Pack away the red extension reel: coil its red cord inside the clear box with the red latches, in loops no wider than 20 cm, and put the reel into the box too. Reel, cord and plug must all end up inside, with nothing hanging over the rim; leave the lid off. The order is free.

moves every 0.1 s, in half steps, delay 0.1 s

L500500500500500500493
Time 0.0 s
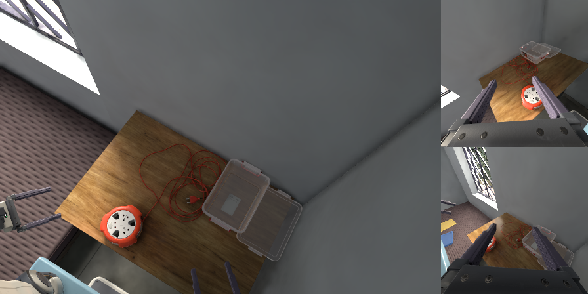C566 R515732265476538589597511521080e459689203 L395766315575548545547510412080e389689247

R506508498494496489500 L506518500500512513500
R514522498483488472500 L517544501499532530486
R520534496473480456500 L524568503500550546500
R524540496468474447500 L527580504503560554495
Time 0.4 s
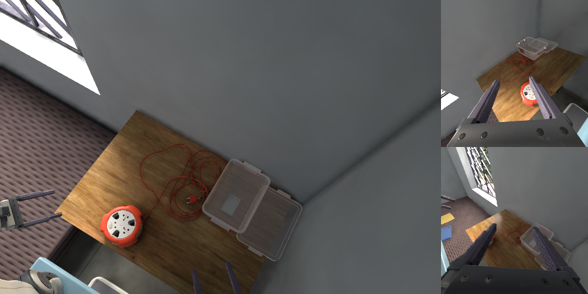C566 R516734265477544586597504524080e460689202 L397770315574555538538514408066e388689248

R525542494470472445500 L525580505505562559500
R527540493471470442500 L520576504508560565495
R527538493471468444500 L514570506509558566500
R527536493471466444500 L513566506511558566500
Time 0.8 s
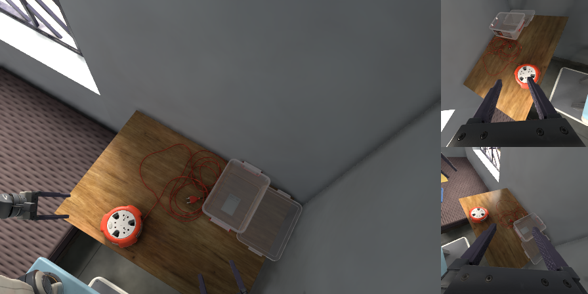C566 R520740264481565574590481540080e461689202 L401783316561577517499522402056e385689252

R528536495472464446500 L511562507511560561500
R527536493474462445500 L511562507512564557500
R527534493475460447500 L511560509511568553500
R527532493476460447500 L514560510510572549500
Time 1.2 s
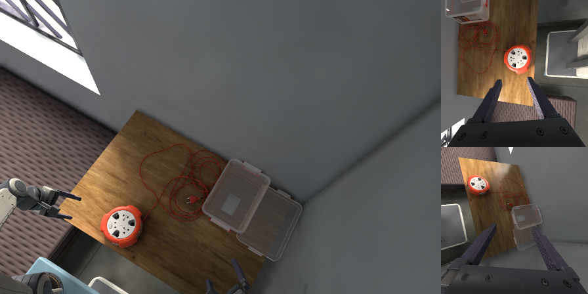C566 R524745264488578561574466558080e462689201 L402792316539592506464521409056e386689255

R528530495476458447500 L516560512510576543500
R526530496477456449500 L518560511510580537500
R526528496477456449500 L519560513510582530500
R526528496478454450500 L521560512509584527500
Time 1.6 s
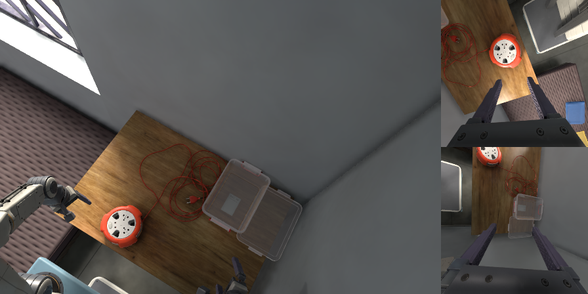C566 R529751263501588547542457580080e462689201 L405803318513599500423510437056e389690263

R526526496478454450500 L521562512511584520500
R527526498478454452500 L523562513511586513500
R527526498478452452500 L523562513511586509500
R527524498480452452500 L526560515512588505500
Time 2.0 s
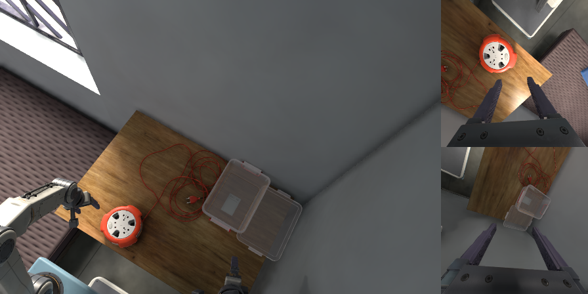C566 R533756262515591538509460591080e461689200 L409813321502600502402503480056e394693273

R525524498480450452500 L528558514516588503500
R525522498480450452500 L526558515517586501500
R525524498479450454500 L526558517520586502500
R525522500481450454500 L526556517521584501500
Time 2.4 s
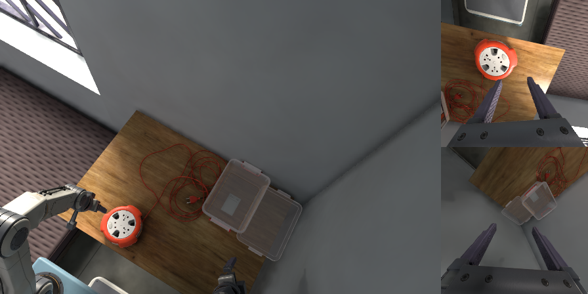C566 R537760262529589534474473593080e460689198 L413823323503600509404500528056e398696280

R521520501482456457500 L526550515520578504500
R517516501486462464500 L521540512518564503500
R513512502489470472500 L516534510516552503500
R513510500490474476500 L513528508515544501500
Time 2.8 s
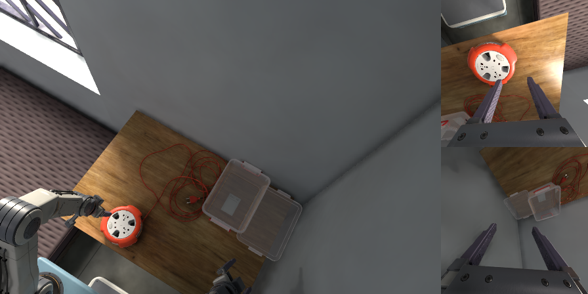C566 R540763262540585534448491585080e459690196 L417831325507598518424494564056e402700287

R511508501492480482500 L513522506511534501500
L509512503506522500500
L504506501
R500500500499498498500
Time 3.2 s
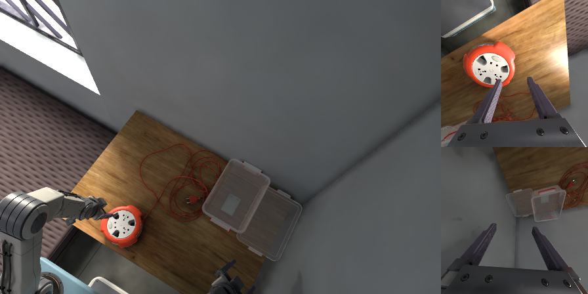C566 R542764262545582535439499579080e458690196 L418834326509597522436489576056e404702291

hold
hold
hold
hold
L502522506501500502500
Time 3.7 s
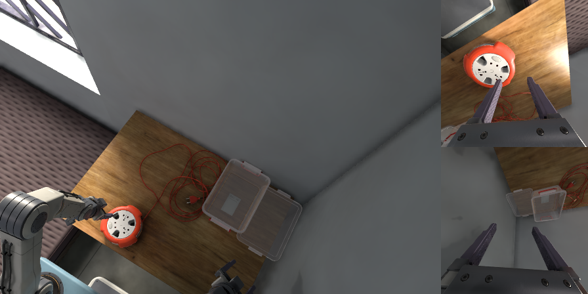C566 R542764262545582536438500579080e458690196 L418834326510597522437489577056e404703291

L501544510
L501564515501500504500
L499568515
L501568515501502502500
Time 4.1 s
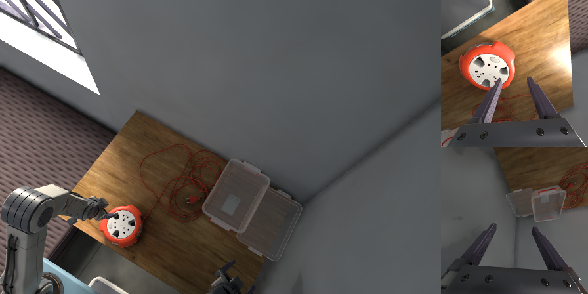C566 R542764262545582536438500579080e458690196 L419839328509597522437488577056e406707296

L501566515
L501558508
L500550506
L501544504
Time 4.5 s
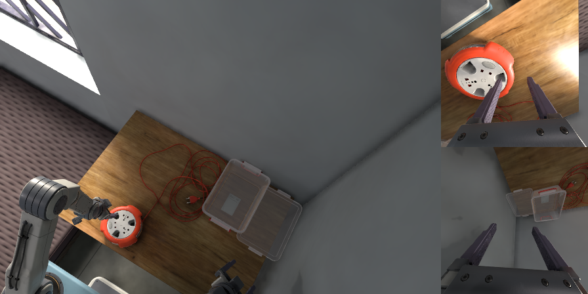C566 R542764262545582536438500579080e458690196 L419850330508597522438488577056e409716305

L501542504
L501540504
L501538504500500500472
L504528499
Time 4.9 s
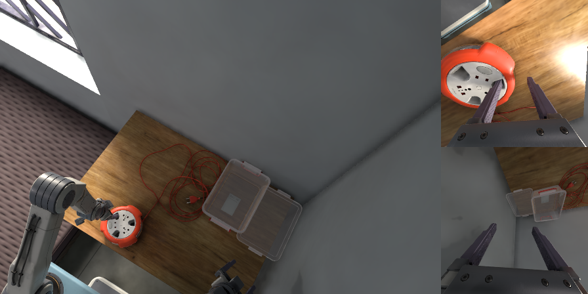C566 R542764262545582536438500579080e458690196 L419857330509597522438488577056e411722310

L505518496500500500464
L508512491499500498500
L511512488
hold
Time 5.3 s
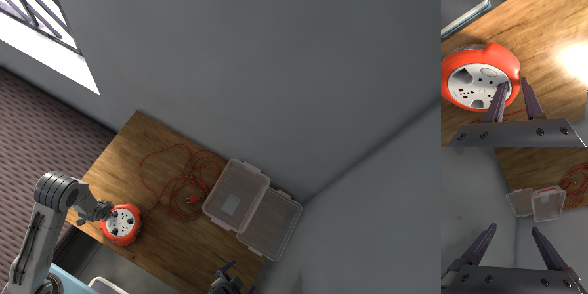C566 R542764262545582536438500579080e458690196 L419859330509597523438487577030e412724312

hold
hold
hold
L506472498
L511430503
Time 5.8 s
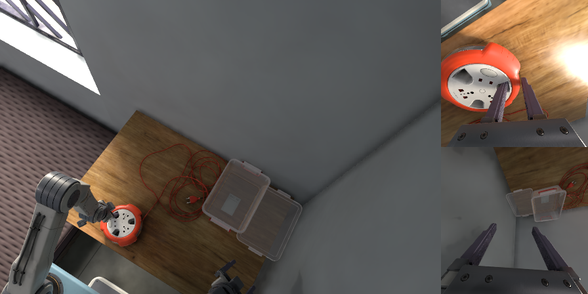C566 R542764262545582536438500579080e458690196 L420859330509597524438487577030e413724311

L514388512
R499498498 L517364513
L523358513501498497500
L535352512503498495500
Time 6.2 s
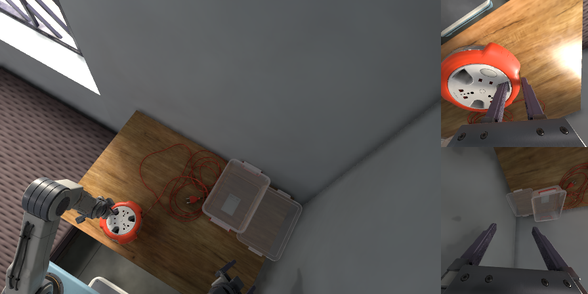C566 R542764262545582536438500579080e458690196 L422846331509597522438488577030e410713302

L552348511504494492500
L570344509505492490500
L585344504508488485500
L595342503508488480500
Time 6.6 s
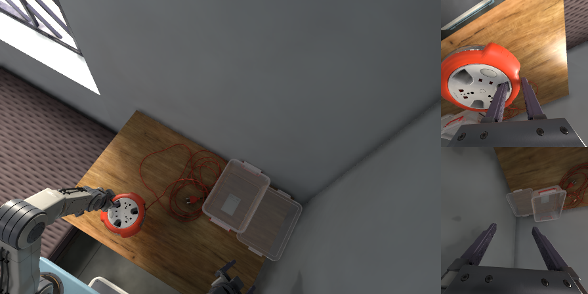C566 R542764262545582536438500579080e458690196 L427825333511596524436488576030e404698283

L601342501509488476500
L604342502509488476500
L606342502507488475500
L606344503507488475500
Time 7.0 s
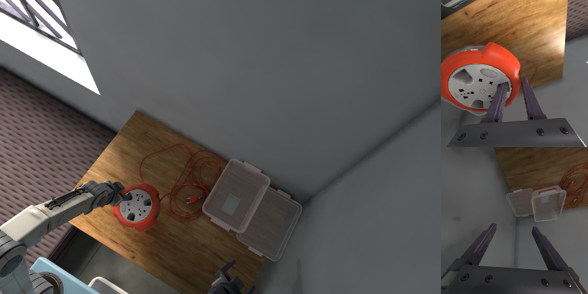C566 R542764262545582536438500579080e458690196 L444797333520593530430492570030e399692267

L610346502506488473500
L616350502505490471500
L623354504505492471500
L630360506503494472500
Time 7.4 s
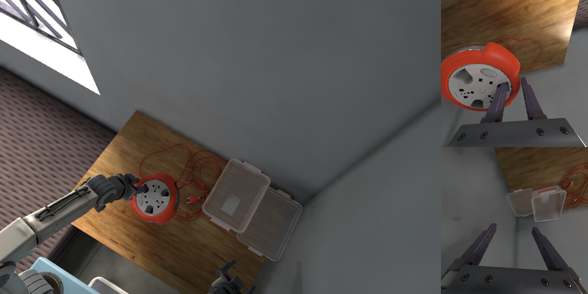C566 R542764262545582536438500579080e458690196 L462773334530588536424500565030e397690260

L637368506503496472500
L643374508503496470500
L650380508503498470500
L655386511503498470500
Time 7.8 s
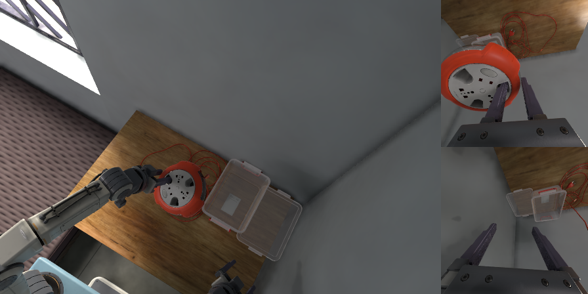C566 R542764262545582536438500579080e458690196 L480754335540583538423508563030e402691262

L659392512503500470500
L661398511503500470500
L655412511502502472500
L647424513500502475500
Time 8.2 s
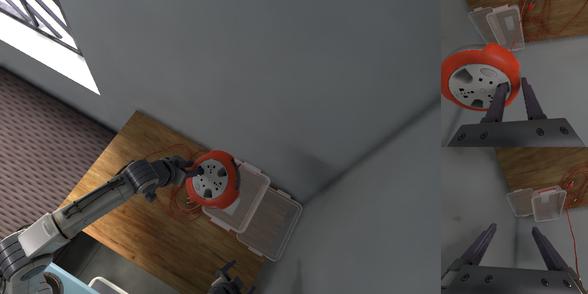C566 R542764262545582536438500579080e458690196 L508734337553575540425520562030e415697269

L631464516499500477500
L614520522495496485500
L586578525493494492500
L557620526491494499500
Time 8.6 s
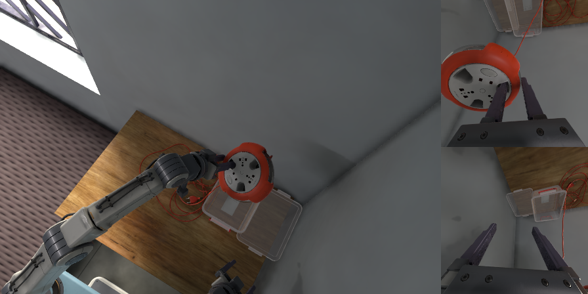C566 R542764262545582536438500579080e458690196 L528727339561569539427528562029e433709278

L531642526489494504500
L516652524488494508500
L510656524488494508500
L507658523489494510500
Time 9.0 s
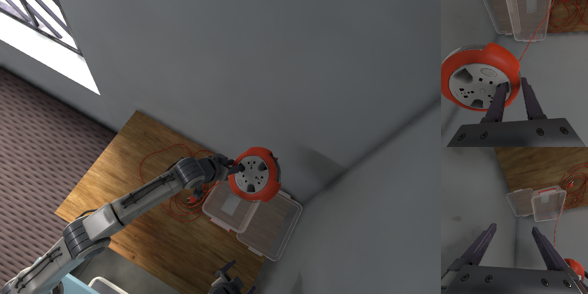C566 R542764262545582536438500579080e458690196 L537748343559572537425532558029e439716281

L507656523489494510500
L507658523489492510500
L507658523489492510500
L507658521489492510500
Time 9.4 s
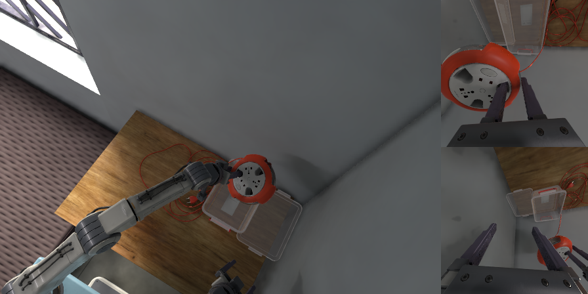C566 R542764262545582536438500579080e458690196 L539774347553578535421530553029e444724285

L499656511487494511500
L484652490483494514500
L462636460480494517500
L437612428477494520500
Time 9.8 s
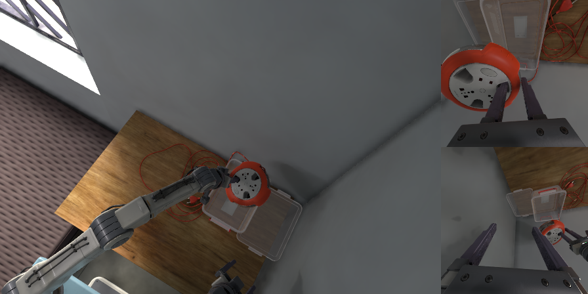C566 R542764262545582536438500579080e458690196 L539799349546583531417528548029e449736290

L419582400476494523500
L406554383476494524500
L400538373478496524500
L397530369478496524500
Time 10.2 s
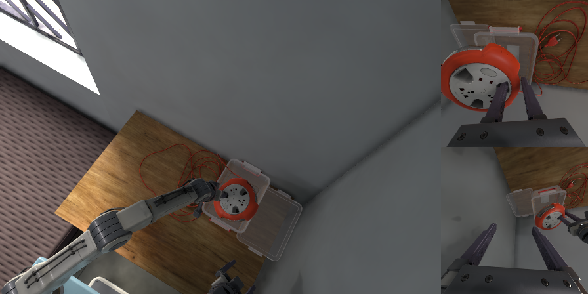C566 R542764262545582536438500579080e458690196 L530814339536590523413524542029e448730286

L397528369479496526500
L397526369479494526500
L401530375481494525500
L408540385484496522500
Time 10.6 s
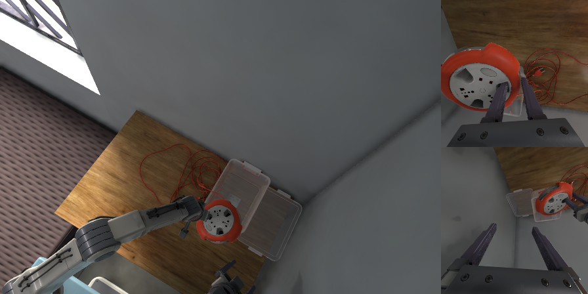C566 R542764262545582536438500579080e458690196 L512821316521597512408515537029e444720279

L422556403487496519500
L441572427490498516500
L459580450493498511500
L476584472
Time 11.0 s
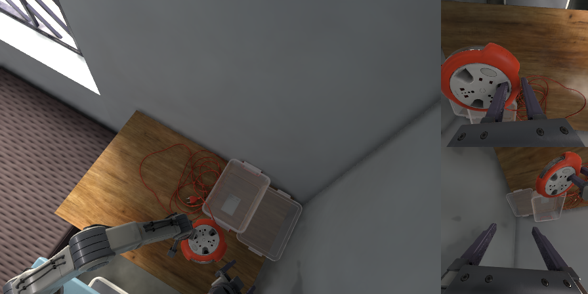C566 R542764262545582536438500579080e458690196 L499829299509599505406507534029e443716274

L487586485
L496584493498500501500
L499584496
L502584499
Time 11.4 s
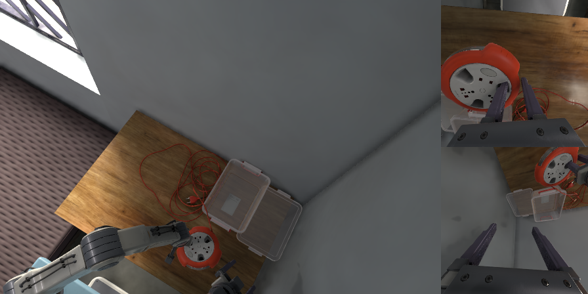C566 R542764262545582536438500579080e458690196 L495843296506600503406505533029e448723275

L500584500
L500584500
L500568500
L500544500
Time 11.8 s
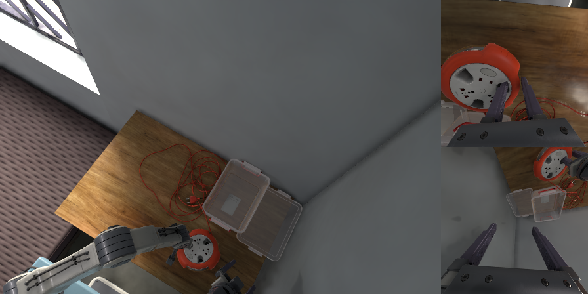C566 R542764262545582536438500579080e458690196 L496855295506600503406504533029e454732277

L500520500
hold
hold
hold
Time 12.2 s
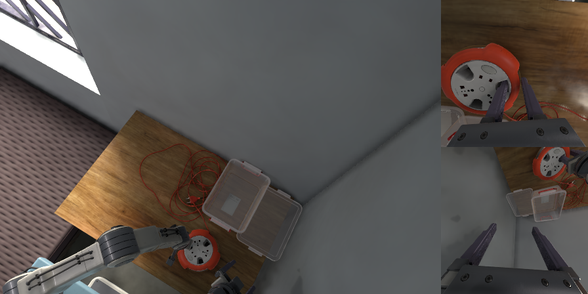C566 R542764262545582536438500579080e458690196 L496860295506600503406505534029e455735278

L498520501500500500510
L498520501500500500505
L500510500500500500506
hold
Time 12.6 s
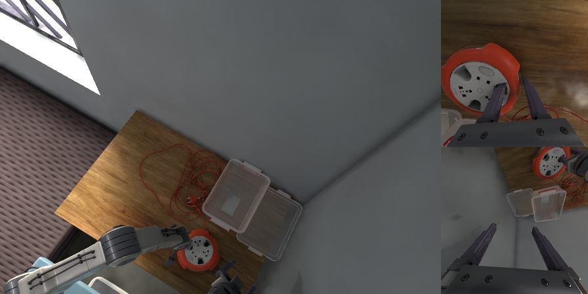C566 R542764262545582536438500579080e458690196 L496862295506600502406505534038e456737278

L500498500
hold
L498494501
L497474499
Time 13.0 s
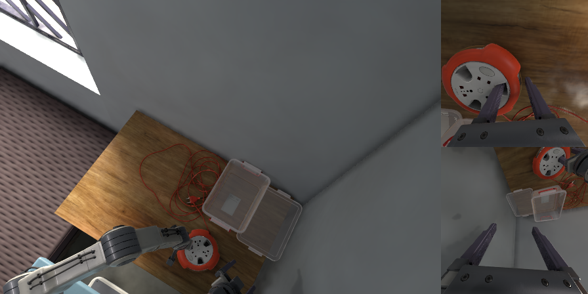C566 R542764262545582536438500579080e458690196 L496862295506600503406505533046e456736278

L496446499
L496426499
R496504508500500500482 L492414502501500497503
R479528540498498501500 L478404524509502489500
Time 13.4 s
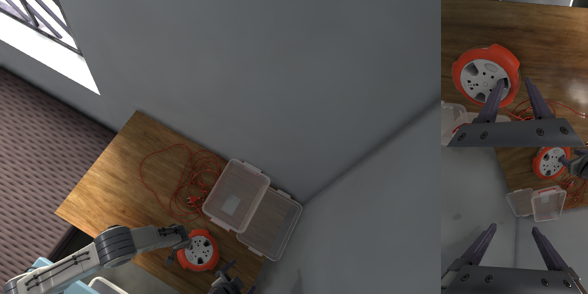C566 R542764262545582536438500579080e458690196 L495854295506600503406505533046e453731277

R458554579497494503475 L463394554516504478500
R443576609497490503500 L442406588524504469500
R437582617497490503482 L432426608527506468500
R447566595499492503500 L442454592524504476500
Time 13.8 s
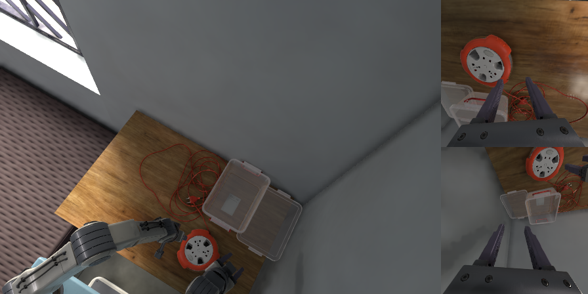C566 R536772274543583535436501577031e464689199 L489839304518598511408513536049e443717277

R461546567501494502500 L458474566518502484500
R476528542 L474486542512502492500
R483520531500496500500 L479492534511500494500
R485518526 L481494533509500495500
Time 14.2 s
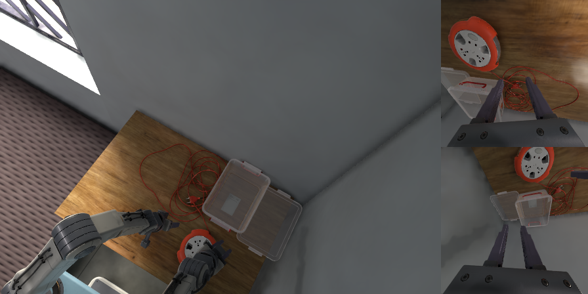C566 R530780285541584536434500575026e470689207 L482834315528594520410518539049e434711281

R485516526 L483494531507500496500
R487516525501498502500
R487518525 L494498513
R487518525501498502500
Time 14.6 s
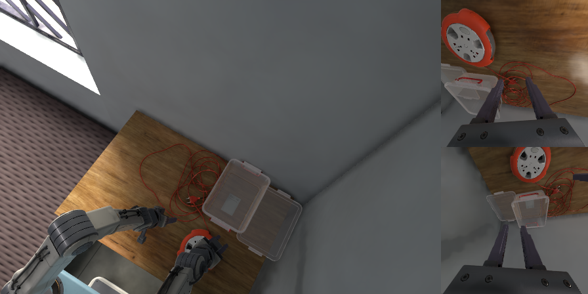C566 R528783289541584537433500574026e472689211 L480833319530592523410519540049e432711282

R487518525500496500500 L499500503
R489512518
R493506511500498500500
hold
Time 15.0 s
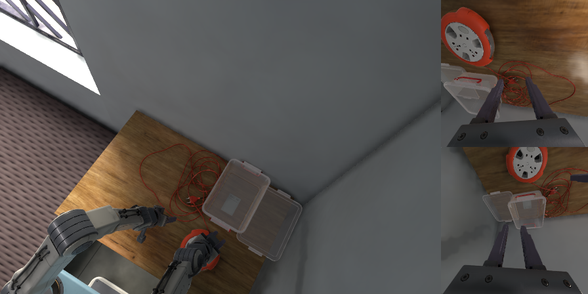C566 R526785292540584537431500573026e473690215 L480833320530592523410519540049e431711283

hold
hold
R494508513500498500495 L493498511503500497500
R487518525 L485496524507500496500
R482524535498496501500 L478496535510500497500
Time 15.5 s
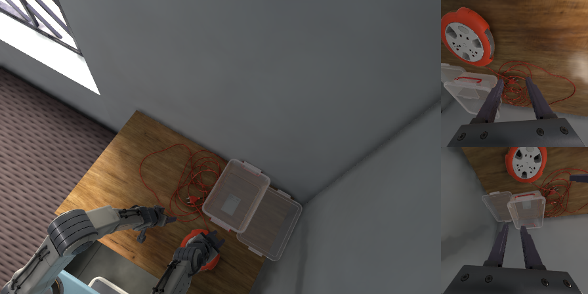C566 R526785293540584537431500573025e473690215 L480833320530592524410519540049e431711283

R479526538 L477494539511500496500
R479528538498496501500 L477494541513500496500
R477528541500496500496 L476494542515500495500
R470540558500494500500 L464492558519500494500
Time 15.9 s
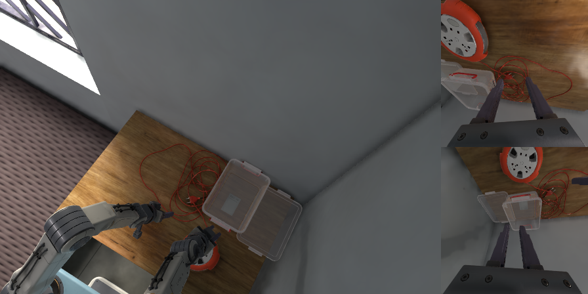C566 R523789298539584537430501572021e475691221 L477833325533590527411520541049e429710285

R456558584501490502497 L449486584529498491500
R443574609499488503500 L434482608536498488500
R434584622499486503500 L424480621543496490500
R434588627499486503500 L420478625546496492500
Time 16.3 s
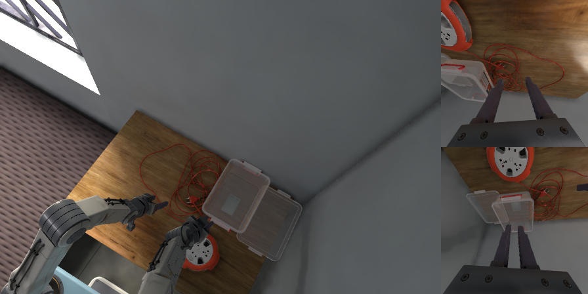C566 R517797311537585539427500568014e477695233 L469831337537584540412518544049e425711289

R434590628499486503500 L419478627547496495500
R440594627499486503500 L419478625548496499500
R448600626501486502500 L419478625551496502500
R462610622500486500500 L431482600541496504500
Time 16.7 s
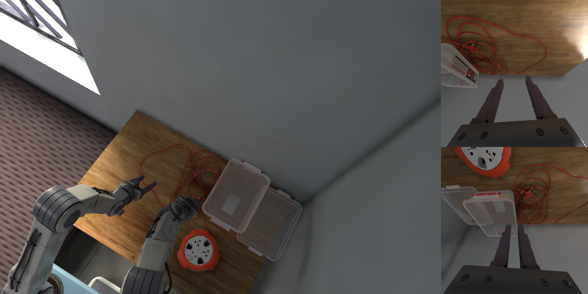C566 R506812331533586540422501563014e476706253 L457827357539570560412510546049e419714298

R475618617500486500500 L457488562527496504500
R488624613499486503500 L480492530513498502500
R499626608499486503500
R509630604499486503500
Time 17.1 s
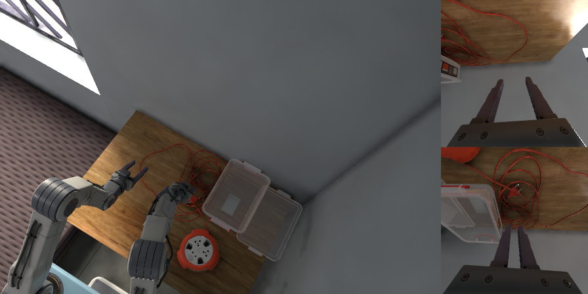C566 R501830350529586541418501557014e476725271 L448825370537558572411500545049e415718305

R512632603500486500500 L500500500
R512608582500488500500
R508568552
hold
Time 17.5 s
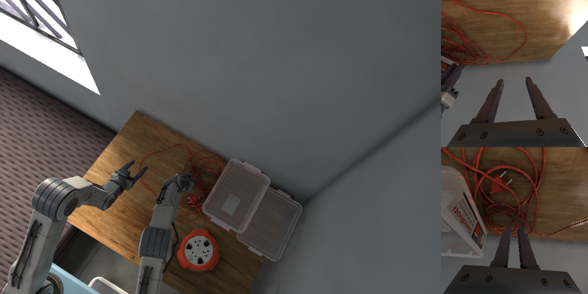C566 R502848365526587542414501551014e478750282 L448825371537558573411500545049e415718305

hold
hold
hold
R514516518502502499500
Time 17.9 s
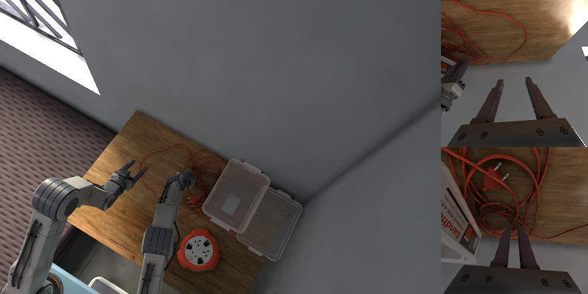C566 R503854369525587543413501549014e479755283 L448825370537558573411500545049e415718305

R527534538504506499500
R533550544
R527552539504506499500
R519548527
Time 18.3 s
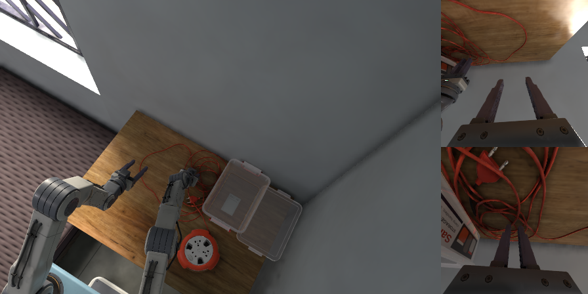C566 R506859373526586543414500551014e480764285 L448825370537558573411500545049e415718305

R512542517
R505530509
hold
hold
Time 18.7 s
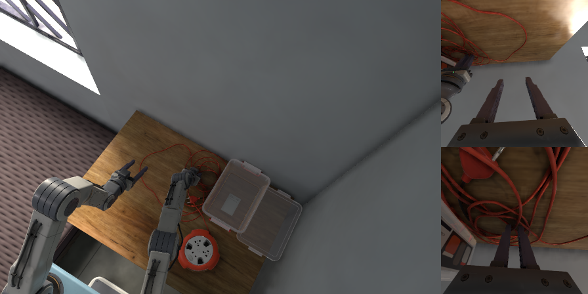C566 R508866377527586544415500552014e481777285 L448825370537558573411500545049e415718305

R500502500500500500493
R500502500500500500493
R500502500500500500495
hold
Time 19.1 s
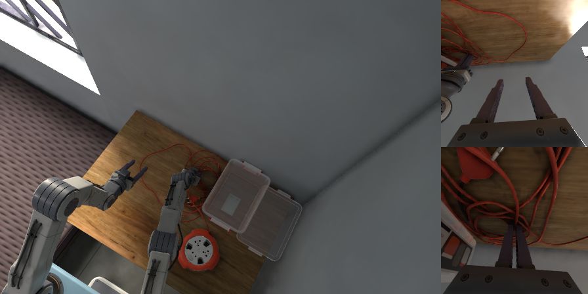C566 R508866377527586544415500553005e481778285 L448825370537558573411500545049e415718305

hold
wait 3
R492480496499478503500
R488456489497458503500
R483432480497442503500
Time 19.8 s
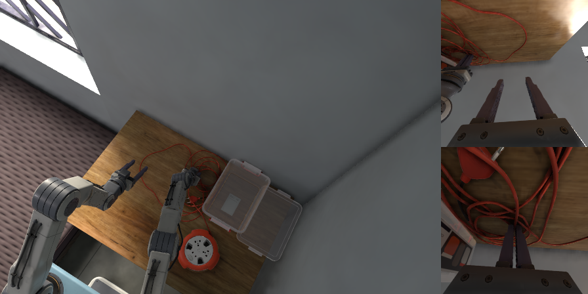C566 R508866377526586544414500551004e481777285 L448825370537558573411500545049e415718305

R482422470498438501500
R482424464502440499500
R485428459506446498500
R488432456508450498500
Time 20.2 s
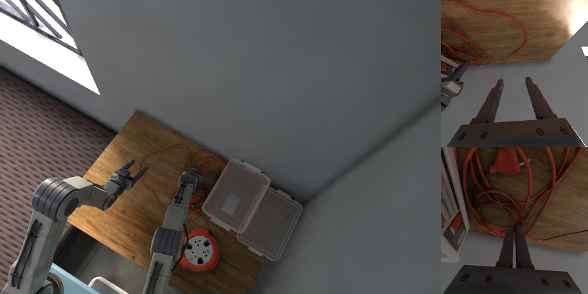C566 R505855373510587549402500521004e485758283 L448825370537558573411500545049e415718305

R490432455510454497500
R490432455511456496500
R489432453513458496500
R492426450516460497500
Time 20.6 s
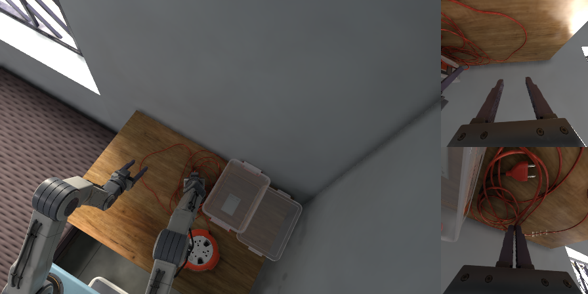C566 R503844366498584554400501495004e489743278 L448825370537558573411500545049e415718305

R494418447520462498500
R499406444527466498500
R503394438535472499500
R511382436542478501500
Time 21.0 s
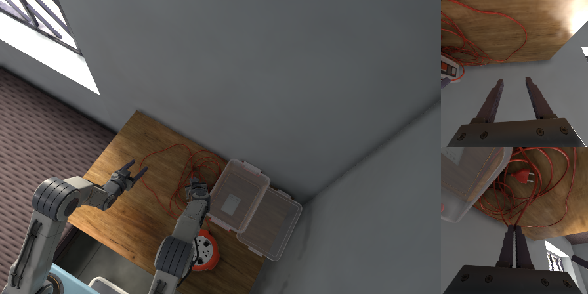C566 R502832358487578561403503475004e492730270 L448825370537558573411500545049e415718305

R516374434547484502500
R515388443542490501500
R511424463528494502500
hold
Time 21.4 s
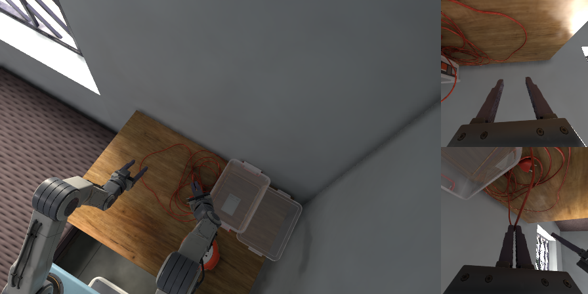C566 R504813347480562575406509467004e496716258 L448825370537558573411500545049e415718305

hold
hold
hold
L520514491499518521496
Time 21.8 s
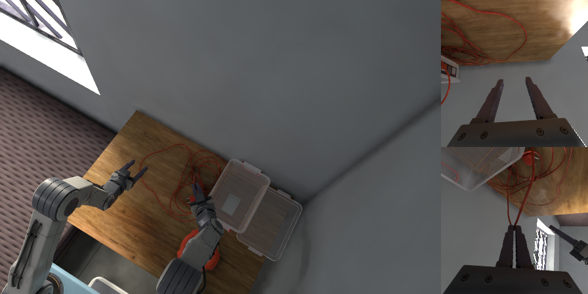C566 R504808345478558579407511466004e496714255 L448825370537558573411500545049e415718305

L539528483497538543491
L556538478494556561500
L561542474492564566495
L562542471488568567500
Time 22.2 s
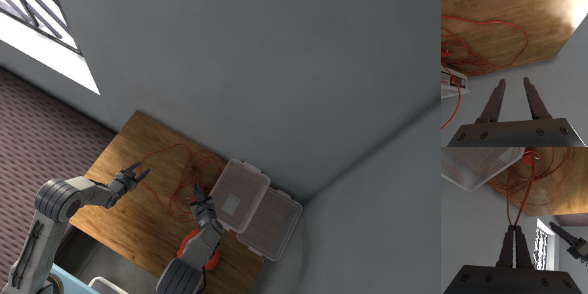C566 R505808345478558579407511466004e496714255 L453828369537565566420486558040e417718304

L562542470487572565495
L560542470485576564500
L558542471484578562495
L558542471481580559500
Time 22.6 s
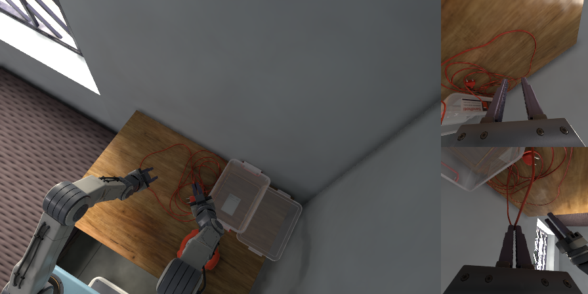C566 R505808345478558579407511466004e496714255 L462834365533580551451468581030e422720303

L557542469480582555495
L559540468479582551500
L558540466477584545500
L551536469476582531500
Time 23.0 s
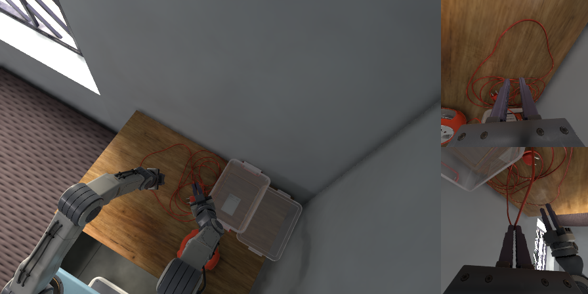C566 R505808345478558579407511466004e496714255 L472842360521594527508471595020e429727304

L547534470471580516500
L543532471467578502500
L543532471465578497500
L541532472465578495500
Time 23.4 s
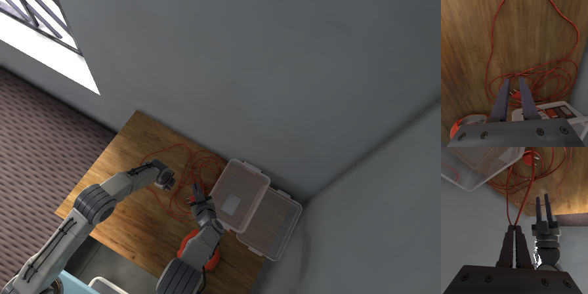C566 R504808345478558579407511466004e496714255 L479847356514599509548486587020e435739307

L538528473467574494500
L525520479475554495500
L513510487486532496500
hold
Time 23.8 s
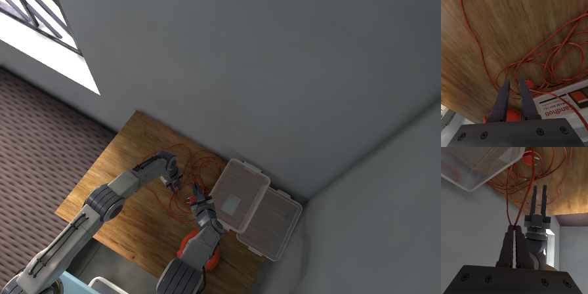C566 R505808345478558579407511466004e496714255 L486853351514597481581500559020e437755312

hold
hold
hold
L507524496
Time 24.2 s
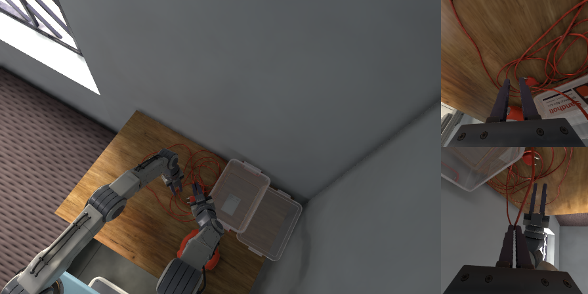C566 R505808345478558579407511466004e496714255 L487853350514597478584500554020e437758313

L513548489
L518564484
L515564482
L512556486
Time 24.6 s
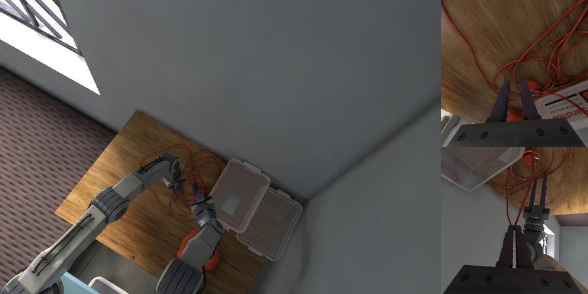C566 R505808345478558579407511466004e496714255 L488859349514597478584500554020e439763313

L509548489
L506530494
L503516495
hold
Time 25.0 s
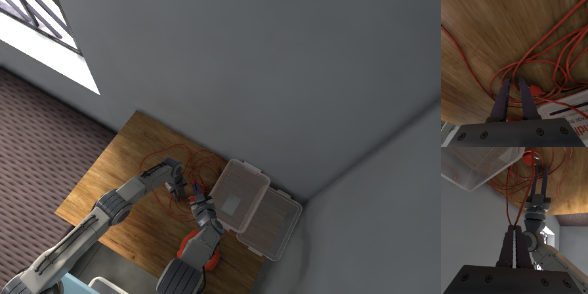C566 R505808345478558579407511466004e496714255 L490867347514597478584500554020e440769312

L499502498500500500480
hold
L500500500
hold
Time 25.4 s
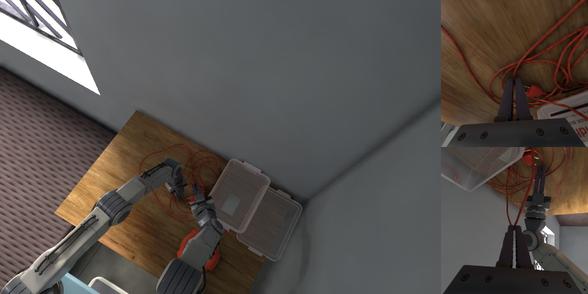C566 R505808345478558579407511466004e496714255 L490867347514597478584500554004e440769312

hold
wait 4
L496470508500498500500
R502498499 L492440513504494501500
R507496496503502501500 L484412522517480501500
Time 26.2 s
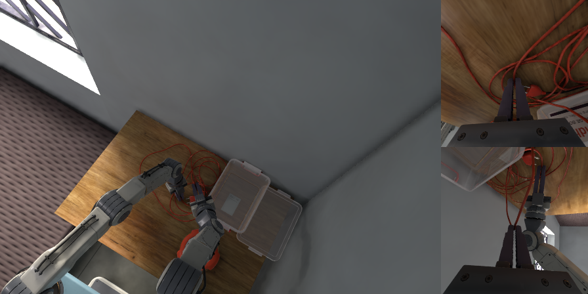C566 R505808345478558579407511466004e496714255 L490867347514597478584500554004e440769312

R513494494503506503500 L478400524530466501500
R518494492503508503500 L473392526540450502500
R521492493501510504500 L469384527549440503500
R525492492502510506500 L481366527552450492500
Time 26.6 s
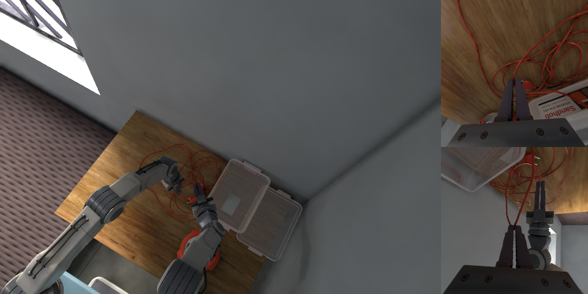C566 R506808344479557580406511468004e497714254 L488854350516598490577494563004e438748309

R525490492502510506500 L502344525553470475500
R526490489504510505500 L521326525551490463500
R524490490504510505500 L527316525551500456500
R524492490504512505500 L531312526553504456500
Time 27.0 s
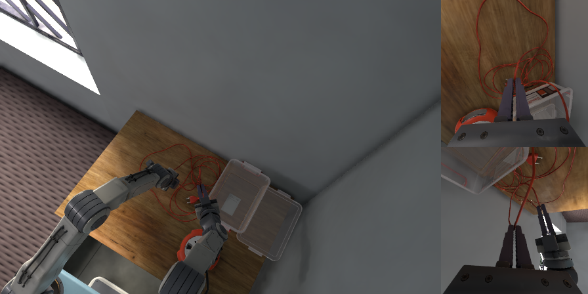C566 R510806343482555582404508474004e498713253 L486829355524594525557465574004e432723298

R525492492502512506500 L533310525553506456500
R527490491502510506500 L538308526553506456500
R527490491502510506500 L542308524553506456500
R525490492504510505500 L547308523552506454500
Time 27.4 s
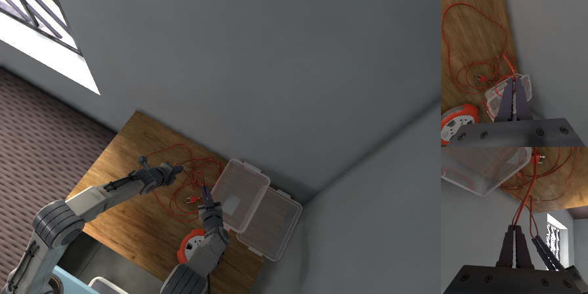C566 R514805342486553583402505480004e499712251 L491799359546574549546433558004e422707286

R525492492503510503500 L555310520554506453500
R525492492503510503500 L563310520552508454500
R527492491502510506500 L569312518552508454500
R524490490502510506500 L574312516552508454500
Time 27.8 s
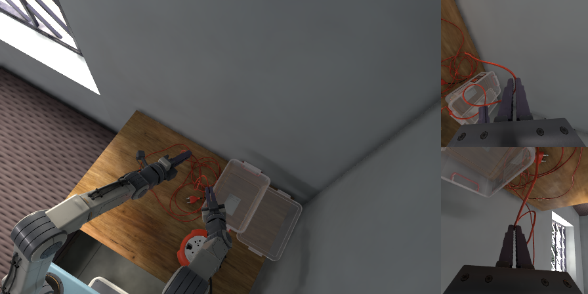C566 R517804340488552585401503484004e500712250 L498772362561548563530412537004e416700278

R524490490502510506540 L578314513552508452500
R518492492501508504540 L578316513550508452500
R513496496501506502540 L575318511550508452500
R508480474498506501538 L559358506540506462500
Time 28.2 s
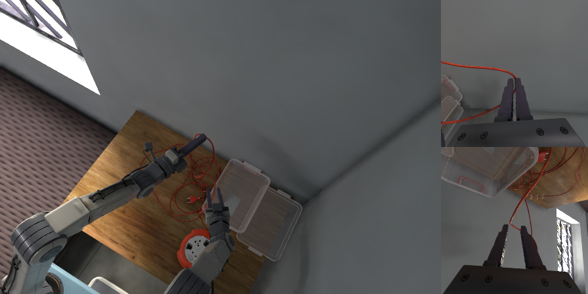C566 R521802339492550586401501490027e501711249 L510742365572512568507401510004e418701277

R510454440496510501500 L535412503
R510420421498512501500
R511396423500512500500
R509376463504508501500 L502498499
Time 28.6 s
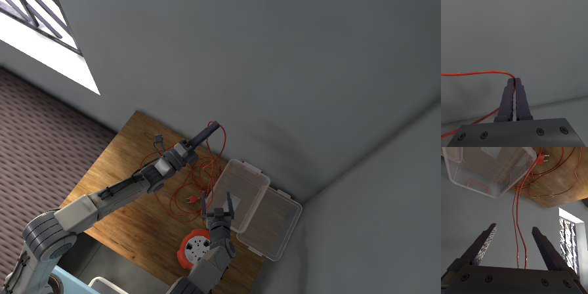C566 R524796332496551586400500495080e498705242 L519721366574483566487401489004e422703279

R506362513509502501500
R506354553513498500500
R504350572517494501500
R504348578519494500500
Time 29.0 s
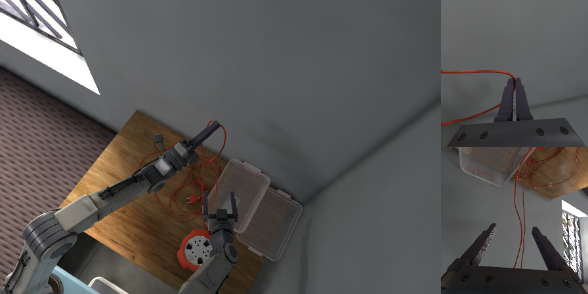C566 R525779329498549587400499498080e491697231 L519720366574483565487401489004e422703280

R504348578519494500500
R501380563515496499500
R502426537
hold
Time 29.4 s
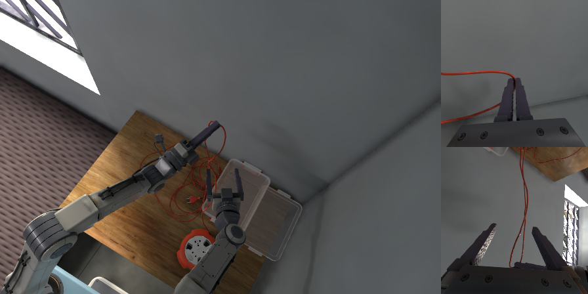C566 R526755341495540591400500495080e488697231 L520721366574483566487401489004e422703279

hold
hold
R500498500
hold
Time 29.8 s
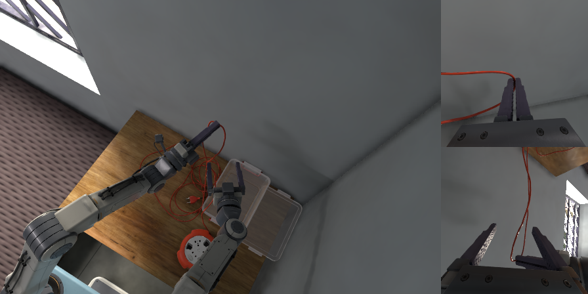C566 R526748344495538592400500494080e488697231 L520721366574483565487401489004e422703279

hold
hold
hold
hold
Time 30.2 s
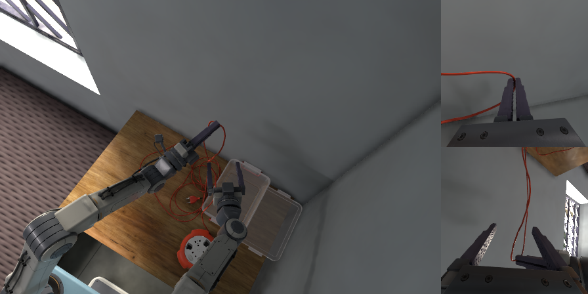C566 R526748344495538592400500494080e488697231 L519721366574483566487401489004e422703279

hold
hold
hold
hold
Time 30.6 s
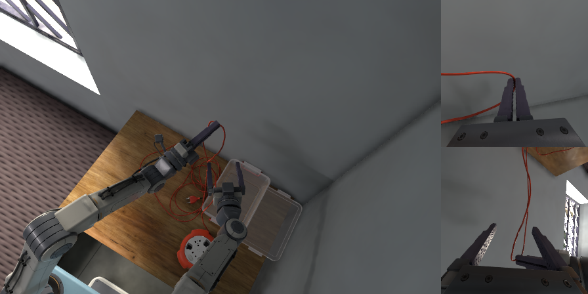C566 R526748344495538592400500494080e488697231 L519721366574483566487401489004e422703279

hold
hold
hold
hold
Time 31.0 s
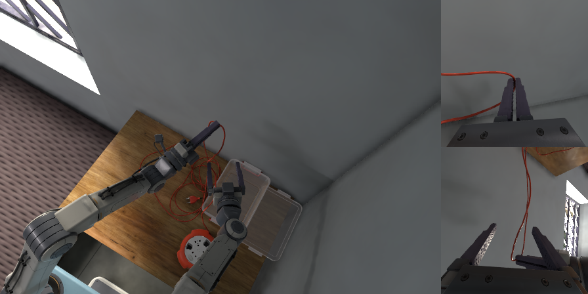C566 R526748344495538592400500494080e488697231 L520721366574483566487401489004e422703279

R484500535500500500461
R470500569500500500460
R465500600
R475500605
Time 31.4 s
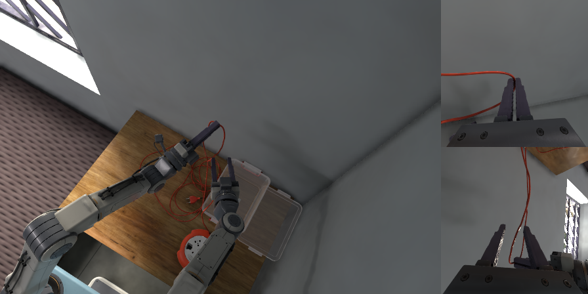C566 R524748348495538592400500494040e488697233 L519720366574483566487401489004e422703279

R487498578
hold
R499498515
R499500504502500499460
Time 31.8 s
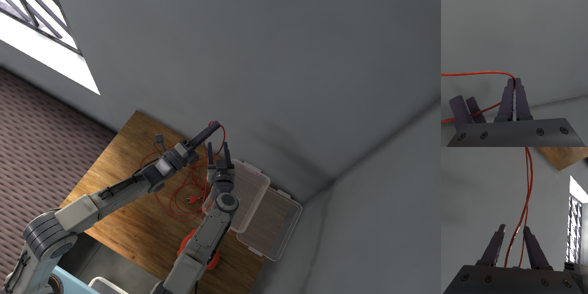C566 R521748362495538592400500494040e490702242 L520721366574483565487401489004e422703279

hold
hold
hold
hold
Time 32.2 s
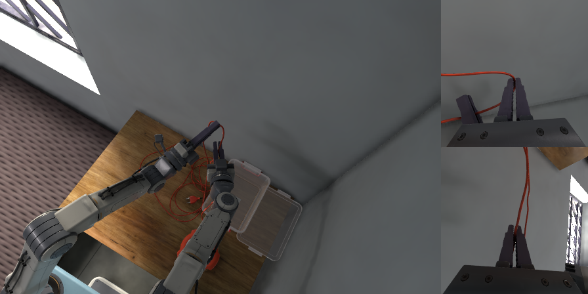C566 R521748362495537593400500494004e490702242 L519721366574483566487401489004e422703279

R499498498
hold
hold
hold
R500500500
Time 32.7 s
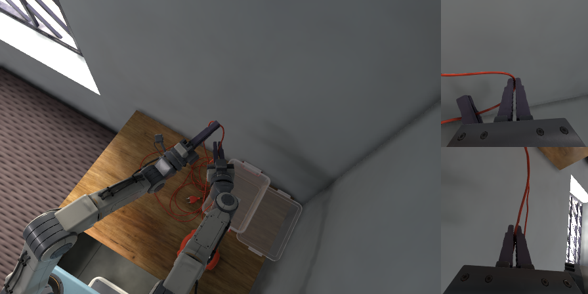C566 R521748362495537593400500494004e490702242 L520721366574483565487401489004e422703279

hold
hold
L500500500500500500526
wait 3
L507506510500500500509
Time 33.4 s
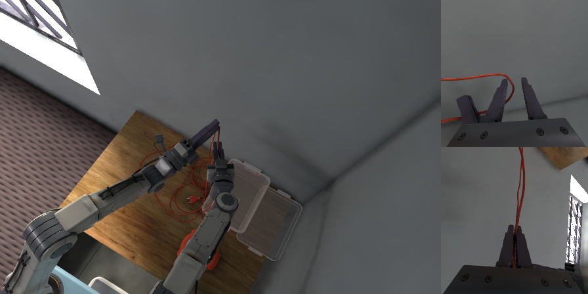C566 R521748362495537593400500494004e490702242 L520721366574483565487401489030e422703279

L528522533495500497500
L533546557484500490500
L511570572462500479500
R500498500499494492500 L480586576441498467500
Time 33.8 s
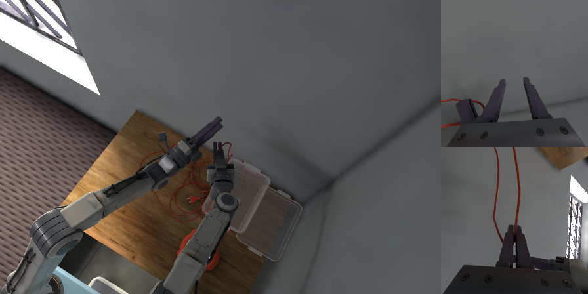C566 R521748362495537593400500495004e490702242 L522722369574483566486401490039e425707283

R498498501503482470500 L460598570428496458500
R498500501504470448500 L456608560424496453500
R497500499508462432500 L461618548421494450500
R497500499507460424500 L470626537422494447500
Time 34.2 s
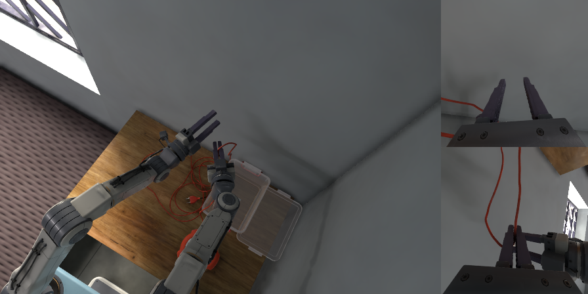C566 R521748362493537593402513487004e490703243 L519738382570493571466409525039e427712289

R499500498508460422500 L480632528422494447500
R500500500510462419500 L487644523424492447500
R500500500510464419500 L490658520425490449500
R498500501510470427500 L490672520428488452500
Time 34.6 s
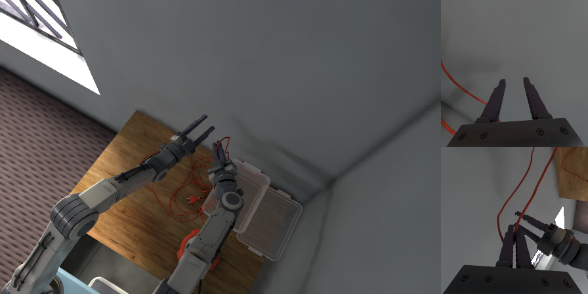C566 R520748362489537592417547470004e492704243 L515756387568503573446435554039e429717294

R498500501507480449500 L489682518435488460500
L489688518445488472500
L488694514455490483500
L487696513464492493500
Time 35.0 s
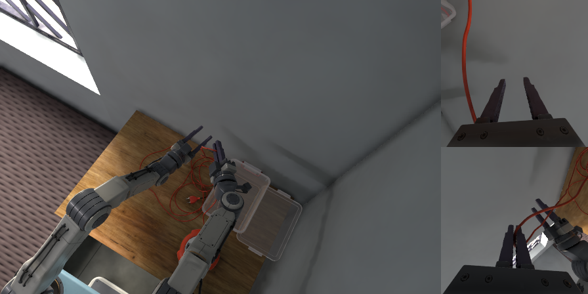C566 R520748362488537592446575462004e492704243 L513787390566517574429479568039e434729301

L487696513468492500500
L489694512472492503500
L489694512472492505500
L488672508476494504461
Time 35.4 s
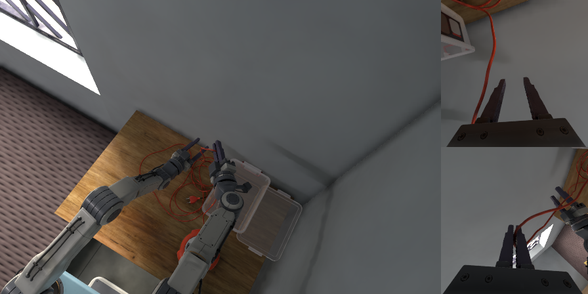C566 R520748362488537592447576462004e492704243 L512818393563529572426494567039e439747308

L491618505
L494560502492498501500
hold
hold
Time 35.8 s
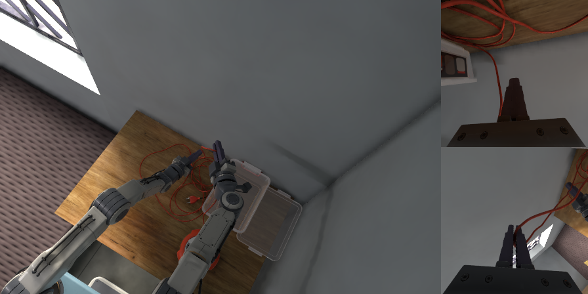C566 R520748362488537592447576462004e492704243 L510840394560537570424500565000e440762311

hold
hold
hold
hold
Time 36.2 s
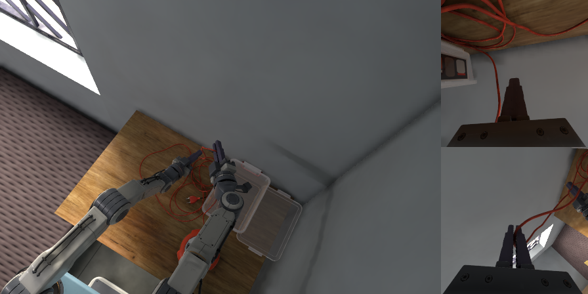C566 R520748362488537592447576462004e492704243 L510841394560538570424500565000e440763311

hold
hold
hold
hold
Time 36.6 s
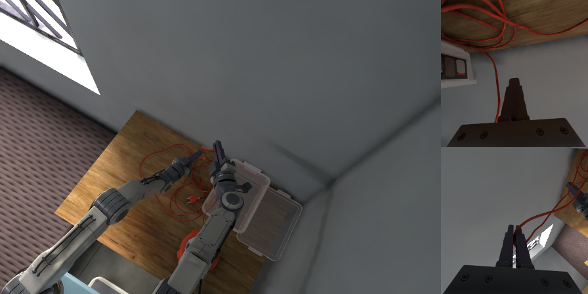C566 R520748362488537592447576462004e492704243 L510841394560538570424500565000e440762311

hold
hold
hold
hold
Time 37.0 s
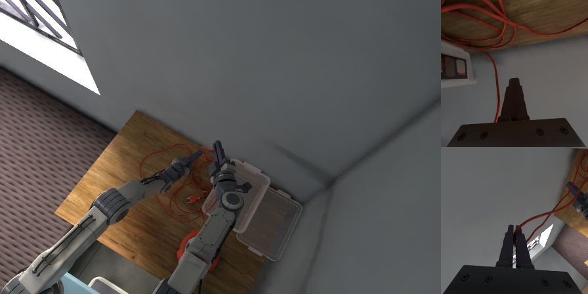C566 R520748362488537592447576462004e492704243 L510841394560538570424500565000e440762311

L479486475500500500521
L466474452500500500538
L479466435500504500500
L509472438499506498510
L541492472
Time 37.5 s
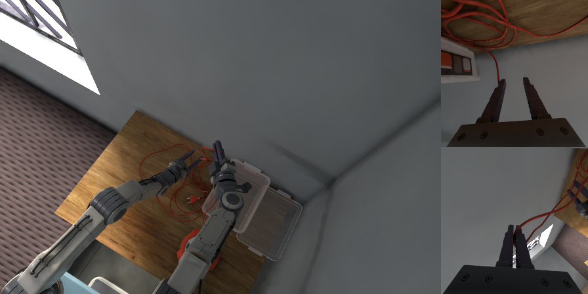C566 R520748362488537592447576462004e492704243 L507838388560538570424500565038e440755310

L561512514499504498500
L568530549
R500500500 L565536563
L545528548
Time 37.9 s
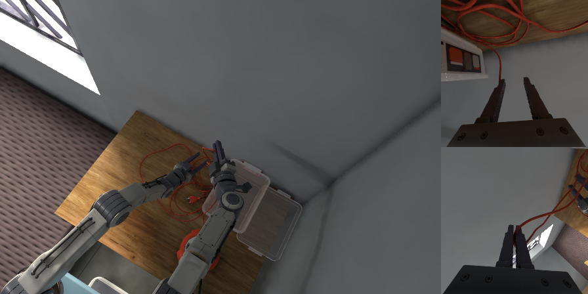C566 R520748362488537592447576462004e492704243 L515838387563537568426501567040e442759309

L526516527
hold
L503500503500500500460
hold
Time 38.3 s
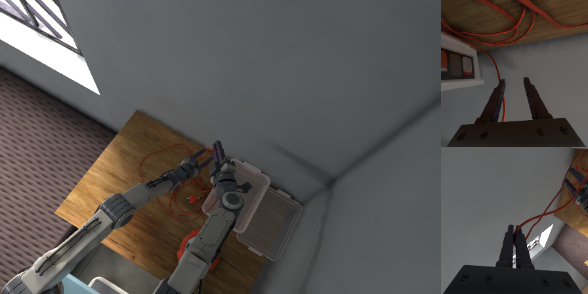C566 R520748362488537592447576462004e492704243 L520842393563537568426501567040e443769309

hold
hold
hold
hold
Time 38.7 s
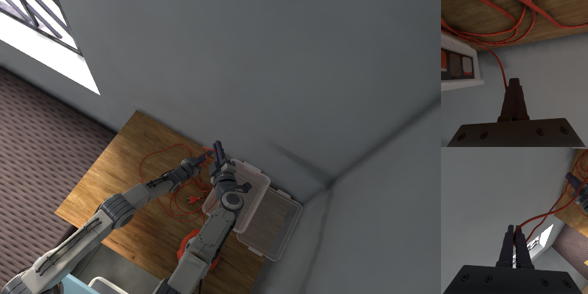C566 R520748362488537592447576462004e492704243 L521842393563538568426501567000e443770309

hold
hold
hold
hold
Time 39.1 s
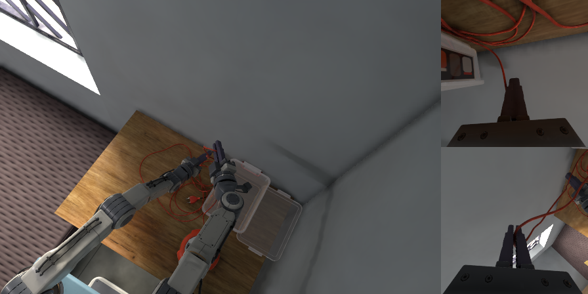C566 R520748362488537592447576462004e492704243 L521842393563537568426501567000e443770309

hold
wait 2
L474484473
L447470446500500500540
L422462420500500500540
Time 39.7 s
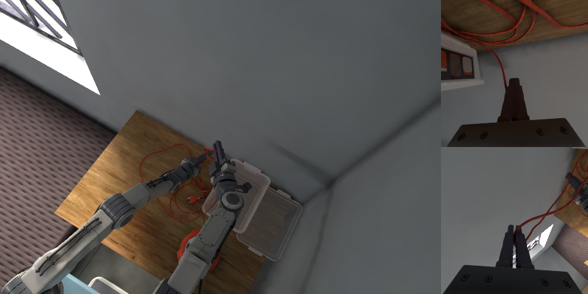C566 R520748362488537592447576462004e492704243 L521842393563537568426501567000e443768309

L412468415500500500540
L430480432500498500512
L455488460
hold
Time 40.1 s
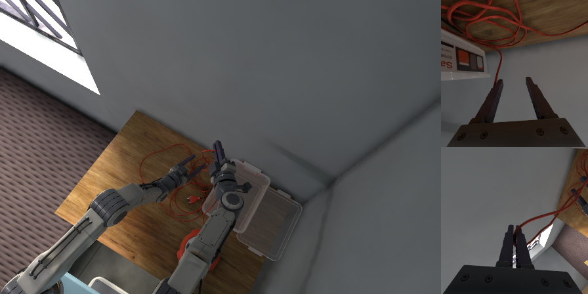C566 R520748362488537592447576462004e492704243 L508836381563537568426501567050e441751308

L494498496
hold
hold
hold
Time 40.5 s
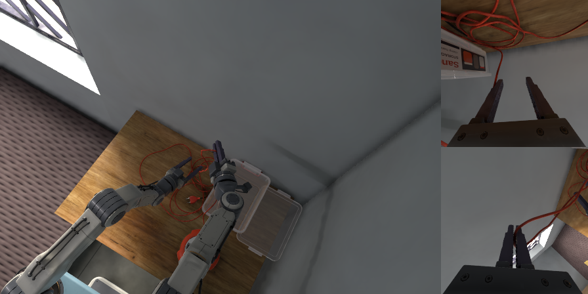C566 R520748362488537592447576462004e492704243 L505836379562537569426501567050e441749307

hold
hold
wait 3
L463498516501496502500
L427496528501490502500
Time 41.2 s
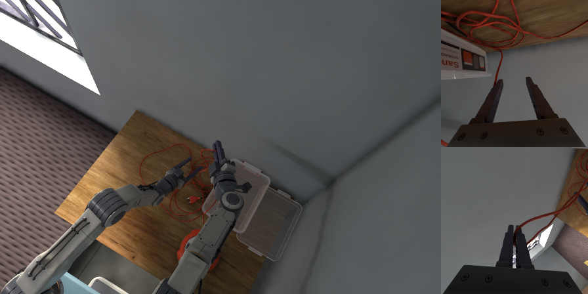C566 R520748362488537592447576462004e492704243 L505836379562537569426501567050e441749307

L397494519501486502500
L396492496501488502500
L424492485
L456494489500496500500
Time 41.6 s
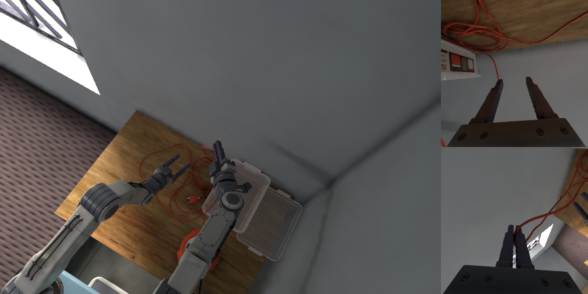C566 R520748362488537592447576462004e492704243 L491835381557538573421500562050e436745310

L484498495
hold
hold
hold
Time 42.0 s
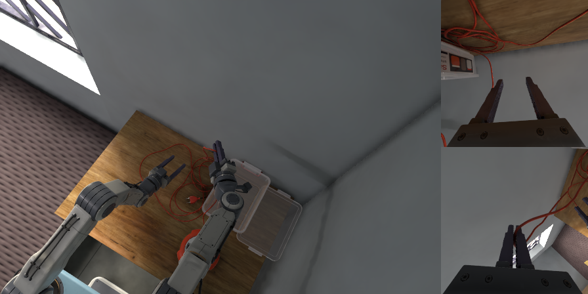C566 R520748362488537592447576462004e492704243 L487835380557538573421500561050e434743310

hold
hold
hold
hold
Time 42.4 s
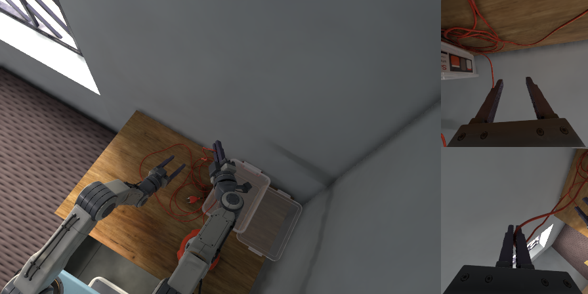C566 R520748362488537592447576462004e492704243 L487835380557538573421500561050e434743310

hold
hold
hold
hold
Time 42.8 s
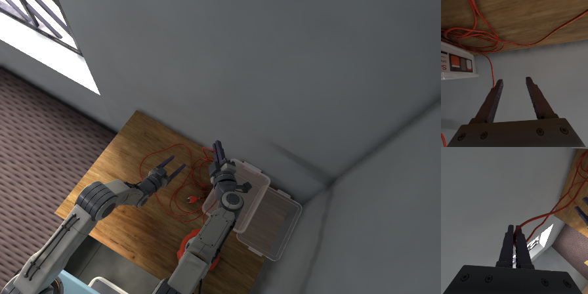C566 R520748362488537592447576462004e492704243 L487835380557538573421500561050e434743310

hold
L530496490500504500509
L559492481500510500518
L586488474500514500500
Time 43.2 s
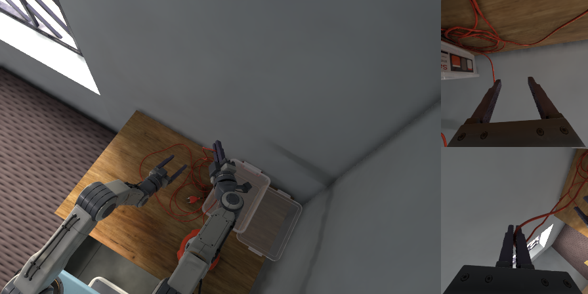C566 R520748362488537592447576462004e492704243 L489834379557538573421500562068e434743310

L594490478500514500500
L591504502500510500500
L585520529500508500500
L578532553500504500500
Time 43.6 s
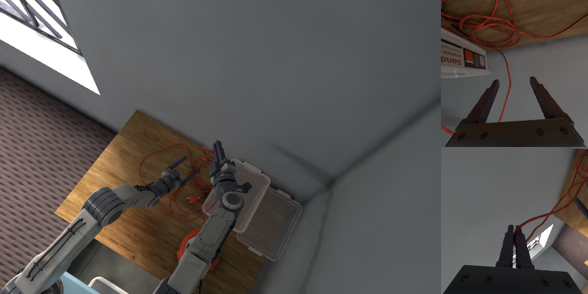C566 R520748362488537592447576462004e492704243 L503834377562538569426500567068e439744307

L572536565
L570538572
L565538571
L546528552
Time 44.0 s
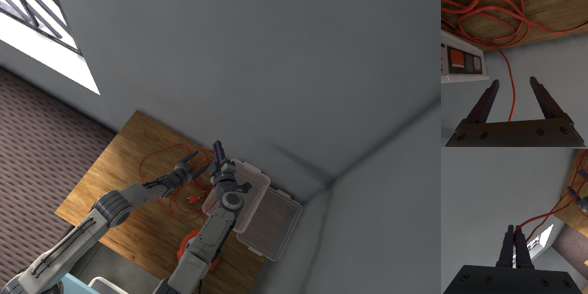C566 R520748362488537592447576462004e492704243 L515839387563538568427500568068e442758308

hold
hold
L501502504500500500460
L500502500500500500460
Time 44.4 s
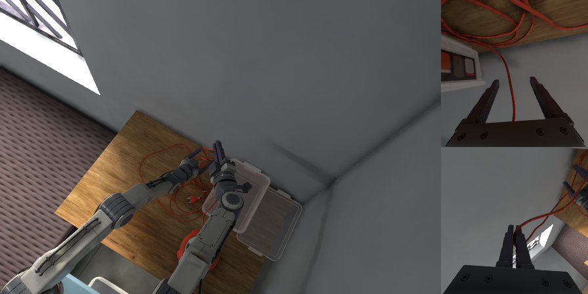C566 R520748362488537592447576462004e492704243 L520842392563538568427500568064e443768309

L500502500500500500460
L500500500500500500472
hold
hold
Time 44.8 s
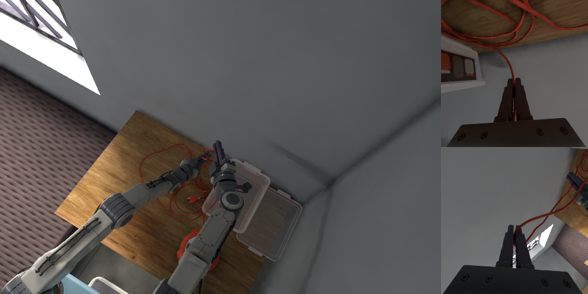C566 R520748362488537592447576462004e492704243 L520842392563538568427500568004e443769309

hold
hold
R519502488495506510500 L490462501512504505500
R539506477489516518500 L480422502523506512500
R560510466486524528500 L470384504533508517500
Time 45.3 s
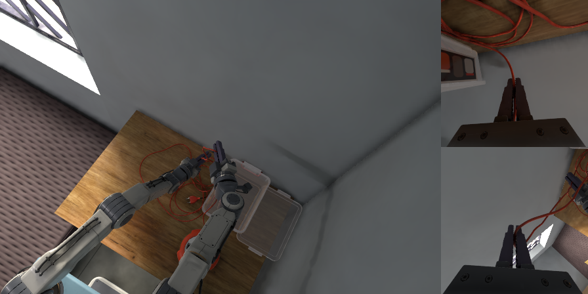C566 R522749362489538592445574462004e492704243 L519840392563537568427497569004e443768309

R572516462483528531500 L467366502536510522500
R583524465482532535500 L465354501542510524500
R593530468481536538500 L468344498544512526500
R607540474481540540500 L469338495547512527500
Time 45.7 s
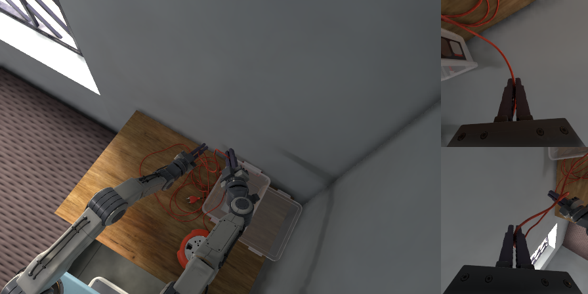C566 R531751357494544590430562465004e494703241 L515822393563531571432478570004e440751308

R620550480484544541500 L473332494548510526500
R626562493488544542500 L478328490549510528500
R623572511495544542500 L486324488552510530500
R607580533501540542500 L492322482552510531500
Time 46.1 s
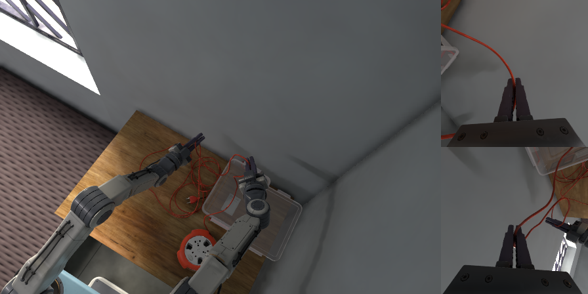C566 R552759353504553585410539480004e501708244 L510792392564520574443447563004e434732304

R584588553503534541500 L501320477552510531500
R552592569505528542500 L509320470552512531500
R521594579505524541500 L519320467552512531500
R485594583503516537500 L526322462554512529500
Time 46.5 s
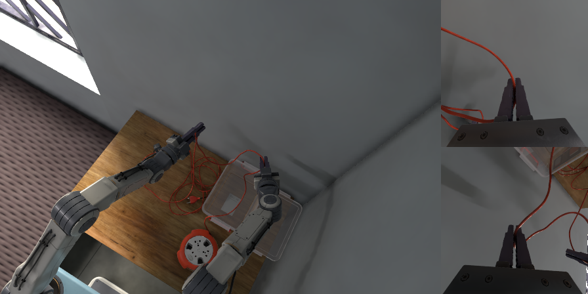C566 R564771360507553584402519496004e512722253 L510767389565510575455425549004e428718296

R458590577503508528500 L533324458553510527500
R433584559502500518500 L538330454553510527500
R418576539501494510500 L542334453550508526500
R412568514499490504500 L543342452548508524500
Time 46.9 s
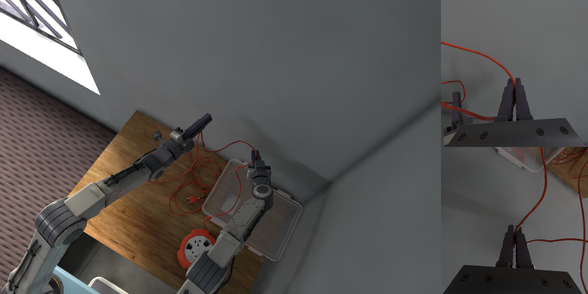C566 R558788373503553585400501503004e513736262 L515736381570498572473407524004e424709288

R415562490501490502500 L543348452545508521500
R421554469500490500500 L544358454544506519500
R430546458500492500540 L541374457539506517500
R451532465500494500540 L530412469529504512500
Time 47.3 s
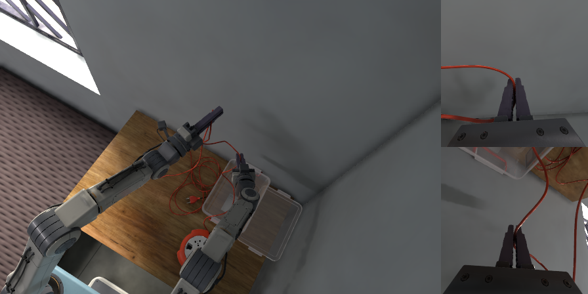C566 R545798372498553585400500498004e509733263 L522712374573489568486401500004e423705282

R472518480500498500540 L515452482
R489506491500498500540
R497502497498500501534 L501494497
hold
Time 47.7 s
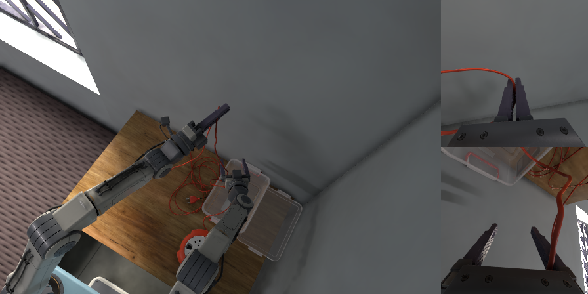C566 R540801369496553585400500496080e507729262 L525703371574486565489401491004e423705281

R499498492
R498484454494502500500
R496470409489506499500
R495452373485508499500
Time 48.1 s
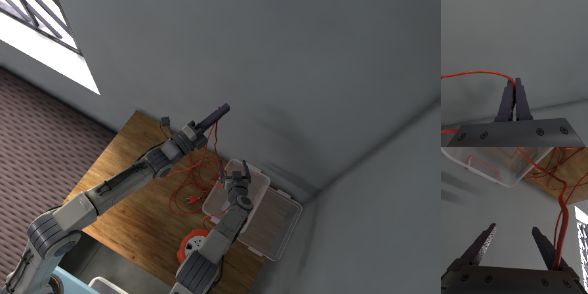C566 R540800365497554584400500496080e507728261 L525703371574486565489401491004e423705281

R490438365487508500500
R480402393496504499500
R472364431506500500500
R462332468515496501500
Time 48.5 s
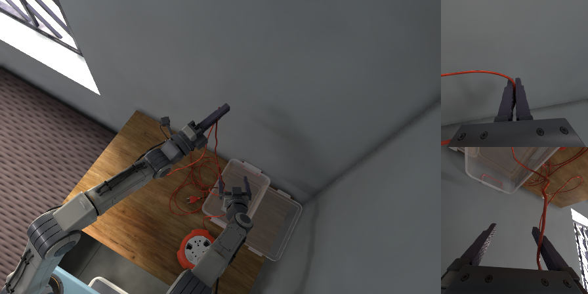C566 R539791348500558581400500500080e502711248 L525703371574486565489401491004e423705281

R460316488520494502500
R458310499523494501500
R457306503523492501500
R457306503525492500500
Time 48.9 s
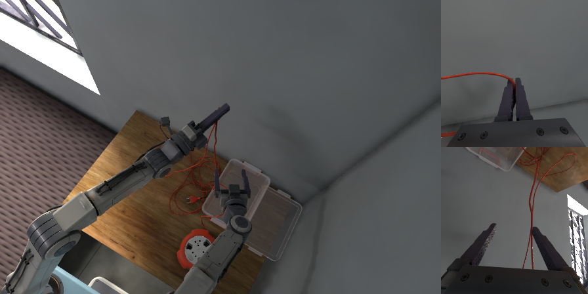C566 R532759344498549587400500498080e493700236 L525703371574486565489401491004e423705281

R461316502523492501500
R471366501517494501500
hold
R492472501
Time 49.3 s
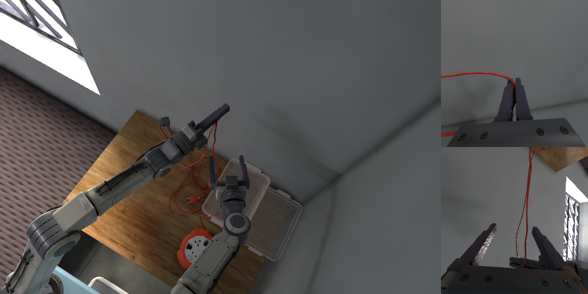C566 R526733344495539592400500494080e486695228 L525703371574486565489401491004e423705281

hold
hold
hold
hold
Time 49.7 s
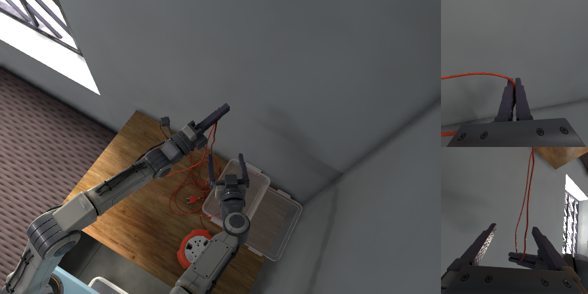C566 R526731344494538592400500494080e486695227 L525703371574486565489401491004e423705281

hold
hold
hold
hold
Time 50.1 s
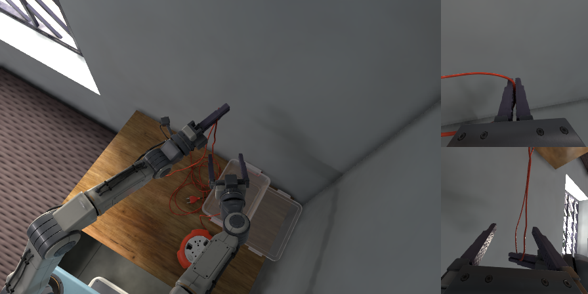C566 R526731344494538592400500494080e486695228 L525703371574486565489401491004e423705281

hold
hold
hold
hold
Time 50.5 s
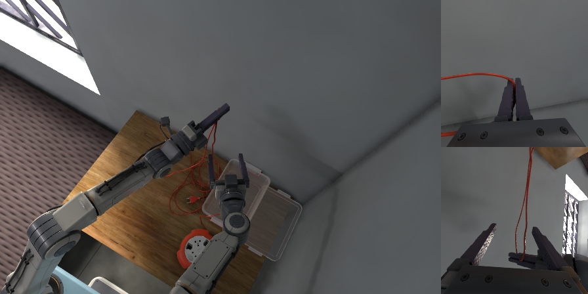C566 R526731344494538592400500494080e486695228 L525703371574486565489401491004e423705281

hold
hold
hold
hold
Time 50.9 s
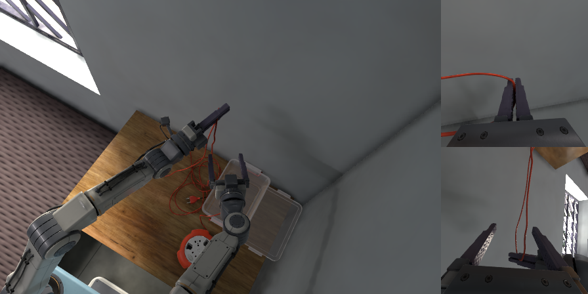C566 R526731344494538592400500494080e486695228 L525703371574486565489401491004e423705281

R471500533500500500462
R444500567500500500460
R438500602
R454498612
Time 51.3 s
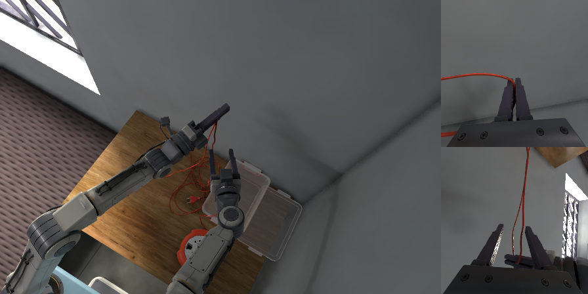C566 R521731350494538592400500493040e485695229 L525703371574486565489401491004e423705281

R477500585
hold
hold
R499498504502500499460
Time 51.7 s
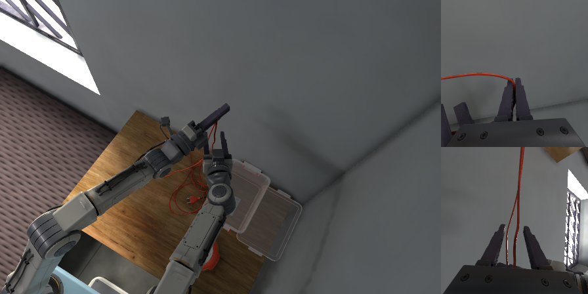C566 R517731363494538592400500494040e486700239 L525703371574486565489401491004e423705281

hold
hold
hold
hold
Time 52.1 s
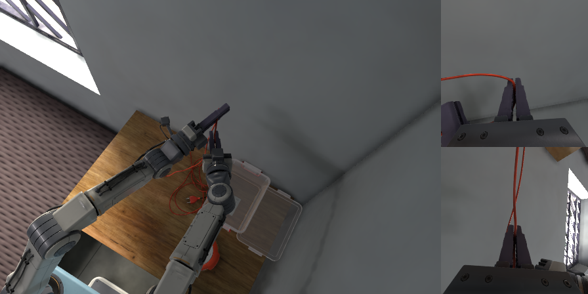C566 R517731363494538593400500494004e486700240 L525703371574486565489401491004e423705281

hold
hold
hold
L500500500500500500526
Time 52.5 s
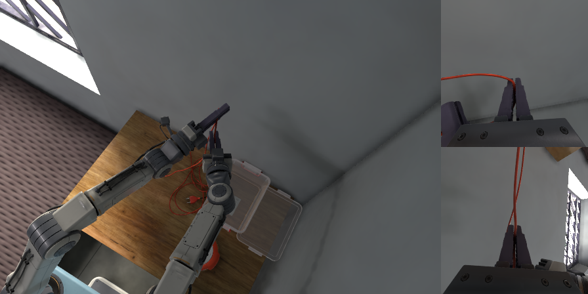C566 R517731363494537593400500494004e486700240 L525703371574486565489401491004e423705281

hold
hold
hold
L504510511495498497510
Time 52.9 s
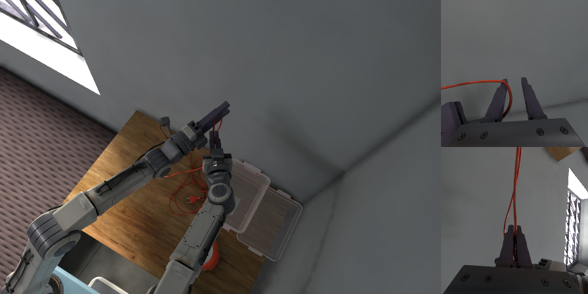C566 R517731363494537593400500494004e486700239 L525703371574486565489401491030e423705281

L512532536487498492500
L505558559473498481500
L475580573455496466500
R498500501501496491500 L447592572442494456500
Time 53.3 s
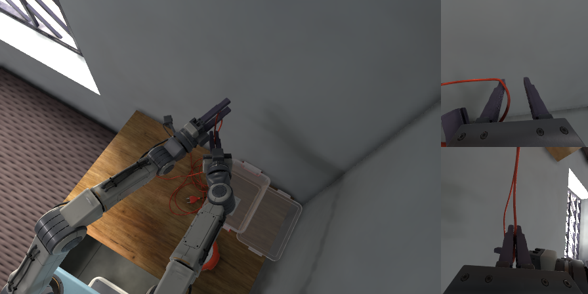C566 R517731363494537593400500494004e486700239 L526709377573488567484401499040e425707284

R497498499503484472500 L435602565431494449500
R497500499505472452500 L442612555428494446500
R497498499508464439500 L455624542426496446500
R497498499508462434500 L468632531425496444500
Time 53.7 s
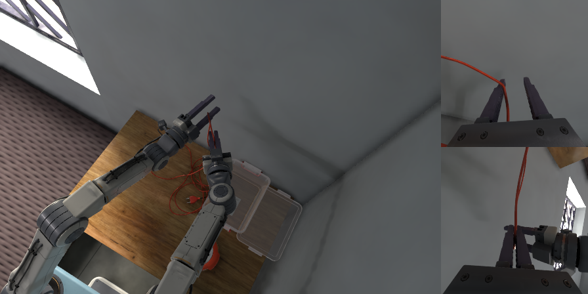C566 R516731363492537593402512487004e487700240 L518723386569493572461412529040e425710288

R499498498508462432500 L476640524425496444500
R499498498509464432500 L481650521426494446500
R499500498509466430500 L484664516429492449500
R498500501511468429500 L485676511433490456500
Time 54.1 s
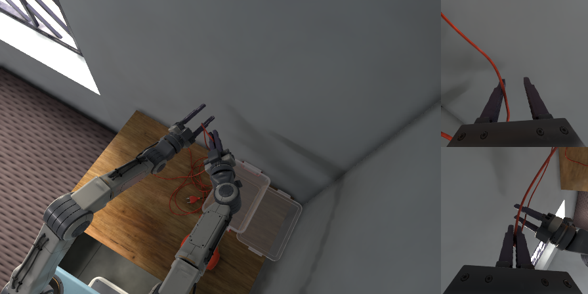C566 R516731363486537592420551468004e489701241 L513748391566504575436451560040e426714293

R500500500511470429500 L483686507443490466500
R500500500509474438500 L482690504453492479500
R500500500507482458500 L479692500463494491500
L479692499472494497500
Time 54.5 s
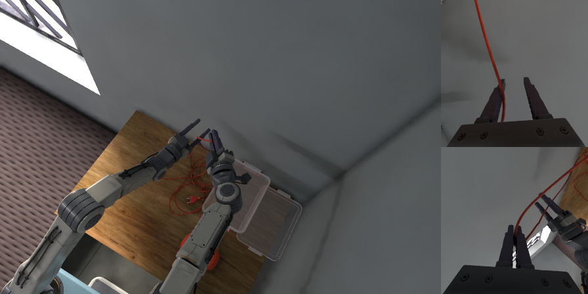C566 R516731363486537592447575461004e489701241 L511773392564514575427482566040e430722299

L478692497475494502500
L480692496478494503500
L480690496478494503500
L480692496478494503500
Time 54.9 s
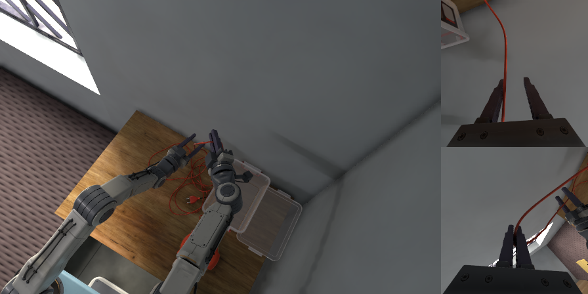C566 R516731363485537592456580460004e489701241 L507808392562526574425493565040e435736305

L480690496478494503500
L482664495480496504460
L488608495
hold
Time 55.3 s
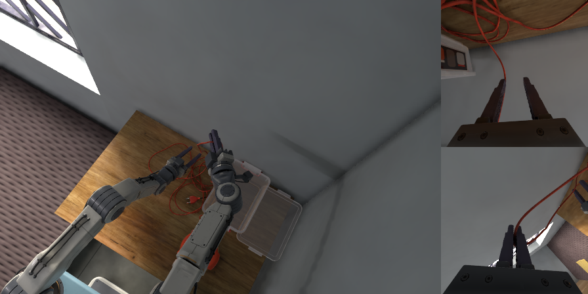C566 R516731363485537592456580460004e489701241 L504837391559536572423499564023e438754311

L497516499
hold
hold
hold
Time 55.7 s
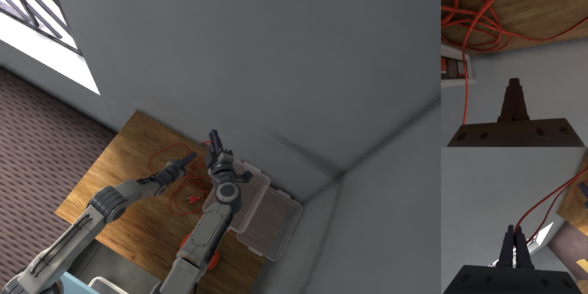C566 R516731363485537592456580460004e489701241 L504841391559537572423500564000e439758312

hold
hold
hold
hold
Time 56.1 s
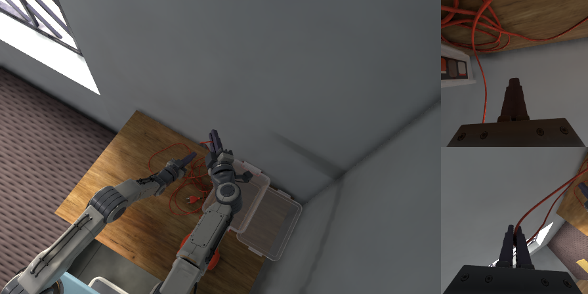C566 R516731363485537592456580460004e489701241 L504841391559538572423500564000e439758312

hold
hold
hold
hold
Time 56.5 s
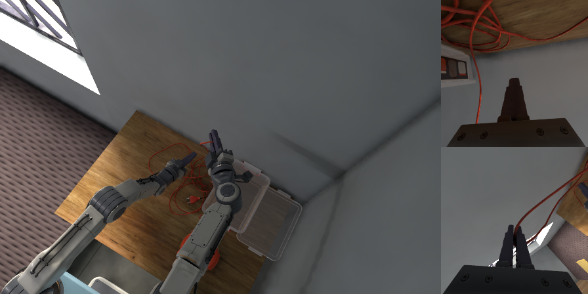C566 R516731363485537592456580460004e489701241 L504841391559538572423500564000e439758312

hold
hold
hold
hold
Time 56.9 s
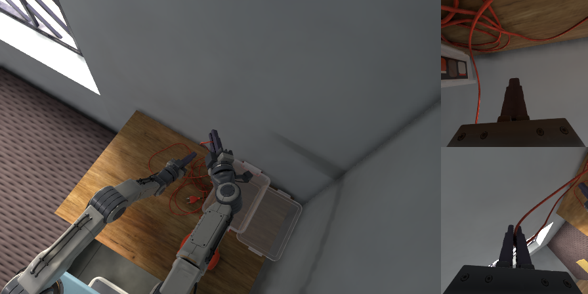C566 R516731363485537592456580460004e489701241 L504841391559538572423500564000e439758312

hold
hold
hold
hold
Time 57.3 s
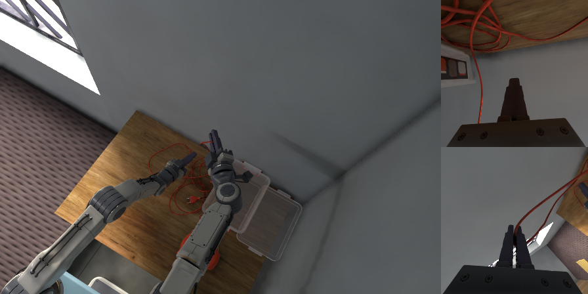C566 R516731363485537592456580460004e489701241 L504841391559538572423500564000e439758312

hold
hold
hold
hold
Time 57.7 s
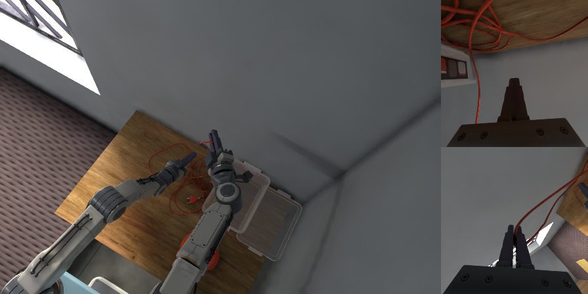C566 R516731363485537592456580460004e489701241 L504841391559538572423500564000e439758312

hold
hold
hold
L495478470499502498532
L492456442499504498540
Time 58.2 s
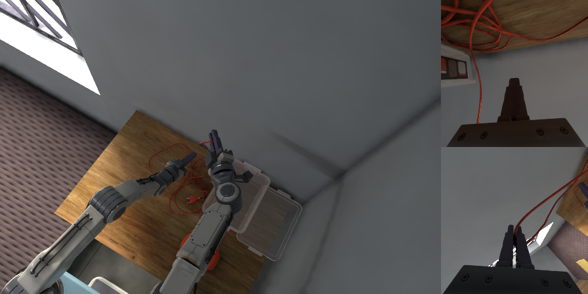C566 R516731363485537592456580460004e489701241 L504841391559538572423500564000e439758312

L505436418501508497540
L525434414503510497517
L553438424506514494500
L576448442508516493500
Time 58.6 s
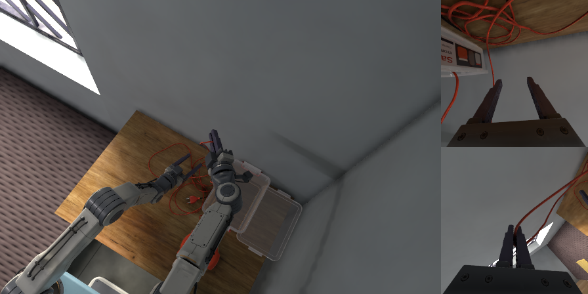C566 R516731363485537592456580460004e489701241 L505832379562536569426500567055e439747308

L589472482508514493500
L593498522
L589522553
L585530569
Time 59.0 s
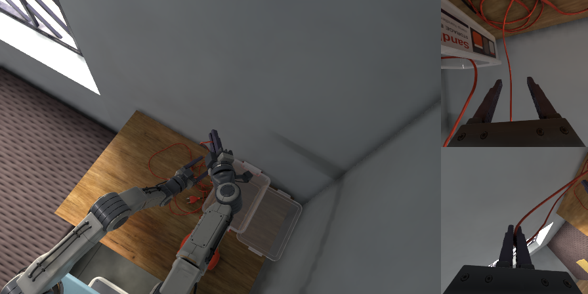C566 R516731363485537592456580460004e489701241 L519828377568531566430500572055e443747304

L578534573
L573534571
L556526556
L532516534
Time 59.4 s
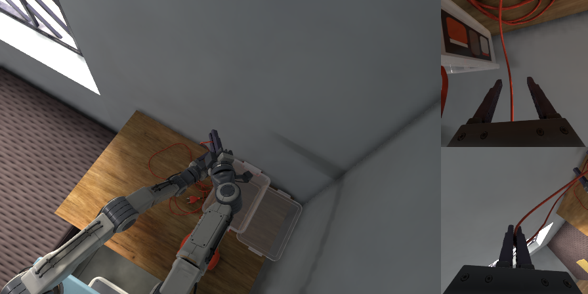C566 R516731363485537592456580460004e489701241 L532833388568531566431500572055e446765306

hold
L502502506500500500460
L499500503500500500460
L498500501500500500464
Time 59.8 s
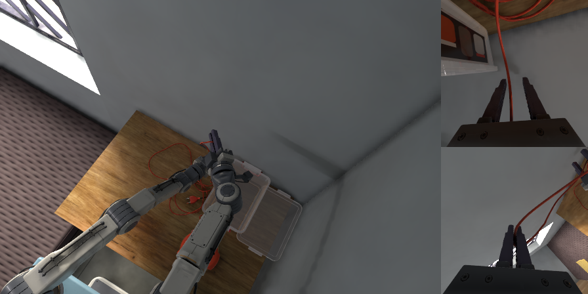C566 R516731363485537592456580460004e489701241 L535834391568531566431500572020e446775306

hold
L500500500
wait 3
R500500494499502503500 L498494501501500502500
R503506470495506510500 L486468502506502511500
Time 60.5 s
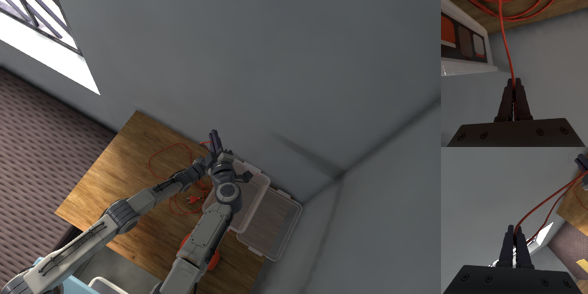C566 R516731363485537592456580460004e489701241 L535834391568531566431500572004e446775306

R510514440489514518500 L472434505511504520500
R531524414485522526500 L460400507520506523500
R555534402483530531500 L454382507528506522500
R586546403481538533500 L452372507535508522500
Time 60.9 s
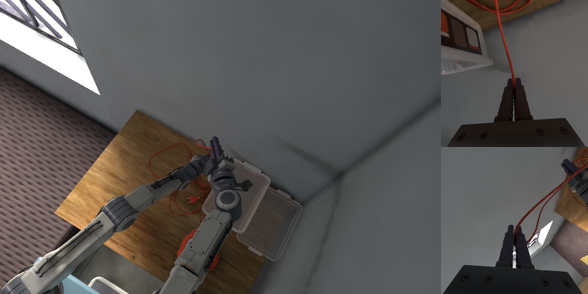C566 R517732358487539591449576460004e487698236 L532828391567533566432493573004e445764307

R611554409482544535500 L450364508539508523500
R636562427483548539500 L452354507543508522500
R651568447484552541500 L453350505543508524500
R658576476488550542500 L460346500546508525500
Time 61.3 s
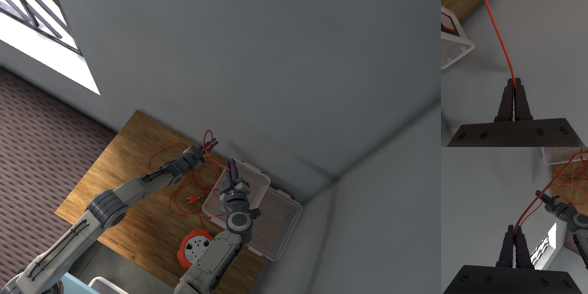C566 R533740341499547588426559468004e489696229 L523805393566527570438468571004e441744305

R654580507493548542500 L465342497546506525500
R636586544499542542500 L471340495548506526500
R610590574503536541500 L478338490548506526500
R570594599505528541500 L486336483549508528500
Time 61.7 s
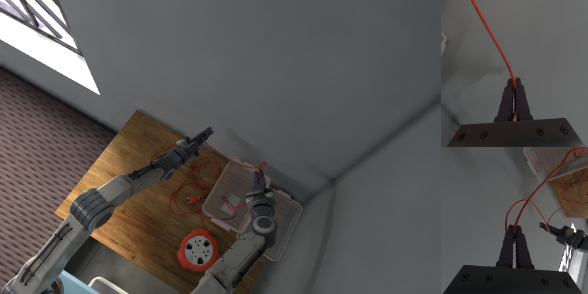C566 R558753341510553584408537487004e501703236 L518780393566518573447443562004e434728301

R531598614507522540500 L495336478549508528500
R486600618507516542500 L504336473549508528500
R450602613505512541500 L511338469548508526500
R417602594504504532500 L518340465548508524500
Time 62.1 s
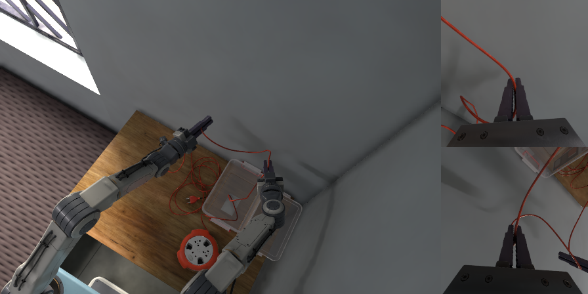C566 R566768357509553584401516501004e511720250 L516754390567508574460421546004e429717294

R396604574503496522500 L525342460548508524500
R385604548502488512500 L531346459548508524500
R385602522500486506500 L535352457545508523500
R396600496499486503500 L535360457545506521500
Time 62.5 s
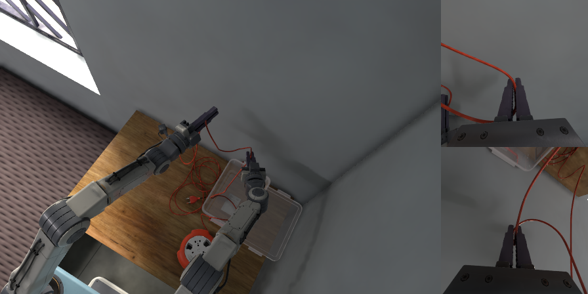C566 R552785370501553585400501501004e509728260 L520729384570498572473407524004e425710288

R410596476500488500500 L536366457542506520500
R431592461 L535374459539506517500
R450584455500496500540 L532386462535504516500
R469560464500498500540 L522420472525504511500
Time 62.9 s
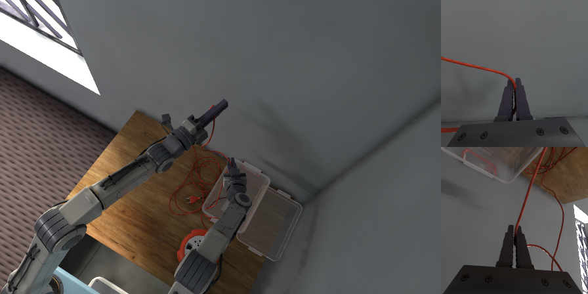C566 R537801368495553585400500494004e506728262 L525707377573490568485401502004e425707284

R484532478500498500540 L513454483514502506500
R495512491499498498536
L502496499502500499500
hold
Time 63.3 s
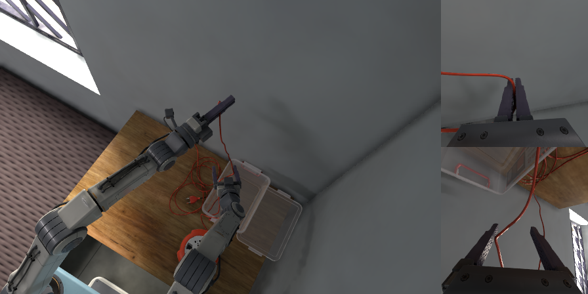C566 R533808364494553585400500493080e506728262 L528697374574486565490401491004e426707283

R499498492498502501500 L500500500
R498486454494504502500
R498470410490506501500
R499454374485508501500
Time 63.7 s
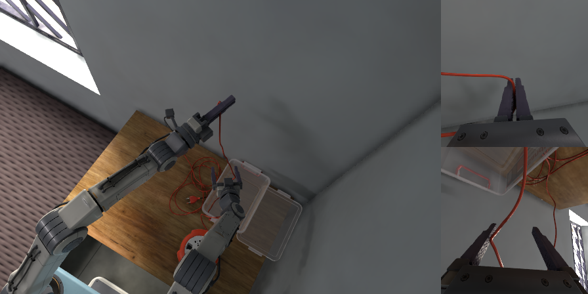C566 R533808362495554584400500494080e505726261 L528697374574486566490401491004e426707283

R497440367485508499500
R492406397494506500500
R488368437502502499500
R484334476511500501500
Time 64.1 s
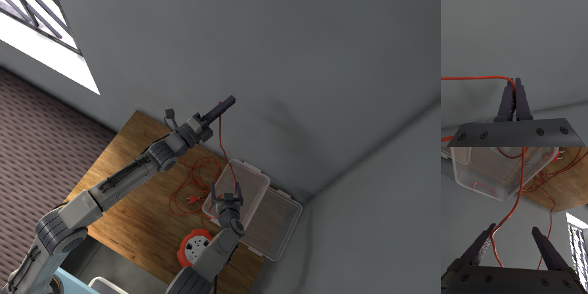C566 R532801345498559581400500498080e501711248 L528697374574486566490401491004e426707283

R482318497515498501500
R484312509519496500500
R483310514519496500500
R483308514521496500500
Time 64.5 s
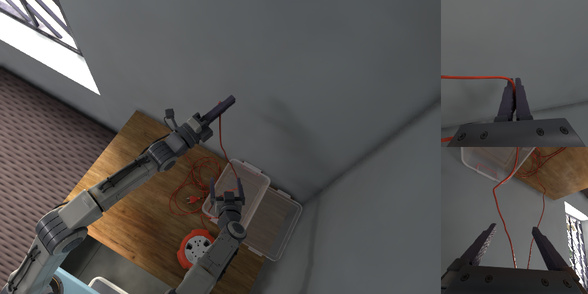C566 R530772341498553585400500498080e493700236 L528697374574486566489401491004e426707283

R482308514521496501500
R482308514521496501500
R483320514520496502500
R489368510
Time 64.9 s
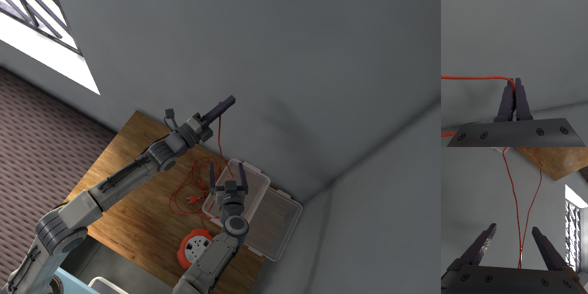C566 R528745343496544590400500496080e487695229 L528697374574486566489401491004e426707283

R493426504
R497472503
hold
hold
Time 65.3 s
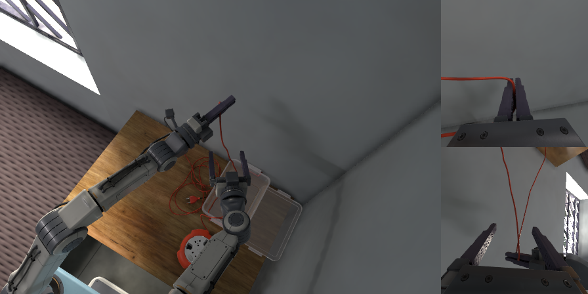C566 R526725344495538592400500494080e485694227 L528697374574486566490401491004e426707283

hold
hold
hold
hold
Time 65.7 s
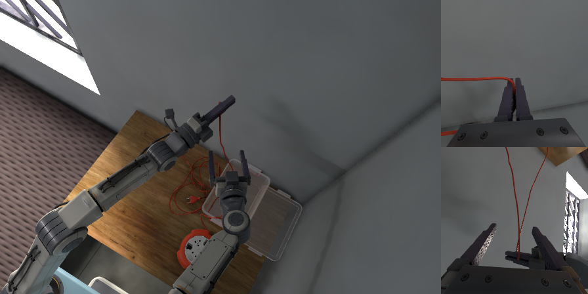C566 R526724344495538592400500494080e485694227 L528697374574486566490401491004e426707283

hold
hold
hold
hold
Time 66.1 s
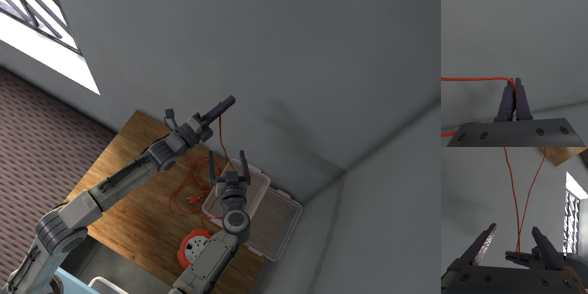C566 R526725344495538592400500494080e485694227 L528697374574486566490401491004e426707283

hold
hold
hold
hold
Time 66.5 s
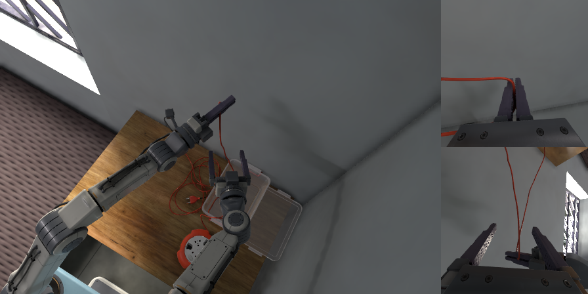C566 R526725344495538592400500494080e485694227 L528697374574486566490401491004e426707283

hold
hold
hold
hold
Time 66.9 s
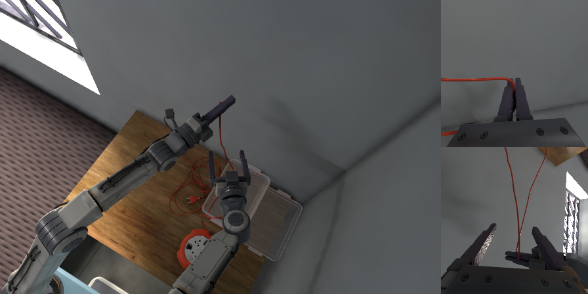C566 R526725344495538592400500494080e485694227 L528697374574486566490401491004e426707283

hold
R486500542502500499462
R475500584502500499460
R471500619
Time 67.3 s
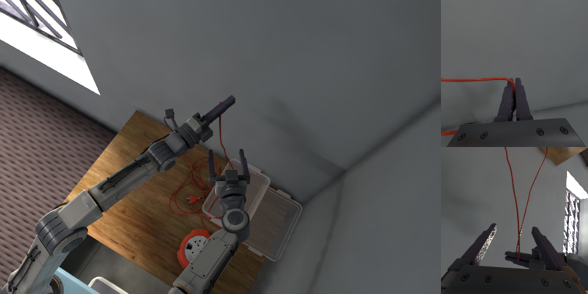C566 R525724347495537593400500494063e485695227 L528697374574486566490401491004e426707283

R477500623500500500500
R487498588
R493500551
hold
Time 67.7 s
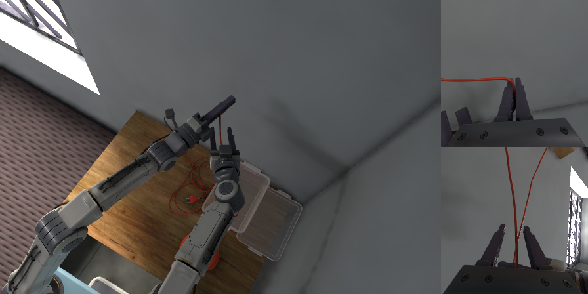C566 R521725364495538592400500494040e489701241 L528697374574486566490401491004e426707283

R499498504502500499460
hold
R500498500500500500500
hold
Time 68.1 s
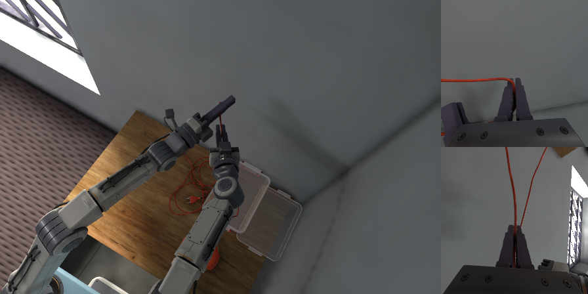C566 R521725366495537593400500494004e489702242 L528697374574486566490401491004e426707283

hold
hold
hold
hold
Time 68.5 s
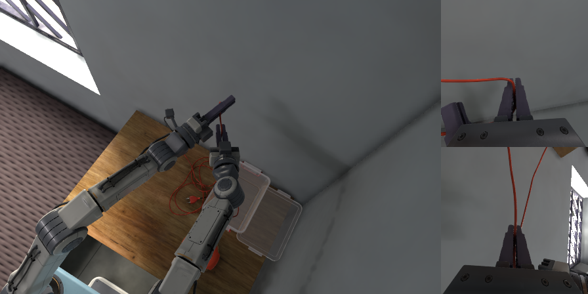C566 R521724366495538593400500494004e489702243 L528697374574486566490401491004e426707283

hold
L500500500500500500526
hold
hold
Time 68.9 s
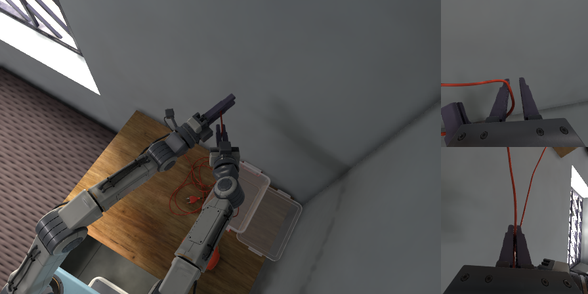C566 R521724366495538593400500494004e489702243 L528697374574486566490401491021e426707283

hold
L507512515495500497510
L521532539489500491500
L513560561472498480500
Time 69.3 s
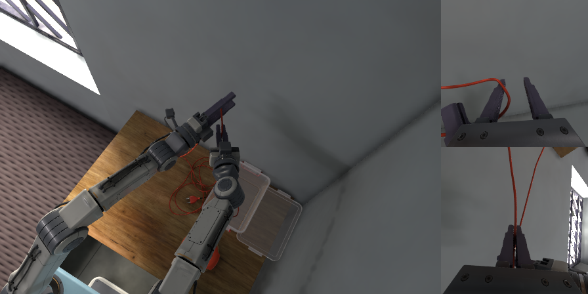C566 R521724366495538593400500494004e489702242 L529698375574486566489401492040e426708284

L483584571453496465500
R500500500501494491500 L454598567437496453500
R497500499503486476500 L442608561428496446500
R500500500505478463500 L450622552423496445500
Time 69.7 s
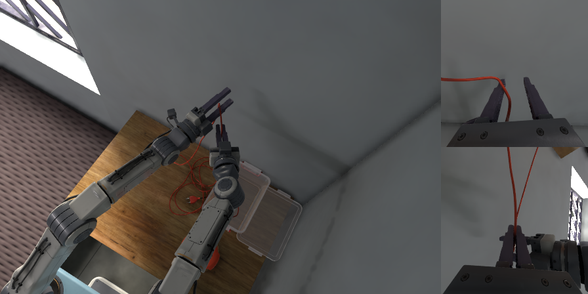C566 R521724366494537593400502493004e489702243 L526710385571490570470406517040e429713289

R497498499506474454500 L464632543421496444500
R497494499505472450500 L474640536421496444500
R497492499506472448500 L481650531421494444500
R499482498506474448500 L481666533423492445500
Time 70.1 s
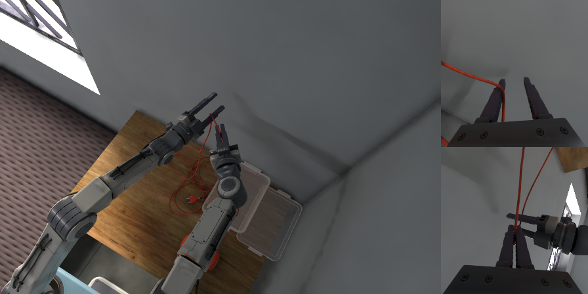C566 R521725366491537592405523481004e490703243 L521728391568498573447430548041e428715292

R501476496508474447500 L481684531427490450500
R499474498506474448500 L480690528436490460500
R500470500507476449500 L474696525448490470500
R500466500507478451500 L472698524460490481500
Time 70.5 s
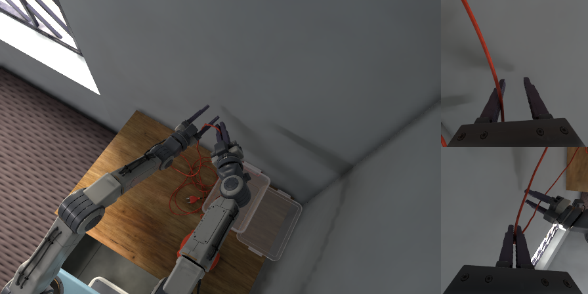C566 R521721366488537592422553468004e491704244 L517759397565511575429475566040e431722298

R500462500507480451500 L469698521470490491500
R500462500506482454500 L467698521476490497500
R500460500506482454500 L466698519479492500500
R500466500505486463500 L466698519480492502500
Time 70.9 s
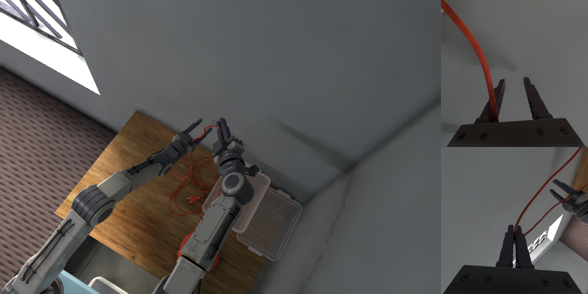C566 R521716366487537592440571463004e492704245 L513787400563519575425490565040e434734305

R500478500503490476500 L466698519480492502500
L466698519480492502500
L466700519482490502500
L471666514484492501460
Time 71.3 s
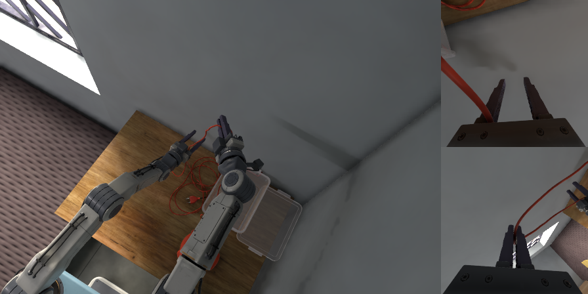C566 R521712366487538592455580461004e492705246 L508823404559530575422497562040e436752312

L481606506
L490548503
hold
hold
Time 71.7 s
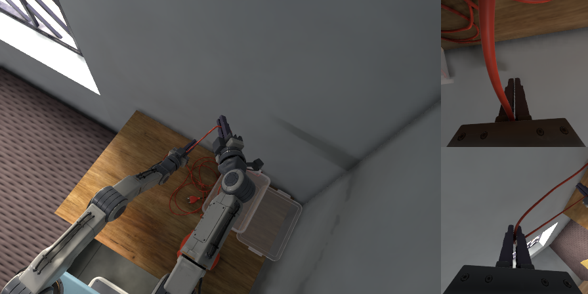C566 R521713366487538592455580461004e493705246 L505839405556534575420500560002e437767315

hold
hold
hold
L498504501502500499538
hold
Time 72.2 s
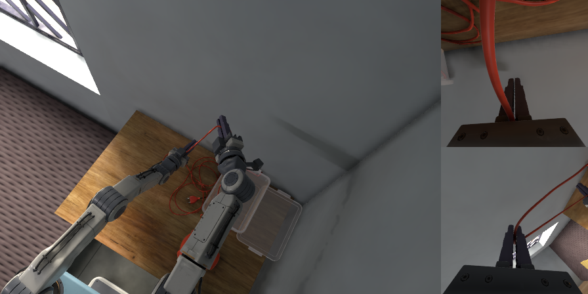C566 R521713366487538592455580461004e492705246 L505840405556535575420500560002e437768315

hold
hold
L499498498
L491494480500502500500
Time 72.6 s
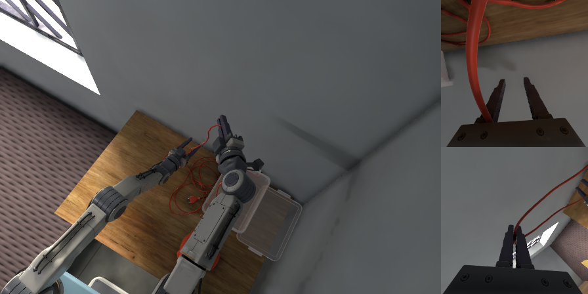C566 R521712366487537592455580461004e493705246 L504841406556535575420500560040e437768315

L479486454
L470478432500504500500
L463476419
L470480434
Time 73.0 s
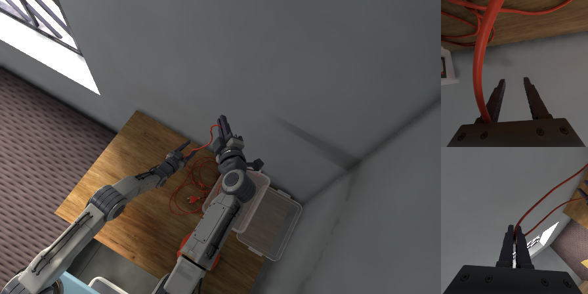C566 R521712366487538592455580461004e493705246 L502839400557535575420500560040e437762314

hold
hold
L498498494
hold
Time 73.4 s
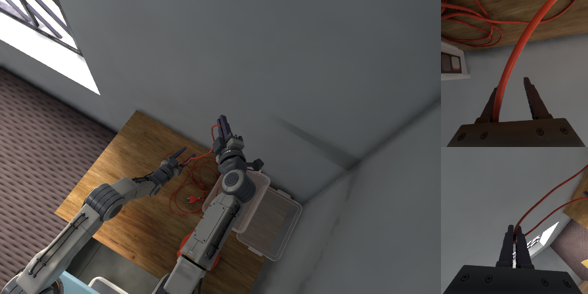C566 R521712366487538592455580461004e493705246 L498837392557535574421500561040e437754312

hold
hold
hold
hold
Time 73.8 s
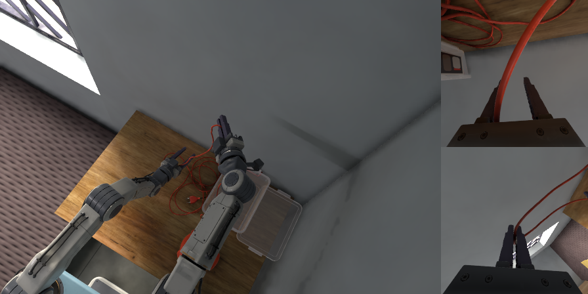C566 R521712366487538592455580461004e493705246 L498837392557535574421500561040e437753312

hold
hold
L515498482500504500514
L527498466500508500520
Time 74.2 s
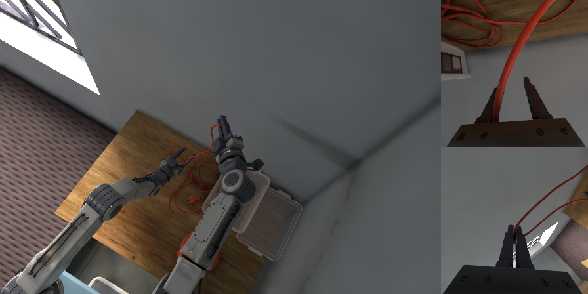C566 R521712366487538592455580461004e493705246 L498837392557535574421500561040e437753312

L527496447500510500500
L512494439500508500500
L492494435
L480494439500504500500
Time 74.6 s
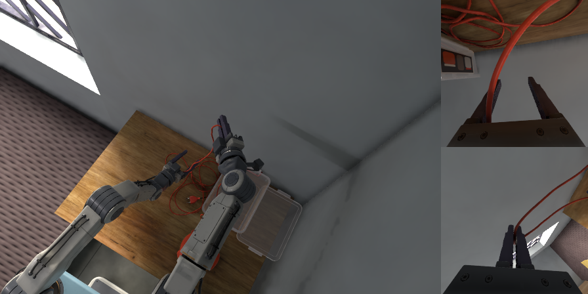C566 R521712366487538592455580461004e493705246 L501836386560535572423500564060e438751310

L480496456
hold
hold
hold
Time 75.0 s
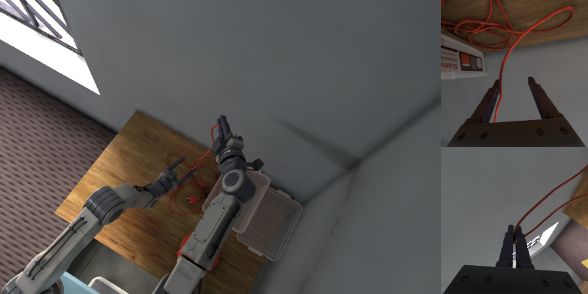C566 R521712366487538592455580461004e493705246 L499836377562535571425500566060e439747308

hold
hold
hold
hold
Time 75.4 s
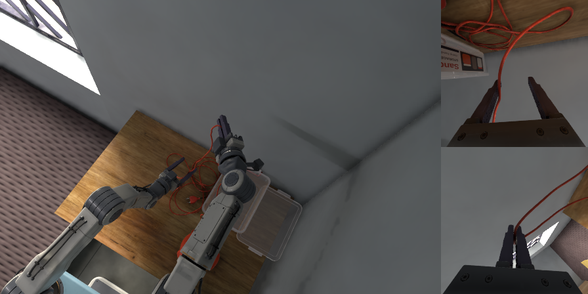C566 R521712366487538592455580461004e493705246 L499835377562535571425500566060e439747308

hold
hold
hold
hold
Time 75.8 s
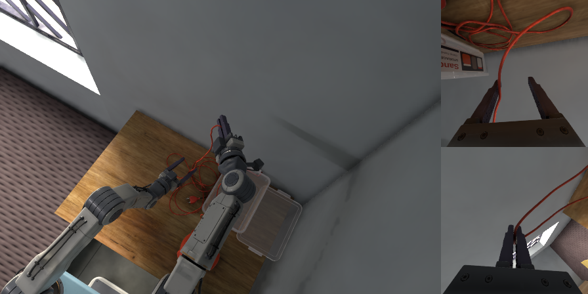C566 R521712366487538592455580461004e493705246 L499835377562535571425500566060e439747308

hold
L522506503500502500480
L542512507499504498460
L542512507499504498460
L527508504499502498475
hold
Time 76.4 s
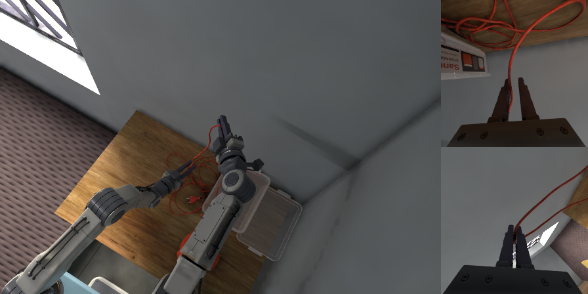C566 R521712366487538592455580461004e493705246 L503837378563534570426501567016e440750308

hold
hold
hold
hold
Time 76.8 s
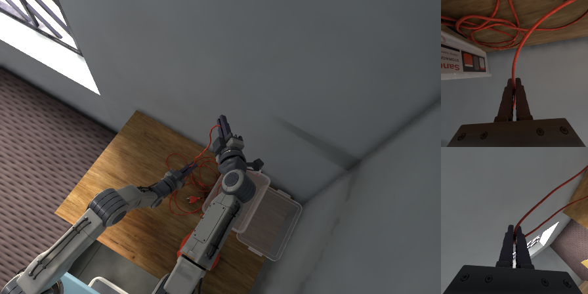C566 R521712366487538592455580461004e493705246 L505837378563534570426501567004e441751308

R503502497501502502500 L498494501501500502500
R519510481497508509500 L497462503511504507500
R540522462494516519500 L494422508521506512500
R561534447490524526500 L491384511530508515500
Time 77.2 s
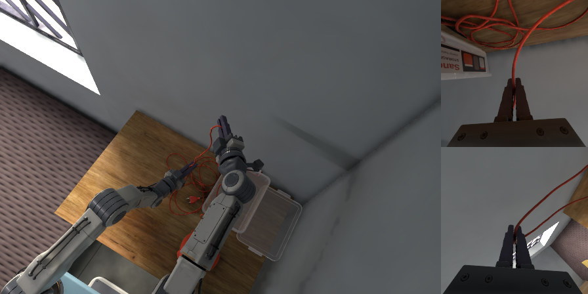C566 R521713365488538592453580461004e492705245 L504836378563534570426499567004e441750308

R573544441487530532500 L491366511535510518500
R588554440488534535500 L492352513538510521500
R600564445487538538500 L492344513541510523500
R613576453488540540500 L494334513543508524500
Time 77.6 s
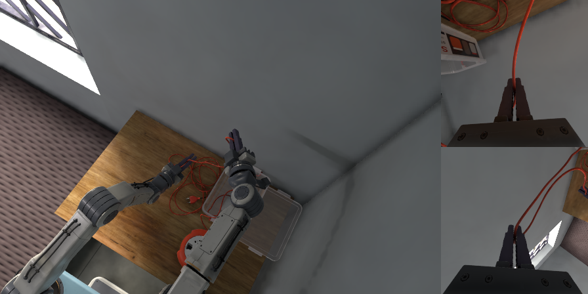C566 R532719356495541591436569465004e493702239 L503816380564527572430480569004e437737305

R623590464488542542500 L497330509544508526500
R627604482490542541500 L501324508546508525500
R625614502493542542500 L506320504547510527500
R606624529493538542500 L511316503548510526500
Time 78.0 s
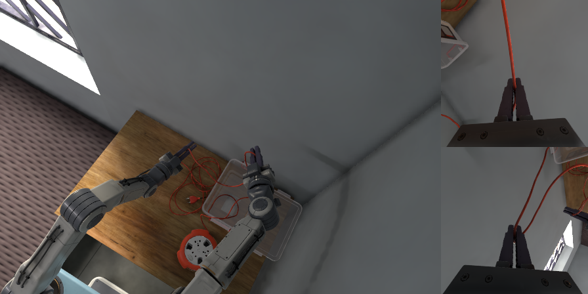C566 R551732350505547588416550478004e499704239 L503790382564518574438455564004e430722298

R584632553493532544500 L516314499548508526500
R554636575495528544500 L522312495550508526500
R526640586499522542500 L529312493551508528500
R493636590503520541500 L534312489551508528500
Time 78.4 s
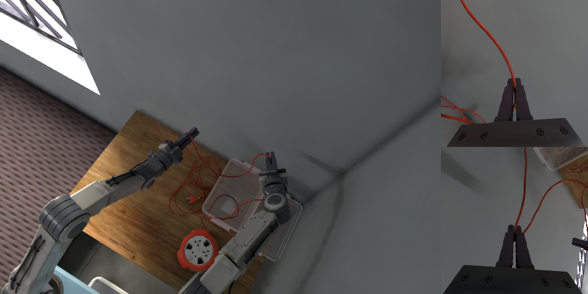C566 R566752357509553585404527494004e510717249 L505760382566508575450431552004e424711291

R466634584505516541500 L539314485550506526500
R443628571504508532500 L543318482550506524500
R425624556501500523500 L546320479548506524500
R416622533500494513500 L550326478547506523500
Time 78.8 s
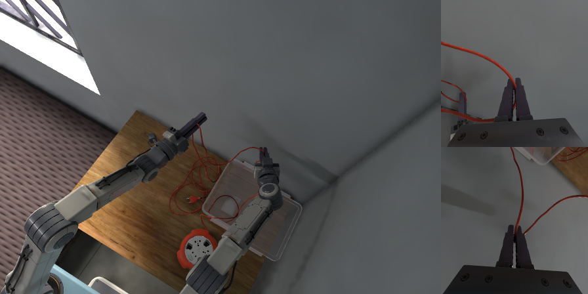C566 R563774370505553585400505503004e513732260 L511731380568497573463412531004e420705284

R412616514500490506500 L551330475547504521500
R413610492501490502500 L551340475544502519500
R419606478500490500500 L553348475542502518500
R424600468499492498500 L551358475539502517500
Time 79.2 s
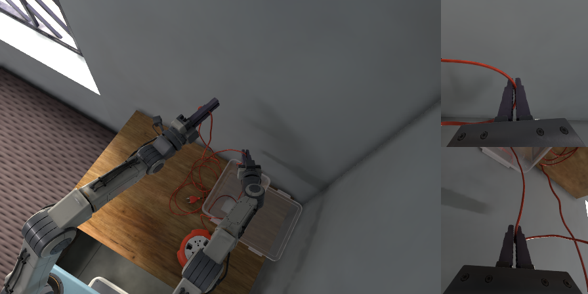C566 R549793374499553585400500499004e510735264 L519703376571487569475404508004e421704282

R432592465499494498540 L545370477537502516500
R453564473500496500540 L532410481526500510500
R474534483500496500540 L515448489
R489512493500498500536
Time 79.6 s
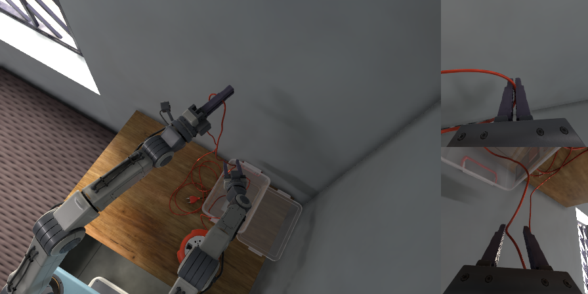C566 R538808369496553585400500495044e508733264 L526682373573480565484402489004e425707283

hold
hold
R499496492498500501500
R500484454494502500500
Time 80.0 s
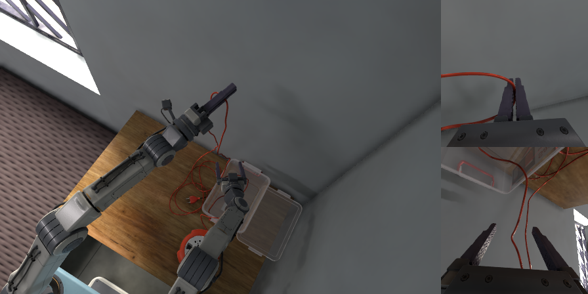C566 R537810369495553585400500494080e507733264 L527680372573479565484402486004e426707283

R498468408489506499500
R497452373485508501500
R494438363485510501500
R488402392492506501500
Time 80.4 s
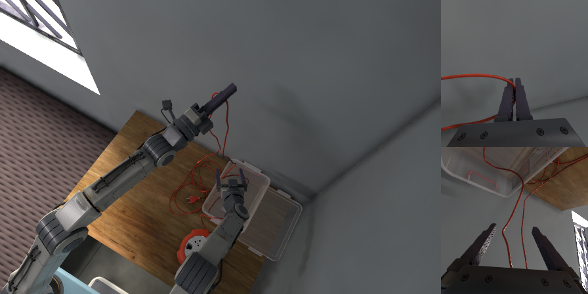C566 R537807360497556583400500496080e506723258 L527680372573479565484402486004e426707283

R484364430500502500500
R481332466508498499500
R479316488513496500500
R478308497515496501500
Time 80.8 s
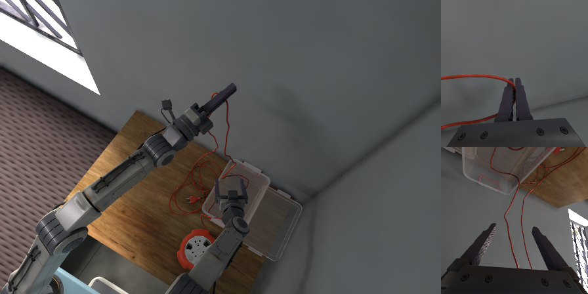C566 R535790344499558581400500500080e499707244 L527680372573479565484402486004e426707283

R477306501517496501500
R477306501517496501500
R475306502517496501500
R475306502517496501500
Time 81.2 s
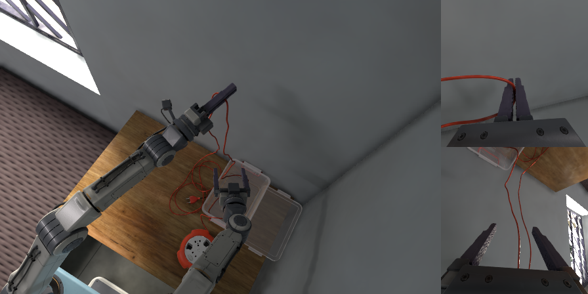C566 R531756344498550586400500497080e491699234 L527680372573479565484402486004e426707283

R475306502517496501500
R477306501517496501500
R479316500515496501500
R485366499511498501500
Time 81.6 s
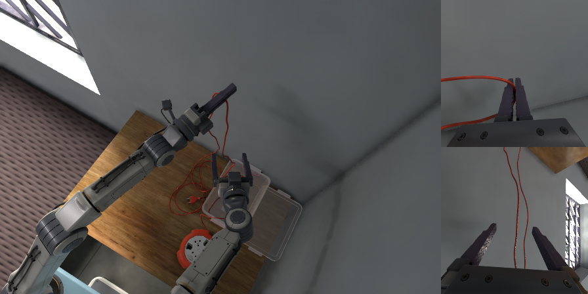C566 R528725344495542591400500495080e486695228 L527680372573479565484402486004e426707283

R491424499
hold
hold
hold
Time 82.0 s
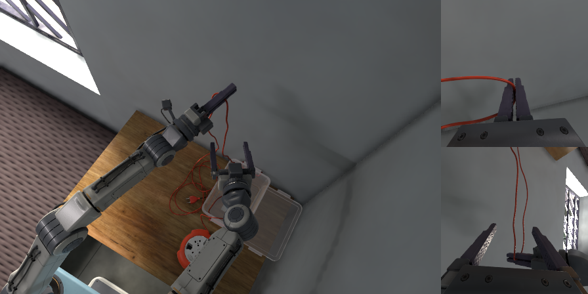C566 R526709344495538592400500494080e485695227 L527680372573479565484402486004e426707283

hold
hold
hold
hold
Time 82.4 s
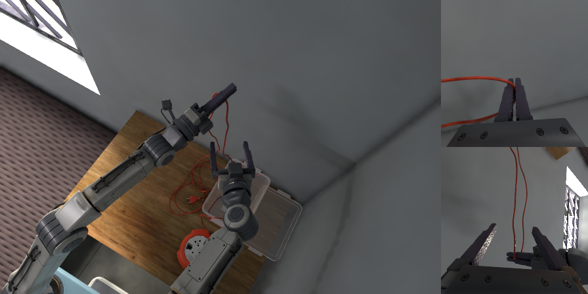C566 R526708344494538592400500494080e485695227 L527680372573479565484402486004e426707283

hold
hold
hold
hold
hold
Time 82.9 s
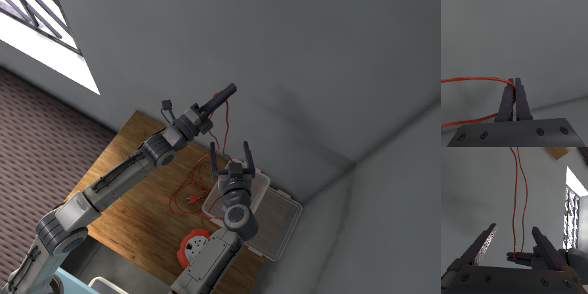C566 R526708344495538592400500494080e485695227 L527680372573479565484402486004e426707283

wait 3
R498500534500500500473
R498500566500500500460
R498500591
R497498595
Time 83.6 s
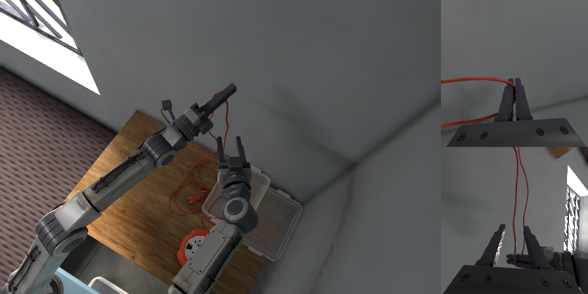C566 R526708348494538592400500494041e487696230 L527680372573479565484402486004e426707283

R495498594
R495500590
R496500564
hold
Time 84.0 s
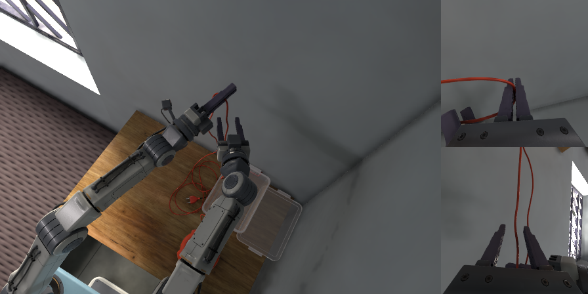C566 R525708363494538592400500494040e492704244 L527680372573479565484402486004e426707283

hold
R501498502502500499460
R501500502
hold
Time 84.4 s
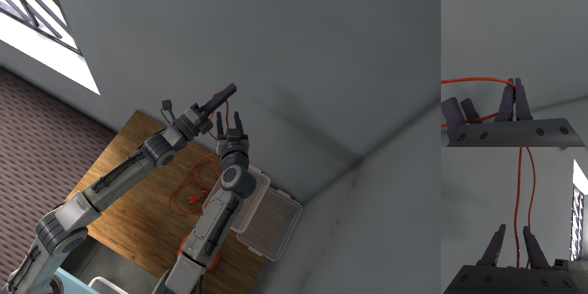C566 R525708367495538592400500494039e494707248 L527680372573479565484402486004e426707283

hold
hold
hold
hold
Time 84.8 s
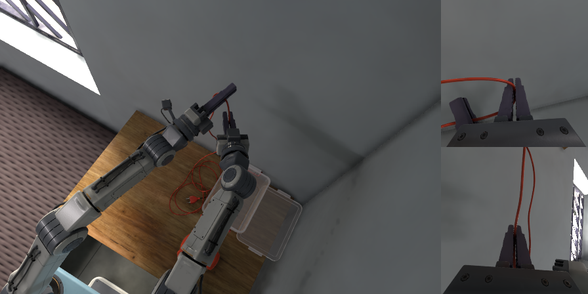C566 R525708368495537593400500494004e494707248 L527680372573479565484402486004e426707283

hold
L500500500500500500526
L504504505498502501536
L515524527490502495500
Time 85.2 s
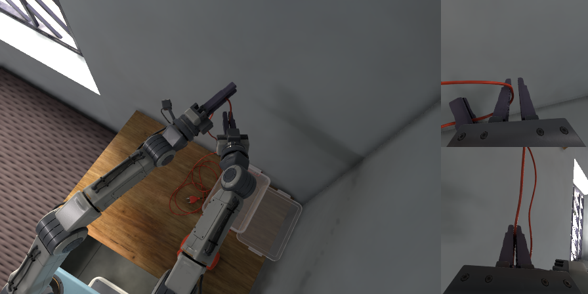C566 R525708368495537593400500494004e494707248 L527680372573479565484402486030e426707283

L524548553477502487500
L510576568455502472500
R500500500501498497500 L485592570438504459503
R498498501502488480500 L465606560425504449500
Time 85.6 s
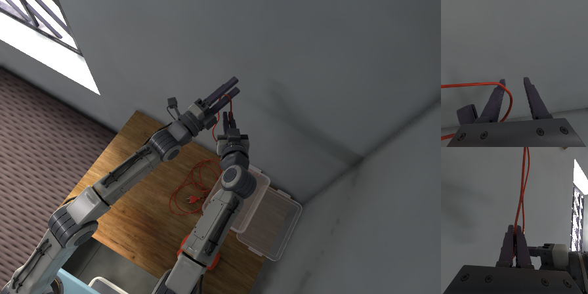C566 R525708368495537593400500494004e494707248 L529688380572483567476403501043e430713288

R498498501504478459500 L462622550419504444506
R500500500504470442500 L468636538416502443500
R499500498506468435500 L475648527416502443506
R499498498508466432500 L480660517416500443500
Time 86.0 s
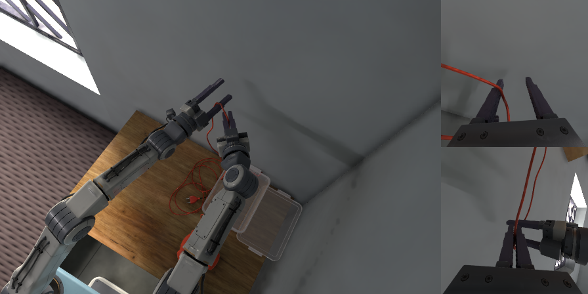C566 R525708368492537592404522483004e494708249 L524707388570492571450424541055e428713290

R499498498507466430500 L483674512417498445504
R498498501509468430500 L482688508421496450500
R498500501509470430500 L480700504430494458500
R498500501509470430500 L479704500444494470500
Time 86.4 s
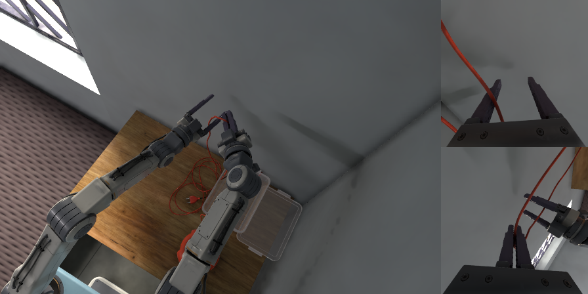C566 R525708368489537592424556468004e496710250 L521735390569504573432466566059e428714292

R500500500508472432500 L480708496458494482500
R500500500505480450500 L479708492470496493500
L476710491477496499500
L475708489480496502500
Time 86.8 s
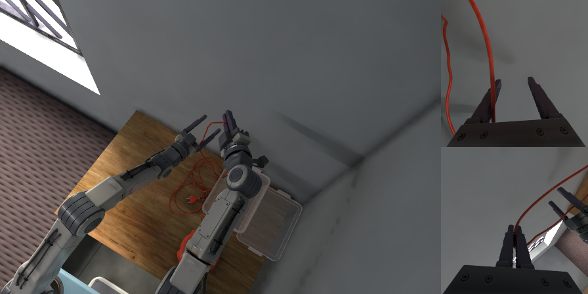C566 R525708368489537592449578462004e496710250 L518764390567513573428489569059e431721296

L474708490480496504500
L474708490483496506500
L474708490483496506500
L476708491483496506500
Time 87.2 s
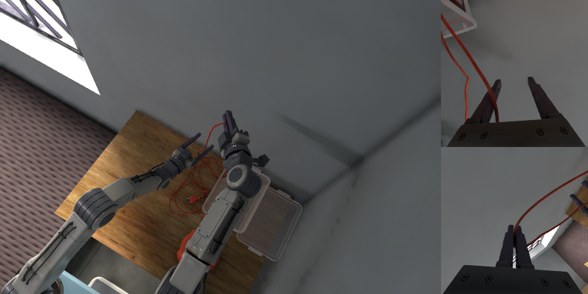C566 R524708368489538592454580462004e496710250 L514802388565523572427495568059e436733303

L478698490482496504500
L483644493
L490582495
L495528497498500501500
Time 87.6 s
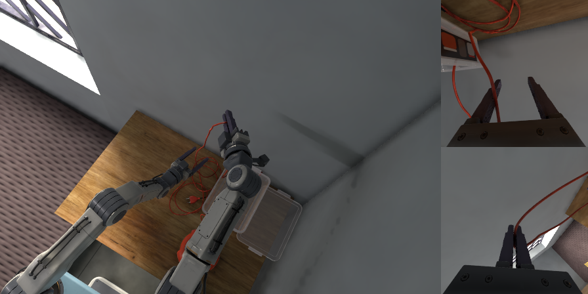C566 R525708368489538592454580462004e496710250 L511829387564530571426499567059e441752308

hold
hold
hold
L504498492500502500471
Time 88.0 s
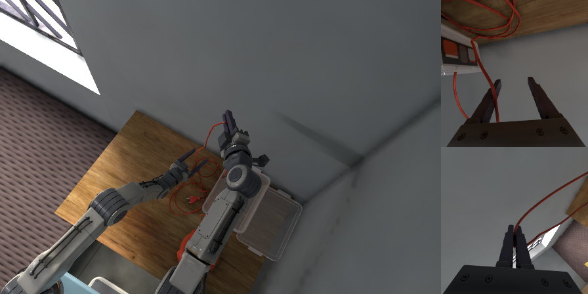C566 R525708368489537592454580462004e496710250 L510833387563531571425500567059e441754309

L506498486500502500460
L510496478500502500461
L509496476497502499500
hold
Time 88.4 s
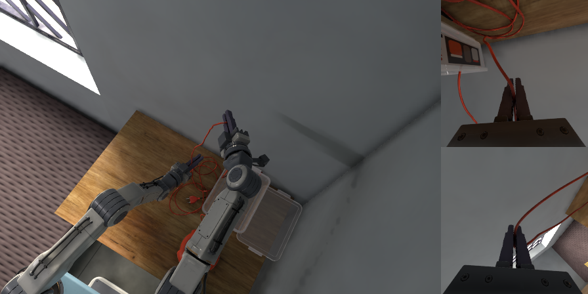C566 R525708368489537592454580462004e496710250 L511832384564531570426500567004e441753308

hold
L501498497500502500500
hold
hold
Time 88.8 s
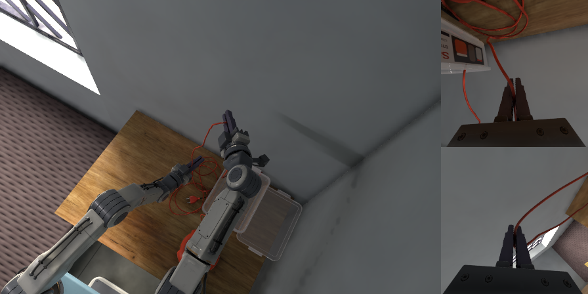C566 R525708368489538592454580462004e496710250 L512832383565531569427501568004e442752308

hold
hold
R518452484520508502500 L500432500520506510500
R535404466537516505500 L501362502538512521500
R552356445552522506500 L501302502554514529500
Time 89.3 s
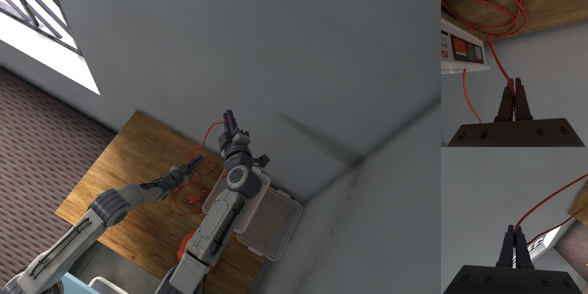C566 R526705367490533594453581466004e496709249 L512828383565529570428496569004e441751307

R561332434557520507500 L501284502557514532500
R564318431559518506500 L501282502559514532500
R565306427561516506500 L501278502561512533500
R560302424562514503500 L499278503561510533500
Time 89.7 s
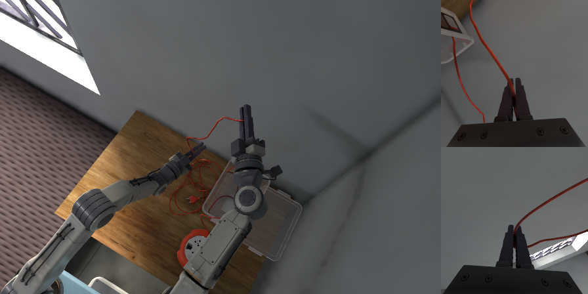C566 R534683359499507600448585493004e493702239 L512798383567520572436466569004e436731301

R556304425561512501500 L499278503561508533500
R547314426557510501500 L498284501559506532500
R535334434551508502500 L498294501556504530500
R500392475537500503500 L501318502548502526500
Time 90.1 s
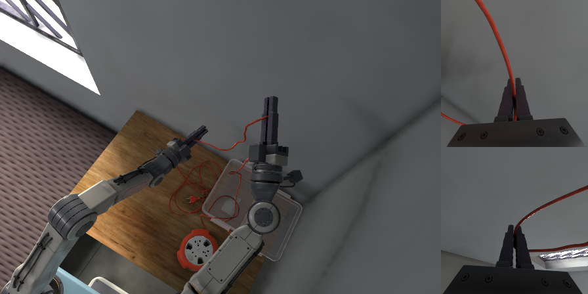C566 R543652347506475597448581525004e496701236 L512763384568508573448435555004e428715293

R462460525518490505500 L501346502543500522500
R422534576496478508500 L500382500533500517500
R398586600477472514500 L500412500525500513500
R391620586461468523500 L500432500520500510500
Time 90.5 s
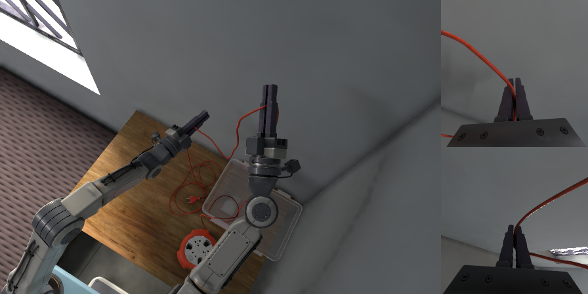C566 R538642349502463593443576532004e498704240 L512735384568498573459416535004e423708288

R400638553451470531500 L500444500516500510500
R420648501446478541500 L500448500513498508500
R445654453443486546500 L499450498513498506500
R477660417445498551500 L500452500513498506500
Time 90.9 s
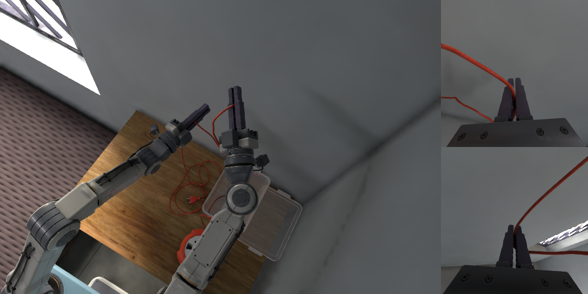C566 R523664357493486599428569504004e491701239 L512726384568495573464411527004e421706286

R511666398446506553500 L500452500513500506500
R550670402451516556500 L500452500513500508500
R582672417457524556500 L500450500513500508500
R611672447463530556500 L500452500513498508500
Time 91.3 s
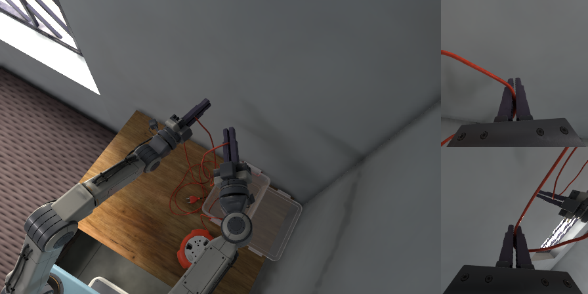C566 R525689342496512599410544492004e483693223 L512718384568492573467408521004e420705285

R631672475470534556500 L500452500513498506500
R637672513473534553500 L500452500513498506500
R628672545473530547500 L502452499513500506500
R601670579474520536500 L509452495513500506500
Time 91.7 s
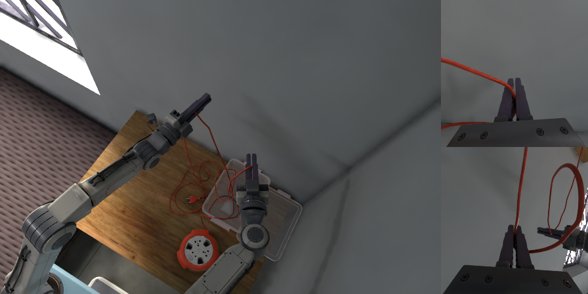C566 R545717339507529595401514503004e487694224 L512710384567490573471405514004e420705284

R567672604474510525500 L518452490514502506500
R524670618475500514500 L527452485515502508500
R482668619479492507500 L530450482515504508500
R441662605482486504500 L530450482513504506500
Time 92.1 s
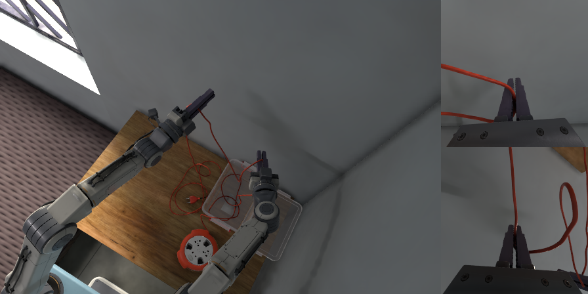C566 R555744355507544590400500507004e502706241 L515703382568487572475403506004e420705284

R411658583488482502500 L530452482513504506500
R390654548492480501500 L530452482513504506500
R381650515496482499500 L530452482513502506500
R391646483496484499500 L530450482513502506500
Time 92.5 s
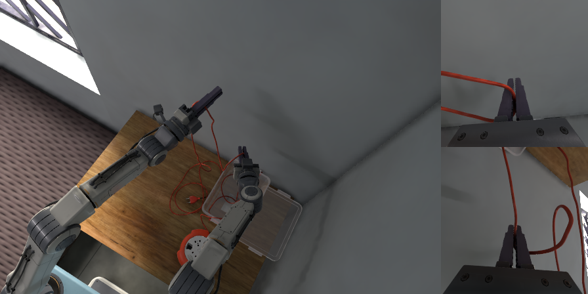C566 R542770367498550587400500498004e503717254 L519695380571484569478402500004e422706284

R409640460 L530450482514502506500
R438636446496494499500 L530452482514504506500
R466630440 L530452482514504506500
R492622437497502499500 L530450482514502506500
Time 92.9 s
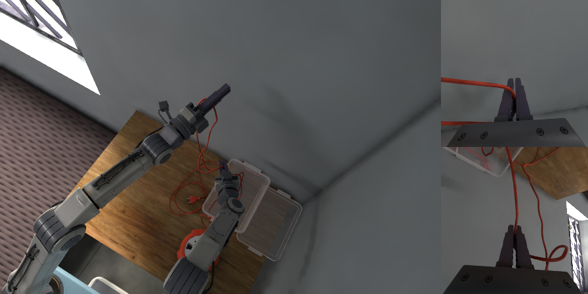C566 R528792362493552585400499492004e500717256 L524687377572482567482402493004e425707284

R509610443497504499540 L528454483513502506500
R512578458497504499540 L521468487
R507542477497504499540
R503514491500502500540
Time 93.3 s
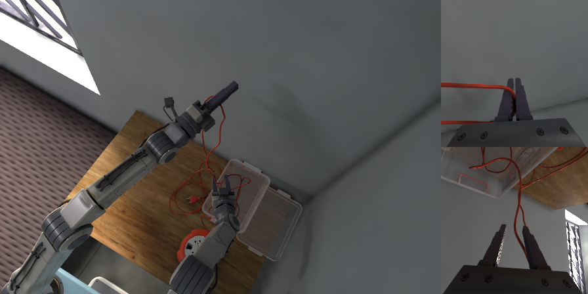C566 R528808354494553585400500494036e504721258 L528681374573480565484402487004e428710285

R501504497500500500534 L501496497502500499500
R502500499500500500500
R501498491 L500500500
R503486451494504500500
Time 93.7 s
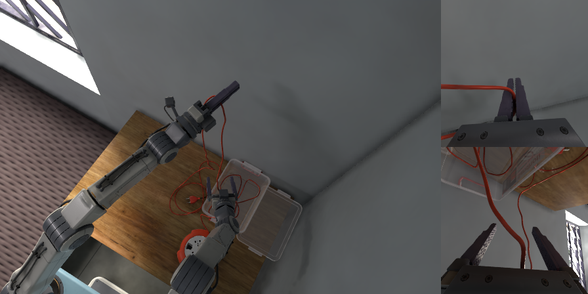C566 R529810353495553585400500494080e504721258 L529680374573479565485402486004e428710285

R507472403489508499500
R511460364485512501500
R510448356485512501500
R506412389492510501500
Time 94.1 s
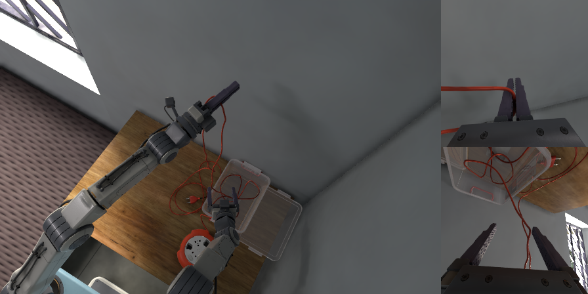C566 R530805338499557582400500499080e503714251 L529680374573479565484402486004e428710285

R498370435500504500500
R493334485508500499500
R491314518513496500500
R490306535515496499500
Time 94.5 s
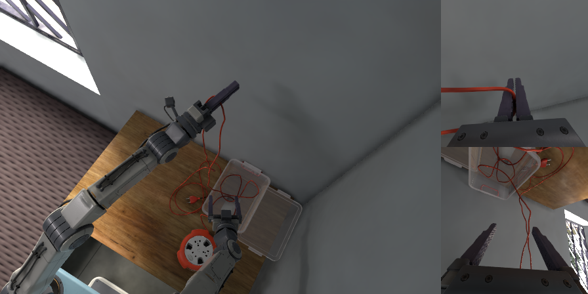C566 R530785328501557582400500502080e495701236 L529680374573479565484402486004e428710285

R488302542515494501500
R488300542517494501500
R488300542517494501500
R488300542517494501500
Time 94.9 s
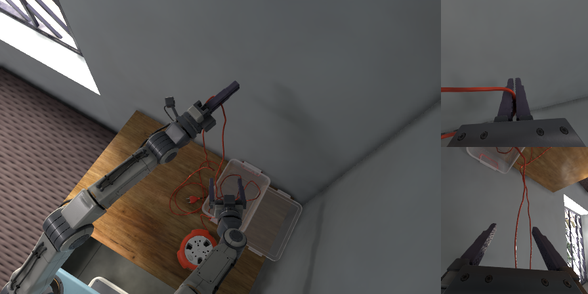C566 R528757334499551586400500499080e487695227 L529680374573479565484402486004e428710285

R488302542517494501500
R489302544517496501500
R490312541517496501500
R492362528
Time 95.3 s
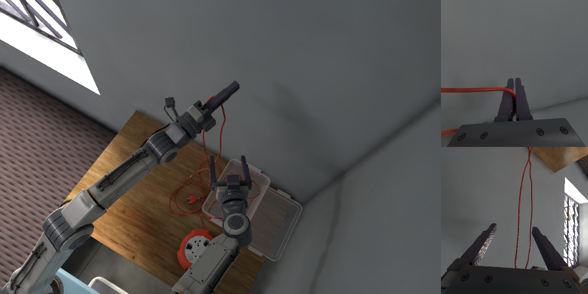C566 R526722342496541591400500495080e484694225 L529680374573479565484402486004e428710285

hold
R497470505
hold
hold
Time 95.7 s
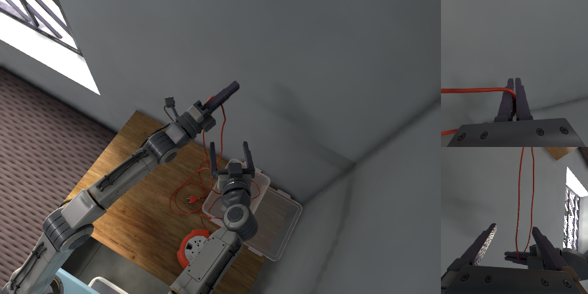C566 R526708344495538592400500494080e485695227 L529680374573479565484402486004e428710285

hold
hold
hold
hold
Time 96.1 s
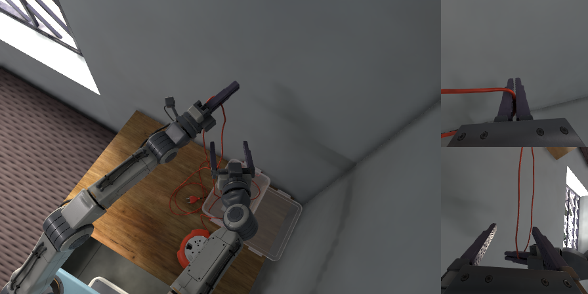C566 R526708344495538592400500494080e485695227 L529680374573479565484402486004e428710285

hold
hold
hold
hold
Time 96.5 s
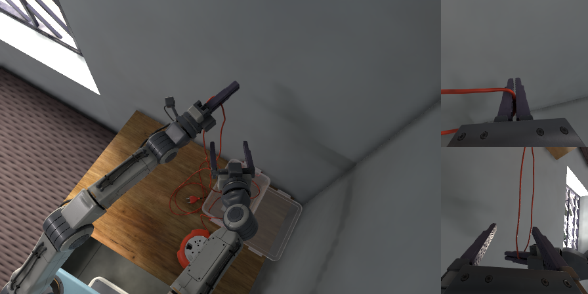C566 R526708344495538592400500494080e485695227 L529680374573479565484402486004e428710285

hold
hold
hold
hold
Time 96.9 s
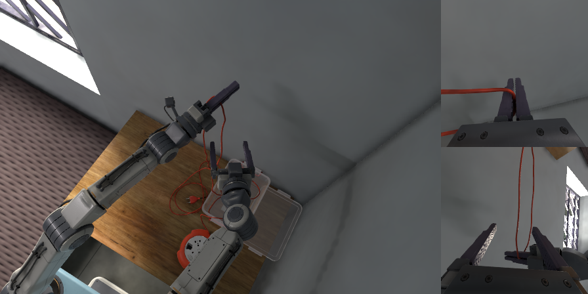C566 R526708344495538592400500494080e485695227 L529680374573479565484402486004e428710285

hold
hold
R490498547500500500463
R481498592500500500460
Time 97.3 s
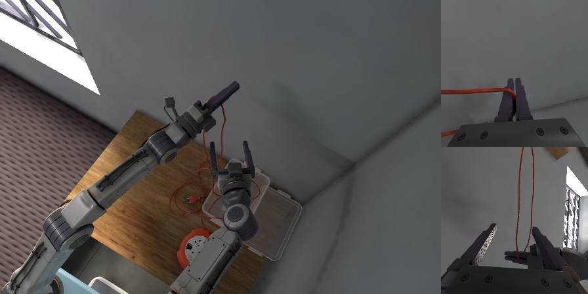C566 R526708344495538592400500494080e485695227 L529680374573479565484402486004e428710285

R479500629
R481500630 L500500500
R488498594
hold
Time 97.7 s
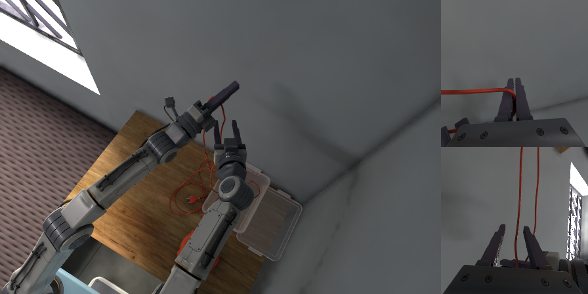C566 R523708361495538592400500494040e490701241 L529680374573479565484402486004e428710285

hold
R499498504502500499460
hold
hold
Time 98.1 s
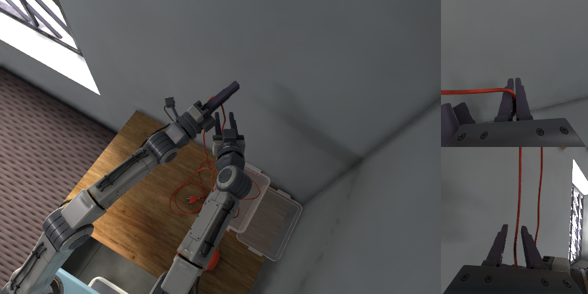C566 R522708367495538592400500494029e492706247 L529680374573479565484402486004e428710285

hold
hold
hold
hold
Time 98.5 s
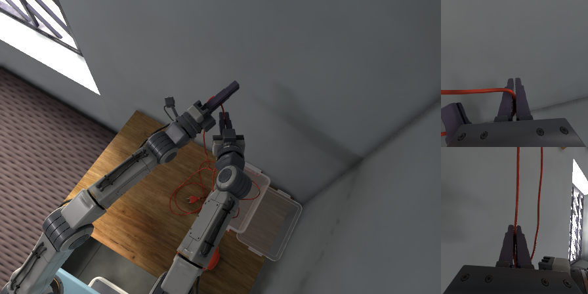C566 R522708367495538593400500494004e492706247 L529680374573479565484402486004e428710285

hold
L500500500500500500526
hold
hold
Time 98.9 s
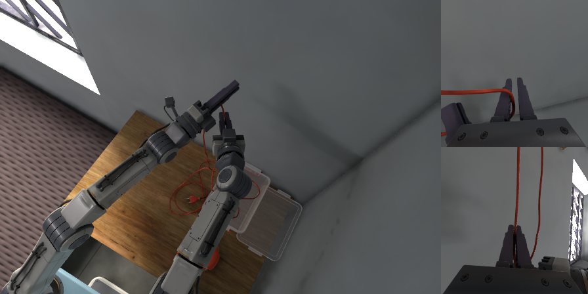C566 R522708367495537593400500494004e492706247 L529680374573479565484402486011e428710285

hold
L501512510492500496510
L498542532477502487500
L489572550458502474500
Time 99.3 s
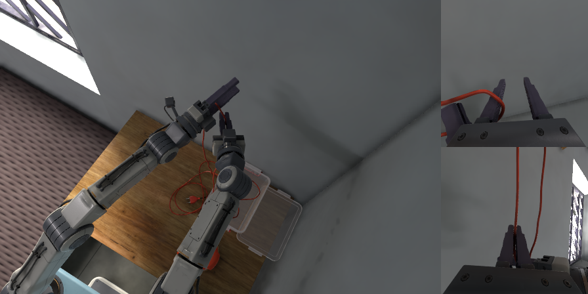C566 R522708367495537593400500494004e492706247 L529681375573479565483402488040e428710286

L469594560439502461500
R500498500501494491500 L456606558428502452504
R498498501503484472500 L453616551422502447500
R500498500505474452500 L459628541420502446505
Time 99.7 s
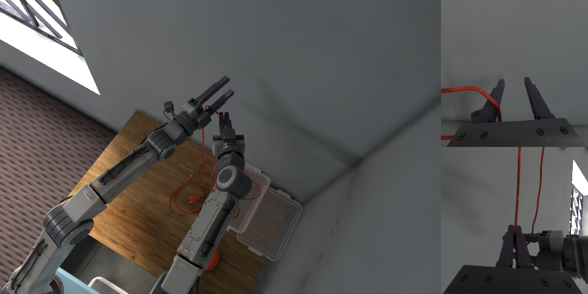C566 R522708367494538593400501494004e492706247 L525693383571485569467407514044e428711288

R501498497508466439500 L468642531419502444500
R499500498508464434500 L478654518419502444506
R497496499508464432500 L481670512419500444500
R499494496509466432500 L483686507422498447504
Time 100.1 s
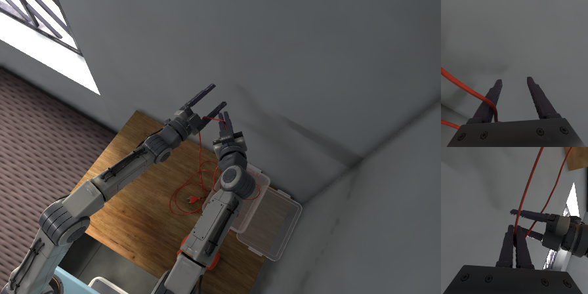C566 R522709367490537592409534476004e493707248 L519718389569497573440441554055e425711289

R497498499509468430500 L484692501428496454500
R500500500509470430500 L482700497440494465500
R500500500508470428500 L480702492453494479500
R500500500508474439500 L479704488465496490500
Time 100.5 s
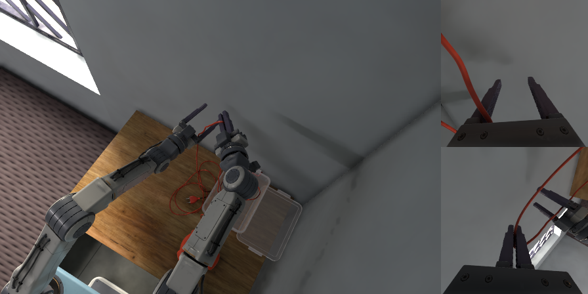C566 R522708367488537592430563466004e494708248 L517744389568507573430477567059e427714292

R500500500505482458500 L478704484474496498500
L475704483479498500500
L477704480482498504500
L477704480482498504500
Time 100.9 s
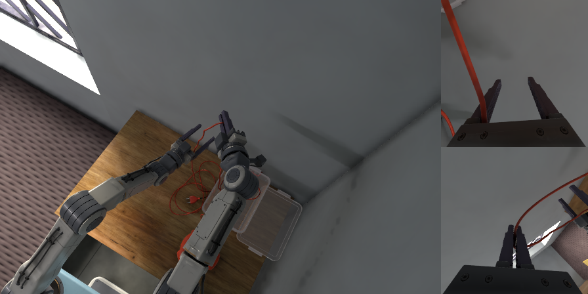C566 R522708367487537592454580461004e495708249 L514777387567517573428492568059e432722298

L477704482483498506500
L477704482483496506500
L475704483483496506500
L480674483486496502500
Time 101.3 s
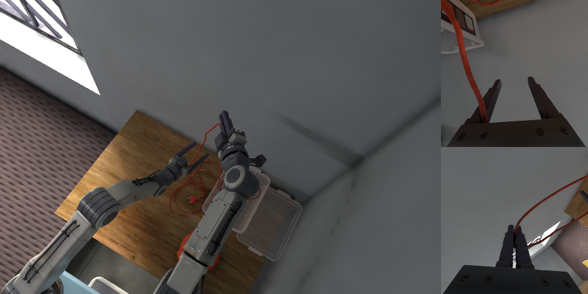C566 R522708367487537592455580461004e495708249 L510814384565526571427497568059e437737304

L486614488
L492556494496500501500
L497516497498500501500
hold
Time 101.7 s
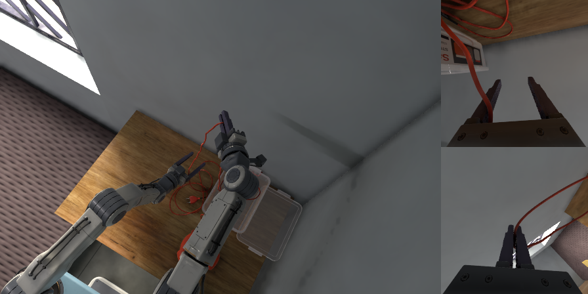C566 R522708367487537592455580461004e495708249 L508832382564530571426500567059e441751308

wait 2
L500500500
L503500495
L511496475500504500500
L520492451497508499486
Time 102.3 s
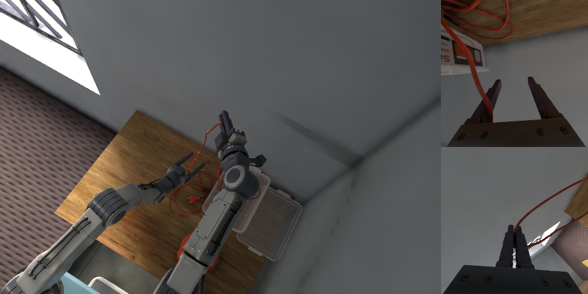C566 R522708367487537592455580461004e495708249 L508833382564531570426500567059e441751308

L511486436
L497482434499506498500
L489486453
L492490475
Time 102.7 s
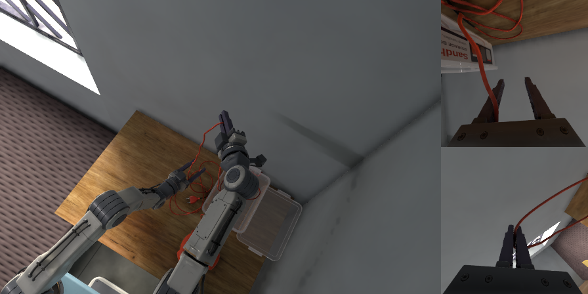C566 R522708367487537592455580461004e495708249 L509831373566531568428501570045e442747305

hold
L499498496500502500460
L499500498500500500460
L500500500500500500465
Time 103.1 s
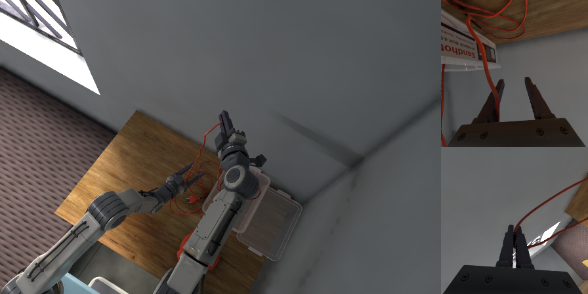C566 R522708367487537592455580461004e495708249 L508830370567531568429501570045e442745304

L500500500
hold
hold
hold
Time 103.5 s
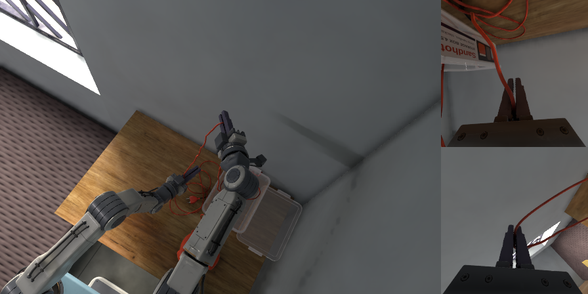C566 R522708367487537592455580461004e495708249 L508830370567531567429501570004e442745304

hold
hold
hold
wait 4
R495504512498506501500 L500458506511504507500
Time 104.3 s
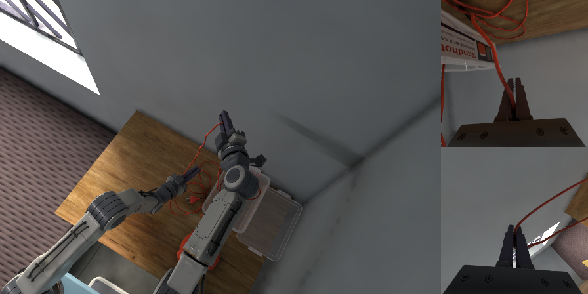C566 R522708367487537592455580461004e495708249 L508830370567531567429501570004e442745304

R493508523496510499500 L498416513523506513500
R491514530493508498500 L498380520533508519500
R493520530494502500500 L496370520536508520500
R507530521493502504500 L497366522538508519500
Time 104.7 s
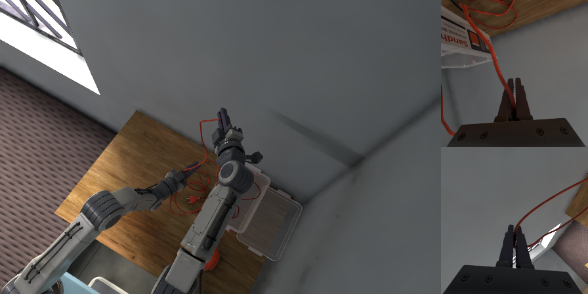C566 R521709370491539592454580461004e494710251 L508820372567528568431490572004e440738303

R520540508493506511500 L497366522538508519500
R541554489492516520500 L498366520537506517500
R562570471489524531500 L502366518537506517500
R591586458490534539500 L505366515538506519500
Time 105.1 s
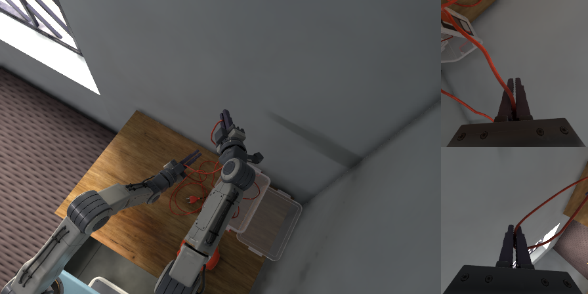C566 R523715372491542590449576460004e495713254 L508799375568521571436468570004e435726299

R616600450491540545500 L507364517538506519500
R641612448492546547500 L507364515538504519500
R657618451492550547500 L507364515538504519500
R657622464495550548500 L507366515536504520500
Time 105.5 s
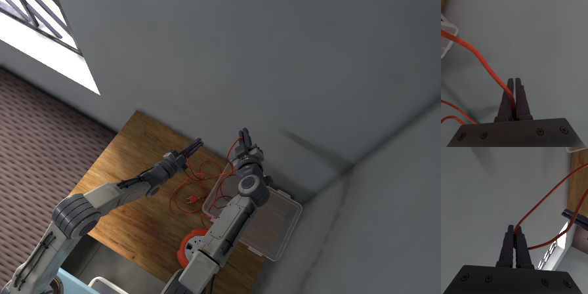C566 R540730365499546589426559469004e499710248 L509777378568513572443448563004e430717294

R643624481496546547500 L509366514536502520500
R611624504498540547500 L509366514536502520500
R577624523500534546500 L509366514538502519500
R534624540502528546500 L507366515538500521500
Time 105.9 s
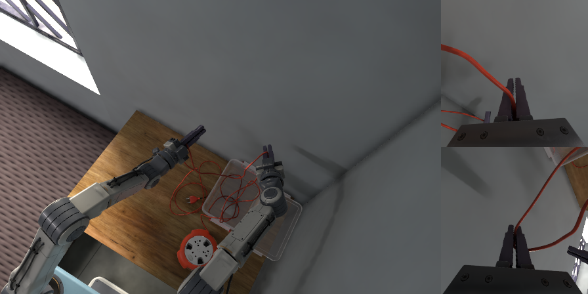C566 R565752361509550586406533491004e509718251 L510753380568505573452428550004e425711289

R502622546502522546500 L508366512538500521500
R471618541503516541500 L521364506538502519500
R455614531501512535500 L533366498538504519500
R444610514500506525500 L546364492538504519500
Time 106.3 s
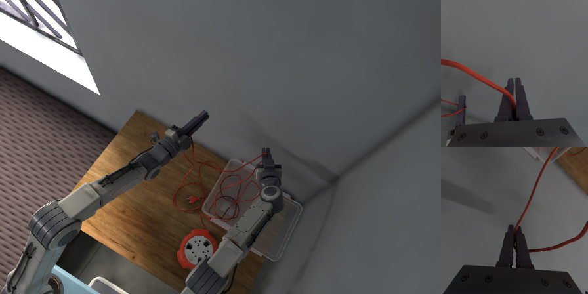C566 R565771368508551586400509503004e514729257 L512732382569497573461414534004e422707286

R441606500499500515500 L551364488538504519500
R444600491 L555366487538504519500
R451594486499496503500 L553366487537504517500
R461588483 L554366485537502517500
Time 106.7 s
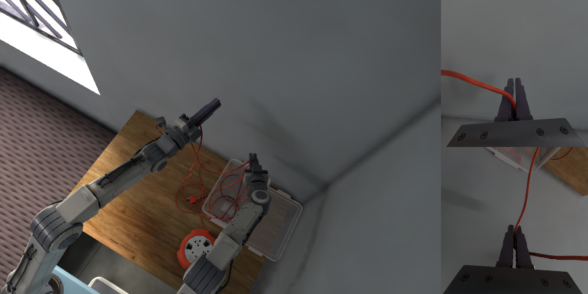C566 R557786369504551586400500505004e512730259 L519713381570491570470406518004e423707285

R471580482496498501500 L552366485537502517500
R478570484 L550372486537500516500
R483562487498498501540 L548380487536500514500
R488548489498498501540 L538406488529500512500
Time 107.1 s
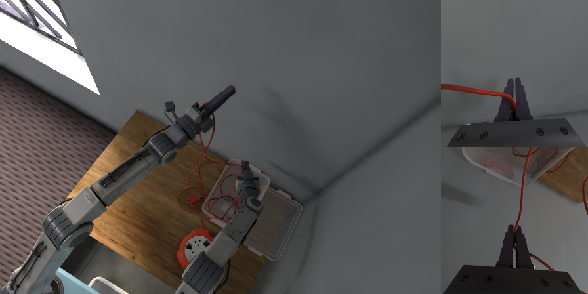C566 R552799366503552585400500503004e511731261 L528692379572484567480402499004e428711287

R494528494500498500540 L522442491
R497512497500500500538
L501488497
hold
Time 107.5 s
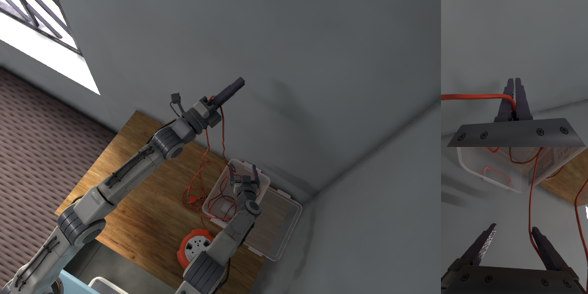C566 R550805365502552585400500502079e512733261 L532680377573480565485402486004e433717290

L500498500
R499490471496502499500
R498478423492506501500
R499464379487508500500
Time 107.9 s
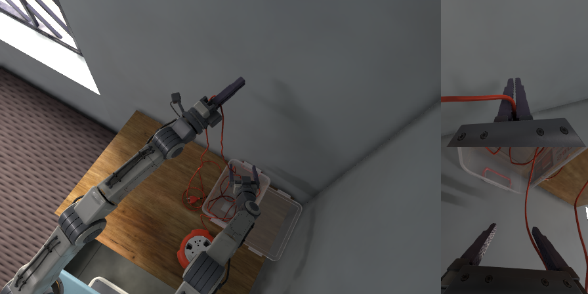C566 R550805363503553585400500503080e511732261 L532680377573479565485402486004e434718290

R499458353485510501500
R489432369488508502500
R476396400494504502500
R463356445503498501500
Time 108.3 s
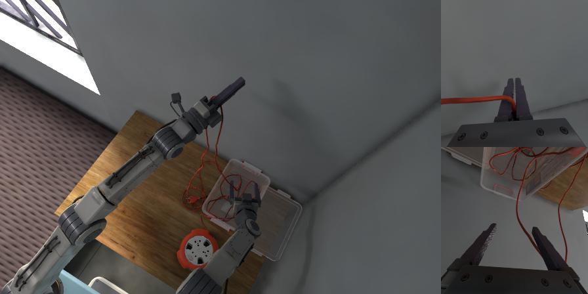C566 R550799345506558581400500508080e508716249 L532680377573479565485402486004e434718290

R455330479511494501500
R450316501515492499500
R445310513516490499500
R447308517516490499500
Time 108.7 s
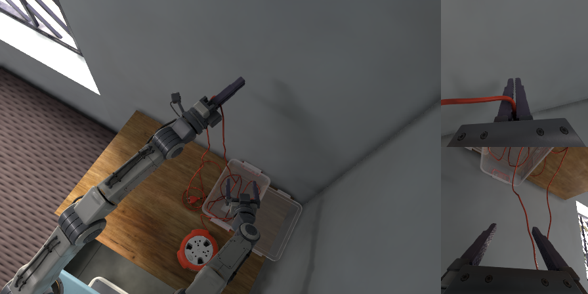C566 R543771339505554584400500506080e498703238 L532680377573479565485402486004e434718290

R447306517517488501500
R447306517517488501500
R447306517517490501500
R447308517517490501500
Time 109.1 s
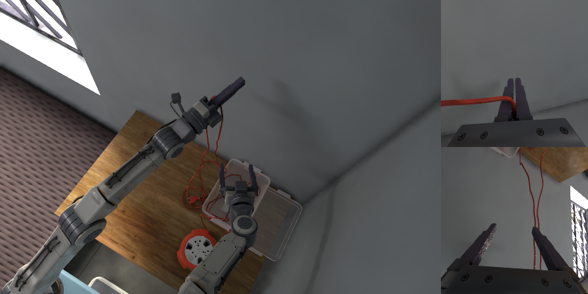C566 R535744341500547588400500500080e490697230 L532680377573479565485402486004e434718290

R447308517517490501500
R456344512515492499500
R473402507
R488456502
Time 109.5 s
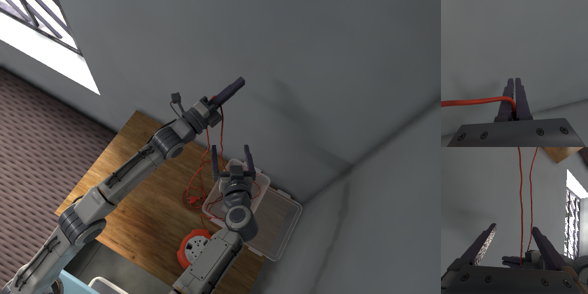C566 R527714344495539592400500495080e486695227 L532680377573479565485402486004e434718290

hold
hold
hold
hold
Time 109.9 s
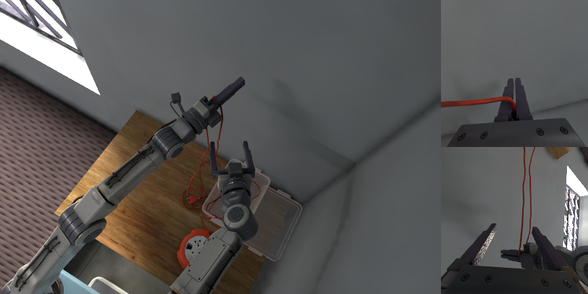C566 R526708344495537593400500494080e485695227 L532680377573479565485402486004e434718290

hold
hold
hold
hold
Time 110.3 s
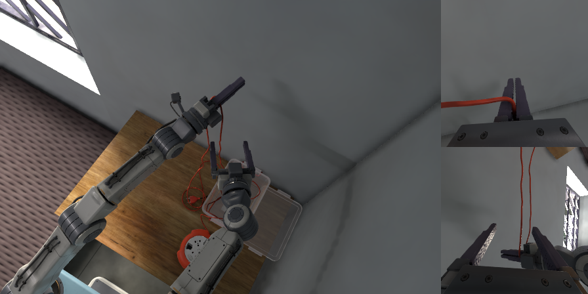C566 R526708344495537593400500494080e485695227 L532680377573479565485402486004e434718290

hold
hold
hold
hold
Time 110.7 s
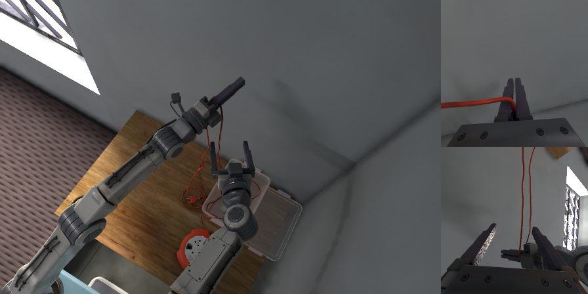C566 R526708344495537593400500494080e485695227 L532680377573479565485402486004e434718290

hold
hold
hold
hold
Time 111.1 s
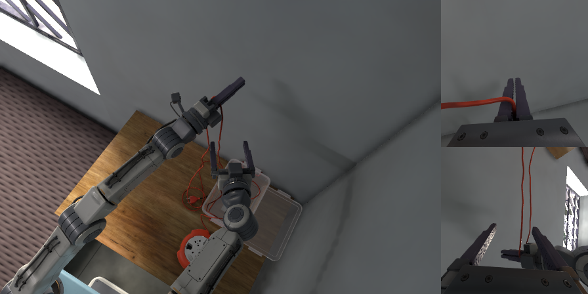C566 R526708344495537593400500494080e485695227 L532680377573479565485402486004e434718290

R480500542500500500463
R463500586500500500460
R457500621
R467500626
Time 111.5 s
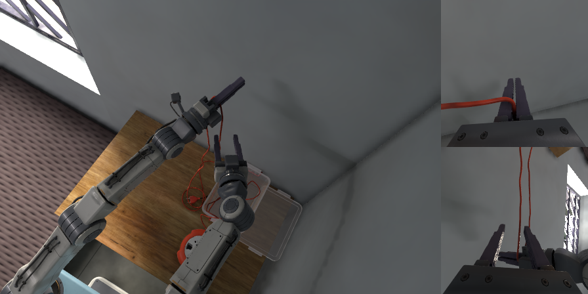C566 R524708349495537593400500494042e486696230 L532680377573479565485402486004e434718290

R481498592
R492500553
hold
R499498504503500501460
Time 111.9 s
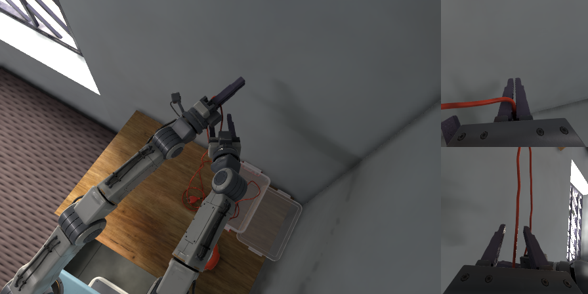C566 R520708366495538592400500494040e489703244 L532680377573479565485402486004e434718290

hold
R500500500500500500500 L500500500
hold
hold
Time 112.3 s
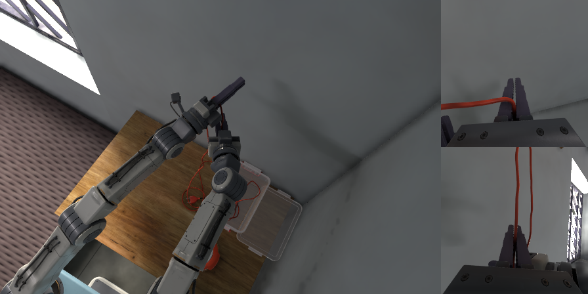C566 R519708366495537593400500494004e490703244 L532680377573479565485402486004e434718290

hold
hold
hold
hold
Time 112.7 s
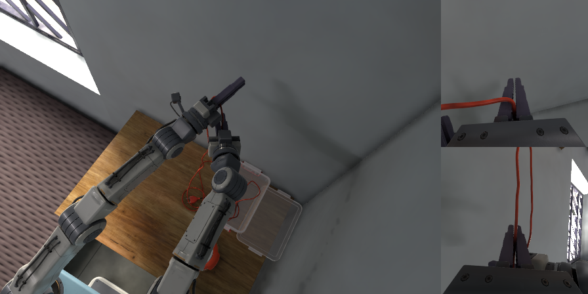C566 R520708366495537593400500494004e490704245 L532680377573479565485402486004e434718290

R499498498
L500500500500500500526
hold
hold
hold
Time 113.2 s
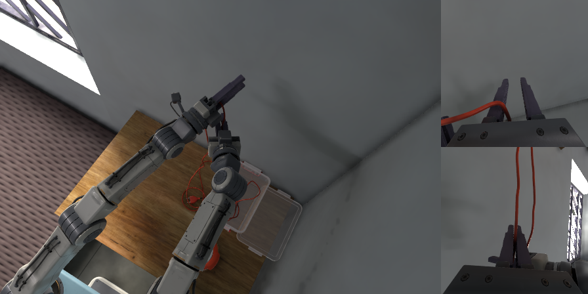C566 R519708366495537593400500494004e490704245 L532680377573479565485402486030e434718290

L500500500500500500510
L485520507487500492500
L464554520469502481500
L443586531449502466500
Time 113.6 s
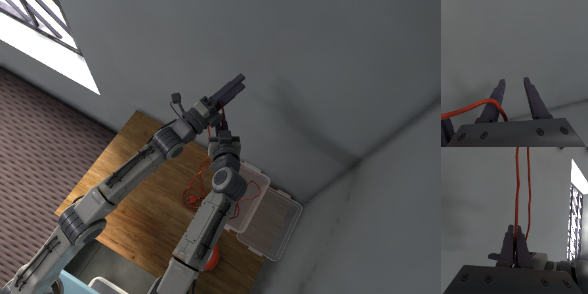C566 R520708366495537593400500494004e490703244 L532681377573479565484402487040e433717290

L428602538433502456504
R500500500502492487500 L428614538425502451500
R498500501504480467500 L437620533422502447506
R498498501506470448500 L454634526420502446500
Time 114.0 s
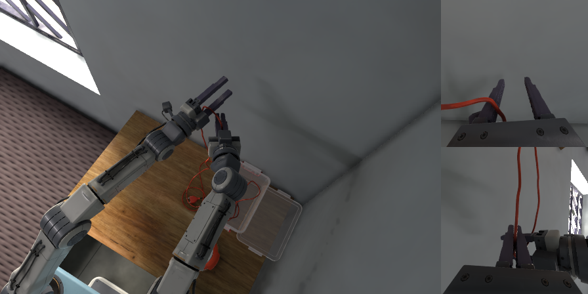C566 R519708366494537593400501493004e490704245 L523695383570486570464409518044e426709287

R500498500508464439500 L470644518419500444506
R501494497508464434500 L478662516419500444500
R503492495509464432500 L487676511420500446503
R499500498509464430500 L490684501427498450500
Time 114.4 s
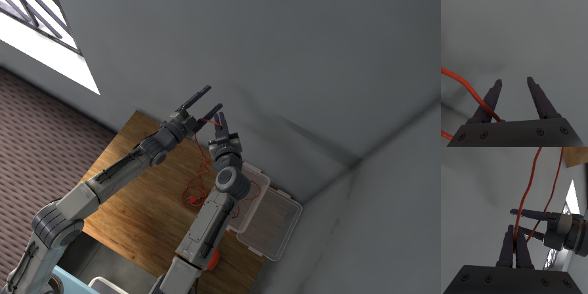C566 R519708366489537592408531477004e491705246 L516717386568497573440440553056e423708287

R497500499509466430500 L489692497434496458500
R499500498511468429500 L487700492446496469500
R500500500511470429500 L486702488458496482500
R500500500509476443500 L484702484470498493500
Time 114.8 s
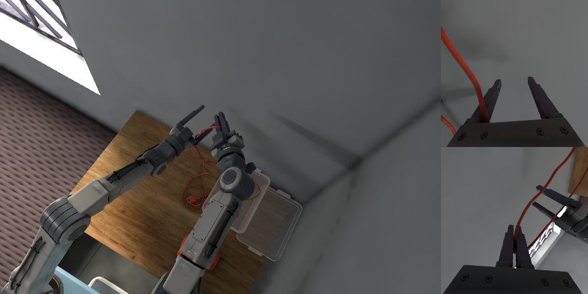C566 R519708366486537592432564464004e493706247 L515747387568508573429479568059e426712291

R500500500505486463500 L486700482477498499500
L485702480480498502500
L485700480482498504500
L485702480483498506500
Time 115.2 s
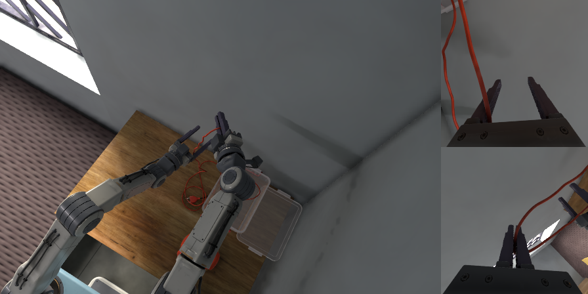C566 R519708366486537592454580461004e493706247 L513776384567516572428491569059e432721297

L483700480483498506500
L482702478483498506500
L482700478482498504500
L486662483486500502500
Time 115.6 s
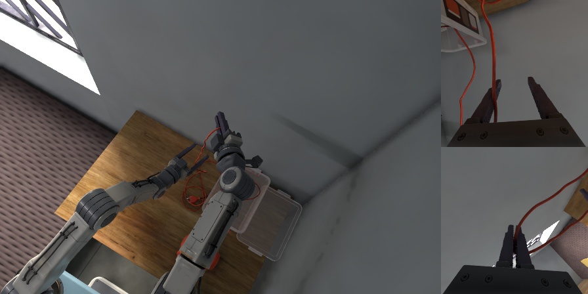C566 R519708366486537592455580461004e493706247 L510812381566526571427497568059e438737303

L492602488
L496544495496500501500
hold
hold
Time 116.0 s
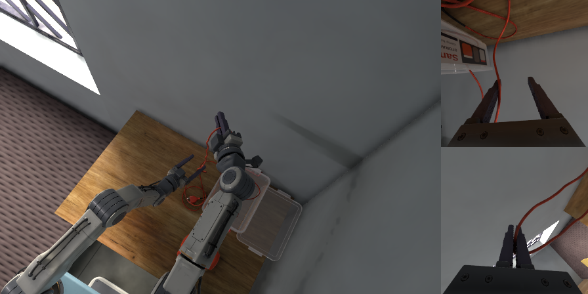C566 R519708366486537592455580461004e493706247 L508832379565531569427500568059e441750307

hold
hold
hold
hold
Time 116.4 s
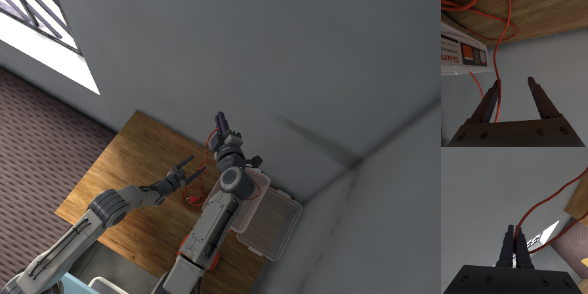C566 R519708366486537592455580461004e493706247 L508833379565531569427500568059e441750307

hold
hold
L480488471500500500510
L458476440500502500518
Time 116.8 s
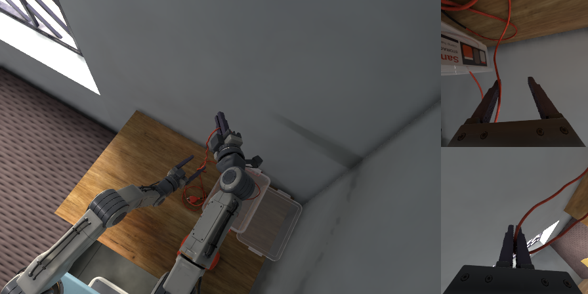C566 R519708366486537592455580461004e493706247 L508833379565531569427500568059e441750307

L435464416498502501500
R494506502 L417458413496500501503
R466540511494500506500 L395454429490492503500
R432580524489502512500 L372452449485486505500
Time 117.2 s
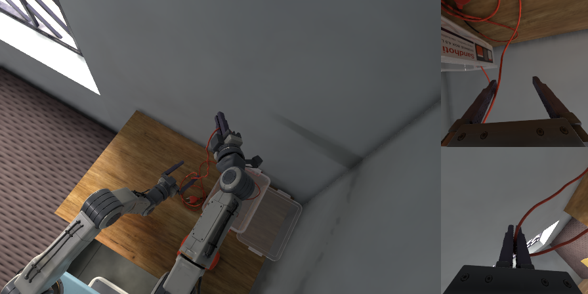C566 R519709366486537592455580461004e493706247 L498827367565532569427500569080e439740304

R405614533485502518500 L352450470479480507500
R394628536481504521500 L339450485478476509500
R392634535480504521500 L335452490476472512500
R392638535480504521500 L334452493475470512500
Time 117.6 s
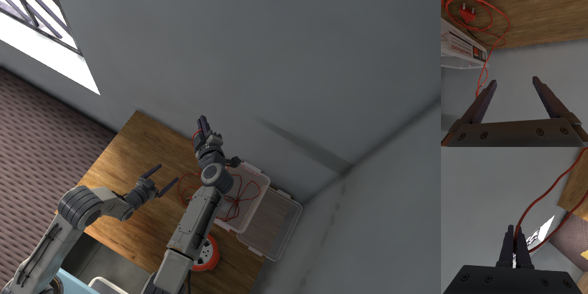C566 R505726371484543589447572455004e487704247 L475819362556542571420504560080e429724301

R395644532480504521500 L332452493475468512500
R402648528480506521500 L330450494475468512500
R409654525477510520500 L330452494475466514500
R416662521475512519500 L330450494475466514500
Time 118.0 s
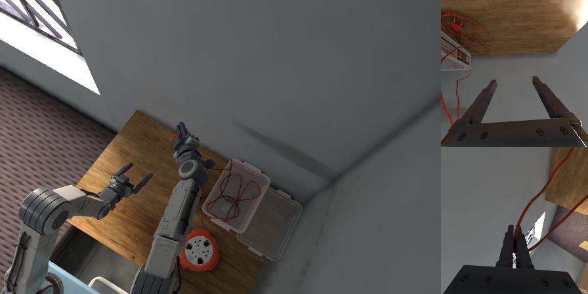C566 R488749377480551584438560449004e482707252 L449812361541555573411506545080e414709295

R425670516472514517500 L332450493475466514500
R436674510471518516500 L331450492475466514500
R445680505469520516500 L331450492475466514500
R453682503469522514500 L339452491477468514500
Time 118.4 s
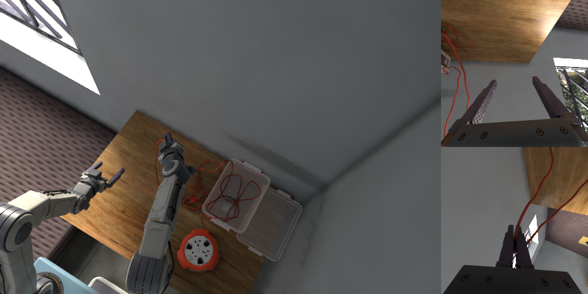C566 R476776379482561577428545447004e477713260 L422804360523567571404504528080e399697283

R458686499469522514500 L382464494483476512500
R460686498469524514500 L431480495
R461686496467524515500
R461686496466524513500
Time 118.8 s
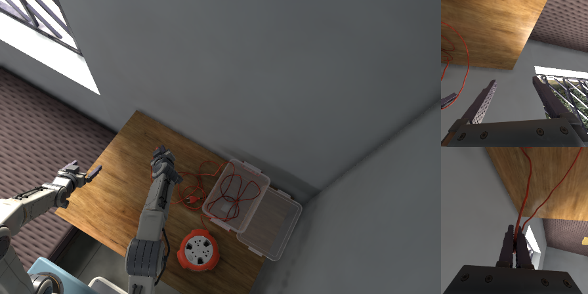C566 R469806380485573567419530450004e474724270 L405799359511574566401500516080e391693273

R461686496466524513500 L496498501
R463684495468524512500
R467676496472522511500
R473666496480516509500
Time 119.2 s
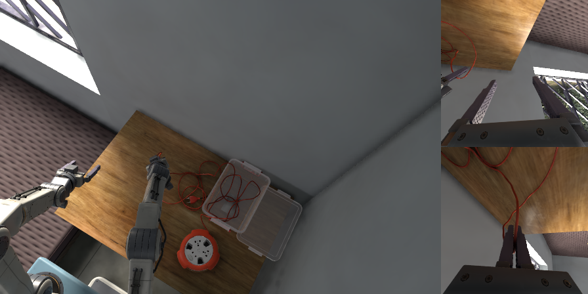C566 R464832379487582556412517456004e470742280 L404798359510574566401500515080e391693273

R484650497487510506500
R491632499495506504540
R497590499499502503540
R497548499500502500540
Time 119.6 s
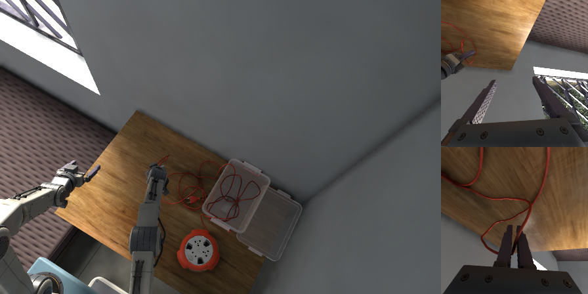C566 R460859379488586549408509461024e468763285 L404798359510574566401500515080e391693273

R500516500500500500511
R501498497
R505464482
R511426463
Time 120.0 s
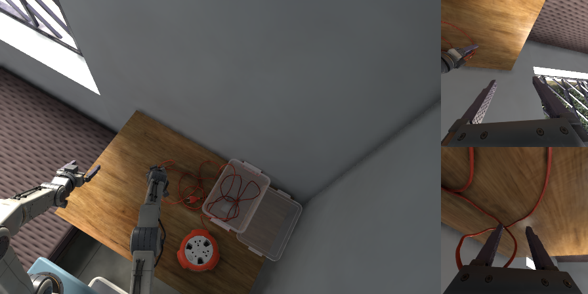C566 R460863379488587549408509461050e468768286 L404798359510574566401500515080e391693273

R513396450
R516386440
R516384438
R514388441
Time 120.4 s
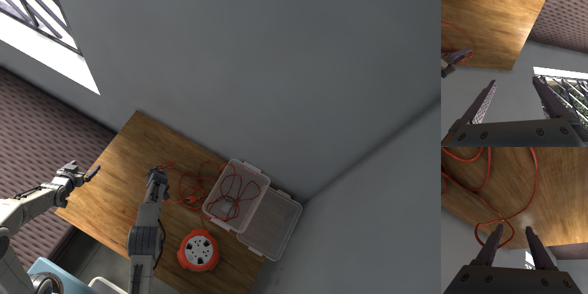C566 R462847371488586549408509461050e469750283 L404798359510574566401500515080e391693273

R511418456
R507454475
hold
hold
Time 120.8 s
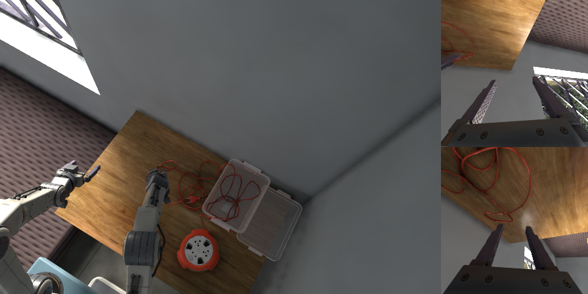C566 R464835365488586549408509461050e470734277 L404798359510574566401500515080e391693273

hold
hold
hold
hold
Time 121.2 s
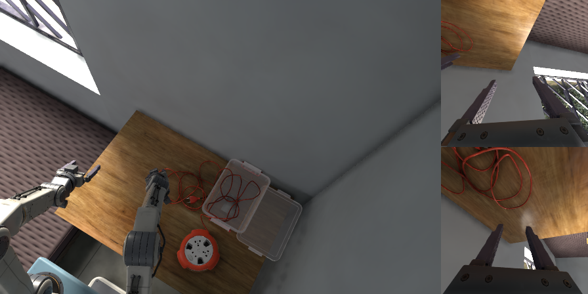C566 R464835364488587549408509461050e470733276 L404798359510574566401500515080e391693273

hold
hold
hold
hold
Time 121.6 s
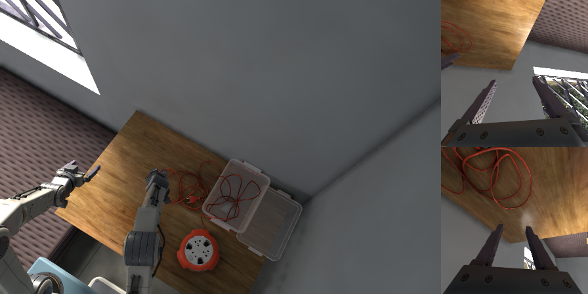C566 R464834364488587549408509461050e470733276 L404798359510574566401500515080e391693273

hold
hold
hold
hold
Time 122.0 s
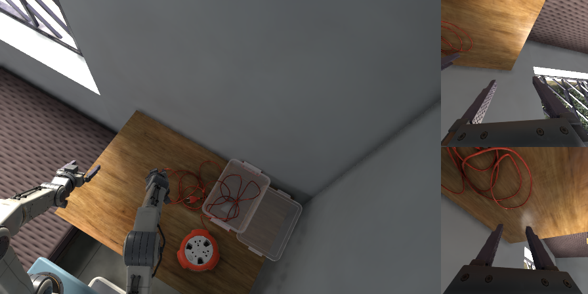C566 R464835364488587549408509461050e470733276 L404798359510574566401500515080e391693273

hold
R520454470501508504510
R540408443504518507520
R558368420506524511500
R563360408508526512510 L508498498501504502490
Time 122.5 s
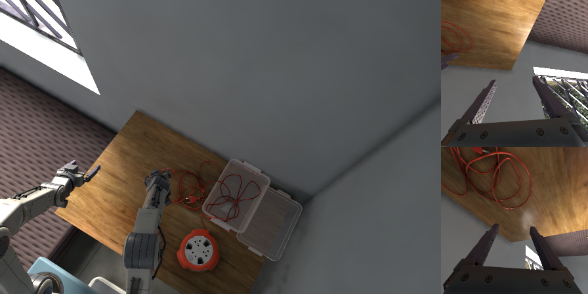C566 R465832362488586549407508463069e471727273 L404798359510574566401500515080e391693273

R567358407509524514500 L546500492500528513500
R568358404511524513500 L591500483500556527490
R574362405513524513500 L627502476500578538500
R582368402514524510500 L643502473502588544490
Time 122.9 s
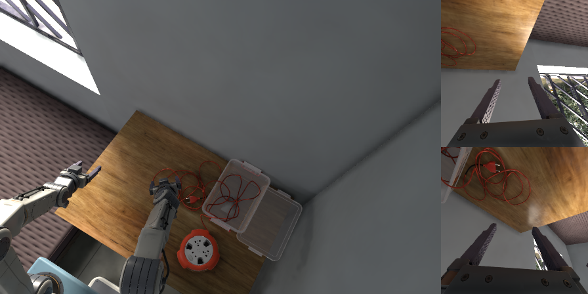C566 R477806347489582556402502478080e475708255 L409798358513575565404494527060e392693272

R591376399518524509500 L646502472504590545500
R600382398520522508500 L648502471508592544490
R608388398521522506500 L648502469510592543500
R613392400523522505500 L650502468512590542500
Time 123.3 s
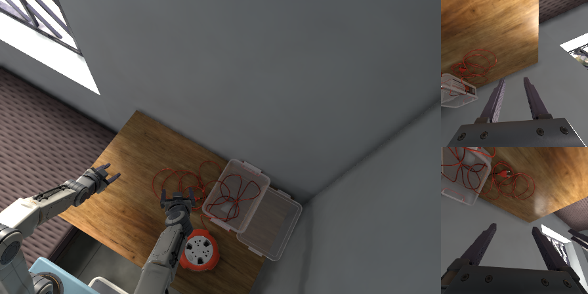C566 R489788333492577563401499490080e477695233 L429799354523578558427475563040e397693273

R617394399524522503500 L648502469513590540500
R619396399525522500500 L648506469515590539500
R619396399527522498500 L646512470514592537500
R619396399528522495500 L644520472516592537500
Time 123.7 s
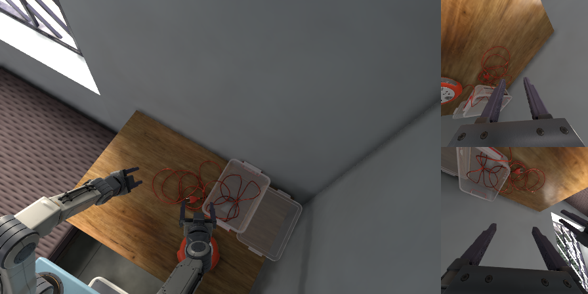C566 R509769315500567574400496503080e474690214 L455799349531582548480456588040e405696275

R619394399529522491500 L641530475518592536500
R614398404528522489500 L638540478520592536500
R582426429520516491500 L633552482522592535500
R548458461 L628562486524592534500
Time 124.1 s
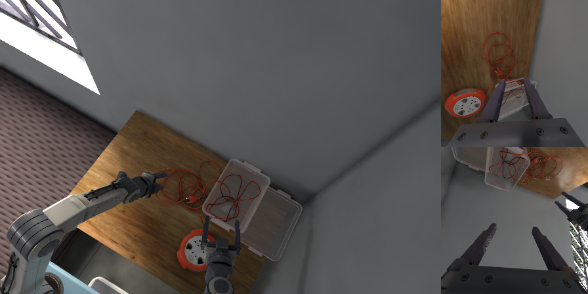C566 R528752299511554583401498514080e468689203 L477803346536585539534450579040e416701280

R518484486 L625572489526592534500
L622576492528590533500
L618580493528590533500
L618580493528592533500
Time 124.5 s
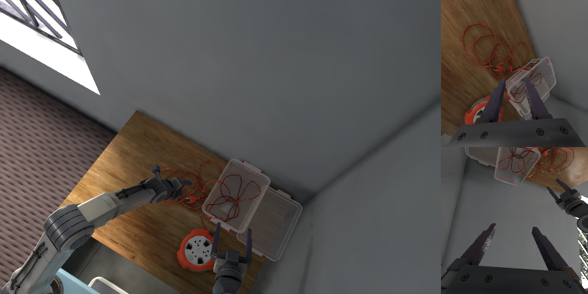C566 R533747294516550585402500518080e466689202 L495812344537587532572451550040e431712286

L616582494527592531500
L616580496526594529500
L616580496526594527500
L610576496525590526500
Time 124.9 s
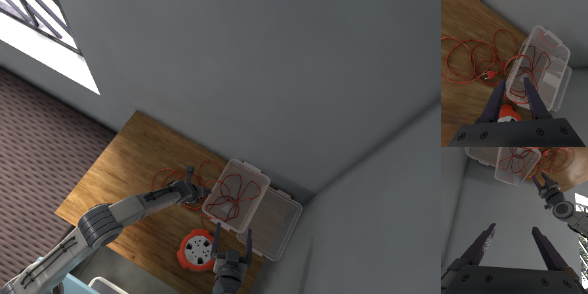C566 R533747294516550585402500518080e466689202 L517827343535590526594465494040e444729290

L580554495519566519500
L545530496
hold
hold
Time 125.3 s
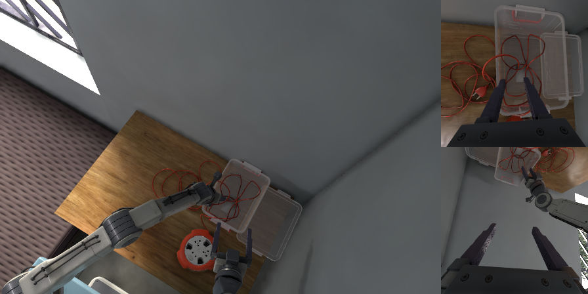C566 R533747294516550585402500518080e466689202 L531837342533592522587480454040e453748292

hold
hold
L519522506516500497500
L539544510530502495500
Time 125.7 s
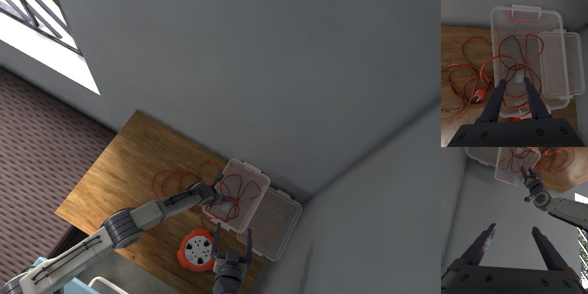C566 R533747294516550585402500518080e466689202 L531837342534591523586480453040e454748292

L552564512538502494500
L557566513538502494500
L548566518528502495500
L538564521518502496500
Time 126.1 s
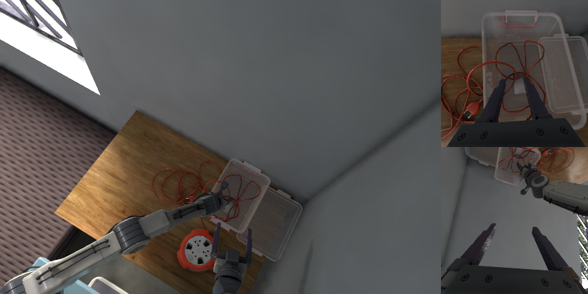C566 R533747294516550585402500518080e466689202 L539846344536585539585487449040e458757288

L529564524
L522560522504500499500
L514542517
L507524508
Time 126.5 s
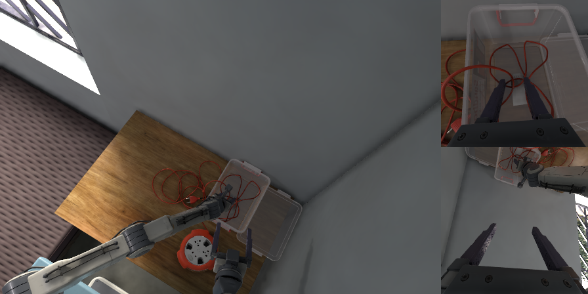C566 R533747294516550585402500518080e466689202 L544857348537582543585489448040e460775288

hold
L502502499500500500460
hold
hold
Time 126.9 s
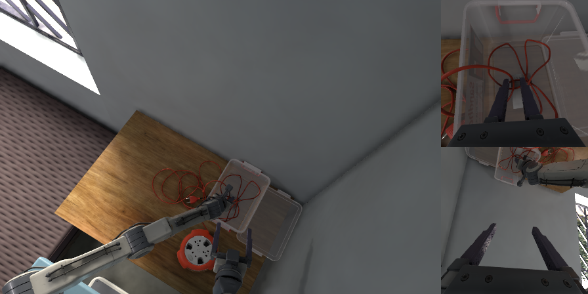C566 R533747294516550585402500518080e466689202 L544858348537582543585489448008e459784287

hold
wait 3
L500496500499500498500
L498478501495496491500
L497456499493490483500
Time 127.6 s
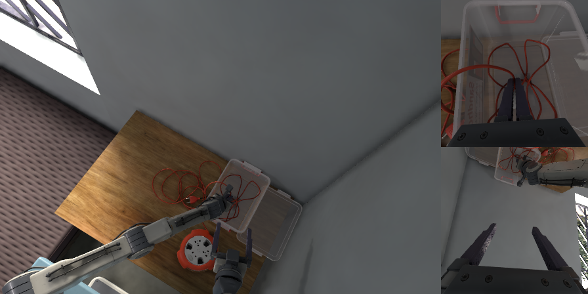C566 R533747294516550585402500518080e466689202 L544858348537582543585489448004e459784287

L494438496489488478500
L493432492486486475500
L491428492485486473500
L492420494484484469500
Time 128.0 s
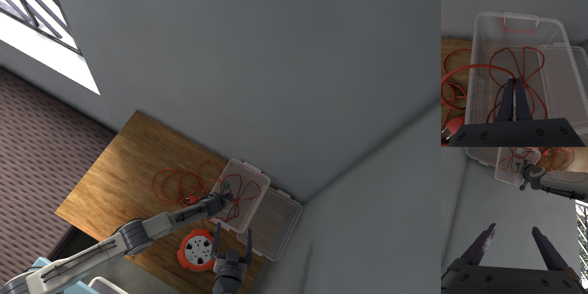C566 R533747294516550585402500518080e466689202 L544851348543580542586478453004e459767289

L492412496483484468500
L494406496480484464500
L492394496483482459500
L488368502493480452500
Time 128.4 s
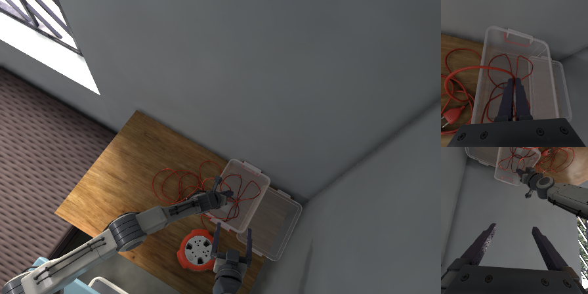C566 R533747294516550585402500518080e466689202 L543837347554575538584459464004e455751290

L483340506502478442500
L480322509508478439500
L477316507508480434500
L477314507508482434500
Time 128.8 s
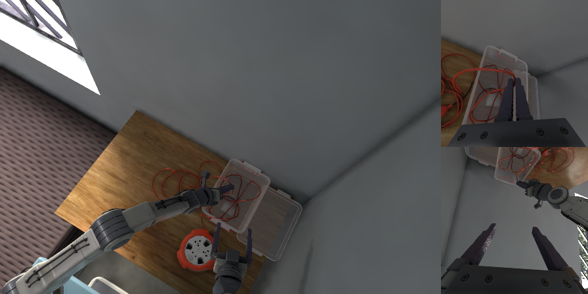C566 R533747294516550585402500518080e466689202 L541818347567561542574438473004e448732288

L477314507504484436500
L475316506501484443500
L474318504494486449500
L473318502492488454500
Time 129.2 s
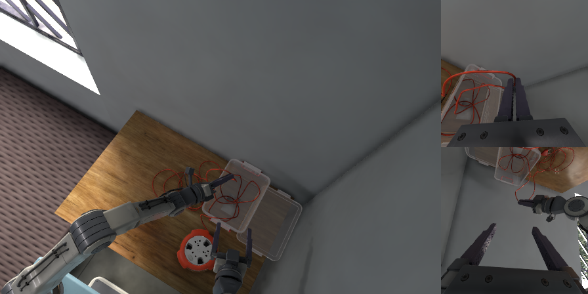C566 R533747294516550585402500518080e466689202 L537785349580530552547415478004e439718284

L473320502490492455500
L473320502490492457500
L473320500490494457500
L472318498490496457500
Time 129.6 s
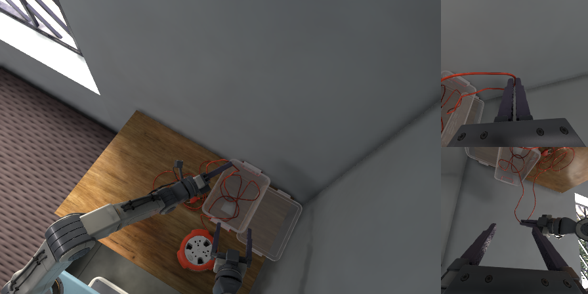C566 R533747294516550585402500518080e466689202 L533759349582515556528405484004e430708278

L470320499488496458500
L470320497488498458500
R496482508504498499500 L470320497490498461500
R487436523510494499500 L470320497498500467500
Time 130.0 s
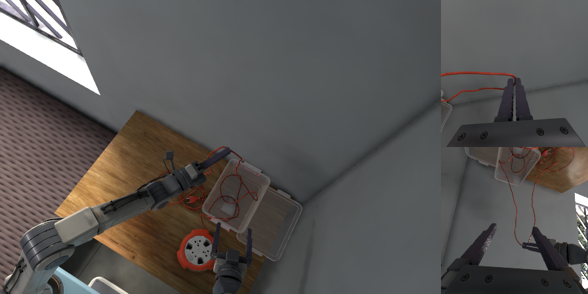C566 R533747294516550585402500518080e466689202 L528727349582497558503400491004e421700273

R476388542516490497500 L470320497507498475500
R467356555520486498500 L470320497512498479500
R465344560520486498500 L469320495515498481500
R463342560520484498500 L469322495515498481500
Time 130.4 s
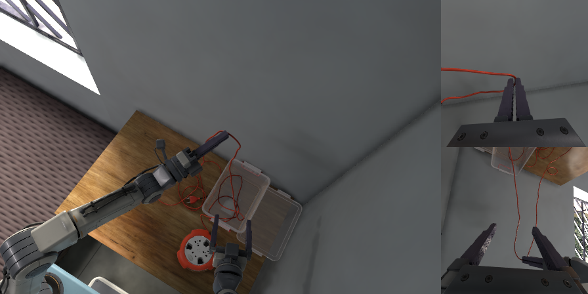C566 R531733299513544589401500514080e464689201 L523698349580484558487401490004e414696269

R462340558520484498500 L467322496513498481500
R462342558520484498500 L467322496513496481500
R460342559519484500500 L467322496515496481500
R462342558519486500500 L469322495515496481500
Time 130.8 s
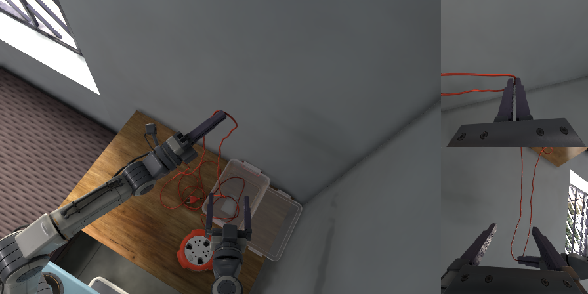C566 R525708309505534594400500505080e466689202 L519670348577471557477404483004e411695267

R462340558519486500500 L473342496513498483500
R462342558517486501500 L480392496
R466360551515488499500
R478406535
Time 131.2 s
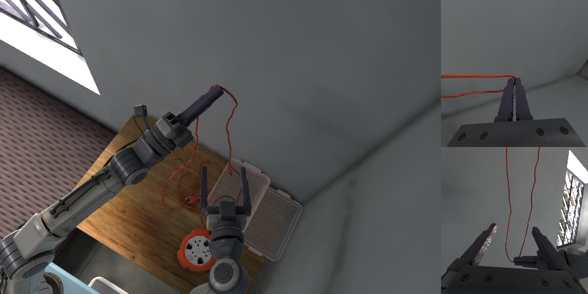C566 R519683318498525597400500498080e471689207 L514645347573461556469408476004e414696270

R488450516506496500500
L500498500
hold
hold
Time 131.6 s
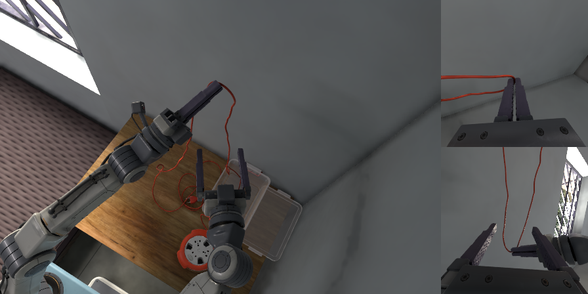C566 R516671323494521598400500494080e475690212 L514642347572460556468409475004e414696270

hold
hold
hold
hold
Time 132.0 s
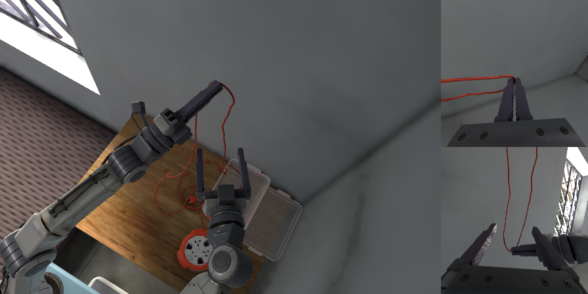C566 R516671323494521598400500494080e475690212 L514642347572460556468409475004e414697270

hold
hold
hold
hold
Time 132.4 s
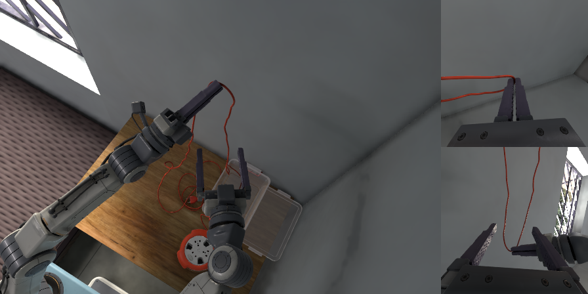C566 R516671323494521598400500494080e475690212 L514642347572460556468409475004e414697270

hold
hold
hold
hold
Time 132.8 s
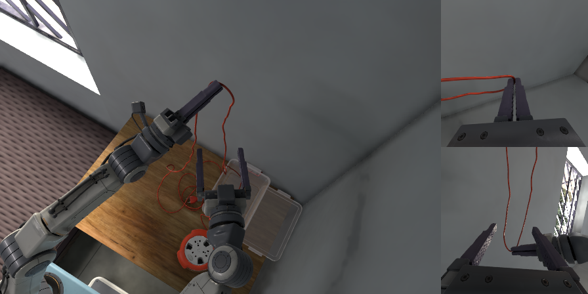C566 R516671323494521598400500494080e475690212 L514642347572460556468409475004e414697270

hold
hold
hold
hold
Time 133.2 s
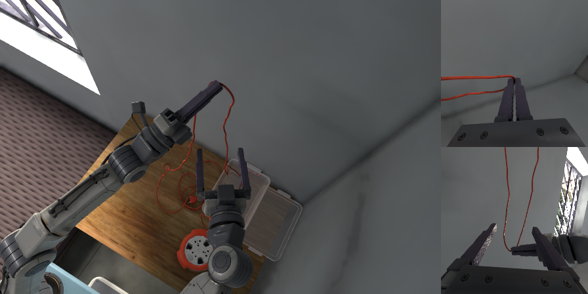C566 R516671323494521598400500494080e475690212 L514642347572460556468409475004e414697270

hold
hold
hold
hold
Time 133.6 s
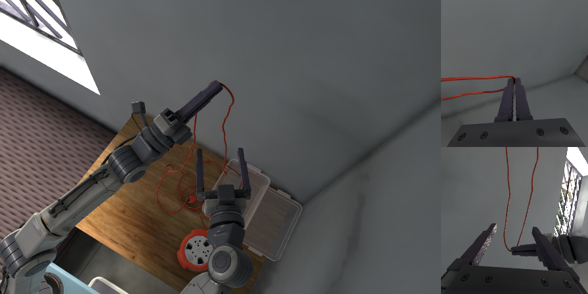C566 R516671323494521598400500494080e475690212 L514642347572460556468409475004e414697270

hold
hold
hold
hold
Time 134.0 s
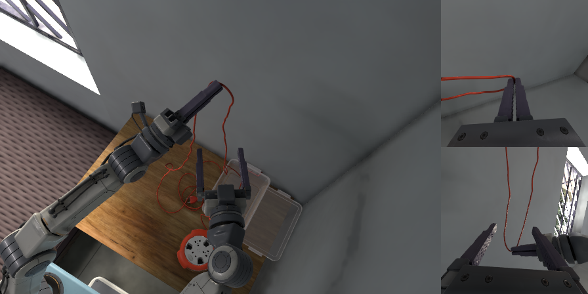C566 R516671323494521598400500494080e475690212 L514642347572460556468409475004e414697270

hold
hold
hold
hold
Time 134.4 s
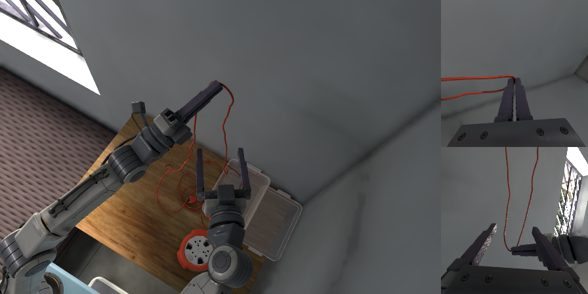C566 R516671323494521598400500494080e475690212 L514642347572460556468409475004e414697270

hold
hold
hold
hold
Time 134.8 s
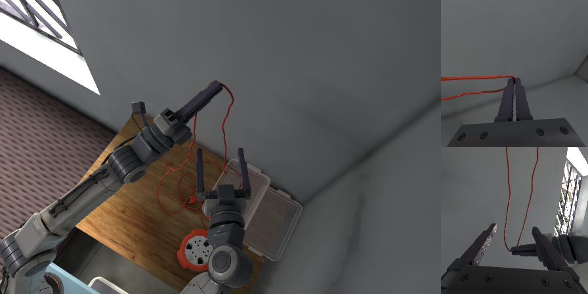C566 R516671323494521598400500494080e475690212 L514642347572460556468409475004e414697270

R508510537502498499485
R516520575506494500469
R524530606509492501500
R527532615511492501491
R523528617509494501500
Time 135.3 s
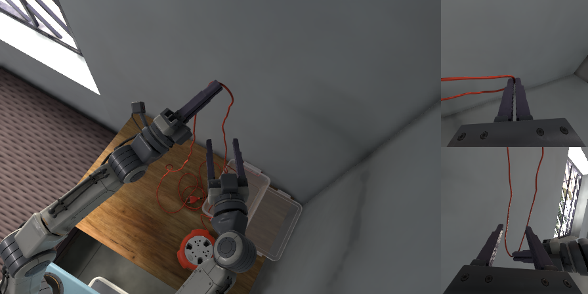C566 R518673332492519598400500492049e480691218 L514642347572460556468409475004e414697270

R517524617508494499500
R506516616
R497508608
R494502578
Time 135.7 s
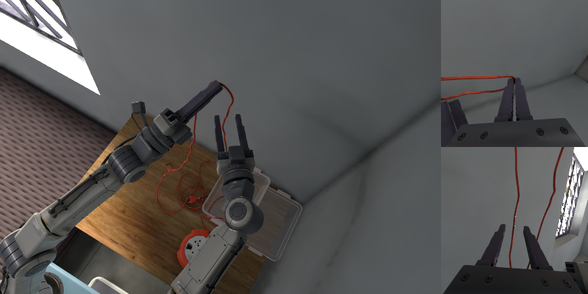C566 R521677350488514598401500488040e489698233 L514642347572460556468409475004e414697270

R495500544
hold
R499498504501500502460
hold
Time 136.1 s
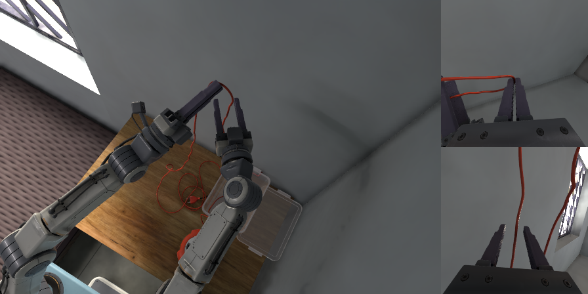C566 R521678360488514598401501488040e493704243 L514642347572460556468409475004e414697270

hold
hold
hold
hold
L485538524489498497500
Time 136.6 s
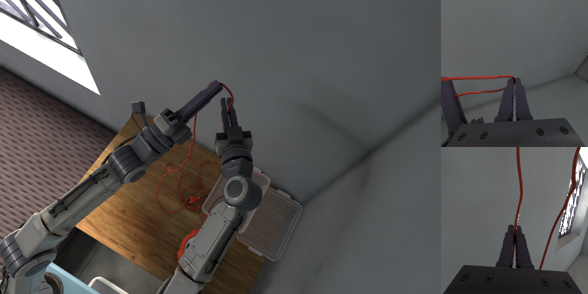C566 R521678360488514598401500488004e493704243 L514642347572460556468409475004e414697270

L470578550477498495500
L458612570468496491500
R499500498501500496500 L453626576463496491500
R499500498503498476500 L458630570456500487500
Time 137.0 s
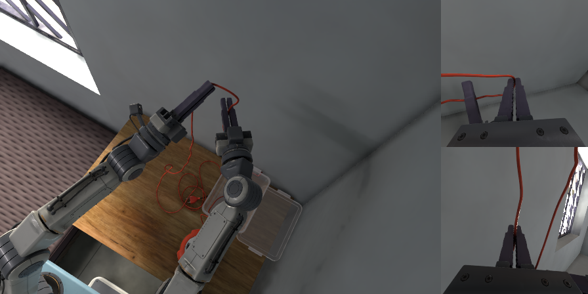C566 R521678360488514598401500488004e493704243 L509654355571464561465407486004e411695269

R499498498506494454500 L463630560448504483500
R498498501507490437500 L476626542438508476500
R500500500509490430500 L487618523434512471540
R500500500510490427500 L494584508448510475540
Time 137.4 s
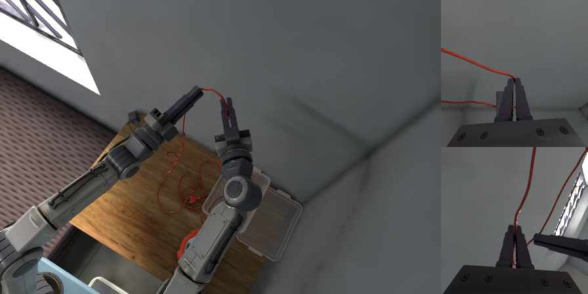C566 R520678360488514598404524485004e493704243 L504675364569476568456411513004e408694269

R500500500510490425500 L493550498465506482540
R500500500510490425500 L472528473466506479517
R500500500510490425500 L449530445455508470500
R499498498510488425500 L430552426441510460500
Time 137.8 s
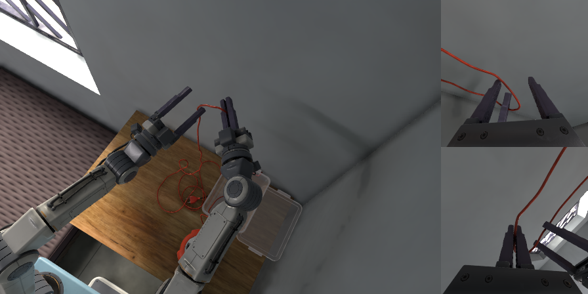C566 R521678360488514598423561482004e493704243 L502684363570483570447423535060e406693268

R499498498509490430500 L429580424436510460500
R500500500506492448500 L446622444441508468500
L466656465451504480500
L482680483459502490500
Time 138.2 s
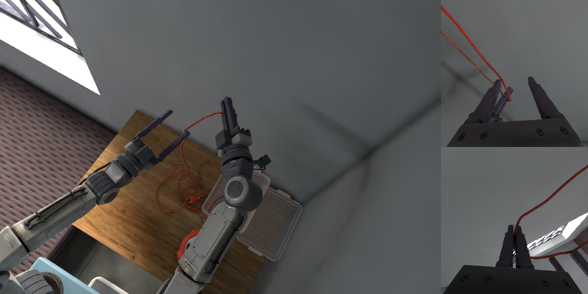C566 R520678360488514598450584482004e493704243 L491697352571492570436451559060e395690257

L489688491465500495500
L492690494467500496500
L492692496467498496500
L492692496468498498500
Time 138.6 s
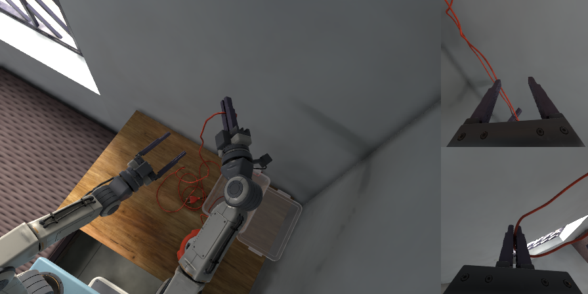C566 R520678360487514598452586482004e493704243 L490723350571502570435465567060e397690259

L492692494468498498500
L492692494468496498500
L492692494467496496500
L492692494467494496500
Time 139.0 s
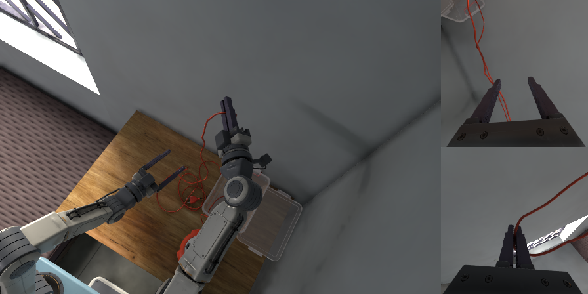C566 R520678360487514598452586482004e493704243 L488758350570515570433480572060e407694268

L490690495468494498500
L490690495468494498500
L492682494470494497500
L492632494477496499500
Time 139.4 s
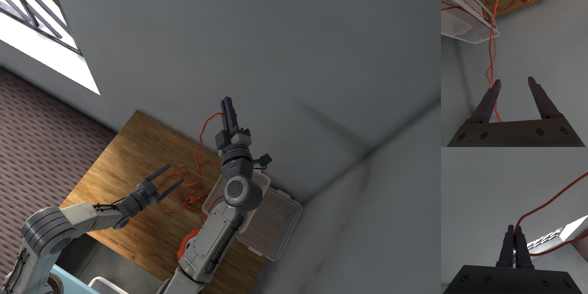C566 R520678360487514598452586482004e493704243 L487788349568526568431494572060e420704282

L495574497
L497526499
hold
hold
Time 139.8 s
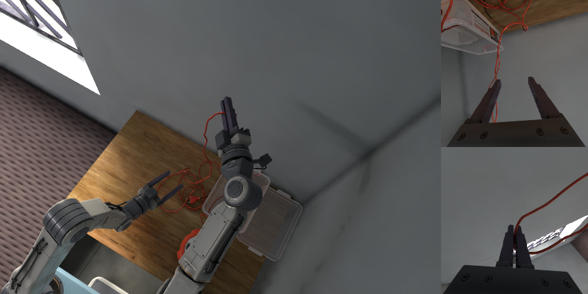C566 R520678360487514598452586482004e493704243 L486801348568531567430500571060e427712289

hold
hold
hold
hold
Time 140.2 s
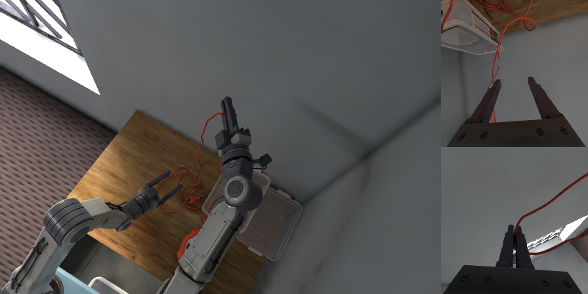C566 R520678360487514598452586482004e493704243 L486802348567531567430500571060e427712289

hold
hold
hold
hold
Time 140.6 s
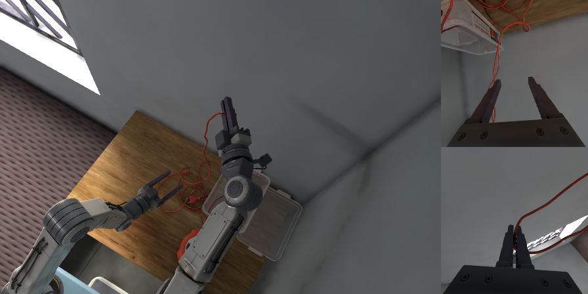C566 R520678360487514598452586482004e493704243 L486802348567531567430500571060e427712289

hold
hold
hold
hold
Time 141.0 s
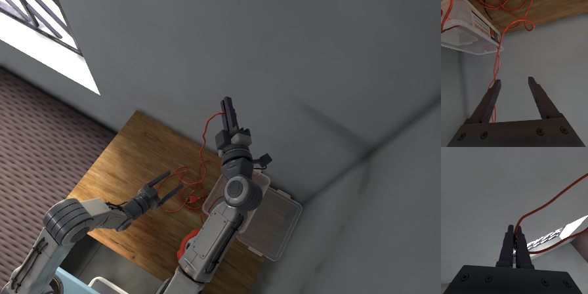C566 R520678360487514598452586482004e493704243 L486801348567531567430500571060e427712289

hold
hold
hold
hold
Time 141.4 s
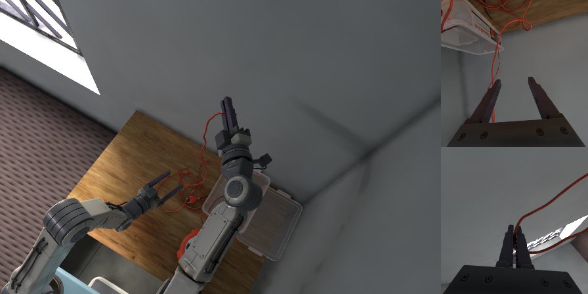C566 R520678360487514598452586482004e493704243 L486801348567531567430500571060e427712289

hold
hold
hold
hold
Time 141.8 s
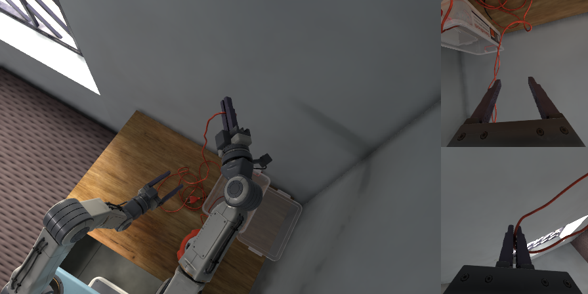C566 R520678360487514598452586482004e493704243 L486802348567531567430500571060e427712289

hold
hold
hold
hold
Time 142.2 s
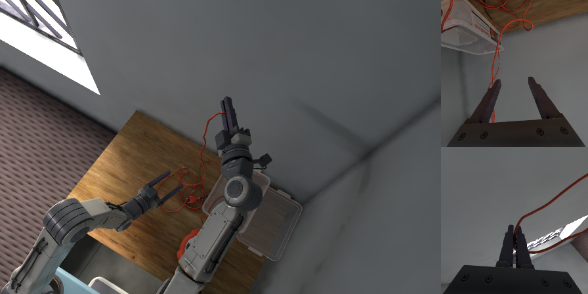C566 R520678360487514598452586482004e493704243 L486802348567531567430500571060e427712289

hold
hold
hold
hold
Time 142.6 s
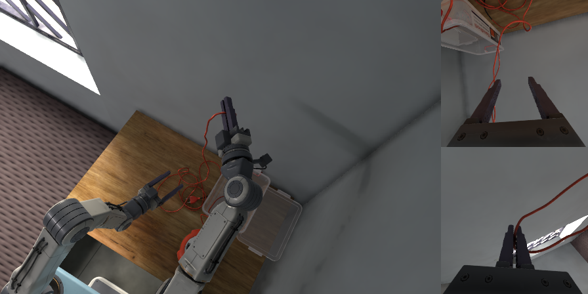C566 R520678360487514598452586482004e493704243 L486802348567531567430500571060e427712289

hold
hold
hold
hold
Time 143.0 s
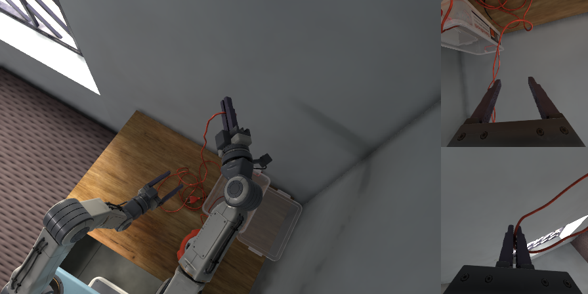C566 R520678360487514598452586482004e493704243 L486802348567531567430500571060e427712289

hold
hold
hold
hold
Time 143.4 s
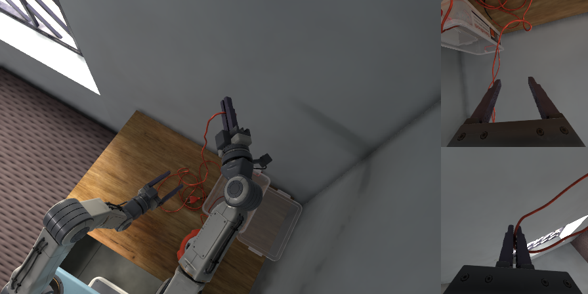C566 R520678360487514598452586482004e493704243 L486802348567531567430500571060e427712289

hold
hold
L541502497501504497500
L580502495503510497500
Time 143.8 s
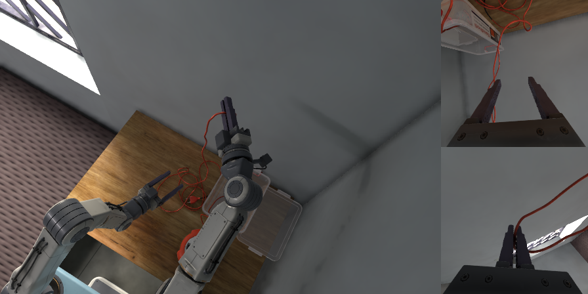C566 R520678360487514598452586482004e493704243 L487801348568531567430500571060e427712289

L613506497505514496500
L619510506503514497500
L612516523503512497500
L604522542
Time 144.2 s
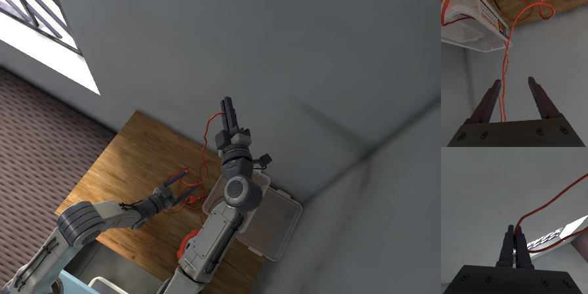C566 R520678360488514598452586482004e493704243 L503803349572528563435500576060e433717289

L592528558
L583528561
L559522546
hold
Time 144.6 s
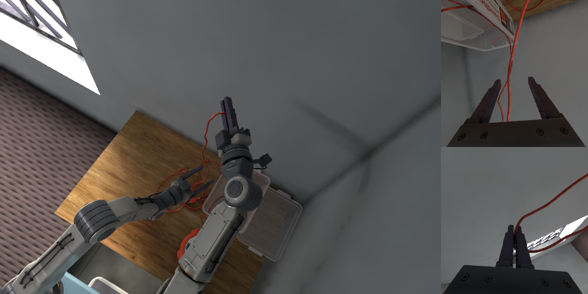C566 R520678360487514598452586482004e493704243 L518807357574527561436500577060e440726293

hold
L503500503500500500460
L501500502500500500460
L500500500500500500460
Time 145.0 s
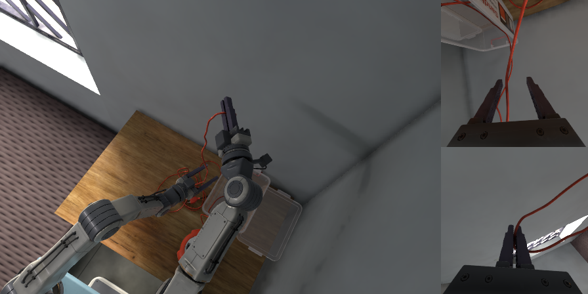C566 R520678360487514598452586482004e493704243 L521808359574527561436500577053e442729294

L498500501500500500477
hold
hold
L500500500
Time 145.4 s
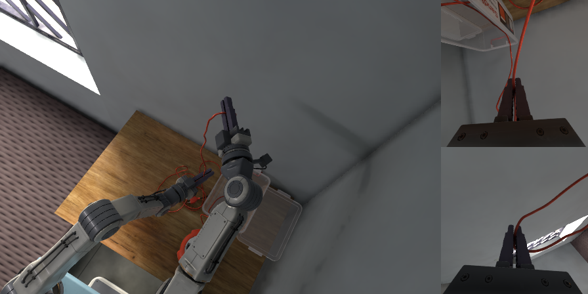C566 R520678360487514598452586482004e493704243 L521808359574527561436500577004e442730294

hold
hold
hold
hold
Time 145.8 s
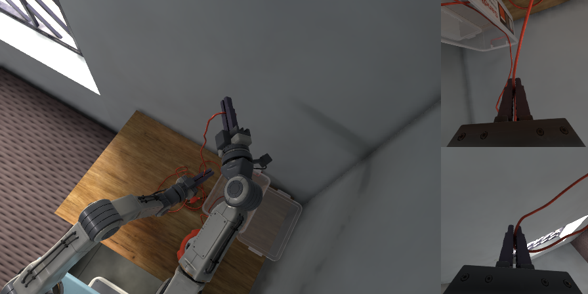C566 R520678360487514598452586482004e493704243 L521808359574527561436500577004e442730294

hold
R474488477499504504500 L480476504499496498500
R446476450499506509500 L461450510501494497500
R415464425498502513500 L444428516501492497500
R402462410497496516500 L440420517503492497500
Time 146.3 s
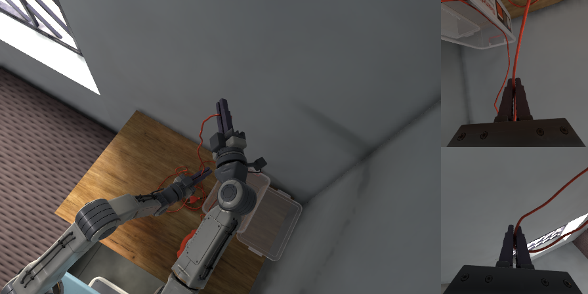C566 R516675356489513598449585483004e490701239 L518804360573527563435500576004e440727294

R400466412497490516500 L439420520503490497500
R400464411497486516500 L438420518503490497500
R407466408496488514500 L437418518503490497500
R418470402497490516500 L438420518503490497500
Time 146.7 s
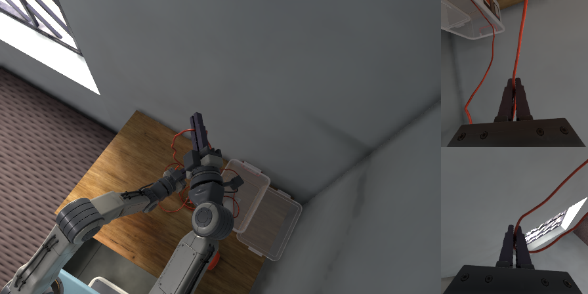C566 R500670342483513598443580479004e479692223 L508791363570524567431500573004e432717291

R430474394496492514500 L438420518503490497500
R442478391497494516500 L438420518503490497500
R452482391496496514500 L438420518503490497500
R460486402496498514500 L440424517503490497500
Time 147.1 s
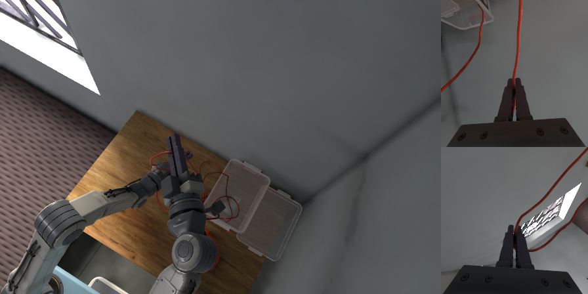C566 R489665325478513597437574476004e471689209 L498778366567522571427500569004e424709287

R473492431497498509500 L458444512
R486496463
L492488502500498500500
R499500496
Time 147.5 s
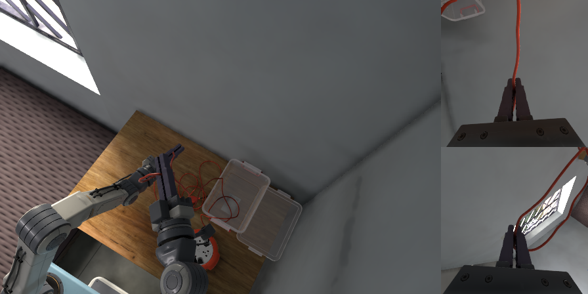C566 R485664315477513596434571474004e464689199 L491770368565521573425500566004e417703283

hold
hold
L500500500
hold
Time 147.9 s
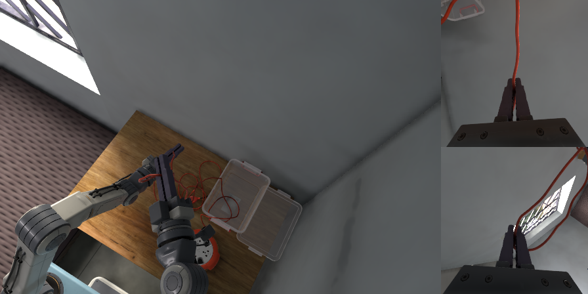C566 R485664314476514596434570474004e464689198 L491769368564521574425500566004e417703283

hold
hold
hold
hold
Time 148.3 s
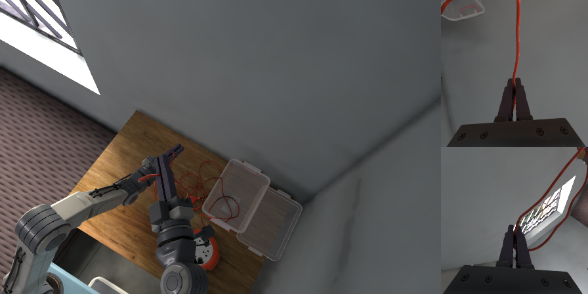C566 R484664314476514596434570474004e464689198 L491769368564521574425500566004e417703283

hold
hold
hold
hold
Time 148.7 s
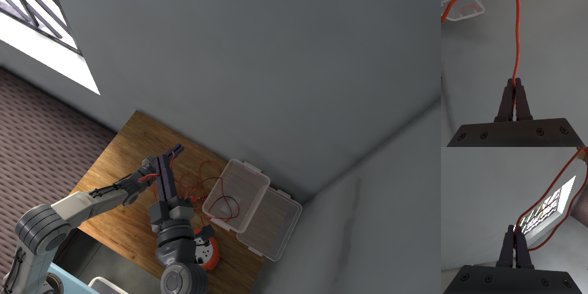C566 R485664314476514596434570474004e464689198 L491770368564521574425500566004e417703283

hold
hold
hold
hold
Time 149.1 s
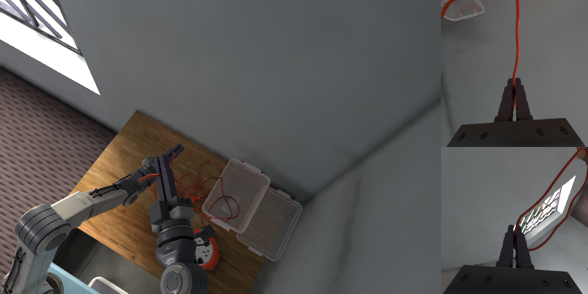C566 R485664314476514596434570474004e464689198 L491770368564521574425500566004e417703283

hold
hold
hold
hold
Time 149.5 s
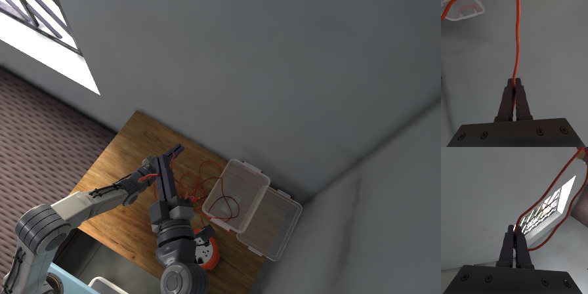C566 R485664314476514596434570474004e464689198 L491770368564521574425500566004e417703283

hold
hold
hold
R530492495497508505500 L501500502
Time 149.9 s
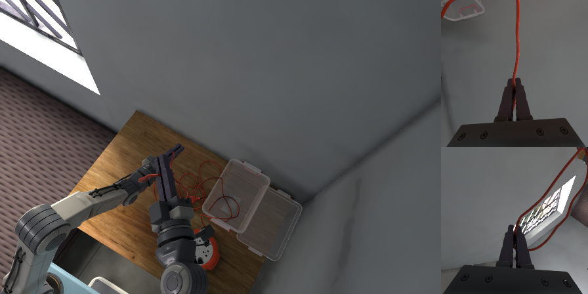C566 R485664314476514596434570474004e464689198 L491770368564521574425500566004e417703283

R558484490494516508500 L501502504
R588480486493524511500 L501504504
R603484486491528511500 L501504504
R611498487494530513500 L501504504
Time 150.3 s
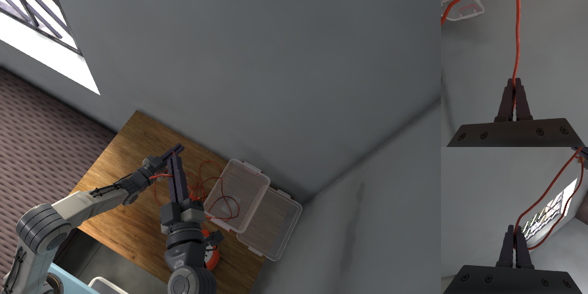C566 R491662313482515597430568477004e465689200 L492770368564521574425500566004e417703284

R616516488494530513500 L501504504
R611542493494530513500 L501506504
R602564496494526513500 L501504504
R580584499494520514500 L503504503
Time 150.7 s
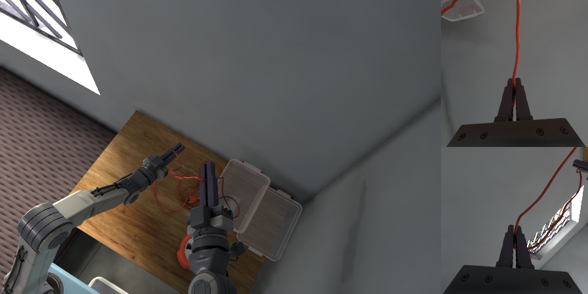C566 R511665311498519598422561487004e467689203 L492771369564521574425500566004e418704284

R557598501494514514500 L503504503
R525604500496508514500 L503504503
R504606501495504512500 L501504504
R485602501495500512500 L502504506
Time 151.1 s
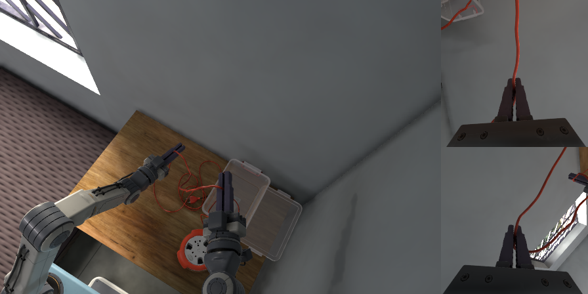C566 R520680311504521598416554492004e466689202 L492771370564521574425500566004e418704285

R477592501494498513500
R481566500 L501502504
hold
hold
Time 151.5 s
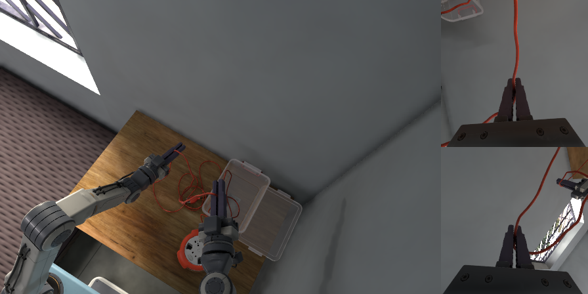C566 R517694312502524597413549490004e464689199 L492772370564521574425500566004e419705286

hold
hold
hold
hold
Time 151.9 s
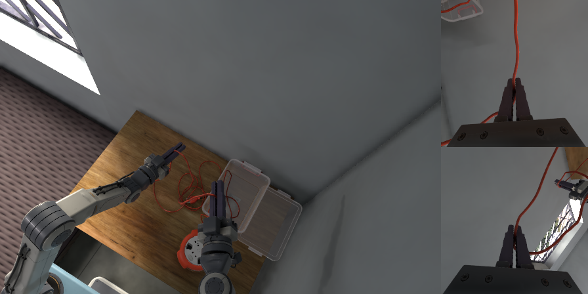C566 R517695311502524597413549490004e463689199 L492772370564521574425500566004e419705286

hold
hold
hold
hold
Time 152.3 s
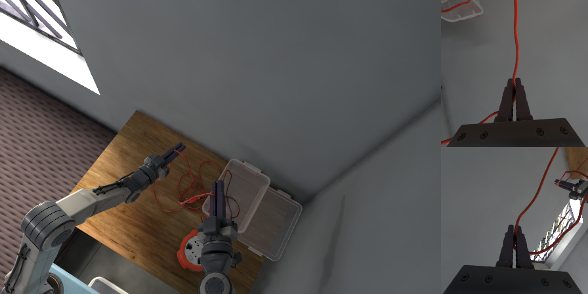C566 R517695311502524597413549490004e463689199 L492772370564521574425500566004e419705286

hold
hold
hold
hold
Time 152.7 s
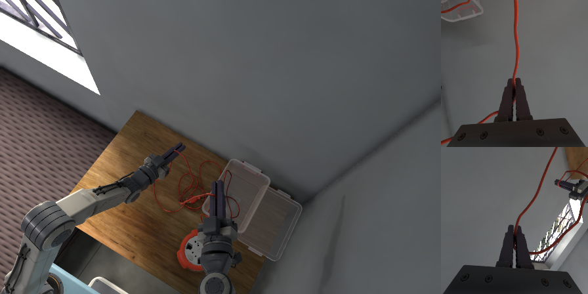C566 R517695311502524597413549490004e463689199 L492772370564521574425500566004e419705286

hold
hold
hold
hold
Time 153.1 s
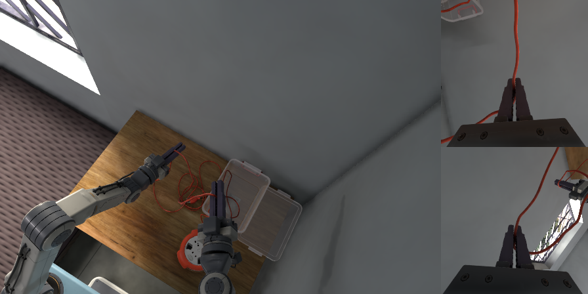C566 R517695311502524597413549490004e463689199 L492772370564521574425500566004e419705286

hold
hold
hold
hold
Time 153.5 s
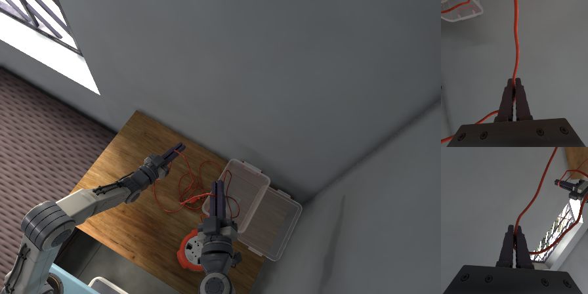C566 R517695311502524597413549490004e463689199 L492772370564521574425500566004e419705286

R523474486508506499500 L508492493
R546446474518512498500 L515486487500502500500
R570422463526518496500 L523476480502504499500
R580410462530522495500 L524474477502506499500
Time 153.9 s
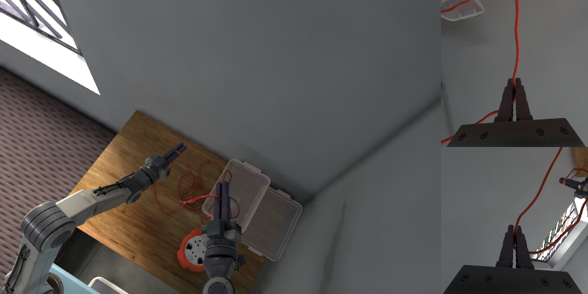C566 R521690309505519598413549495004e463689199 L494771369565521573425500566004e419705285

R589400465530522495500 L528470476500506500500
R596394473530522495500 L529464474500506500500
R603388488529522493500 L531460473500508500500
R608384503527520491500 L531456473502508499500
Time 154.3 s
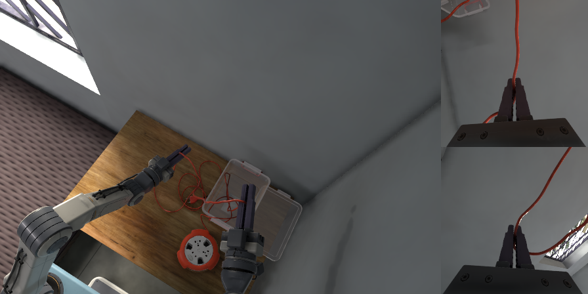C566 R533677304516505599415551511004e464689201 L497767366567520572427500568004e418703282

R612382527521516493500 L532448475501508497500
R613390552515512495500 L532442475499508498500
R601420579507506496500 L532434475500508500500
R579460601503500497500 L531430478500506500500
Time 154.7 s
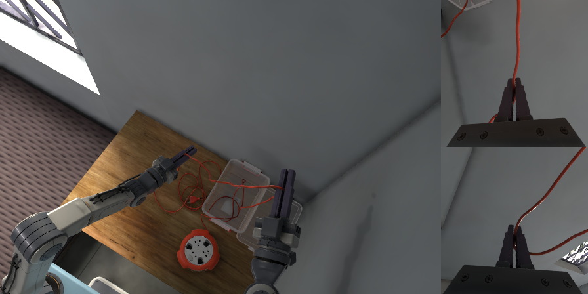C566 R553656309525492596419552526004e477690209 L503758361570520568430500572004e417700278

R540516617499492498500 L524430484502506499500
R503564625497486499500 L518438490
R460594622496480499500 L503454501500500500500
R429606611491478499500 L490472514499496498500
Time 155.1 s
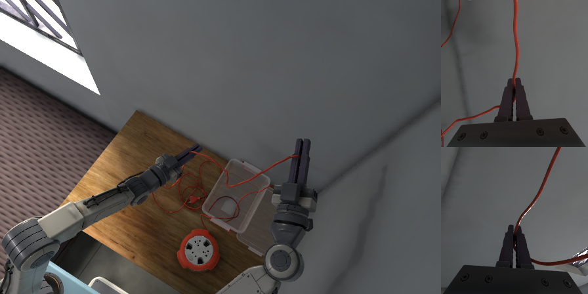C566 R560659327521492597418553522004e494696223 L507747359572519566432500574004e414698274

R398604594487476500500 L473496526499494498500
R377596575483474499500 L461514536502492499500
R361588558481474500500 L455530542502490499500
R354584541479472499500 L453540544502488499500
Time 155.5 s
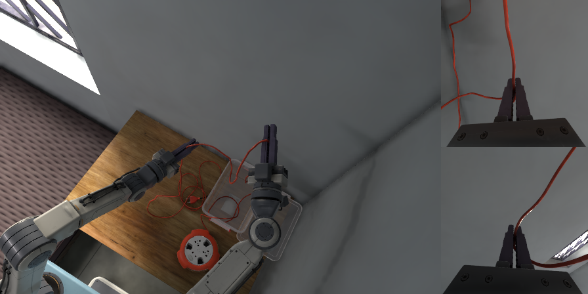C566 R544675342508499600417555508004e491696227 L503746363570519569430500571004e413697274

R352584525476472497500 L457542543500488500500
R356584509476474497500 L460542540500488500500
R369582486478478497500 L466540536500490500500
R383580464478482497500 L469538535500492500500
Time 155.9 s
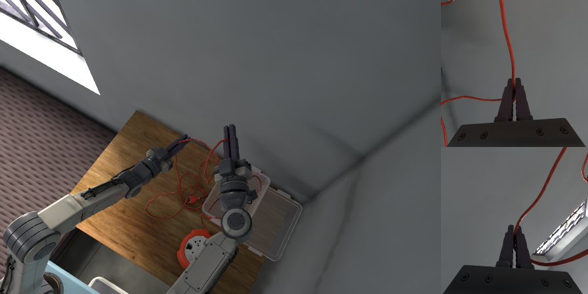C566 R521688346494511599417555489004e483693225 L496753370566518573426500567004e414699278

R403574441477486495500 L474536531502492499500
R419570425477488495500 L478532528
R434564414477492495500 L479532526502494499500
R447558414477494495500 L482528523
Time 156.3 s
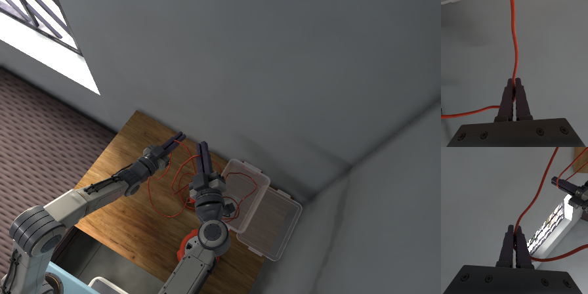C566 R507699339488521597420556478004e475690215 L493758374563518575423500564004e415701282

R464540434 L488520514499496498500
L494510508
hold
hold
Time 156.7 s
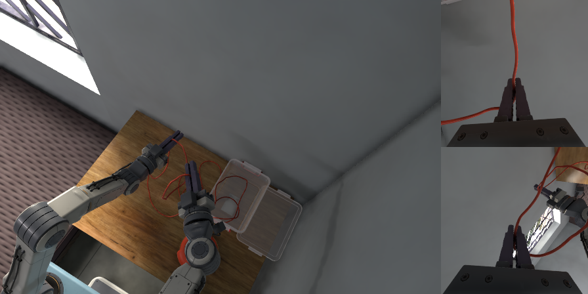C566 R500706328486530594422555471004e469689206 L490762377562517577422500563004e416703285

hold
R500500500
hold
hold
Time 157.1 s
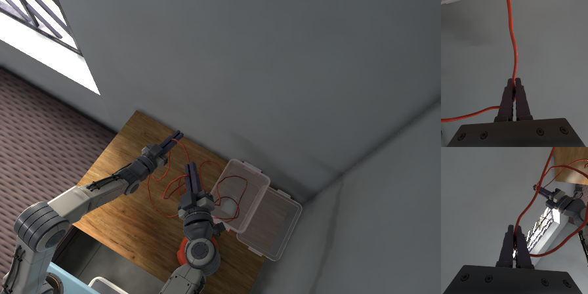C566 R500707327486531594422555470004e469689205 L490762377561517577422500562004e416703285

hold
hold
hold
hold
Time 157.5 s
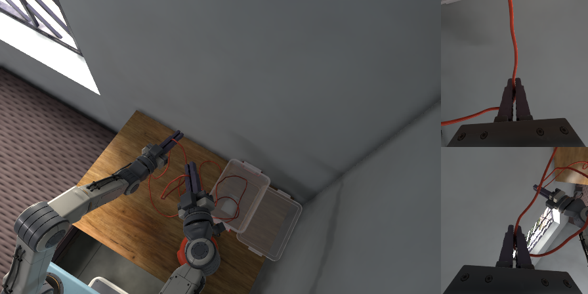C566 R500707327486531594422555470004e469689205 L490762377561517577422500562004e416703285

hold
hold
hold
hold
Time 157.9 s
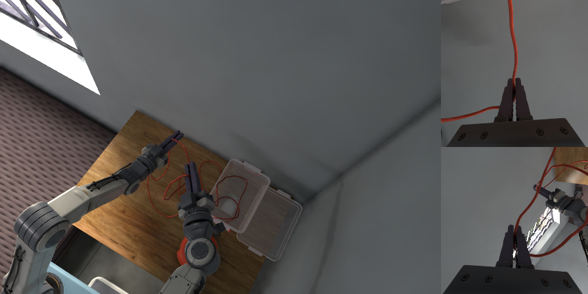C566 R500707327486531594422555470004e469689205 L490762377561517577422500562004e416703285

R498504494498500501500 L500498500501500502500
R493530473490502503500 L502488499503502503500
R488562445480504504500 L503478497506502504500
R489588421473506507500 L505468496510504505500
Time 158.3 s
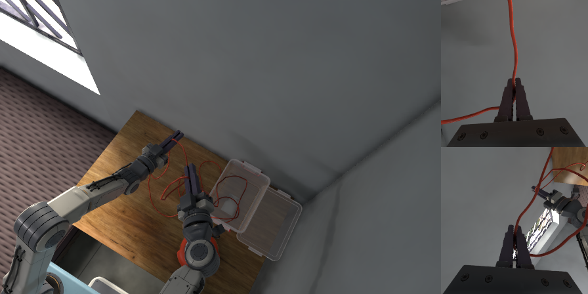C566 R499708326486532594421554470004e468689205 L490762377562517577422500563004e416703285

R499600412469510508500 L504464494511504507500
R525600414469518508500 L505464496511504507500
R559596422473526509500 L504464494511502507500
R601584436480536509500 L505466496511502507500
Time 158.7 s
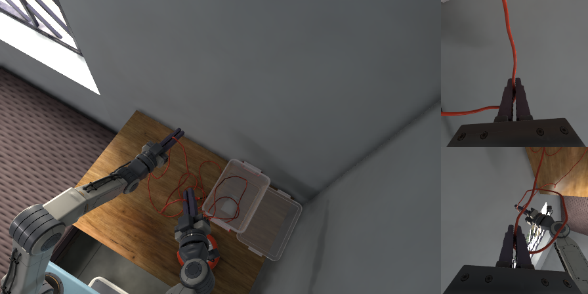C566 R500724312490546588417545467004e463689197 L491756376563515576424493564004e415702283

R640572451489542510500 L504464494511502507500
R673558469495548510500 L505464496511504507500
R696550483501550510500 L504464494511504509500
R704544499503546510500 L507464496511504507500
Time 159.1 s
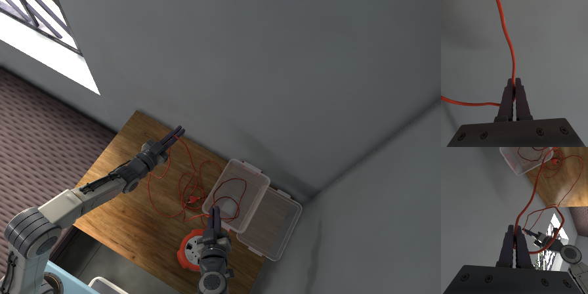C566 R522735304507552585409538484004e464689200 L492750376563513576425486564004e413700281

R700544513505542509500 L505464496511502507500
R686544530507534508500 L507464496511502507500
R669546548507528508500 L505466496511502507500
R646550566507520508500 L504464494511502507500
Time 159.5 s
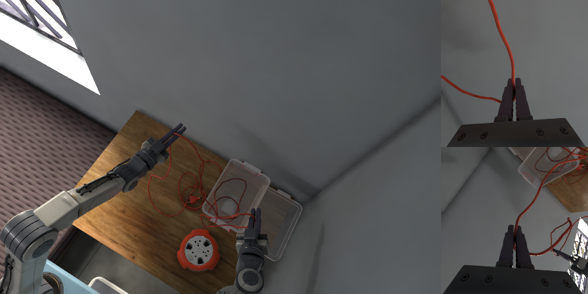C566 R553743307522551583406533505004e479690211 L493744375564511576427479564004e412699279

R624556584507514508500 L504464494511502507500
R601560598507508508500 L504464494511502507500
R584560605509504508500 L505464496511502507500
R567560609509502508500 L505464496511502507500
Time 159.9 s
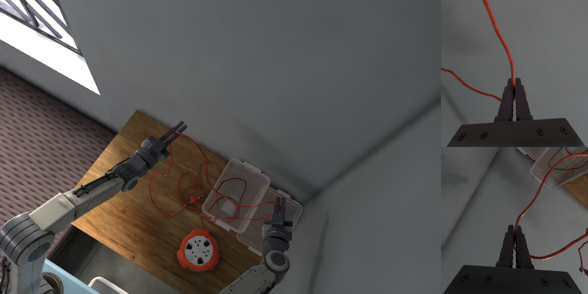C566 R573752319526550583405528513004e497697224 L494739374564509576428472564004e411698277

R554554602509502508500 L505466496511502507500
R535540575506500506500 L503474497508502506500
R517520545
hold
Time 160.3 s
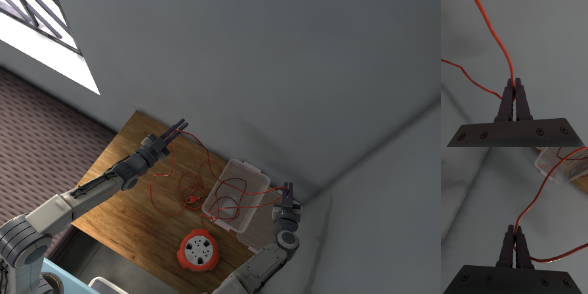C566 R582760333525547584404523515004e510708236 L494734374565507576430466563004e410697275

R500500506
hold
hold
hold
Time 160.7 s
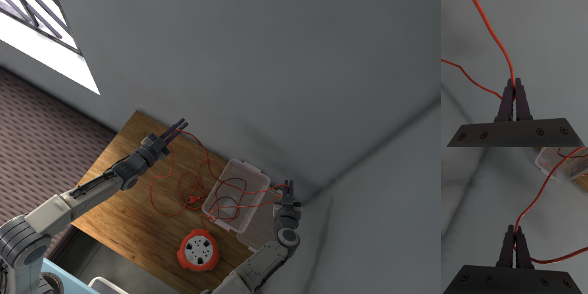C566 R582760335524547585404523515004e511710237 L494733374565507576430466563004e410697275

hold
hold
hold
hold
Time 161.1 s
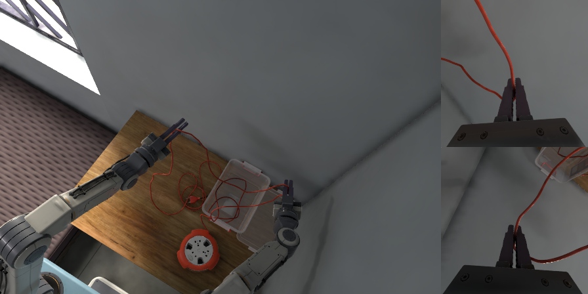C566 R582760335524547585404523515004e511710237 L494733374565507576430466563004e410697275

hold
hold
hold
hold
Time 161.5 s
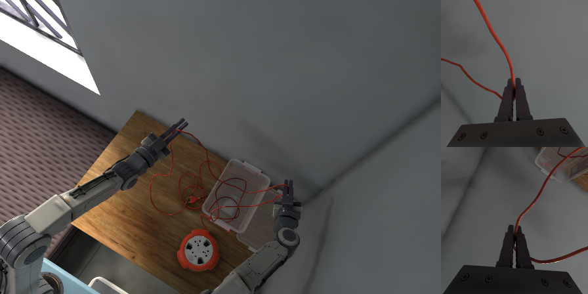C566 R582760335524547585404523515004e511710237 L494733374565507576430466563004e410697275

hold
hold
R532482515501504502500 L499492498503500501500
R564468530499508504500 L501484497506502504500
R586466544500508506500 L501478497508502506500
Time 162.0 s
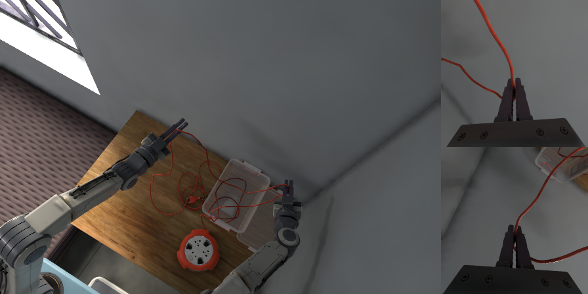C566 R583760335524547585404523515004e511711238 L494733374565507576430465563004e410697275

R586482550500508506500 L501476497511502507500
R565518557502506508500 L499476498510500505500
R540556565502502508500 L499476498511500507500
R504590572502498508500 L501474497510500505500
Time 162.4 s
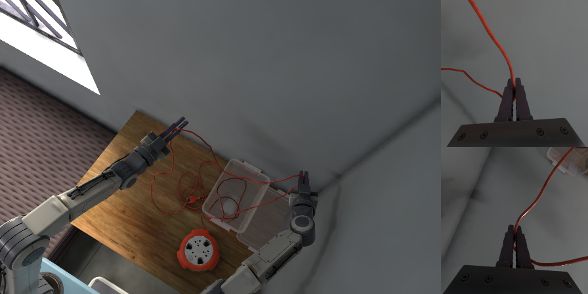C566 R596757343526548584404519519004e521724245 L495730373565506576432460562004e409696274

R475610573502494506500 L501474497511502507500
R445612570502492506500 L501474497511502507500
R422604565500490506500 L501476496511502507500
R406590560500488506500 L499476496511500507500
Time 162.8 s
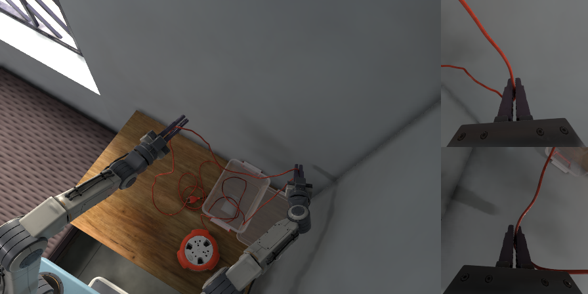C566 R594772354522548585403515517004e524737252 L495726373566503575434454559004e408696273

R398580554498486507500 L501476496511500507500
R394570549498486507500 L501474497508500506500
R395564545498486507500 L501474497508500506500
R399558539500488506500 L501476497511500507500
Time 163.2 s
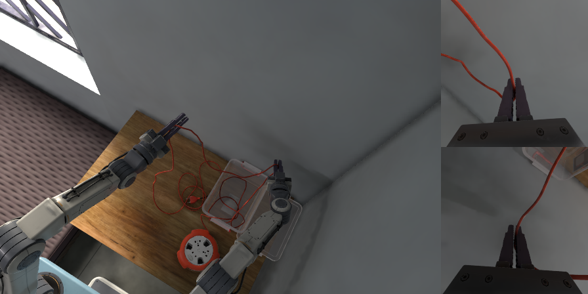C566 R579786363514549586401512510004e520738257 L495722372566502576436448557004e408695272

R411550535500490506500 L501476497511502507500
R438536524500492506500 L501484497
L499490498
hold
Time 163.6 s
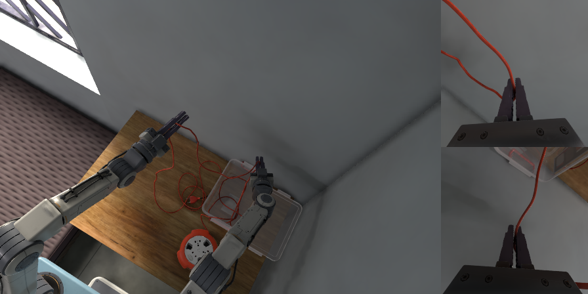C566 R565794369508550586400509504004e515738261 L495719372566500575438443554004e407695272

hold
hold
hold
hold
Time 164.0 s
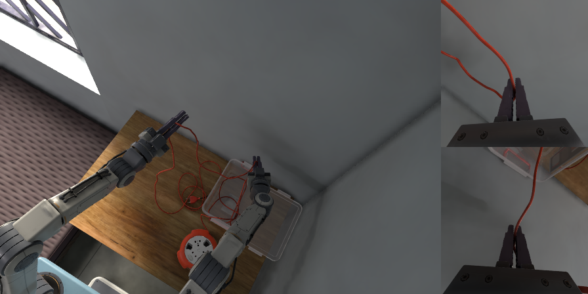C566 R563795370506550586400507503004e515738262 L495718372566500575439443554004e407695272

hold
hold
hold
hold
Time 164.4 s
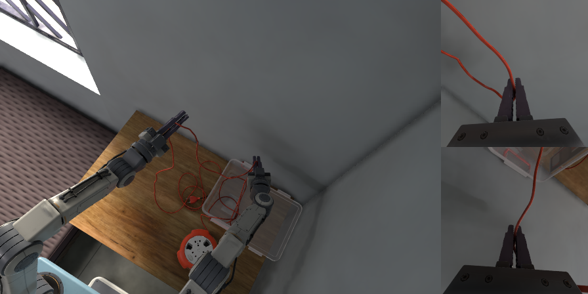C566 R563795370506550586400507503004e515738262 L495718372566500575439443554004e407695272

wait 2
R471510507500498500500 L512466498517500513500
R444522514499494503500 L525432498536502526500
R415534517497492503500 L540400493550504536500
R403540511497490505500 L548388487557504538500
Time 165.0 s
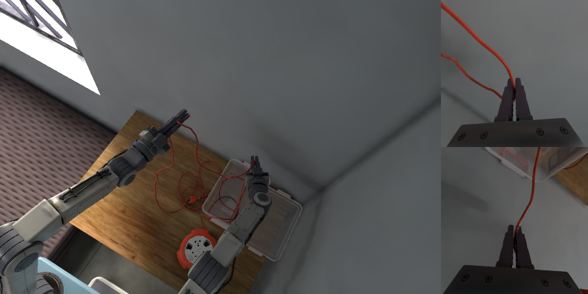C566 R561796370505550586400507502004e514738262 L496716372566499575440439552004e407695271

R398544489497490505500 L561386474558506538500
R397546468497490505500 L570388463558506538500
R408544444497492505500 L581398451560508537500
R422540427496496506500 L586408441560508537500
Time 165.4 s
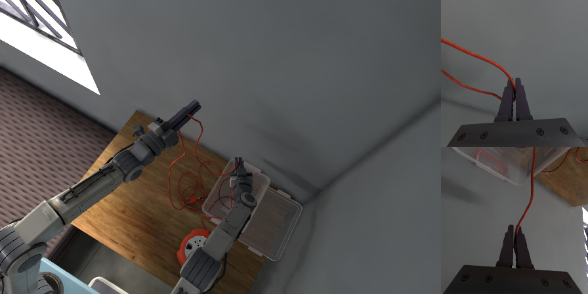C566 R544803371499551586400504497004e509733264 L505697369570490571459413528004e409695272

R442534418496500506500 L587422438562508535500
R457528419497502505540 L581434438559506532500
R475520441499502503540 L555456455543504522500
R487510466499500503540 L532476475525502513500
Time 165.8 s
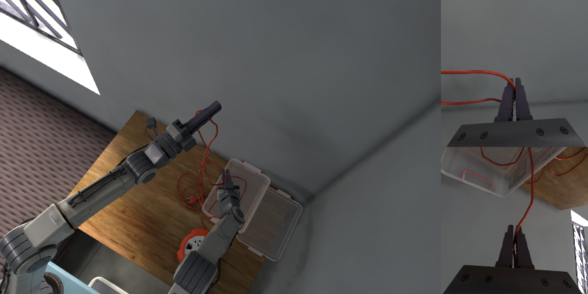C566 R534809360497553585400501495005e505725260 L517684361575483564476403502004e415697272

R494504487498500501536 L511490490
hold
hold
R501498491
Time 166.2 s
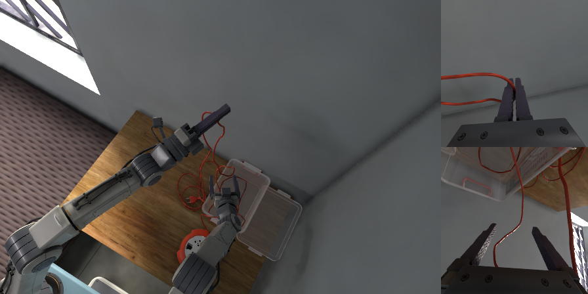C566 R531811355497553585400500496080e505723259 L523680356577479561484402487004e416698272

R503486451496504501500
R507472403490508501500
R509460365485512501500
R508448355485512501500
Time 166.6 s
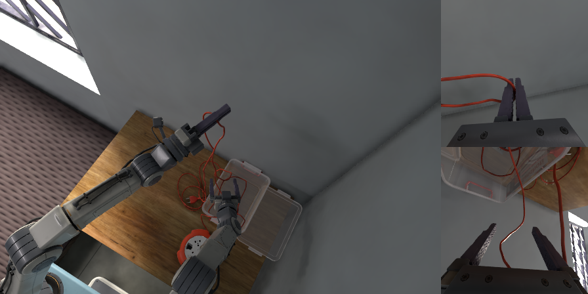C566 R532809349498555584400500498080e505719255 L523680356577479561484402487004e416698272

R499414379492508501500
R489372415500504500500
R481334456506500500500
R477312482513496500500
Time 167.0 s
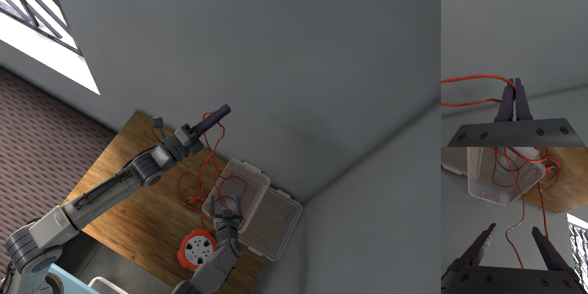C566 R532797329502559581400500503080e499705240 L523680356577479561484402487004e416698272

R474302498515494499500
R473298502516494499500
R472298505517494501500
R472298505517494501500
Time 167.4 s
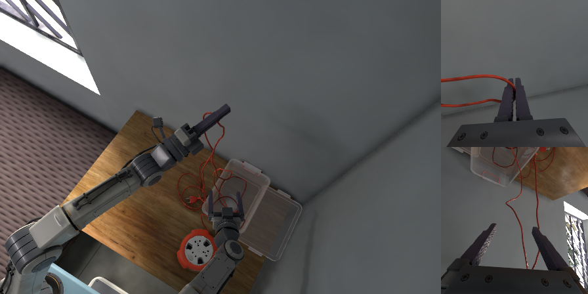C566 R528766327501553585400500501080e487694225 L523680356577479561484402487004e416698272

R472298505517494501500
R472298505517494501500
R472298505517496501500
R472308505517496501500
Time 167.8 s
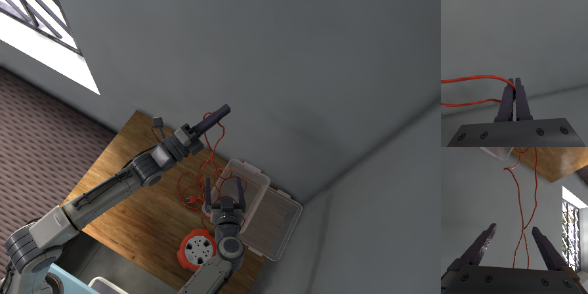C566 R524734328498544590400500498080e479691216 L523680356577479561484402487004e416698272

R480360502
R488422502
hold
hold
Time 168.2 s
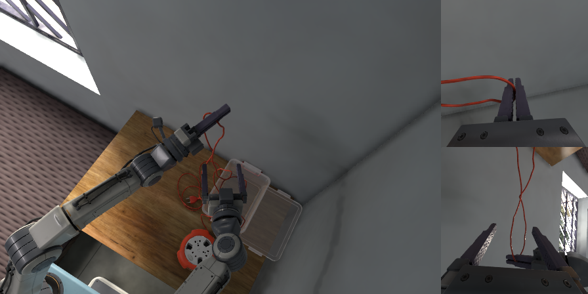C566 R521710328497538592400500496080e476690213 L523680356577479561484402487004e416698272

hold
hold
hold
hold
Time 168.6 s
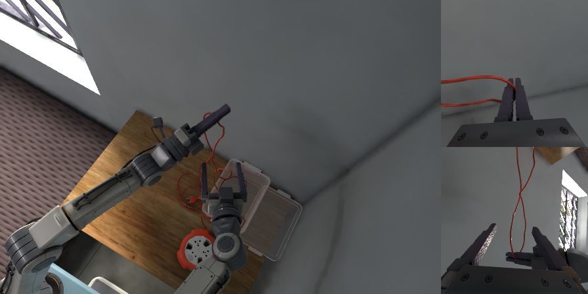C566 R520708328496538593400500496080e476690213 L523680356577479561484402487004e416698272

hold
R500498506500500500478
R505498541
R507496582500500500477
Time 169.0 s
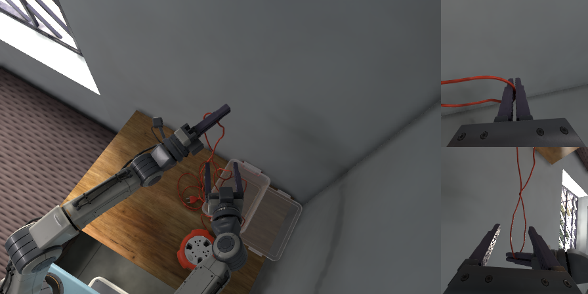C566 R520708329496538593400500496058e476690213 L523680356577479561484402487004e416698272

R510498615
R507498626
R505498627
R500498616
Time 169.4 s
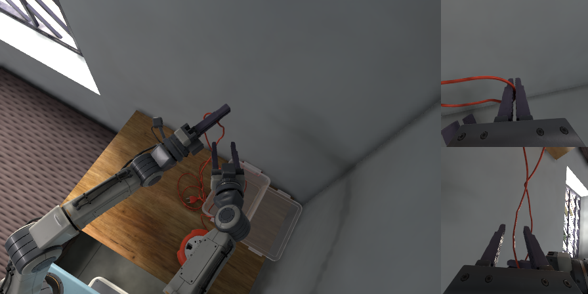C566 R522708343496538592400500496040e483693225 L523680356577479561484402487004e416698272

R497498583
R498498545
R499498517
R499500504502500499460
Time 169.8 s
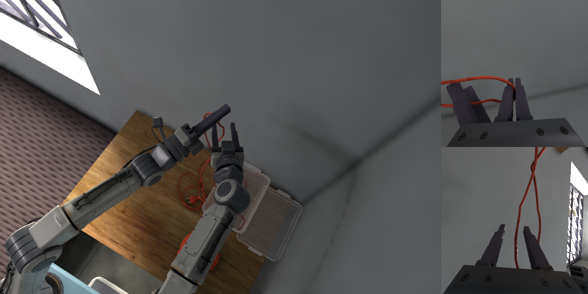C566 R522708359496538592400500496040e488699238 L523680356577479561484402487004e416698272

hold
hold
R500498500
hold
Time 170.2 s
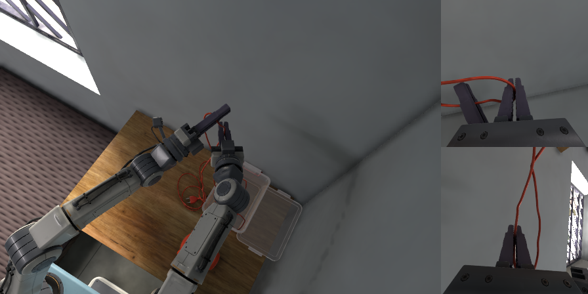C566 R522708359496537593400500496004e488700238 L523680356577479561484402487004e416698272

hold
hold
hold
hold
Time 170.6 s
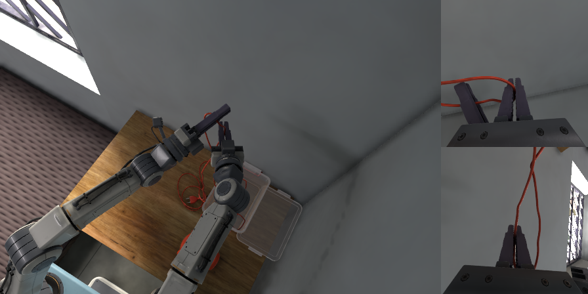C566 R522708359496537593400500496004e488700238 L523680356577479561484402487004e416698272

L500500500500500500526
hold
hold
hold
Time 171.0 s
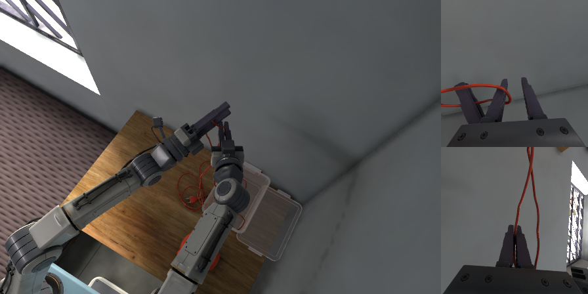C566 R522708359496537593400500496004e488700238 L523680356577479561484402487030e416698272

L508508512497500497510
L525528538489500493500
L527550565474500485500
L507572586455500472500
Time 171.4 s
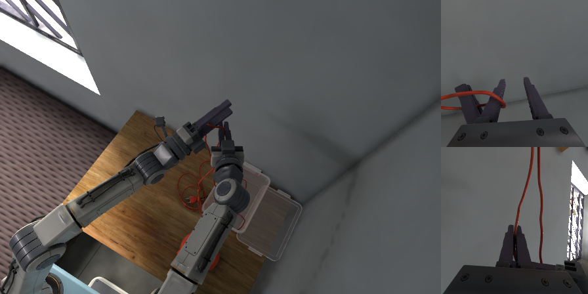C566 R522708359496537593400500496004e488700238 L525682359576480561482402490040e418699273

R500500500499494492500 L481586592437498461500
R497498499502484472500 L467598586426498454500
R500500500504472453500 L467610574421500452506
R497498499506466439500 L472622555421502452500
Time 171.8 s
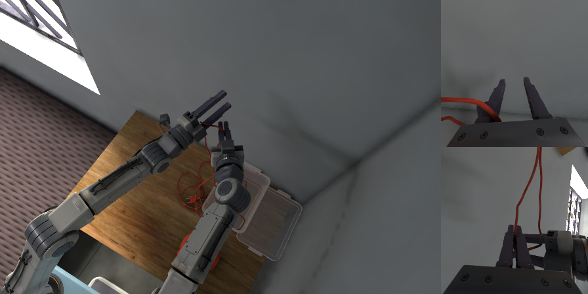C566 R522708359495538593401508491004e488700238 L523696373573486567463410522040e422704280

R499498498506464433500 L477632539421502450507
R497500499507464430500 L486644521421502450500
R499496498507466430500 L487656513423500449505
R500500500507468430500 L489668504426498453500
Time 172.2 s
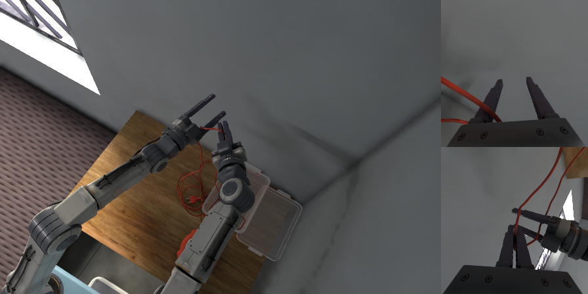C566 R521708359491537592411539476004e490701239 L520714379571496570444436552052e423706284

R500500500509468430500 L487680500430496458500
R500500500509470430500 L484688497439494467500
R500500500508474439500 L481692494451494478500
R500500500505484458500 L478692490465496488500
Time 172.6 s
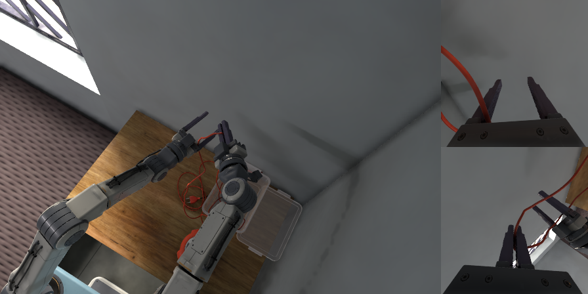C566 R521708359489537592438570464004e491701240 L518742380570506571432475569057e425709287

L477694487475496495503
L476694485481498500500
L476692485482498504500
L474692485483498506500
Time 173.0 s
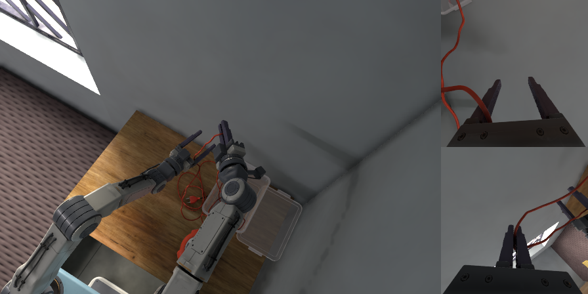C566 R521708359489537592454580462004e490701240 L514777378569516571430492571060e430717293

L474692485483498506500
L472698484483496506500
R500472494503500501500 L467720481483496507500
L474690485488496502500
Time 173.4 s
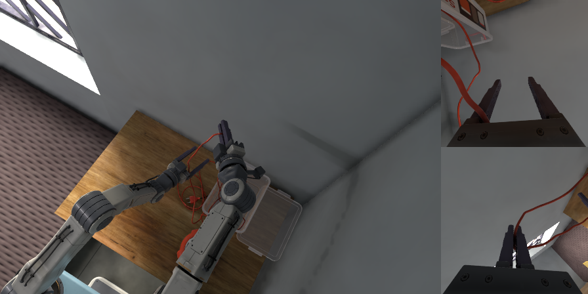C566 R521708359489537592454581462004e490701240 L510808376567526570429497570060e436729300

L479664486489498504500
L484606490
L492554494
hold
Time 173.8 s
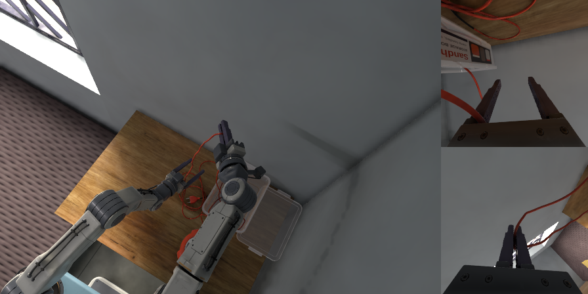C566 R521708359489537592454580462004e491701240 L507832374566530569428500569060e441746305

L500504500
hold
hold
hold
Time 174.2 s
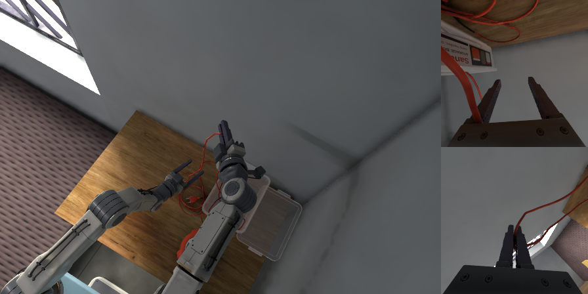C566 R521708359489537592454580462004e491701240 L507833374566531569428500569060e442748306

hold
hold
hold
hold
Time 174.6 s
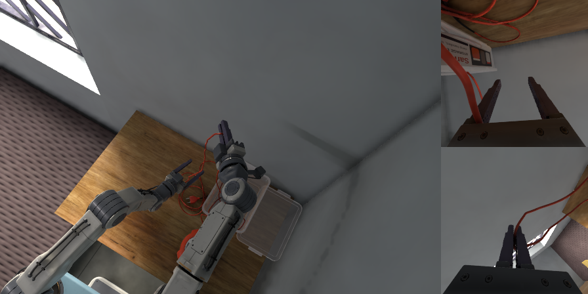C566 R521708359489537592454580462004e491701240 L507833374566531569428500569060e442748306

hold
hold
hold
hold
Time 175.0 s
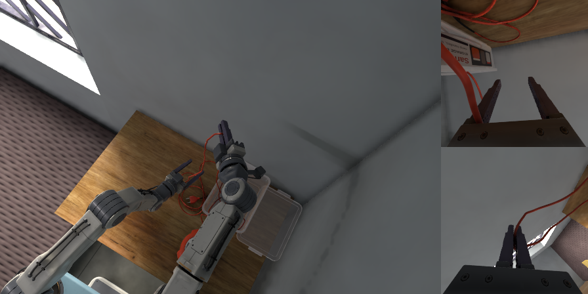C566 R521708359489537592454580462004e491701240 L507833374566531569428500569060e442748306

hold
L496494476498502501500
L493488454497504499485
L489482439
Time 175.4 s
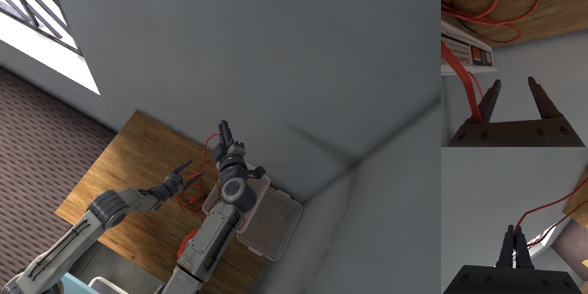C566 R521708359489537592454580462004e491701240 L507833373566531569428500569060e442747306

L481480441499504498473
L479484454
L479488469
L487492485
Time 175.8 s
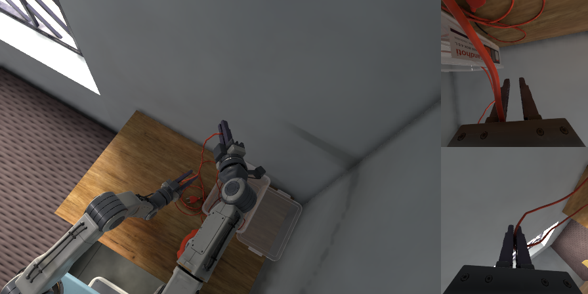C566 R521708359489537592454580462004e491701240 L504830363568531567430501571020e442742303

L492496494
hold
L498500501500500500480
hold
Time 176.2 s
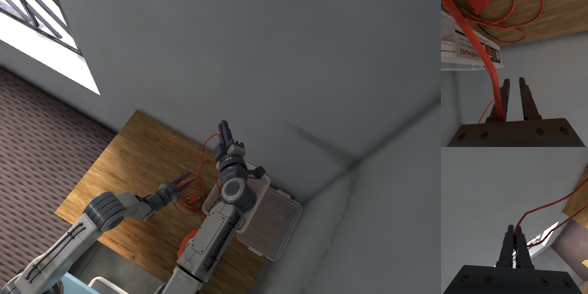C566 R521708359489537592454580462004e491701240 L502829362568531567430501571020e441740302

hold
hold
hold
hold
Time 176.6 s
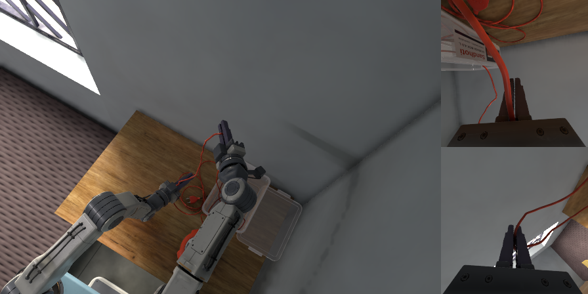C566 R521708359489537592454580462004e491701240 L502829362568531567430501571002e441740302

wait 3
R507528483498508507500 L501478510508500504500
R516556465496514514500 L501456523514502506500
R530582450496520520500 L502434533520502508500
R544594448496524520500 L502424539521502508500
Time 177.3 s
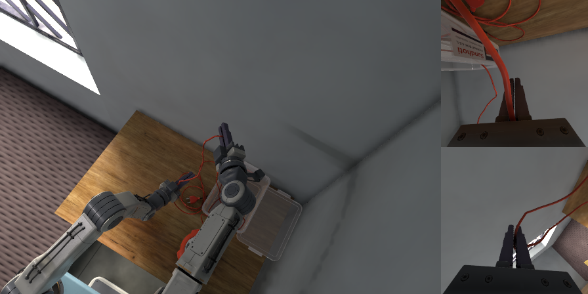C566 R522711357490538592451579463004e489700238 L502827363568530567430498571002e441739302

R561600453495526523500 L503416541521500508500
R577600458495530523500 L502412544521500508500
R597600462497532522500 L501406542521500508500
R614602461497532522500 L501404542521500508500
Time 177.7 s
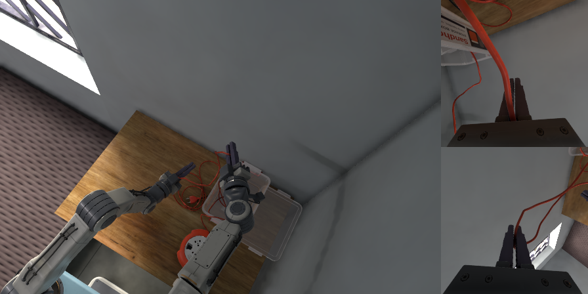C566 R529724350497539592439572468004e488697232 L503816369567525570431488571002e437733301

R621604450499534521500 L502400537521500508500
R615606433499534521500 L500396534520500508500
R594604413499534521500 L499394530520500508500
R569598396499532523500 L498394526520500508500
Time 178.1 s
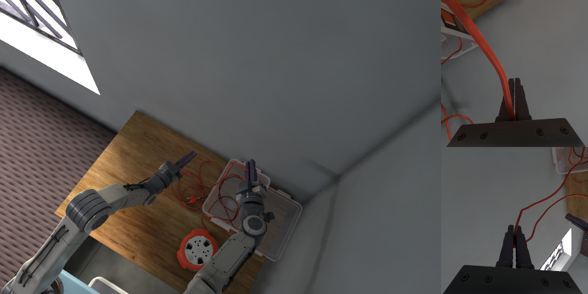C566 R549743342510540591424562481004e494699232 L503798376566519573432475569002e433725299

R535588381501528523500 L499396521522500510500
R502578377501524523500 L497398518522500510500
R464566388500518521500 L497400516522502510500
R436556405500512521500 L496406514521502508500
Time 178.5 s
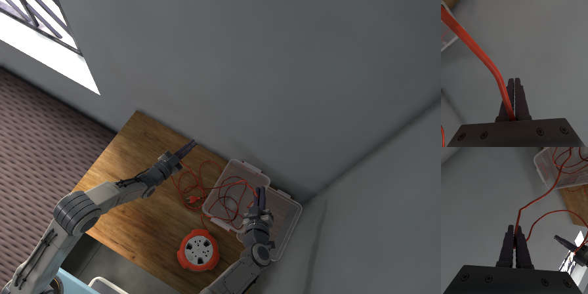C566 R557756327519542589416553493004e495697226 L503784379565515574433465566002e429718296

R416548428501506523500 L497412511521502508500
R409540447500500521500 L497422509520500508500
R431526468501498516500 L497444505
L497468503508500504500
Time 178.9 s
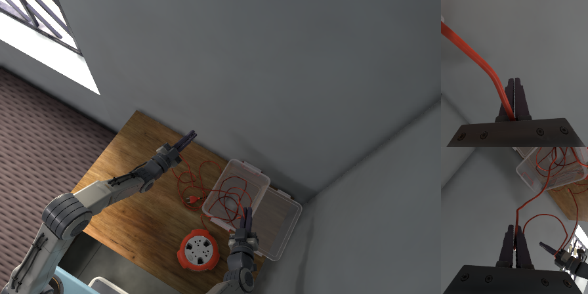C566 R547765312520543588410543500004e488693219 L502769382565509575435455561002e425713293

hold
hold
R498500501 L500500500
hold
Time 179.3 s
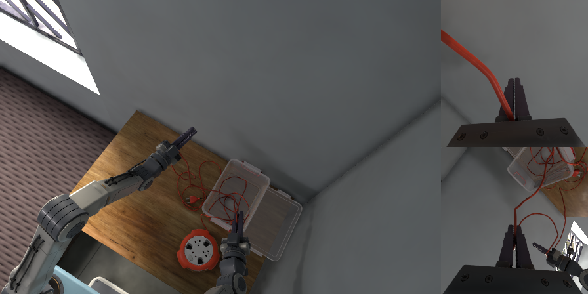C566 R541767309517544588407538499004e486692218 L502763382565507576437450559002e424711292

hold
hold
hold
hold
R495506525499498504500 L502462506511500509500
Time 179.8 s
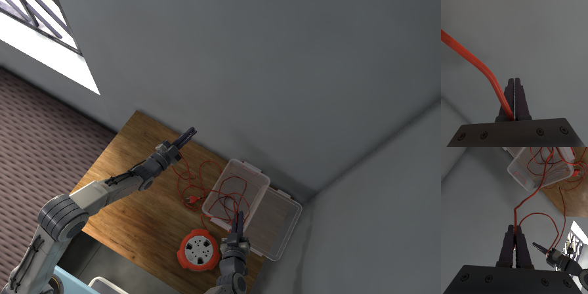C566 R541767309517544588407538499004e486692218 L502764382565507576437450559002e424712292

R489512552499496511500 L506424513525500517500
R483518577499494515500 L508386518535500524500
R480524588497494518500 L512368517538500528500
R476530594497494518500 L516354516540502527500
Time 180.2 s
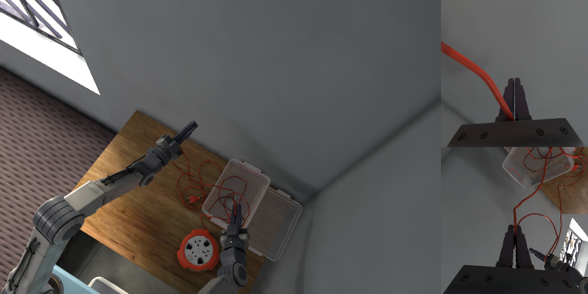C566 R539769317512545588406533496004e488694222 L503752384565503576442438552002e422709290

R470540596497494518500 L523344512540502527500
R465550593497494518500 L530340503540502527500
R462562590497494518500 L540336493540504527500
R464572585497494518500 L549336482540504527500
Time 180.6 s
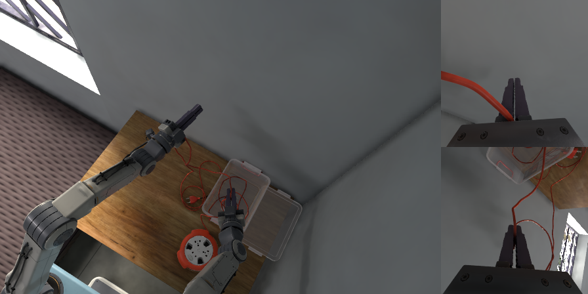C566 R535775331506547588403524493004e493699232 L506731386565497576451422539002e420706286

R467580580495496516500 L558340471542506526500
R476586575495498516500 L566350458542508524500
R485590570495500516500 L572360443542510524500
R499592563495504516500 L575376432543510524500
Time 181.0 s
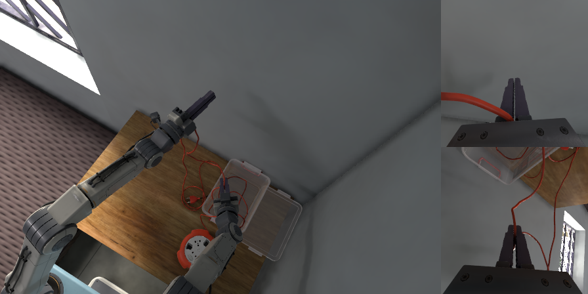C566 R530787344499550587402515490004e498707244 L515705382568490572465409520002e420704283

R513590555495508516500 L577392425543510524500
R522584543495510516500 L573408422543510522500
R529576533497512516540 L568422423540508519500
R523554520497510511540 L547446443530506514500
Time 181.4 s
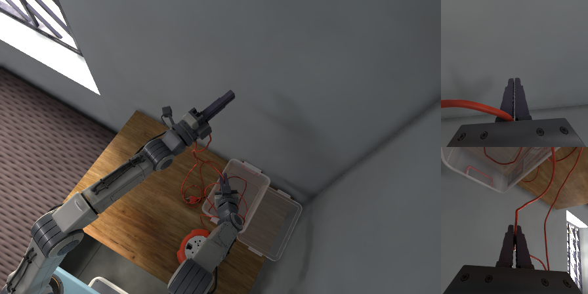C566 R531803354496552585400504493004e503718255 L528685370575482564479402497002e424706282

R516530510498506507540
R505510503499502503537 L511490488
hold
hold
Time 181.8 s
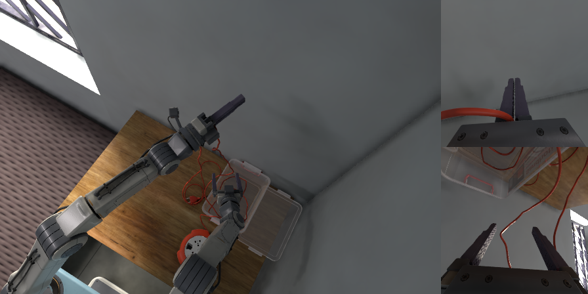C566 R534808356497553585400500497080e506724259 L532680364577479561484402487002e427707280

R499496492
R504486453496504499500
R507472405491508499500
R508460367485512501500
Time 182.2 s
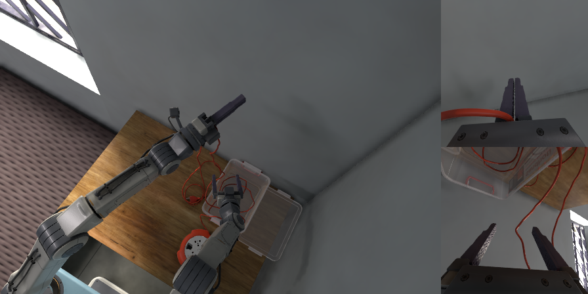C566 R534807353498554584400500498080e505722258 L533680364577479561484402487002e427707281

R506448355485512501500
R496416377
R488378409498504501500
R477340449506500500500
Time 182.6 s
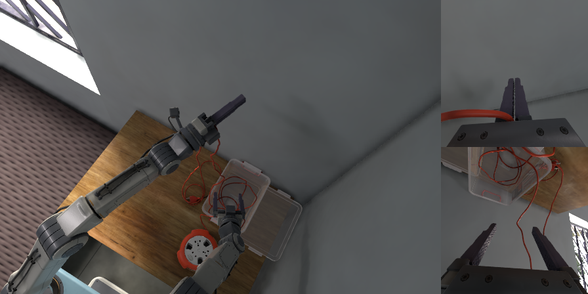C566 R535797332503559581400500503080e501708244 L533680364577479561484402487002e427707281

R472320478513496500500
R468308493515494499500
R468304500517494501500
R467302502517494501500
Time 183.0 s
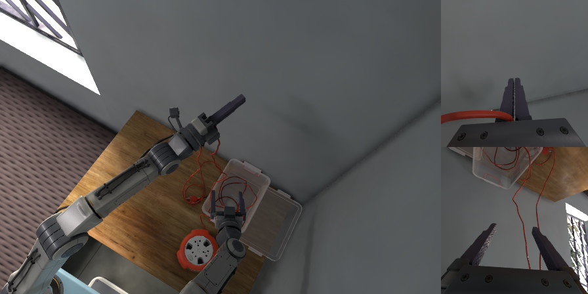C566 R531773328502555584400500502080e490696229 L532680364577479561484402487002e427707281

R467302502517494501500
R467300502517494501500
R467300502517494501500
R467302502517494501500
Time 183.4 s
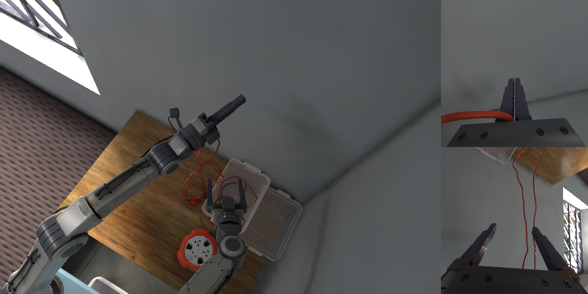C566 R525737328499546589400500499080e481691218 L533680364577479561484402487002e427707280

R469312502517494501500
R477364499
R487422500
hold
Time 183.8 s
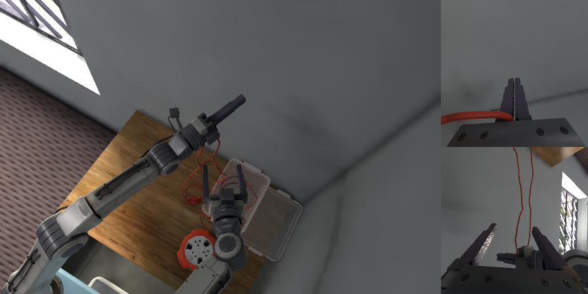C566 R521710328496539592400500496080e476690214 L532680364577479561484402487002e427707280

hold
hold
hold
hold
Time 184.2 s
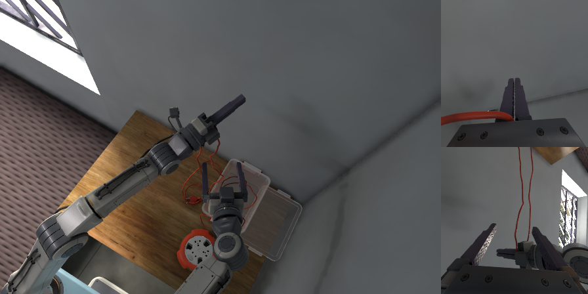C566 R521708328496538592400500496080e476690214 L532680364577479561484402487002e427707281

hold
hold
hold
hold
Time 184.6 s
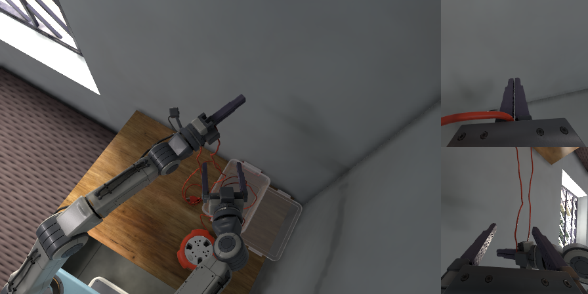C566 R521708328496538592400500496080e476690214 L532680364577479561484402487002e427707281

hold
hold
hold
hold
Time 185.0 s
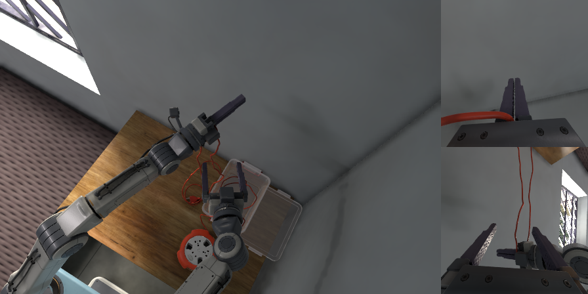C566 R521708329496538592400500496080e476690214 L532680364577479561484402487002e427707281

R491512545502500499463
R485522591502500499460
R484524627 L500500500
R487516630500500500500
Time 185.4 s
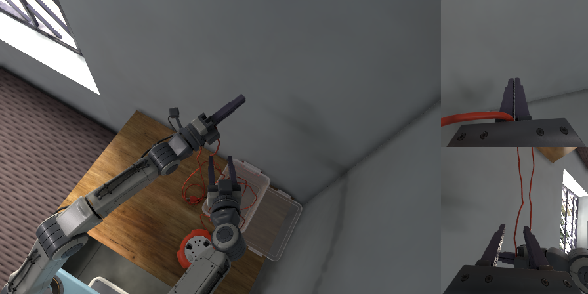C566 R520710336496538593400500496040e478691217 L532680364577479561484402487002e427707281

R491506595
hold
hold
R499498504500500500460
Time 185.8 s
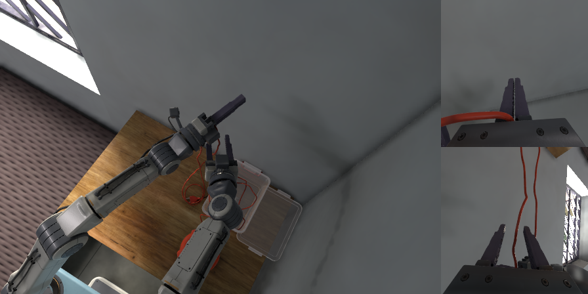C566 R518712351496538593400500496040e483695229 L533680364577479561484402487002e427707280

hold
hold
hold
hold
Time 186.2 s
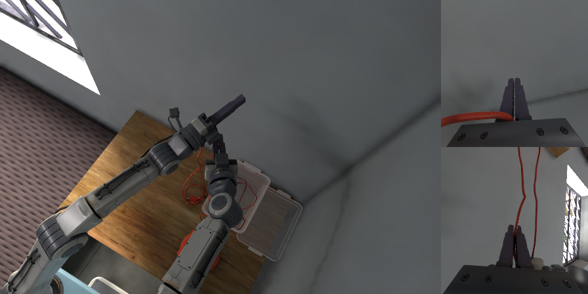C566 R518712351496538592400500495004e483695230 L532680364577479561484402487002e427707280

hold
hold
hold
L500500500500500500528
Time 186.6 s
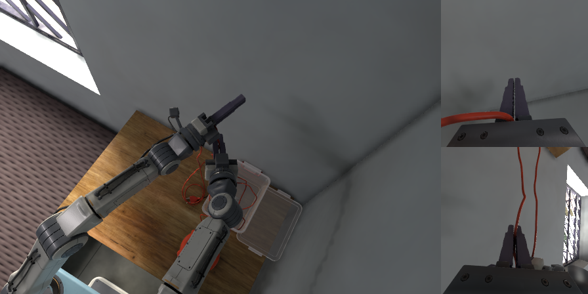C566 R518712351496538592400500495004e483695230 L532680364577479561484402487002e427707280

hold
hold
hold
L488520502492500494510
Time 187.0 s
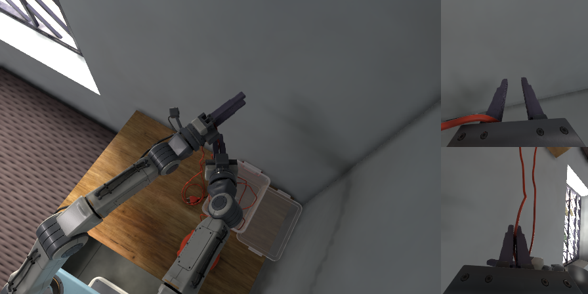C566 R518712351496538592400500496004e483695230 L532680364577479561484402487030e427707280

L465556507474502485500
L440590515453502473500
L420610520435502462500
R498500501503494489500 L418620520425502455504
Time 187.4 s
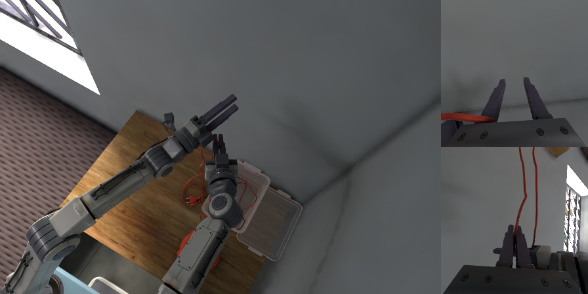C566 R518712351496538592400500495004e483695230 L527689366575482563475403502040e423704279

R498500501505482469500 L426626520419502452500
R500500500505472450500 L442634517419502452505
R504498499508466439500 L461644515419502452500
R499498498506464433500 L476652510419502451506
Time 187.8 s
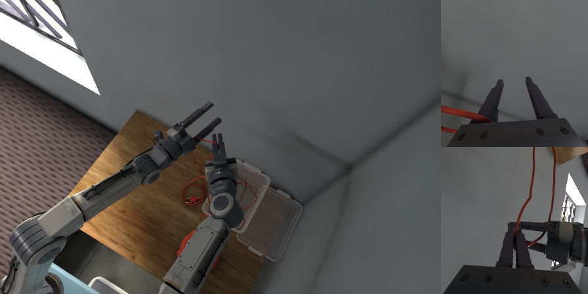C566 R518712351493537593402517486004e484695230 L516709369573491568452423541049e417700276

R497498499507464430500 L486662509419500451500
R499498498507466430500 L490676507422498454504
R500500500507468430500 L491684505428496458500
R500498500509468430500 L491692505440496469500
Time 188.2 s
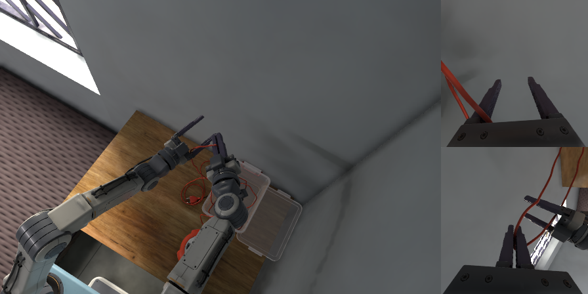C566 R518712351489537592420552470004e485696231 L513735370572503570436463567059e419702279

R500498500508470428500 L489696504453496479500
R500500500508474439500 L489698504465496490500
L489698504474496498500
L490698501480496502500
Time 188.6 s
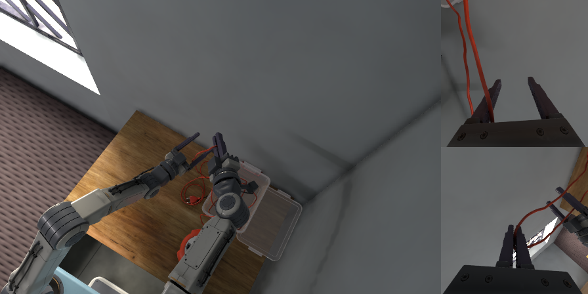C566 R518712351488538592450578462004e486696231 L512767371571513569432489572059e426709287

L490698501480496504500
L490698501483496506500
L490696501483496506500
L488698502483496506500
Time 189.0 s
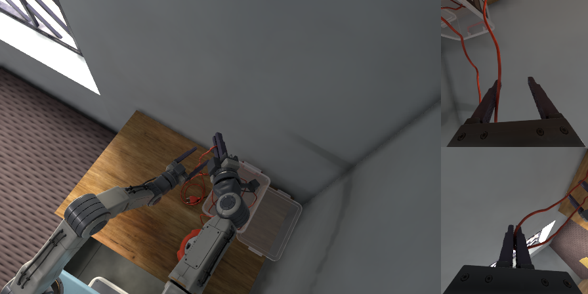C566 R518712351488538592454580462004e486696231 L510798371569522569430495571059e434723296

L488698502483496506500
L490664501485496505500
L494606500490498503500
hold
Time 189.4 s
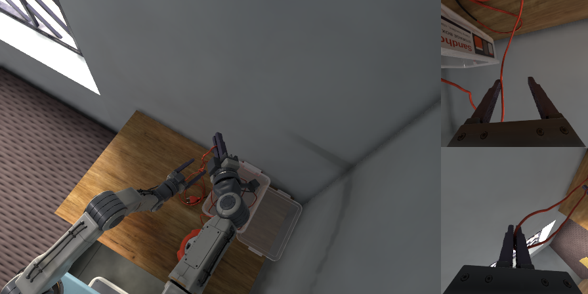C566 R518712351488538592454580461004e486696231 L509826372567529568429499570059e441742303

hold
hold
hold
hold
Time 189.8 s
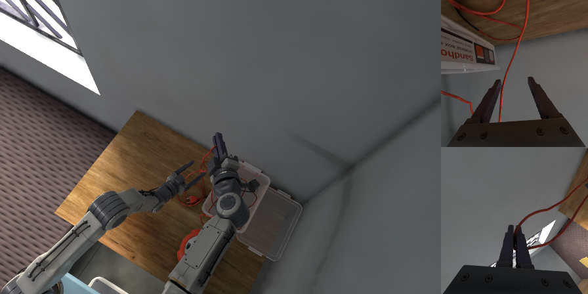C566 R518712351488538592454580461004e486696231 L509832372567531568429500570059e442747305

hold
hold
hold
hold
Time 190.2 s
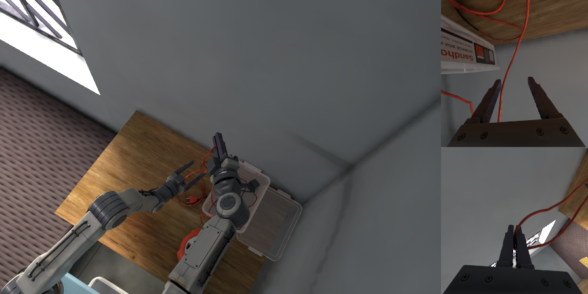C566 R518712351488538592454580461004e486696231 L509832372567531568429500570059e442747305

hold
hold
hold
L520500502500502500500
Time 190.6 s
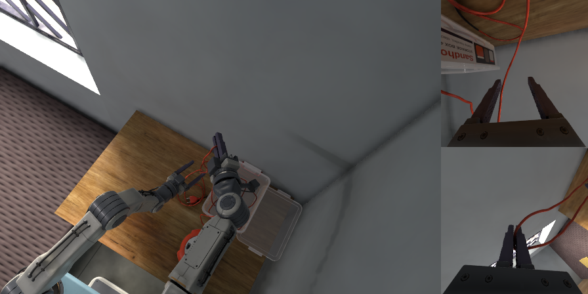C566 R518712351488538592454580461004e486696231 L509831372567531568429500570059e442747305

L539500504499504498491
L557500513
L559500521497504499470
L548502524
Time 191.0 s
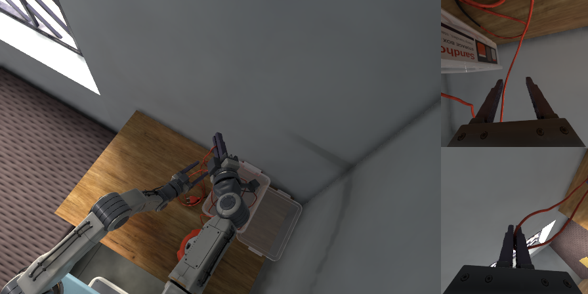C566 R518712351488538592454580461004e486696231 L515831373568530567430500571037e444749304

L534504521
L519504513
hold
hold
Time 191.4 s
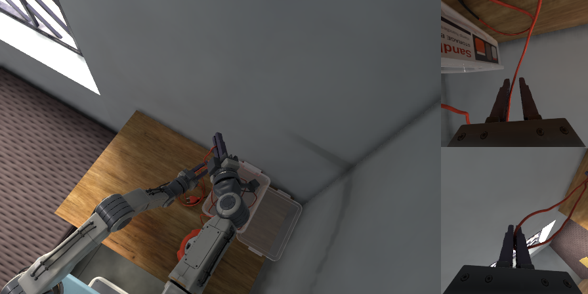C566 R518712351488538592454580461004e486696231 L520832376569531566431501572020e445753304

L501500502500500500480
hold
hold
L500500500
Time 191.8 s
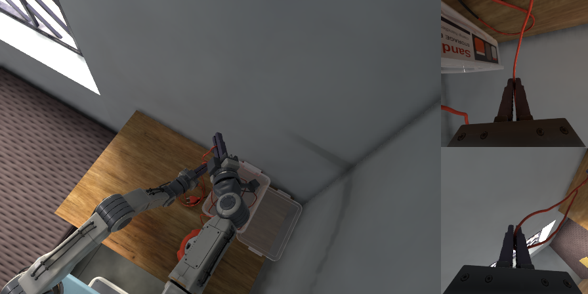C566 R518712351488538592454580461004e486696231 L520832376569531566431501572004e445753304

hold
hold
hold
hold
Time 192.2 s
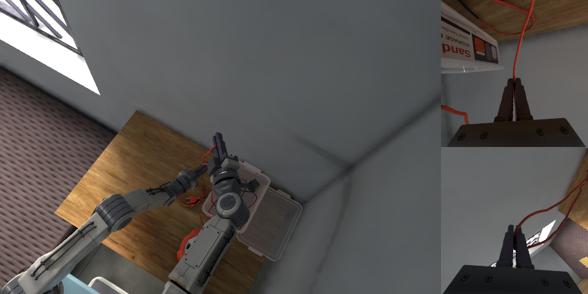C566 R518712351488538592454580461004e486696231 L520832376569531566431501572004e445753304

hold
hold
hold
hold
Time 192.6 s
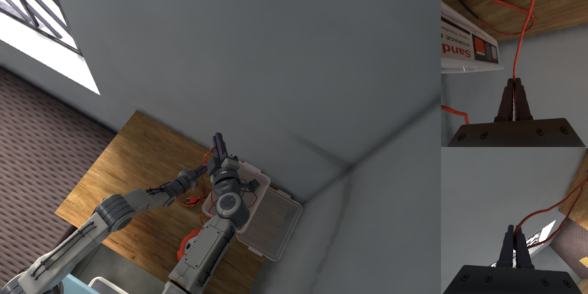C566 R518712351488538592454580461004e486696231 L520832376569531566431501572004e445753304

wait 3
R513522502498508507500 L485470501509502503500
R528548508497516516500 L470438499519502506500
R540574514495522525500 L458404499526502508500
R550588518494524527500 L451390499528502510500
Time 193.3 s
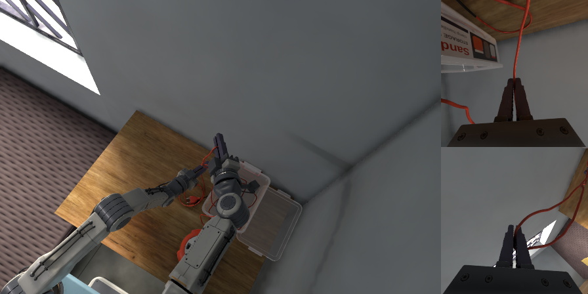C566 R519714352490538592450578462004e486696232 L519829376569529567431497572004e444750304

R560600525495524529500 L447378498528502510500
R572606527495526529500 L444372497526500510500
R589610522495528529500 L444366495526500510500
R604608509497530528500 L444362495526498510500
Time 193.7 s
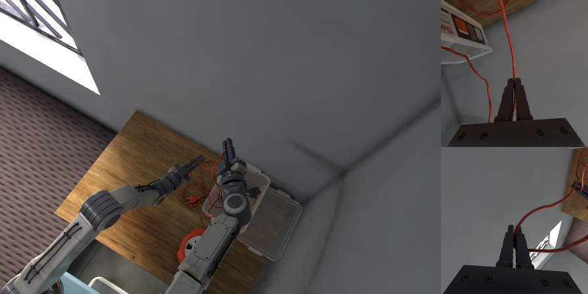C566 R527727355495539592436570467004e490699236 L512813376568523569432484572004e439735302

R611602485497530528500 L447360492527500512500
R610596464498532528500 L451362491527500512500
R595590442498530528500 L455366489527500512500
R576586429498530528500 L456372489528498510500
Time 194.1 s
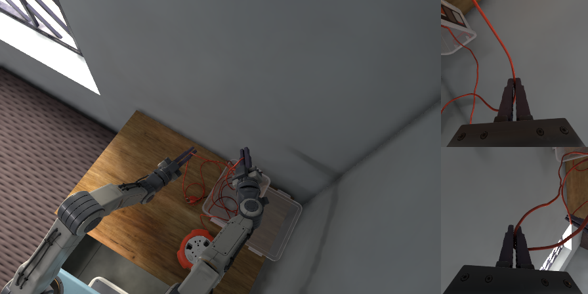C566 R545746355504541591420556479004e497704241 L502788375566516573434468568004e430719296

R556580419498528528500 L461380490528498510500
R541570419498526528500 L467392490526500510500
R525548440500518519500 L477424493520500508500
R512526467499510511500 L488458495510500505500
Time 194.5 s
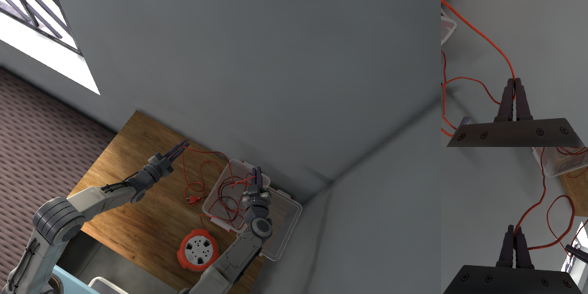C566 R555758345511543590411544490004e500704237 L496771373565510575435456562004e422708288

hold
hold
hold
hold
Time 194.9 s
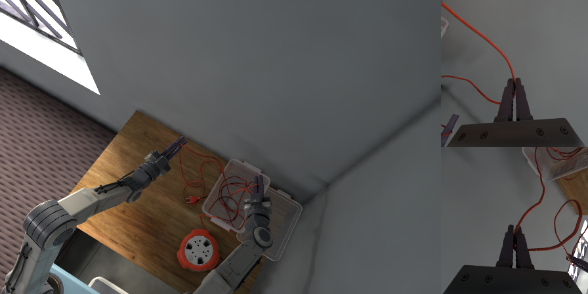C566 R557762339514544589408538496004e501703236 L494764373565507576437450559004e419706286

hold
hold
hold
hold
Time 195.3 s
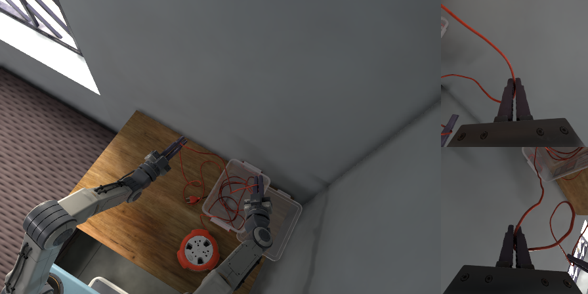C566 R557763339514544589408538496004e501703236 L494764373565507576437450559004e419706286

hold
hold
hold
hold
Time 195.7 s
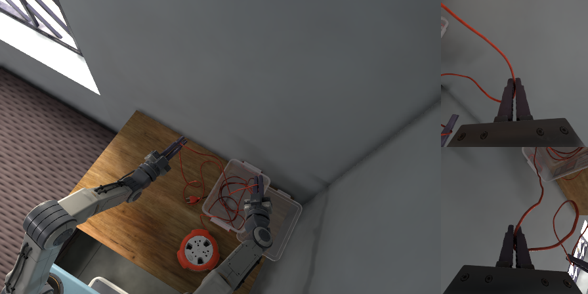C566 R557762339514544589408538496004e501703236 L494764373565507576437450559004e419706286

hold
hold
hold
hold
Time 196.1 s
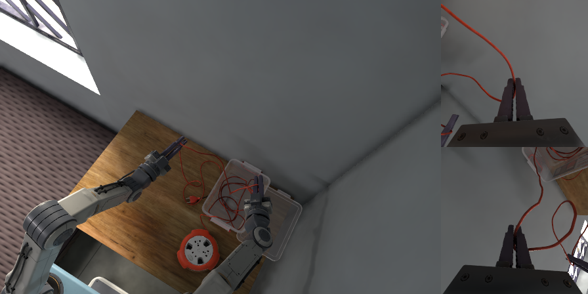C566 R557762339514544589408538496004e501703236 L494764373565507576437450559004e419706286

hold
hold
hold
hold
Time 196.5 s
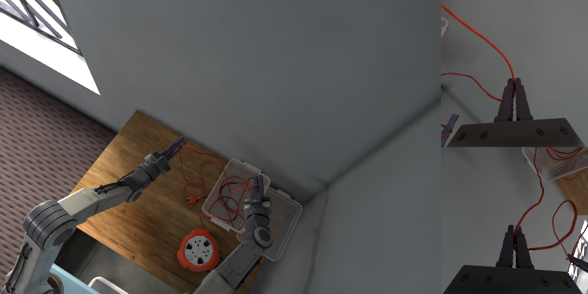C566 R557762339514544589408538496004e501703236 L494764373565507576437450559004e419706286

hold
hold
hold
hold
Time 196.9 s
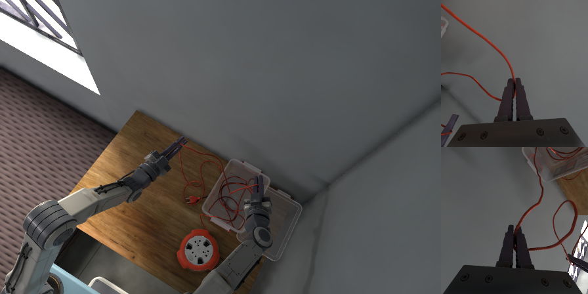C566 R557762339514544589408538496004e501703236 L494764373565507576437450559004e419706286

hold
hold
hold
hold
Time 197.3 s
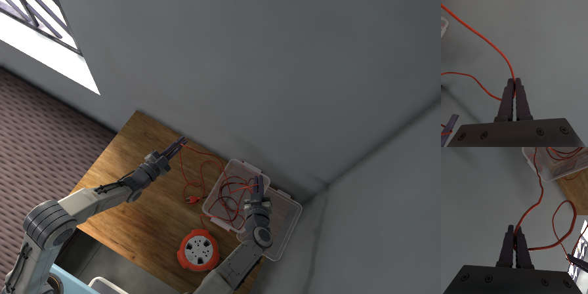C566 R557762339514544589408538496004e501703236 L494764373565507576437450559004e419706286

hold
hold
hold
R507522508500504506500 L505464503513502508500
R516544516499506511500 L510426505525502517500
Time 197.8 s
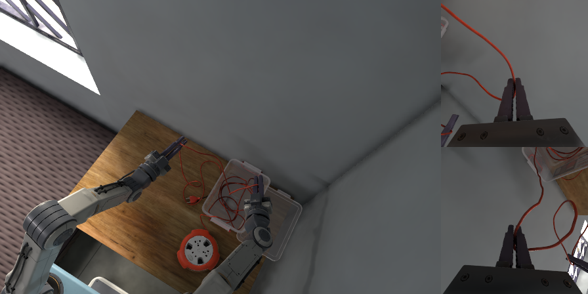C566 R557762339514544589408538496004e501703236 L494764373565507576437450559004e419706286

R520566523499508515500 L515390508535502524500
R520576523499508517500 L517374507538502526500
R511584515497508518500 L521360506540504527500
R502592506497508518500 L526352502540504527500
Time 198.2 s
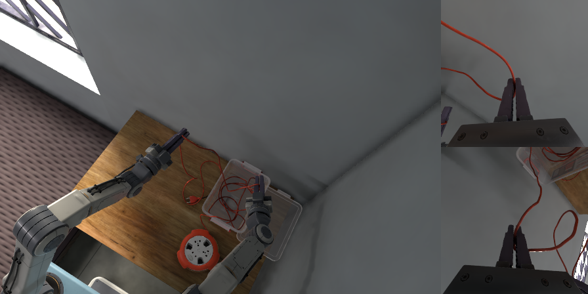C566 R560773342514545588405530499004e505708240 L496747374565501576445433549004e416702282

R487594492497508518500 L530346495540504527500
R472594478497508518500 L534342487542504526500
R458590467497506518500 L537340478542504524500
R447584460497506518500 L541342470542506524500
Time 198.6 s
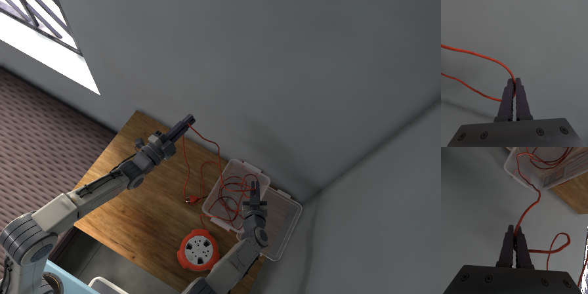C566 R558788341513548587402521503004e508712244 L501723373567494574457416533004e413698277

R440578465497504518500 L547348457542506524500
R434570473497502518500 L552358447542508524500
R434560490497500518500 L555372436543508524500
R434552509497496518500 L555384430543508522500
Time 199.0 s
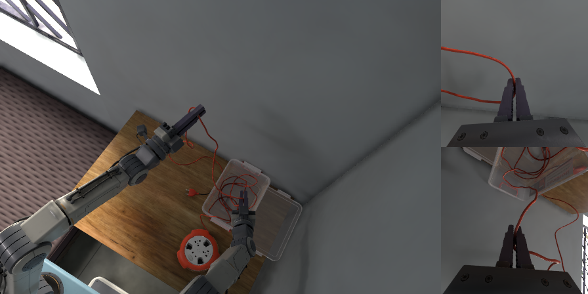C566 R549800336510550586401511505004e508713245 L509699366571487569470405513004e411696272

R437546525497496518500 L554398428545508521500
R443538533497496516540 L551412431542508518500
R458526526497498511540 L536440450530506514500
R478512516498498507540 L520468472517502507500
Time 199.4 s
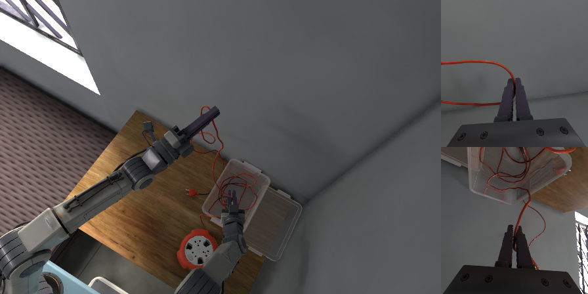C566 R540807338505552585400503504006e507716249 L516684357575481563480402494004e412696269

R491504505499500503540
R498502501498500501534 L503496497
R498500501500500500500
R499498492500500500500
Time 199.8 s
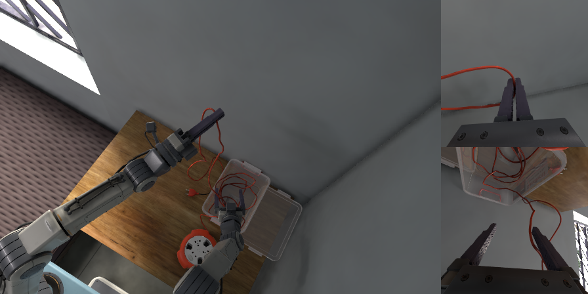C566 R537808340503553585400500503080e506717251 L519680353576479561483402487004e412696269

R499486452496504501500
R500472403490508501500
R501458365485512501500
R497448354485512501500
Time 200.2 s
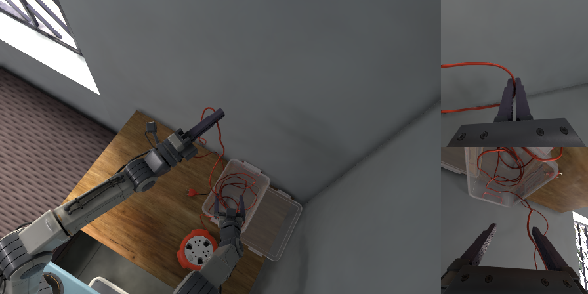C566 R537806332505555583400500506080e506713248 L519680353576479561483402487004e412696269

R488414386492508501500
R480374431500502500500
R472338478506496500500
R470318510511492501500
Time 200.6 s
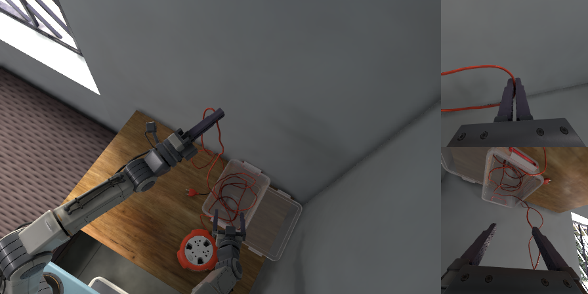C566 R535794316508558581400500510080e497700232 L519680353576479561483402487004e412696269

R466308526515490499500
R465304534516490499500
R465302534517490501500
R465302534517490501500
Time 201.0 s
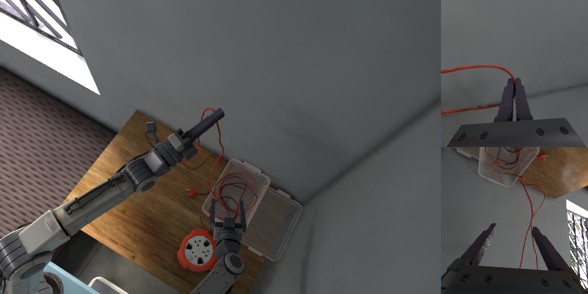C566 R530765318504553585400500505080e484692220 L519680353576479561483402487004e412696269

R465302534517490501500
R465304534517490501500
R465304534517490501500
R467314534517490501500
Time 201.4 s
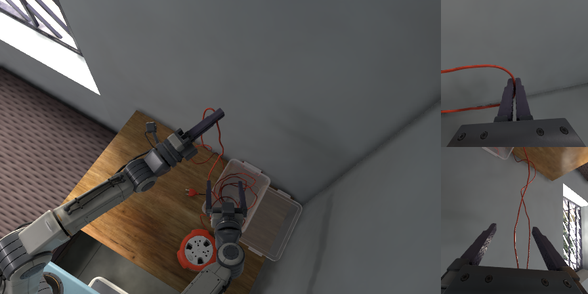C566 R524729325499544590400500499080e477690214 L519680353576479561483402487004e412696269

R476364523513494500500
R485424513
hold
hold
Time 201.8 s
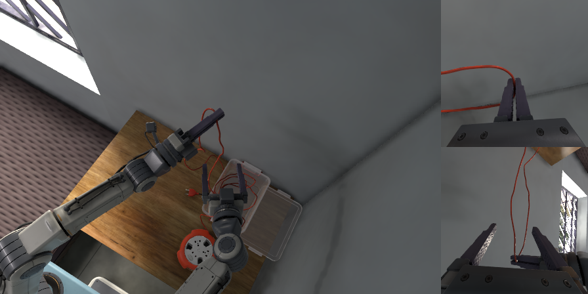C566 R521709328496538592400500496080e476690213 L519680353576479561483402487004e412696269

hold
hold
hold
hold
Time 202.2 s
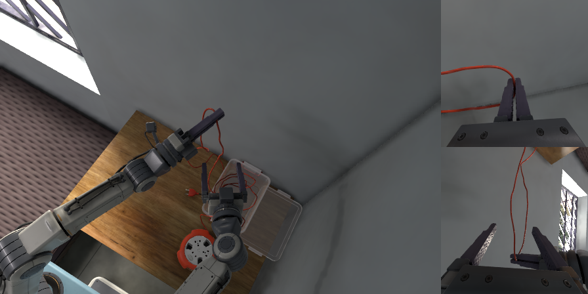C566 R520708328496538593400500496080e476690213 L519680353576479561483402487004e412696269

hold
hold
hold
hold
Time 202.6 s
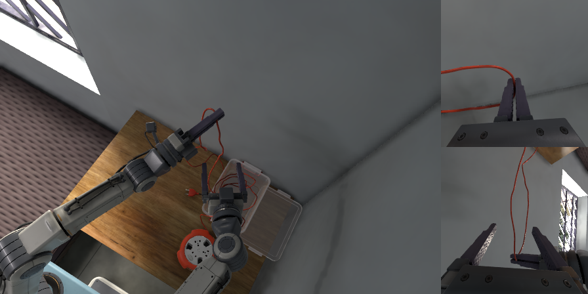C566 R520708328496538593400500496080e476690213 L519680353576479561483402487004e412696269

hold
hold
hold
hold
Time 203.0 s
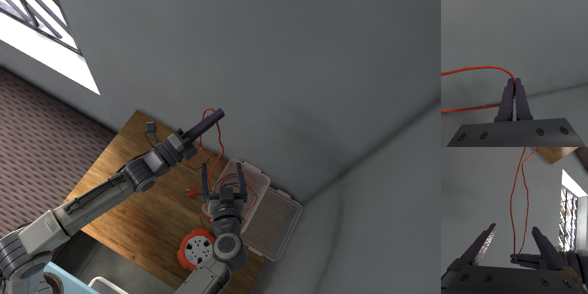C566 R520708328496538593400500496080e476690213 L519680353576479561483402487004e412696269

hold
hold
hold
hold
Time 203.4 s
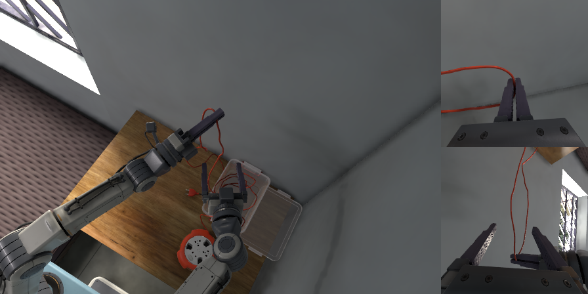C566 R520708328496538593400500496080e476690213 L519680353576479561483402487004e412696269

R498498534500500500474
R499496568500500500460
R497496595
R496496604
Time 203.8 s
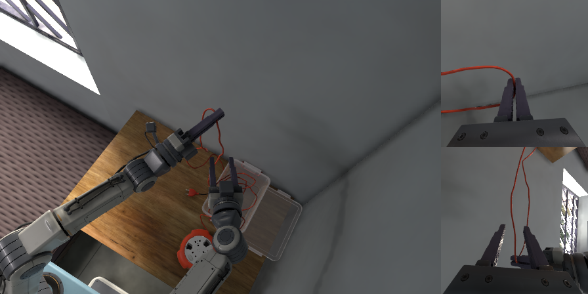C566 R520708334496538593400500496040e478691216 L519680353576479561483402487004e412696269

R495496602
R495498596
R497500568502500499500
hold
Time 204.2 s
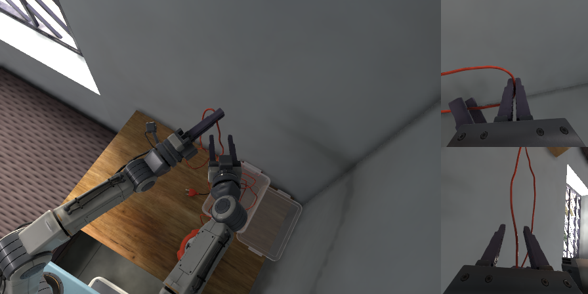C566 R520708350496538592400500496040e484695229 L519680353576479561483402487004e412696269

hold
R499498503500500500460
R500500500500500500500
R500500500
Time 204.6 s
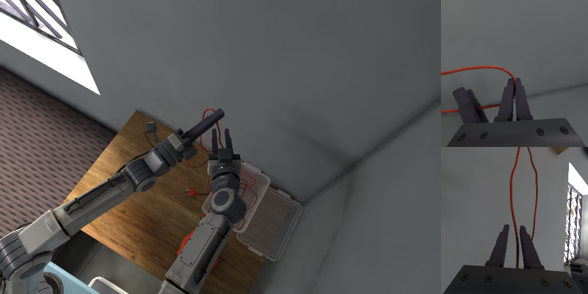C566 R520708353496537593400500496008e485696232 L519680353576479561483402487004e412696269

hold
hold
hold
hold
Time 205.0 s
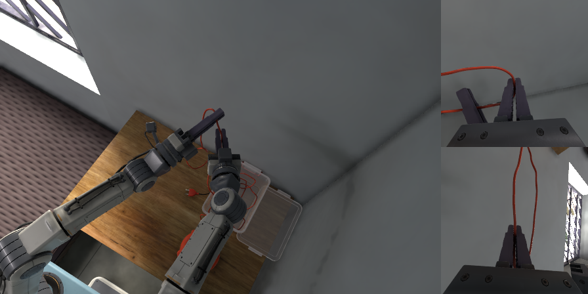C566 R520708353496537593400500496004e485696232 L519680353576479561483402487004e412696269

hold
L500500500500500500526
L503502503498502501535
L519520525492502496500
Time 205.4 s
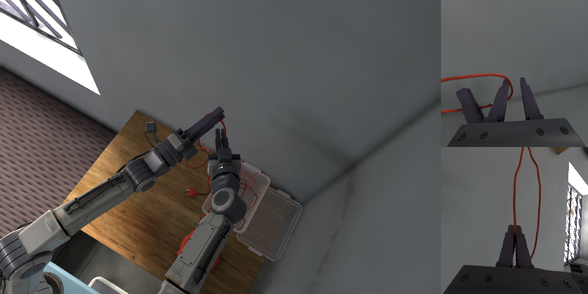C566 R520708353496537593400500496004e485696232 L519680353576479561483402487024e412696269

L534540554482502491500
L528566579462500479500
R500500500501498496500 L508582590443500466503
R498498501501488479500 L488594586430500458500
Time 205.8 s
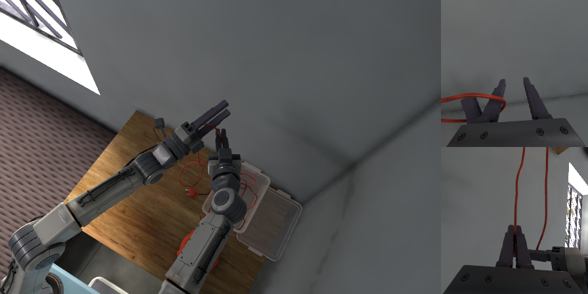C566 R520708353496537593400500496004e485696232 L523687361576482563477403499042e417699274

R498498501504476459500 L481606578424502453504
R498498501505468444500 L484618560421502452500
R499498498506464435500 L487630544419502451506
R499498498508464432500 L488640527419502451500
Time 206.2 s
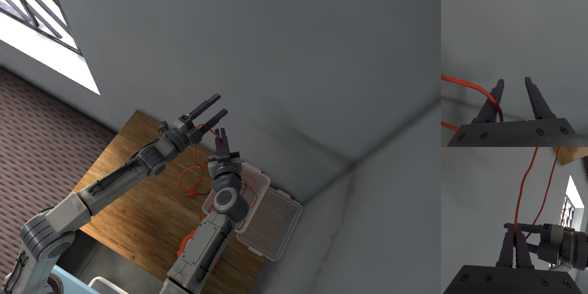C566 R519708354493537593404522484004e486697233 L521704373573490568454419538052e420703280

R499500498507466430500 L490650516421500450505
R497500499507468430500 L490664509423498451500
R497498499509468430500 L489678510426496454500
R500500500508470428500 L488688508436496464500
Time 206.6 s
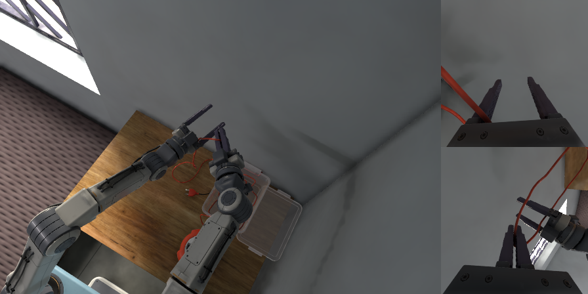C566 R519708353489537592423556469004e487697234 L519728376572501570437458565057e422705283

R500500500508472432500 L486692509447494473500
R500500500505480450500 L484694509460494486500
R500498500503488472500 L484694509471494495503
L482694510477496501500
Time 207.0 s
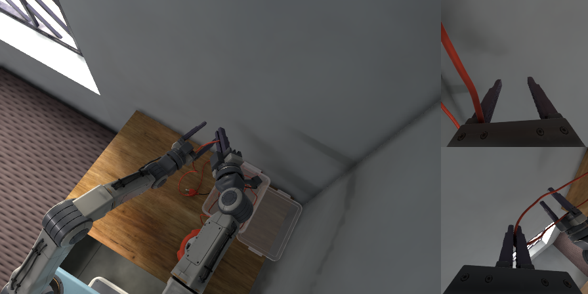C566 R519708353489537592452579462004e487697234 L517759378570511570431487571058e427711288

L484694509482496504500
L482694510482496504500
L482694510484496503500
L482694510484494503500
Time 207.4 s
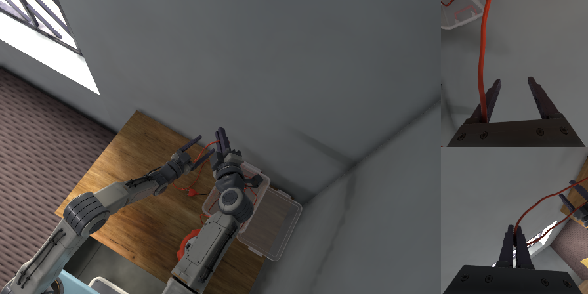C566 R519708353489537592454580462004e487698234 L514790380569520570430494571060e434723297

L482694510485494505500
L484694509485494505500
L484684509485496505500
L487634506
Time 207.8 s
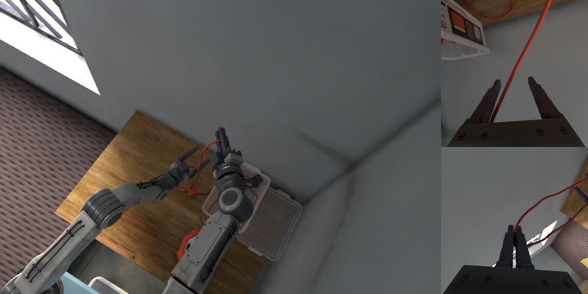C566 R519708353489537592454580462004e487698234 L512821381566527570427498569060e440741305

L492574502494498502500
hold
hold
hold
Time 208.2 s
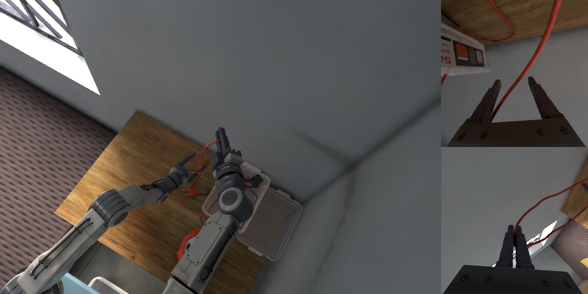C566 R519707353489537592454580462004e487698234 L511834382565530570427500568060e442753308

hold
L500500500
hold
hold
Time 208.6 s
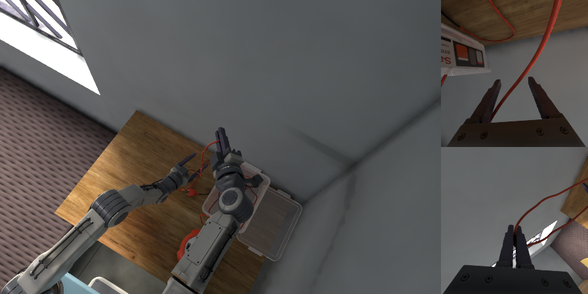C566 R519708353489537592454580462004e487698234 L511834382565531570427500568060e442753308

hold
hold
hold
hold
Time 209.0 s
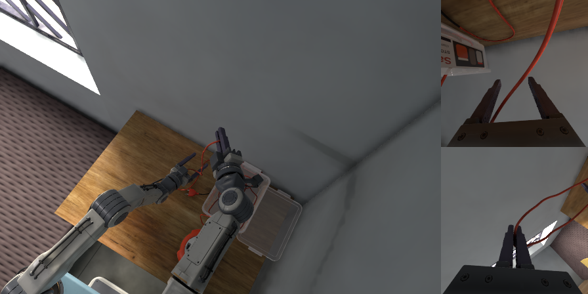C566 R519708353489537592454580462004e487698234 L511834382565531570427500568060e442753308

hold
hold
hold
L496498495500500500469
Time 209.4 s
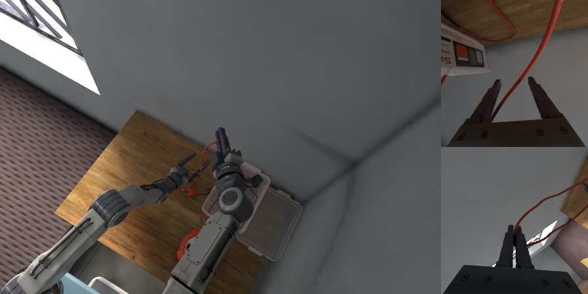C566 R519708353489537592454580462004e487698234 L511834382565531570427500568060e442753308

L491496492500500500460
L488494489500500500460
L487494487
hold
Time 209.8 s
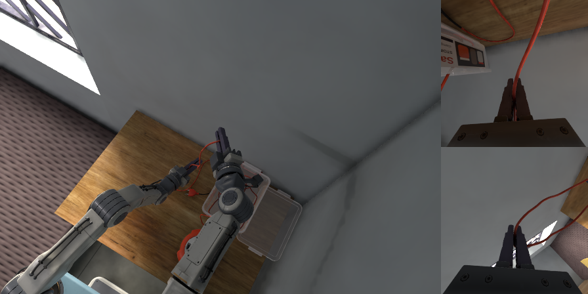C566 R519708353489537592454580462004e487698234 L509833381565531570427500568004e442752308

hold
hold
hold
hold
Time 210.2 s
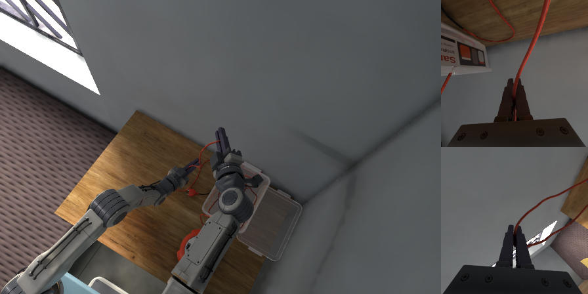C566 R519708353489537592454580462004e487698234 L509833380565531570427500568004e441751307

hold
hold
hold
hold
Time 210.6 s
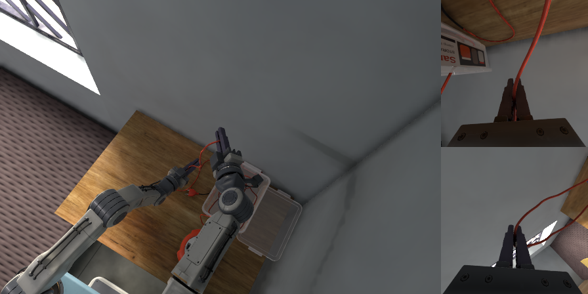C566 R519708353489537592454580462004e487698234 L509833380565531570427500568004e441751307

hold
hold
R490524470498506507500 L496472499507502502500
R483550440497512516500 L492444501514504506500
R482574418495518523500 L487414500520504508500
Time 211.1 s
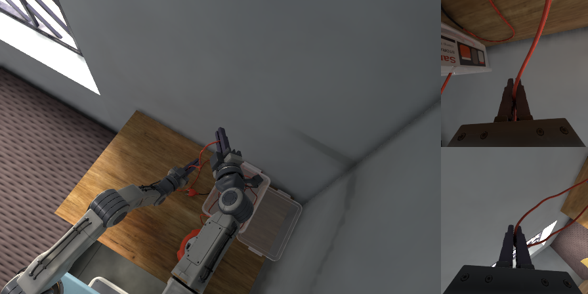C566 R519708353489537592454580462004e487697233 L509833380565531570427500568004e441751307

R490590417493520525500 L485400499522504510500
R513606437493522525500 L485392499522504510500
R540614460493524525500 L483386499524504509500
R575618486495526525500 L481382500524504509500
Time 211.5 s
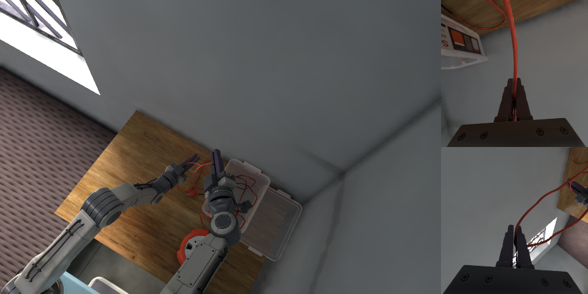C566 R517721341494538592440572466004e480692221 L506818380565525572429488569004e438740305

R604616509495528525500 L479380500524502509500
R627608522497530524500 L479376500524502509500
R636598532497530524500 L479376500523502512500
R633588541497530524500 L477378501523502512500
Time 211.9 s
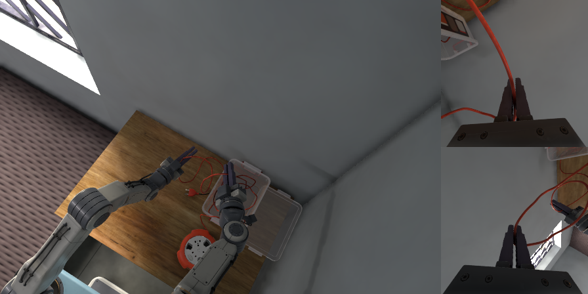C566 R529737340500540592428563473004e486695227 L504801380565520573431477568004e433727301

R624582552497526524500 L477380499525500511500
R603580565500522525500 L477386499524500509500
R583580576500516525500 L477392499524500509500
R564578582500514525500 L477398501522500510500
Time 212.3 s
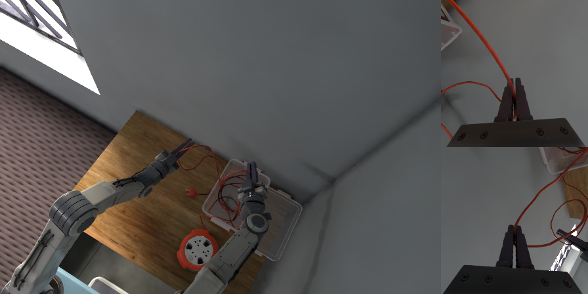C566 R552753348509542590415551484004e499704238 L500780380565513575433462564004e427716295

R548572583501510523500 L479410500522500510500
R530550560501508516500 L487436500517500507500
R515528533 L494464500
hold
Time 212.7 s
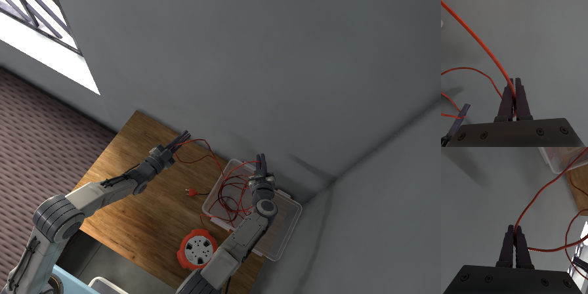C566 R561765360509544589409539490004e508717250 L496765380564508576435452559004e422709290

hold
hold
hold
hold
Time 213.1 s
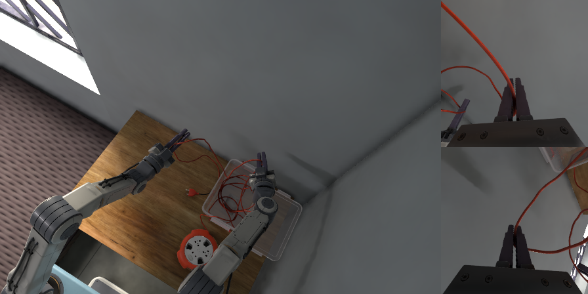C566 R561766362509543590408538491004e509719251 L496763380564507577436450558004e421709290

hold
hold
hold
hold
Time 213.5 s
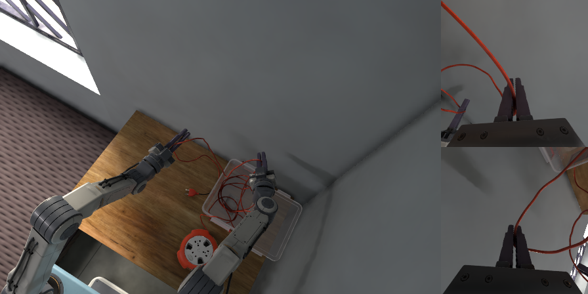C566 R561766362509543590408538491004e509719251 L496763380564507577436450558004e421709290

hold
hold
hold
hold
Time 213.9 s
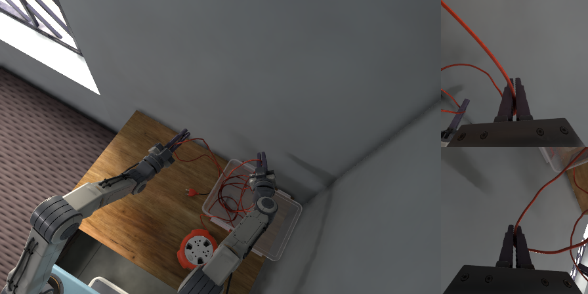C566 R561766362509543590408538491004e509719251 L496763380564507577436450558004e421709290

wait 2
R486528496498502507500 L499458498511500509500
R469556489497504516500 L499416498523500518500
R451586484497504522500 L499378496533502523500
R440600484495504523500 L499368496535502524500
R436610489495504523500 L499364496538502526500
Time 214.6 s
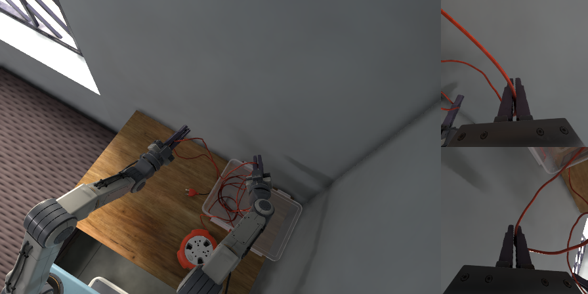C566 R559771361508545589406534492004e508718251 L496756380564505577439443554004e419705287

R436612496495502523500 L497364497538500526500
R442608508495502523500 L497362497538498526500
R451598518495502523500 L499370496535498524500
R469568516495502516500 L499406496526498517500
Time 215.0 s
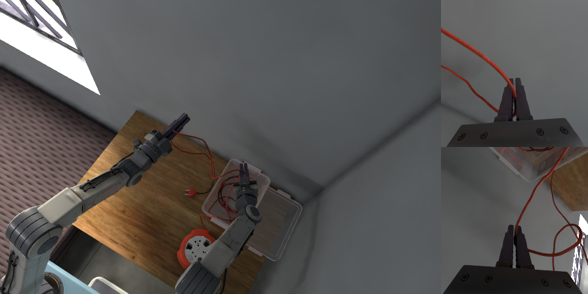C566 R549788359504548588403521493004e507721255 L496735379564498577448425541004e413700280

R484538509497502509500 L499446498
hold
L500494500503500501500
hold
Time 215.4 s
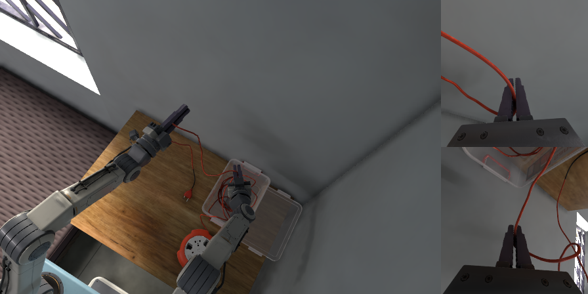C566 R544799362501550587401512494004e508725258 L496720379564493577455416529004e411698277

hold
hold
hold
R500498500
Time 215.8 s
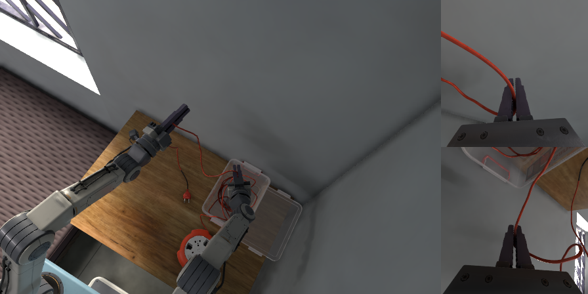C566 R544799362501550587401512494004e508725258 L496720379564493577455415529004e411698277

hold
hold
hold
hold
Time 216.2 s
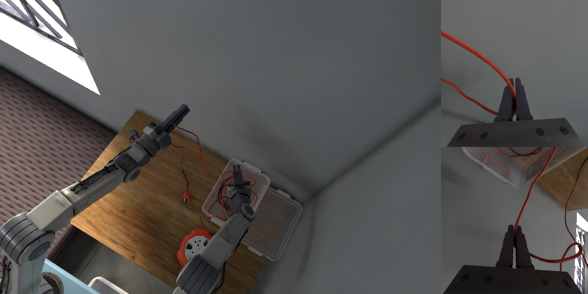C566 R544799362501550587401512494004e508725258 L496720379564493577455415529004e411698277

R500500500
hold
hold
hold
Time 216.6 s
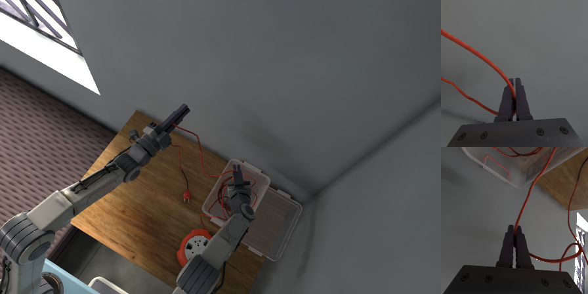C566 R544799362501550587401512494004e508725258 L496720379564493577455415529004e411698277

R496510506499500504500 L518450492511502509500
R489518510498502507500 L541398483525504519500
R487528517497502509500 L565350468538508526500
R486532521497502511500 L583332458541510529500
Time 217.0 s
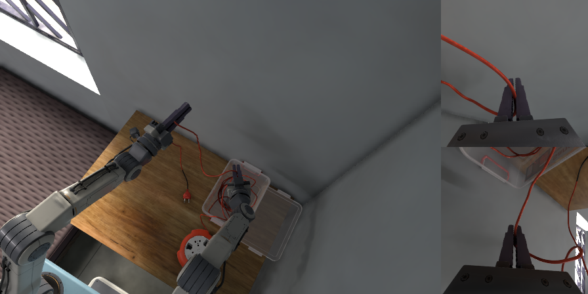C566 R543800362500550586401511494004e508726259 L497717378564492576457414527004e411698277

R489534525497502511500 L602332444543514528500
R494536527497504511500 L617342433544514526500
R499532530497504509500 L623362425545516523500
R505528528497504509540 L619384426545514521500
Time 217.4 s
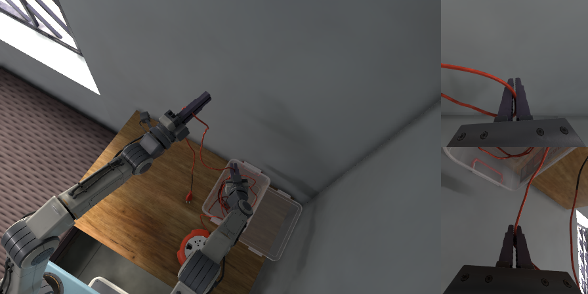C566 R541806366498552586400505495004e508730262 L513688370571486569475403506004e415699276

R504518520498504507540 L585422445532510515500
R503508510499502504540 L548456468
R501502504499502503540
R500500500500500500536
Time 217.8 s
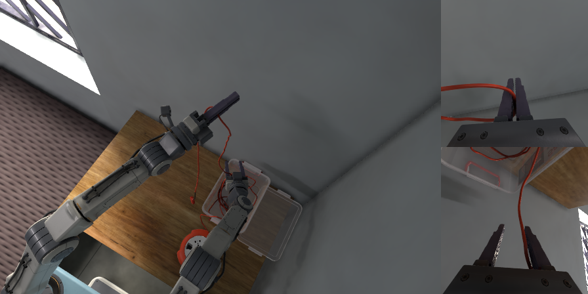C566 R542809370498553585400500497044e509735265 L528673361577480561484402488004e423703278

L501498497502500499500
R499498492
R502486449494504500500
R505470398489508499500
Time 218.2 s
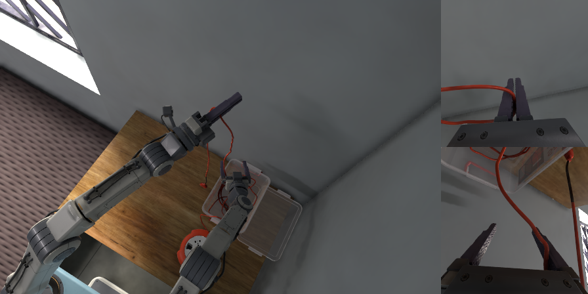C566 R542809370498553585400500497080e509735265 L529673360577479561484402487004e424704278

R506454355485512501500
R502440344485510501500
R491402368492508501500
R477358404500502500500 L500500500
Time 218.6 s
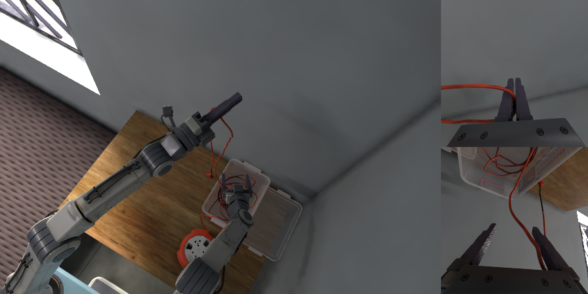C566 R543803351502558582400500502080e507720254 L529673360577479560484402487004e424704278

R468320441508498499500
R462300462513496500500 L500500500
R460292473515496501500
R458288476515494501500
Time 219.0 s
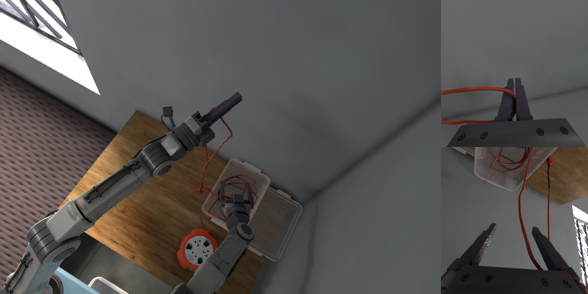C566 R539778339503556583400500503080e497703239 L529673360577479561484402487004e424704278

R459288477515494501500
R459288477516494499500
R459288477516496499500
R459288477517496501500
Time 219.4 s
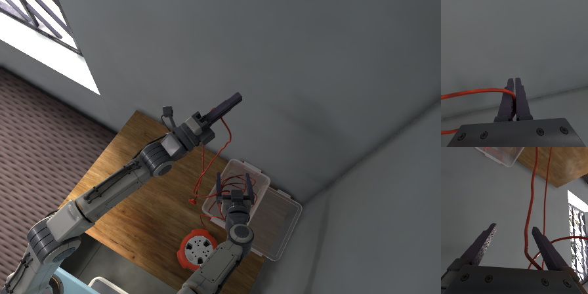C566 R533749336500549587400500501080e486694226 L529673360577479561484402487004e424704278

R459288477517496501500
R462300479517494501500
R471354482
R484418488
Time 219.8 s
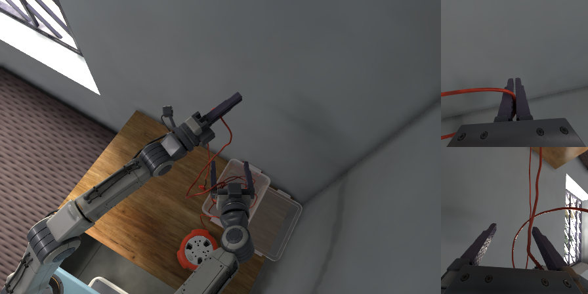C566 R526711332498540592400500498080e480691218 L529673360577479561484402487004e424704278

hold
R498490501
hold
hold
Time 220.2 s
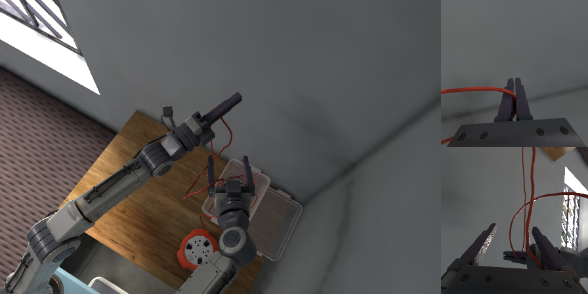C566 R524701330497538593400500497080e479691217 L529673360577479561484402487004e424704278

hold
hold
hold
hold
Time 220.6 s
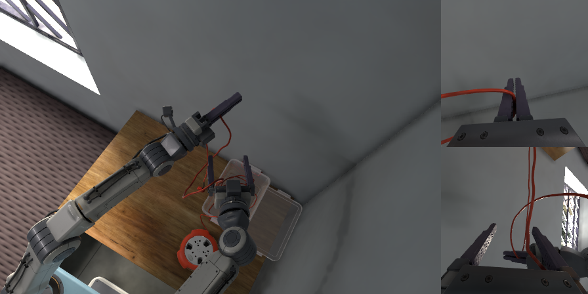C566 R524701331497537593400500497080e479691217 L529673360577479561484402487004e424704278

hold
hold
hold
hold
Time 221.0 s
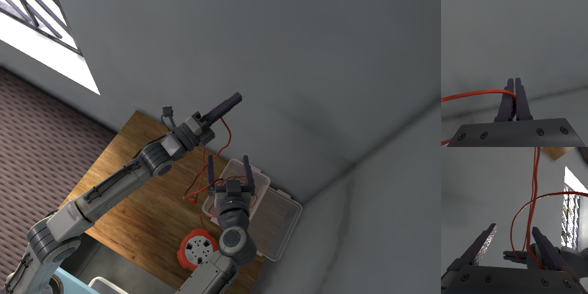C566 R524701331497537593400500497080e479691217 L529673360577479561484402487004e424704278

hold
hold
hold
hold
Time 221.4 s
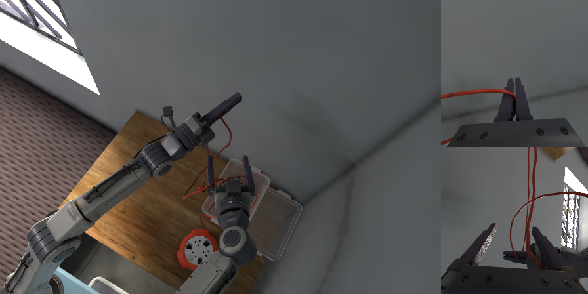C566 R524701331497537593400500497080e479691217 L529673360577479561484402487004e424704278

hold
hold
hold
hold
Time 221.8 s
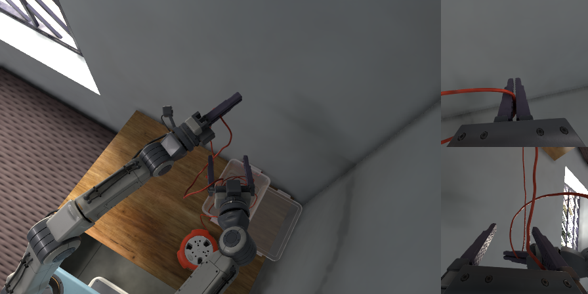C566 R524701331497537593400500497080e479691217 L529673360577479561484402487004e424704278

hold
hold
hold
hold
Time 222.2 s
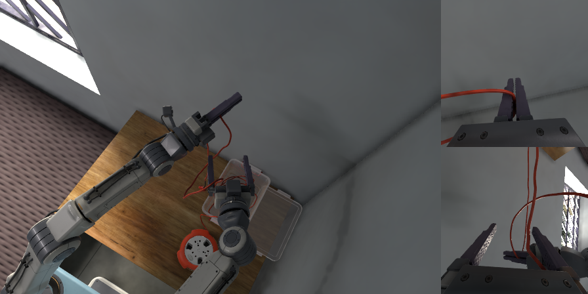C566 R524701331497537593400500497080e479691217 L529673360577479561484402487004e424704278

hold
hold
hold
hold
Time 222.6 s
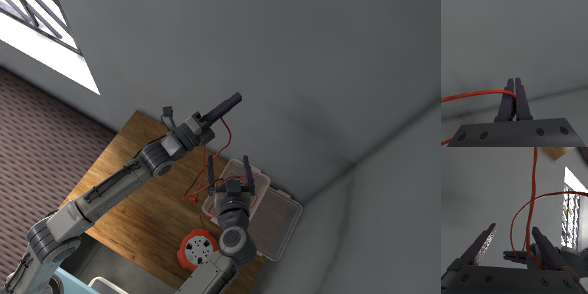C566 R524701331497537593400500497080e479691217 L529673360577479561484402487004e424704278

hold
hold
hold
hold
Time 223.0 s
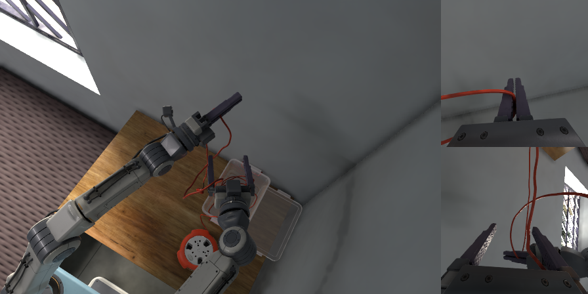C566 R524701331497537593400500497080e479691217 L529673360577479561484402487004e424704278

hold
hold
hold
hold
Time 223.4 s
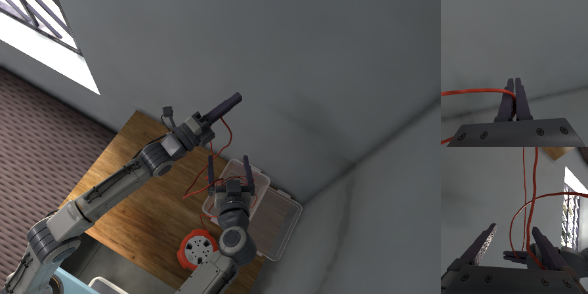C566 R524701331497537593400500497080e479691217 L529673360577479561484402487004e424704278

hold
hold
hold
hold
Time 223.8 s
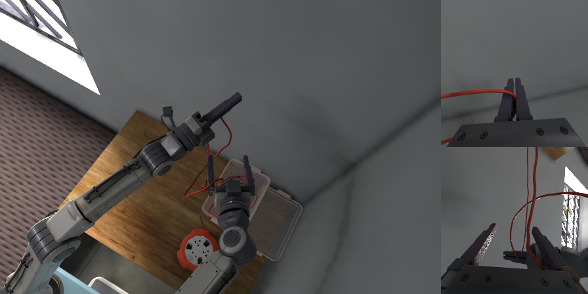C566 R524701331497537593400500497080e479691217 L529673360577479561484402487004e424704278

hold
hold
hold
hold
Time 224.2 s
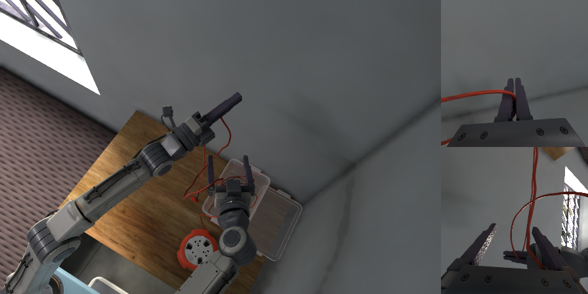C566 R524701331497537593400500497080e479691217 L529673360577479561484402487004e424704278

hold
hold
hold
hold
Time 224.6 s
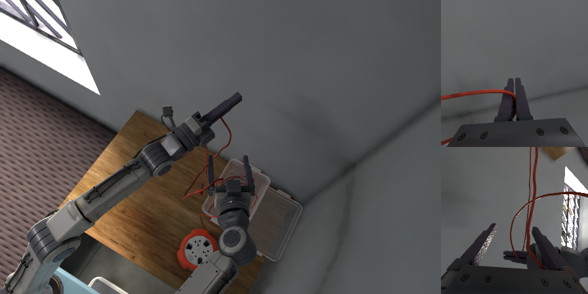C566 R524701331497537593400500497080e479691217 L529673360577479561484402487004e424704278

hold
hold
hold
hold
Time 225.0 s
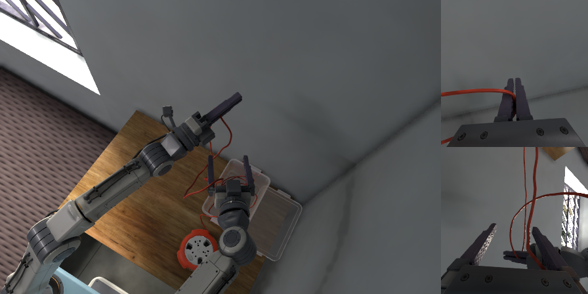C566 R524701331497537593400500497080e479691217 L529673360577479561484402487004e424704278

hold
hold
R493500498500500500460
R485500499500500500460 L492502502498500501500
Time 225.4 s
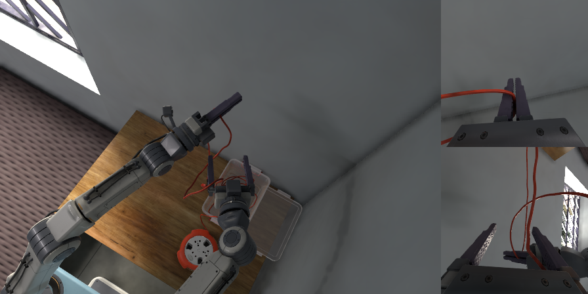C566 R524701331497537593400500497080e479691217 L529673360577479561484402487004e424704278

R479500499500500500460 L462516519492496496500
R477500499500500500460 L424532537485492492500
L397548552477488487500
R492500502 L386558556474486485500
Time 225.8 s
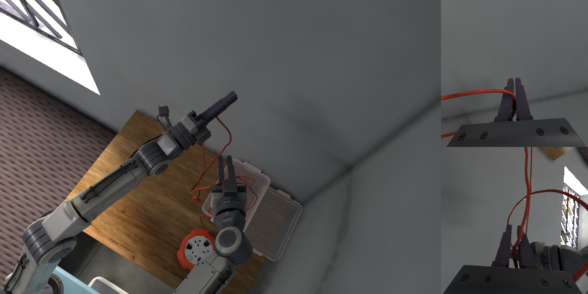C566 R522701331497537593400500497012e478691216 L526674362576480562483402489004e421702277

R503504522 L388572557472486484500
R512510544 L394586555471486482500
R518514562 L403598552471486482500
R520516569 L411606550470488480500
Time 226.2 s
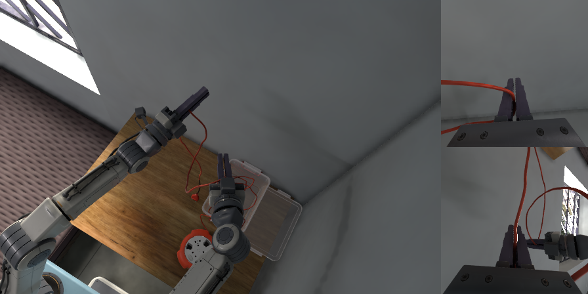C566 R521701333497537593400500497004e479691217 L507685372569483570474403503004e412697274

R520514569 L417612548470488480500
R521514571 L419614547470488478500
R521516571 L421614547470488480500
R522516567 L424608545470488480500
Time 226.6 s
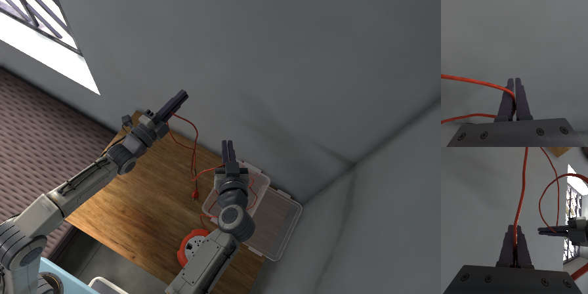C566 R524704344497538593400500496004e484694227 L493703379563488577463409516004e408696275

R513510548 L445580532479490486500
L468544519
R503500510 L487516506495498497500
R501500502500498500500
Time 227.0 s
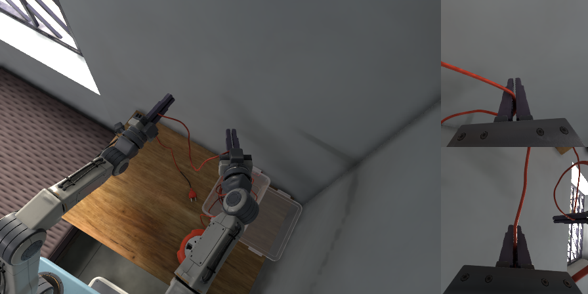C566 R527706353497537593400500496004e489698235 L483717385558493581454415525004e407697277

hold
hold
hold
hold
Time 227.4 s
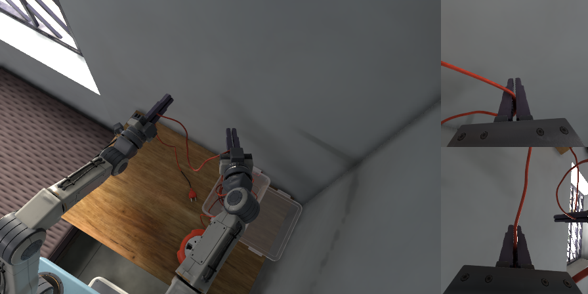C566 R527706353496537593400500496004e489699235 L483717386557493582454415526004e407697277

hold
hold
hold
hold
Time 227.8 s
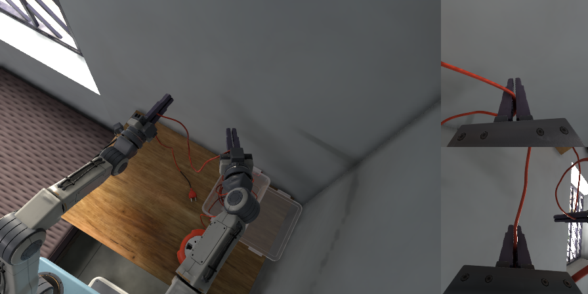C566 R527706353496537593400500496004e489699235 L483717386557493582454415526004e407697277

hold
hold
hold
hold
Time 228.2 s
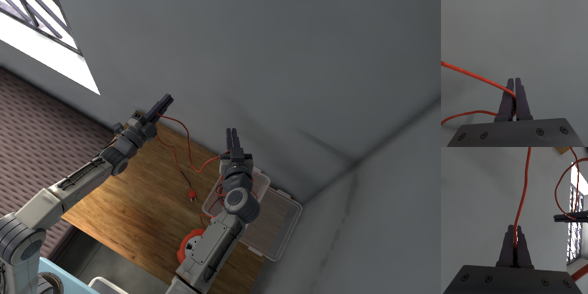C566 R527706353496537593400500496004e489699235 L483717386557493582454415526004e407697277

hold
R513524527499500498500
R528552554497500497500
R550580576
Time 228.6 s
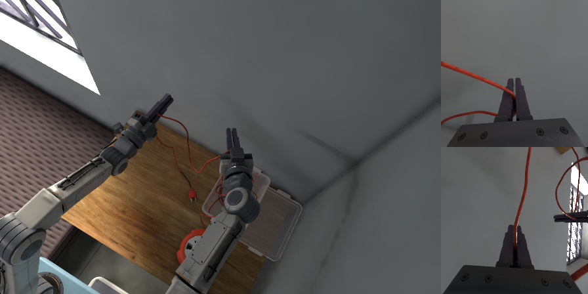C566 R527706353496537593400500496004e490699236 L483717386557493582454415526004e407697277

R569594583497502497500
R592602571496506495500
R614610560496510495500
R629618542496514495500
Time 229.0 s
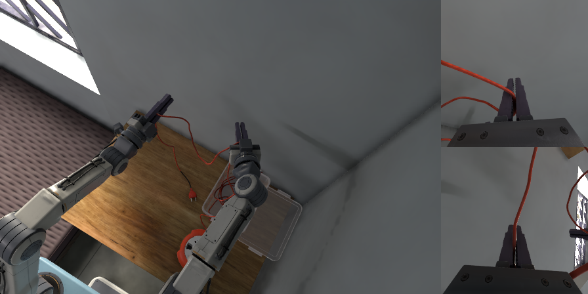C566 R537720366497540592400502496004e498709248 L483717386557493582454415526004e407697277

R633622526496516495500
R619628510496514495500
R600632497496512495500
R574632489496510495500
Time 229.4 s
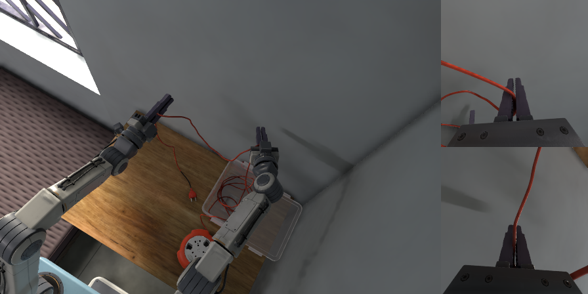C566 R557739371505542591400505504004e509724257 L483717386557493582454415526004e407697277

R551624483
R531590484497504497500
hold
hold
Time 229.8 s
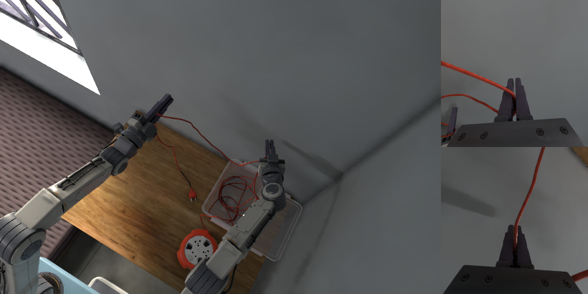C566 R567757370510543590401507507004e513728257 L483717386557493582454415526004e407697277

hold
hold
hold
R494502502 L499498498
R471516509498496501500 L503492497503500501500
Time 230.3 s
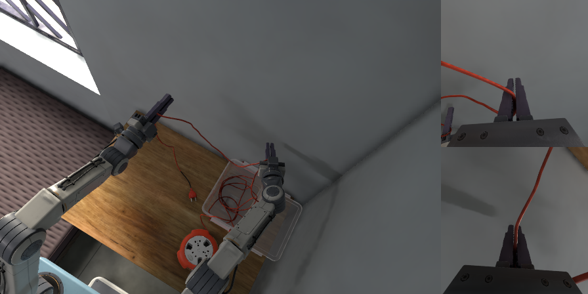C566 R568761369510544589401508508004e513728256 L483717386557493582454415526004e407697277

R443534518494492502500 L506484494505500503500
R424552518493490504500 L510478493506502504500
R418568512493492504500 L512476492506502506500
R430586491493494504500 L512476492508502506500
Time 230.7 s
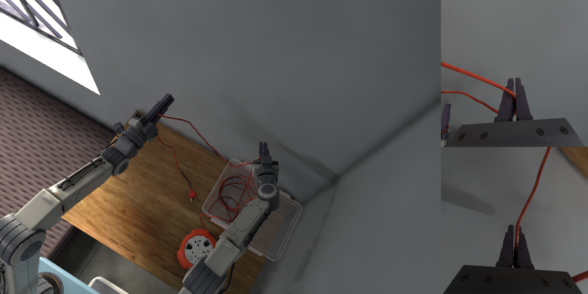C566 R561765371507545589400507505004e511727258 L484716385558492581455414524004e407696277

R444602470493496504500 L511476490508502506500
R465610444493500504500 L511474490508502506500
R479614427493504504500 L511474490508502506500
R487614420492506502500 L512476492506502506500
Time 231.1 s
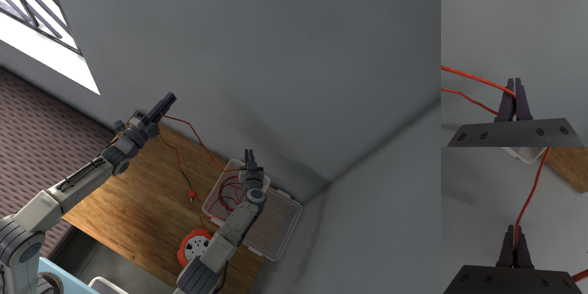C566 R552778369504548588400505502004e508724257 L485712384559491580457412521004e407696276

R484616425492506502500 L514476491506502506500
R472616446492502502500 L512476492506502506500
R457616470492498502500 L512474492508502506500
R448610500492494502500 L512476492508502506500
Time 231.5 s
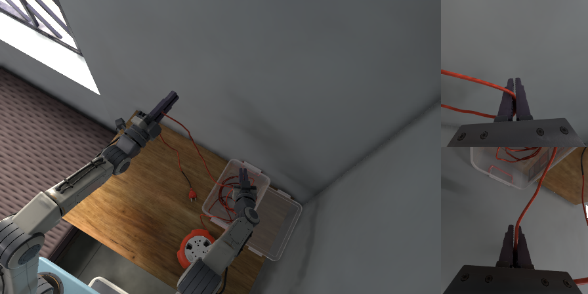C566 R549798356505552585400503505004e508722255 L488708382560490579461410518004e407696275

R447604525492492502500 L512476492508502506500
R455592544493492504500 L511476490508502506500
R465578553493494504500 L511476490508500506500
R477552541 L508482493506500504500
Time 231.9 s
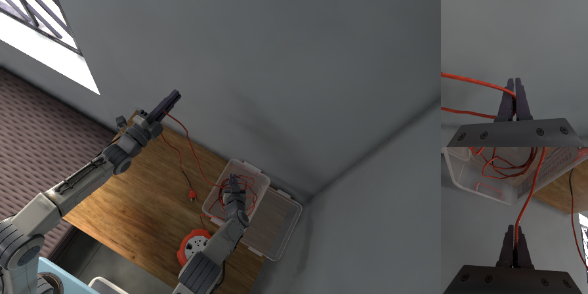C566 R542814357502555583400502501004e509730262 L489705381561489578464408515004e407696274

R488528523496498501500
hold
hold
hold
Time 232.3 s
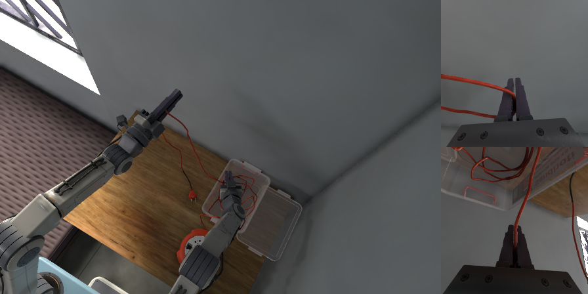C566 R538822363499557582400500499004e509736266 L491702380561488578466407512004e407695274

hold
hold
hold
L504498499
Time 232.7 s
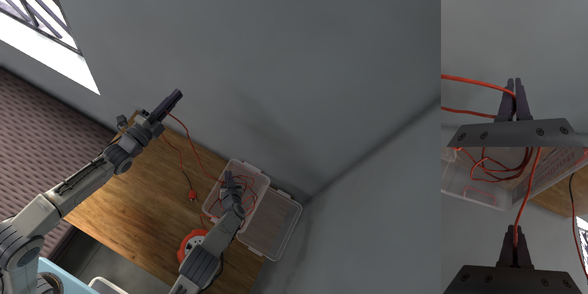C566 R538822364499558582400500499004e509736266 L491702380561488578466407512004e407695274

R497500505500498500500 L526482489506504504500
R497500509 L551466477512508511500
R494502513 L577448467517512513500
R494502514500498500500 L594442459519514515500
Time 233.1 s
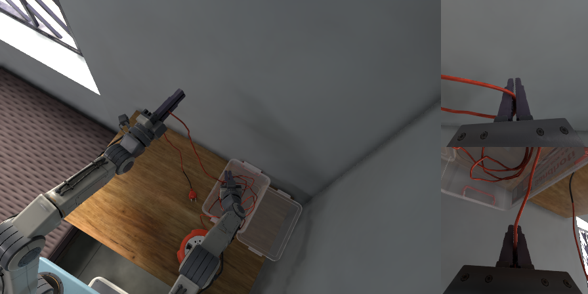C566 R538822364499558582400500499004e508737266 L494700379563487577468406510004e408696274

R495502516 L607440453521514514500
R497502518 L612444449523516513500
R499502515500498500500 L615452446523516512500
R503502516 L613458447523516512500
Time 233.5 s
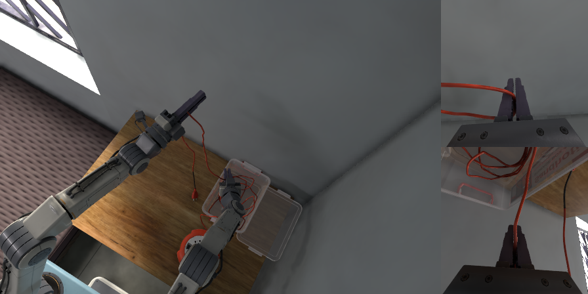C566 R537823367498558582400500498004e508739267 L509691372569484570476403502004e413698275

R504502513 L609464448523514512500
R504500513500500500536 L597472454522512510500
L567482466517508507500
L536490480
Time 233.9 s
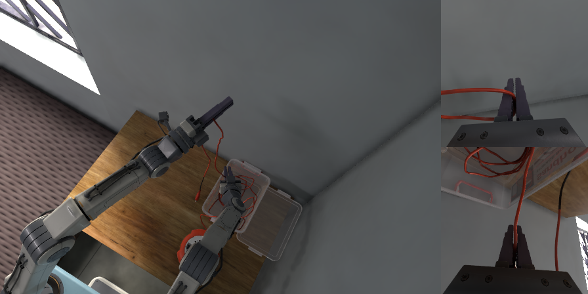C566 R537823369497558582400500497018e508741268 L527685364576481562482402491004e422703278

L514496491
R501496496
R500482468
R502462436
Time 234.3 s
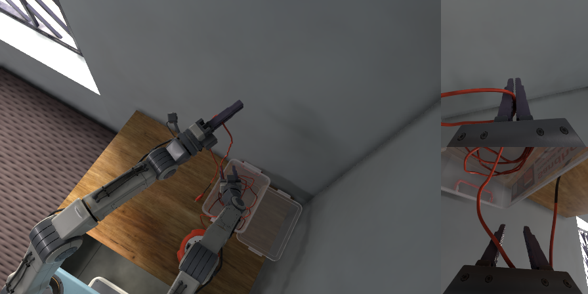C566 R537823370498558582400500497040e508741268 L531683362577479560484402487004e425704278

R504446408
R502438396
R502438394
R501440399
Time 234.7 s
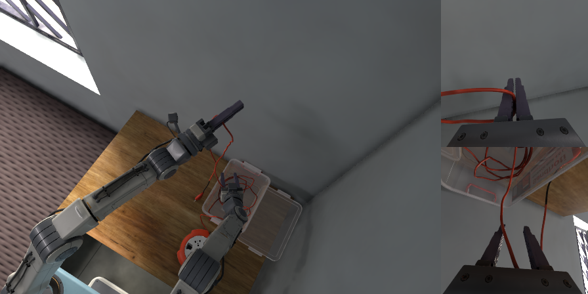C566 R538817360498557582400500497040e508730261 L532683361577479560484402487004e425704278

R501458426
R499476458
hold
hold
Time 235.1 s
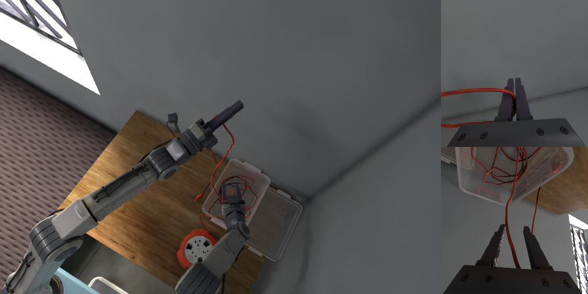C566 R538808345498557582400500497040e507719253 L532683362577479560484402487004e425704278

hold
hold
hold
hold
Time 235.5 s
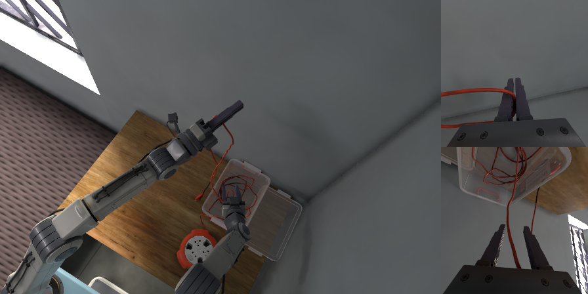C566 R538808344498558582400500497040e507719252 L532683362577479560484402487004e425704278

hold
hold
hold
hold
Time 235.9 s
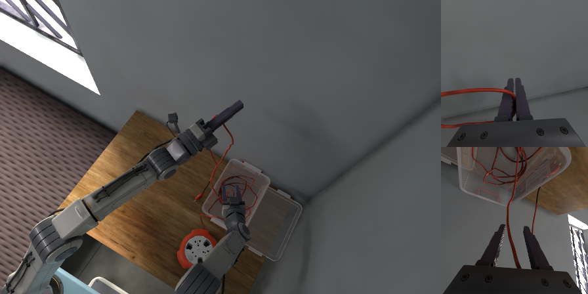C566 R538808344498558582400500497040e507719252 L532683362577479560484402487004e425704278

hold
hold
hold
hold
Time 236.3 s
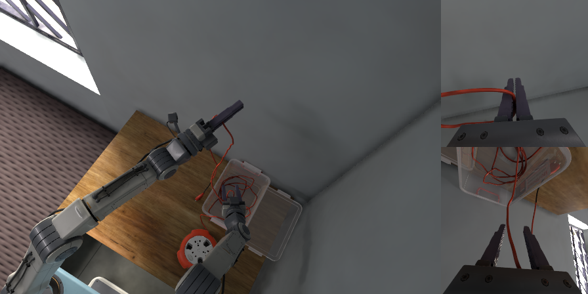C566 R538808344498558582400500497040e507719252 L532683362577479560484402487004e425704278

R503462472504506499525
R504420446506510500540
R501376432508512499500
R495354439510510499500
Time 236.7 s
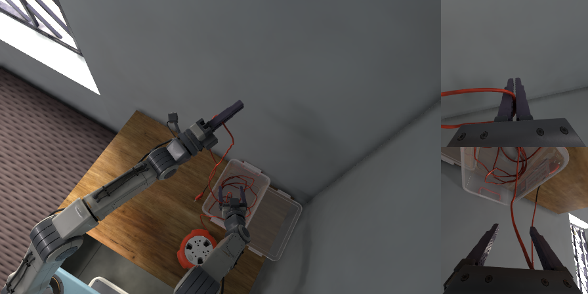C566 R538804341500556583400500499080e506715249 L532684362577479560484402487004e425704278

R485338459511506501500
R479326475511502501500
R475320489511498501500
R473318494513496500500
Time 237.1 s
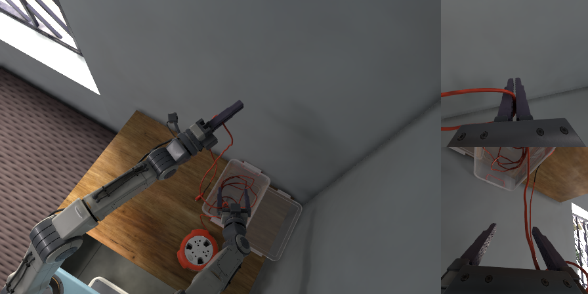C566 R537779333503551586400500504080e496701235 L532683362577479560484402487004e425704278

R472316497513494500500
R470316497513494500500
R472316497513496500500
R472316497513496500500
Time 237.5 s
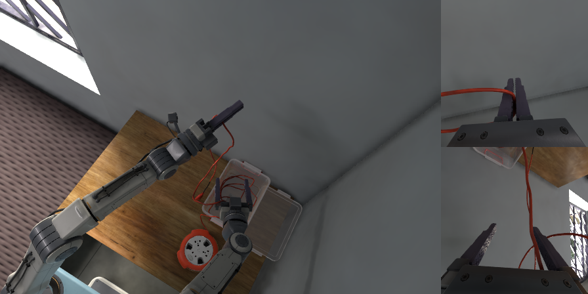C566 R533750332501546589400500501080e486694225 L532683362577479560484402487004e425704278

R471316495513496500500
R473324496513496500500
R480372496
R489428497
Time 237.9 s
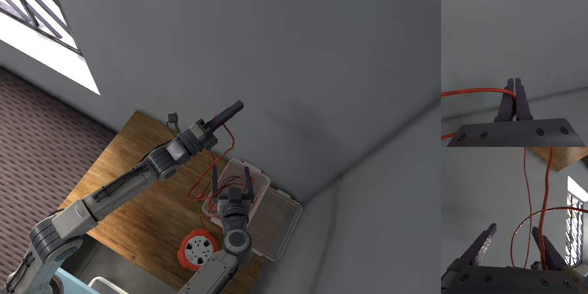C566 R528721332499539592400500499080e480691218 L532683362577479560484402487004e425704278

hold
hold
hold
hold
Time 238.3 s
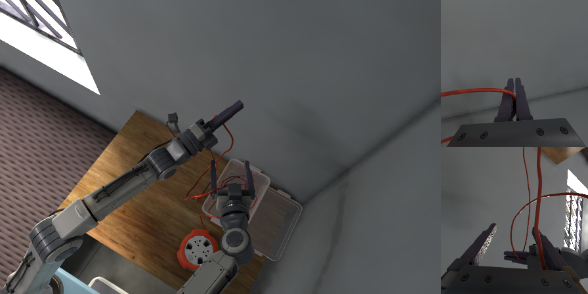C566 R527712332499538593400500499080e479691217 L532683362577479560484402487004e425704278

hold
hold
hold
hold
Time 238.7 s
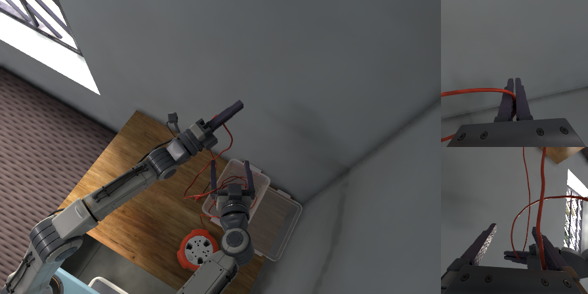C566 R527712332499537593400500498080e479691217 L532683362577479560484402487004e425704278

hold
hold
hold
hold
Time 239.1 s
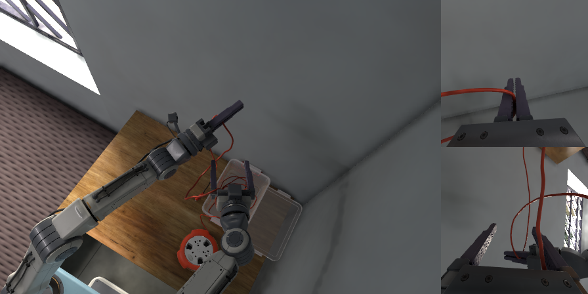C566 R527712332499537593400500498080e479691217 L532683362577479560484402487004e425704278

hold
hold
hold
hold
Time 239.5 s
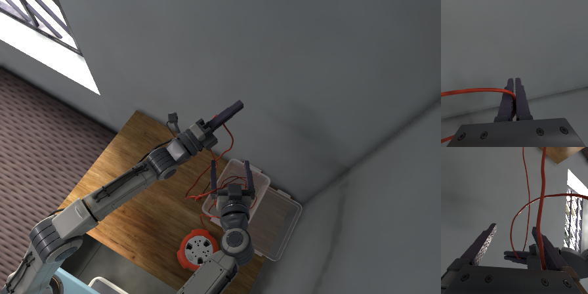C566 R527712332499537593400500498080e479691217 L532683362577479560484402487004e425704278

R492500501500500500460
R485500499500500500460 L494500502
R479500499500500500460 L467506515495496497500
R479500499500500500460 L434512530490492495500
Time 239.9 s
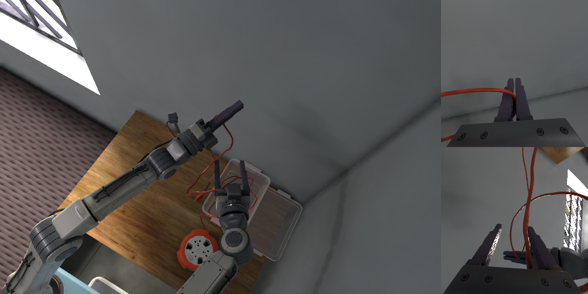C566 R526712332499537593400500498057e479691217 L532683362577479560484402487004e425704278

R483500499500498500467 L408518540485488492500
R491498505 L397524546482486491500
R501500535 L395530546480486490500
R510504570499498498500 L398540548477486488500
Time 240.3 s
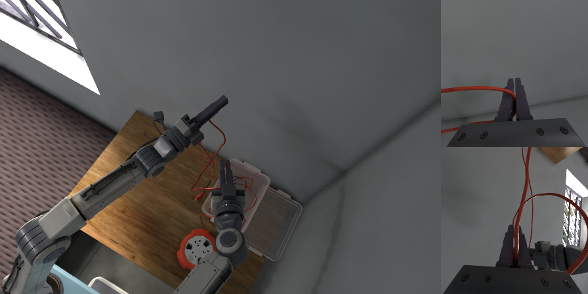C566 R523712332498537593400500498004e478691216 L522685366574480564481402492004e418700277

R517508604 L403552546477488487500
R525514622501496496500 L410562546474488485500
R536524631 L415570542474490483500
R551538633 L419576541471490482500
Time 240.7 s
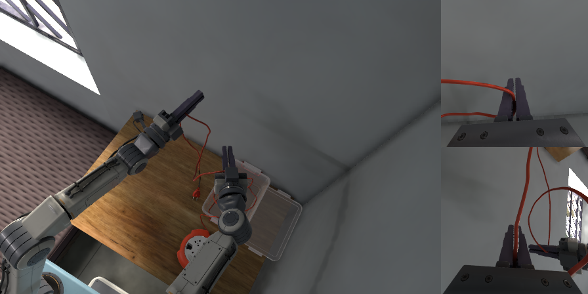C566 R525713345497538593400501497004e484694227 L504694374567484572474403503004e411697275

R569556623501500497500 L421580540471488482500
R587572606501504496500 L426578539473488481500
R604586582503508495500 L446556528481492485500
R617596557503512495500
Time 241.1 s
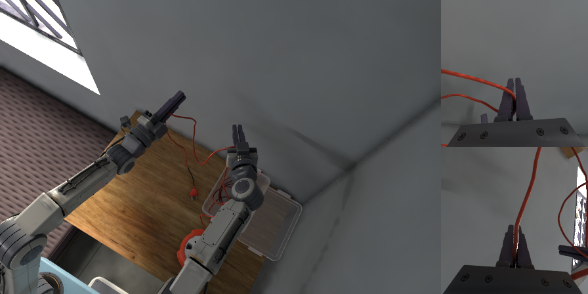C566 R535720365497538592400503496004e496707246 L491706381562490578464408516004e408696275

R622606532503514495500 L487512506495498497500
R616612515501514496500 L496502501
R601616501501512496500
R582618493499510496500
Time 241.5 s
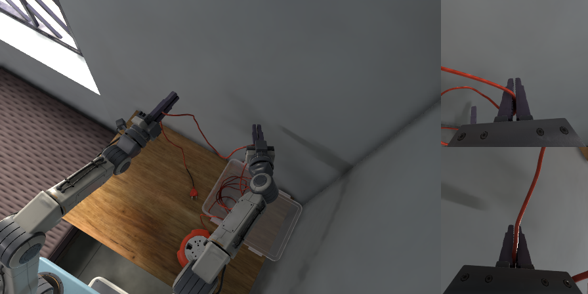C566 R554737372504537593400506502004e507721255 L487710383560491580460410520004e407696275

R562616484499508496500
R543608482499506496500
R527578485
R512544492
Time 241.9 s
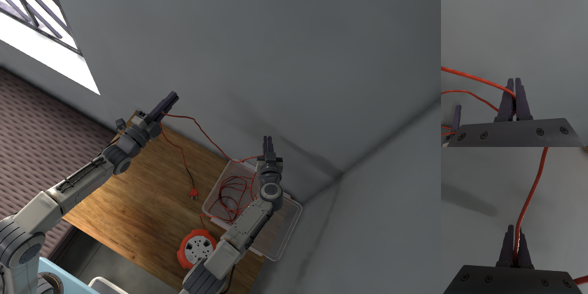C566 R565755371509537592401508507004e512726256 L487710383560491580460410520004e407696275

R503516497500502500500
hold
hold
hold
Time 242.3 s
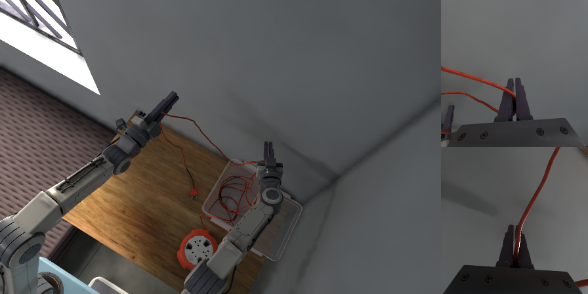C566 R567761370511537592401508508004e513727256 L487710383560491580460410520004e407696275

R496502501 L502498499
R478510511503494501500 L511482494505502503500
R457522522504488501500 L523462486510504505500
R438534530505484503500 L534444481515504508500
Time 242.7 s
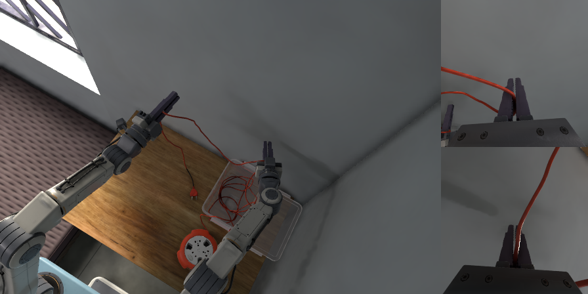C566 R565761371509537593401508507004e512727256 L488708383560491579461410519004e407696275

R433542532507484502500 L541434476518506509500
R436550523508484504500 L546428473518506509500
R440560511508486504500 L550426471518508509500
R451568493508488504500 L553424470518508509500
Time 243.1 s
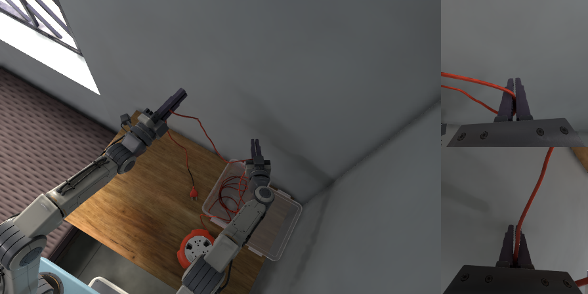C566 R555768375501533594400506498004e511729259 L495698379563487577466407512004e408696274

R462576474508490504500 L559424468518510509500
R474580458 L563428467517510507500
R482580445505494503500 L569430465517510507500
R486578437506496504500 L571434465519508506500
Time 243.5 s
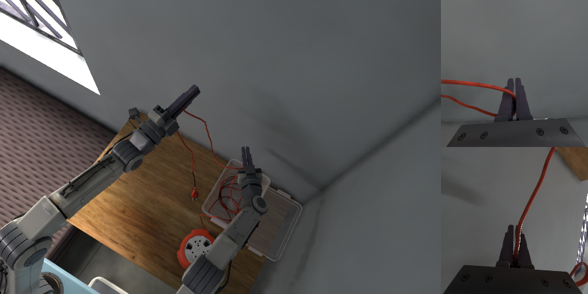C566 R549780371495530595400504494004e511729259 L504686374567483572471404505004e410697274

R485574435508496504500 L575438465519508506500
R481570441508494504500 L575442465519510506500
R473566450508494504500 L577448465519510506500
R462564462506490504500 L575452465519508506500
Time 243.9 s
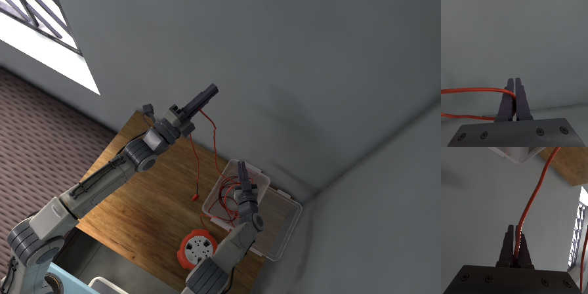C566 R547791363493526596400503492004e514729257 L514678369571479567474403497004e416699276

R453562473506488504500 L573454466518508505500
R448558483506486504500 L568458470518506505500
R447554492506486504540 L561464474518506505500
R461536496505490503540 L542476480
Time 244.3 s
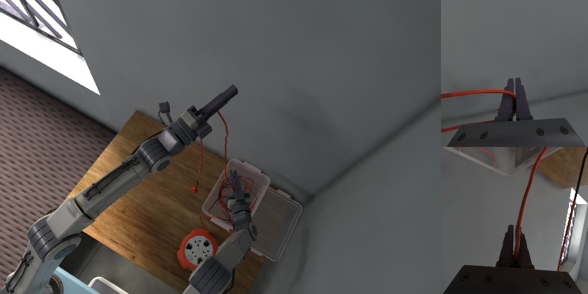C566 R539802357486522596401501485004e516733258 L527670364575474561477403487004e424704279

R476520497503494501540 L524486488507502502500
R491506499502498499540
R496502499500498500534
hold
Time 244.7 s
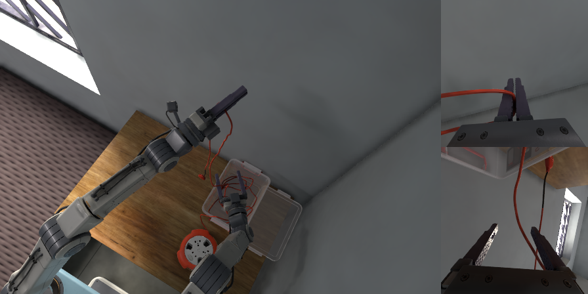C566 R535805357482521596402500482074e516736260 L531667362576472559478404483004e428708281

R501502496
R506516467
R514532432
R521536396
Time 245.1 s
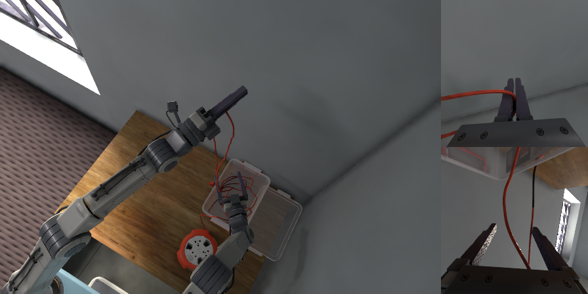C566 R535806356482521596402500481080e516736259 L531667362576472559478404483004e428708281

R524528372
R519510357
R508494348
R487478344
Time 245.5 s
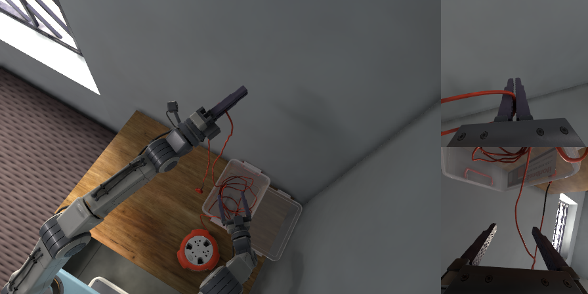C566 R539811335482521596402500482080e523734252 L532667362576472559478404483004e428708281

R469472352
R468476395
R477484442
hold
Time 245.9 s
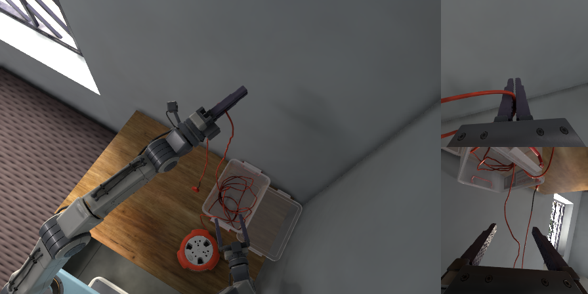C566 R535808313482521596402500482080e526726240 L531667362576472559478404483004e428708281

hold
hold
hold
hold
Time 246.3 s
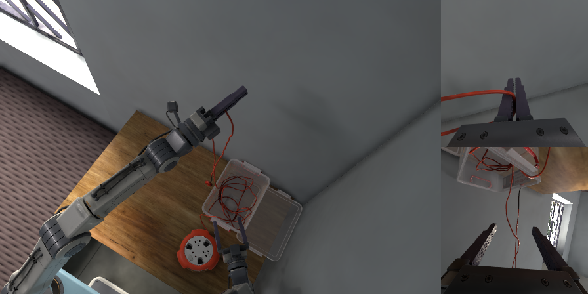C566 R535807312482521596402500481080e526724238 L531667362576473559478404483004e428708281

R500500500
hold
hold
hold
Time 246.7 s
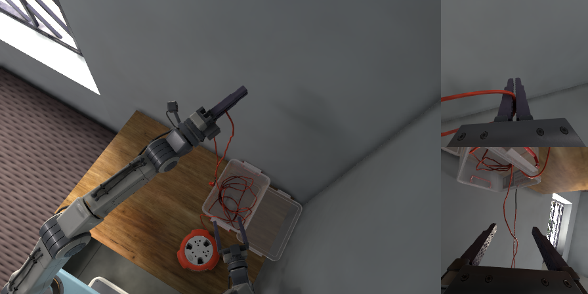C566 R535807312482521596402500481080e526724238 L531667362576473559478404483004e428708281

hold
hold
hold
hold
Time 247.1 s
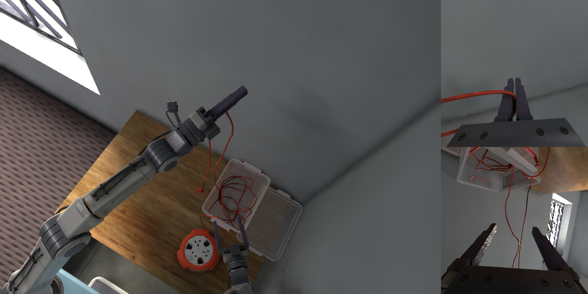C566 R535807312482521596402500481080e526724238 L531667362576473559478404483004e428708281

hold
hold
R499438503496508499500
R496376508492516501500
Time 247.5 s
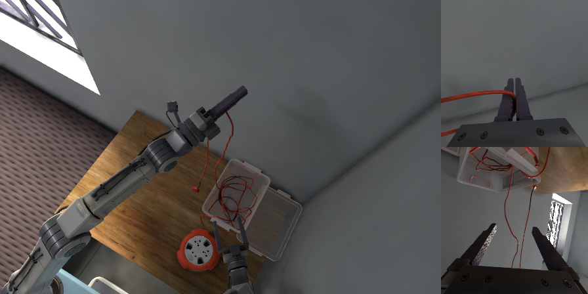C566 R535807312482521596402500481080e526724238 L531667362576473559478404483004e428708281

R493320511489522499500
R491304511487524500500
R493300511487524500500
R491298511489522499500
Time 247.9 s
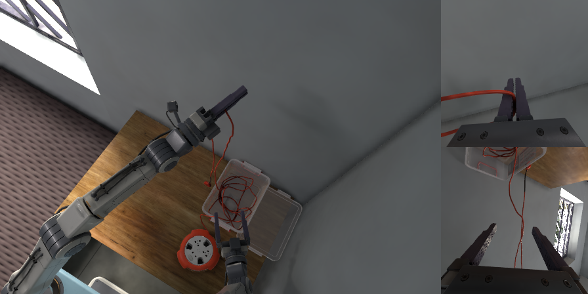C566 R534781314493527596400499493080e508705231 L531667362576473559478404483004e428708281

R491298518491520499500
R493296523493516498500
R491296532
R490296539498506501500
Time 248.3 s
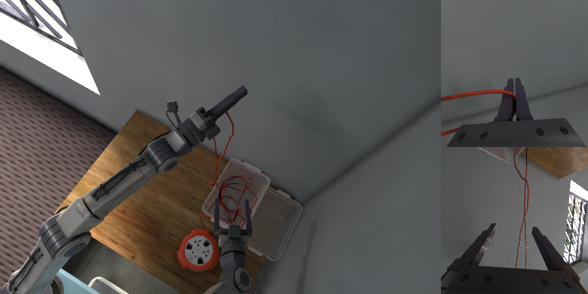C566 R533749317503532595400500503080e484692217 L531667362576472559478404483004e428708281

R488298546500502500500
R487300550503498501500
R488300554504494501500
R488314554504494501500
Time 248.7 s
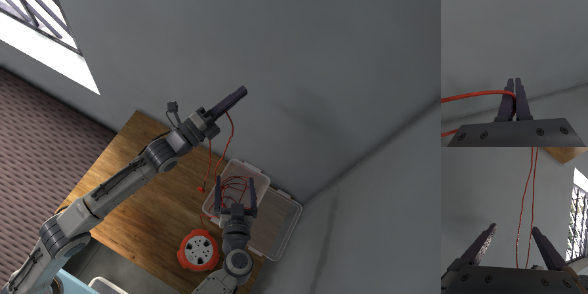C566 R531720323504533594400500504080e477690212 L531667362576472559478404483004e428708281

R491364539
R494424521503498501500
R498470507
hold
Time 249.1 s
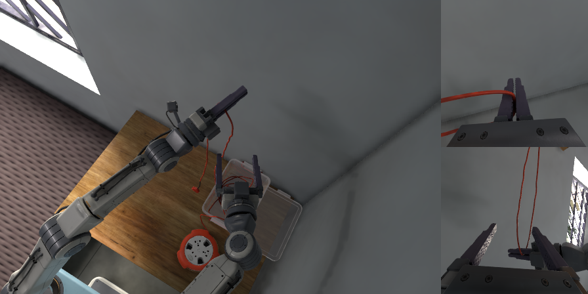C566 R529696330501531595400500501080e480691217 L531667362576473559478404483004e428708281

hold
hold
hold
hold
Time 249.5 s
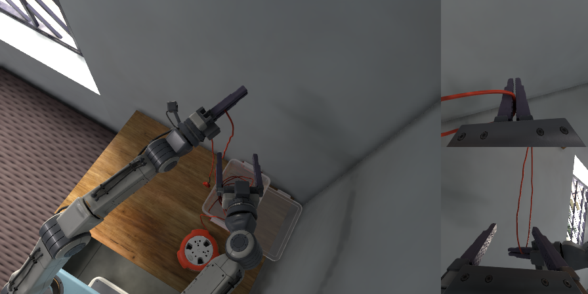C566 R529695330500531595400500501080e480691217 L531667362576473559478404483004e428708281

hold
R498500507500500500475
R495500535
R489502571500500500467
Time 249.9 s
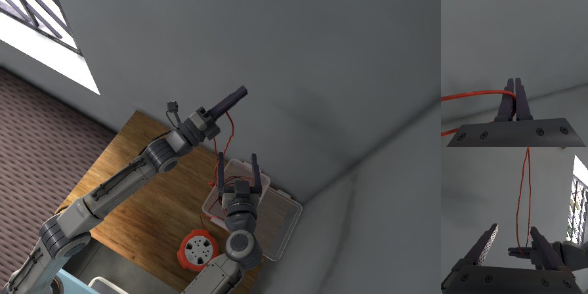C566 R529695330500531595400500501073e480691217 L531667362576473559478404483004e428708281

R488504599
R489504609
R493500607
R495500601
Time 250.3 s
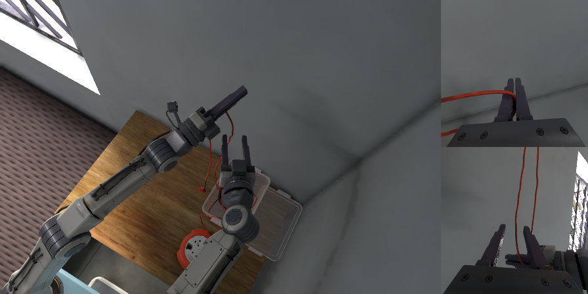C566 R528696345500531595400500501040e485694226 L531667362576473559478404483004e428708281

R497500570
R498500540
hold
R499498504500500500460
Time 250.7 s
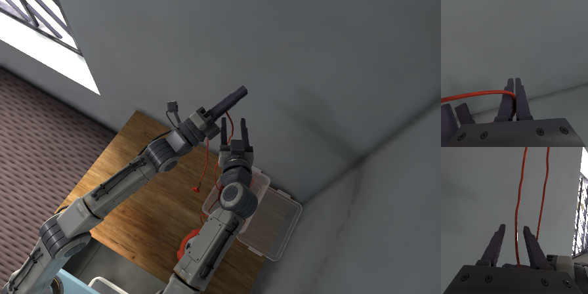C566 R527696356500531595400500501040e489699237 L531667362576473559478404483004e428708281

hold
hold
hold
hold
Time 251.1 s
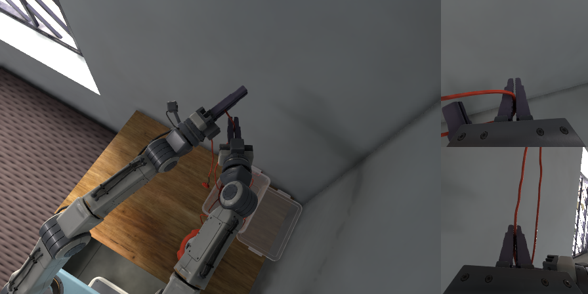C566 R527696357500531595400500501004e490700238 L531667362576472559478404483004e428708281

hold
hold
hold
hold
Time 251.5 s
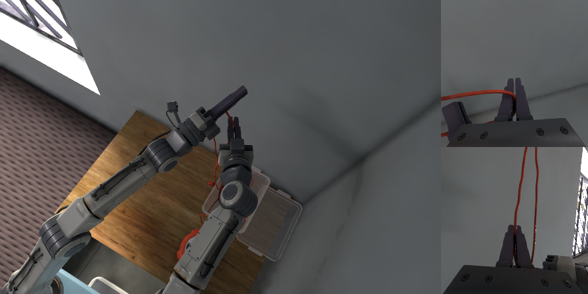C566 R527696357500531595400500501004e490700238 L531667362576472559478404483004e428708281

L499500498500500500526
hold
L502500499
hold
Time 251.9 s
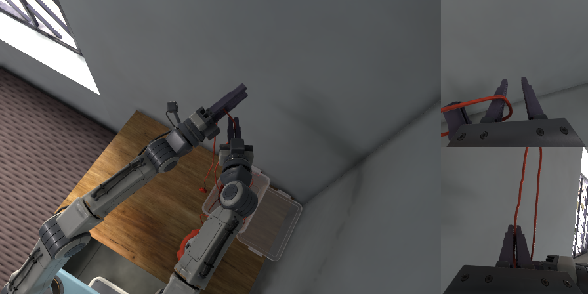C566 R527696357500531595400500501004e490700238 L531667362576472559478404483030e428708281

L499514511491500497510
L491548530474502490500
L481580550451504480500
L468600565431506470500
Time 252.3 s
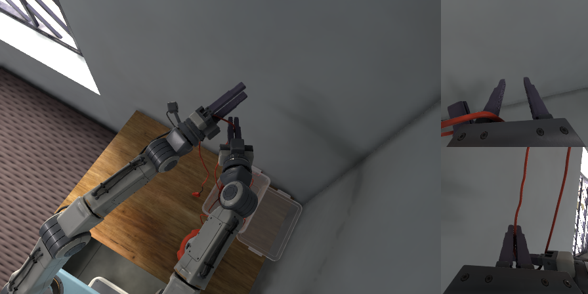C566 R527696357500531595400500501004e490700238 L531669363575474560476404488040e428708281

R500500500501494489500 L462610565419506463504
R500500500503484470500 L462620557415504458500
R499500498503476451500 L467630547414502456505
R497500499503470438500 L476642531415502452500
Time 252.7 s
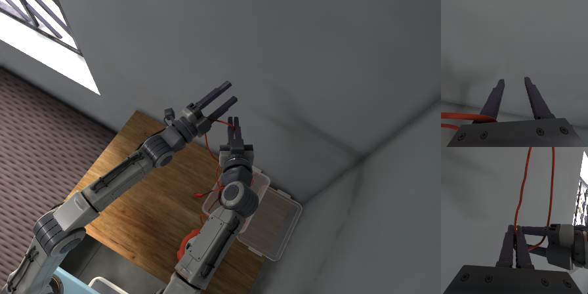C566 R527696357499531595400505498004e490700238 L526686373574486566460412526044e425707283

R497498499503468432500 L480654523415502452506
R501492497504468429500 L483672518415500452500
R499496496504468429500 L487680506422500454504
R500500500506472427500 L486688502428496458500
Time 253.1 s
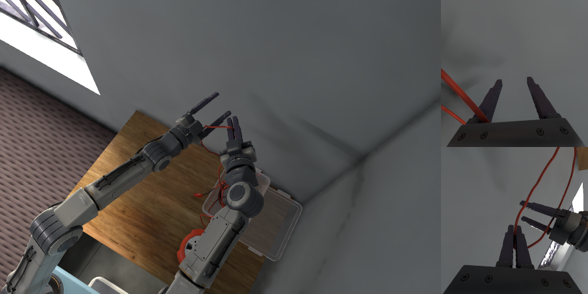C566 R527696357494531595412544480004e492701239 L522713378572500569439452563059e423706283

R500500500506474427500 L482698502438494470500
R500500500506476427500 L479702499451494480500
R500500500504480436500 L475702495464494493500
R498500501503486457500 L475702493473496500500
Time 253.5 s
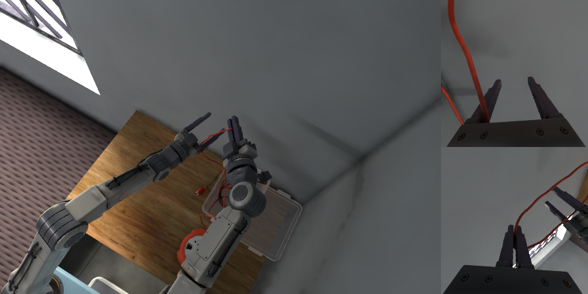C566 R527696357492531595440575471004e493702240 L520745378571511569432486572059e425709286

L474700492477496505500
L474702492479496507500
L474702490481496506500
L474702490481496506500
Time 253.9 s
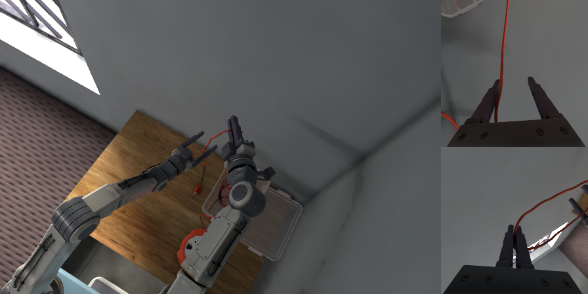C566 R527696357492531595453582469004e493702240 L516777377569522569431494572059e430716292

L474698490481496506500
L476696491482496508500
L480682492482496508500
L486664494484498509500
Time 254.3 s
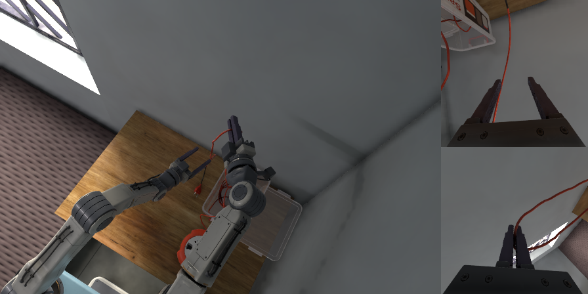C566 R527696357492531595453582469004e493702240 L512809376567531568429498571059e437729299

L491646497487498511500
L495634497489500510500
L497628497489500512500
L497624497487500513500
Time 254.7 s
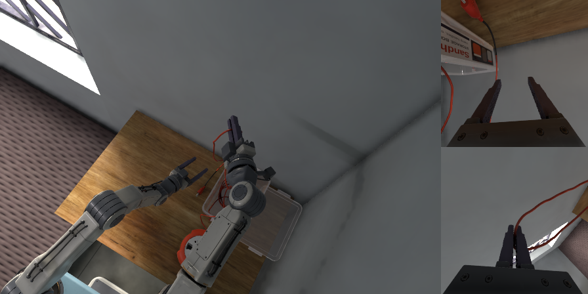C566 R527696357492531595453582469004e493702240 L511833375564540565429500570059e441744304

L497606499489500510500
L499570498
hold
L499510498
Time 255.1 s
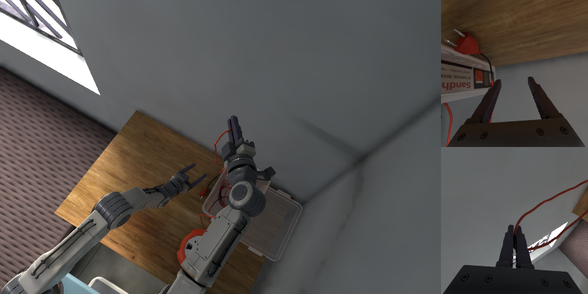C566 R527696357492531595453582469004e493702240 L510848375562547563429500570059e444756307

hold
hold
hold
hold
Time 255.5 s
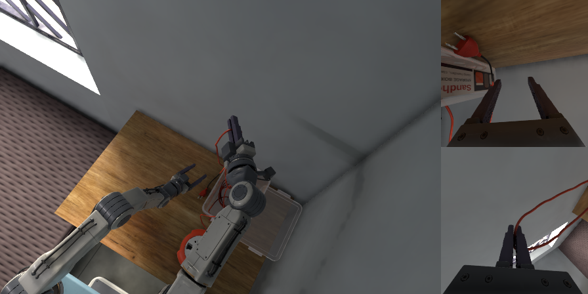C566 R527696357492531595453582469004e493702240 L510849375562547563429500570059e444757307

hold
hold
hold
hold
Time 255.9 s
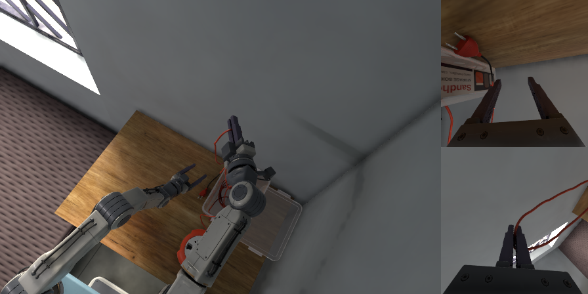C566 R527696357492531595453582469004e493702240 L510849375562547563429500570059e444757307

hold
hold
hold
hold
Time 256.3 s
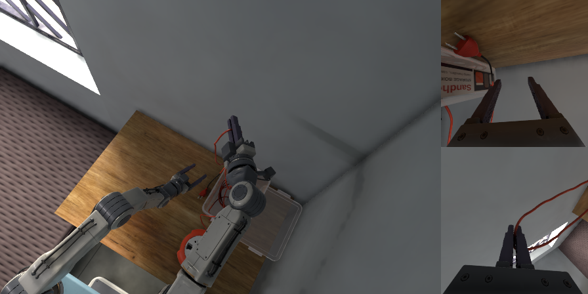C566 R527696357492531595453582469004e493702240 L510849375562547563429500570059e444757307

hold
hold
hold
hold
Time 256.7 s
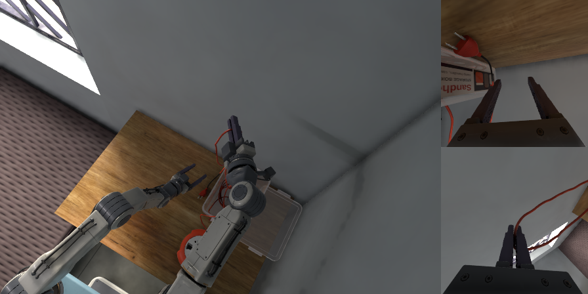C566 R527696357492531595453582469004e493702240 L510849375562547563429500570059e444757307

hold
hold
hold
hold
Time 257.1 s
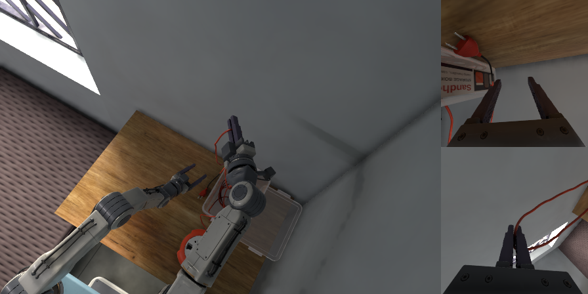C566 R527696357492531595453582469004e493702240 L510849375562547563429500570059e444757307

hold
hold
hold
hold
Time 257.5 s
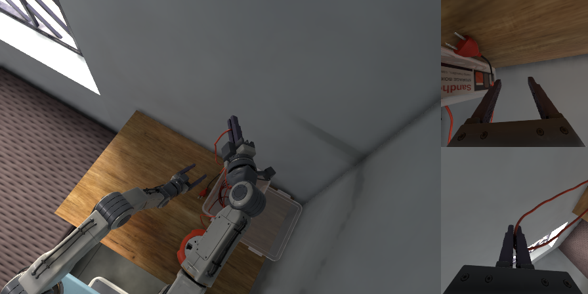C566 R527696357492531595453582469004e493702240 L510849375562547563429500570059e444757307

hold
hold
L488488489476482485494
L478476478452466467487
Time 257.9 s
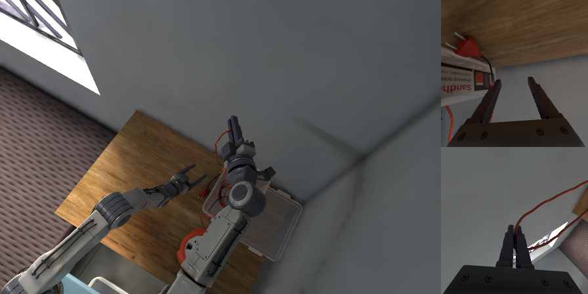C566 R527696357492531595453582469004e493702240 L510849375562547563429501570058e444757307

L469464468430450453500
L465462463423444449493
L463462464423440449500
L465464463421436450495
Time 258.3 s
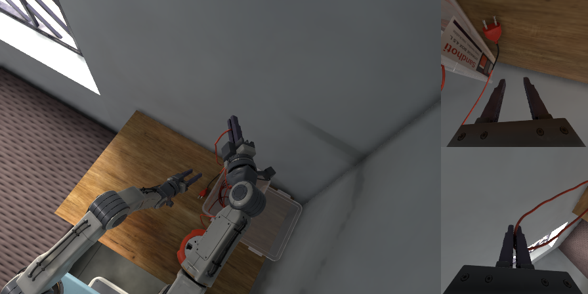C566 R527696357492531595453582469004e493702240 L506845371559554561419535548039e442747305

L470468466421434452500
L477474468422430454497
L484482471423428458500
L491490473423426462500
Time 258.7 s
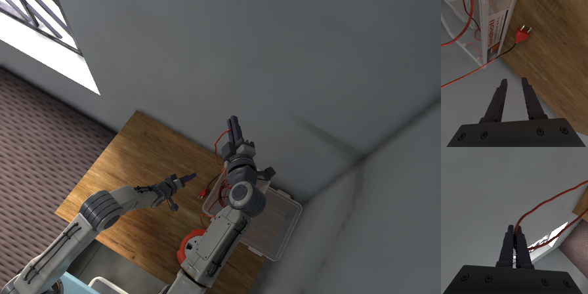C566 R527696357492531595453582469004e493702240 L501839364553565554428568489031e439736302

L499496477424422466500
L505502482428422471500
L508504485441434479500
L509506489453450486500
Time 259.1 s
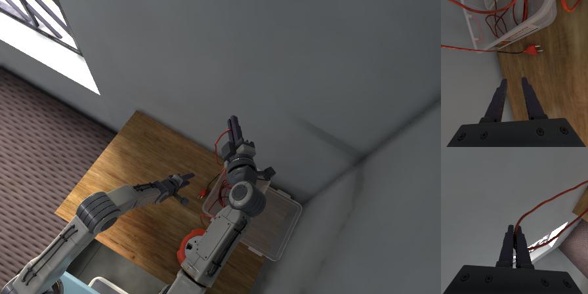C566 R527696357492531595452582469004e493702240 L500838361545577546456563436031e439732300

L508506491466462492500
L506506494473468494500
L507506496475470495500
L509506495473466496500
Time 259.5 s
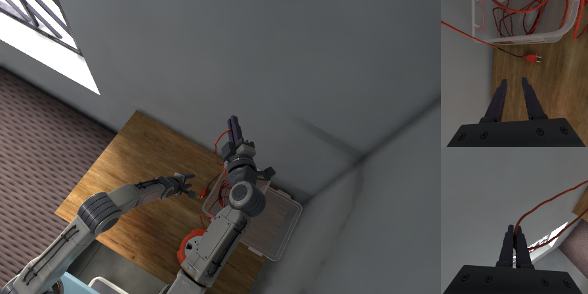C566 R527696357492531595453582469004e493702240 L501839360541583539474552418031e439733300

L513510494463448495500
L516514491451430493500
L520516489447414492500
L520516489449414493500
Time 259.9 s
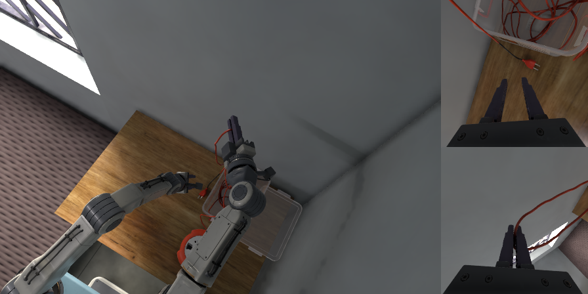C566 R527696357492531595453582469004e493702240 L503841359534588532498535406031e441736300

L514510491465436497500
hold
hold
hold
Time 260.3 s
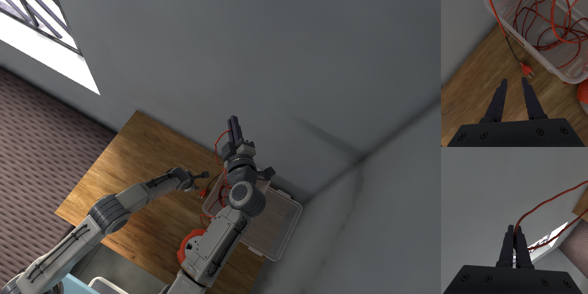C566 R527696357492531595453582469004e493702240 L506843357526594523535514407031e444743301

hold
L504504501499500498500
L520522508496502489500
L539542517493506477500
L552560523493508471500
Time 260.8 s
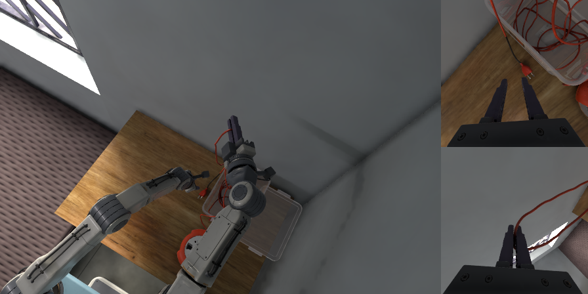C566 R527696357492531595453582469004e493702240 L507844357527594523536512408031e444744301

L556564524492510469500
L549562520494508475500
L542558518496506482500
L533554512
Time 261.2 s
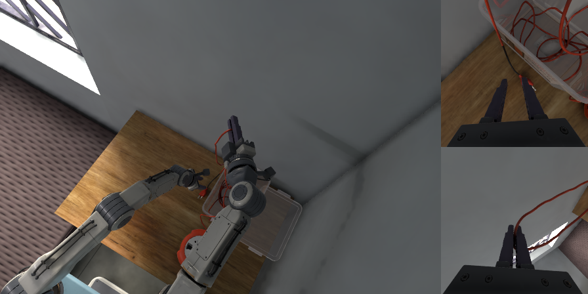C566 R527696357492531595452582469004e493702240 L515853361541590517533502406031e444757306

L528554510500502494500
L528552510
L526550508
L518536505
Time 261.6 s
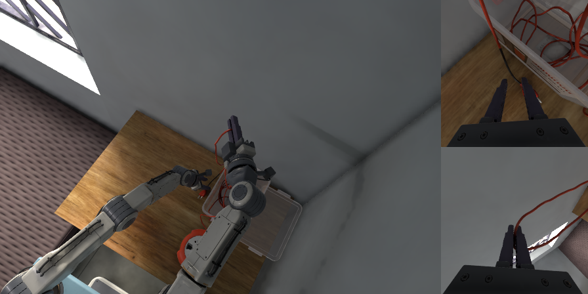C566 R527696357492531595453582469004e493702240 L520862363546588515532500405031e445771307

hold
hold
L500502500500500500469
hold
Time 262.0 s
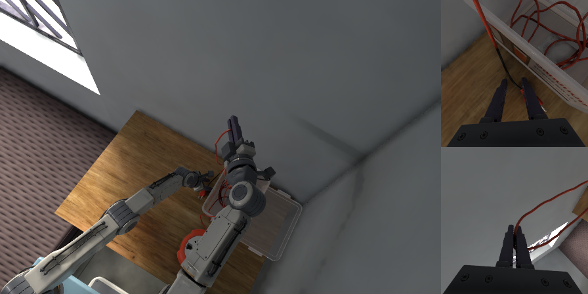C566 R527696357492531595453582469004e493702240 L522867363546587515532500405031e445781307

hold
hold
hold
hold
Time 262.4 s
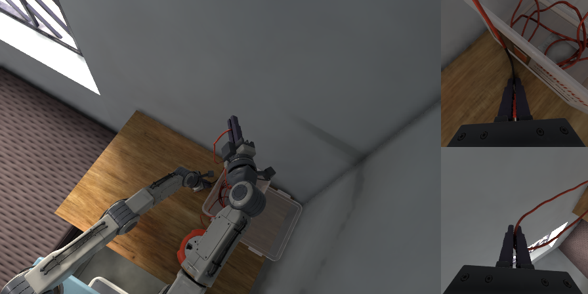C566 R527696357492531595453582469004e493702240 L522867364546587515532500405004e445781307

hold
hold
hold
hold
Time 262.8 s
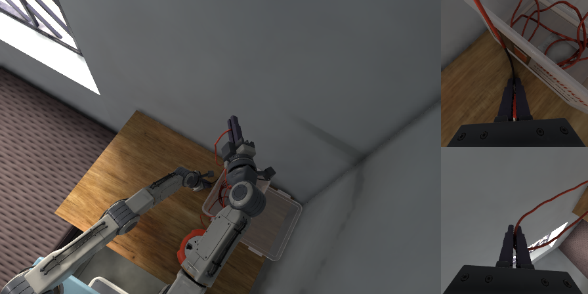C566 R527696357492531595453582469004e493702240 L522867364546587515532500405004e445781307

hold
hold
hold
hold
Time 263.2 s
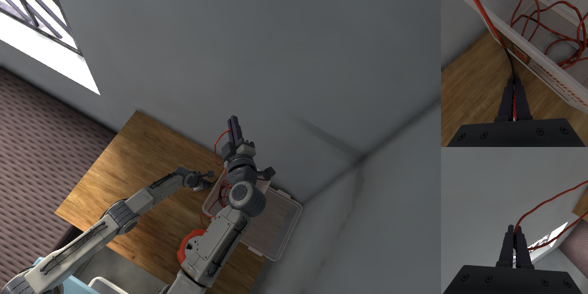C566 R527696357492531595453582469004e493702240 L522867364546587515532500405004e445781307

L478472503502496508500
L455444504507492515500
R503514497501504504500 L434416504511488522500
R506536494500510506500 L420406505513484527500
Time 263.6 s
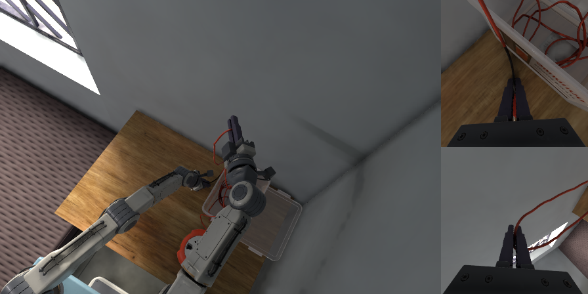C566 R527696357492531595452582469004e493702240 L521865364544588516532501405004e446774307

R511560490499514511500 L406404514514484525500
R510574486497514511500 L390406525514486518500
R512584486498510513500 L373418543515490508500
R513590487498508513500 L361430558519492500500
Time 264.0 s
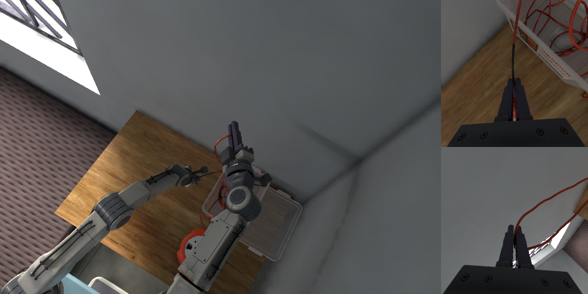C566 R528703356496531595447580472004e490699236 L506849366530591527540514409004e443750305

R513594494498508513500 L352440569524492496500
R513598502496506514500 L349444574528492495500
R513602513496506514500 L348444576530490496500
R513604521498504513500 L350444576530490496500
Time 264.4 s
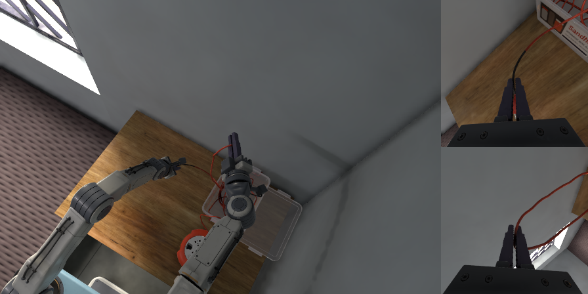C566 R530718354498531595440576474004e489698234 L483838376530587539544524413004e431734307

R511602534498504513500 L352438575531490498500
R511598547498504513500 L354430575532492500500
R515592558498502513500 L358418575533492504500
R517588564498502513500 L364408573533492506500
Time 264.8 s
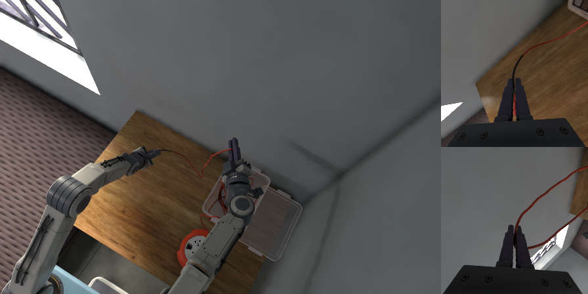C566 R532734359498532595434570474004e492702239 L460828388529578555549537421004e418725309

R523584560500504513500 L371398569534492508500
R530580553500506513500 L378390565534492508500
R540576540500508513500 L385384560535494510500
R550574526498510513500 L393380558535494512500
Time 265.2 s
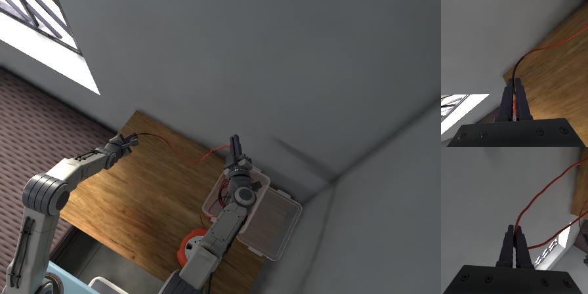C566 R535748369497533594428565475004e498710249 L439813399524568570550553431004e407717307

R560570510498512513500 L394376557535494512500
R565568498498514513500 L396374557536494514500
R566562491501514515500 L396374555534492514500
R565560485500514513500 L396374555534492514500
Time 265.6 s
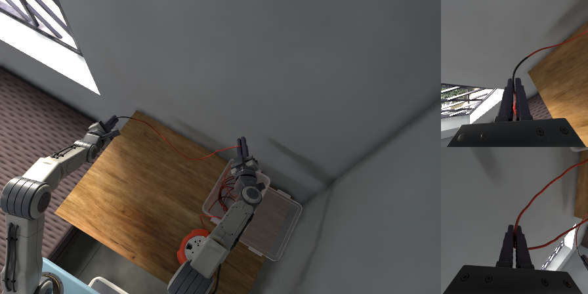C566 R543758372499534594423560478004e504718254 L424796408519556581549566443004e399710303

R550544486499512511500 L419402543526492510500
R530526490 L450438527
L478474511508498504500
hold
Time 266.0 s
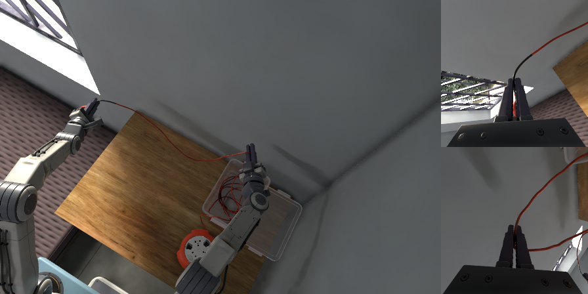C566 R552767370504534594418555483004e508722255 L409778416512543590546578457004e393707300

hold
R500498500
hold
hold
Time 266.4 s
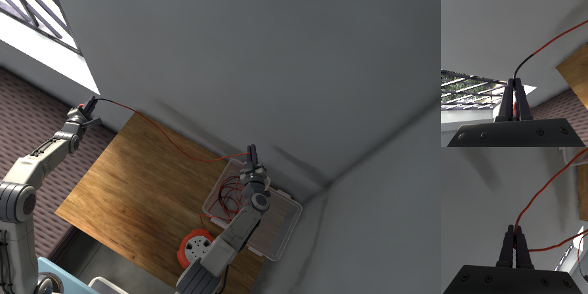C566 R553768370504534594417554484004e508722255 L407776417511541591545579459004e393707300

hold
hold
hold
hold
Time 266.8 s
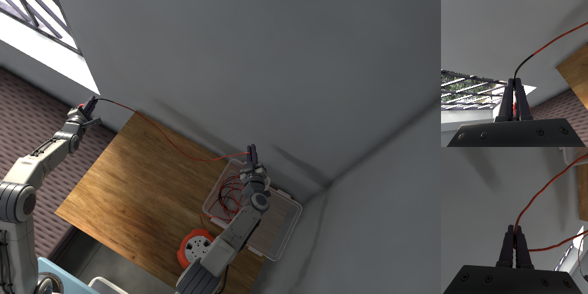C566 R553768370504534594417554484004e508722255 L408776417511541591545579459004e393707300

hold
hold
hold
hold
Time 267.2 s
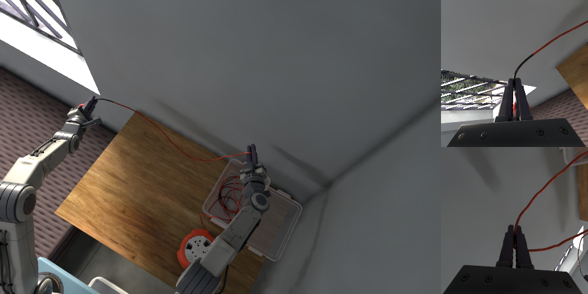C566 R553768370504534594417554484004e508722255 L408776417511541591545579459004e393707300

hold
hold
hold
hold
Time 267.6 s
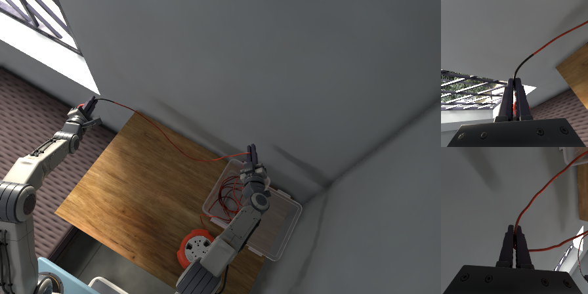C566 R553768370504534594417554484004e508722255 L408776417511541591545579459004e393707300

hold
hold
hold
hold
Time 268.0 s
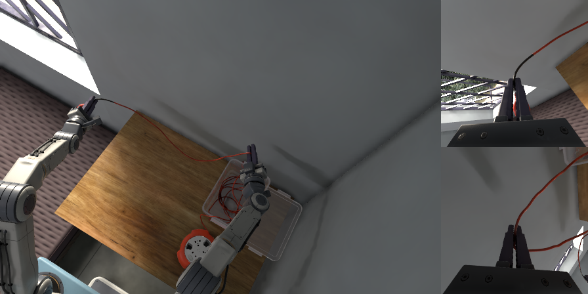C566 R553768370504534594417554484004e508722255 L408776417511541591545579459004e393707300

hold
hold
hold
R507508483501502504500 L502456493509502501500
R512518467501504510500 L506412487516504505500
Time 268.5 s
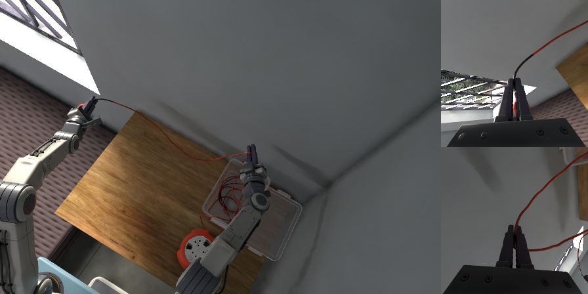C566 R553768370504534594417554484004e508722255 L408776417511541591545579459004e393707300

R519528448500506513500 L510370480524506509500
R517532442501506515500 L513352477526506510500
R514536441501506515500 L515342476528506510500
R509536438501506515500 L519332473528508508500
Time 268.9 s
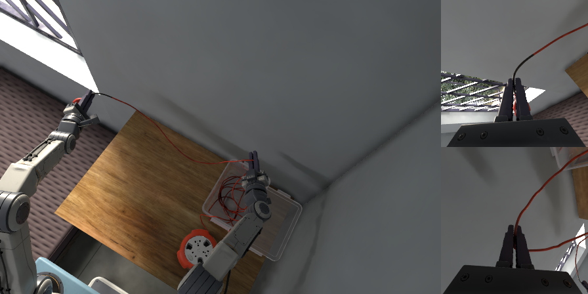C566 R555772363505534594414549487004e509720252 L409760414512532594541585466004e393701292

R499538439501506515500 L523326467528508508500
R487540441501504515500 L528322464528510510500
R470542447501500515500 L535318459528510510500
R457544453501498515500 L545316456528510510500
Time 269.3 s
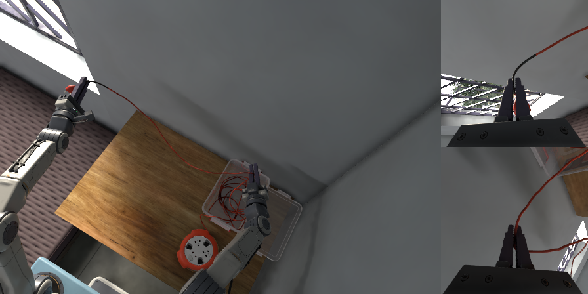C566 R556778354505534594410542490004e510717248 L412733409515517597536591478004e392695280

R443548462501494515500 L555314451528512508500
R432550472501492515500 L566314445530514507500
R426554486499490515500 L581316438530518507500
R429558500499488515500 L592320433529520505500
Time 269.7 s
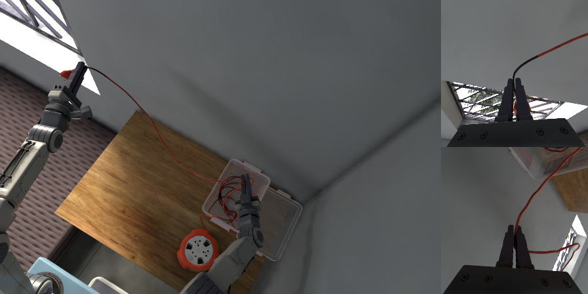C566 R549784347501534594407536489004e509715247 L419707403520505598531595489004e391692269

R436562517499488515500 L602326425529522505500
R445564532501488515500 L611334420529524505500
R460562546503490516500 L622346416530526503500
R476560556505490515500 L629354412530528503500
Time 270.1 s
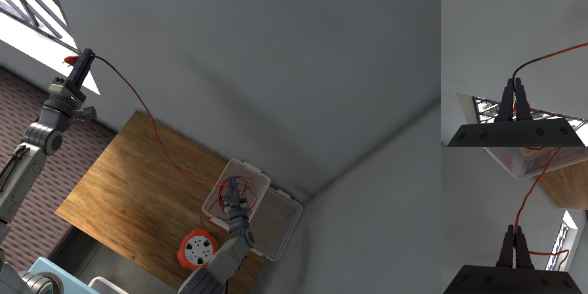C566 R537794349492534594405527482004e510719251 L435675391532489594527596503004e391690262

R495556563505492515500 L637368410530530501500
R510552564505496515500 L640380406529530499500
R527546563506498517500 L646394405529530499500
R538542559506500517500 L648404404530530496500
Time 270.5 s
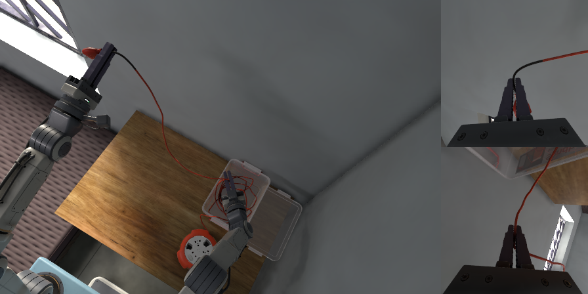C566 R535804358484531594404519478004e513731259 L456653377546475585527595514004e393690261

R546538552506502517500 L646416405530530495500
R554536543505504515500 L644426405529528493500
R559534533505506515500 L638434407529528493500
R561532526505506515500 L635440410529526491500
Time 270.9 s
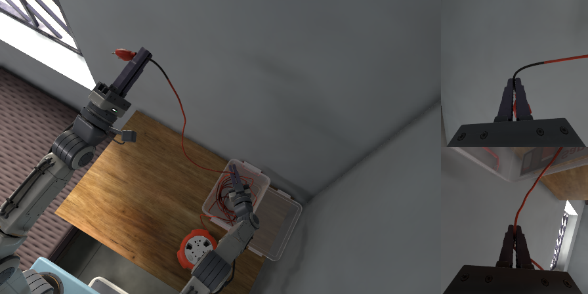C566 R542810367482526595403511479004e518746264 L479639362558461572532592524004e399691264

R561528518506506517500 L626446415529524491500
R556526516505504515500 L615452421526520489500
R541518510504504511500 L580466443518514492500
hold
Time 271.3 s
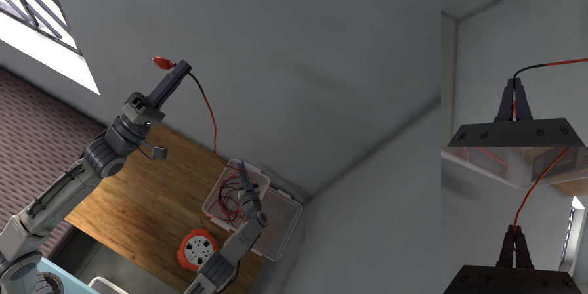C566 R550815370482523596402504481004e522760264 L497631350563449559539586532004e409694268

L515492487
hold
hold
hold
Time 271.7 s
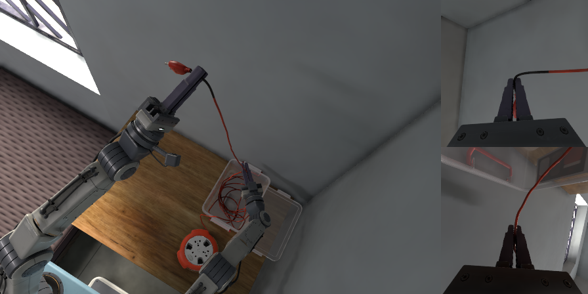C566 R554816371483521596402500483004e523764264 L505628344564444552543583535004e413696270

hold
hold
hold
hold
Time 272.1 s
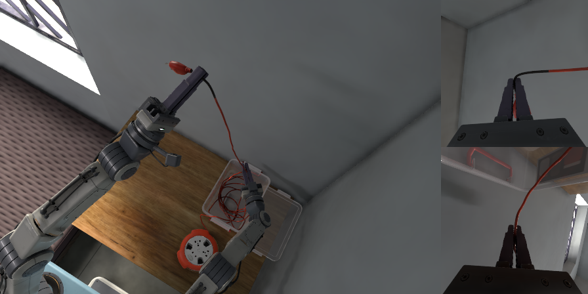C566 R554816371483521596402500483004e523764264 L505628344565444552543583535004e413696270

hold
hold
hold
hold
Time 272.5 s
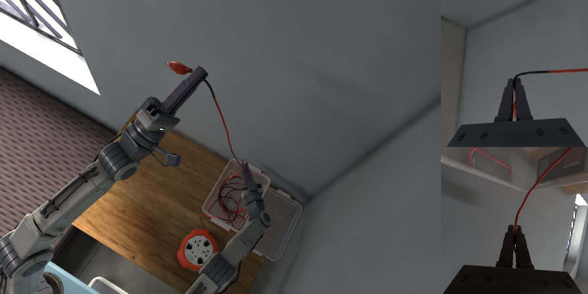C566 R554816371483521596402500483004e523764264 L505628345565444552543583535004e413696270

hold
hold
hold
hold
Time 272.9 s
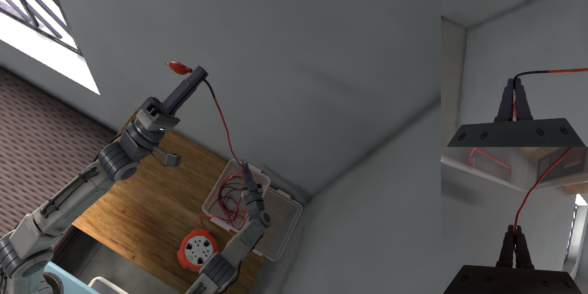C566 R554816371483521596402500483004e523764264 L505628345564444552543583535004e413696270

hold
hold
R500500500500500500540
R500500500500500500540
R500500500500500500540
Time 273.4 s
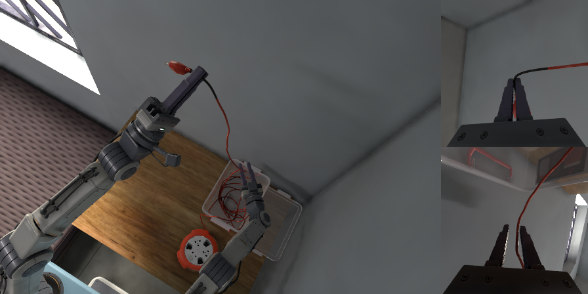C566 R554816371483521596402500483039e523764264 L505628345564444552543583535004e413696270

R500498500500500500536
hold
hold
R501500483
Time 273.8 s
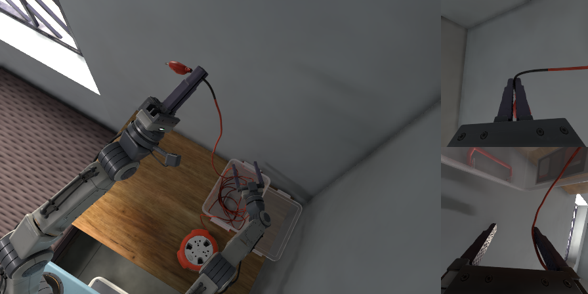C566 R554816371483521596402500483080e523764264 L505628345564444552543583535004e413696270

R502500453
R502500422
R504500402
R502500390496504499500
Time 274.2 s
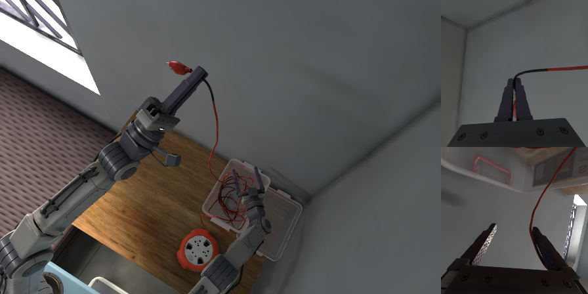C566 R554816364483521596401500483080e524759262 L505628345564444552543583535004e413696270

R502502382489512497500
R499504374479522494500
R499506368472532492500
R499508361467538490500
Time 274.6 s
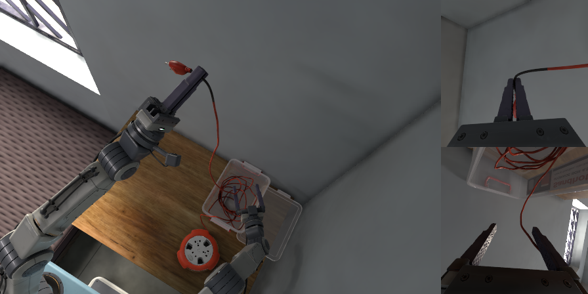C566 R555817345491527596400501490080e526745255 L505628345564444552543583535004e413696270

R498510356463542489500
R497510373465538490500
R498508415
R498504456
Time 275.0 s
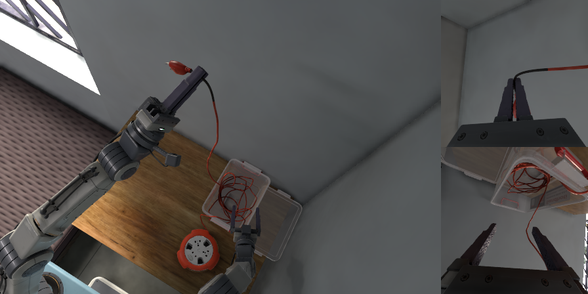C566 R555818324513544589401507511080e521726247 L505628344564444552543583535004e413696270

hold
R501500496498502501500
hold
hold
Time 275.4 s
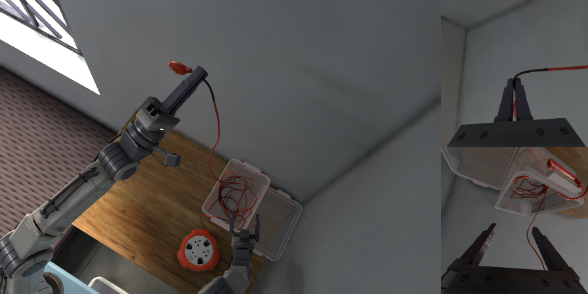C566 R555818321516547587401508514080e519723245 L505628345564444552543583535004e413696270

hold
hold
hold
hold
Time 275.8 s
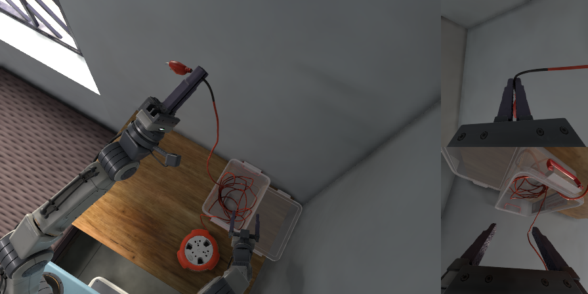C566 R555818320516547587401508515080e519722245 L505628345564444552543583535004e413696270

hold
hold
hold
hold
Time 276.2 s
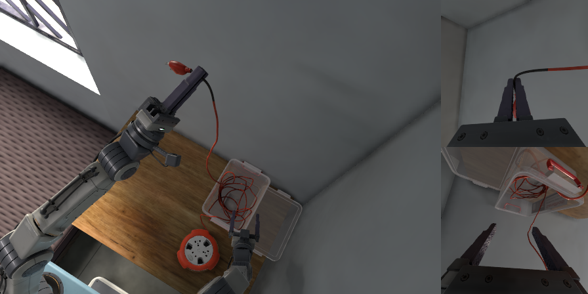C566 R555818321516547587401508515080e519722245 L505628345564444552543583535004e413696270

hold
hold
hold
hold
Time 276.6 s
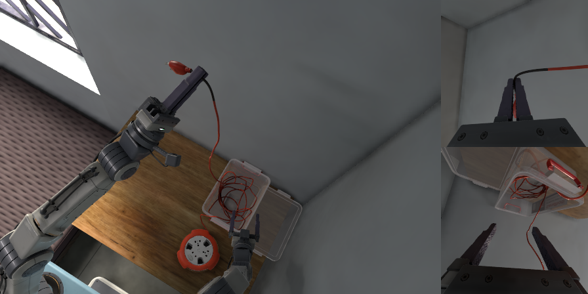C566 R555818321516547587401508515080e519722245 L505628345564444552543583535004e413696270

hold
hold
hold
hold
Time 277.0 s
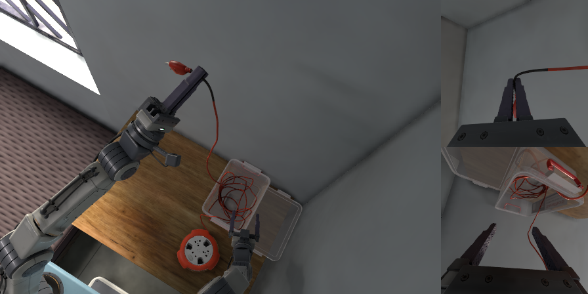C566 R555818321516547587401508515080e519722245 L505628345564444552543583535004e413696270

hold
hold
R498484473491508505500 L523522499503498510500
R498466448482518510500 L545544496504496518500
R499450425475526514500 L568568495506496525500
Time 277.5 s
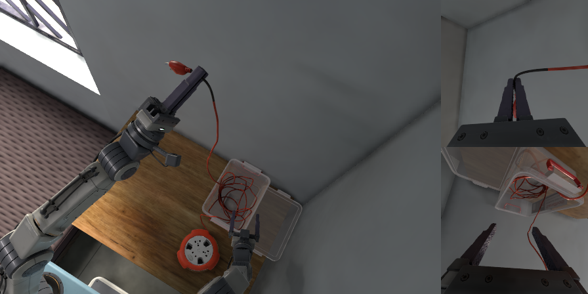C566 R554818320517548586401507515080e519722245 L505628345565445552543583535004e413696270

R498448416473528515500 L577578492507496527500
R497448413471530516500 L585586496507496529500
R496446411471530516500 L587592497510496530500
R496446411471530516500 L585596502510496530500
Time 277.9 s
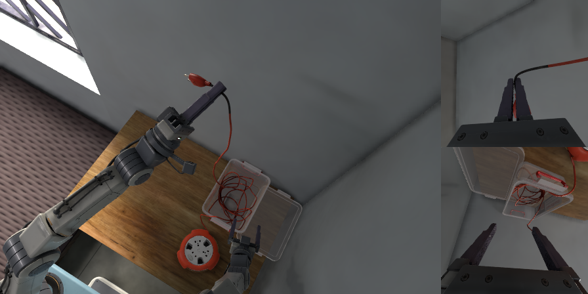C566 R554810308524560576404502529080e509708236 L517640344571453552529587539004e417698270

R496448415473528515500 L583600503510498530500
R499462437480522511500 L578604502510498530500
L575606499510498532500
L569606492510498532500
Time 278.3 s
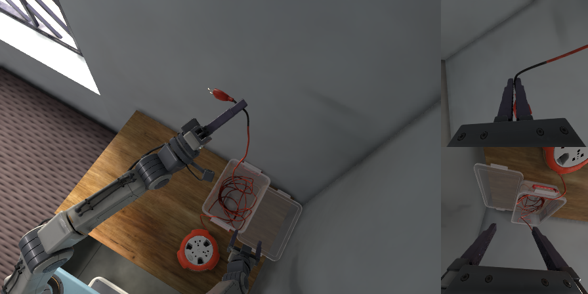C566 R553802294529573562410500543080e498699227 L530655344577462551514588545004e423701273

L562606484510498532500
L553602476510500532500
L549600469510502532500
L542594467510502532500
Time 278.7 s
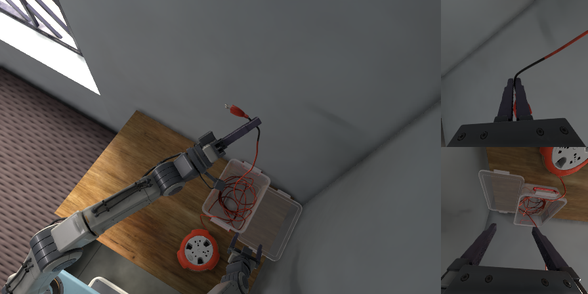C566 R553801293530574560411500545080e497698226 L541672342582473550498587550004e427703273

L537584465512502532500
L525558473507502523500
L512532486504502513500
hold
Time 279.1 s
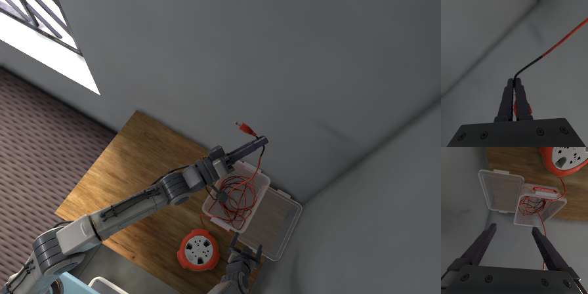C566 R553801293530574560411500545080e497698226 L547686337586485548484582555004e428703271

hold
hold
L500500500
hold
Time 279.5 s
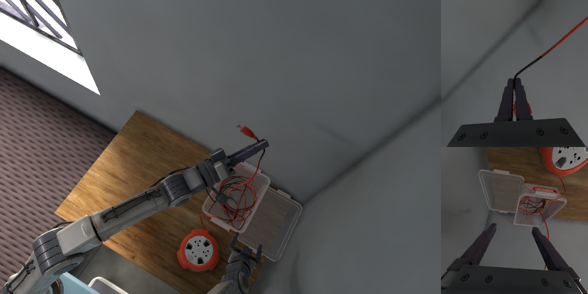C566 R553801293530574560411500545080e497698226 L547688337587486547483581556004e428703271

hold
hold
hold
hold
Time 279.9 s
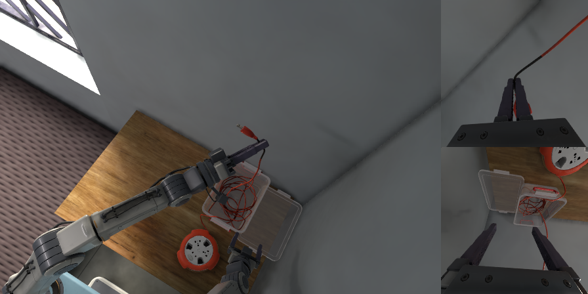C566 R553801293530574560411500545080e497698226 L547688337587486547483581556004e428703271

hold
hold
hold
hold
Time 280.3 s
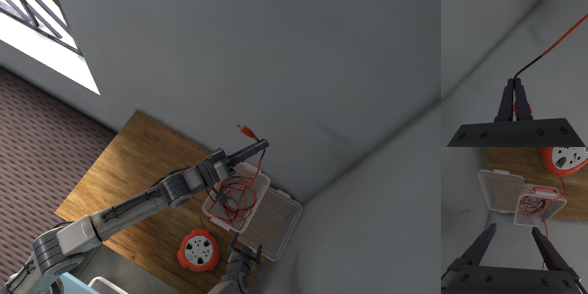C566 R553801293530574560411500545080e497698226 L547688337587486547483581556004e428703271

hold
hold
hold
hold
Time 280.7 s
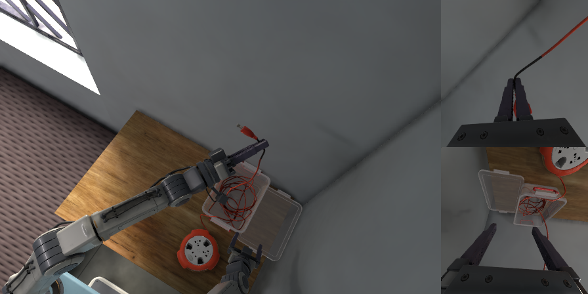C566 R553801293530574560411500545080e497698226 L547688337587486547483581556004e428703271

hold
hold
hold
hold
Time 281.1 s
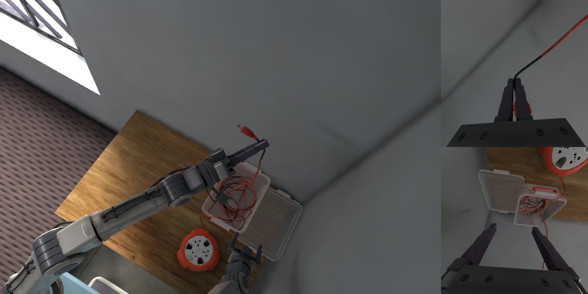C566 R553801293530574560411500545080e497698226 L547688337587486547483581556004e428703271

hold
hold
L490526507512496511500
L480552515522492522500
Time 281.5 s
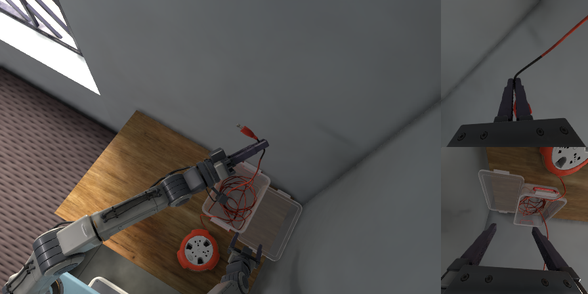C566 R553801293530574560411500545080e497698226 L547688337587486547482581556004e428703271

L470578524529490533500
L469588533533488536500
L472592545533488536500
L482594554531488538500
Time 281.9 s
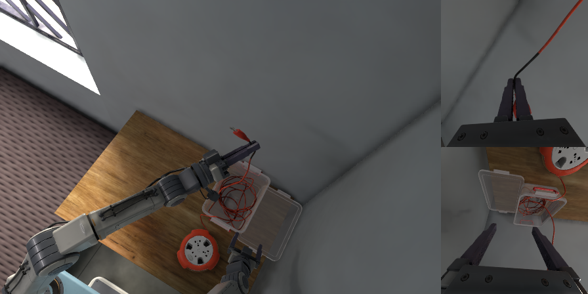C566 R553801293530574560411500545080e497698226 L543699340586493551467567566004e425702271

L496592566531490538500
L510592577531490538500
L526590582531492538500
L541594581529494539500
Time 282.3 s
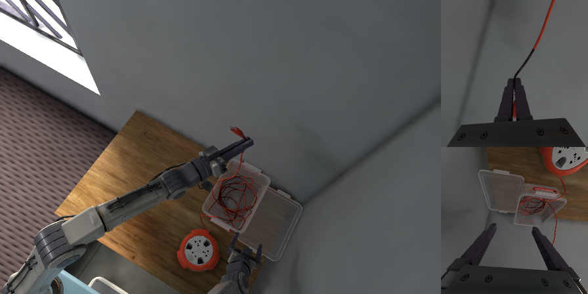C566 R553801293530574560411500545080e497698226 L543714351584501555451546574004e428705275

L556598570530500541500
L568604554528504541500
L574608533528508541500
L575610511528510541500
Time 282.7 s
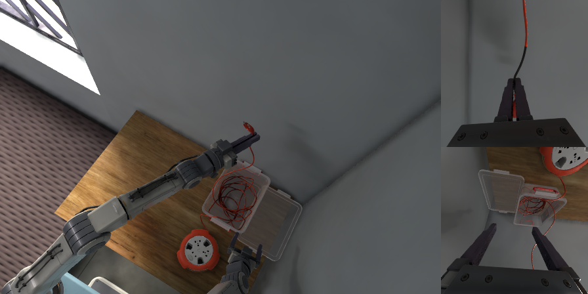C566 R553801293530574560411500545080e497698226 L552730362582511556443522579004e438717284

L572608487526514542500
L563604467527518544500
L554598451527520544500
L545592439527524544500
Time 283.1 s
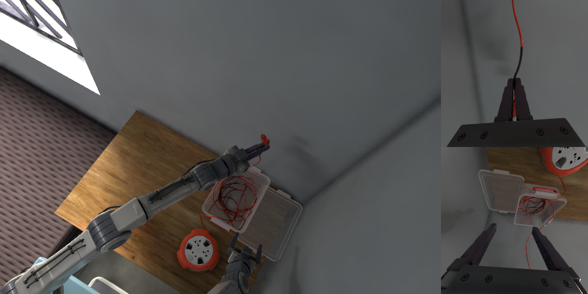C566 R553801293530574560411500545080e497698226 L562745361582521553446499584004e448732288

L539584431527524544500
L531574433524524541500
L519550450518518530500
L510528472
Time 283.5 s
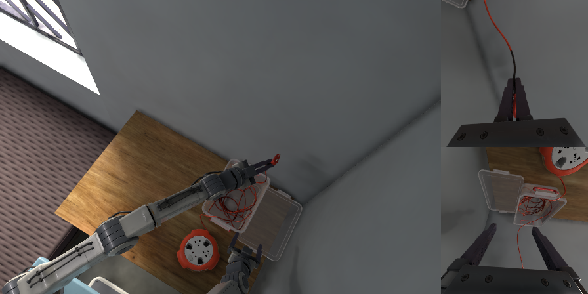C566 R553801293530574560411500545080e497698226 L569759351582533547460475588004e452737285

hold
L501504496501502502500
hold
hold
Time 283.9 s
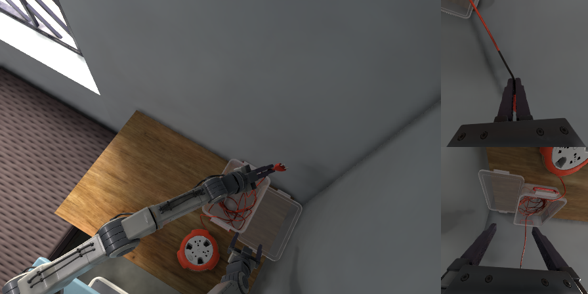C566 R553801293530574560411500545080e497698226 L570763348582537544466468589004e453738285

hold
hold
L500498500
hold
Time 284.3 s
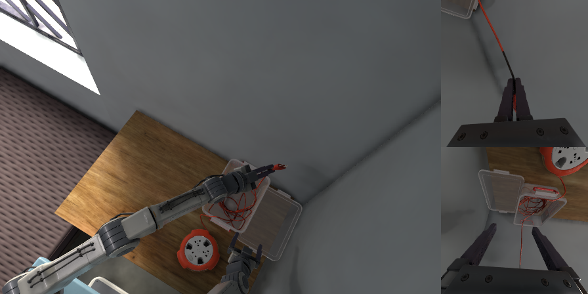C566 R553801293530574560411500545080e497698226 L570763348582537544467468589004e453738285

hold
hold
hold
hold
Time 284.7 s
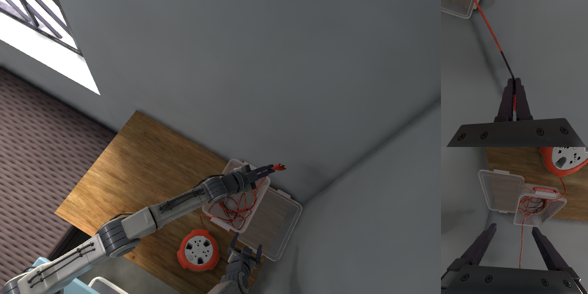C566 R553801293530574560411500545080e497698226 L570763348582537544466468589004e453738285

hold
hold
hold
hold
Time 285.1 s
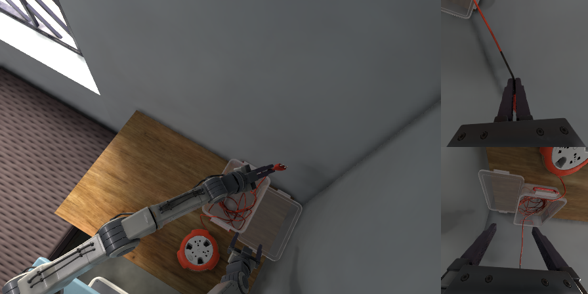C566 R553801293530574560411500545080e497698226 L570763348582537544466468589004e453738285

hold
hold
hold
hold
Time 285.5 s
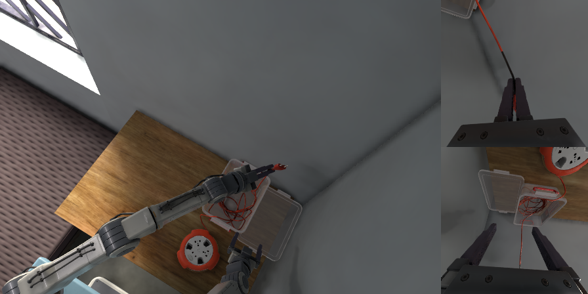C566 R553801293530574560411500545080e497698226 L570763348582537544466468589004e453738285

hold
hold
hold
hold
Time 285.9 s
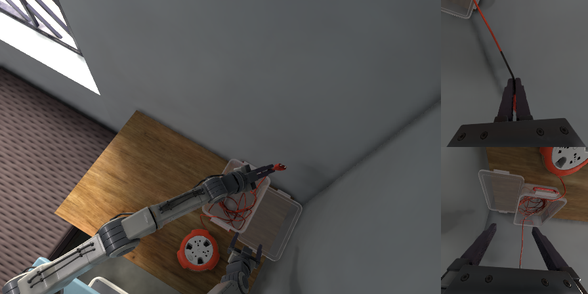C566 R553801293530574560411500545080e497698226 L570763348582537544466468589004e453738285

hold
hold
hold
hold
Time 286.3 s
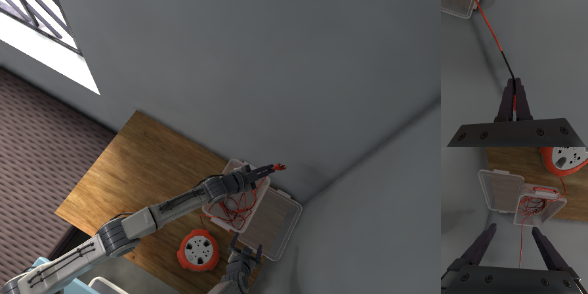C566 R553801293530574560411500545080e497698226 L570763348582537544466468589004e453738285

hold
hold
hold
hold
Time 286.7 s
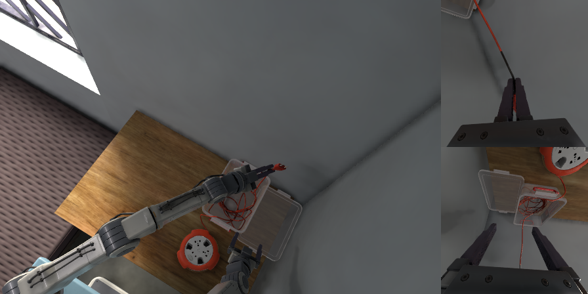C566 R553801293530574560411500545080e497698226 L570763348582537544466468589004e453738285

R495490485496500501500 L498522482513510513500
R488480470493502504500 L496544461526520527500
R483472459489504506500 L490564444535528537500
R481470456489504506500 L486572437539532542500
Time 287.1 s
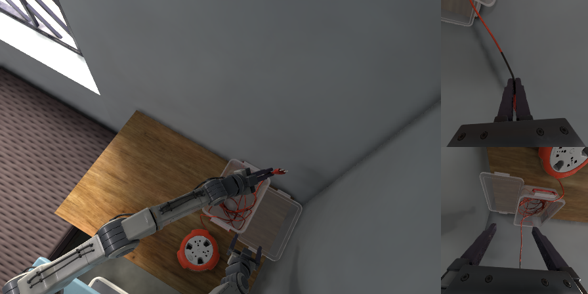C566 R552799290529576558411500545080e495697224 L570767344581540542475459588004e453737284

R481472456489504506500 L478582438539534542500
R483472455489504506500 L469586436541536541500
R487480466 L458590442540536540500
L448592450541536537500
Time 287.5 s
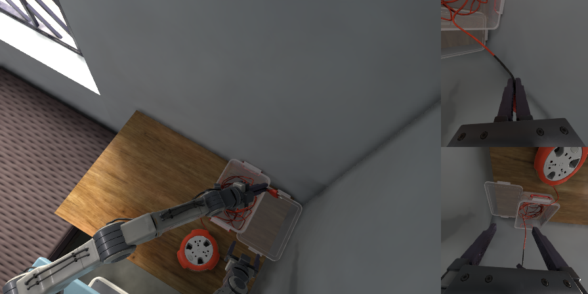C566 R549795283528580553412500547080e489693219 L566780334578550538502438578004e452732280

L439594461541534535500
L431596474542534533500
L427594494541532531500
L428596513541528531500
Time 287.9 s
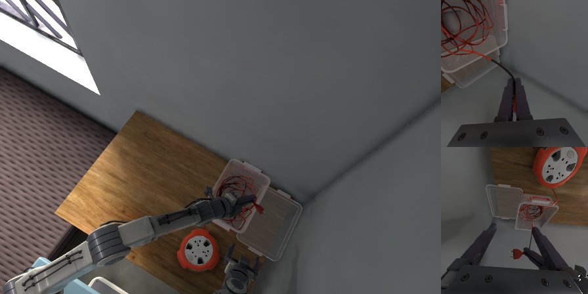C566 R549794282528581552412500548080e487693217 L558793329575556535526426562004e450727278

R500500500 L435596532540526531500
L444598548540524531500
L460598559541526529500
L475598567541526529500
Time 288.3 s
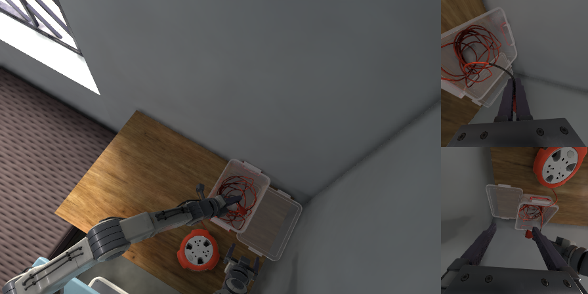C566 R549794282528581552412500548080e487693217 L547810333570560537549420536004e449728281

L494596567540528527500
L511596561541530529500
L525594553540534527500
L537592543540536527500
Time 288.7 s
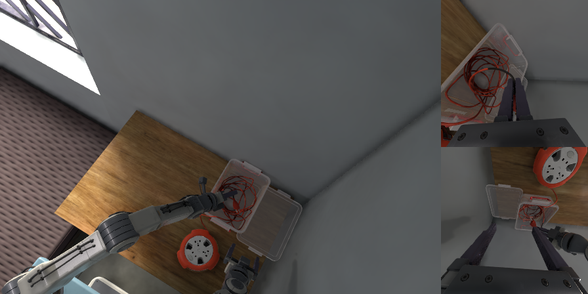C566 R549794282528581552412500548080e487693217 L546826344567562540565424509004e452739288

L542590533540538527500
L543588522540540527500
L540586512540540527500
L533582506540542527500
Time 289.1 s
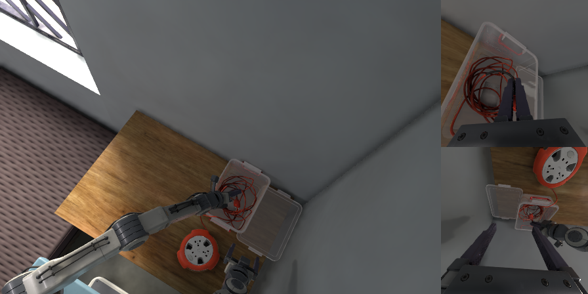C566 R549794282528581552412500548080e487693217 L553840349566564540574437478004e457759291

L528580502540542525500
L523572499537540524500
L514552498528530516500
hold
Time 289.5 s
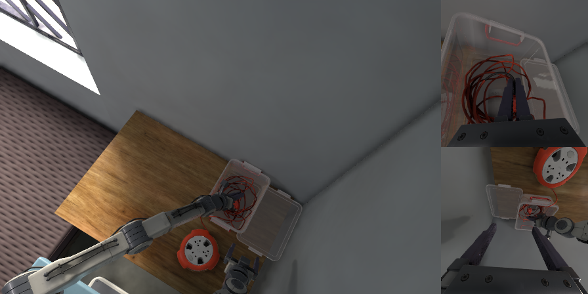C566 R549794282528581552412500548080e487693217 L557853350566565539574455450004e458779291

hold
L502502499
hold
hold
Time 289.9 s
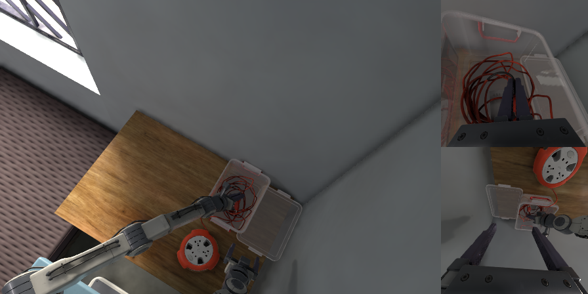C566 R549794282528581552412500548080e487693217 L558855349566564539572459444004e457786290

hold
hold
L500500500500500500536
hold
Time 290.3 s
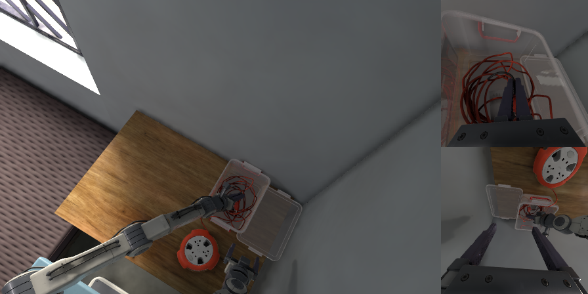C566 R549794282528581552412500548080e487693217 L558855349566564539572459444004e457787290

hold
hold
L497486499
L490464495
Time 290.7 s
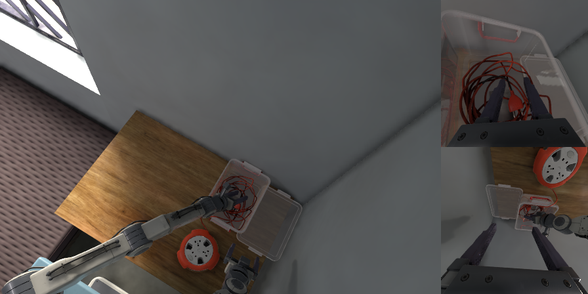C566 R549794282528581552412500548080e487693217 L558855349566564539572459444040e457787290

L484438490
L479424488
L472418484499500504500
L460412481500502506500
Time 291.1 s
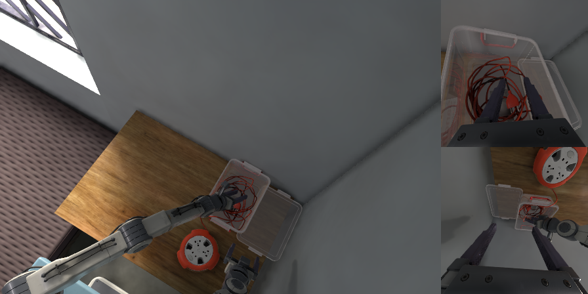C566 R549794282528581552412500548080e487693217 L555846348566564539572459444040e458772291

L443408474500504513500
L427406469501506516500
L415406464500508521500
L408406462499510523500
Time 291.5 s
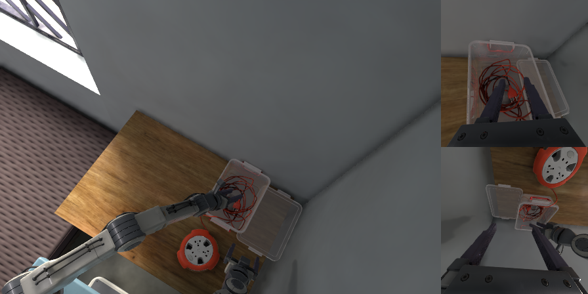C566 R549794282528581552412500548080e487693217 L548834345564567538573463443040e455750289

L420422467499508521500
L446450477
hold
hold
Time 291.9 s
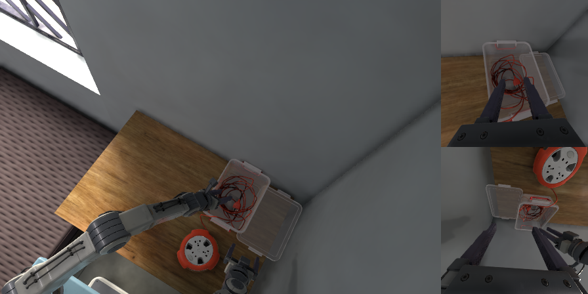C566 R549794282528581552412500548080e487693217 L535820339557574535574471439040e448730286

hold
hold
R495520537491478492466 L458494514492484496500
R491540576482456485460 L416486525483468493500
R486558607475440474460 L381480536475454489500
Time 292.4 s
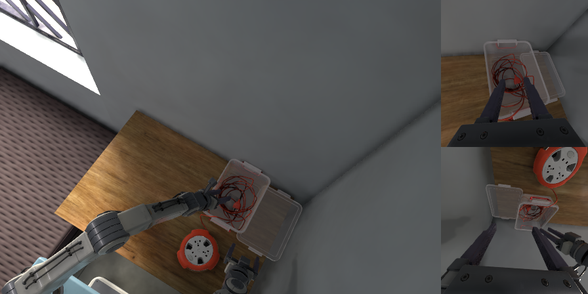C566 R549794282528581552411501546069e488693218 L534820339557574535575471441040e447729286

R486564618471434469460 L369480536473448488500
R488566618471434467500 L365480537471446488500
R490568619468434466500 L361480539472444490500
R494572618467436464500 L360480541472444490500
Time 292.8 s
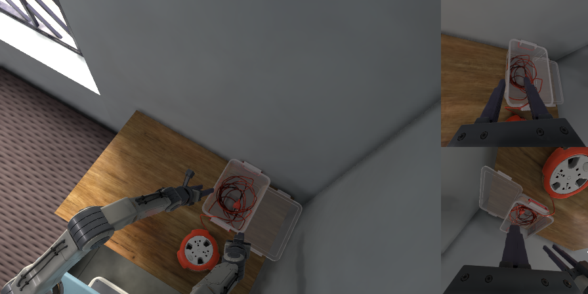C566 R547804300523585548403519512000e495699232 L514816345552576539585459467040e438719287

R497574614467434464500 L360480541474442490500
R501580613470434466500 L360480541474442492500
R504584610471432467500 L367482537476444491500
R507590607473430469500 L402486528484460495500
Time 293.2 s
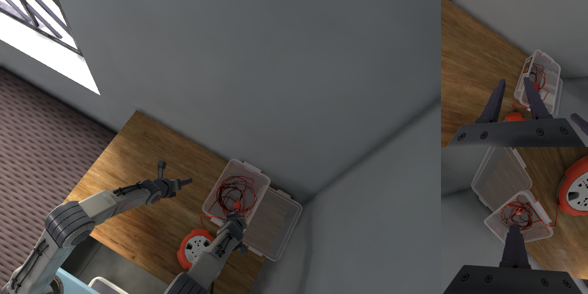C566 R546815316523588541409534478000e500711248 L495814351545579542588452497040e427711288

R509594604476426472500 L442494517
R510596602481426475500
R511592597484430478500
R508566571491448484500
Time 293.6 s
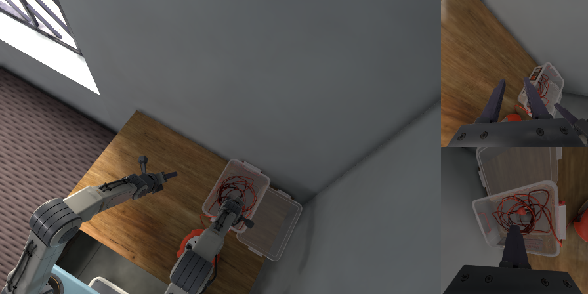C566 R548831335522591536435541436000e504728263 L480812355538582543584450520040e421708288

R504536539
R502512514
R499502504501496497500
hold
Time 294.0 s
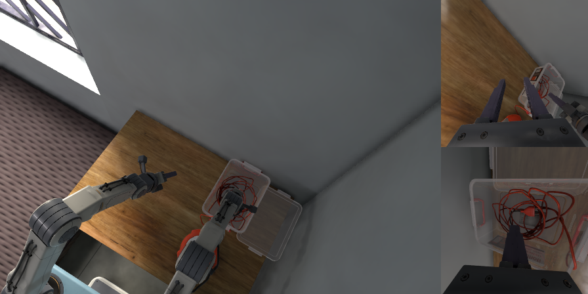C566 R549839344520591537454542422000e506739269 L480812355538582544584450520040e421708288

hold
hold
R506528511496500501500
R511556520492500502500
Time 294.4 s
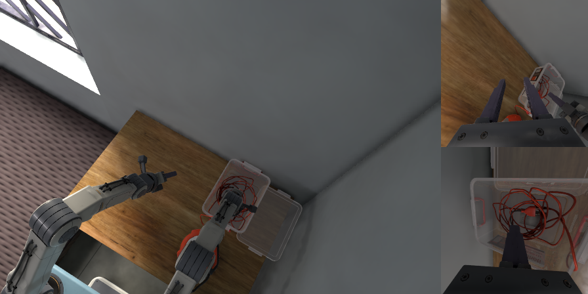C566 R549839345520591537455542421000e506739269 L480812355538582544584450520040e421708288

R513580527491500505500
R513584527491500505500
R509580522
R507574517494500502500
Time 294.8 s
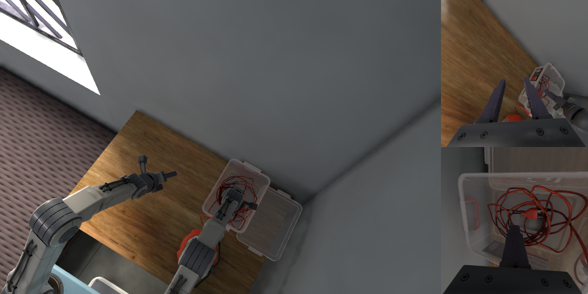C566 R550849348518593533454538420000e508752273 L480812355538582544584450520040e421708288

R507566510
R508558506
R516542497500504500500
R524522488502506499500
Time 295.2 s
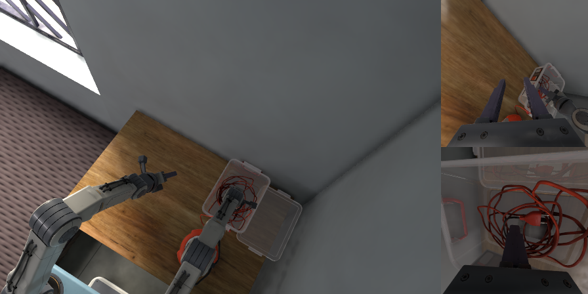C566 R552861350517594531454535419000e508766275 L480812355538582544584450520040e421708288

R532508483502508499500
R536502480500508500500
R538500479
R536502480500506500500
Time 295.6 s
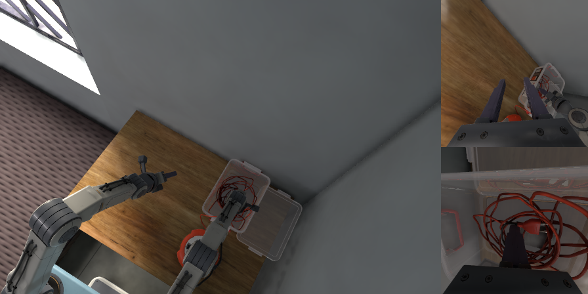C566 R555863349518593531452536420000e511769274 L480812355538582544584450520040e421708288

R524506484
R514512491
R505516496
R502518499
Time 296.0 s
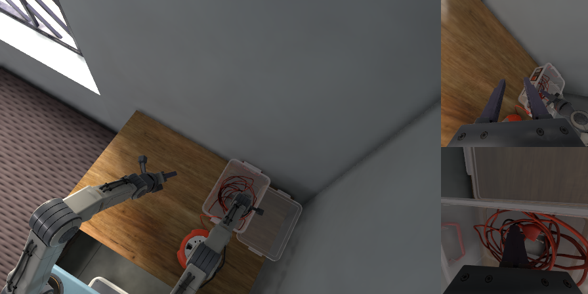C566 R560864346519593530449536422000e513770272 L480812355538582544584450520040e421708288

hold
hold
hold
hold
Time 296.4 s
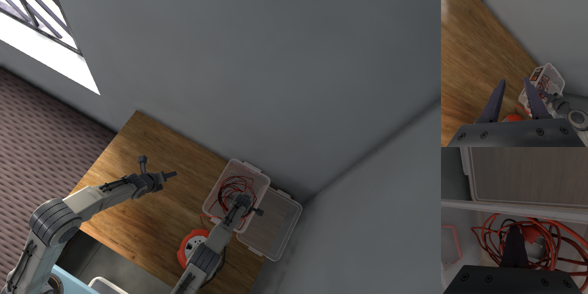C566 R561866346519593530449536422000e513772272 L480812355538582544584450520040e421708288

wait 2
R498500501
R494496502
R480496509500496500500
R465496515500494500500
R452498522500492500500
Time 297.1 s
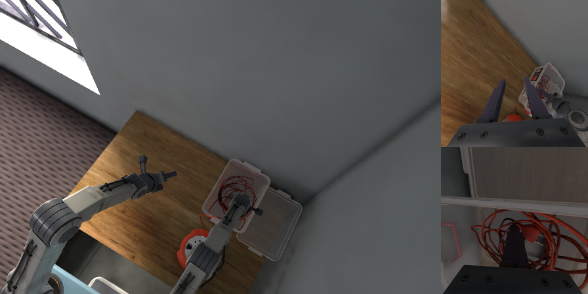C566 R560866346519593530449536422000e512771273 L480812355538582543584450520040e421708288

R446498522500490500500
R442498517500490500500
R440498509500490500500
R439500505500490500500
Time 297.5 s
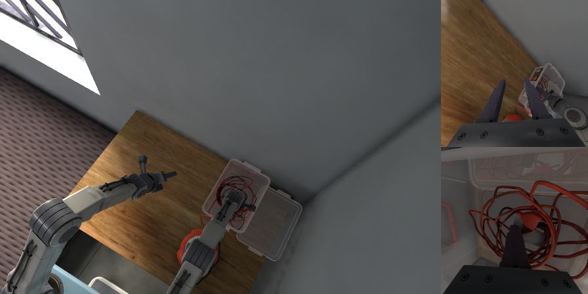C566 R551866349518593531454536419000e509768275 L480812355538582544584450520040e421708288

R444500501500492500500
R476496497500496500500
R508486493500502500500
R527462491
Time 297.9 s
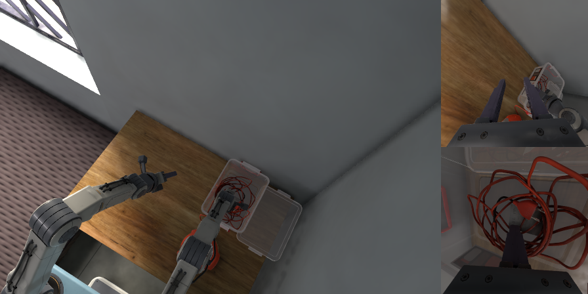C566 R544865350517593532457536417000e505763276 L480812355538582544584450520040e421708288

R529438491500506500500
R515414489
R508402485
R501392479502502499500
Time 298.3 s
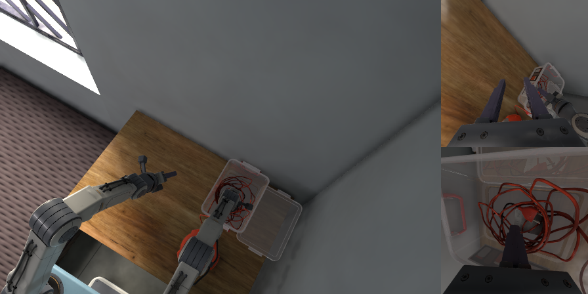C566 R547856348518593532455536418000e507757275 L480812355538582544584450520040e421708288

R497386472504502499500
R495382464505502496500
R494386462507502496500
R495416472
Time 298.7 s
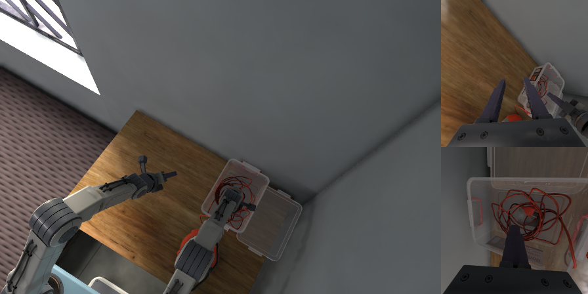C566 R547837344519592534455539420000e505740270 L480812355538582543584450520040e421708288

hold
hold
R499496498
hold
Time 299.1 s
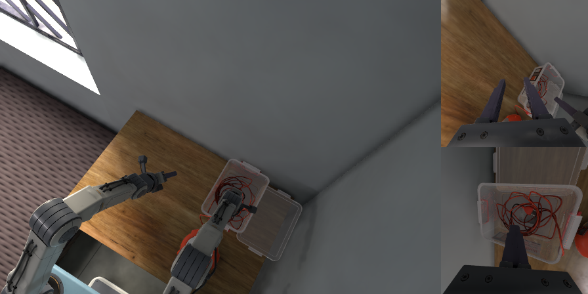C566 R547829341520591535455541421000e503731265 L480812355538582543584450520040e421708288

hold
R496520499497520509510
R491540499493540517509
R485558499489556525500
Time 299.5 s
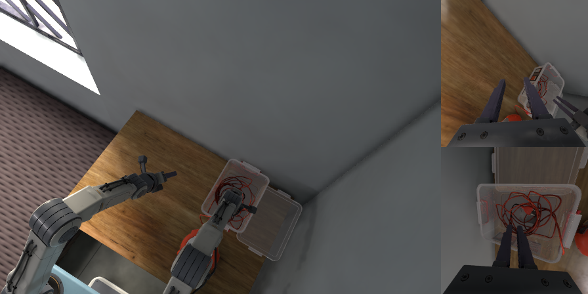C566 R546830341520592534450539423010e503731266 L480811355538582544584450520040e421708288

R485564499490562526500
R483564499488562527500
R483566499488562527506
R484570501490560526500
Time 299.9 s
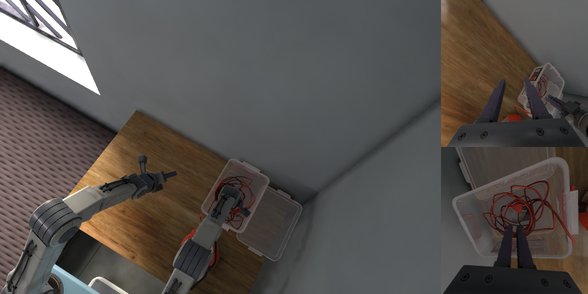C566 R544840341515596522423525442008e504740270 L480812355538582544584450520040e421708288

R485574501491556524500
R489574504494542519500
R493570504495526512500
R500564506
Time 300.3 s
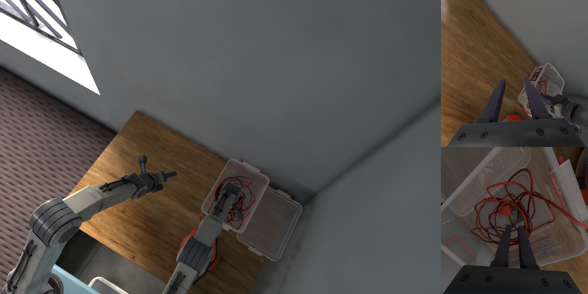C566 R542852341508599513407512466014e506754274 L480812355538582544584450520040e421708288

R502562508499506503500
R504560507
R504558507500500500486
R502542506
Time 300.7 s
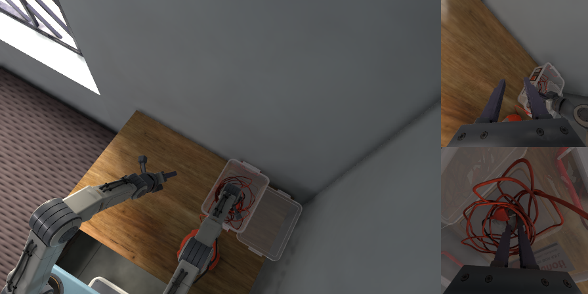C566 R542861342507599512405510469014e506766276 L480812355538582544584450520040e421708288

hold
R501508502
R501500502502500499500
R502496514507494496500
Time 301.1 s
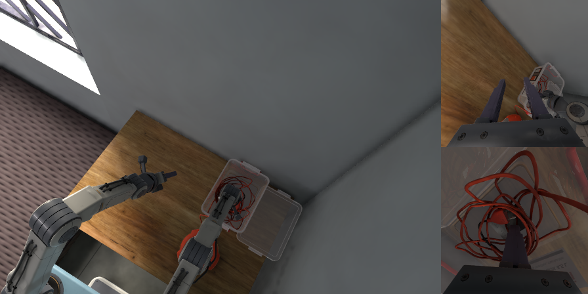C566 R542866343507599512405510469000e506772276 L480812355538582544584450520040e421708288

R505490528512486492500
R507486540515474487500
R507484548515466482500
R508486552514454479500
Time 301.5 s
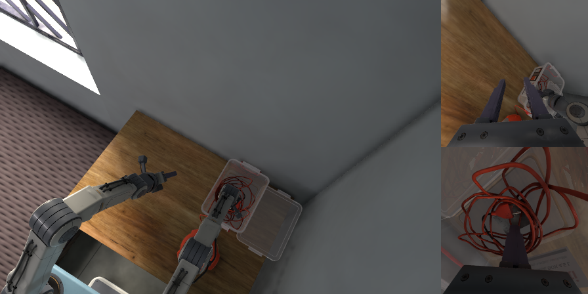C566 R543865346509598517408515464000e506771276 L480812355538582544584450520040e421708288

R509488554513446477500
R509490554511442475500
R508492552511442475500
R506496538506458481500
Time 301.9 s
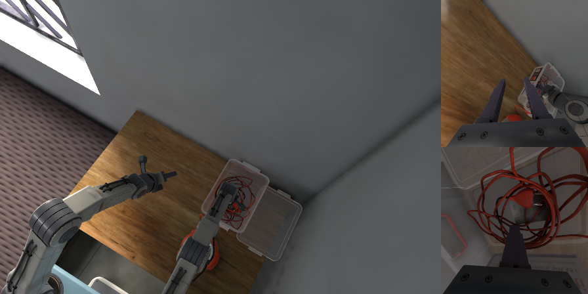C566 R544863355515595529426530439000e505772277 L480812355538582544584450520040e421708288

hold
hold
hold
hold
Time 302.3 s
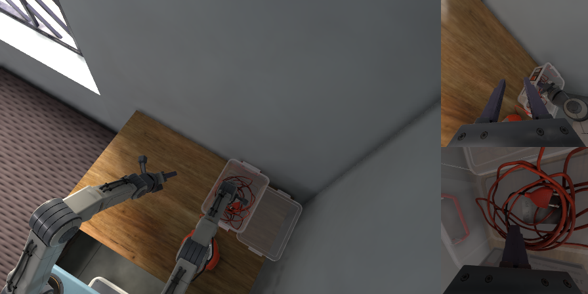C566 R545862359517593533438536430000e504775277 L480812355538582544584450520040e421708288

hold
R503474484
R504452467501502502510
R502444447494518508508
R494456437488536516511
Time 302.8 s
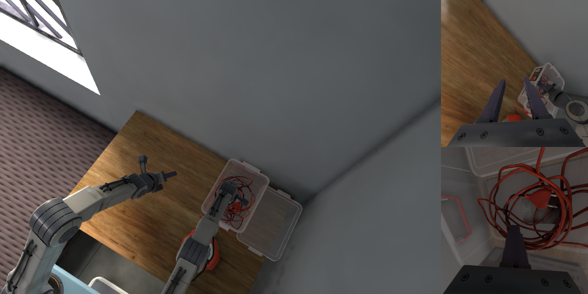C566 R545860357517593534438536431000e505769277 L480812355538582543584450520040e421708288

R487478435482552523500
R482492438481560527505
R480510445480560528500
R483526453481554525500
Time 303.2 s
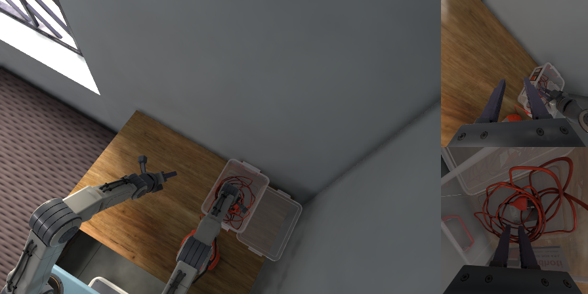C566 R544854348513596523420524445016e505758275 L480812355538582544584450520040e421708288

R488540470487538517500
R496550487492522509500
R499556498
R501556504499504503484
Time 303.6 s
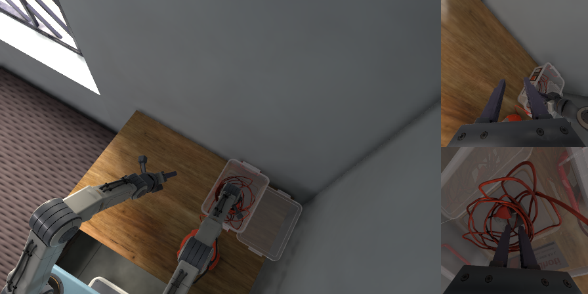C566 R542859342507599513407511465016e506764276 L480812355538582544584450520040e421708288

R501540504500500500500
R501522504
hold
hold
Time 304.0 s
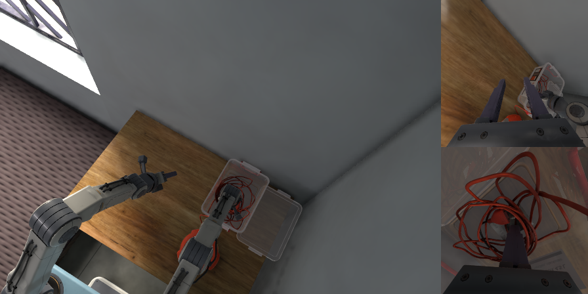C566 R542866342507599512406510466000e507772276 L480811355538582544584450520040e421708288

R500506500
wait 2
R500494500500500500518
R500484500501500504500
R501486497507498515500
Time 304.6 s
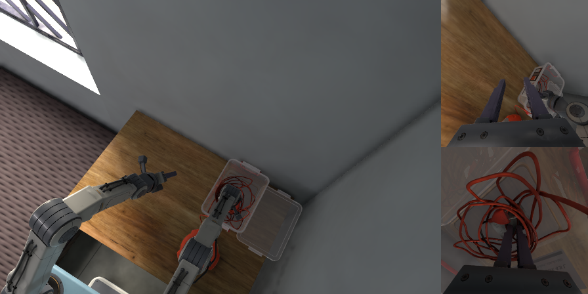C566 R542866343507599512407511466018e506772276 L480812355538582544584450520040e421708288

R503490497513496527500
R503496497512496525500
R502500499
R499510503
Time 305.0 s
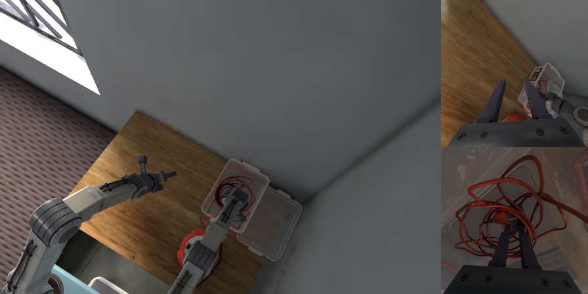C566 R543864342496599517406502465018e510772274 L480812355538582544584450520040e421708288

R499520503501500502500
R499520503
hold
R498510501500500500491 L500500500
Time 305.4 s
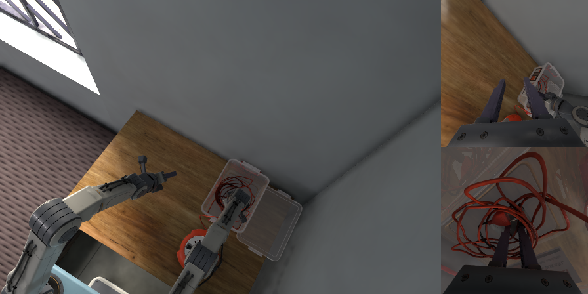C566 R543866342494598518406500465017e511775273 L480811355538582544584450520040e421708288

R498510501500500500491
R498510501500500500491 L500500500
hold
hold
hold
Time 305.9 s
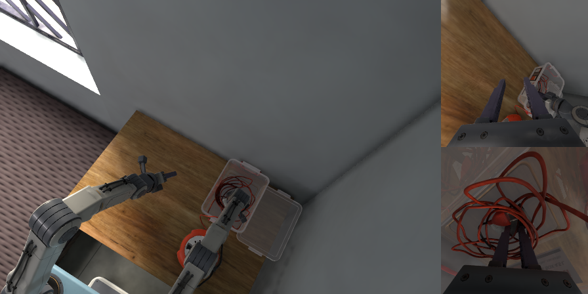C566 R543866342494598518406501465017e511775273 L480811355538582544584450520040e421708288

R495510497499500503495
hold
R497510497
hold
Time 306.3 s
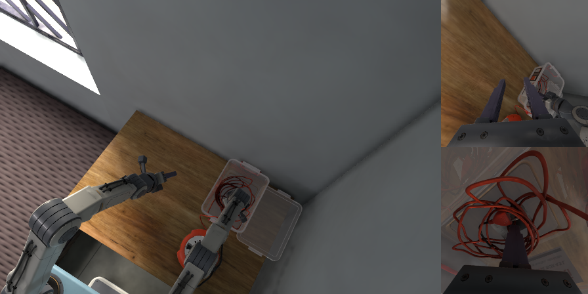C566 R543866343494598518406501465000e511775273 L480811355538582544584450520040e421708288

hold
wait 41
R497490497498500501526
R497472499498502501538
R504472505503518501500
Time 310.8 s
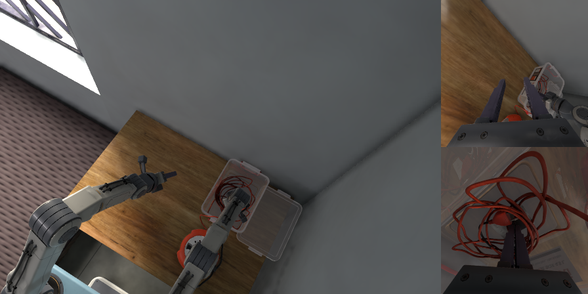C566 R542866342493598518406500465018e511775273 L480812355538582544584450520040e421708288

R513480513505532503500
R512496511505530503500
R509502508
R502510506502508499500
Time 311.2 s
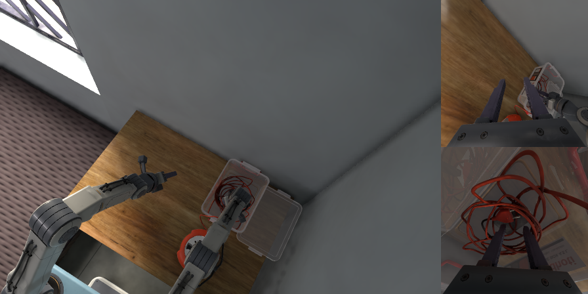C566 R544863344495598521402500478038e511772273 L480811355538582544584450520040e421708288

R499518504
R497524505
R497524505500500500462
R499518503
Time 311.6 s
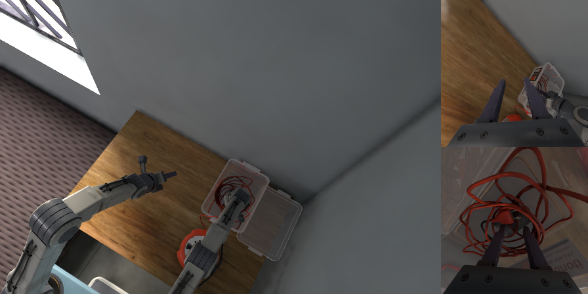C566 R544865345496598521402500480038e511775273 L480811355538582544584450520040e421708288

hold
R497508499
hold
hold
R497498505500494494500
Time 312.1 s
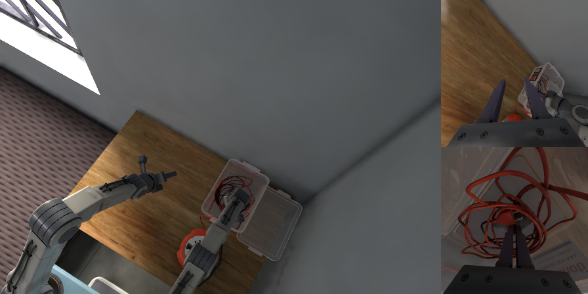C566 R544866345496598521402500480005e511777273 L480811355538582544584450520040e421708288

R498488513501488483500
R500484527503476470500
R502484539504466461500
R505486547508452460500
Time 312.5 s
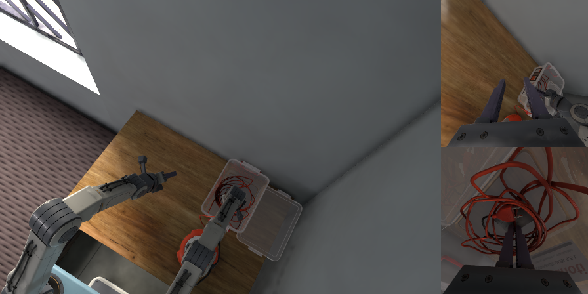C566 R544865348504597522404510473004e509774275 L480812355538582544584450520040e421708288

R506490553509442463500
R507492554509436468500
R506494553508438472500
R504496539506454479500
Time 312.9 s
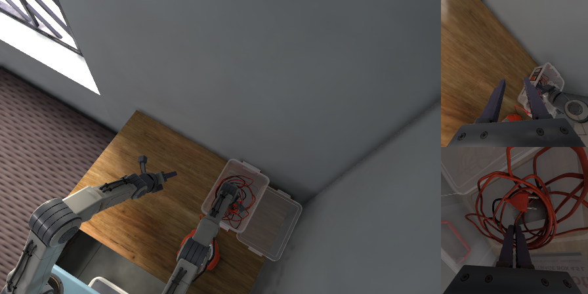C566 R545863354515595528418528450004e505773277 L480811355538582544584450520040e421708288

hold
hold
hold
hold
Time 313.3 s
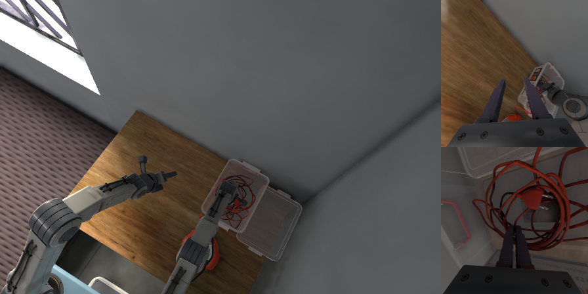C566 R545863359517593534433536435004e504776277 L480811355538582544584450520040e421708288

hold
R500500500500500500510
R500498500500500500509
hold
hold
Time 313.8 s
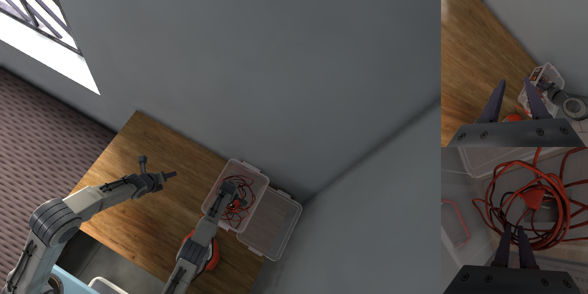C566 R545863359517593534433536435013e504776277 L480811355538582544584450520040e421708288

R500500500
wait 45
R500488494
R499466484
R503452472497490497496
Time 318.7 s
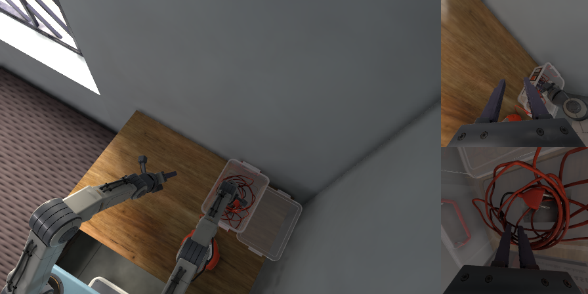C566 R545862359517593534433536435013e504775277 L480812355538582544584450520040e421708288

R510454465493474492500
R517470467489456485500
R520488472487442479500
R522504478486436475492
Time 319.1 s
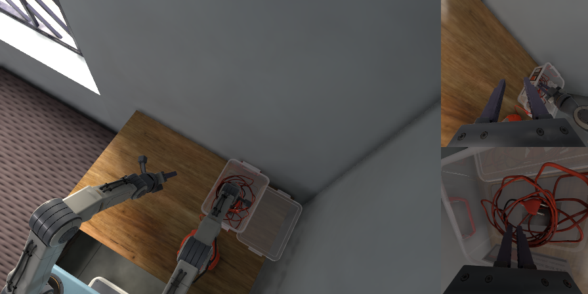C566 R547856355517593533442536427008e506763276 L480811355538582544584450520040e421708288

R524516484486432475500
R522530489486434475500
R515542493487440479500
R515542499491454484500
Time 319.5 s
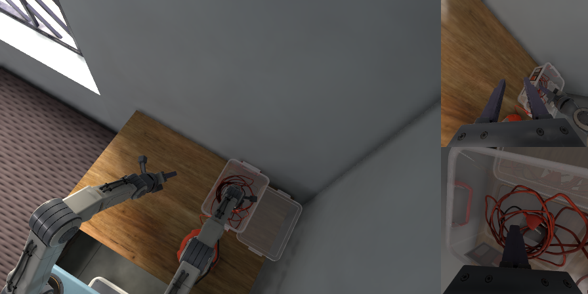C566 R551858352518593532481535408000e508763275 L480812355538582544584450520040e421708288

R522528503493472490500
R523520507
R518518505
R501520502500502500500
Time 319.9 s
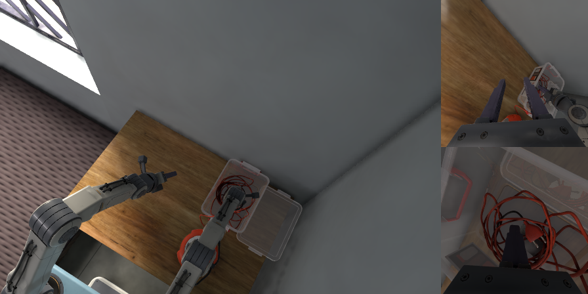C566 R553863352518593531498532405000e509772275 L480811355538582544584450520040e421708288

R484514495501508504500
R468506493502512506500
R460502492502516508500
R455500491501518510500
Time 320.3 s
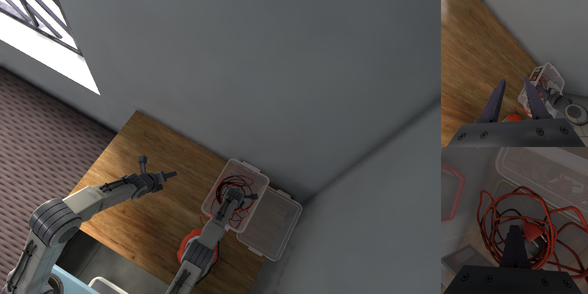C566 R552865352517594531495532405000e508773275 L480811355538582544584450520040e421708288

R455500489501522510500
R456500487500526513500
R456500487501530515500
R474494490501532515500
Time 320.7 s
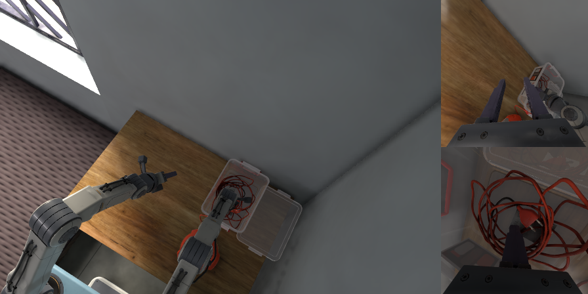C566 R544866350515594529480532407000e506767276 L480812355538582544584450520040e421708288

R506482494502534512500
R530456495502532508500
R534424489502528508500
R525398473500522506500
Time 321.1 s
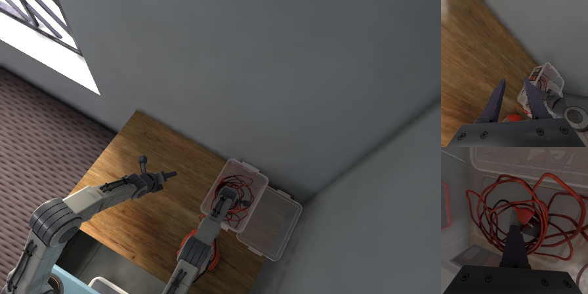C566 R545862349515595527462531413000e506764276 L480812355538582543584450520040e421708288

R519384454497516505500
R518380433493510504500
R520380418489506504500
R516400426489502504500
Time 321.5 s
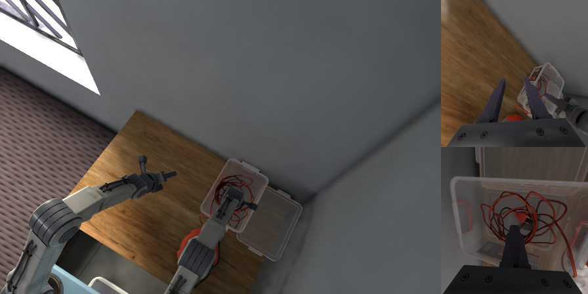C566 R548844341514596525453529416000e507748272 L480812355538582544584450520040e421708288

R509436449
hold
R501490491
hold
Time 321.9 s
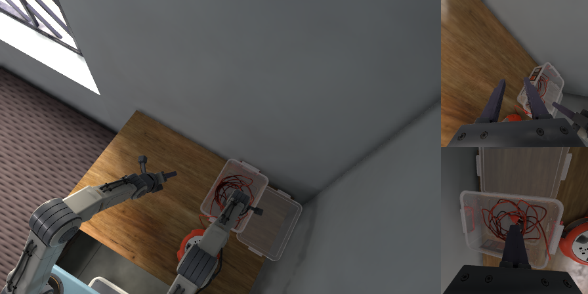C566 R550834334513597521453525416000e507736266 L480812355538582544584450520040e421708288

hold
R500500500
hold
R488494476497492499516
R466480433496478495500
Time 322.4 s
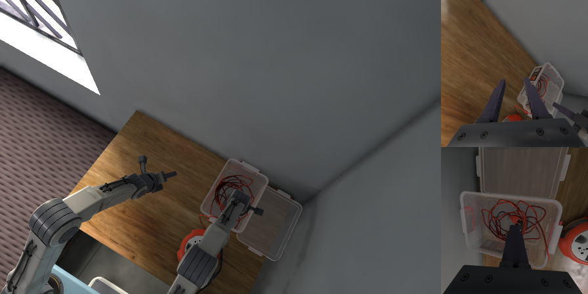C566 R550833333513597521453524415000e507735266 L480811355538582544584450520040e421708288

R444468392494464494520
R431466365493456492500
R424476356491454492510
R422490355489454493500
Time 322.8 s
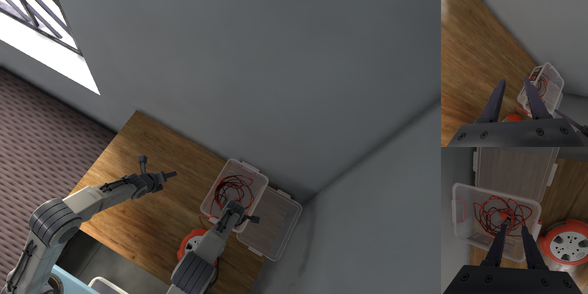C566 R543830320513597520467524409031e503722259 L480811355538582543584450520040e421708288

R418508358488456495506
R418526365488460495500
R420538370489462497504
R421546374489464497500
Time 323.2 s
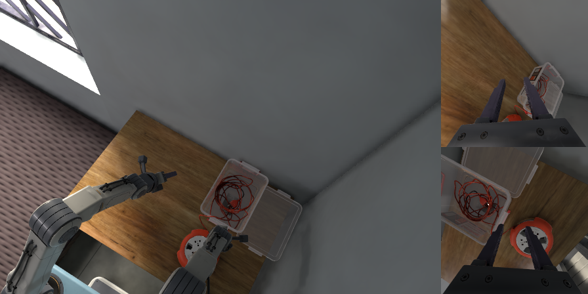C566 R532829300512597519489520403048e498709249 L480811355538582543584450520040e421708288

R422550376491464497504
R423554378491464497500
R434544399493470498500
R458528434
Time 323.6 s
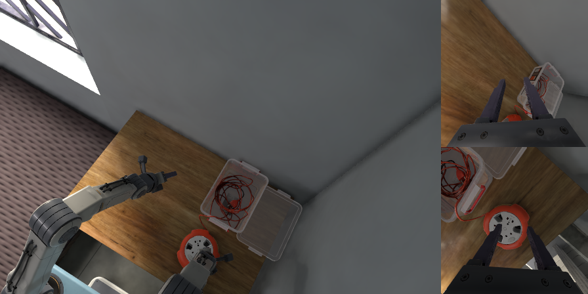C566 R520836280511598516509515402056e496707245 L480812355538582543584450520040e421708288

R479512469
hold
hold
hold
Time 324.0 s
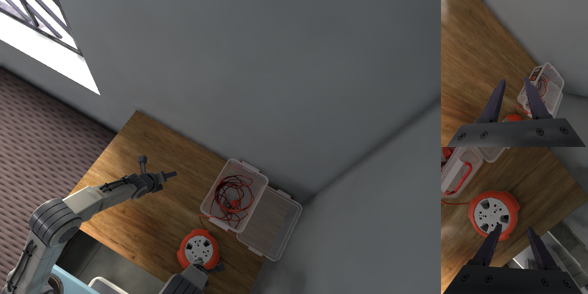C566 R513841270510598515519513403056e496707246 L480811355538582544584450520040e421708288

R503524503
R508546506500502500500
R511566507
R511568507500504500500
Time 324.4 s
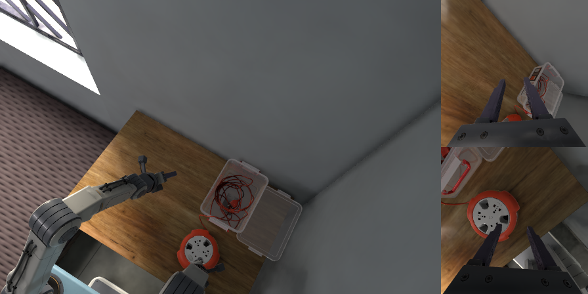C566 R513844270510598514519512403056e498709248 L480811355538582544584450520040e421708288

R508562504
R505552503
R503546503
R503542503
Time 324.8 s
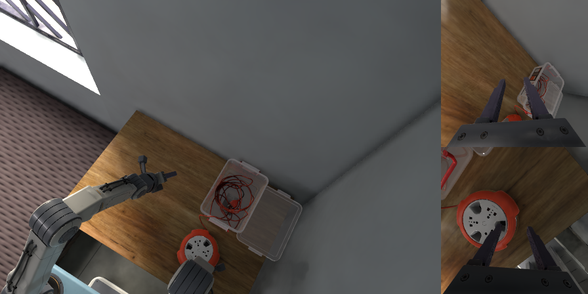C566 R514853271510598514518512402056e503718255 L480811355538582544584450520040e421708288

R501542504
R501540504500500500472
R499530504
R498516507500500500464
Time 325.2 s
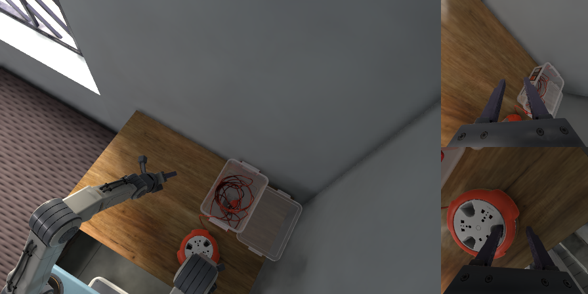C566 R515861272510598514518512402036e506724259 L480811355538582544584450520040e421708288

R498508513
R497508516
hold
hold
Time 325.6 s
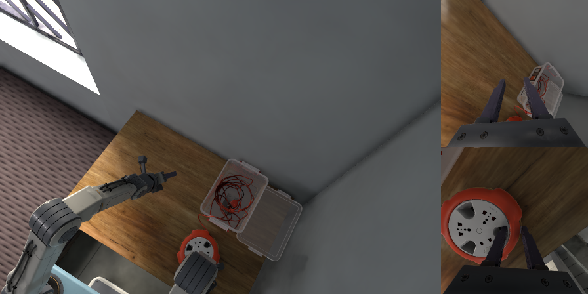C566 R515862273510598514517512402031e506726260 L480811355538582544584450520040e421708288

R499506504
hold
hold
R502470506
R502432506
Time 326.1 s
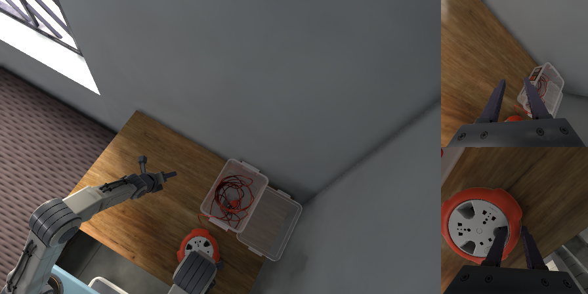C566 R514862273510598514517512402031e505726261 L480811355538582544584450520040e421708288

R502396508
R501378504
R504374505501502502500
R506372506501506502500
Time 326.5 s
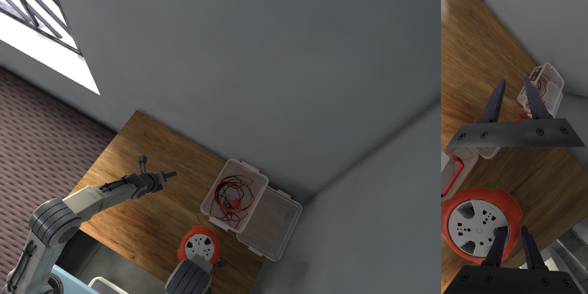C566 R515849274510598514518512402031e500714253 L480811355538582544584450520040e421708288

R511372513503514501500
R516376524503522503500
R527392546504532505500
R540414571506538506500
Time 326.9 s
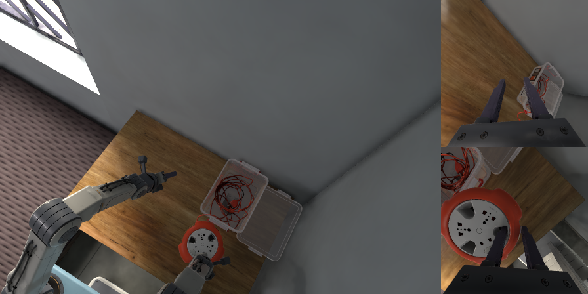C566 R516829276510599514512513401031e491701239 L480811355538582543584450520040e421708288

R549444593506544506500
R552468609506546506500
R554484615506546506500
R553492617506546506500
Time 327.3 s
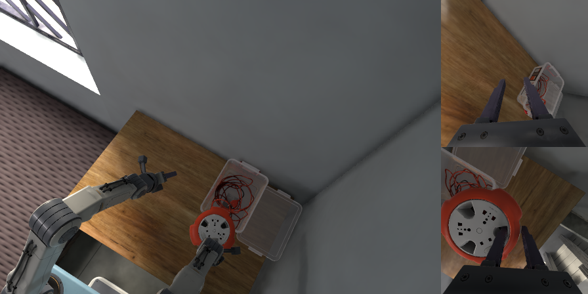C566 R524818289509599514489515402031e491701239 L480811355538582544584450520040e421708288

R548494617507548508500
R544498616505550509500
R539500614505552509500
R532504612505554509500
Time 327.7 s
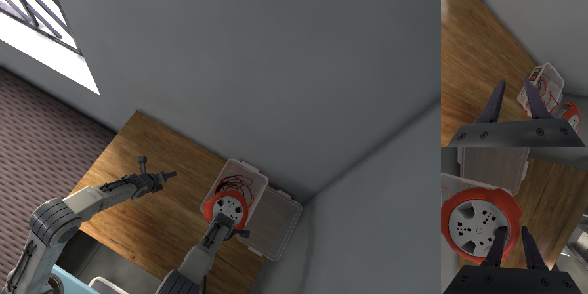C566 R531817305508599513466515407031e496709249 L480811355538582544584450520040e421708288

R527506609505554509500
R524508608503556510500
R522508606502556508500
R518508601502554508500
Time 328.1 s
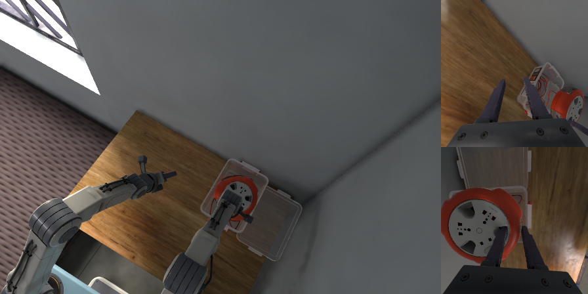C566 R536818322507599512439514422031e500722260 L480811355538582544584450520040e421708288

R513504573502540506500
R508502544
R504498518
hold
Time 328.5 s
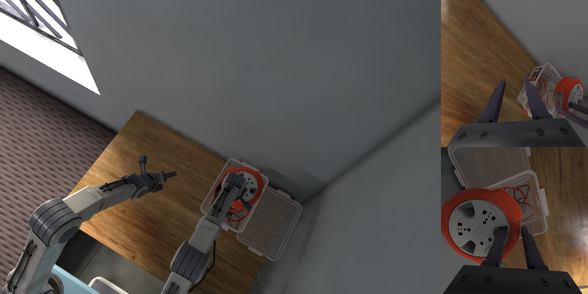C566 R539820337505599510419510442031e502736269 L480812355538582544584450520040e421708288

R501496502501500497500
hold
hold
hold
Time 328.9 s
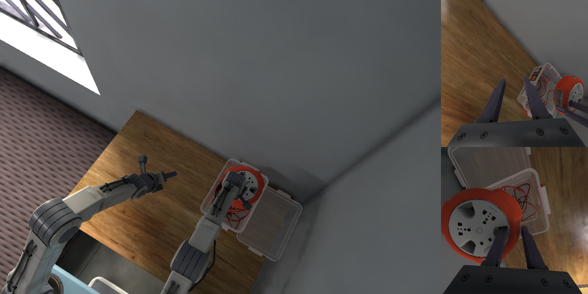C566 R539820338505599510419510443031e502736269 L480811355538582544584450520040e421708288

R490522503498500501500
R483544506496500501500
R479566507494500502500
R481570506494500502500
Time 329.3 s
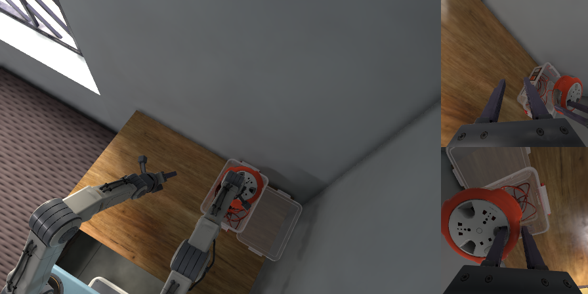C566 R538821338505599510419510443031e502738270 L480811355538582544584450520040e421708288

R489570504
R495570504
R498570501
R498568501
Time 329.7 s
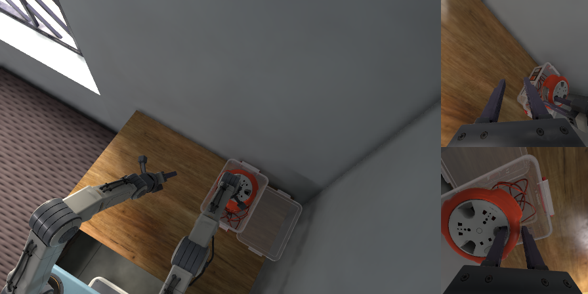C566 R535833339504600506419507442031e502745273 L480812355538582543584450520040e421708288

R500564500
R500558500
R501550502
R500544500
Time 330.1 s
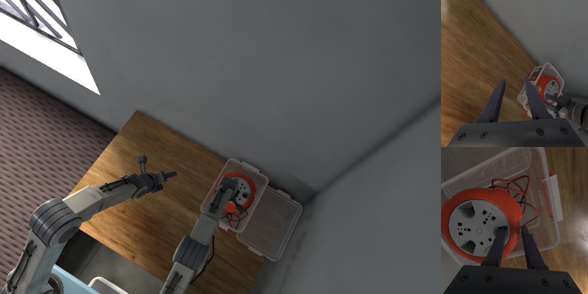C566 R535845339503600506419506442031e503751275 L480812355538582544584450520040e421708288

R501538502
R500536500
R501524502
R500514500
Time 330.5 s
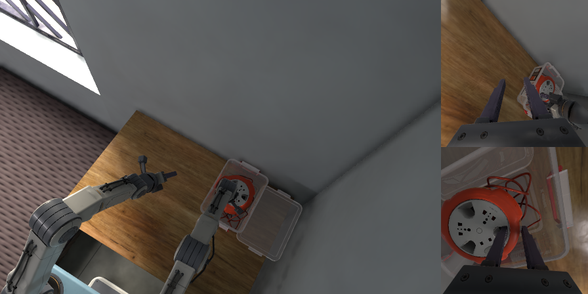C566 R535852339504600506418507442031e504756276 L480812355538582544584450520040e421708288

hold
hold
hold
hold
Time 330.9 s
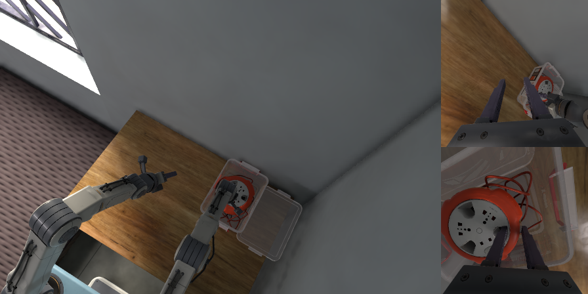C566 R535854339504600506418507443031e504757276 L480812355538582544584450520040e421708288

R500502500
R500508500
R500510500
R501510502
hold
R500506500
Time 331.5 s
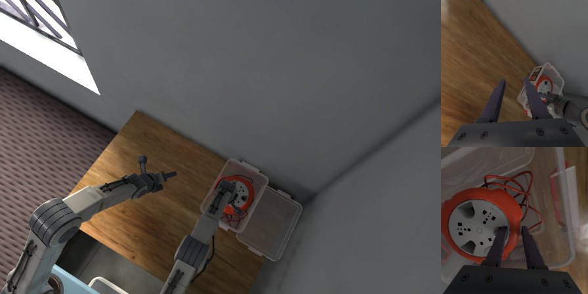C566 R535855339504600506418507442031e504758276 L480811355538582544584450520040e421708288

R500504500
R500504500500498500500
hold
hold
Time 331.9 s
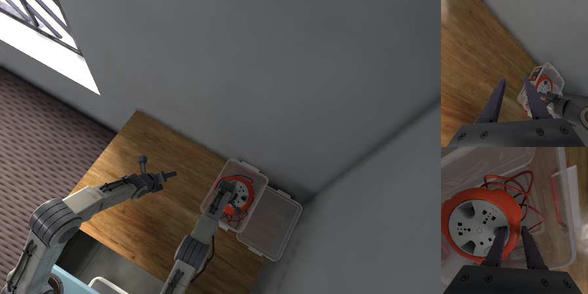C566 R535855339504600506419507442031e504759276 L480811355538582544584450520040e421708288

hold
R500504500501500502510
R500502500501500502515
hold
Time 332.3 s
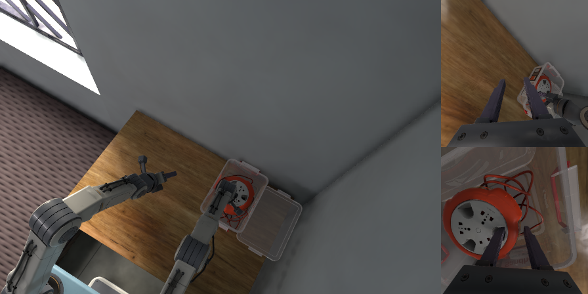C566 R535856339503600506419506442046e504759276 L480812355538582544584450520040e421708288

R500494500
R499472498
R499446496
R497424497
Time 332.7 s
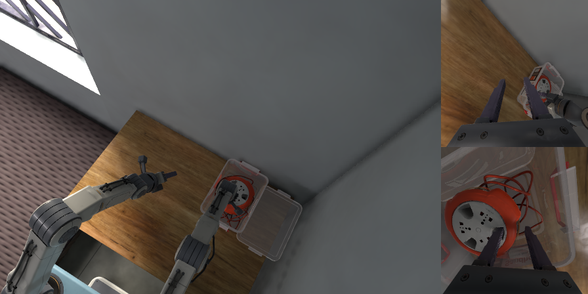C566 R535854339503600506419506442046e504759276 L480812355538582544584450520040e421708288

R498420492500498500491
R500428481503490497500
R503440465504480494489
R506450454508474491500
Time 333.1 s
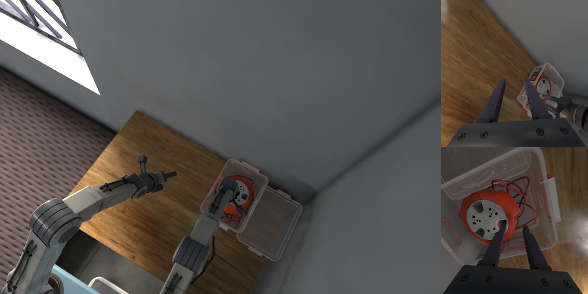C566 R535843338503600507419507441037e503748274 L480812355538582544584450520040e421708288

R507456449508470491492
R506458448510470491500
R505460450508470491500
R503470465506480492500
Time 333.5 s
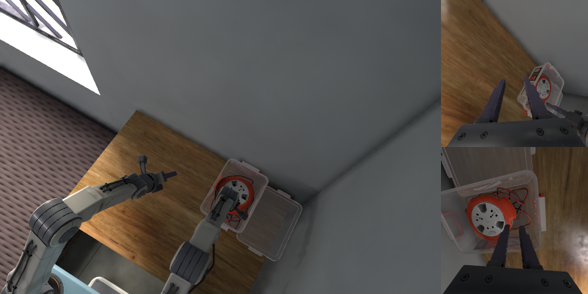C566 R536835330507599513431514429020e502734268 L480812355538582543584450520040e421708288

R502482480503488495500
R501494491
R501498497
hold
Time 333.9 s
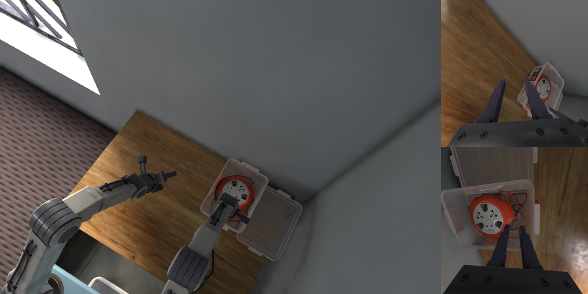C566 R536832326509598516437518424020e501727264 L480812355538582544584450520040e421708288

hold
R489502504500532506495
R480504509500562513490
R470506512499586517500
R468508512499596517500
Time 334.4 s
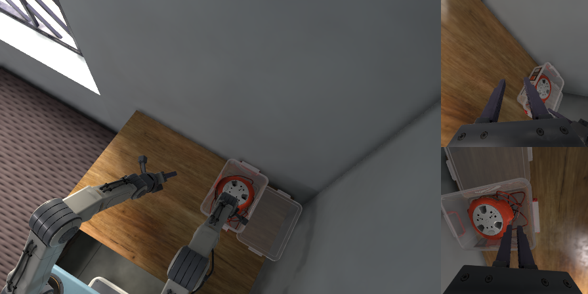C566 R536832326508599515431517429010e501727264 L480811355538582544584450520040e421708288

R466508511499600517500
R466508511499602515496
R466512511499602515500
R466516513496602514495
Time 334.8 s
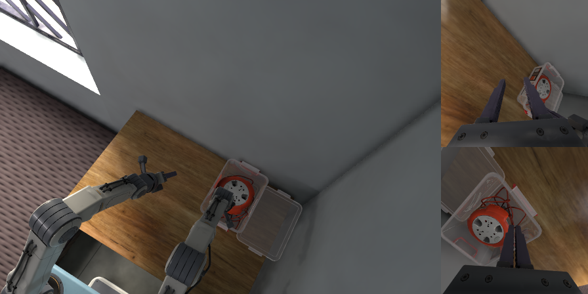C566 R530833329506599510402508480003e499730267 L480811355538582544584450520040e421708288

R466528513495600512500
R468542512495600510500
R470560512495594510500
R474574511494584508500
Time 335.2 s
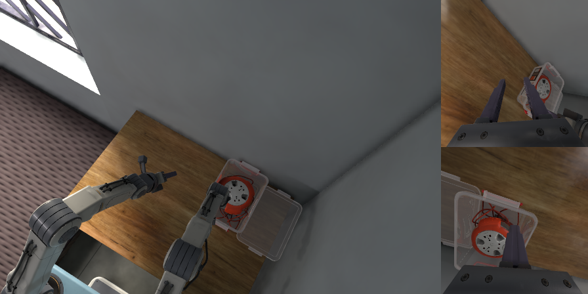C566 R525837331503600506406501534000e498734270 L480811355538582544584450520040e421708288

R482580508496562506500
R489580504497540503500
R494578502
R496576501
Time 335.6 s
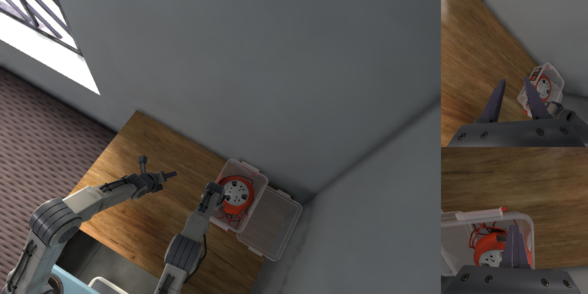C566 R522847332501600502425499566000e498744275 L480812355538582544584450520040e421708288

R498576501
R502572499
R513554494
R523530486
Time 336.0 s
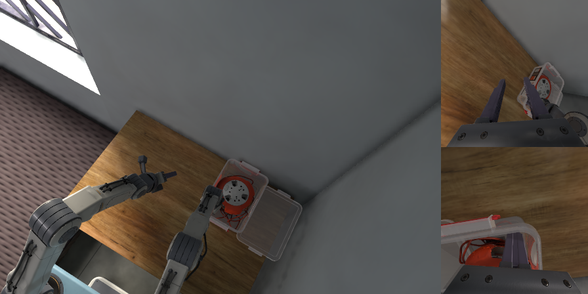C566 R521861332501600502428499570000e498753277 L480811355538582544584450520040e421708288

R532512483500498500500
R538510479500494500500
R540508481498488501500
R542504486500482500500
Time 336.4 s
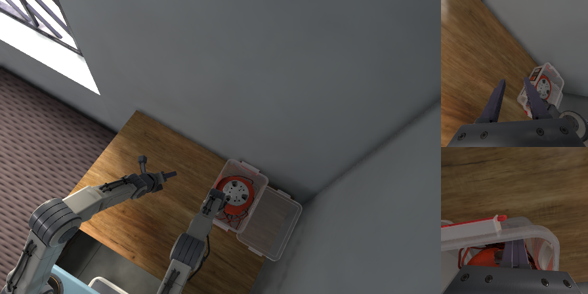C566 R525865330501600502428499569000e501755277 L480812355538582544584450520040e421708288

R543502490497478499500
R544500492499474498500
R542500493499472498500
R541498489500470500500
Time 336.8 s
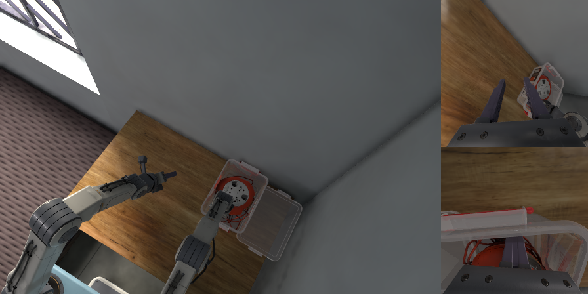C566 R532865328501600501421500561000e505757276 L480812355538582543584450520040e421708288

R540498487500468500500
R537498486500470500500
R527500487499478498500
hold
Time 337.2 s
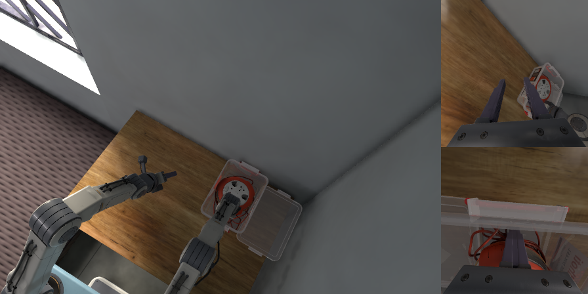C566 R537865327501600502412500548000e508759274 L480811355538582544584450520040e421708288

hold
R504500499500498500500
R502498499
hold
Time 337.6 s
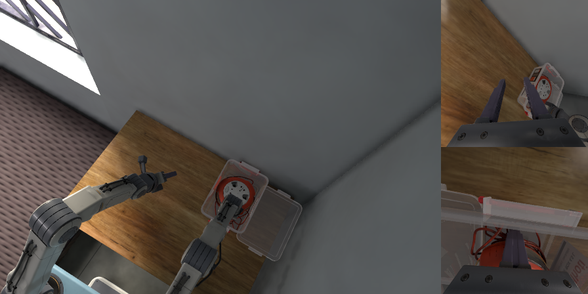C566 R540865326501600501409500541000e509759273 L480811355538582544584450520040e421708288

hold
R494476502500486500500
R487456504500470500500
R475450508500446500500
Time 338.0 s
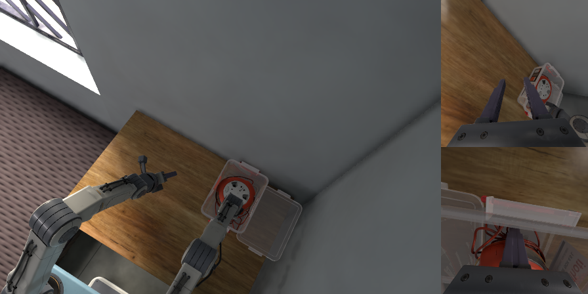C566 R540864326501600502408500538000e509758273 L480812355538582543584450520040e421708288

R468460510497426499500
R463476514497412499500
R463486514497406499500
R463494514498406501500
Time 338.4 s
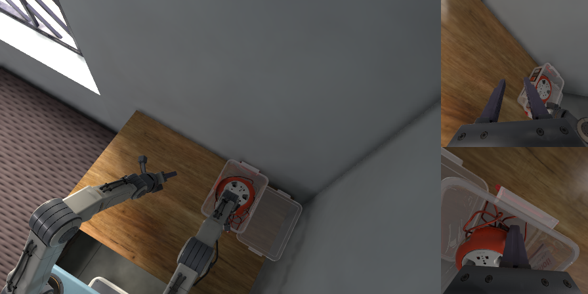C566 R535858328501600501400501500000e506752274 L480811355538582544584450520040e421708288

R464498514498406501500
R464502512498406501500
R465506509498404501500
R464512505496404501500
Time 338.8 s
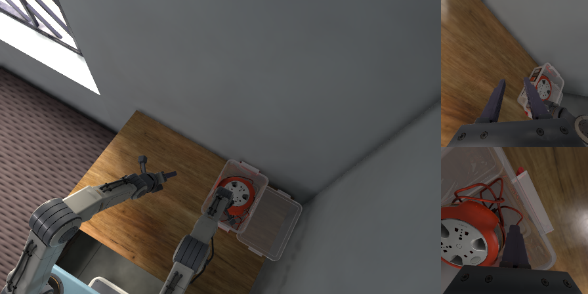C566 R529857330500600500413500450000e503752275 L480811355538582544584450520040e421708288

R466518505497408503500
R473528502499430503500
R484536501499454503500
R492542501
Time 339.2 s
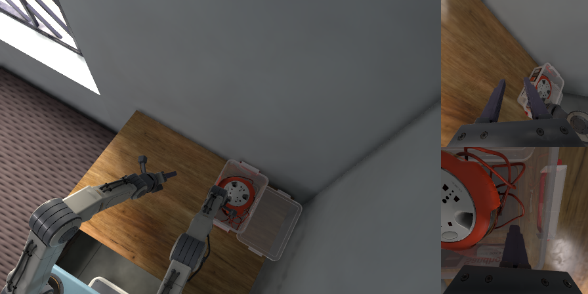C566 R525860330500600499442499418000e501753277 L480811355538582544584450520040e421708288

R496542501
R498530501
hold
hold
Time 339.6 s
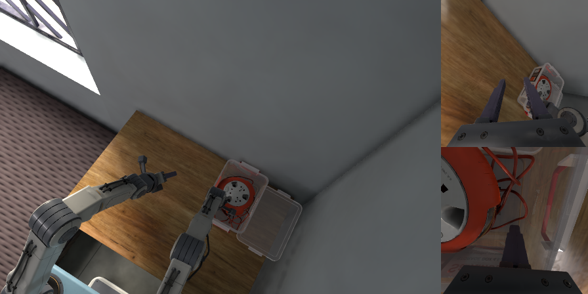C566 R524865330499600498451498413000e500758278 L480811355538582544584450520040e421708288

hold
hold
R500504500
R501490497
R512480492502504499500
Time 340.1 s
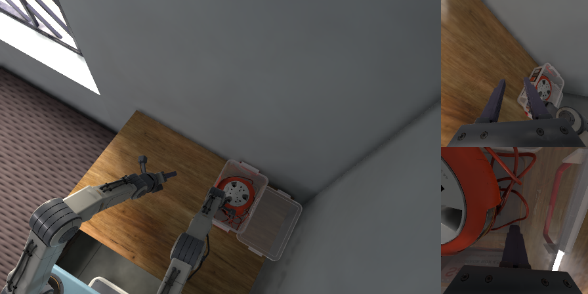C566 R523867330499600498451498413000e500759278 L480812355538582543584450520040e421708288

R525486486502508499500
R536496480502510499500
R539498479504512499500
R539500479503514497500
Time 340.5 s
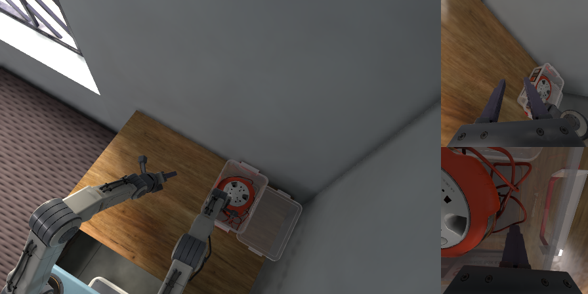C566 R526865329499600499449499414000e502756277 L480811355538582544584450520040e421708288

R540498481505516496500
R539496485507520496500
R542496486509522495500
R541494491511524494500
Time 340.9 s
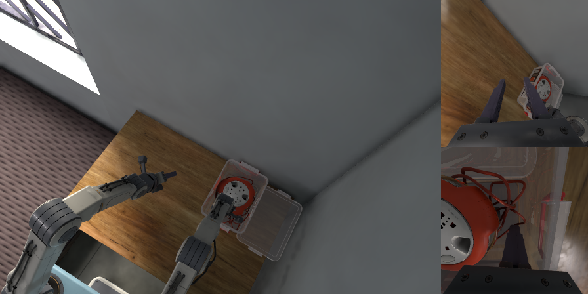C566 R533864326501600502441502419000e505754274 L480811355538582544584450520040e421708288

R539496491511524494500
R528496495508518498500
hold
R506498498502504499500
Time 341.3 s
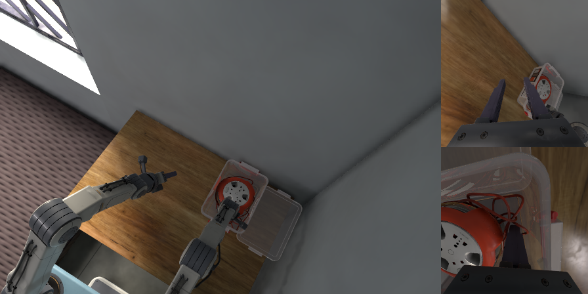C566 R539864324504600507432508428000e508752272 L480811355538582544584450520040e421708288

hold
hold
hold
R494476502499524503500
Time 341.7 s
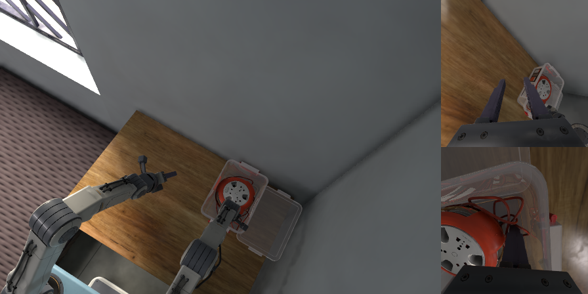C566 R540863324504600508430509429000e509751272 L480811355538582544584450520040e421708288

R489456504497546505500
R480452509498570507500
R472462511498584507500
R466480513498592507500
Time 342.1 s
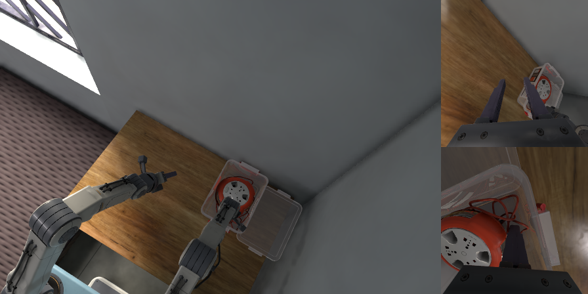C566 R539860324504600506421507439000e507748272 L480811355538582544584450520040e421708288

R463488516498594507500
R463498514498596507500
R464506514498596507500
R466516511496596506500
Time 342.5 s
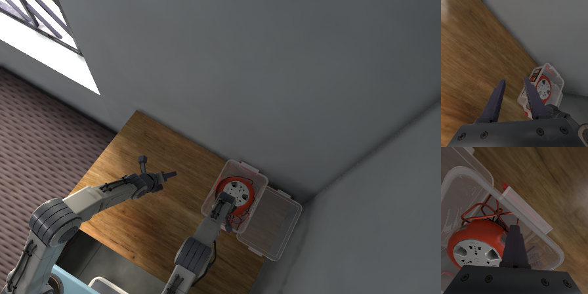C566 R533856327503600504400503491000e504747273 L480811355538582544584450520040e421708288

R469526508496592506500
R474536504497572503500
R482540504499548503500
R492544501
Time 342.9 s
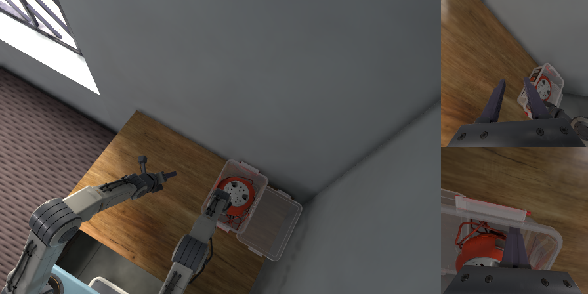C566 R528859328501600501408500540000e502751275 L480812355538582544584450520040e421708288

R498542501
R500532500
hold
hold
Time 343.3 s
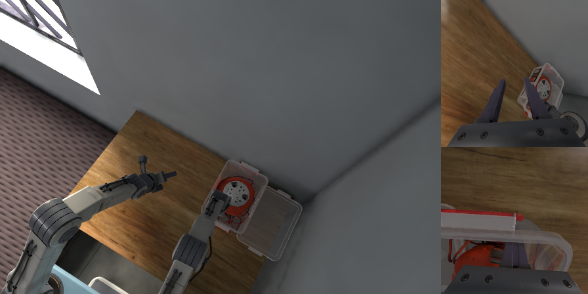C566 R527866329500600500413500549000e502756277 L480811355538582544584450520040e421708288

R500500500500500500500
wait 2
R509500495
R520500489
R529500486
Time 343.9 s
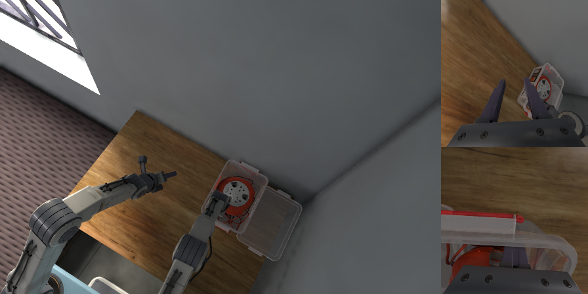C566 R527867328500600500413500549000e502757277 L480811355538582544584450520040e421708288

R533500485504500499500
R535500491509500495500
R536500495514500491500
R538498500518500490500
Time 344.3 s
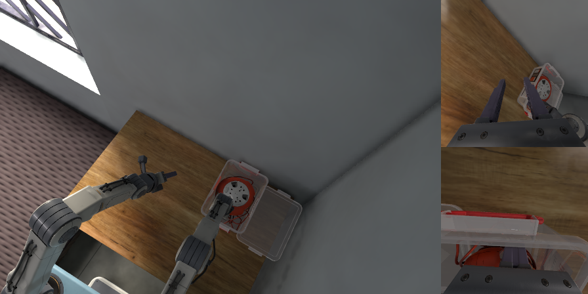C566 R531867327500600501413500549000e505756275 L480812355538582544584450520040e421708288

R537498503519500488500
R536496507521500487500
R533498510519500488500
R524498509
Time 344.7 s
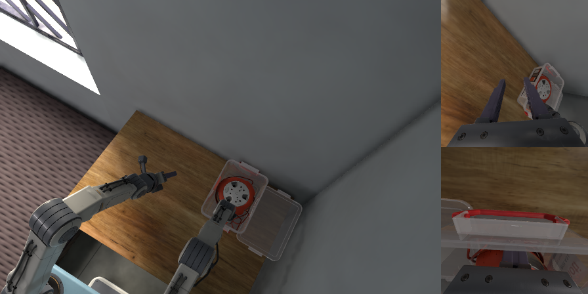C566 R537867327507599512413500549000e507752273 L480811355538582544584450520040e421708288

hold
R507498502504500499500
hold
hold
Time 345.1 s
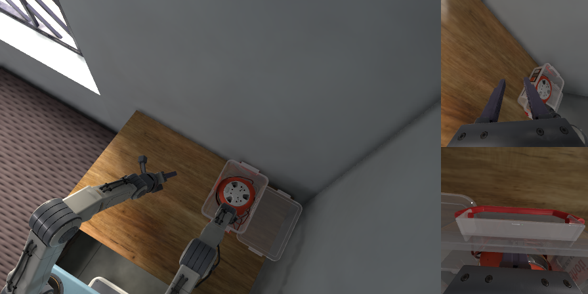C566 R540867328510598518413500549000e508751272 L480811355538582544584450520040e421708288

hold
hold
R486490488485498507500
R472478478475492512500
R468456479472474511500
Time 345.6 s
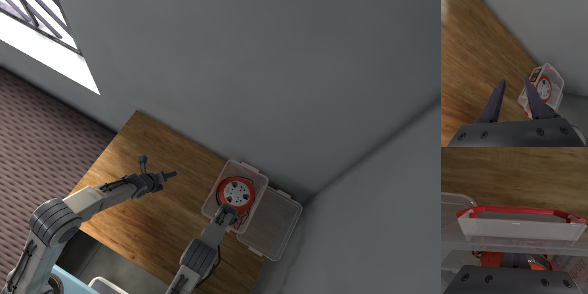C566 R540866327509598517413500549000e508751272 L480811355538582544584450520040e421708288

R474442485477454507500
R487438492484432503500
R498442494489416499500
R504452494493406498500
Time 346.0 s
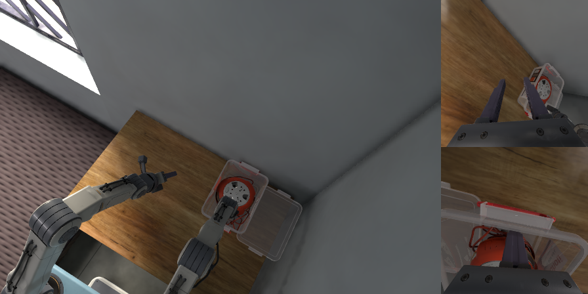C566 R536860325503600506406501535000e506748272 L480811355538582544584450520040e421708288

R511462494497402497500
R511468494497400497500
R513472496497404499500
R510480497499430498500
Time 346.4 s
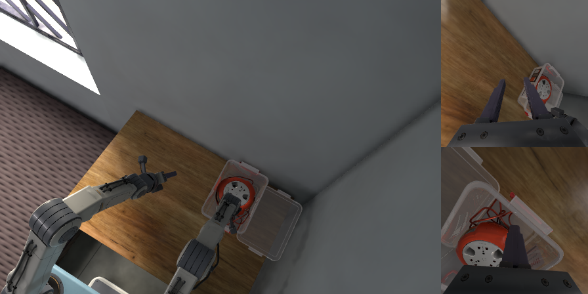C566 R537852324502600503402503478000e506744271 L480812355538582544584450520040e421708288

hold
R502496499500484500500
hold
hold
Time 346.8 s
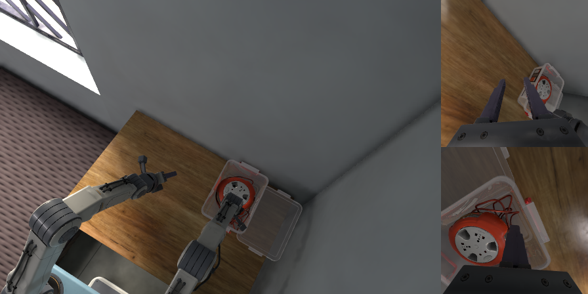C566 R538849324502600503414503450000e507743270 L480811355538582544584450520040e421708288

hold
R505500496499530498516
R512498492499560498532
R517498488497586499500
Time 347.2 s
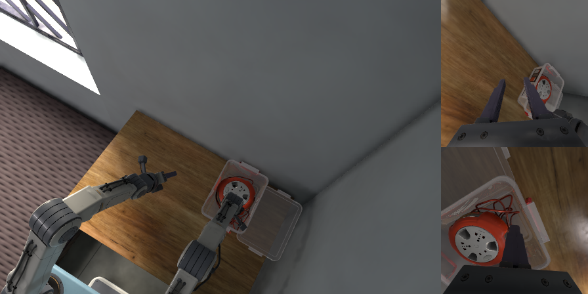C566 R538849324502600503414503449000e507743270 L480811355538582544584450520040e421708288

R519498488498594501515
R519502488498596501500
R519508488498596501500
R522524489500592500500
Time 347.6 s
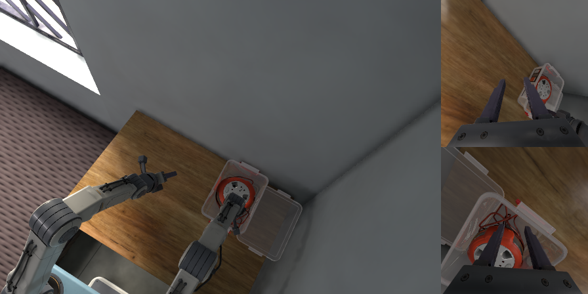C566 R541849322503600501400503491044e508743270 L480811355538582544584450520040e421708288

R520540489500584500500
R516550491500560500500
R509554495500536500503
R504552499
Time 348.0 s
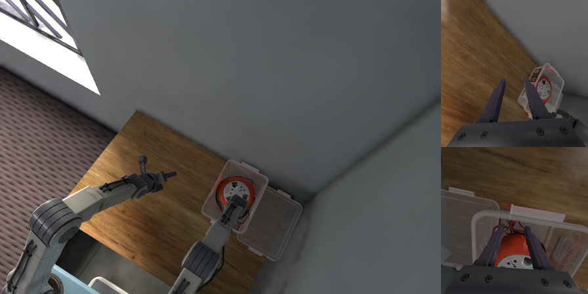C566 R544854320503600499410503543044e510748270 L480811355538582544584450520040e421708288

R502552499500506500500
R500552500
R500548500500500500460
R500536500500500500460
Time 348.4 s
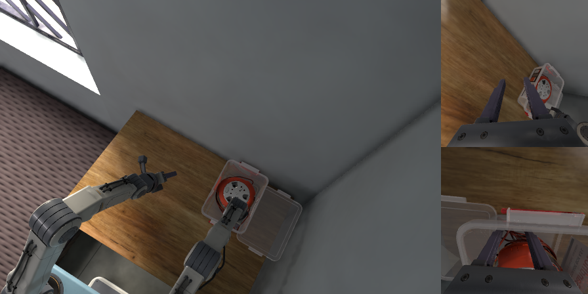C566 R545862320503600499413503549047e511755271 L480811355538582544584450520040e421708288

R500520500500500500466
hold
R498512494
hold
hold
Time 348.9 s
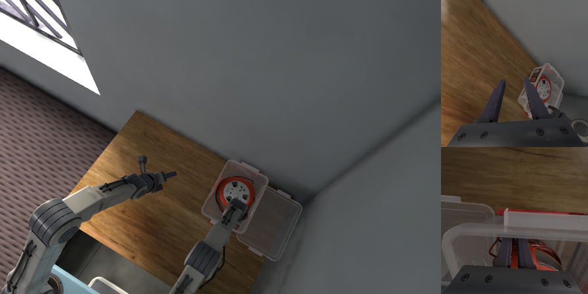C566 R545865320503600499413503550008e512758272 L480811355538582544584450520040e421708288

R499506496
R502502499500496500500
R510502505505482496500
R518500511511468490500
R526500515515456487500
R528500516516450484500
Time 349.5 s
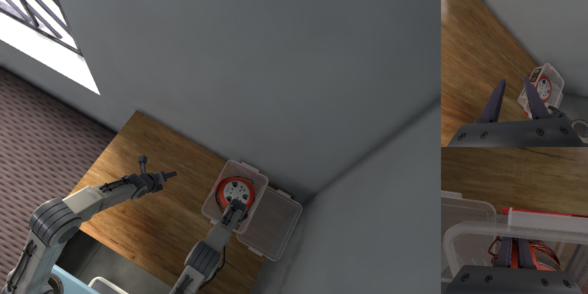C566 R546865321504600501410503543008e512757271 L480811355538582544584450520040e421708288

R530500515513448483500
R530498514511450482500
R522498510506464486500
hold
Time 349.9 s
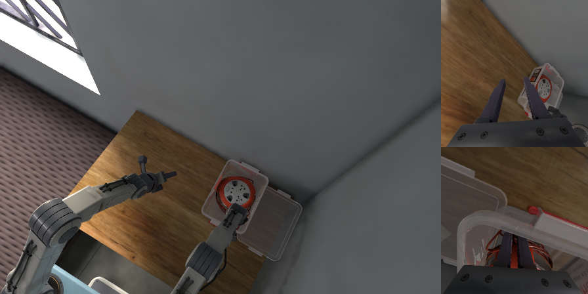C566 R551865323511599511402509518008e513754270 L480811355538582544584450520040e421708288

hold
hold
hold
R504500505
R506498511497500499500
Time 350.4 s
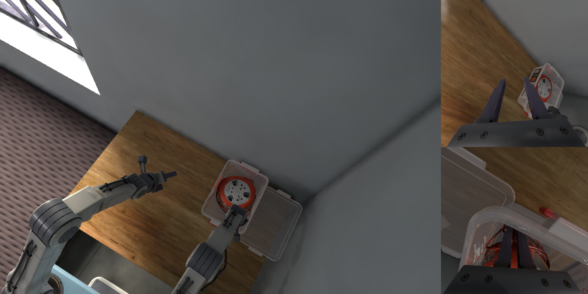C566 R552865324514598513401512510008e513754270 L480811355538582544584450520040e421708288

R509498516497500497500
R508498518496500495510
R503496516497500497509
R497496511
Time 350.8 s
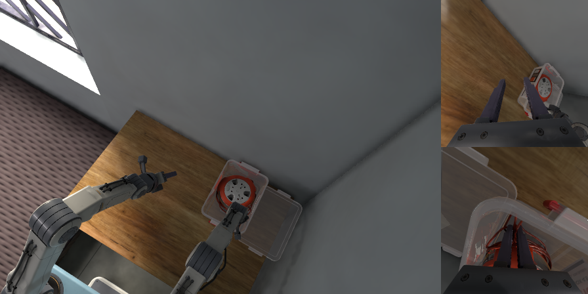C566 R553865325514598512401513510008e512756271 L480811355538582544584450520040e421708288

R495496504
R496494501
R495482497
R494466496499500503500
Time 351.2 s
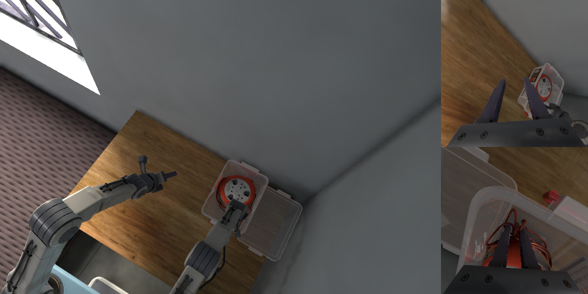C566 R553864327516598511402515510017e512756271 L480811355538582544584450520040e421708288

R493450492497498505500
R493442490496494506500
R487434485494484506500
R480430483493470504500
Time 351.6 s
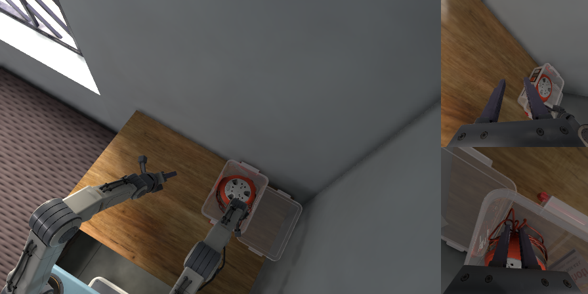C566 R552859326514598510401513509017e511751270 L480811355538582544584450520040e421708288

R468432485491446505500
R458440488489424506500
R449452493489408506500
R450464495489404504500
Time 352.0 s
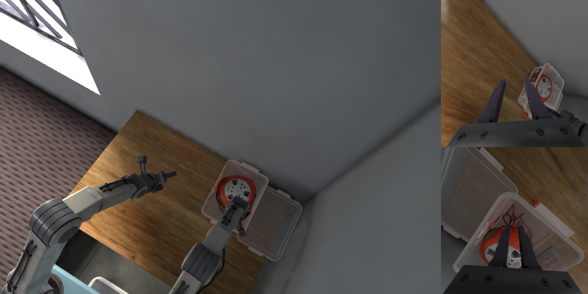C566 R548847324509599508402510484017e509742268 L480811355538582544584450520040e421708288

R461478498492428502500
hold
hold
hold
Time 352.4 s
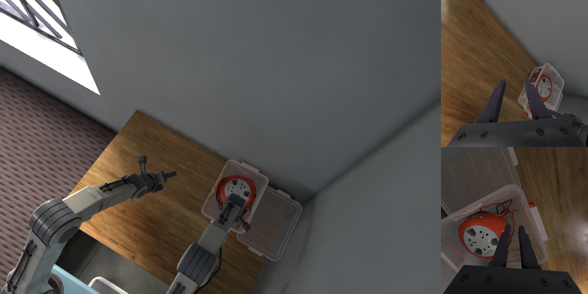C566 R541843323504600506417507444017e507738267 L480811355538582544584450520040e421708288

R500500500500498500500
hold
hold
hold
R498512501498532501493
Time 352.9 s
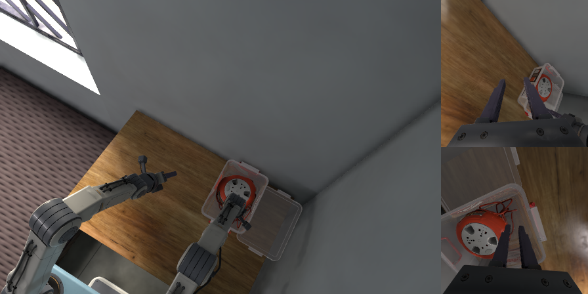C566 R541843323504600506419507442017e507738267 L480811355538582544584450520040e421708288

R496524501497562503490
R494536500495588504500
R494540500495598504495
R494544500494602502500
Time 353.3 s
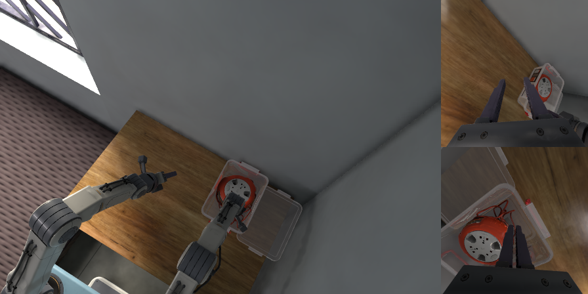C566 R541846323504600504407505464004e507740269 L480811355538582544584450520040e421708288

R493548498496602501500
R495556497498598501500
R499562496500590500500
R501564497500568500500
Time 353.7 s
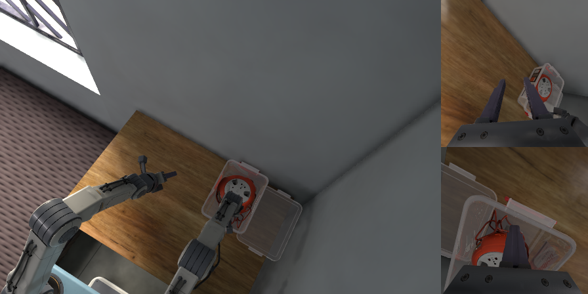C566 R540853323504600499402504519000e507747272 L480811355538582544584450520040e421708288

R503560497500544500500
R513546494
R524532488499510498500
R534516483
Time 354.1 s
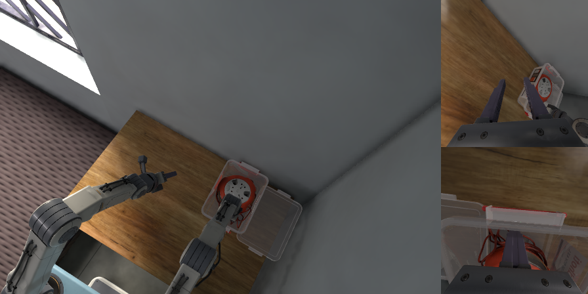C566 R540862323503600498412504547000e508755273 L480811355538582544584450520040e421708288

R538508479
R539502479499500498500
R538500481
R537500484499500498500
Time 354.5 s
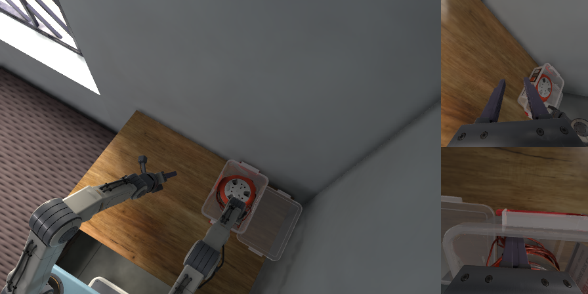C566 R545865320504600498413505549000e511757272 L480811355538582544584450520040e421708288

R532500488499500498500
R522504491
R513506496499500498500
R509506508503500495500
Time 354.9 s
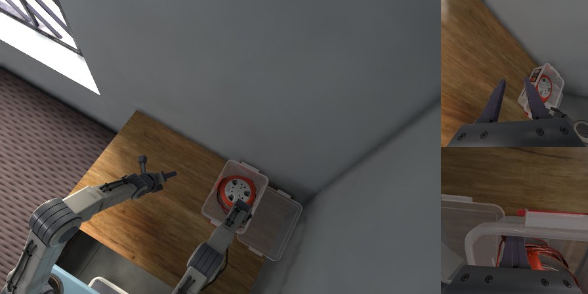C566 R551865318505600497413505549000e514758270 L480811355538582544584450520040e421708288

R512504519508500493500
R516502529512500492500
R517500532514500491500
R515498533513500489500
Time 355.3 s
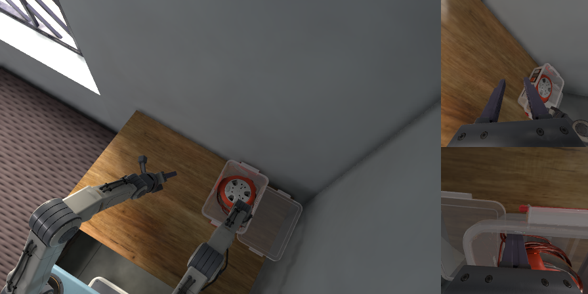C566 R552866319507600500413506549000e514759270 L480811355538582544584450520040e421708288

R515498533515500489500
R513498534515500489500
R515498533516500491500
R510498524512500492500
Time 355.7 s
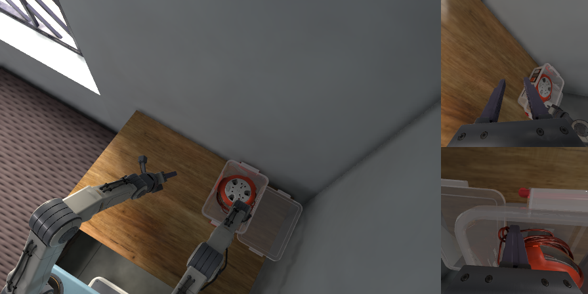C566 R555866324513599508414507550000e513759271 L480811355538582544584450520040e421708288

hold
R502500506
hold
hold
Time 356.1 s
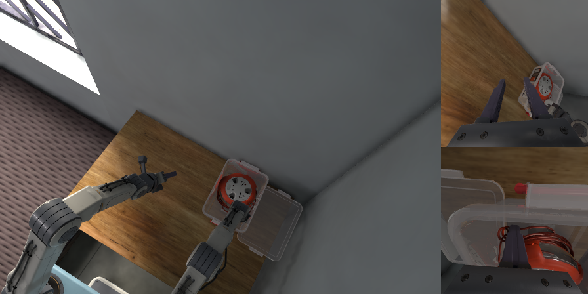C566 R556865327516598513414508550000e513758271 L480811355538582544584450520040e421708288

hold
hold
R497488499
R494472496499498503500
R491454492497492503500
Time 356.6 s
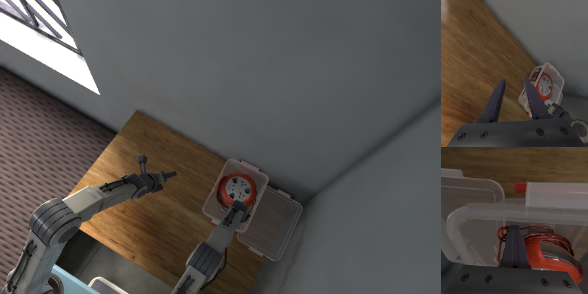C566 R556865328517598513414508550000e513758271 L480811355538582544584450520040e421708288

R488442489494482502500
R483432487492466501500
R477426487490448501500
R469428489488428502500
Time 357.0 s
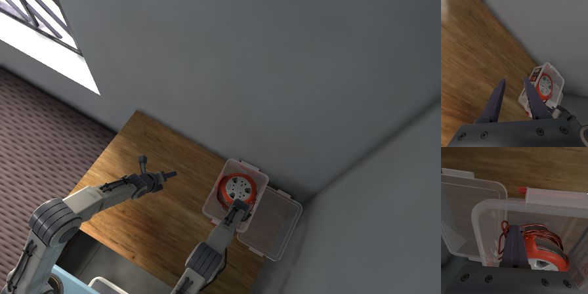C566 R554857326515598512410508543000e512751270 L480812355538582544584450520040e421708288

R465438490485412501500
R462448493485402501500
R460456494485396501500
R461460496486394502500
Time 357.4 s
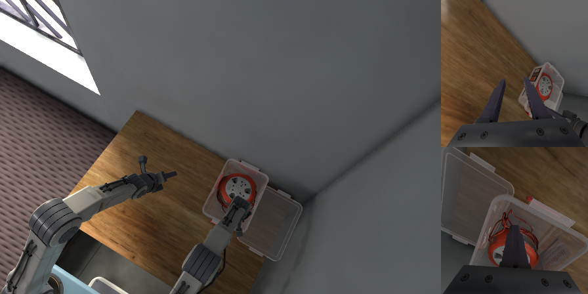C566 R549847325509599510400509501000e510742268 L480811355538582544584450520040e421708288

R463466495488398502500
R474474498492426501500
hold
hold
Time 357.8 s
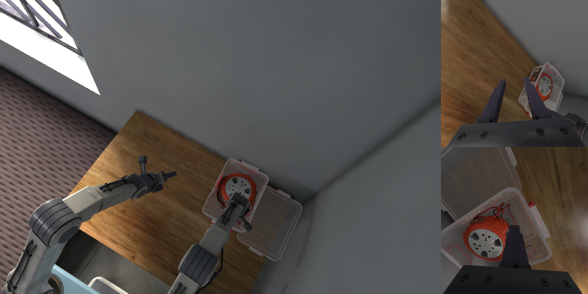C566 R543841324504600507415507448000e508738267 L480811355538582544584450520040e421708288

R500498500498494501500
R500500500
hold
hold
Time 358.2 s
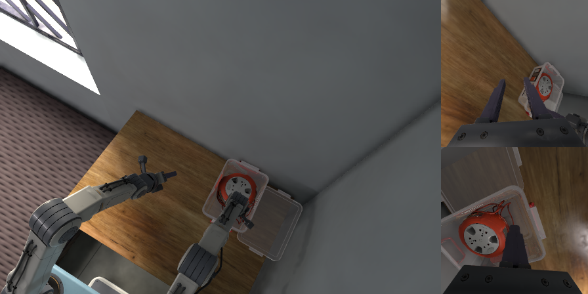C566 R543840324504600506419507442000e508738267 L480811355538582544584450520040e421708288

R506510494498532501500
R513520487497562499500
R517528482496586499500
R520532479496596499500
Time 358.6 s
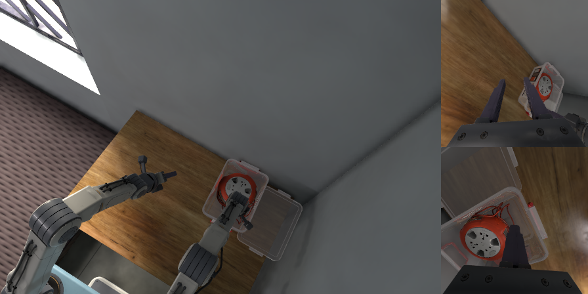C566 R544841323504600505412506453000e508739267 L480811355538582544584450520040e421708288

R522538478496598499500
R524544476497600499500
R526556475497594499500
R526562475499586498500
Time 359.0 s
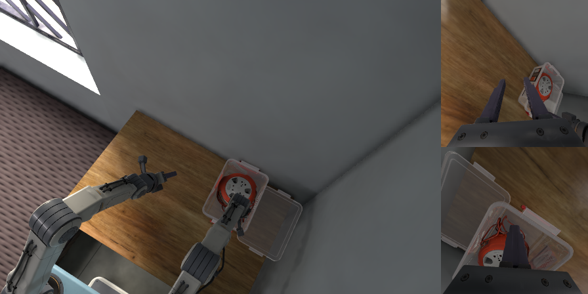C566 R547847320506600500400506503000e510743268 L480811355538582544584450520040e421708288

R521564481499564498500
R515564487499540498500
R510560493
R506556498
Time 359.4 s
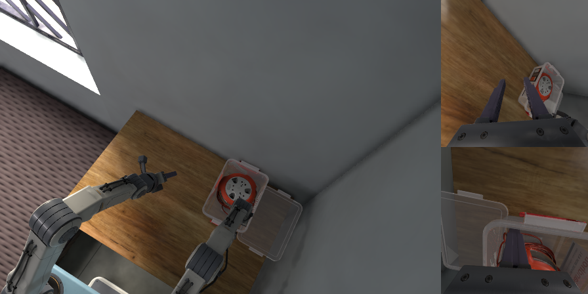C566 R550856317506600497408506540000e513751269 L480811355538582544584450520040e421708288

R509540508504502499500
R510524518505500496500
R515512527509500495500
R514506531510500493500
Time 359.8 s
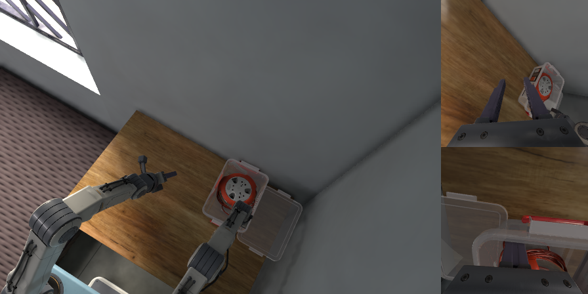C566 R552865317506600498411507545000e514757270 L480811355538582544584450520040e421708288

R515506533512500492500
R514504531514500491500
R515502533516500491500
R515500533516500491500
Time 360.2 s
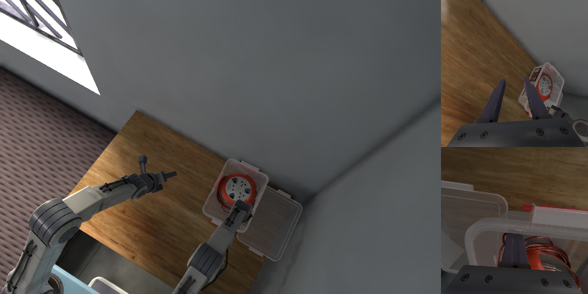C566 R554866322511599504411508545000e514759271 L480811355538582544584450520040e421708288

R515498533516500491500
R514498531514500491500
R509500522511500494500
R506500513
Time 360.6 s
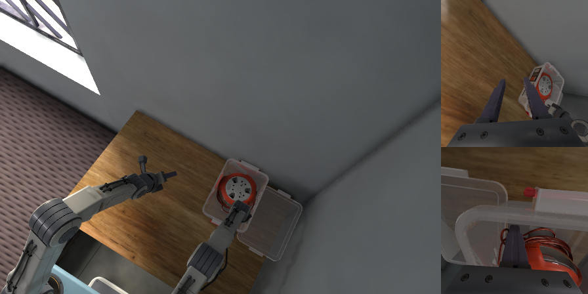C566 R556866326515598511412508546000e514759271 L480811355538582544584450520040e421708288

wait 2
R501500502
hold
R498494501
R497482499
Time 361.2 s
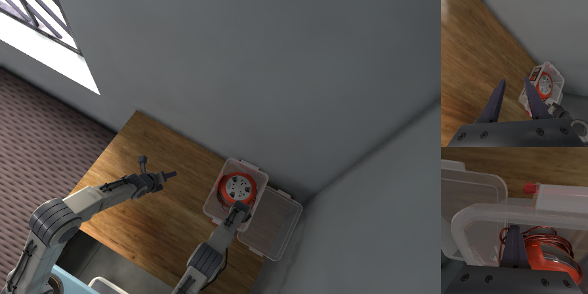C566 R557866328517597515412508546000e514759271 L480811355538582544584450520040e421708288

R494468496498498501500
R492458494496494501500
R487448492494486502500
R484438488492476502500
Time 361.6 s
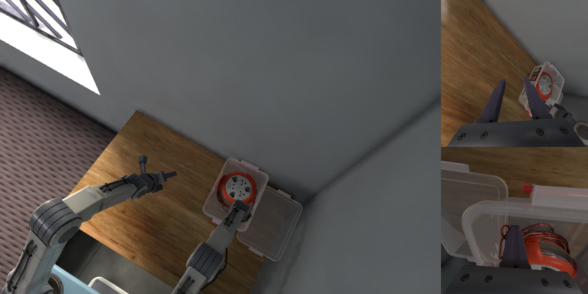C566 R557863328517598514411508546000e513756270 L480812355538582544584450520040e421708288

R479430488492462501510
R473426488489444499507
R467428490489428497500
R464432493488416495506
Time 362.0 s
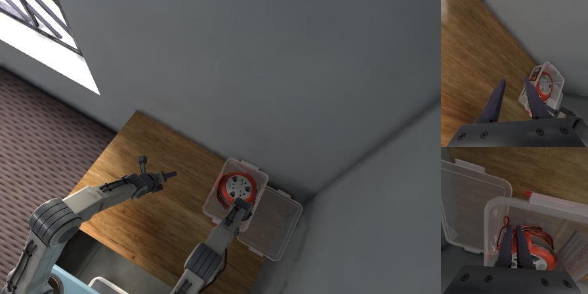C566 R554852326514598513405510528004e511746269 L480811355538582544584450520040e421708288

R460440494490410495510
R461444496490406495500
R461446496490404495506
R461446496490404495500
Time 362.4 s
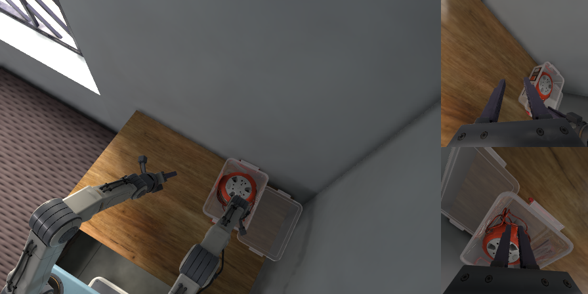C566 R548842325511599513402512487014e508737266 L480812355538582544584450520040e421708288

R468456498492418496500
R479472499495448497500
R489488499497474499500
hold
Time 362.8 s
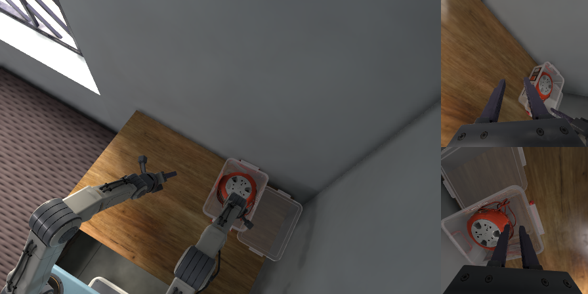C566 R542834325507599512422513439020e505731265 L480811355538582544584450520040e421708288

hold
hold
R495468485500500500522 L500500500498498501513
R492436469501500497540 L500500500498498501527
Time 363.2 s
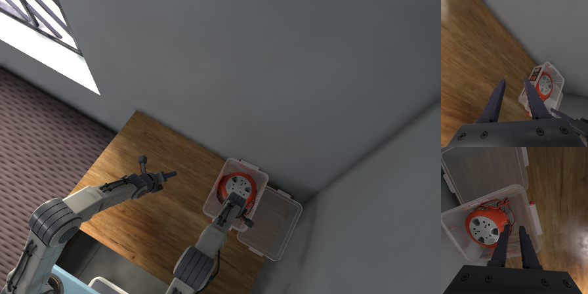C566 R542834325507599512424513436020e505731265 L480811355538582544584450520040e421708288

R487410447506500494500
R484406430513498489515 L499500498500500500513
R481414409522494482500
R478422394528492476510
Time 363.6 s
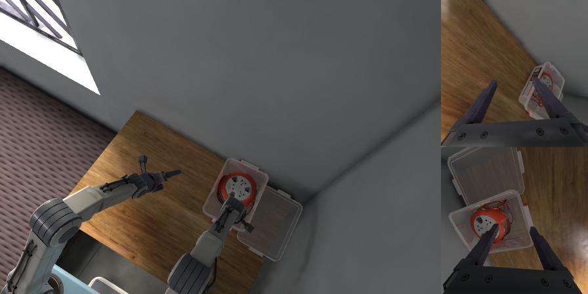C566 R540822318510598515425517436070e501719257 L480812355537582543584451521080e422708288

R477430383533492471500
R477438383534492468500
R482456413524494476500
R490476449
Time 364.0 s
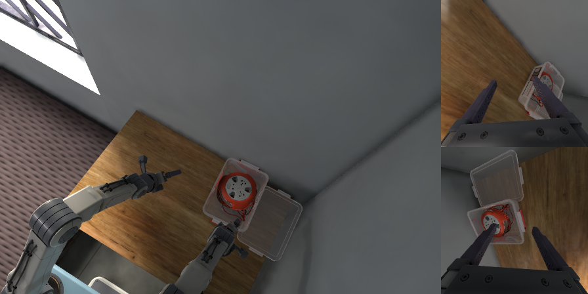C566 R537810301523592532432539438080e492701238 L480812355538582543584450521080e422708288

R496492480
hold
hold
R500500500500500500500
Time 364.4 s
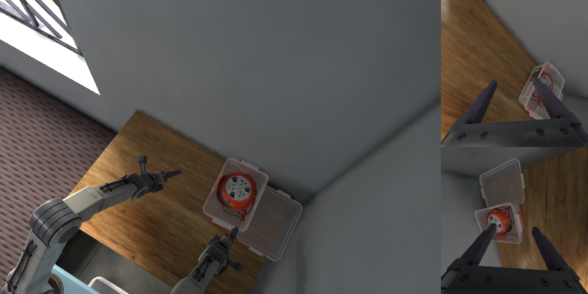C566 R536807295528588538436546439080e488697231 L480812355538582543584450521080e421708288

hold
R500500500
hold
hold
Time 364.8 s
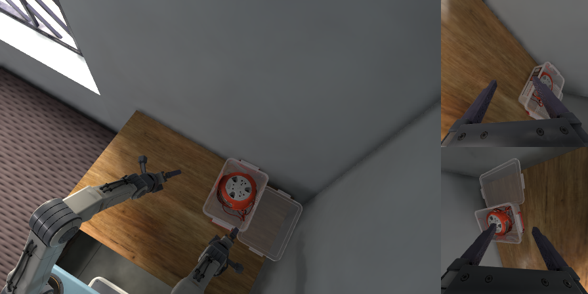C566 R536807295528588538436546439080e488697231 L480812355538582543584450521080e421708288

hold
hold
hold
hold
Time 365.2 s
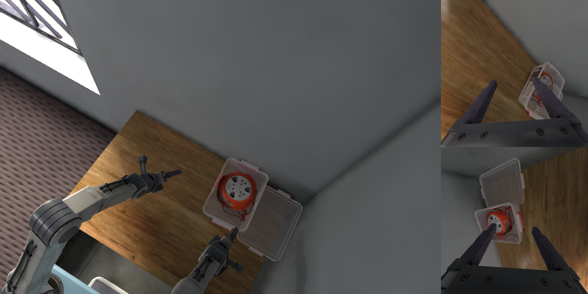C566 R536807295528588538436546439080e488697231 L480812355538582543584450521080e421708288

done
